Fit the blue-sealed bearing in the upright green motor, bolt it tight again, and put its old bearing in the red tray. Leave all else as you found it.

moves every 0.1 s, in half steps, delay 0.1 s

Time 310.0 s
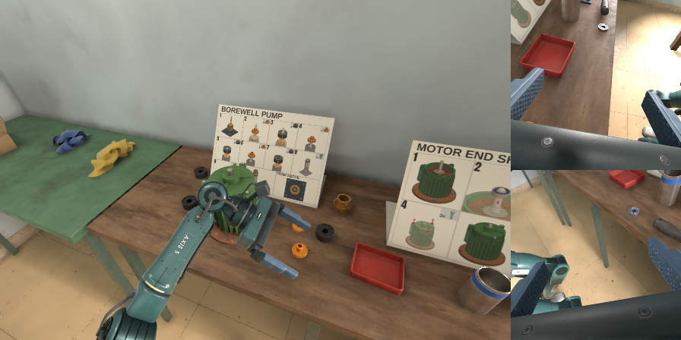C537 R624601218445546570577495563110e623623130 L519613330584546471464505407110e435626294

hold
R500496500 L500496500
R500486500e500486500 L500484500e500486500
R500470500e500470500 L500470500e500470500
R500458500e500458500 L500458500e500458500
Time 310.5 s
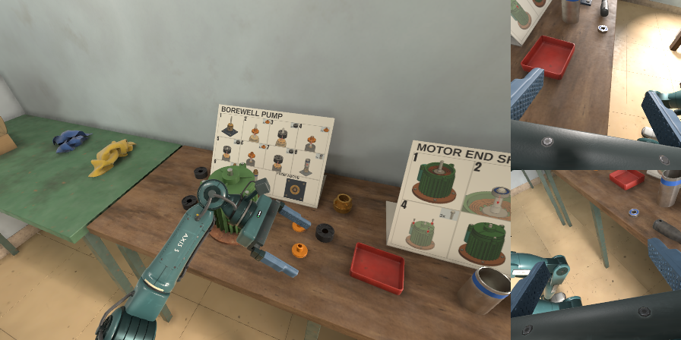C537 R624598218445546570577495564110e623622130 L519611330584546471464505407110e435625294

R500448500e504452501 L500450500e501454502
R500448500e504452501 L500450500e501454504
R500456500e502456499 L500456500e501458502
R500460500e500460500 L500460500e500460500
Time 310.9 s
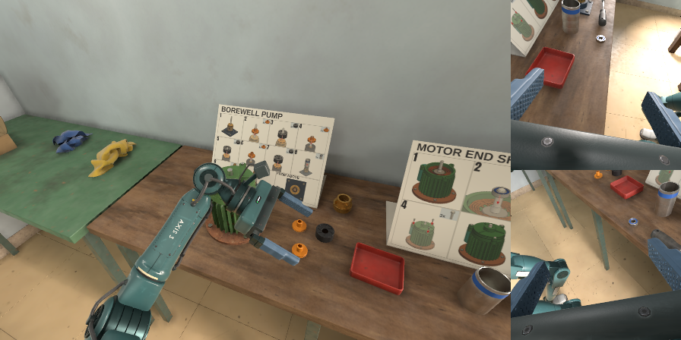C537 R624588218445546570577495564110e624612130 L519600330584546471464505407110e435615294

R500462500e500462500 L500460500e500460500
R500460500e500462500 L500460500e500460500
R500464500e498464501 L500464500e499462498
R500460500e498460501 L500460500e499460498
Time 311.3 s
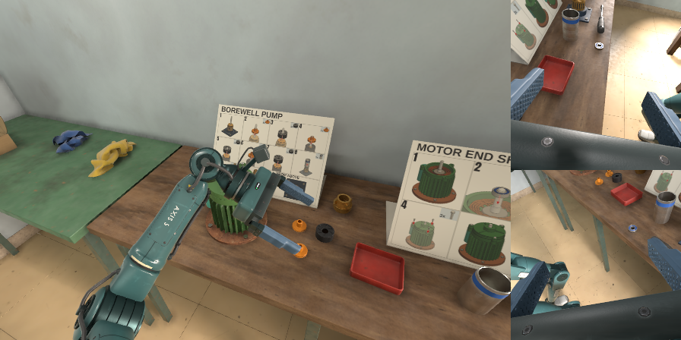C537 R624580218445546570577495564110e624604130 L519593330584546471464505407110e435607294

R500458500e500458500 L500458500e500458500
R500460500e500460500 L500462500e500460500
R500472500e496466499 L500472500e499464496
R500486500e493480498 L500484500e499478496
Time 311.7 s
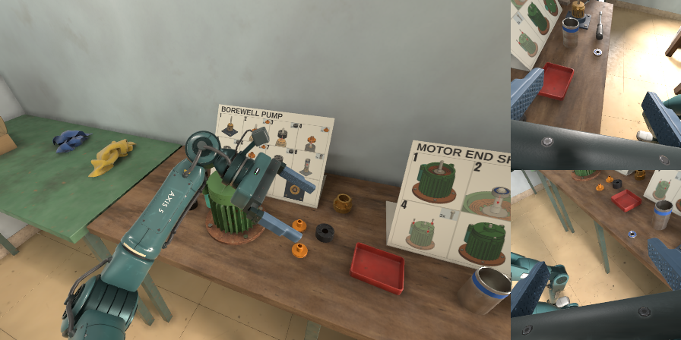C537 R624571218446546570577495563110e624595130 L519583330584546471464505407110e435598294

R500496500 L500496500
hold
hold
hold
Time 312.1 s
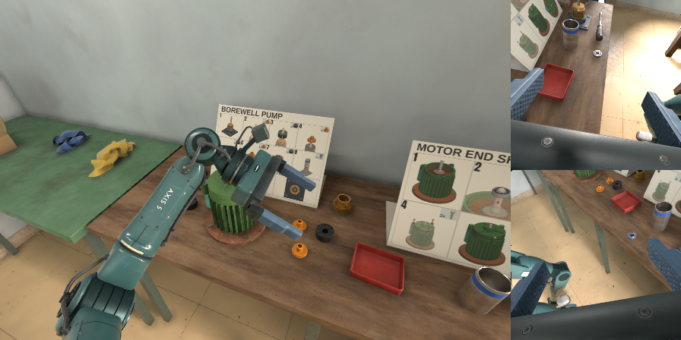C537 R624570218445546570577495563110e623593130 L519583330584546471464505407110e435595294

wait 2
B500502501
B501505501
B501508501
B501510502
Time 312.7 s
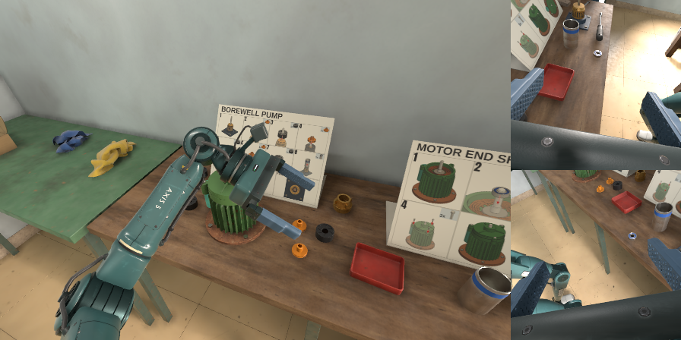C537 R623570218445546570577495564110e622593130 L518582330584546471464505407110e434595294

B502512503
B502515503
B502517503
B502519504
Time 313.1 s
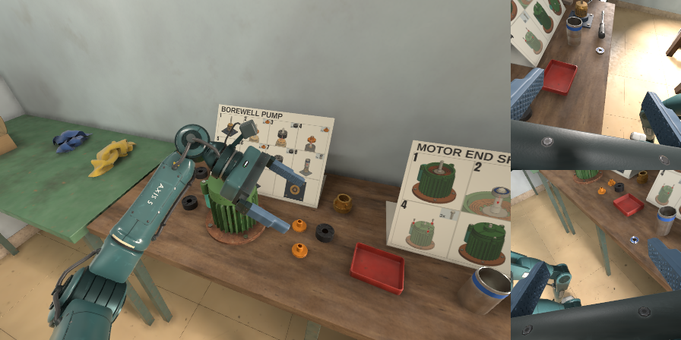C537 R619570222445546570577495564110e619593135 L513582334584546471465505406110e430595297

B503520504
B503522505
B503525505
B504527505
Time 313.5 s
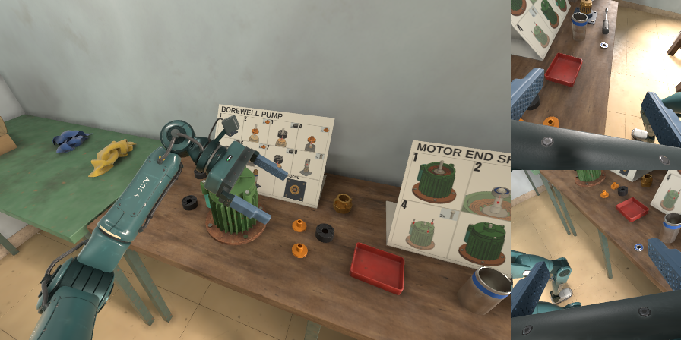C537 R612570230444546569576495565110e613593142 L505582340584546472466505406110e422595302

B504528506
B504530506
B504532507
B504533507
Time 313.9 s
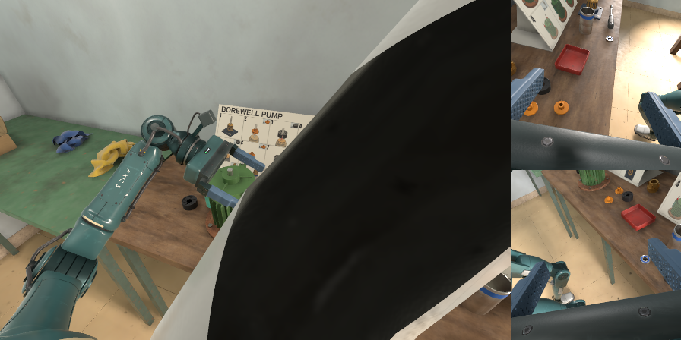C537 R602570239443546568575495566110e605593152 L493582347585546474468505405110e411595308

B504534507
B505535507
B505537508
B505538508
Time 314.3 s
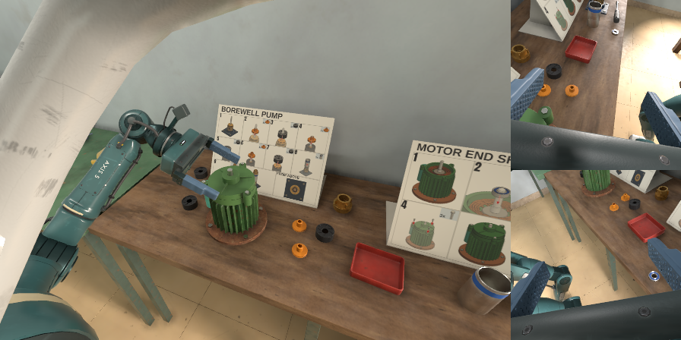C537 R590570251441546567573495568110e595593163 L479582357585546476470505405110e397595316

B505539508
B505539508
B505540508
B505541508
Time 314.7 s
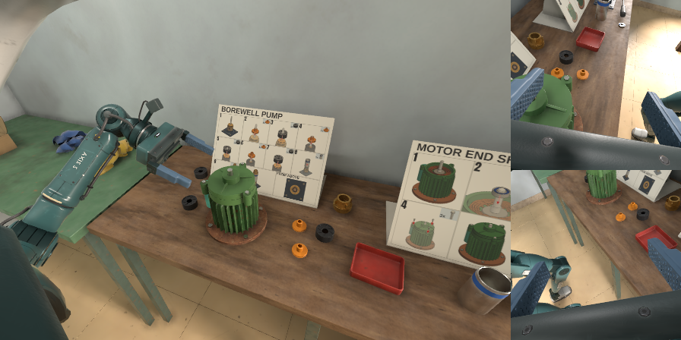C537 R576570264440546565571495570110e583593176 L462582367586546478472505404110e382595324

B505541508
B505541509
B505540509
B506541508
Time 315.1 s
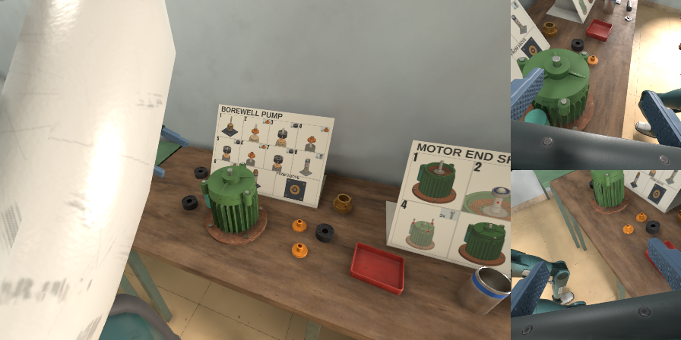C537 R562570275438546564570495571110e570593189 L446582376586546480474505404110e365595332

B506540508
B505540508
B505540508
B505539508
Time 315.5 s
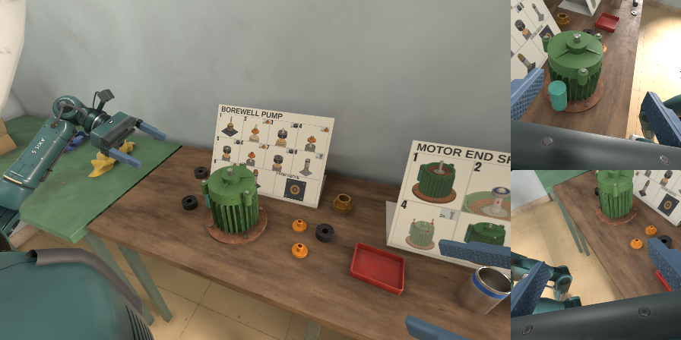C537 R545570290437546562568495573110e556593202 L426582387587546482477505403110e348595340

B505538508
B504537508
B504536507
B505536507
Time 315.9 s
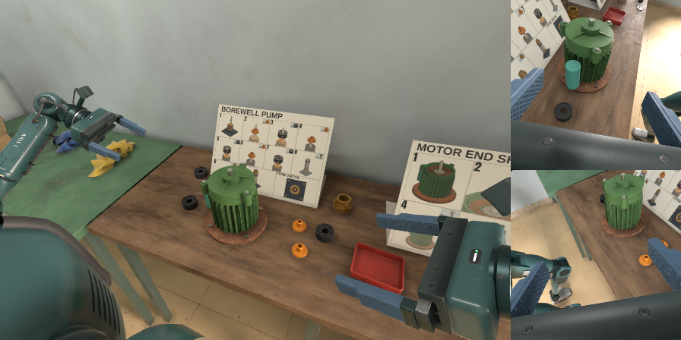C537 R530570301435546561566495575110e544593214 L409582396587546484479505402110e332595347

B505534507
B504532507
B504531507
B504529506
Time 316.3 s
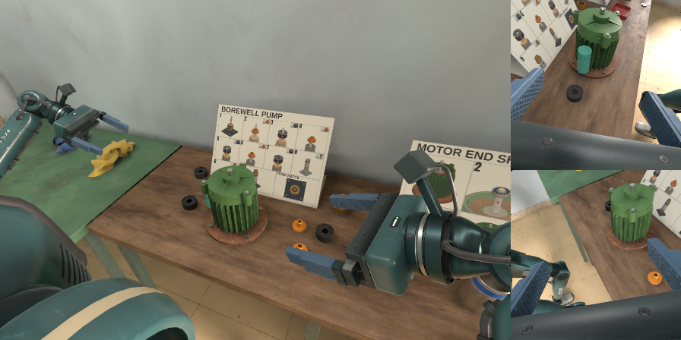C537 R518570310434546559565495576110e532593225 L395583402588546486481505402110e318595353

B504528506
B503526505
B503524505
B503522504
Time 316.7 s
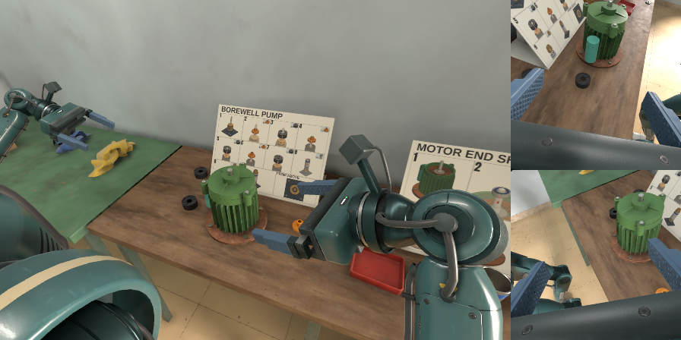C537 R507570318433546558563495577110e522593233 L382582408588546487483505402110e306595357

B503520504
B502517504
B502515503
B502513503
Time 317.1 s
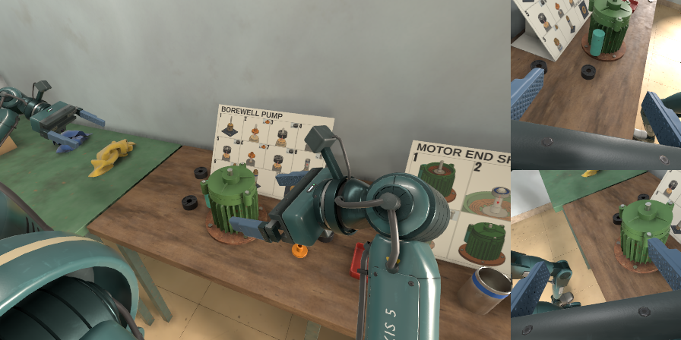C537 R497570325432546557562495578110e515593239 L372582413588546489484505401110e297595360

B501511502
B501509502
B501507501
hold
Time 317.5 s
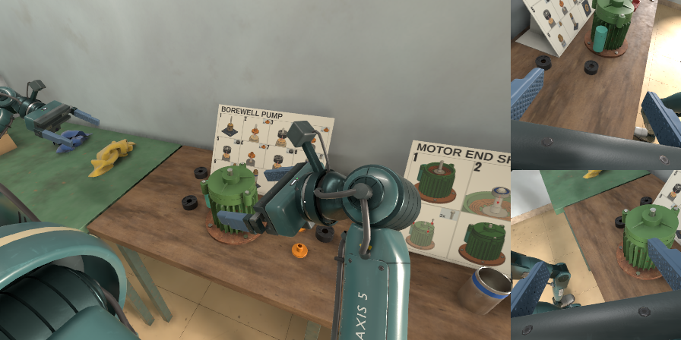C537 R493570328432546557562495579110e511593242 L366582415588546489485505401110e292595362

B500501500
hold
hold
hold
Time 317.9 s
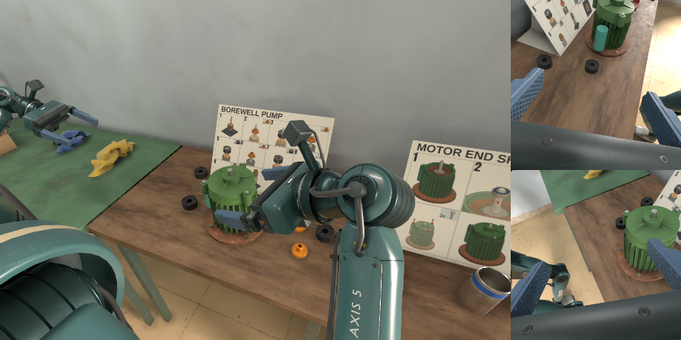C537 R492570328432546557562495579110e510593243 L366582416588546489485505401110e292595362

R497476521497504519486
R495452543494506539472
R493432560490508554500
R493420566488508565472
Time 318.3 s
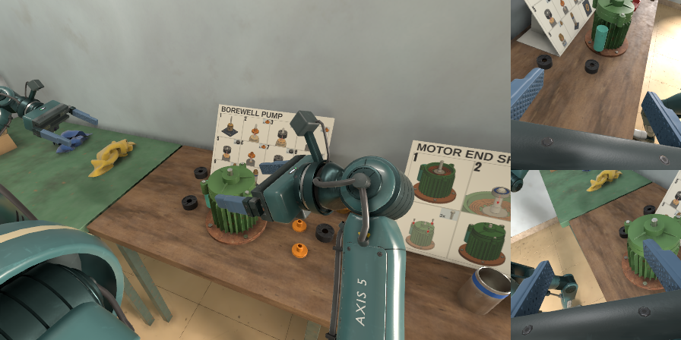C537 R492566331429540557563502578100e513589244 L365582415588546489485505401110e292595362

R495412566484506573500e529434517
R495414559482502571476e527426516
R498428548483500560500e521434515
R501444535488498547500e514448513
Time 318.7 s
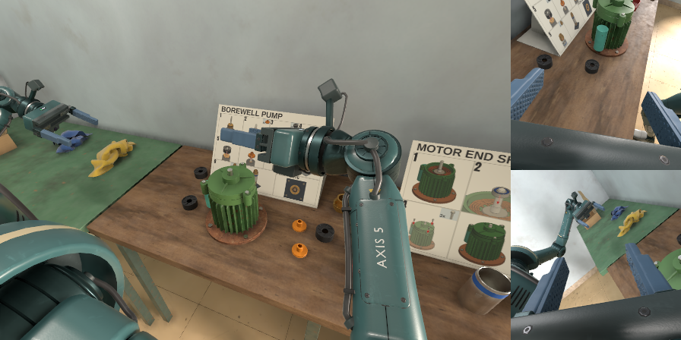C537 R490547346418505557554544572060e519575248 L365582416588546489485505401110e292595362

R501452527488498540500e509462512
R503452528487496543486e508502529
R503444536482492550500e506550554
R505436542479490560481e504560569
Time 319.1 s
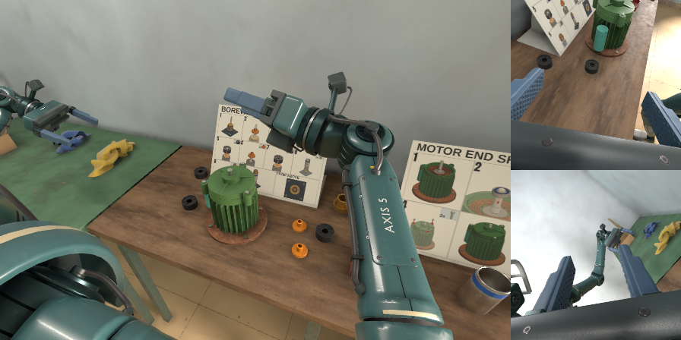C537 R491536353419484556534566567045e521568252 L365582416588546489485505401110e292595362

R509428549471486570500e502546568
R514426552467482577488e500530564
R522426558461476585500
R528436567456472590500
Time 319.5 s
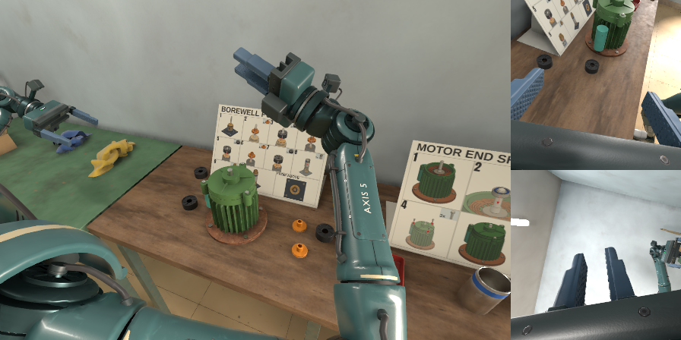C537 R493521363428456554488584553019e522578267 L365582416588546489485505401110e292595362

R530448575452470593500
R529466577450468592500
R528484583446468591500
R526502588445468589500
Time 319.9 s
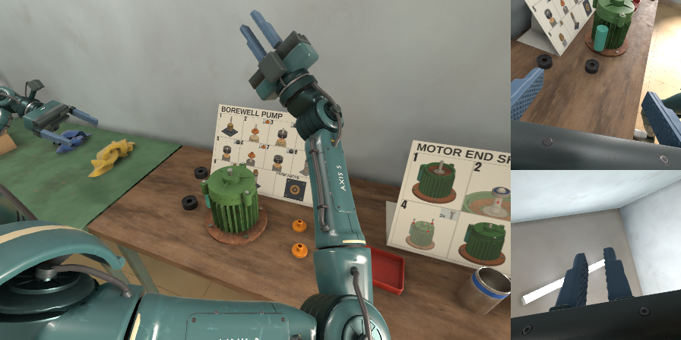C537 R498511376450436558433571521019e521582280 L365582416588546489485505401110e292595362

R518520590443470588500
R512538592440472586500
R504554586439476582500
R495564576443480573500
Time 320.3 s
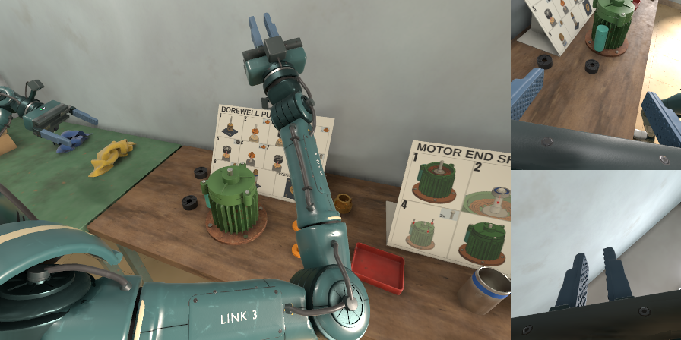C537 R503512395477439575403514482019e519583290 L365582416588546489485505401110e292595362

R488574565445486564500
R484580558444488562500
R481582546445492558500
R481584536447496551500
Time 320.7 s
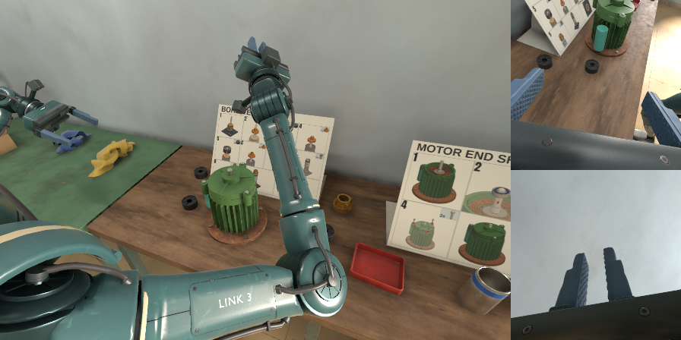C537 R501529413492470595418448477019e515587299 L365582416588546489485505401110e292595362

R478586527448500547500
R478588518448502545500e488500524
R477584506448504539500
R479582497450506536500
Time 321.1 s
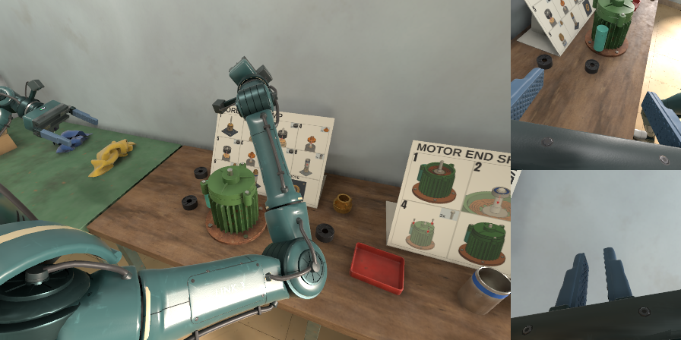C537 R496547419495506600444417502019e510589306 L365582416588546489485505401110e292595362

R478582489449508534500
R478582481448510530500
R482578472449512526500
R484572465448516524500
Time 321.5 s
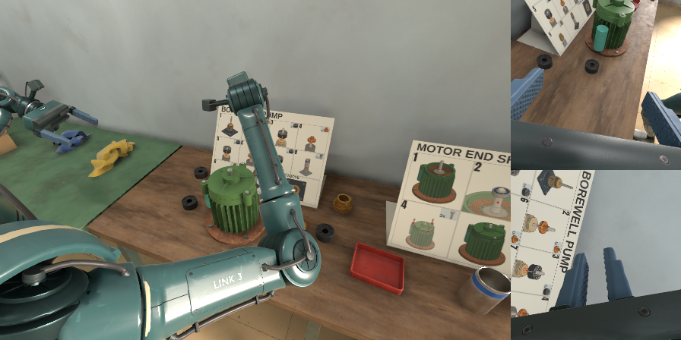C537 R491565417494540591468413536019e509588309 L365582416588546489485505401110e292595362

R487566458450518522500
R489562451449518520500e501484510
R493556444448518516500
R498550436448520514500
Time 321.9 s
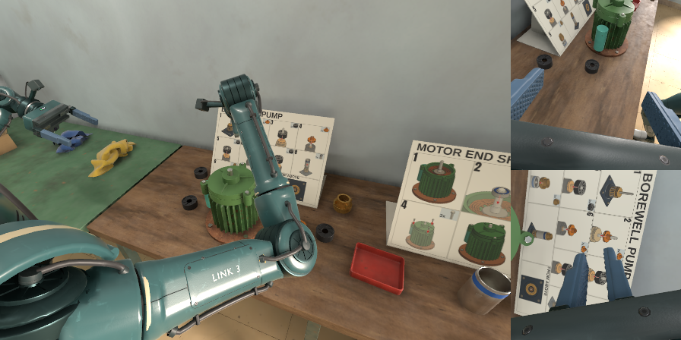C537 R488578409495567574486426566019e508586312 L365582416588546489485505401110e292595362

R497544433449522511500
R500536430450522507500e507474504
R505528424450522505500e517460495
R508522419451522503500e522452490
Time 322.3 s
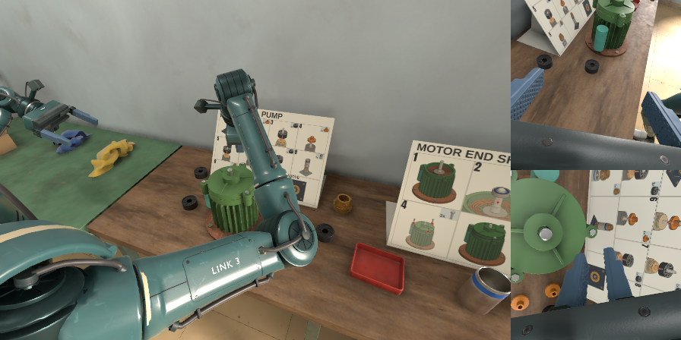C537 R486589394496591542506459591019e508582314 L365582416588546489485505401110e292595362

R508520421452522500500e518456491
R509520423452524498500e516454492
R506524445464518497500e517460485
R503532472e516474481
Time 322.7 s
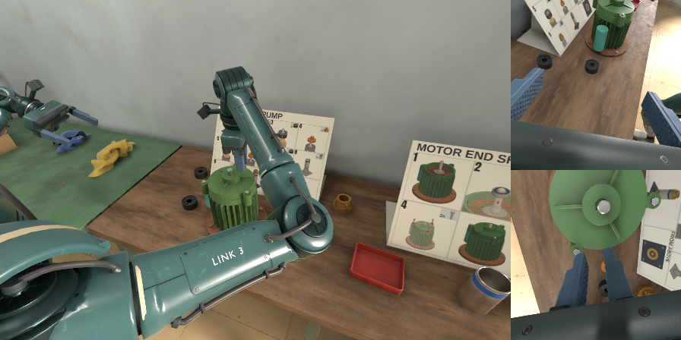C537 R488593377500600507523493597019e513573311 L365582416588546489485505401110e292595362

R501528489496500501500e510490485
Re504498493
hold
hold
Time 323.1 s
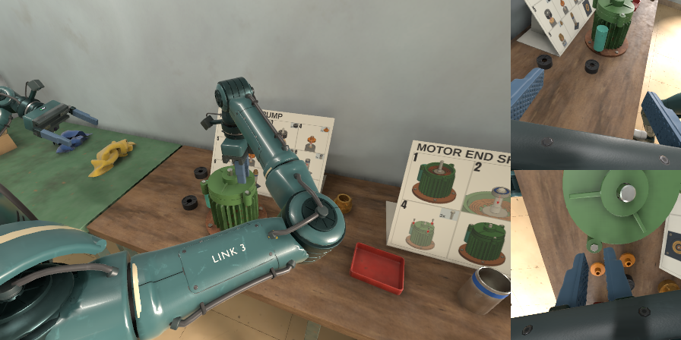C537 R488598373500600500526500597019e515569309 L366582416588546489485505401110e292595362

R500504500500502500500
R504518499500506500500e504496493
R505534497500512500500e510492483
R507542494500516500500e511492480
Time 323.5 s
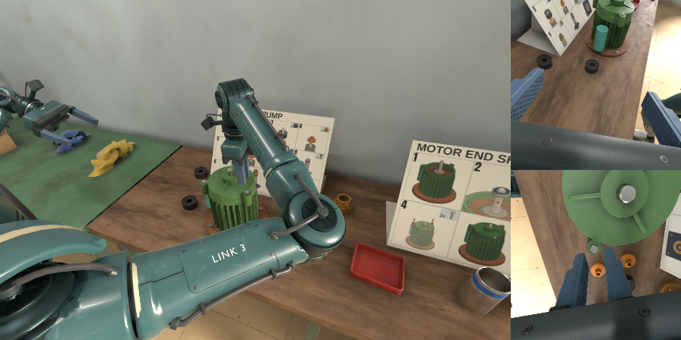C537 R488600373500600500527500596019e515569308 L365582416588546489485505401110e291595362

R507544494500516500500e509498481
R505534497e505500488
R501526498500504500500
R499514498
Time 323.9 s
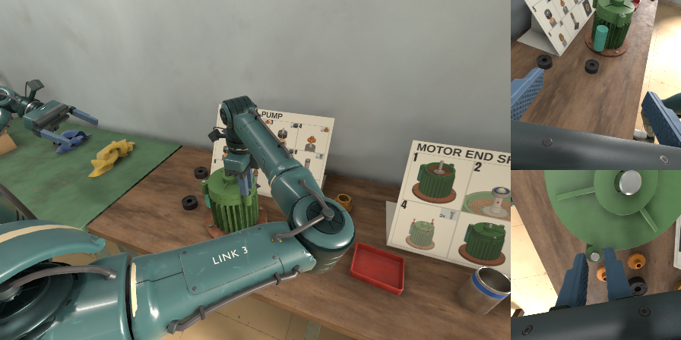C537 R490608372500600500537500593019e517568305 L365582416588546489485505401110e292595362

hold
hold
hold
R501504498500500500481
hold
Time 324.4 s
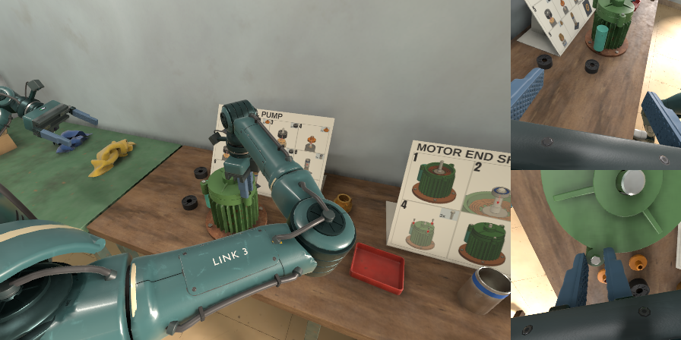C537 R490609372500600500538500593019e517569304 L365582416588546489485505401110e292595362

hold
R501506498
R502506499498492501500
R502506499498452501500
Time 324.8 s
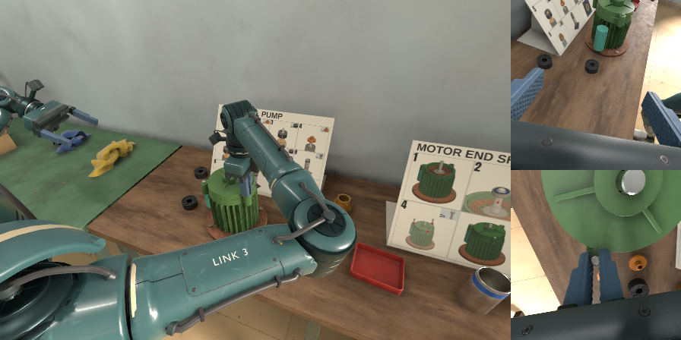C537 R490609372500600501538499593009e517569304 L365582416588546489485505401110e292595362

R502506499498412501500
R501506498498392501500
R501506498496386499500
R501506498496384499500e501490502
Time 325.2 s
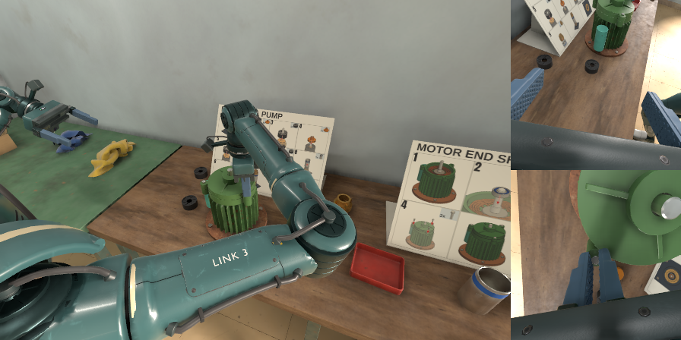C537 R490609372500600501486499599009e517569304 L365582416588546489485505401110e292595362

R501506498498386499500
R501506498498384501500
R503506497496386499500
R503506497496386499500
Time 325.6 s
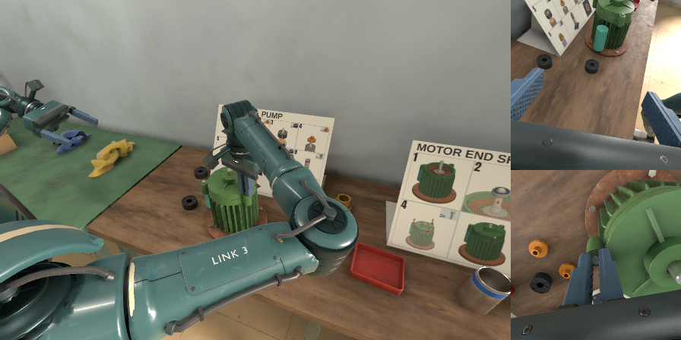C537 R490609372500600501416499555009e518567303 L365582416588546489485505401110e292595362

R503506497496384499500
R503506497498386499500
R503506497498386499500e501496498
R503506497498386499500
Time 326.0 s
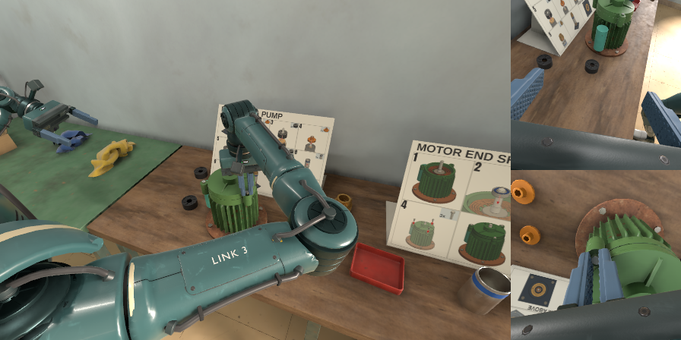C537 R490609372499600501403500475009e518567303 L365582416588546489485505401110e291595362

R503506497496384499500
R503506497496384499500
R503506497498384499500e501492502
R503506497498386499500
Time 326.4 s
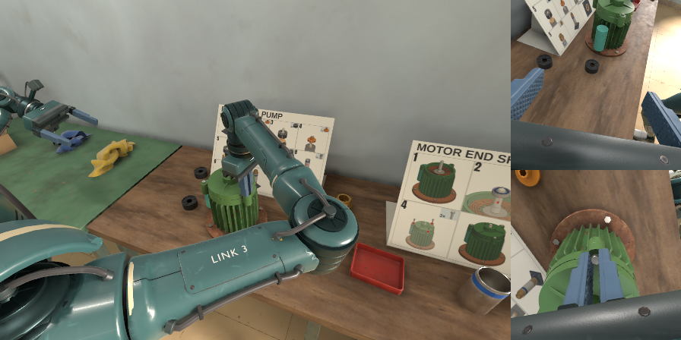C537 R490609372499600500455500411009e518567304 L365582416588546489485505401110e291595362

R503506497498386499500
R503506497498386499500
R503506497498384499500
R503506497498384499500
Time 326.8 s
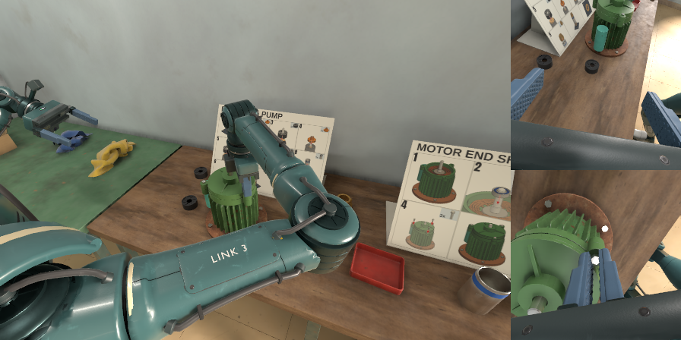C537 R490609372499600501535501406009e518566303 L365582416588546489485505401110e292596363

R503506497498386499500e500496500
R503506497498384499500
R503506497498394499514
R503506497498434499510
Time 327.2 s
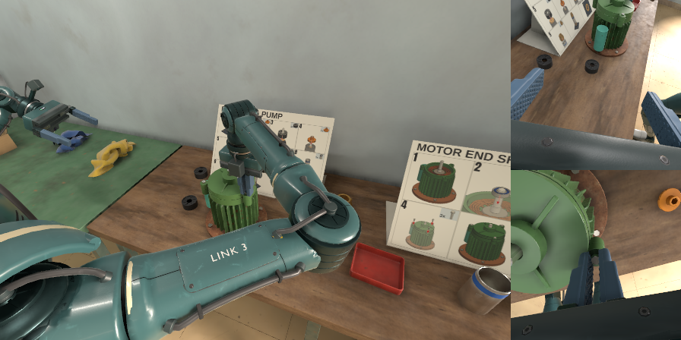C537 R490609372499600501593501464009e518565303 L365582416588546489485505401110e291595362

R502504499498474499500
hold
R498504499500506500500
R498504499500544500500
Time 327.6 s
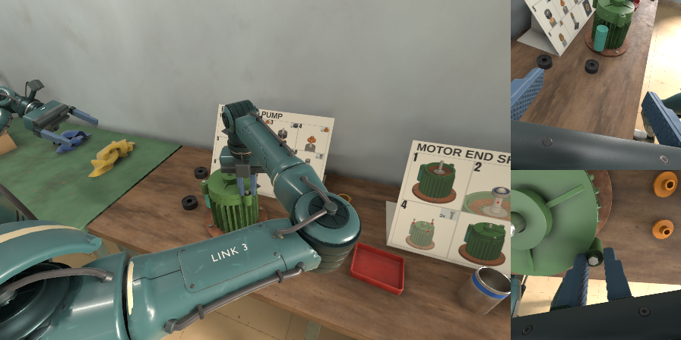C537 R490609372500600500600500493018e518565303 L365582416588546489485505401110e292595362

R498504501500584500500e500500500
R501504502500606500500
R503504503502610499500
R501504504502610499500
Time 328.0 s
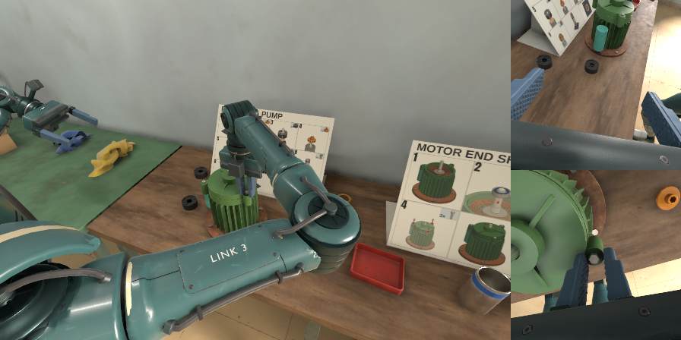C537 R490609371500600500584500445019e518565303 L365582415588546489485505401110e292595362

R501504502502608499500e500500500
R501504502500610500500
R502504501500610500500
R502504501499608498500
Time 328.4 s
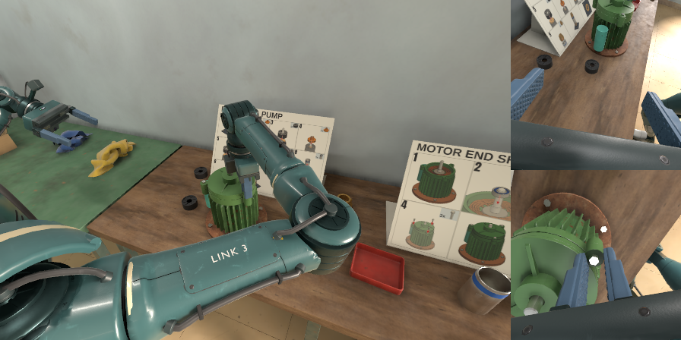C537 R490609371499600500518500402019e518566303 L365582416588546489485505401110e291595362

R502504501501610498500e500500500
R502504499502610499500
R502504499502608499500
R501504502500610500500
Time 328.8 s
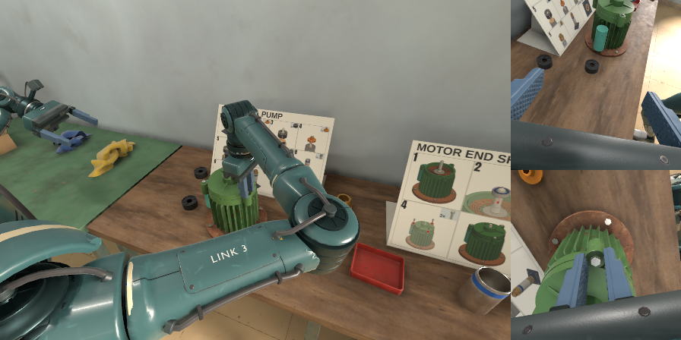C537 R490609371500600500441500419019e518566303 L365582415588546489485505401110e292595362

R499504504500610500500e499504502
R499504502502610499500
R501504502502608499500
R501506502502610499500e500502500
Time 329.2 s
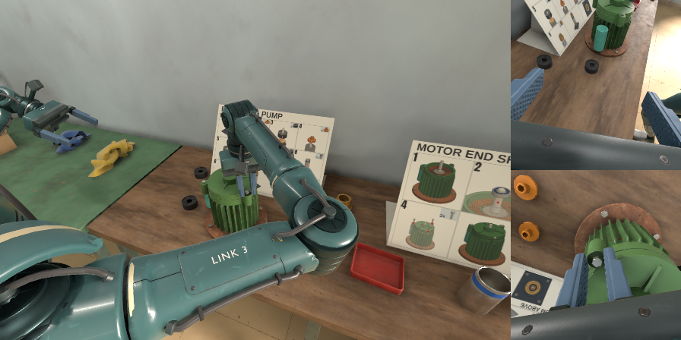C537 R490609371500600500401500486019e518567304 L365582415588546489485505401110e292595362

R501506504502610499500
R501506504502610499500
R503506503502608499500
R503506503502610499500e499502502
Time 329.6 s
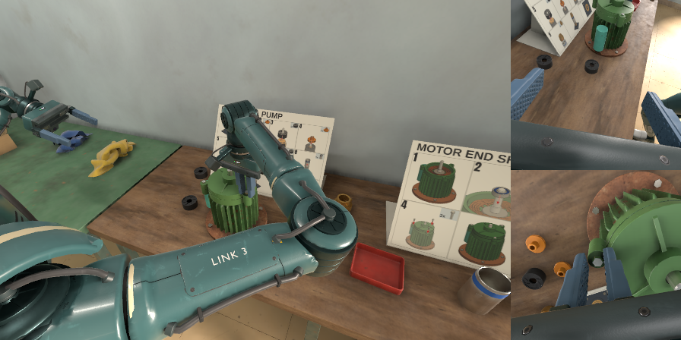C537 R490609371499600500421500562019e518568304 L365582415588546489485505401110e292595362

R503506503501610498500
R505506503501610498500
R505506503502610499500
R505506503502612499500e500500500
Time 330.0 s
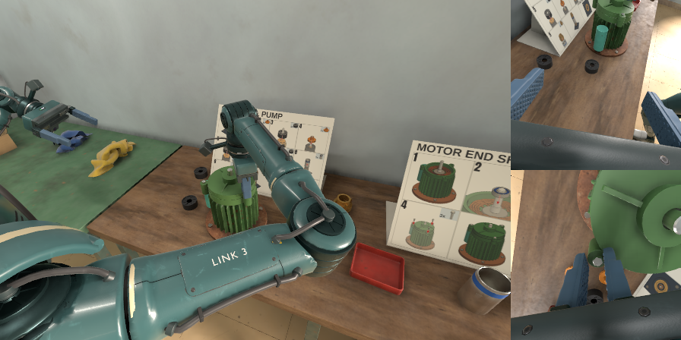C537 R489609371500600500489500599019e517569304 L365582415588546489485505401110e291595362

R502506501501602498500
R500506500499566498481
R498506501500524500500
hold
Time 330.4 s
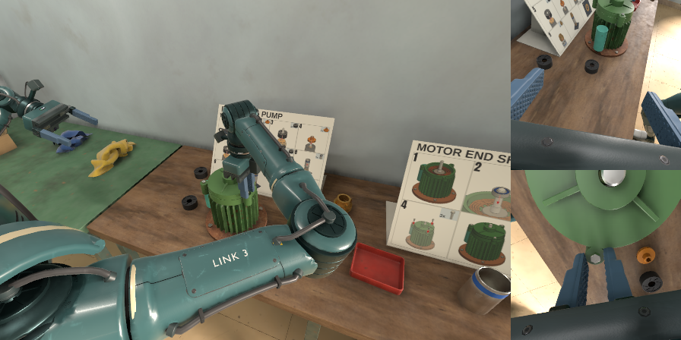C537 R490609371500600500554500584019e517569304 L365582415588546489485505401110e292595362

hold
hold
hold
R500506500500452500500
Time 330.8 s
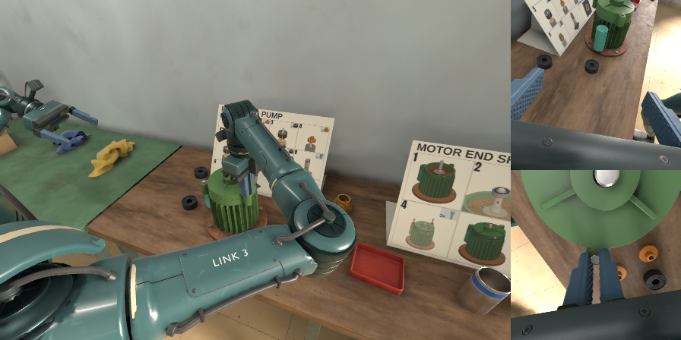C537 R490609372500600500556500583009e517569304 L365582415588546489485505401110e292595362

R500506500498406501500
R500506500498386501500
R500506500498384499500
R499506498498382499500
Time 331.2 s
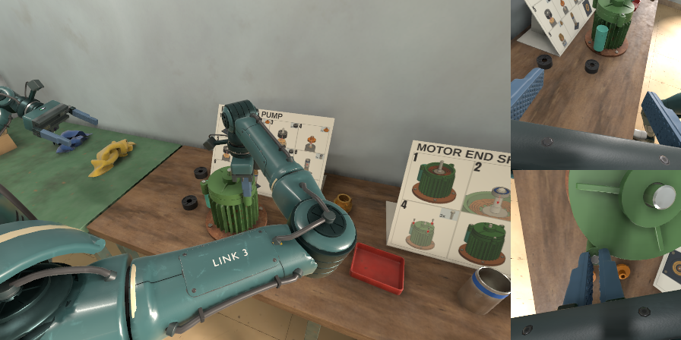C537 R490609372500600501496499600009e517569304 L365582416588546489485505401110e292595362

R499506498496384501500e502490499
R499506496496384501500
R499506496496386499500
R501506496496384499500
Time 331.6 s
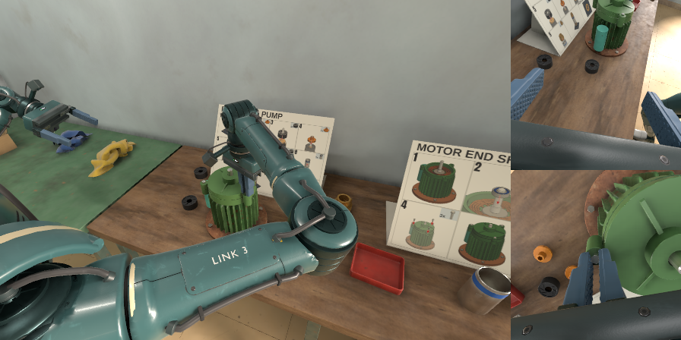C537 R490609372500600501423499564009e518567304 L365582416588546489485505401110e292595362

R501506496496382499500
R501506496496382499500
R503506495496384499500
R503506495496386499500e503492495
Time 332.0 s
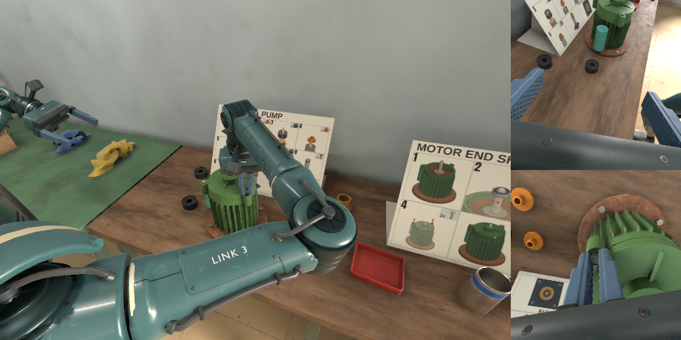C537 R490609372500600501400500495009e518567304 L365582416588546489485505401110e292595362

R503506495496384499500
R505506495498384499500
R505506495498382499500
R505506497498384499500
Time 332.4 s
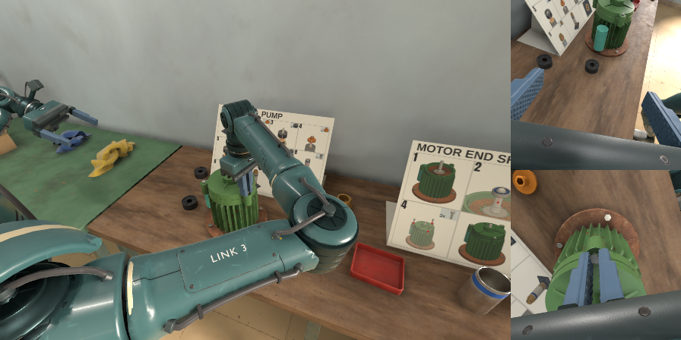C537 R489609372499600501445501417009e518566304 L365582416588546489485505401110e291595362

R505506497496386499500
R505506497496384499500e501494498
R506504498498384499500
R506506498499384498500
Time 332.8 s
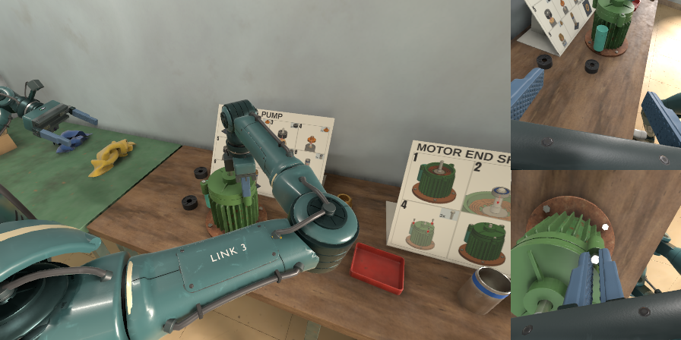C537 R489609372499600500524500403009e518566304 L365582416588546489485505401110e292595362

R506506498499392498514
R506506498498432499510
hold
R501504502500494500500
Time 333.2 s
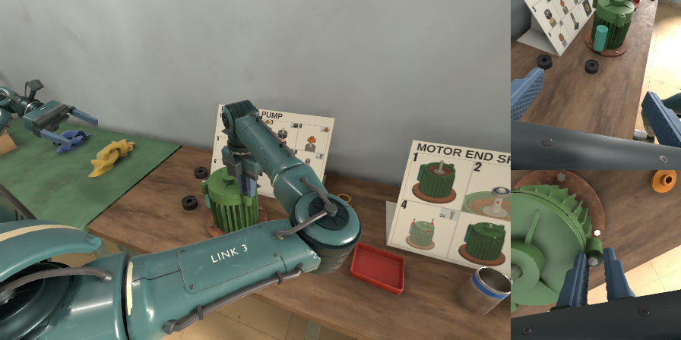C537 R490609371499600500576500435019e518566303 L366582415588546489485505401110e292595362

R499504502499504498500
R499504502502544499500
R499504502502588499500e501498498
R501504502502610499500
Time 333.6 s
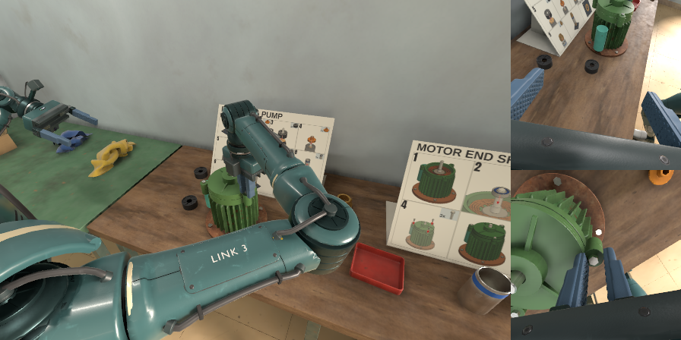C537 R490609371500600500560500420019e518566303 L365582415588546489485505401110e292595362

R503504503502612499500
R502504501502614499500
R502504501500616500500
R502504501500616500500e500500500
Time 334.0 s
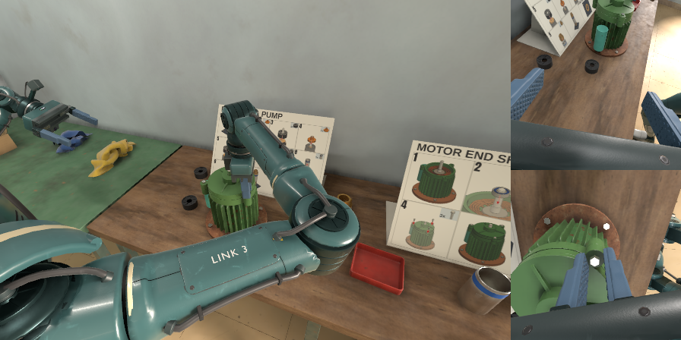C537 R490609371500600501482501402019e518566303 L365582415588546489485505401110e291595362

R502504501500614500500
R500504500502612499500
R499504502502614499500
R499504502502614499500e500500500
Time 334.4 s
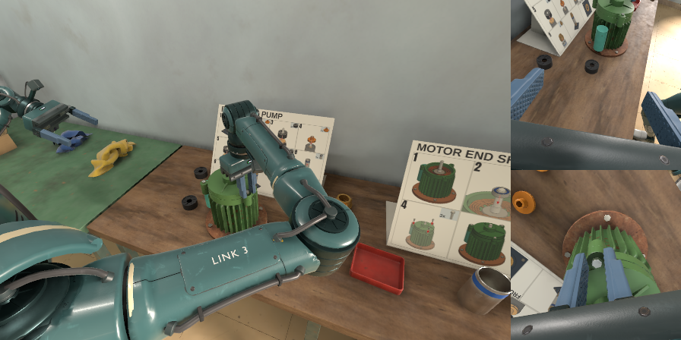C537 R490609371500600500415500448019e518567303 L365582415588546489485506401110e292595362

R499504502502616499500
R501504502502614499500
R501504504502612499500
R501504504502614499500
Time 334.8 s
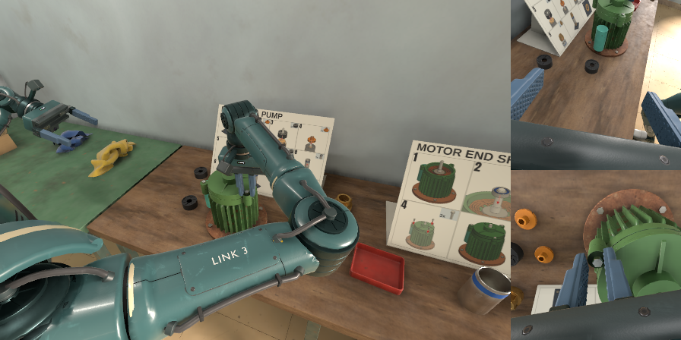C537 R490609371500600500404500528019e518567303 L365582415588546489485505401110e292595362

R501504504502616499500e500502500
R501504504502616499500
R503504503502614499500
R502504501502614499500
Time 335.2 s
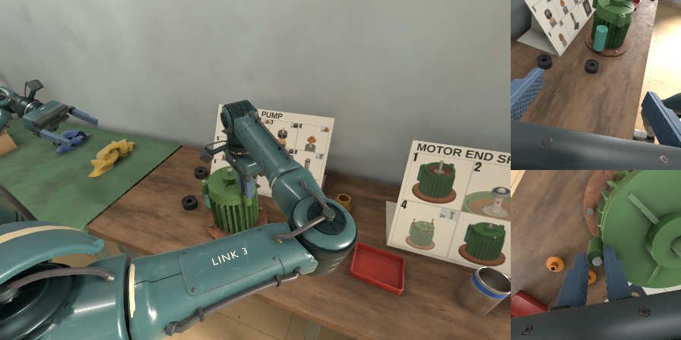C537 R490609372500600500457500590019e517568304 L365582415588546489485505401110e292595362

R504504501502608499482e500500500
R502504499500570500500
hold
R502504499
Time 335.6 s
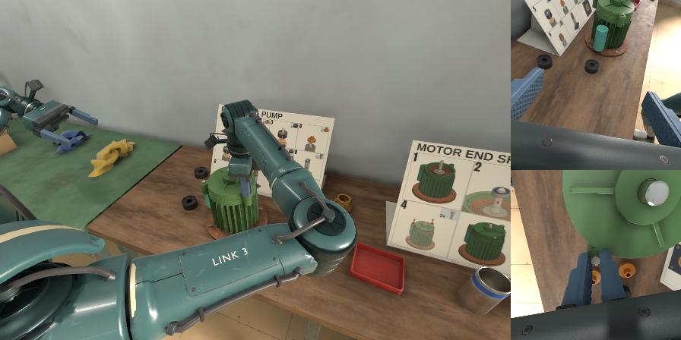C537 R490609372500600500517500599010e517569304 L365582416588546489485505401110e292595362

hold
hold
R502504499500454500500
R501504498498406501500
R501504498498386499500
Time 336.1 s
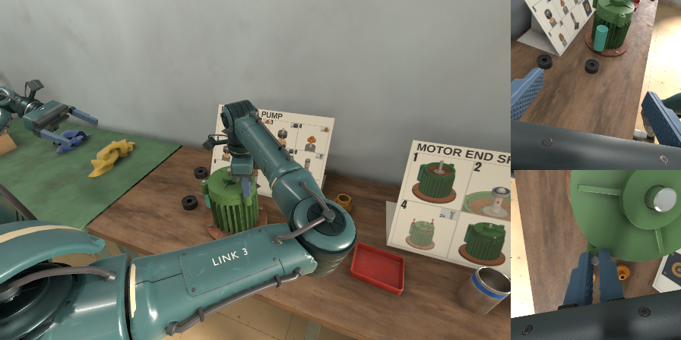C537 R490609372500600500506500600009e517569304 L365582416588546489485505401110e292595362

R501504498498384499500
R501504498498384499500e503492495
R501504498496386501500
R501504498496384499500
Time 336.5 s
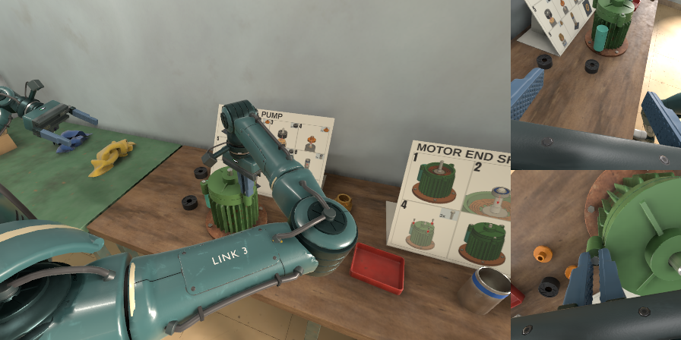C537 R490609372500600501423499564009e518568304 L365582416588546489485505401110e291595362

R501504498498384499500
R503504497498382499500
R503504497498384499500
R503504497498386499500e501492502
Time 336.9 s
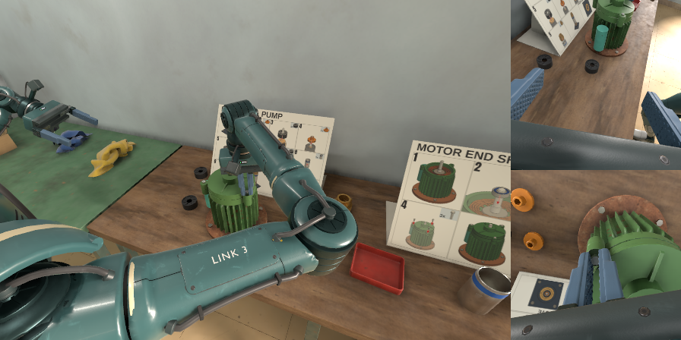C537 R490609372500600501400500495009e518567304 L365582416588546489485505401110e291595362

R503504497496384499500
R503504497496386499500
R503504497498386499500
R503504497498384499500
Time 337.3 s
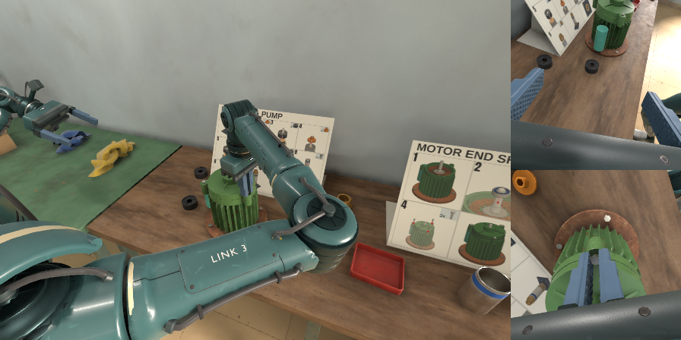C537 R490609372499600500444500417009e518566304 L365582416588546489485505401110e292595362

R503504497498382499500e501494498
R503504497498384499500
R503504497498386499500
R504504499498384499500
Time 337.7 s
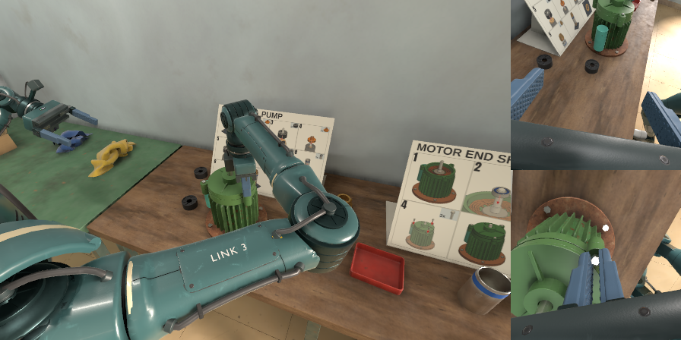C537 R490609372500600500524501403009e518566304 L365582416588546489485505401110e291595362

R504504499498390499514
R504504499498430501510
R501504498498472501500
hold
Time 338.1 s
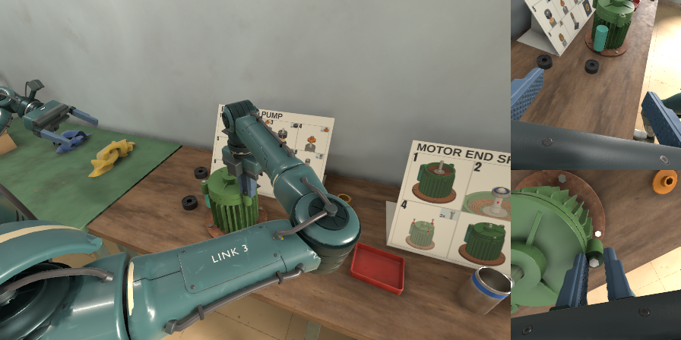C537 R490609372500600500576501435019e518566303 L366582416588546489485505401110e292595362

R498502499500506500500
R498504499500544500500e501496498
R498504499500586500500
R501502502500608500500
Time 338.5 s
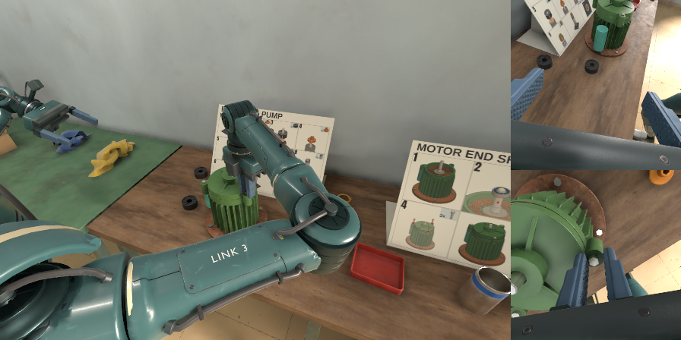C537 R490609371500600500560500420019e518565303 L365582415588546489485506401110e292595362

R503502503500614500500
R502502501502614499500e500500500
R500502500501614498500
R502502499502614499500
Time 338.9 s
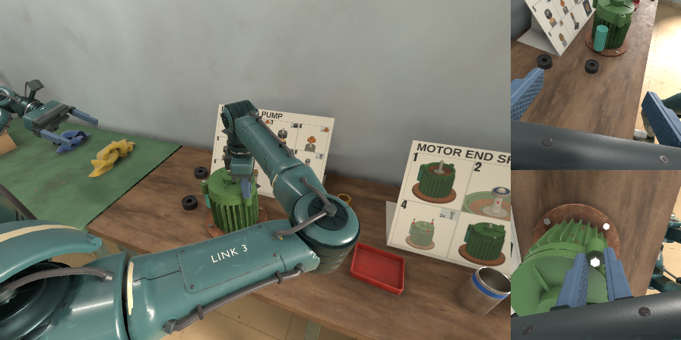C537 R490609372500600500482500402019e518566303 L365582416588546489485505401110e291595362

R500502500502614499500
R498502501502614499500e500500500
R499502502502612499500
R499502502502614501500
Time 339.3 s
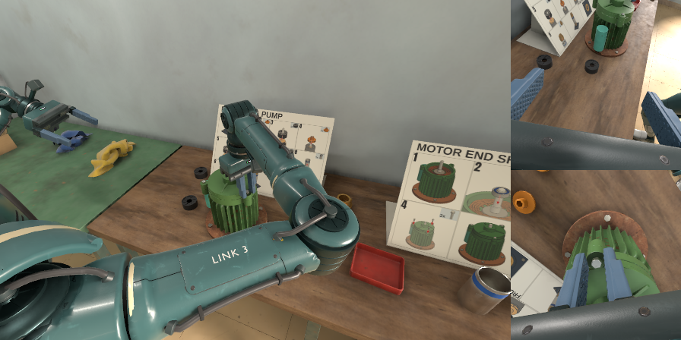C537 R490609371500600500414500449019e518566303 L365582415588546489485505401110e292595362

R501502502502612501500
R501504502502616499500
R501502502502614499500e500500500
R501502502502612499500
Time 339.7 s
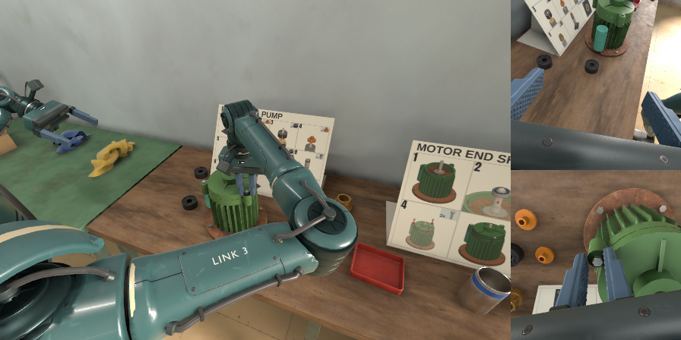C537 R490609371500600500404500529019e518568304 L365582415588546489485505401110e292595362

R502502501502614499500
R501502502502614499500
R501502502502614499500e500502500
R501502502502614499500
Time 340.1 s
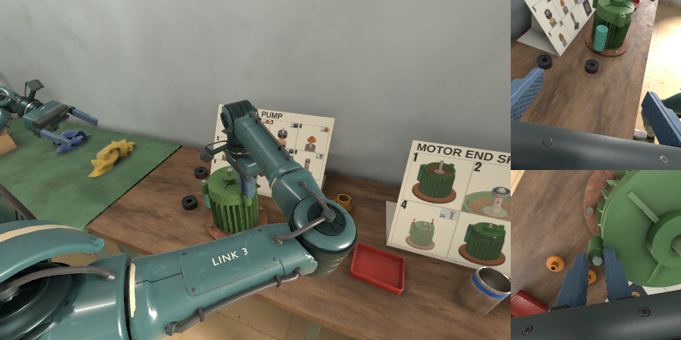C537 R490609372500600500457500590019e517568304 L365582415588546489485505401110e292595362

R502502499502608499500
R502502499500568500481
hold
R500502500500504500500
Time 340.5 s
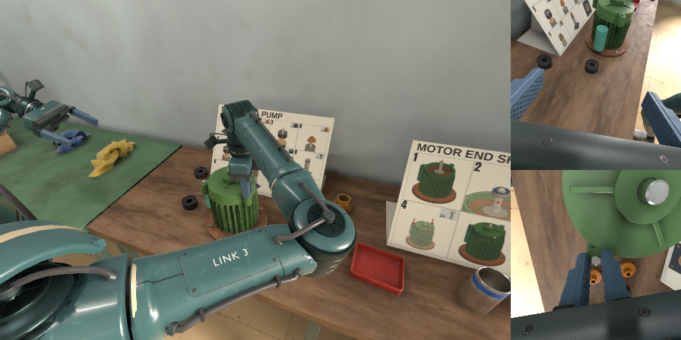C537 R490609372500600500516500599015e517569304 L365582416588546489485505401110e292595362

hold
hold
hold
R499502498498452501500
R499502498498406501500e501494498
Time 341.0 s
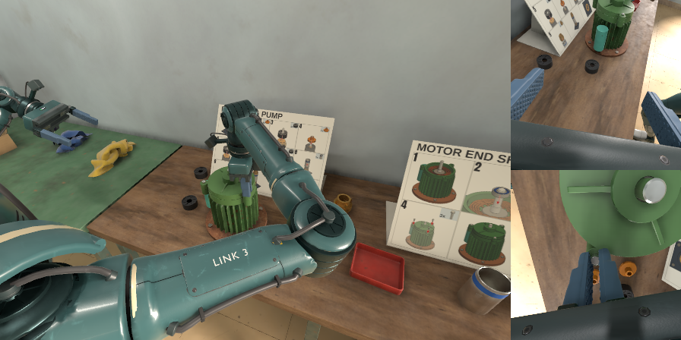C537 R490609372500600500518500598009e517569304 L365582416588546489485505401110e292595362

R499502498498386501500
R499502498498386501500
R501502498498384499500
R501502498498384499500
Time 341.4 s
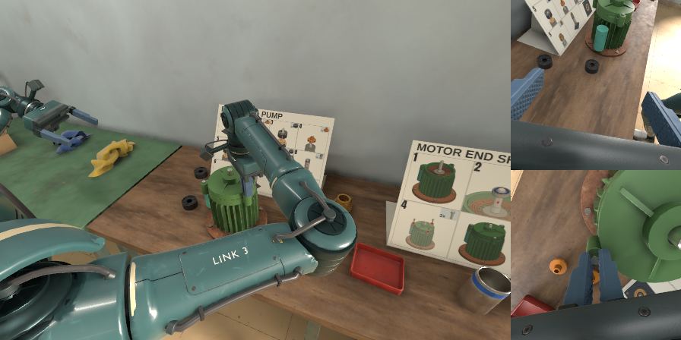C537 R490609372500600501446499584009e517568304 L365582416588546489485505401110e291595362

R501502496496386499500e502490499
R501502496496388499500
R501502496496386499500
R503502495498386499500
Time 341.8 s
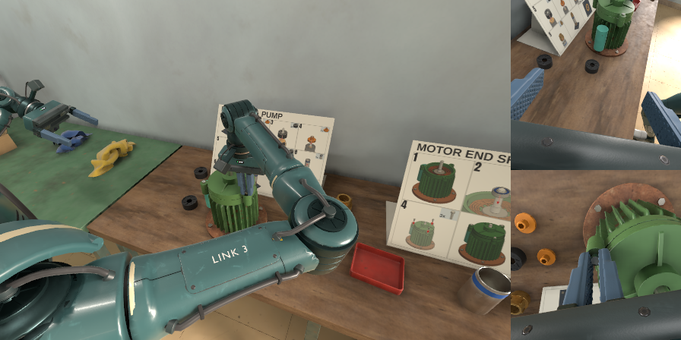C537 R490609372500600501401500516009e518567304 L365582416588546489485505401110e292595362

R503502495498386499500
R503502495496386499500
R503502497496386499500e501490502
R505502497498386499500
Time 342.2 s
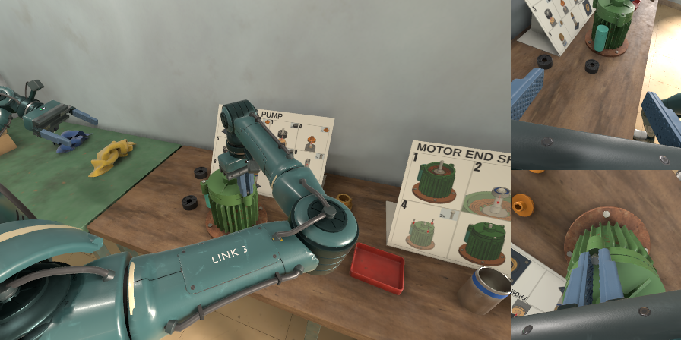C537 R490609372500600501416500446009e518567304 L365582416588546489485505401110e292595362

R505502497498386499500
R505502497498386499500
R505502497498386499500
R506502498498386499500
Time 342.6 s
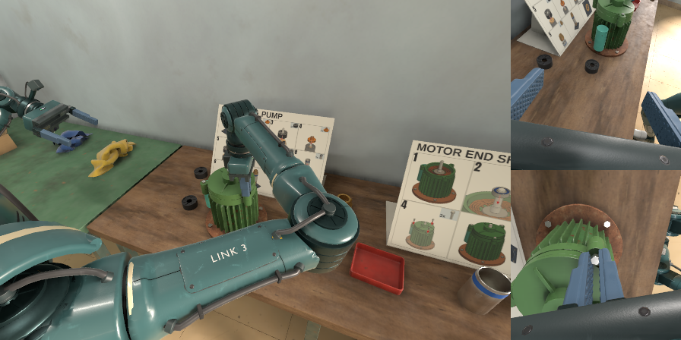C537 R489609372499600500494500400009e518566304 L365582416588546489485505401110e292595363

R506502498498388499500e501492498
R506502498498394499514
R506502498499432498510
hold
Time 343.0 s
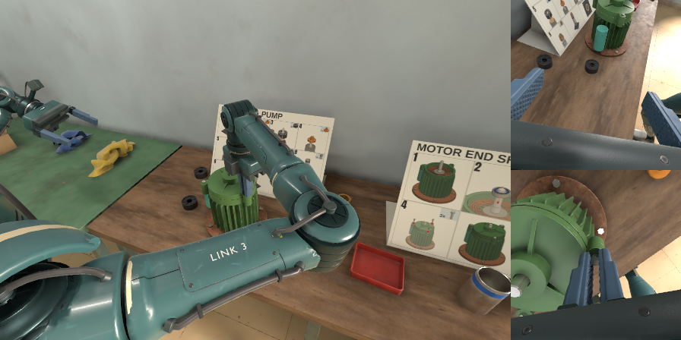C537 R490609372499600500568500427011e518565303 L365582416588546489485505401110e291595362

R498502501
R498502501500508500500
R498502501500546500500
R498502501500588500500
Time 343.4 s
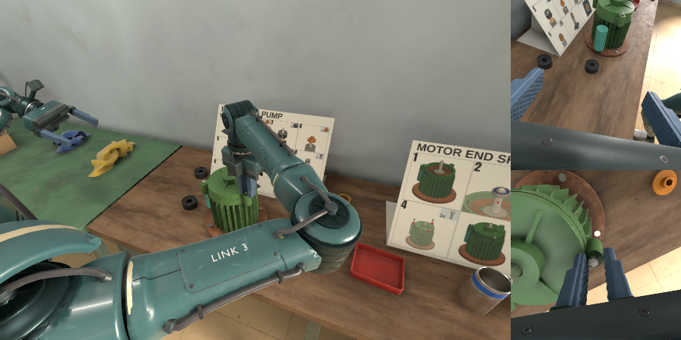C537 R490609372500600500576500435019e518565303 L365582416588546489485505401110e292595362

R501502502502610499500
R501502502502616499500e500500500
R501502502502614499500
R502502501502614499500
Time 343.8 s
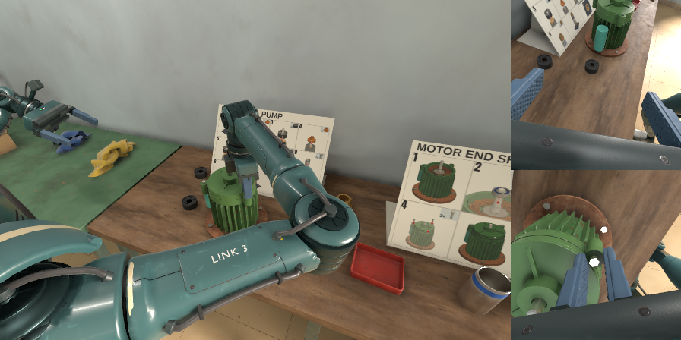C537 R490609371500600500513500401019e518566303 L365582416588546489485505401110e291595362

R500502500500614500500
R500502500500614500500e500500500
R499502502502612499500
R501502502502614499500
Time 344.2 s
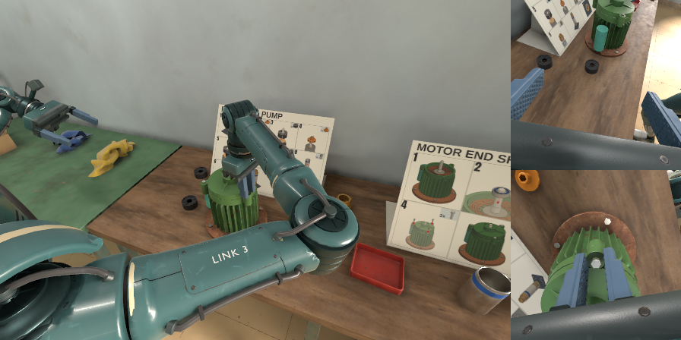C537 R490609371500600500435500424019e518566304 L366582416588546489485505401110e292595362

R498502501502614499500
R500502500502614499500e500500500
R501502502502614499500
R503502503502614499500
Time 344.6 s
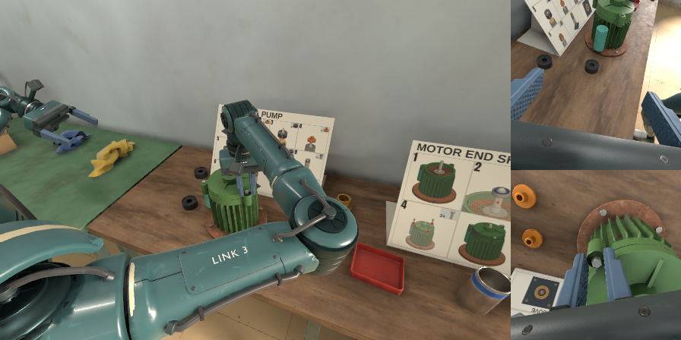C537 R490609371500600500400500498019e518567304 L365582415588546489485505401110e292595362

R501502502502612499500
R500502500502614499500
R500502500502614499500e500500500
R501502502502614499500
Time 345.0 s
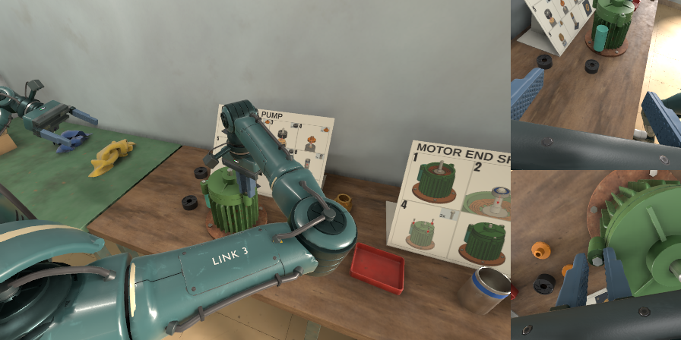C537 R490609371500600500432500573019e517568304 L365582416588546489485505401110e292595362

R502502501502612499500
R502502501502606499500
R502502501502568499481
R500502500500526500500
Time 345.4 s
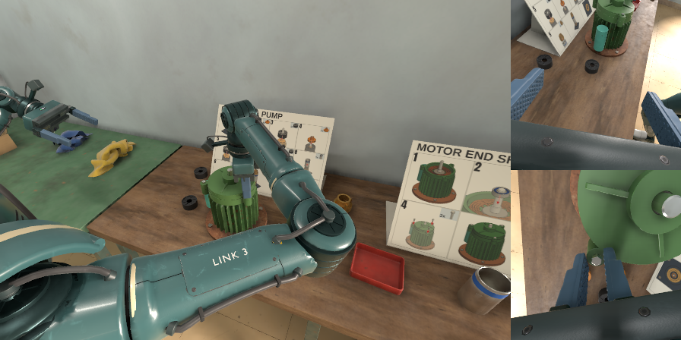C537 R490609372500600500507500600019e517569304 L365582416588546489485505401110e291595362

R500502500500504500500
hold
hold
hold
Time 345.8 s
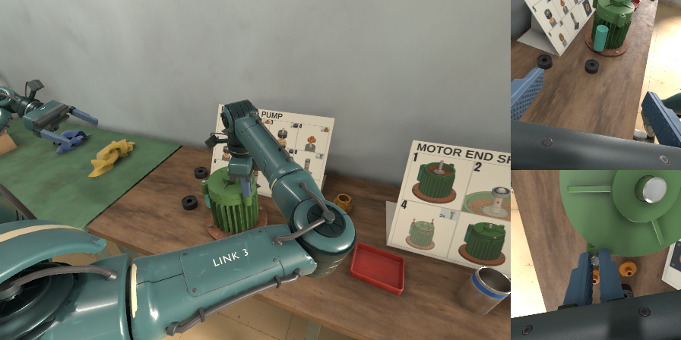C537 R490609372500600500518500598009e517569304 L365582416588546489485505401110e292595362

R499502498500452500500e502490499
R499502498498406501500
R499502498498386501500
R499502498498386501500
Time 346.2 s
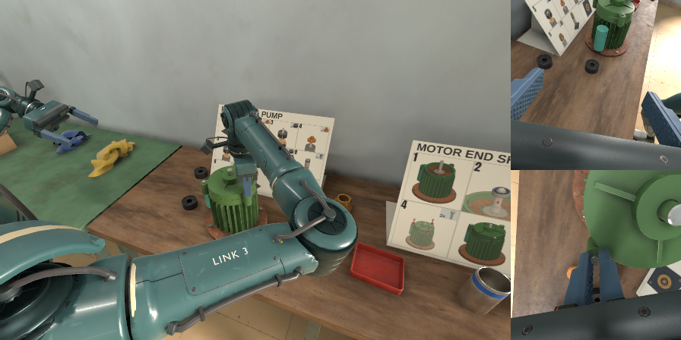C537 R490609372500600500475500597009e518568304 L365582416588546489485505401110e292595362

R499502498496384499500
R499502496496386499500
R501502496498386499500e503492495
R501502496498386501500
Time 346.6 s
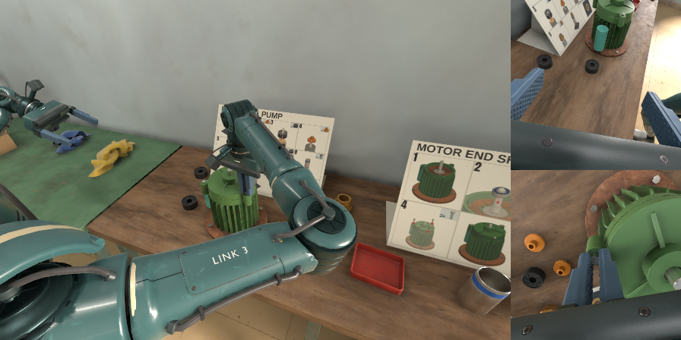C537 R490609372500600501411500547009e517568304 L365582416588546489485505401110e292595362

R501502496496384499500
R503502495496384499500
R503502495496386499500
R503502495498386499500
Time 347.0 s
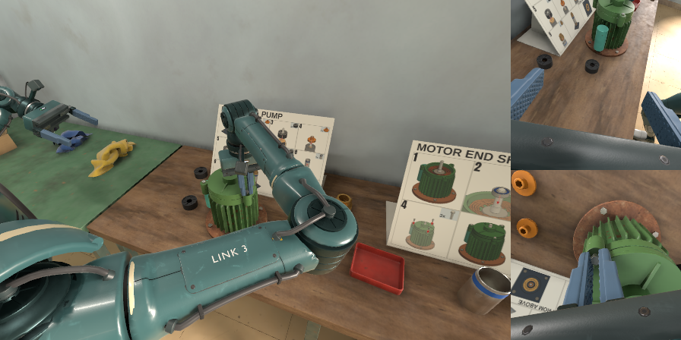C537 R490609372499600501406500465009e518567304 L365582416588546489485505401110e291595362

R505502495498384499500e503492495
R505502495498384499500
R505502497497386497500
R505502497497384497500
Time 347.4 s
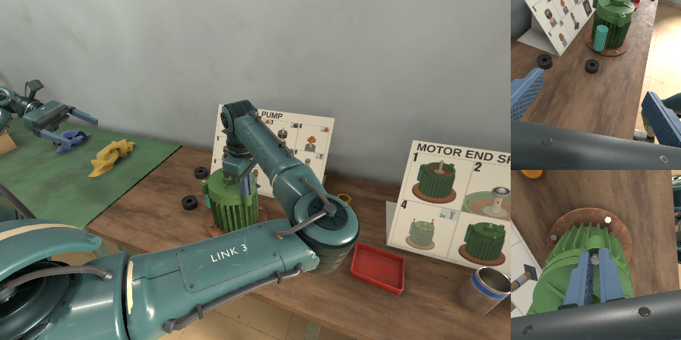C537 R489609372499600501463501407009e518566303 L365582416588546489485505401110e291595362

R505502497498384499500
R506502498498386499500
R506502498498386499500e501492502
R506502498498392499515
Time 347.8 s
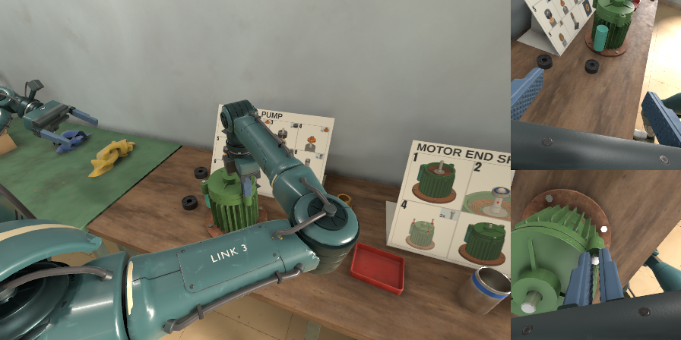C537 R489609372499600501535501406009e518566303 L365582416588546489485505401110e292595362

R506502498498434499510
R504500499499474498500
hold
R498500501500506500500
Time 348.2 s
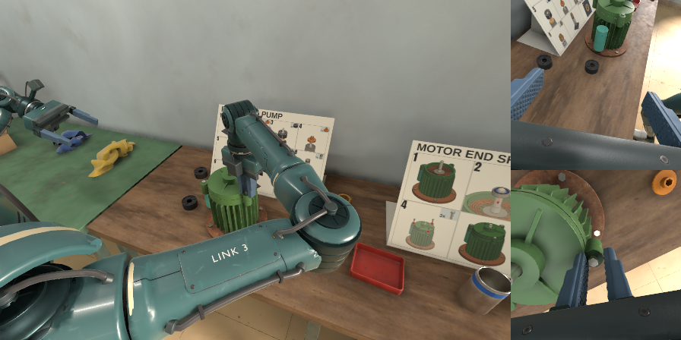C537 R490609371500600500576500435019e518565303 L366582416588546489485505401110e292596363

R501500502500546500500
R501500502502590499500
R500500500502610499500e499500502
R500500500502612499500
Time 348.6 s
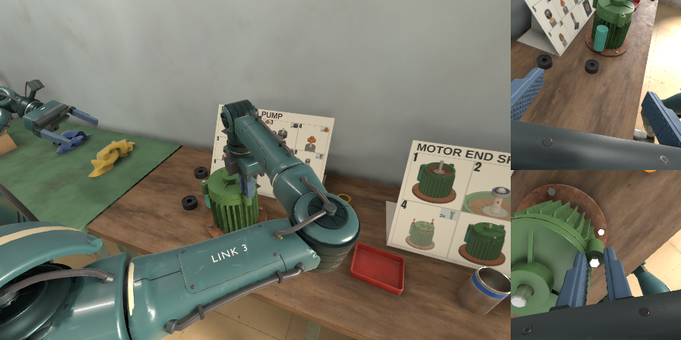C537 R490609372500600500542500409019e518566304 L365582416588546489485505401110e292596363

R500500500502612499500
R500502500502614501500
R500500500502614501500e500500500
R500500500502614499500
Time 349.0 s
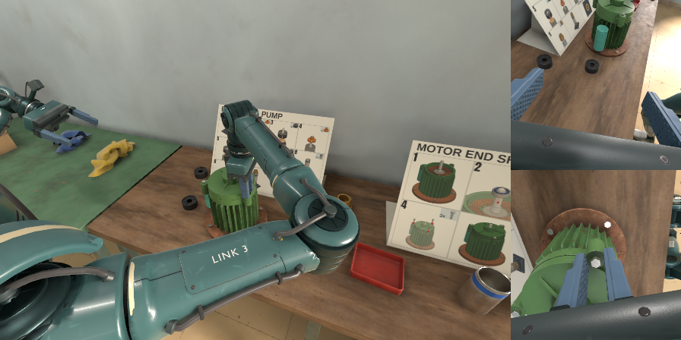C537 R490609372500600500461500408019e518566303 L365582416588546489485505401110e292595362

R500500500502614499500
R498500501500614500500
R500500500500612500500e500500500
R500500500502614499500
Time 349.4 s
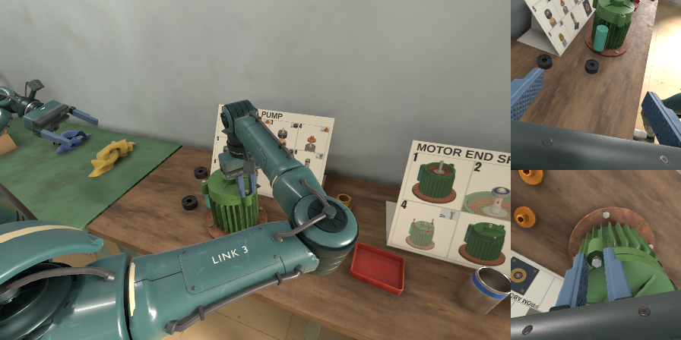C537 R490609372500600500405500468019e518567304 L365582416588546489485505401110e292595362

R500500500502612499500
R500500500502614499500
R501500502502614499500e500500500
R500502500502612501500
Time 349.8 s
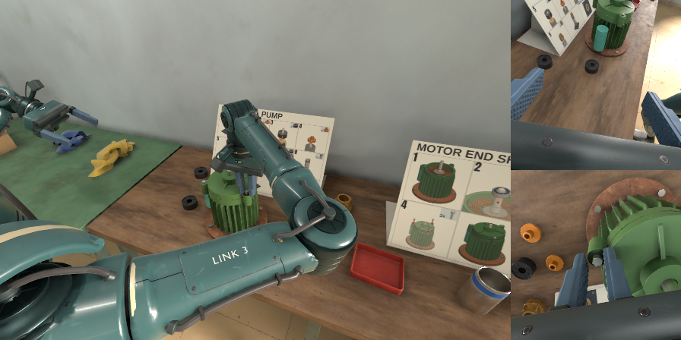C537 R490609372500600500413500549019e518568304 L365582416588546489485505401110e292595362

R500500500502614501500
R500500500502612499500
R500500500502614499500e500500500
R500500500502606499500
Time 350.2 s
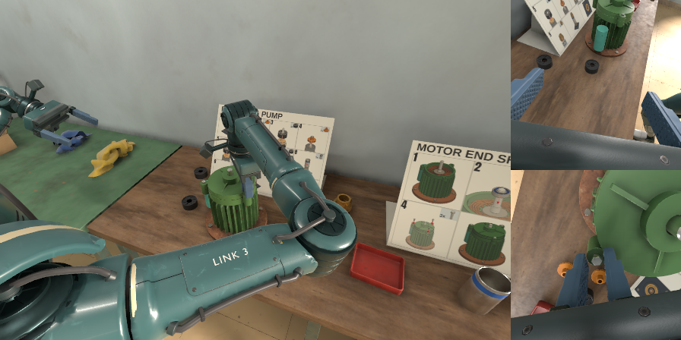C537 R490609372500600500468500595019e517569304 L365582416588546489485505401110e292595362

R502500499500568500500
hold
hold
R498500501500500500481
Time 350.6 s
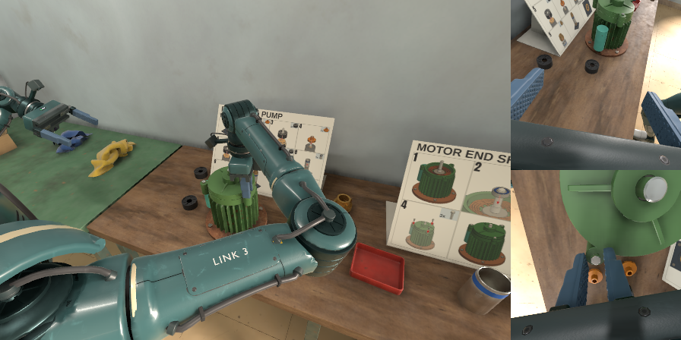C537 R490609372500600500518500598019e517569304 L365582416588546489485505401110e292595362

hold
R500500500
hold
hold
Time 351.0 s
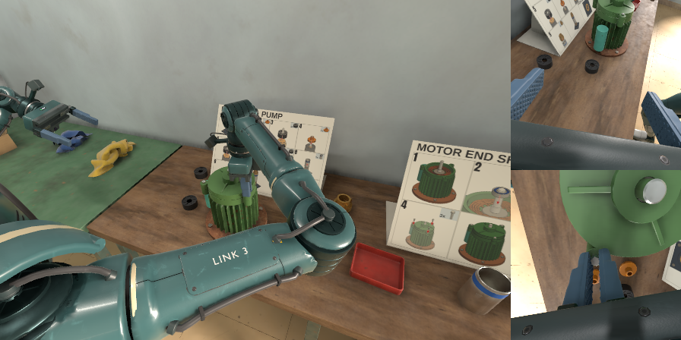C537 R490609372500600500518500598009e517569304 L365582416588546489485505401110e292595362

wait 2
R501500498500456500500
R501500498500410500500
R501500498498392501500
R501500498498392501500e501494498
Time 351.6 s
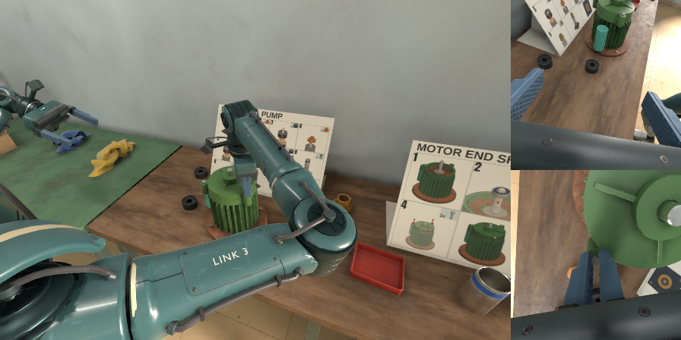C537 R490609372500600500477500597009e517569304 L365582416588546489485505401110e291595362

R501500498498390499500
R501500498498390499500
R501500498496390499500
R501500498496390499500
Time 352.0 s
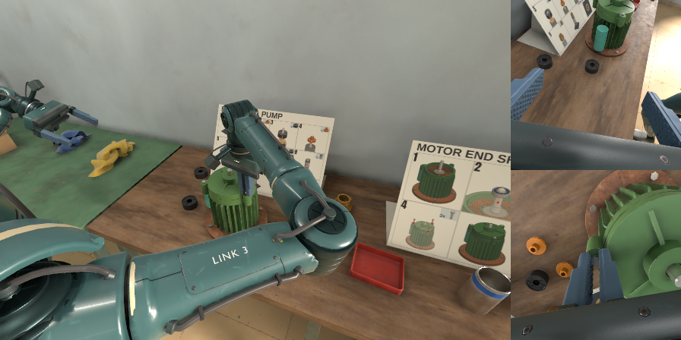C537 R490609372500600501419499559009e518568304 L365582416588546489485505401110e291595362

R501500496498392499500e502490499
R503500495498392499500
R503500495498390499500
R503500497498390499500
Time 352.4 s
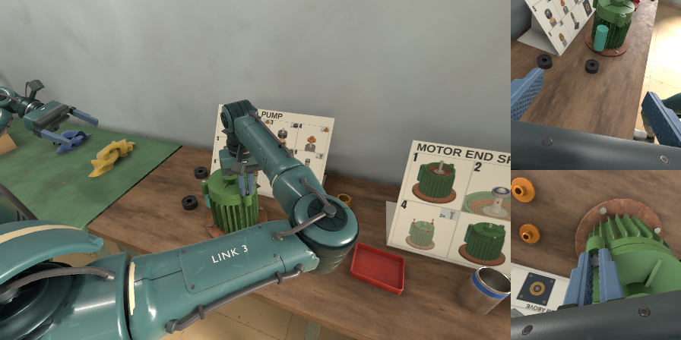C537 R490609372500600501404500473009e518567304 L365582416588546489485505401110e292595362

R503500497496392499500
R503500497496392499500
R503500497498392499500e503490495
R505500497498390499500
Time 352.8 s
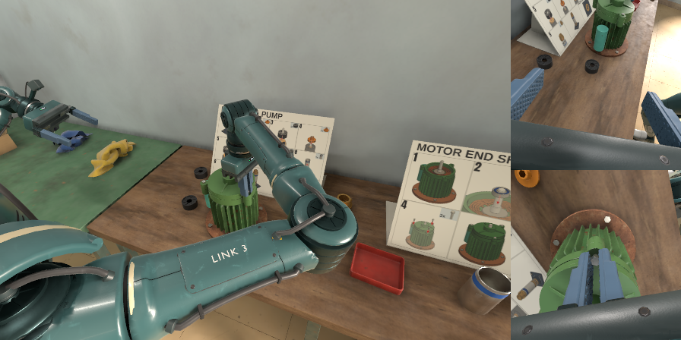C537 R489609372499600500452500412009e518567304 L365582416588546489485505401110e292595362

R505500497498390499500
R505500497498392499500
R506500498498392499500
R506500498498390499500
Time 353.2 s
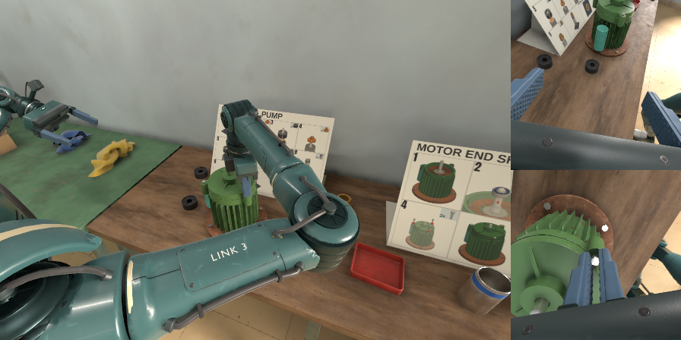C537 R489609372499600500530500405009e518566304 L365582416588546489485505401110e291595362

R504500499498390499500
R504500499499392498500e503492495
R504500499498392501500
R504500499498398499514
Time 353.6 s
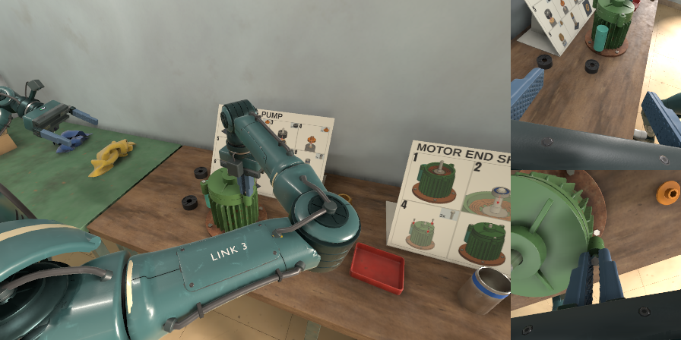C537 R490609372500600500590500455009e518565303 L365582416588546489485505401110e292595362

R504500499499434498510
R502500499500476500500
hold
R500500500500508500500
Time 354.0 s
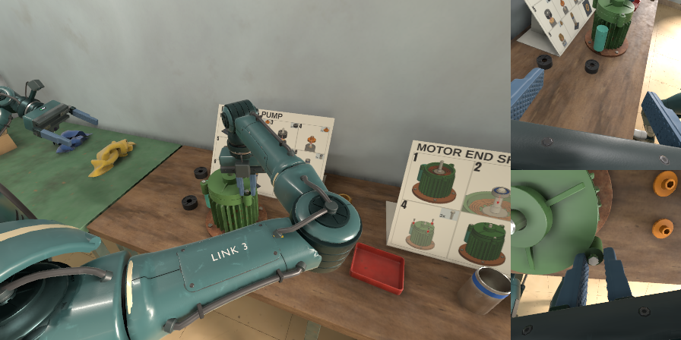C537 R490609371500600500600500493019e518565303 L366582416588546489485505401110e292595362

R500500500500546500500
R500500500502584499500
R501500502502604499500e501498498
R500500500502610499500
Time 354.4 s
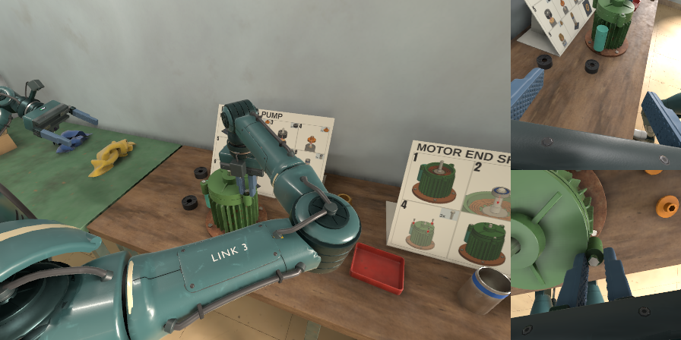C537 R490609372500600500588500453019e518565303 L365582416588546489485505401110e292595362

R500500500500608500500
R500500500500610500500
R500500500502610499500
R498500501502608499500e500500500
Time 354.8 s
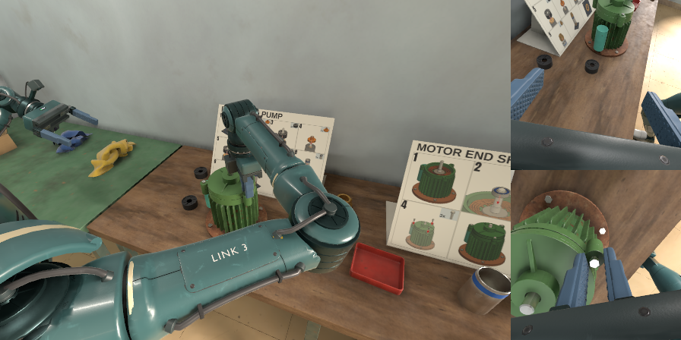C537 R490609372500600500527500404019e518566304 L365582416588546489485505401110e292595362

R500500500502608499500
R500500500502608499500
R500500500502608499500e500500500
R500500500500608500500
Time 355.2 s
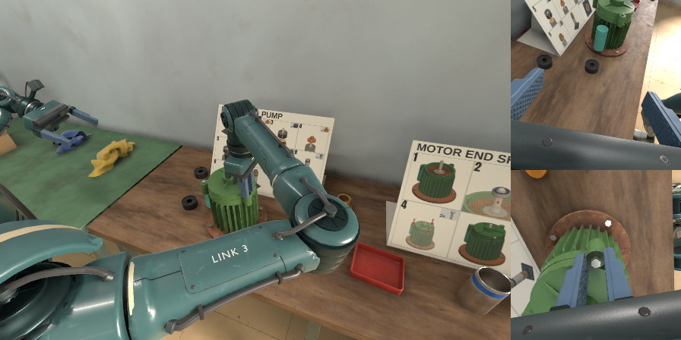C537 R490609372500600500450500413019e518566303 L365582416588546489485505401110e292595362

R500500500502610501500
R500502500502610501500
R500500500502608499500e500500500
R500500500500610500500
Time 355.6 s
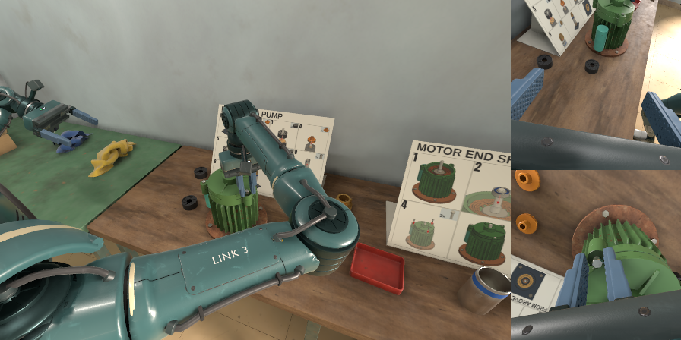C537 R490609372500600500403500476019e518567303 L365582416588546489485505401110e291595362

R500498500502608499500
R500500500502610499500
R500500500502610499500e500500500
R500502500502608501500
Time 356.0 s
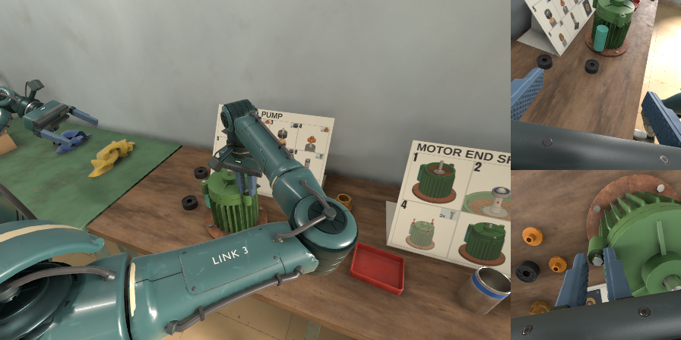C537 R490609372500600500411500545019e518568304 L365582416588546489485505401110e292595362

R500500500502608501500
R500500500500610500500
R500500500500608500500e500500500
R500500500502608499500
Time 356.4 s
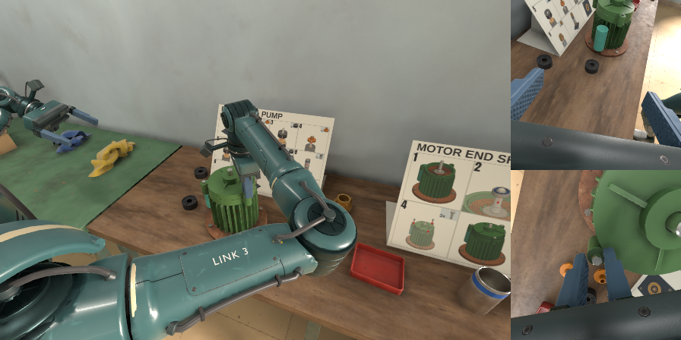C537 R490609372500600499480501598019e517568304 L365582416588546489485505401110e292595362

R500498500502610499500
R500500500502600499500
R500500500502564499500
hold
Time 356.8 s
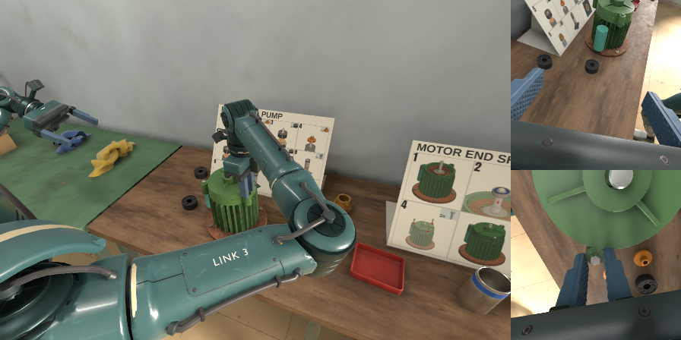C537 R490609372500600500546500589019e517569304 L365582416588546489485505401110e292595362

R500500500500504500500
R500500500500500500481
hold
hold
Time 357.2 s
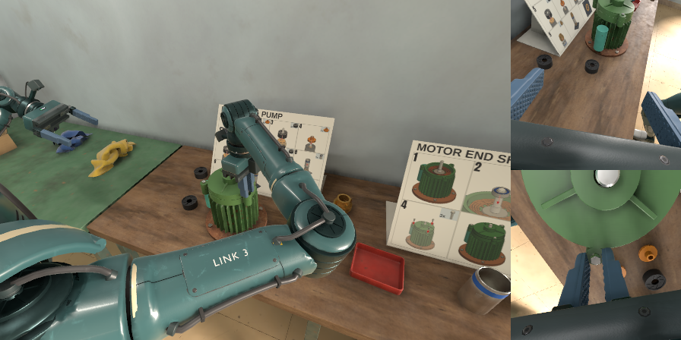C537 R490609372500600500556500583011e517569304 L365582416588546489485505401110e292595362

R500500500
hold
hold
R500500500498456501500
R500500500498414501500e502490499
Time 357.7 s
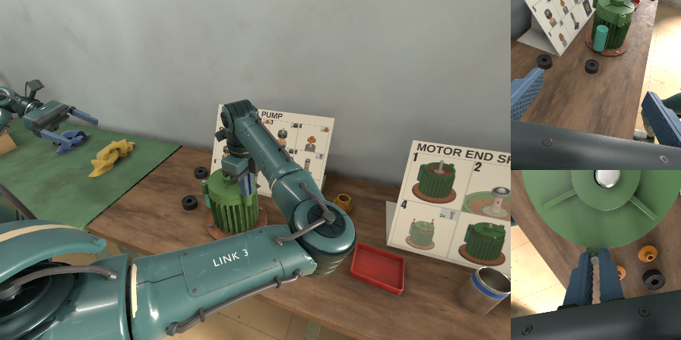C537 R490609372500600500553500585009e517569304 L365582416588546489485505401110e292595362

R500500500498398501500
R499500498498396501500
R499500498498396501500
R499500498498394501500
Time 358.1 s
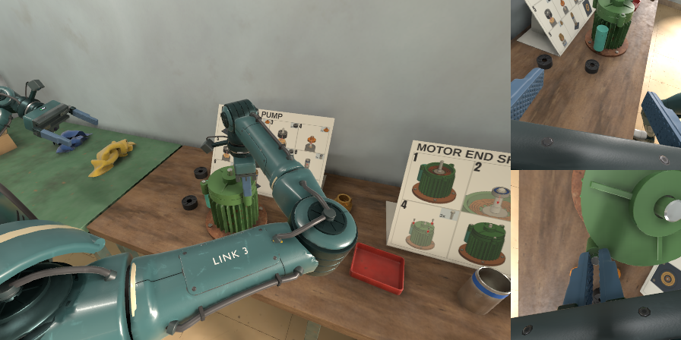C537 R490609372500600500480500598009e518568304 L365582416588546489485505401110e292595362

R499500498498394499500
R499500498498396499500e501490502
R501498496496396499500
R501498496496396499500
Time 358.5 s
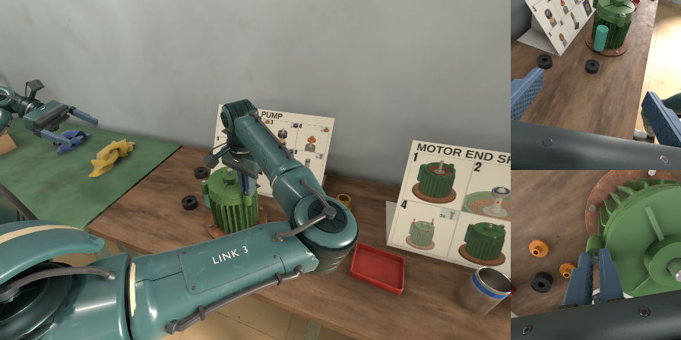C537 R490609372500600501417499556009e518567304 L365582416588546489485505401110e292595362

R501498496496396499500
R501498496498396501500
R503498495498394499500
R503498495498394499500
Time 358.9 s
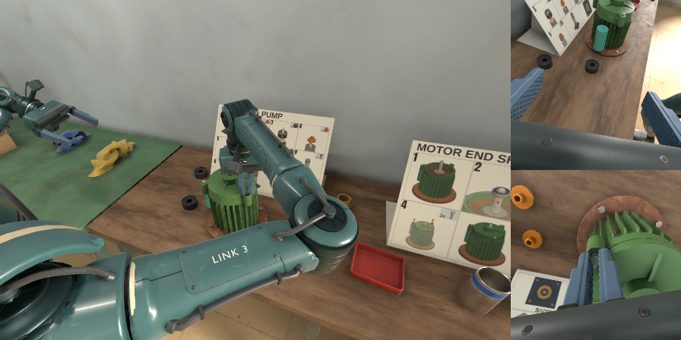C537 R490609372499600501402500482009e518567304 L365582416588546489485505401110e291595362

R503498495496396499500e501488502
R505498495498396499500
R505498497498394499500
R505498497498396499500
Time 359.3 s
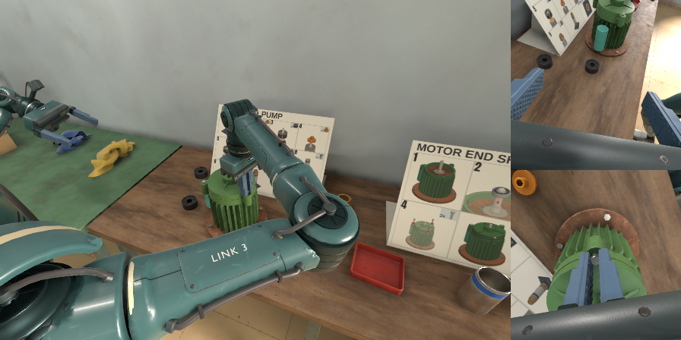C537 R489609372499600501442500418009e518566304 L365582416588546489485505401110e292596363

R505498497498396499500
R505498497498398499500
R505498497499396498500
R506498498499396498500e501492498
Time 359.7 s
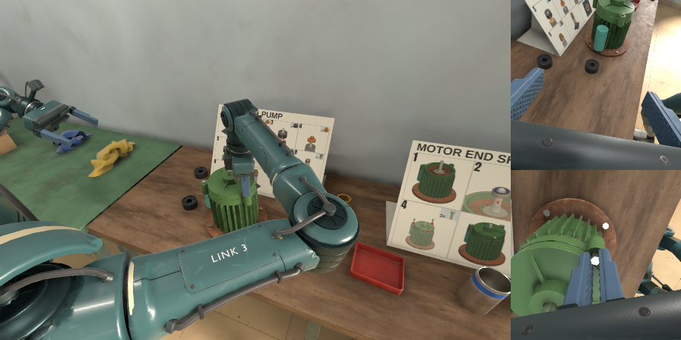C537 R489609372499600500506500400009e518566304 L365582416588546489485505401110e292596363

R506496498498396499500
R506496498499404498500
R506496498499438498500
R504498499499478498500
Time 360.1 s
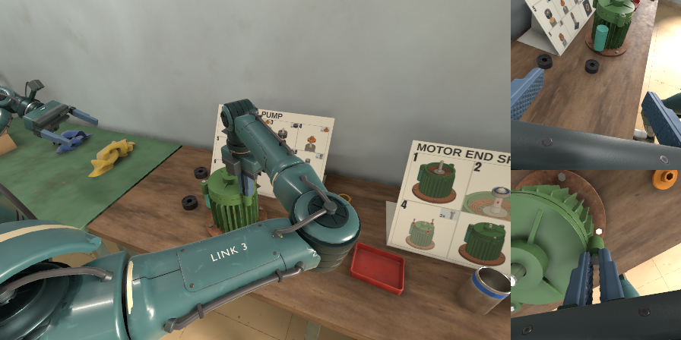C537 R490609372499600500577501436009e518565303 L365582416588546489485505401110e291595362

hold
hold
R504502501
R504504501499502498514
R504504501499502498510
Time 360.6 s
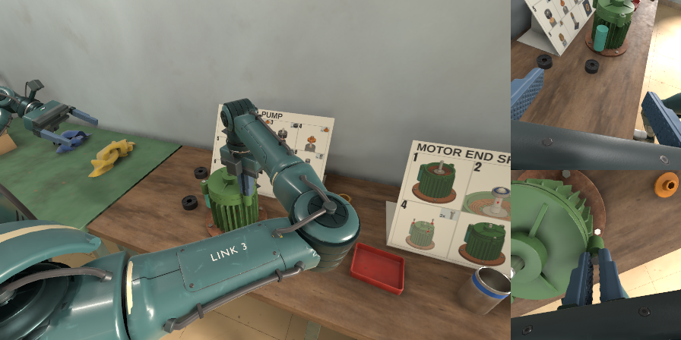C537 R490609372499600500580500440009e518565304 L365582416588546489485505401110e292595362

hold
R500500500
R498500501500508500500
R500500500502546499500
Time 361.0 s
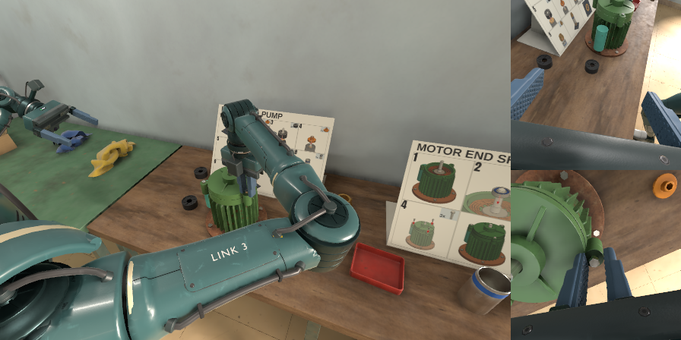C537 R490609372500600500579500439019e518565304 L366582416588546489485505401110e292595362

R500500500502588499500e501496498
R500500500502610499500
R500498500502614499500
R500500500502614501500
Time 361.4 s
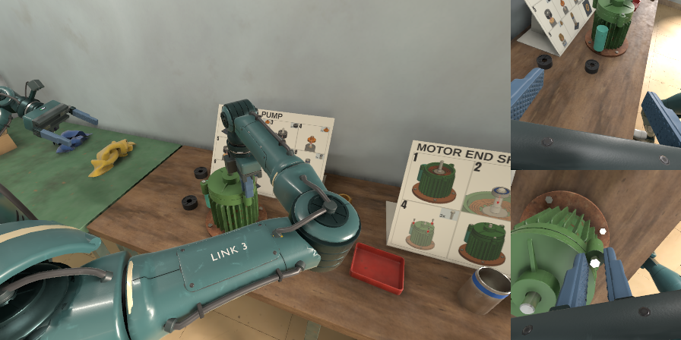C537 R490609372500600500537500407019e518565304 L365582416588546489485505401110e292595362

R500500500502614501500
R500500500502614499500e500500500
R500500500500612500500
R498500501500614500500
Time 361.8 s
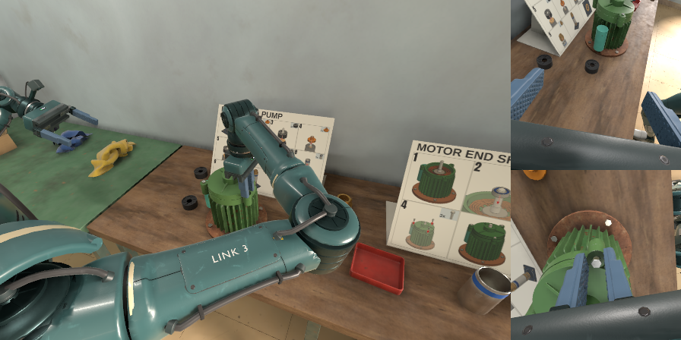C537 R490609372500600500447500415019e518566303 L365582416588546489485505401110e292595362

R500500500502614499500
R500500500502614499500e500500500
R500500500502612499500
R500500500502614499500
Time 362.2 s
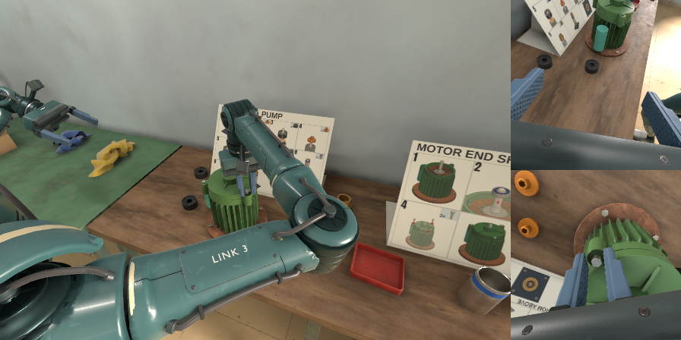C537 R490609372500600500401500484019e518567304 L365582416588546489485505401110e292595362

R499500498502612501500
R500500500502614501500e501498498
R502500499502614499500
R500500500502612499500
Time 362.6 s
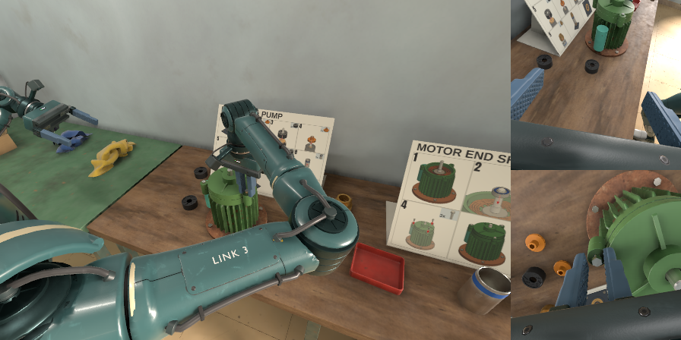C537 R490609372500600500422500562019e518567304 L365582416588546489485505401110e291595362

R500500500502612499500
R500500500501614502500
R500500500501606502500
R500500500502568499500e500500500
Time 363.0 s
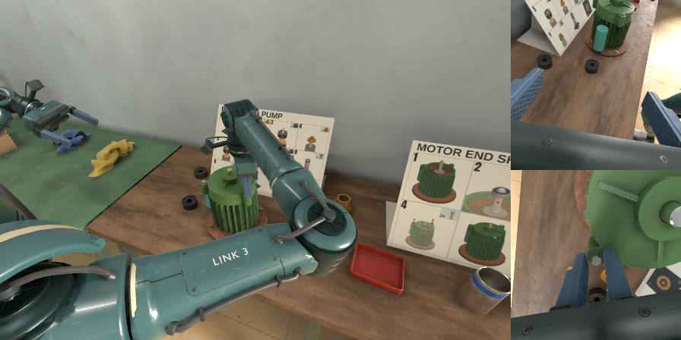C537 R490609372499600500494500600019e517568304 L365582416588546489485505401110e291595362

hold
hold
R500500500500500500481
hold
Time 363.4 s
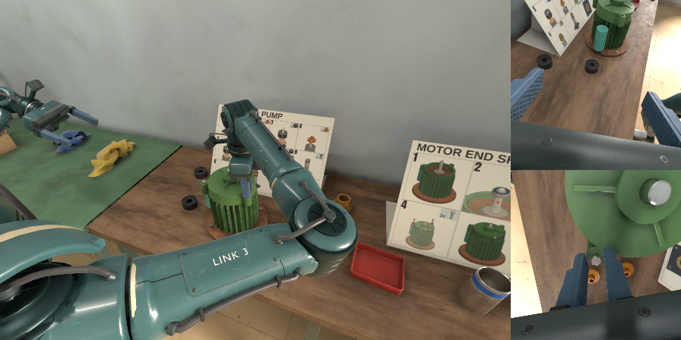C537 R490609372500600500513500599019e517568304 L365582416588546489485505401110e292595362

hold
hold
R500500500498492501500
R500500500498452501500
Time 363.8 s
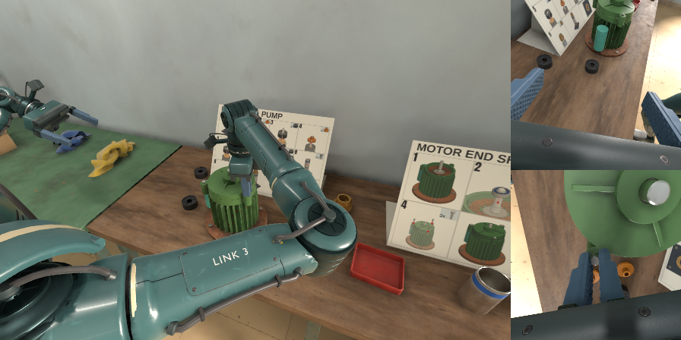C537 R490609372500600500513500599009e517568304 L365582416588546489485505401110e291595362

R500500500498410501500
R499498498500392500500
R499498498498386501500e502488499
R499500498498386501500
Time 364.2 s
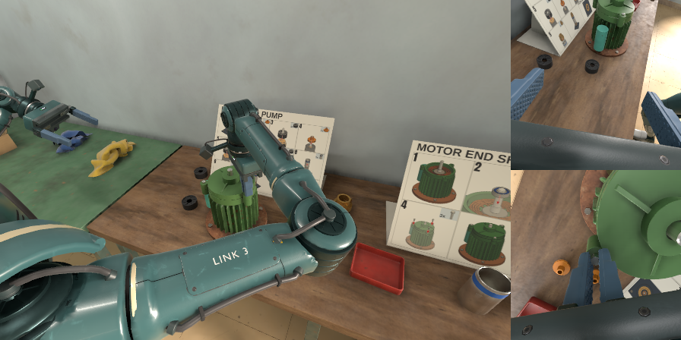C537 R490609372500600500460500592009e517568304 L365582416588546489485505401110e291595362

R499500498498388501500
R501500498498388499500
R501498496498388499500
R501498496498386499500
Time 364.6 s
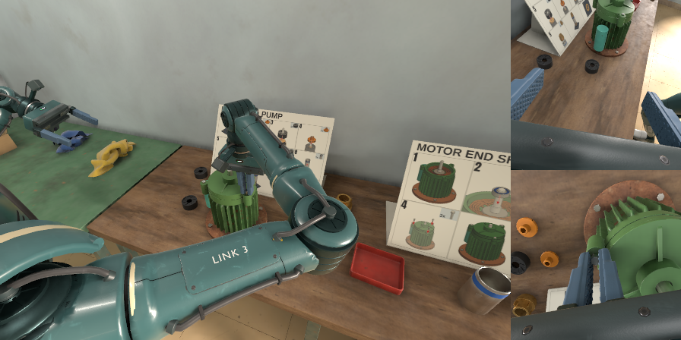C537 R490609372500600501403500522009e518567304 L365582416588546489485505401110e292595362

R503500495496386499500e500494500
R503500495496384499500
R503500495498388499500
R503500497498388499500
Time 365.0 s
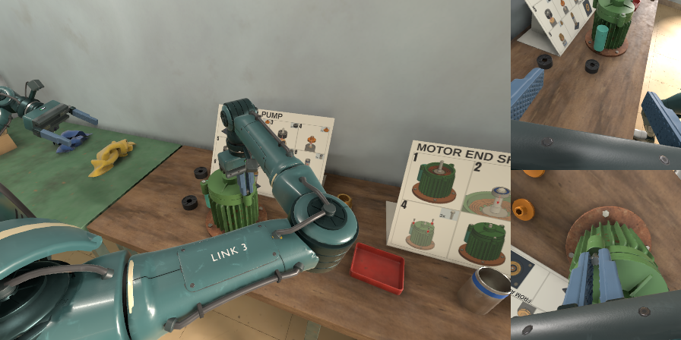C537 R490609372499600500419500442009e518566304 L365582416588546489485505401110e291595362

R505500497498388499500
R505500497498386499500e501490502
R505500497498386499500
R506500498498386499500
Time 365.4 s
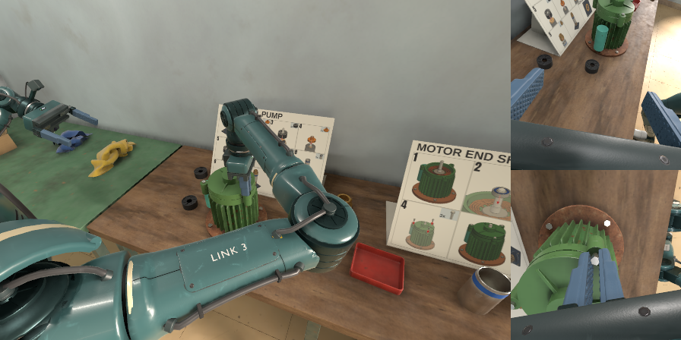C537 R489609372499600500488500401009e518566304 L365582416588546489485505401110e292595362

R506498498498386499500
R504498499499386498500
R504500499499396498500
R504500499500434500500
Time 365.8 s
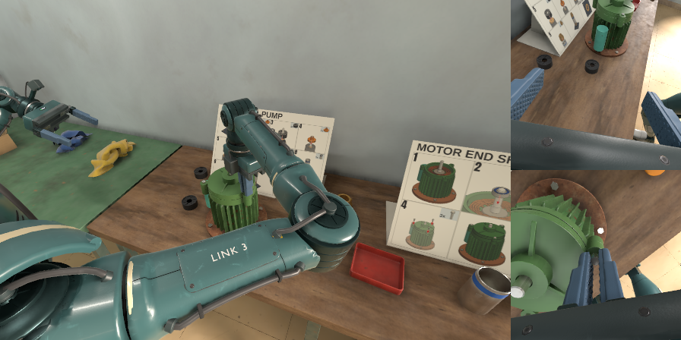C537 R490608372500600500566500425009e518565304 L365582416588546489485505401110e292595362

R504500501500476500500
hold
hold
R502502501
R502504501499502498515
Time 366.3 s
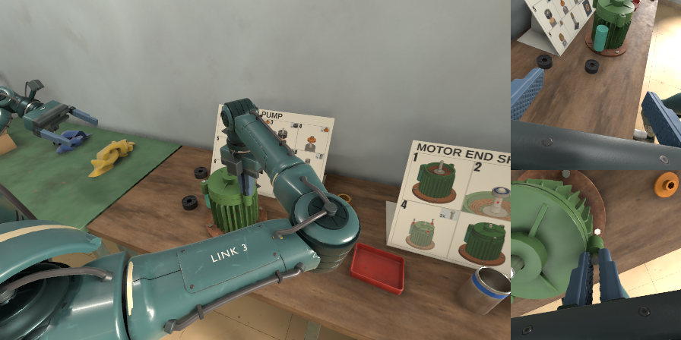C537 R490608372499600500580501440009e518565303 L365582416588546489485505401110e291595362

R502504501499502498510
R502502499
hold
R500500500500508500500e503492495
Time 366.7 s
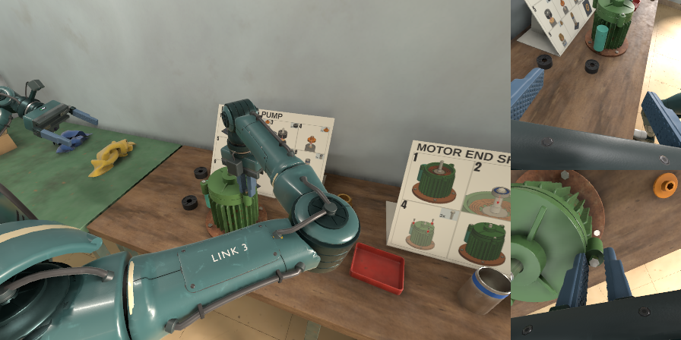C537 R490609372500600500579500439019e518566304 L366582416588546489485505401110e292595362

R500500500500546500500
R500498500502588499500
R500500500502608499500
R500500500502614499500
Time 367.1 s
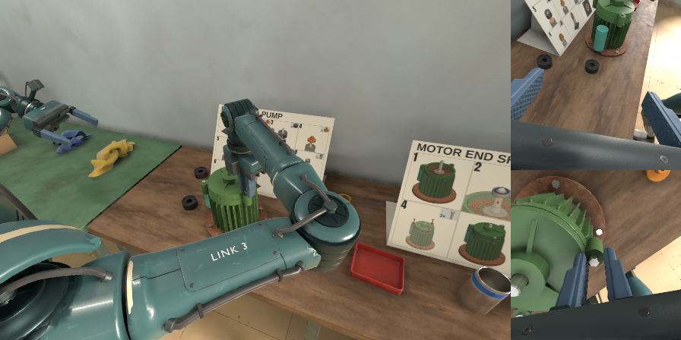C537 R490609372500600500555500417019e518565303 L365582416588546489485505401110e291595362

R500500500502614499500e500502500
R500500500502614499500
R500500500502614499500
R500500500501614502500e499502502
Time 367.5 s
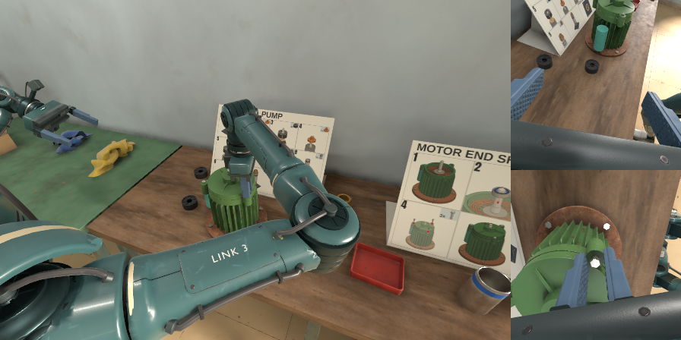C537 R490609372500600500486500401019e518566303 L365582416588546489485505401110e292595362

R500500500501614502500
R500500500502614499500
R500502500502612499500e500500500
R500500500502614499500
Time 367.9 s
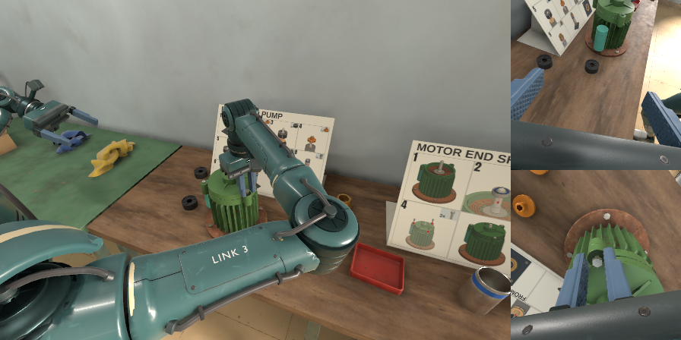C537 R490609372500600500417500444019e518567304 L365582416588546489485505401110e292595362

R500498500502616499500
R500500500500614500500
R500500500502614499500e500500500
R500500500502612499500
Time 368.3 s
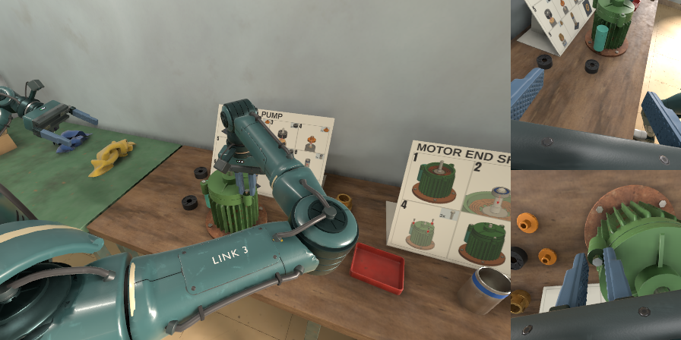C537 R490609372500600500406500535019e518567304 L365582416588546489485505401110e292595362

R500500500502612501500
R501500502502612501500
R500502500502614499500e500500500
R500500500502606499500
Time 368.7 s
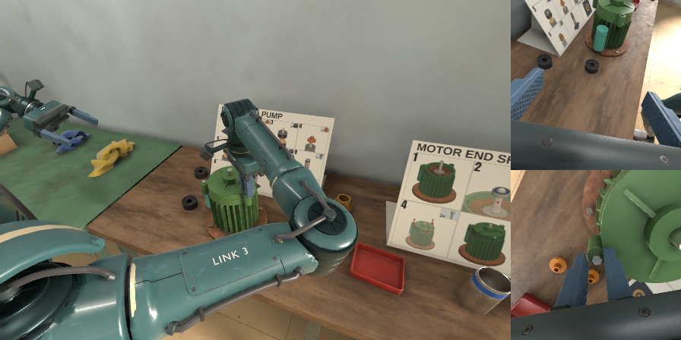C537 R490609372500600500463500593019e517568304 L365582416588546489485505401110e292595362

R500498500500568500500
R500500500500524500500
hold
R500500500500500500481
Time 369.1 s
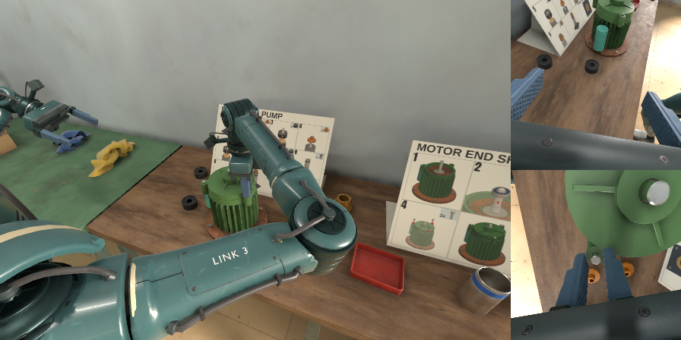C537 R490609372500600500513500599019e517568304 L365582416588546489485505401110e292595362

hold
hold
hold
R500500500500492500500
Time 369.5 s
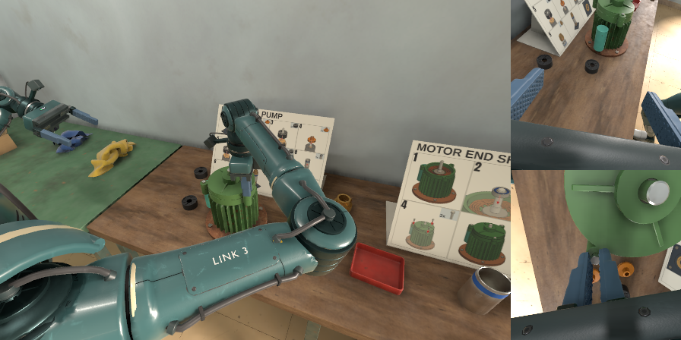C537 R490609372500600500513500599010e517568304 L365582416588546489485505401110e292595362

R500500500500454500500
R500500500500412500500
R499500498498390501500
R499500498498386501500
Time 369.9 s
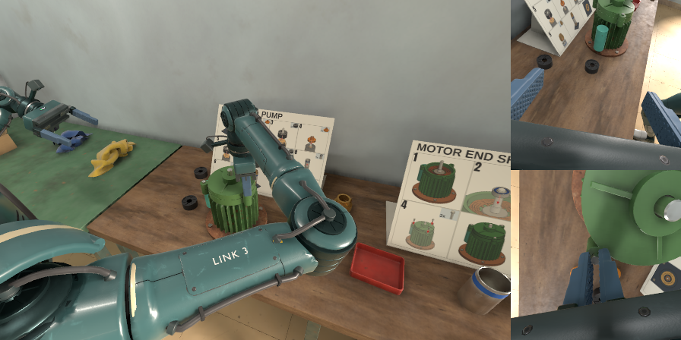C537 R490609372500600500480500598009e517568304 L365582416588546489485505401110e292595362

R499498498498386501500e501490502
R499498498498386499500
R501500496496388499500
R501500496496388499500
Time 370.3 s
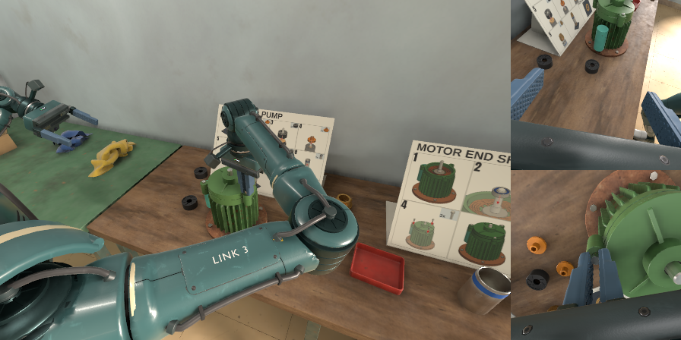C537 R490609372500600501414499551009e518567304 L365582416588546489485505401110e292595362

R501500496496386499500
R503500495498388499500e503492495
R503500495498386499500
R503500495496386499500
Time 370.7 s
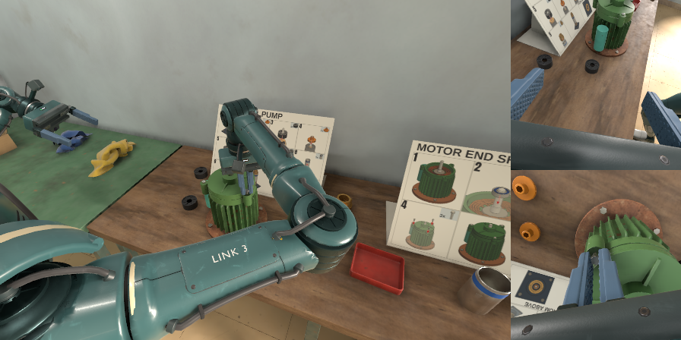C537 R490609372500600501404500471009e518566304 L365582416588546489485505401110e291595362

R503500497496388499500
R505500497498388499500
R505500497498388499500
R503500497498388499500e501494498
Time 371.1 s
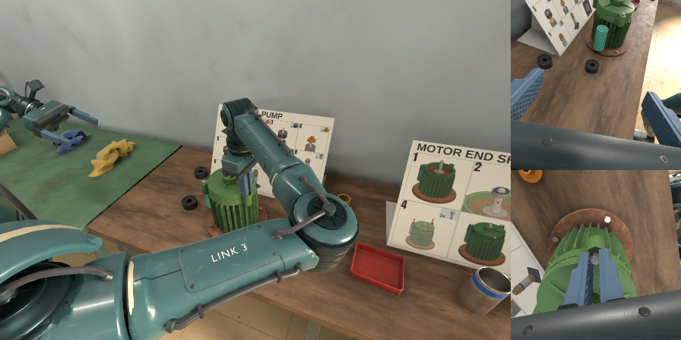C537 R490608372499600500459500409009e518566304 L365582416588546489485505401110e291595362

R504500499498388499500
R504500499498388499500
R504500499498388499500
R504500499499394498500
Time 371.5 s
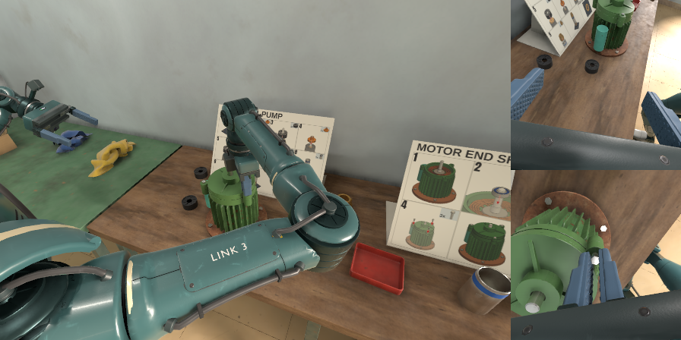C537 R490608372499600500540500408009e518565304 L365582416588546489485505401110e292595362

R504500499500432500500
R504500501500476500500e501494498
hold
hold
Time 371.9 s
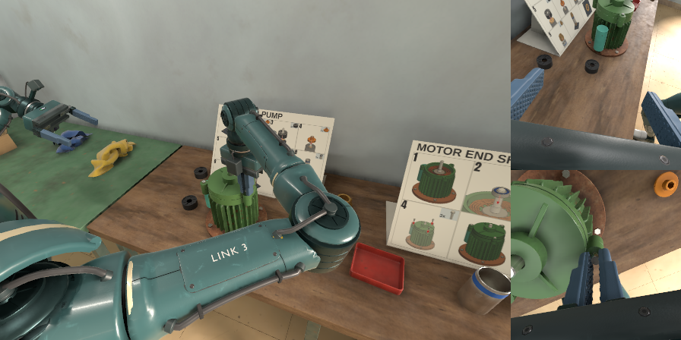C537 R490608372499600500580501440009e518565303 L365582416588546489485505401110e291595362

R502502501
R502504501499502498515
R502504499499502498510
R502502499
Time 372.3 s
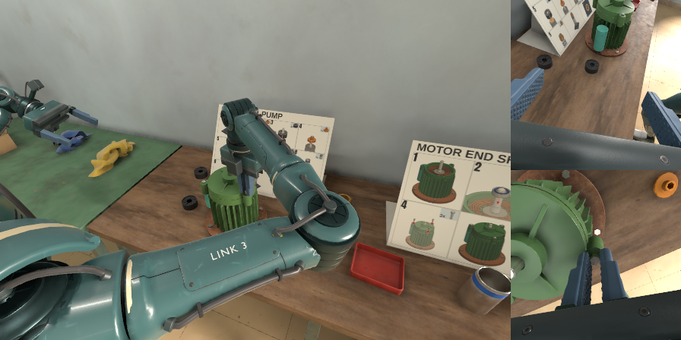C537 R490609372500600500579500439016e518565304 L365582416588546489485505401110e291595362

hold
R500500500500508500500
R500500500502546499500
R500500500502588499500
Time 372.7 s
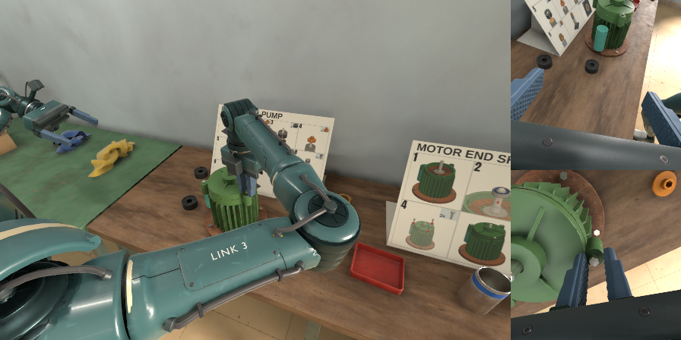C537 R490609372500600500578500437019e518565304 L365582416588546489485505401110e291595362

R500500500502610499500e501500498
R500500500502612499500
R500500500502614499500
R500500500502614501500
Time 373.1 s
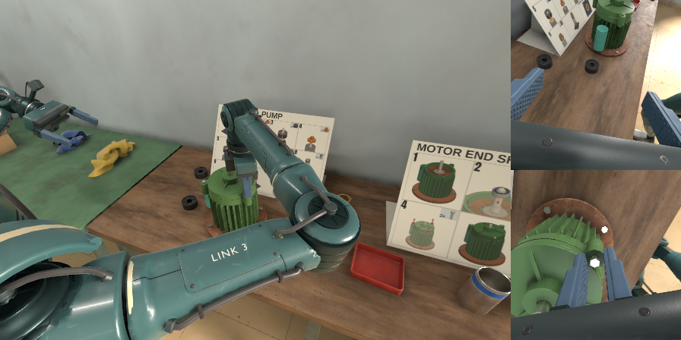C537 R490609372501600500506500400019e518565303 L365582416588546489485505401110e292595362

R500500500502614501500e500500500
R500500500500614500500
R500500500500612500500
R500500500502614499500
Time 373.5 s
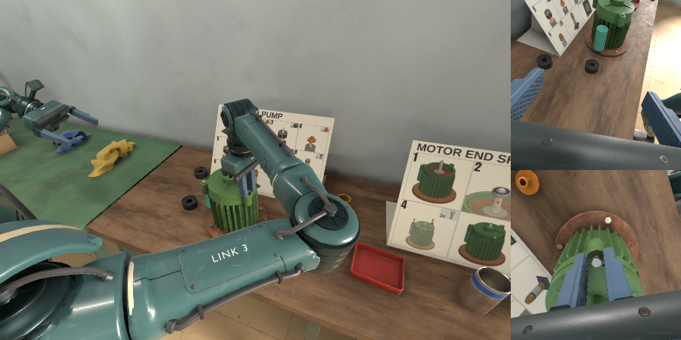C537 R490609372500600500430500428019e518566304 L365582416588546489485505401110e292595362

R500500500502614499500e500502500
R500500500502612499500
R500500500502612499500
R500500500502614501500e500500500
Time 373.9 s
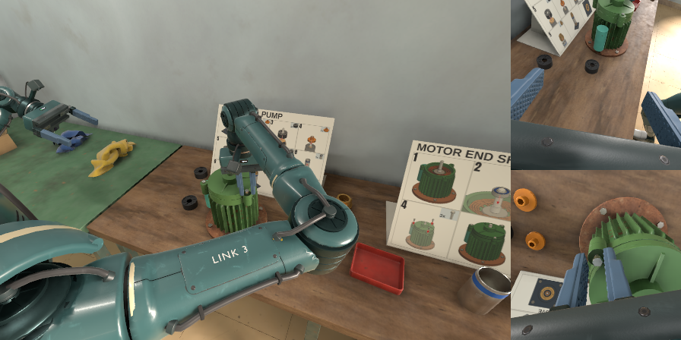C537 R490609372500600500400500504019e518567304 L365582416588546489485505401110e292595362

R500500500502612501500
R500500500502614499500
R500500500502614499500
R500500500502612499500e499502502
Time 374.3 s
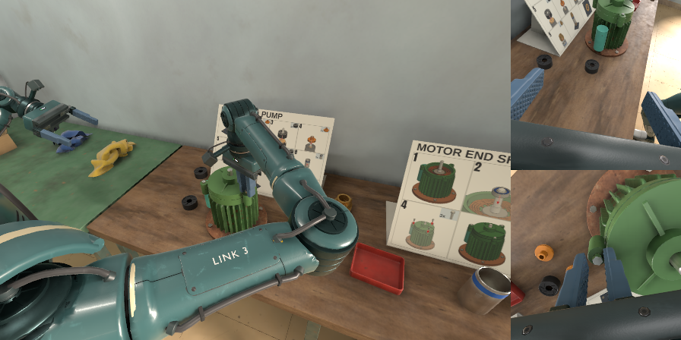C537 R490609372500600500436500577019e518567304 L365582416588546489485505401110e292595362

R500500500500614500500
R500498500502606501500
R500500500502566499500
R500500500500526500500
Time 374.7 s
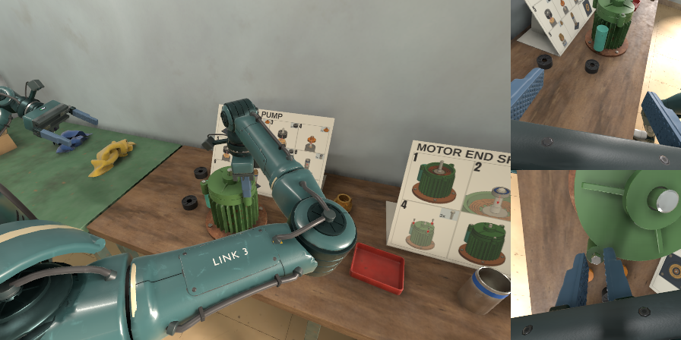C537 R490609372500600500509500600019e517568304 L365582416588546489485505401110e292595362

hold
R500500500500500500481
hold
hold
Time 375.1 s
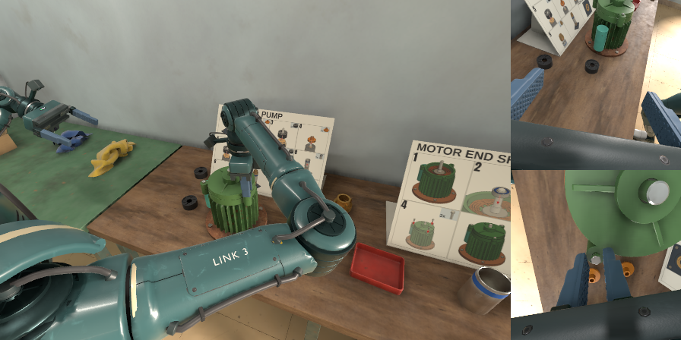C537 R490609372500600500513500599013e517569304 L365582416588546489485505401110e292595362

hold
R500500500500492500500
R500500500500452500500e501494498
R500500500498412501500
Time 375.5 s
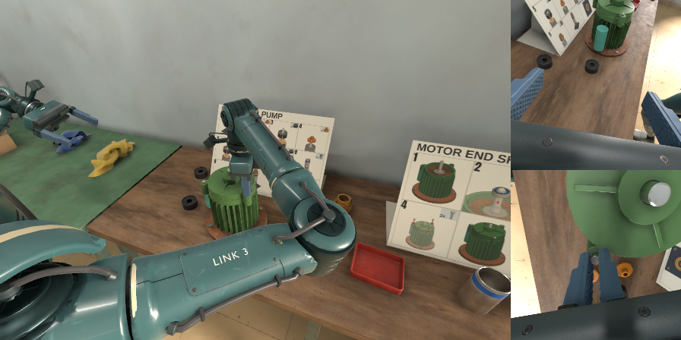C537 R490609372500600500507500600009e517569304 L365582416588546489485505401110e292595362

R499500498498392501500
R499500498498386501500
R499500498498386501500
R501498498498386499500e502490499
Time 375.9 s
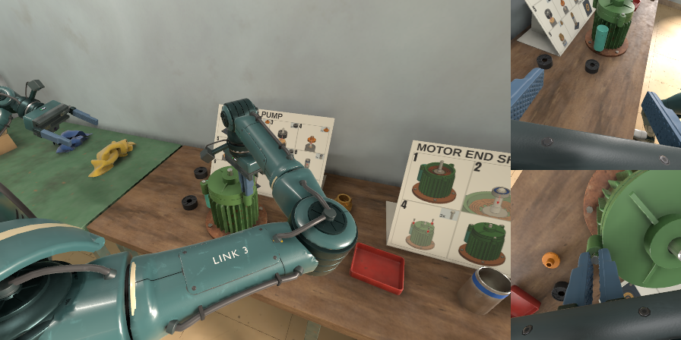C537 R490609372500600501434499575009e517568304 L365582416588546489485505401110e291595362

R501498498498386499500
R501498498496386499500
R501500496496386499500
R503500495498386499500
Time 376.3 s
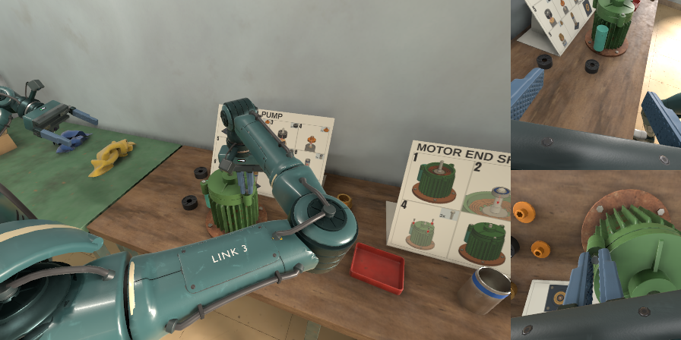C537 R490608372500600500400500502009e518567304 L365582416588546489485505401110e291595362

R503500497498386501500e503492495
R503500497498388499500
R503498497498388499500
R503500497498386499500
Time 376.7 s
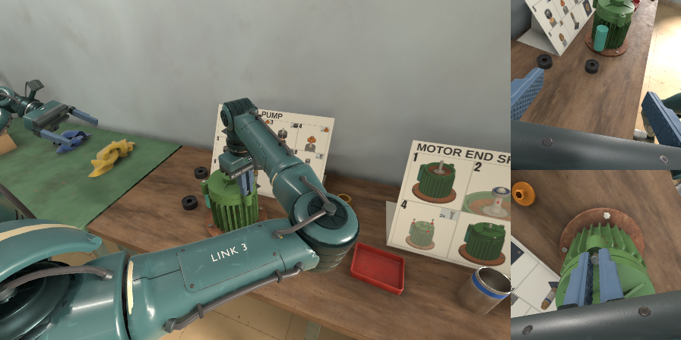C537 R489608372500600501432500426009e518566304 L365582416588546489485505401110e291595362

R505500497498386499500
R505500497498388499500
R506500498498388499500e501494498
R506500498498388499500
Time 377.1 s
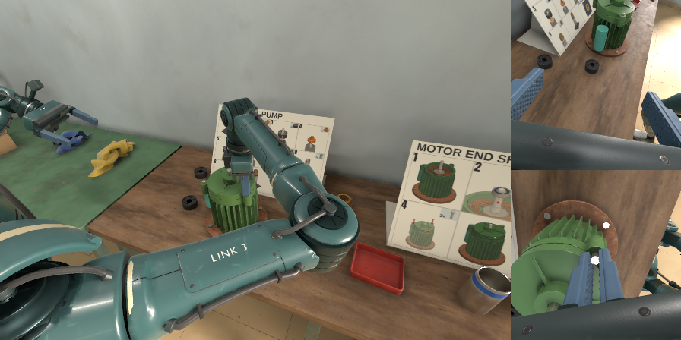C537 R489608372499600500509500400009e518566304 L365582416588546489485505401110e291595362

R506498498499386498500
R506498498499396498500
R504500499499432498500
hold
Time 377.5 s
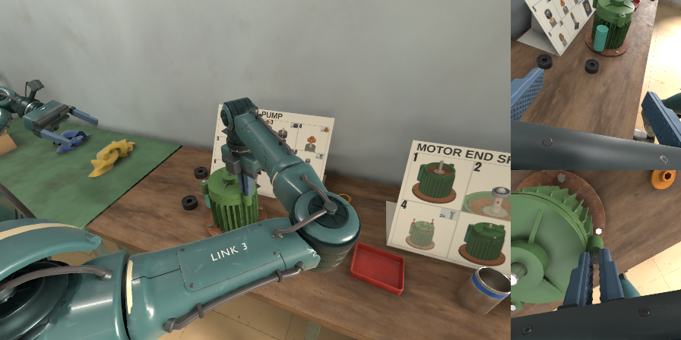C537 R490608372499600500576500436009e518565303 L365582416588546489485505401110e291595362

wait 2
R502502501
R502504501500500500514
R502504501500500500510
hold
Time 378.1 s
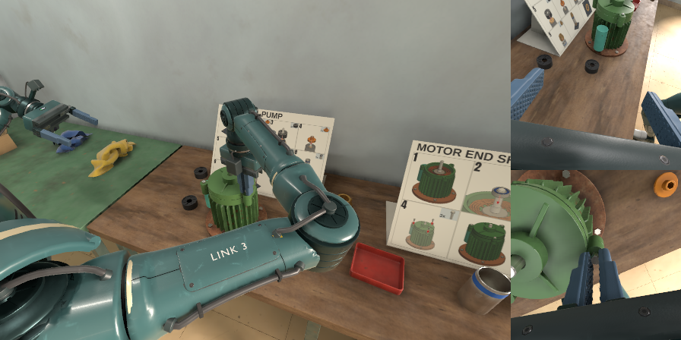C537 R490608372500600500580500440011e518565304 L365582416588546489485505401110e291595362

R500500500
R500500500500508500500
R500500500500546500500e501494502
R500500500502588499500
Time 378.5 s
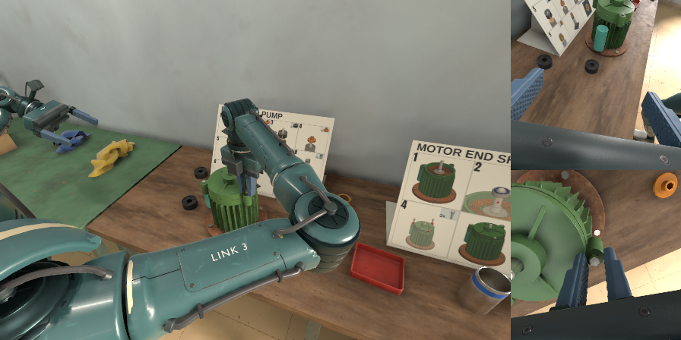C537 R490609372500600500578500438019e518565304 L365582416588546489485505401110e291595362

R500498500502610499500
R500498500502616499500
R500500500502614499500
R500500500500612500500e500496500
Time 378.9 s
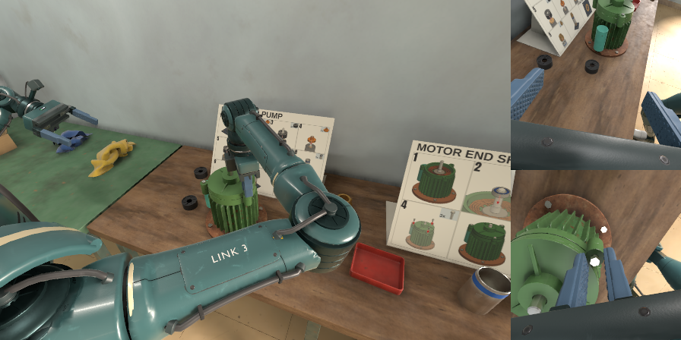C537 R490608372500600500516500401019e518565303 L365582416588546489485505401110e292596363

R500500500500614500500
R500500500502612499500
R500502500502612499500
R500500500502614499500
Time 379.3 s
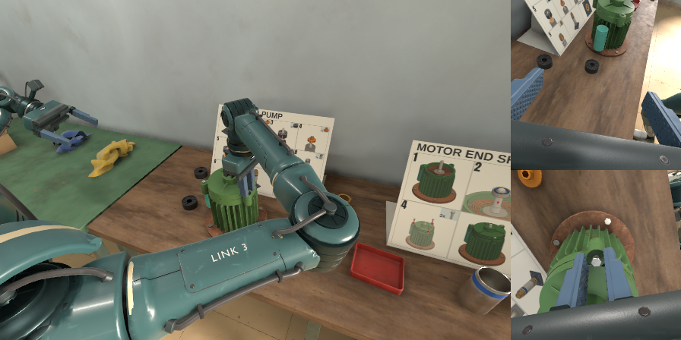C537 R490609372500600500438500421019e518566304 L365582416588546489485505401110e291595362

R500500500502614499500
R500500500502612499500e500500500
R500500500502614501500
R500500500502612501500
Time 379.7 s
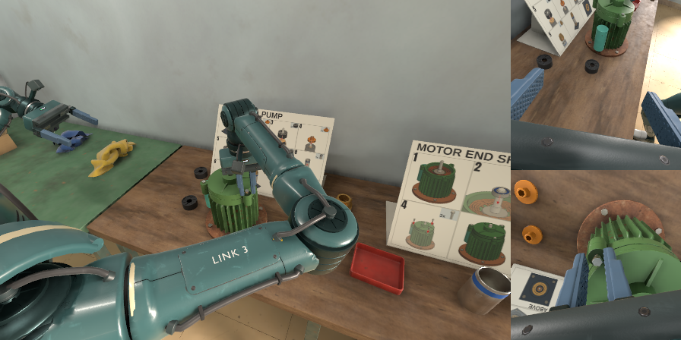C537 R490609372500600500401500484019e518567304 L365582416588546489485505401110e292595362

R500500500500614500500
R500500500500614500500e500498500
R500500500502614499500
R500500500502612499500
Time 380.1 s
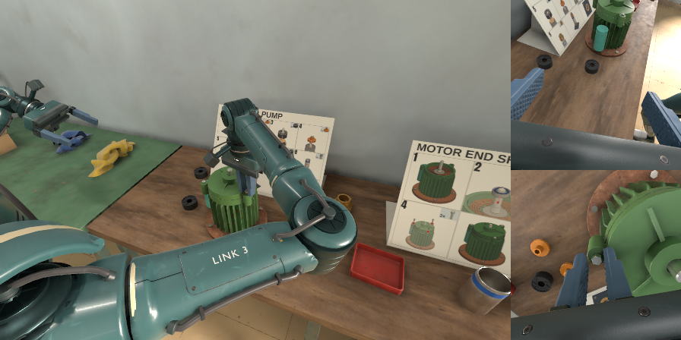C537 R490609372500600500422500563019e518567304 L365582416588546489485505401110e291595362

R498500501502612499500
R500500500502606499500
R500500500502566499500
hold
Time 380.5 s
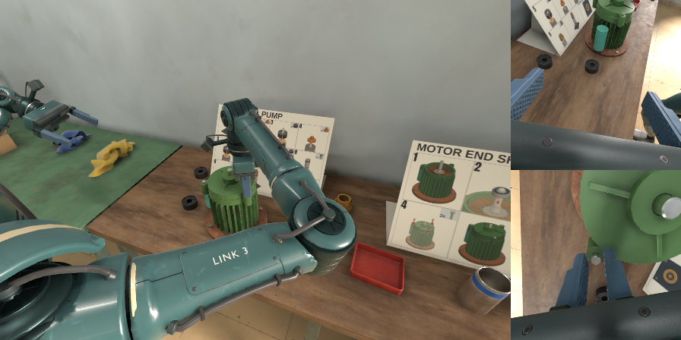C537 R490609372500600500493500600019e517568304 L365582416588546489485505401110e292595362

R500500500500504500500
R500500500500500500481
hold
hold
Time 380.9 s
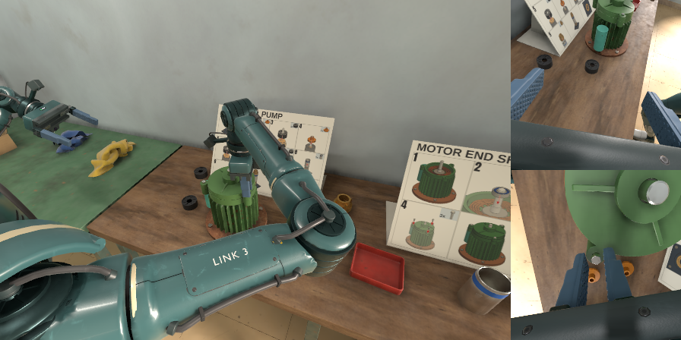C537 R490609372500600500513500599015e517569304 L365582416588546489485505401110e292595362

hold
R500500500500492500500
R500500500498454501500e502490499
R500498500498412501500
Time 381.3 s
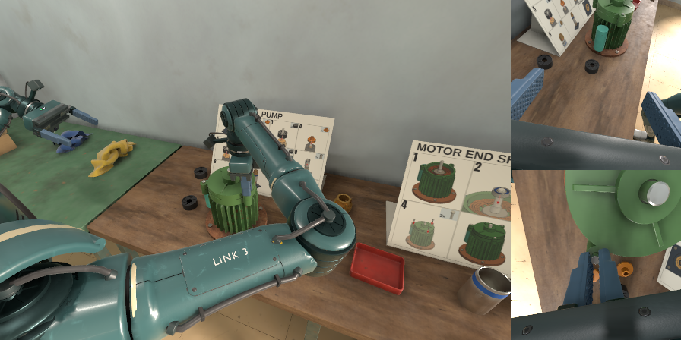C537 R490609372500600500511500599009e517569304 L365582416588546489485505401110e292595362

R499498498498390501500
R499500498498386501500
R499500498498386501500
R501500498498386501500
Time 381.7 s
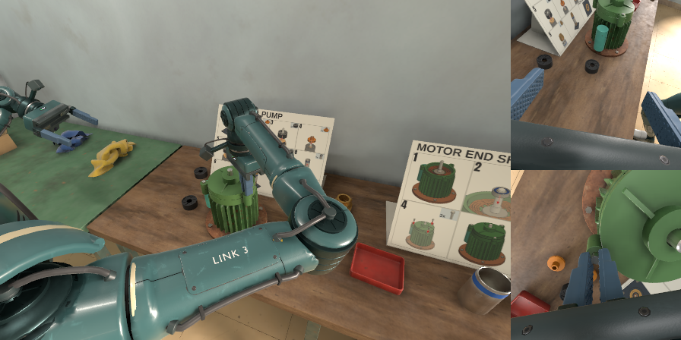C537 R490608372500600500442500581009e518567304 L365582416588546489485505401110e292595362

R501500498498388499500e501494498
R501500496498386499500
R501500496496386499500
R503500495496386499500
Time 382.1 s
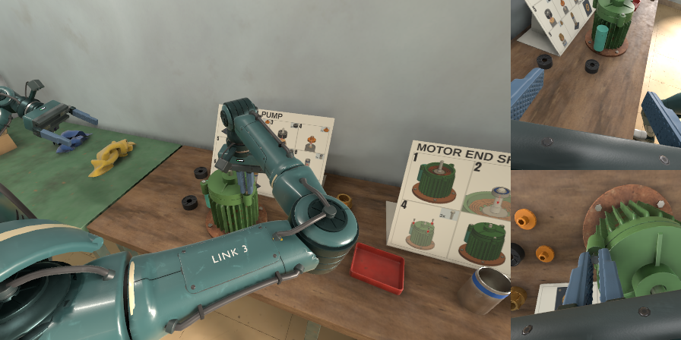C537 R490608372500600501401500512009e518567304 L365582416588546489485505401110e291595362

R503500495498386499500e501492502
R503500497498386499500
R503498497498388499500
R505498497498388499500
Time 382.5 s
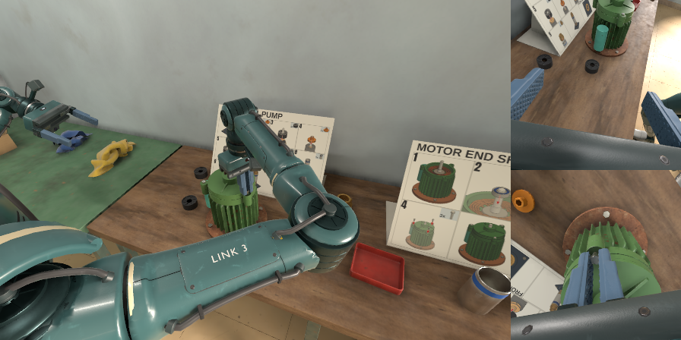C537 R489608372499600501425500434009e518566304 L365582416588546489485505401110e292596363

R505500497498388499500
R503500497498386499500e501492498
R504500499498386499500
R504500499499386498500
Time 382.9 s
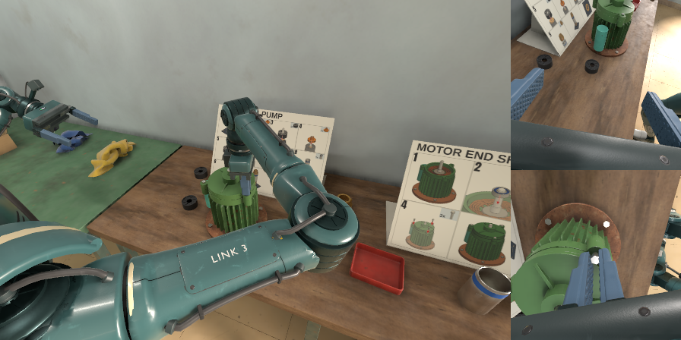C537 R490608372499600500498500400009e518565304 L365582416588546489485505401110e292595362

R504500499499388498500
R504500499499396498500
R504500501498432499500
hold
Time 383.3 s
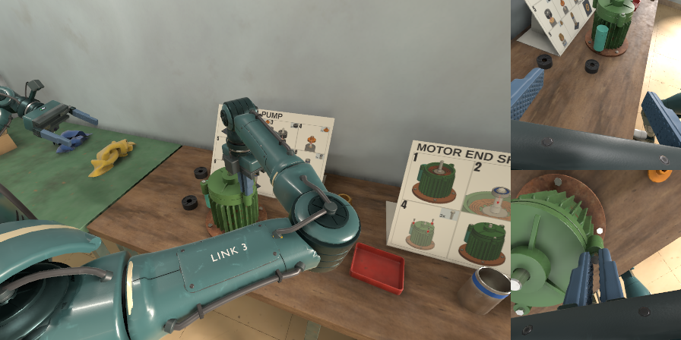C537 R490608372499600500572500430009e518565303 L365582416588546489485505401110e292595362

hold
hold
hold
R502502499502500499515
R502502499502500499510
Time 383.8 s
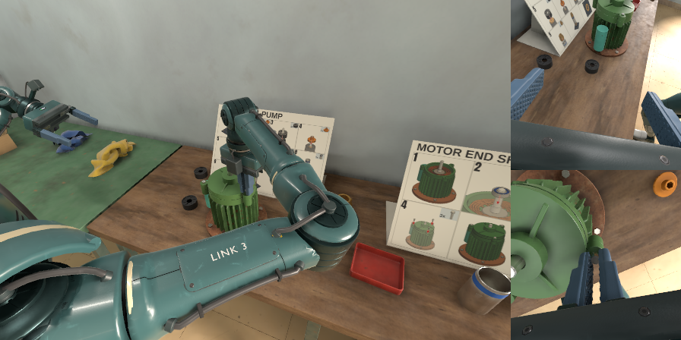C537 R490608372499600499580500439009e518565304 L365582416588546489485505401110e291595362

hold
R504502499499502498500
hold
hold
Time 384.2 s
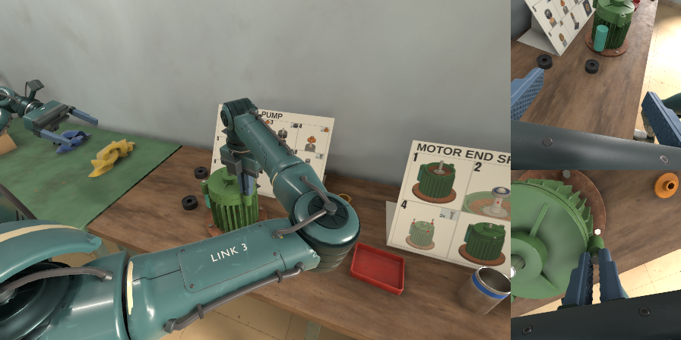C537 R490608372500600500580500440013e518565303 L365582416588546489485505401110e291595362

hold
hold
R499498502500508500500
R501500502500546500500e501494498
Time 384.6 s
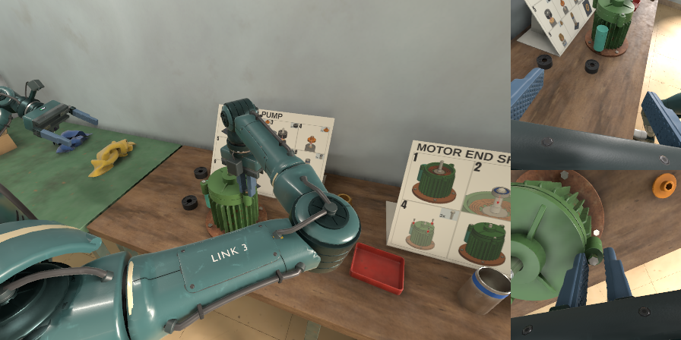C537 R490608371500600500579500439019e518565303 L365582416588546489485505401110e292595362

R500500500502588499500
R500500500502610499500
R500500500502614499500
R500500500502612499500
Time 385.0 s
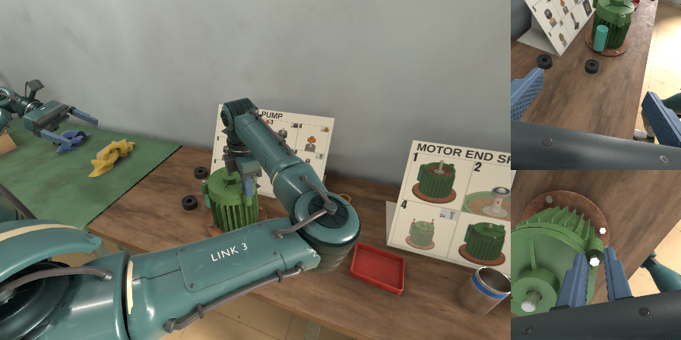C537 R490608372500600500527500404019e518565304 L365582416588546489485505401110e291595362

R498500501502614499500e501500498
R500500500502614501500
R500500500502614501500
R500500500500614500500
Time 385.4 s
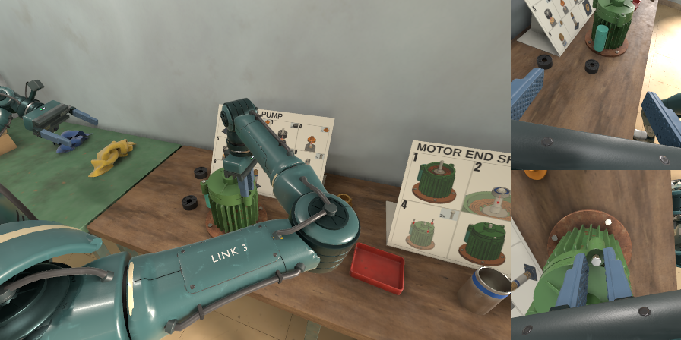C537 R490608372500600501446500416019e518566304 L365582416588546489485505401110e292595362

R500500500500614500500e499502502
R500500500502612499500
R500500500502612499500
R500500500502614499500e500500500
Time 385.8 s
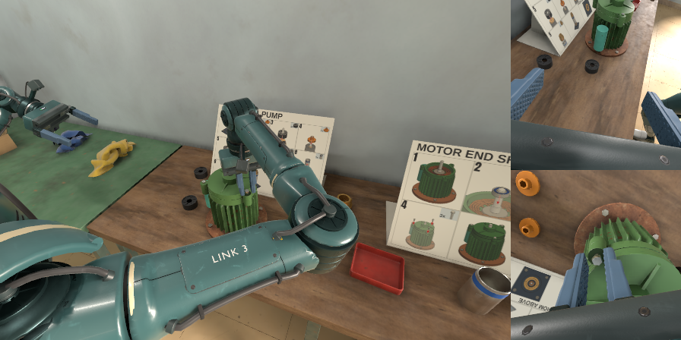C537 R490608372500600500401500484019e518566304 L365582416588546489485505401110e291595362

R500500500502612499500
R500500500502614501500
R500500500502614501500
R500500500502614499500e500500500
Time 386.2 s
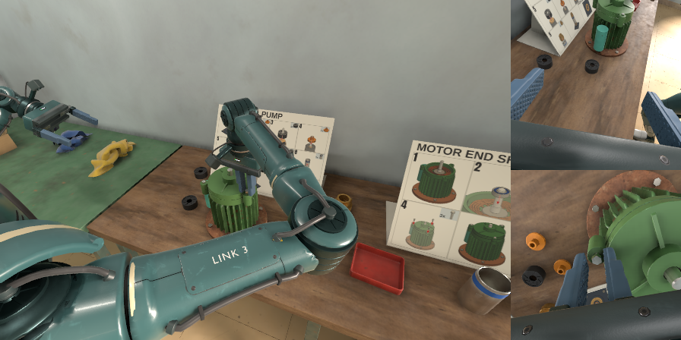C537 R490608372500600500415500553019e518567304 L365582416588546489485505401110e291595362

R500500500502612499500
R500500500502614499500
R500500500500606500500
R500500500500566500500
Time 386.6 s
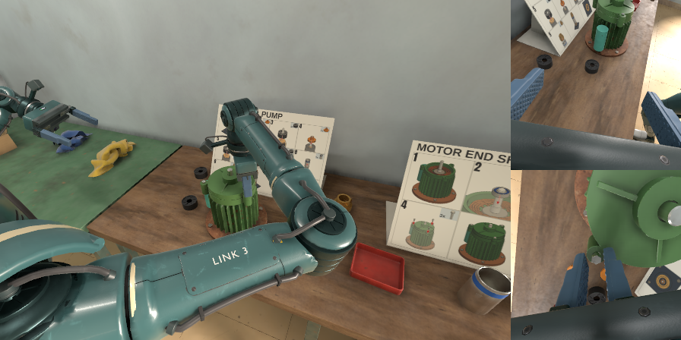C537 R490608372500600500493500600019e517568304 L365582416588546489485505401110e291595362

R500500500500526500500
hold
R500500500500500500481
hold
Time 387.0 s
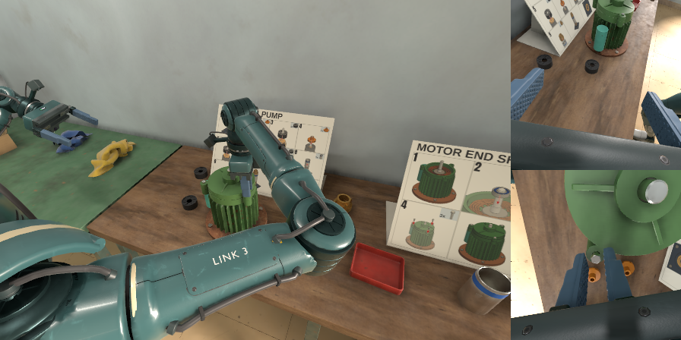C537 R490608372500600499514501599019e517569304 L365582416588546489485505401110e292595362

hold
hold
R500500500500492500500
R500500500500452500500e503494495
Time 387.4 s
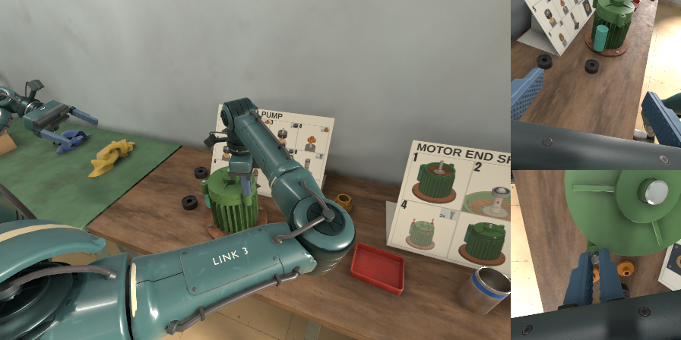C537 R490608372500600499513501599009e517569304 L365582416588546489485505401110e292595362

R500500500500412500500
R499500498498392501500
R499500498498388501500
R499498498498386501500e501492502
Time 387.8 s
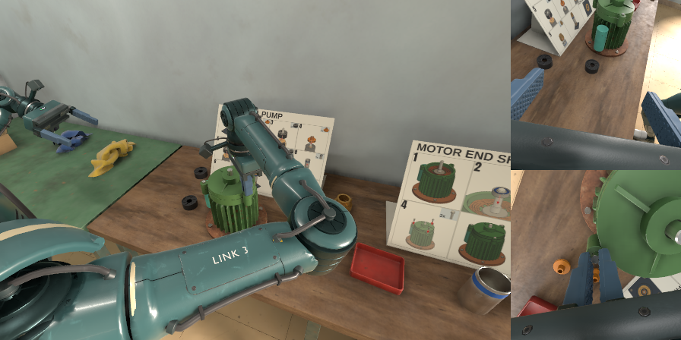C537 R490608372500600500461500592009e517568304 L365582416588546489485505401110e291595362

R501498498496384501500
R501498498496386499500
R501500496498386499500
R501500496498388499500
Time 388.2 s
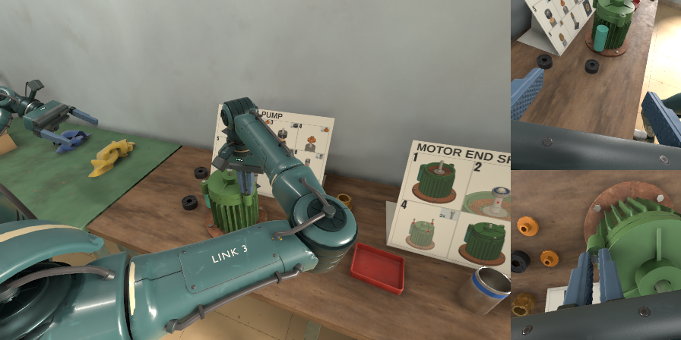C537 R490608372500600500402500522009e518567304 L365582416588546489485505401110e291595362

R503500495498386499500e503492495
R503500495496386499500
R503500497496386499500
R503500497496388499500
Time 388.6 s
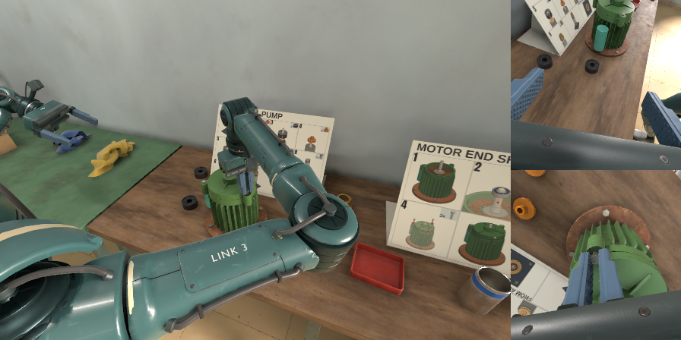C537 R490608372500600501419500442009e518566304 L365582416588546489485505401110e291595362

R505500497498386499500
R505500497498388499500
R505500497498388499500e503490495
R506498498498388499500
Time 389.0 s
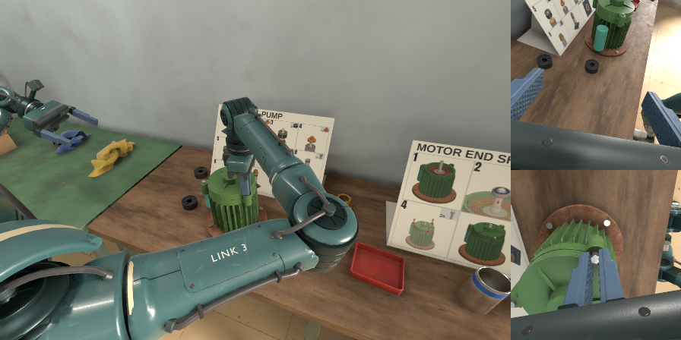C537 R489608372499600500479500402009e518566304 L365582416588546489485505401110e291595362

R506498498498386499500
R506500498499388498500
R504500499499396498500
R504500499499434498500
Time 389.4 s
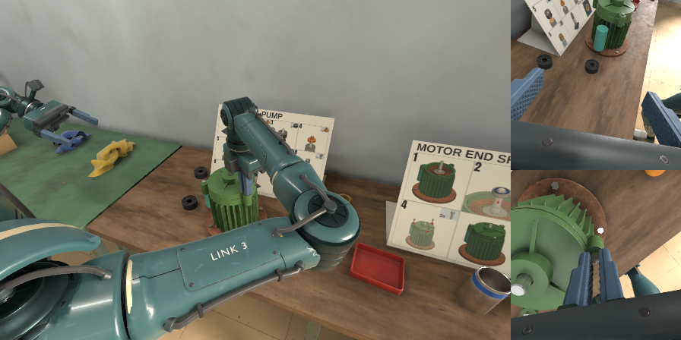C537 R490608372500600500566500425009e518565304 L365582416588546489485505401110e291595362

hold
hold
hold
hold
R502502501500502500514
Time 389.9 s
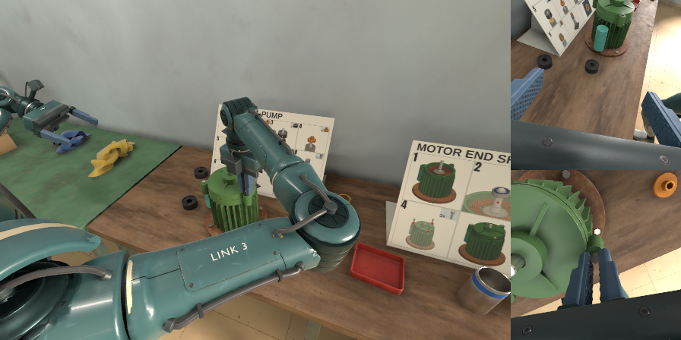C537 R490608372500600500580500440009e518565303 L365582416588546489485505401110e291595362

R502504501500502500510
hold
R500500500
R500498500500508500500
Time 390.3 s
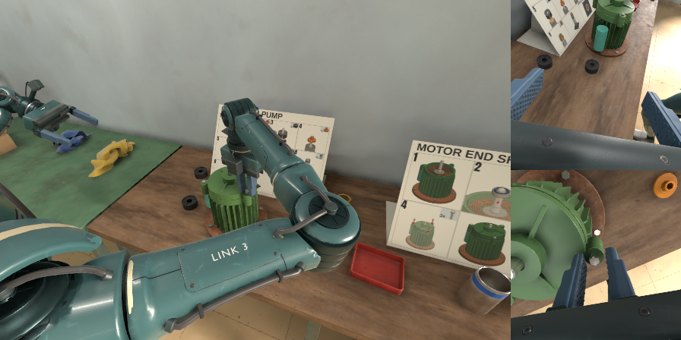C537 R490608372500600500579500439023e518565303 L366582416588546489485505401110e292595362

R500500500500546500500
R500500500500588500500e501496498
R500500500502610499500
R500498500502614499500
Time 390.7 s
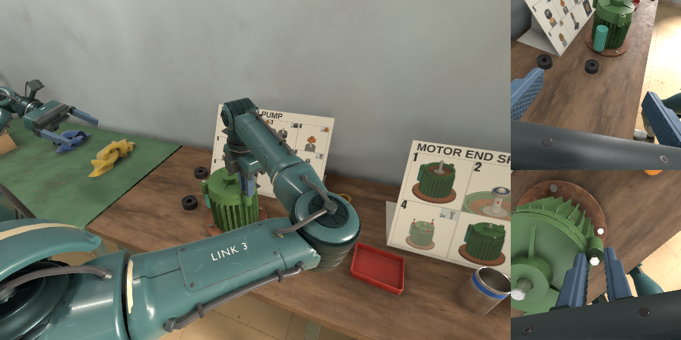C537 R490608372500600500546500411019e518565304 L365582416588546489485505401110e291595362

R500500500502612499500
R500500500500614500500
R500502500500612500500e500502500
R500500500502612499500
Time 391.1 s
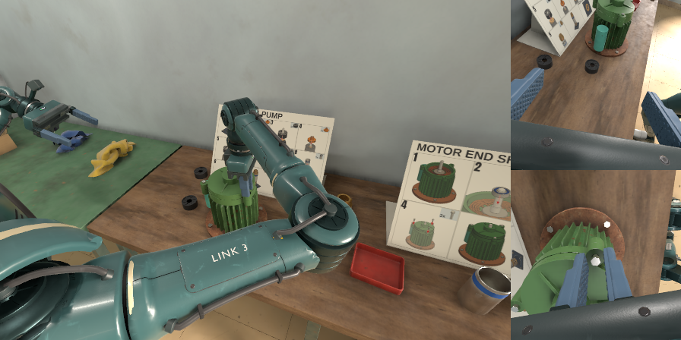C537 R490608372500600500465500406019e518566304 L365582416588546489485505401110e291595362

R500500500502612499500
R500500500502614499500e501500498
R500500500502616499500
R500498500502616499500
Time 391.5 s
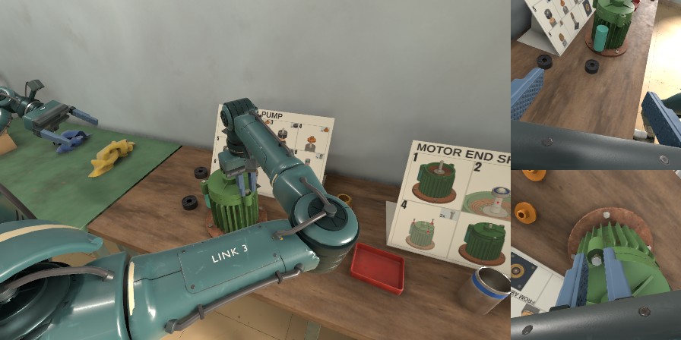C537 R490608372500600500407500463019e518566304 L365582416588546489485505401110e291595362

R500500500501614502500
R500500500502612501500e500500500
R500500500502612499500
R500500500502614499500
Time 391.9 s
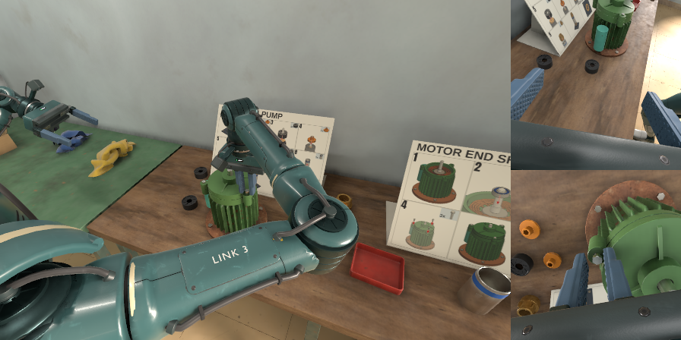C537 R490608372500600500406500535019e518567304 L365582416588546489485505401110e292595362

R500500500502612499500
R500500500502612499500e500500500
R500500500502612499500
R500500500502608501500
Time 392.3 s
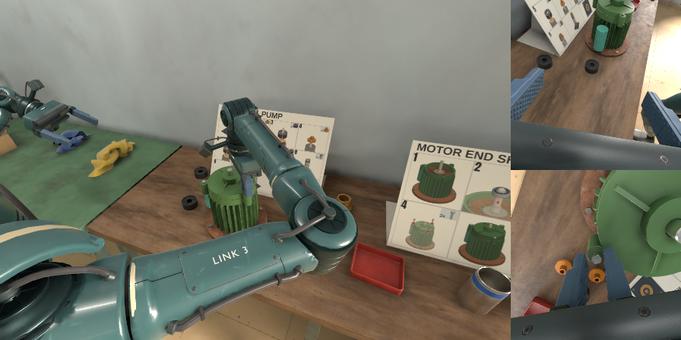C537 R490608372500600500473500596019e517568304 L365582416588546489485505401110e292595362

R500502500501566502500
R500500500500524500500
hold
R500500500500500500481
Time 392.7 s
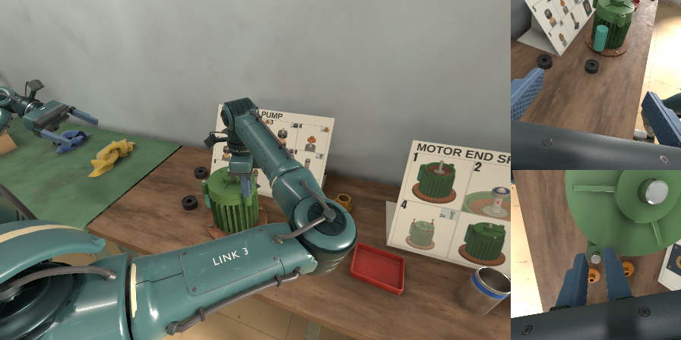C537 R490608372500600500514500599019e517568304 L365582416588546489485505401110e291595362

hold
hold
hold
hold
hold
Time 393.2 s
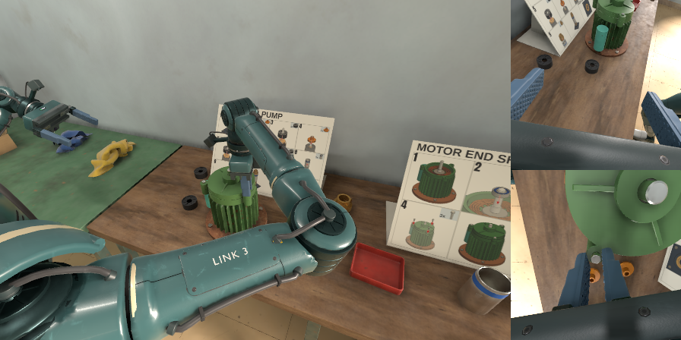C537 R490608372500600500513500599016e517568304 L365582416588546489485505401110e291595362

hold
hold
R500500500500492500500
R500500500500454500500
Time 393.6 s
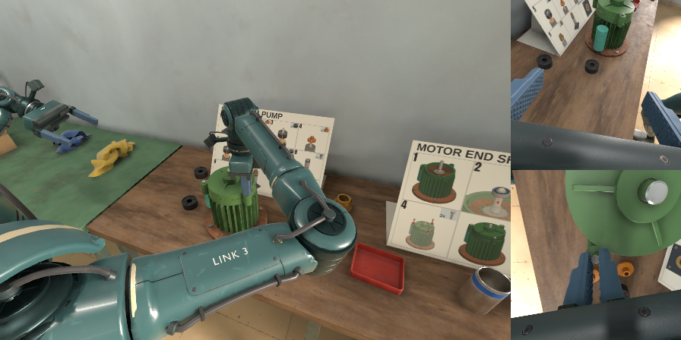C537 R490608372500600500513500599009e517568304 L365582416588546489485505401110e291595362

R500498500498412501500
R500498500498390501500e501490502
R499500498498386499500
R499500498500386500500
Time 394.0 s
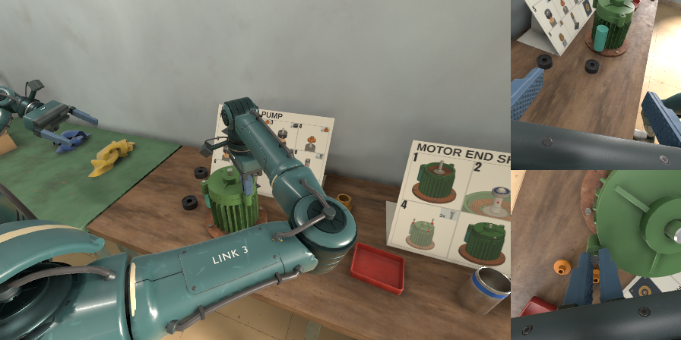C537 R490608372500600500452500587009e517568304 L365582416588546489485505401110e292595362

R501500498498386501500
R501500498498386499500
R501500496498388499500
R501500496496388499500e501490502
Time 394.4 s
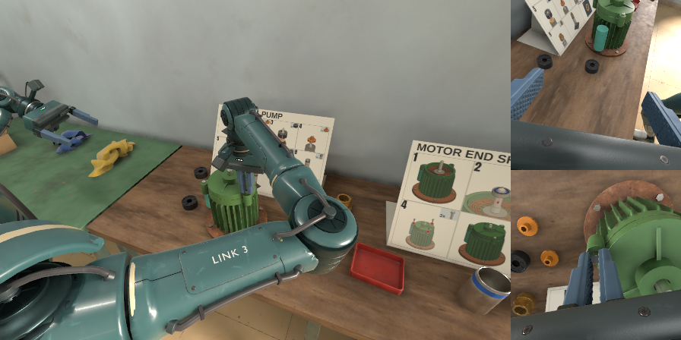C537 R490608372500600501402500522009e518567304 L365582416588546489485505401110e291595362

R503500495496386499500
R503498495498386499500
R503498497498388499500
R503500497498388499500
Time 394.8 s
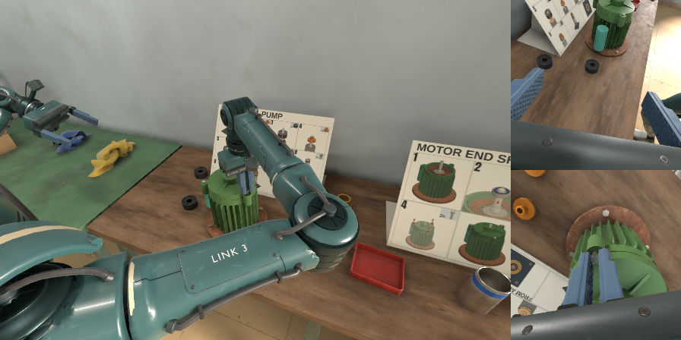C537 R490608372500600501419500442009e518566304 L365582416588546489485505401110e292596363

R503500497498388499500
R503500497498386499500e501492498
R506500498498386499500
R506500498498388499500
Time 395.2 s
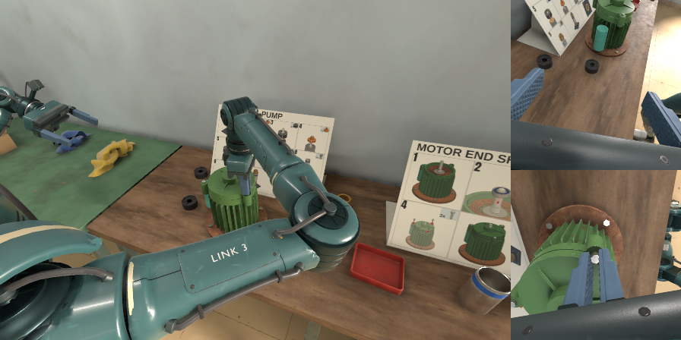C537 R489608372499600500489500401009e518566304 L365582416588546489485505401110e292595362

R504500499498388499500
R504500499499388498500
R504500499499394498500e503492495
R504500501499434498500
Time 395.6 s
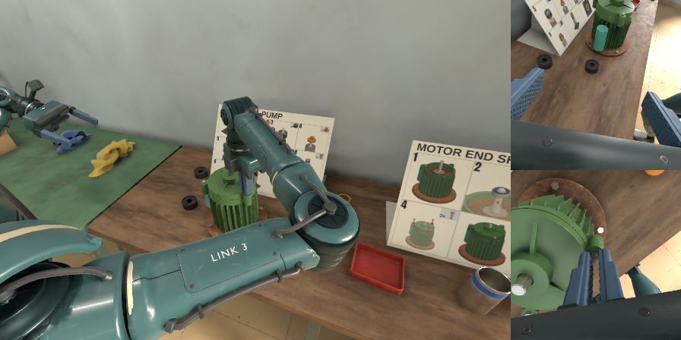C537 R490608372499600500558500418009e518565304 L365582416588546489485505401110e291595362

R504500501499476498500
hold
hold
R502498499
R502496499
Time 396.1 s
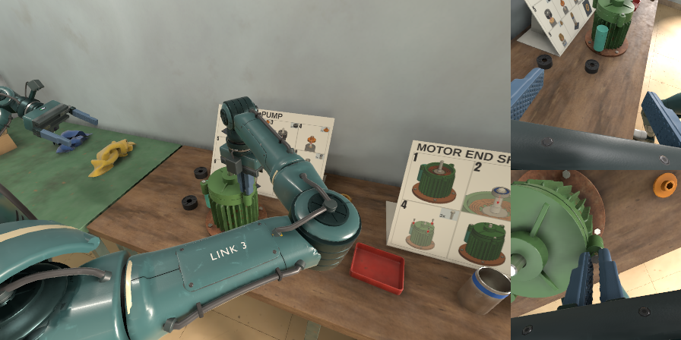C537 R490608372500600500580500440009e518564304 L365582416588546489485505401110e291595362

hold
R504496501
hold
hold
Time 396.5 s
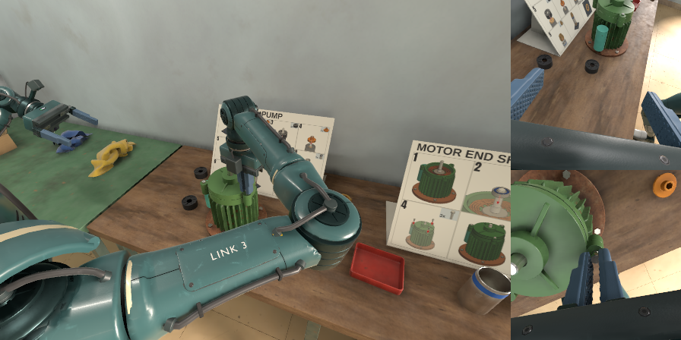C537 R490607372500600500580500439009e518564304 L365582416588546489485505401110e292595362

R502504499
R502508499500502500514
R502508499500500500510
hold
R500500500
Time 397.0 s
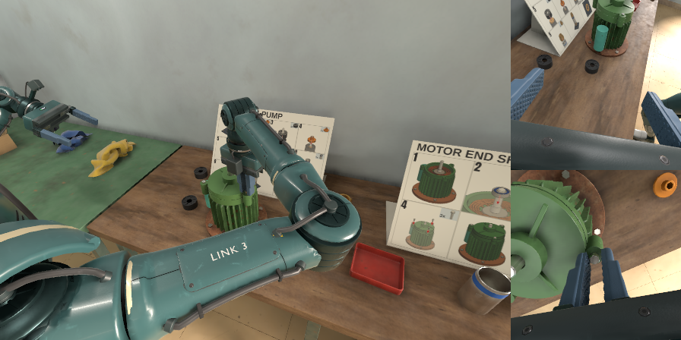C537 R490608372500600500580500439019e518564303 L365582416588546489485505401110e292595362

R501498502
R501490502
R500482500500508500500
R499478502500548500500
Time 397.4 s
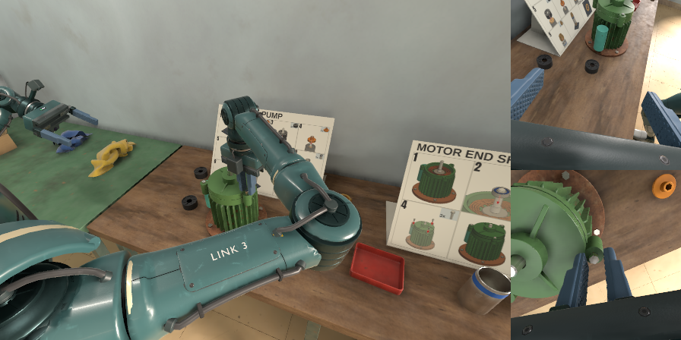C537 R490607372500600500579500439019e518564303 L365582416588546489485505401110e291595362

R498478507500588500500
R497486513502606499500
R499496519502610499500
R498500523502614499500e491496519
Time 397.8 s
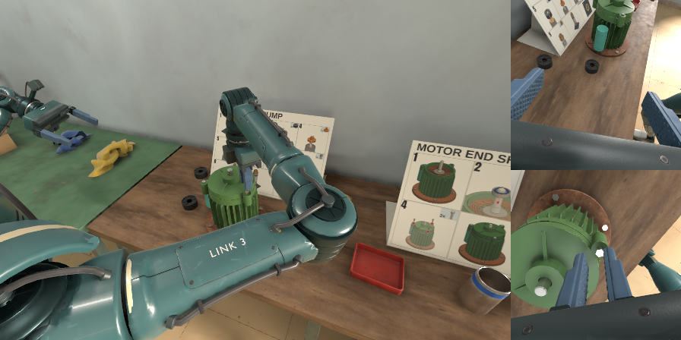C537 R490603374500600500528500404019e517563305 L365582416588546489485505401110e291595362

R495500528502614499500e489494522
R494500533502612499500e485498529
R495500536502610499500e483502529
R496498538502610499500e479500537
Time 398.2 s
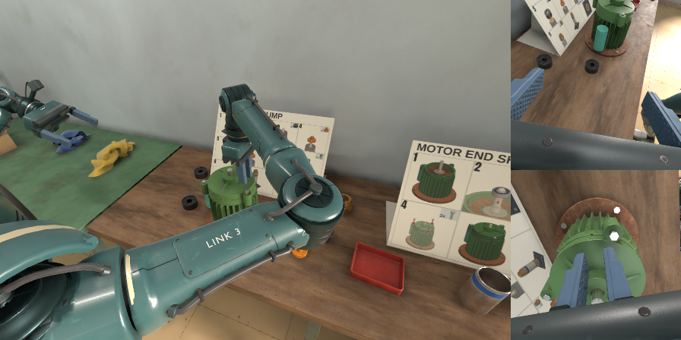C537 R489603379500600500457500410019e515563311 L365582416588546489485505401110e292595362

R494500541502612499500e477500537
R492502541502612499500e476498535
R492498541502612499500
R494498541502612499500
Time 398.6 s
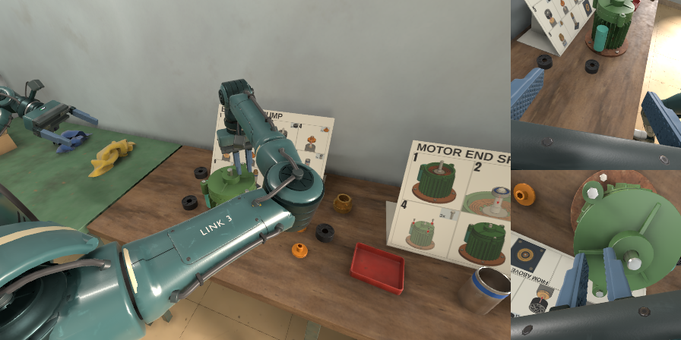C537 R488603388500600500404500471019e510563318 L365582416588546489485505401110e292596363

R494500541504610499500
R494500541504610499500
R495500536504612499500e473498530
R495500535504612499500e475496523
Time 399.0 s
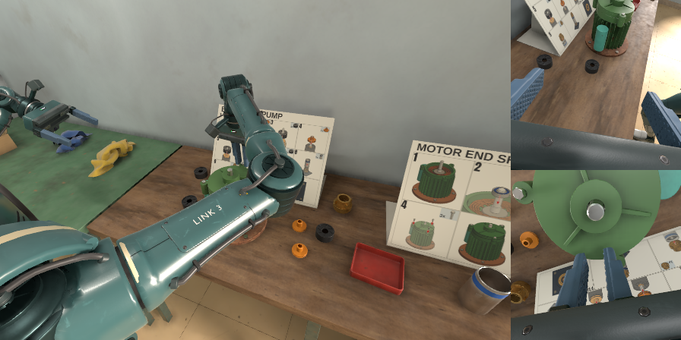C537 R486603397500600499419500559019e504563326 L365582416588546489485505401110e291595362

R496498530504610499500e477492523
R497500526502610501500
R497498521502612501500
R498500515502612499500
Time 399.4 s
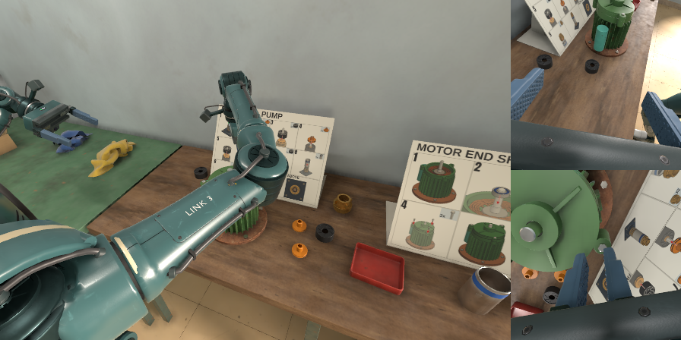C537 R485603403500600500488500599019e498562331 L365582416588546489485505401110e291595362

R498500509504606499500
R499500504502566499500
R501500502500524500500
hold
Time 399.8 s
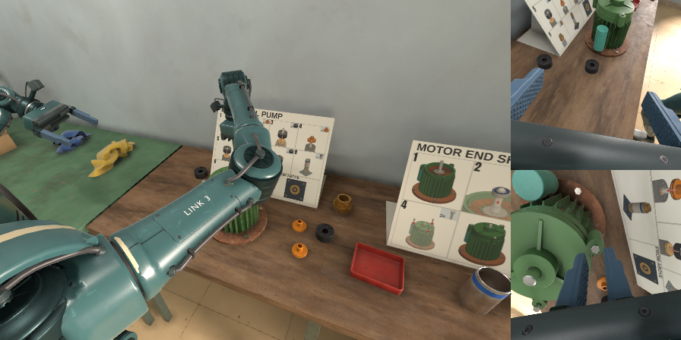C537 R485603405500600500547501588019e496563333 L365582416588546489485505401110e292595362

hold
R499508498502492499500
R499516498502486499500
R499522498500484500500
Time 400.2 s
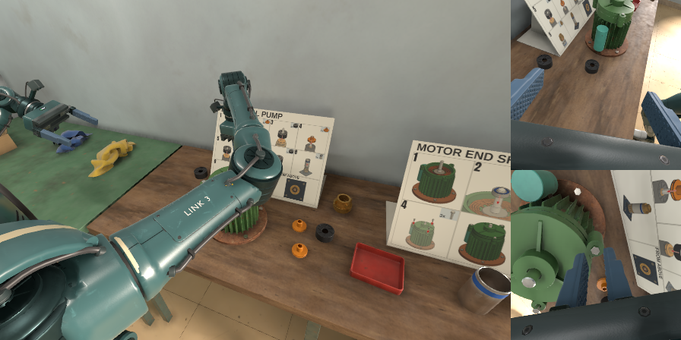C537 R485604405500600500544500590019e496564333 L365582416588546489485505401110e292595362

R500522500500484500500
R500520500e503504497
R500516500500496500500e503498497
R500508500500498500500e501502498
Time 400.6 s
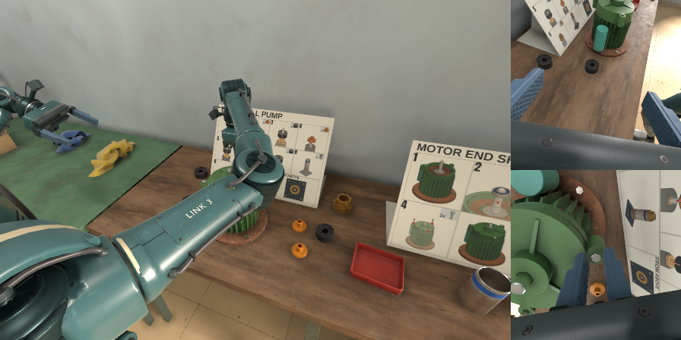C537 R485609405500600501536499593019e497566332 L365582416588546489485505401110e291595362

Re500502500
hold
hold
R500502500
R500502500500500500481
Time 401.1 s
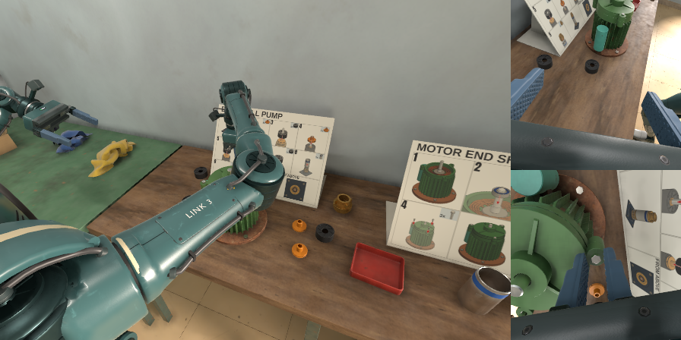C537 R485609405500600501536499593019e497566332 L365582416588546489485505401110e291595362

hold
hold
hold
R500500500500492500500
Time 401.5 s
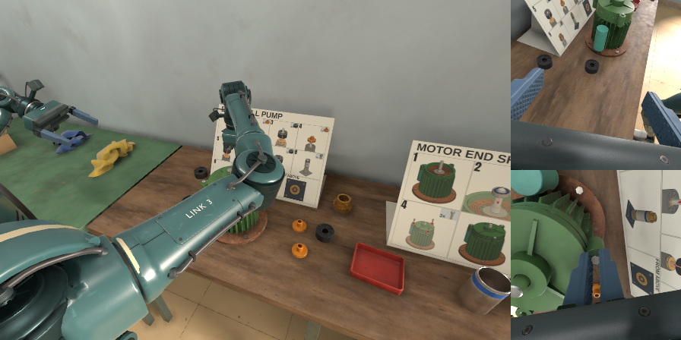C537 R485610405500600501536499593009e497566332 L365582416588546489485505401110e291595362

R500500500498454501500
R500500500498412499500
R500500500498390499500
R500500500498386499500
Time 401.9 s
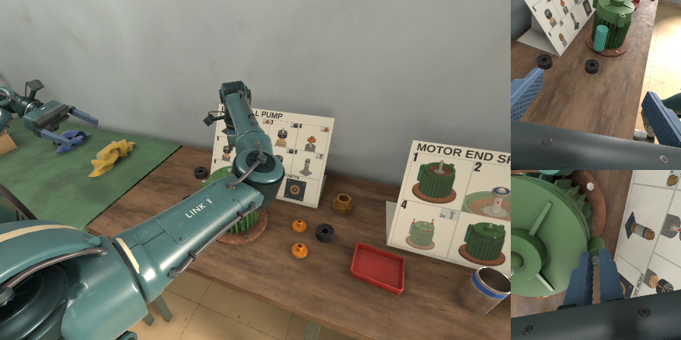C537 R485610405500600501493500600009e497566332 L365582416588546489485505401110e291595362

R500500500498388499500e503490497
R500500500498386499500
R500500500496388499500
R500500500496388499500
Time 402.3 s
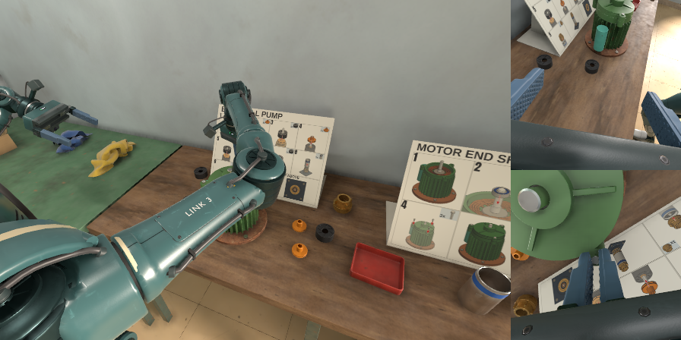C537 R485610405500600501428500569009e497564331 L365582416588546489485505401110e291595362

R500500500498386499500
R500500500498386499500e502492499
R500500500498386499500
R500500500496386499500
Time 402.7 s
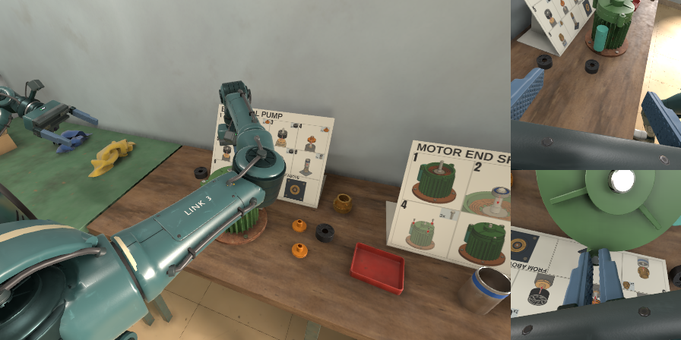C537 R485609405500600501401500483009e497563331 L366582416588546489485505401110e292595362

R500500500496386499500
R500500500498388499500e501490502
R500500500498388501500
R500500500498386501500
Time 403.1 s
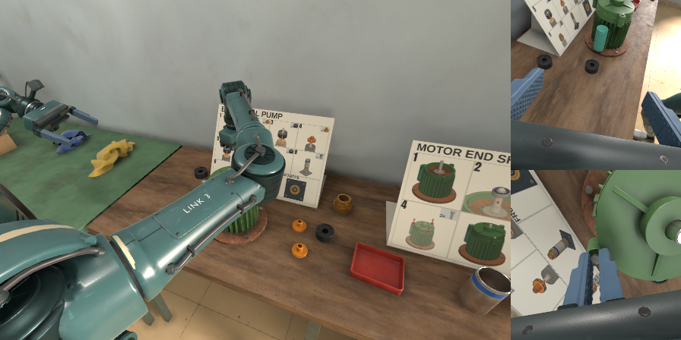C537 R485609405500600501447501415009e497562332 L365582416588546489485505401110e291595362

R500500500498386499500
R500500500498386499500
R500500500498386499500
R500500500498386499500e501492502
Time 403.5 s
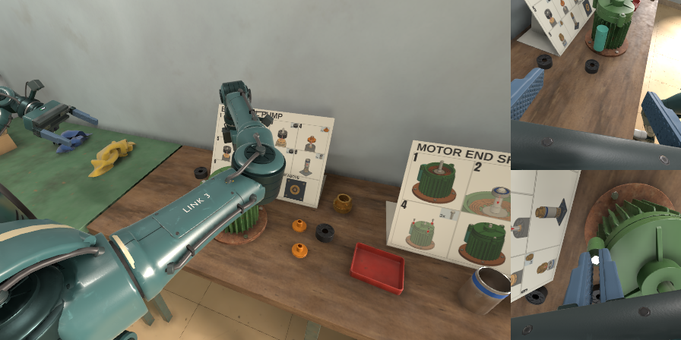C537 R485609405500600501527501404009e497562331 L365582416588546489485505401110e291595362

R500500500498386499500
R500500500496394499515
R500500500498434501510
R500500500500476500500
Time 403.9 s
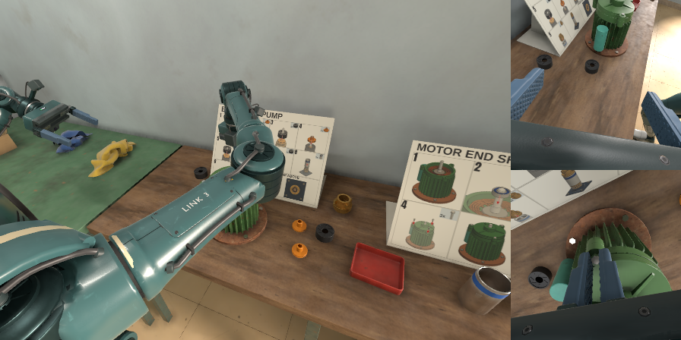C537 R485609405500600500587500451014e497561332 L365582416588546489485505401110e292595362

R500500500500496500500
R500500500500508500500
R500500500500546500500
R500500500502586499500e500498500
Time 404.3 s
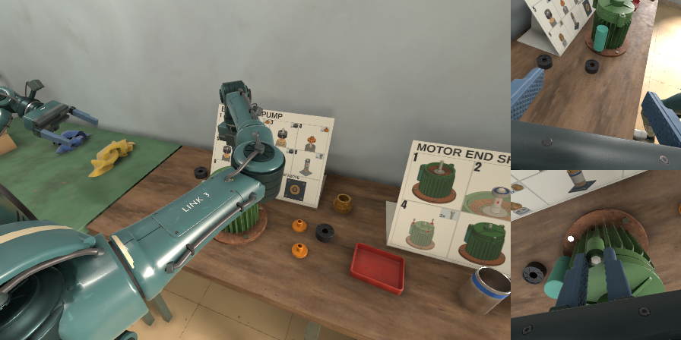C537 R485609405500600501586500449019e497561331 L365582416588546489485505401110e292595362

R500500500502604499500
R500500500502608501500
R500502500502610501500
R500500500502608499500e499500502
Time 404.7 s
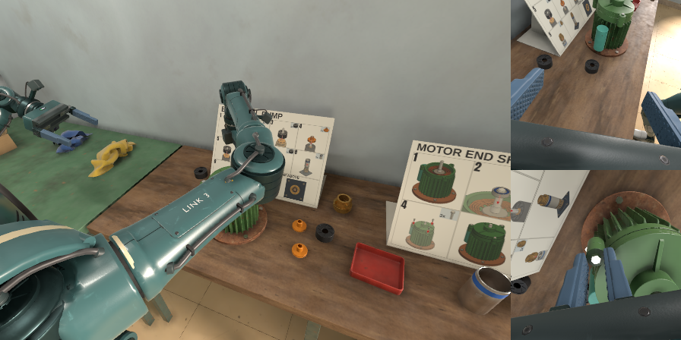C537 R485609405500600500527500404019e497562332 L365582416588546489485505401110e291595362

R500500500502608499500
R500500500502610501500
R500500500502610501500
R500500500502610499500e499500498
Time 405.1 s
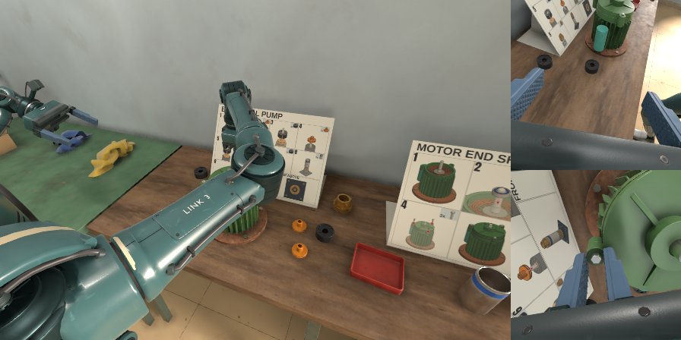C537 R485609405500600501450500413019e497562332 L365582416588546489485505401110e292596363

R498500501502608499500
R500500500502608501500
R500502500502610501500
R502500499502610499500e500500500
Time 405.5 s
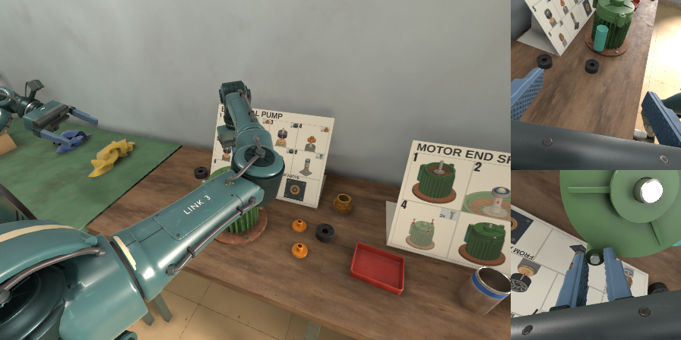C537 R485610405500600500403500476019e497563332 L365582416588546489485505401110e291595362

R500500500502608499500
R500498500502608501500
R498500501502610501500
R500500500502608501500e500502500
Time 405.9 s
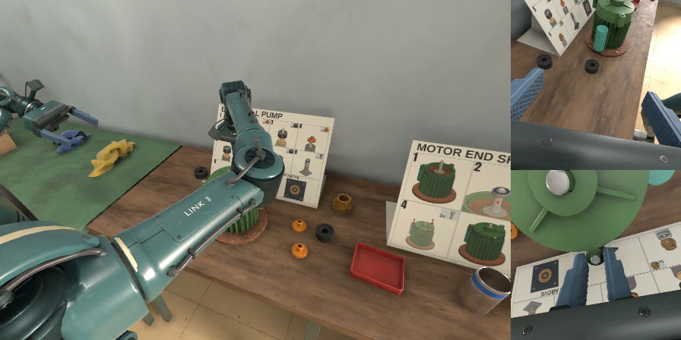C537 R485609405500600500411500545019e497564332 L365582416588546489485505401110e292595363

R500502500502610499500
R500500500502608499500
R500500500502608501500
R500500500504610501500e503504497
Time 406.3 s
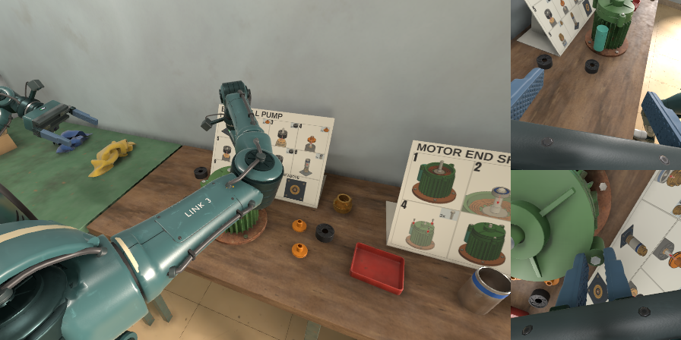C537 R485610405500600500480500598019e496565332 L365582416588546489485505401110e291595362

R500500500504608499500
R500500500502610499500
R498500501502608501500e499504498
R500500500502602501500
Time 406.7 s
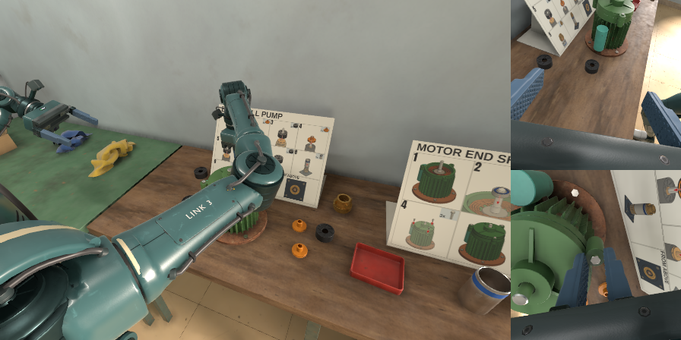C537 R485610405500600500557500582019e496566332 L365582416588546489485505401110e292595362

R500500500502564499500
R500502500500524500500
hold
R500498500500500500481
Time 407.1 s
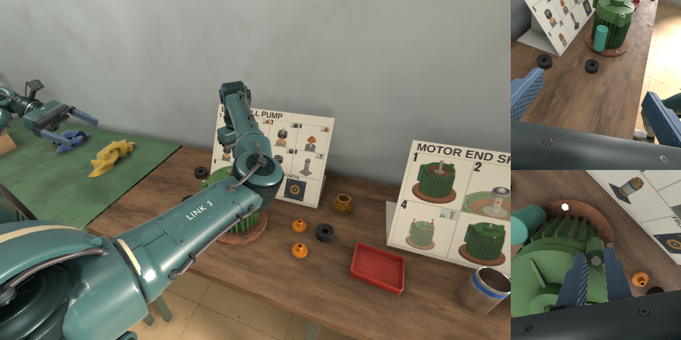C537 R485610405500600500584500554019e496567332 L365582416588546489485505401110e292595362

hold
hold
hold
hold
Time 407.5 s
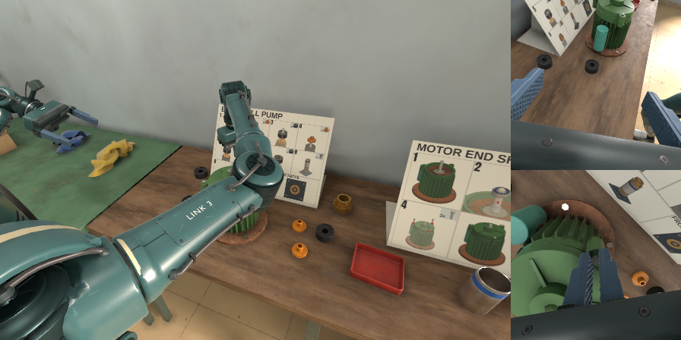C537 R485610405500600500584499554009e496567332 L365582416588546489485505401110e292595362

hold
R500500500498452501500
R500500500498406501500
R500500500498388499500
R500500500498388499500e503490497
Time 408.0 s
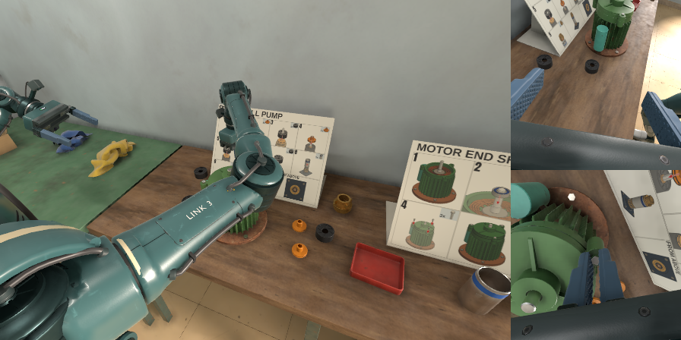C537 R485610405500600501553500585009e496567332 L365582416588546489485505401110e292595362

R500500500498386499500
R500502500498386499500
R500502500496388499500
R500502500496388499500e501490498
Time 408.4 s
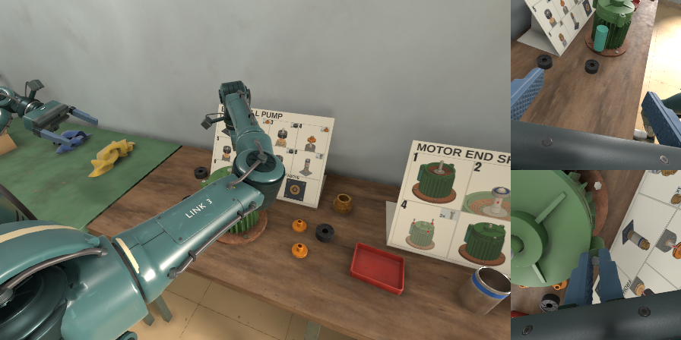C537 R485609405501600501482499598009e497565332 L365582416588546489485505401110e292595362

R500502500496386501500
R501502502498386501500
R501502502498388499500
R501502502498386499500
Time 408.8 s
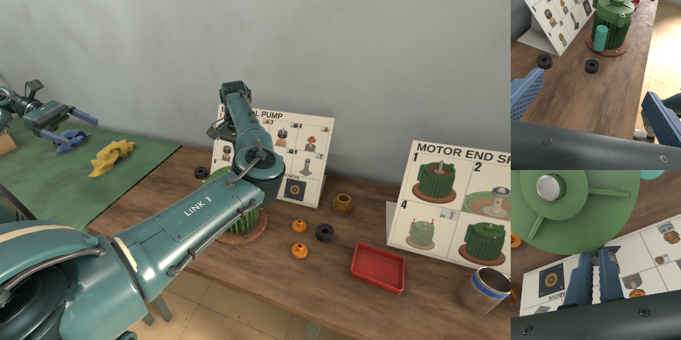C537 R485609405500600501416500554009e497564332 L365582415588546489485505401110e291595362

R501502502498388499500
R501502502498386499500e501490502
R501502502498384499500
R500502500498386499500
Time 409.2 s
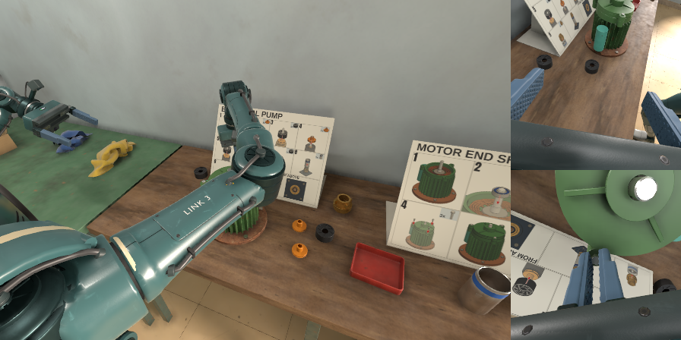C537 R485609405500600500404500473009e497563332 L365582415588546489485505401110e292595362

R498502501498386499500
R498502501498388499500
R498502501496388501500e499494498
R498502501496386501500
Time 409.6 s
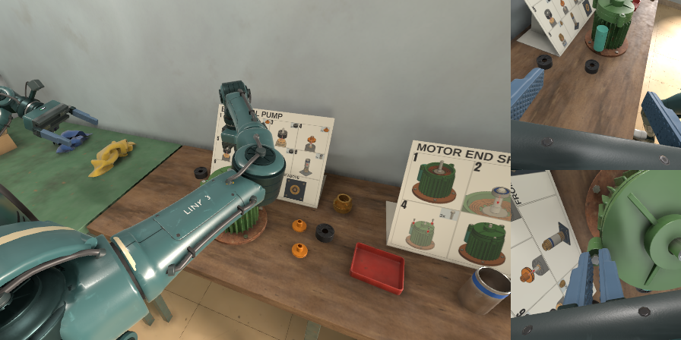C537 R485609405501600501466501406009e497563331 L365582416588546489485505401110e292595363

R498502501498388499500
R498502501498386499500
R500502500498386499500
R500502500496394501514e500492500
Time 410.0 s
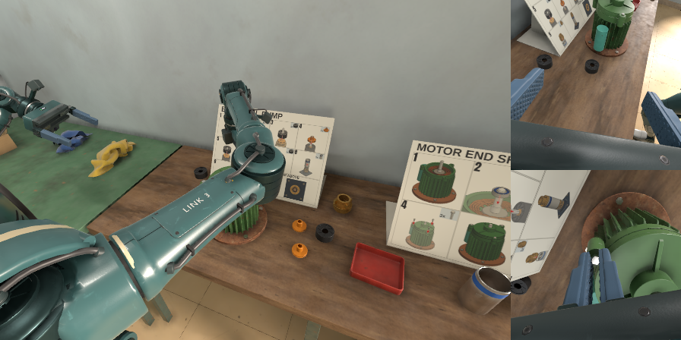C537 R485609405501600501547500412009e497562332 L365582416588546489485505401110e291595362

R500502500498434501510
R500500500500476500500
R500498500500496500500
R500498500500508500500
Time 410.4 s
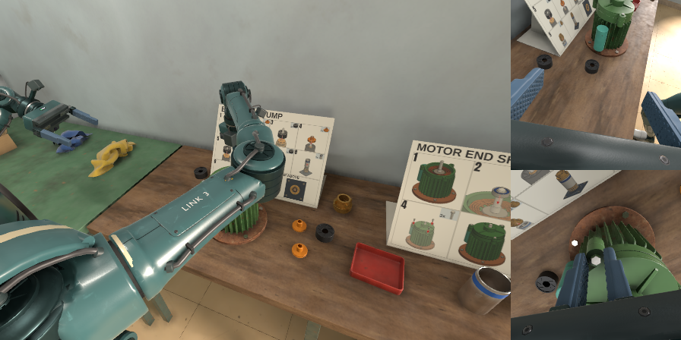C537 R485610405500600501578500437019e498561331 L365582416588546489485505401110e291595362

R500500500502546499500
R500500500502588499500
R500500500502610501500
R500500500502614501500
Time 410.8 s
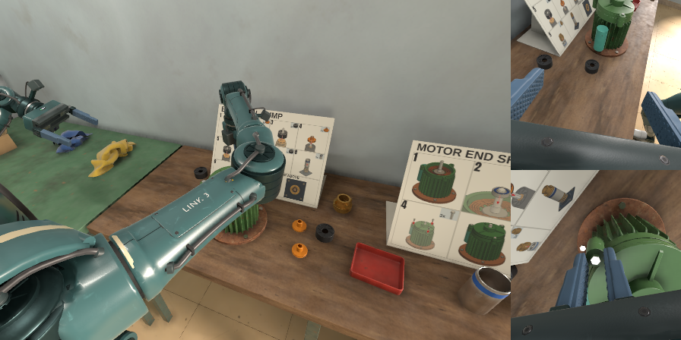C537 R485609405500600501544500410019e498561331 L365582416588546489485505401110e291595362

R500500500502614499500e499500498
R500500500502614499500
R500500500502614501500
R500502500502614501500e500502500
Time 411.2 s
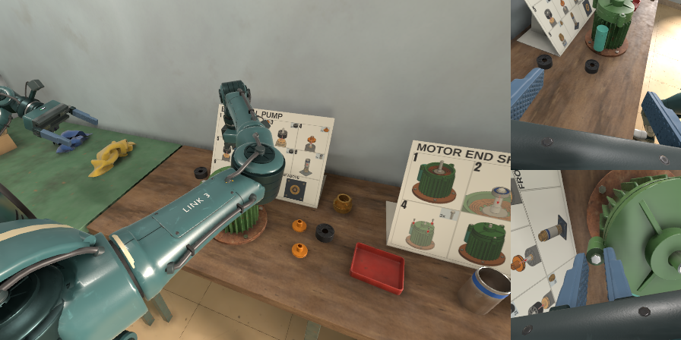C537 R485609405501600501463501407019e497562332 L365582416588546489485505401110e291595362

R500500500502614501500
R500498500502614501500
R500500500502614501500
R500500500502614499500e499500498
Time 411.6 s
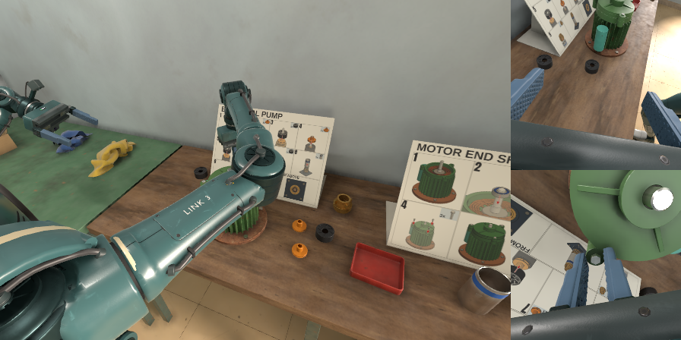C537 R485609405500600501406500466019e497563332 L365582416588546489485505401110e292595363

R500500500502614499500
R500498500502612501500
R500502500502612501500
R500500500502612501500e500502500
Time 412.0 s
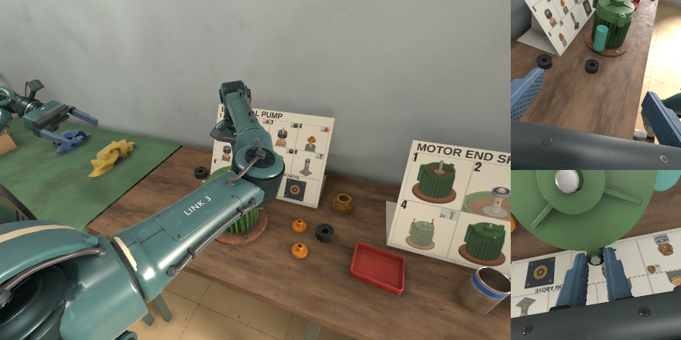C537 R485609405500600500412500547019e497564332 L365582416588546489485505401110e291595362

R500500500502612499500
R500500500502614499500
R500502500502614501500
R500500500504606501500e502504499
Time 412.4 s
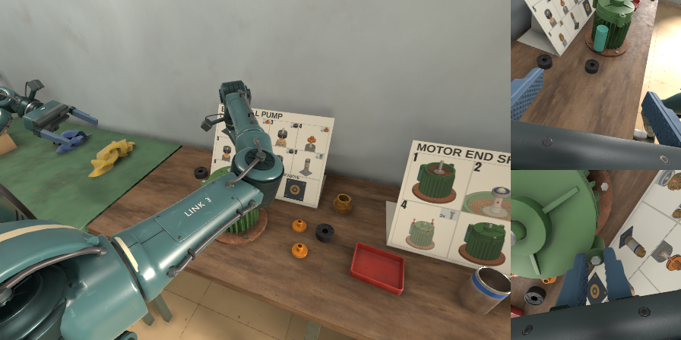C537 R485610405500600500475500597019e497565332 L365582416588546489485505401110e291595362

R500498500502568499500
hold
hold
R500500500500500500481
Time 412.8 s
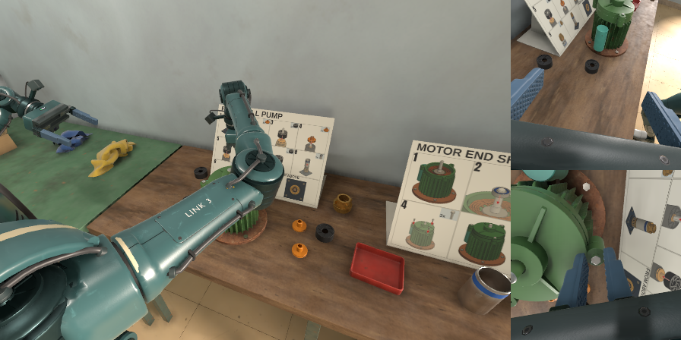C537 R485609405500600500516500599019e497565332 L365582416588546489485505401110e291595362

hold
hold
hold
hold
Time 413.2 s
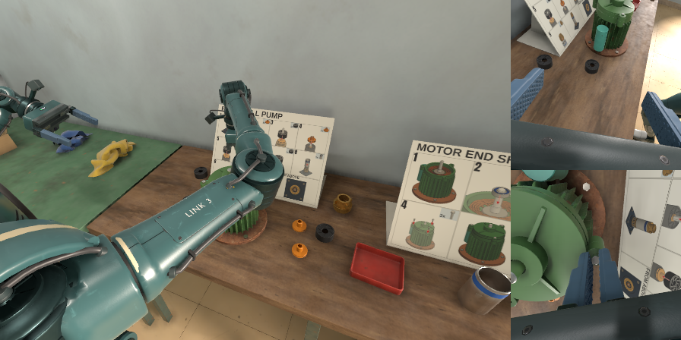C537 R485609405500600500516500599009e497565332 L365582416588546489485505401110e291595362

hold
R500500500500454500500
R500500500498406501500
R500500500498388501500
R500500500498388499500e503490497
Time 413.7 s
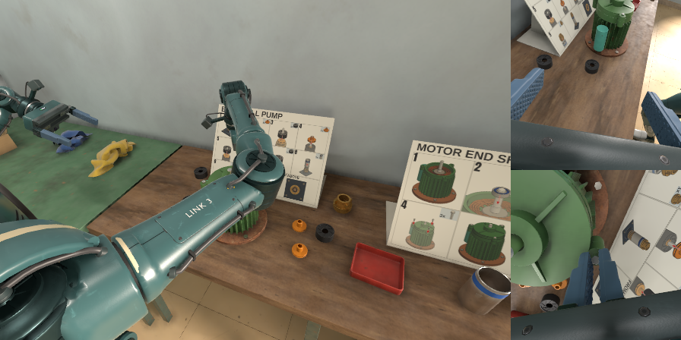C537 R485609405500600501472499596009e497565332 L365582416588546489485505401110e292595362

R500500500498388499500
R500500500496388499500
R500500500496388499500
R500500500498386499500
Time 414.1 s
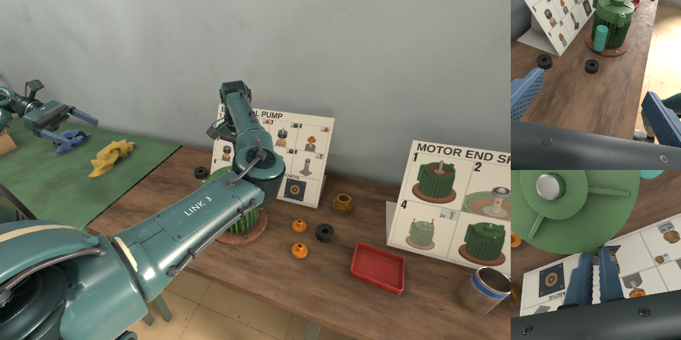C537 R485609405500600500410500544009e497564332 L365582416588546489485505401110e292595362

R500500500498386499500e502490499
R500502500498386499500
R500502500498388499500
R500502500498386499500
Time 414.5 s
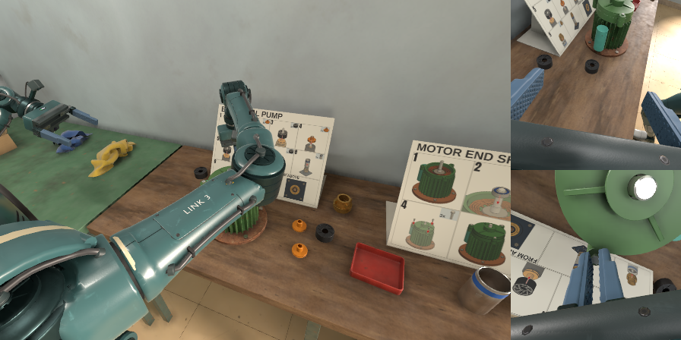C537 R485609405500600501404500473009e497563332 L365582416588546489485505401110e292595362

R500502500498386499500
R500502500498386499500e501492502
R500502500496386499500
R500502500496386499500
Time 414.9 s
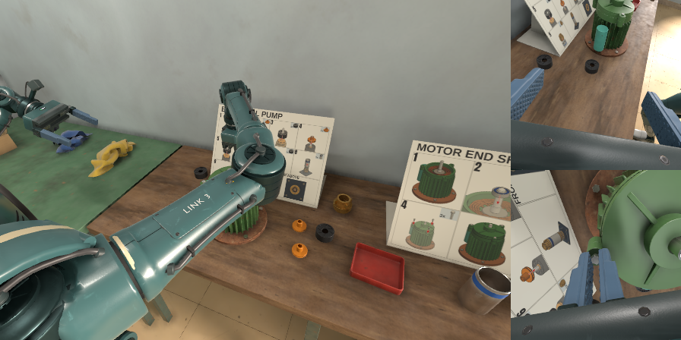C537 R485609405500600501466501406009e498562331 L365582416588546489485505401110e291595362

R500502500498388499500
R500502500498386501500
R500502500498386501500e502494499
R500502500498394499514
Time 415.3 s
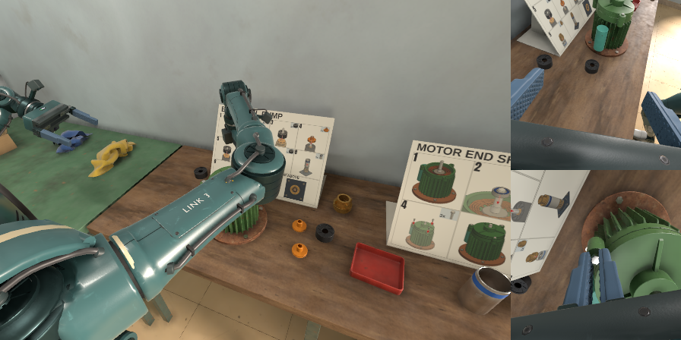C537 R485609405500600501546501411009e497562331 L365582416588546489485505401110e291595362

R500502500498432499510
hold
R500498500500496500500
R500498500500508500500
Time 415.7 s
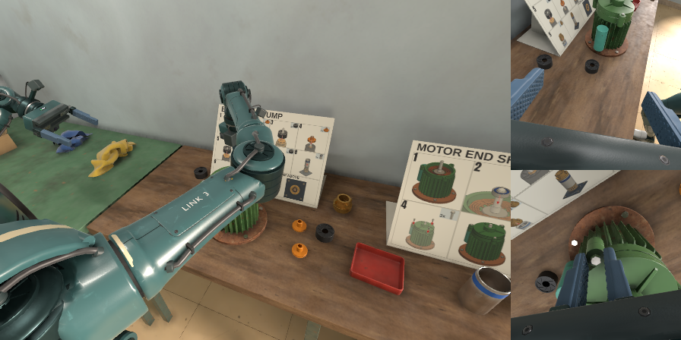C537 R485610405500600500578500437019e497561332 L365582416588546489485505401110e291595362

R500498500502546499500
R500500500502588501500
R500500500502610501500e501500498
R500500500502614499500
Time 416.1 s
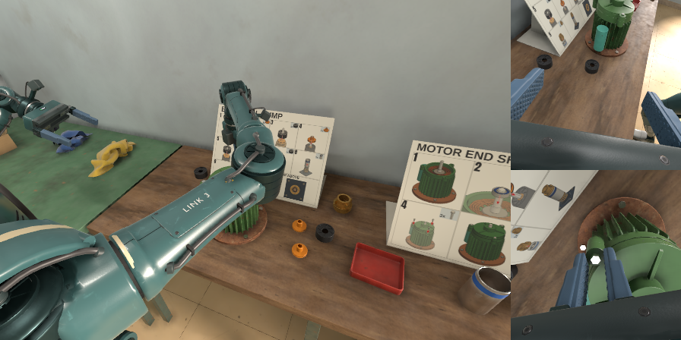C537 R485609405500600501544501410019e498562331 L365582416588546489485505401110e291595362

R500500500502614499500
R500500500502612501500
R500500500502614501500e500502500
R500500500502614499500
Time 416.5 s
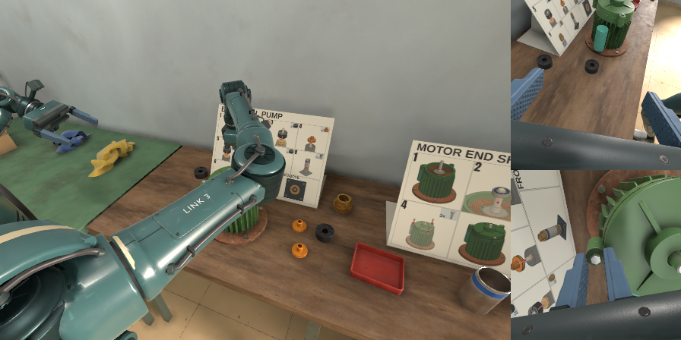C537 R485609405500600501473501404019e497562332 L365582416588546489485505401110e292595362

R500500500502614499500
R500502500502612501500
R500500500502612501500e501500498
R500500500502614501500
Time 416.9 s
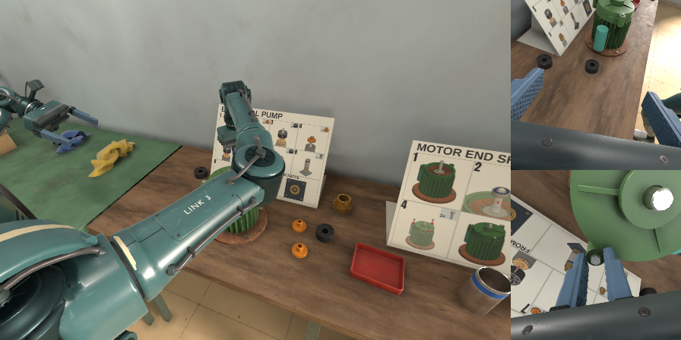C537 R485609405500600500406500465019e497563332 L365582416588546489485505401110e291595362

R501498502502614499500
R500500500502612499500
R500500500502612501500e500504500
R500500500502614501500
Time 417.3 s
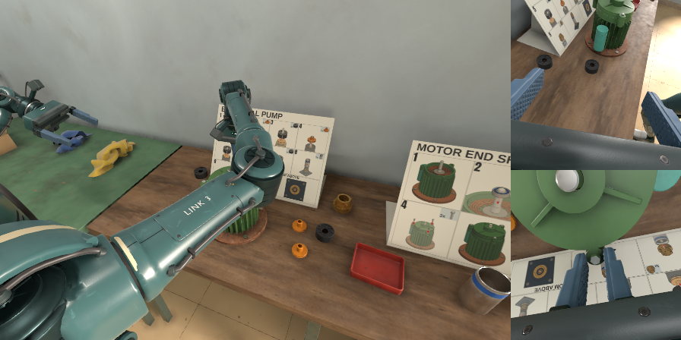C537 R485609405500600500411500546019e497564332 L365582416588546489485505401110e292595362

R500500500502614499500
R500500500502612499500e499504498
R500500500504612501500
R500500500504604501500
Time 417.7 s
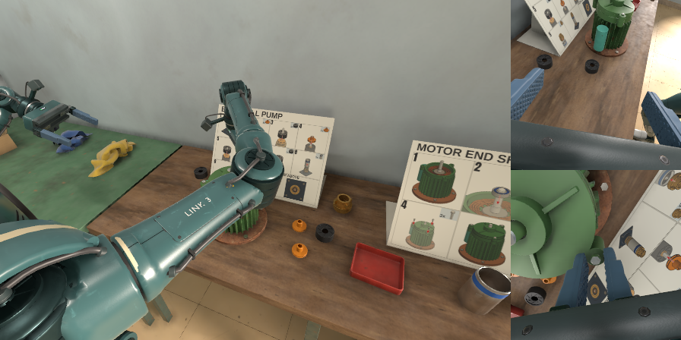C537 R485609405500600500475500597019e497565332 L365582416588546489485505401110e291595362

R500500500502568499500
R498500501500526500500
hold
R500500500500498500481
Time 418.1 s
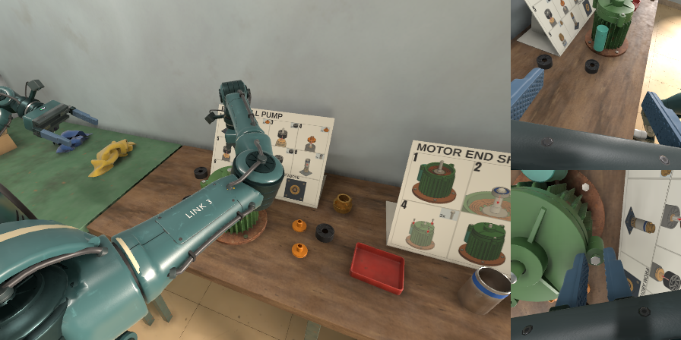C537 R485609405500600501517499599019e497566332 L365582416588546489485505401110e291595362

R500500500500498500500
hold
hold
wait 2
R500500500498454501500e501490502
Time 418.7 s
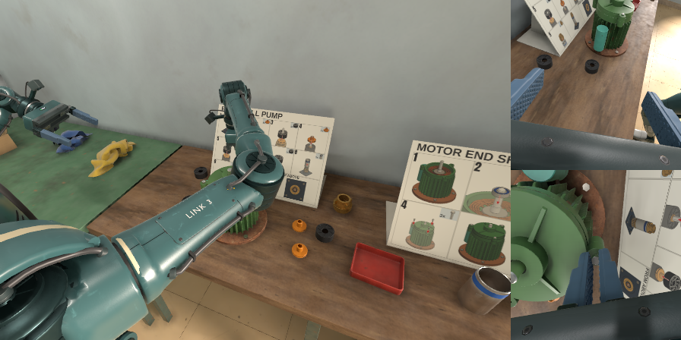C537 R485609405500600501516499599009e497566332 L365582416588546489485505401110e291595362

R500500500498408501500
R500500500498388499500
R500500500498388499500
R500500500498386499500
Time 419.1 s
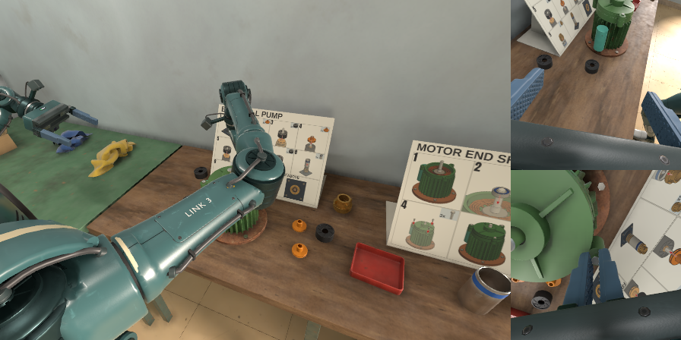C537 R485609405500600501473499596009e497565332 L365582416588546489485505401110e291595362

R500500500498388499500e502492499
R500500500496386499500
R500500500496386499500
R500500500498388499500
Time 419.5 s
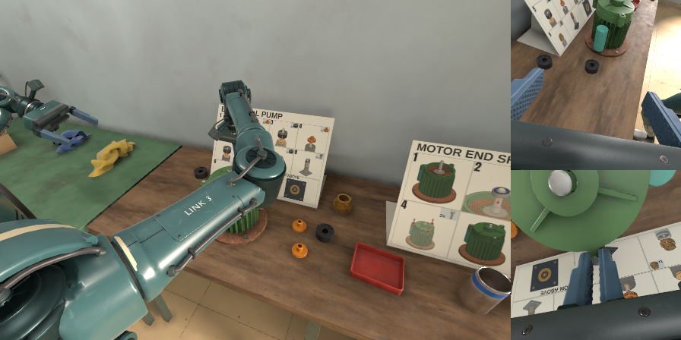C537 R485609405500600501406500534009e497564332 L365582416588546489485505401110e291595362

R500500500498386499500e502492499
R500500500498386499500
R500500500496386499500
R500500500496384499500
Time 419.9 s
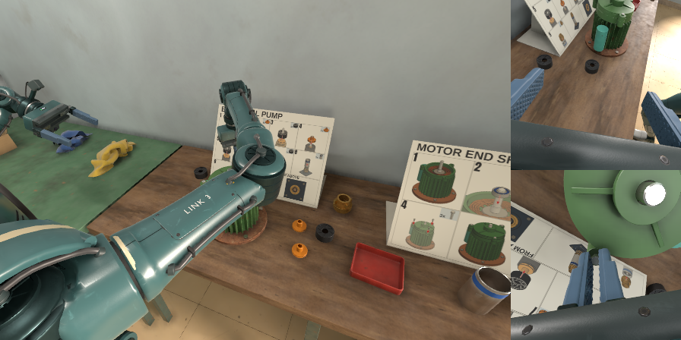C537 R485609405500600501411501454009e498563331 L365582416588546489485505401110e292595362

R498500501498386499500
R498500501498388501500e501492502
R498500501498386501500
R500500500498386499500
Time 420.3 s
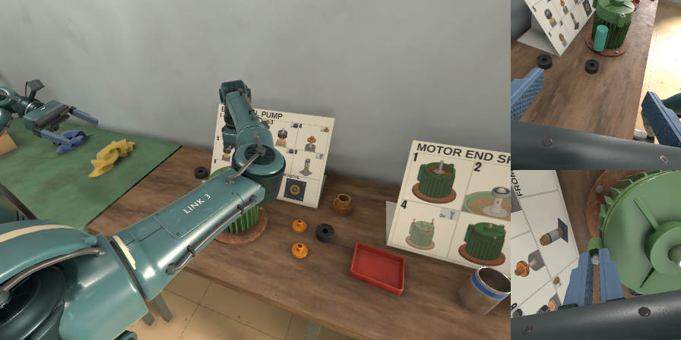C537 R485609405500600500475501403009e497562332 L366582416588546489485505401110e292595362

R500500500498386499500
R500500500498386499500
R500500500496394501514e499492502
R500500500498432501510
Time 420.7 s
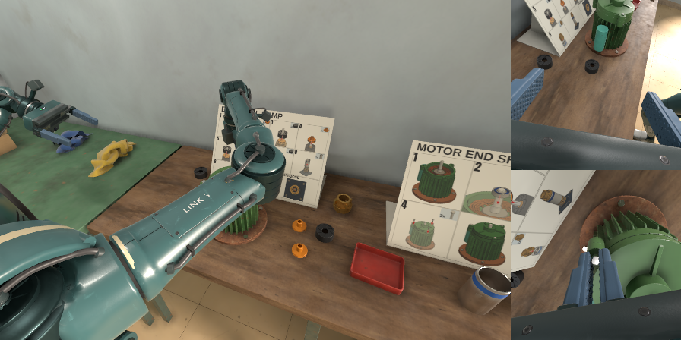C537 R485609405500600501555501417009e498562331 L365582416588546489485505401110e291595362

R500500500500474500500
hold
R500500500500508500500
R500500500500548500500
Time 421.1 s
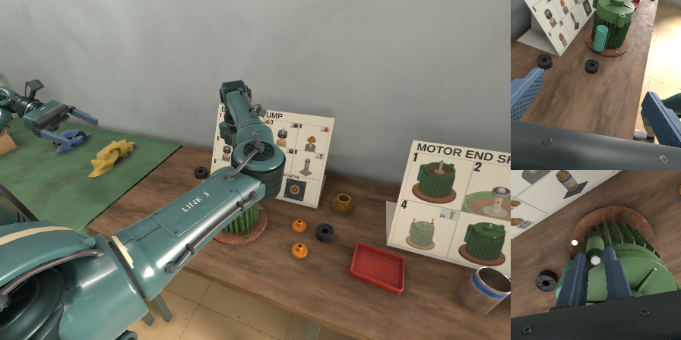C537 R485609405500600501578500437019e498561331 L365582416588546489485505401110e292596363

R498500501502590499500
R500500500502610499500
R500500500502612501500e500502500
R500500500502614501500
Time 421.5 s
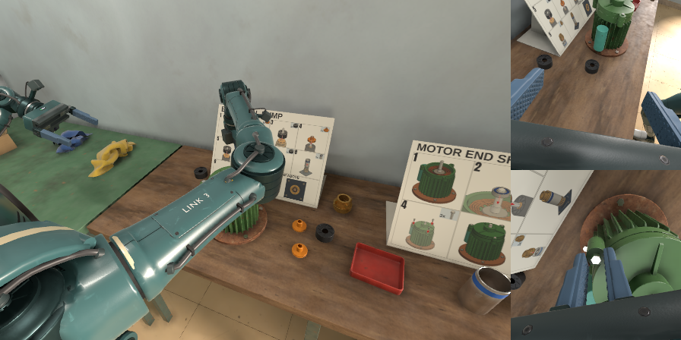C537 R485609405500600500534500406019e497562332 L365582416588546489485505401110e292596363

R500500500502614499500
R500500500502614499500e499502498
R500500500502612501500
R500500500502614501500
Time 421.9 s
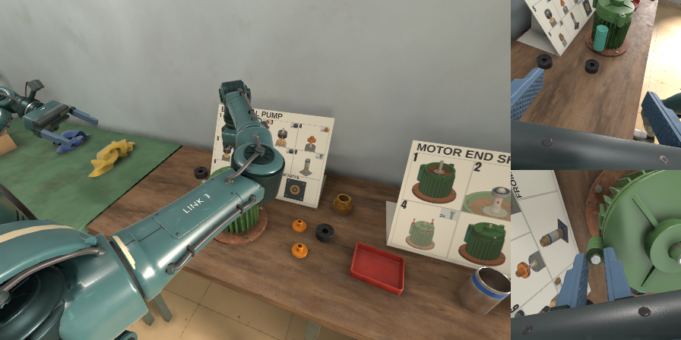C537 R485609405500600500463500407019e497562332 L365582416588546489485505401110e291595362

R500502500502612499500e499500502
R500500500502612499500
R500498500502612501500
R500500500502616501500
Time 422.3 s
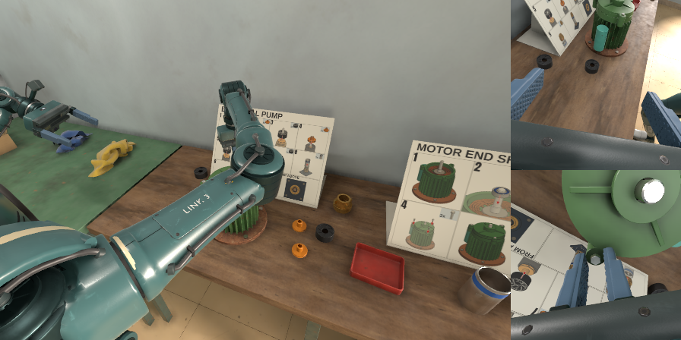C537 R485609405501600500403501475019e497563332 L365583416588546489485505401110e292596363

R500502500502614499500e499500498
R500500500502612499500
R500498500504612501500
R500500500504612501500
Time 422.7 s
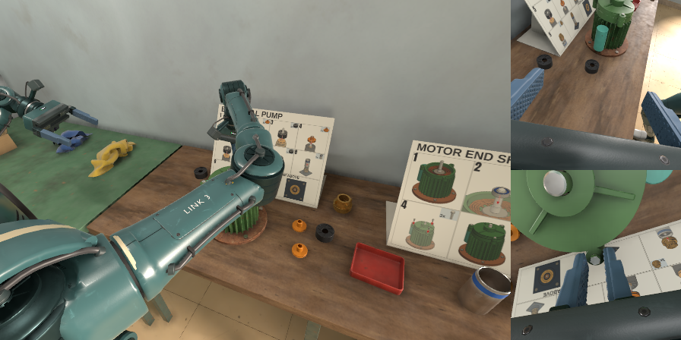C537 R485609405501600500417500556019e497563332 L365582416588546489485505401110e291595362

R500500500502614501500
R500500500502614501500e499502502
R500500500502606499500
R500498500502566499500
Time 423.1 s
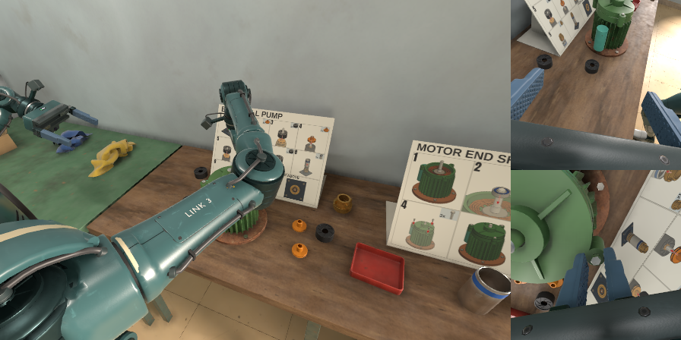C537 R485609405500600500476500597019e497565332 L365582416588546489485505401110e291595362

R500502500500526500500
R500500500
R500500500500500500481
hold
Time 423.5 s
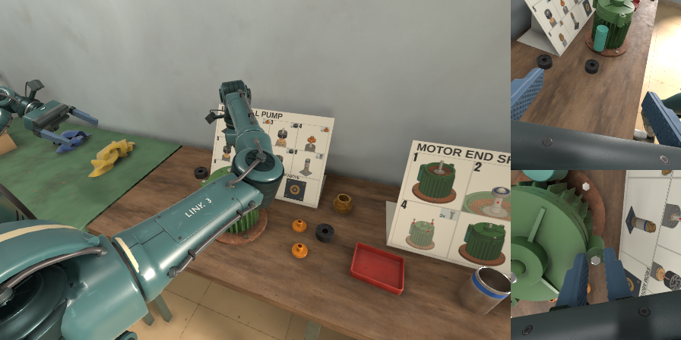C537 R485609405500600500516500599019e496565332 L365582416588546489485505401110e291595362

hold
hold
hold
hold
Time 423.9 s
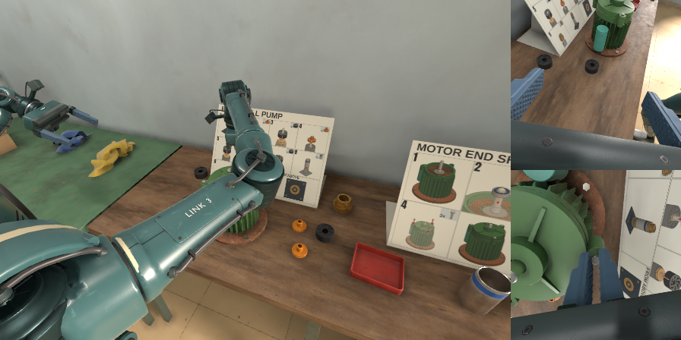C537 R485609405500600500516500599009e497565332 L365582416588546489485505401110e291595362

R500500500500454500500
R500500500498406501500
R500500500498388501500e502490501
R500500500498388499500
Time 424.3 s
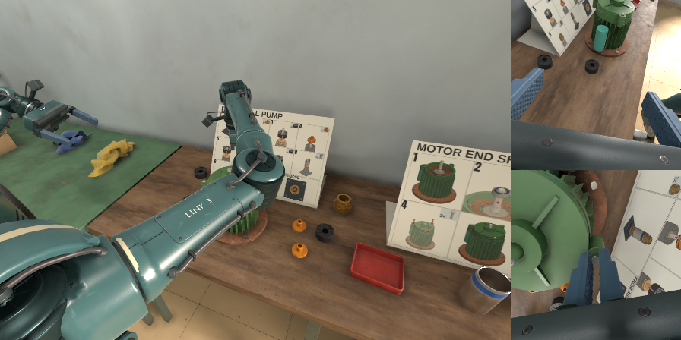C537 R485609405500600501483499599009e497565332 L365582416588546489485505401110e291595362

R500500500498388499500
R500500500496388499500
R500500500496386499500
R500500500498386499500e502488499
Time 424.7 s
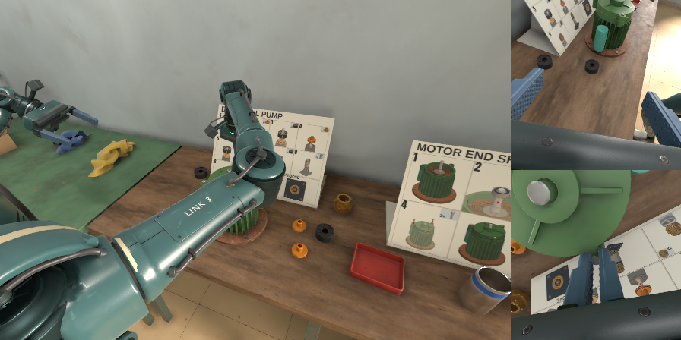C537 R485609405500600500415500553009e497564332 L365582416588546489485505401110e292595362

R500500500498386499500
R500500500498386499500
R500500500498386499500
R500500500498388499500
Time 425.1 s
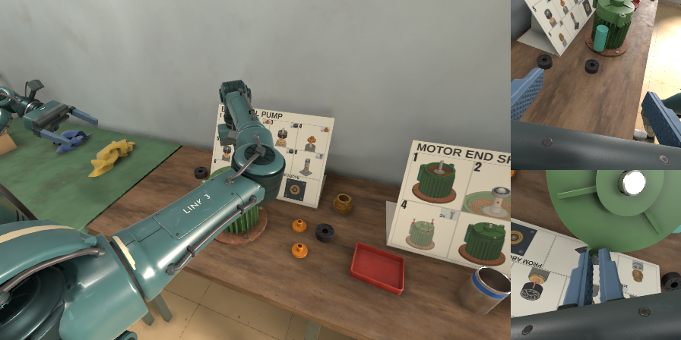C537 R485609405500600501404500473009e497562332 L365582416588546489485505401110e291595362

R500500500498388499500
R500500500496386499500e499492498
R500500500496386499500
R500500500498386499500
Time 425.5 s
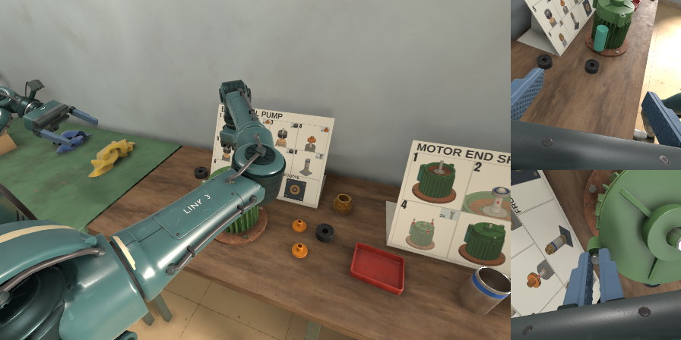C537 R485609405500600501446501416009e497562332 L365582416588546489485505401110e291595362

R500500500498388501500
R500500500498386501500
R500500500498386499500e501490502
R500500500498392499514
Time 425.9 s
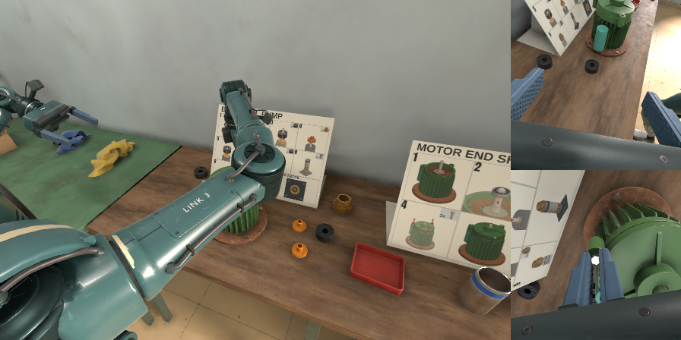C537 R485609405500600501536501407009e497562331 L365582416588546489485505401110e291595362

R500500500498434499510
R500500500500476500500
R500500500500496500500
R500500500500508500500
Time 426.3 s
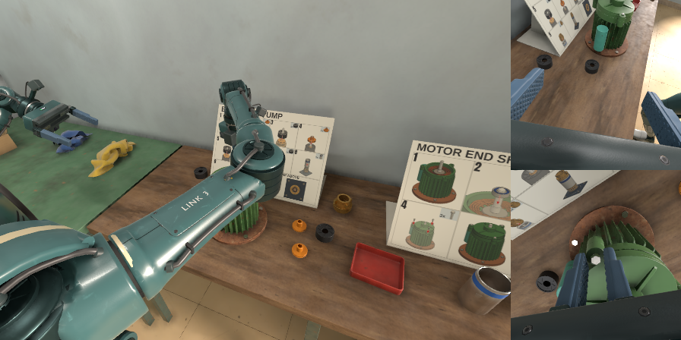C537 R485609405500600500577500437019e498560331 L365582416588546489485505401110e292595362

R500500500500548500500
R500500500502590499500
R500500500502610501500
R500500500502614501500e500502500
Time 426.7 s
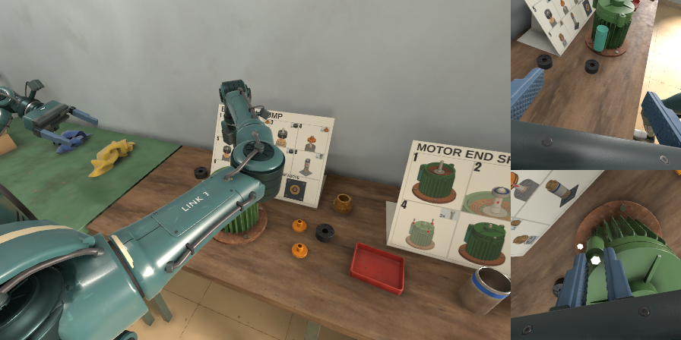C537 R485609405500600500553500415019e497561332 L365582416588546489485505401110e292595362

R500500500502614499500
R500500500502614499500
R500500500502614501500e501500498
R500500500502614501500
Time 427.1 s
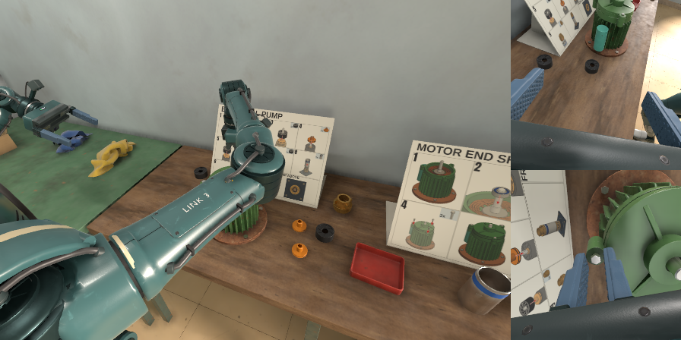C537 R485609405500600500483500402019e497562332 L365582416588546489485505401110e291595362

R500500500502614499500
R500502500502612499500
R500500500502612501500e501502498
R500500500502614501500
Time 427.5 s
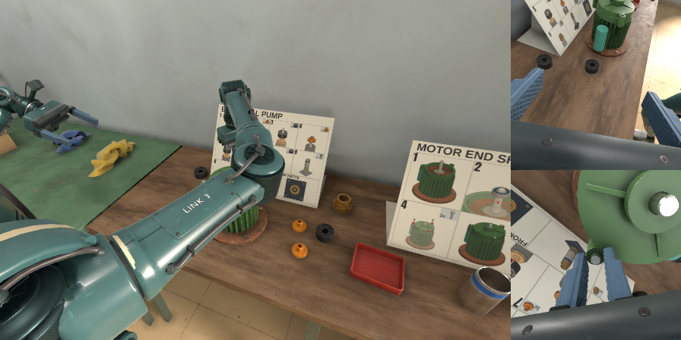C537 R485609405500600500415500447019e497563332 L365582416588546489485505401110e291595362

R500498500502612499500
R500500500502614499500
R500500500504614501500e502504499
R500500500504614501500
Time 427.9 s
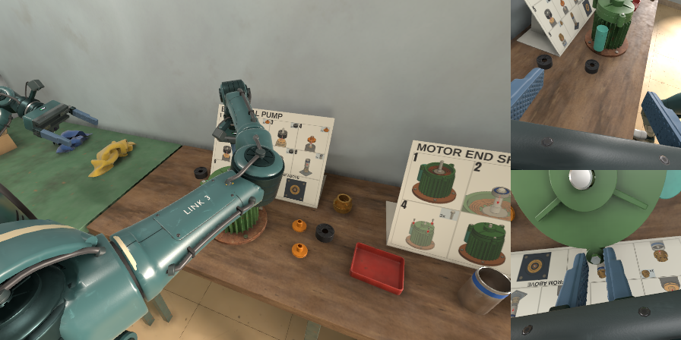C537 R485609405500600500407500537019e497564332 L365582416588546489485505401110e291595362

R500500500502614501500
R498502501502612501500e499502502
R500500500502612501500
R500498500502608501500
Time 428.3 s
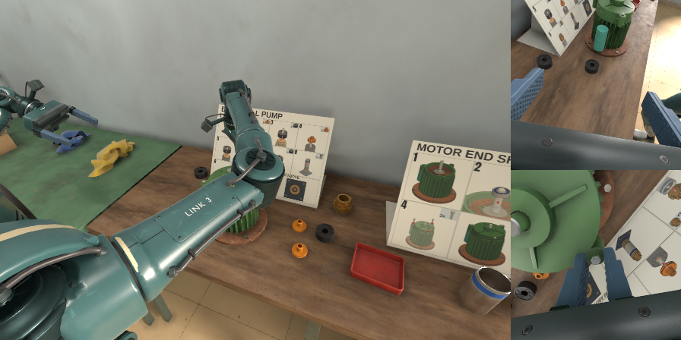C537 R485609405500600501465500594019e497564332 L365582416588546489485505401110e291595362

R500500500500568500500
R500502500500526500500
hold
R500500500500500500481
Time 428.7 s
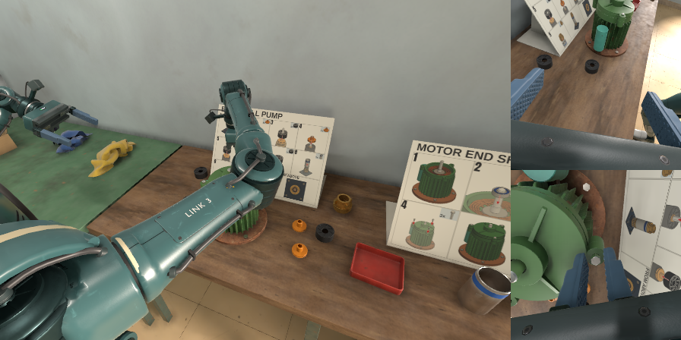C537 R485609405500600500516500599019e496565332 L365582416588546489485505401110e292595362

hold
hold
hold
hold
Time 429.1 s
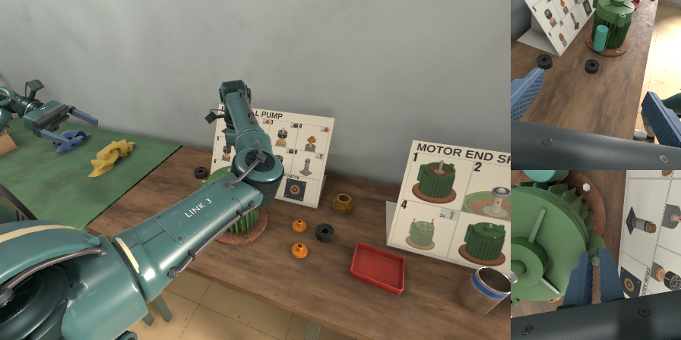C537 R485609405500600500516500599010e496565332 L365582416588546489485505401110e292595362

hold
R500498500500452500500
R500498500500406500500e505492497
R500498500498388499500
R500500500498388499500
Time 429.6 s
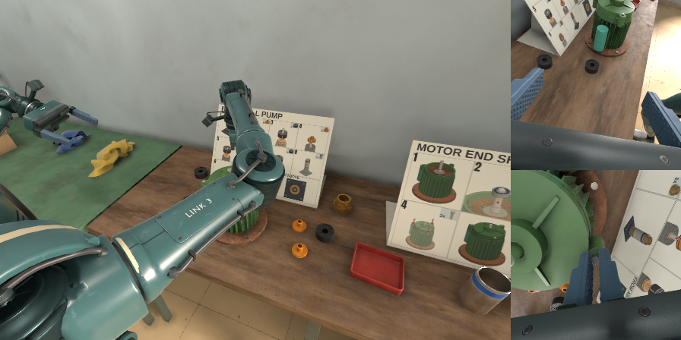C537 R485609405500600501483499598009e497565332 L365582416588546489485505401110e292595362

R500500500498388499500
R500500500498386499500e502492499
R500500500496388499500
R500500500496386499500
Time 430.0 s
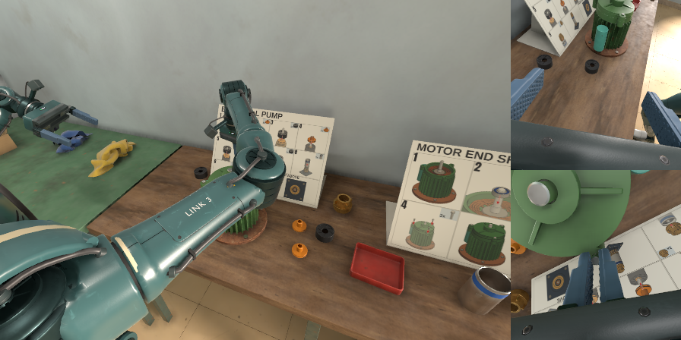C537 R485609405500600501416500554009e497564331 L366582416588546489485505401110e291595362

R501500502498386499500
R501500502498386499500
R500500500498386499500e502490499
R500500500498386499500
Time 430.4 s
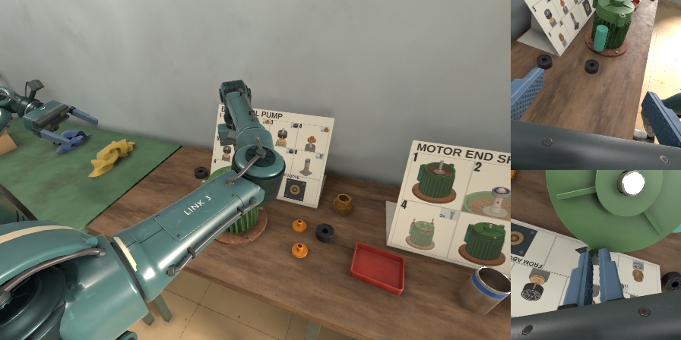C537 R485609405500600500404500473009e497563332 L365582415588546489485505401110e292595362

R500500500498386501500
R500500500498386499500
R498500501498388499500
R498500501498386499500e500494500
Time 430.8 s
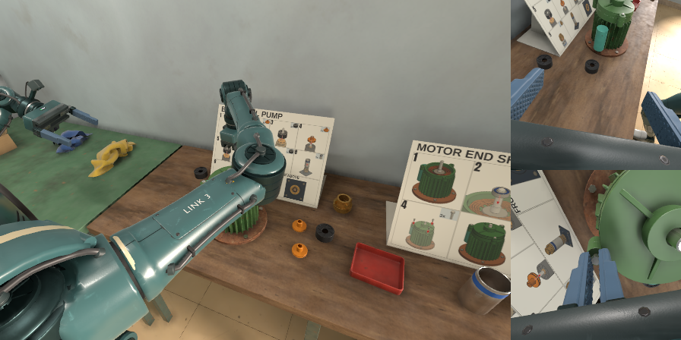C537 R485609405500600501446501416009e498562331 L365582416588546489485505401110e292595362

R498500501496386499500
R500500500496386499500
R500500500498388501500
R500500500498386501500e503494497
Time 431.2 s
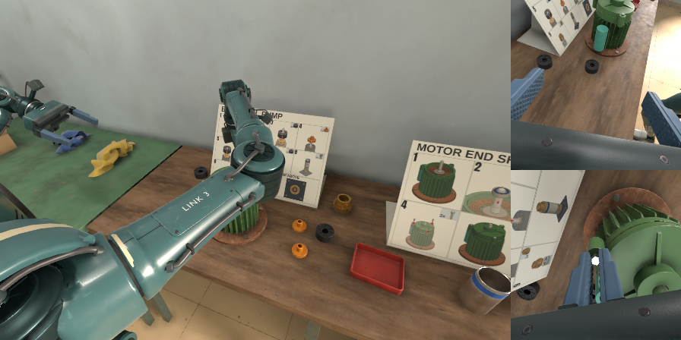C537 R485609405501600500536500407009e497561332 L365582416588546489485505401110e291595362

R500500500498386499500
R500500500498394499514
R500500500498432501510
R500500500498476501500
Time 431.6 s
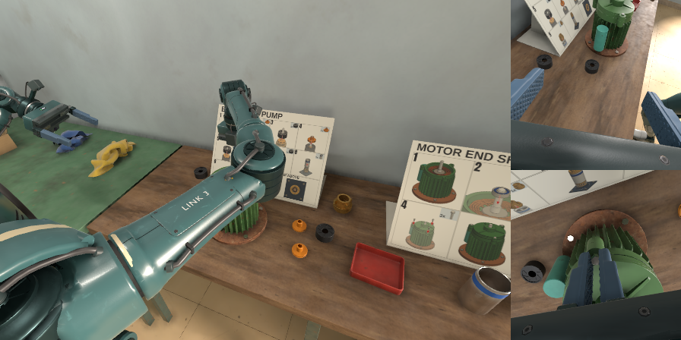C537 R485609405500600501593500464013e498560331 L365582416588546489485505401110e291595362

hold
R500500500500508500500
R500500500502546499500
R500500500502586499500e501498498
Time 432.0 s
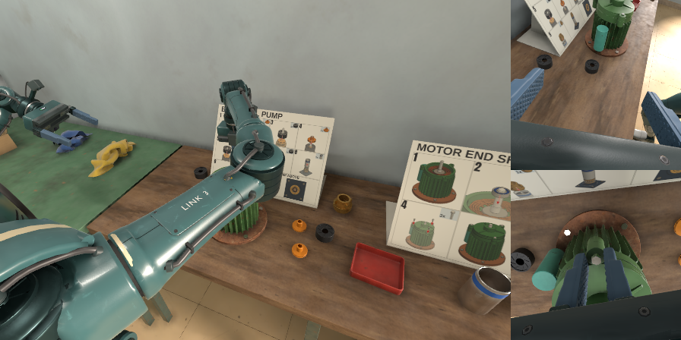C537 R485609405500600500596500472019e497561332 L365582416588546489485505401110e291595362

R500500500502606499500
R500498500502608501500
R500500500502610501500
R502500499502610499500e499500502
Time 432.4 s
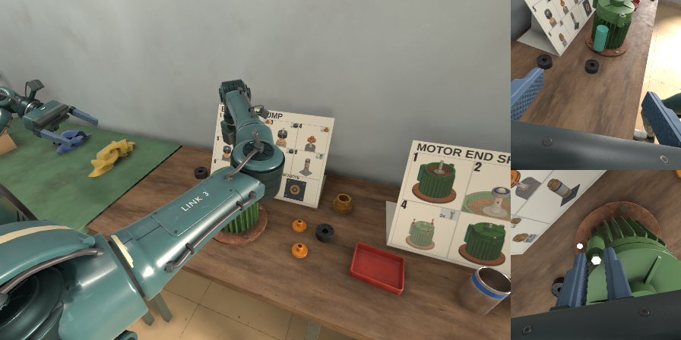C537 R485609405500600501556500417019e497561332 L365582416588546489485505401110e292595362

R500500500502610499500
R500500500502608501500
R499500498502608501500
R500500500502610499500e499500498
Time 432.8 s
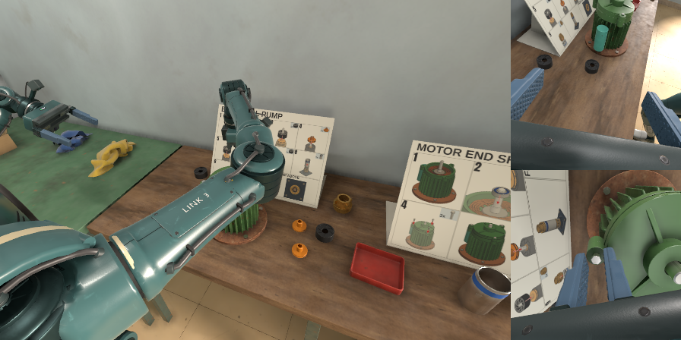C537 R485609405500600501479501402019e497562332 L365582416588546489485505401110e292595363

R500500500502610499500
R498500501502610501500
R500502500502610501500e500504500
R500500500502608501500
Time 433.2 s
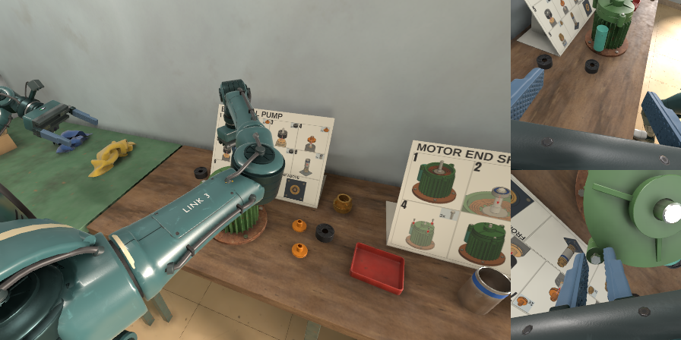C537 R485609405500600500414500448019e497562332 L365582416588546489485505401110e291595362

R500498500502608499500
R500500500502608499500e499502498
R500500500502610501500
R500500500502608501500
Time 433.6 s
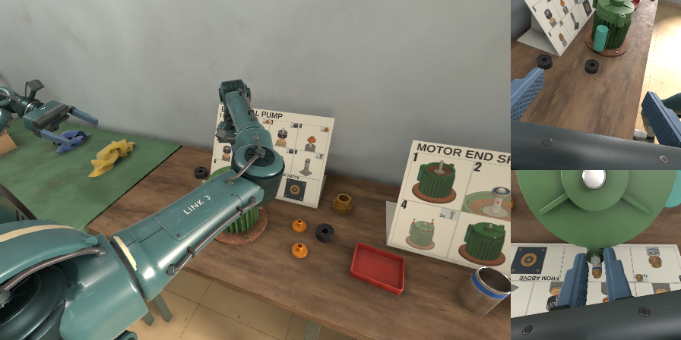C537 R485609405501600500403500526019e497563332 L365582416588546489485505401110e291595362

R500500500502610501500
R500500500502610499500e499500502
R500500500502608499500
R500500500504608501500
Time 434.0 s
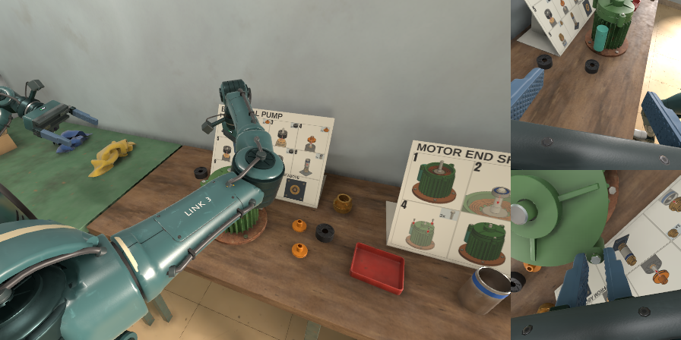C537 R485609405500600500452500588019e497564332 L365582416588546489485505401110e291595362

R500500500504608501500
R500500500502610501500e499502502
R498500501502610501500
R500500500502602499500
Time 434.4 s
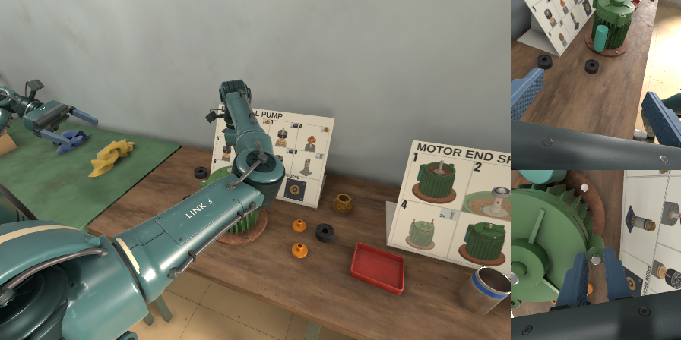C537 R485609405500600501529499596019e497565332 L365582416588546489485505401110e291595362

R500500500500562500500
R500500500500524500500
hold
R500500500500500500481
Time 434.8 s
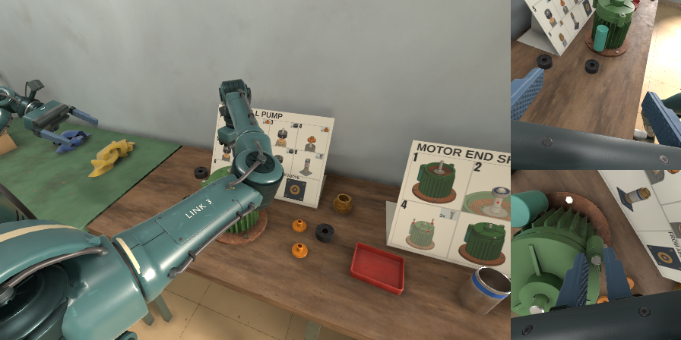C537 R485609405500600500571500570019e496566332 L365582416588546489485505401110e291595362

hold
hold
hold
hold
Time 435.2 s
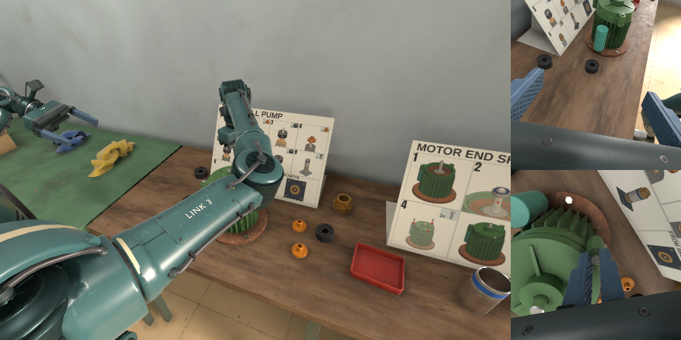C537 R485609405500600500571500570009e496566332 L365582416588546489485505401110e291595362

hold
R500500500500456500500
R500500500498410501500e503490497
R500500500498390499500
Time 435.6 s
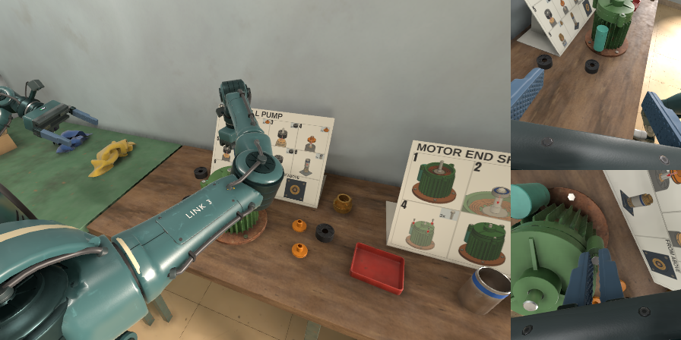C537 R485609405500600500562500578009e496566332 L365582416588546489485505401110e291595362

R500500500498390499500
R500500500498392499500
R500500500498390501500
R500500500496390501500
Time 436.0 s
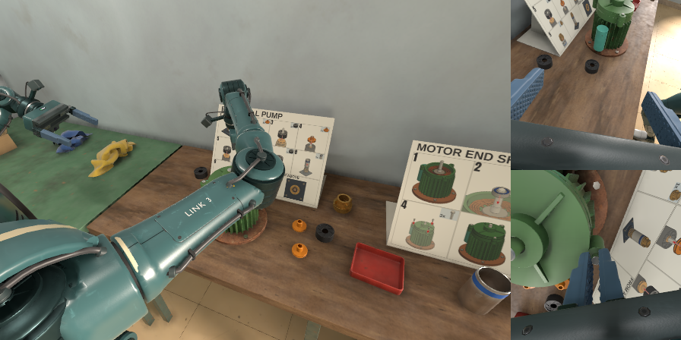C537 R485609405501600501476499597009e497565332 L365582416588546489485505401110e291595362

R500500500496390499500e500488500
R500500500498390499500
R500498500498392499500
R500498500498390499500
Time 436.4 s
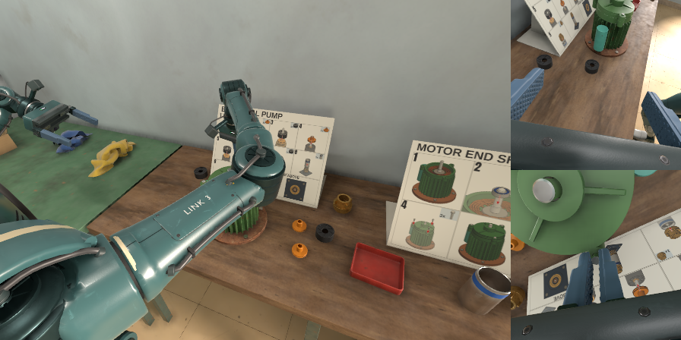C537 R485609405500600501413500550009e497563332 L365582416588546489485505401110e292595362

R501498502498390499500
R501498502498390499500
R500498500498390499500e502488499
R500498500498392499500
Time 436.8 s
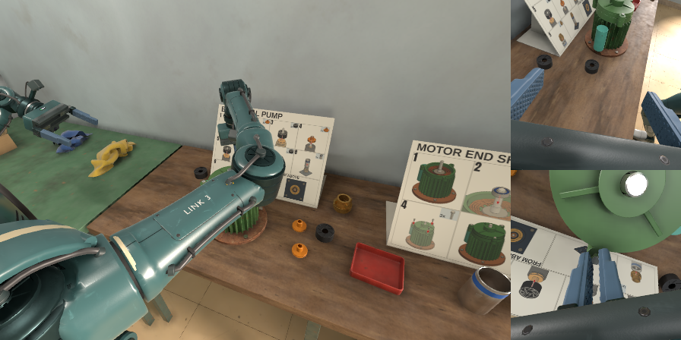C537 R485609405500600500402500480009e497563332 L365582416588546489485505401110e291595362

R500498500498390499500
R500498500498390499500
R498498501498388499500
R498498501498388499500
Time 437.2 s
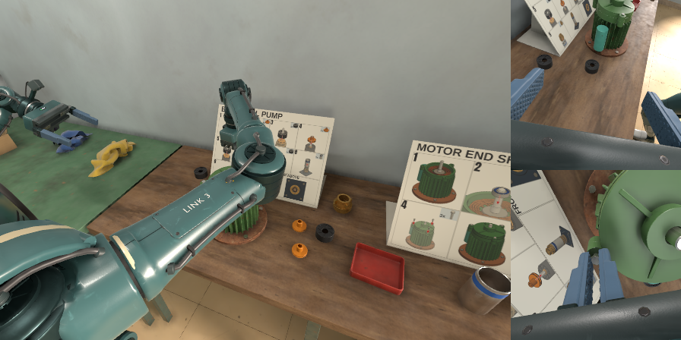C537 R485608405500600501454501411009e498562331 L365582416588546489485505401110e291595362

R498498501496390499500e498490501
R500498500496392501500
R500498500498390501500
R500498500498390501500
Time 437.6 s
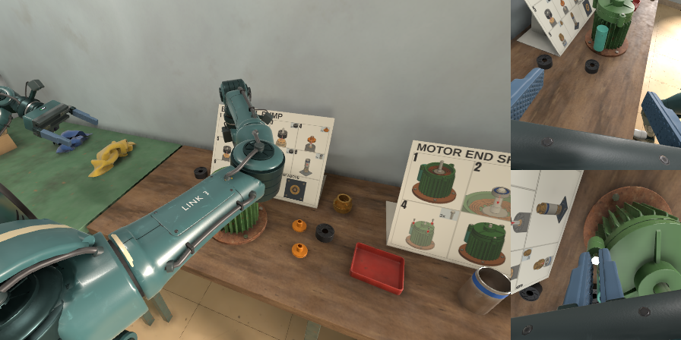C537 R485608405500600500524500403009e497561332 L365582416588546489485505401110e291595362

R500498500498398499500
R500498500498436499500
R499498498500476500500
hold
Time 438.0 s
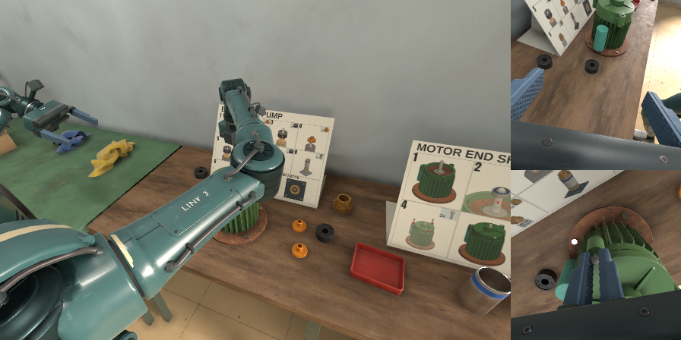C537 R485608405500600500579500439009e497561332 L365582416588546489485505401110e291595362

R500500500
hold
hold
R500502500
R500504500500500500515
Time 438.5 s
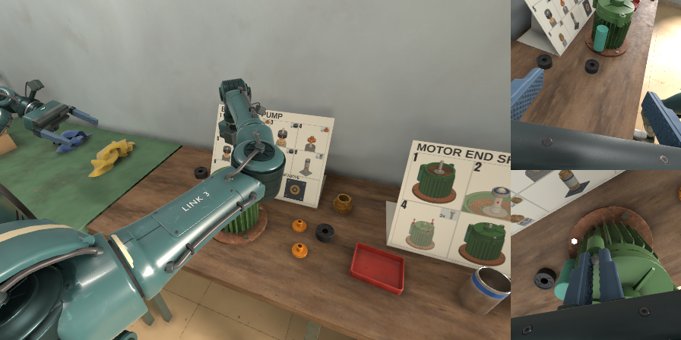C537 R485608405500600501580500440009e498561331 L365582416588546489485505401110e291595362

R500504500500500500510
hold
hold
R500498500
R500490500
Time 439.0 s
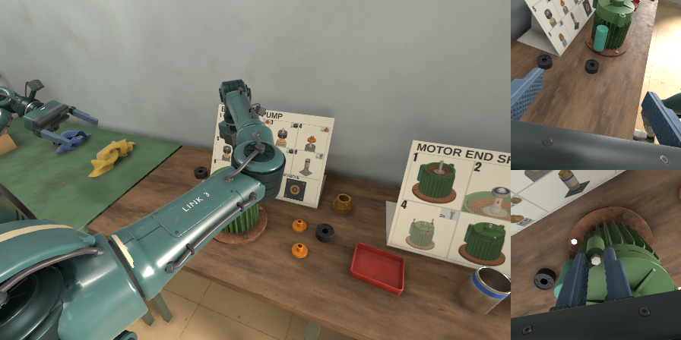C537 R485609405500600501580500440019e498561331 L365582416588546489485505401110e291595362

R500482500500506500500
R497476497500544500500e501484502
R493478496502586499500e501484498
R487484491502608499500e503492497
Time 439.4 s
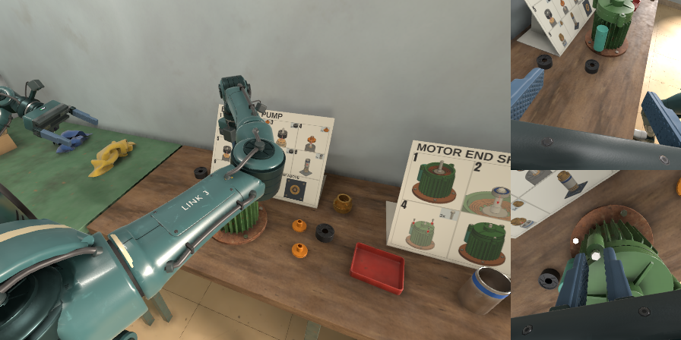C537 R485605405500600500572500431019e497559332 L365582416588546489485505401110e291595362

R484492486502610501500e509502494
R479498483502610501500e510506491
R473500478502612501500e510504491
R469500475502612501500
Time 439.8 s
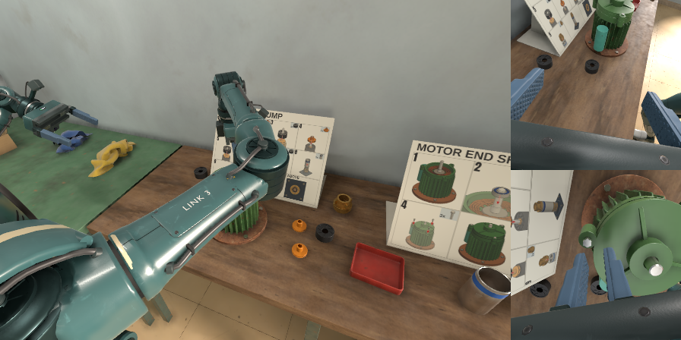C537 R481603402500600501501501400019e499559330 L365582416588546489485505401110e292595362

R468500473502612501500
R466502474502612501500
R464502472501610502500
R463500470501612502500e507502494
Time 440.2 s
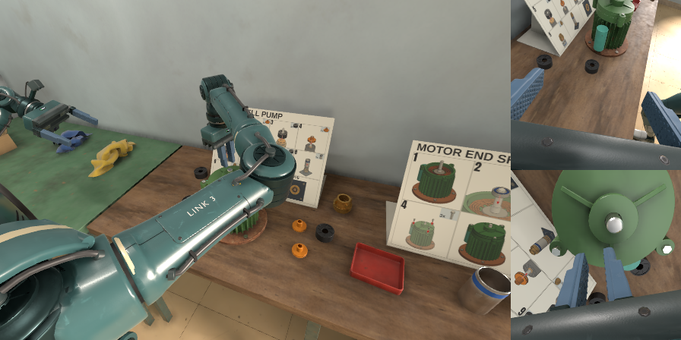C537 R475603397500600501428501431019e501561328 L365582416588546489485505401110e291595362

R464500472502610501500
R466500474502610501500
R466500474502610501500
R469502475502612501500
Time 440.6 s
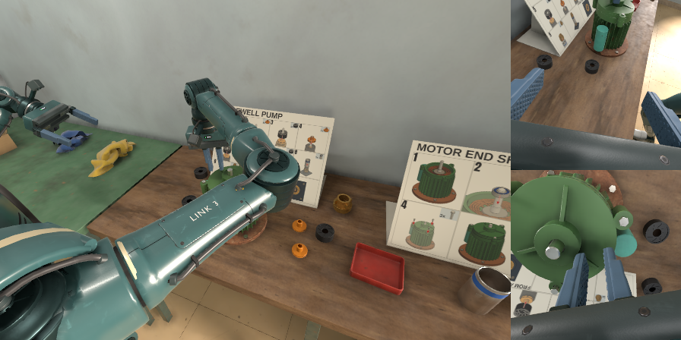C537 R467603391500600501400500505019e502562327 L365582416588546489485505401110e292596363

R471500477501610502500
R476500481501610502500e498504501
R479500485502610501500
R485500490502612501500e500496500
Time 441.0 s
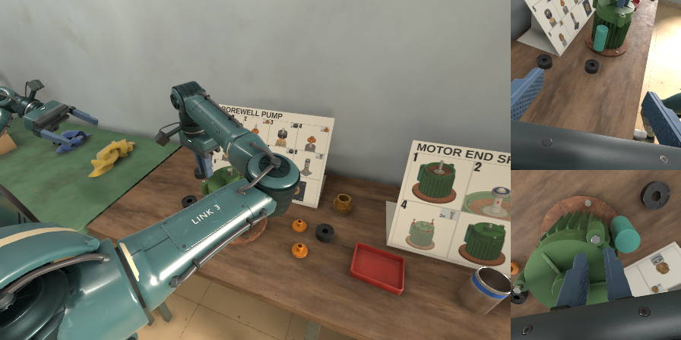C537 R461603386501600500435500576019e502564327 L365582416588546489485505401110e292595363

R492502494502604501500e505482497
R497500497502564501500e505480497
R499500498500524500500
hold
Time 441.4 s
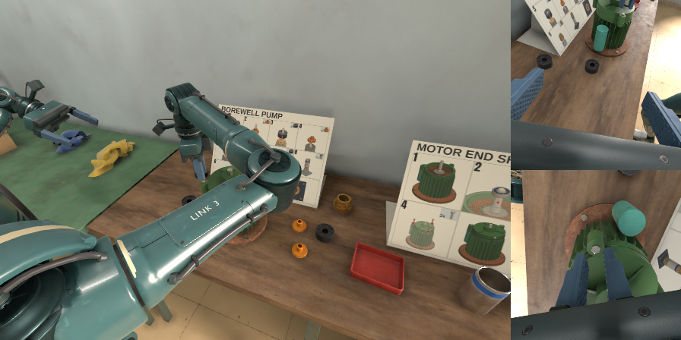C537 R458603385501600501496499600019e503562326 L365583416588546489485505401110e292595362

hold
R500504500501510502500
R500508500501522502500
R501512502500532500500
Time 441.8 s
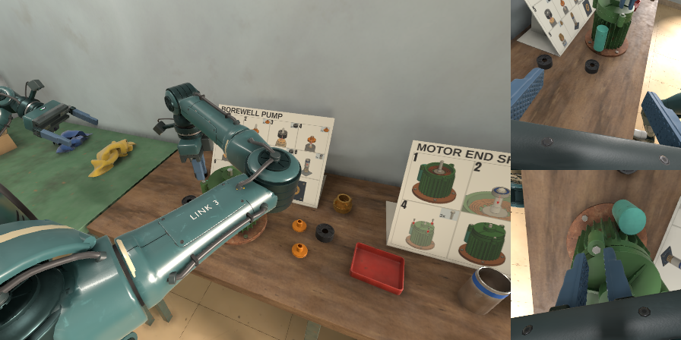C537 R458603385500600500503500600019e503562326 L365582416588546489485505401110e291595362

R501514502500536500500
R500516500500534500500
R500516500501528502500
R500516500501518502500
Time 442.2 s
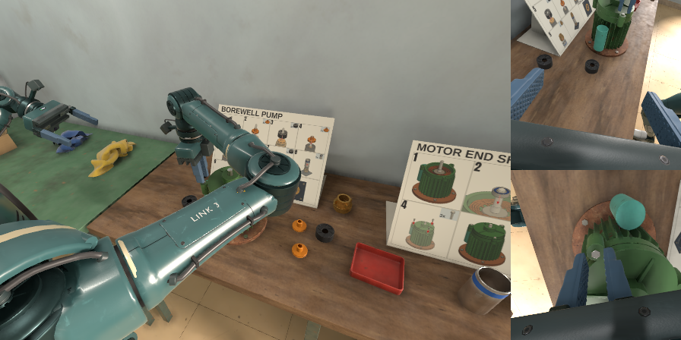C537 R458606385500600500527500596019e503564326 L365582416588546489485505401110e291595362

R501516502500510500500
R500510500
hold
R500500500
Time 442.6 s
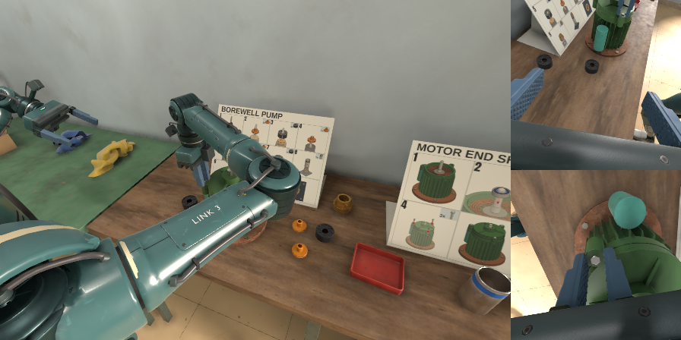C537 R458609385500600500536500593019e503565326 L365582416588546489485505401110e291595362

hold
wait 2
R502500499500500500481
hold
hold
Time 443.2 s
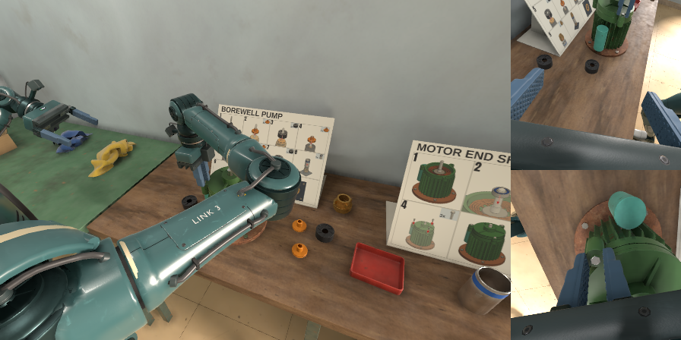C537 R458609385500600500536500593017e503565326 L365582416588546489485505401110e291595362

hold
R500500500500492500500
R500500500500454500500
R500500500500412500500e503492497
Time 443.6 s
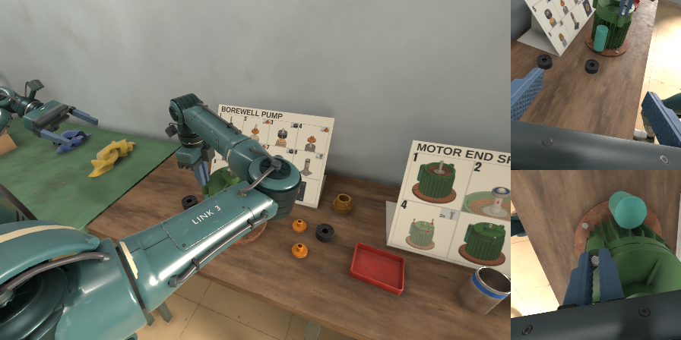C537 R459609385499600500534500594009e503565326 L365582416588546489485505401110e291595362

R500500500500390500500
R500500500498386499500
R500500500498386499500
R500500500498388499500
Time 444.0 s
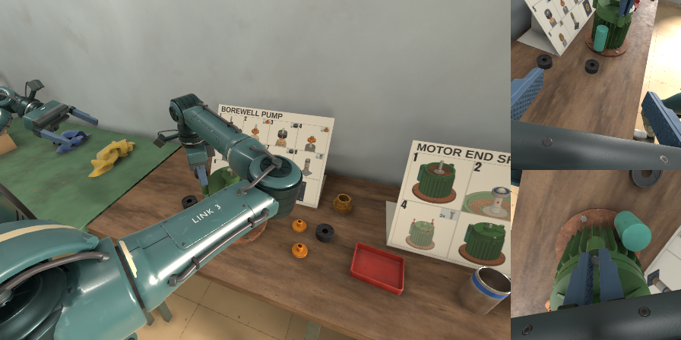C537 R459609385499600500473499596009e503564326 L365582416588546489485505401110e291595362

R502500499498388501500e503492497
R502500499498388501500
R502500499498388499500
R502500499499388498500
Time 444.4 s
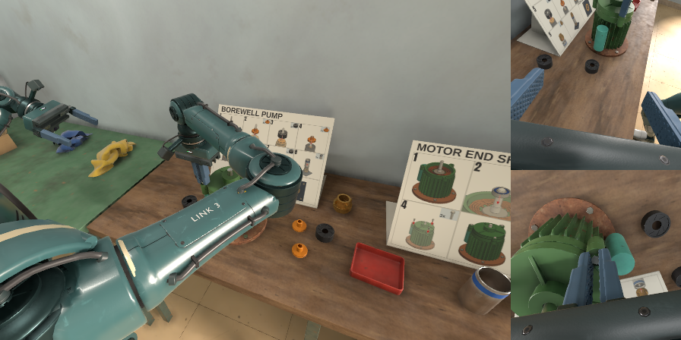C537 R458609385499600500406499534009e504563326 L365582416588546489485505401110e291595362

R502500499499388498500
R502500499498386499500e499492502
R502500499498386499500
R502500499499388498500
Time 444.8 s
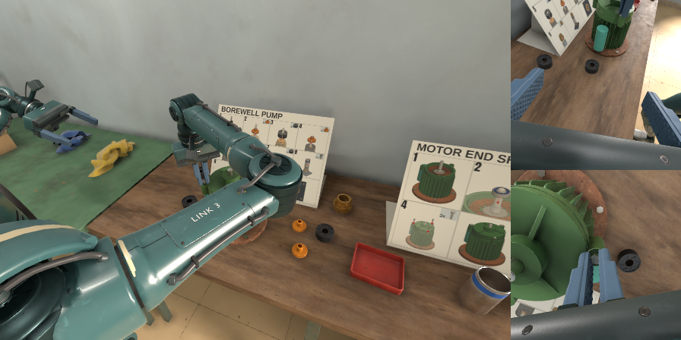C537 R458609385499600500412499453009e503563326 L365582416588546489485505401110e292595362

R502500499499388498500
R502500499499386498500
R502500499498386499500e500494500
R502500499498386499500
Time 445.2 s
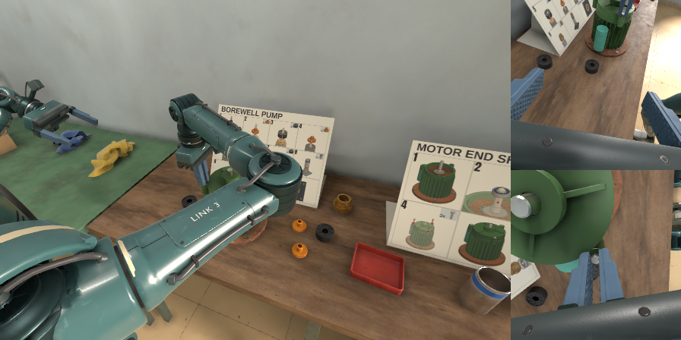C537 R458609385499600500474500403009e504563326 L365582416588546489485505401110e292595362

R502500499499386498500
R502500499499388498500
R502500499498386499500e499492502
R502500501498386499500
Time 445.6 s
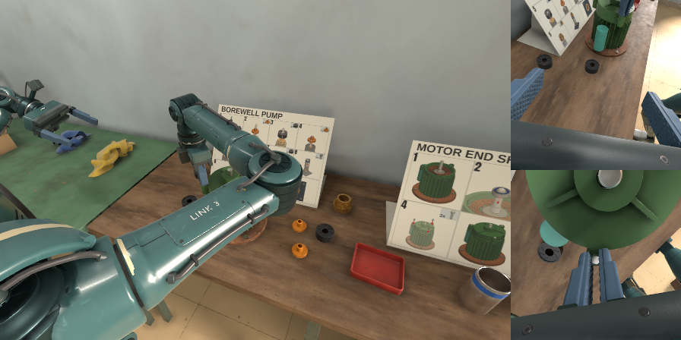C537 R458609385499600500555501416009e504562326 L365582416588546489485505401110e291595362

R502500501498386499500
R502500501500386500500
R502500501500388500500
R502500501499394498514e500494500
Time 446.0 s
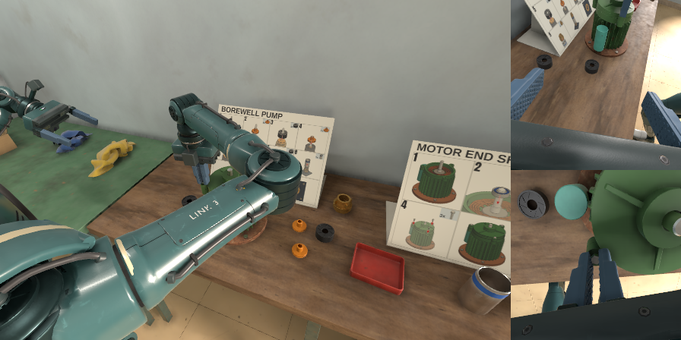C537 R458609385499600500599501485009e504562326 L365582416588546489485505401110e292595362

R502500501499432498510
R500500500500476500500
hold
R500500500500508500500
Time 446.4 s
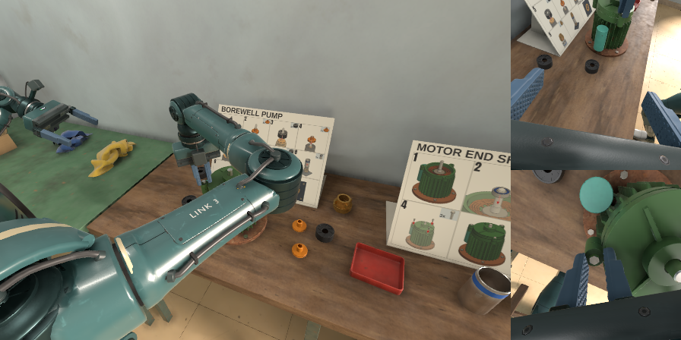C537 R459609385500600500593500536019e504561326 L365582416588546489485505401110e291595362

R500500500500546500500
R500500500502586499500
R500500500502604499500e499498502
R500500500502608501500
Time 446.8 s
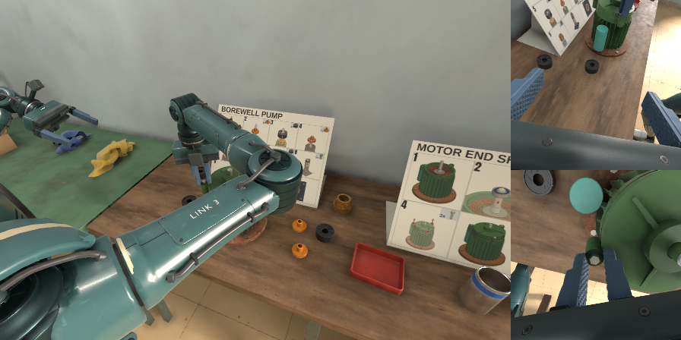C537 R459609385500600500600500504019e504562326 L365582416588546489485505401110e291595362

R500500500502610501500
R500500500501608502500
R500500500500610500500e500498500
R500500500500610500500
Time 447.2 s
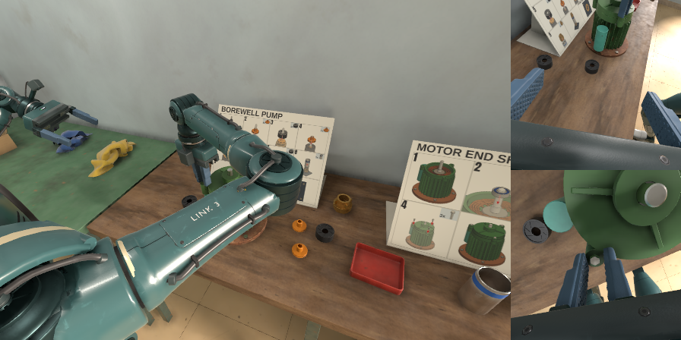C537 R459609385499600500573501431019e504562325 L365582416588546489485505401110e292595363

R498500501502610499500
R500500500502610499500
R500500500502608499500e500496500
R500500500501608502500
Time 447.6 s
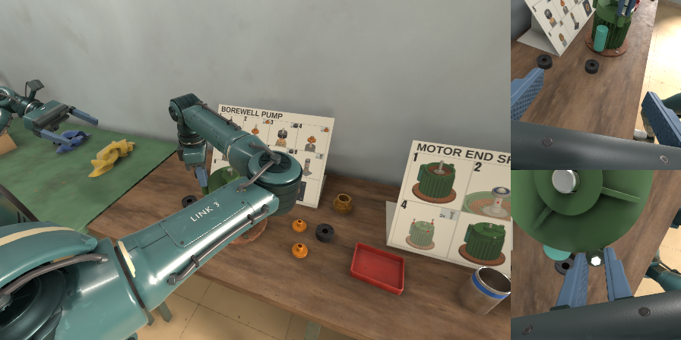C537 R459609385500600500500500400019e504563326 L365582416588546489485505401110e292596363

R500500500502610501500
R500502500502608499500
R500500500500608500500
R500500500501608502500e500498500
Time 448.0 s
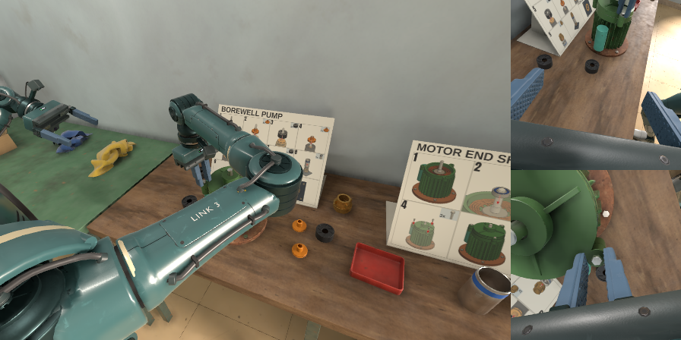C537 R459609385500600501428500431019e504563326 L365582416588546489485505401110e291595362

R500500500502610501500
R500500500502610499500
R500500500500608500500
R500500500502608501500e500502500
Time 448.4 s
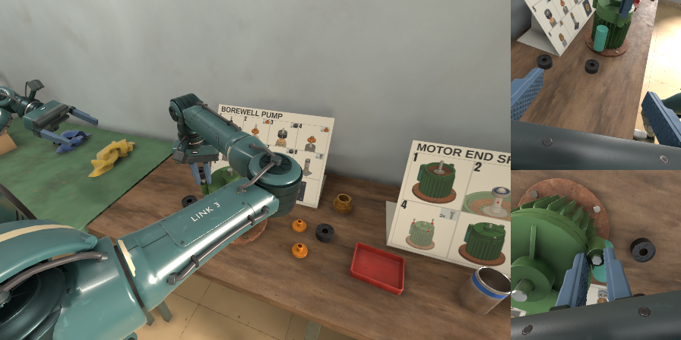C537 R459609385500600500400500504019e503563326 L365582416588546489485505401110e291595362

R500500500502608501500
R500500500502610501500
R500500500502610499500e500500500
R500500500500610500500
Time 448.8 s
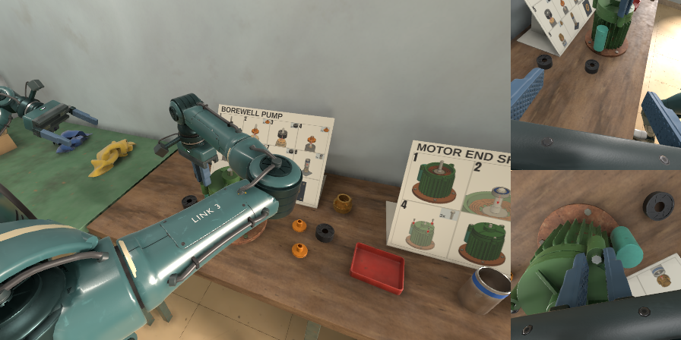C537 R459609385499600500433499574019e503564326 L365582416588546489485505401110e291595362

R498500501501610502500
R500500500502600501500
R500500500502562499500
R500500500500524500500
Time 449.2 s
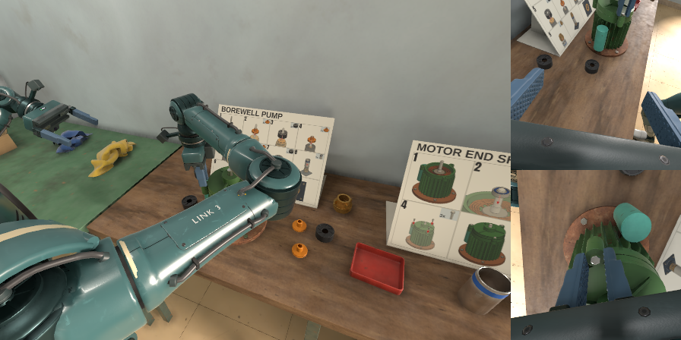C537 R459609385499600500498500600019e503565326 L365582416588546489485505401110e291595362

hold
R500500500500500500481
hold
hold
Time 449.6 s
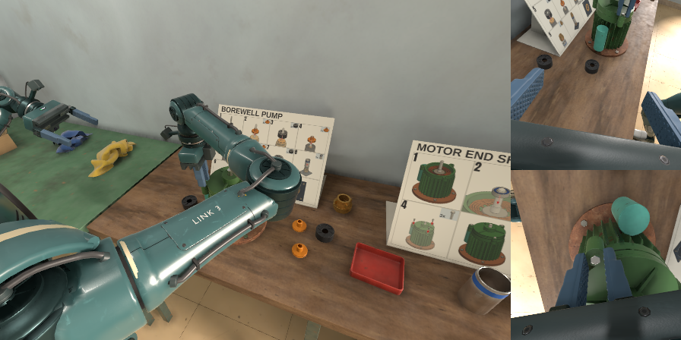C537 R459609385500600500517500599016e503565326 L365582416588546489485505401110e291595362

hold
hold
hold
R500500500500452500500e502490499
R500500500498406501500
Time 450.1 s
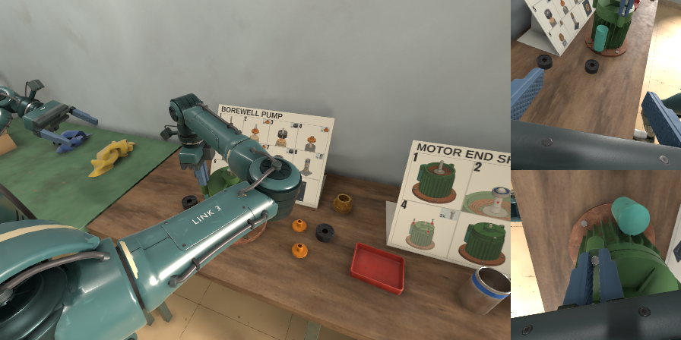C537 R459609385500600500517500599009e503565326 L365582416588546489485505401110e291595362

R500500500498388499500
R500500500498388499500
R500500500498386499500
R500500500498386501500e503492497
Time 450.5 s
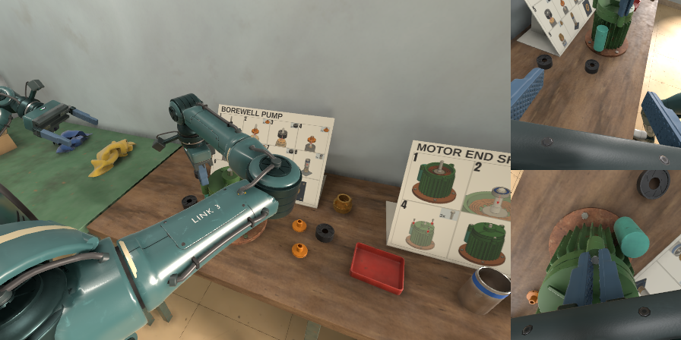C537 R459609385500600500454500589009e503564326 L365582416588546489485505401110e292595362

R500500500498386501500
R502500499498388499500
R502500499498386499500
R502500499499386498500
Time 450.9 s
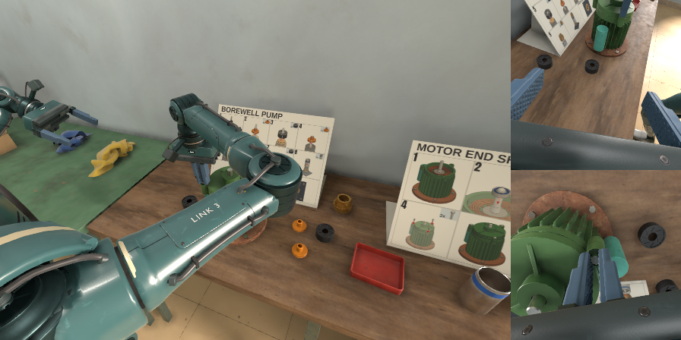C537 R458609385499600500401499515009e503563326 L365582416588546489485505401110e292596363

R502500499499386498500e500494500
R502500499498388499500
R502500499498388499500
R502500499498386499500
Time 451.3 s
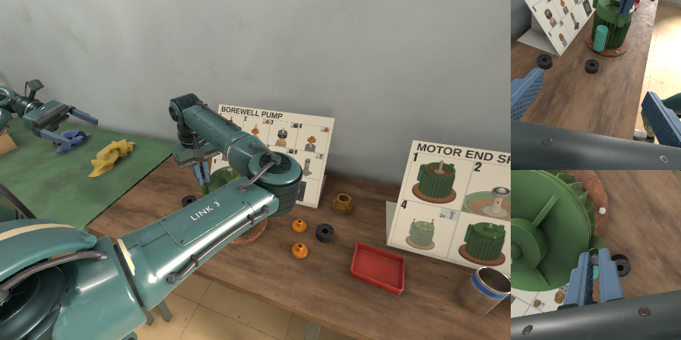C537 R458609385499600500417500445009e503563326 L365582416588546489485505401110e291595362

R502500499499388498500e503492497
R502500499499388498500
R504500499498386499500
R504500499498386499500
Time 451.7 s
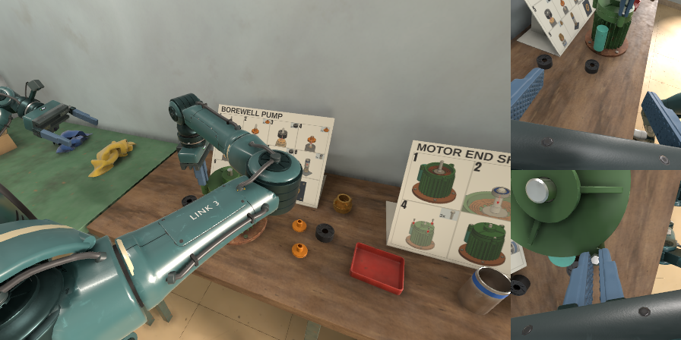C537 R458609385499600500496500400009e504562326 L365582416588546489485505401110e291595362

R502500499499388498500
R502500501499388498500e500496500
R502500501498388499500
R502500501498388499500
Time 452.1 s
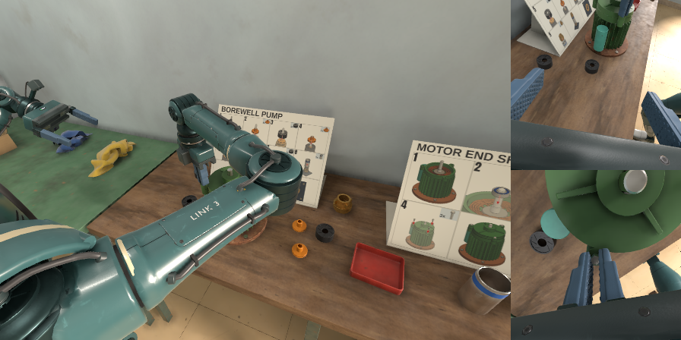C537 R458609385499600500572501430009e504562326 L365582416588546489485505401110e291595362

R502500501500386500500
R502500501500394500514e503492497
R502500501500432500510
R502500501500476500500
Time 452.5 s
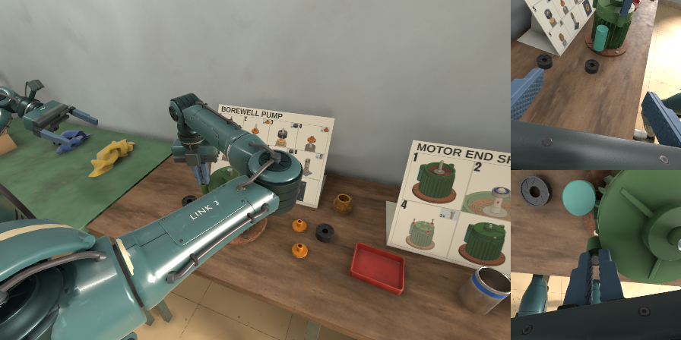C537 R458609385499600500600501504010e504561326 L365582416588546489485505401110e291595362

R500500500500496500500
R500500500500508500500
R498500501500544500500
R498500501502586499500
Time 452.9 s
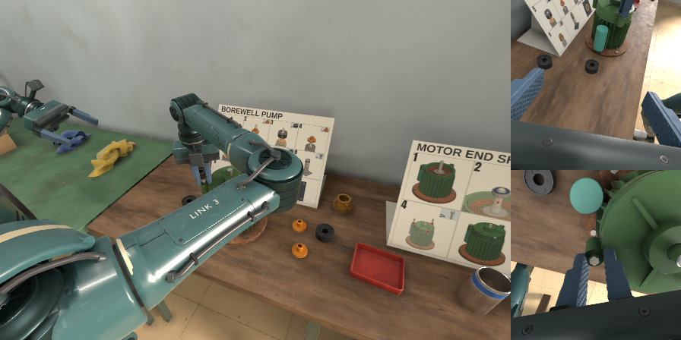C537 R459609385499600500599501513019e504561325 L365582416588546489485505401110e292595362

R500500500502606499500
R500500500502608499500e500500500
R500500500501610502500
R500500500501608502500
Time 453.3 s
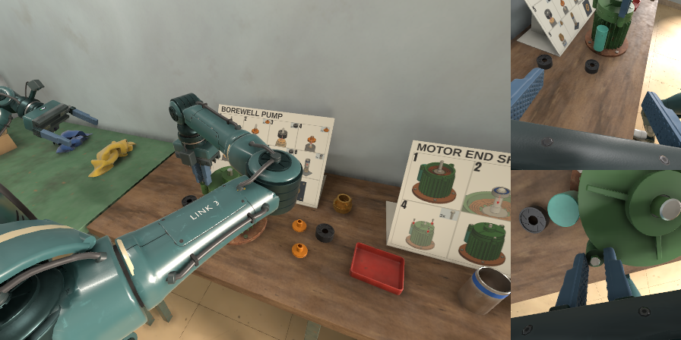C537 R459609385500600500584500446019e504562326 L365582416588546489485505401110e291595362

R500500500500610500500e500498500
R500500500502610499500
R500500500502610499500
R500500500502610499500
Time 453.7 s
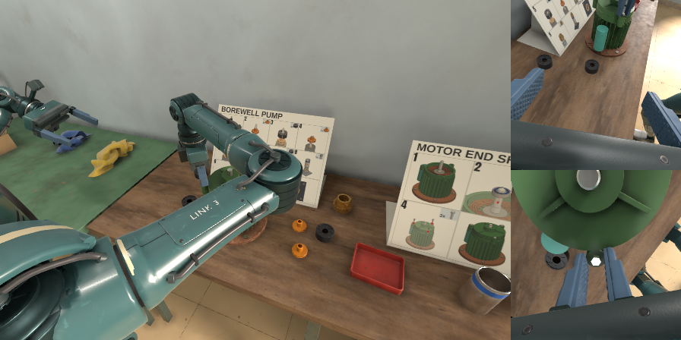C537 R459609385500600500520500402019e504562326 L365582416588546489485505401110e292595362

R500500500500608500500e500498500
R499500498501608502500
R500500500502610501500
R500500500502608499500
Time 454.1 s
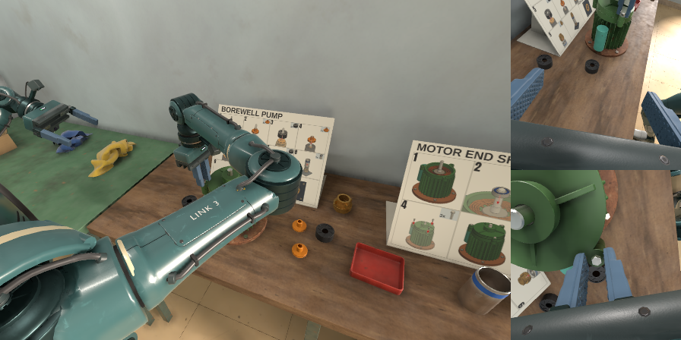C537 R459609385499600500443500418019e504562326 L365582416588546489485505401110e291595362

R500500500500610500500
R500500500501608502500e500498500
R500500500502610501500
R500500500502608499500
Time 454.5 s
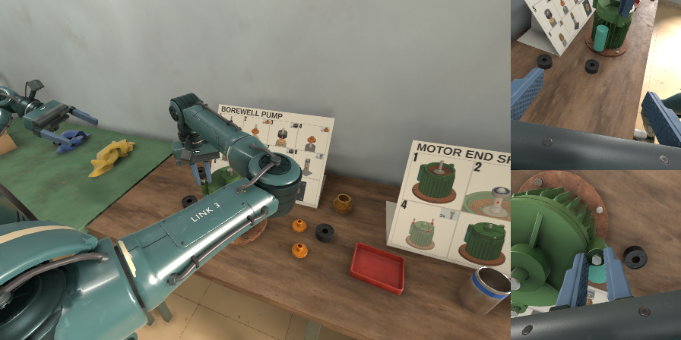C537 R459609385499600500401499485019e503563326 L365582416588546489485505401110e291595362

R500500500500610500500
R498500501502608501500e500502500
R500500500502610501500
R500500500502610499500
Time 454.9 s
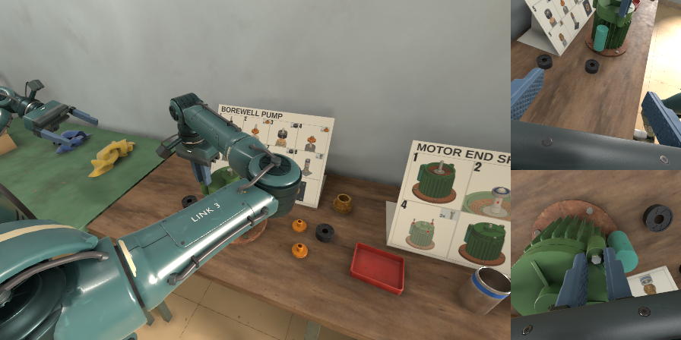C537 R459609385500600500420500560019e503564326 L365582416588546489485505401110e291595362

R500500500500608500500e500498500
R500500500501608502500
R500500500502608501500
R500500500502602499500
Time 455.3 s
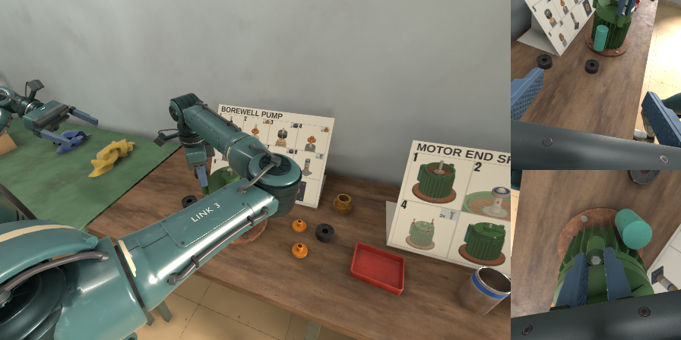C537 R459609385499600500488500599019e503564326 L365582416588546489485505401110e291595362

R500500500500564500500
R500500500500526500500
hold
R500500500500500500481
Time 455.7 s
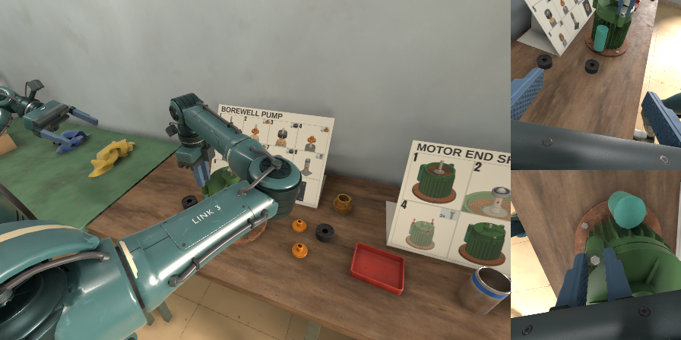C537 R459609385499600500537500593019e503565326 L365582416588546489485505401110e291595362

hold
hold
hold
hold
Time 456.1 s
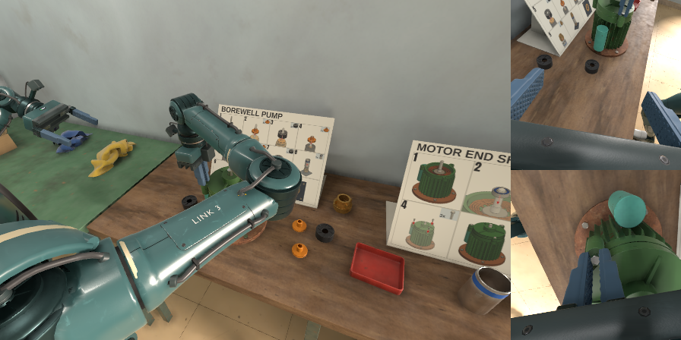C537 R459609385499600500537500593009e503565326 L365582416588546489485505401110e291595362

hold
R500500500500452500500
R500500500500406500500
R500500500499388498500e502488499
R500500500498386499500
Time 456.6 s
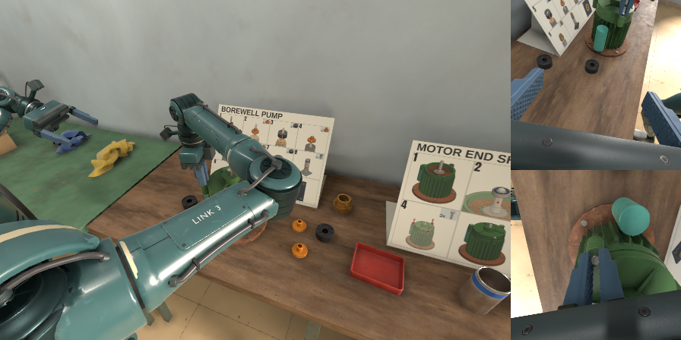C537 R459609385499600500514500599009e503565326 L365582416588546489485505401110e291595362

R500500500498388499500
R500500500498388501500
R500500500498386501500
R500500500498386499500
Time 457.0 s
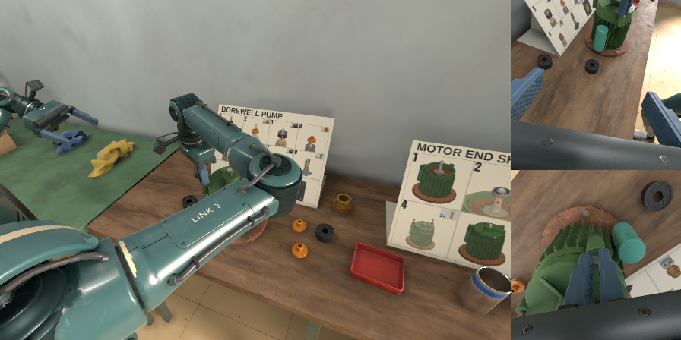C537 R459609385499600501429499570009e503564326 L365582416588546489485505401110e292595362

R501500498498386499500e499492502
R501500498498386499500
R501500498498386499500
R501500498498386499500
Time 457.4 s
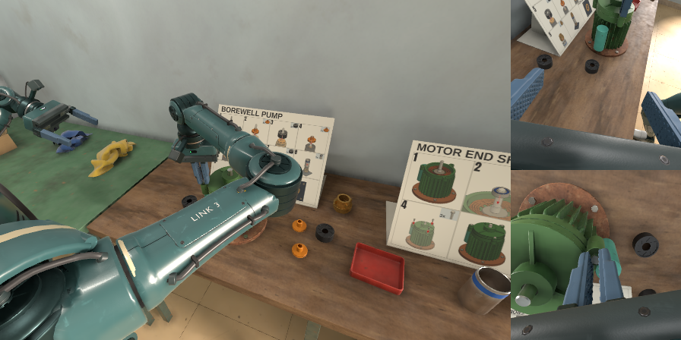C537 R458609385499600500400499494009e504563326 L365582416588546489485505401110e291595362

R502500499498386499500e500494500
R502500499498386499500
R504500499499388498500
R504500499499386498500
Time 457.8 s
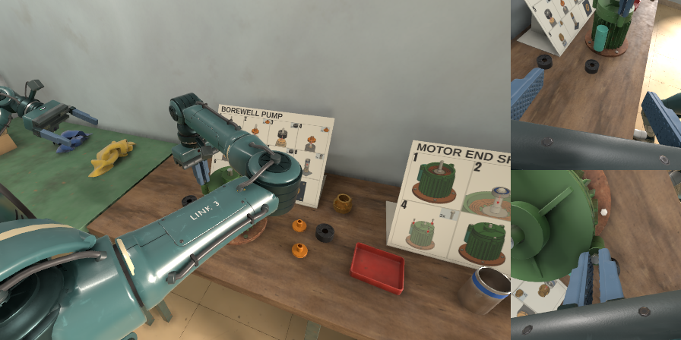C537 R458609385499600500437499422009e503562326 L365582416588546489485505401110e291595362

R504500499499388498500
R504500499498386499500e499492502
R504500499498386499500
R504500501499386498500
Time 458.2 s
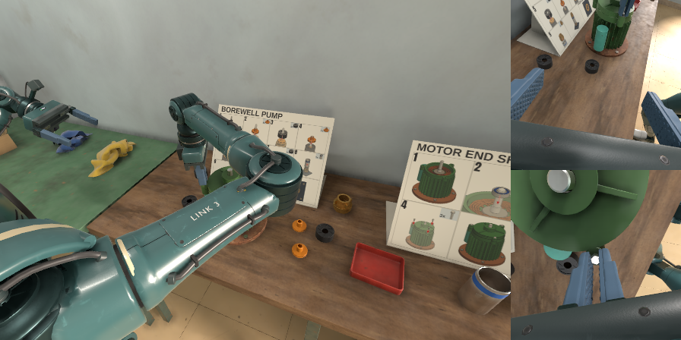C537 R458609385499600500516500401009e504562326 L365582416588546489485505401110e291595362

R504500501499388498500
R504500501499386498500
R502500501499388498500e499492502
R502500501499386498500
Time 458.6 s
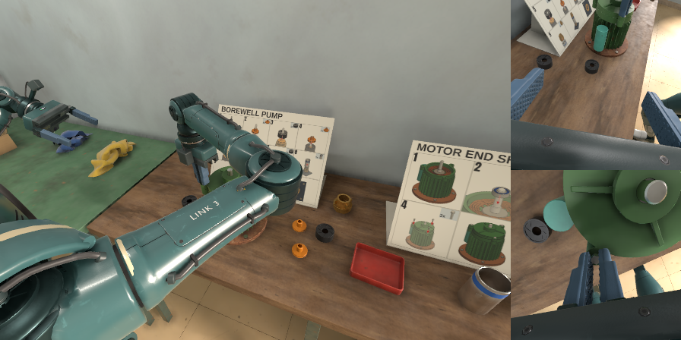C537 R458609385499600500584501446009e504562326 L365582416588546489485505401110e292595362

R502500501499386498500
R502500501499394498515
R502500501500434500510
R500500500500476500500
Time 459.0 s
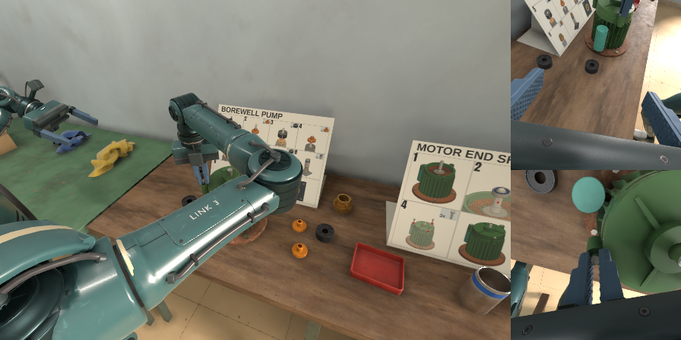C537 R459609385500600500597500525012e504561326 L365582416588546489485505401110e292595362

R500500500
R500500500500508500500
R500500500500546500500e500496500
R500500500500584500500
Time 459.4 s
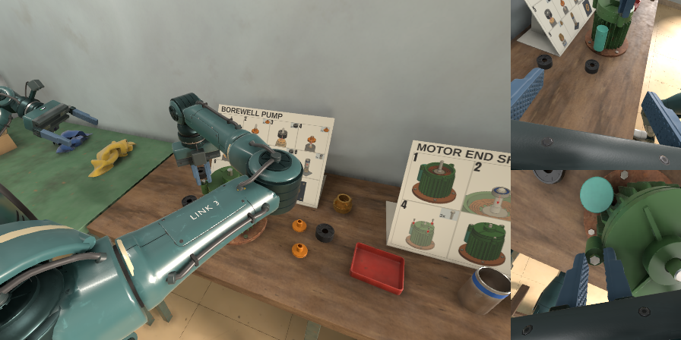C537 R459609385499600500594500533019e504562325 L365582416588546489485505401110e291595362

R500500500502604499500
R500500500502608499500e500502500
R500500500502610501500
R500500500501610502500e500500500
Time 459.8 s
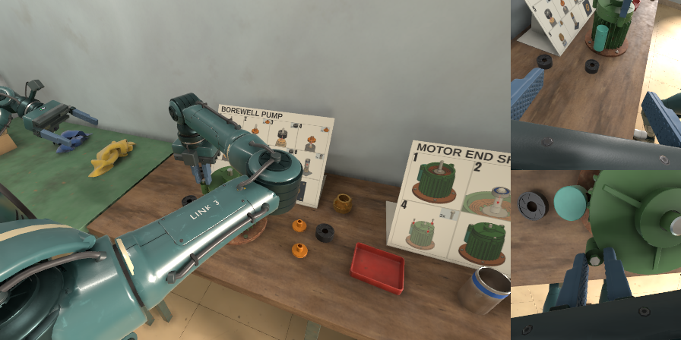C537 R459609385500600500597500475019e504562326 L365582416588546489485505401110e291595362

R500500500500610500500
R500500500502608499500
R500500500502610499500e500500500
R500500500501608502500
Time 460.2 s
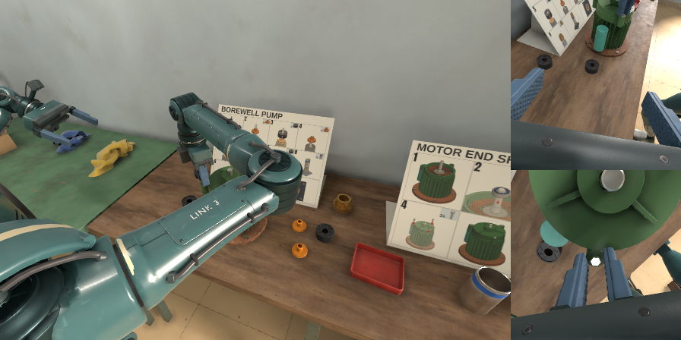C537 R459609385500600500539500408019e504562326 L365582416588546489485505401110e291595362

R498500501501610502500
R500502500502608499500e500502500
R500500500502610499500
R500498500502608499500
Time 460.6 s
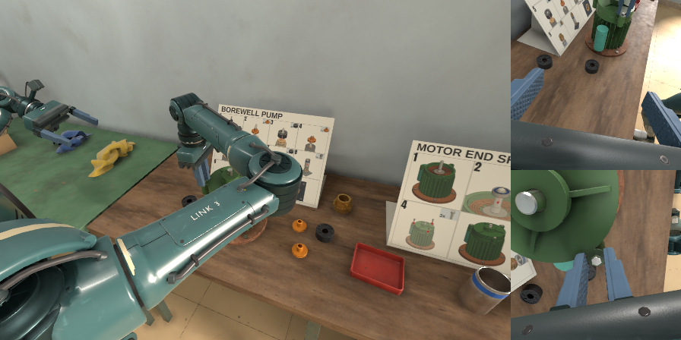C537 R459609385500600500461500408019e504562326 L365582416588546489485505401110e291595362

R500500500501608502500e500498500
R500500500501610502500
R500500500502608499500
R500500500502606499500
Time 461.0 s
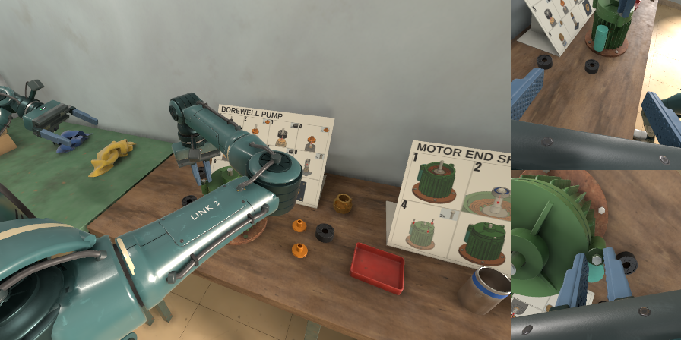C537 R459609385499600500406499465019e504562326 L365582416588546489485505401110e291595362

R500500500502608501500e499500502
R500500500502608501500
R500500500502608501500
R500500500501608502500
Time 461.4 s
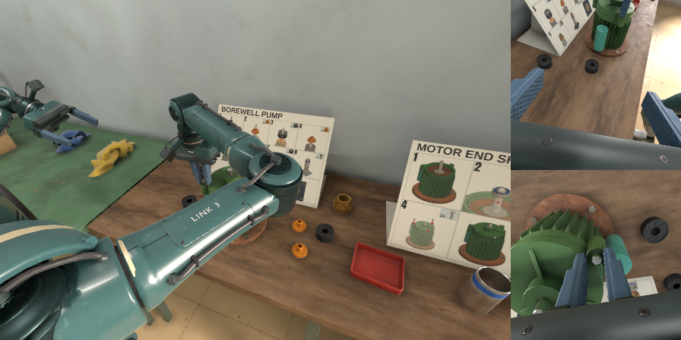C537 R459609385500600500410500543019e504563326 L365582416588546489485505401110e292595362

R500500500500608500500e500496500
R500500500500610500500
R500500500502610499500
R500500500502602501500
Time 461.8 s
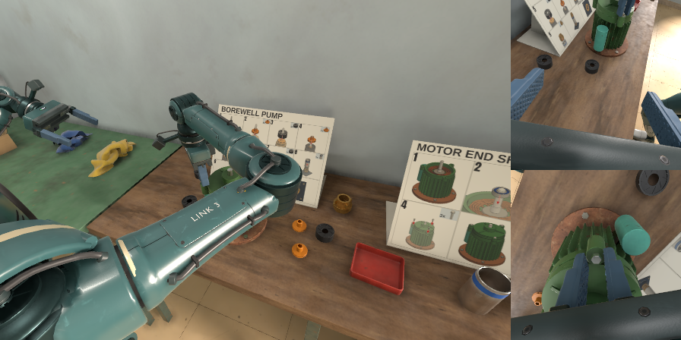C537 R459609385500600500468500595019e503563326 L365582416588546489485505401110e291595362

R498500501502566501500
R500500500
hold
R500500500500500500481
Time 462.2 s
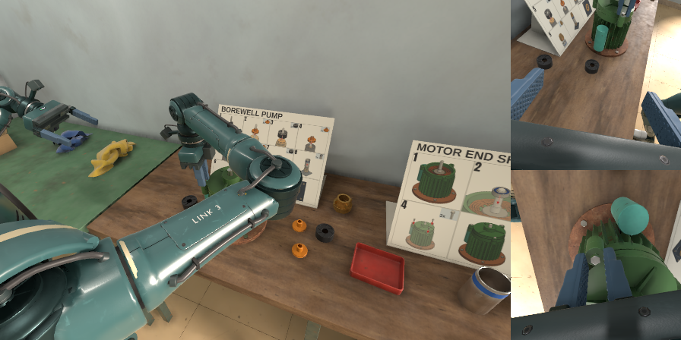C537 R459609385499600501517500599019e503565326 L365582416588546489485505401110e291595362

hold
hold
hold
hold
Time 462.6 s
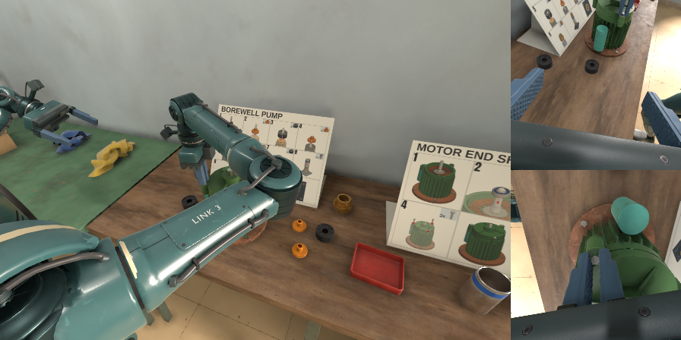C537 R459609385499600501517500599010e503565326 L365582416588546489485505401110e291595362

hold
R500500500498452499500
R500500500498406499500e499492502
R500500500498390501500
R500500500498388501500
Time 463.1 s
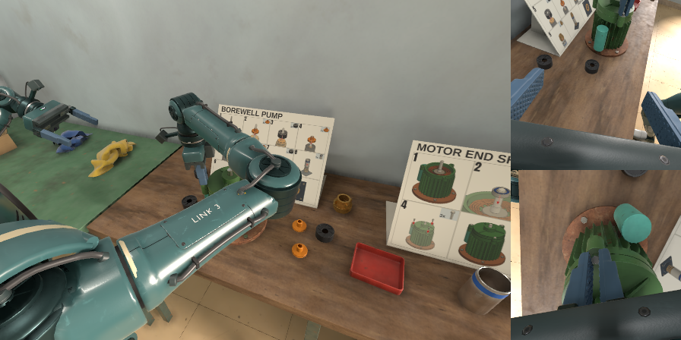C537 R459609385500600500483500599009e503564326 L365582416588546489485505401110e291595362

R500500500498388501500
R500500500498384499500e500496500
R500500500499386498500
R502500499498388499500
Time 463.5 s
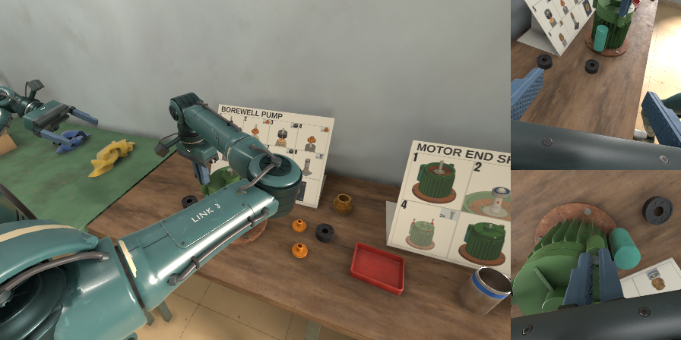C537 R459609385499600500416499553009e503564326 L365582416588546489485505401110e291595362

R502500499498388499500e503492497
R502500499498388499500
R502500499498386499500
R502500499498386499500
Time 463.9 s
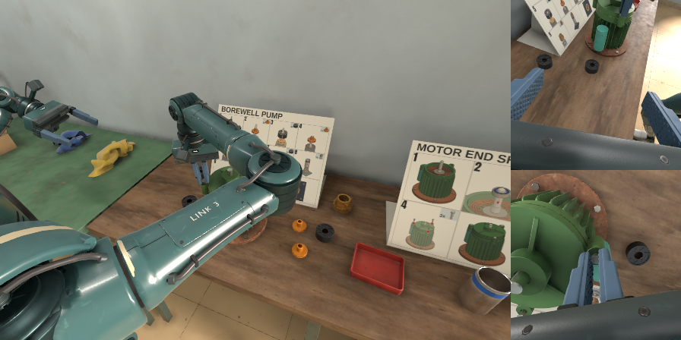C537 R458609385499600500404499473009e503562326 L365582416588546489485505401110e291596362

R502500499499386498500
R502500499499386498500e500494500
R504500499498388499500
R504500499498386499500
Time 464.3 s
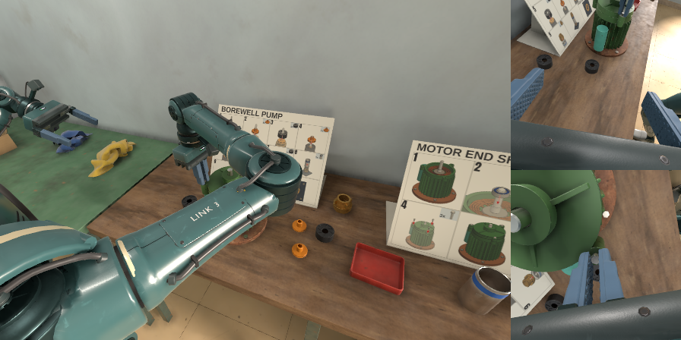C537 R458609385499600500455500411009e503562326 L365582416588546489485505401110e291595362

R504500499498386499500
R504500499499386498500
R502500499499388498500e503492497
R502500501498388499500
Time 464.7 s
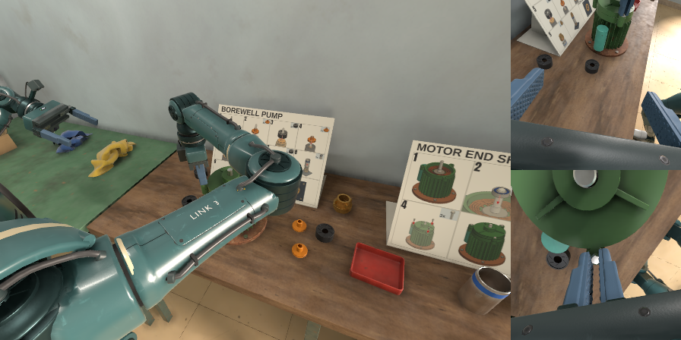C537 R458609385499600500537501407009e504562326 L365582416588546489485505401110e291595362

R502500501498386499500
R502500501499386498500
R502500501500388500500
R502500501498394499515e500496500
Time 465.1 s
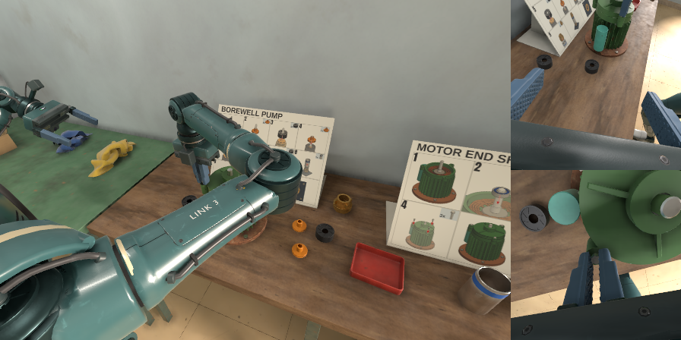C537 R458609385499600500594501465009e504562326 L365582416588546489485505401110e292595362

R502500501499434498510
R502500501500476500500
hold
R500500500500508500500
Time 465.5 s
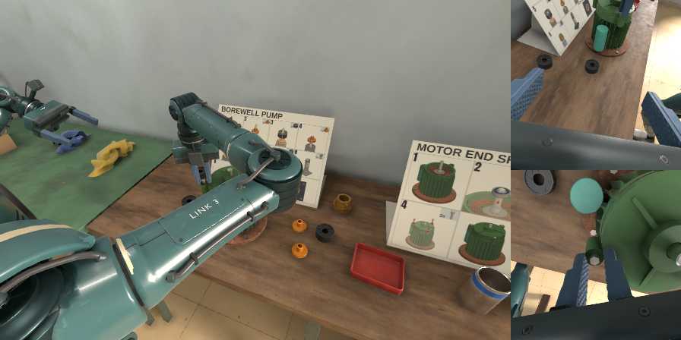C537 R459609385500600500599500515019e504561326 L365582416588546489485505401110e291595362

R498500501502544499500
R498500501502584499500
R500500500500604500500e500498500
R500500500501610502500
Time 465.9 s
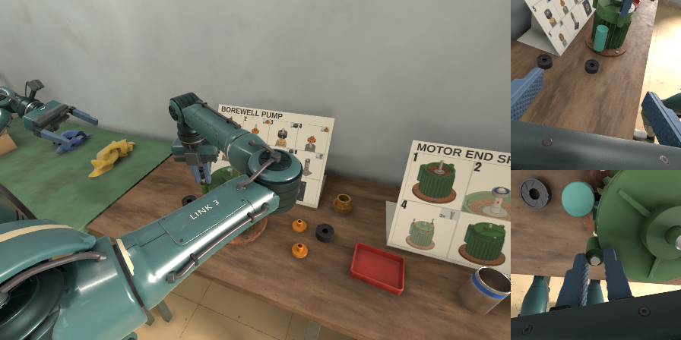C537 R459609385500600500600500493019e504562326 L365582416588546489485505401110e291595362

R500500500502610501500
R499500498502610499500e500500500
R500500500500610500500
R500500500500610500500
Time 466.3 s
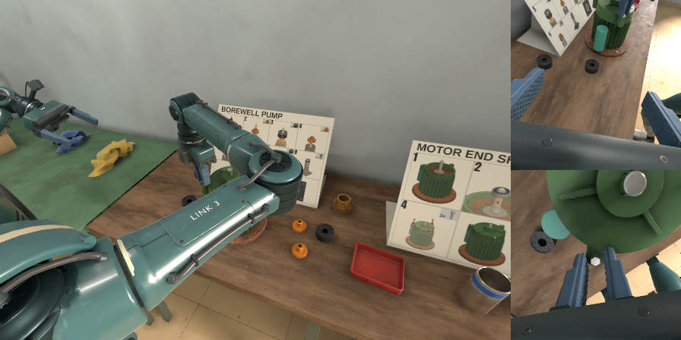C537 R459609385499600500564501424019e504562326 L365582416588546489485505401110e291595362

R500500500502608499500e500500500
R500500500502608499500
R500500500502608501500
R500500500502608501500e500502500
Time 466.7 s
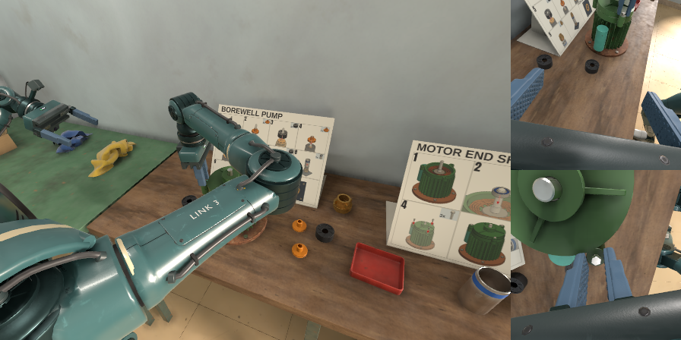C537 R459609385500600500479500402019e503562326 L365582416588546489485505401110e291595362

R500500500501610502500
R500500500501610502500
R500502500500610500500e500500500
R500500500502610499500
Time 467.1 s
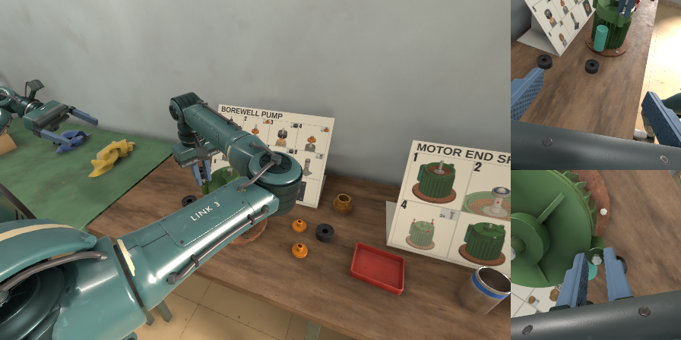C537 R459609385499600500421500439019e504563326 L365582416588546489485505401110e291595362

R500498500502610499500
R500500500501608502500
R500500500501608502500e500500500
R500500500502608499500
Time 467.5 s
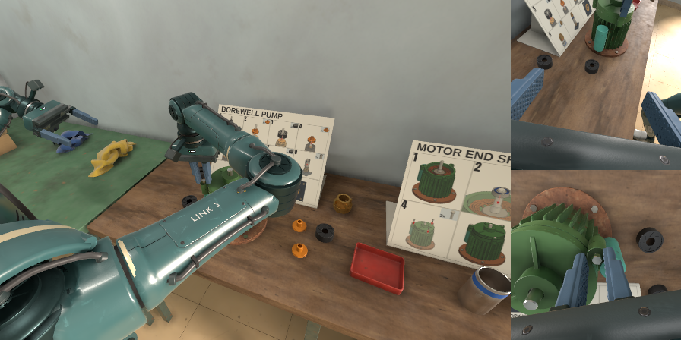C537 R459609385500600500401500515019e503563326 L365582416588546489485505401110e292595362

R500500500502608499500
R498500501502608501500e500502500
R500500500502608501500
R500500500502610499500
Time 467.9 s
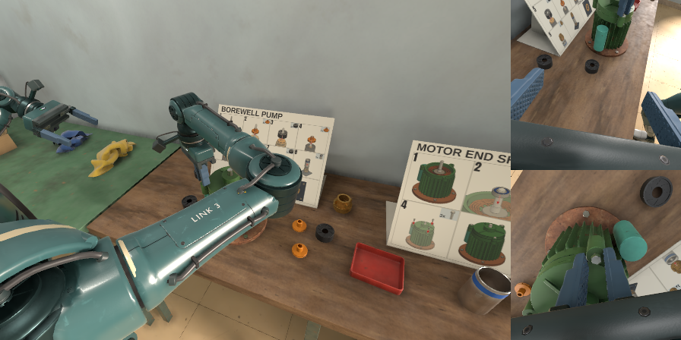C537 R459609385500600500442500582019e503564326 L365582416588546489485505401110e291595362

R500500500500610500500
R500500500501602502500e500500500
R500500500501564502500
R500500500502524499500
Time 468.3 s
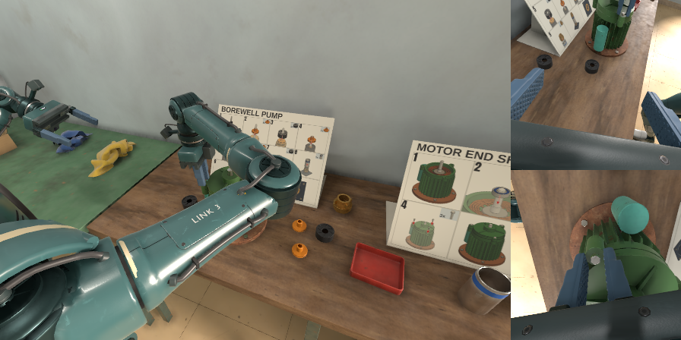C537 R459609385499600500527500596019e503564326 L365582416588546489485505401110e291595362

hold
R500500500500500500481
hold
hold
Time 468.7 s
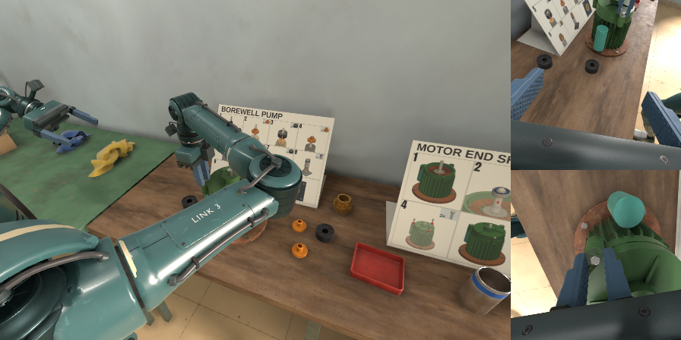C537 R459609385499600500537500593014e503564326 L365582416588546489485505401110e291595362

hold
hold
hold
R500500500499454498500
R500500500499406498500
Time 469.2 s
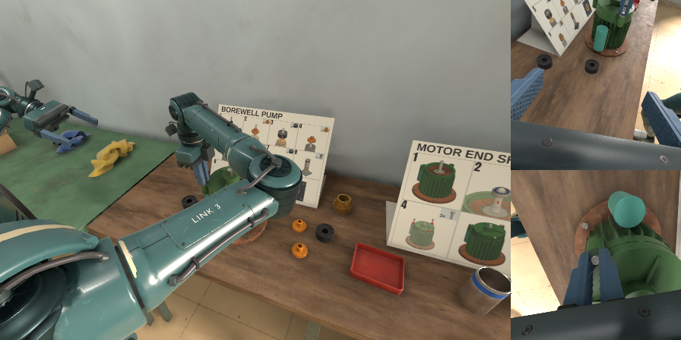C537 R459609385499600500537500593009e503564326 L365582416588546489485505401110e291595362

R500500500498386499500
R500500500498388501500e499492502
R500500500498388501500
R500500500498388499500
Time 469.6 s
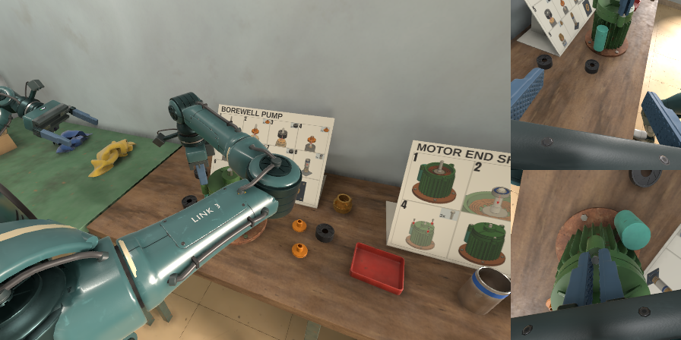C537 R459609385500600500463500593009e503564326 L365582416588546489485505401110e291595362

R502500499498388499500
R502500499498386499500
R502500499498386499500
R502500499498388499500e499492502
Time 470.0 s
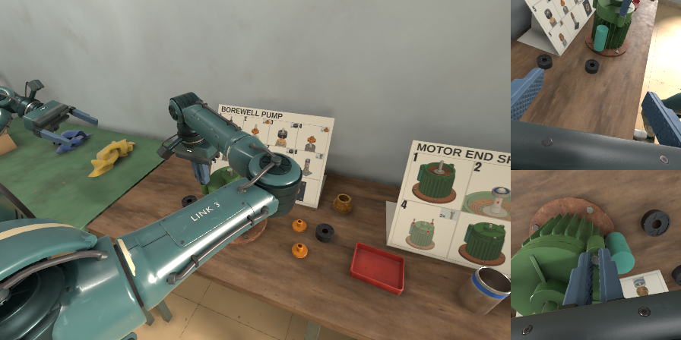C537 R458609385499600500406499535009e503563326 L365582416588546489485505401110e291595362

R502500499498386499500
R502500499498386499500
R502500499498386499500
R502500499498386499500
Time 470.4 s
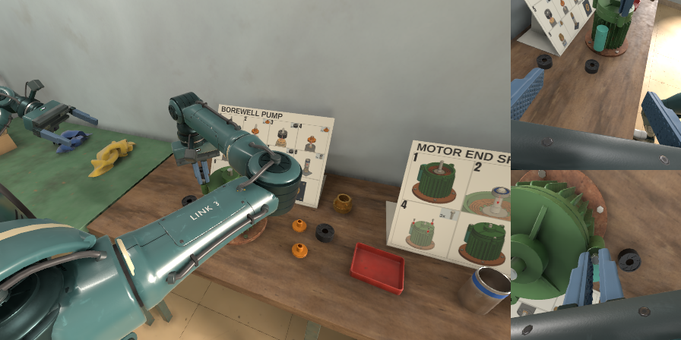C537 R458609385499600500411500454009e503563326 L365582416588546489485505401110e291595362

R502500499499388498500e503492497
R502500499499386498500
R502500499498388499500
R502500499498388499500
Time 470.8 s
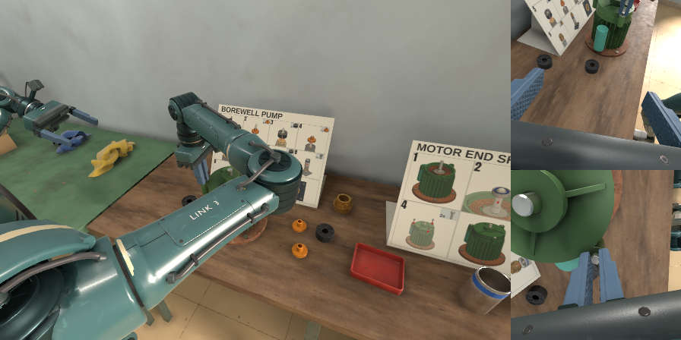C537 R458608385499600501475500403009e504562326 L365582416588546489485505401110e291595362

R502500499498388499500
R502500499498386499500e500496500
R502500499498388501500
R502500501500386500500
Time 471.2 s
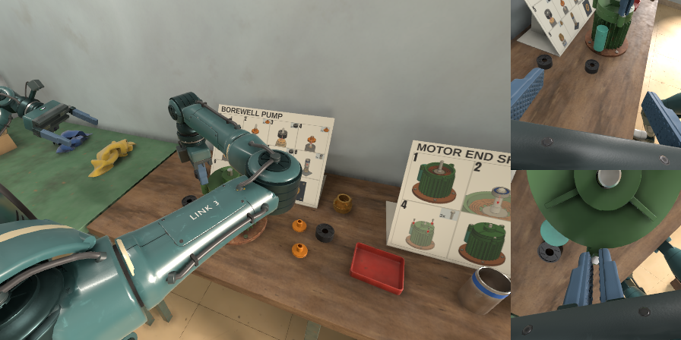C537 R458608385500600500555500416009e503562326 L365582416588546489485505401110e291595362

R502500501499388498500e500496500
R502500501499386498500
R502500501498386499500
R502500501498394499514
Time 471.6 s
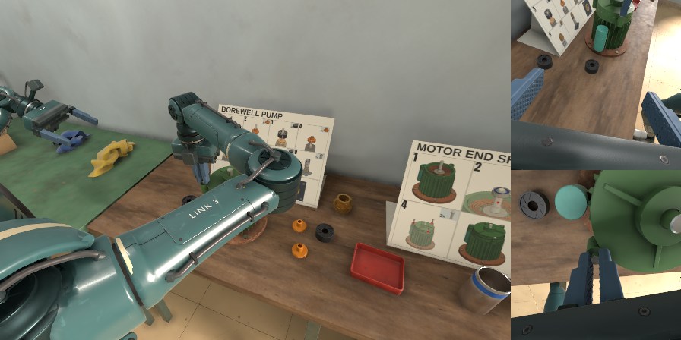C537 R458608385499600500599501484009e504561326 L365582416588546489485505401110e291595362

R502500501500432500510
hold
R499500498500496500500
R498500499500508500500
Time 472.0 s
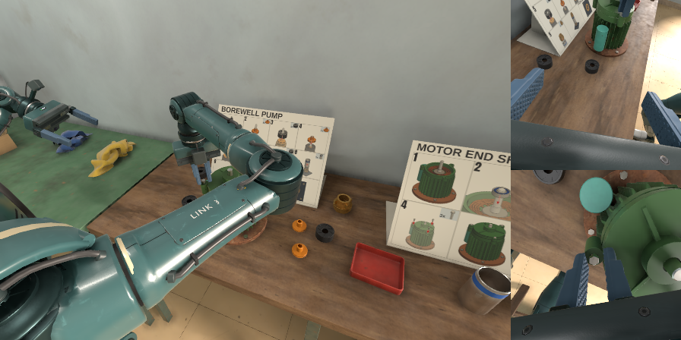C537 R459608385499600500594501535019e504561325 L366582416588546489485505401110e291595362

R498500501500546500500e499494502
R500500500500586500500
R500500500502604499500
R500500500502608499500
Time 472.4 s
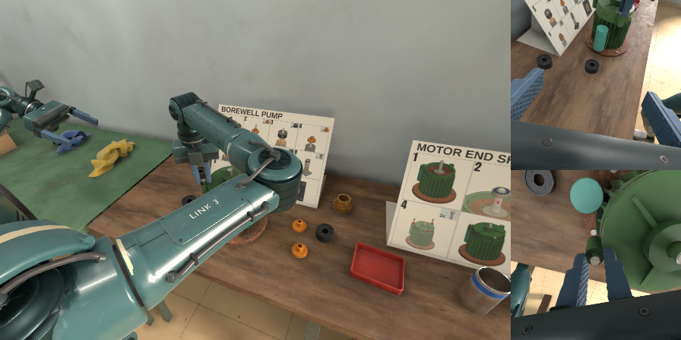C537 R459608385500600500600500504019e504561326 L365582416588546489485505401110e292595362

R500500500502608499500e500498500
R500500500502608501500
R500500500502610501500
R500500500500608500500e500498500
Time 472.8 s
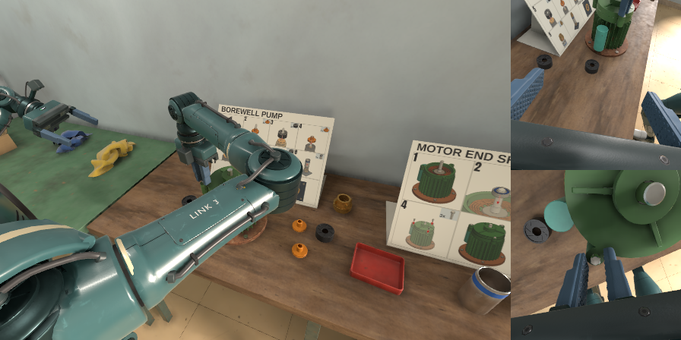C537 R459608385500600501572501431019e504561326 L365582416588546489485505401110e291595362

R500500500500610500500
R500500500502610499500
R500500500502610501500
R500500500502608501500e500502500
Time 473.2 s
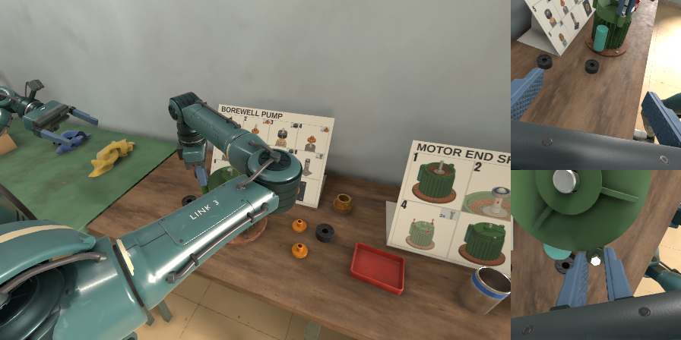C537 R459608385500600500510500400019e504562326 L365582416588546489485505401110e291595362

R500500500501608502500
R500500500500610500500
R500500500500608500500e500498500
R500500500502608499500
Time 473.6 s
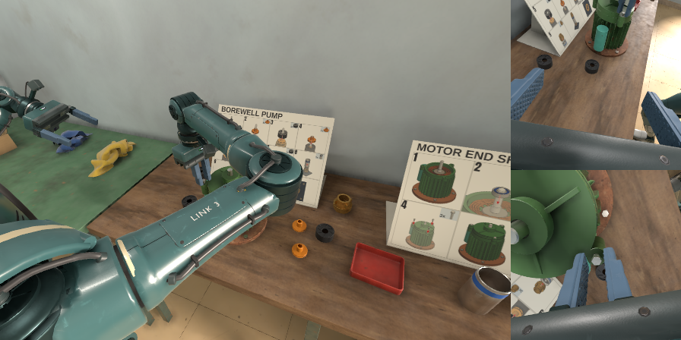C537 R459608385499600500435500424019e503563326 L365582416588546489485505401110e291595362

R500500500502608501500
R500500500502610501500
R500500500501610502500e500500500
R498500501500610500500
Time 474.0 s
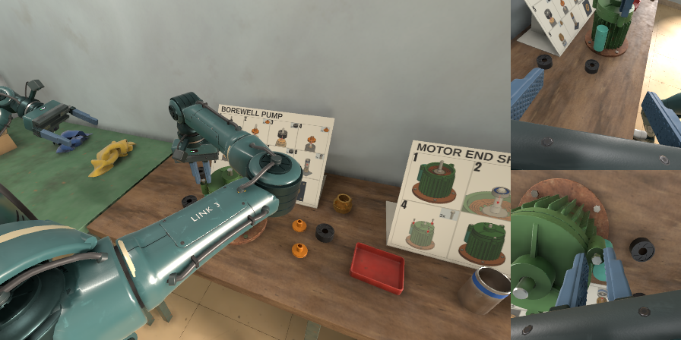C537 R459608385500600500400500504019e504563326 L365582416588546489485505401110e291595362

R500500500502608499500
R500502500502610499500
R500500500502608501500e500500500
R500500500502608501500
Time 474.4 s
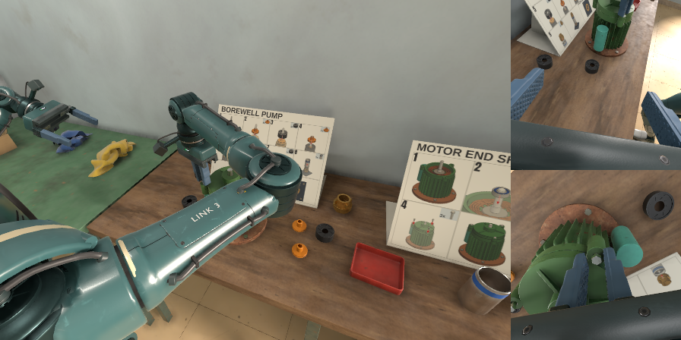C537 R459609385500600500434500575019e503564326 L365582416588546489485505401110e291595362

R500500500502608499500
R500500500500602500500e500500500
R500500500501566502500
hold
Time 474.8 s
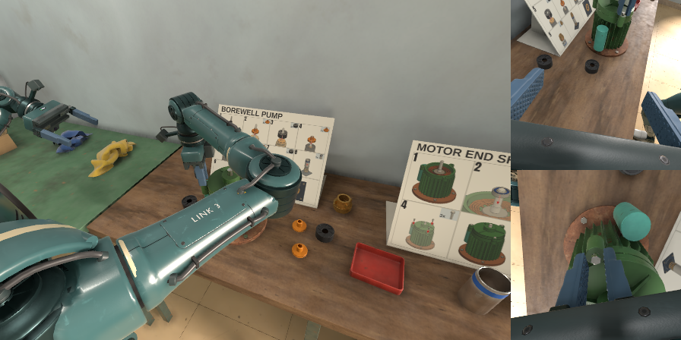C537 R459609385500600500507500600019e503564326 L365582416588546489485505401110e291595362

hold
R500500500500500500481
hold
hold
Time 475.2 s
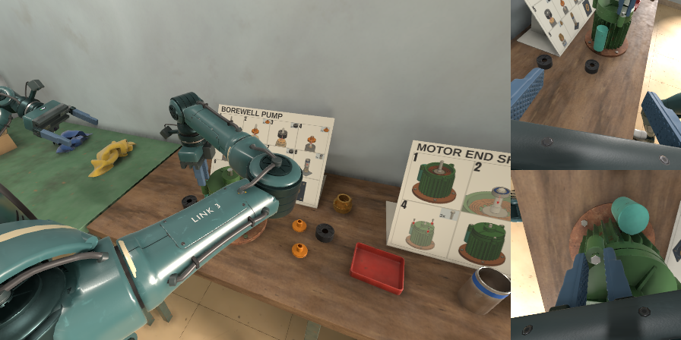C537 R459608385499600500517500599019e503564326 L365582416588546489485505401110e291595362

hold
hold
hold
R500500500499454498500
R500500500499410498500
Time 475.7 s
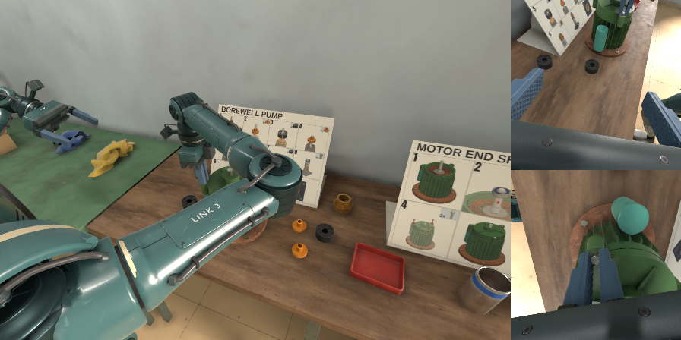C537 R459609385499600500517500599009e503564326 L365582416588546489485505401110e291595362

R500500500498390499500
R500500500498390501500
R500498500498392501500e499492502
R500498500498390499500
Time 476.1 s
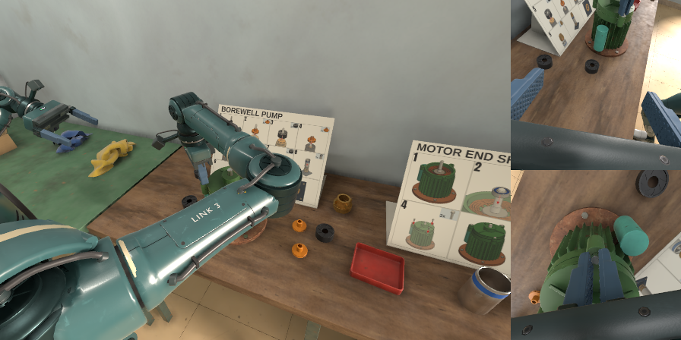C537 R459608385500600500455500590009e503564326 L365582416588546489485505401110e291595362

R500498500498390499500
R502498499498390499500
R501498498498390499500
R501498498498390499500e503492497
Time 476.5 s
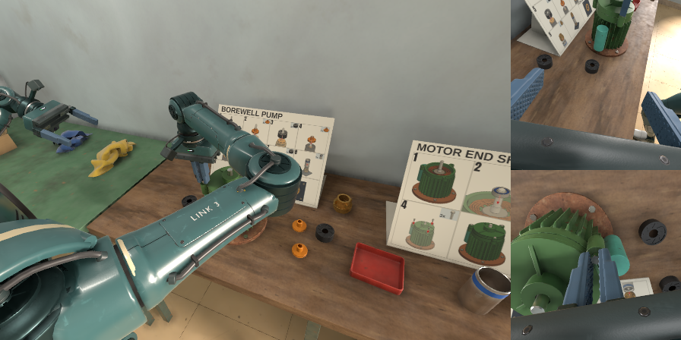C537 R458608385499600500402499520009e503563326 L365582416588546489485505401110e291595362

R501498498498390499500
R502498499498390499500
R502498499498390499500
R502498499499388498500e500496500
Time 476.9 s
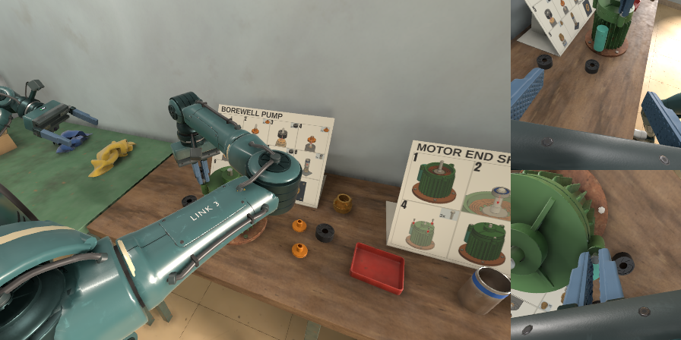C537 R458608385499600500418500443009e503562326 L365582416588546489485505401110e292595363

R504498499499390498500
R504498499498390499500
R504498499498390499500e499492502
R504498499498392499500
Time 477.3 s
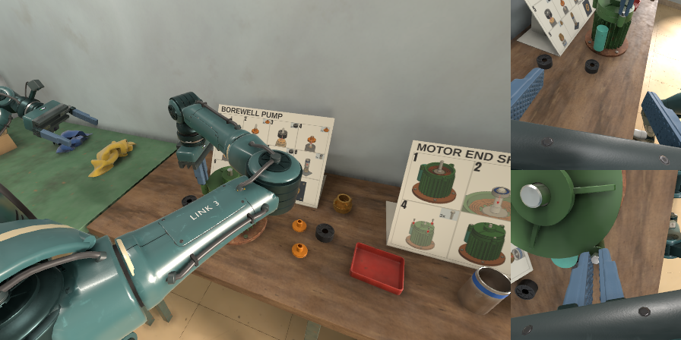C537 R458608385499600500486500401009e503562326 L365582416588546489485505401110e291595362

R504498499499390498500
R504496501499392498500
R504496501499390498500
R502496501499392498500e500494500
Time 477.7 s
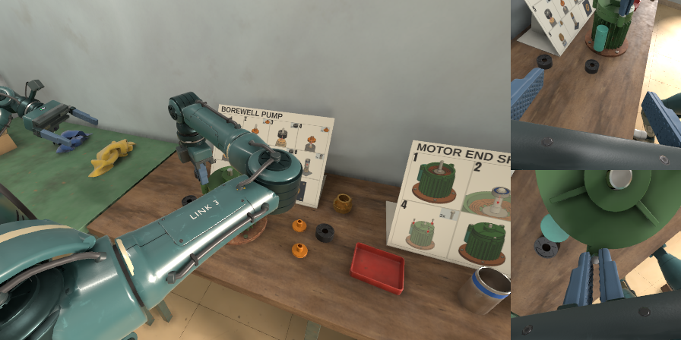C537 R458608385499600500562501422009e504562326 L365582416588546489485505401110e291595362

R502496501499390498500
R502496501498390499500
R502496501498392499500
R502496501500398500500e503492497
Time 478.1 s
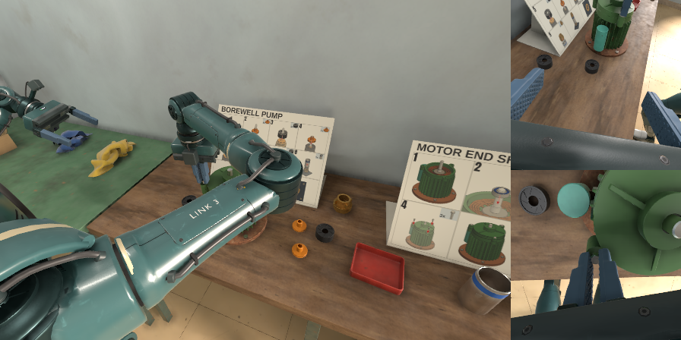C537 R458608385500600500600500491009e503561326 L365582416588546489485505401110e291595362

R502496501500436500500
R501498502500474500500
hold
R500500500
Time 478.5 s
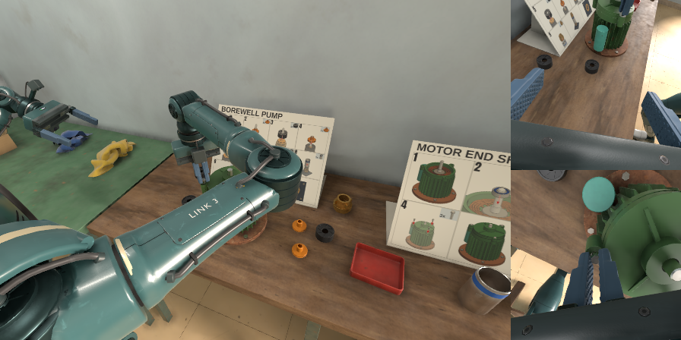C537 R459608385499600500592500539009e504560326 L365582416588546489485505401110e291595362

R502500499
R502502499
R500504500500500500514
R500504500500500500510
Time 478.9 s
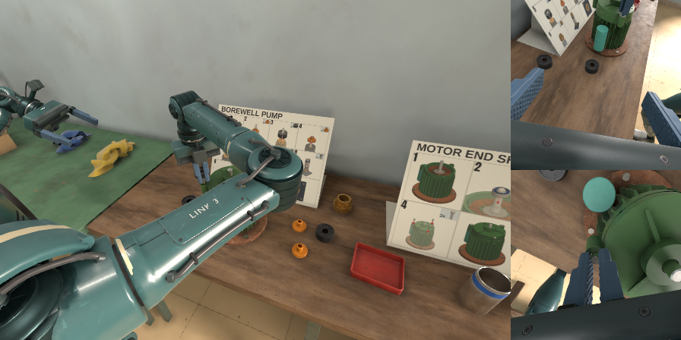C537 R459608385499600500592501540009e504560326 L365582416588546489485505401110e291595362

hold
hold
R500496500
R502482499
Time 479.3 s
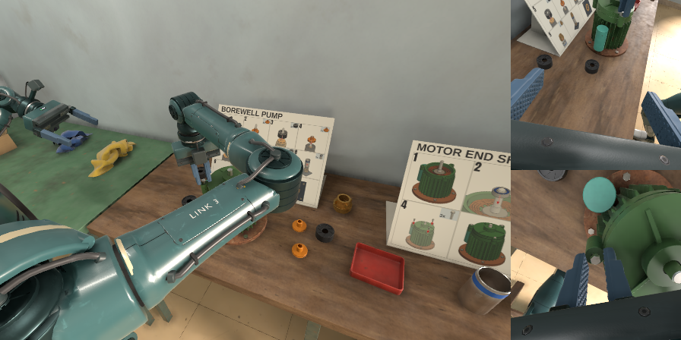C537 R459608385499600500592500540019e504561326 L365582416588546489485505401110e291595362

R504466501500502500514
R509466502505508497500
R511476503511514495523
R515482502515518496500
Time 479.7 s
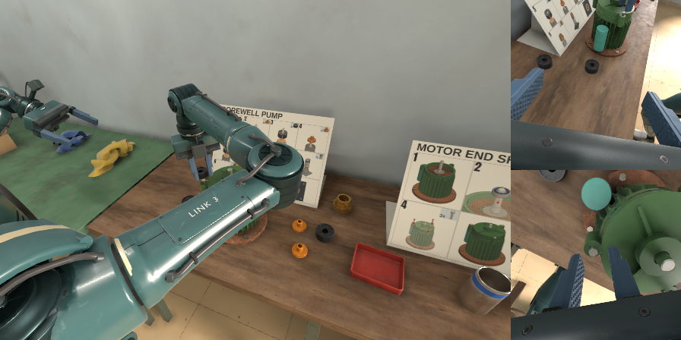C537 R459603385500600502593499538033e504558325 L365582416588546489485505401110e291595362

R516484504517520495520
R518486506519522495500
R518486506522522496516
R518486504524524496500
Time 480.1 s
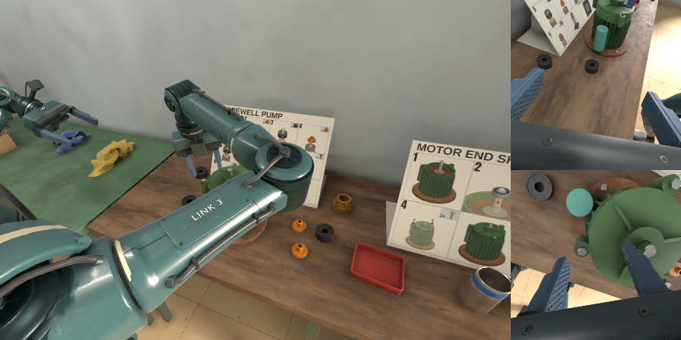C537 R463600386505599513597492523062e507557322 L365582416588546489485505401110e291595362

R519488503524526498500
R520490505525526500500
R520492505525524500500
R520492505525524500500
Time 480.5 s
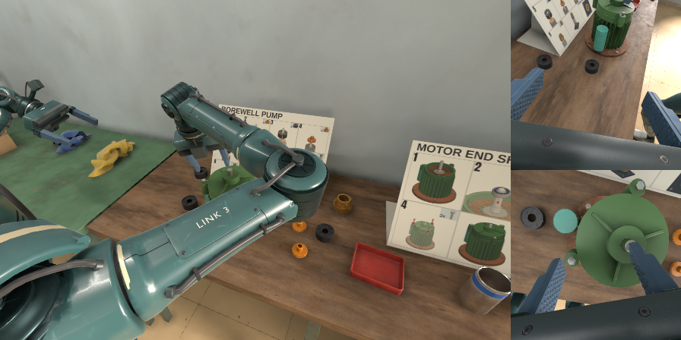C537 R467597387510596527599488505072e511557317 L365582416588546489485505401110e291595362

R520494505525524502500
R520498505525522502500
R522500505526522503500
R520502505524520504500
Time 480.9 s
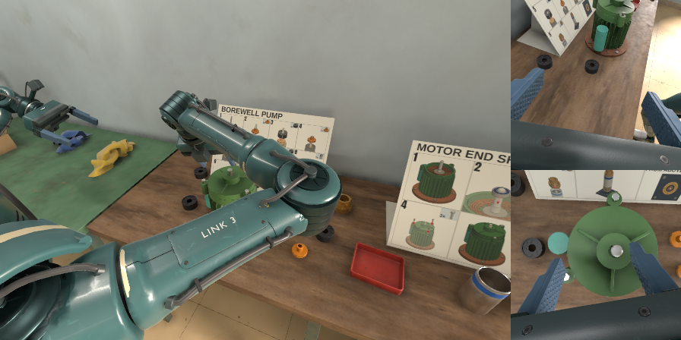C537 R472596388518588544598489483072e514558312 L365582416588546489485505401110e291595362

R519504503522518505500
R519506503522516505500
R519508503519514503500e512508476
R515514502513510503500
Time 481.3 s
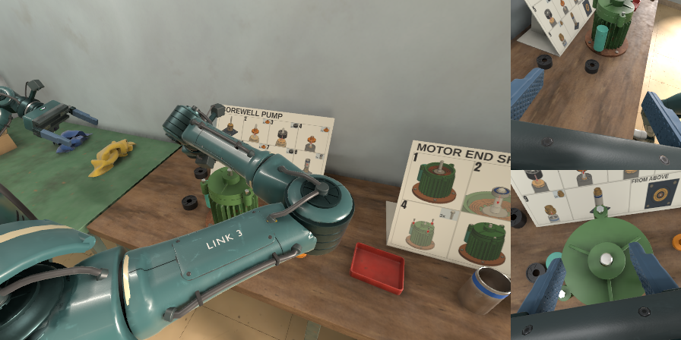C537 R476596388522580555595496468072e517561306 L365582416588546489485505401110e291595362

R506520500509506502500
R502516499504504501500
hold
hold
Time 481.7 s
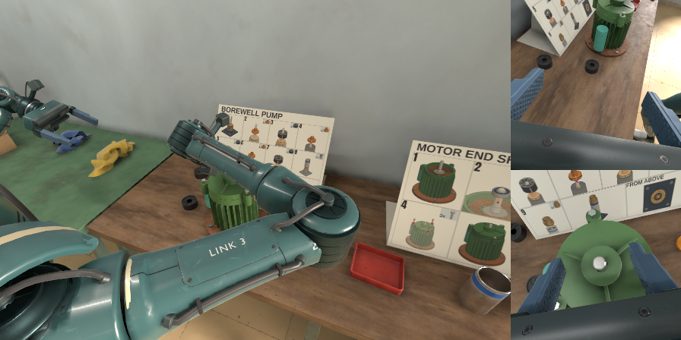C537 R478600389525576560592500462072e518563304 L365582416588546489485505401110e292595363

R502516499
R504532499498500501500
R504536499
R500528500
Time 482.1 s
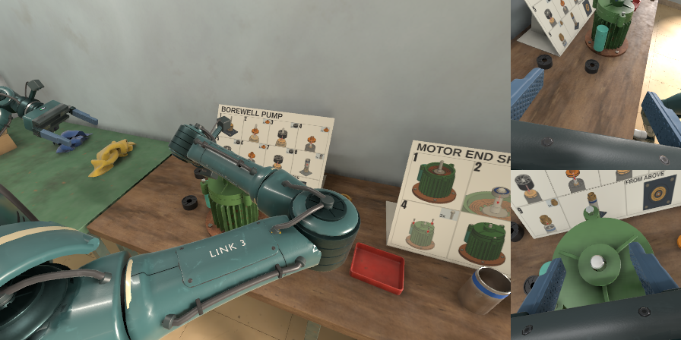C537 R479603389525577559592500462072e518565304 L365582416588546489485505401110e291595363

R500516500
hold
hold
R500498500500500500460
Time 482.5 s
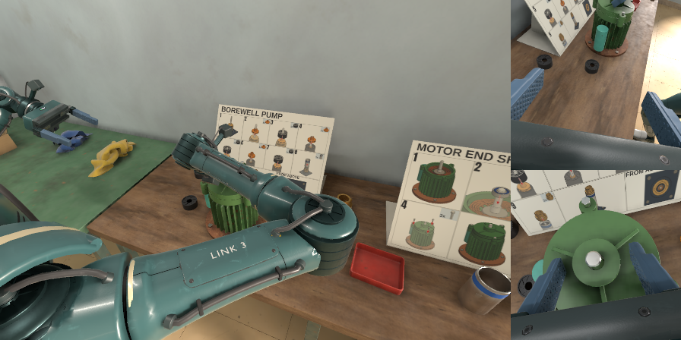C537 R479607389525577559592500462072e518566303 L365582416588546489485505401110e291595363

R500498500500500500460
R500500500500500500460
R500500500500500500460
R500500500500500500460
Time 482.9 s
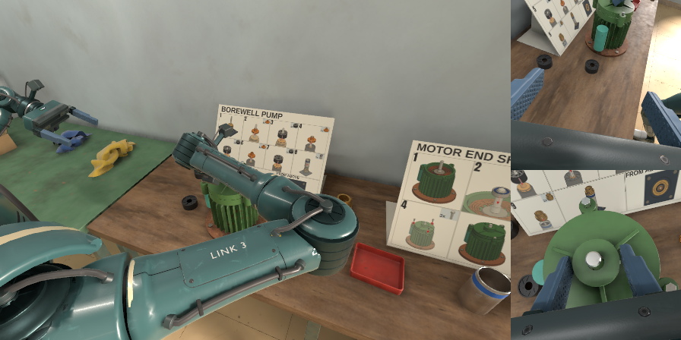C537 R479607389525577559592500462050e518566303 L365582416588546489485505401110e292595363

R500500500500500500490
R500500500500500500490
R500500500500500500490
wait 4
R500490500
R500480500
R500478500
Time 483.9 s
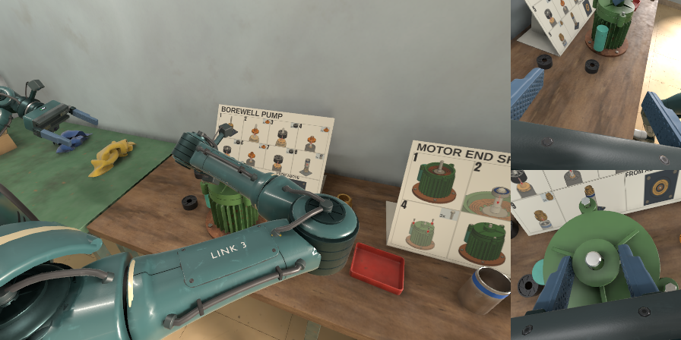C537 R479606388524577559592500462050e518566303 L366582416588546489485505401110e292596363

hold
R500492500
hold
R499490498
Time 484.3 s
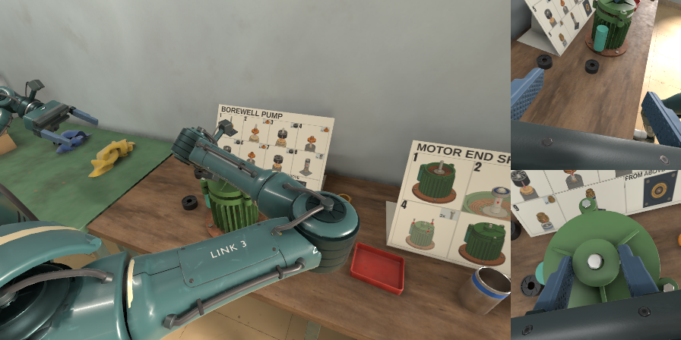C537 R479604389524577559592500462050e518565303 L366582416588546489485505401110e292595363

R498476499
R500456500
R500444500
R500444500
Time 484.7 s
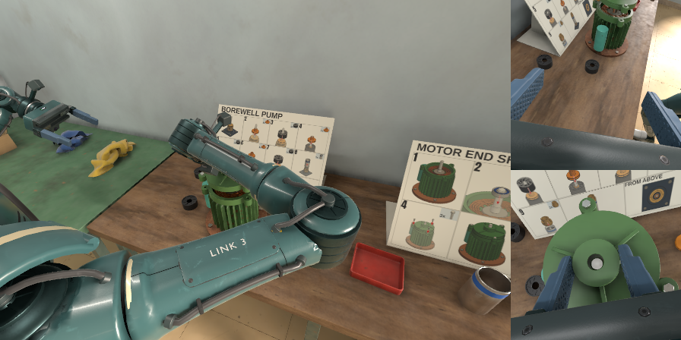C537 R479598389524577559592500462050e518563304 L366582416588546489485505401110e292595363

R494446502
R486450502502498499500
R464454505502492499500
R441456512501484498500
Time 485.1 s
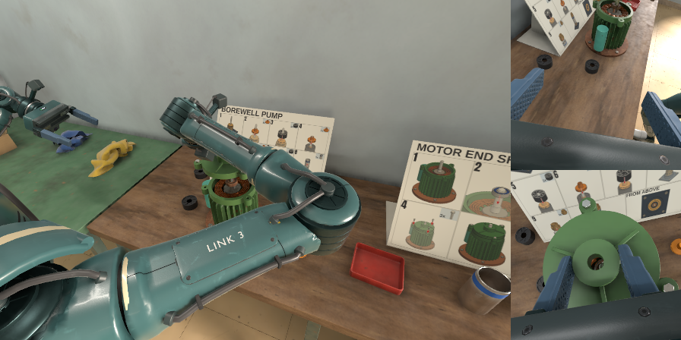C537 R477588389523577560593500463050e517559305 L366582416588546489485505401110e292595363

R415460516499480498500
R400462520500478500500e464476559
R396470520502476499500e460476558
R397480519502474499500e457482555
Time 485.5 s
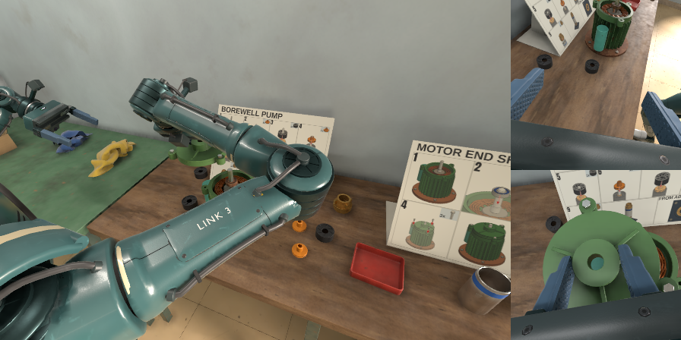C537 R461581392516577562597500475050e511554316 L366582416588546489485505401110e292595363

R405498517500472500500e459496548
R409512516500470500500e465506540
R414530512501470502500e466518536
R420544511501470502500e469528531
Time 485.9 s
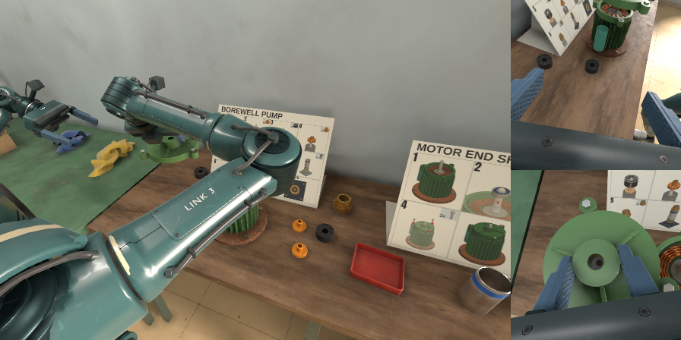C537 R438581397501577564600500499050e503553326 L365582416588546489485505401110e291595362

R424562510500468500500e474534526
R428572511502468499500
R432580510500470500500
R434586507500470500500
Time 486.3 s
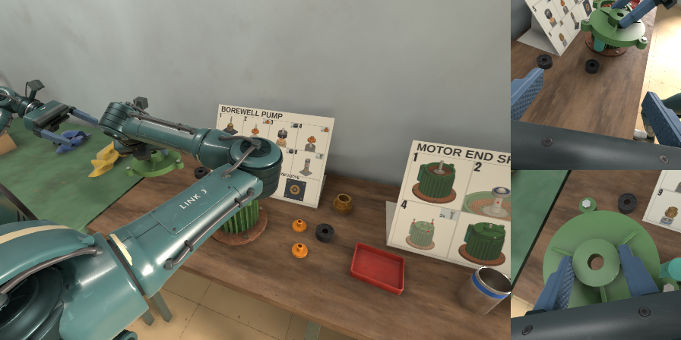C537 R422595400487577563598500521050e497560332 L365582416588546489485505401110e292595362

R434590507501470502500
R434592507501470502500
R438590506500472500500
R438588506500474500500
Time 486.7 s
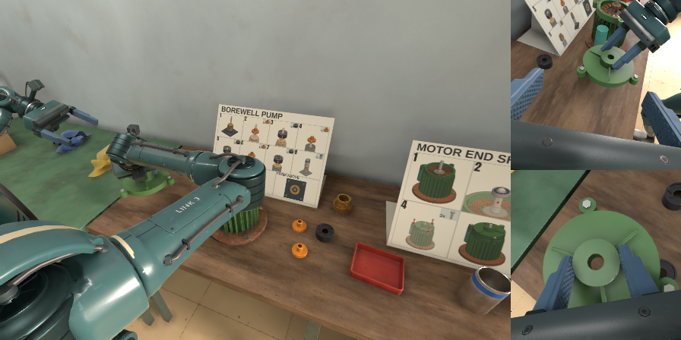C537 R408615402473577558591500542050e490571336 L366582416588546489485505401110e291595362

R443582505500476500500
R453576504500478500500
R469566500500480500500
R483556498500484500500
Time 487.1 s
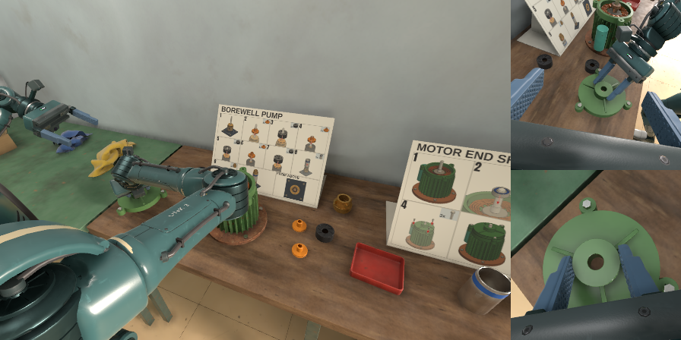C537 R396633404464577553582500557050e482580339 L365582416588546489485505401110e291595362

R493548498500490500500
R499542498
R501532498
R501520498
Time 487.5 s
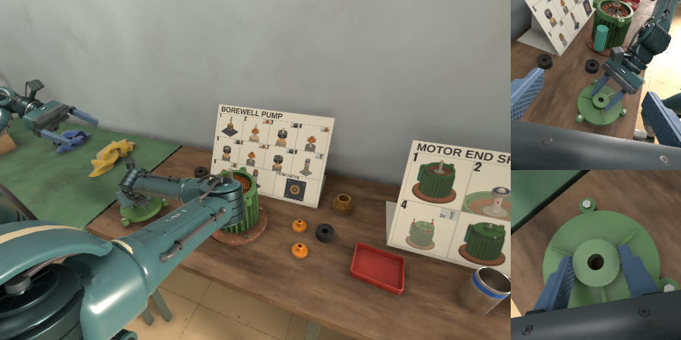C537 R395643403461577550579500562050e479585338 L365582416588546489485505401110e291595362

hold
R502502499
R502502499500500500500
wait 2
R502500499
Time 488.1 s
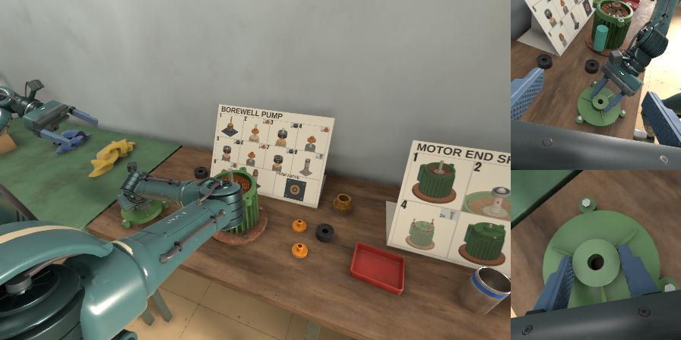C537 R395645403460577550579500562050e479586338 L365582416588546489485505401110e291595362

R500502500500500500522
hold
hold
hold
R500498500
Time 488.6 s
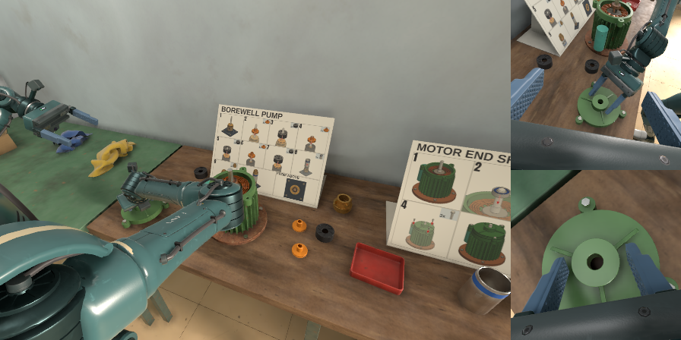C537 R395645404460577550579500562069e479586338 L365582416588546489485505401110e292595362

hold
hold
hold
R502478499
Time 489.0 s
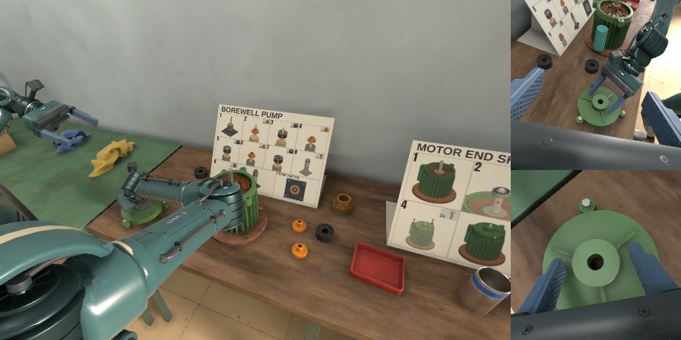C537 R395645403460577550579500562072e479586338 L365582416588546489485505401110e292595362

R504452499
R515436494500504500500
R530430488498508499500
R547422483496512499500
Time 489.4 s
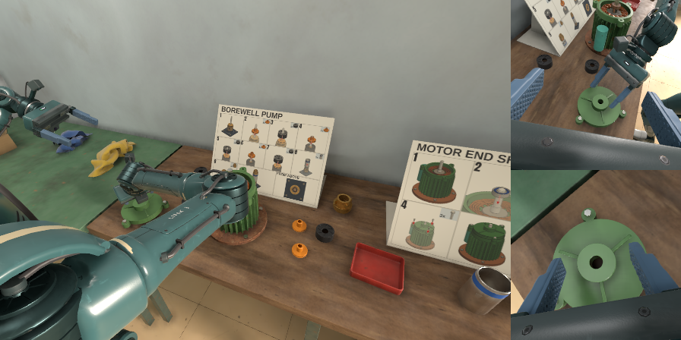C537 R397635402461577551580500560072e482582338 L365582416588546489485505401110e292595362

R558414478496514499500
R564414475496516499500
R566414474493516498500
R568418474493518498500
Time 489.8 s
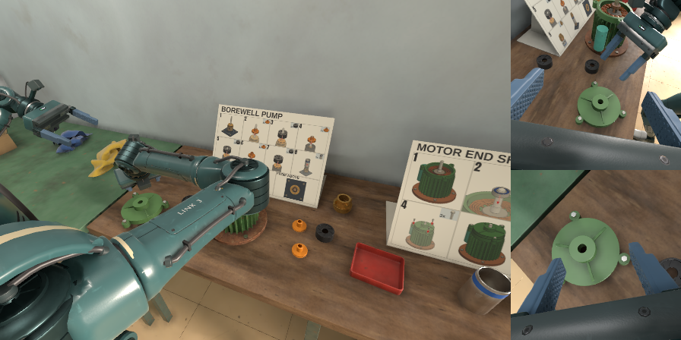C537 R409616398467579553586501551072e492571335 L365582416588546489485505401110e292595362

R569424473495518497500
R575432472496520499500
R581440470496520499500
R585452469496522499500
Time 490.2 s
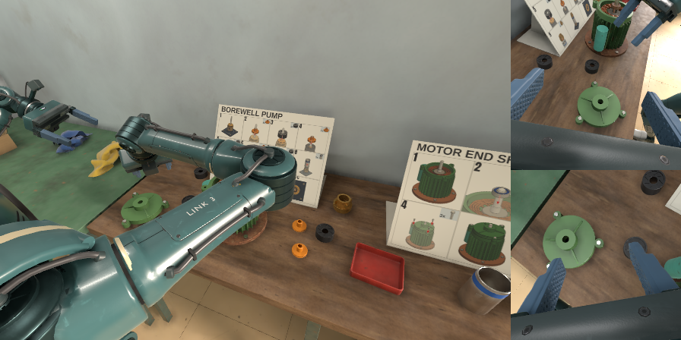C537 R424601392475581554592502539072e502561327 L365582416588546489485505401110e292595362

R588460466495522497500
R592470463496522499500
R597480462498522499500
R601490461498524499500
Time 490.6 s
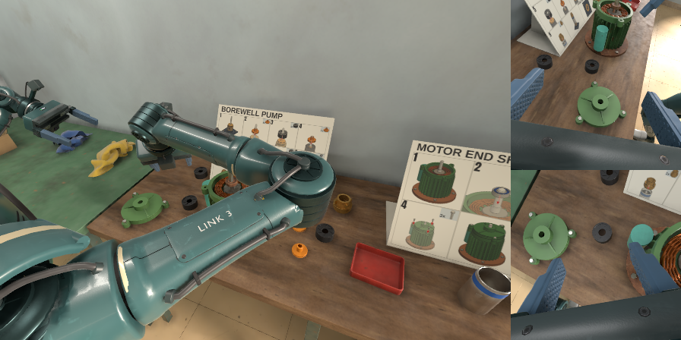C537 R441593385483582555596502526072e512556314 L365582416588546489485505401110e292595362

R605496460498524499500
R605500458498522499500
R605502458498522499500
R601508459498522499500
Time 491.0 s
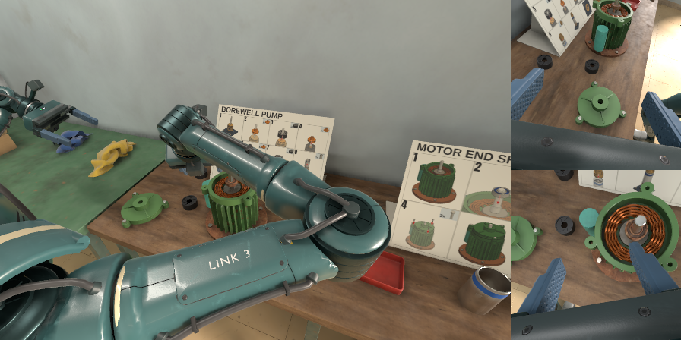C537 R466592375495583556600502508072e521557295 L365582416588546489485505401110e292595362

R597516462498524499500
R594526463499522498500
R590534464501522498500
R584544465502522499500
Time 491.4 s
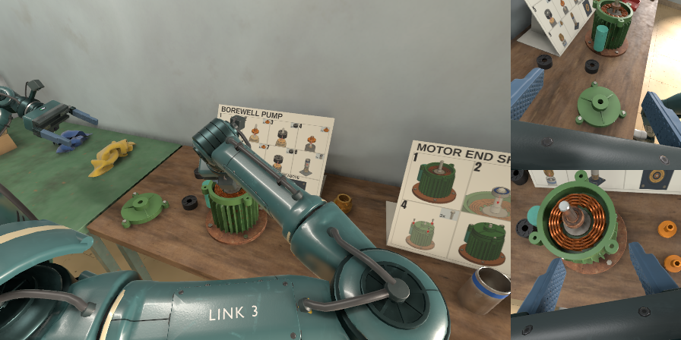C537 R485595367503583555600501493072e525559276 L365582416588546489485505401110e292595362

R582552466502522499500
R579562469502520499500
R573570470502518499500
R567578472502518499500
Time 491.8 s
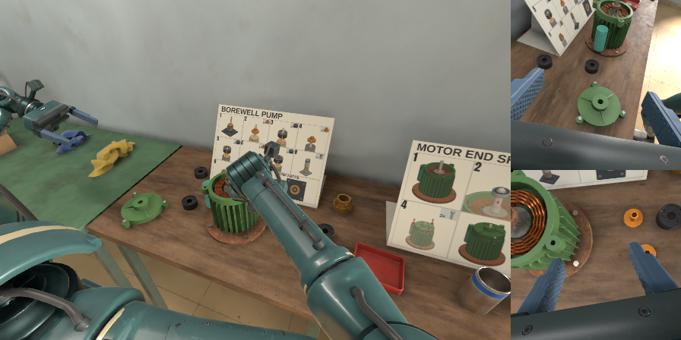C537 R504608359514582555597500476072e524561260 L365582416588546489485505401110e292595362

R566582474502518499500
R565584472502516499500
R563580473502516499500
R550566478504514499500
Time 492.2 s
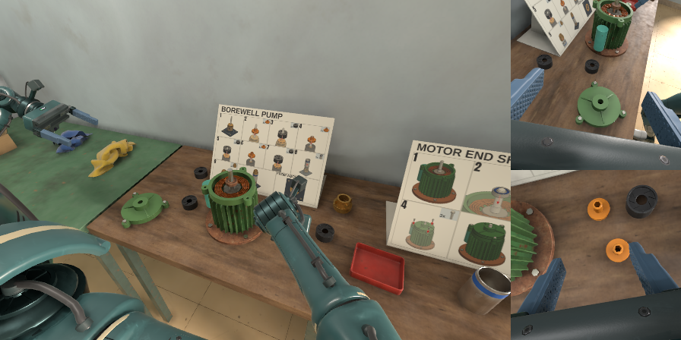C537 R517623354520582554594500465072e522562253 L365582416588546489485505401110e291595362

R536546486503512497500
R518524491501508498500
hold
hold
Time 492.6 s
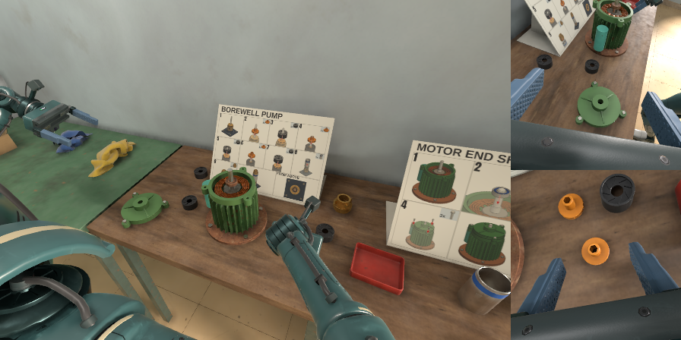C537 R525634350526580554590500457072e522563252 L365582416588546489485505401110e291595362

hold
L527500493499498502486
L556502485499494504472
L583504478498492507500
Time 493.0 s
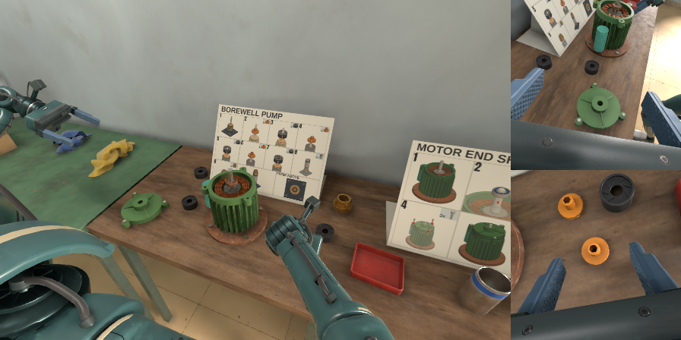C537 R525634350526580554590500457072e522563252 L369582415588547490486505401105e292595363

L597502476498492507468
L607502474498490507500
L608502471498488507476
L606502472498488507500
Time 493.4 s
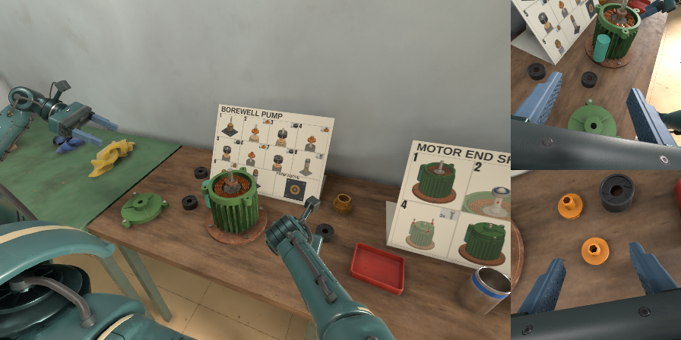C537 R525634350526580553590500457072e522563252 L390583410585552495493502400069e298597368

L605502474498488507500e567508536
L607504474498488509500e578506535
L606504472498488509500e582502534
L604502472498486509500
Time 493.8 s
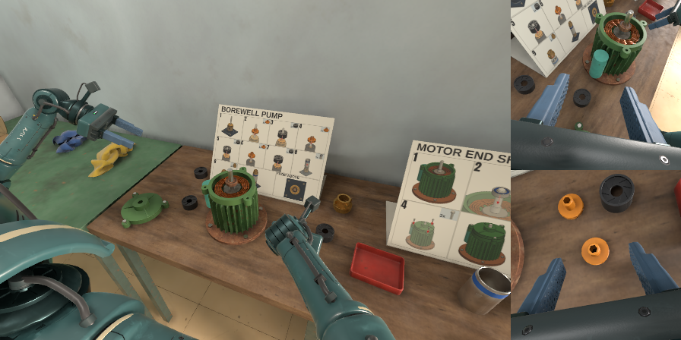C537 R525634350526580554590499457072e522562252 L410584405583556501500501400058e312598375

L605504474498486507500
L605504474498486507500
L607504474500486508500
L605502474500486508500
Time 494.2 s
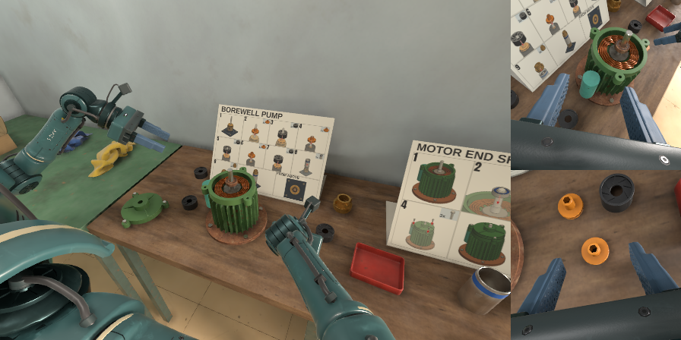C537 R525634350526580553590499457072e522562252 L435585398578562509511499401058e331596382

L605504474498486507500
L603506475498486507500
L605506474500486506500
L603506475500486506500e603478481
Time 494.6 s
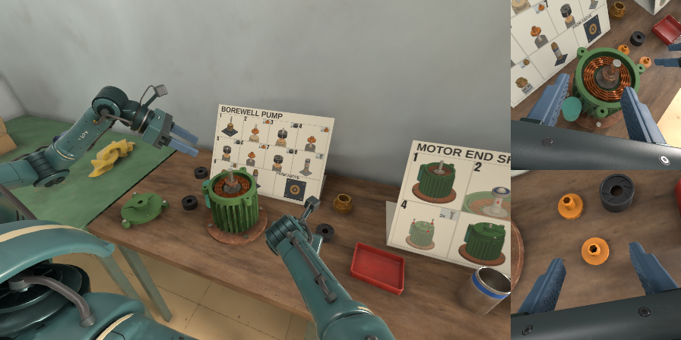C537 R525634350526580553590499457072e522562252 L458586393574566515521499402058e353592383

L597512476500488506500
L582526480500488506500
L560540486499490504500
L533550493499490502500
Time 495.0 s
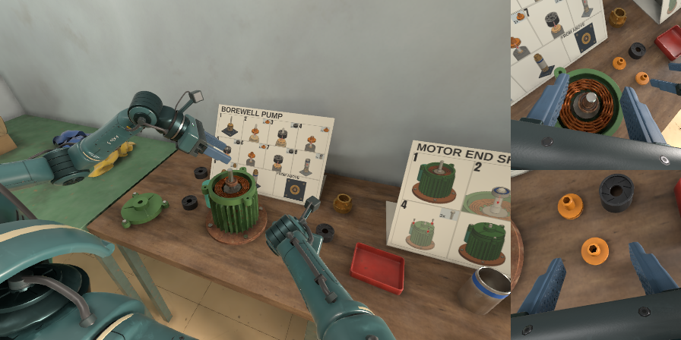C537 R525634350526580554590500457072e522562252 L477590388569569521530500405058e373587379

L510554499499492502500
L499552502
L499544502
L499526502
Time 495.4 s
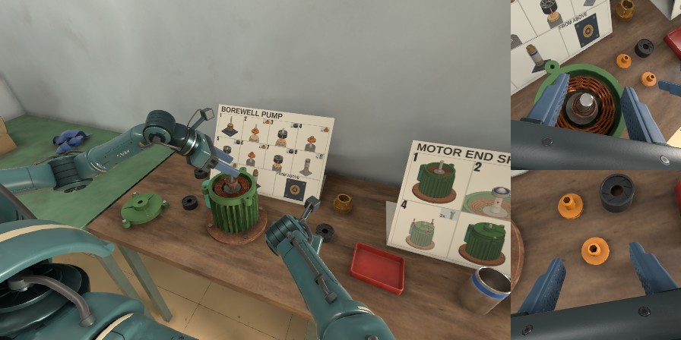C537 R525634350526580554590500457072e522562252 L480601388567571524534500406058e375591376

L500510500
hold
hold
L493520504
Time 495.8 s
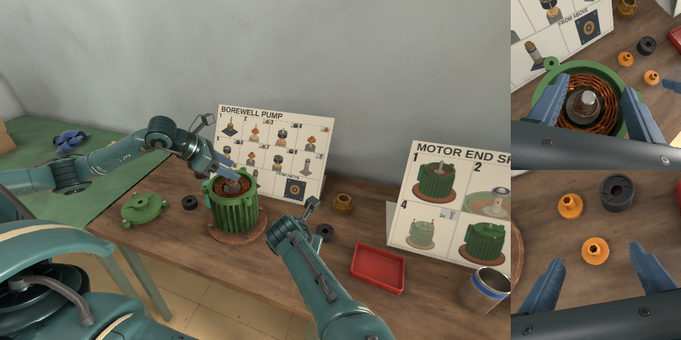C537 R525634350526580554590500457072e522562252 L480603388567571524534500406058e374593375

L485538506501498502500
L487544506
L495534503
L500522500
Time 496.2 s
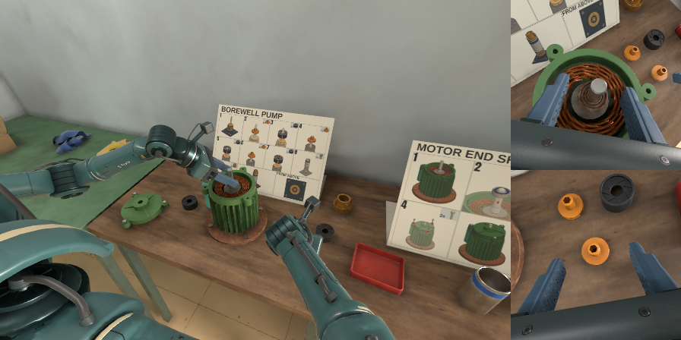C537 R525634350526580554590500457072e522562252 L478609389566571525535500406058e372596375

L500506500
hold
L500498500500500500460
L500500500500500500460
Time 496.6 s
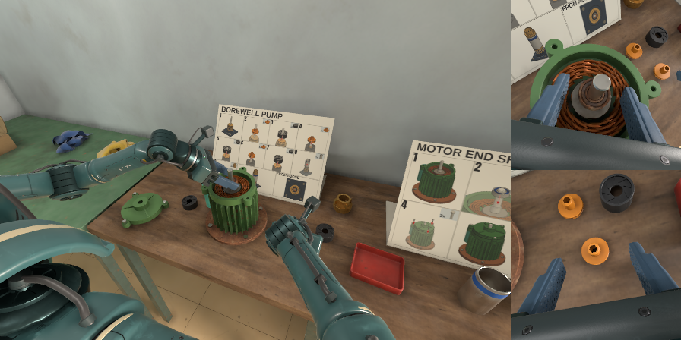C537 R525634350526580554590500457072e522562252 L478612389566571525535500406058e371597374

L500500500500500500460
L500500500500500500460
L500500500500500500464
hold
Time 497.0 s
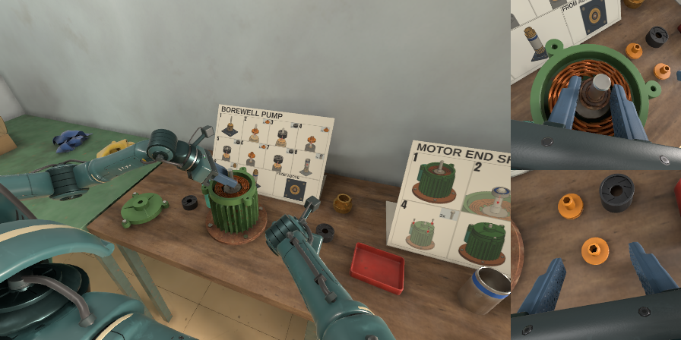C537 R525634350526580554590500457072e522562252 L478612389566571525535500406033e371597374

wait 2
L500476500
L500452500
L500436500
L500434500
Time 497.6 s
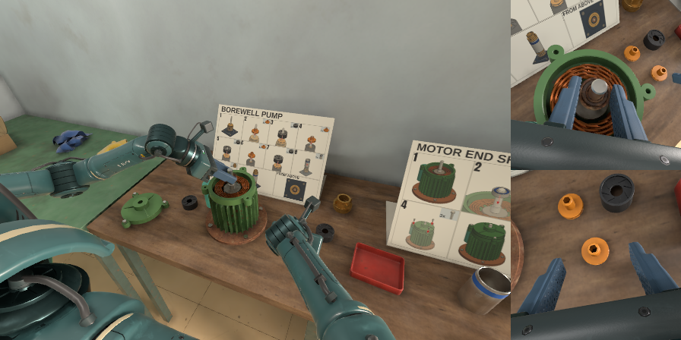C537 R525634350526580554590500457072e522562252 L478607389566571525535500406033e372595375

L500432500
L499430504500498500500e518468506
L488434526500494500500
L476446550500492500500
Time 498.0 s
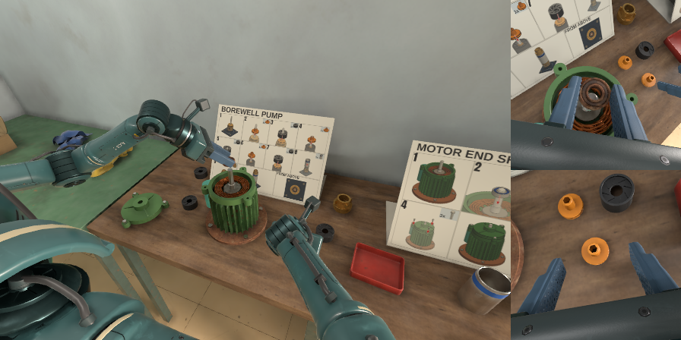C537 R525634350526580554590500457072e522562252 L477592389566571525535500406033e375587377

L464460576500492500500
L460468589500492500500
L455474597500492500500
L454476599500490500500
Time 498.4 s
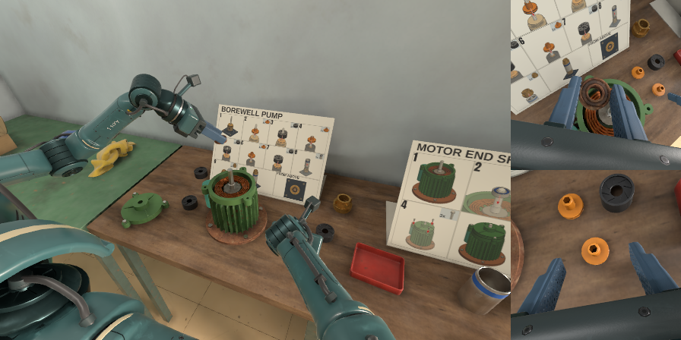C537 R525634350526580554590500457072e522562252 L472583401564571528540500408033e371581382

L453478602502490499500
L454478599502490499500
L452478600500490500500
L453476602500490500500
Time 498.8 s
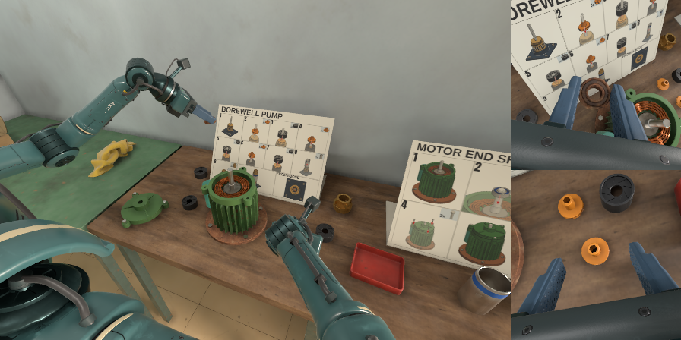C537 R525634350526580554590500457072e522562252 L461578425562571533546500411033e365576386

L454478601500490500500
L457480594502490499500
L464484574502492499500
L473488553502494499500
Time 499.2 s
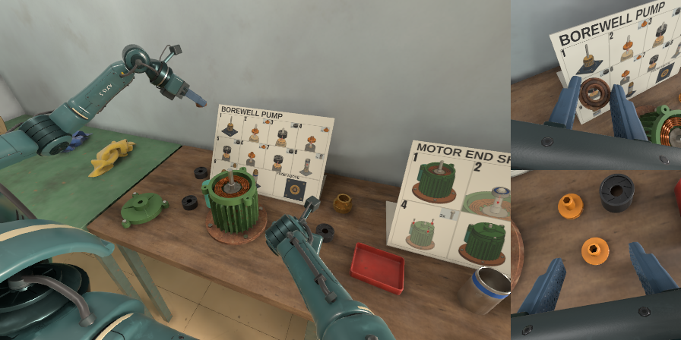C537 R525634350526580554590500457072e522562252 L451573446560571537552500415033e363569388

L487492528500496500500
hold
hold
hold
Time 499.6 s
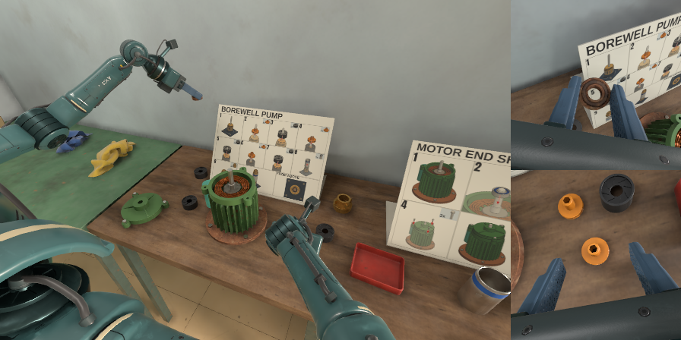C537 R525634350526580554590500457072e522562252 L447572453559571539555500416033e363565388

R523502486498510501488
R550504470497520503500
R569504457496526501500 L500500500
R574506451496528501500
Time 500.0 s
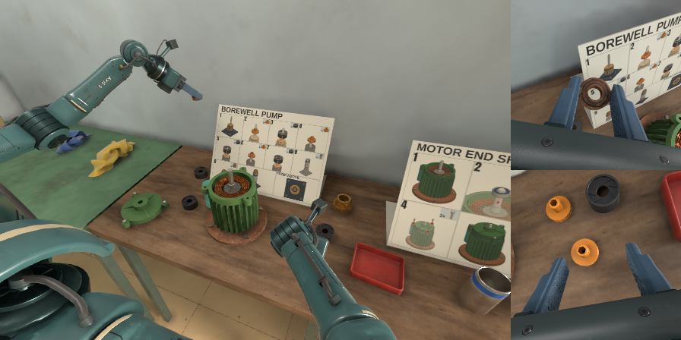C537 R530634347529581551587500451060e521562250 L447572453559571539555500416033e363565388

R579506448496530501500
R581504447498532499500
R583504447498536499500
R581506447497536497500
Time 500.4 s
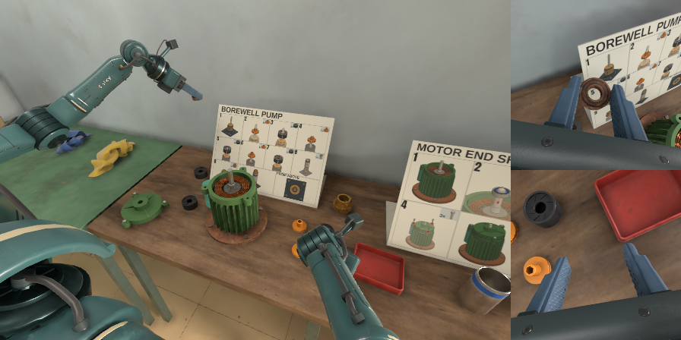C537 R545635337537582542576499435060e520559245 L447572453559571539555500416033e363565388

R581506447499538496500
R579504448499538496500
R581502445500538494500
R581504445502538493500
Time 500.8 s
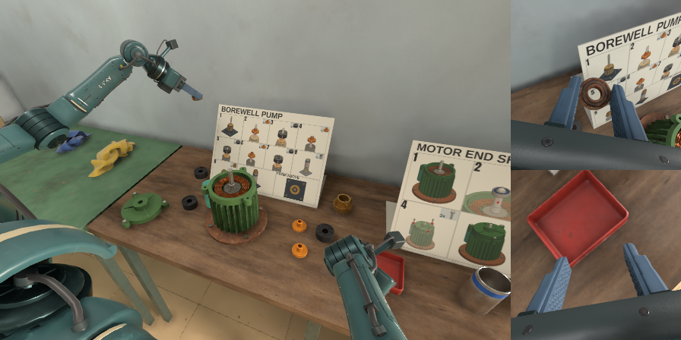C537 R564636324550582528552497415060e519559244 L447572453559571539555500416033e363565388

R581504445502536493500
R581504447502536491500
R579502448501534489500
R579502448503534489500
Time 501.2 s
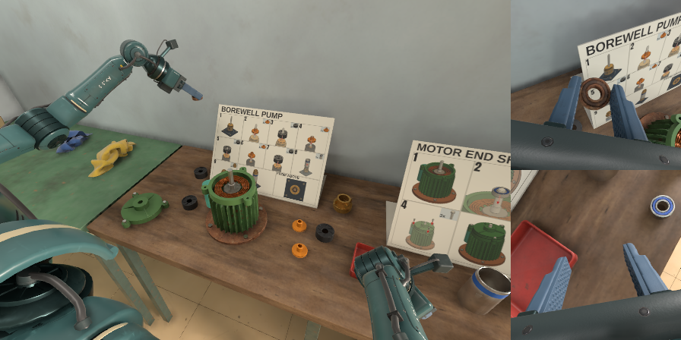C537 R579637314559579516531496405060e520559245 L447572453559571539555500416033e363565388

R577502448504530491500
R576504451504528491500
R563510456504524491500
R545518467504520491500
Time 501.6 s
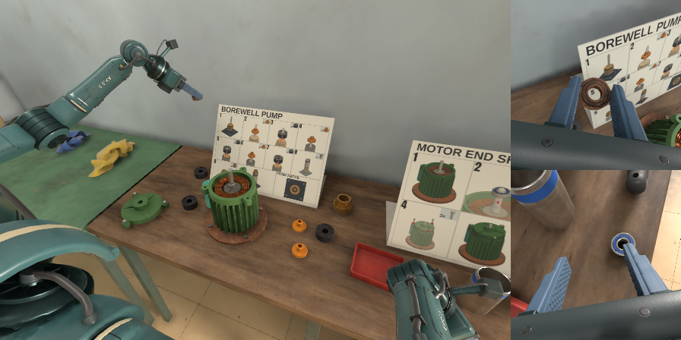C537 R598637301567574501504498400060e521561249 L447572453559571539555500416033e363565388

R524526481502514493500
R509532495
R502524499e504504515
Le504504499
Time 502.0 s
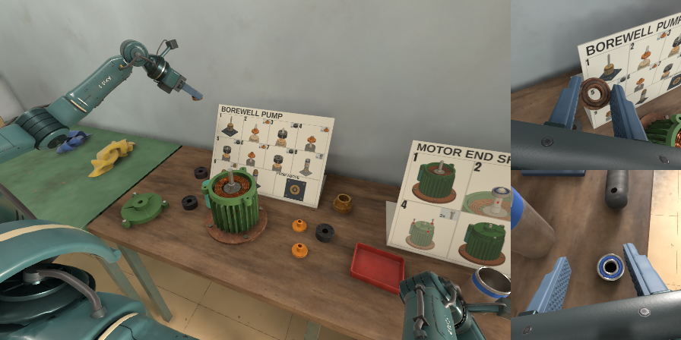C537 R605643297570571495493500400060e522565253 L447572453559571539555500416033e363565388

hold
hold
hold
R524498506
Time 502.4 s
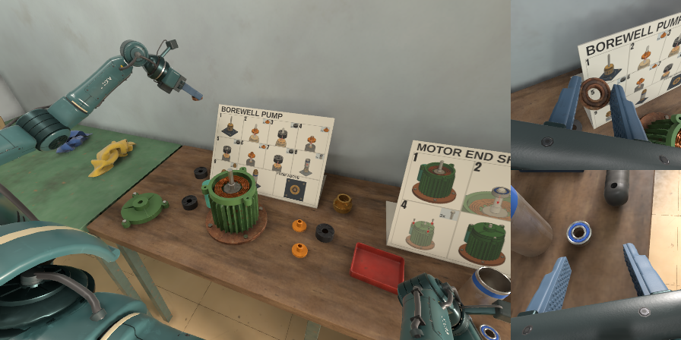C537 R605644297570571495493500400060e522565254 L447572453559571539555500416033e364566388

R549496514
R560496521
R557498518
R539508513
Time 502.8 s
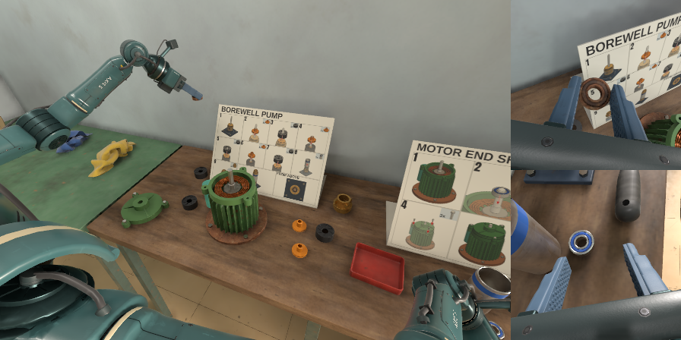C537 R613643299570571495493500400060e523569260 L447572453559571539555500416033e364566388

R518520506
R504528501
R500528500500502500500
R500520500
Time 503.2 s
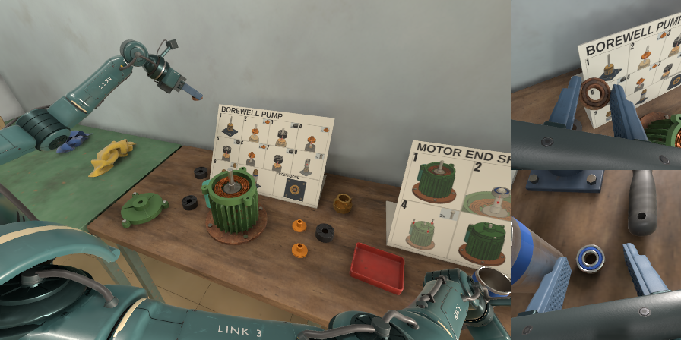C537 R618646300570571495493500400060e523573268 L447572453559571539555500416033e364566388

hold
hold
hold
R500478500
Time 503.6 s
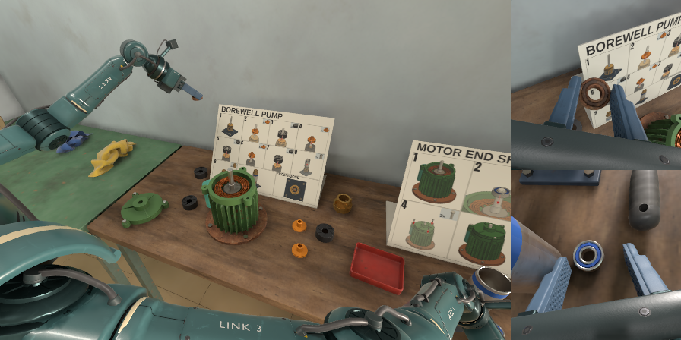C537 R618649300570571495493500400060e523575270 L447572453559571539555500416033e364566388

R502460501
R512466505
R518490512501498498500
R516510512
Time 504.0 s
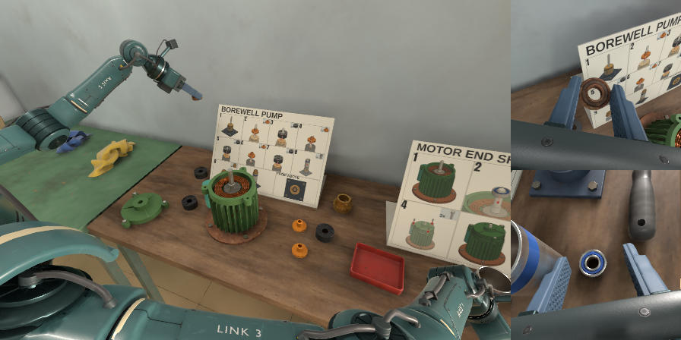C537 R619644300570571494492500400060e523573268 L447572453559571539555500416033e364566388

R507522504500500500500
R503528503
R501528502
R501518502
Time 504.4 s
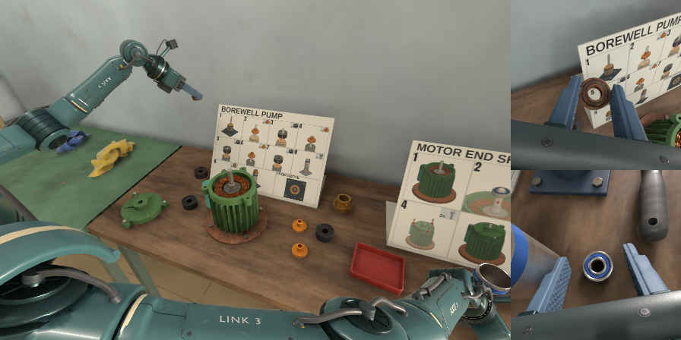C537 R621647302571571495493500400060e523576273 L447572453559571539555500416033e364566388

R500508500
hold
hold
R500500500500500500460
R500500500500500500460
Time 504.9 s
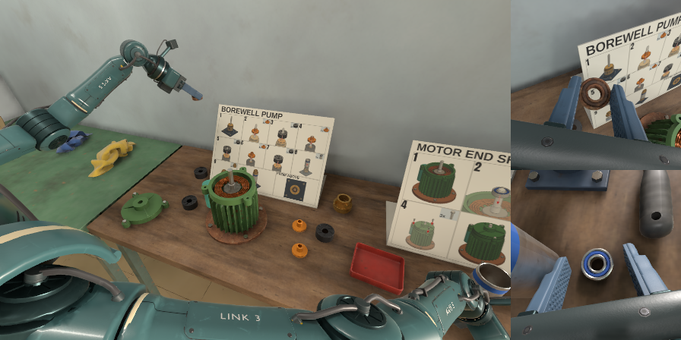C537 R621650302571571495493500400060e522578274 L447572453559571539555500416033e364566388

R500500500500500500460
R499500498500500500460
R499500498500500500460
hold
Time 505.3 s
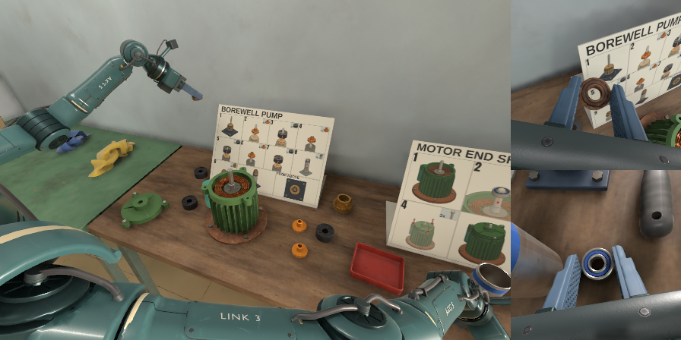C537 R621650302571571496493501400034e522578274 L447572453559571539555500416033e364566388

hold
hold
R496476493
R488452487
R472438489500496500500
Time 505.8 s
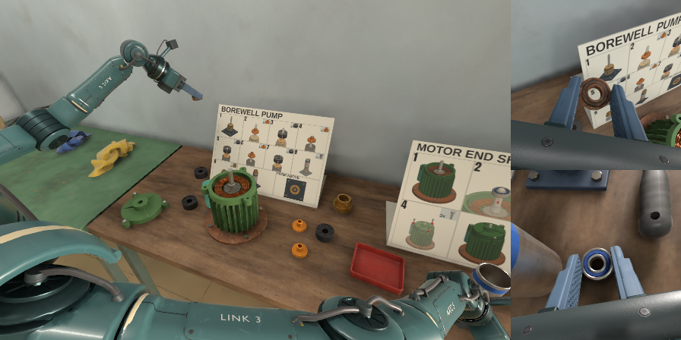C537 R621648302571571495493500400033e523576272 L447572453559571539555500416033e364566388

R454440500500490500500
R435444519500486500500
R419444538500482500500
R414444552500480500500
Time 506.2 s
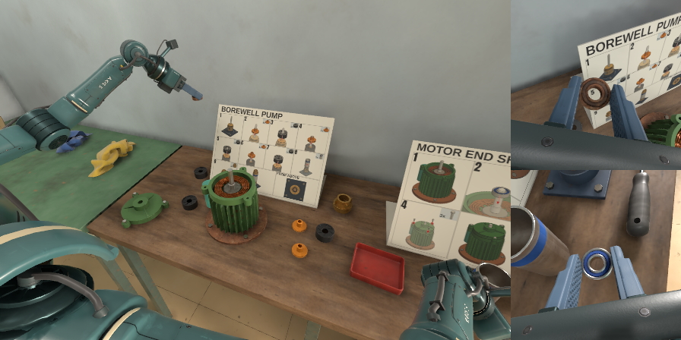C537 R612635302571570500499500400033e523565256 L447572453559571539555500416033e364566388

R416444558501478502500
R417446561501476502500
R418444563500474500500
R418444565500474500500
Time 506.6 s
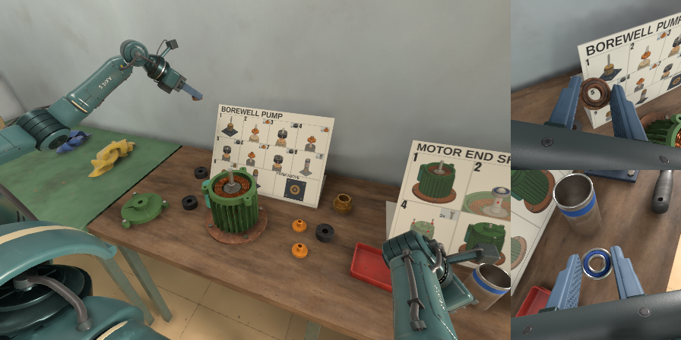C537 R594623314570570511515500401033e520560247 L447572453559571539555500416033e364566388

R419444567500474500500
R420446567501472502500
R419446567501470502500
R418446565500470500500
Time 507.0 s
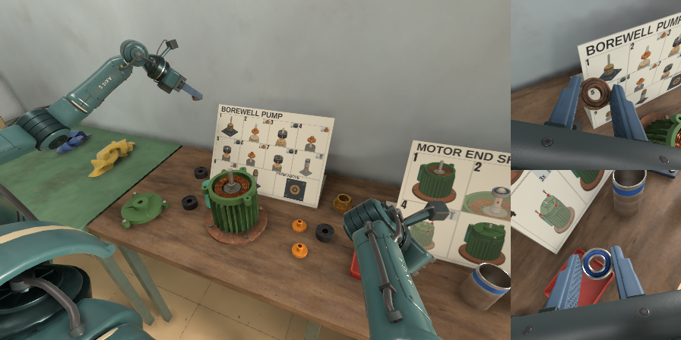C537 R577611328567570525534500406033e519558244 L447572453559571539555500416033e364566388

R415452562500470500500
R411456561500470500500
R410460557500470500500
R407468556500470500500
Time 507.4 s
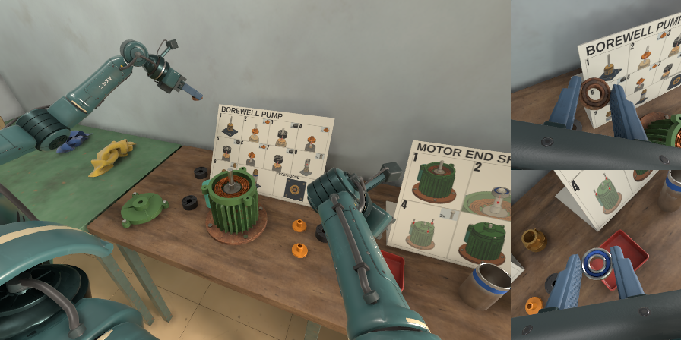C537 R558601341560570539554500416033e520558246 L447572453559571539555500416033e364566388

R403474557500470500500
R402478559500470500500
R402482559500470500500e512506546 Le501500502
R399488558500472500500e512506555
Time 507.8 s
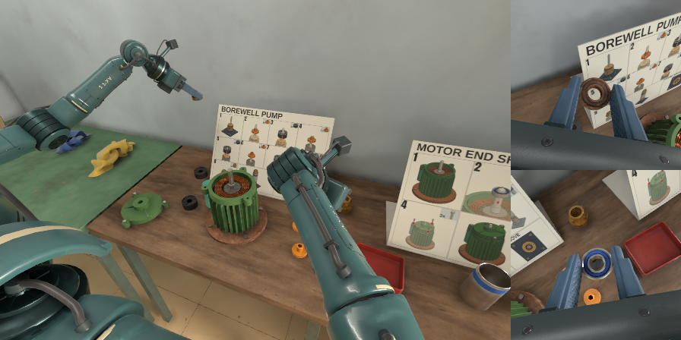C537 R538595354550570551572500430033e522560252 L447572453559571539555500416033e364566388

R399490558500472500500e512504561
R398494558499472502500
R399494558501474502500
R397494556500474500500
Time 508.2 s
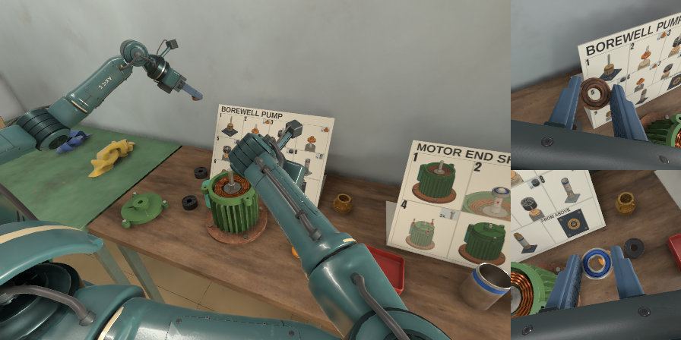C537 R519593365540571559583500444033e524561265 L447572453559571539555500416033e364566388

R398494558500474500500
R398494558500476500500
R399494556500478500500
R413498548502480499500e485500574
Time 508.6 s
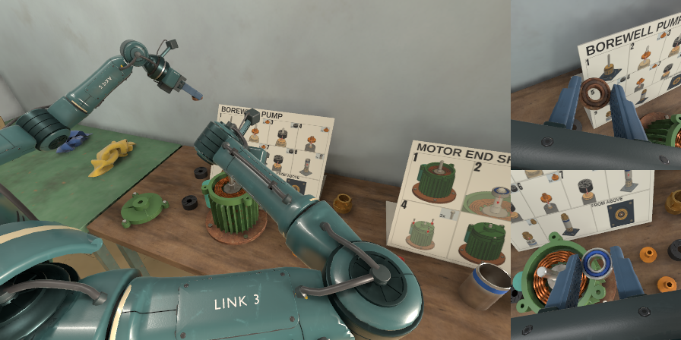C537 R494592379526571565593500463033e524563284 L447572453559571539555500416033e364566388

R430506539502482499500
R460520521500488500500
R484530508
R496522501501498502500
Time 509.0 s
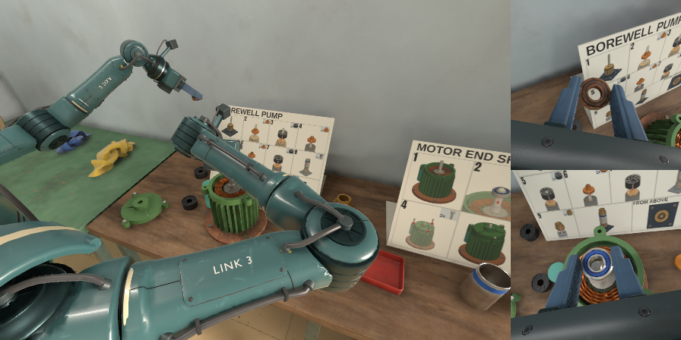C537 R479593388518571568597499475033e521564297 L447572453559571539555500416033e364566388

hold
hold
R500500500
hold
R501504504
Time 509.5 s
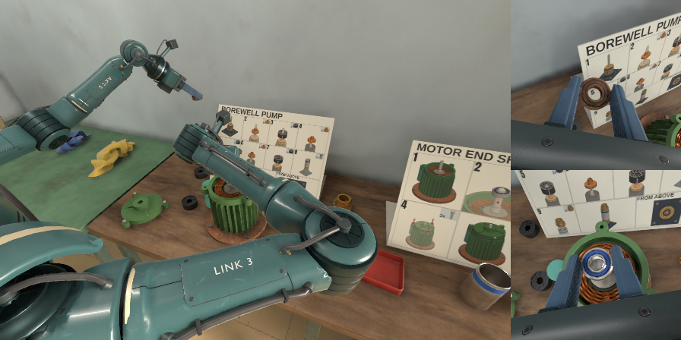C537 R479596388517571568597500476033e521566297 L447572453559571539555500416033e364566388

R500508506
R500512506
R501514502
R500516500
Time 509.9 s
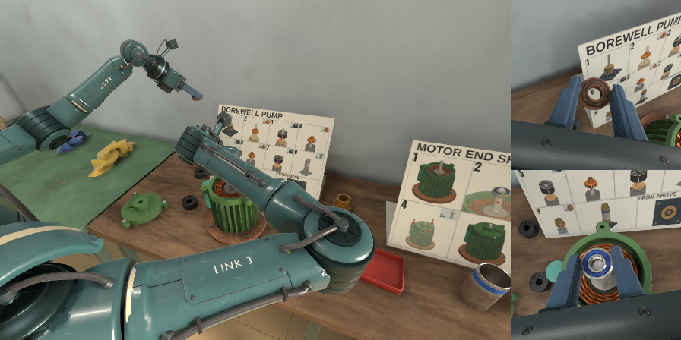C537 R479598389517571568597500476033e520566297 L447572453559571539555500416033e364566388

R500514500
R500508500
hold
hold
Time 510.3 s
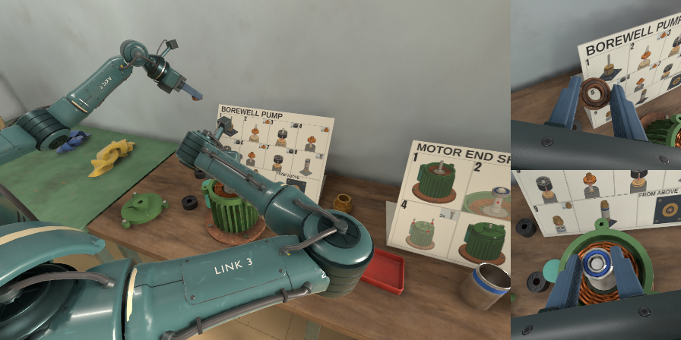C537 R479600389517571568597500476033e520568297 L447572453559571539555500416033e364566388

R500520500
R500538500
R500544500
R499540498
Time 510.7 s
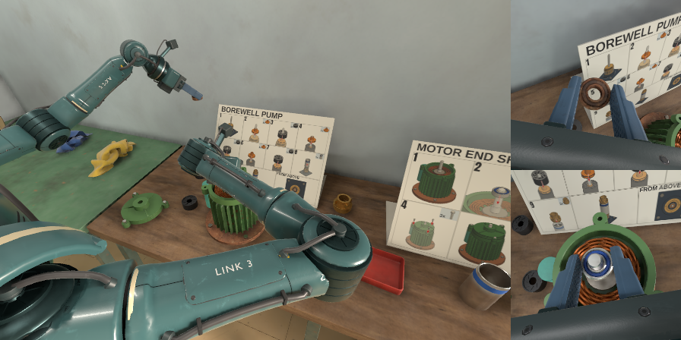C537 R479605389517571568597500475033e520569297 L447572453559571539555500416033e364566388

R499530498
R500520500
R500510500
hold
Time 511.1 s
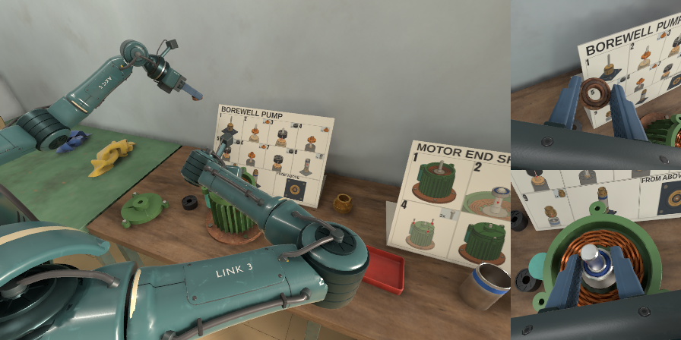C537 R479611389517571569597500475033e520572296 L447572453559571539555500416033e364566388

hold
R500506500498498501522
hold
R500502500500500500500
hold
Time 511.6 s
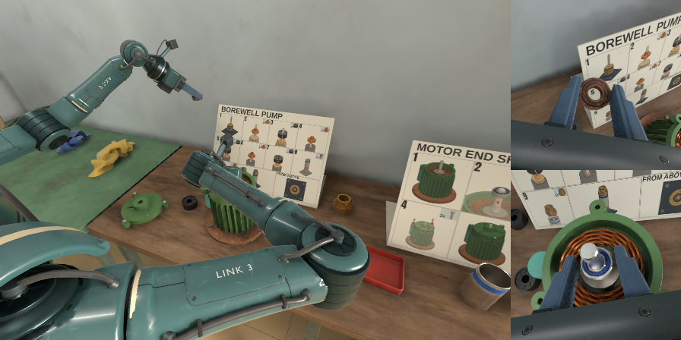C537 R479612389517571569597500476045e520572296 L447572453559571539555500416033e364566388

hold
hold
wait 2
R500478500
R500454500
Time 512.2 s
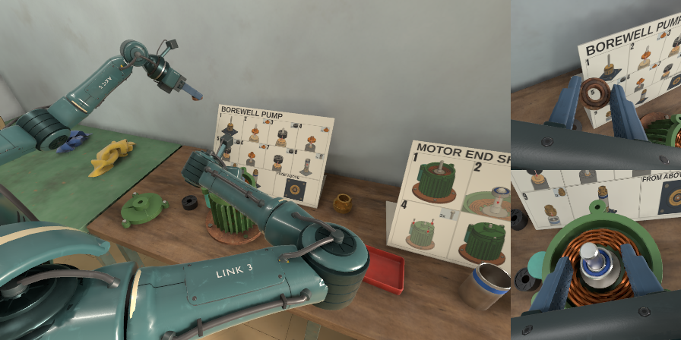C537 R479611389517571569597500476055e520572296 L447572453559571539555500416033e364566388

R498438501
R495438503499500498512
R480438511498494499500
R461442519496488499513
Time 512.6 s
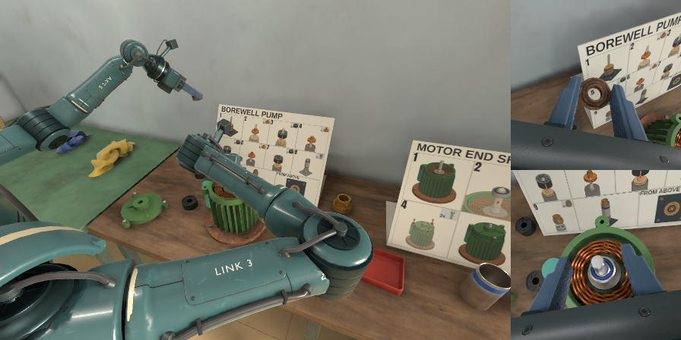C537 R478600389517571569597500476059e520568297 L447572453559571539555500416033e364566388

R439446529496484499500
R422450535494482500500
R412466536493480498500
R409484530493476498500
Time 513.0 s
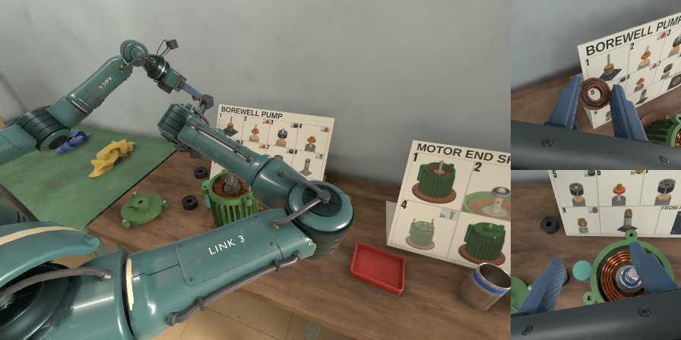C537 R466588395510573568599499487072e516563309 L447572453559571539555500416033e364566388

R405504525496474499500
R403518524496474501500
R402534520496472501500e456508551
R403544517496472499500
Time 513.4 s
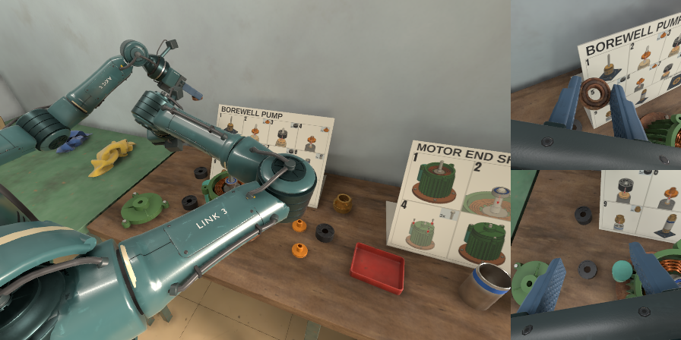C537 R446588401498576565600498506072e506562323 L447572453559571539555500416033e364566388

R406554513496472499500
R409560510498472501500
R417566506499472502500
R419572501499470502500
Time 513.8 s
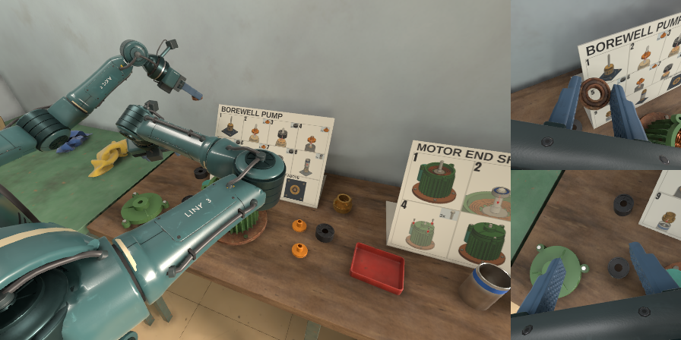C537 R426599404485578561597498526072e497566332 L447572453559571539555500416033e364566388

R425578499501472502500
R429582496501474502500
R429586496501474502500
R432584495501476502500
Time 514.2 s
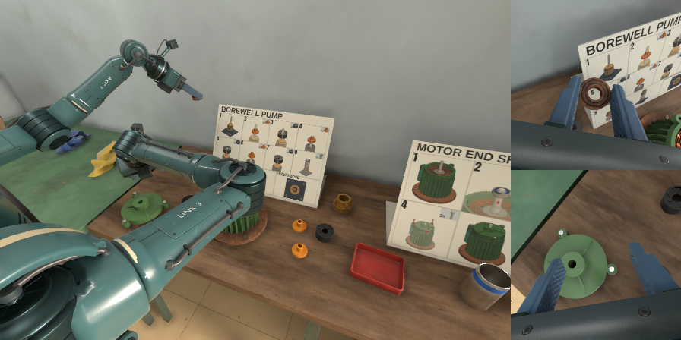C537 R409616404472578556589499545072e489575336 L447572453559571539555500416033e364566388

R441578495501478502500
R453568496502482501500
R470556498502486501500
R489542499
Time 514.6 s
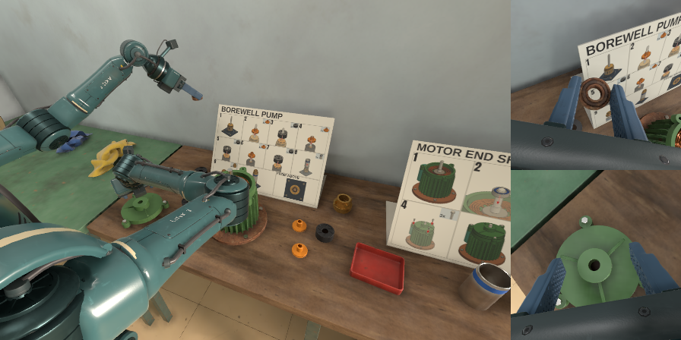C537 R397631404464577552582500558072e481584338 L447572453559571539555500416033e364566388

R498522499501498502500
hold
hold
hold
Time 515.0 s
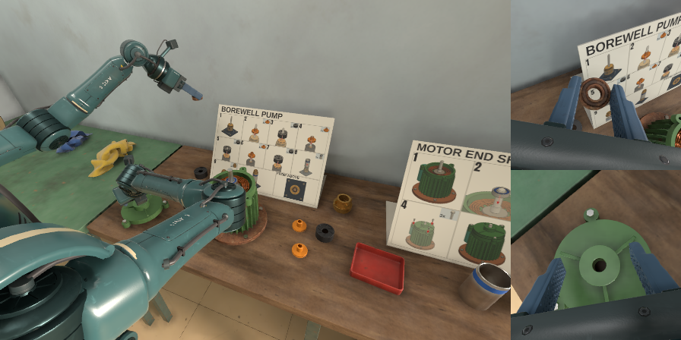C537 R395638403461577551579500561072e480587337 L447572453559571539555500416033e364566388

R501514502
R501530502500498500500
R500534500
R500526500
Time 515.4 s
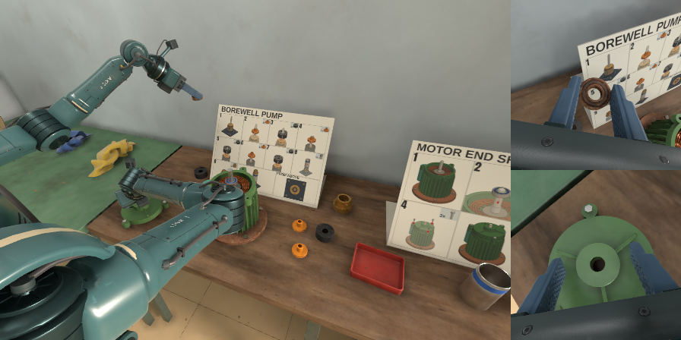C537 R395642404460577550578500562072e480588337 L447572453559571539555500416033e364566388

R499514498
hold
hold
hold
R501500502500500500460
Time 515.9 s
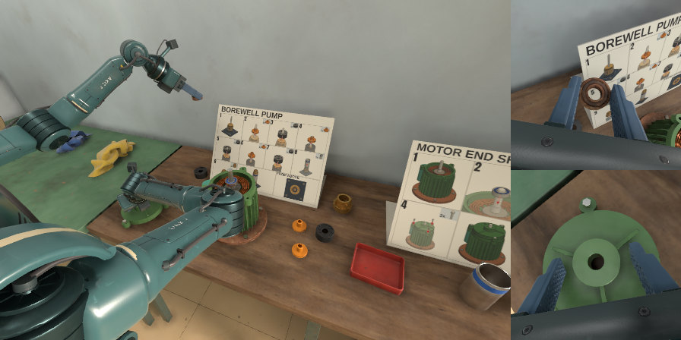C537 R395645403460577550578500562072e479590337 L447572453559571539555500416033e364566388

R501500502500500500460
R500500500500500500460
R500500500500500500460
R500500500500500500460
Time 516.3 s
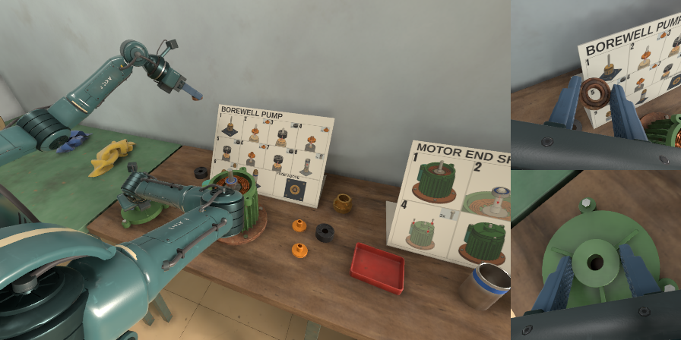C537 R395645403460577550578500562050e479590337 L447572453559571539555500416033e364566388

R500500500500500500490
R500500500500500500490
R500500500500500500490
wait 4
R500476500
R502452499
R506430500502504499500
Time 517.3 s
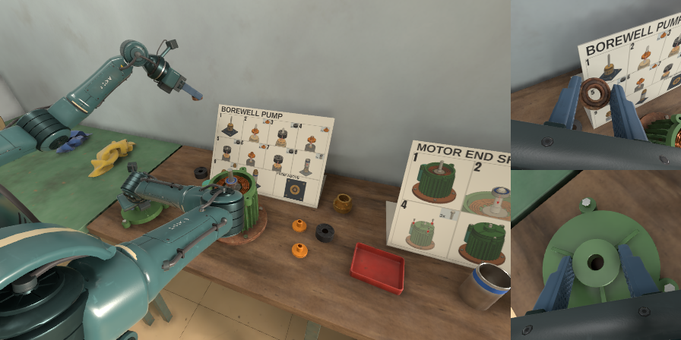C537 R395644403460577550579500562050e479589337 L447572453559571539555500416033e364566388

R516422498500508500500
R536414495500514500500
R554406494502520501500
R563404489502524501500
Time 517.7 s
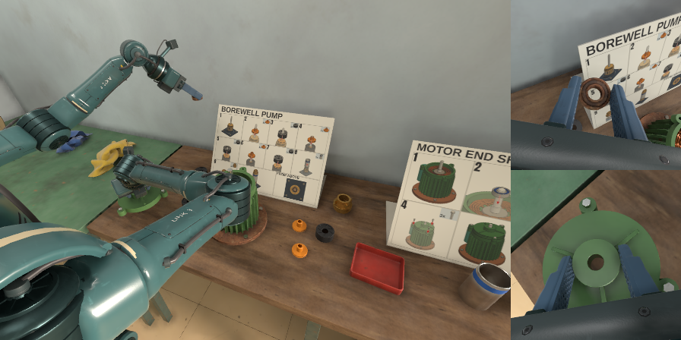C537 R397631403463577551581500559050e484581338 L447572453559571539555500416033e364566388

R566400491502526499500
R566404491500528500500
R566404493501530502500
R568402492502532501500
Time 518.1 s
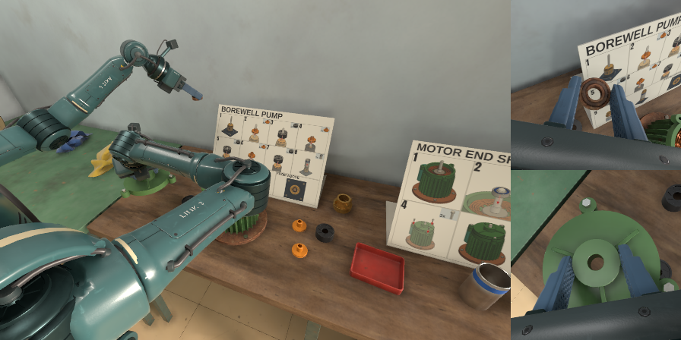C537 R413609401474577558591500541050e493571334 L447572453559571539555500416033e364566388

R570404490502532499500
R572414489502532499500
R576424488502534499500
R581438487502534499500
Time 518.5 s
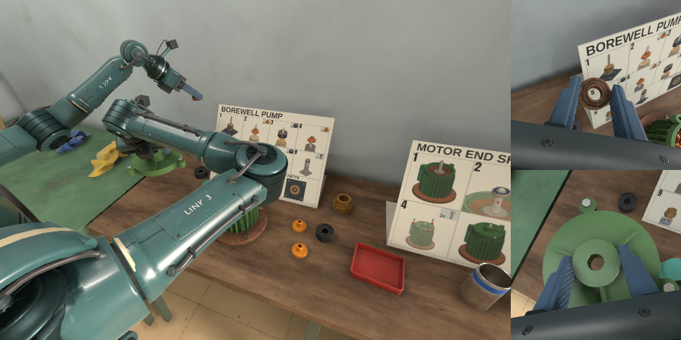C537 R427589398488577563598500519050e499561330 L447572453559571539555500416033e364566388

R585450486502532499500
R593468484500532500500
R595484483500532500500
R603502481502530499500
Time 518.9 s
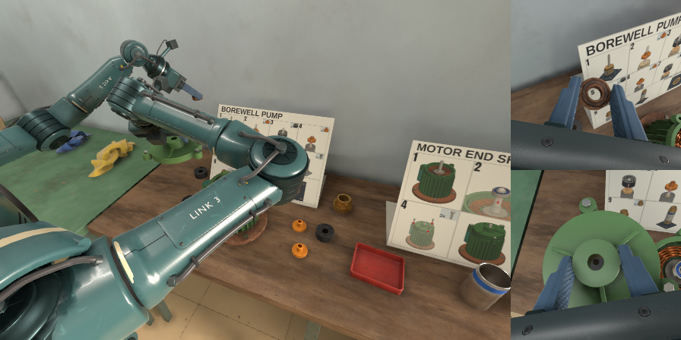C537 R443580395501577564600500498050e506555323 L447572453559571539555500416033e364566388

R606516480502528499500
R608528478500528500500
R600530478500526500500
R576534482500522500500
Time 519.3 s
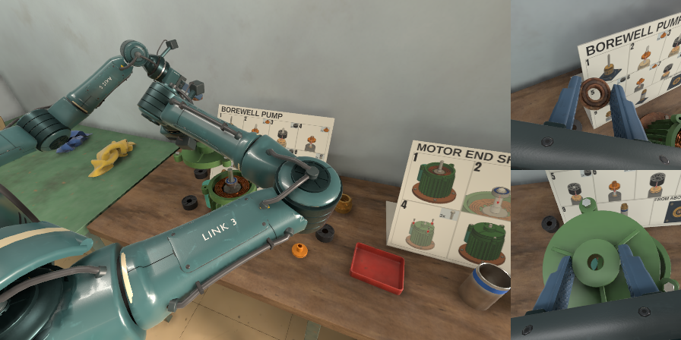C537 R468583390517577562597500474050e515558311 L447572453559571539555500416033e364566388

R544536488500518500500
R517538495
R504534499
R499520498
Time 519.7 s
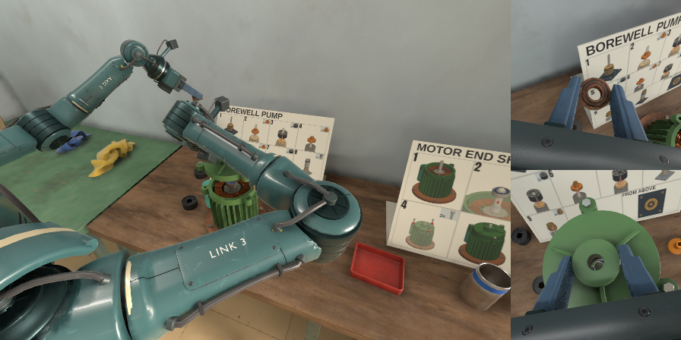C537 R479591388525577559592500462050e518562304 L447572453559571539555500416033e364566388

hold
R499496498502500499500
hold
hold
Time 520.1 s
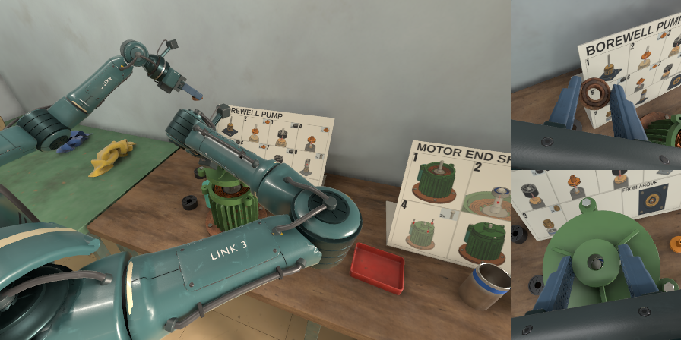C537 R479594388525577559592500462050e518563304 L447572453559571539555500416033e364566388

R497502503
R493508506
R495516503
R498518501
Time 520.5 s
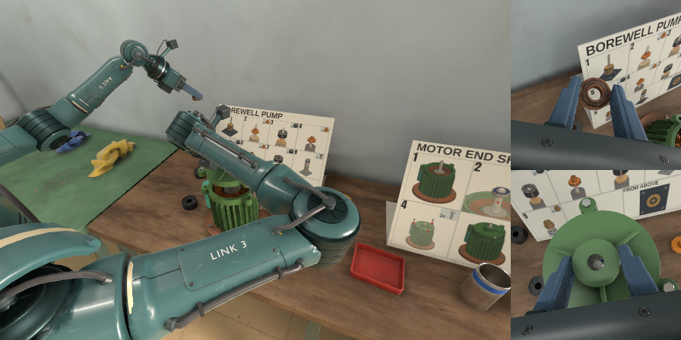C537 R479596389525577559592499462050e518564304 L447572453559571539555500416033e364566388

R499520498
R499516498
R499510498
hold
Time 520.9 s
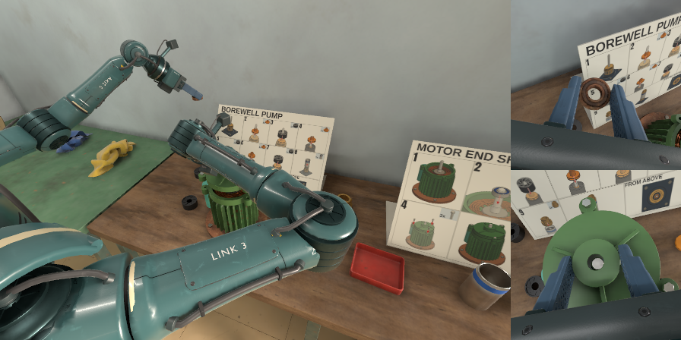C537 R479600389525577559592500462050e518566304 L447572453559571539555500416033e364566388

hold
hold
R499504498
R499514498
R499516498
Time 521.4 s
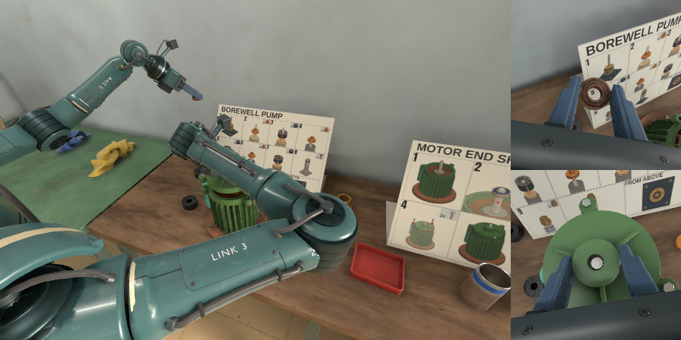C537 R479601389525577559592499462050e518567304 L447572453559571539555500416033e364566388

R498512499
R498510499
R498512499
R500510500
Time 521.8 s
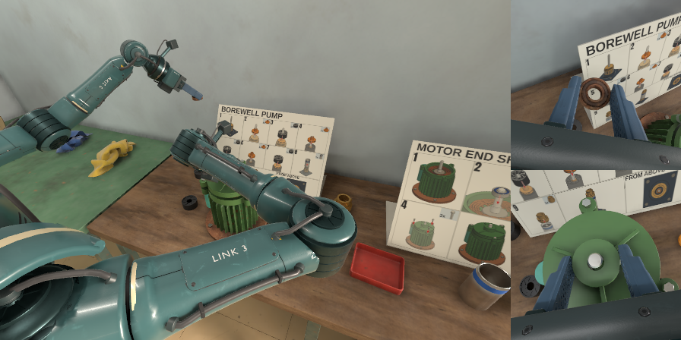C537 R479605389525577559592499462050e518568304 L447572453559571539555500416033e364566388

R500508500
R499504498
R499502498500500500500
hold
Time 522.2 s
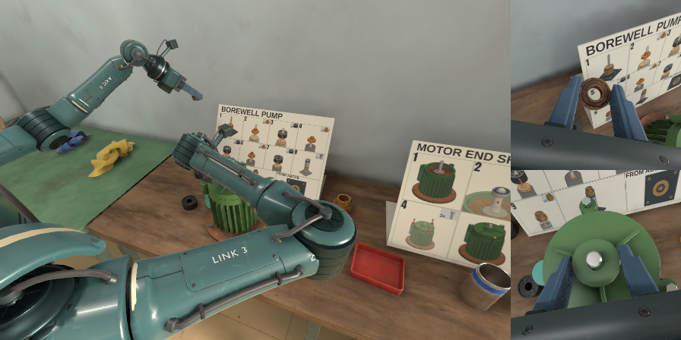C537 R479607389525576559592500462050e518569303 L447572453559571539555500416033e364566388

hold
R500506500500500500522
hold
hold
R500500500
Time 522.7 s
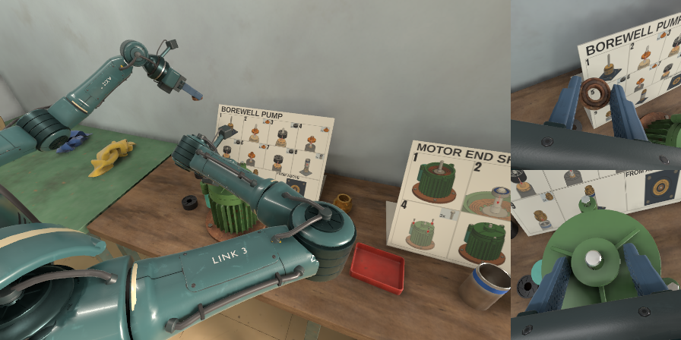C537 R479608389525576559592500462065e518569303 L447572453559571539555500416033e364566388

hold
hold
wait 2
R500478500
R500456500498500501493
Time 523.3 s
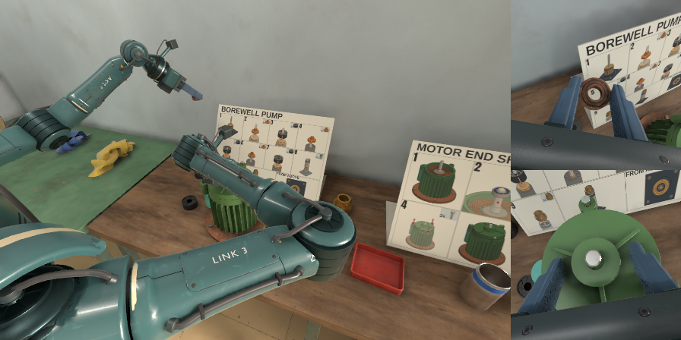C537 R479608389525576559592500462072e518569303 L447572453559571539555500416033e364566388

R503448495494498502500
R508454492490498503483
R513460486482498503500
R514470482474496505480
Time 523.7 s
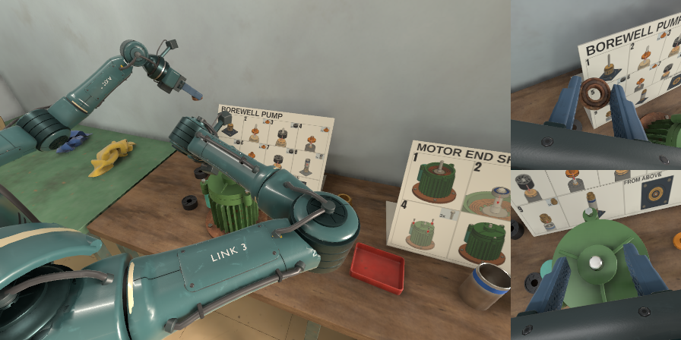C537 R479598388523579557593500463056e518565303 L447572453559571539555500416033e364566388

R515478477469494508500
R520486474467494509481
R523494469467494509500
R524502467465492509492
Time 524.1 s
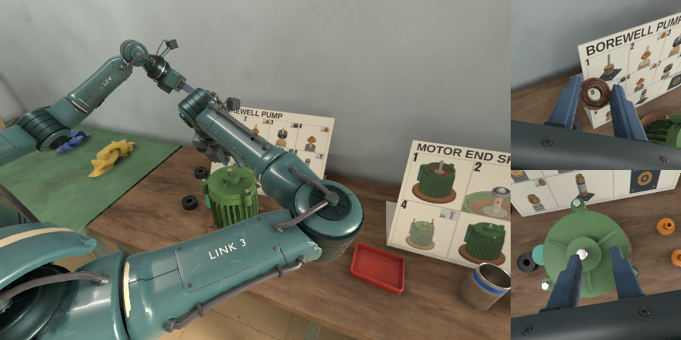C537 R483593383517590540594497467027e518560304 L447572453559571539555500416033e364566388

R522510467466492511500
R521516470468494511500
R518526475470494510500
R513532478472494510500
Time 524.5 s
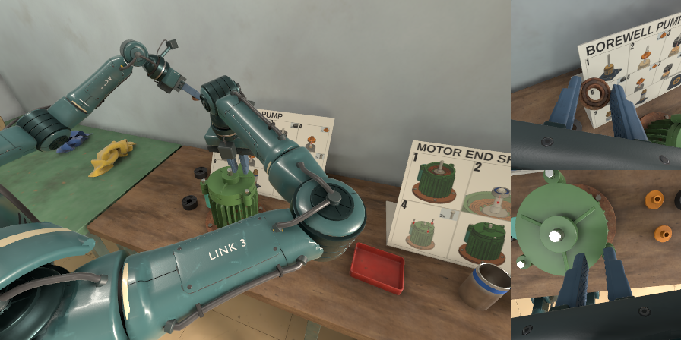C537 R487595376507598517596498473019e518559303 L447572453559571539555500416033e364566388

R508536483477494508500
R505532488485496506500
R504520493492498502500
R501506498496500501500
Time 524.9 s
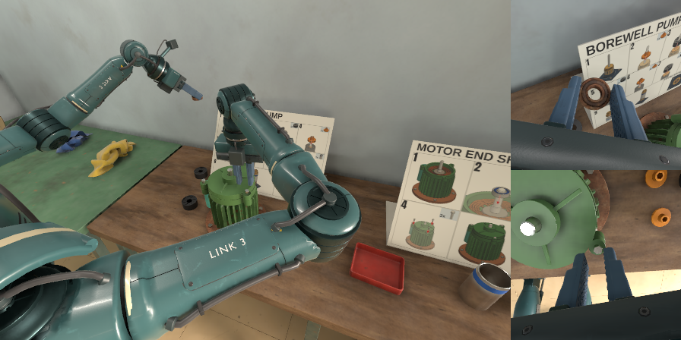C537 R489601373501600502597500478019e518562305 L447572453559571539555500416033e364566388

R500500500
hold
R500500500502502499500
R500504500502510499500
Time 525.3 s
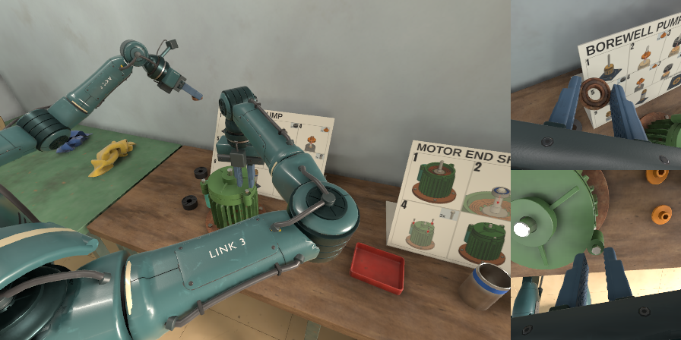C537 R489602372500600499598500478019e518562305 L447572453559571539555500416033e364566388

R502508499500520500500e500496500
R502510499500530500500
R500512500502536499500
R500516500502534499500
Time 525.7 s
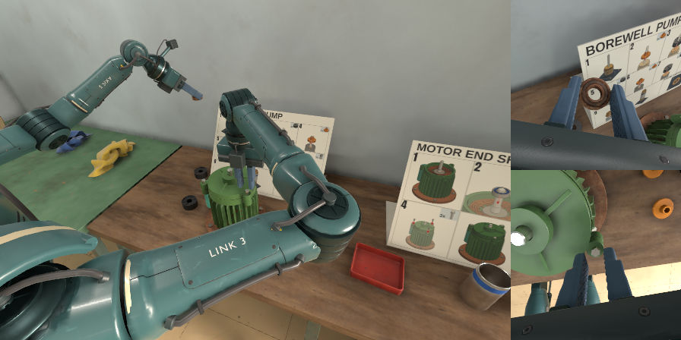C537 R490603372500600499595500468019e518562304 L447572453559571539555500416033e364566388

R500514500502530499500
R500514500502518499500
R500516500500508500500
hold
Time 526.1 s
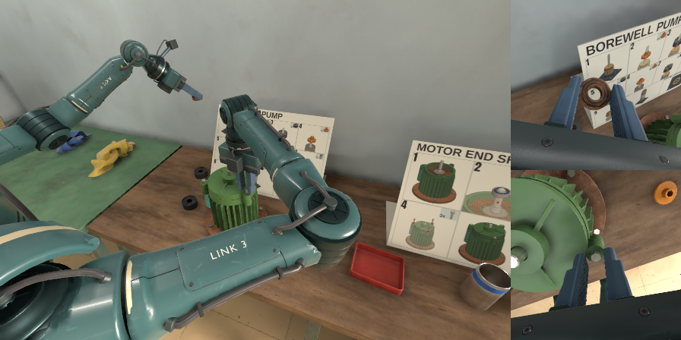C537 R490607372500600501584500446019e518564304 L447572453559571539555500416033e364566388

R500504500500502500500
hold
hold
R500500500500500500481
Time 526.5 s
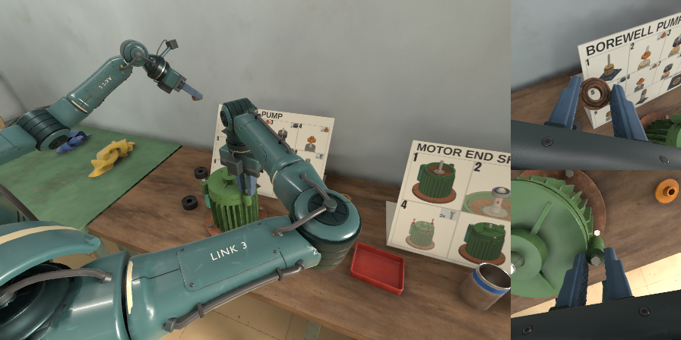C537 R490608372500600500583500444019e518564304 L447572453559571539555500416033e364566388

hold
hold
hold
R500498500500506500500
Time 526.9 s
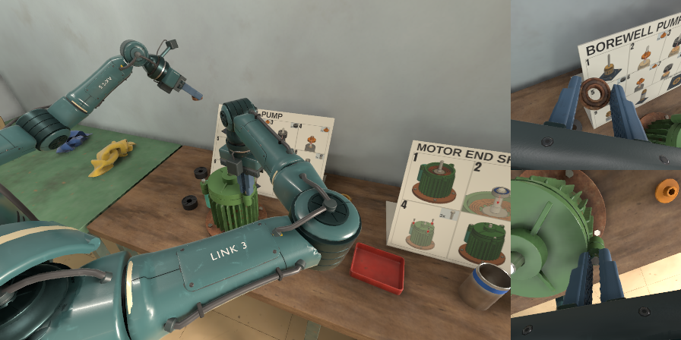C537 R490608372500600500583500444009e518564304 L447572453559571539555500416033e364566388

R500500500500546500500
R500500500502588499500
R500500500502608499500e500498500
R500500500502614499500
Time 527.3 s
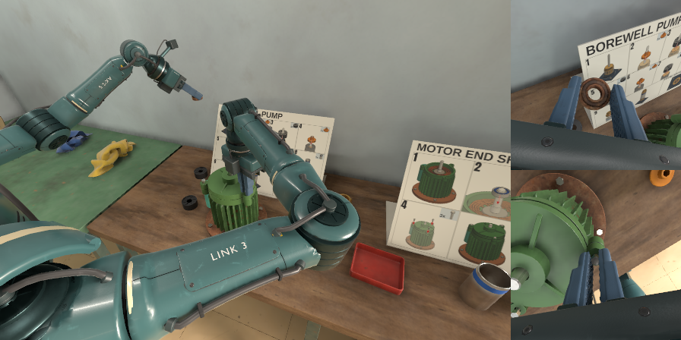C537 R490608372500600500561500421009e518565304 L447572453559571539555500416033e364566388

R500500500502614501500
R500500500502612501500
R500500500502614499500e501498498
R500500500502612499500
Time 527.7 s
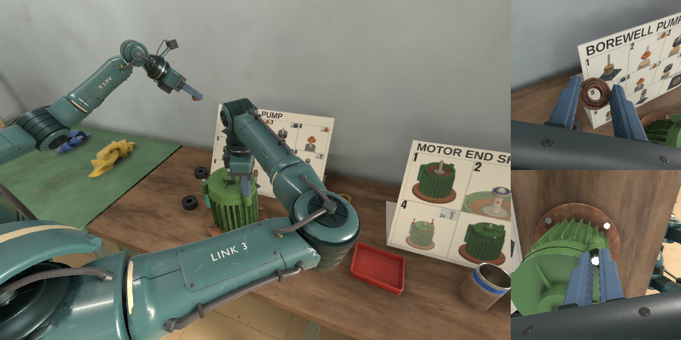C537 R490608372500600500482500402009e518565304 L447572453559571539555500416033e364566388

R500500500502614499500
R500500500502612501500
R500500500502612501500
R500500500502614499500e500500500
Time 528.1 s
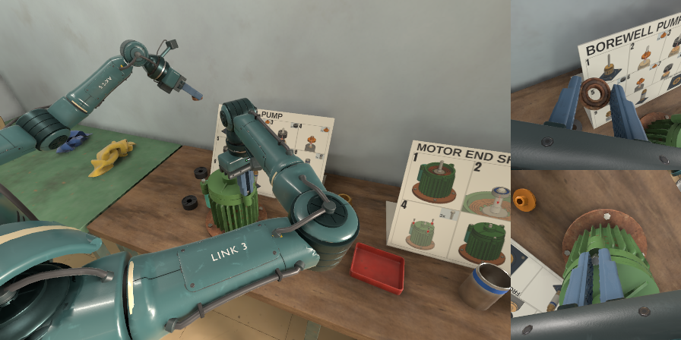C537 R490608372500600500415500447009e518565304 L447572453559571539555500416033e364566388

R500500500502614499500
R500500500502614499500
R500500500502614499500e500500500
R500500500502612499500
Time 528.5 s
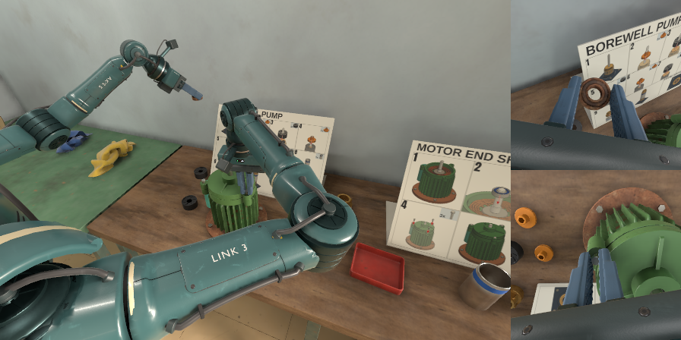C537 R490609372500600500404500529009e518566304 L447572453559571539555500416033e364566388

R500500500504614499500
R500500500504614499500
R500500500502614501500e500500500
R500500500502614501500
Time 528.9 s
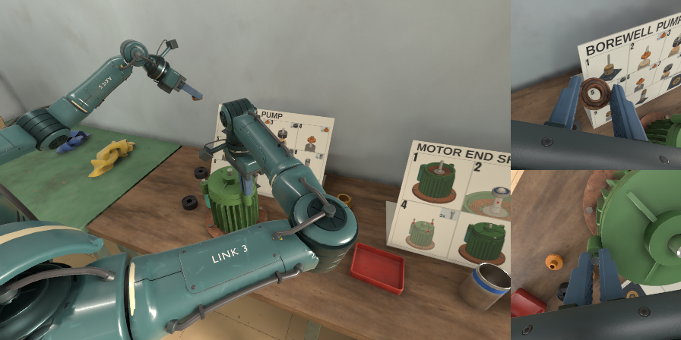C537 R490609372501600500456500590009e518567304 L447572453559571539555500416033e364566388

R500500500502614501500
R500500500502604499514
R500500500502568499510
hold
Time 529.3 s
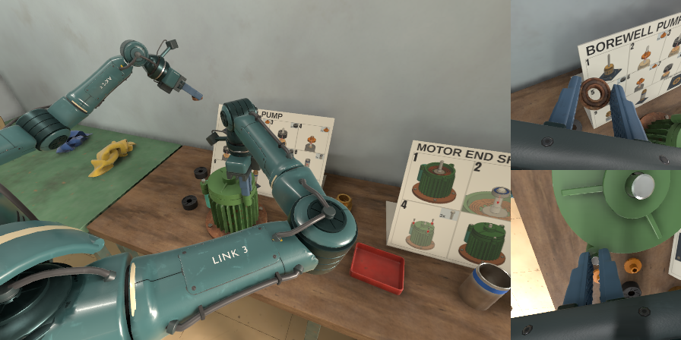C537 R490609372500600500536500593010e517568304 L447572453559571539555500416033e364566388

hold
R500500500500492500500
R500500500500456500500
R500500500498416501500e501490502
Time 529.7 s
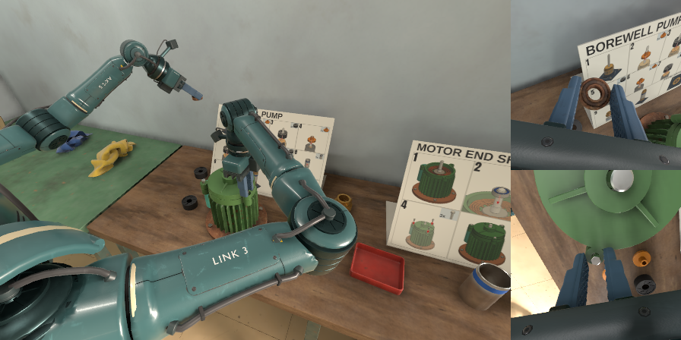C537 R490609372500600500544500590019e517568304 L447572453559571539555500416033e364566388

R500500500498394499500
R500500500498392499500
R500500500498390501500
R500500500498390501500
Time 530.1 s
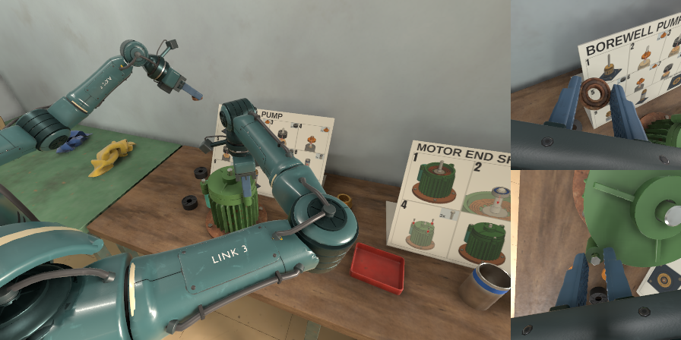C537 R490609372501600500477500597019e518567304 L447572453559571539555500416033e364566388

R500500500498392501500
R500500500498392499500e501494498
R500500500498390499500
R500500500498390501500
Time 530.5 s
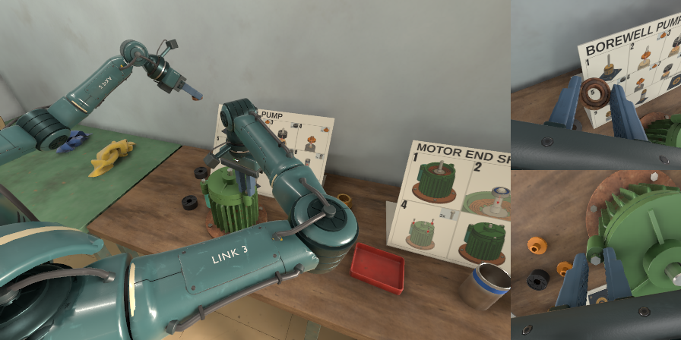C537 R490609372500600500414500551019e518566304 L447572453559571539555500416033e364566388

R500500500498390501500
R500498500498392501500e501494498
R499500498498390499500
R500500500499390498500
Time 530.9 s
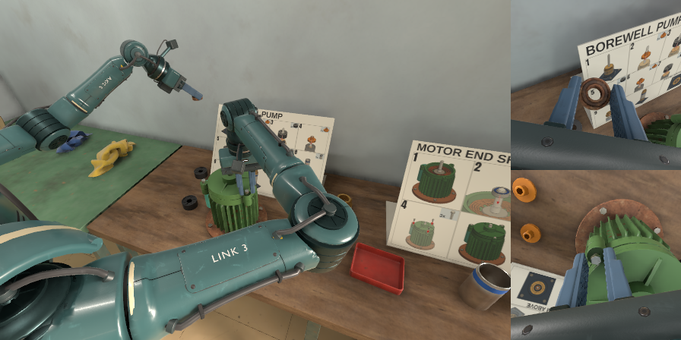C537 R490609372500600500402500483019e518566304 L447572453559571539555500416033e364566388

R500500500498392501500
R500498500498392501500
R500500500498392501500e501492502
R500500500499390498500
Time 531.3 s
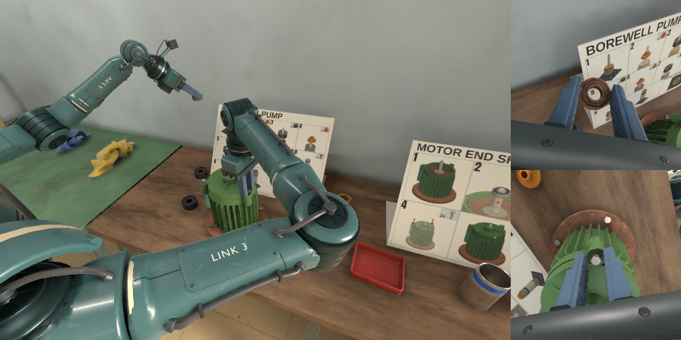C537 R490608372500600500453500412019e518565304 L447572453559571539555500416033e364566388

R500498500499390498500
R500498500498390501500
R500500500498390501500
R500500500498392501500e500494500
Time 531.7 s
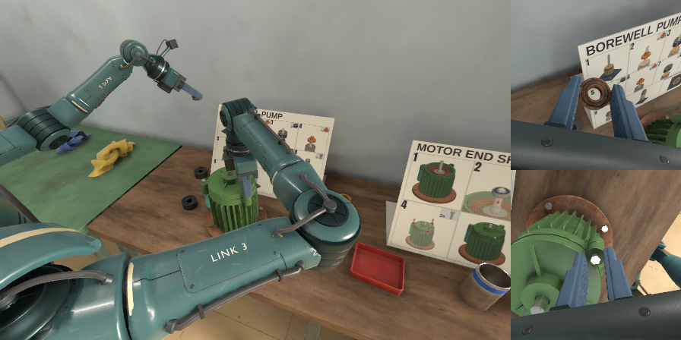C537 R490608372500600500532500405019e518565304 L447572453559571539555500416033e364566388

R500500500498392499500
R500500500499390498500
R500502500498392501500
R502500499498398501500
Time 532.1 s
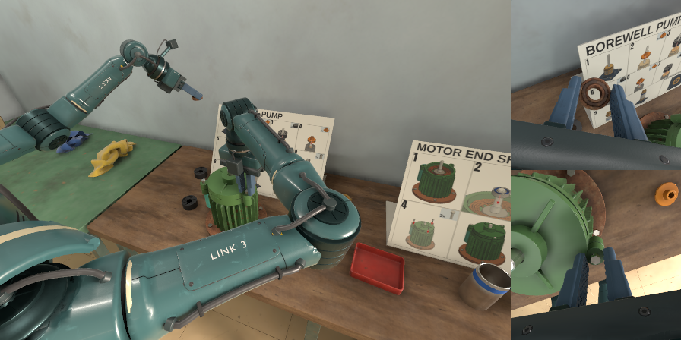C537 R490608372500600500590500457019e518564304 L447572453559571539555500416033e364566388

R500500500500436500500
R500500500500476500500
R500500500
R500500500500500500481
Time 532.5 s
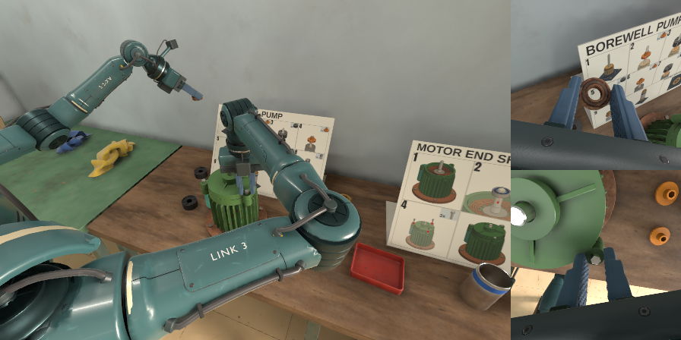C537 R490608372500600500600500504019e518564304 L447572453559571539555500416033e364566388

hold
hold
hold
hold
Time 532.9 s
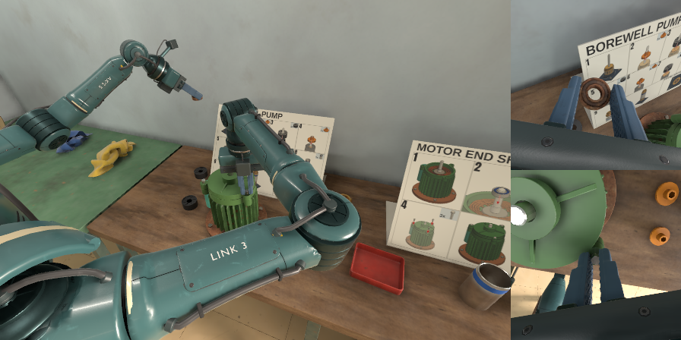C537 R490608372500600500600500505009e518564304 L447572453559571539555500416033e364566388

hold
R500500500500546500500e501494498
R500500500502594499500
R500500500502612499500
R500500500502612499500
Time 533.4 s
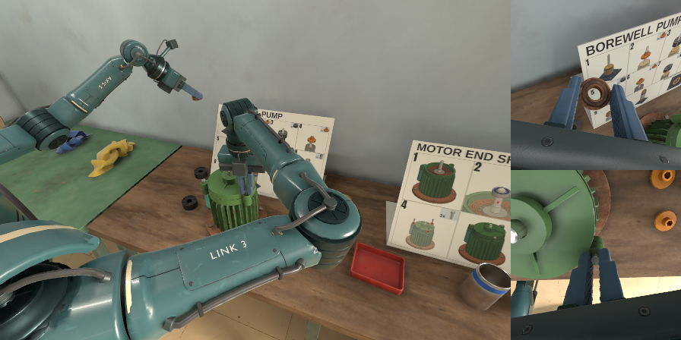C537 R490608372500600500596500471009e518564304 L447572453559571539555500416033e364566388

R500500500502614499500e501498498
R500500500502612501500
R500500500502612501500
R500500500502614499500
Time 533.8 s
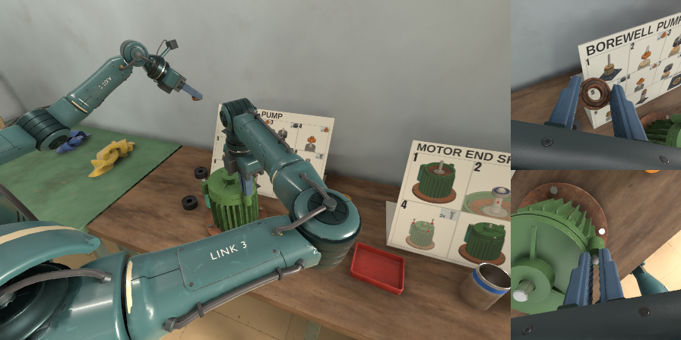C537 R490608372500600501544500410009e518564304 L447572453559571539555500416033e364566388

R500500500502614499500
R500500500502612499500e500498500
R500500500502614501500
R500500500502614501500
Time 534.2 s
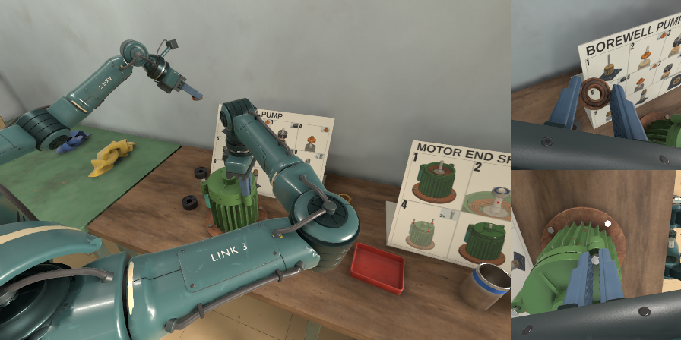C537 R490608372500600500462500407009e518565304 L447572453559571539555500416033e364566388

R500500500502614499500
R500500500502612499500e501498498
R500500500502614501500
R500500500502614501500
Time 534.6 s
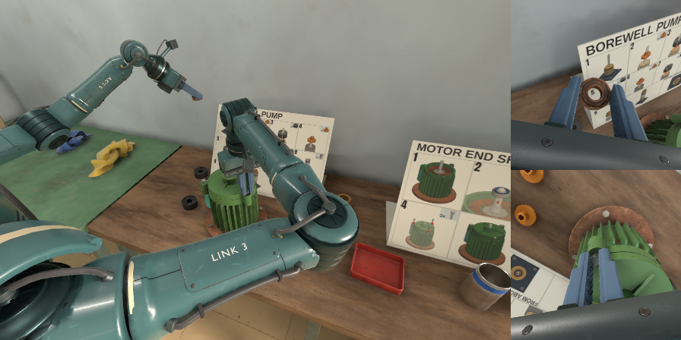C537 R490608372500600500406500466009e518565304 L447572453559571539555500416033e364566388

R500500500502614499500
R500500500502614499500
R500500500502612499500e500500500
R500500500502614501500
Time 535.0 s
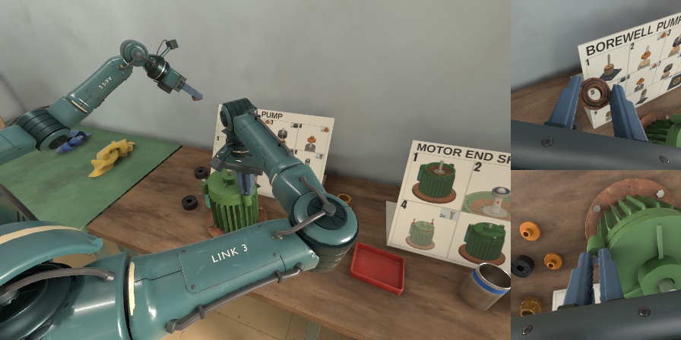C537 R490609372500600500407500538009e518566304 L447572453559571539555500416033e364566388

R500500500502614501500
R500500500502612499500
R500500500502612499500e501498498
R500500500504614499500
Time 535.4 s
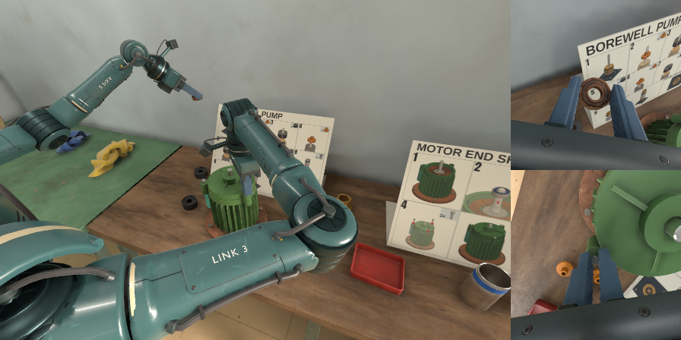C537 R490609372500600500476500597009e517567304 L447572453559571539555500416033e364566388

R500500500502614499500
R500500500502608501514
R500500500502566501510
R500500500502524499500
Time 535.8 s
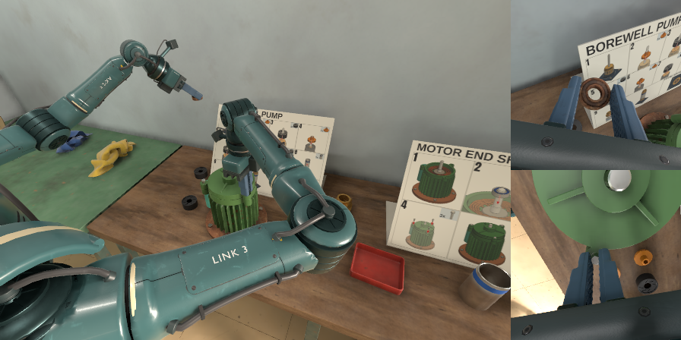C537 R490609372500600500547500588009e517568304 L447572453559571539555500416033e364566388

hold
R500500500500492500500
R500500500498454501500
R500500500498414501500e501490502
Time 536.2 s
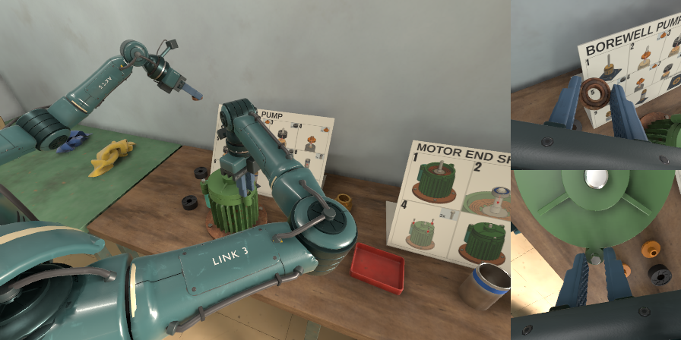C537 R490609372500600501563499577019e518568304 L447572453559571539555500416033e364566388

R500500500498396499500
R500498500499392498500
R499500498498390501500
R500500500498392501500
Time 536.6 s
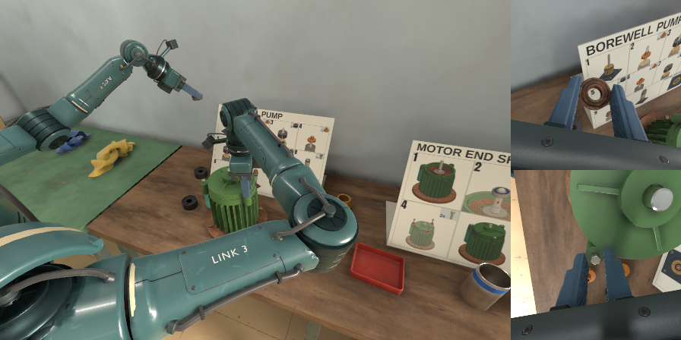C537 R490608372501600501496499600019e518567304 L447572453559571539555500416033e364566388

R500500500498392501500
R500500500498390499500e501492498
R500500500498392499500
R500500500498390499500
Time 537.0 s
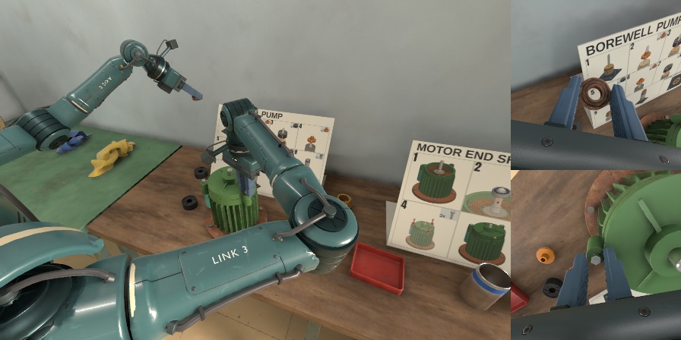C537 R490609372500600500426500567019e518566304 L447572453559571539555500416033e364566388

R500502500498390501500
R500500500498390501500
R500500500498392501500
R500500500498392499500e501490502
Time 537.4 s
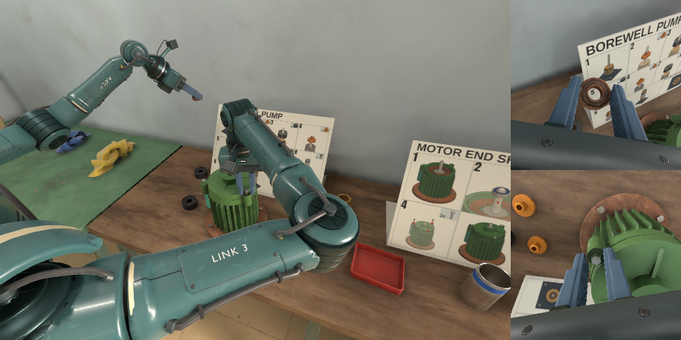C537 R490609372500600500400500502019e518566304 L447572453559571539555500416033e364566388

R500500500498390499500
R500498500500392500500
R500498500498392501500
R500500500498390499500
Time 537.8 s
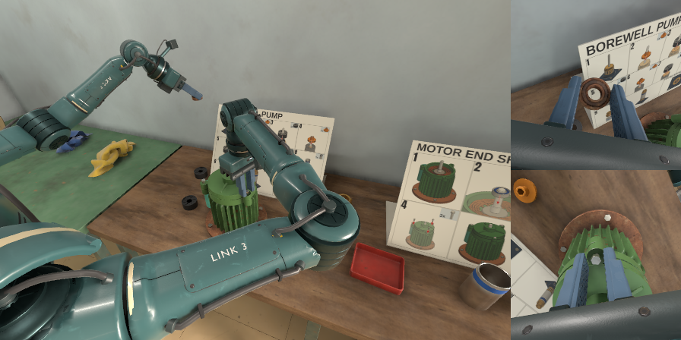C537 R490608372500600500436500423019e518565304 L447572453559571539555500416033e364566388

R500500500498392499500
R500500500498392501500e500494500
R500500500498390501500
R500500500500390500500
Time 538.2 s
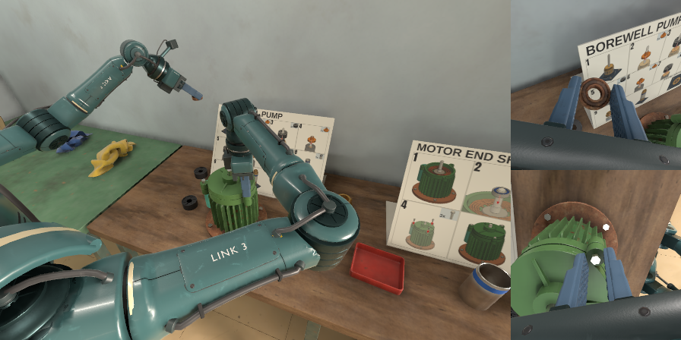C537 R490608372500600500511500401019e518565304 L447572453559571539555500416033e364566388

R500502500498392501500
R500500500498392501500
R500500500498392501500e501494498
R500500500499398498500
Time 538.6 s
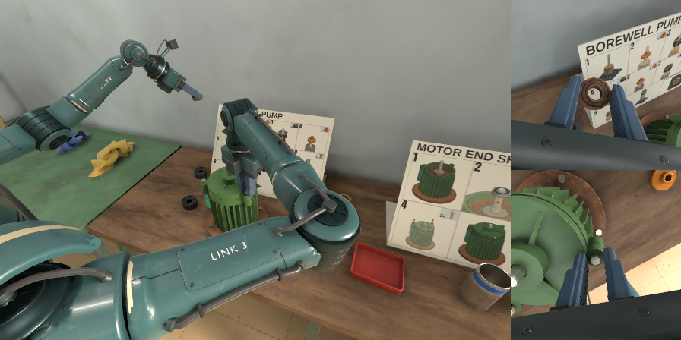C537 R490609372500600500579500439019e518565304 L447572453559571539555500416033e364566388

R500500500499434498500
R500500500500474500500
hold
R500500500500502500481
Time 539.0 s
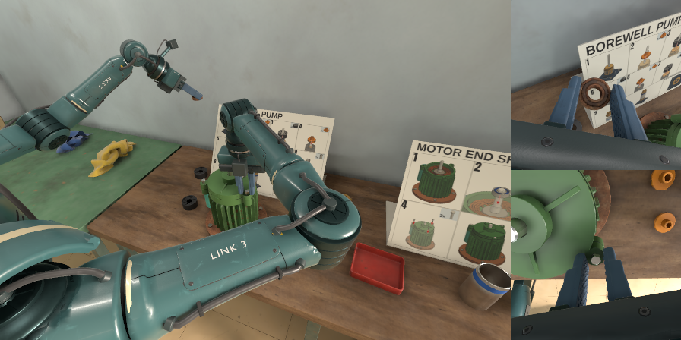C537 R490609372501600500599499484019e518564304 L447572453559571539555500416033e364566388

hold
hold
hold
hold
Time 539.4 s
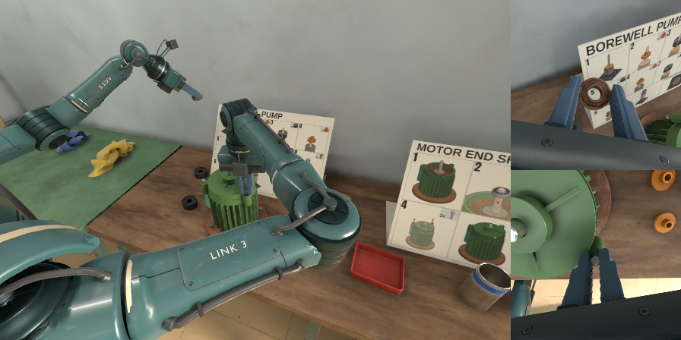C537 R490609372500600500599500483009e518564304 L447572453559571539555500416033e364566388

hold
R500500500500546500500
R500500500502592501500
R500500500502610501500e501498498
R500500500502614499500
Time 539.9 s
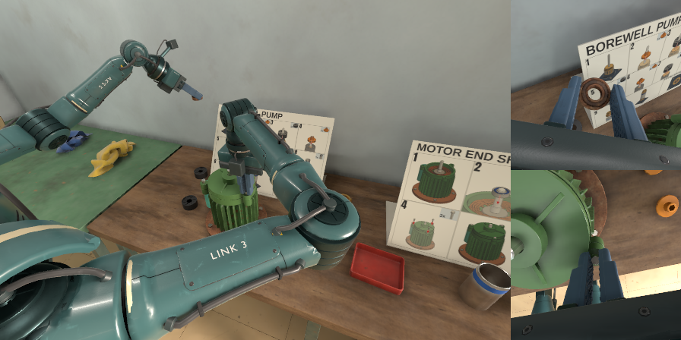C537 R490609372500600500588500453009e518564304 L447572453559571539555500416033e364566388

R500500500502616499500
R500500500502614499500
R500500500502614501500
R500500500502614501500e500500500
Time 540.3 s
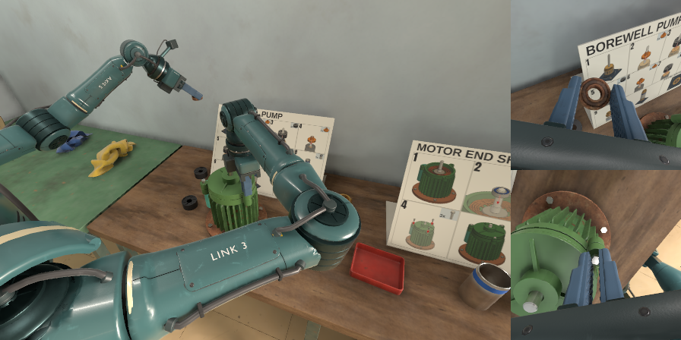C537 R490609372501600500524500403009e518565304 L447572453559571539555500416033e364566388

R500500500502614499500
R500500500502612499500
R500500500502612499500e500500500
R500500500502614501500
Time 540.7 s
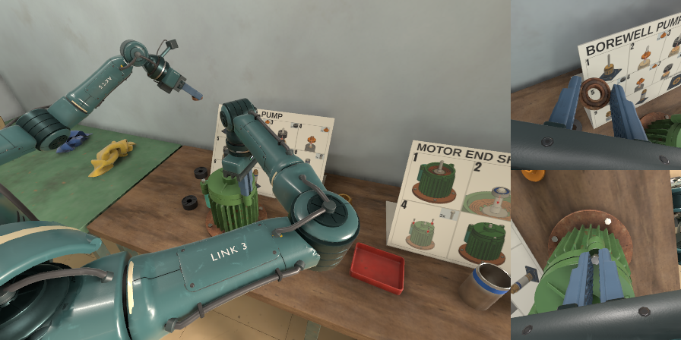C537 R490609372500600500444500417009e518565304 L447572453559571539555500416033e364566388

R500500500502614501500
R500500500502612499500
R500500500502614499500e500498500
R500500500502614499500
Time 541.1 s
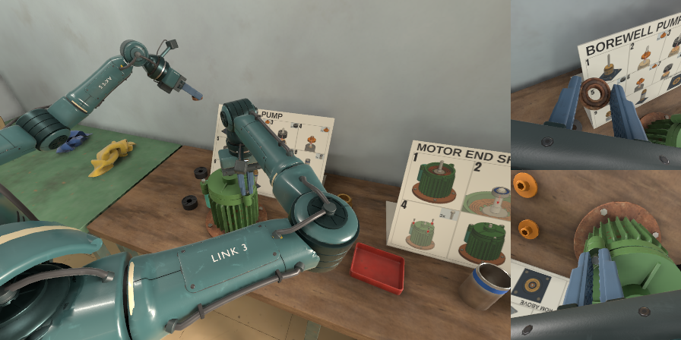C537 R490609372500600500401500486009e518566304 L447572453559571539555500416033e364566388

R500500500502614499500
R500500500502614499500
R500500500504614499500
R500500500504614499500e501498498
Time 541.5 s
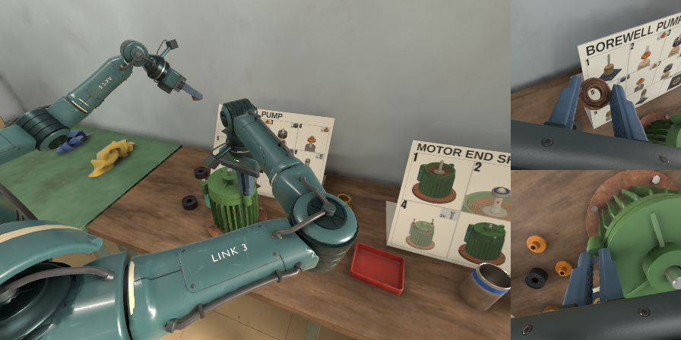C537 R490609372500600500423500564009e518566304 L447572453559571539555500416033e364566388

R500500500502612501500
R500500500502612501500
R500500500502612501500
R500500500502604499514
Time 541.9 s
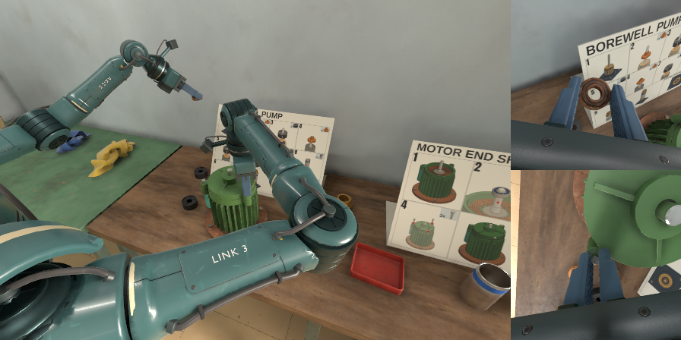C537 R490609372500600500497500600009e518567304 L447572453559571539555500416033e364566388

R500500500502568499510e501498498
hold
hold
R500500500500492500500
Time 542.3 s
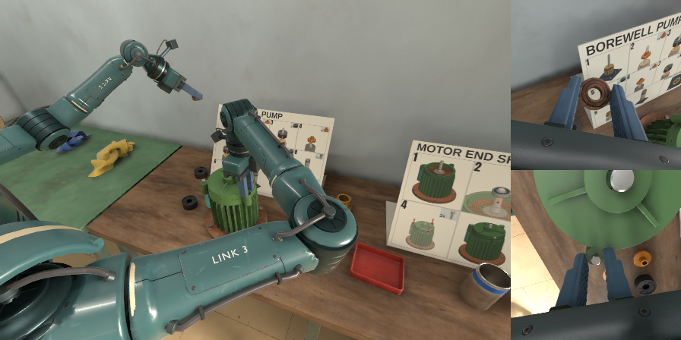C537 R490609372500600500546500589019e518567304 L447572453559571539555500416033e364566388

R500500500500456500500
R500500500498416501500
R500500500498396499500
R500500500498390499500
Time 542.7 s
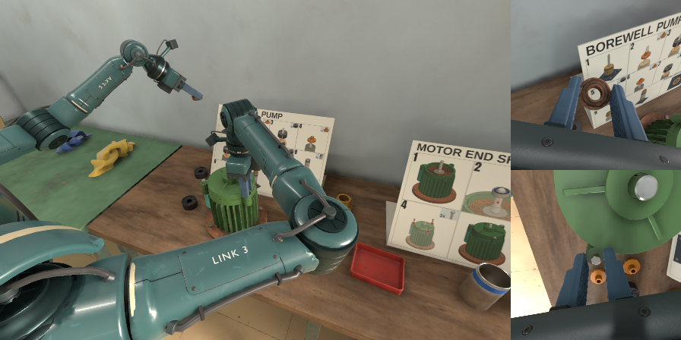C537 R490609372500600500516500599019e518567304 L447572453559571539555500416033e364566388

R500500500498390501500e501494498
R500500500498392501500
R500498500498392501500
R500500500498390499500
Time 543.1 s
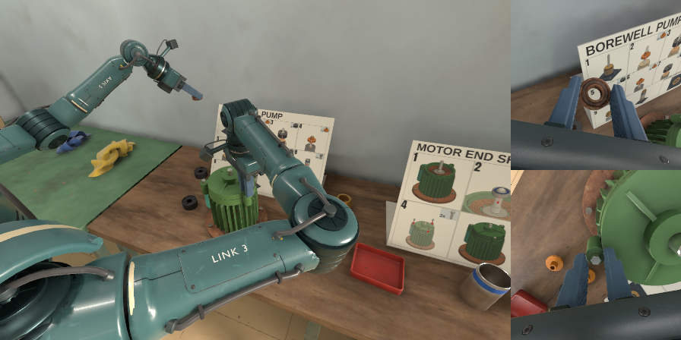C537 R490609372500600501440500580019e518566304 L447572453559571539555500416033e364566388

R500500500498390499500
R500500500498392501500e502492499
R500500500498392501500
R500500500498392501500
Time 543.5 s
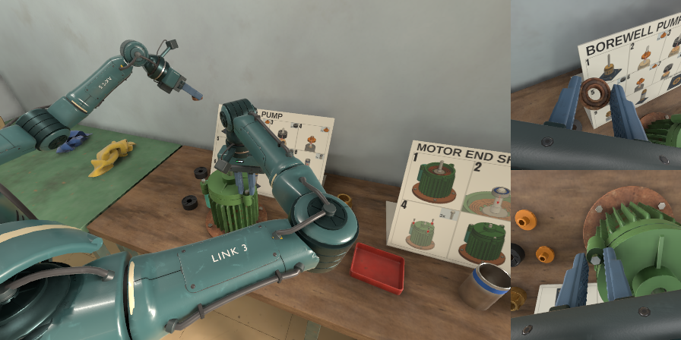C537 R490609372500600500401500512019e518566304 L447572453559571539555500416033e364566388

R500500500498392499500
R500500500498392499500
R500500500498392501500e501494498
R500500500498390501500
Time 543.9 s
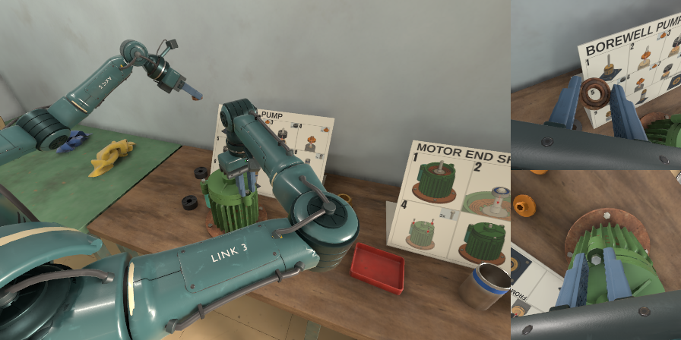C537 R490609372500600500416500445019e518566304 L447572453559571539555500416033e364566388

R500500500500390500500
R500500500500390500500
R500500500498390499500
R500500500498390499500e501492498
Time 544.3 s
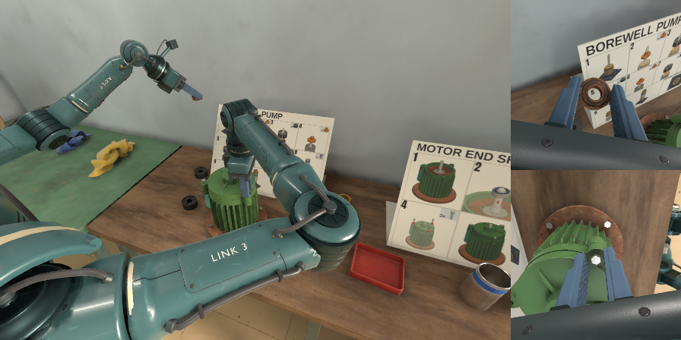C537 R490609372500600501492501400019e518565304 L447572453559571539555500416033e364566388

R500500500498392501500
R500500500498390501500
R500500500498392501500
R500500500500392500500
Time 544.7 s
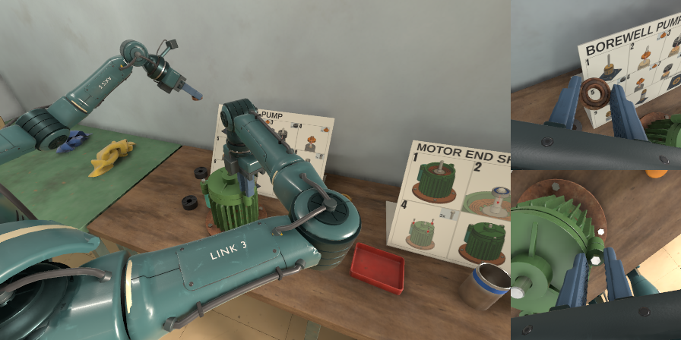C537 R490609372500600500567500426019e518564304 L447572453559571539555500416033e364566388

R499500498499394498500
R499500498498398499500
R500500500498436501500e501492498
hold
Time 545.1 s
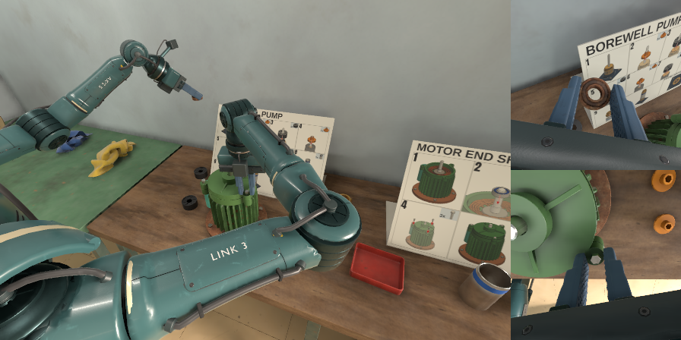C537 R490609372501600501599500486019e518564304 L447572453559571539555500416033e364566388

R500500500500496500500
R500500500500500500481
hold
hold
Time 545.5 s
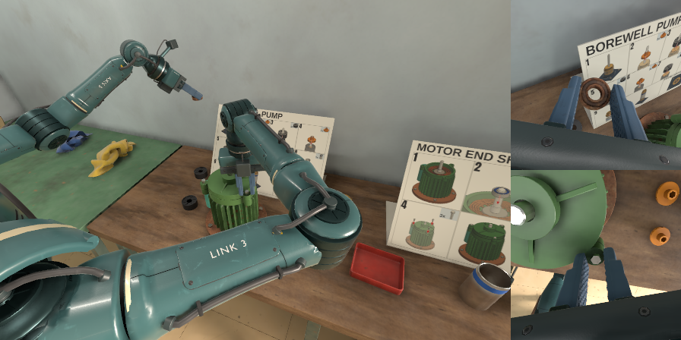C537 R490609372500600500600500505019e518563303 L447572453559571539555500416033e364565388

hold
hold
hold
R500500500502546499500
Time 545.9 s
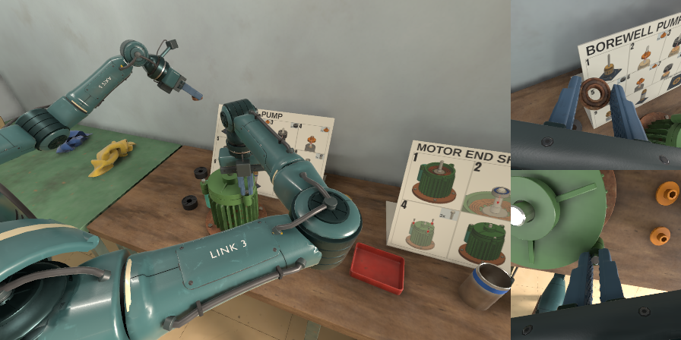C537 R490609372500600500600500505009e518563303 L447572453559571539555500416033e364565388

R500500500502594499500
R500500500502612499500
R500500500502614499500
R500500500502614499500e501498498
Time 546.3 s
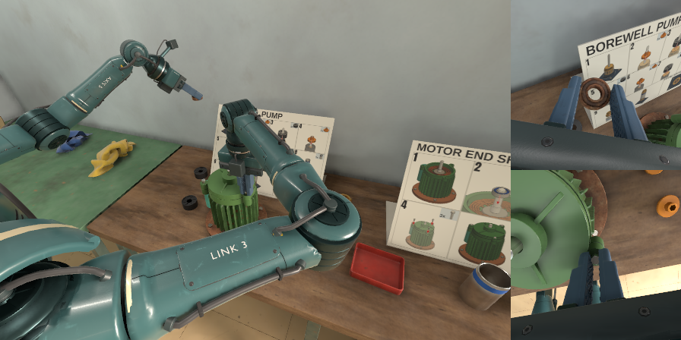C537 R490609372500600500588500453009e518564303 L447572453559571539555500416033e364565388

R500500500502614499500
R500500500502614501500
R502500499502612501500
R502500499502612499500e501498498
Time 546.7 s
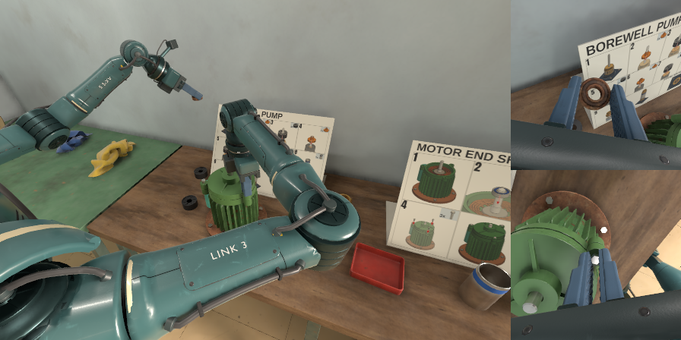C537 R490609372501600500534500406009e518565304 L447572453559571539555500416033e364566388

R502500499502614499500
R502500499502614499500
R502500499502614499500
R502500499502612501500
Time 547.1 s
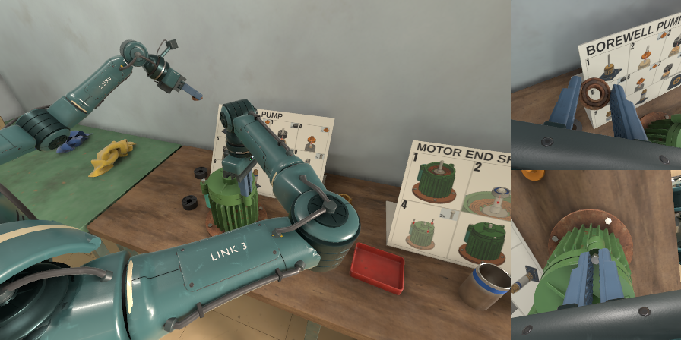C537 R490609372500600501444501417009e518565304 L447572453559571539555500416033e364566388

R500500500502614501500e501498498
R500500500502614499500
R499500498502612499500
R499500498502614499500
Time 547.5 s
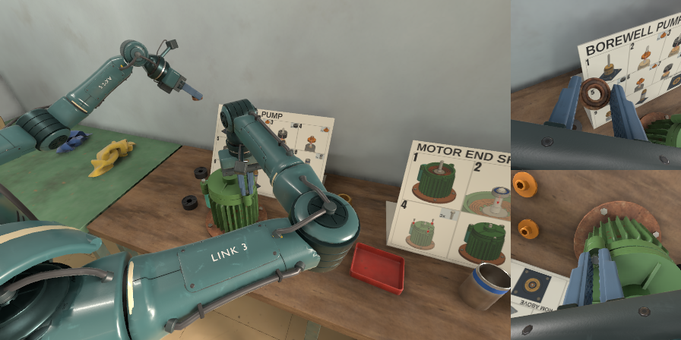C537 R490609372500600501403500476009e518565304 L447572453559571539555500416033e364566388

R499500498502614501500e500500500
R499500498502612501500
R499500498502614501500
R499500498502614501500
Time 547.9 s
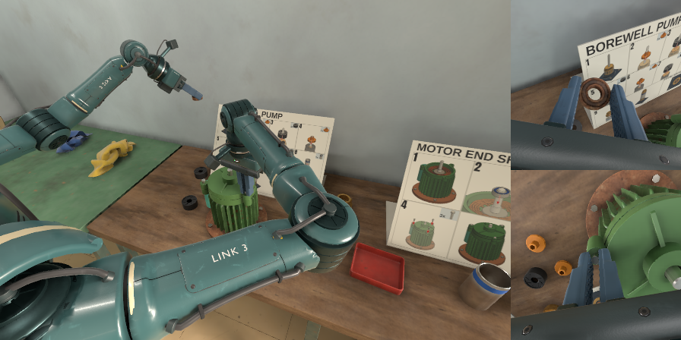C537 R490609372500600501424500565009e518566304 L447572453559571539555500416033e364566388

R500500500502614501500e500500500
R500500500501612502500
R500500500502608501515
R500500500502568499510
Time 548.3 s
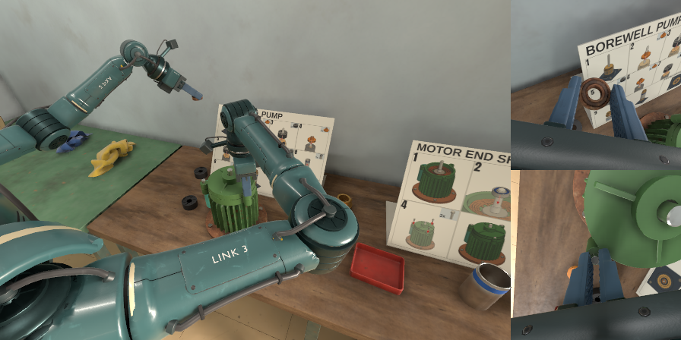C537 R490609372500600500496500600009e518567304 L447572453559571539555500416033e364566388

R500500500500524500500
hold
R500500500500492500500
R500500500500452500500
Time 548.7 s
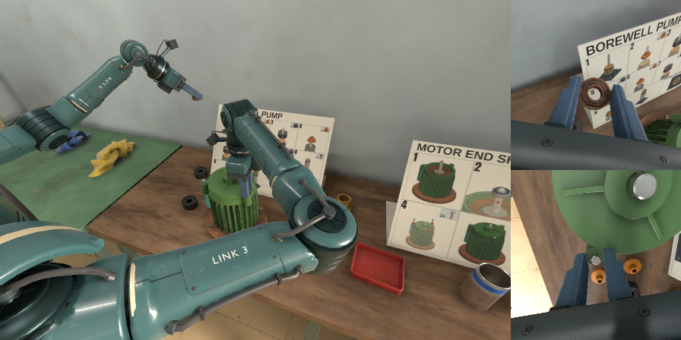C537 R490609372500600500527500596019e518567304 L447572453559571539555500416033e364566388

R500500500500410500500
R500500500498390501500e501494498
R500500500498388499500
R500498500498386499500
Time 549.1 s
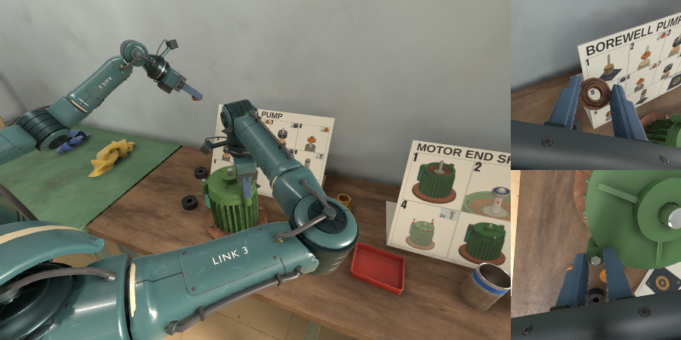C537 R490609372500600500473500596019e518567304 L447572453559571539555500416033e364566388

R500500500498384499500
R500500500498388501500
R500500500498388501500e501492502
R500500500498386501500
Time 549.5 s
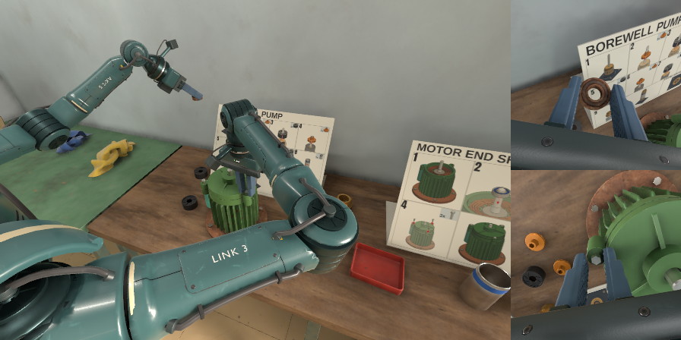C537 R490609372500600500411500545019e518567304 L447572453559571539555500416033e364566388

R500498500498386499500
R500498500498386499500
R500500500498386501500
R500502500498386501500e501492498
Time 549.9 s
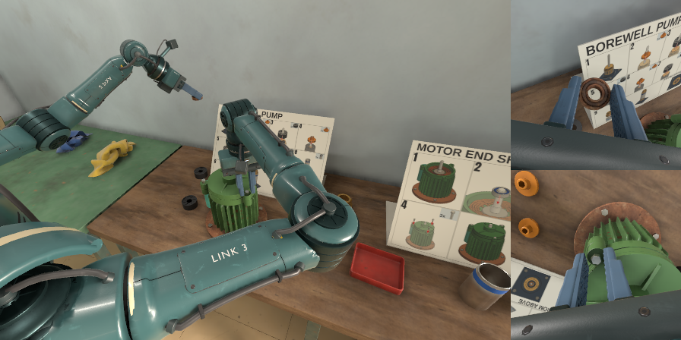C537 R490609372501600500407501464019e518566304 L447572453559571539555500416033e364566388

R500500500498386501500
R500500500500386500500
R500500500498386501500
R500500500498386499500
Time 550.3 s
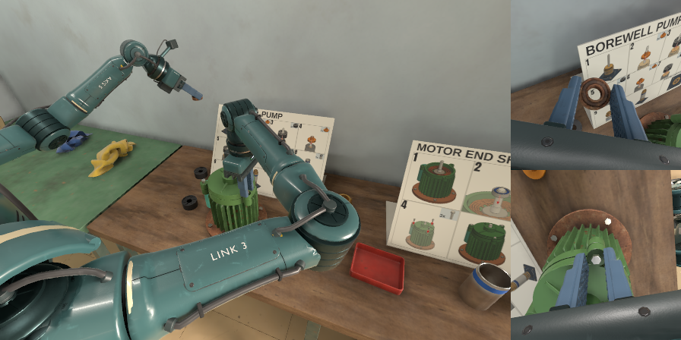C537 R490609372500600500465500406019e518565304 L447572453559571539555500416033e364566388

R498500501499388498500
R500500500500388500500e503492495
R502500499498394501500
R500500500498434499500
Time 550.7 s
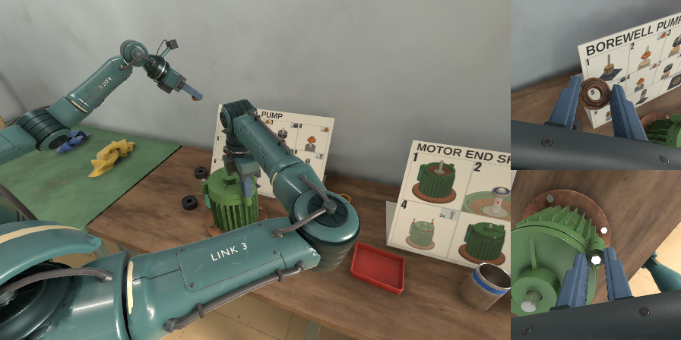C537 R490609372500600501546501411019e518564304 L447572453559571539555500416033e364566388

R498500501500474500500
hold
R501500498500500500481
R500500500
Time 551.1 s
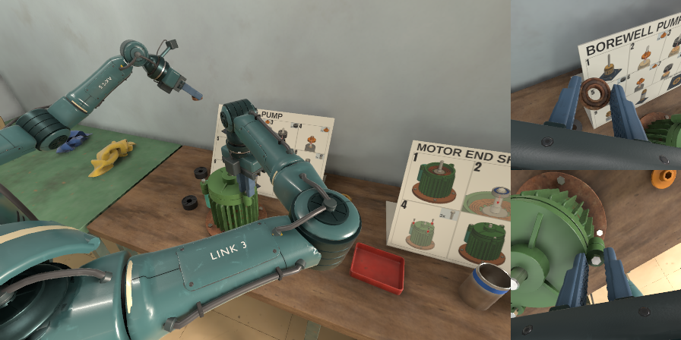C537 R490609372500600501570500429019e518564303 L447572453559571539555500416033e364566388

R500500500
hold
hold
hold
R500500500500546500500
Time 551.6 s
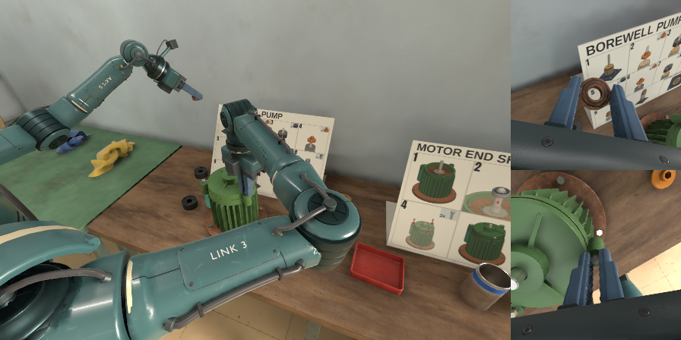C537 R490609372500600500570500429009e518564304 L447572453559571539555500416033e364566388

R500500500502594499500
R500500500502612499500
R500500500502612501500e500500500
R500500500502614501500
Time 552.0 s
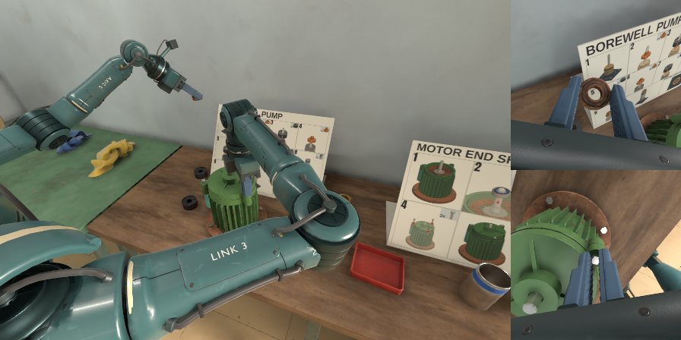C537 R490609372501600500524500403009e518565304 L447572453559571539555500416033e364566388

R500500500502612499500
R500500500502612499500
R500500500502614499500e501498498
R500500500502614499500
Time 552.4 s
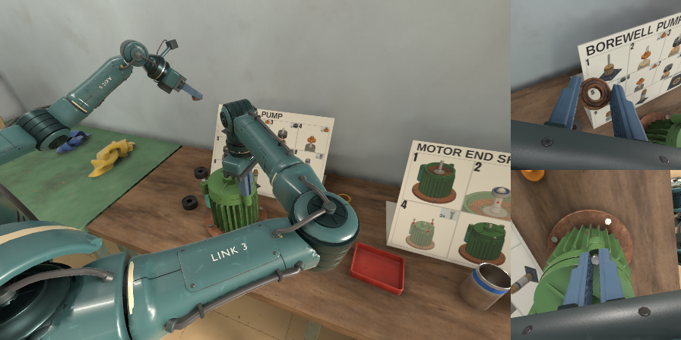C537 R490609372500600500453500412009e518566304 L447572453559571539555500416033e364566388

R500500500502614501500
R500500500502614501500
R500500500502612499500
R500500500502614499500e500498500
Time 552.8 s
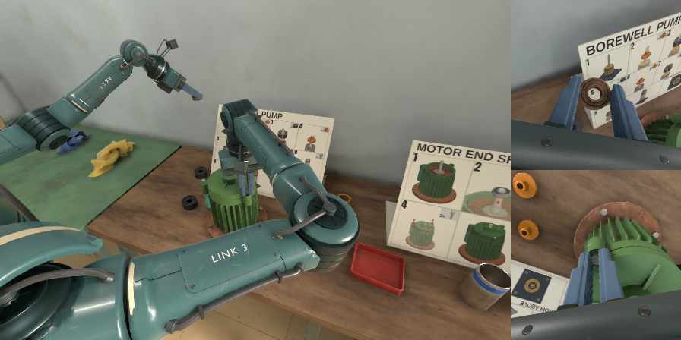C537 R490609372500600500401500486009e518566304 L447572453559571539555500416033e364566388

R500500500502612499500
R500500500502612499500
R500500500502614499500
R500500500504616499500e500500500
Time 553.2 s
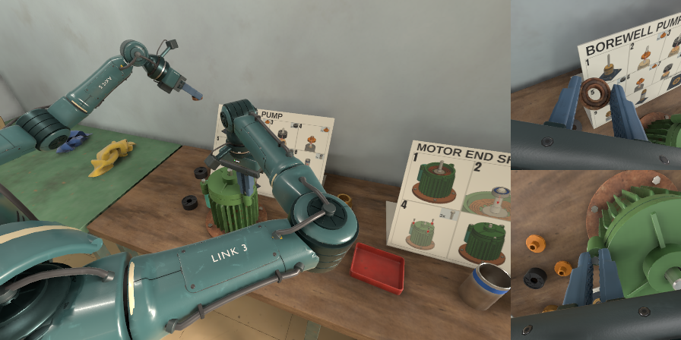C537 R490609372500600500417500555009e518566304 L447572453559571539555500416033e364566388

R500500500504614499500
R500500500502614501500
R500498500502606501515
R500498500502566499510
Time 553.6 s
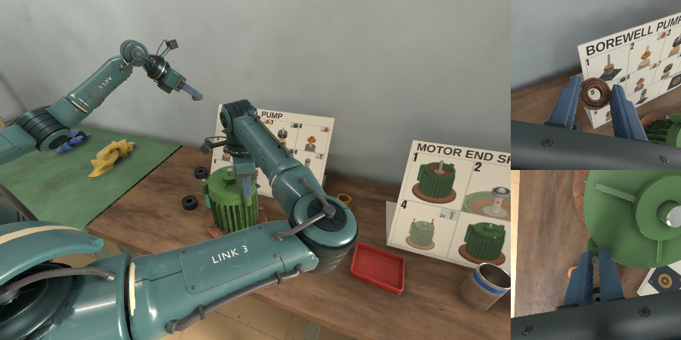C537 R490609372500600500497500600009e518567304 L447572453559571539555500416033e364566388

R500500500
R500502500500504500500
R500502500500492500500
R500500500498454501500e503492495
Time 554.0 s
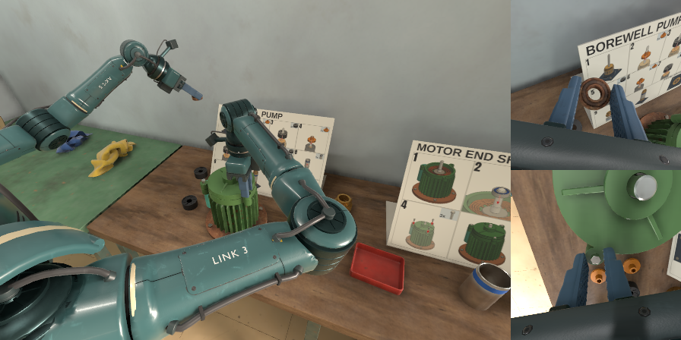C537 R490609372501600500526500596019e517568304 L447572453559571539555500416033e364566388

R500500500498410501500
R500498500498392501500
R500500500498388501500
R500500500498386501500
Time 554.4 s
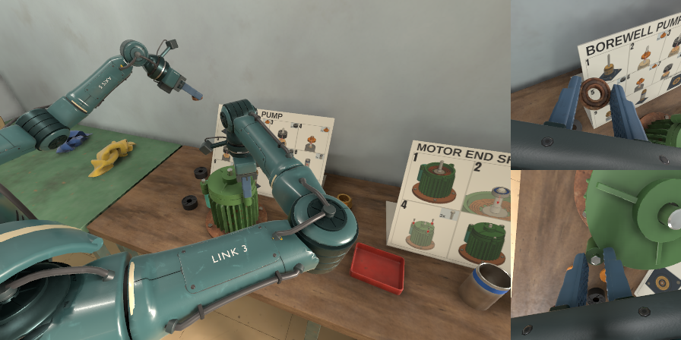C537 R490609372500600500483500599019e518567304 L447572453559571539555500416033e364566388

R500500500498386499500e501492502
R500500500498386499500
R500498500498386501500
R500498500498388501500
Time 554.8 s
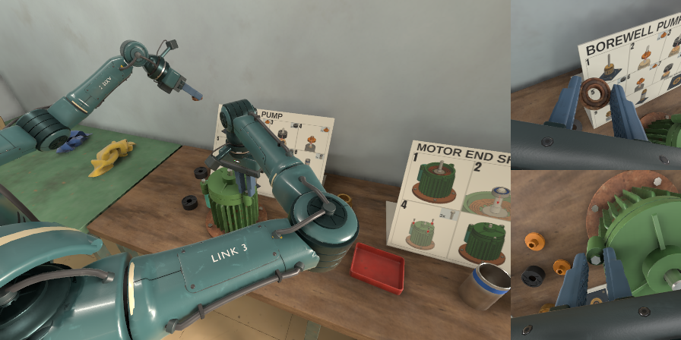C537 R490609372501600500410501544019e518566304 L447572453559571539555500416033e364566388

R500500500498386501500
R500502500498386501500e501494498
R500500500498388501500
R500500500499386498500
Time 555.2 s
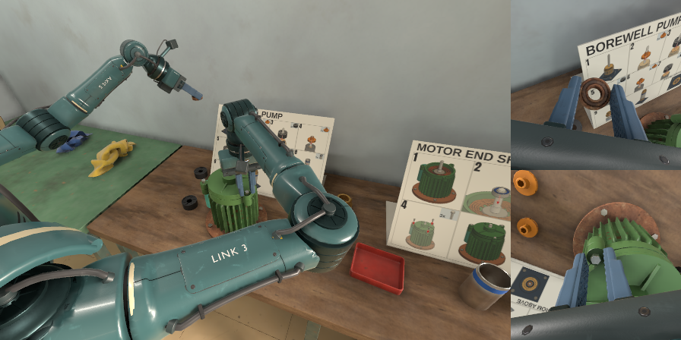C537 R490609372500600500404500473019e518566304 L447572453559571539555500416033e364566388

R500500500499388498500
R500500500498386501500
R500500500498386501500e501494498
R500500500498386499500
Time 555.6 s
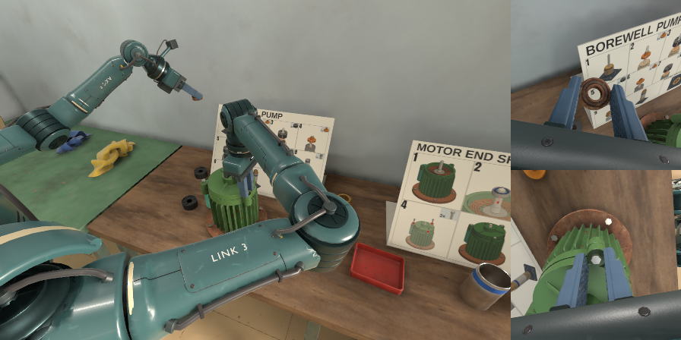C537 R490609372500600500465500406019e518565304 L447572453559571539555500416033e364566388

R500500500498386499500
R500500500498386501500
R500500500498396501500
R499500498500432500500
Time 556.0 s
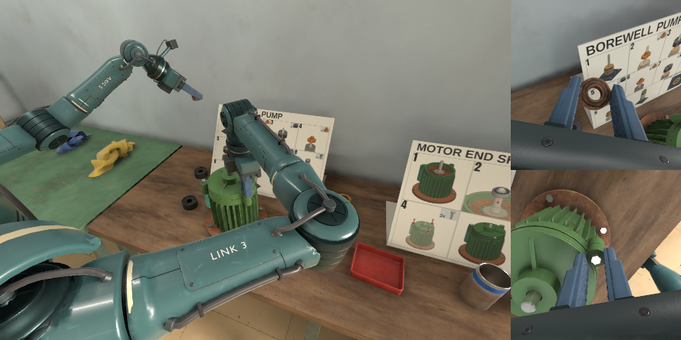C537 R490609372500600500546500411019e518565304 L447572453559571539555500416033e364566388

hold
hold
R501500502500500500481
hold
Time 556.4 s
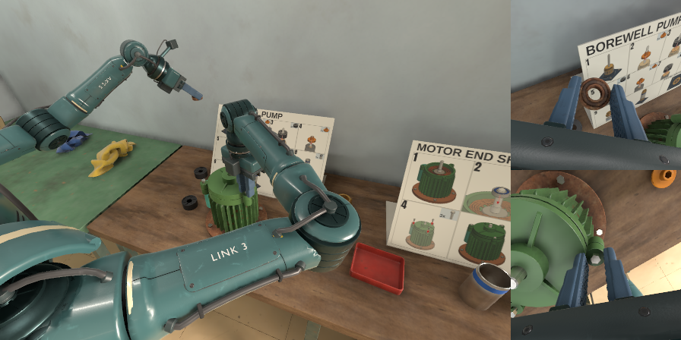C537 R490609372500600501570500429019e518565303 L447572453559571539555500416033e364566388

R500500500
hold
hold
hold
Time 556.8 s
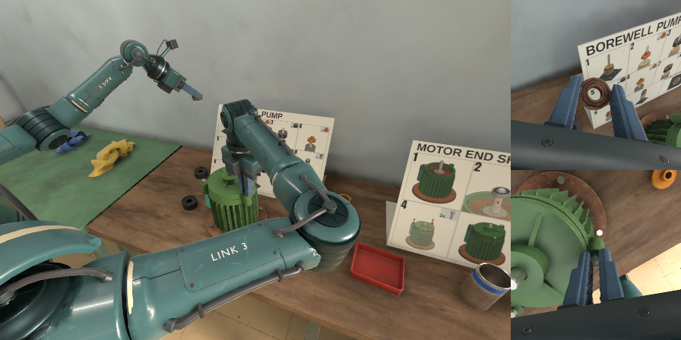C537 R490609372500600500571500429009e518565304 L447572453559571539555500416033e364566388

R500500500500548500500e501494498
R500500500502594499500
R500500500502610499500
R500500500502612499500
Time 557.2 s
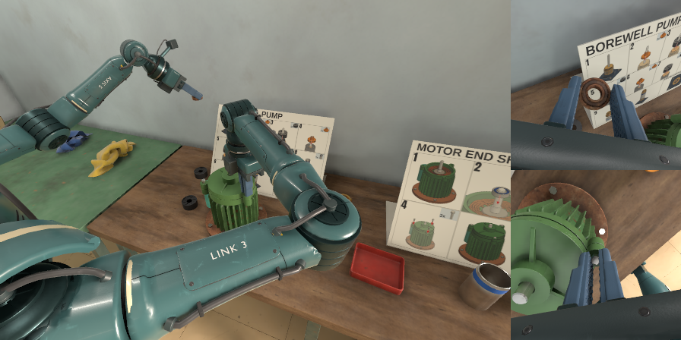C537 R490609372500600500543500410009e518564304 L447572453559571539555500416033e364566388

R500500500502614501500e500502500
R500500500502612501500
R500500500502612501500
R500500500502612499500e500500500
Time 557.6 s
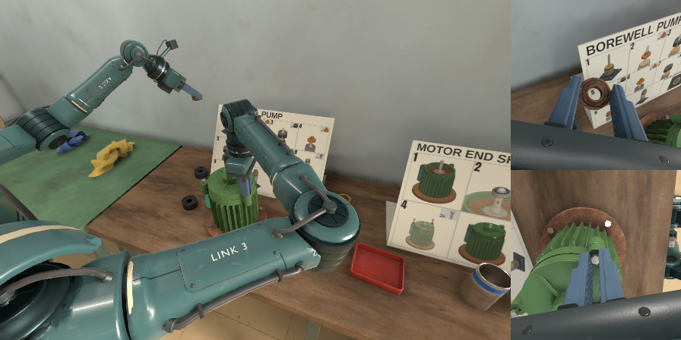C537 R490609372500600501462501407009e518565304 L447572453559571539555500416033e364566388

R500500500502612499500
R500500500502612499500
R500498500502614501500
R500498500502612501500e501498498
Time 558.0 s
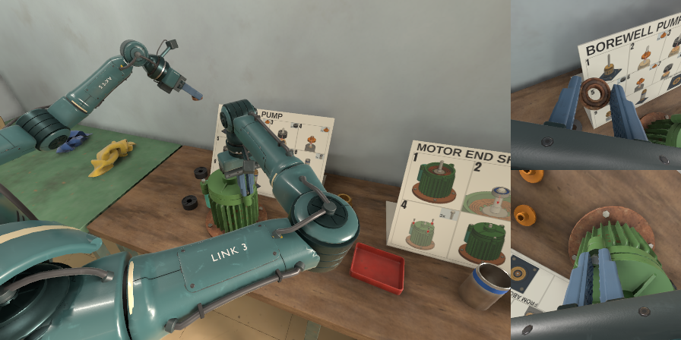C537 R490609372500600500410501457009e518566304 L447572453559571539555500416033e364566388

R500498500502614499500
R500498500502614499500
R500498500502614499500
R500498500502616501500e500500500
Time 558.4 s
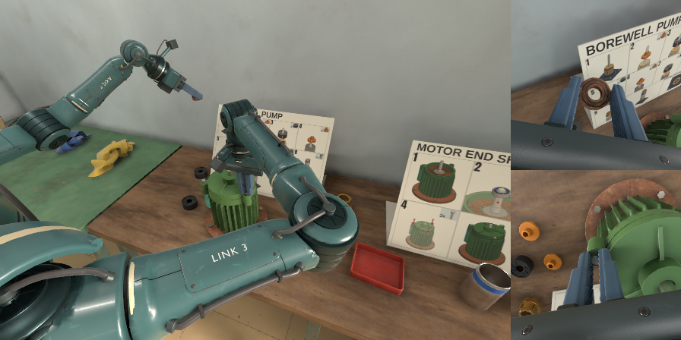C537 R490609372500600500411500546009e518566304 L447572453559571539555500416033e364566388

R500498500504612501500
R500498500504614499500
R500498500502614499500
R500498500502606499514e500498500
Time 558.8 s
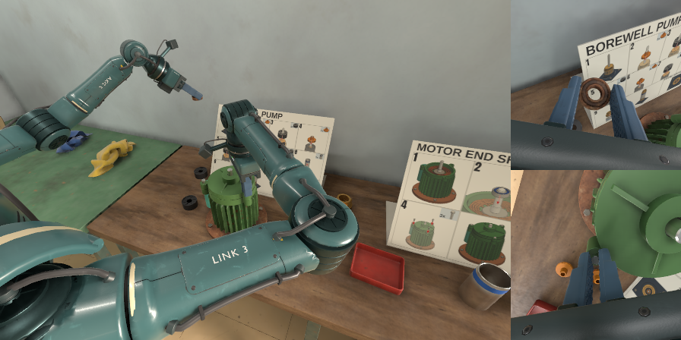C537 R490609372500600501476500597009e518567304 L447572453559571539555500416033e364566388

R500498500502566499510
R500500500501524502500
hold
R500500500500492500500
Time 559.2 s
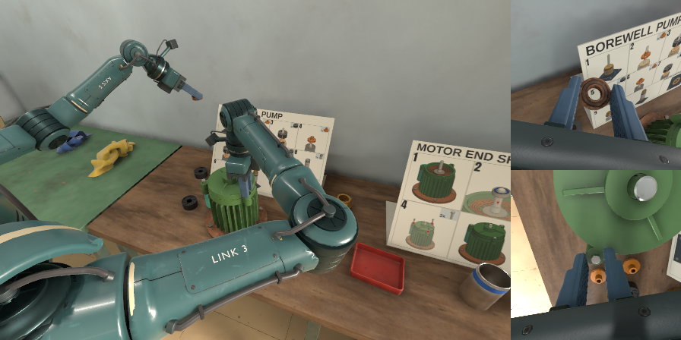C537 R490609372501600500526499597019e518567304 L447572453559571539555500416033e364566388

R500500500499452498500
R500500500499410498500
R500500500498392501500
R500500500498386501500
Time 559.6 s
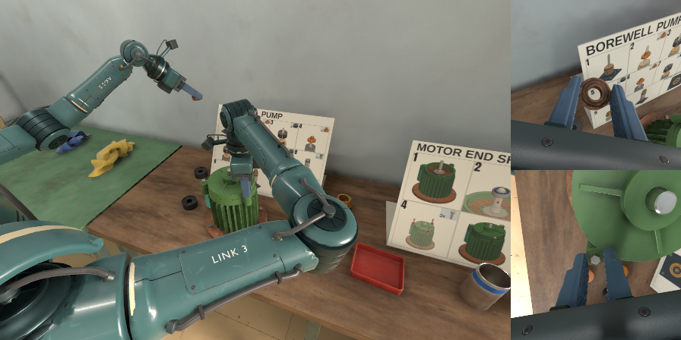C537 R490609372501600501494500600019e518567304 L447572453559571539555500416033e364566388

R500500500498386499500e501494498
R499500498498386499500
R500500500498388501500
R500500500498386501500
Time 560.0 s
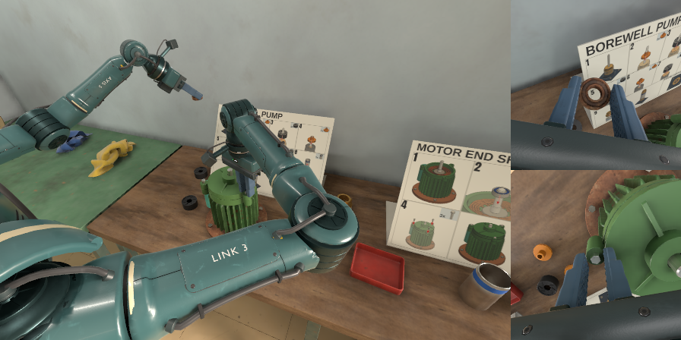C537 R490609372501600501422500562019e518566304 L447572453559571539555500416033e364565388

R500500500498386499500
R500500500498388499500e501492502
R500500500498386501500
R500498500498388501500
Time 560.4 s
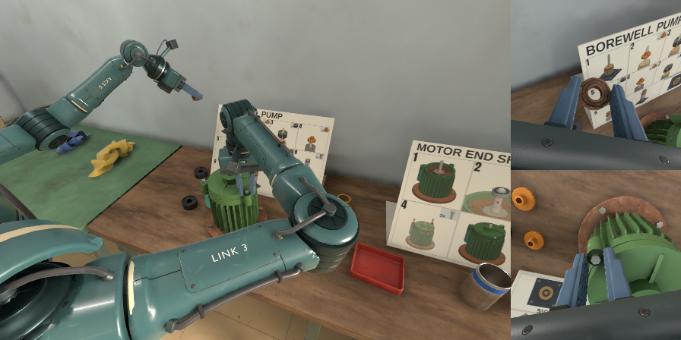C537 R490609372500600500402501483019e518566304 L447572453559571539555500416033e364566388

R500500500498388499500
R500500500498386499500
R500500500498386501500e501492498
R500500500498388501500
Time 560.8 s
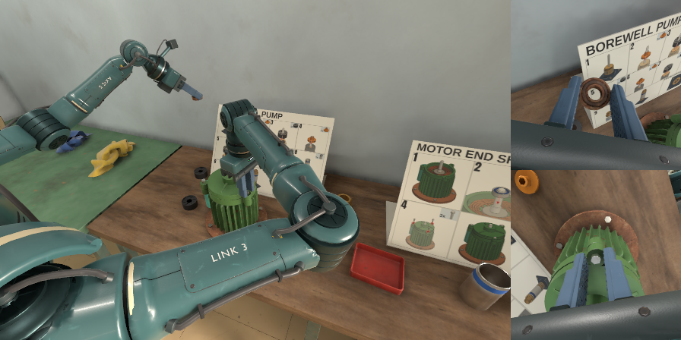C537 R490609372500600500447500415019e518565304 L447572453559571539555500416033e364566388

R500500500500386500500
R500502500498386499500
R500500500498386499500
R500500500498394501500
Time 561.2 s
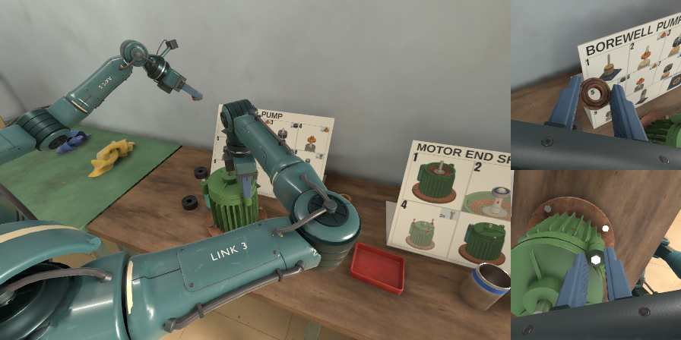C537 R490609372500600500527500404019e518565304 L447572453559571539555500416033e364566388

R500500500500434500500
R500500500500476500500
hold
R500500500500500500481
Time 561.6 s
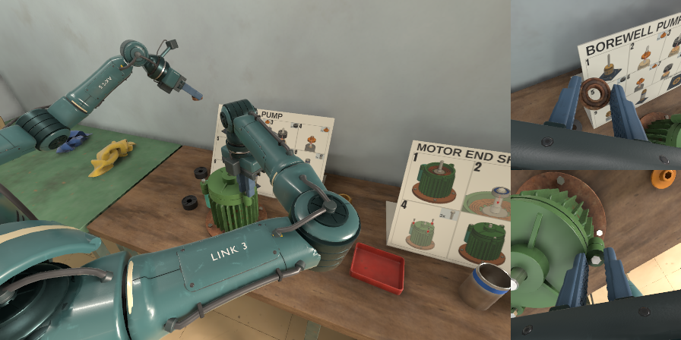C537 R490609372500600500570500429019e518565304 L447572453559571539555500416033e364566388

hold
hold
hold
hold
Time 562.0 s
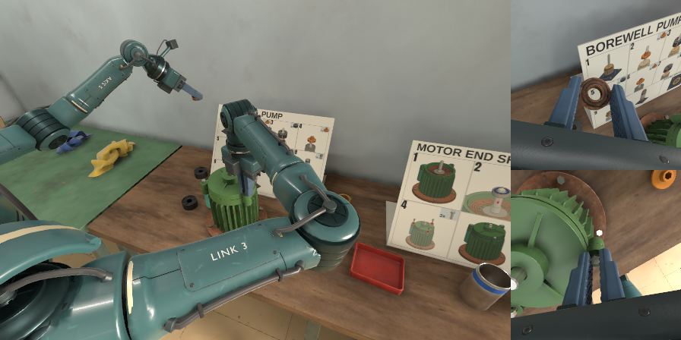C537 R490609372500600500571500429010e518565304 L447572453559571539555500416033e364566388

hold
R500500500500546500500e501496498
R500500500502590499500
R500500500502608499500
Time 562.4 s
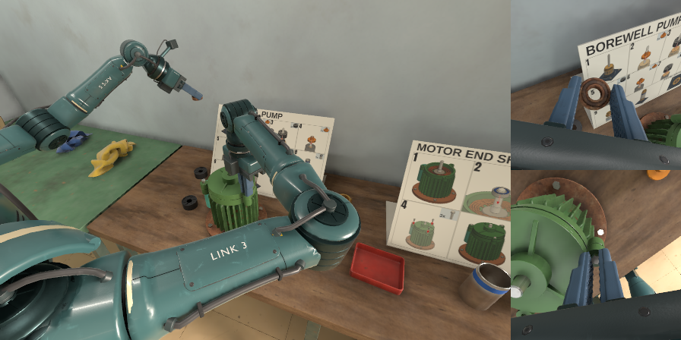C537 R490609372500600500553500415009e518564304 L447572453559571539555500416033e364566388

R500500500502608501500e501498498
R500500500502610501500
R500500500502610499500
R500500500502608499500
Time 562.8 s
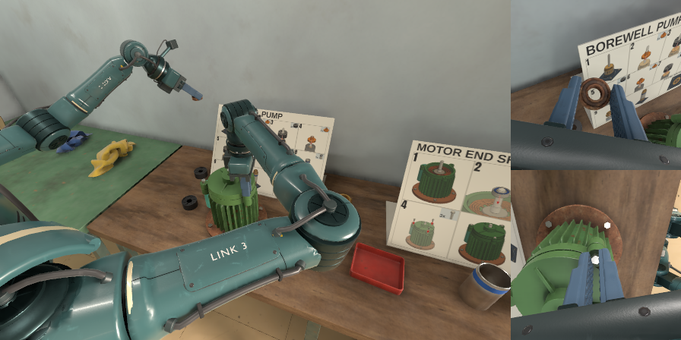C537 R490609372500600500476500403009e518564304 L447572453559571539555500416033e364566388

R500498500502610499500
R500498500502610501500e500498500
R500498500502610501500
R500498500502608499500
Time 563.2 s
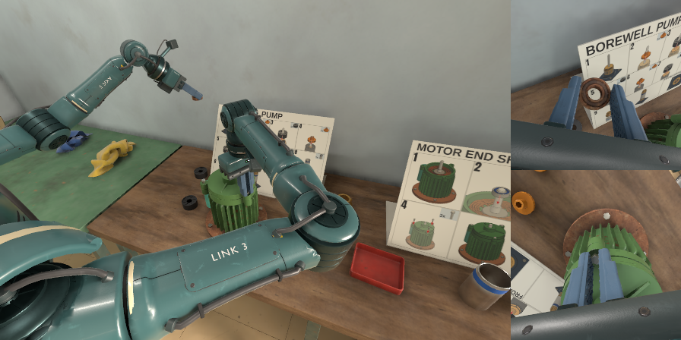C537 R490609372500600500413500451009e518565304 L447572453559571539555500416033e364566388

R500498500502608499500
R500498500502610499500
R500498500502610499500e501498498
R500498500502610499500
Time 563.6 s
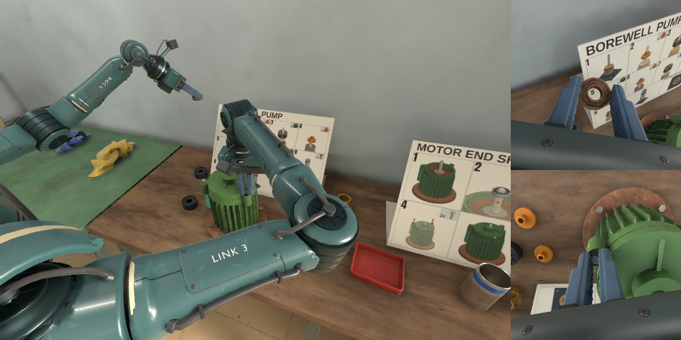C537 R490609372500600500404500528009e518566304 L447572453559571539555500416033e364566388

R500498500502610499500
R500498500504608499500
R500498500504602499500
R500498500502566501500e501496498
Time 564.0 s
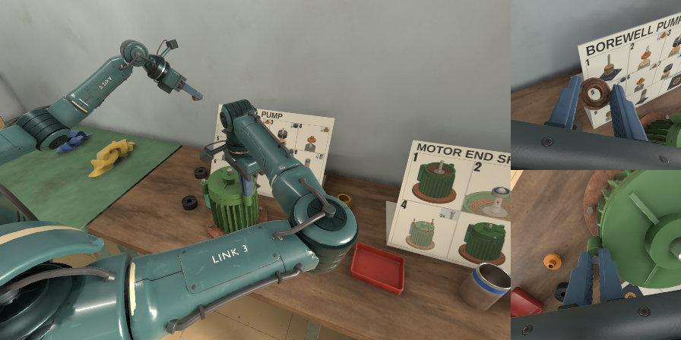C537 R490609372501600500453500588009e518567304 L447572453559571539555500416033e364566388

R500498500501526502500
R500498500500506500500
hold
R500498500500500500515
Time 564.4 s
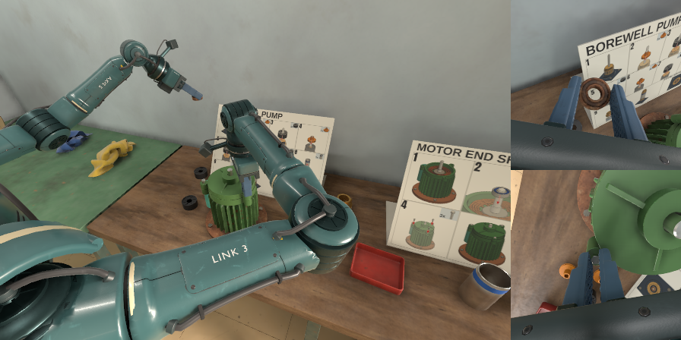C537 R490609372500600500472500596010e518566304 L447572453559571539555500416033e364566388

R500498500500500500510
hold
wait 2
R500492500
R500482500500492500500
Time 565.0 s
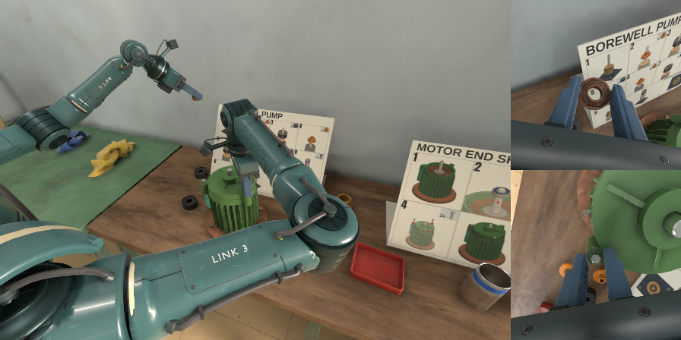C537 R490609372500600501472499596020e518566304 L447572453559571539555500416033e364566388

R499476504500456500500
R498478509498416499500
R498480515498396499500
R497484521498394499500
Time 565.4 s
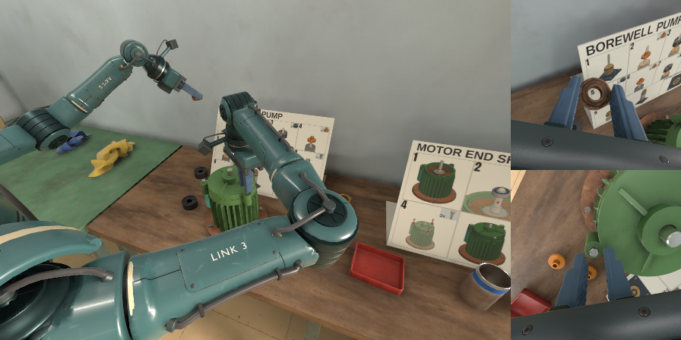C537 R490605373500600501443500582020e517565305 L447572453559571539555500416033e364566388

R497490528498392501500
R495496535498392501500e486490526
R494500539498394499500e482488534
R494500541499392498500e480492534
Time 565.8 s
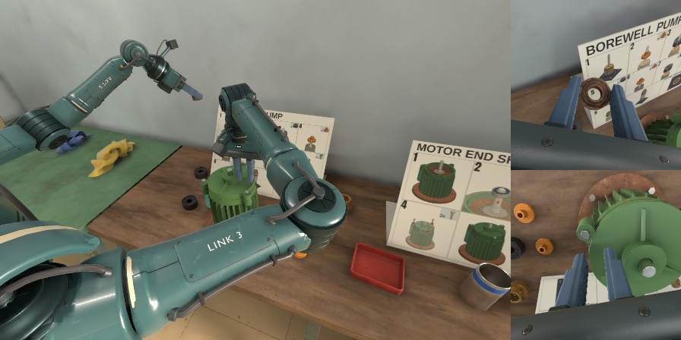C537 R489602378500600500402500517020e515563310 L447572453559571539555500416033e364566388

R495500543500392500500e480494532
R493500543498392501500
R493500545498392499500
R494500547499394498500
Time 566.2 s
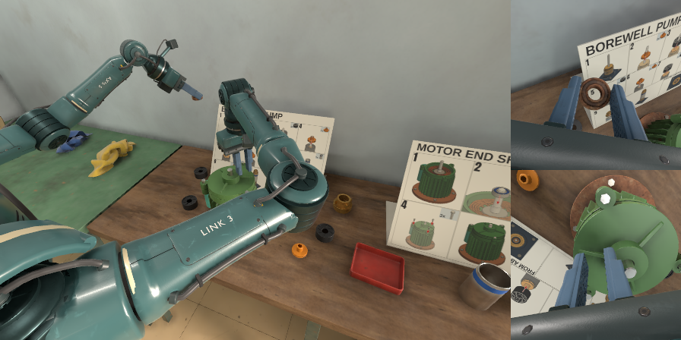C537 R487602388500600500419500442020e510561318 L447572453559571539555500416033e364566388

R493500545499392498500
R493498543499392498500
R494498539498390499500e473488530
R495500535498392501500e474488528
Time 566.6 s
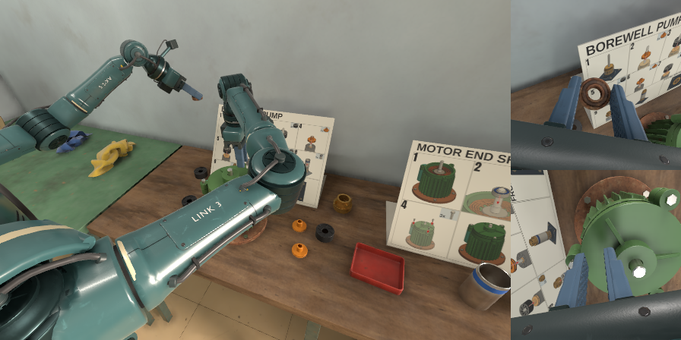C537 R486602397500600500484500401020e503560326 L447572453559571539555500416033e364566388

R496500530498392501500e475492523
R497498526499392498500e478490520
R499500519499392498500
R499500511498400501500
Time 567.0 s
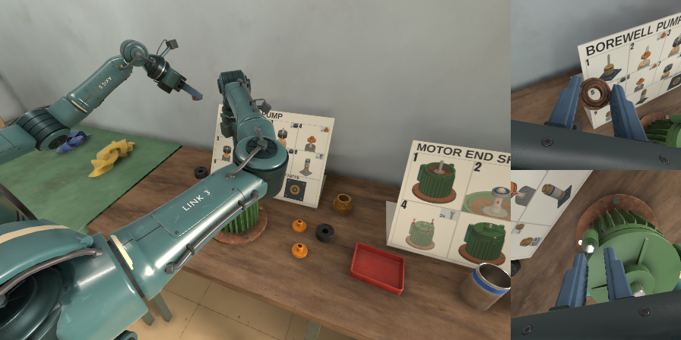C537 R485603404500600500560500420020e498558331 L447572453559571539555500416033e364566388

R499500504498436501500
R500500500500476500500
R500500500
hold
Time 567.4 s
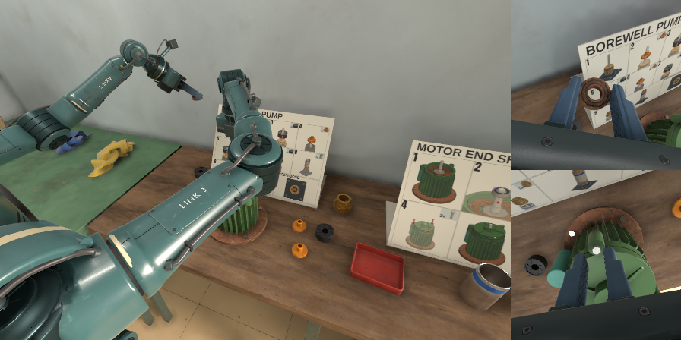C537 R485603405500600500590500457020e497558332 L447572453559571539555500416033e364566388

R500502500500502500500
R500514500500506500500
R500528500500510500500
R501530498500508500500
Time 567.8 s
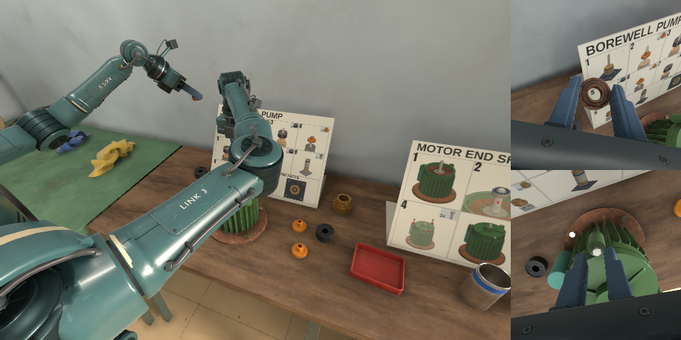C537 R485604405500600500589500454020e497559332 L447572453559571539555500416033e364566388

R502524499
R500512500
hold
hold
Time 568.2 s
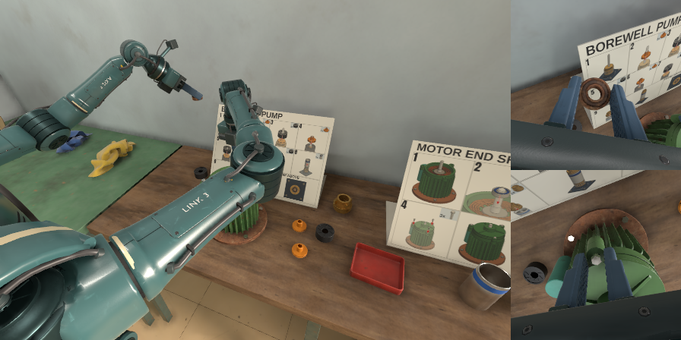C537 R485609405500600500588500452020e497561332 L447572453559571539555500416033e364566388

R500500500
hold
R502500499
R502500499500500500481
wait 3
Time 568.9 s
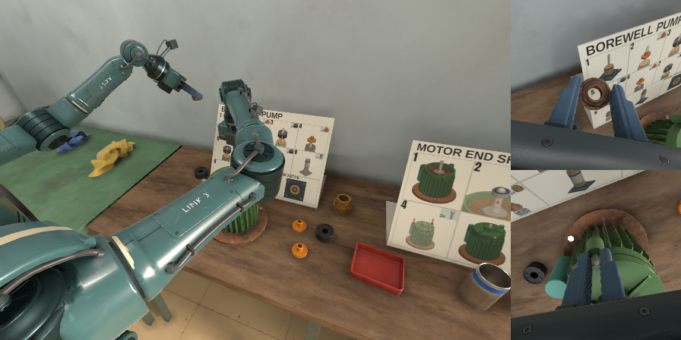C537 R485609405500600500588500452010e497561332 L447572453559571539555500416033e364566388

R500500500500508500500
R500500500500548500500
R500502500502588499500e500498500
R500502500502608501500
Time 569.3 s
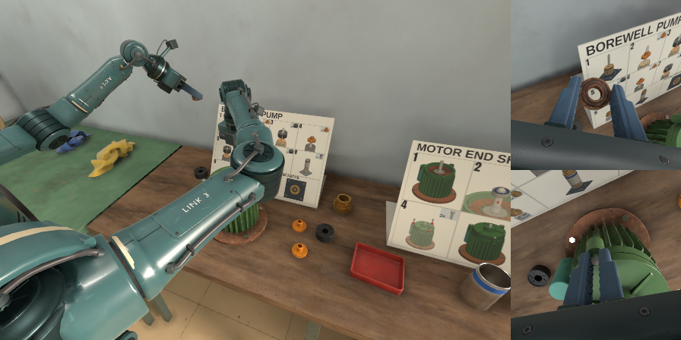C537 R485609405500600500580500440009e497561332 L447572453559571539555500416033e364566388

R500502500502612501500
R500502500502612499500
R500500500502614499500e500500500
R500500500502614499500
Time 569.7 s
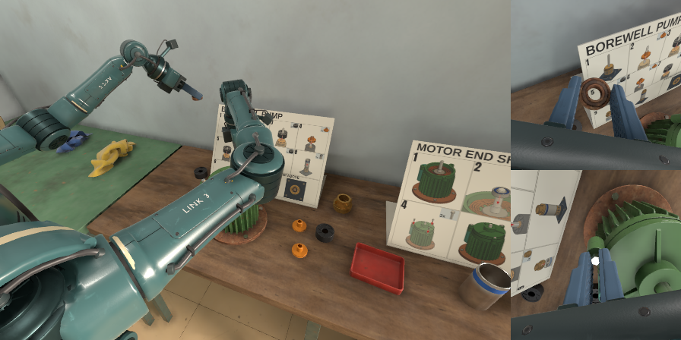C537 R485609405500600500511500401009e497562332 L447572453559571539555500416033e364566388

R500500500502614499500
R500500500504614499500
R500500500504612499500e503502495
R500500500504612501500
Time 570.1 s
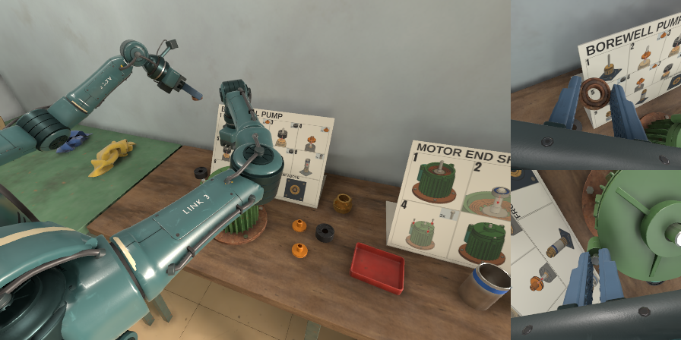C537 R485609405500600500433500425009e497563332 L447572453559571539555500416033e364566388

R500500500502612501500
R500500500502614501500
R500500500502614499500e499500502
R500500500502614499500
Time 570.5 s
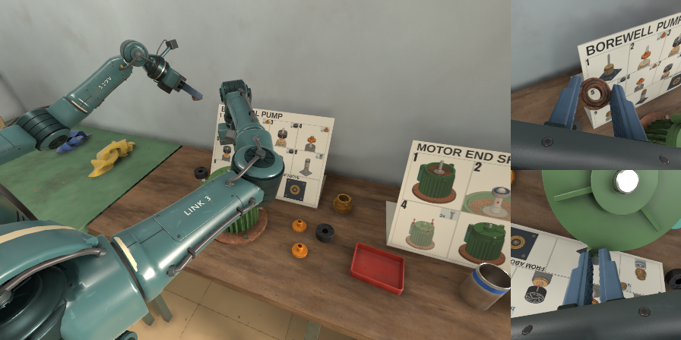C537 R485609405500600500400500499009e497564332 L447572453559571539555500416033e364566388

R500500500504614499500
R500500500504614499500
R500500500502614501500e500502500
R500500500502612501500
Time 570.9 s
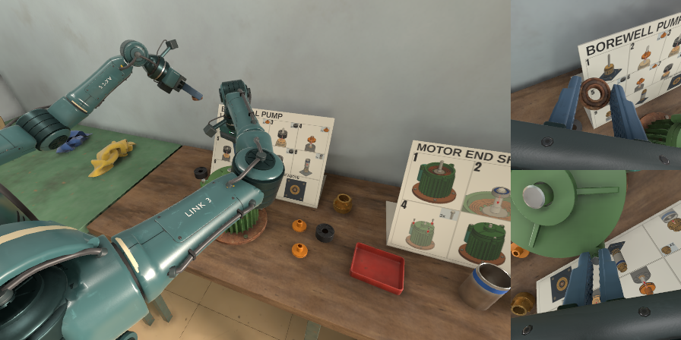C537 R485609405500600500433500574009e497565332 L447572453559571539555500416033e364566388

R500500500502612499500
R500500500502614499500
R500500500502614499500e499504498
R500500500504614499500
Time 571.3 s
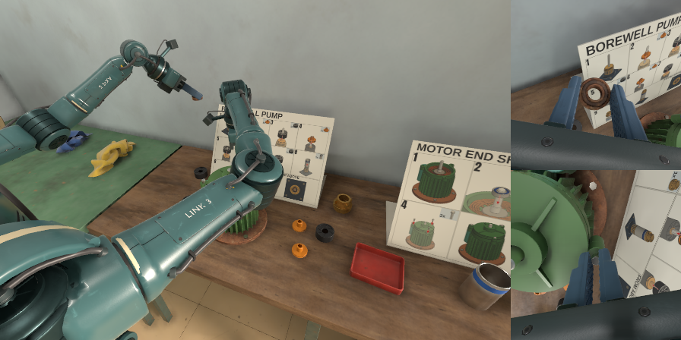C537 R485609405500600500509500600009e496566332 L447572453559571539555500416033e364566388

R500500500504604499515
R500500500502568499510
R500500500500526500500
hold
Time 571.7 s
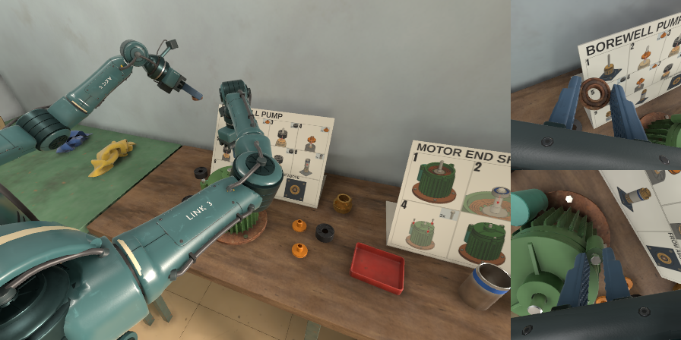C537 R485609405500600500572500570021e496567332 L447572453559571539555500416033e364566388

R500500500500492500500
R500500500500454500500
R500500500500416500500e506488498
R500500500498396501500
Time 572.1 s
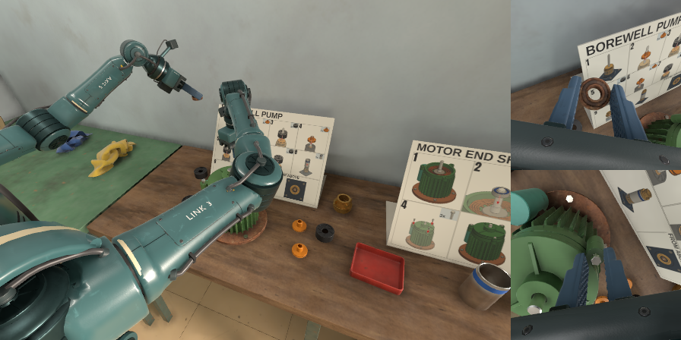C537 R485609405500600500563500578019e496567332 L447572453559571539555500416033e364566388

R500500500498390501500
R500500500498390501500
R500500500498392499500
R500500500498392499500
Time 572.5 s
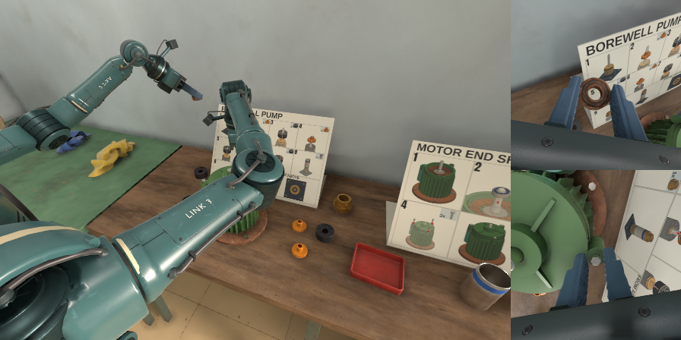C537 R485609405500600500489500599019e497565332 L447572453559571539555500416033e364566388

R500500500498392501500e502492499
R500498500498392501500
R502500499498390499500
R500500500498390499500
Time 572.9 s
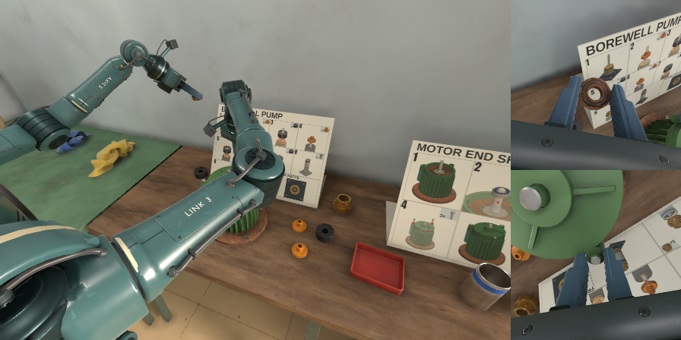C537 R485609405500600500421500562019e497564332 L447572453559571539555500416033e364566388

R500500500498392501500e502492499
R500500500498392501500
R502500499498390499500
R500500500498390499500
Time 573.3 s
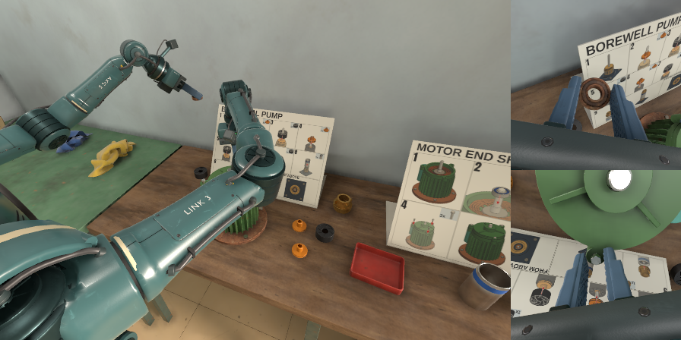C537 R485609405500600500401500486019e497563332 L447572453559571539555500416033e364566388

R500500500498390499500
R500500500498390501500e502492499
R500500500498392501500
R500498500498392499500
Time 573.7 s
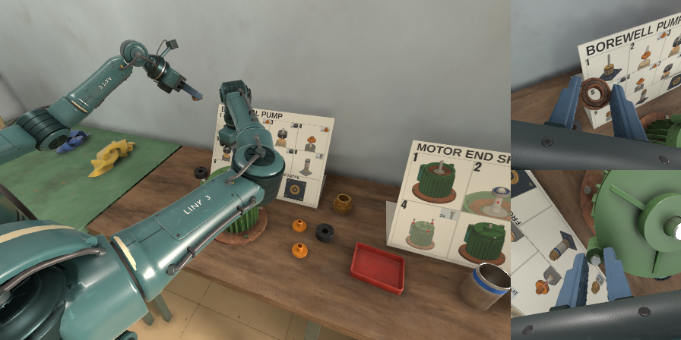C537 R485609405500600500442500418019e497562332 L447572453559571539555500416033e364566388

R500500500498392499500
R500500500498392499500
R500500500498390501500e502490499
R500500500498392501500
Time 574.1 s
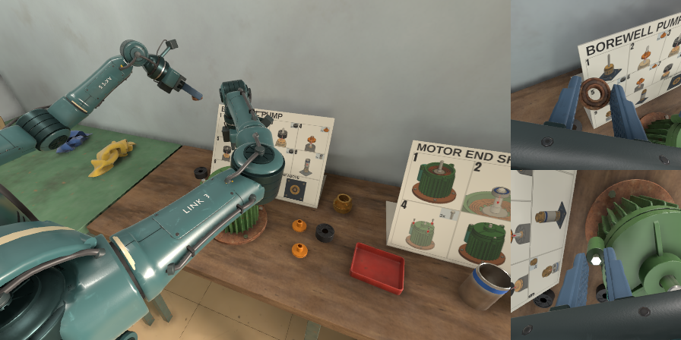C537 R485609405500600500518500402019e497562332 L447572453559571539555500416033e364566388

R502500499498392501500
R499502498498390499500
R500500500498398499500
R500500500498434501500
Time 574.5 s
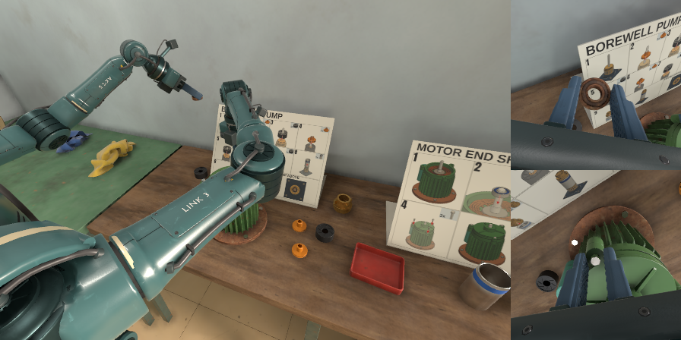C537 R485609405500600500583500445019e497561332 L447572453559571539555500416033e364566388

hold
R500500500
R500498500500500500481
hold
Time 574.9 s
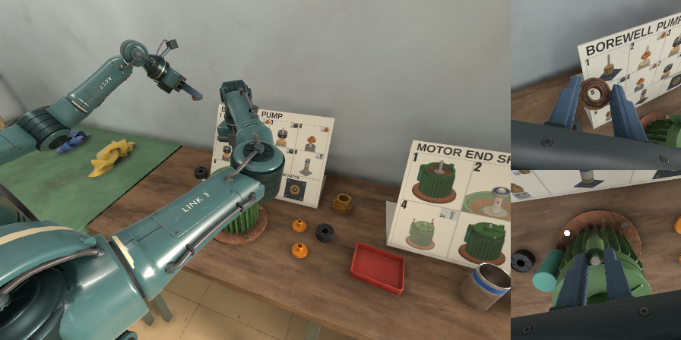C537 R485609405500600500596500471019e497561332 L447572453559571539555500416033e364566388

R500500500
hold
hold
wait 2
R500500500502546499500
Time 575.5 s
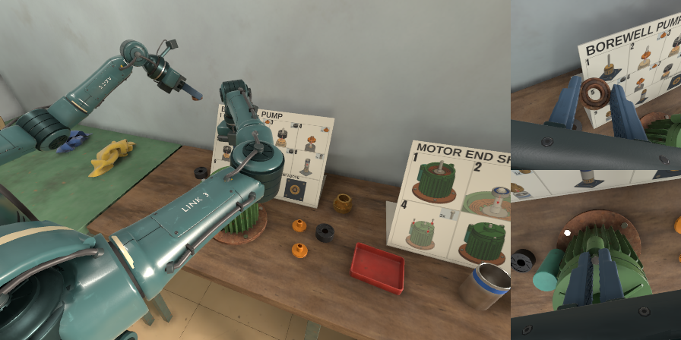C537 R485609405500600500596500471009e497561332 L447572453559571539555500416033e364566388

R500500500502590499500e501498498
R500500500502606499500
R500500500502608499500
R500500500502610499500
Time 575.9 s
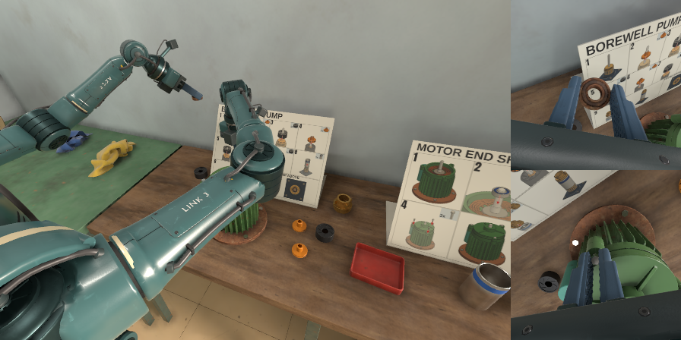C537 R485609405500600500569500428009e497561332 L447572453559571539555500416033e364566388

R500500500502608499500e499502498
R500500500502608499500
R500500500502608501500
R500500500504608501500e504500499
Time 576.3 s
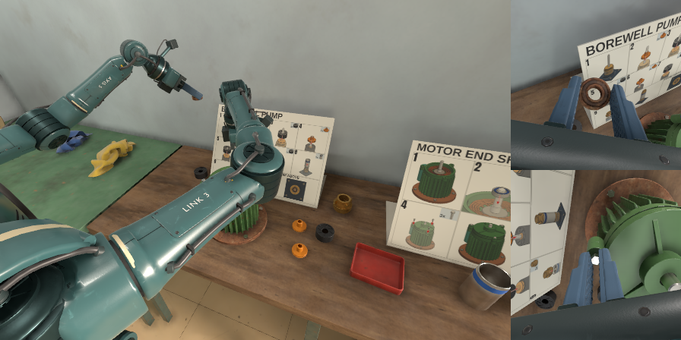C537 R485609405500600500495500400009e497562332 L447572453559571539555500416033e364565388

R500500500504608499500
R500500500502610499500
R500500500502610499500
R500500500502610499500
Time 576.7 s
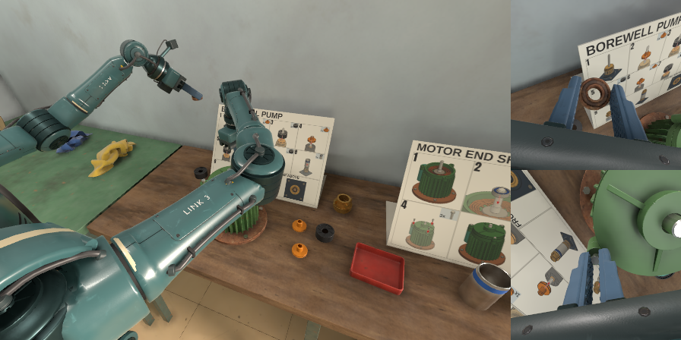C537 R485609405500600500425500434009e497563332 L447572453559571539555500416033e364566388

R500500500502608501500e500502500
R500500500504608501500
R500500500504608499500
R500500500502610499500e499504498
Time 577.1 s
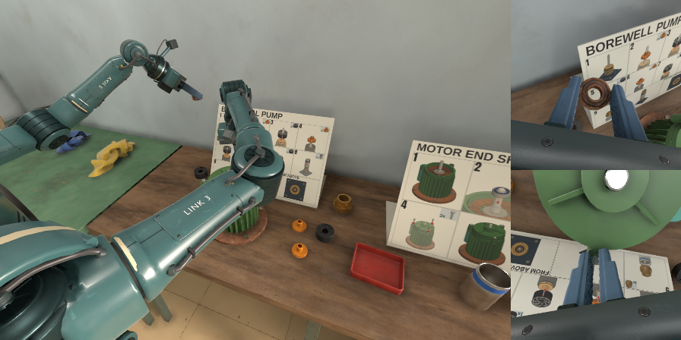C537 R485609405500600500400500508009e497564332 L447572453559571539555500416033e364566388

R500500500502608499500
R500500500502608499500
R500500500502610501500e500502500
R500500500504608501500
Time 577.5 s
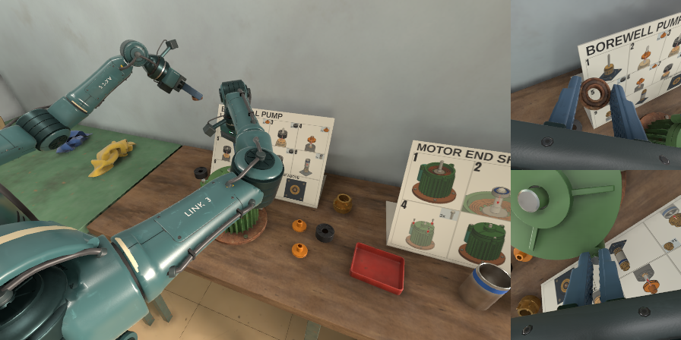C537 R485609405500600500437500578009e496565332 L447572453559571539555500416033e364566388

R500500500504608499500
R500500500502610499500
R500500500502608501500e500502500
R500500500502608501500
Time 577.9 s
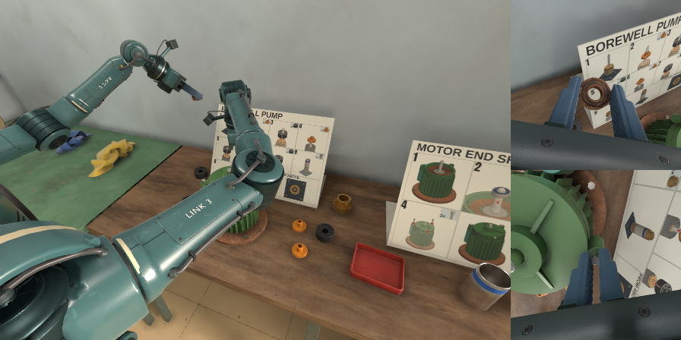C537 R485609405500600500512500599009e496566332 L447572453559571539555500416033e364566388

R500500500502602499515
R500500500502566499510
hold
hold
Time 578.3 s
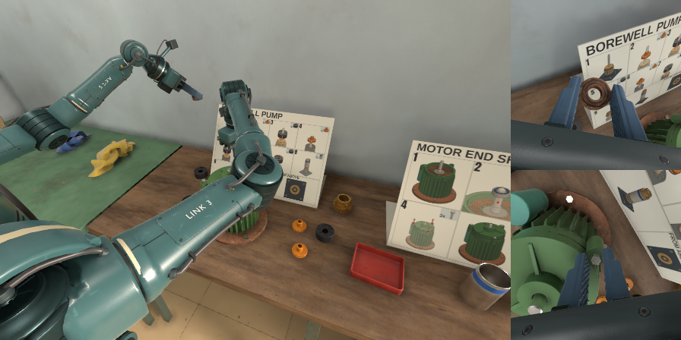C537 R485609405500600500571500570019e496567332 L447572453559571539555500416033e364566388

R500500500500492500500
R500500500500456500500
R500500500498416501500
R500500500498394499500e503488497
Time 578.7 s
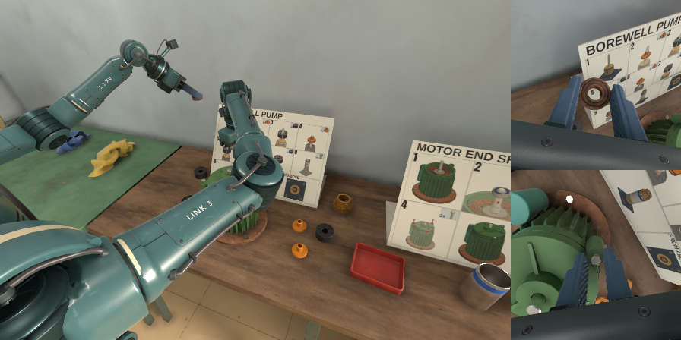C537 R485609405500600500563500577019e496567332 L447572453559571539555500416033e364566388

R500500500498392499500
R500498500498390499500
R500500500498390501500
R500500500498392501500
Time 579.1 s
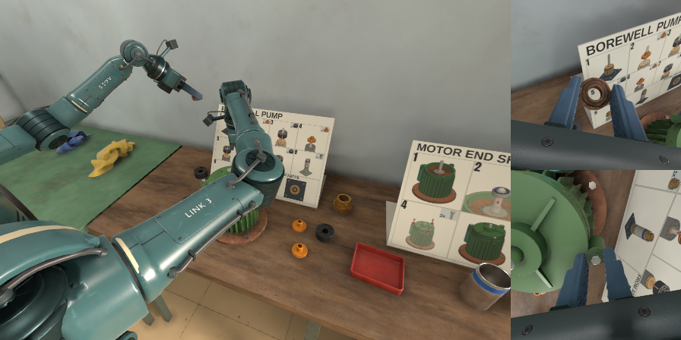C537 R485609405500600500489500599019e497565332 L447572453559571539555500416033e364566388

R500500500498392501500
R500500500498392499500e502490499
R500500500498392499500
R500500500498392499500
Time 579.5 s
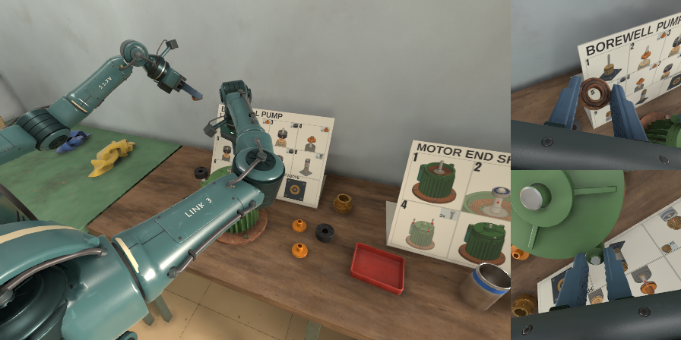C537 R485609405500600500420500561019e497564332 L447572453559571539555500416033e364566388

R500500500496392501500
R500500500496392501500
R500500500498392501500e502490499
R500500500498390499500
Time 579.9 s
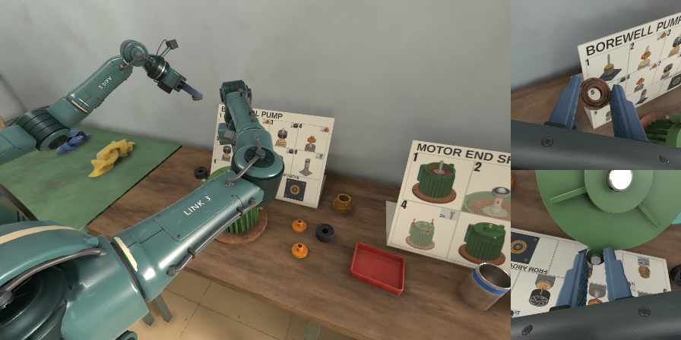C537 R485609405500600500401500485019e497564332 L447572453559571539555500416033e364566388

R502498499498392499500
R500500500498392501500
R500500500498390501500
R500502500498392501500
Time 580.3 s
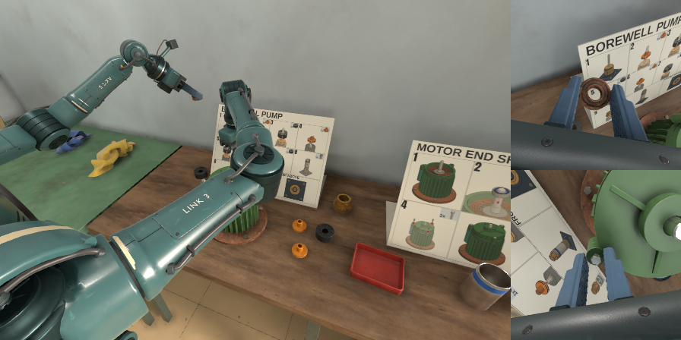C537 R485609405500600500435500424019e497562332 L447572453559571539555500416033e364566388

R500500500498392501500e501492502
R500500500498392501500
R502500499498392499500
R500500500498390501500
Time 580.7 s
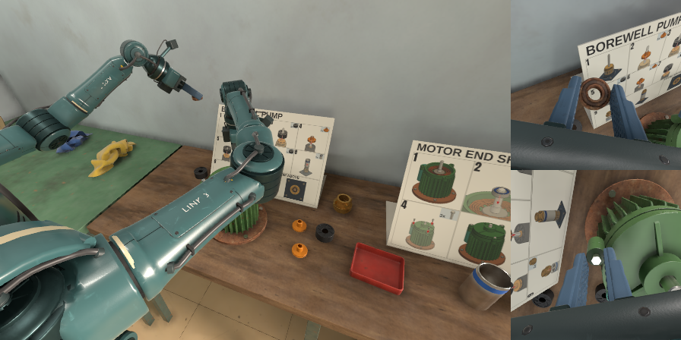C537 R485609405500600500509500400019e497561332 L447572453559571539555500416033e364566388

R500500500498390501500
R500500500498390501500e503494495
R500500500498398501500
R500498500500436500500
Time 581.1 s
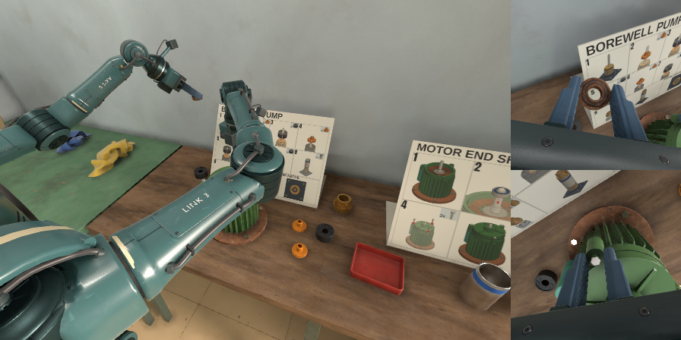C537 R485609405500600500584500446019e497561332 L447572453559571539555500416033e364566388

hold
hold
R500500500500500500481
hold
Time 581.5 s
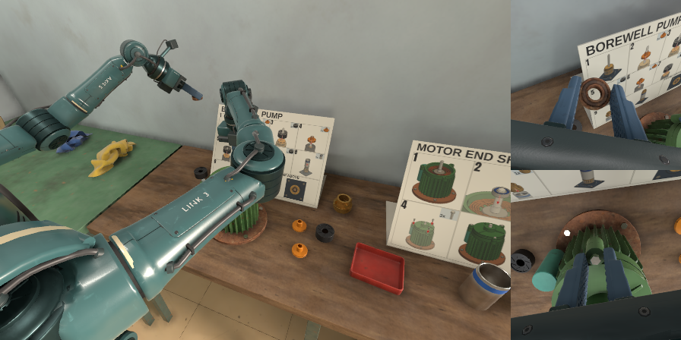C537 R485609405500600500596500472019e497561332 L447572453559571539555500416033e364566388

hold
hold
hold
hold
R500500500500548500500
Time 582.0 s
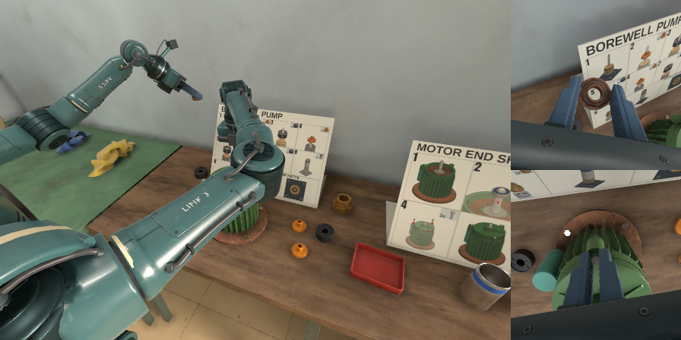C537 R485609405500600500596500472009e497561332 L447572453559571539555500416033e364566388

R500500500502594499500
R500500500502612499500e500498500
R500500500502614499500
R500500500502614499500
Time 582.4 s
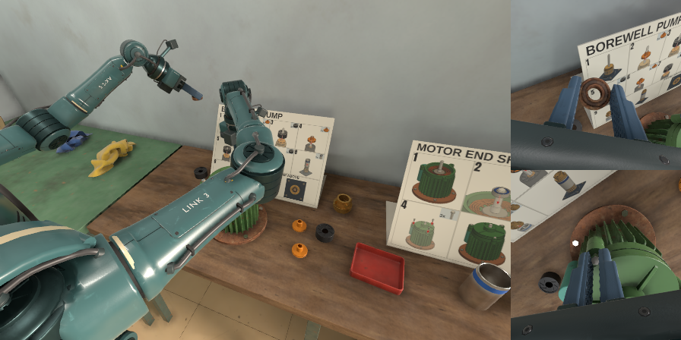C537 R485609405500600500568500427009e497561332 L447572453559571539555500416033e364566388

R500500500502614499500
R500500500502612499500
R500500500504612499500e502498499
R500500500504612499500
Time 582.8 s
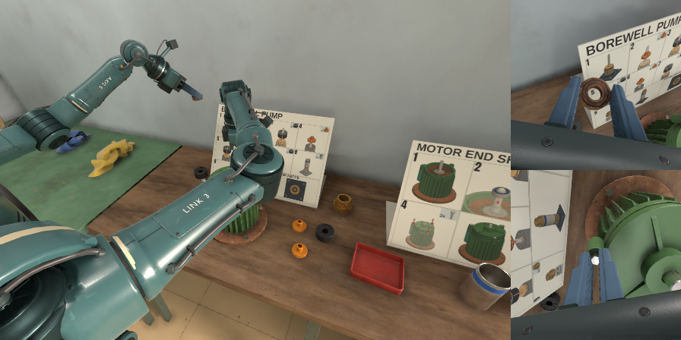C537 R485609405500600499490499400009e497562332 L447572453559571539555500416033e364566388

R500500500504614501500
R500500500502614501500
R500500500502612501500
R500500500502614499500e499502498
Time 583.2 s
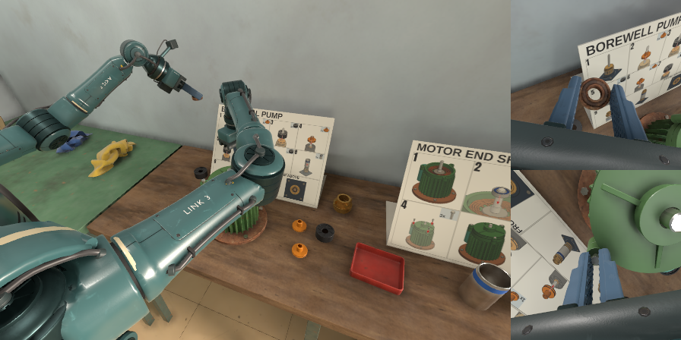C537 R485609405500600500420500440009e497563332 L447572453559571539555500416033e364566388

R500500500502614499500
R500500500502614499500
R500500500504612499500e501502502
R500500500504614499500
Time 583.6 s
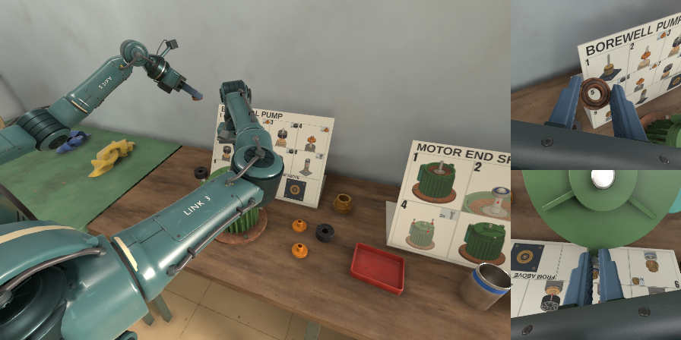C537 R485609405500600499402500520009e497564332 L447572453559571539555500416033e364566388

R500500500504612501500
R500500500502614501500e500502500
R500500500502612501500
R500500500502614499500
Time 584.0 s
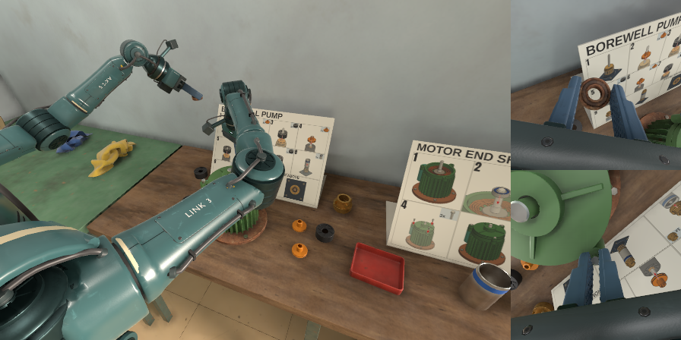C537 R485609405500600500449500586009e497565332 L447572453559571539555500416033e364566388

R500500500502606499514
R500500500502566499510
R500500500502526499500
hold
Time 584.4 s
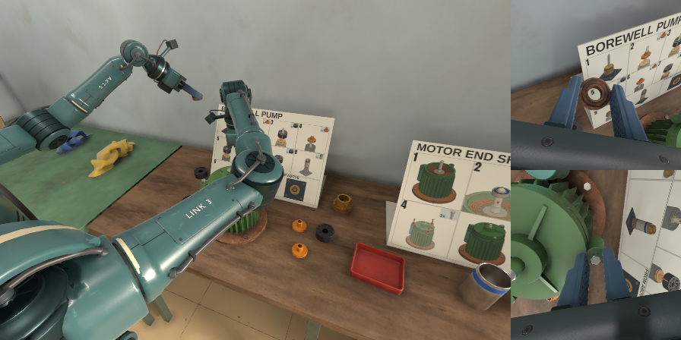C537 R485609405500600500516500599019e496566332 L447572453559571539555500416033e364566388

R500500500500492500500
R500500500498452501500
R500500500498410501500e502492499
R500500500498392501500
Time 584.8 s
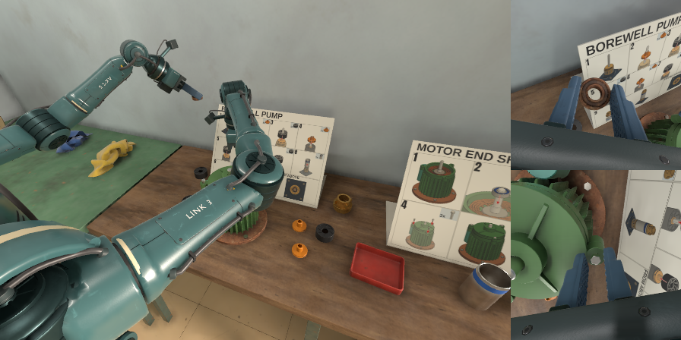C537 R485609405500600500504500600019e496566332 L447572453559571539555500416033e364566388

R500500500498390499500
R500500500498388499500
R500500500498386501500e502488501
R500500500498384501500
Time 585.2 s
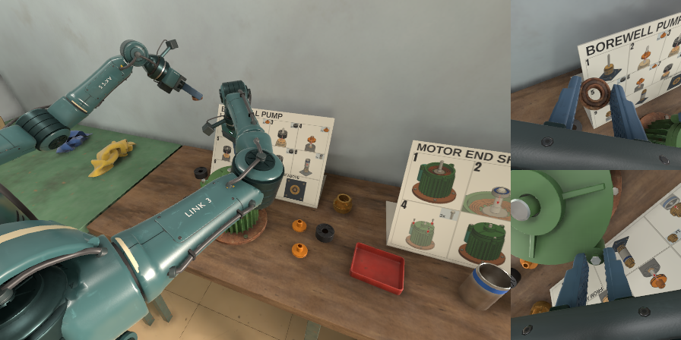C537 R485609405500600500431500572019e497565332 L447572453559571539555500416033e364566388

R502500499498386501500
R500500500498386499500
R500500500498388499500
R500498500498388499500
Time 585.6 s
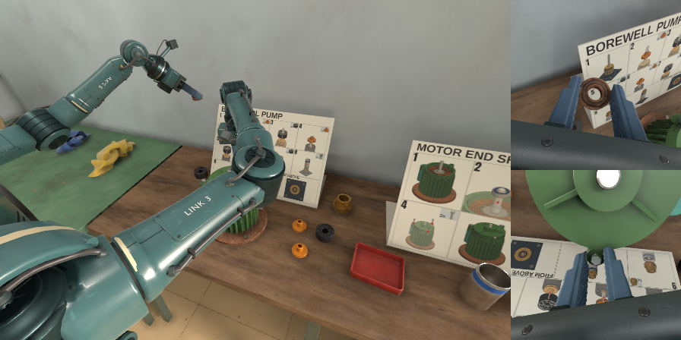C537 R485609405500600500400500495019e497564332 L447572453559571539555500416033e364566388

R500498500498386501500e502492499
R500500500496386501500
R500500500498386499500
R500500500498386499500
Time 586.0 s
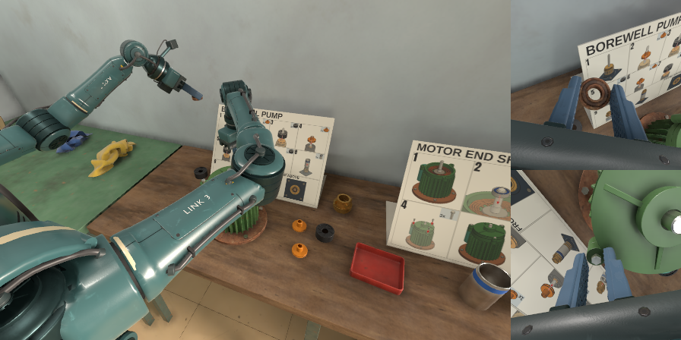C537 R485609405500600500436500423019e497562332 L447572453559571539555500416033e364566388

R500500500498386501500e501492502
R500502500498388501500
R502500499498386501500
R499500498498386499500
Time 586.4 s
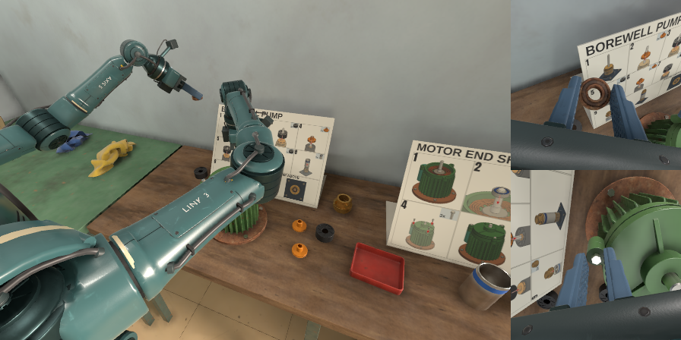C537 R485609405500600500514500401019e497562332 L447572453559571539555500416033e364566388

R500500500498394499500
R500500500498432501500
R500500500500474500500
hold
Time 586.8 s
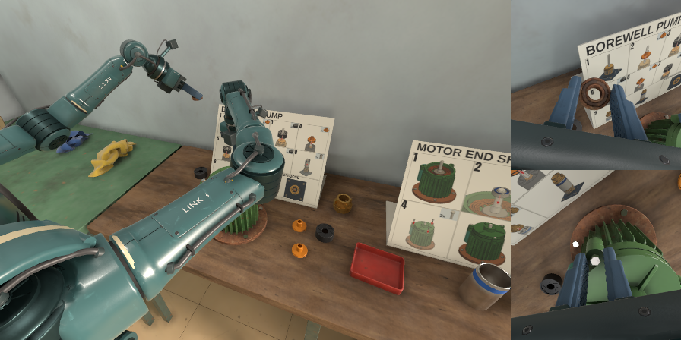C537 R485609405500600500575500434019e497562332 L447572453559571539555500416033e364566388

R500500500500500500481
R500500500
hold
hold
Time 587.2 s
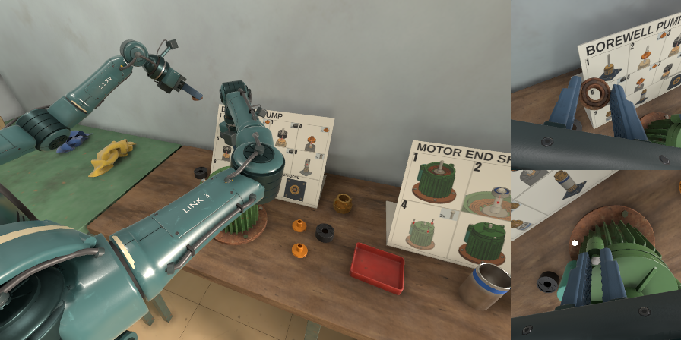C537 R485609405500600500576500436011e497562332 L447572453559571539555500416033e364566388

hold
hold
R500500500500548500500e500492500
R500500500502594499500
R500500500502612499500
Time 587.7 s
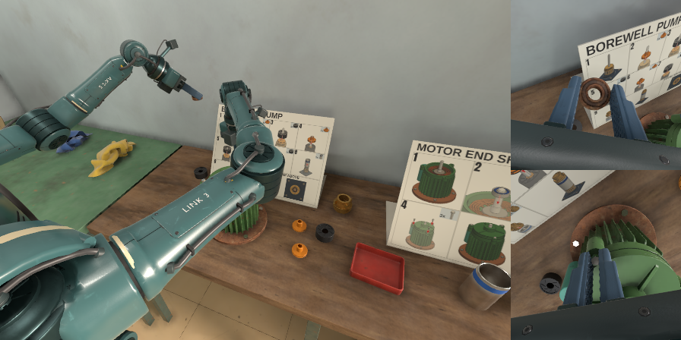C537 R485609405500600500567500426009e497561332 L447572453559571539555500416033e364566388

R500500500502612499500
R500500500502614499500
R500500500504614499500e503500495
R500500500504612499500
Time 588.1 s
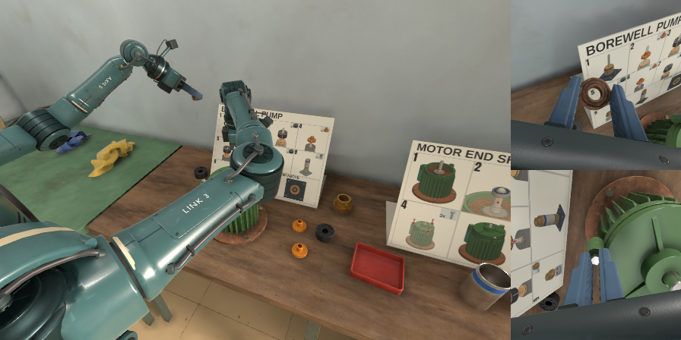C537 R485609405500600499491499400009e497562332 L447572453559571539555500416033e364566388

R500500500504614501500
R500500500502614501500
R500500500502612501500e501502498
R500500500502614499500
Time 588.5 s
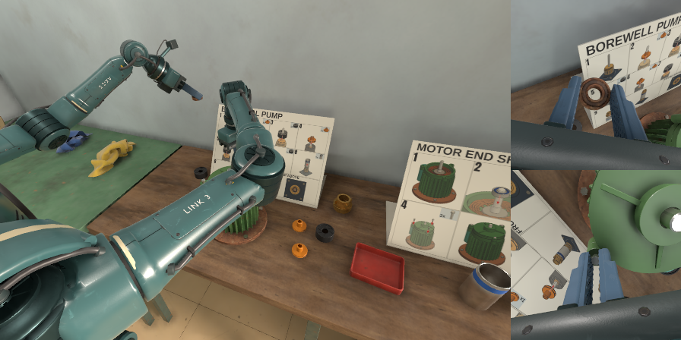C537 R485609405500600500420500440009e497563332 L447572453559571539555500416033e364566388

R500500500502614499500
R500500500502612499500
R500500500504614499500e501504498
R500500500504614499500
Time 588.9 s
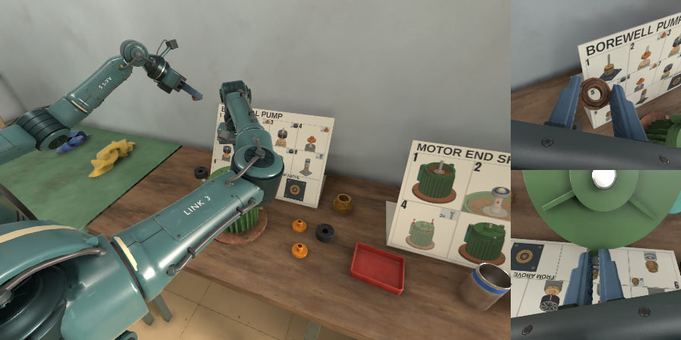C537 R485609405500600500402500519009e497564332 L447572453559571539555500416033e364566388

R500500500502612501500
R500500500502614501500e500504500
R500500500502614499500
R500500500502612499500
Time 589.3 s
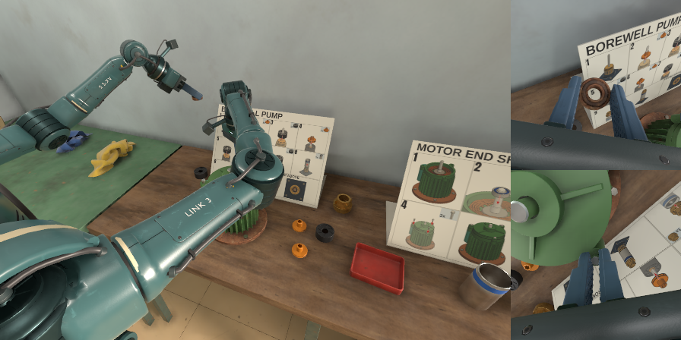C537 R485609405500600500440500580009e497565332 L447572453559571539555500416033e364566388

R500500500504604499514e502500499
R500500500502566499510
R500498500502524499500
hold
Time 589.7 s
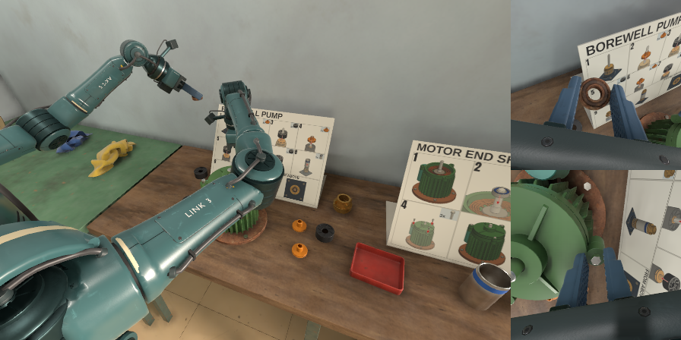C537 R485609405500600500516500599022e497565332 L447572453559571539555500416033e364566388

R500500500500492500500
R500502500498454501500
R500500500498412501500
R500500500498390501500
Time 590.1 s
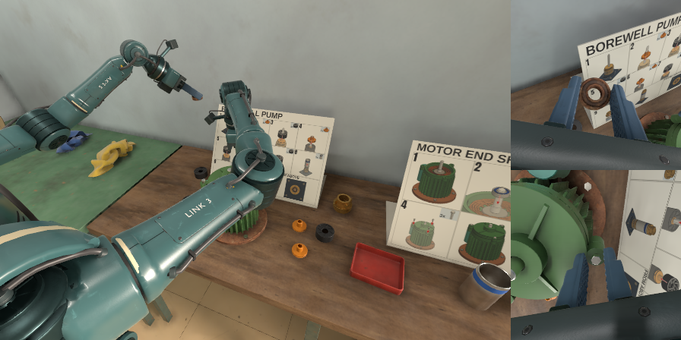C537 R485609405500600500504500600019e497565332 L447572453559571539555500416033e364566388

R500500500498386501500
R500500500498386501500
R500500500498386499500e502490499
R500500500498388499500
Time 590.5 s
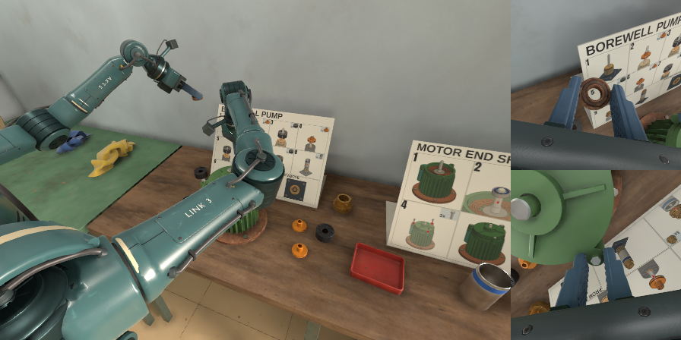C537 R485609405500600500437500578019e497565332 L447572453559571539555500416033e364566388

R502500499498388499500
R502500499498386501500
R500500500498388501500
R500500500496386501500e499490502
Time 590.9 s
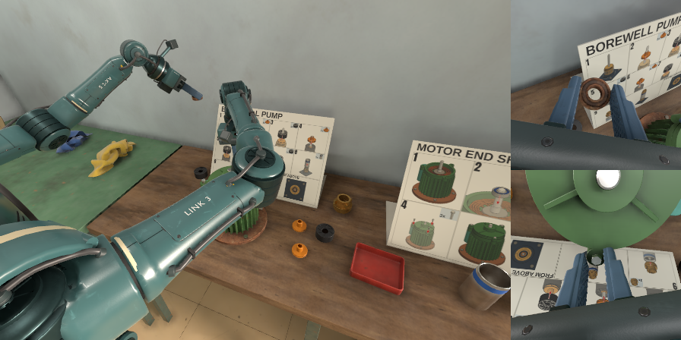C537 R485610405500600500400500506019e497564332 L447572453559571539555500416033e364566388

R500500500498386499500
R500498500498388499500
R500500500498388499500
R500500500498384501500
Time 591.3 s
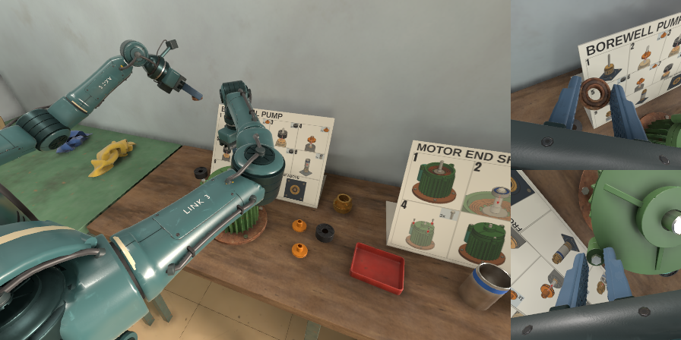C537 R485609405500600500436500423019e497562332 L447572453559571539555500416033e364566388

R500500500498386501500e502492499
R500500500498386501500
R500500500498386499500
R500500500498388499500
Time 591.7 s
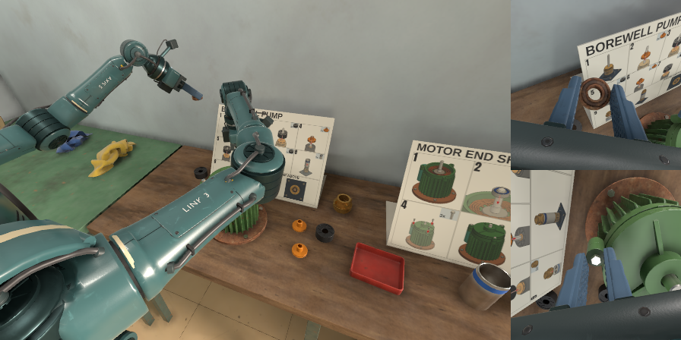C537 R485609405500600500515500401019e497561332 L447572453559571539555500416033e364566388

R500500500498394501500
R500500500498432501500
hold
R500500500500496500500
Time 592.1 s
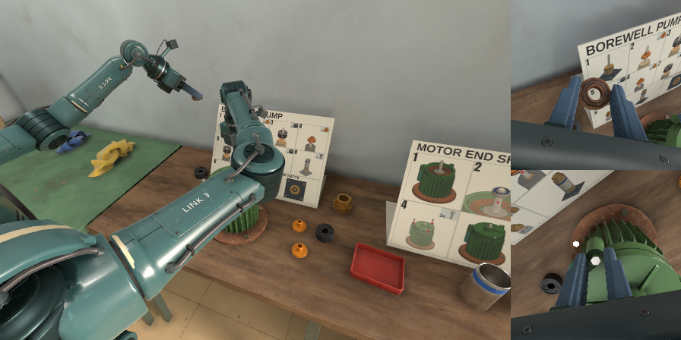C537 R485609405500600500575500434019e497562332 L447572453559571539555500416033e364566388

R500500500500500500481
hold
hold
hold
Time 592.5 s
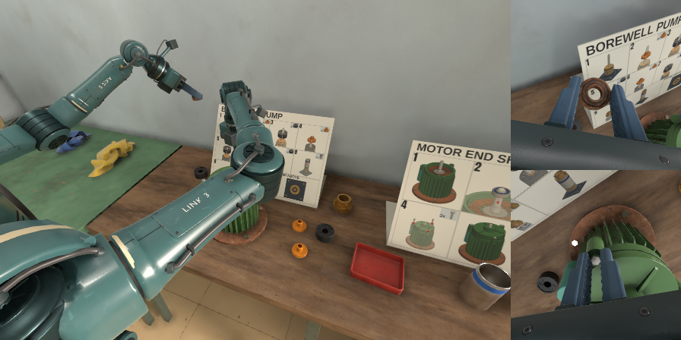C537 R485609405500600500576500435011e497562332 L447572453559571539555500416033e364566388

hold
hold
R500500500502546499500e503492497
R500500500502592499500
R500500500502612499500
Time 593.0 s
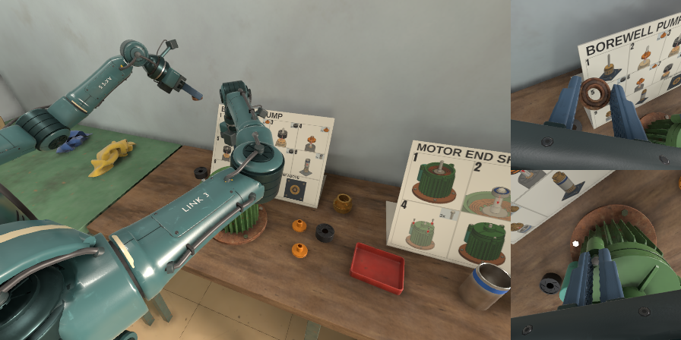C537 R485609405500600500568500426009e497561332 L447572453559571539555500416033e364566388

R500500500502614499500
R500500500502614501500
R500500500504614501500
R500500500504614499500e502498499
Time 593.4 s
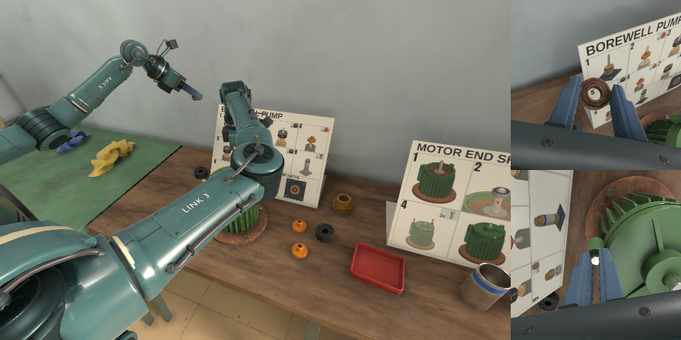C537 R485610405500600500492500400009e497562332 L447572453559571539555500416033e364566388

R500500500502612499500
R500500500502614501500
R500500500502614501500
R500500500502614499500
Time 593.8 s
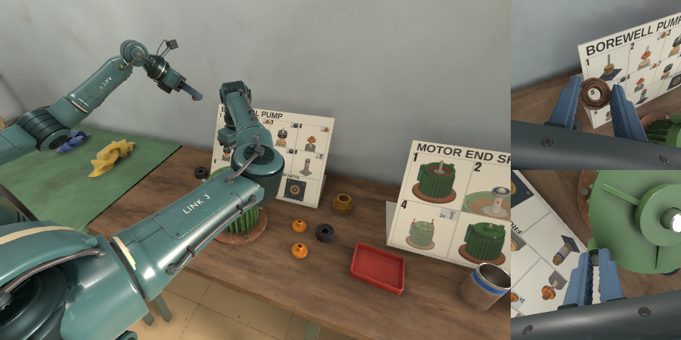C537 R485610405500600500420500440009e497563332 L447572453559571539555500416033e364566388

R500500500502612499500e499500502
R500500500504614499500
R500500500504612499500
R500500500502612501500
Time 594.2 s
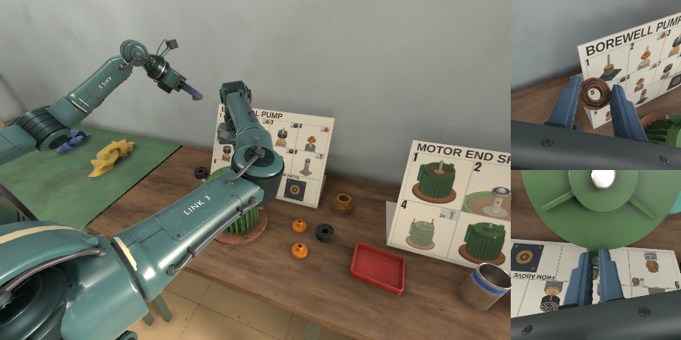C537 R485610405500600500402500520009e497564332 L447572453559571539555500416033e364566388

R500500500502614501500e500502500
R500498500502612499500
R500498500502612499500
R500498500504612499500
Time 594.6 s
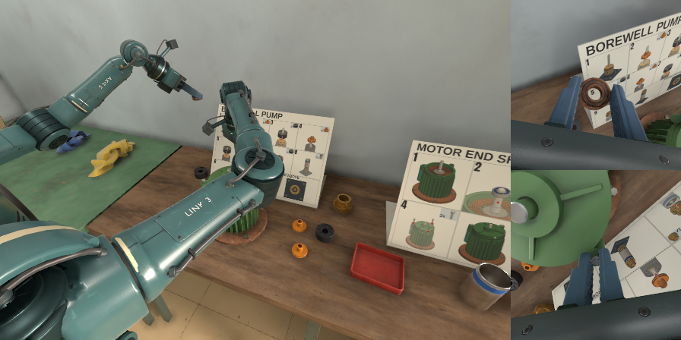C537 R485610405500600500441500580009e497565332 L447572453559571539555500416033e364566388

R500498500504604499514e502498499
R500498500502566499510
hold
R500502500501504502500
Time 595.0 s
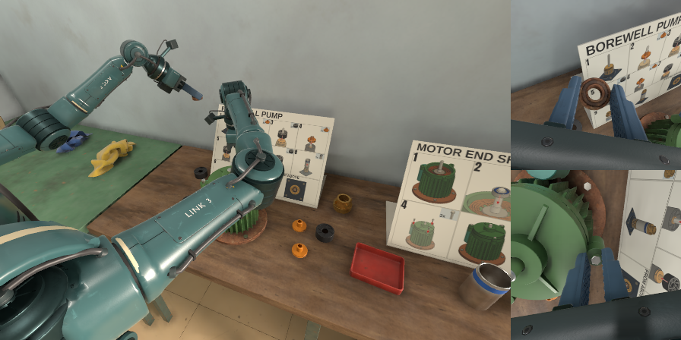C537 R485609405500600500516500599019e497565332 L447572453559571539555500416033e364566388

R500502500500492500500
R500500500500454500500
R500500500498412501500
R500500500498390501500
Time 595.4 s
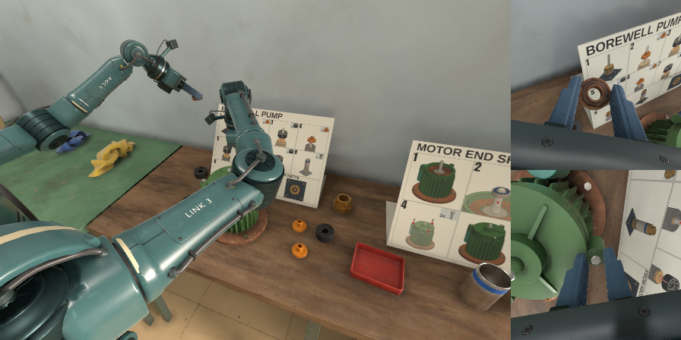C537 R485610405500600500512500599019e497565332 L447572453559571539555500416033e364566388

R500500500498388499500
R500500500498388499500
R500500500498386501500e503490497
R500500500498388501500
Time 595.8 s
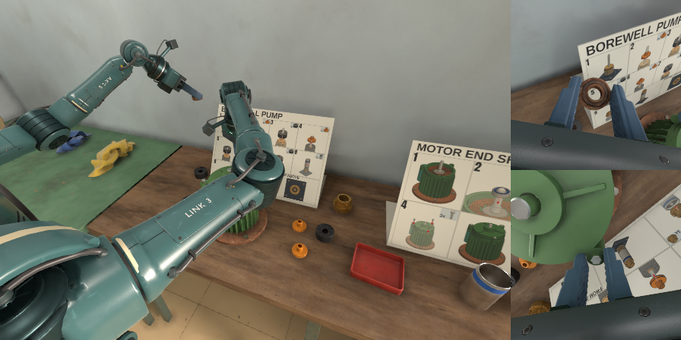C537 R485610405500600500430500571019e497565332 L447572453559571539555500416033e364566388

R502500499498388499500
R500500500498386499500
R500500500498386499500
R500500500498388501500e502492499
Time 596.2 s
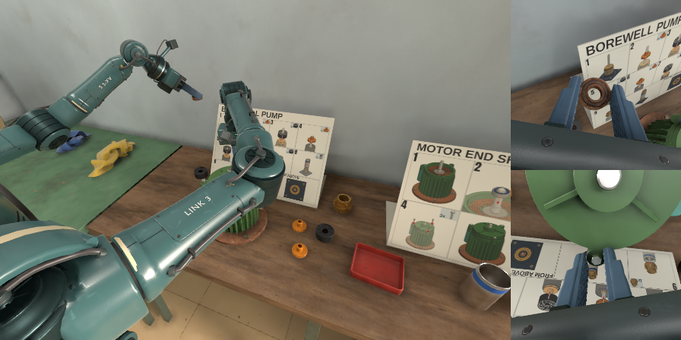C537 R485610405500600500400500495019e497564332 L447572453559571539555500416033e364566388

R500500500496386501500
R500498500498388499500
R498500501498388499500
R500500500498386501500
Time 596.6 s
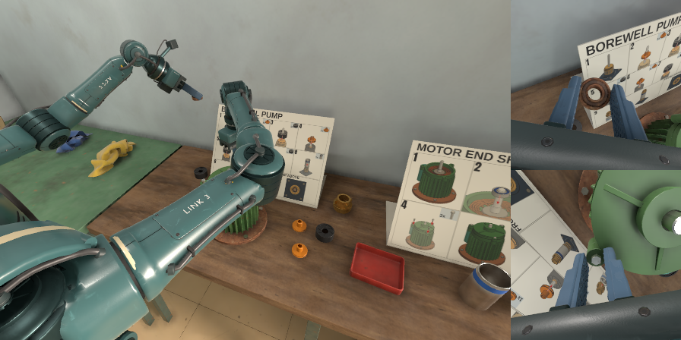C537 R485609405500600500436500423019e497563332 L447572453559571539555500416033e364566388

R500500500498386501500e502492499
R502500499498386501500
R502500499498386499500
R500500500498386499500
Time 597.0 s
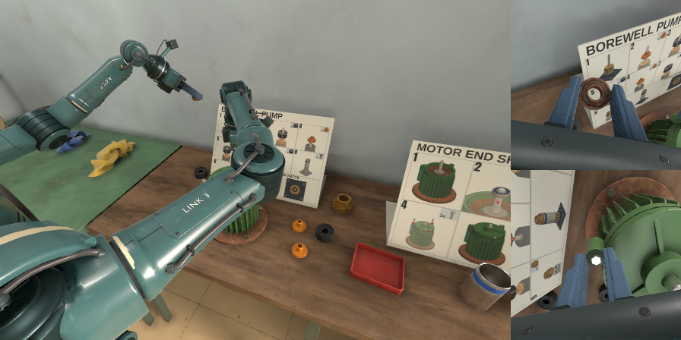C537 R485609405500600500515500401019e497562332 L447572453559571539555500416033e364566388

R498500501498394501500
R500500500498434501500
R500500500500476500500
hold
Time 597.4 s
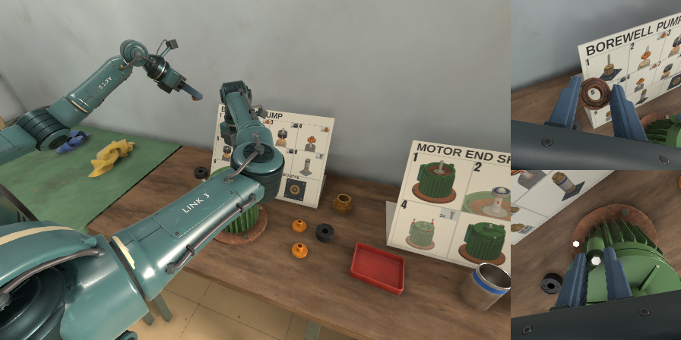C537 R485610405500600500575500434019e497562332 L447572453559571539555500416033e364566388

R500500500500500500481
hold
hold
hold
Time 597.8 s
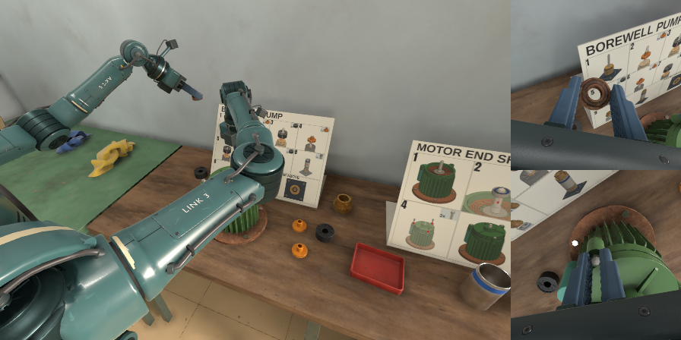C537 R485610405500600500577500436010e497562332 L447572453559571539555500416033e364566388

hold
hold
R500500500502548499500e502494499
R500500500502594499500
R500500500502612499500
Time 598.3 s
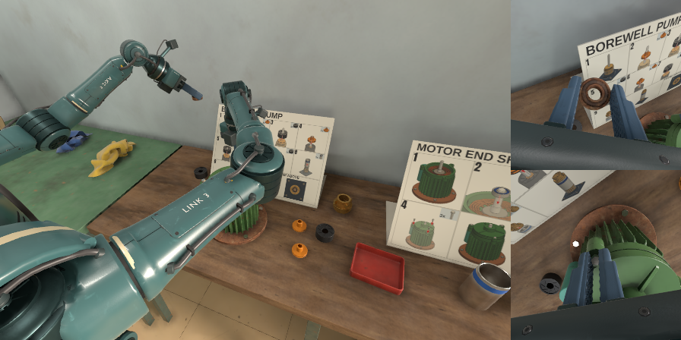C537 R485610405500600500567500426009e497561332 L447572453559571539555500416033e364566388

R500500500502612499500
R500500500502612501500e501502498
R500500500504614501500
R500500500504612499500
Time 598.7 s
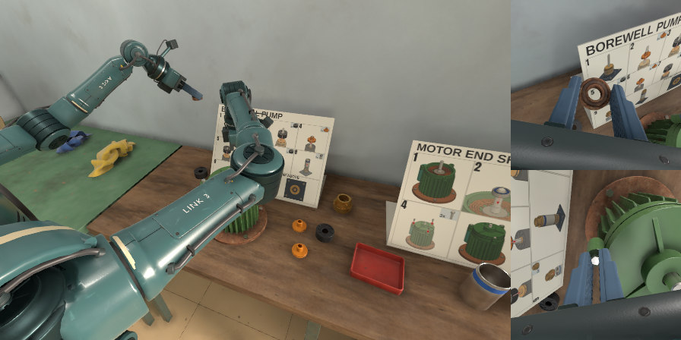C537 R485610405500600500501500400009e497562332 L447572453559571539555500416033e364566388

R500500500502614499500
R500500500502614499500e499498502
R500500500502614501500
R500500500502612501500
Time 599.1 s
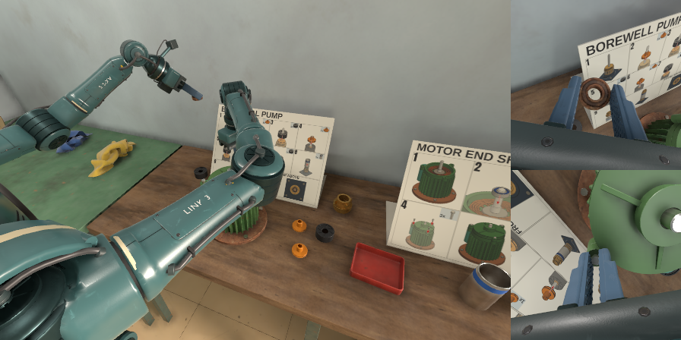C537 R485610405500600500420500440009e497563332 L447572453559571539555500416033e364566388

R500498500502614499500
R500498500502614499500e500498500
R500498500504616499500
R500498500504612499500
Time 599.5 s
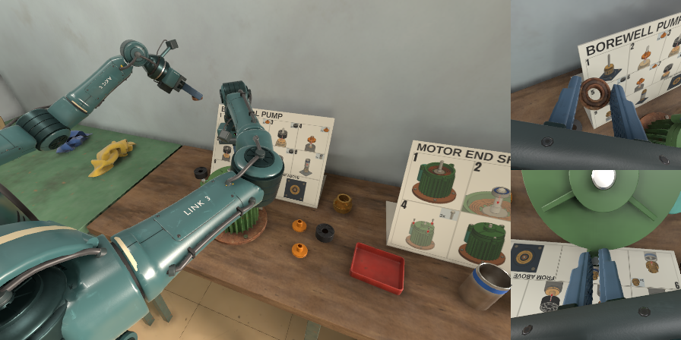C537 R485610405500600499400500509009e497563332 L447572453559571539555500416033e364566388

R500498500502612499500
R500498500502614499500
R500498500504614499500e500504500
R500498500504612499500
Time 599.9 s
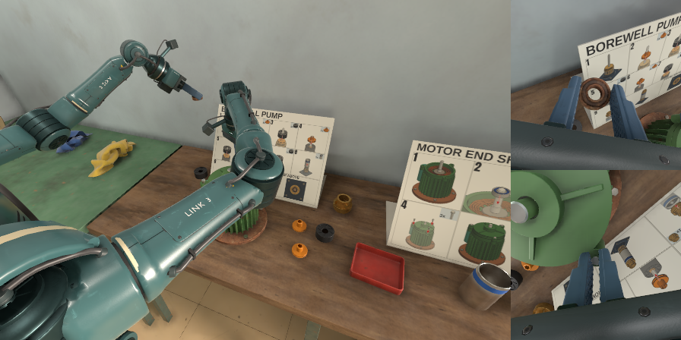C537 R485610405500600499449501586009e496565332 L447572453559571539555500416033e364566388

R500498500504606501514
R500498500502568501510
R500498500500524500500
hold
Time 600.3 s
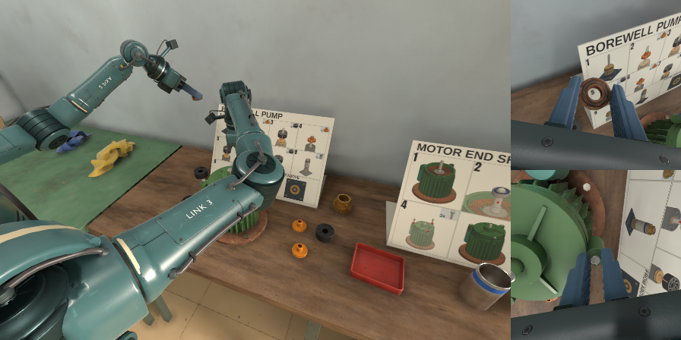C537 R485610405500600500513500599014e497566332 L447572453559571539555500416033e364566388

R500502500500492500500
R500500500500454500500e504490499
R500500500498412501500
R500500500498392501500
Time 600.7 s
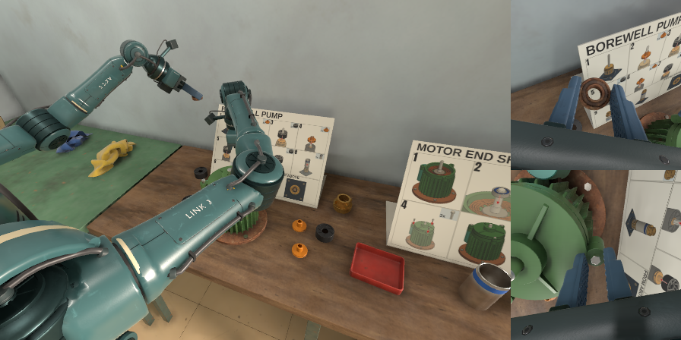C537 R485610405500600500504500600019e497565332 L447572453559571539555500416033e364566388

R500502500498386501500
R502500499498386499500
R500500500498386499500e501492498
R500500500498386499500
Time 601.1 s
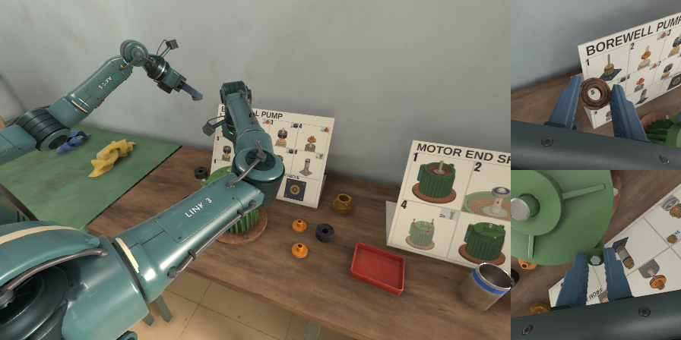C537 R485610405500600500430500571019e497565332 L447572453559571539555500416033e364566388

R500500500498388501500
R500500500498386501500
R500500500498388499500
R500500500498388499500e501488502
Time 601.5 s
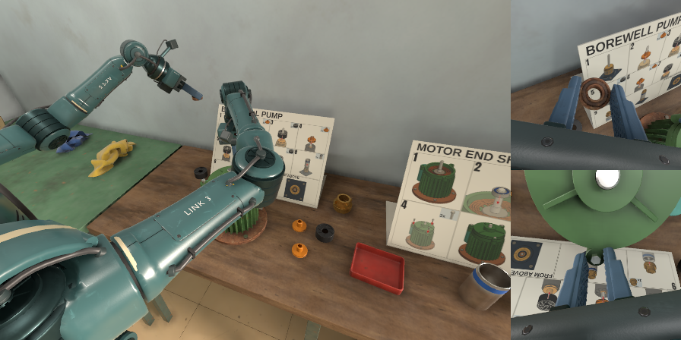C537 R485610405500600500400500495019e497564332 L447572453559571539555500416033e364566388

R500498500498386499500
R502498499498386501500
R499500498496386501500
R500502500498386499500
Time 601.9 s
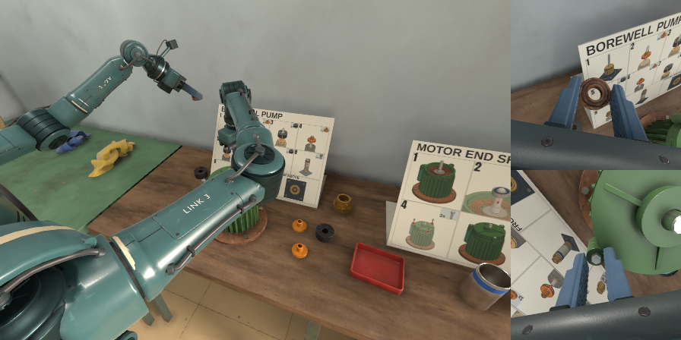C537 R485609405500600501428501430019e497562332 L447572453559571539555500416033e364566388

R500500500498386499500
R502500499498386501500e502492499
R500500500498388501500
R500500500498386499500
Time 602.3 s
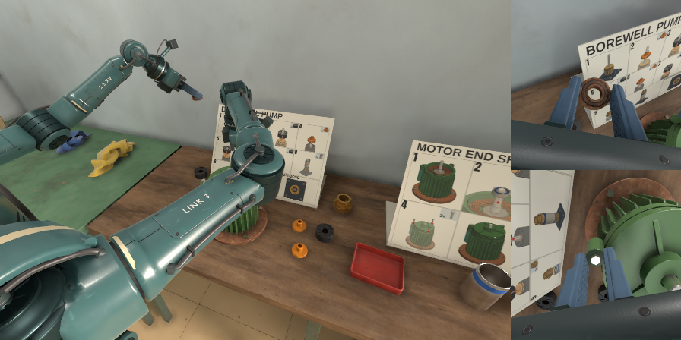C537 R485610405500600500515500401019e497562332 L447572453559571539555500416033e364566388

R498500501498394499500
R500500500498434501500
R500500500500476500500
hold
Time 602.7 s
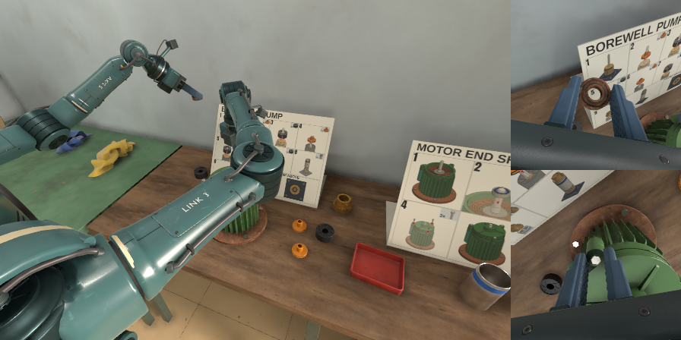C537 R485610405500600500575500434019e497562332 L447572453559571539555500416033e364566388

R500500500500500500481
hold
hold
hold
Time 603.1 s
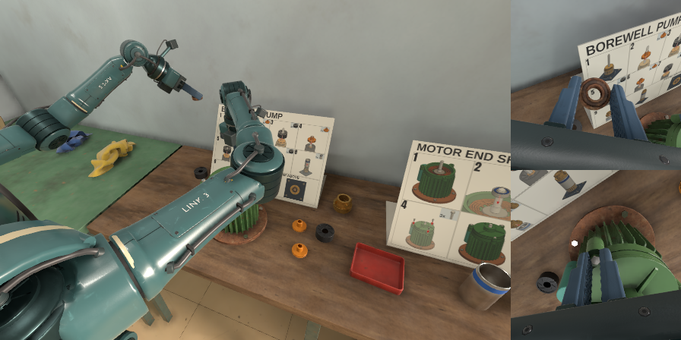C537 R485610405500600500577500436010e497562332 L447572453559571539555500416033e364566388

hold
hold
R500500500502544499500
R500500500502588499500e500498500
R500498500502604501500
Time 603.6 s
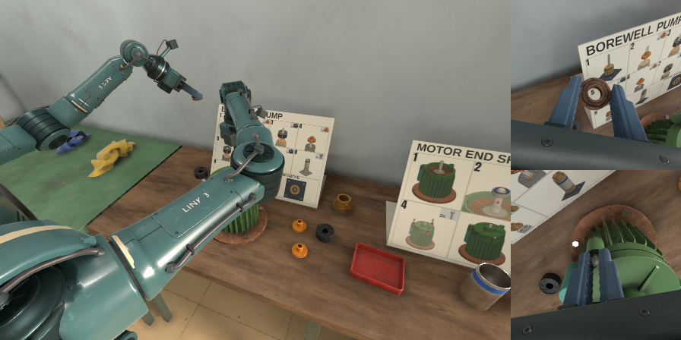C537 R485610405500600500574500433009e497562332 L447572453559571539555500416033e364566388

R500498500502606501500
R500498500502604499500
R500498500502604499500e500496500
R500498500502606499500
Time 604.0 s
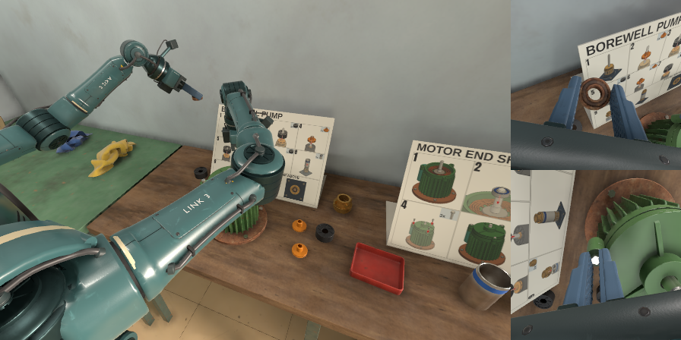C537 R485610405500600500498500400009e497562332 L447572453559571539555500416033e364566388

R500498500502606499500
R500498500504606499500
R500498500504606499500
R500498500502606501500e501500498
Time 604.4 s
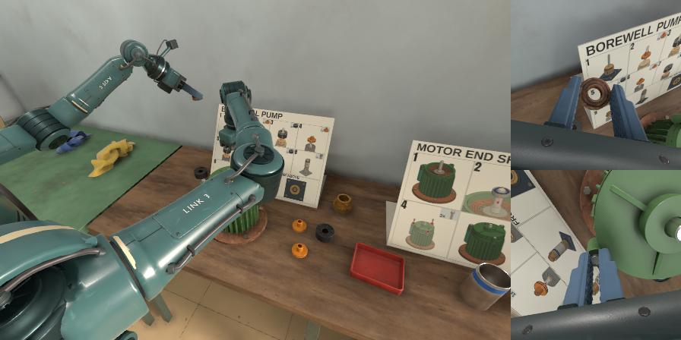C537 R485610405500600499435500424009e497563332 L447572453559571539555500416033e364566388

R500498500502606501500
R500498500502606499500
R500498500502606499500
R500498500504606499500e502498499
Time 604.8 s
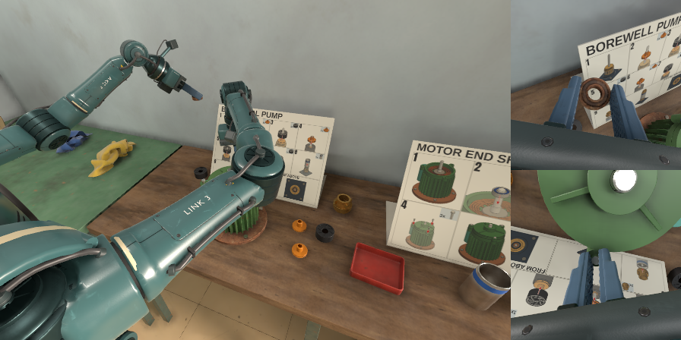C537 R485610405500600500400500492009e497563332 L447572453559571539555500416033e364566388

R500498500504604499500
R500498500502606499500
R500498500502604499500
R500498500502606501500
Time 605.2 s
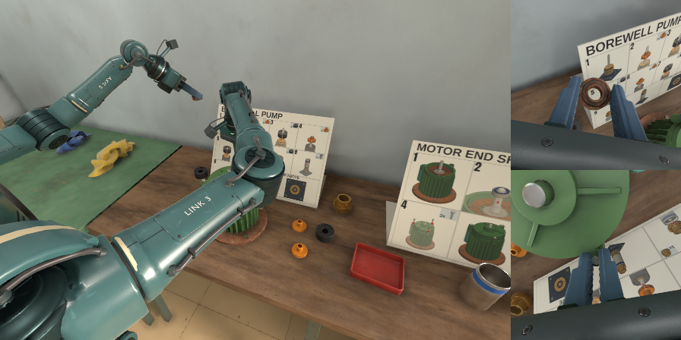C537 R485610405500600500430500572009e497564332 L447572453559571539555500416033e364566388

R500498500504606501500e502504499
R500498500504606499500
R500498500502606499500
R500498500502606499500e498504501
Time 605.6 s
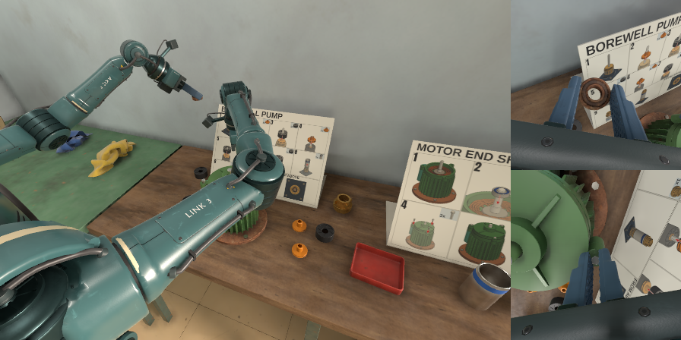C537 R485610405500600500501500600009e497565332 L447572453559571539555500416033e364566388

R500498500502600499500
R500498500502564499500
hold
hold
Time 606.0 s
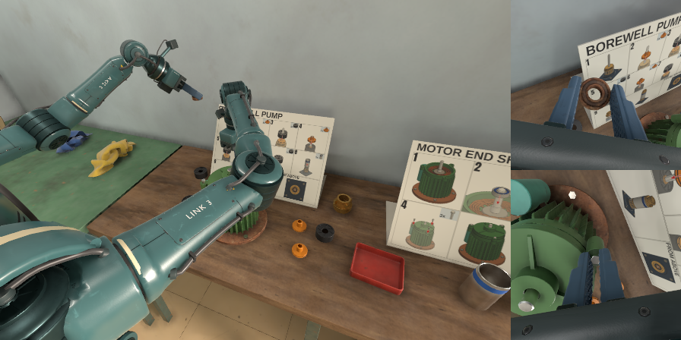C537 R485610405500600499559500581010e496566332 L447572453559571539555500416033e364566388

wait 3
R500496500
hold
hold
R500496500500500500514
R500496500500500500510
hold
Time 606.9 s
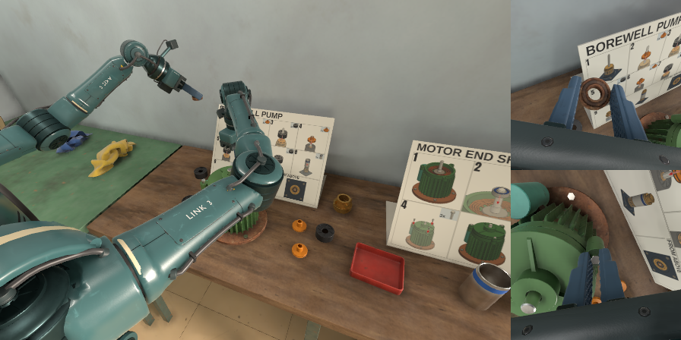C537 R485610405500600500562500578014e496566332 L447572453559571539555500416033e364566388

hold
R500496500
R500486500
R498478499500476500500
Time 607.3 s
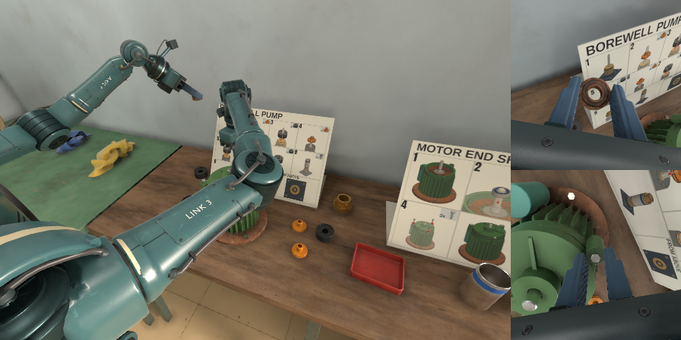C537 R485609405500600500562500578020e496566332 L447572453559571539555500416033e364566388

R498478499500432500500e504482499
R495480495498400501500e505482497
R492486492498388501500e506488498
R487494489498386501500e509494494
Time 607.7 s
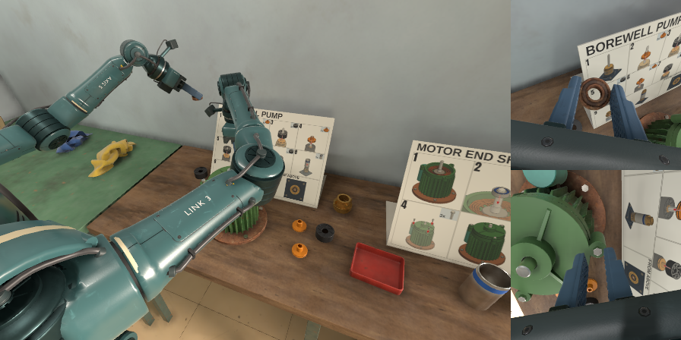C537 R484604404500600500514500599020e497563332 L447572453559571539555500416033e364566388

R486498487498388499500
R482500486498388499500
R479502483496388501500
R476502481496386501500
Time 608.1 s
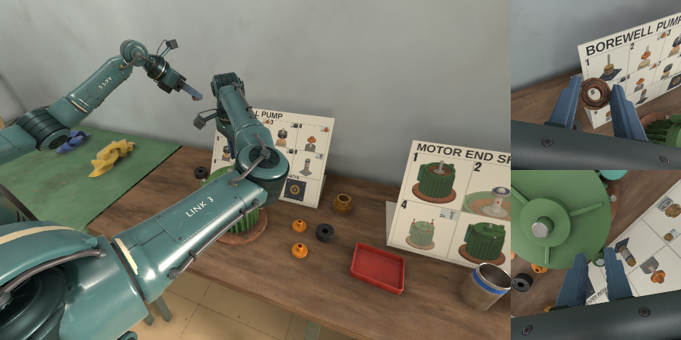C537 R481603402500600501444500583020e498562331 L447572453559571539555500416033e364566388

R476500480498388499500e510496491
R474500480498388499500e510496489
R472500479498388501500e510494491
R471502477496386501500e508500492
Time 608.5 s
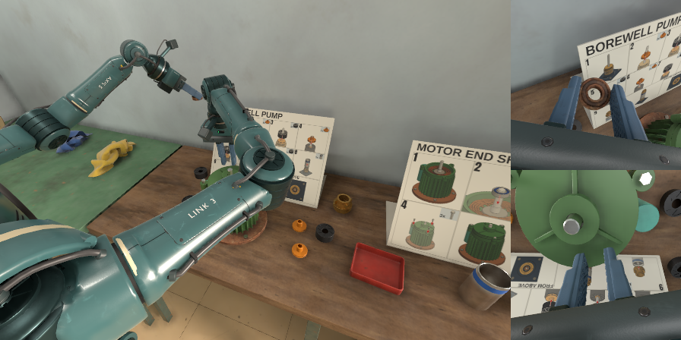C537 R475603397500600500400500505020e500562329 L447572453559571539555500416033e364566388

R473500478498386499500e507500494
R472498479498388501500
R471500477498386501500
R472500479498388501500
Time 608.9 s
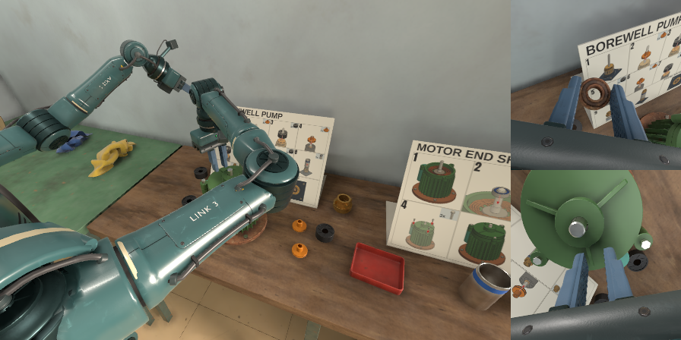C537 R469603393500600500430500429020e502562327 L447572453559571539555500416033e364566388

R473500478498386499500
R476500480498388499500e503492497
R476500481496388499500
R479500485498388499500
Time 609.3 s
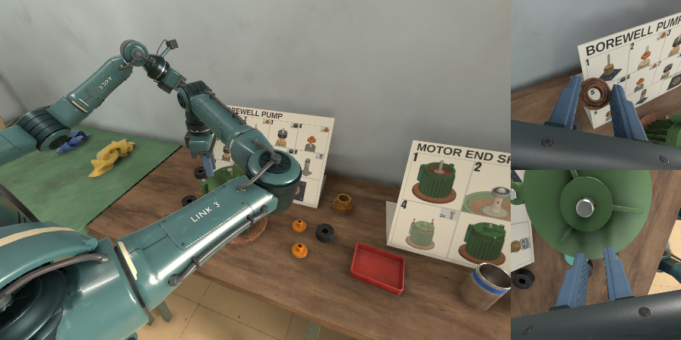C537 R464603388500600500506500400020e503562326 L447572453559571539555500416033e364566388

R479500485498388501500
R484500486498388501500
R487500489498388501500
R490500492498388499500e500494500
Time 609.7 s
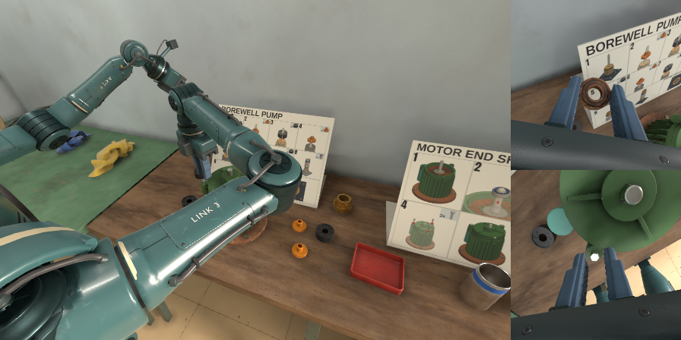C537 R460603385500600500578500438020e503562326 L447572453559571539555500416033e364566388

R492502494498388499500e500494500
R495500497498410501500e500498500
R498500499498456501500
R500500500500490500500
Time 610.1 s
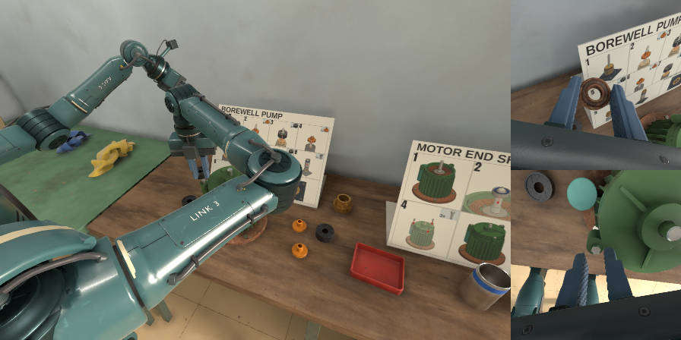C537 R458604384500600500600500499020e503562326 L447572453559571539555500416033e364566388

hold
hold
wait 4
R501502502500510500500
R501504502500520500500
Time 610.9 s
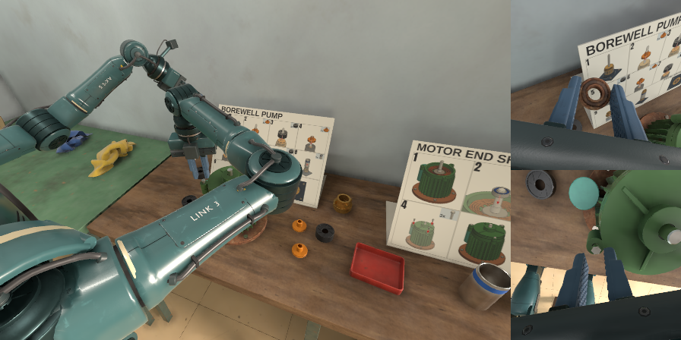C537 R458604384500600500600500504020e503562326 L447572453559571539555500416033e364566388

R500506500500528500500
R500506500500534500500
R500506500500536500500
R501506502500536500500
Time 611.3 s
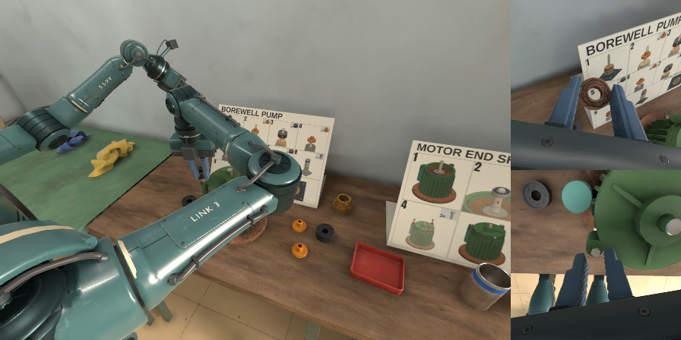C537 R458605384500600500599500484020e503563326 L447572453559571539555500416033e364566388

R501506502500538500500
R501506502502536499500
R500508500502532499500e503496497
R502510499500526500500e503496497
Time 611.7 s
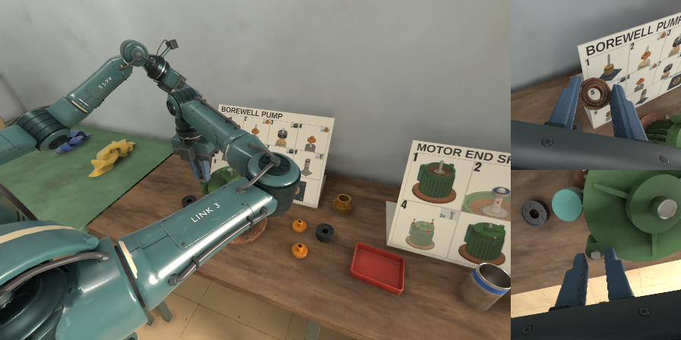C537 R458606385500600500591500458020e503564326 L447572453559571539555500416033e364566388

R502510499500518500500e501506498
R500512500e501508498
R498508501500502500500
hold
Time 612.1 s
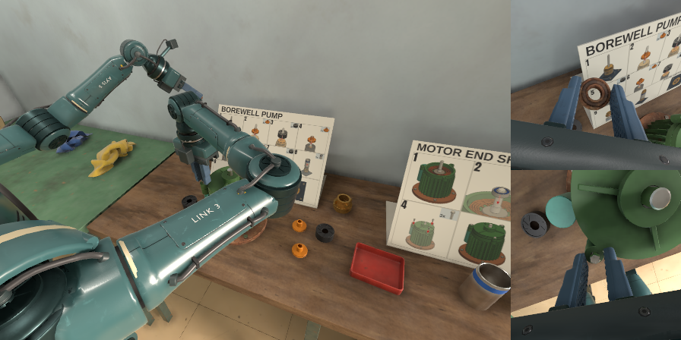C537 R459608385500600500584500446020e503564326 L447572453559571539555500416033e364566388

hold
hold
hold
R502498499500500500481
hold
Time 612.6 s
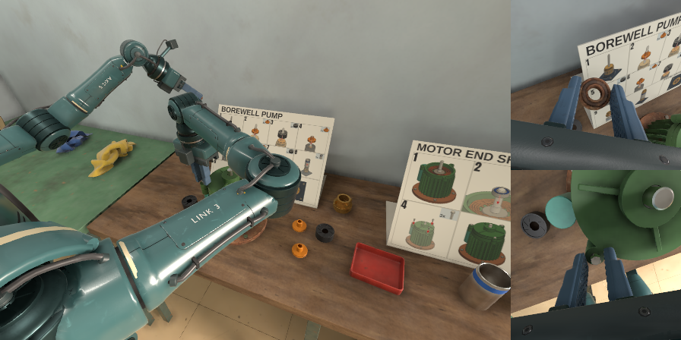C537 R458609385500600500584500446020e503564326 L447572453559571539555500416033e364566388

hold
hold
R500500500500508500500
R500502500500546500500
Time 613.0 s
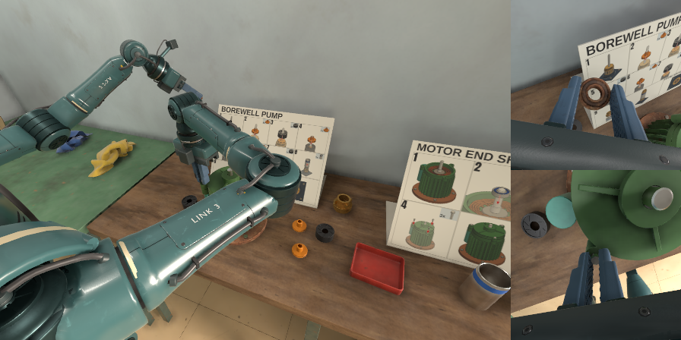C537 R458608385500600500584500446009e503564326 L447572453559571539555500416033e364566388

R502502499502588499500
R502502499502610499500
R502502499502614499500
R502502499502612499500e500500500
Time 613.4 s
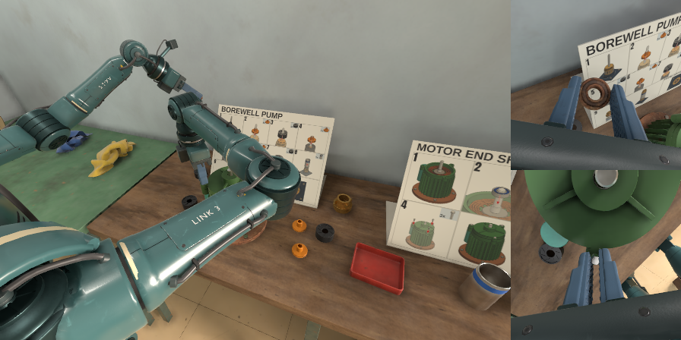C537 R458608385500600500534500406009e503565326 L447572453559571539555500416033e364566388

R502502499502612499500
R502502499502614501500
R502502499502612501500
R502502499502614499500e500500500
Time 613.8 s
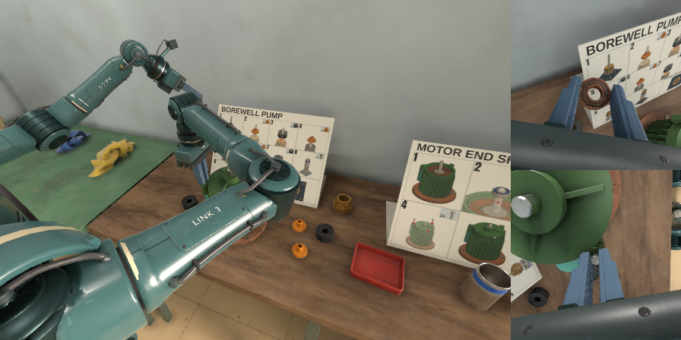C537 R458608385500600500453500412009e503566326 L447572453559571539555500416033e364566388

R502502499502614499500
R500502500502614499500
R499502498502612499500
R499502498502614499500
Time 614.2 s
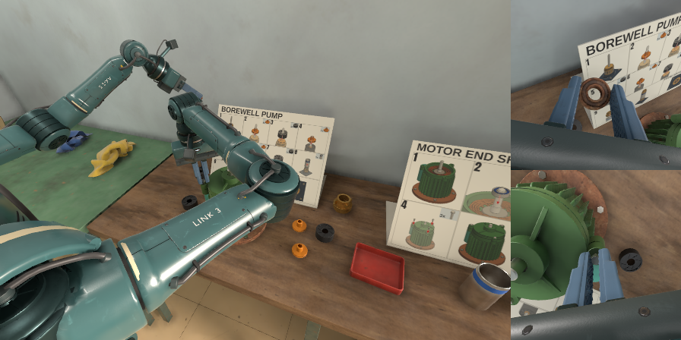C537 R458609385500600500403500476009e503567326 L447572453559571539555500416033e364566388

R499502498502614501500e500502500
R499502498502614501500
R499502498502612501500
R499502498501614502500
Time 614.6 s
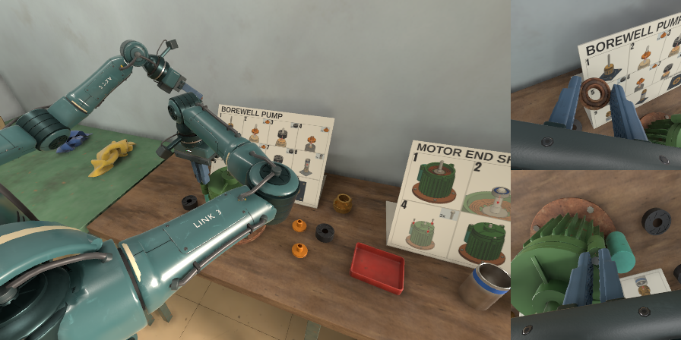C537 R459609385500600500417500556009e502568326 L447572453559571539555500416033e364566388

R499502498500614500500e502488499
R499502498502614499500
R500502500502614501500e502492499
R500502500502614501500
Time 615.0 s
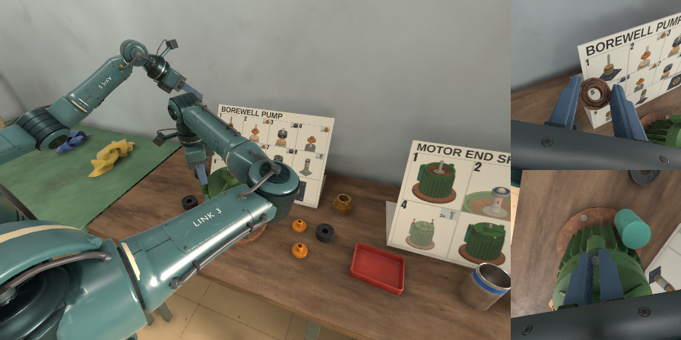C537 R459609385500600500476500597009e502567326 L447572453559571539555500416033e364566388

R500502500502606501514
R500502500500568500510
R500500500500526500500
hold
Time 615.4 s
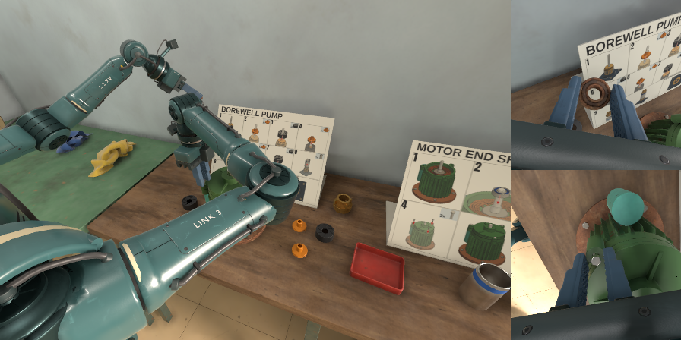C537 R459609385500600499545501589019e502568326 L447572453559571539555500416033e364566388

R500500500500492500500
R500500500500454500500
R500500500500414500500
R500500500498396501500e505488497
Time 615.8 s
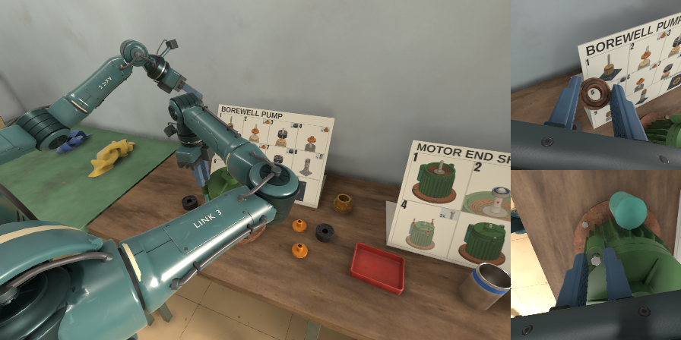C537 R459609385500600500525500597019e502568326 L447572453559571539555500416033e364566388

R500500500498392499500
R500498500498392499500
R500500500498392501500
R500500500498390501500
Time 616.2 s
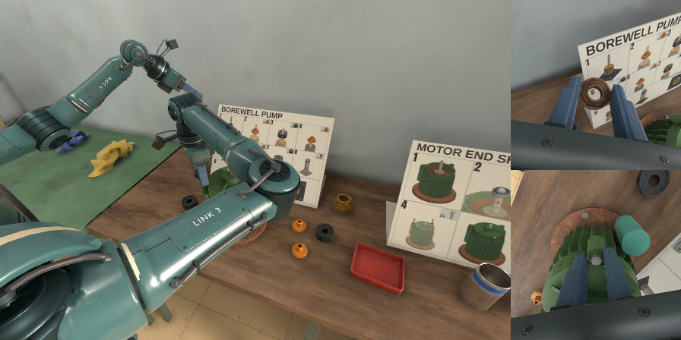C537 R459609385500600500448500586019e503567326 L447572453559571539555500416033e364566388

R500500500498390501500
R500500500498392501500e503490497
R500500500498392501500
R500500500498390499500
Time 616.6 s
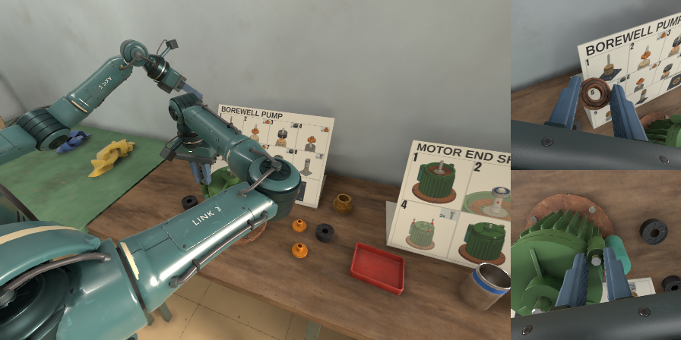C537 R459609385500600500405500532019e503566326 L447572453559571539555500416033e364566388

R500500500498390499500
R500498500498390501500
R500500500498390501500
R500500500498390501500e503492497
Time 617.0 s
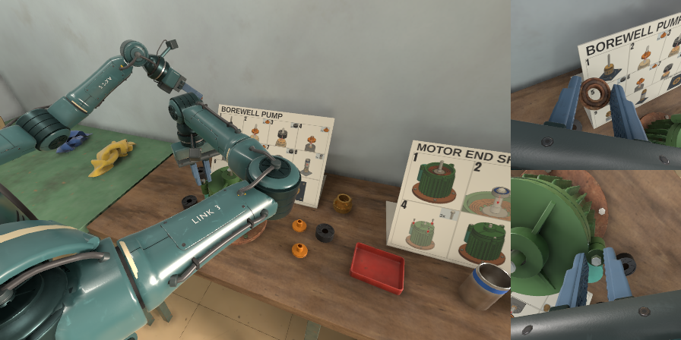C537 R459609385500600499412500453019e503565326 L447572453559571539555500416033e364566388

R500500500498390501500
R500500500500390500500
R500500500499390498500
R500500500498392499500
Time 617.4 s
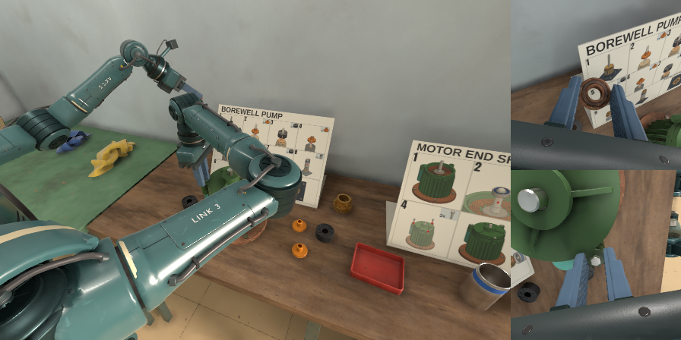C537 R459609385500600500473500404019e503564326 L447572453559571539555500416033e364566388

R500500500498392499500
R500500500498390501500e503492497
R500500500498390501500
R500498500498392501500
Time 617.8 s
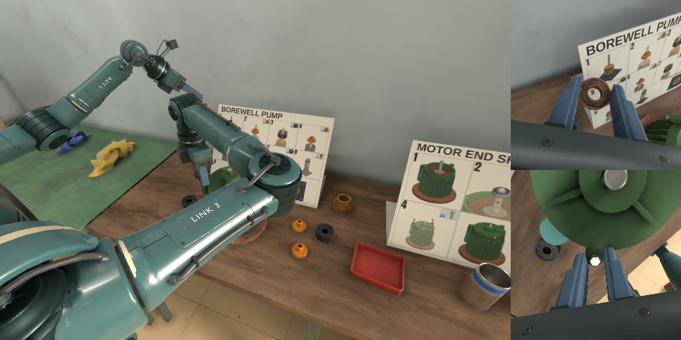C537 R459609385500600500559500419019e503563326 L447572453559571539555500416033e364566388

R500500500498392501500
R500500500498390501500
R500500500498398501500
R499500498500436500500
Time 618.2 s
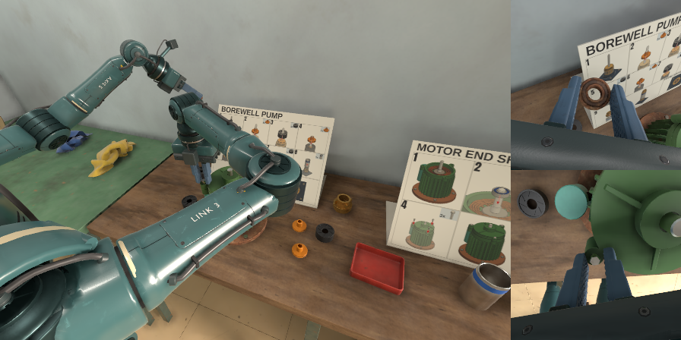C537 R459609385500600500597500477019e503563326 L447572453559571539555500416033e364566388

Re503492497
R500500500
R501500502500500500481
hold
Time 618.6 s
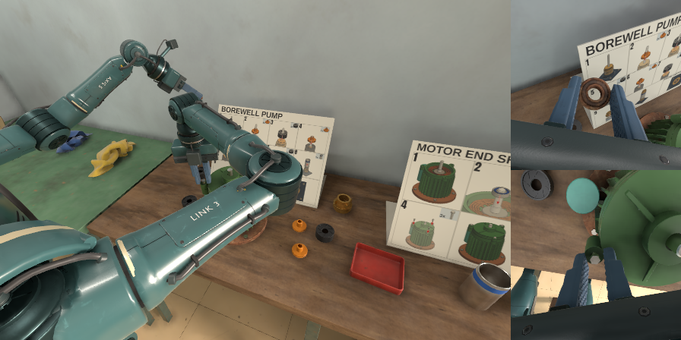C537 R459609385500600500600500505019e504562326 L447572453559571539555500416033e364566388

R500500500
hold
hold
hold
R500500500500548500500
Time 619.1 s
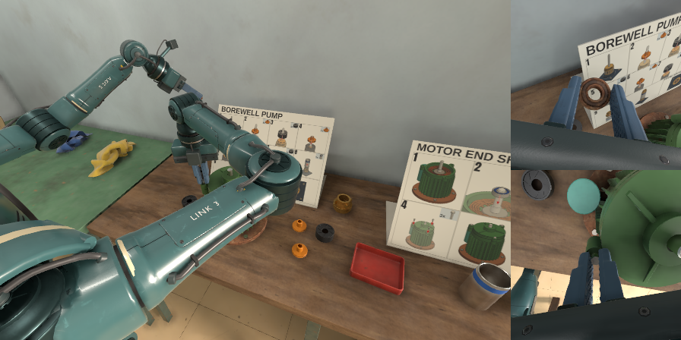C537 R458609385500600500600500506009e503562326 L447572453559571539555500416033e364566388

R500500500502594499500
R502500499502612499500
R502500499502612499500e500500500
R502500499502614499500
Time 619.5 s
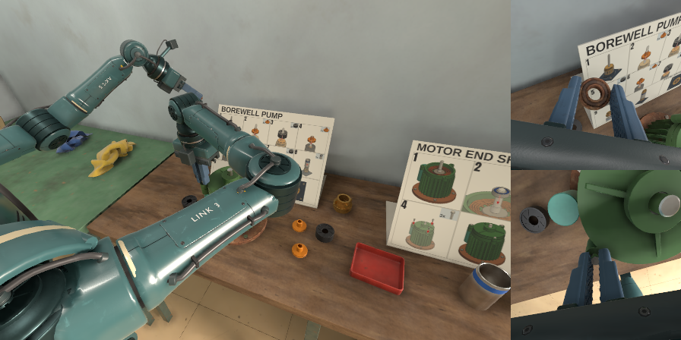C537 R458609385500600500583500444009e503563326 L447572453559571539555500416033e364566388

R502500499502612499500
R502500499502614499500
R502500499502614499500e500500500
R502500499502614499500
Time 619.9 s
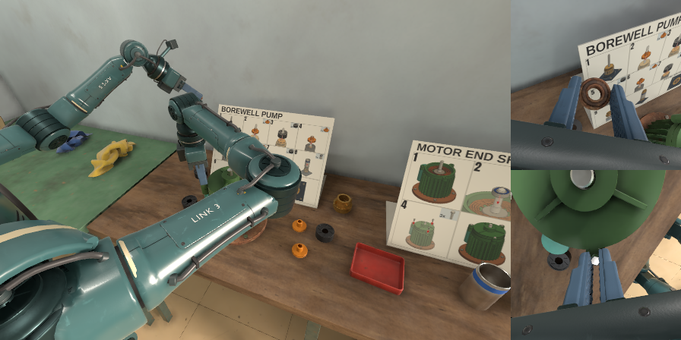C537 R458609385500600500514500401009e503564326 L447572453559571539555500416033e364566388

R502500499502614499500
R502500499502614499500e500502500
R502500499502612499500
R501500498502614499500
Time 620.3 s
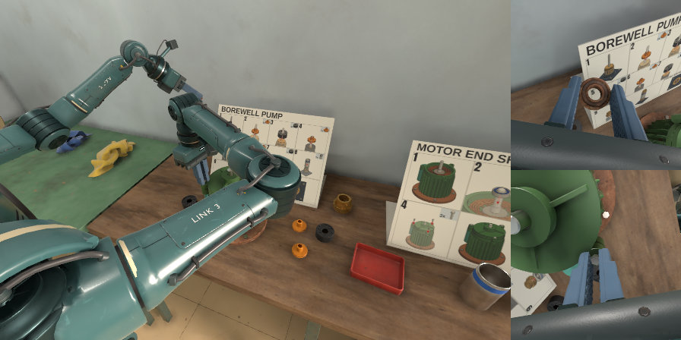C537 R458609385500600500436500423009e503565326 L447572453559571539555500416033e364566388

R501500498502614499500e500502500
R501500498502612499500
R501500498502614501500
R499500498502614501500e500502500
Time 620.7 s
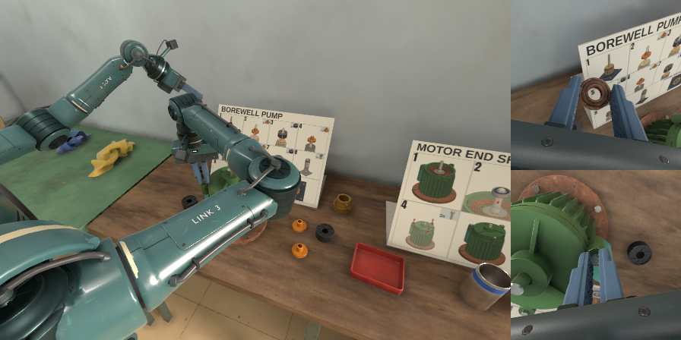C537 R458609385500600500401500486009e503565326 L447572453559571539555500416033e364566388

R499500498502614499500
R499500498500612500500
R499500498500612500500
R499500498502614499500e500500500
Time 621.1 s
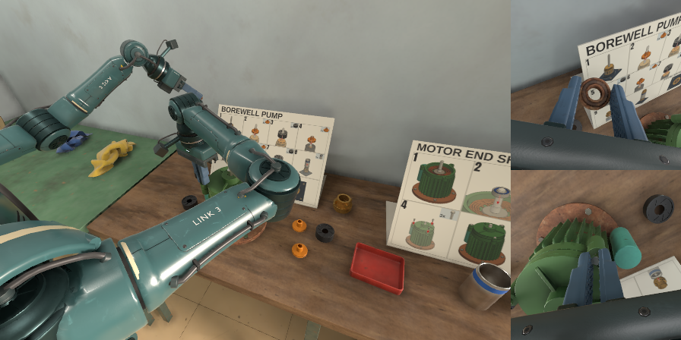C537 R459609385500600500431500572009e503566326 L447572453559571539555500416033e364566388

R499500498502612501500
R499500498502614501500
R500500500502606499515
R500500500502566499510
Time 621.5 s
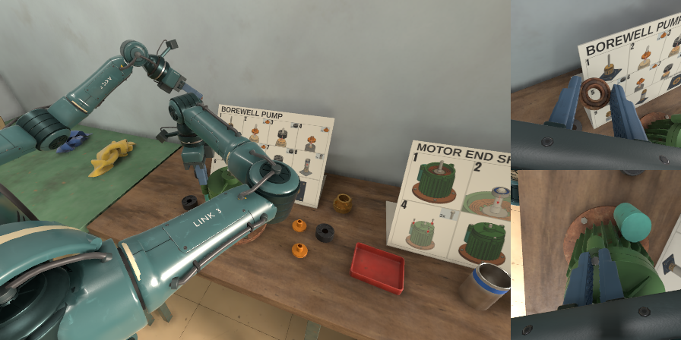C537 R459609385500600500497500600009e503567326 L447572453559571539555500416033e364566388

hold
R500500500500504500500
R500500500500494500500
R500500500500456500500
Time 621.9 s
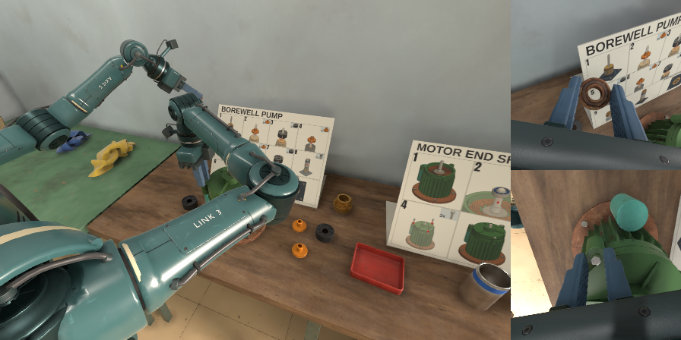C537 R459609385500600500526500597019e502568326 L447572453559571539555500416033e364566388

R500500500498414501500e502490499
R500500500498394501500
R500500500498392501500
R500500500498390499500
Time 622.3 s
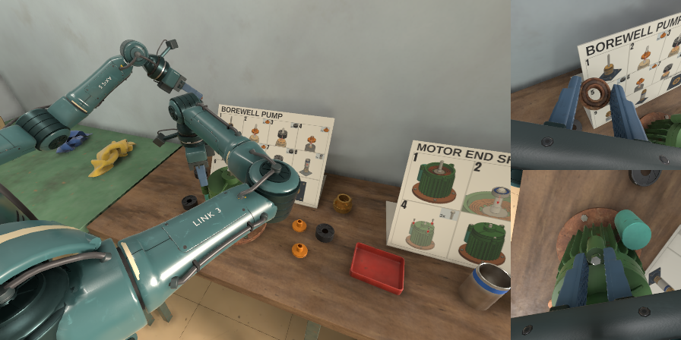C537 R459609385500600500465500594019e503567326 L447572453559571539555500416033e364566388

R500500500498392499500
R500500500498392501500
R500500500498392501500e502490499
R500500500498392501500
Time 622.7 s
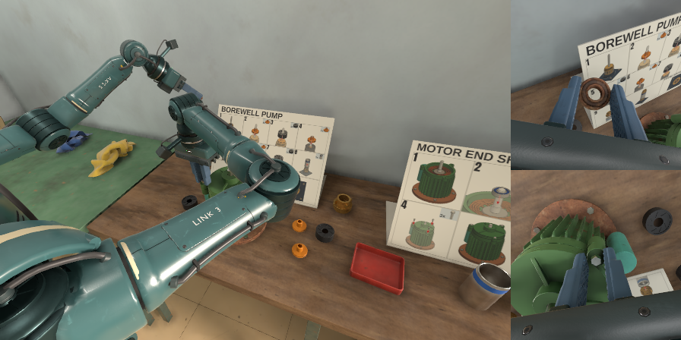C537 R459609385500600500408500539019e503567326 L447572453559571539555500416033e364566388

R500500500498392501500
R500498500498392501500
R500498500499390498500
R500500500499392498500e503492497
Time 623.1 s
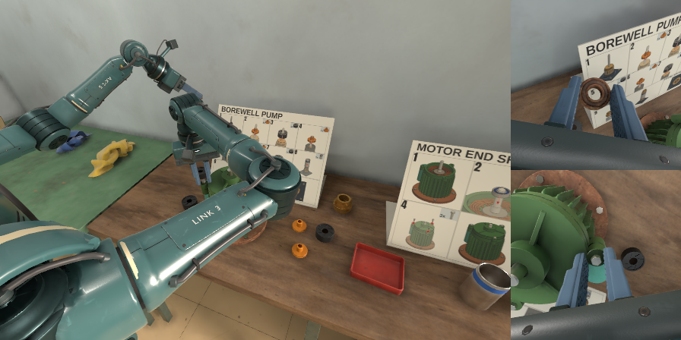C537 R459609385500600500408500461019e503565326 L447572453559571539555500416033e364566388

R500500500498390501500
R500500500498390501500
R500500500498392499500
R499502498498390499500
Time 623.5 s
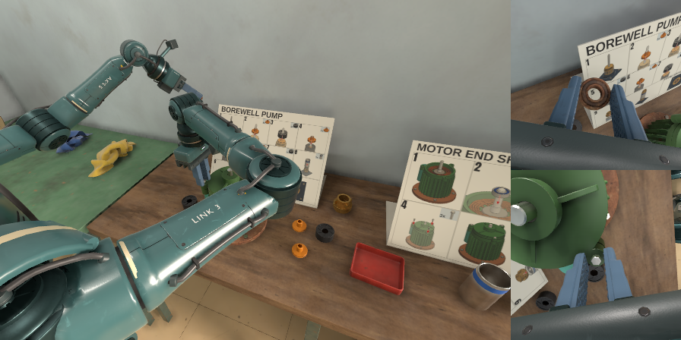C537 R459609385500600500464500407019e503564326 L447572453559571539555500416033e364566388

R500500500498390501500e503492497
R500500500498392501500
R500498500498392499500
R500500500498390499500
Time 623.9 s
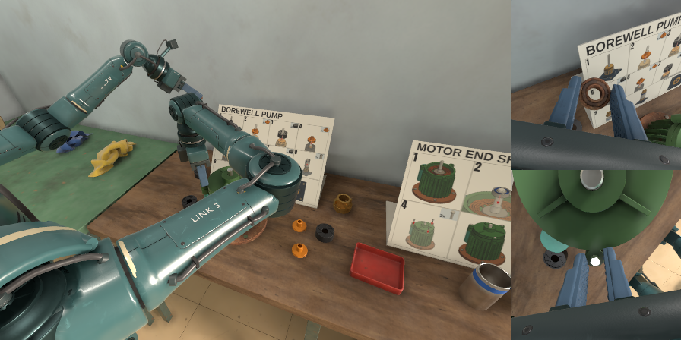C537 R459609385500600500542500409019e503563326 L447572453559571539555500416033e364566388

R500500500498390501500
R500500500498390501500
R500500500498390501500e503490497
R500500500498392501500
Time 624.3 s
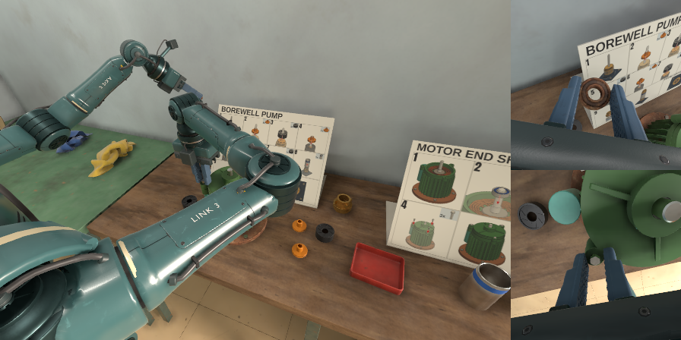C537 R459609385500600499595500468019e503563326 L447572453559571539555500416033e364566388

R500500500498398501500
R500500500500438500500
R500500500500476500500
hold
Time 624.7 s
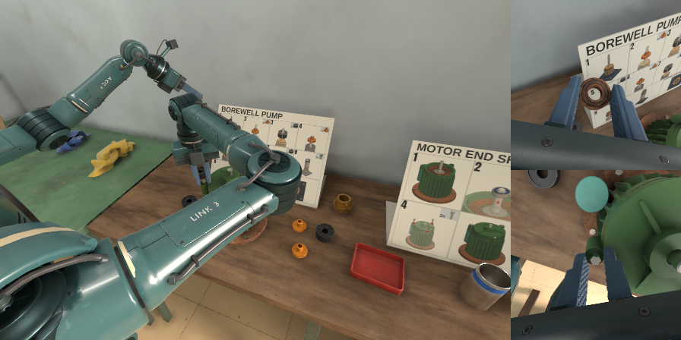C537 R459609385500600500597500526019e503562326 L447572453559571539555500416033e364566388

R500500500500500500481
hold
hold
hold
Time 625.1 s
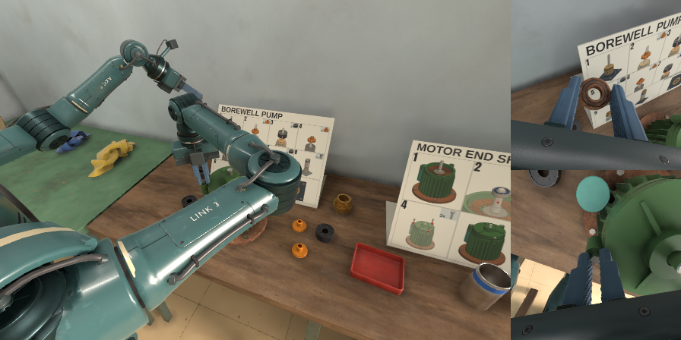C537 R458609385500600500596500526010e503562326 L447572453559571539555500416033e364566388

hold
hold
R500500500502546499500
R500500500502594499500
R500500500502612501500
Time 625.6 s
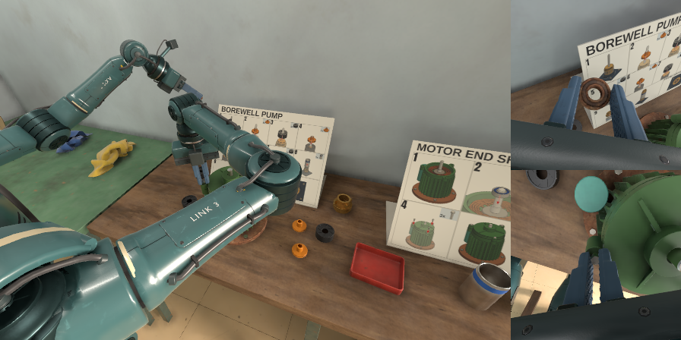C537 R458609385500600500597500523009e503563326 L447572453559571539555500416033e364566388

R500500500502612501500e500498500
R502500499502614499500
R502500499502612499500
R502500499502612499500
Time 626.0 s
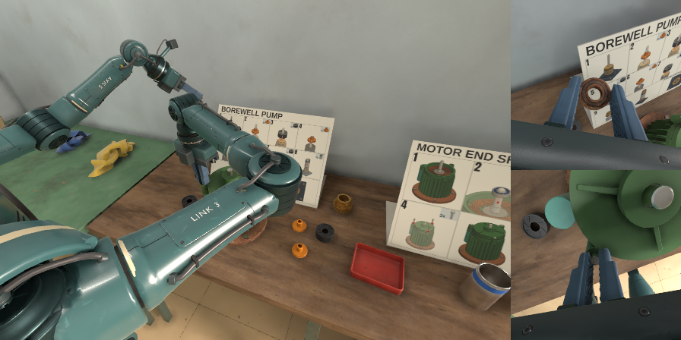C537 R458609385500600500577500436009e503563326 L447572453559571539555500416033e364566388

R502500499502614499500e500502500
R502500499502614499500
R502500499502614499500
R502500499502612499500e500500500
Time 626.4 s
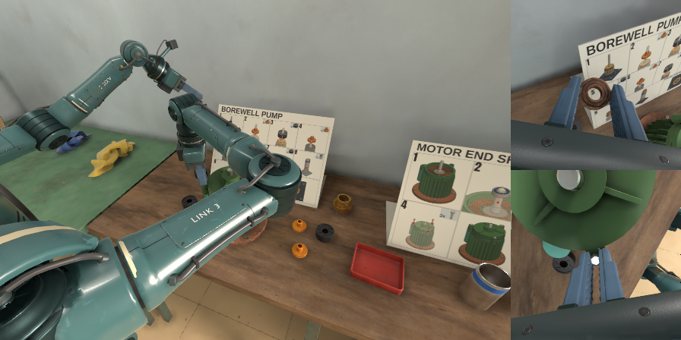C537 R458609385500600500503500400009e503564326 L447572453559571539555500416033e364566388

R502500499502612499500
R501500498500612500500
R501500498500614500500
R501500498502614499500e500500500
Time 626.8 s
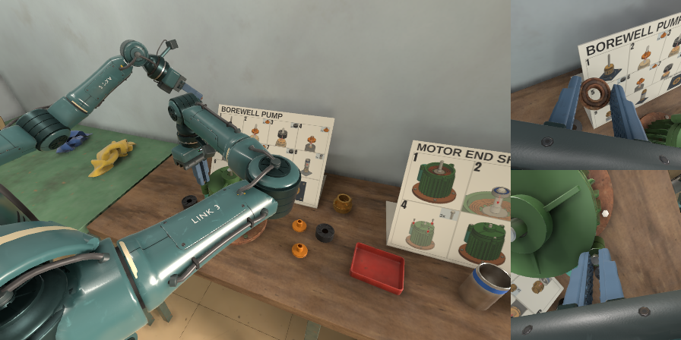C537 R458609385500600500429500430009e503565326 L447572453559571539555500416033e364566388

R501500498502612499500
R501500498502612499500
R501500498502614501500
R501500498502614501500e503498497
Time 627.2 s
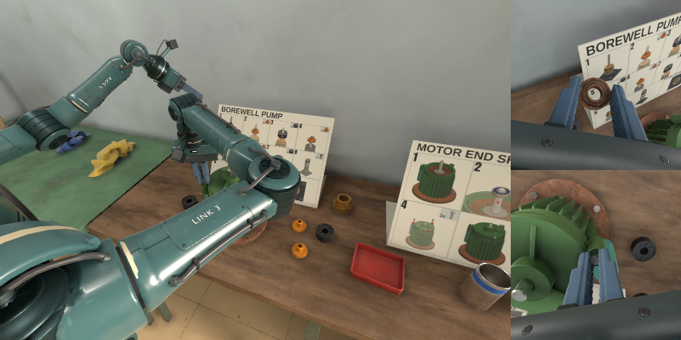C537 R458609385500600500400500506009e503566326 L447572453559571539555500416033e364566388

R499500498502614499500
R499500498500612500500
R499500498501612502500
R499500498502612499500
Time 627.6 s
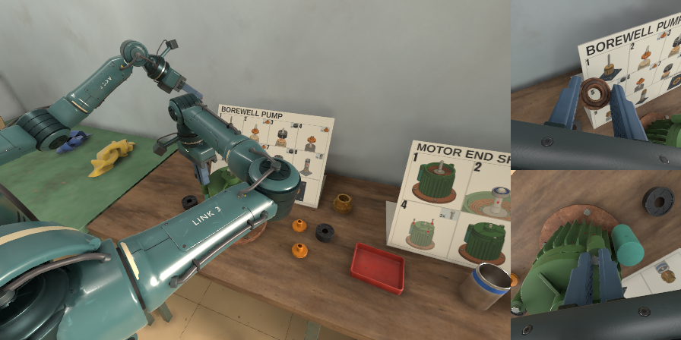C537 R459609385500600500430500572009e503566326 L447572453559571539555500416033e364566388

R499500498502614499500
R499500498502614501500e500502500
R499500498502604501514
R500500500502566499510
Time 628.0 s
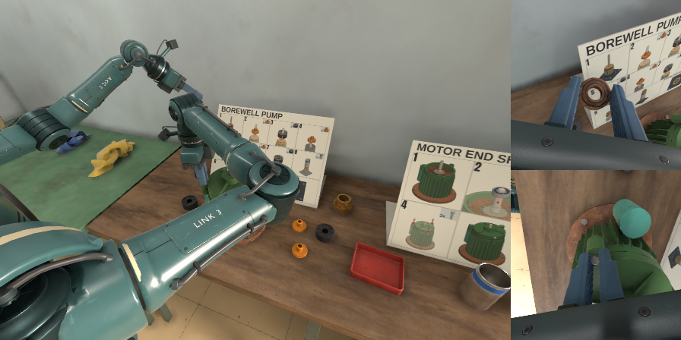C537 R459609385500600500517500598009e503568326 L447572453559571539555500416033e364566388

hold
R498500501500504500500
R500500500500494500500
R500500500500456500500
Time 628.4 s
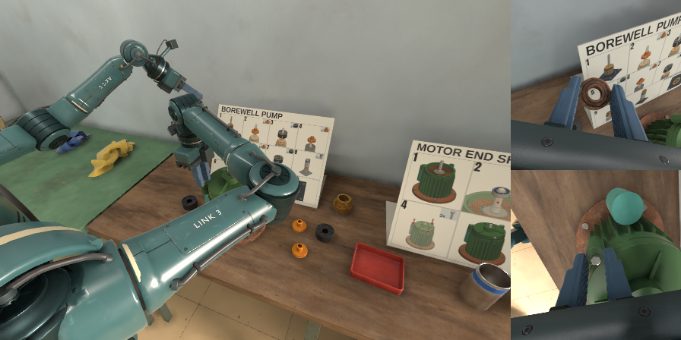C537 R459609385500600500545500589019e502568326 L447572453559571539555500416033e364566388

R500500500498414501500
R500500500498396501500
R500498500498392501500e502488499
R500498500498390499500
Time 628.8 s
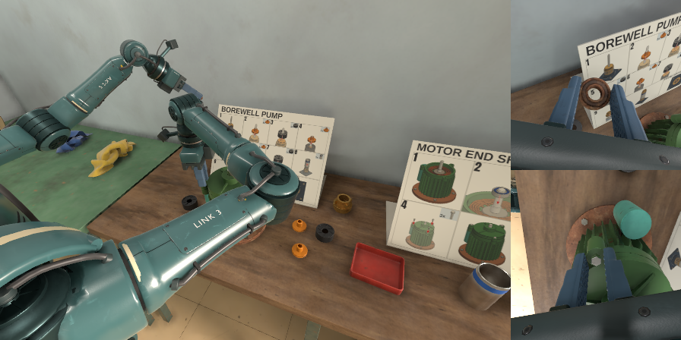C537 R458609385500600500496500600019e502568326 L447572453559571539555500416033e364566388

R500500500498392499500
R500502500498390501500
R502500499498390501500
R500500500498392501500
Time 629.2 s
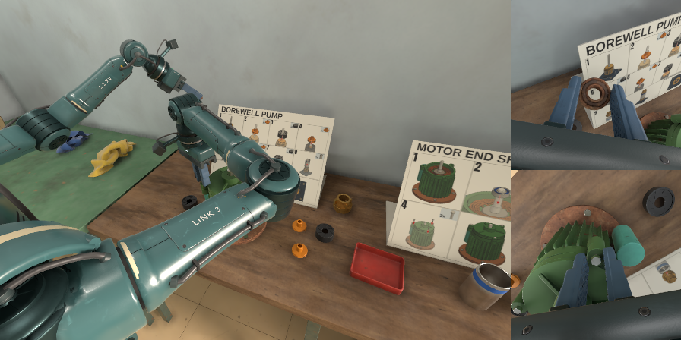C537 R458609385500600500424500565019e503566326 L447572453559571539555500416033e364566388

R500500500498392501500e502490499
R500500500498390501500
R500500500499392498500
R500500500499392498500
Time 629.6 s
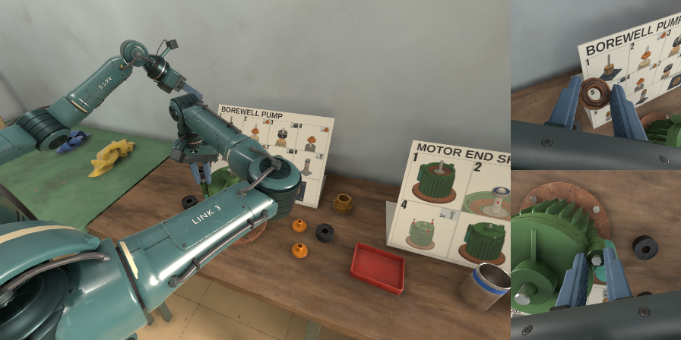C537 R459609385500600500400500490019e503565326 L447572453559571539555500416033e364566388

R500500500498390501500
R500500500498392501500
R500500500498392501500e502490499
R500500500498390499500
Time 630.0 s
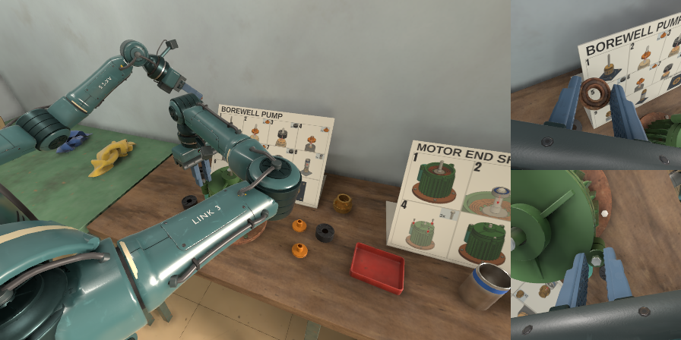C537 R459609385500600500437500422019e503565326 L447572453559571539555500416033e364566388

R500500500498390499500
R500500500498392501500
R500500500498392501500
R500500500500392500500
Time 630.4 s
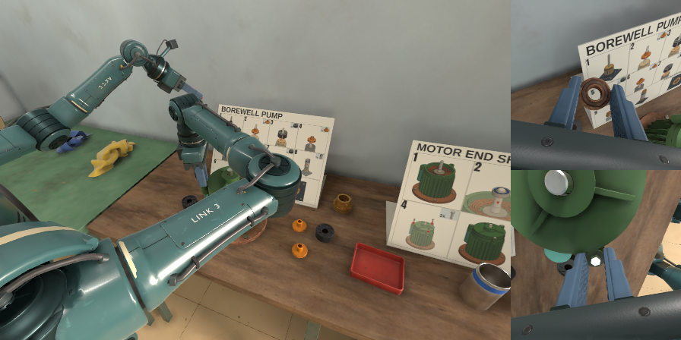C537 R459609385500600500503500400019e503564326 L447572453559571539555500416033e364566388

R500500500500390500500e503492497
R500500500498392499500
R500498500498390499500
R500500500498390501500
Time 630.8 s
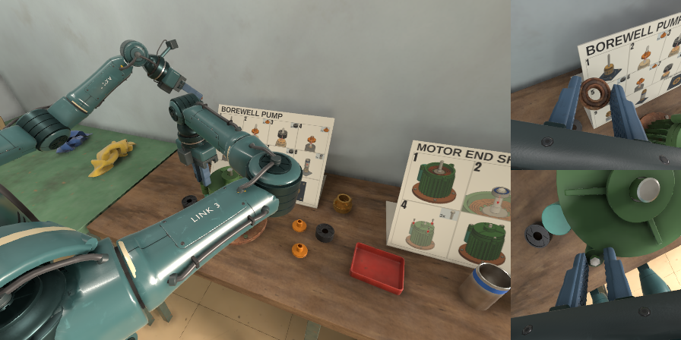C537 R459609385500600500580500440019e503563326 L447572453559571539555500416033e364566388

R500500500498400501500
R500500500500436500500
R500500500500474500500
hold
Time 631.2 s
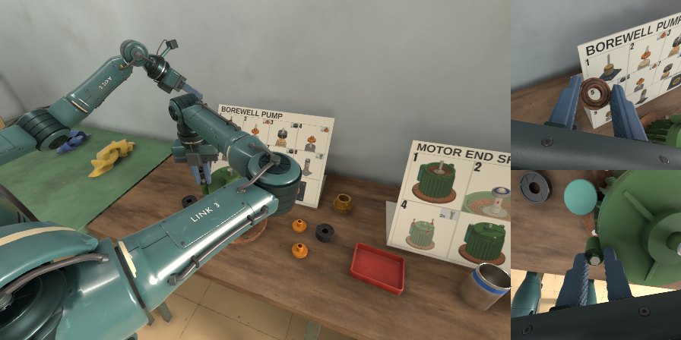C537 R459609385500600500600500504019e503563326 L447572453559571539555500416033e364566388

R500500500500500500481
hold
hold
hold
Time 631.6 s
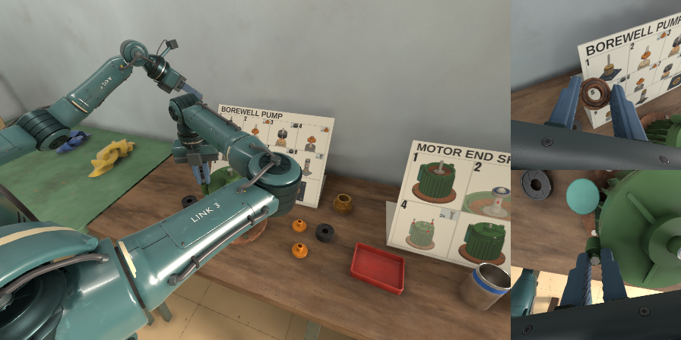C537 R459609385500600500600500506013e503563326 L447572453559571539555500416033e364566388

hold
hold
R502500499500548500500e500496500
R502500499502594499500
R502500499502612499500
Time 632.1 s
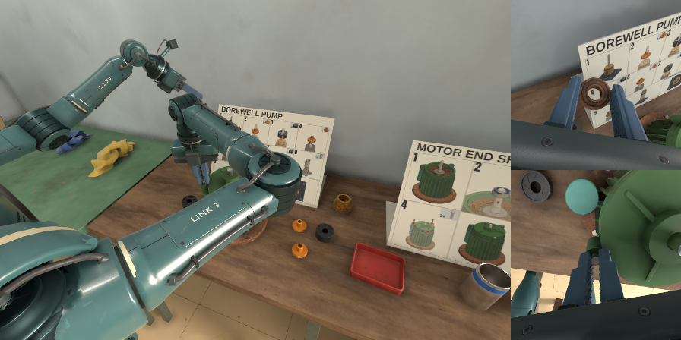C537 R458609385500600500600500493009e503563326 L447572453559571539555500416033e364566388

R502500499502614499500e500502500
R502500499502614499500
R502500499502614499500
R502500499502614499500e500502500
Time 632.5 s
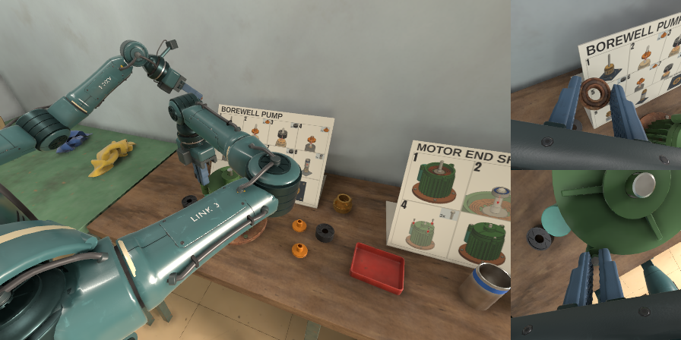C537 R458609385500600500562500421009e503563326 L447572453559571539555500416033e364566388

R502500499502614499500
R502500499502614499500
R502500499502614499500e500500500
R502500499502614499500
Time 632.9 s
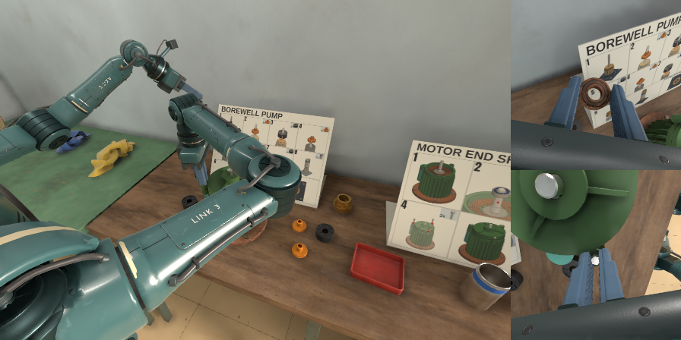C537 R458609385500600500483500401009e503565326 L447572453559571539555500416033e364566388

R502500499502614499500
R502500499502614499500e500502500
R501500498502612499500
R501500498502614499500
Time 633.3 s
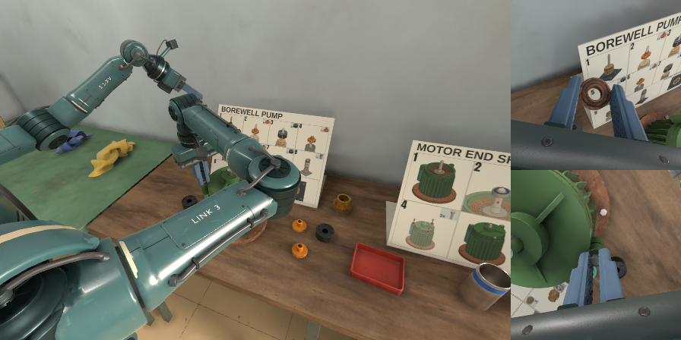C537 R458609385500600500416500446009e503565326 L447572453559571539555500416033e364566388

R501500498502614499500
R499500498502614499500e500502500
R499500498502612499500
R499500498502612501500
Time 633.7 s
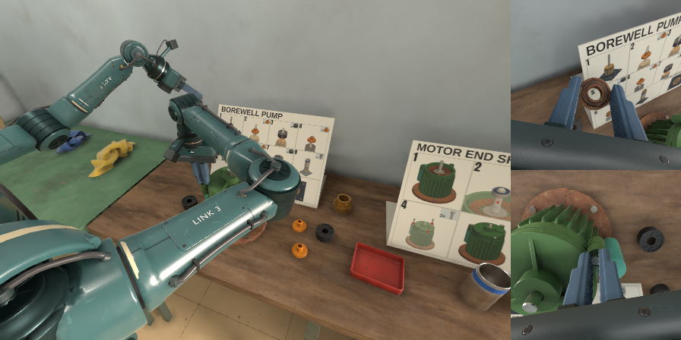C537 R459609385500600500404500527009e503566326 L447572453559571539555500416033e364566388

R499500498502614501500e500502500
R499500498502614499500
R499500498500606500515
R500500500500566500510
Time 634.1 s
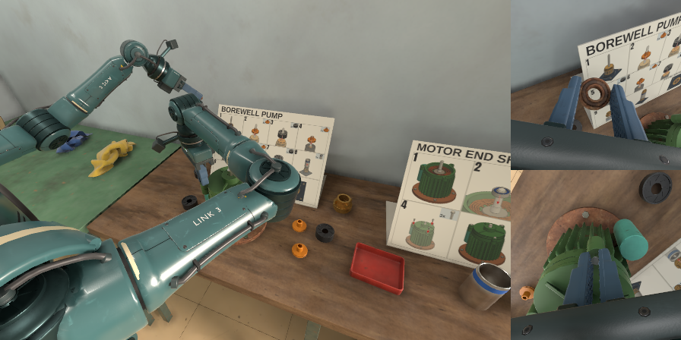C537 R459609385500600500456500590009e503567326 L447572453559571539555500416033e364566388

R500500500
R500500500502504499500
R500500500500492500500
R500500500500454500500
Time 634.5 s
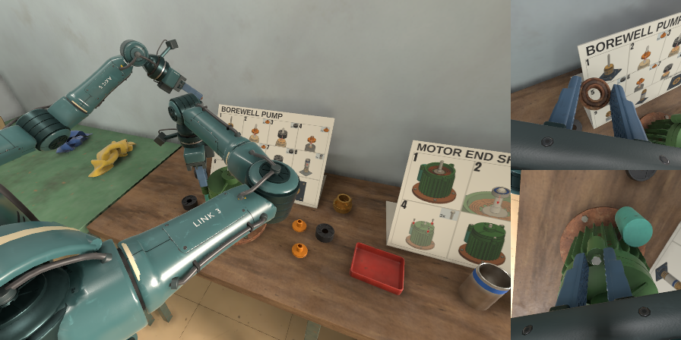C537 R459609385500600500484500599019e503567326 L447572453559571539555500416033e364566388

R500500500498412501500
R500500500498390501500e502490499
R500500500498386501500
R500500500498386501500
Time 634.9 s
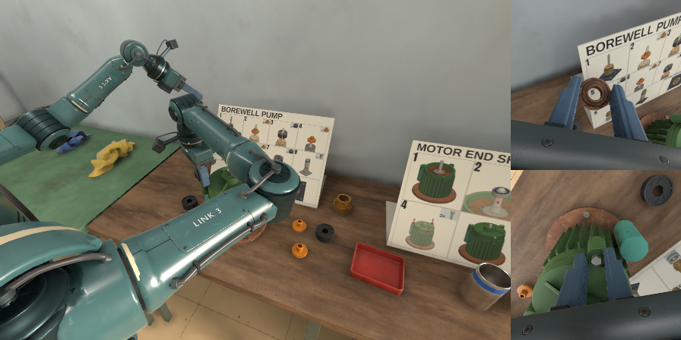C537 R459609385500600500436500577019e503567326 L447572453559571539555500416033e364566388

R500500500498386499500
R500500500498388499500
R500500500498386501500e503490497
R500500500498386501500
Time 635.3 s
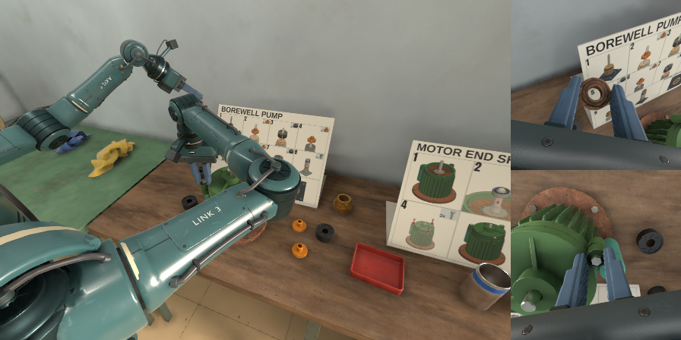C537 R459609385500600500400500504019e503566326 L447572453559571539555500416033e364566388

R500498500498386501500
R499500498498388499500
R500500500498386499500
R500500500498386501500
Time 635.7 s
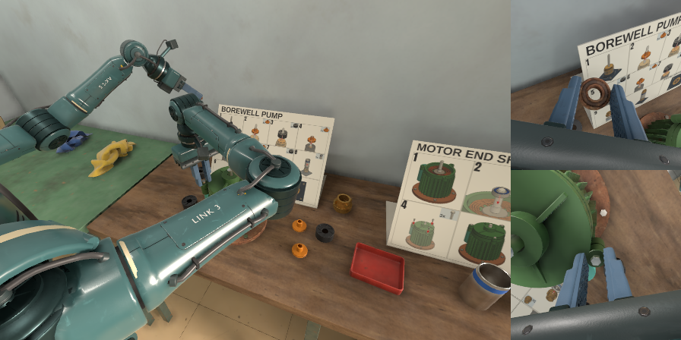C537 R459609385500600500430500429019e503565326 L447572453559571539555500416033e364566388

R500500500498386501500e503492497
R500500500498386501500
R500500500500384500500
R500500500500388500500
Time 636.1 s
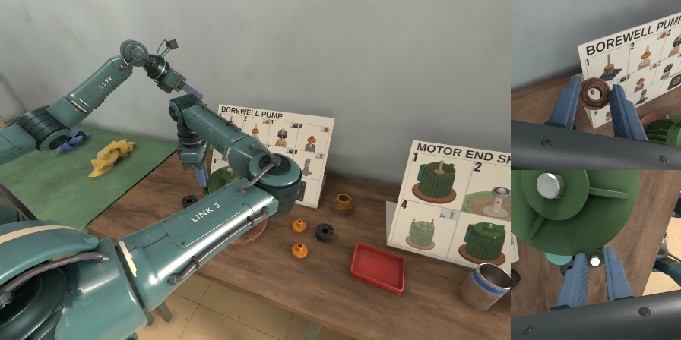C537 R459609385500600499507499400019e503564326 L447572453559571539555500416033e364566388

R500500500498388499500
R500500500498388499500
R500500500498396501500e503492497
R500500500500434500500
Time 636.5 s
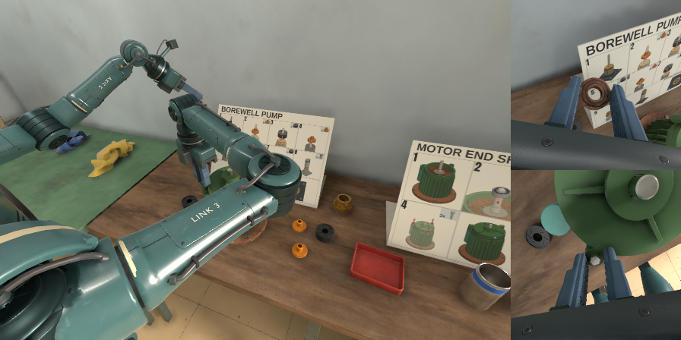C537 R458609385500600500572500431019e503564326 L447572453559571539555500416033e364566388

R500498500500474500500
R500500500
R500500500500500500481
R500500500500502500500
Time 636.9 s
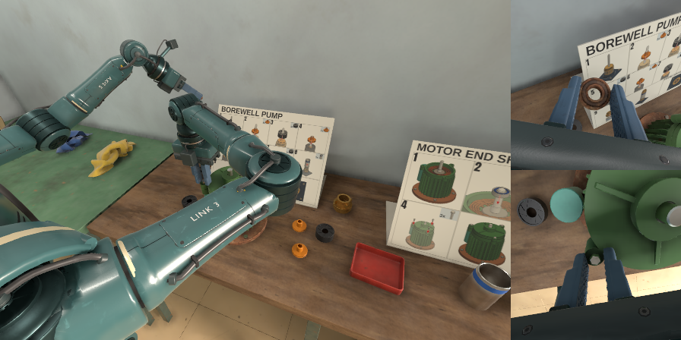C537 R459609385500600500594500465019e503563326 L447572453559571539555500416033e364566388

R500500500
hold
hold
hold
R502500499500546500500
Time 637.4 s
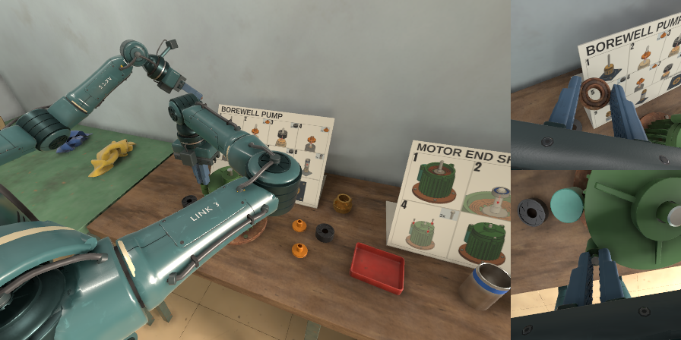C537 R458609385500600500593500464009e503563326 L447572453559571539555500416033e364566388

R502500499502592499500
R502500499502610499500
R502500499502614499500e500500500
R502500499502616499500
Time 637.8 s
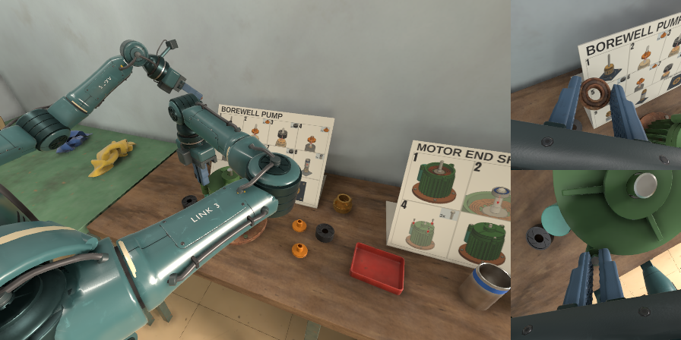C537 R458609385500600500571500429009e503564326 L447572453559571539555500416033e364566388

R502500499502614499500
R502500499502614499500e500502500
R502500499502614499500
R502500499502616499500
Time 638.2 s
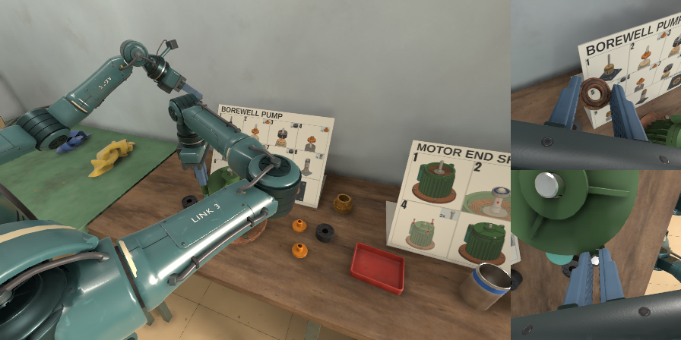C537 R458609385500600500495500400009e503564326 L447572453559571539555500416033e364566388

R502500499502616499500e500500500
R501500498502614499500
R501500498502612499500
R501500498502614499500
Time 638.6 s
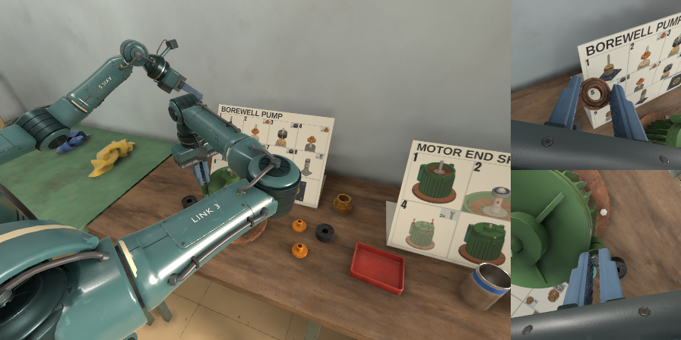C537 R458609385500600500416500446009e503565326 L447572453559571539555500416033e364566388

R501500498502612499500e500502500
R499500498502614501500
R499500498502612501500
R499500498502614499500e500502500
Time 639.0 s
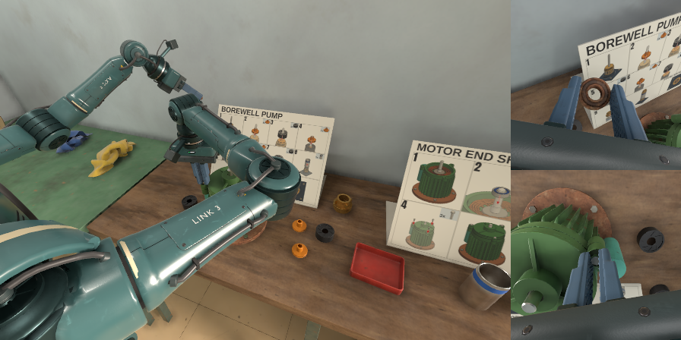C537 R459609385500600500404500527009e503566326 L447572453559571539555500416033e364566388

R499500498500614500500
R499500498502614501500
R499500498502604501515
R499500498500566500510
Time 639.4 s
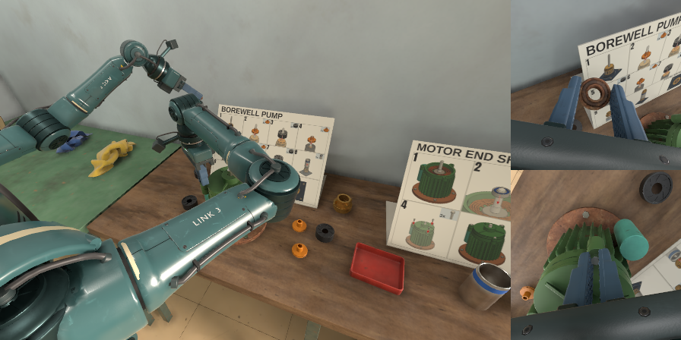C537 R459609385500600500456500590009e503567326 L447572453559571539555500416033e364566388

hold
hold
R501500502500492500500
R500500500500454500500e502490499
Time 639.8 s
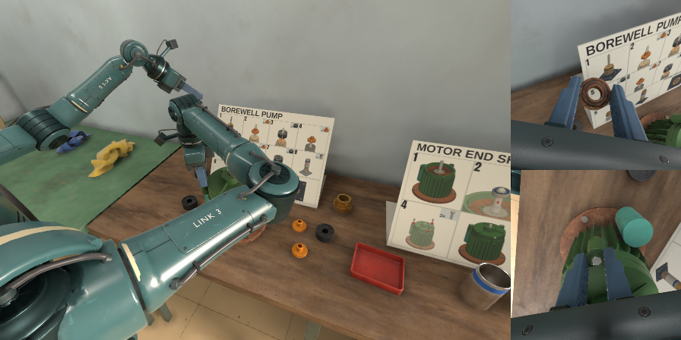C537 R459609385500600499484501599019e502568326 L447572453559571539555500416033e364566388

R500500500500412500500
R500500500498390501500
R500500500498386501500
R500500500498386501500
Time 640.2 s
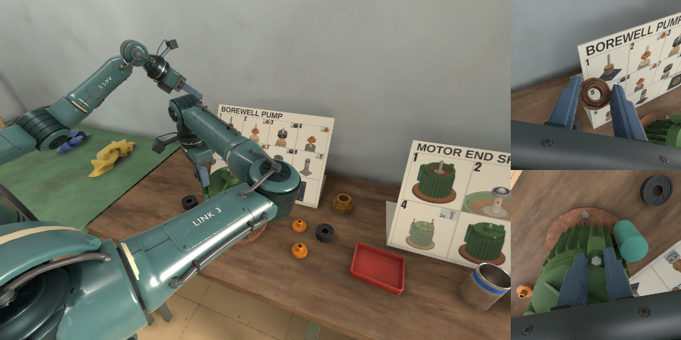C537 R459609385500600500436500577019e503566326 L447572453559571539555500416033e364566388

R500500500498388499500
R500500500498386499500e499490502
R500500500498386501500
R502500499498388501500
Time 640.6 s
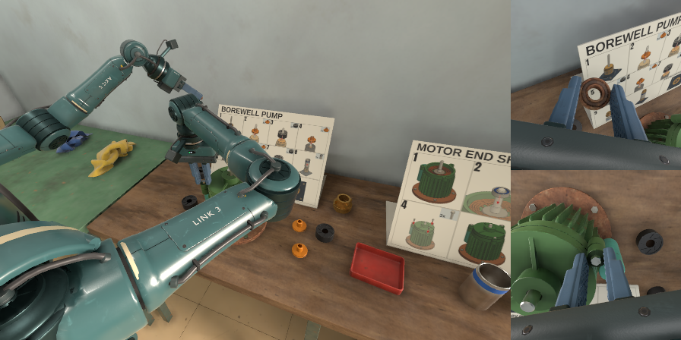C537 R458609385500600500400500503019e503566326 L447572453559571539555500416033e364566388

R500500500498388501500
R500500500498388499500
R500500500498386499500e502488499
R500500500498386501500
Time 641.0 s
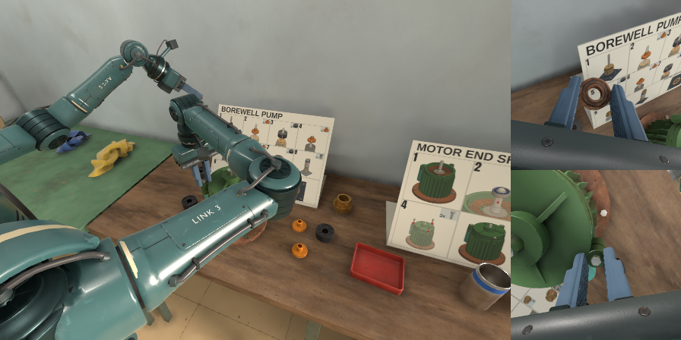C537 R459609385500600500430500428019e503565326 L447572453559571539555500416033e364566388

R500500500498386501500
R500500500498388501500
R500500500500386500500
R500500500500386500500
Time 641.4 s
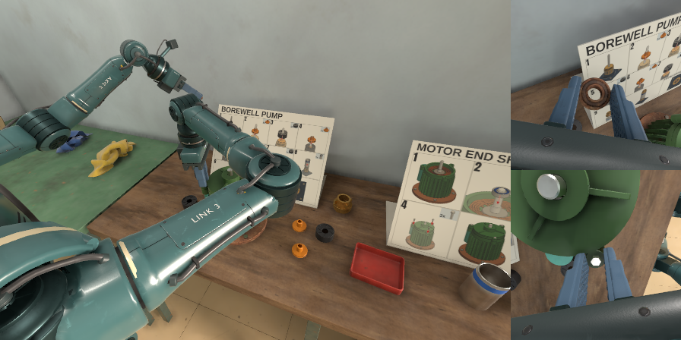C537 R459609385500600499506499400019e503564326 L447572453559571539555500416033e364566388

R500500500498388501500e499492502
R500500500498386499500
R500500500498394499500
R499500498500432500500
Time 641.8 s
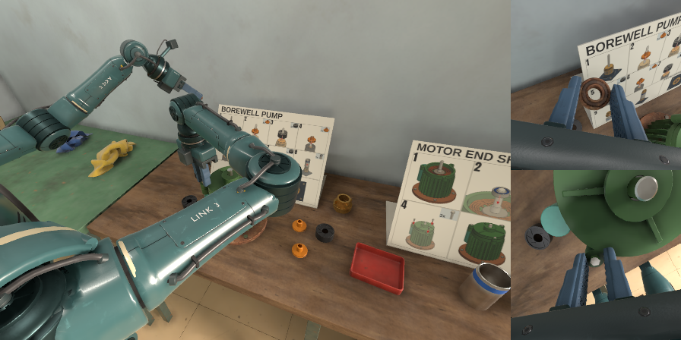C537 R459609385500600500579500438019e503563326 L447572453559571539555500416033e364566388

R500500500501476502500
R500500500
R500500500500500500481
hold
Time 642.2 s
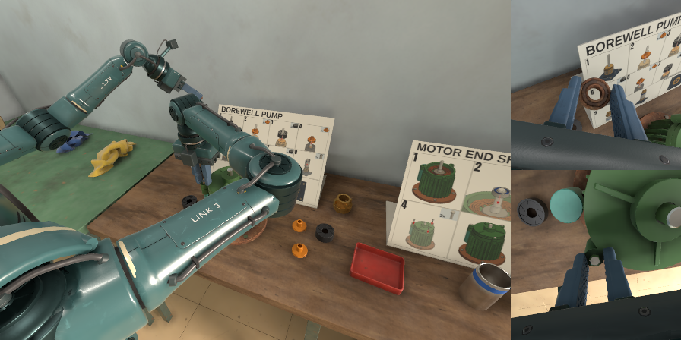C537 R459609385500600500594500465019e504563326 L447572453559571539555500416033e364566388

hold
hold
hold
hold
R502500499500548500500
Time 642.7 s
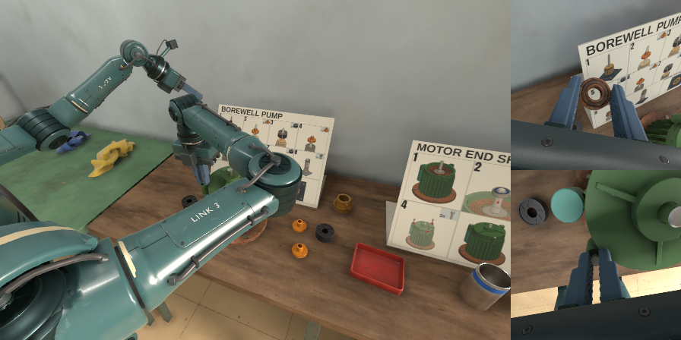C537 R458609385500600500594500465009e503563326 L447572453559571539555500416033e364566388

R502500499500594500500e500498500
R502500499502612499500
R502500499502614499500
R502500499502614499500
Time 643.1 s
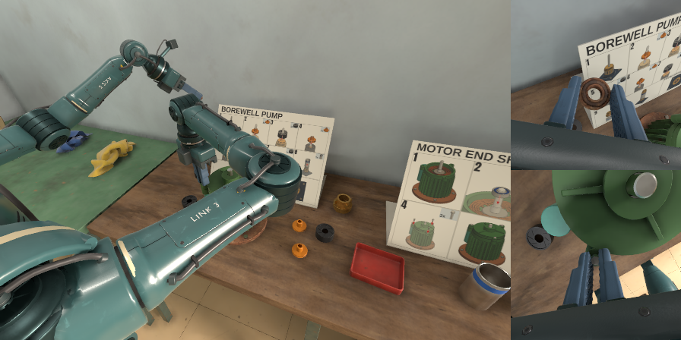C537 R458609385500600500562500422009e503563326 L447572453559571539555500416033e364566388

R502500499502614499500e500500500
R502500499502616499500
R502500499502616499500
R502500499502614499500
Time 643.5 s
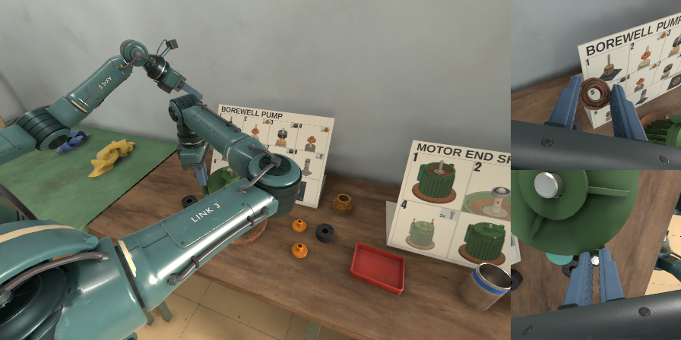C537 R458609385500600500484500401009e503564326 L447572453559571539555500416033e364566388

R502500499502614499500e500500500
R501500498502614499500
R501500498502614499500
R501500498502616499500e500502500
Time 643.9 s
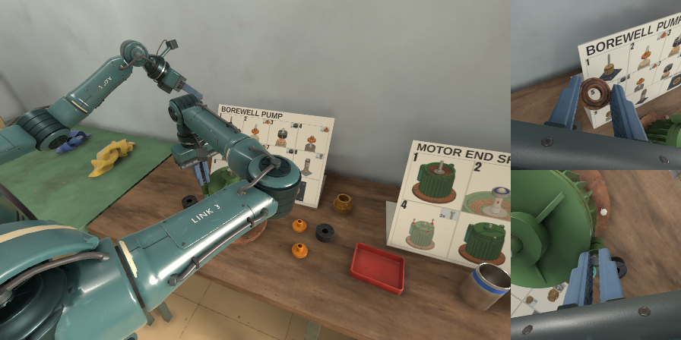C537 R458609385500600500416500446009e503565326 L447572453559571539555500416033e364566388

R501500498502614499500
R499500498502614501500
R499500498502614501500
R500500500501614502500e500500500
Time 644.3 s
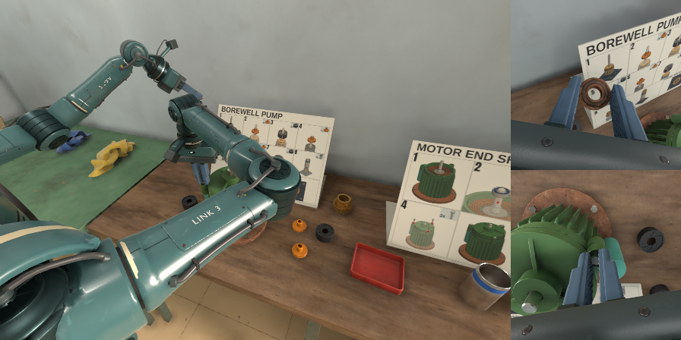C537 R458609385500600500404500527009e503566326 L447572453559571539555500416033e364566388

R500500500500614500500
R500500500502612499500
R500500500502606499515
R500500500502568499510
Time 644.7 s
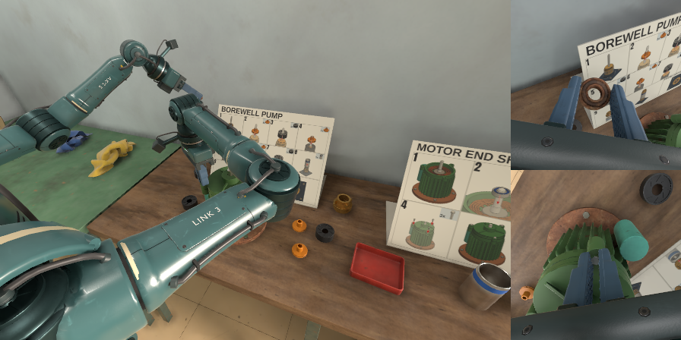C537 R459609385500600500455500589009e503567326 L447572453559571539555500416033e364566388

hold
R500500500500504500500
R500500500500492500500
R500500500500454500500
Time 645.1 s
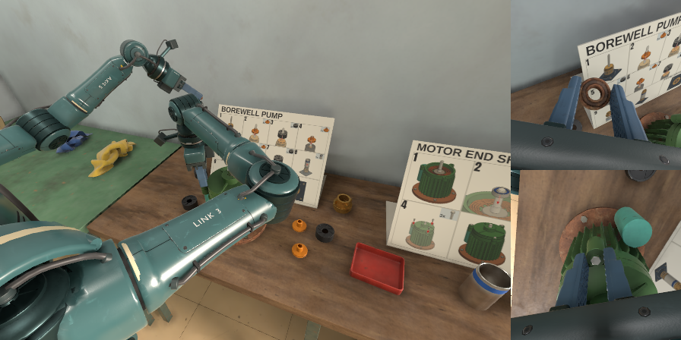C537 R459610385500600500484500599019e503567326 L447572453559571539555500416033e364566388

R500500500498412501500e502490499
R499500498498390501500
R500500500498386501500
R500500500498386499500
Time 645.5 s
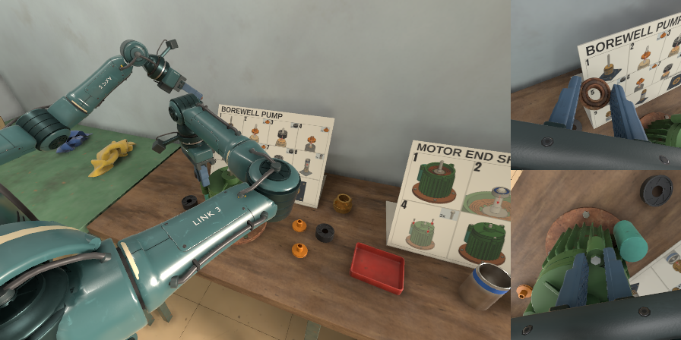C537 R458609385500600500436500576019e503566326 L447572453559571539555500416033e364566388

R500500500498386499500
R500500500498386501500
R502500499498386501500e502490499
R502500499498388501500
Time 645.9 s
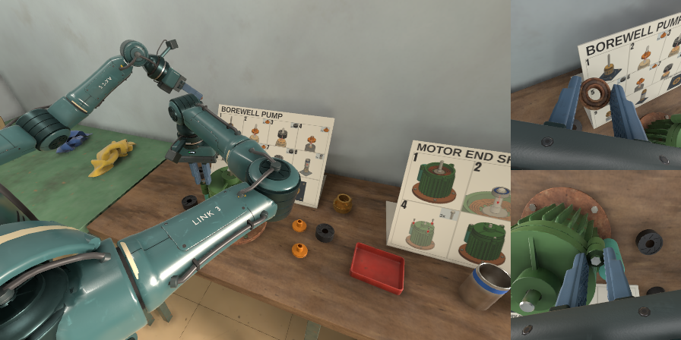C537 R458609385500600500401500513019e503566326 L447572453559571539555500416033e364566388

R500500500498386499500
R500500500498388499500
R500500500498386501500
R500500500498386501500e503490497
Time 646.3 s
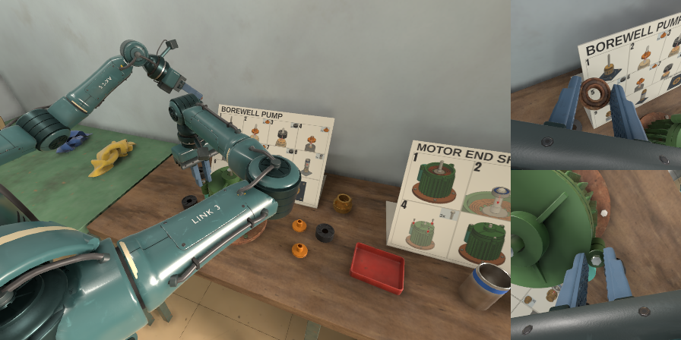C537 R459609385500600499430500428019e503565326 L447572453559571539555500416033e364566388

R500500500500388500500
R500500500500386500500
R500500500498386501500
R500500500498386499500
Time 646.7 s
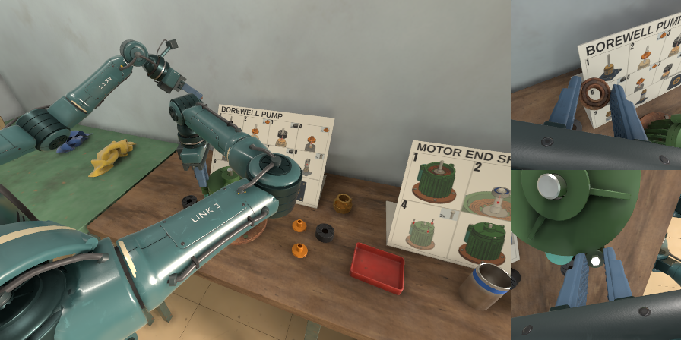C537 R459609385500600500507500400019e503564326 L447572453559571539555500416033e364566388

R498500501498386499500
R498500501498388501500
R500500500498396501500e503490497
R502500499500434500500
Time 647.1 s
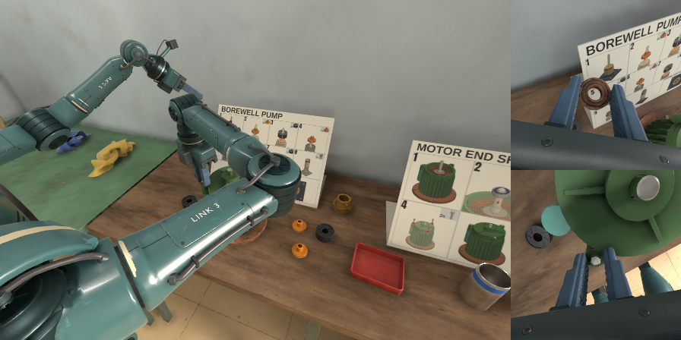C537 R458609385500600500572500431019e503564326 L447572453559571539555500416033e364566388

R499500498500474500500
hold
R500500500500500500481
hold
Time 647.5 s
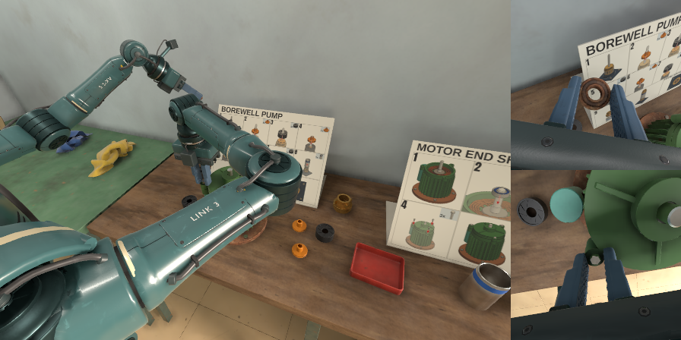C537 R458609385500600500594500465019e503562326 L447572453559571539555500416033e364566388

hold
hold
hold
hold
R502500499500546500500
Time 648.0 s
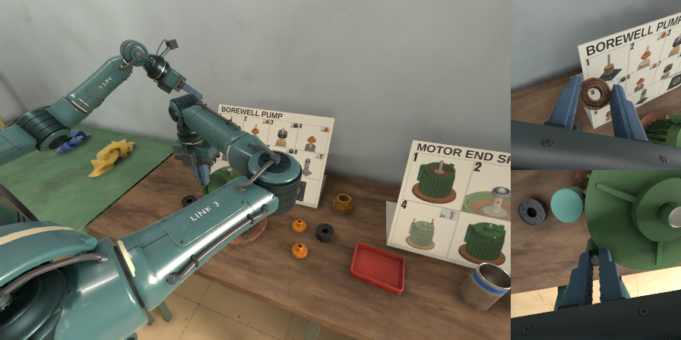C537 R458609385500600500594500465009e503562326 L447572453559571539555500416033e364566388

R502500499502590499500
R502500499502610499500
R502500499502612499500
R502500499502610499500e500498500
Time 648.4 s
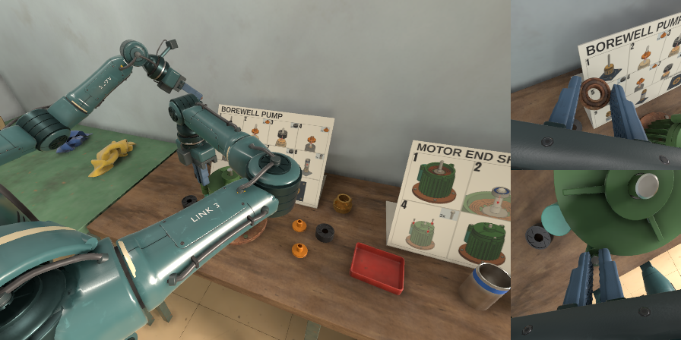C537 R458609385500600500564500423009e503564326 L447572453559571539555500416033e364566388

R502500499502610499500
R502500499502612499500
R502500499502610499500
R502500499502610499500e500500500
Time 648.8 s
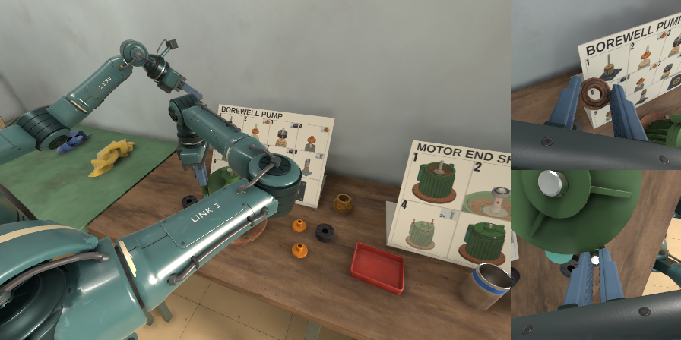C537 R458609385500600500488500401009e503564326 L447572453559571539555500416033e364566388

R502500499502610499500
R501500498500610500500
R501500498502610499500
R501500498502610499500e500502500
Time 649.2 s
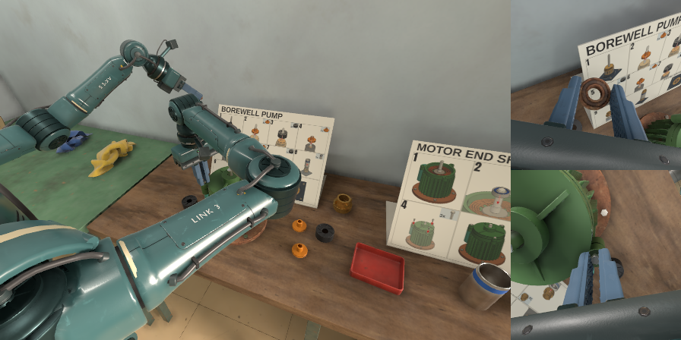C537 R458609385500600500419500441009e503565326 L447572453559571539555500416033e364566388

R501500498502610501500
R501500498502608501500
R499500498500610500500e500498500
R499500498500610500500
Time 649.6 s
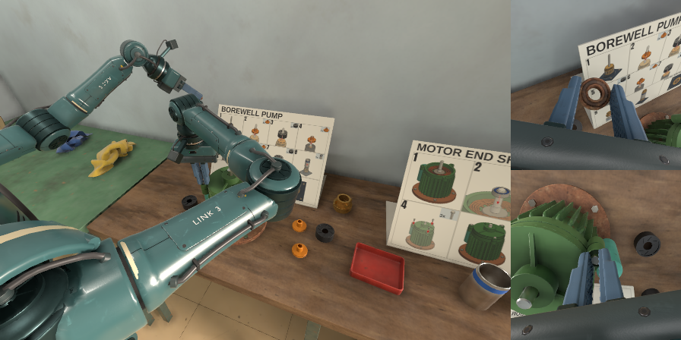C537 R458609385500600500400500507009e503566326 L447572453559571539555500416033e364566388

R499500498502610499500
R499500498502610499500
R499500498502602499500
R500500500500564500500
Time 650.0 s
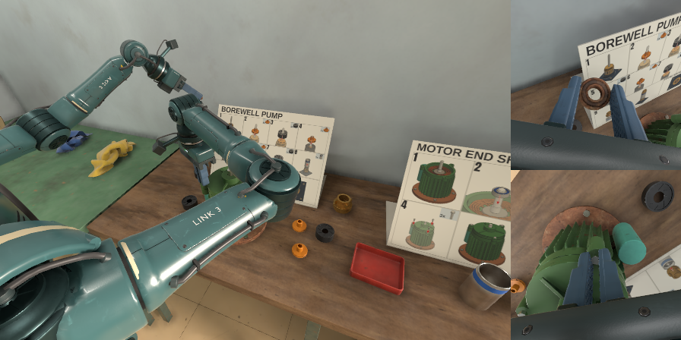C537 R458609385500600500445500583009e503567326 L447572453559571539555500416033e364566388

R502500499500526500500
hold
R502500499500502500500
R502500499500502500515
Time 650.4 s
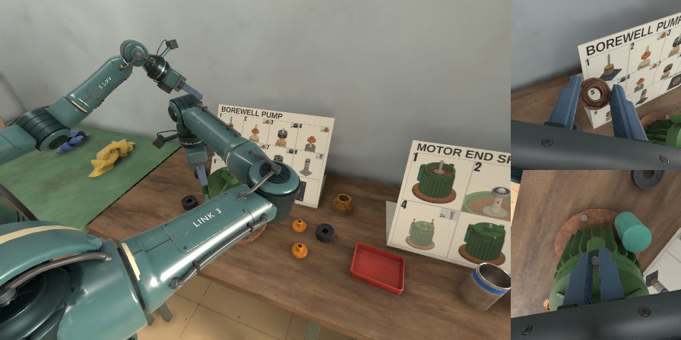C537 R458609385500600500470500595010e503567326 L447572453559571539555500416033e364566388

R502500499500500500510
hold
hold
R498496501
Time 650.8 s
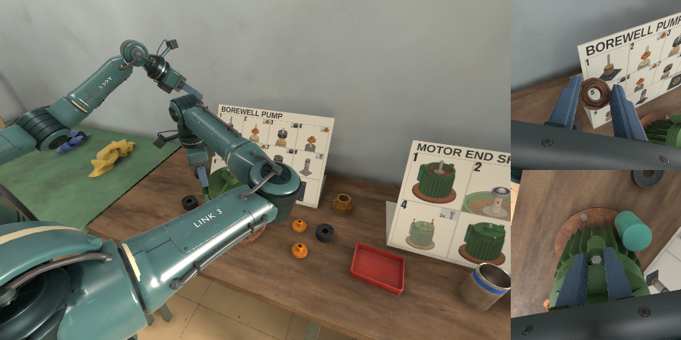C537 R459609385500600500471500596020e503567326 L447572453559571539555500416033e364566388

R498476501
R500456500500498500511
R502456499502484499500e504472499
R504464499504466499521
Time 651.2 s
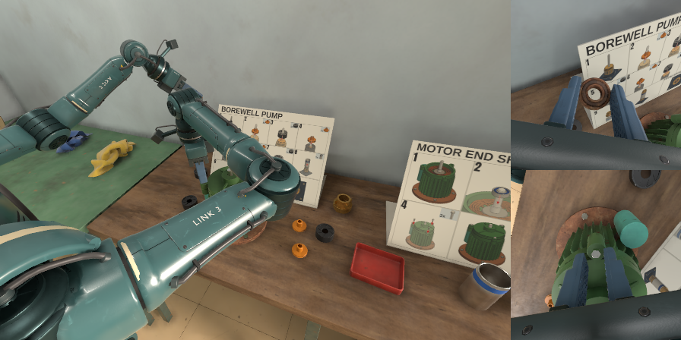C537 R459605385500600500470500595023e503565326 L447572453559571539555500416033e364566388

R504472501505448497500
R502474501507438496506
R502476499509430494500
R504474501511424493500
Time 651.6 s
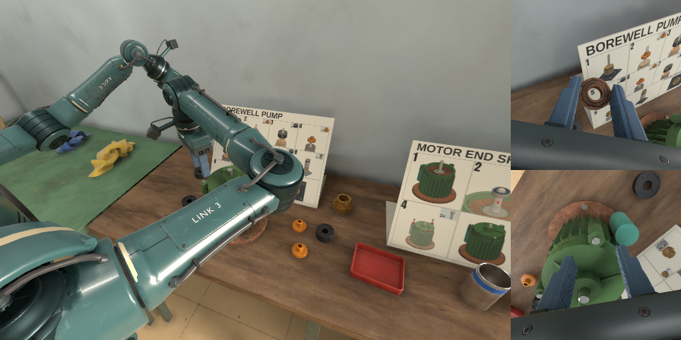C537 R459598385501600505439497579045e504561326 L447572453559571539555500416033e364566388

R506476500510420491500
R506476500509416487500
R504474501510412483500e511480487
R504474501509410481500
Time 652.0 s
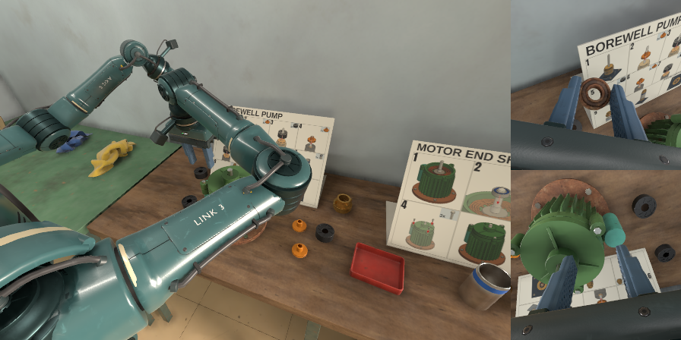C537 R460593385502599514405497532045e506559323 L447572453559571539555500416033e364566388

R504476501509408479500
R504476501508406477500
R504474501509406473500
R504474501509406471500
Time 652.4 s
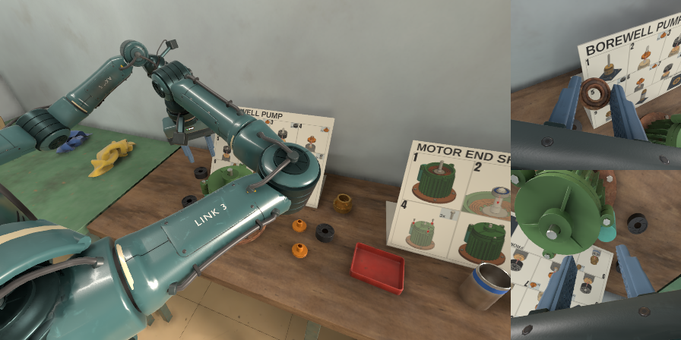C537 R461588385504597523404510473045e508556320 L447572453559571539555500416033e364566388

R504474501508406467500
R504474501507406465500e510478483
R504472501509406463500
R504474501508408461500
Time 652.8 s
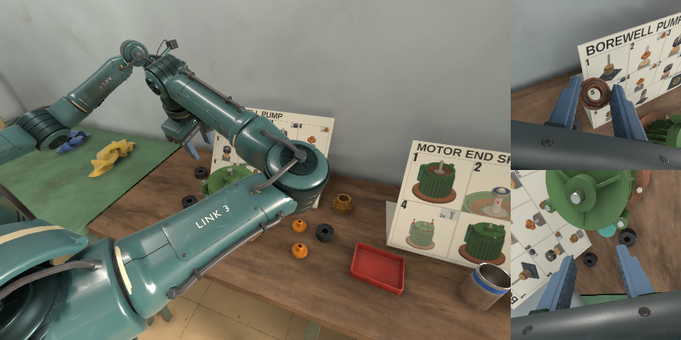C537 R462581385506594535456534417045e510553317 L447572453559571539555500416033e364566388

R504474501506412459500
R505474503505416457500
R504474501507420457500
R504474501507422455500
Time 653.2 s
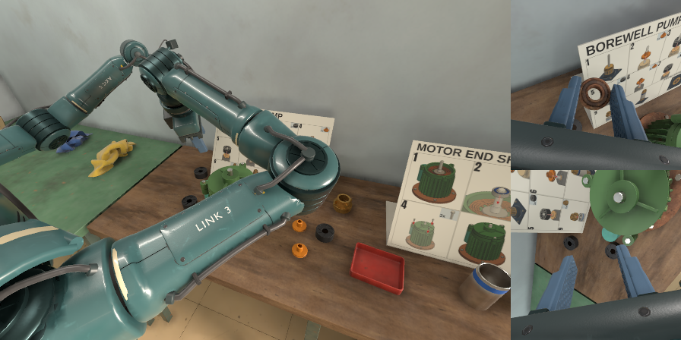C537 R463576386507589545526542413045e512550314 L447572453559571539555500416033e364566388

R506474500505426455500
R504474501505432457500
R504474499504438460500
R504474499504442460500e504478484
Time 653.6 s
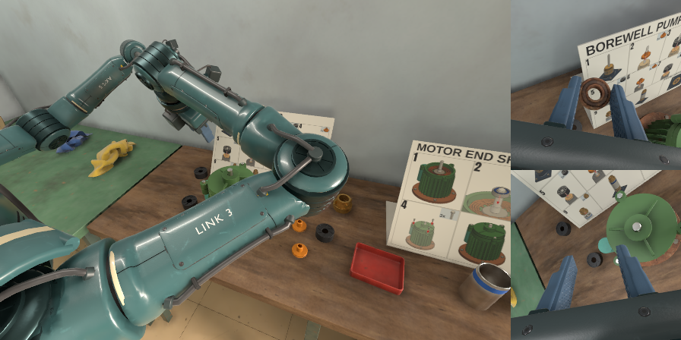C537 R464570386508584553578528444045e514547311 L447572453559571539555500416033e364566388

R504474499504446462500e504480484
R504476499503454466500
R502486499501472479500
hold
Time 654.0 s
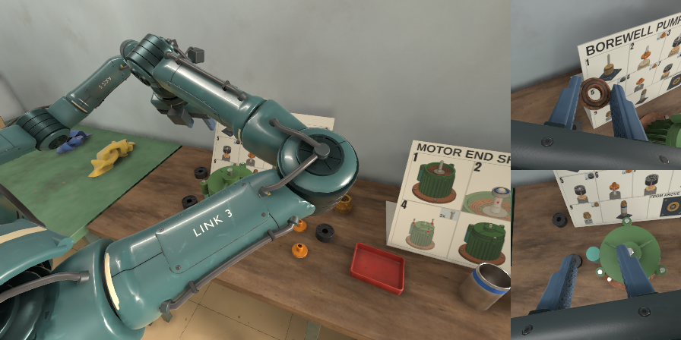C537 R465565385509580559598503481045e515544308 L447572453559571539555500416033e364566388

hold
hold
B500499500
B500497499
B500493498
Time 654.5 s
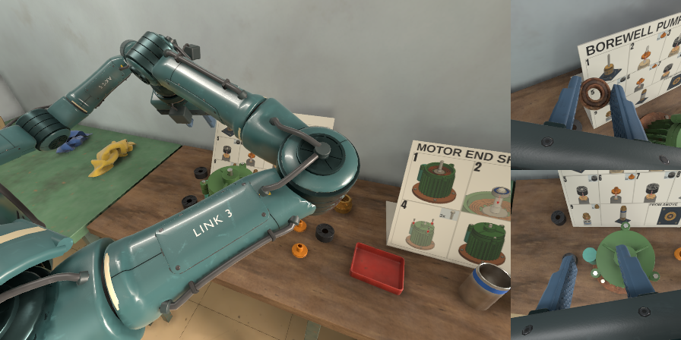C537 R465564385509580560599500485045e515544307 L447572453559571539555500416033e364566388

R502500499 B500489496
B500486495
B499483494
B499480493
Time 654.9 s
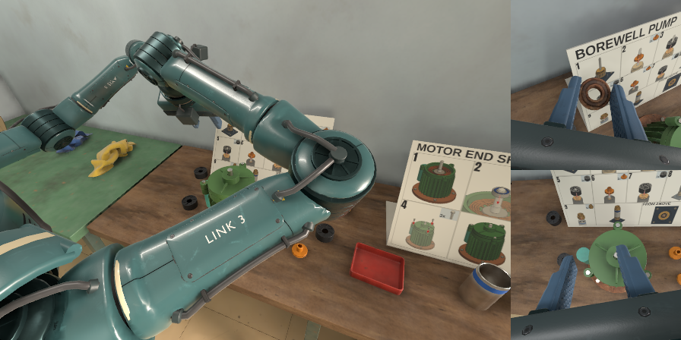C537 R469564384510580560599500484045e519544305 L452572451559571538554500416033e369566387

B499476492
B500474491
B500471490
B499469489
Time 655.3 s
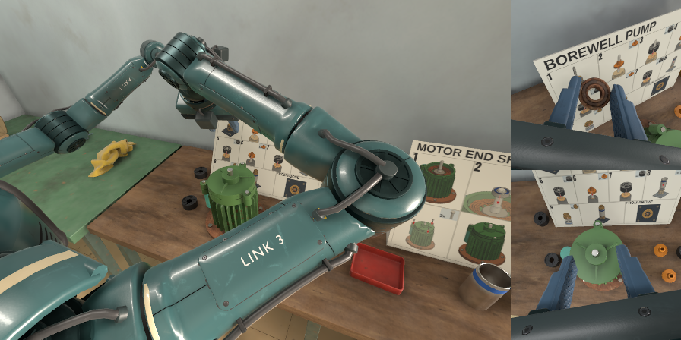C537 R480564378511580559598500482045e528544298 L464572446560571537552500415033e380566383

B499466488
B499464487
B499463487
B499462487
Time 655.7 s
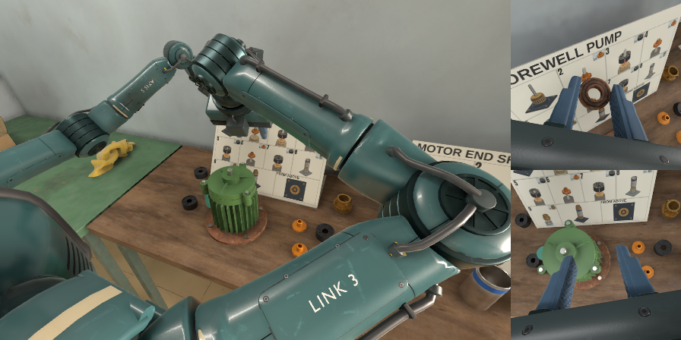C537 R498564368513580559598500478045e542544287 L485572437561571535549500413033e397566378

B499461487
B499461486
B498461486
B498460486
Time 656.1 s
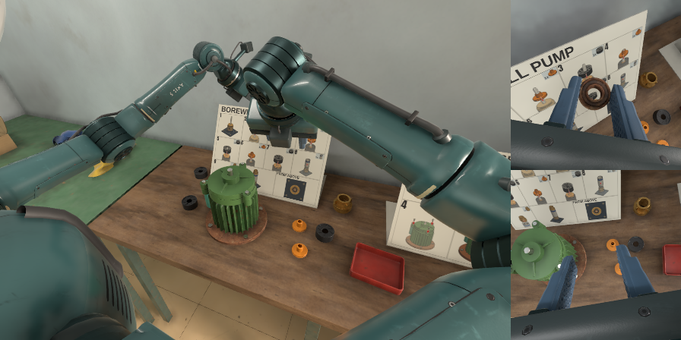C537 R517564357515580558597500474045e557544275 L506572426563571532545500411033e416566371

B499461487
B499462487
B499464487
B499465487
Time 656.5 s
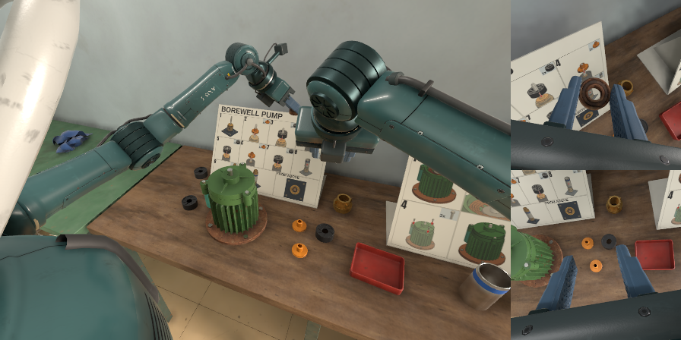C537 R535564345518580558595500470045e572544261 L527572415564571530542500409033e435566363

B499466488
B499468489
B500471490
B500473491
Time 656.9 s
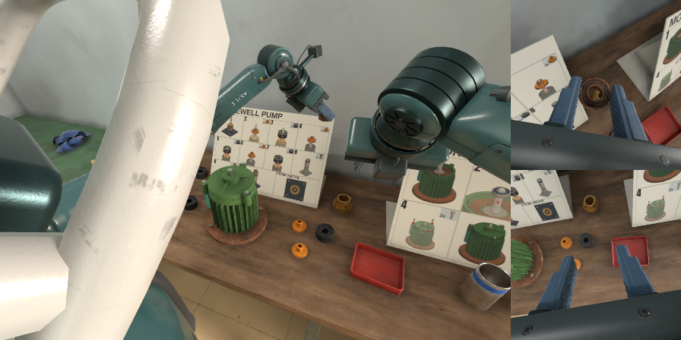C537 R551564334520580557594500467045e585544249 L545572404565571527539500408033e451566355

B499476492
B499479492
B500482493
B500485495
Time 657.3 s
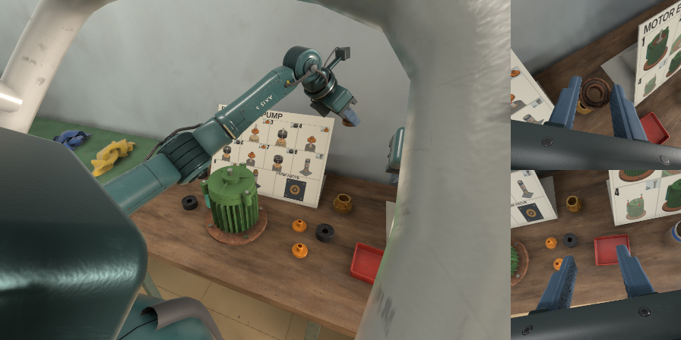C537 R562564326521580556593500464045e593544239 L558572396566571526536500407033e463566350

B500488496
B500492497
hold
hold
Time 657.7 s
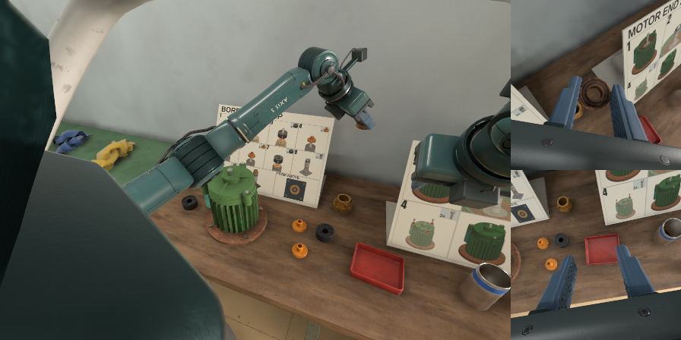C537 R567564322522580556593500463045e598544235 L565572391566571525535500406033e469566347

hold
L502520485
L507542465
L511566449
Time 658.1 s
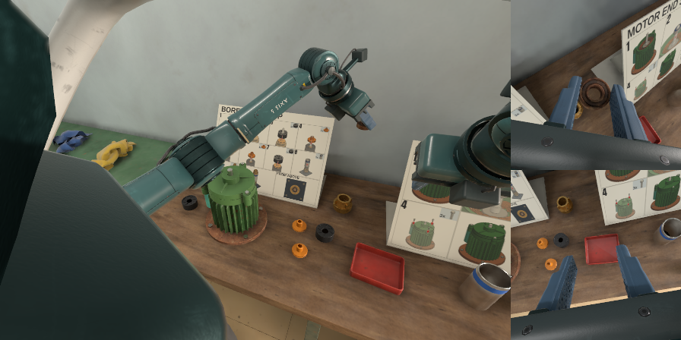C537 R567564322522580556593500463045e598544235 L565573390566571525535500406033e468567347

L511576441
L512582435
L514582434
L514584434498502501500
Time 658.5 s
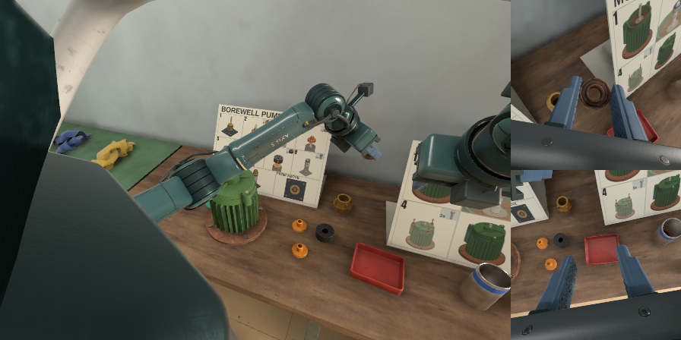C537 R567564322522580556593500463045e598544235 L567588379566571525535500406033e465580346

L514584434
L512582435499502498500e495560474
L514582434
L514584434
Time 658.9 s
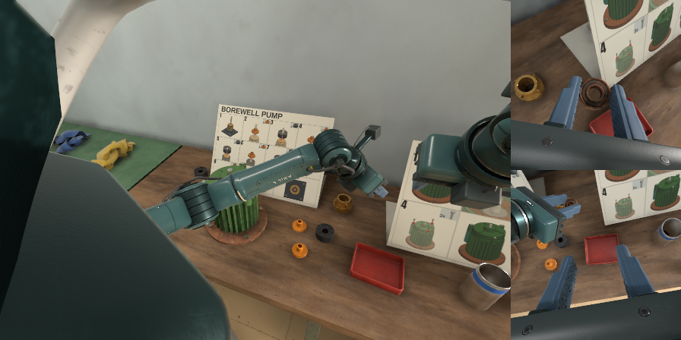C537 R567564322522580556593500463045e598544235 L570604366566571524535500406033e464592342

L514580436
L512582437
L511580439
L509570450
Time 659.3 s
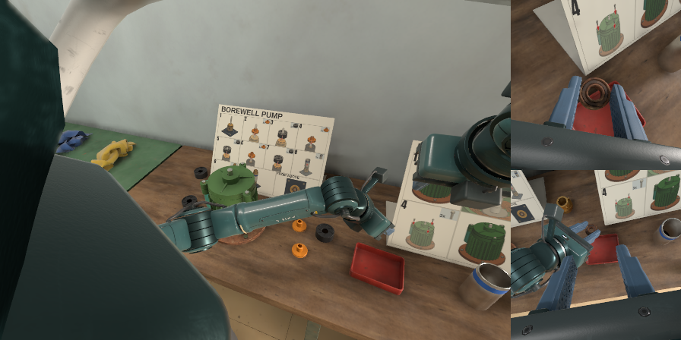C537 R567564322522580556593500463045e598544235 L573624351566571524534500406033e464603335

L507560465
L504548482
L500540494
L499524498
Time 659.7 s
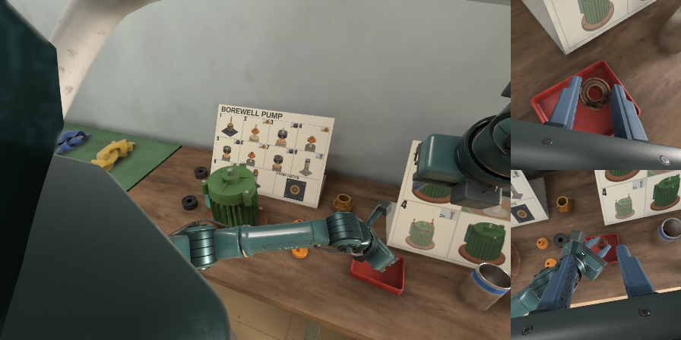C537 R567564322522580556593500463045e598544235 L574638343566571524534500406033e464609329

hold
hold
hold
L500518500
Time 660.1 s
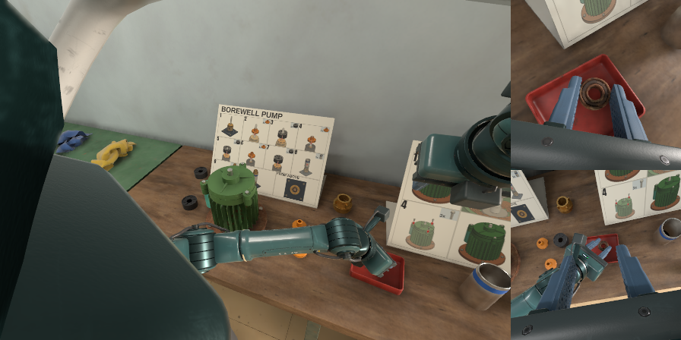C537 R567564322522580556593500463045e598544235 L574641343566571524534500406033e464610329

L500536500
L500540500
L500532500
L500524500
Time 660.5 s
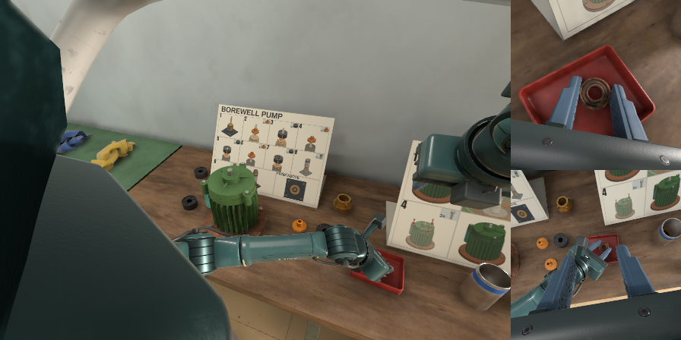C537 R567564322522580556593500463045e598544235 L574647343566571524534500406033e463611327

L500516500
L500508500
L499504498
hold
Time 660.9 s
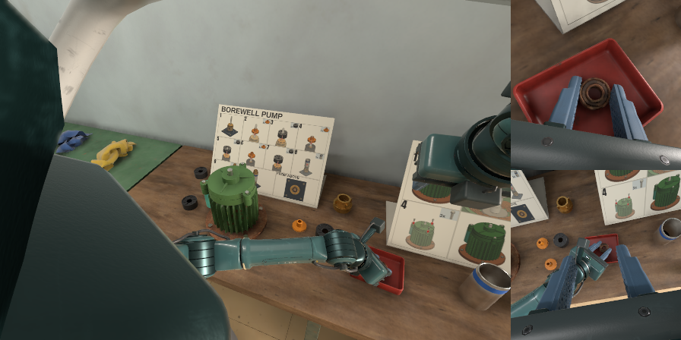C537 R567564322522580556593500463045e598544235 L574650343566571524534500406033e463612326

hold
L500502500498500501514
L500502500498500501513
L498502501500500500500
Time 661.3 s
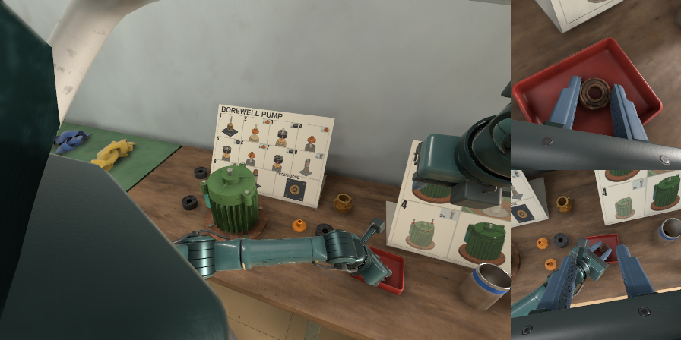C537 R567564322522580556593500463045e598544235 L574651342566571524534500406038e463612326

hold
hold
hold
L501474502
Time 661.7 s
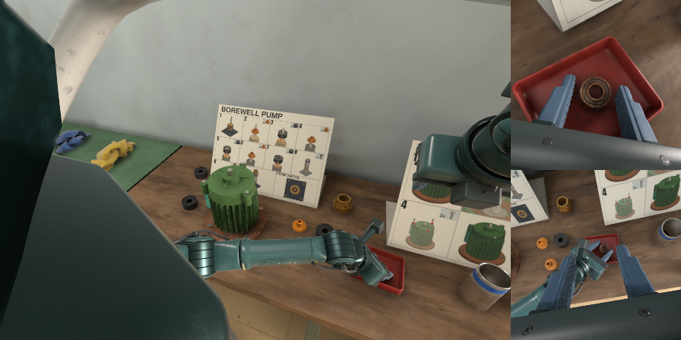C537 R567564322522580556593500463045e598544235 L574651342566571524534500406046e463612326

L498448501500500500510
L483434498
L464436497499500504513
L436440494498500507500
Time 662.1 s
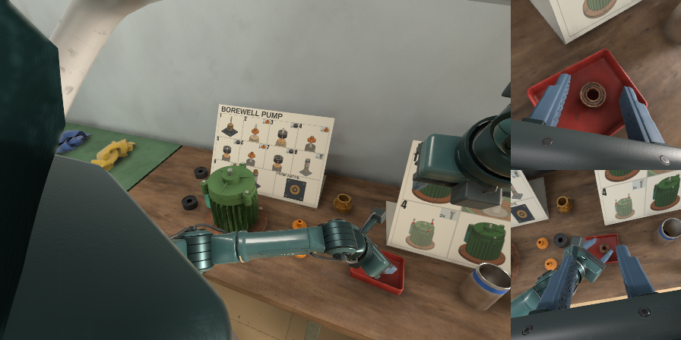C537 R567564322522580556593500463045e598544235 L573642342566571524534500406056e462611329

L411448491496500507500
L396456488496500509500
L396462488496500509500
L414470490496500509500
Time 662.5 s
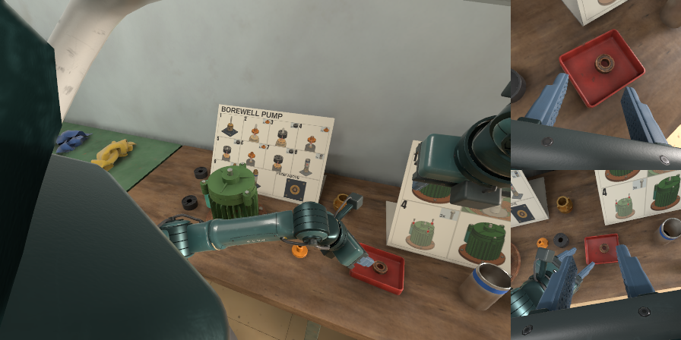C537 R567564322522580556593500463045e598544235 L555630340563574523534500406060e450610335

L438482492498500507500
L467492494
L489498499499500502500
hold
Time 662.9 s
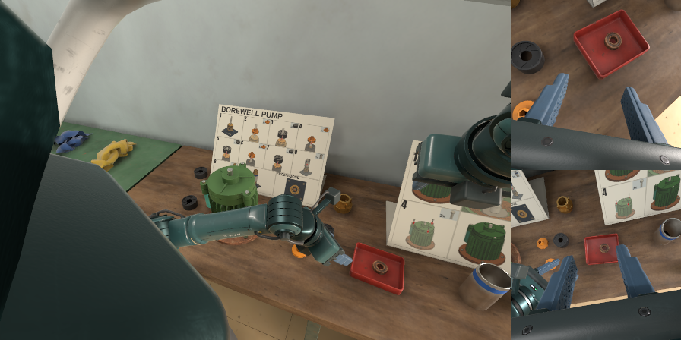C537 R567564322522580556593500463045e598544235 L542625338560577521534500406060e440610338

hold
hold
hold
hold
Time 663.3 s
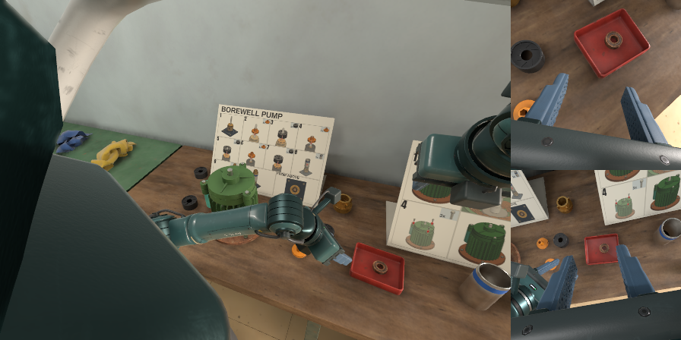C537 R567564322522580556593500463045e598544235 L542625339559578521534500406060e441609339

hold
hold
hold
hold
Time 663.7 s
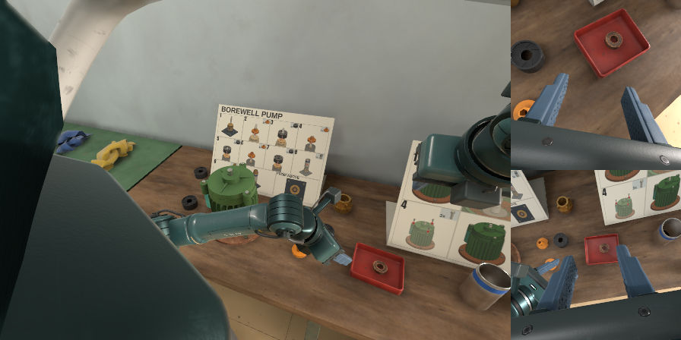C537 R567564322522580556593500463045e598544235 L542625339559578521534500406060e441609339

done
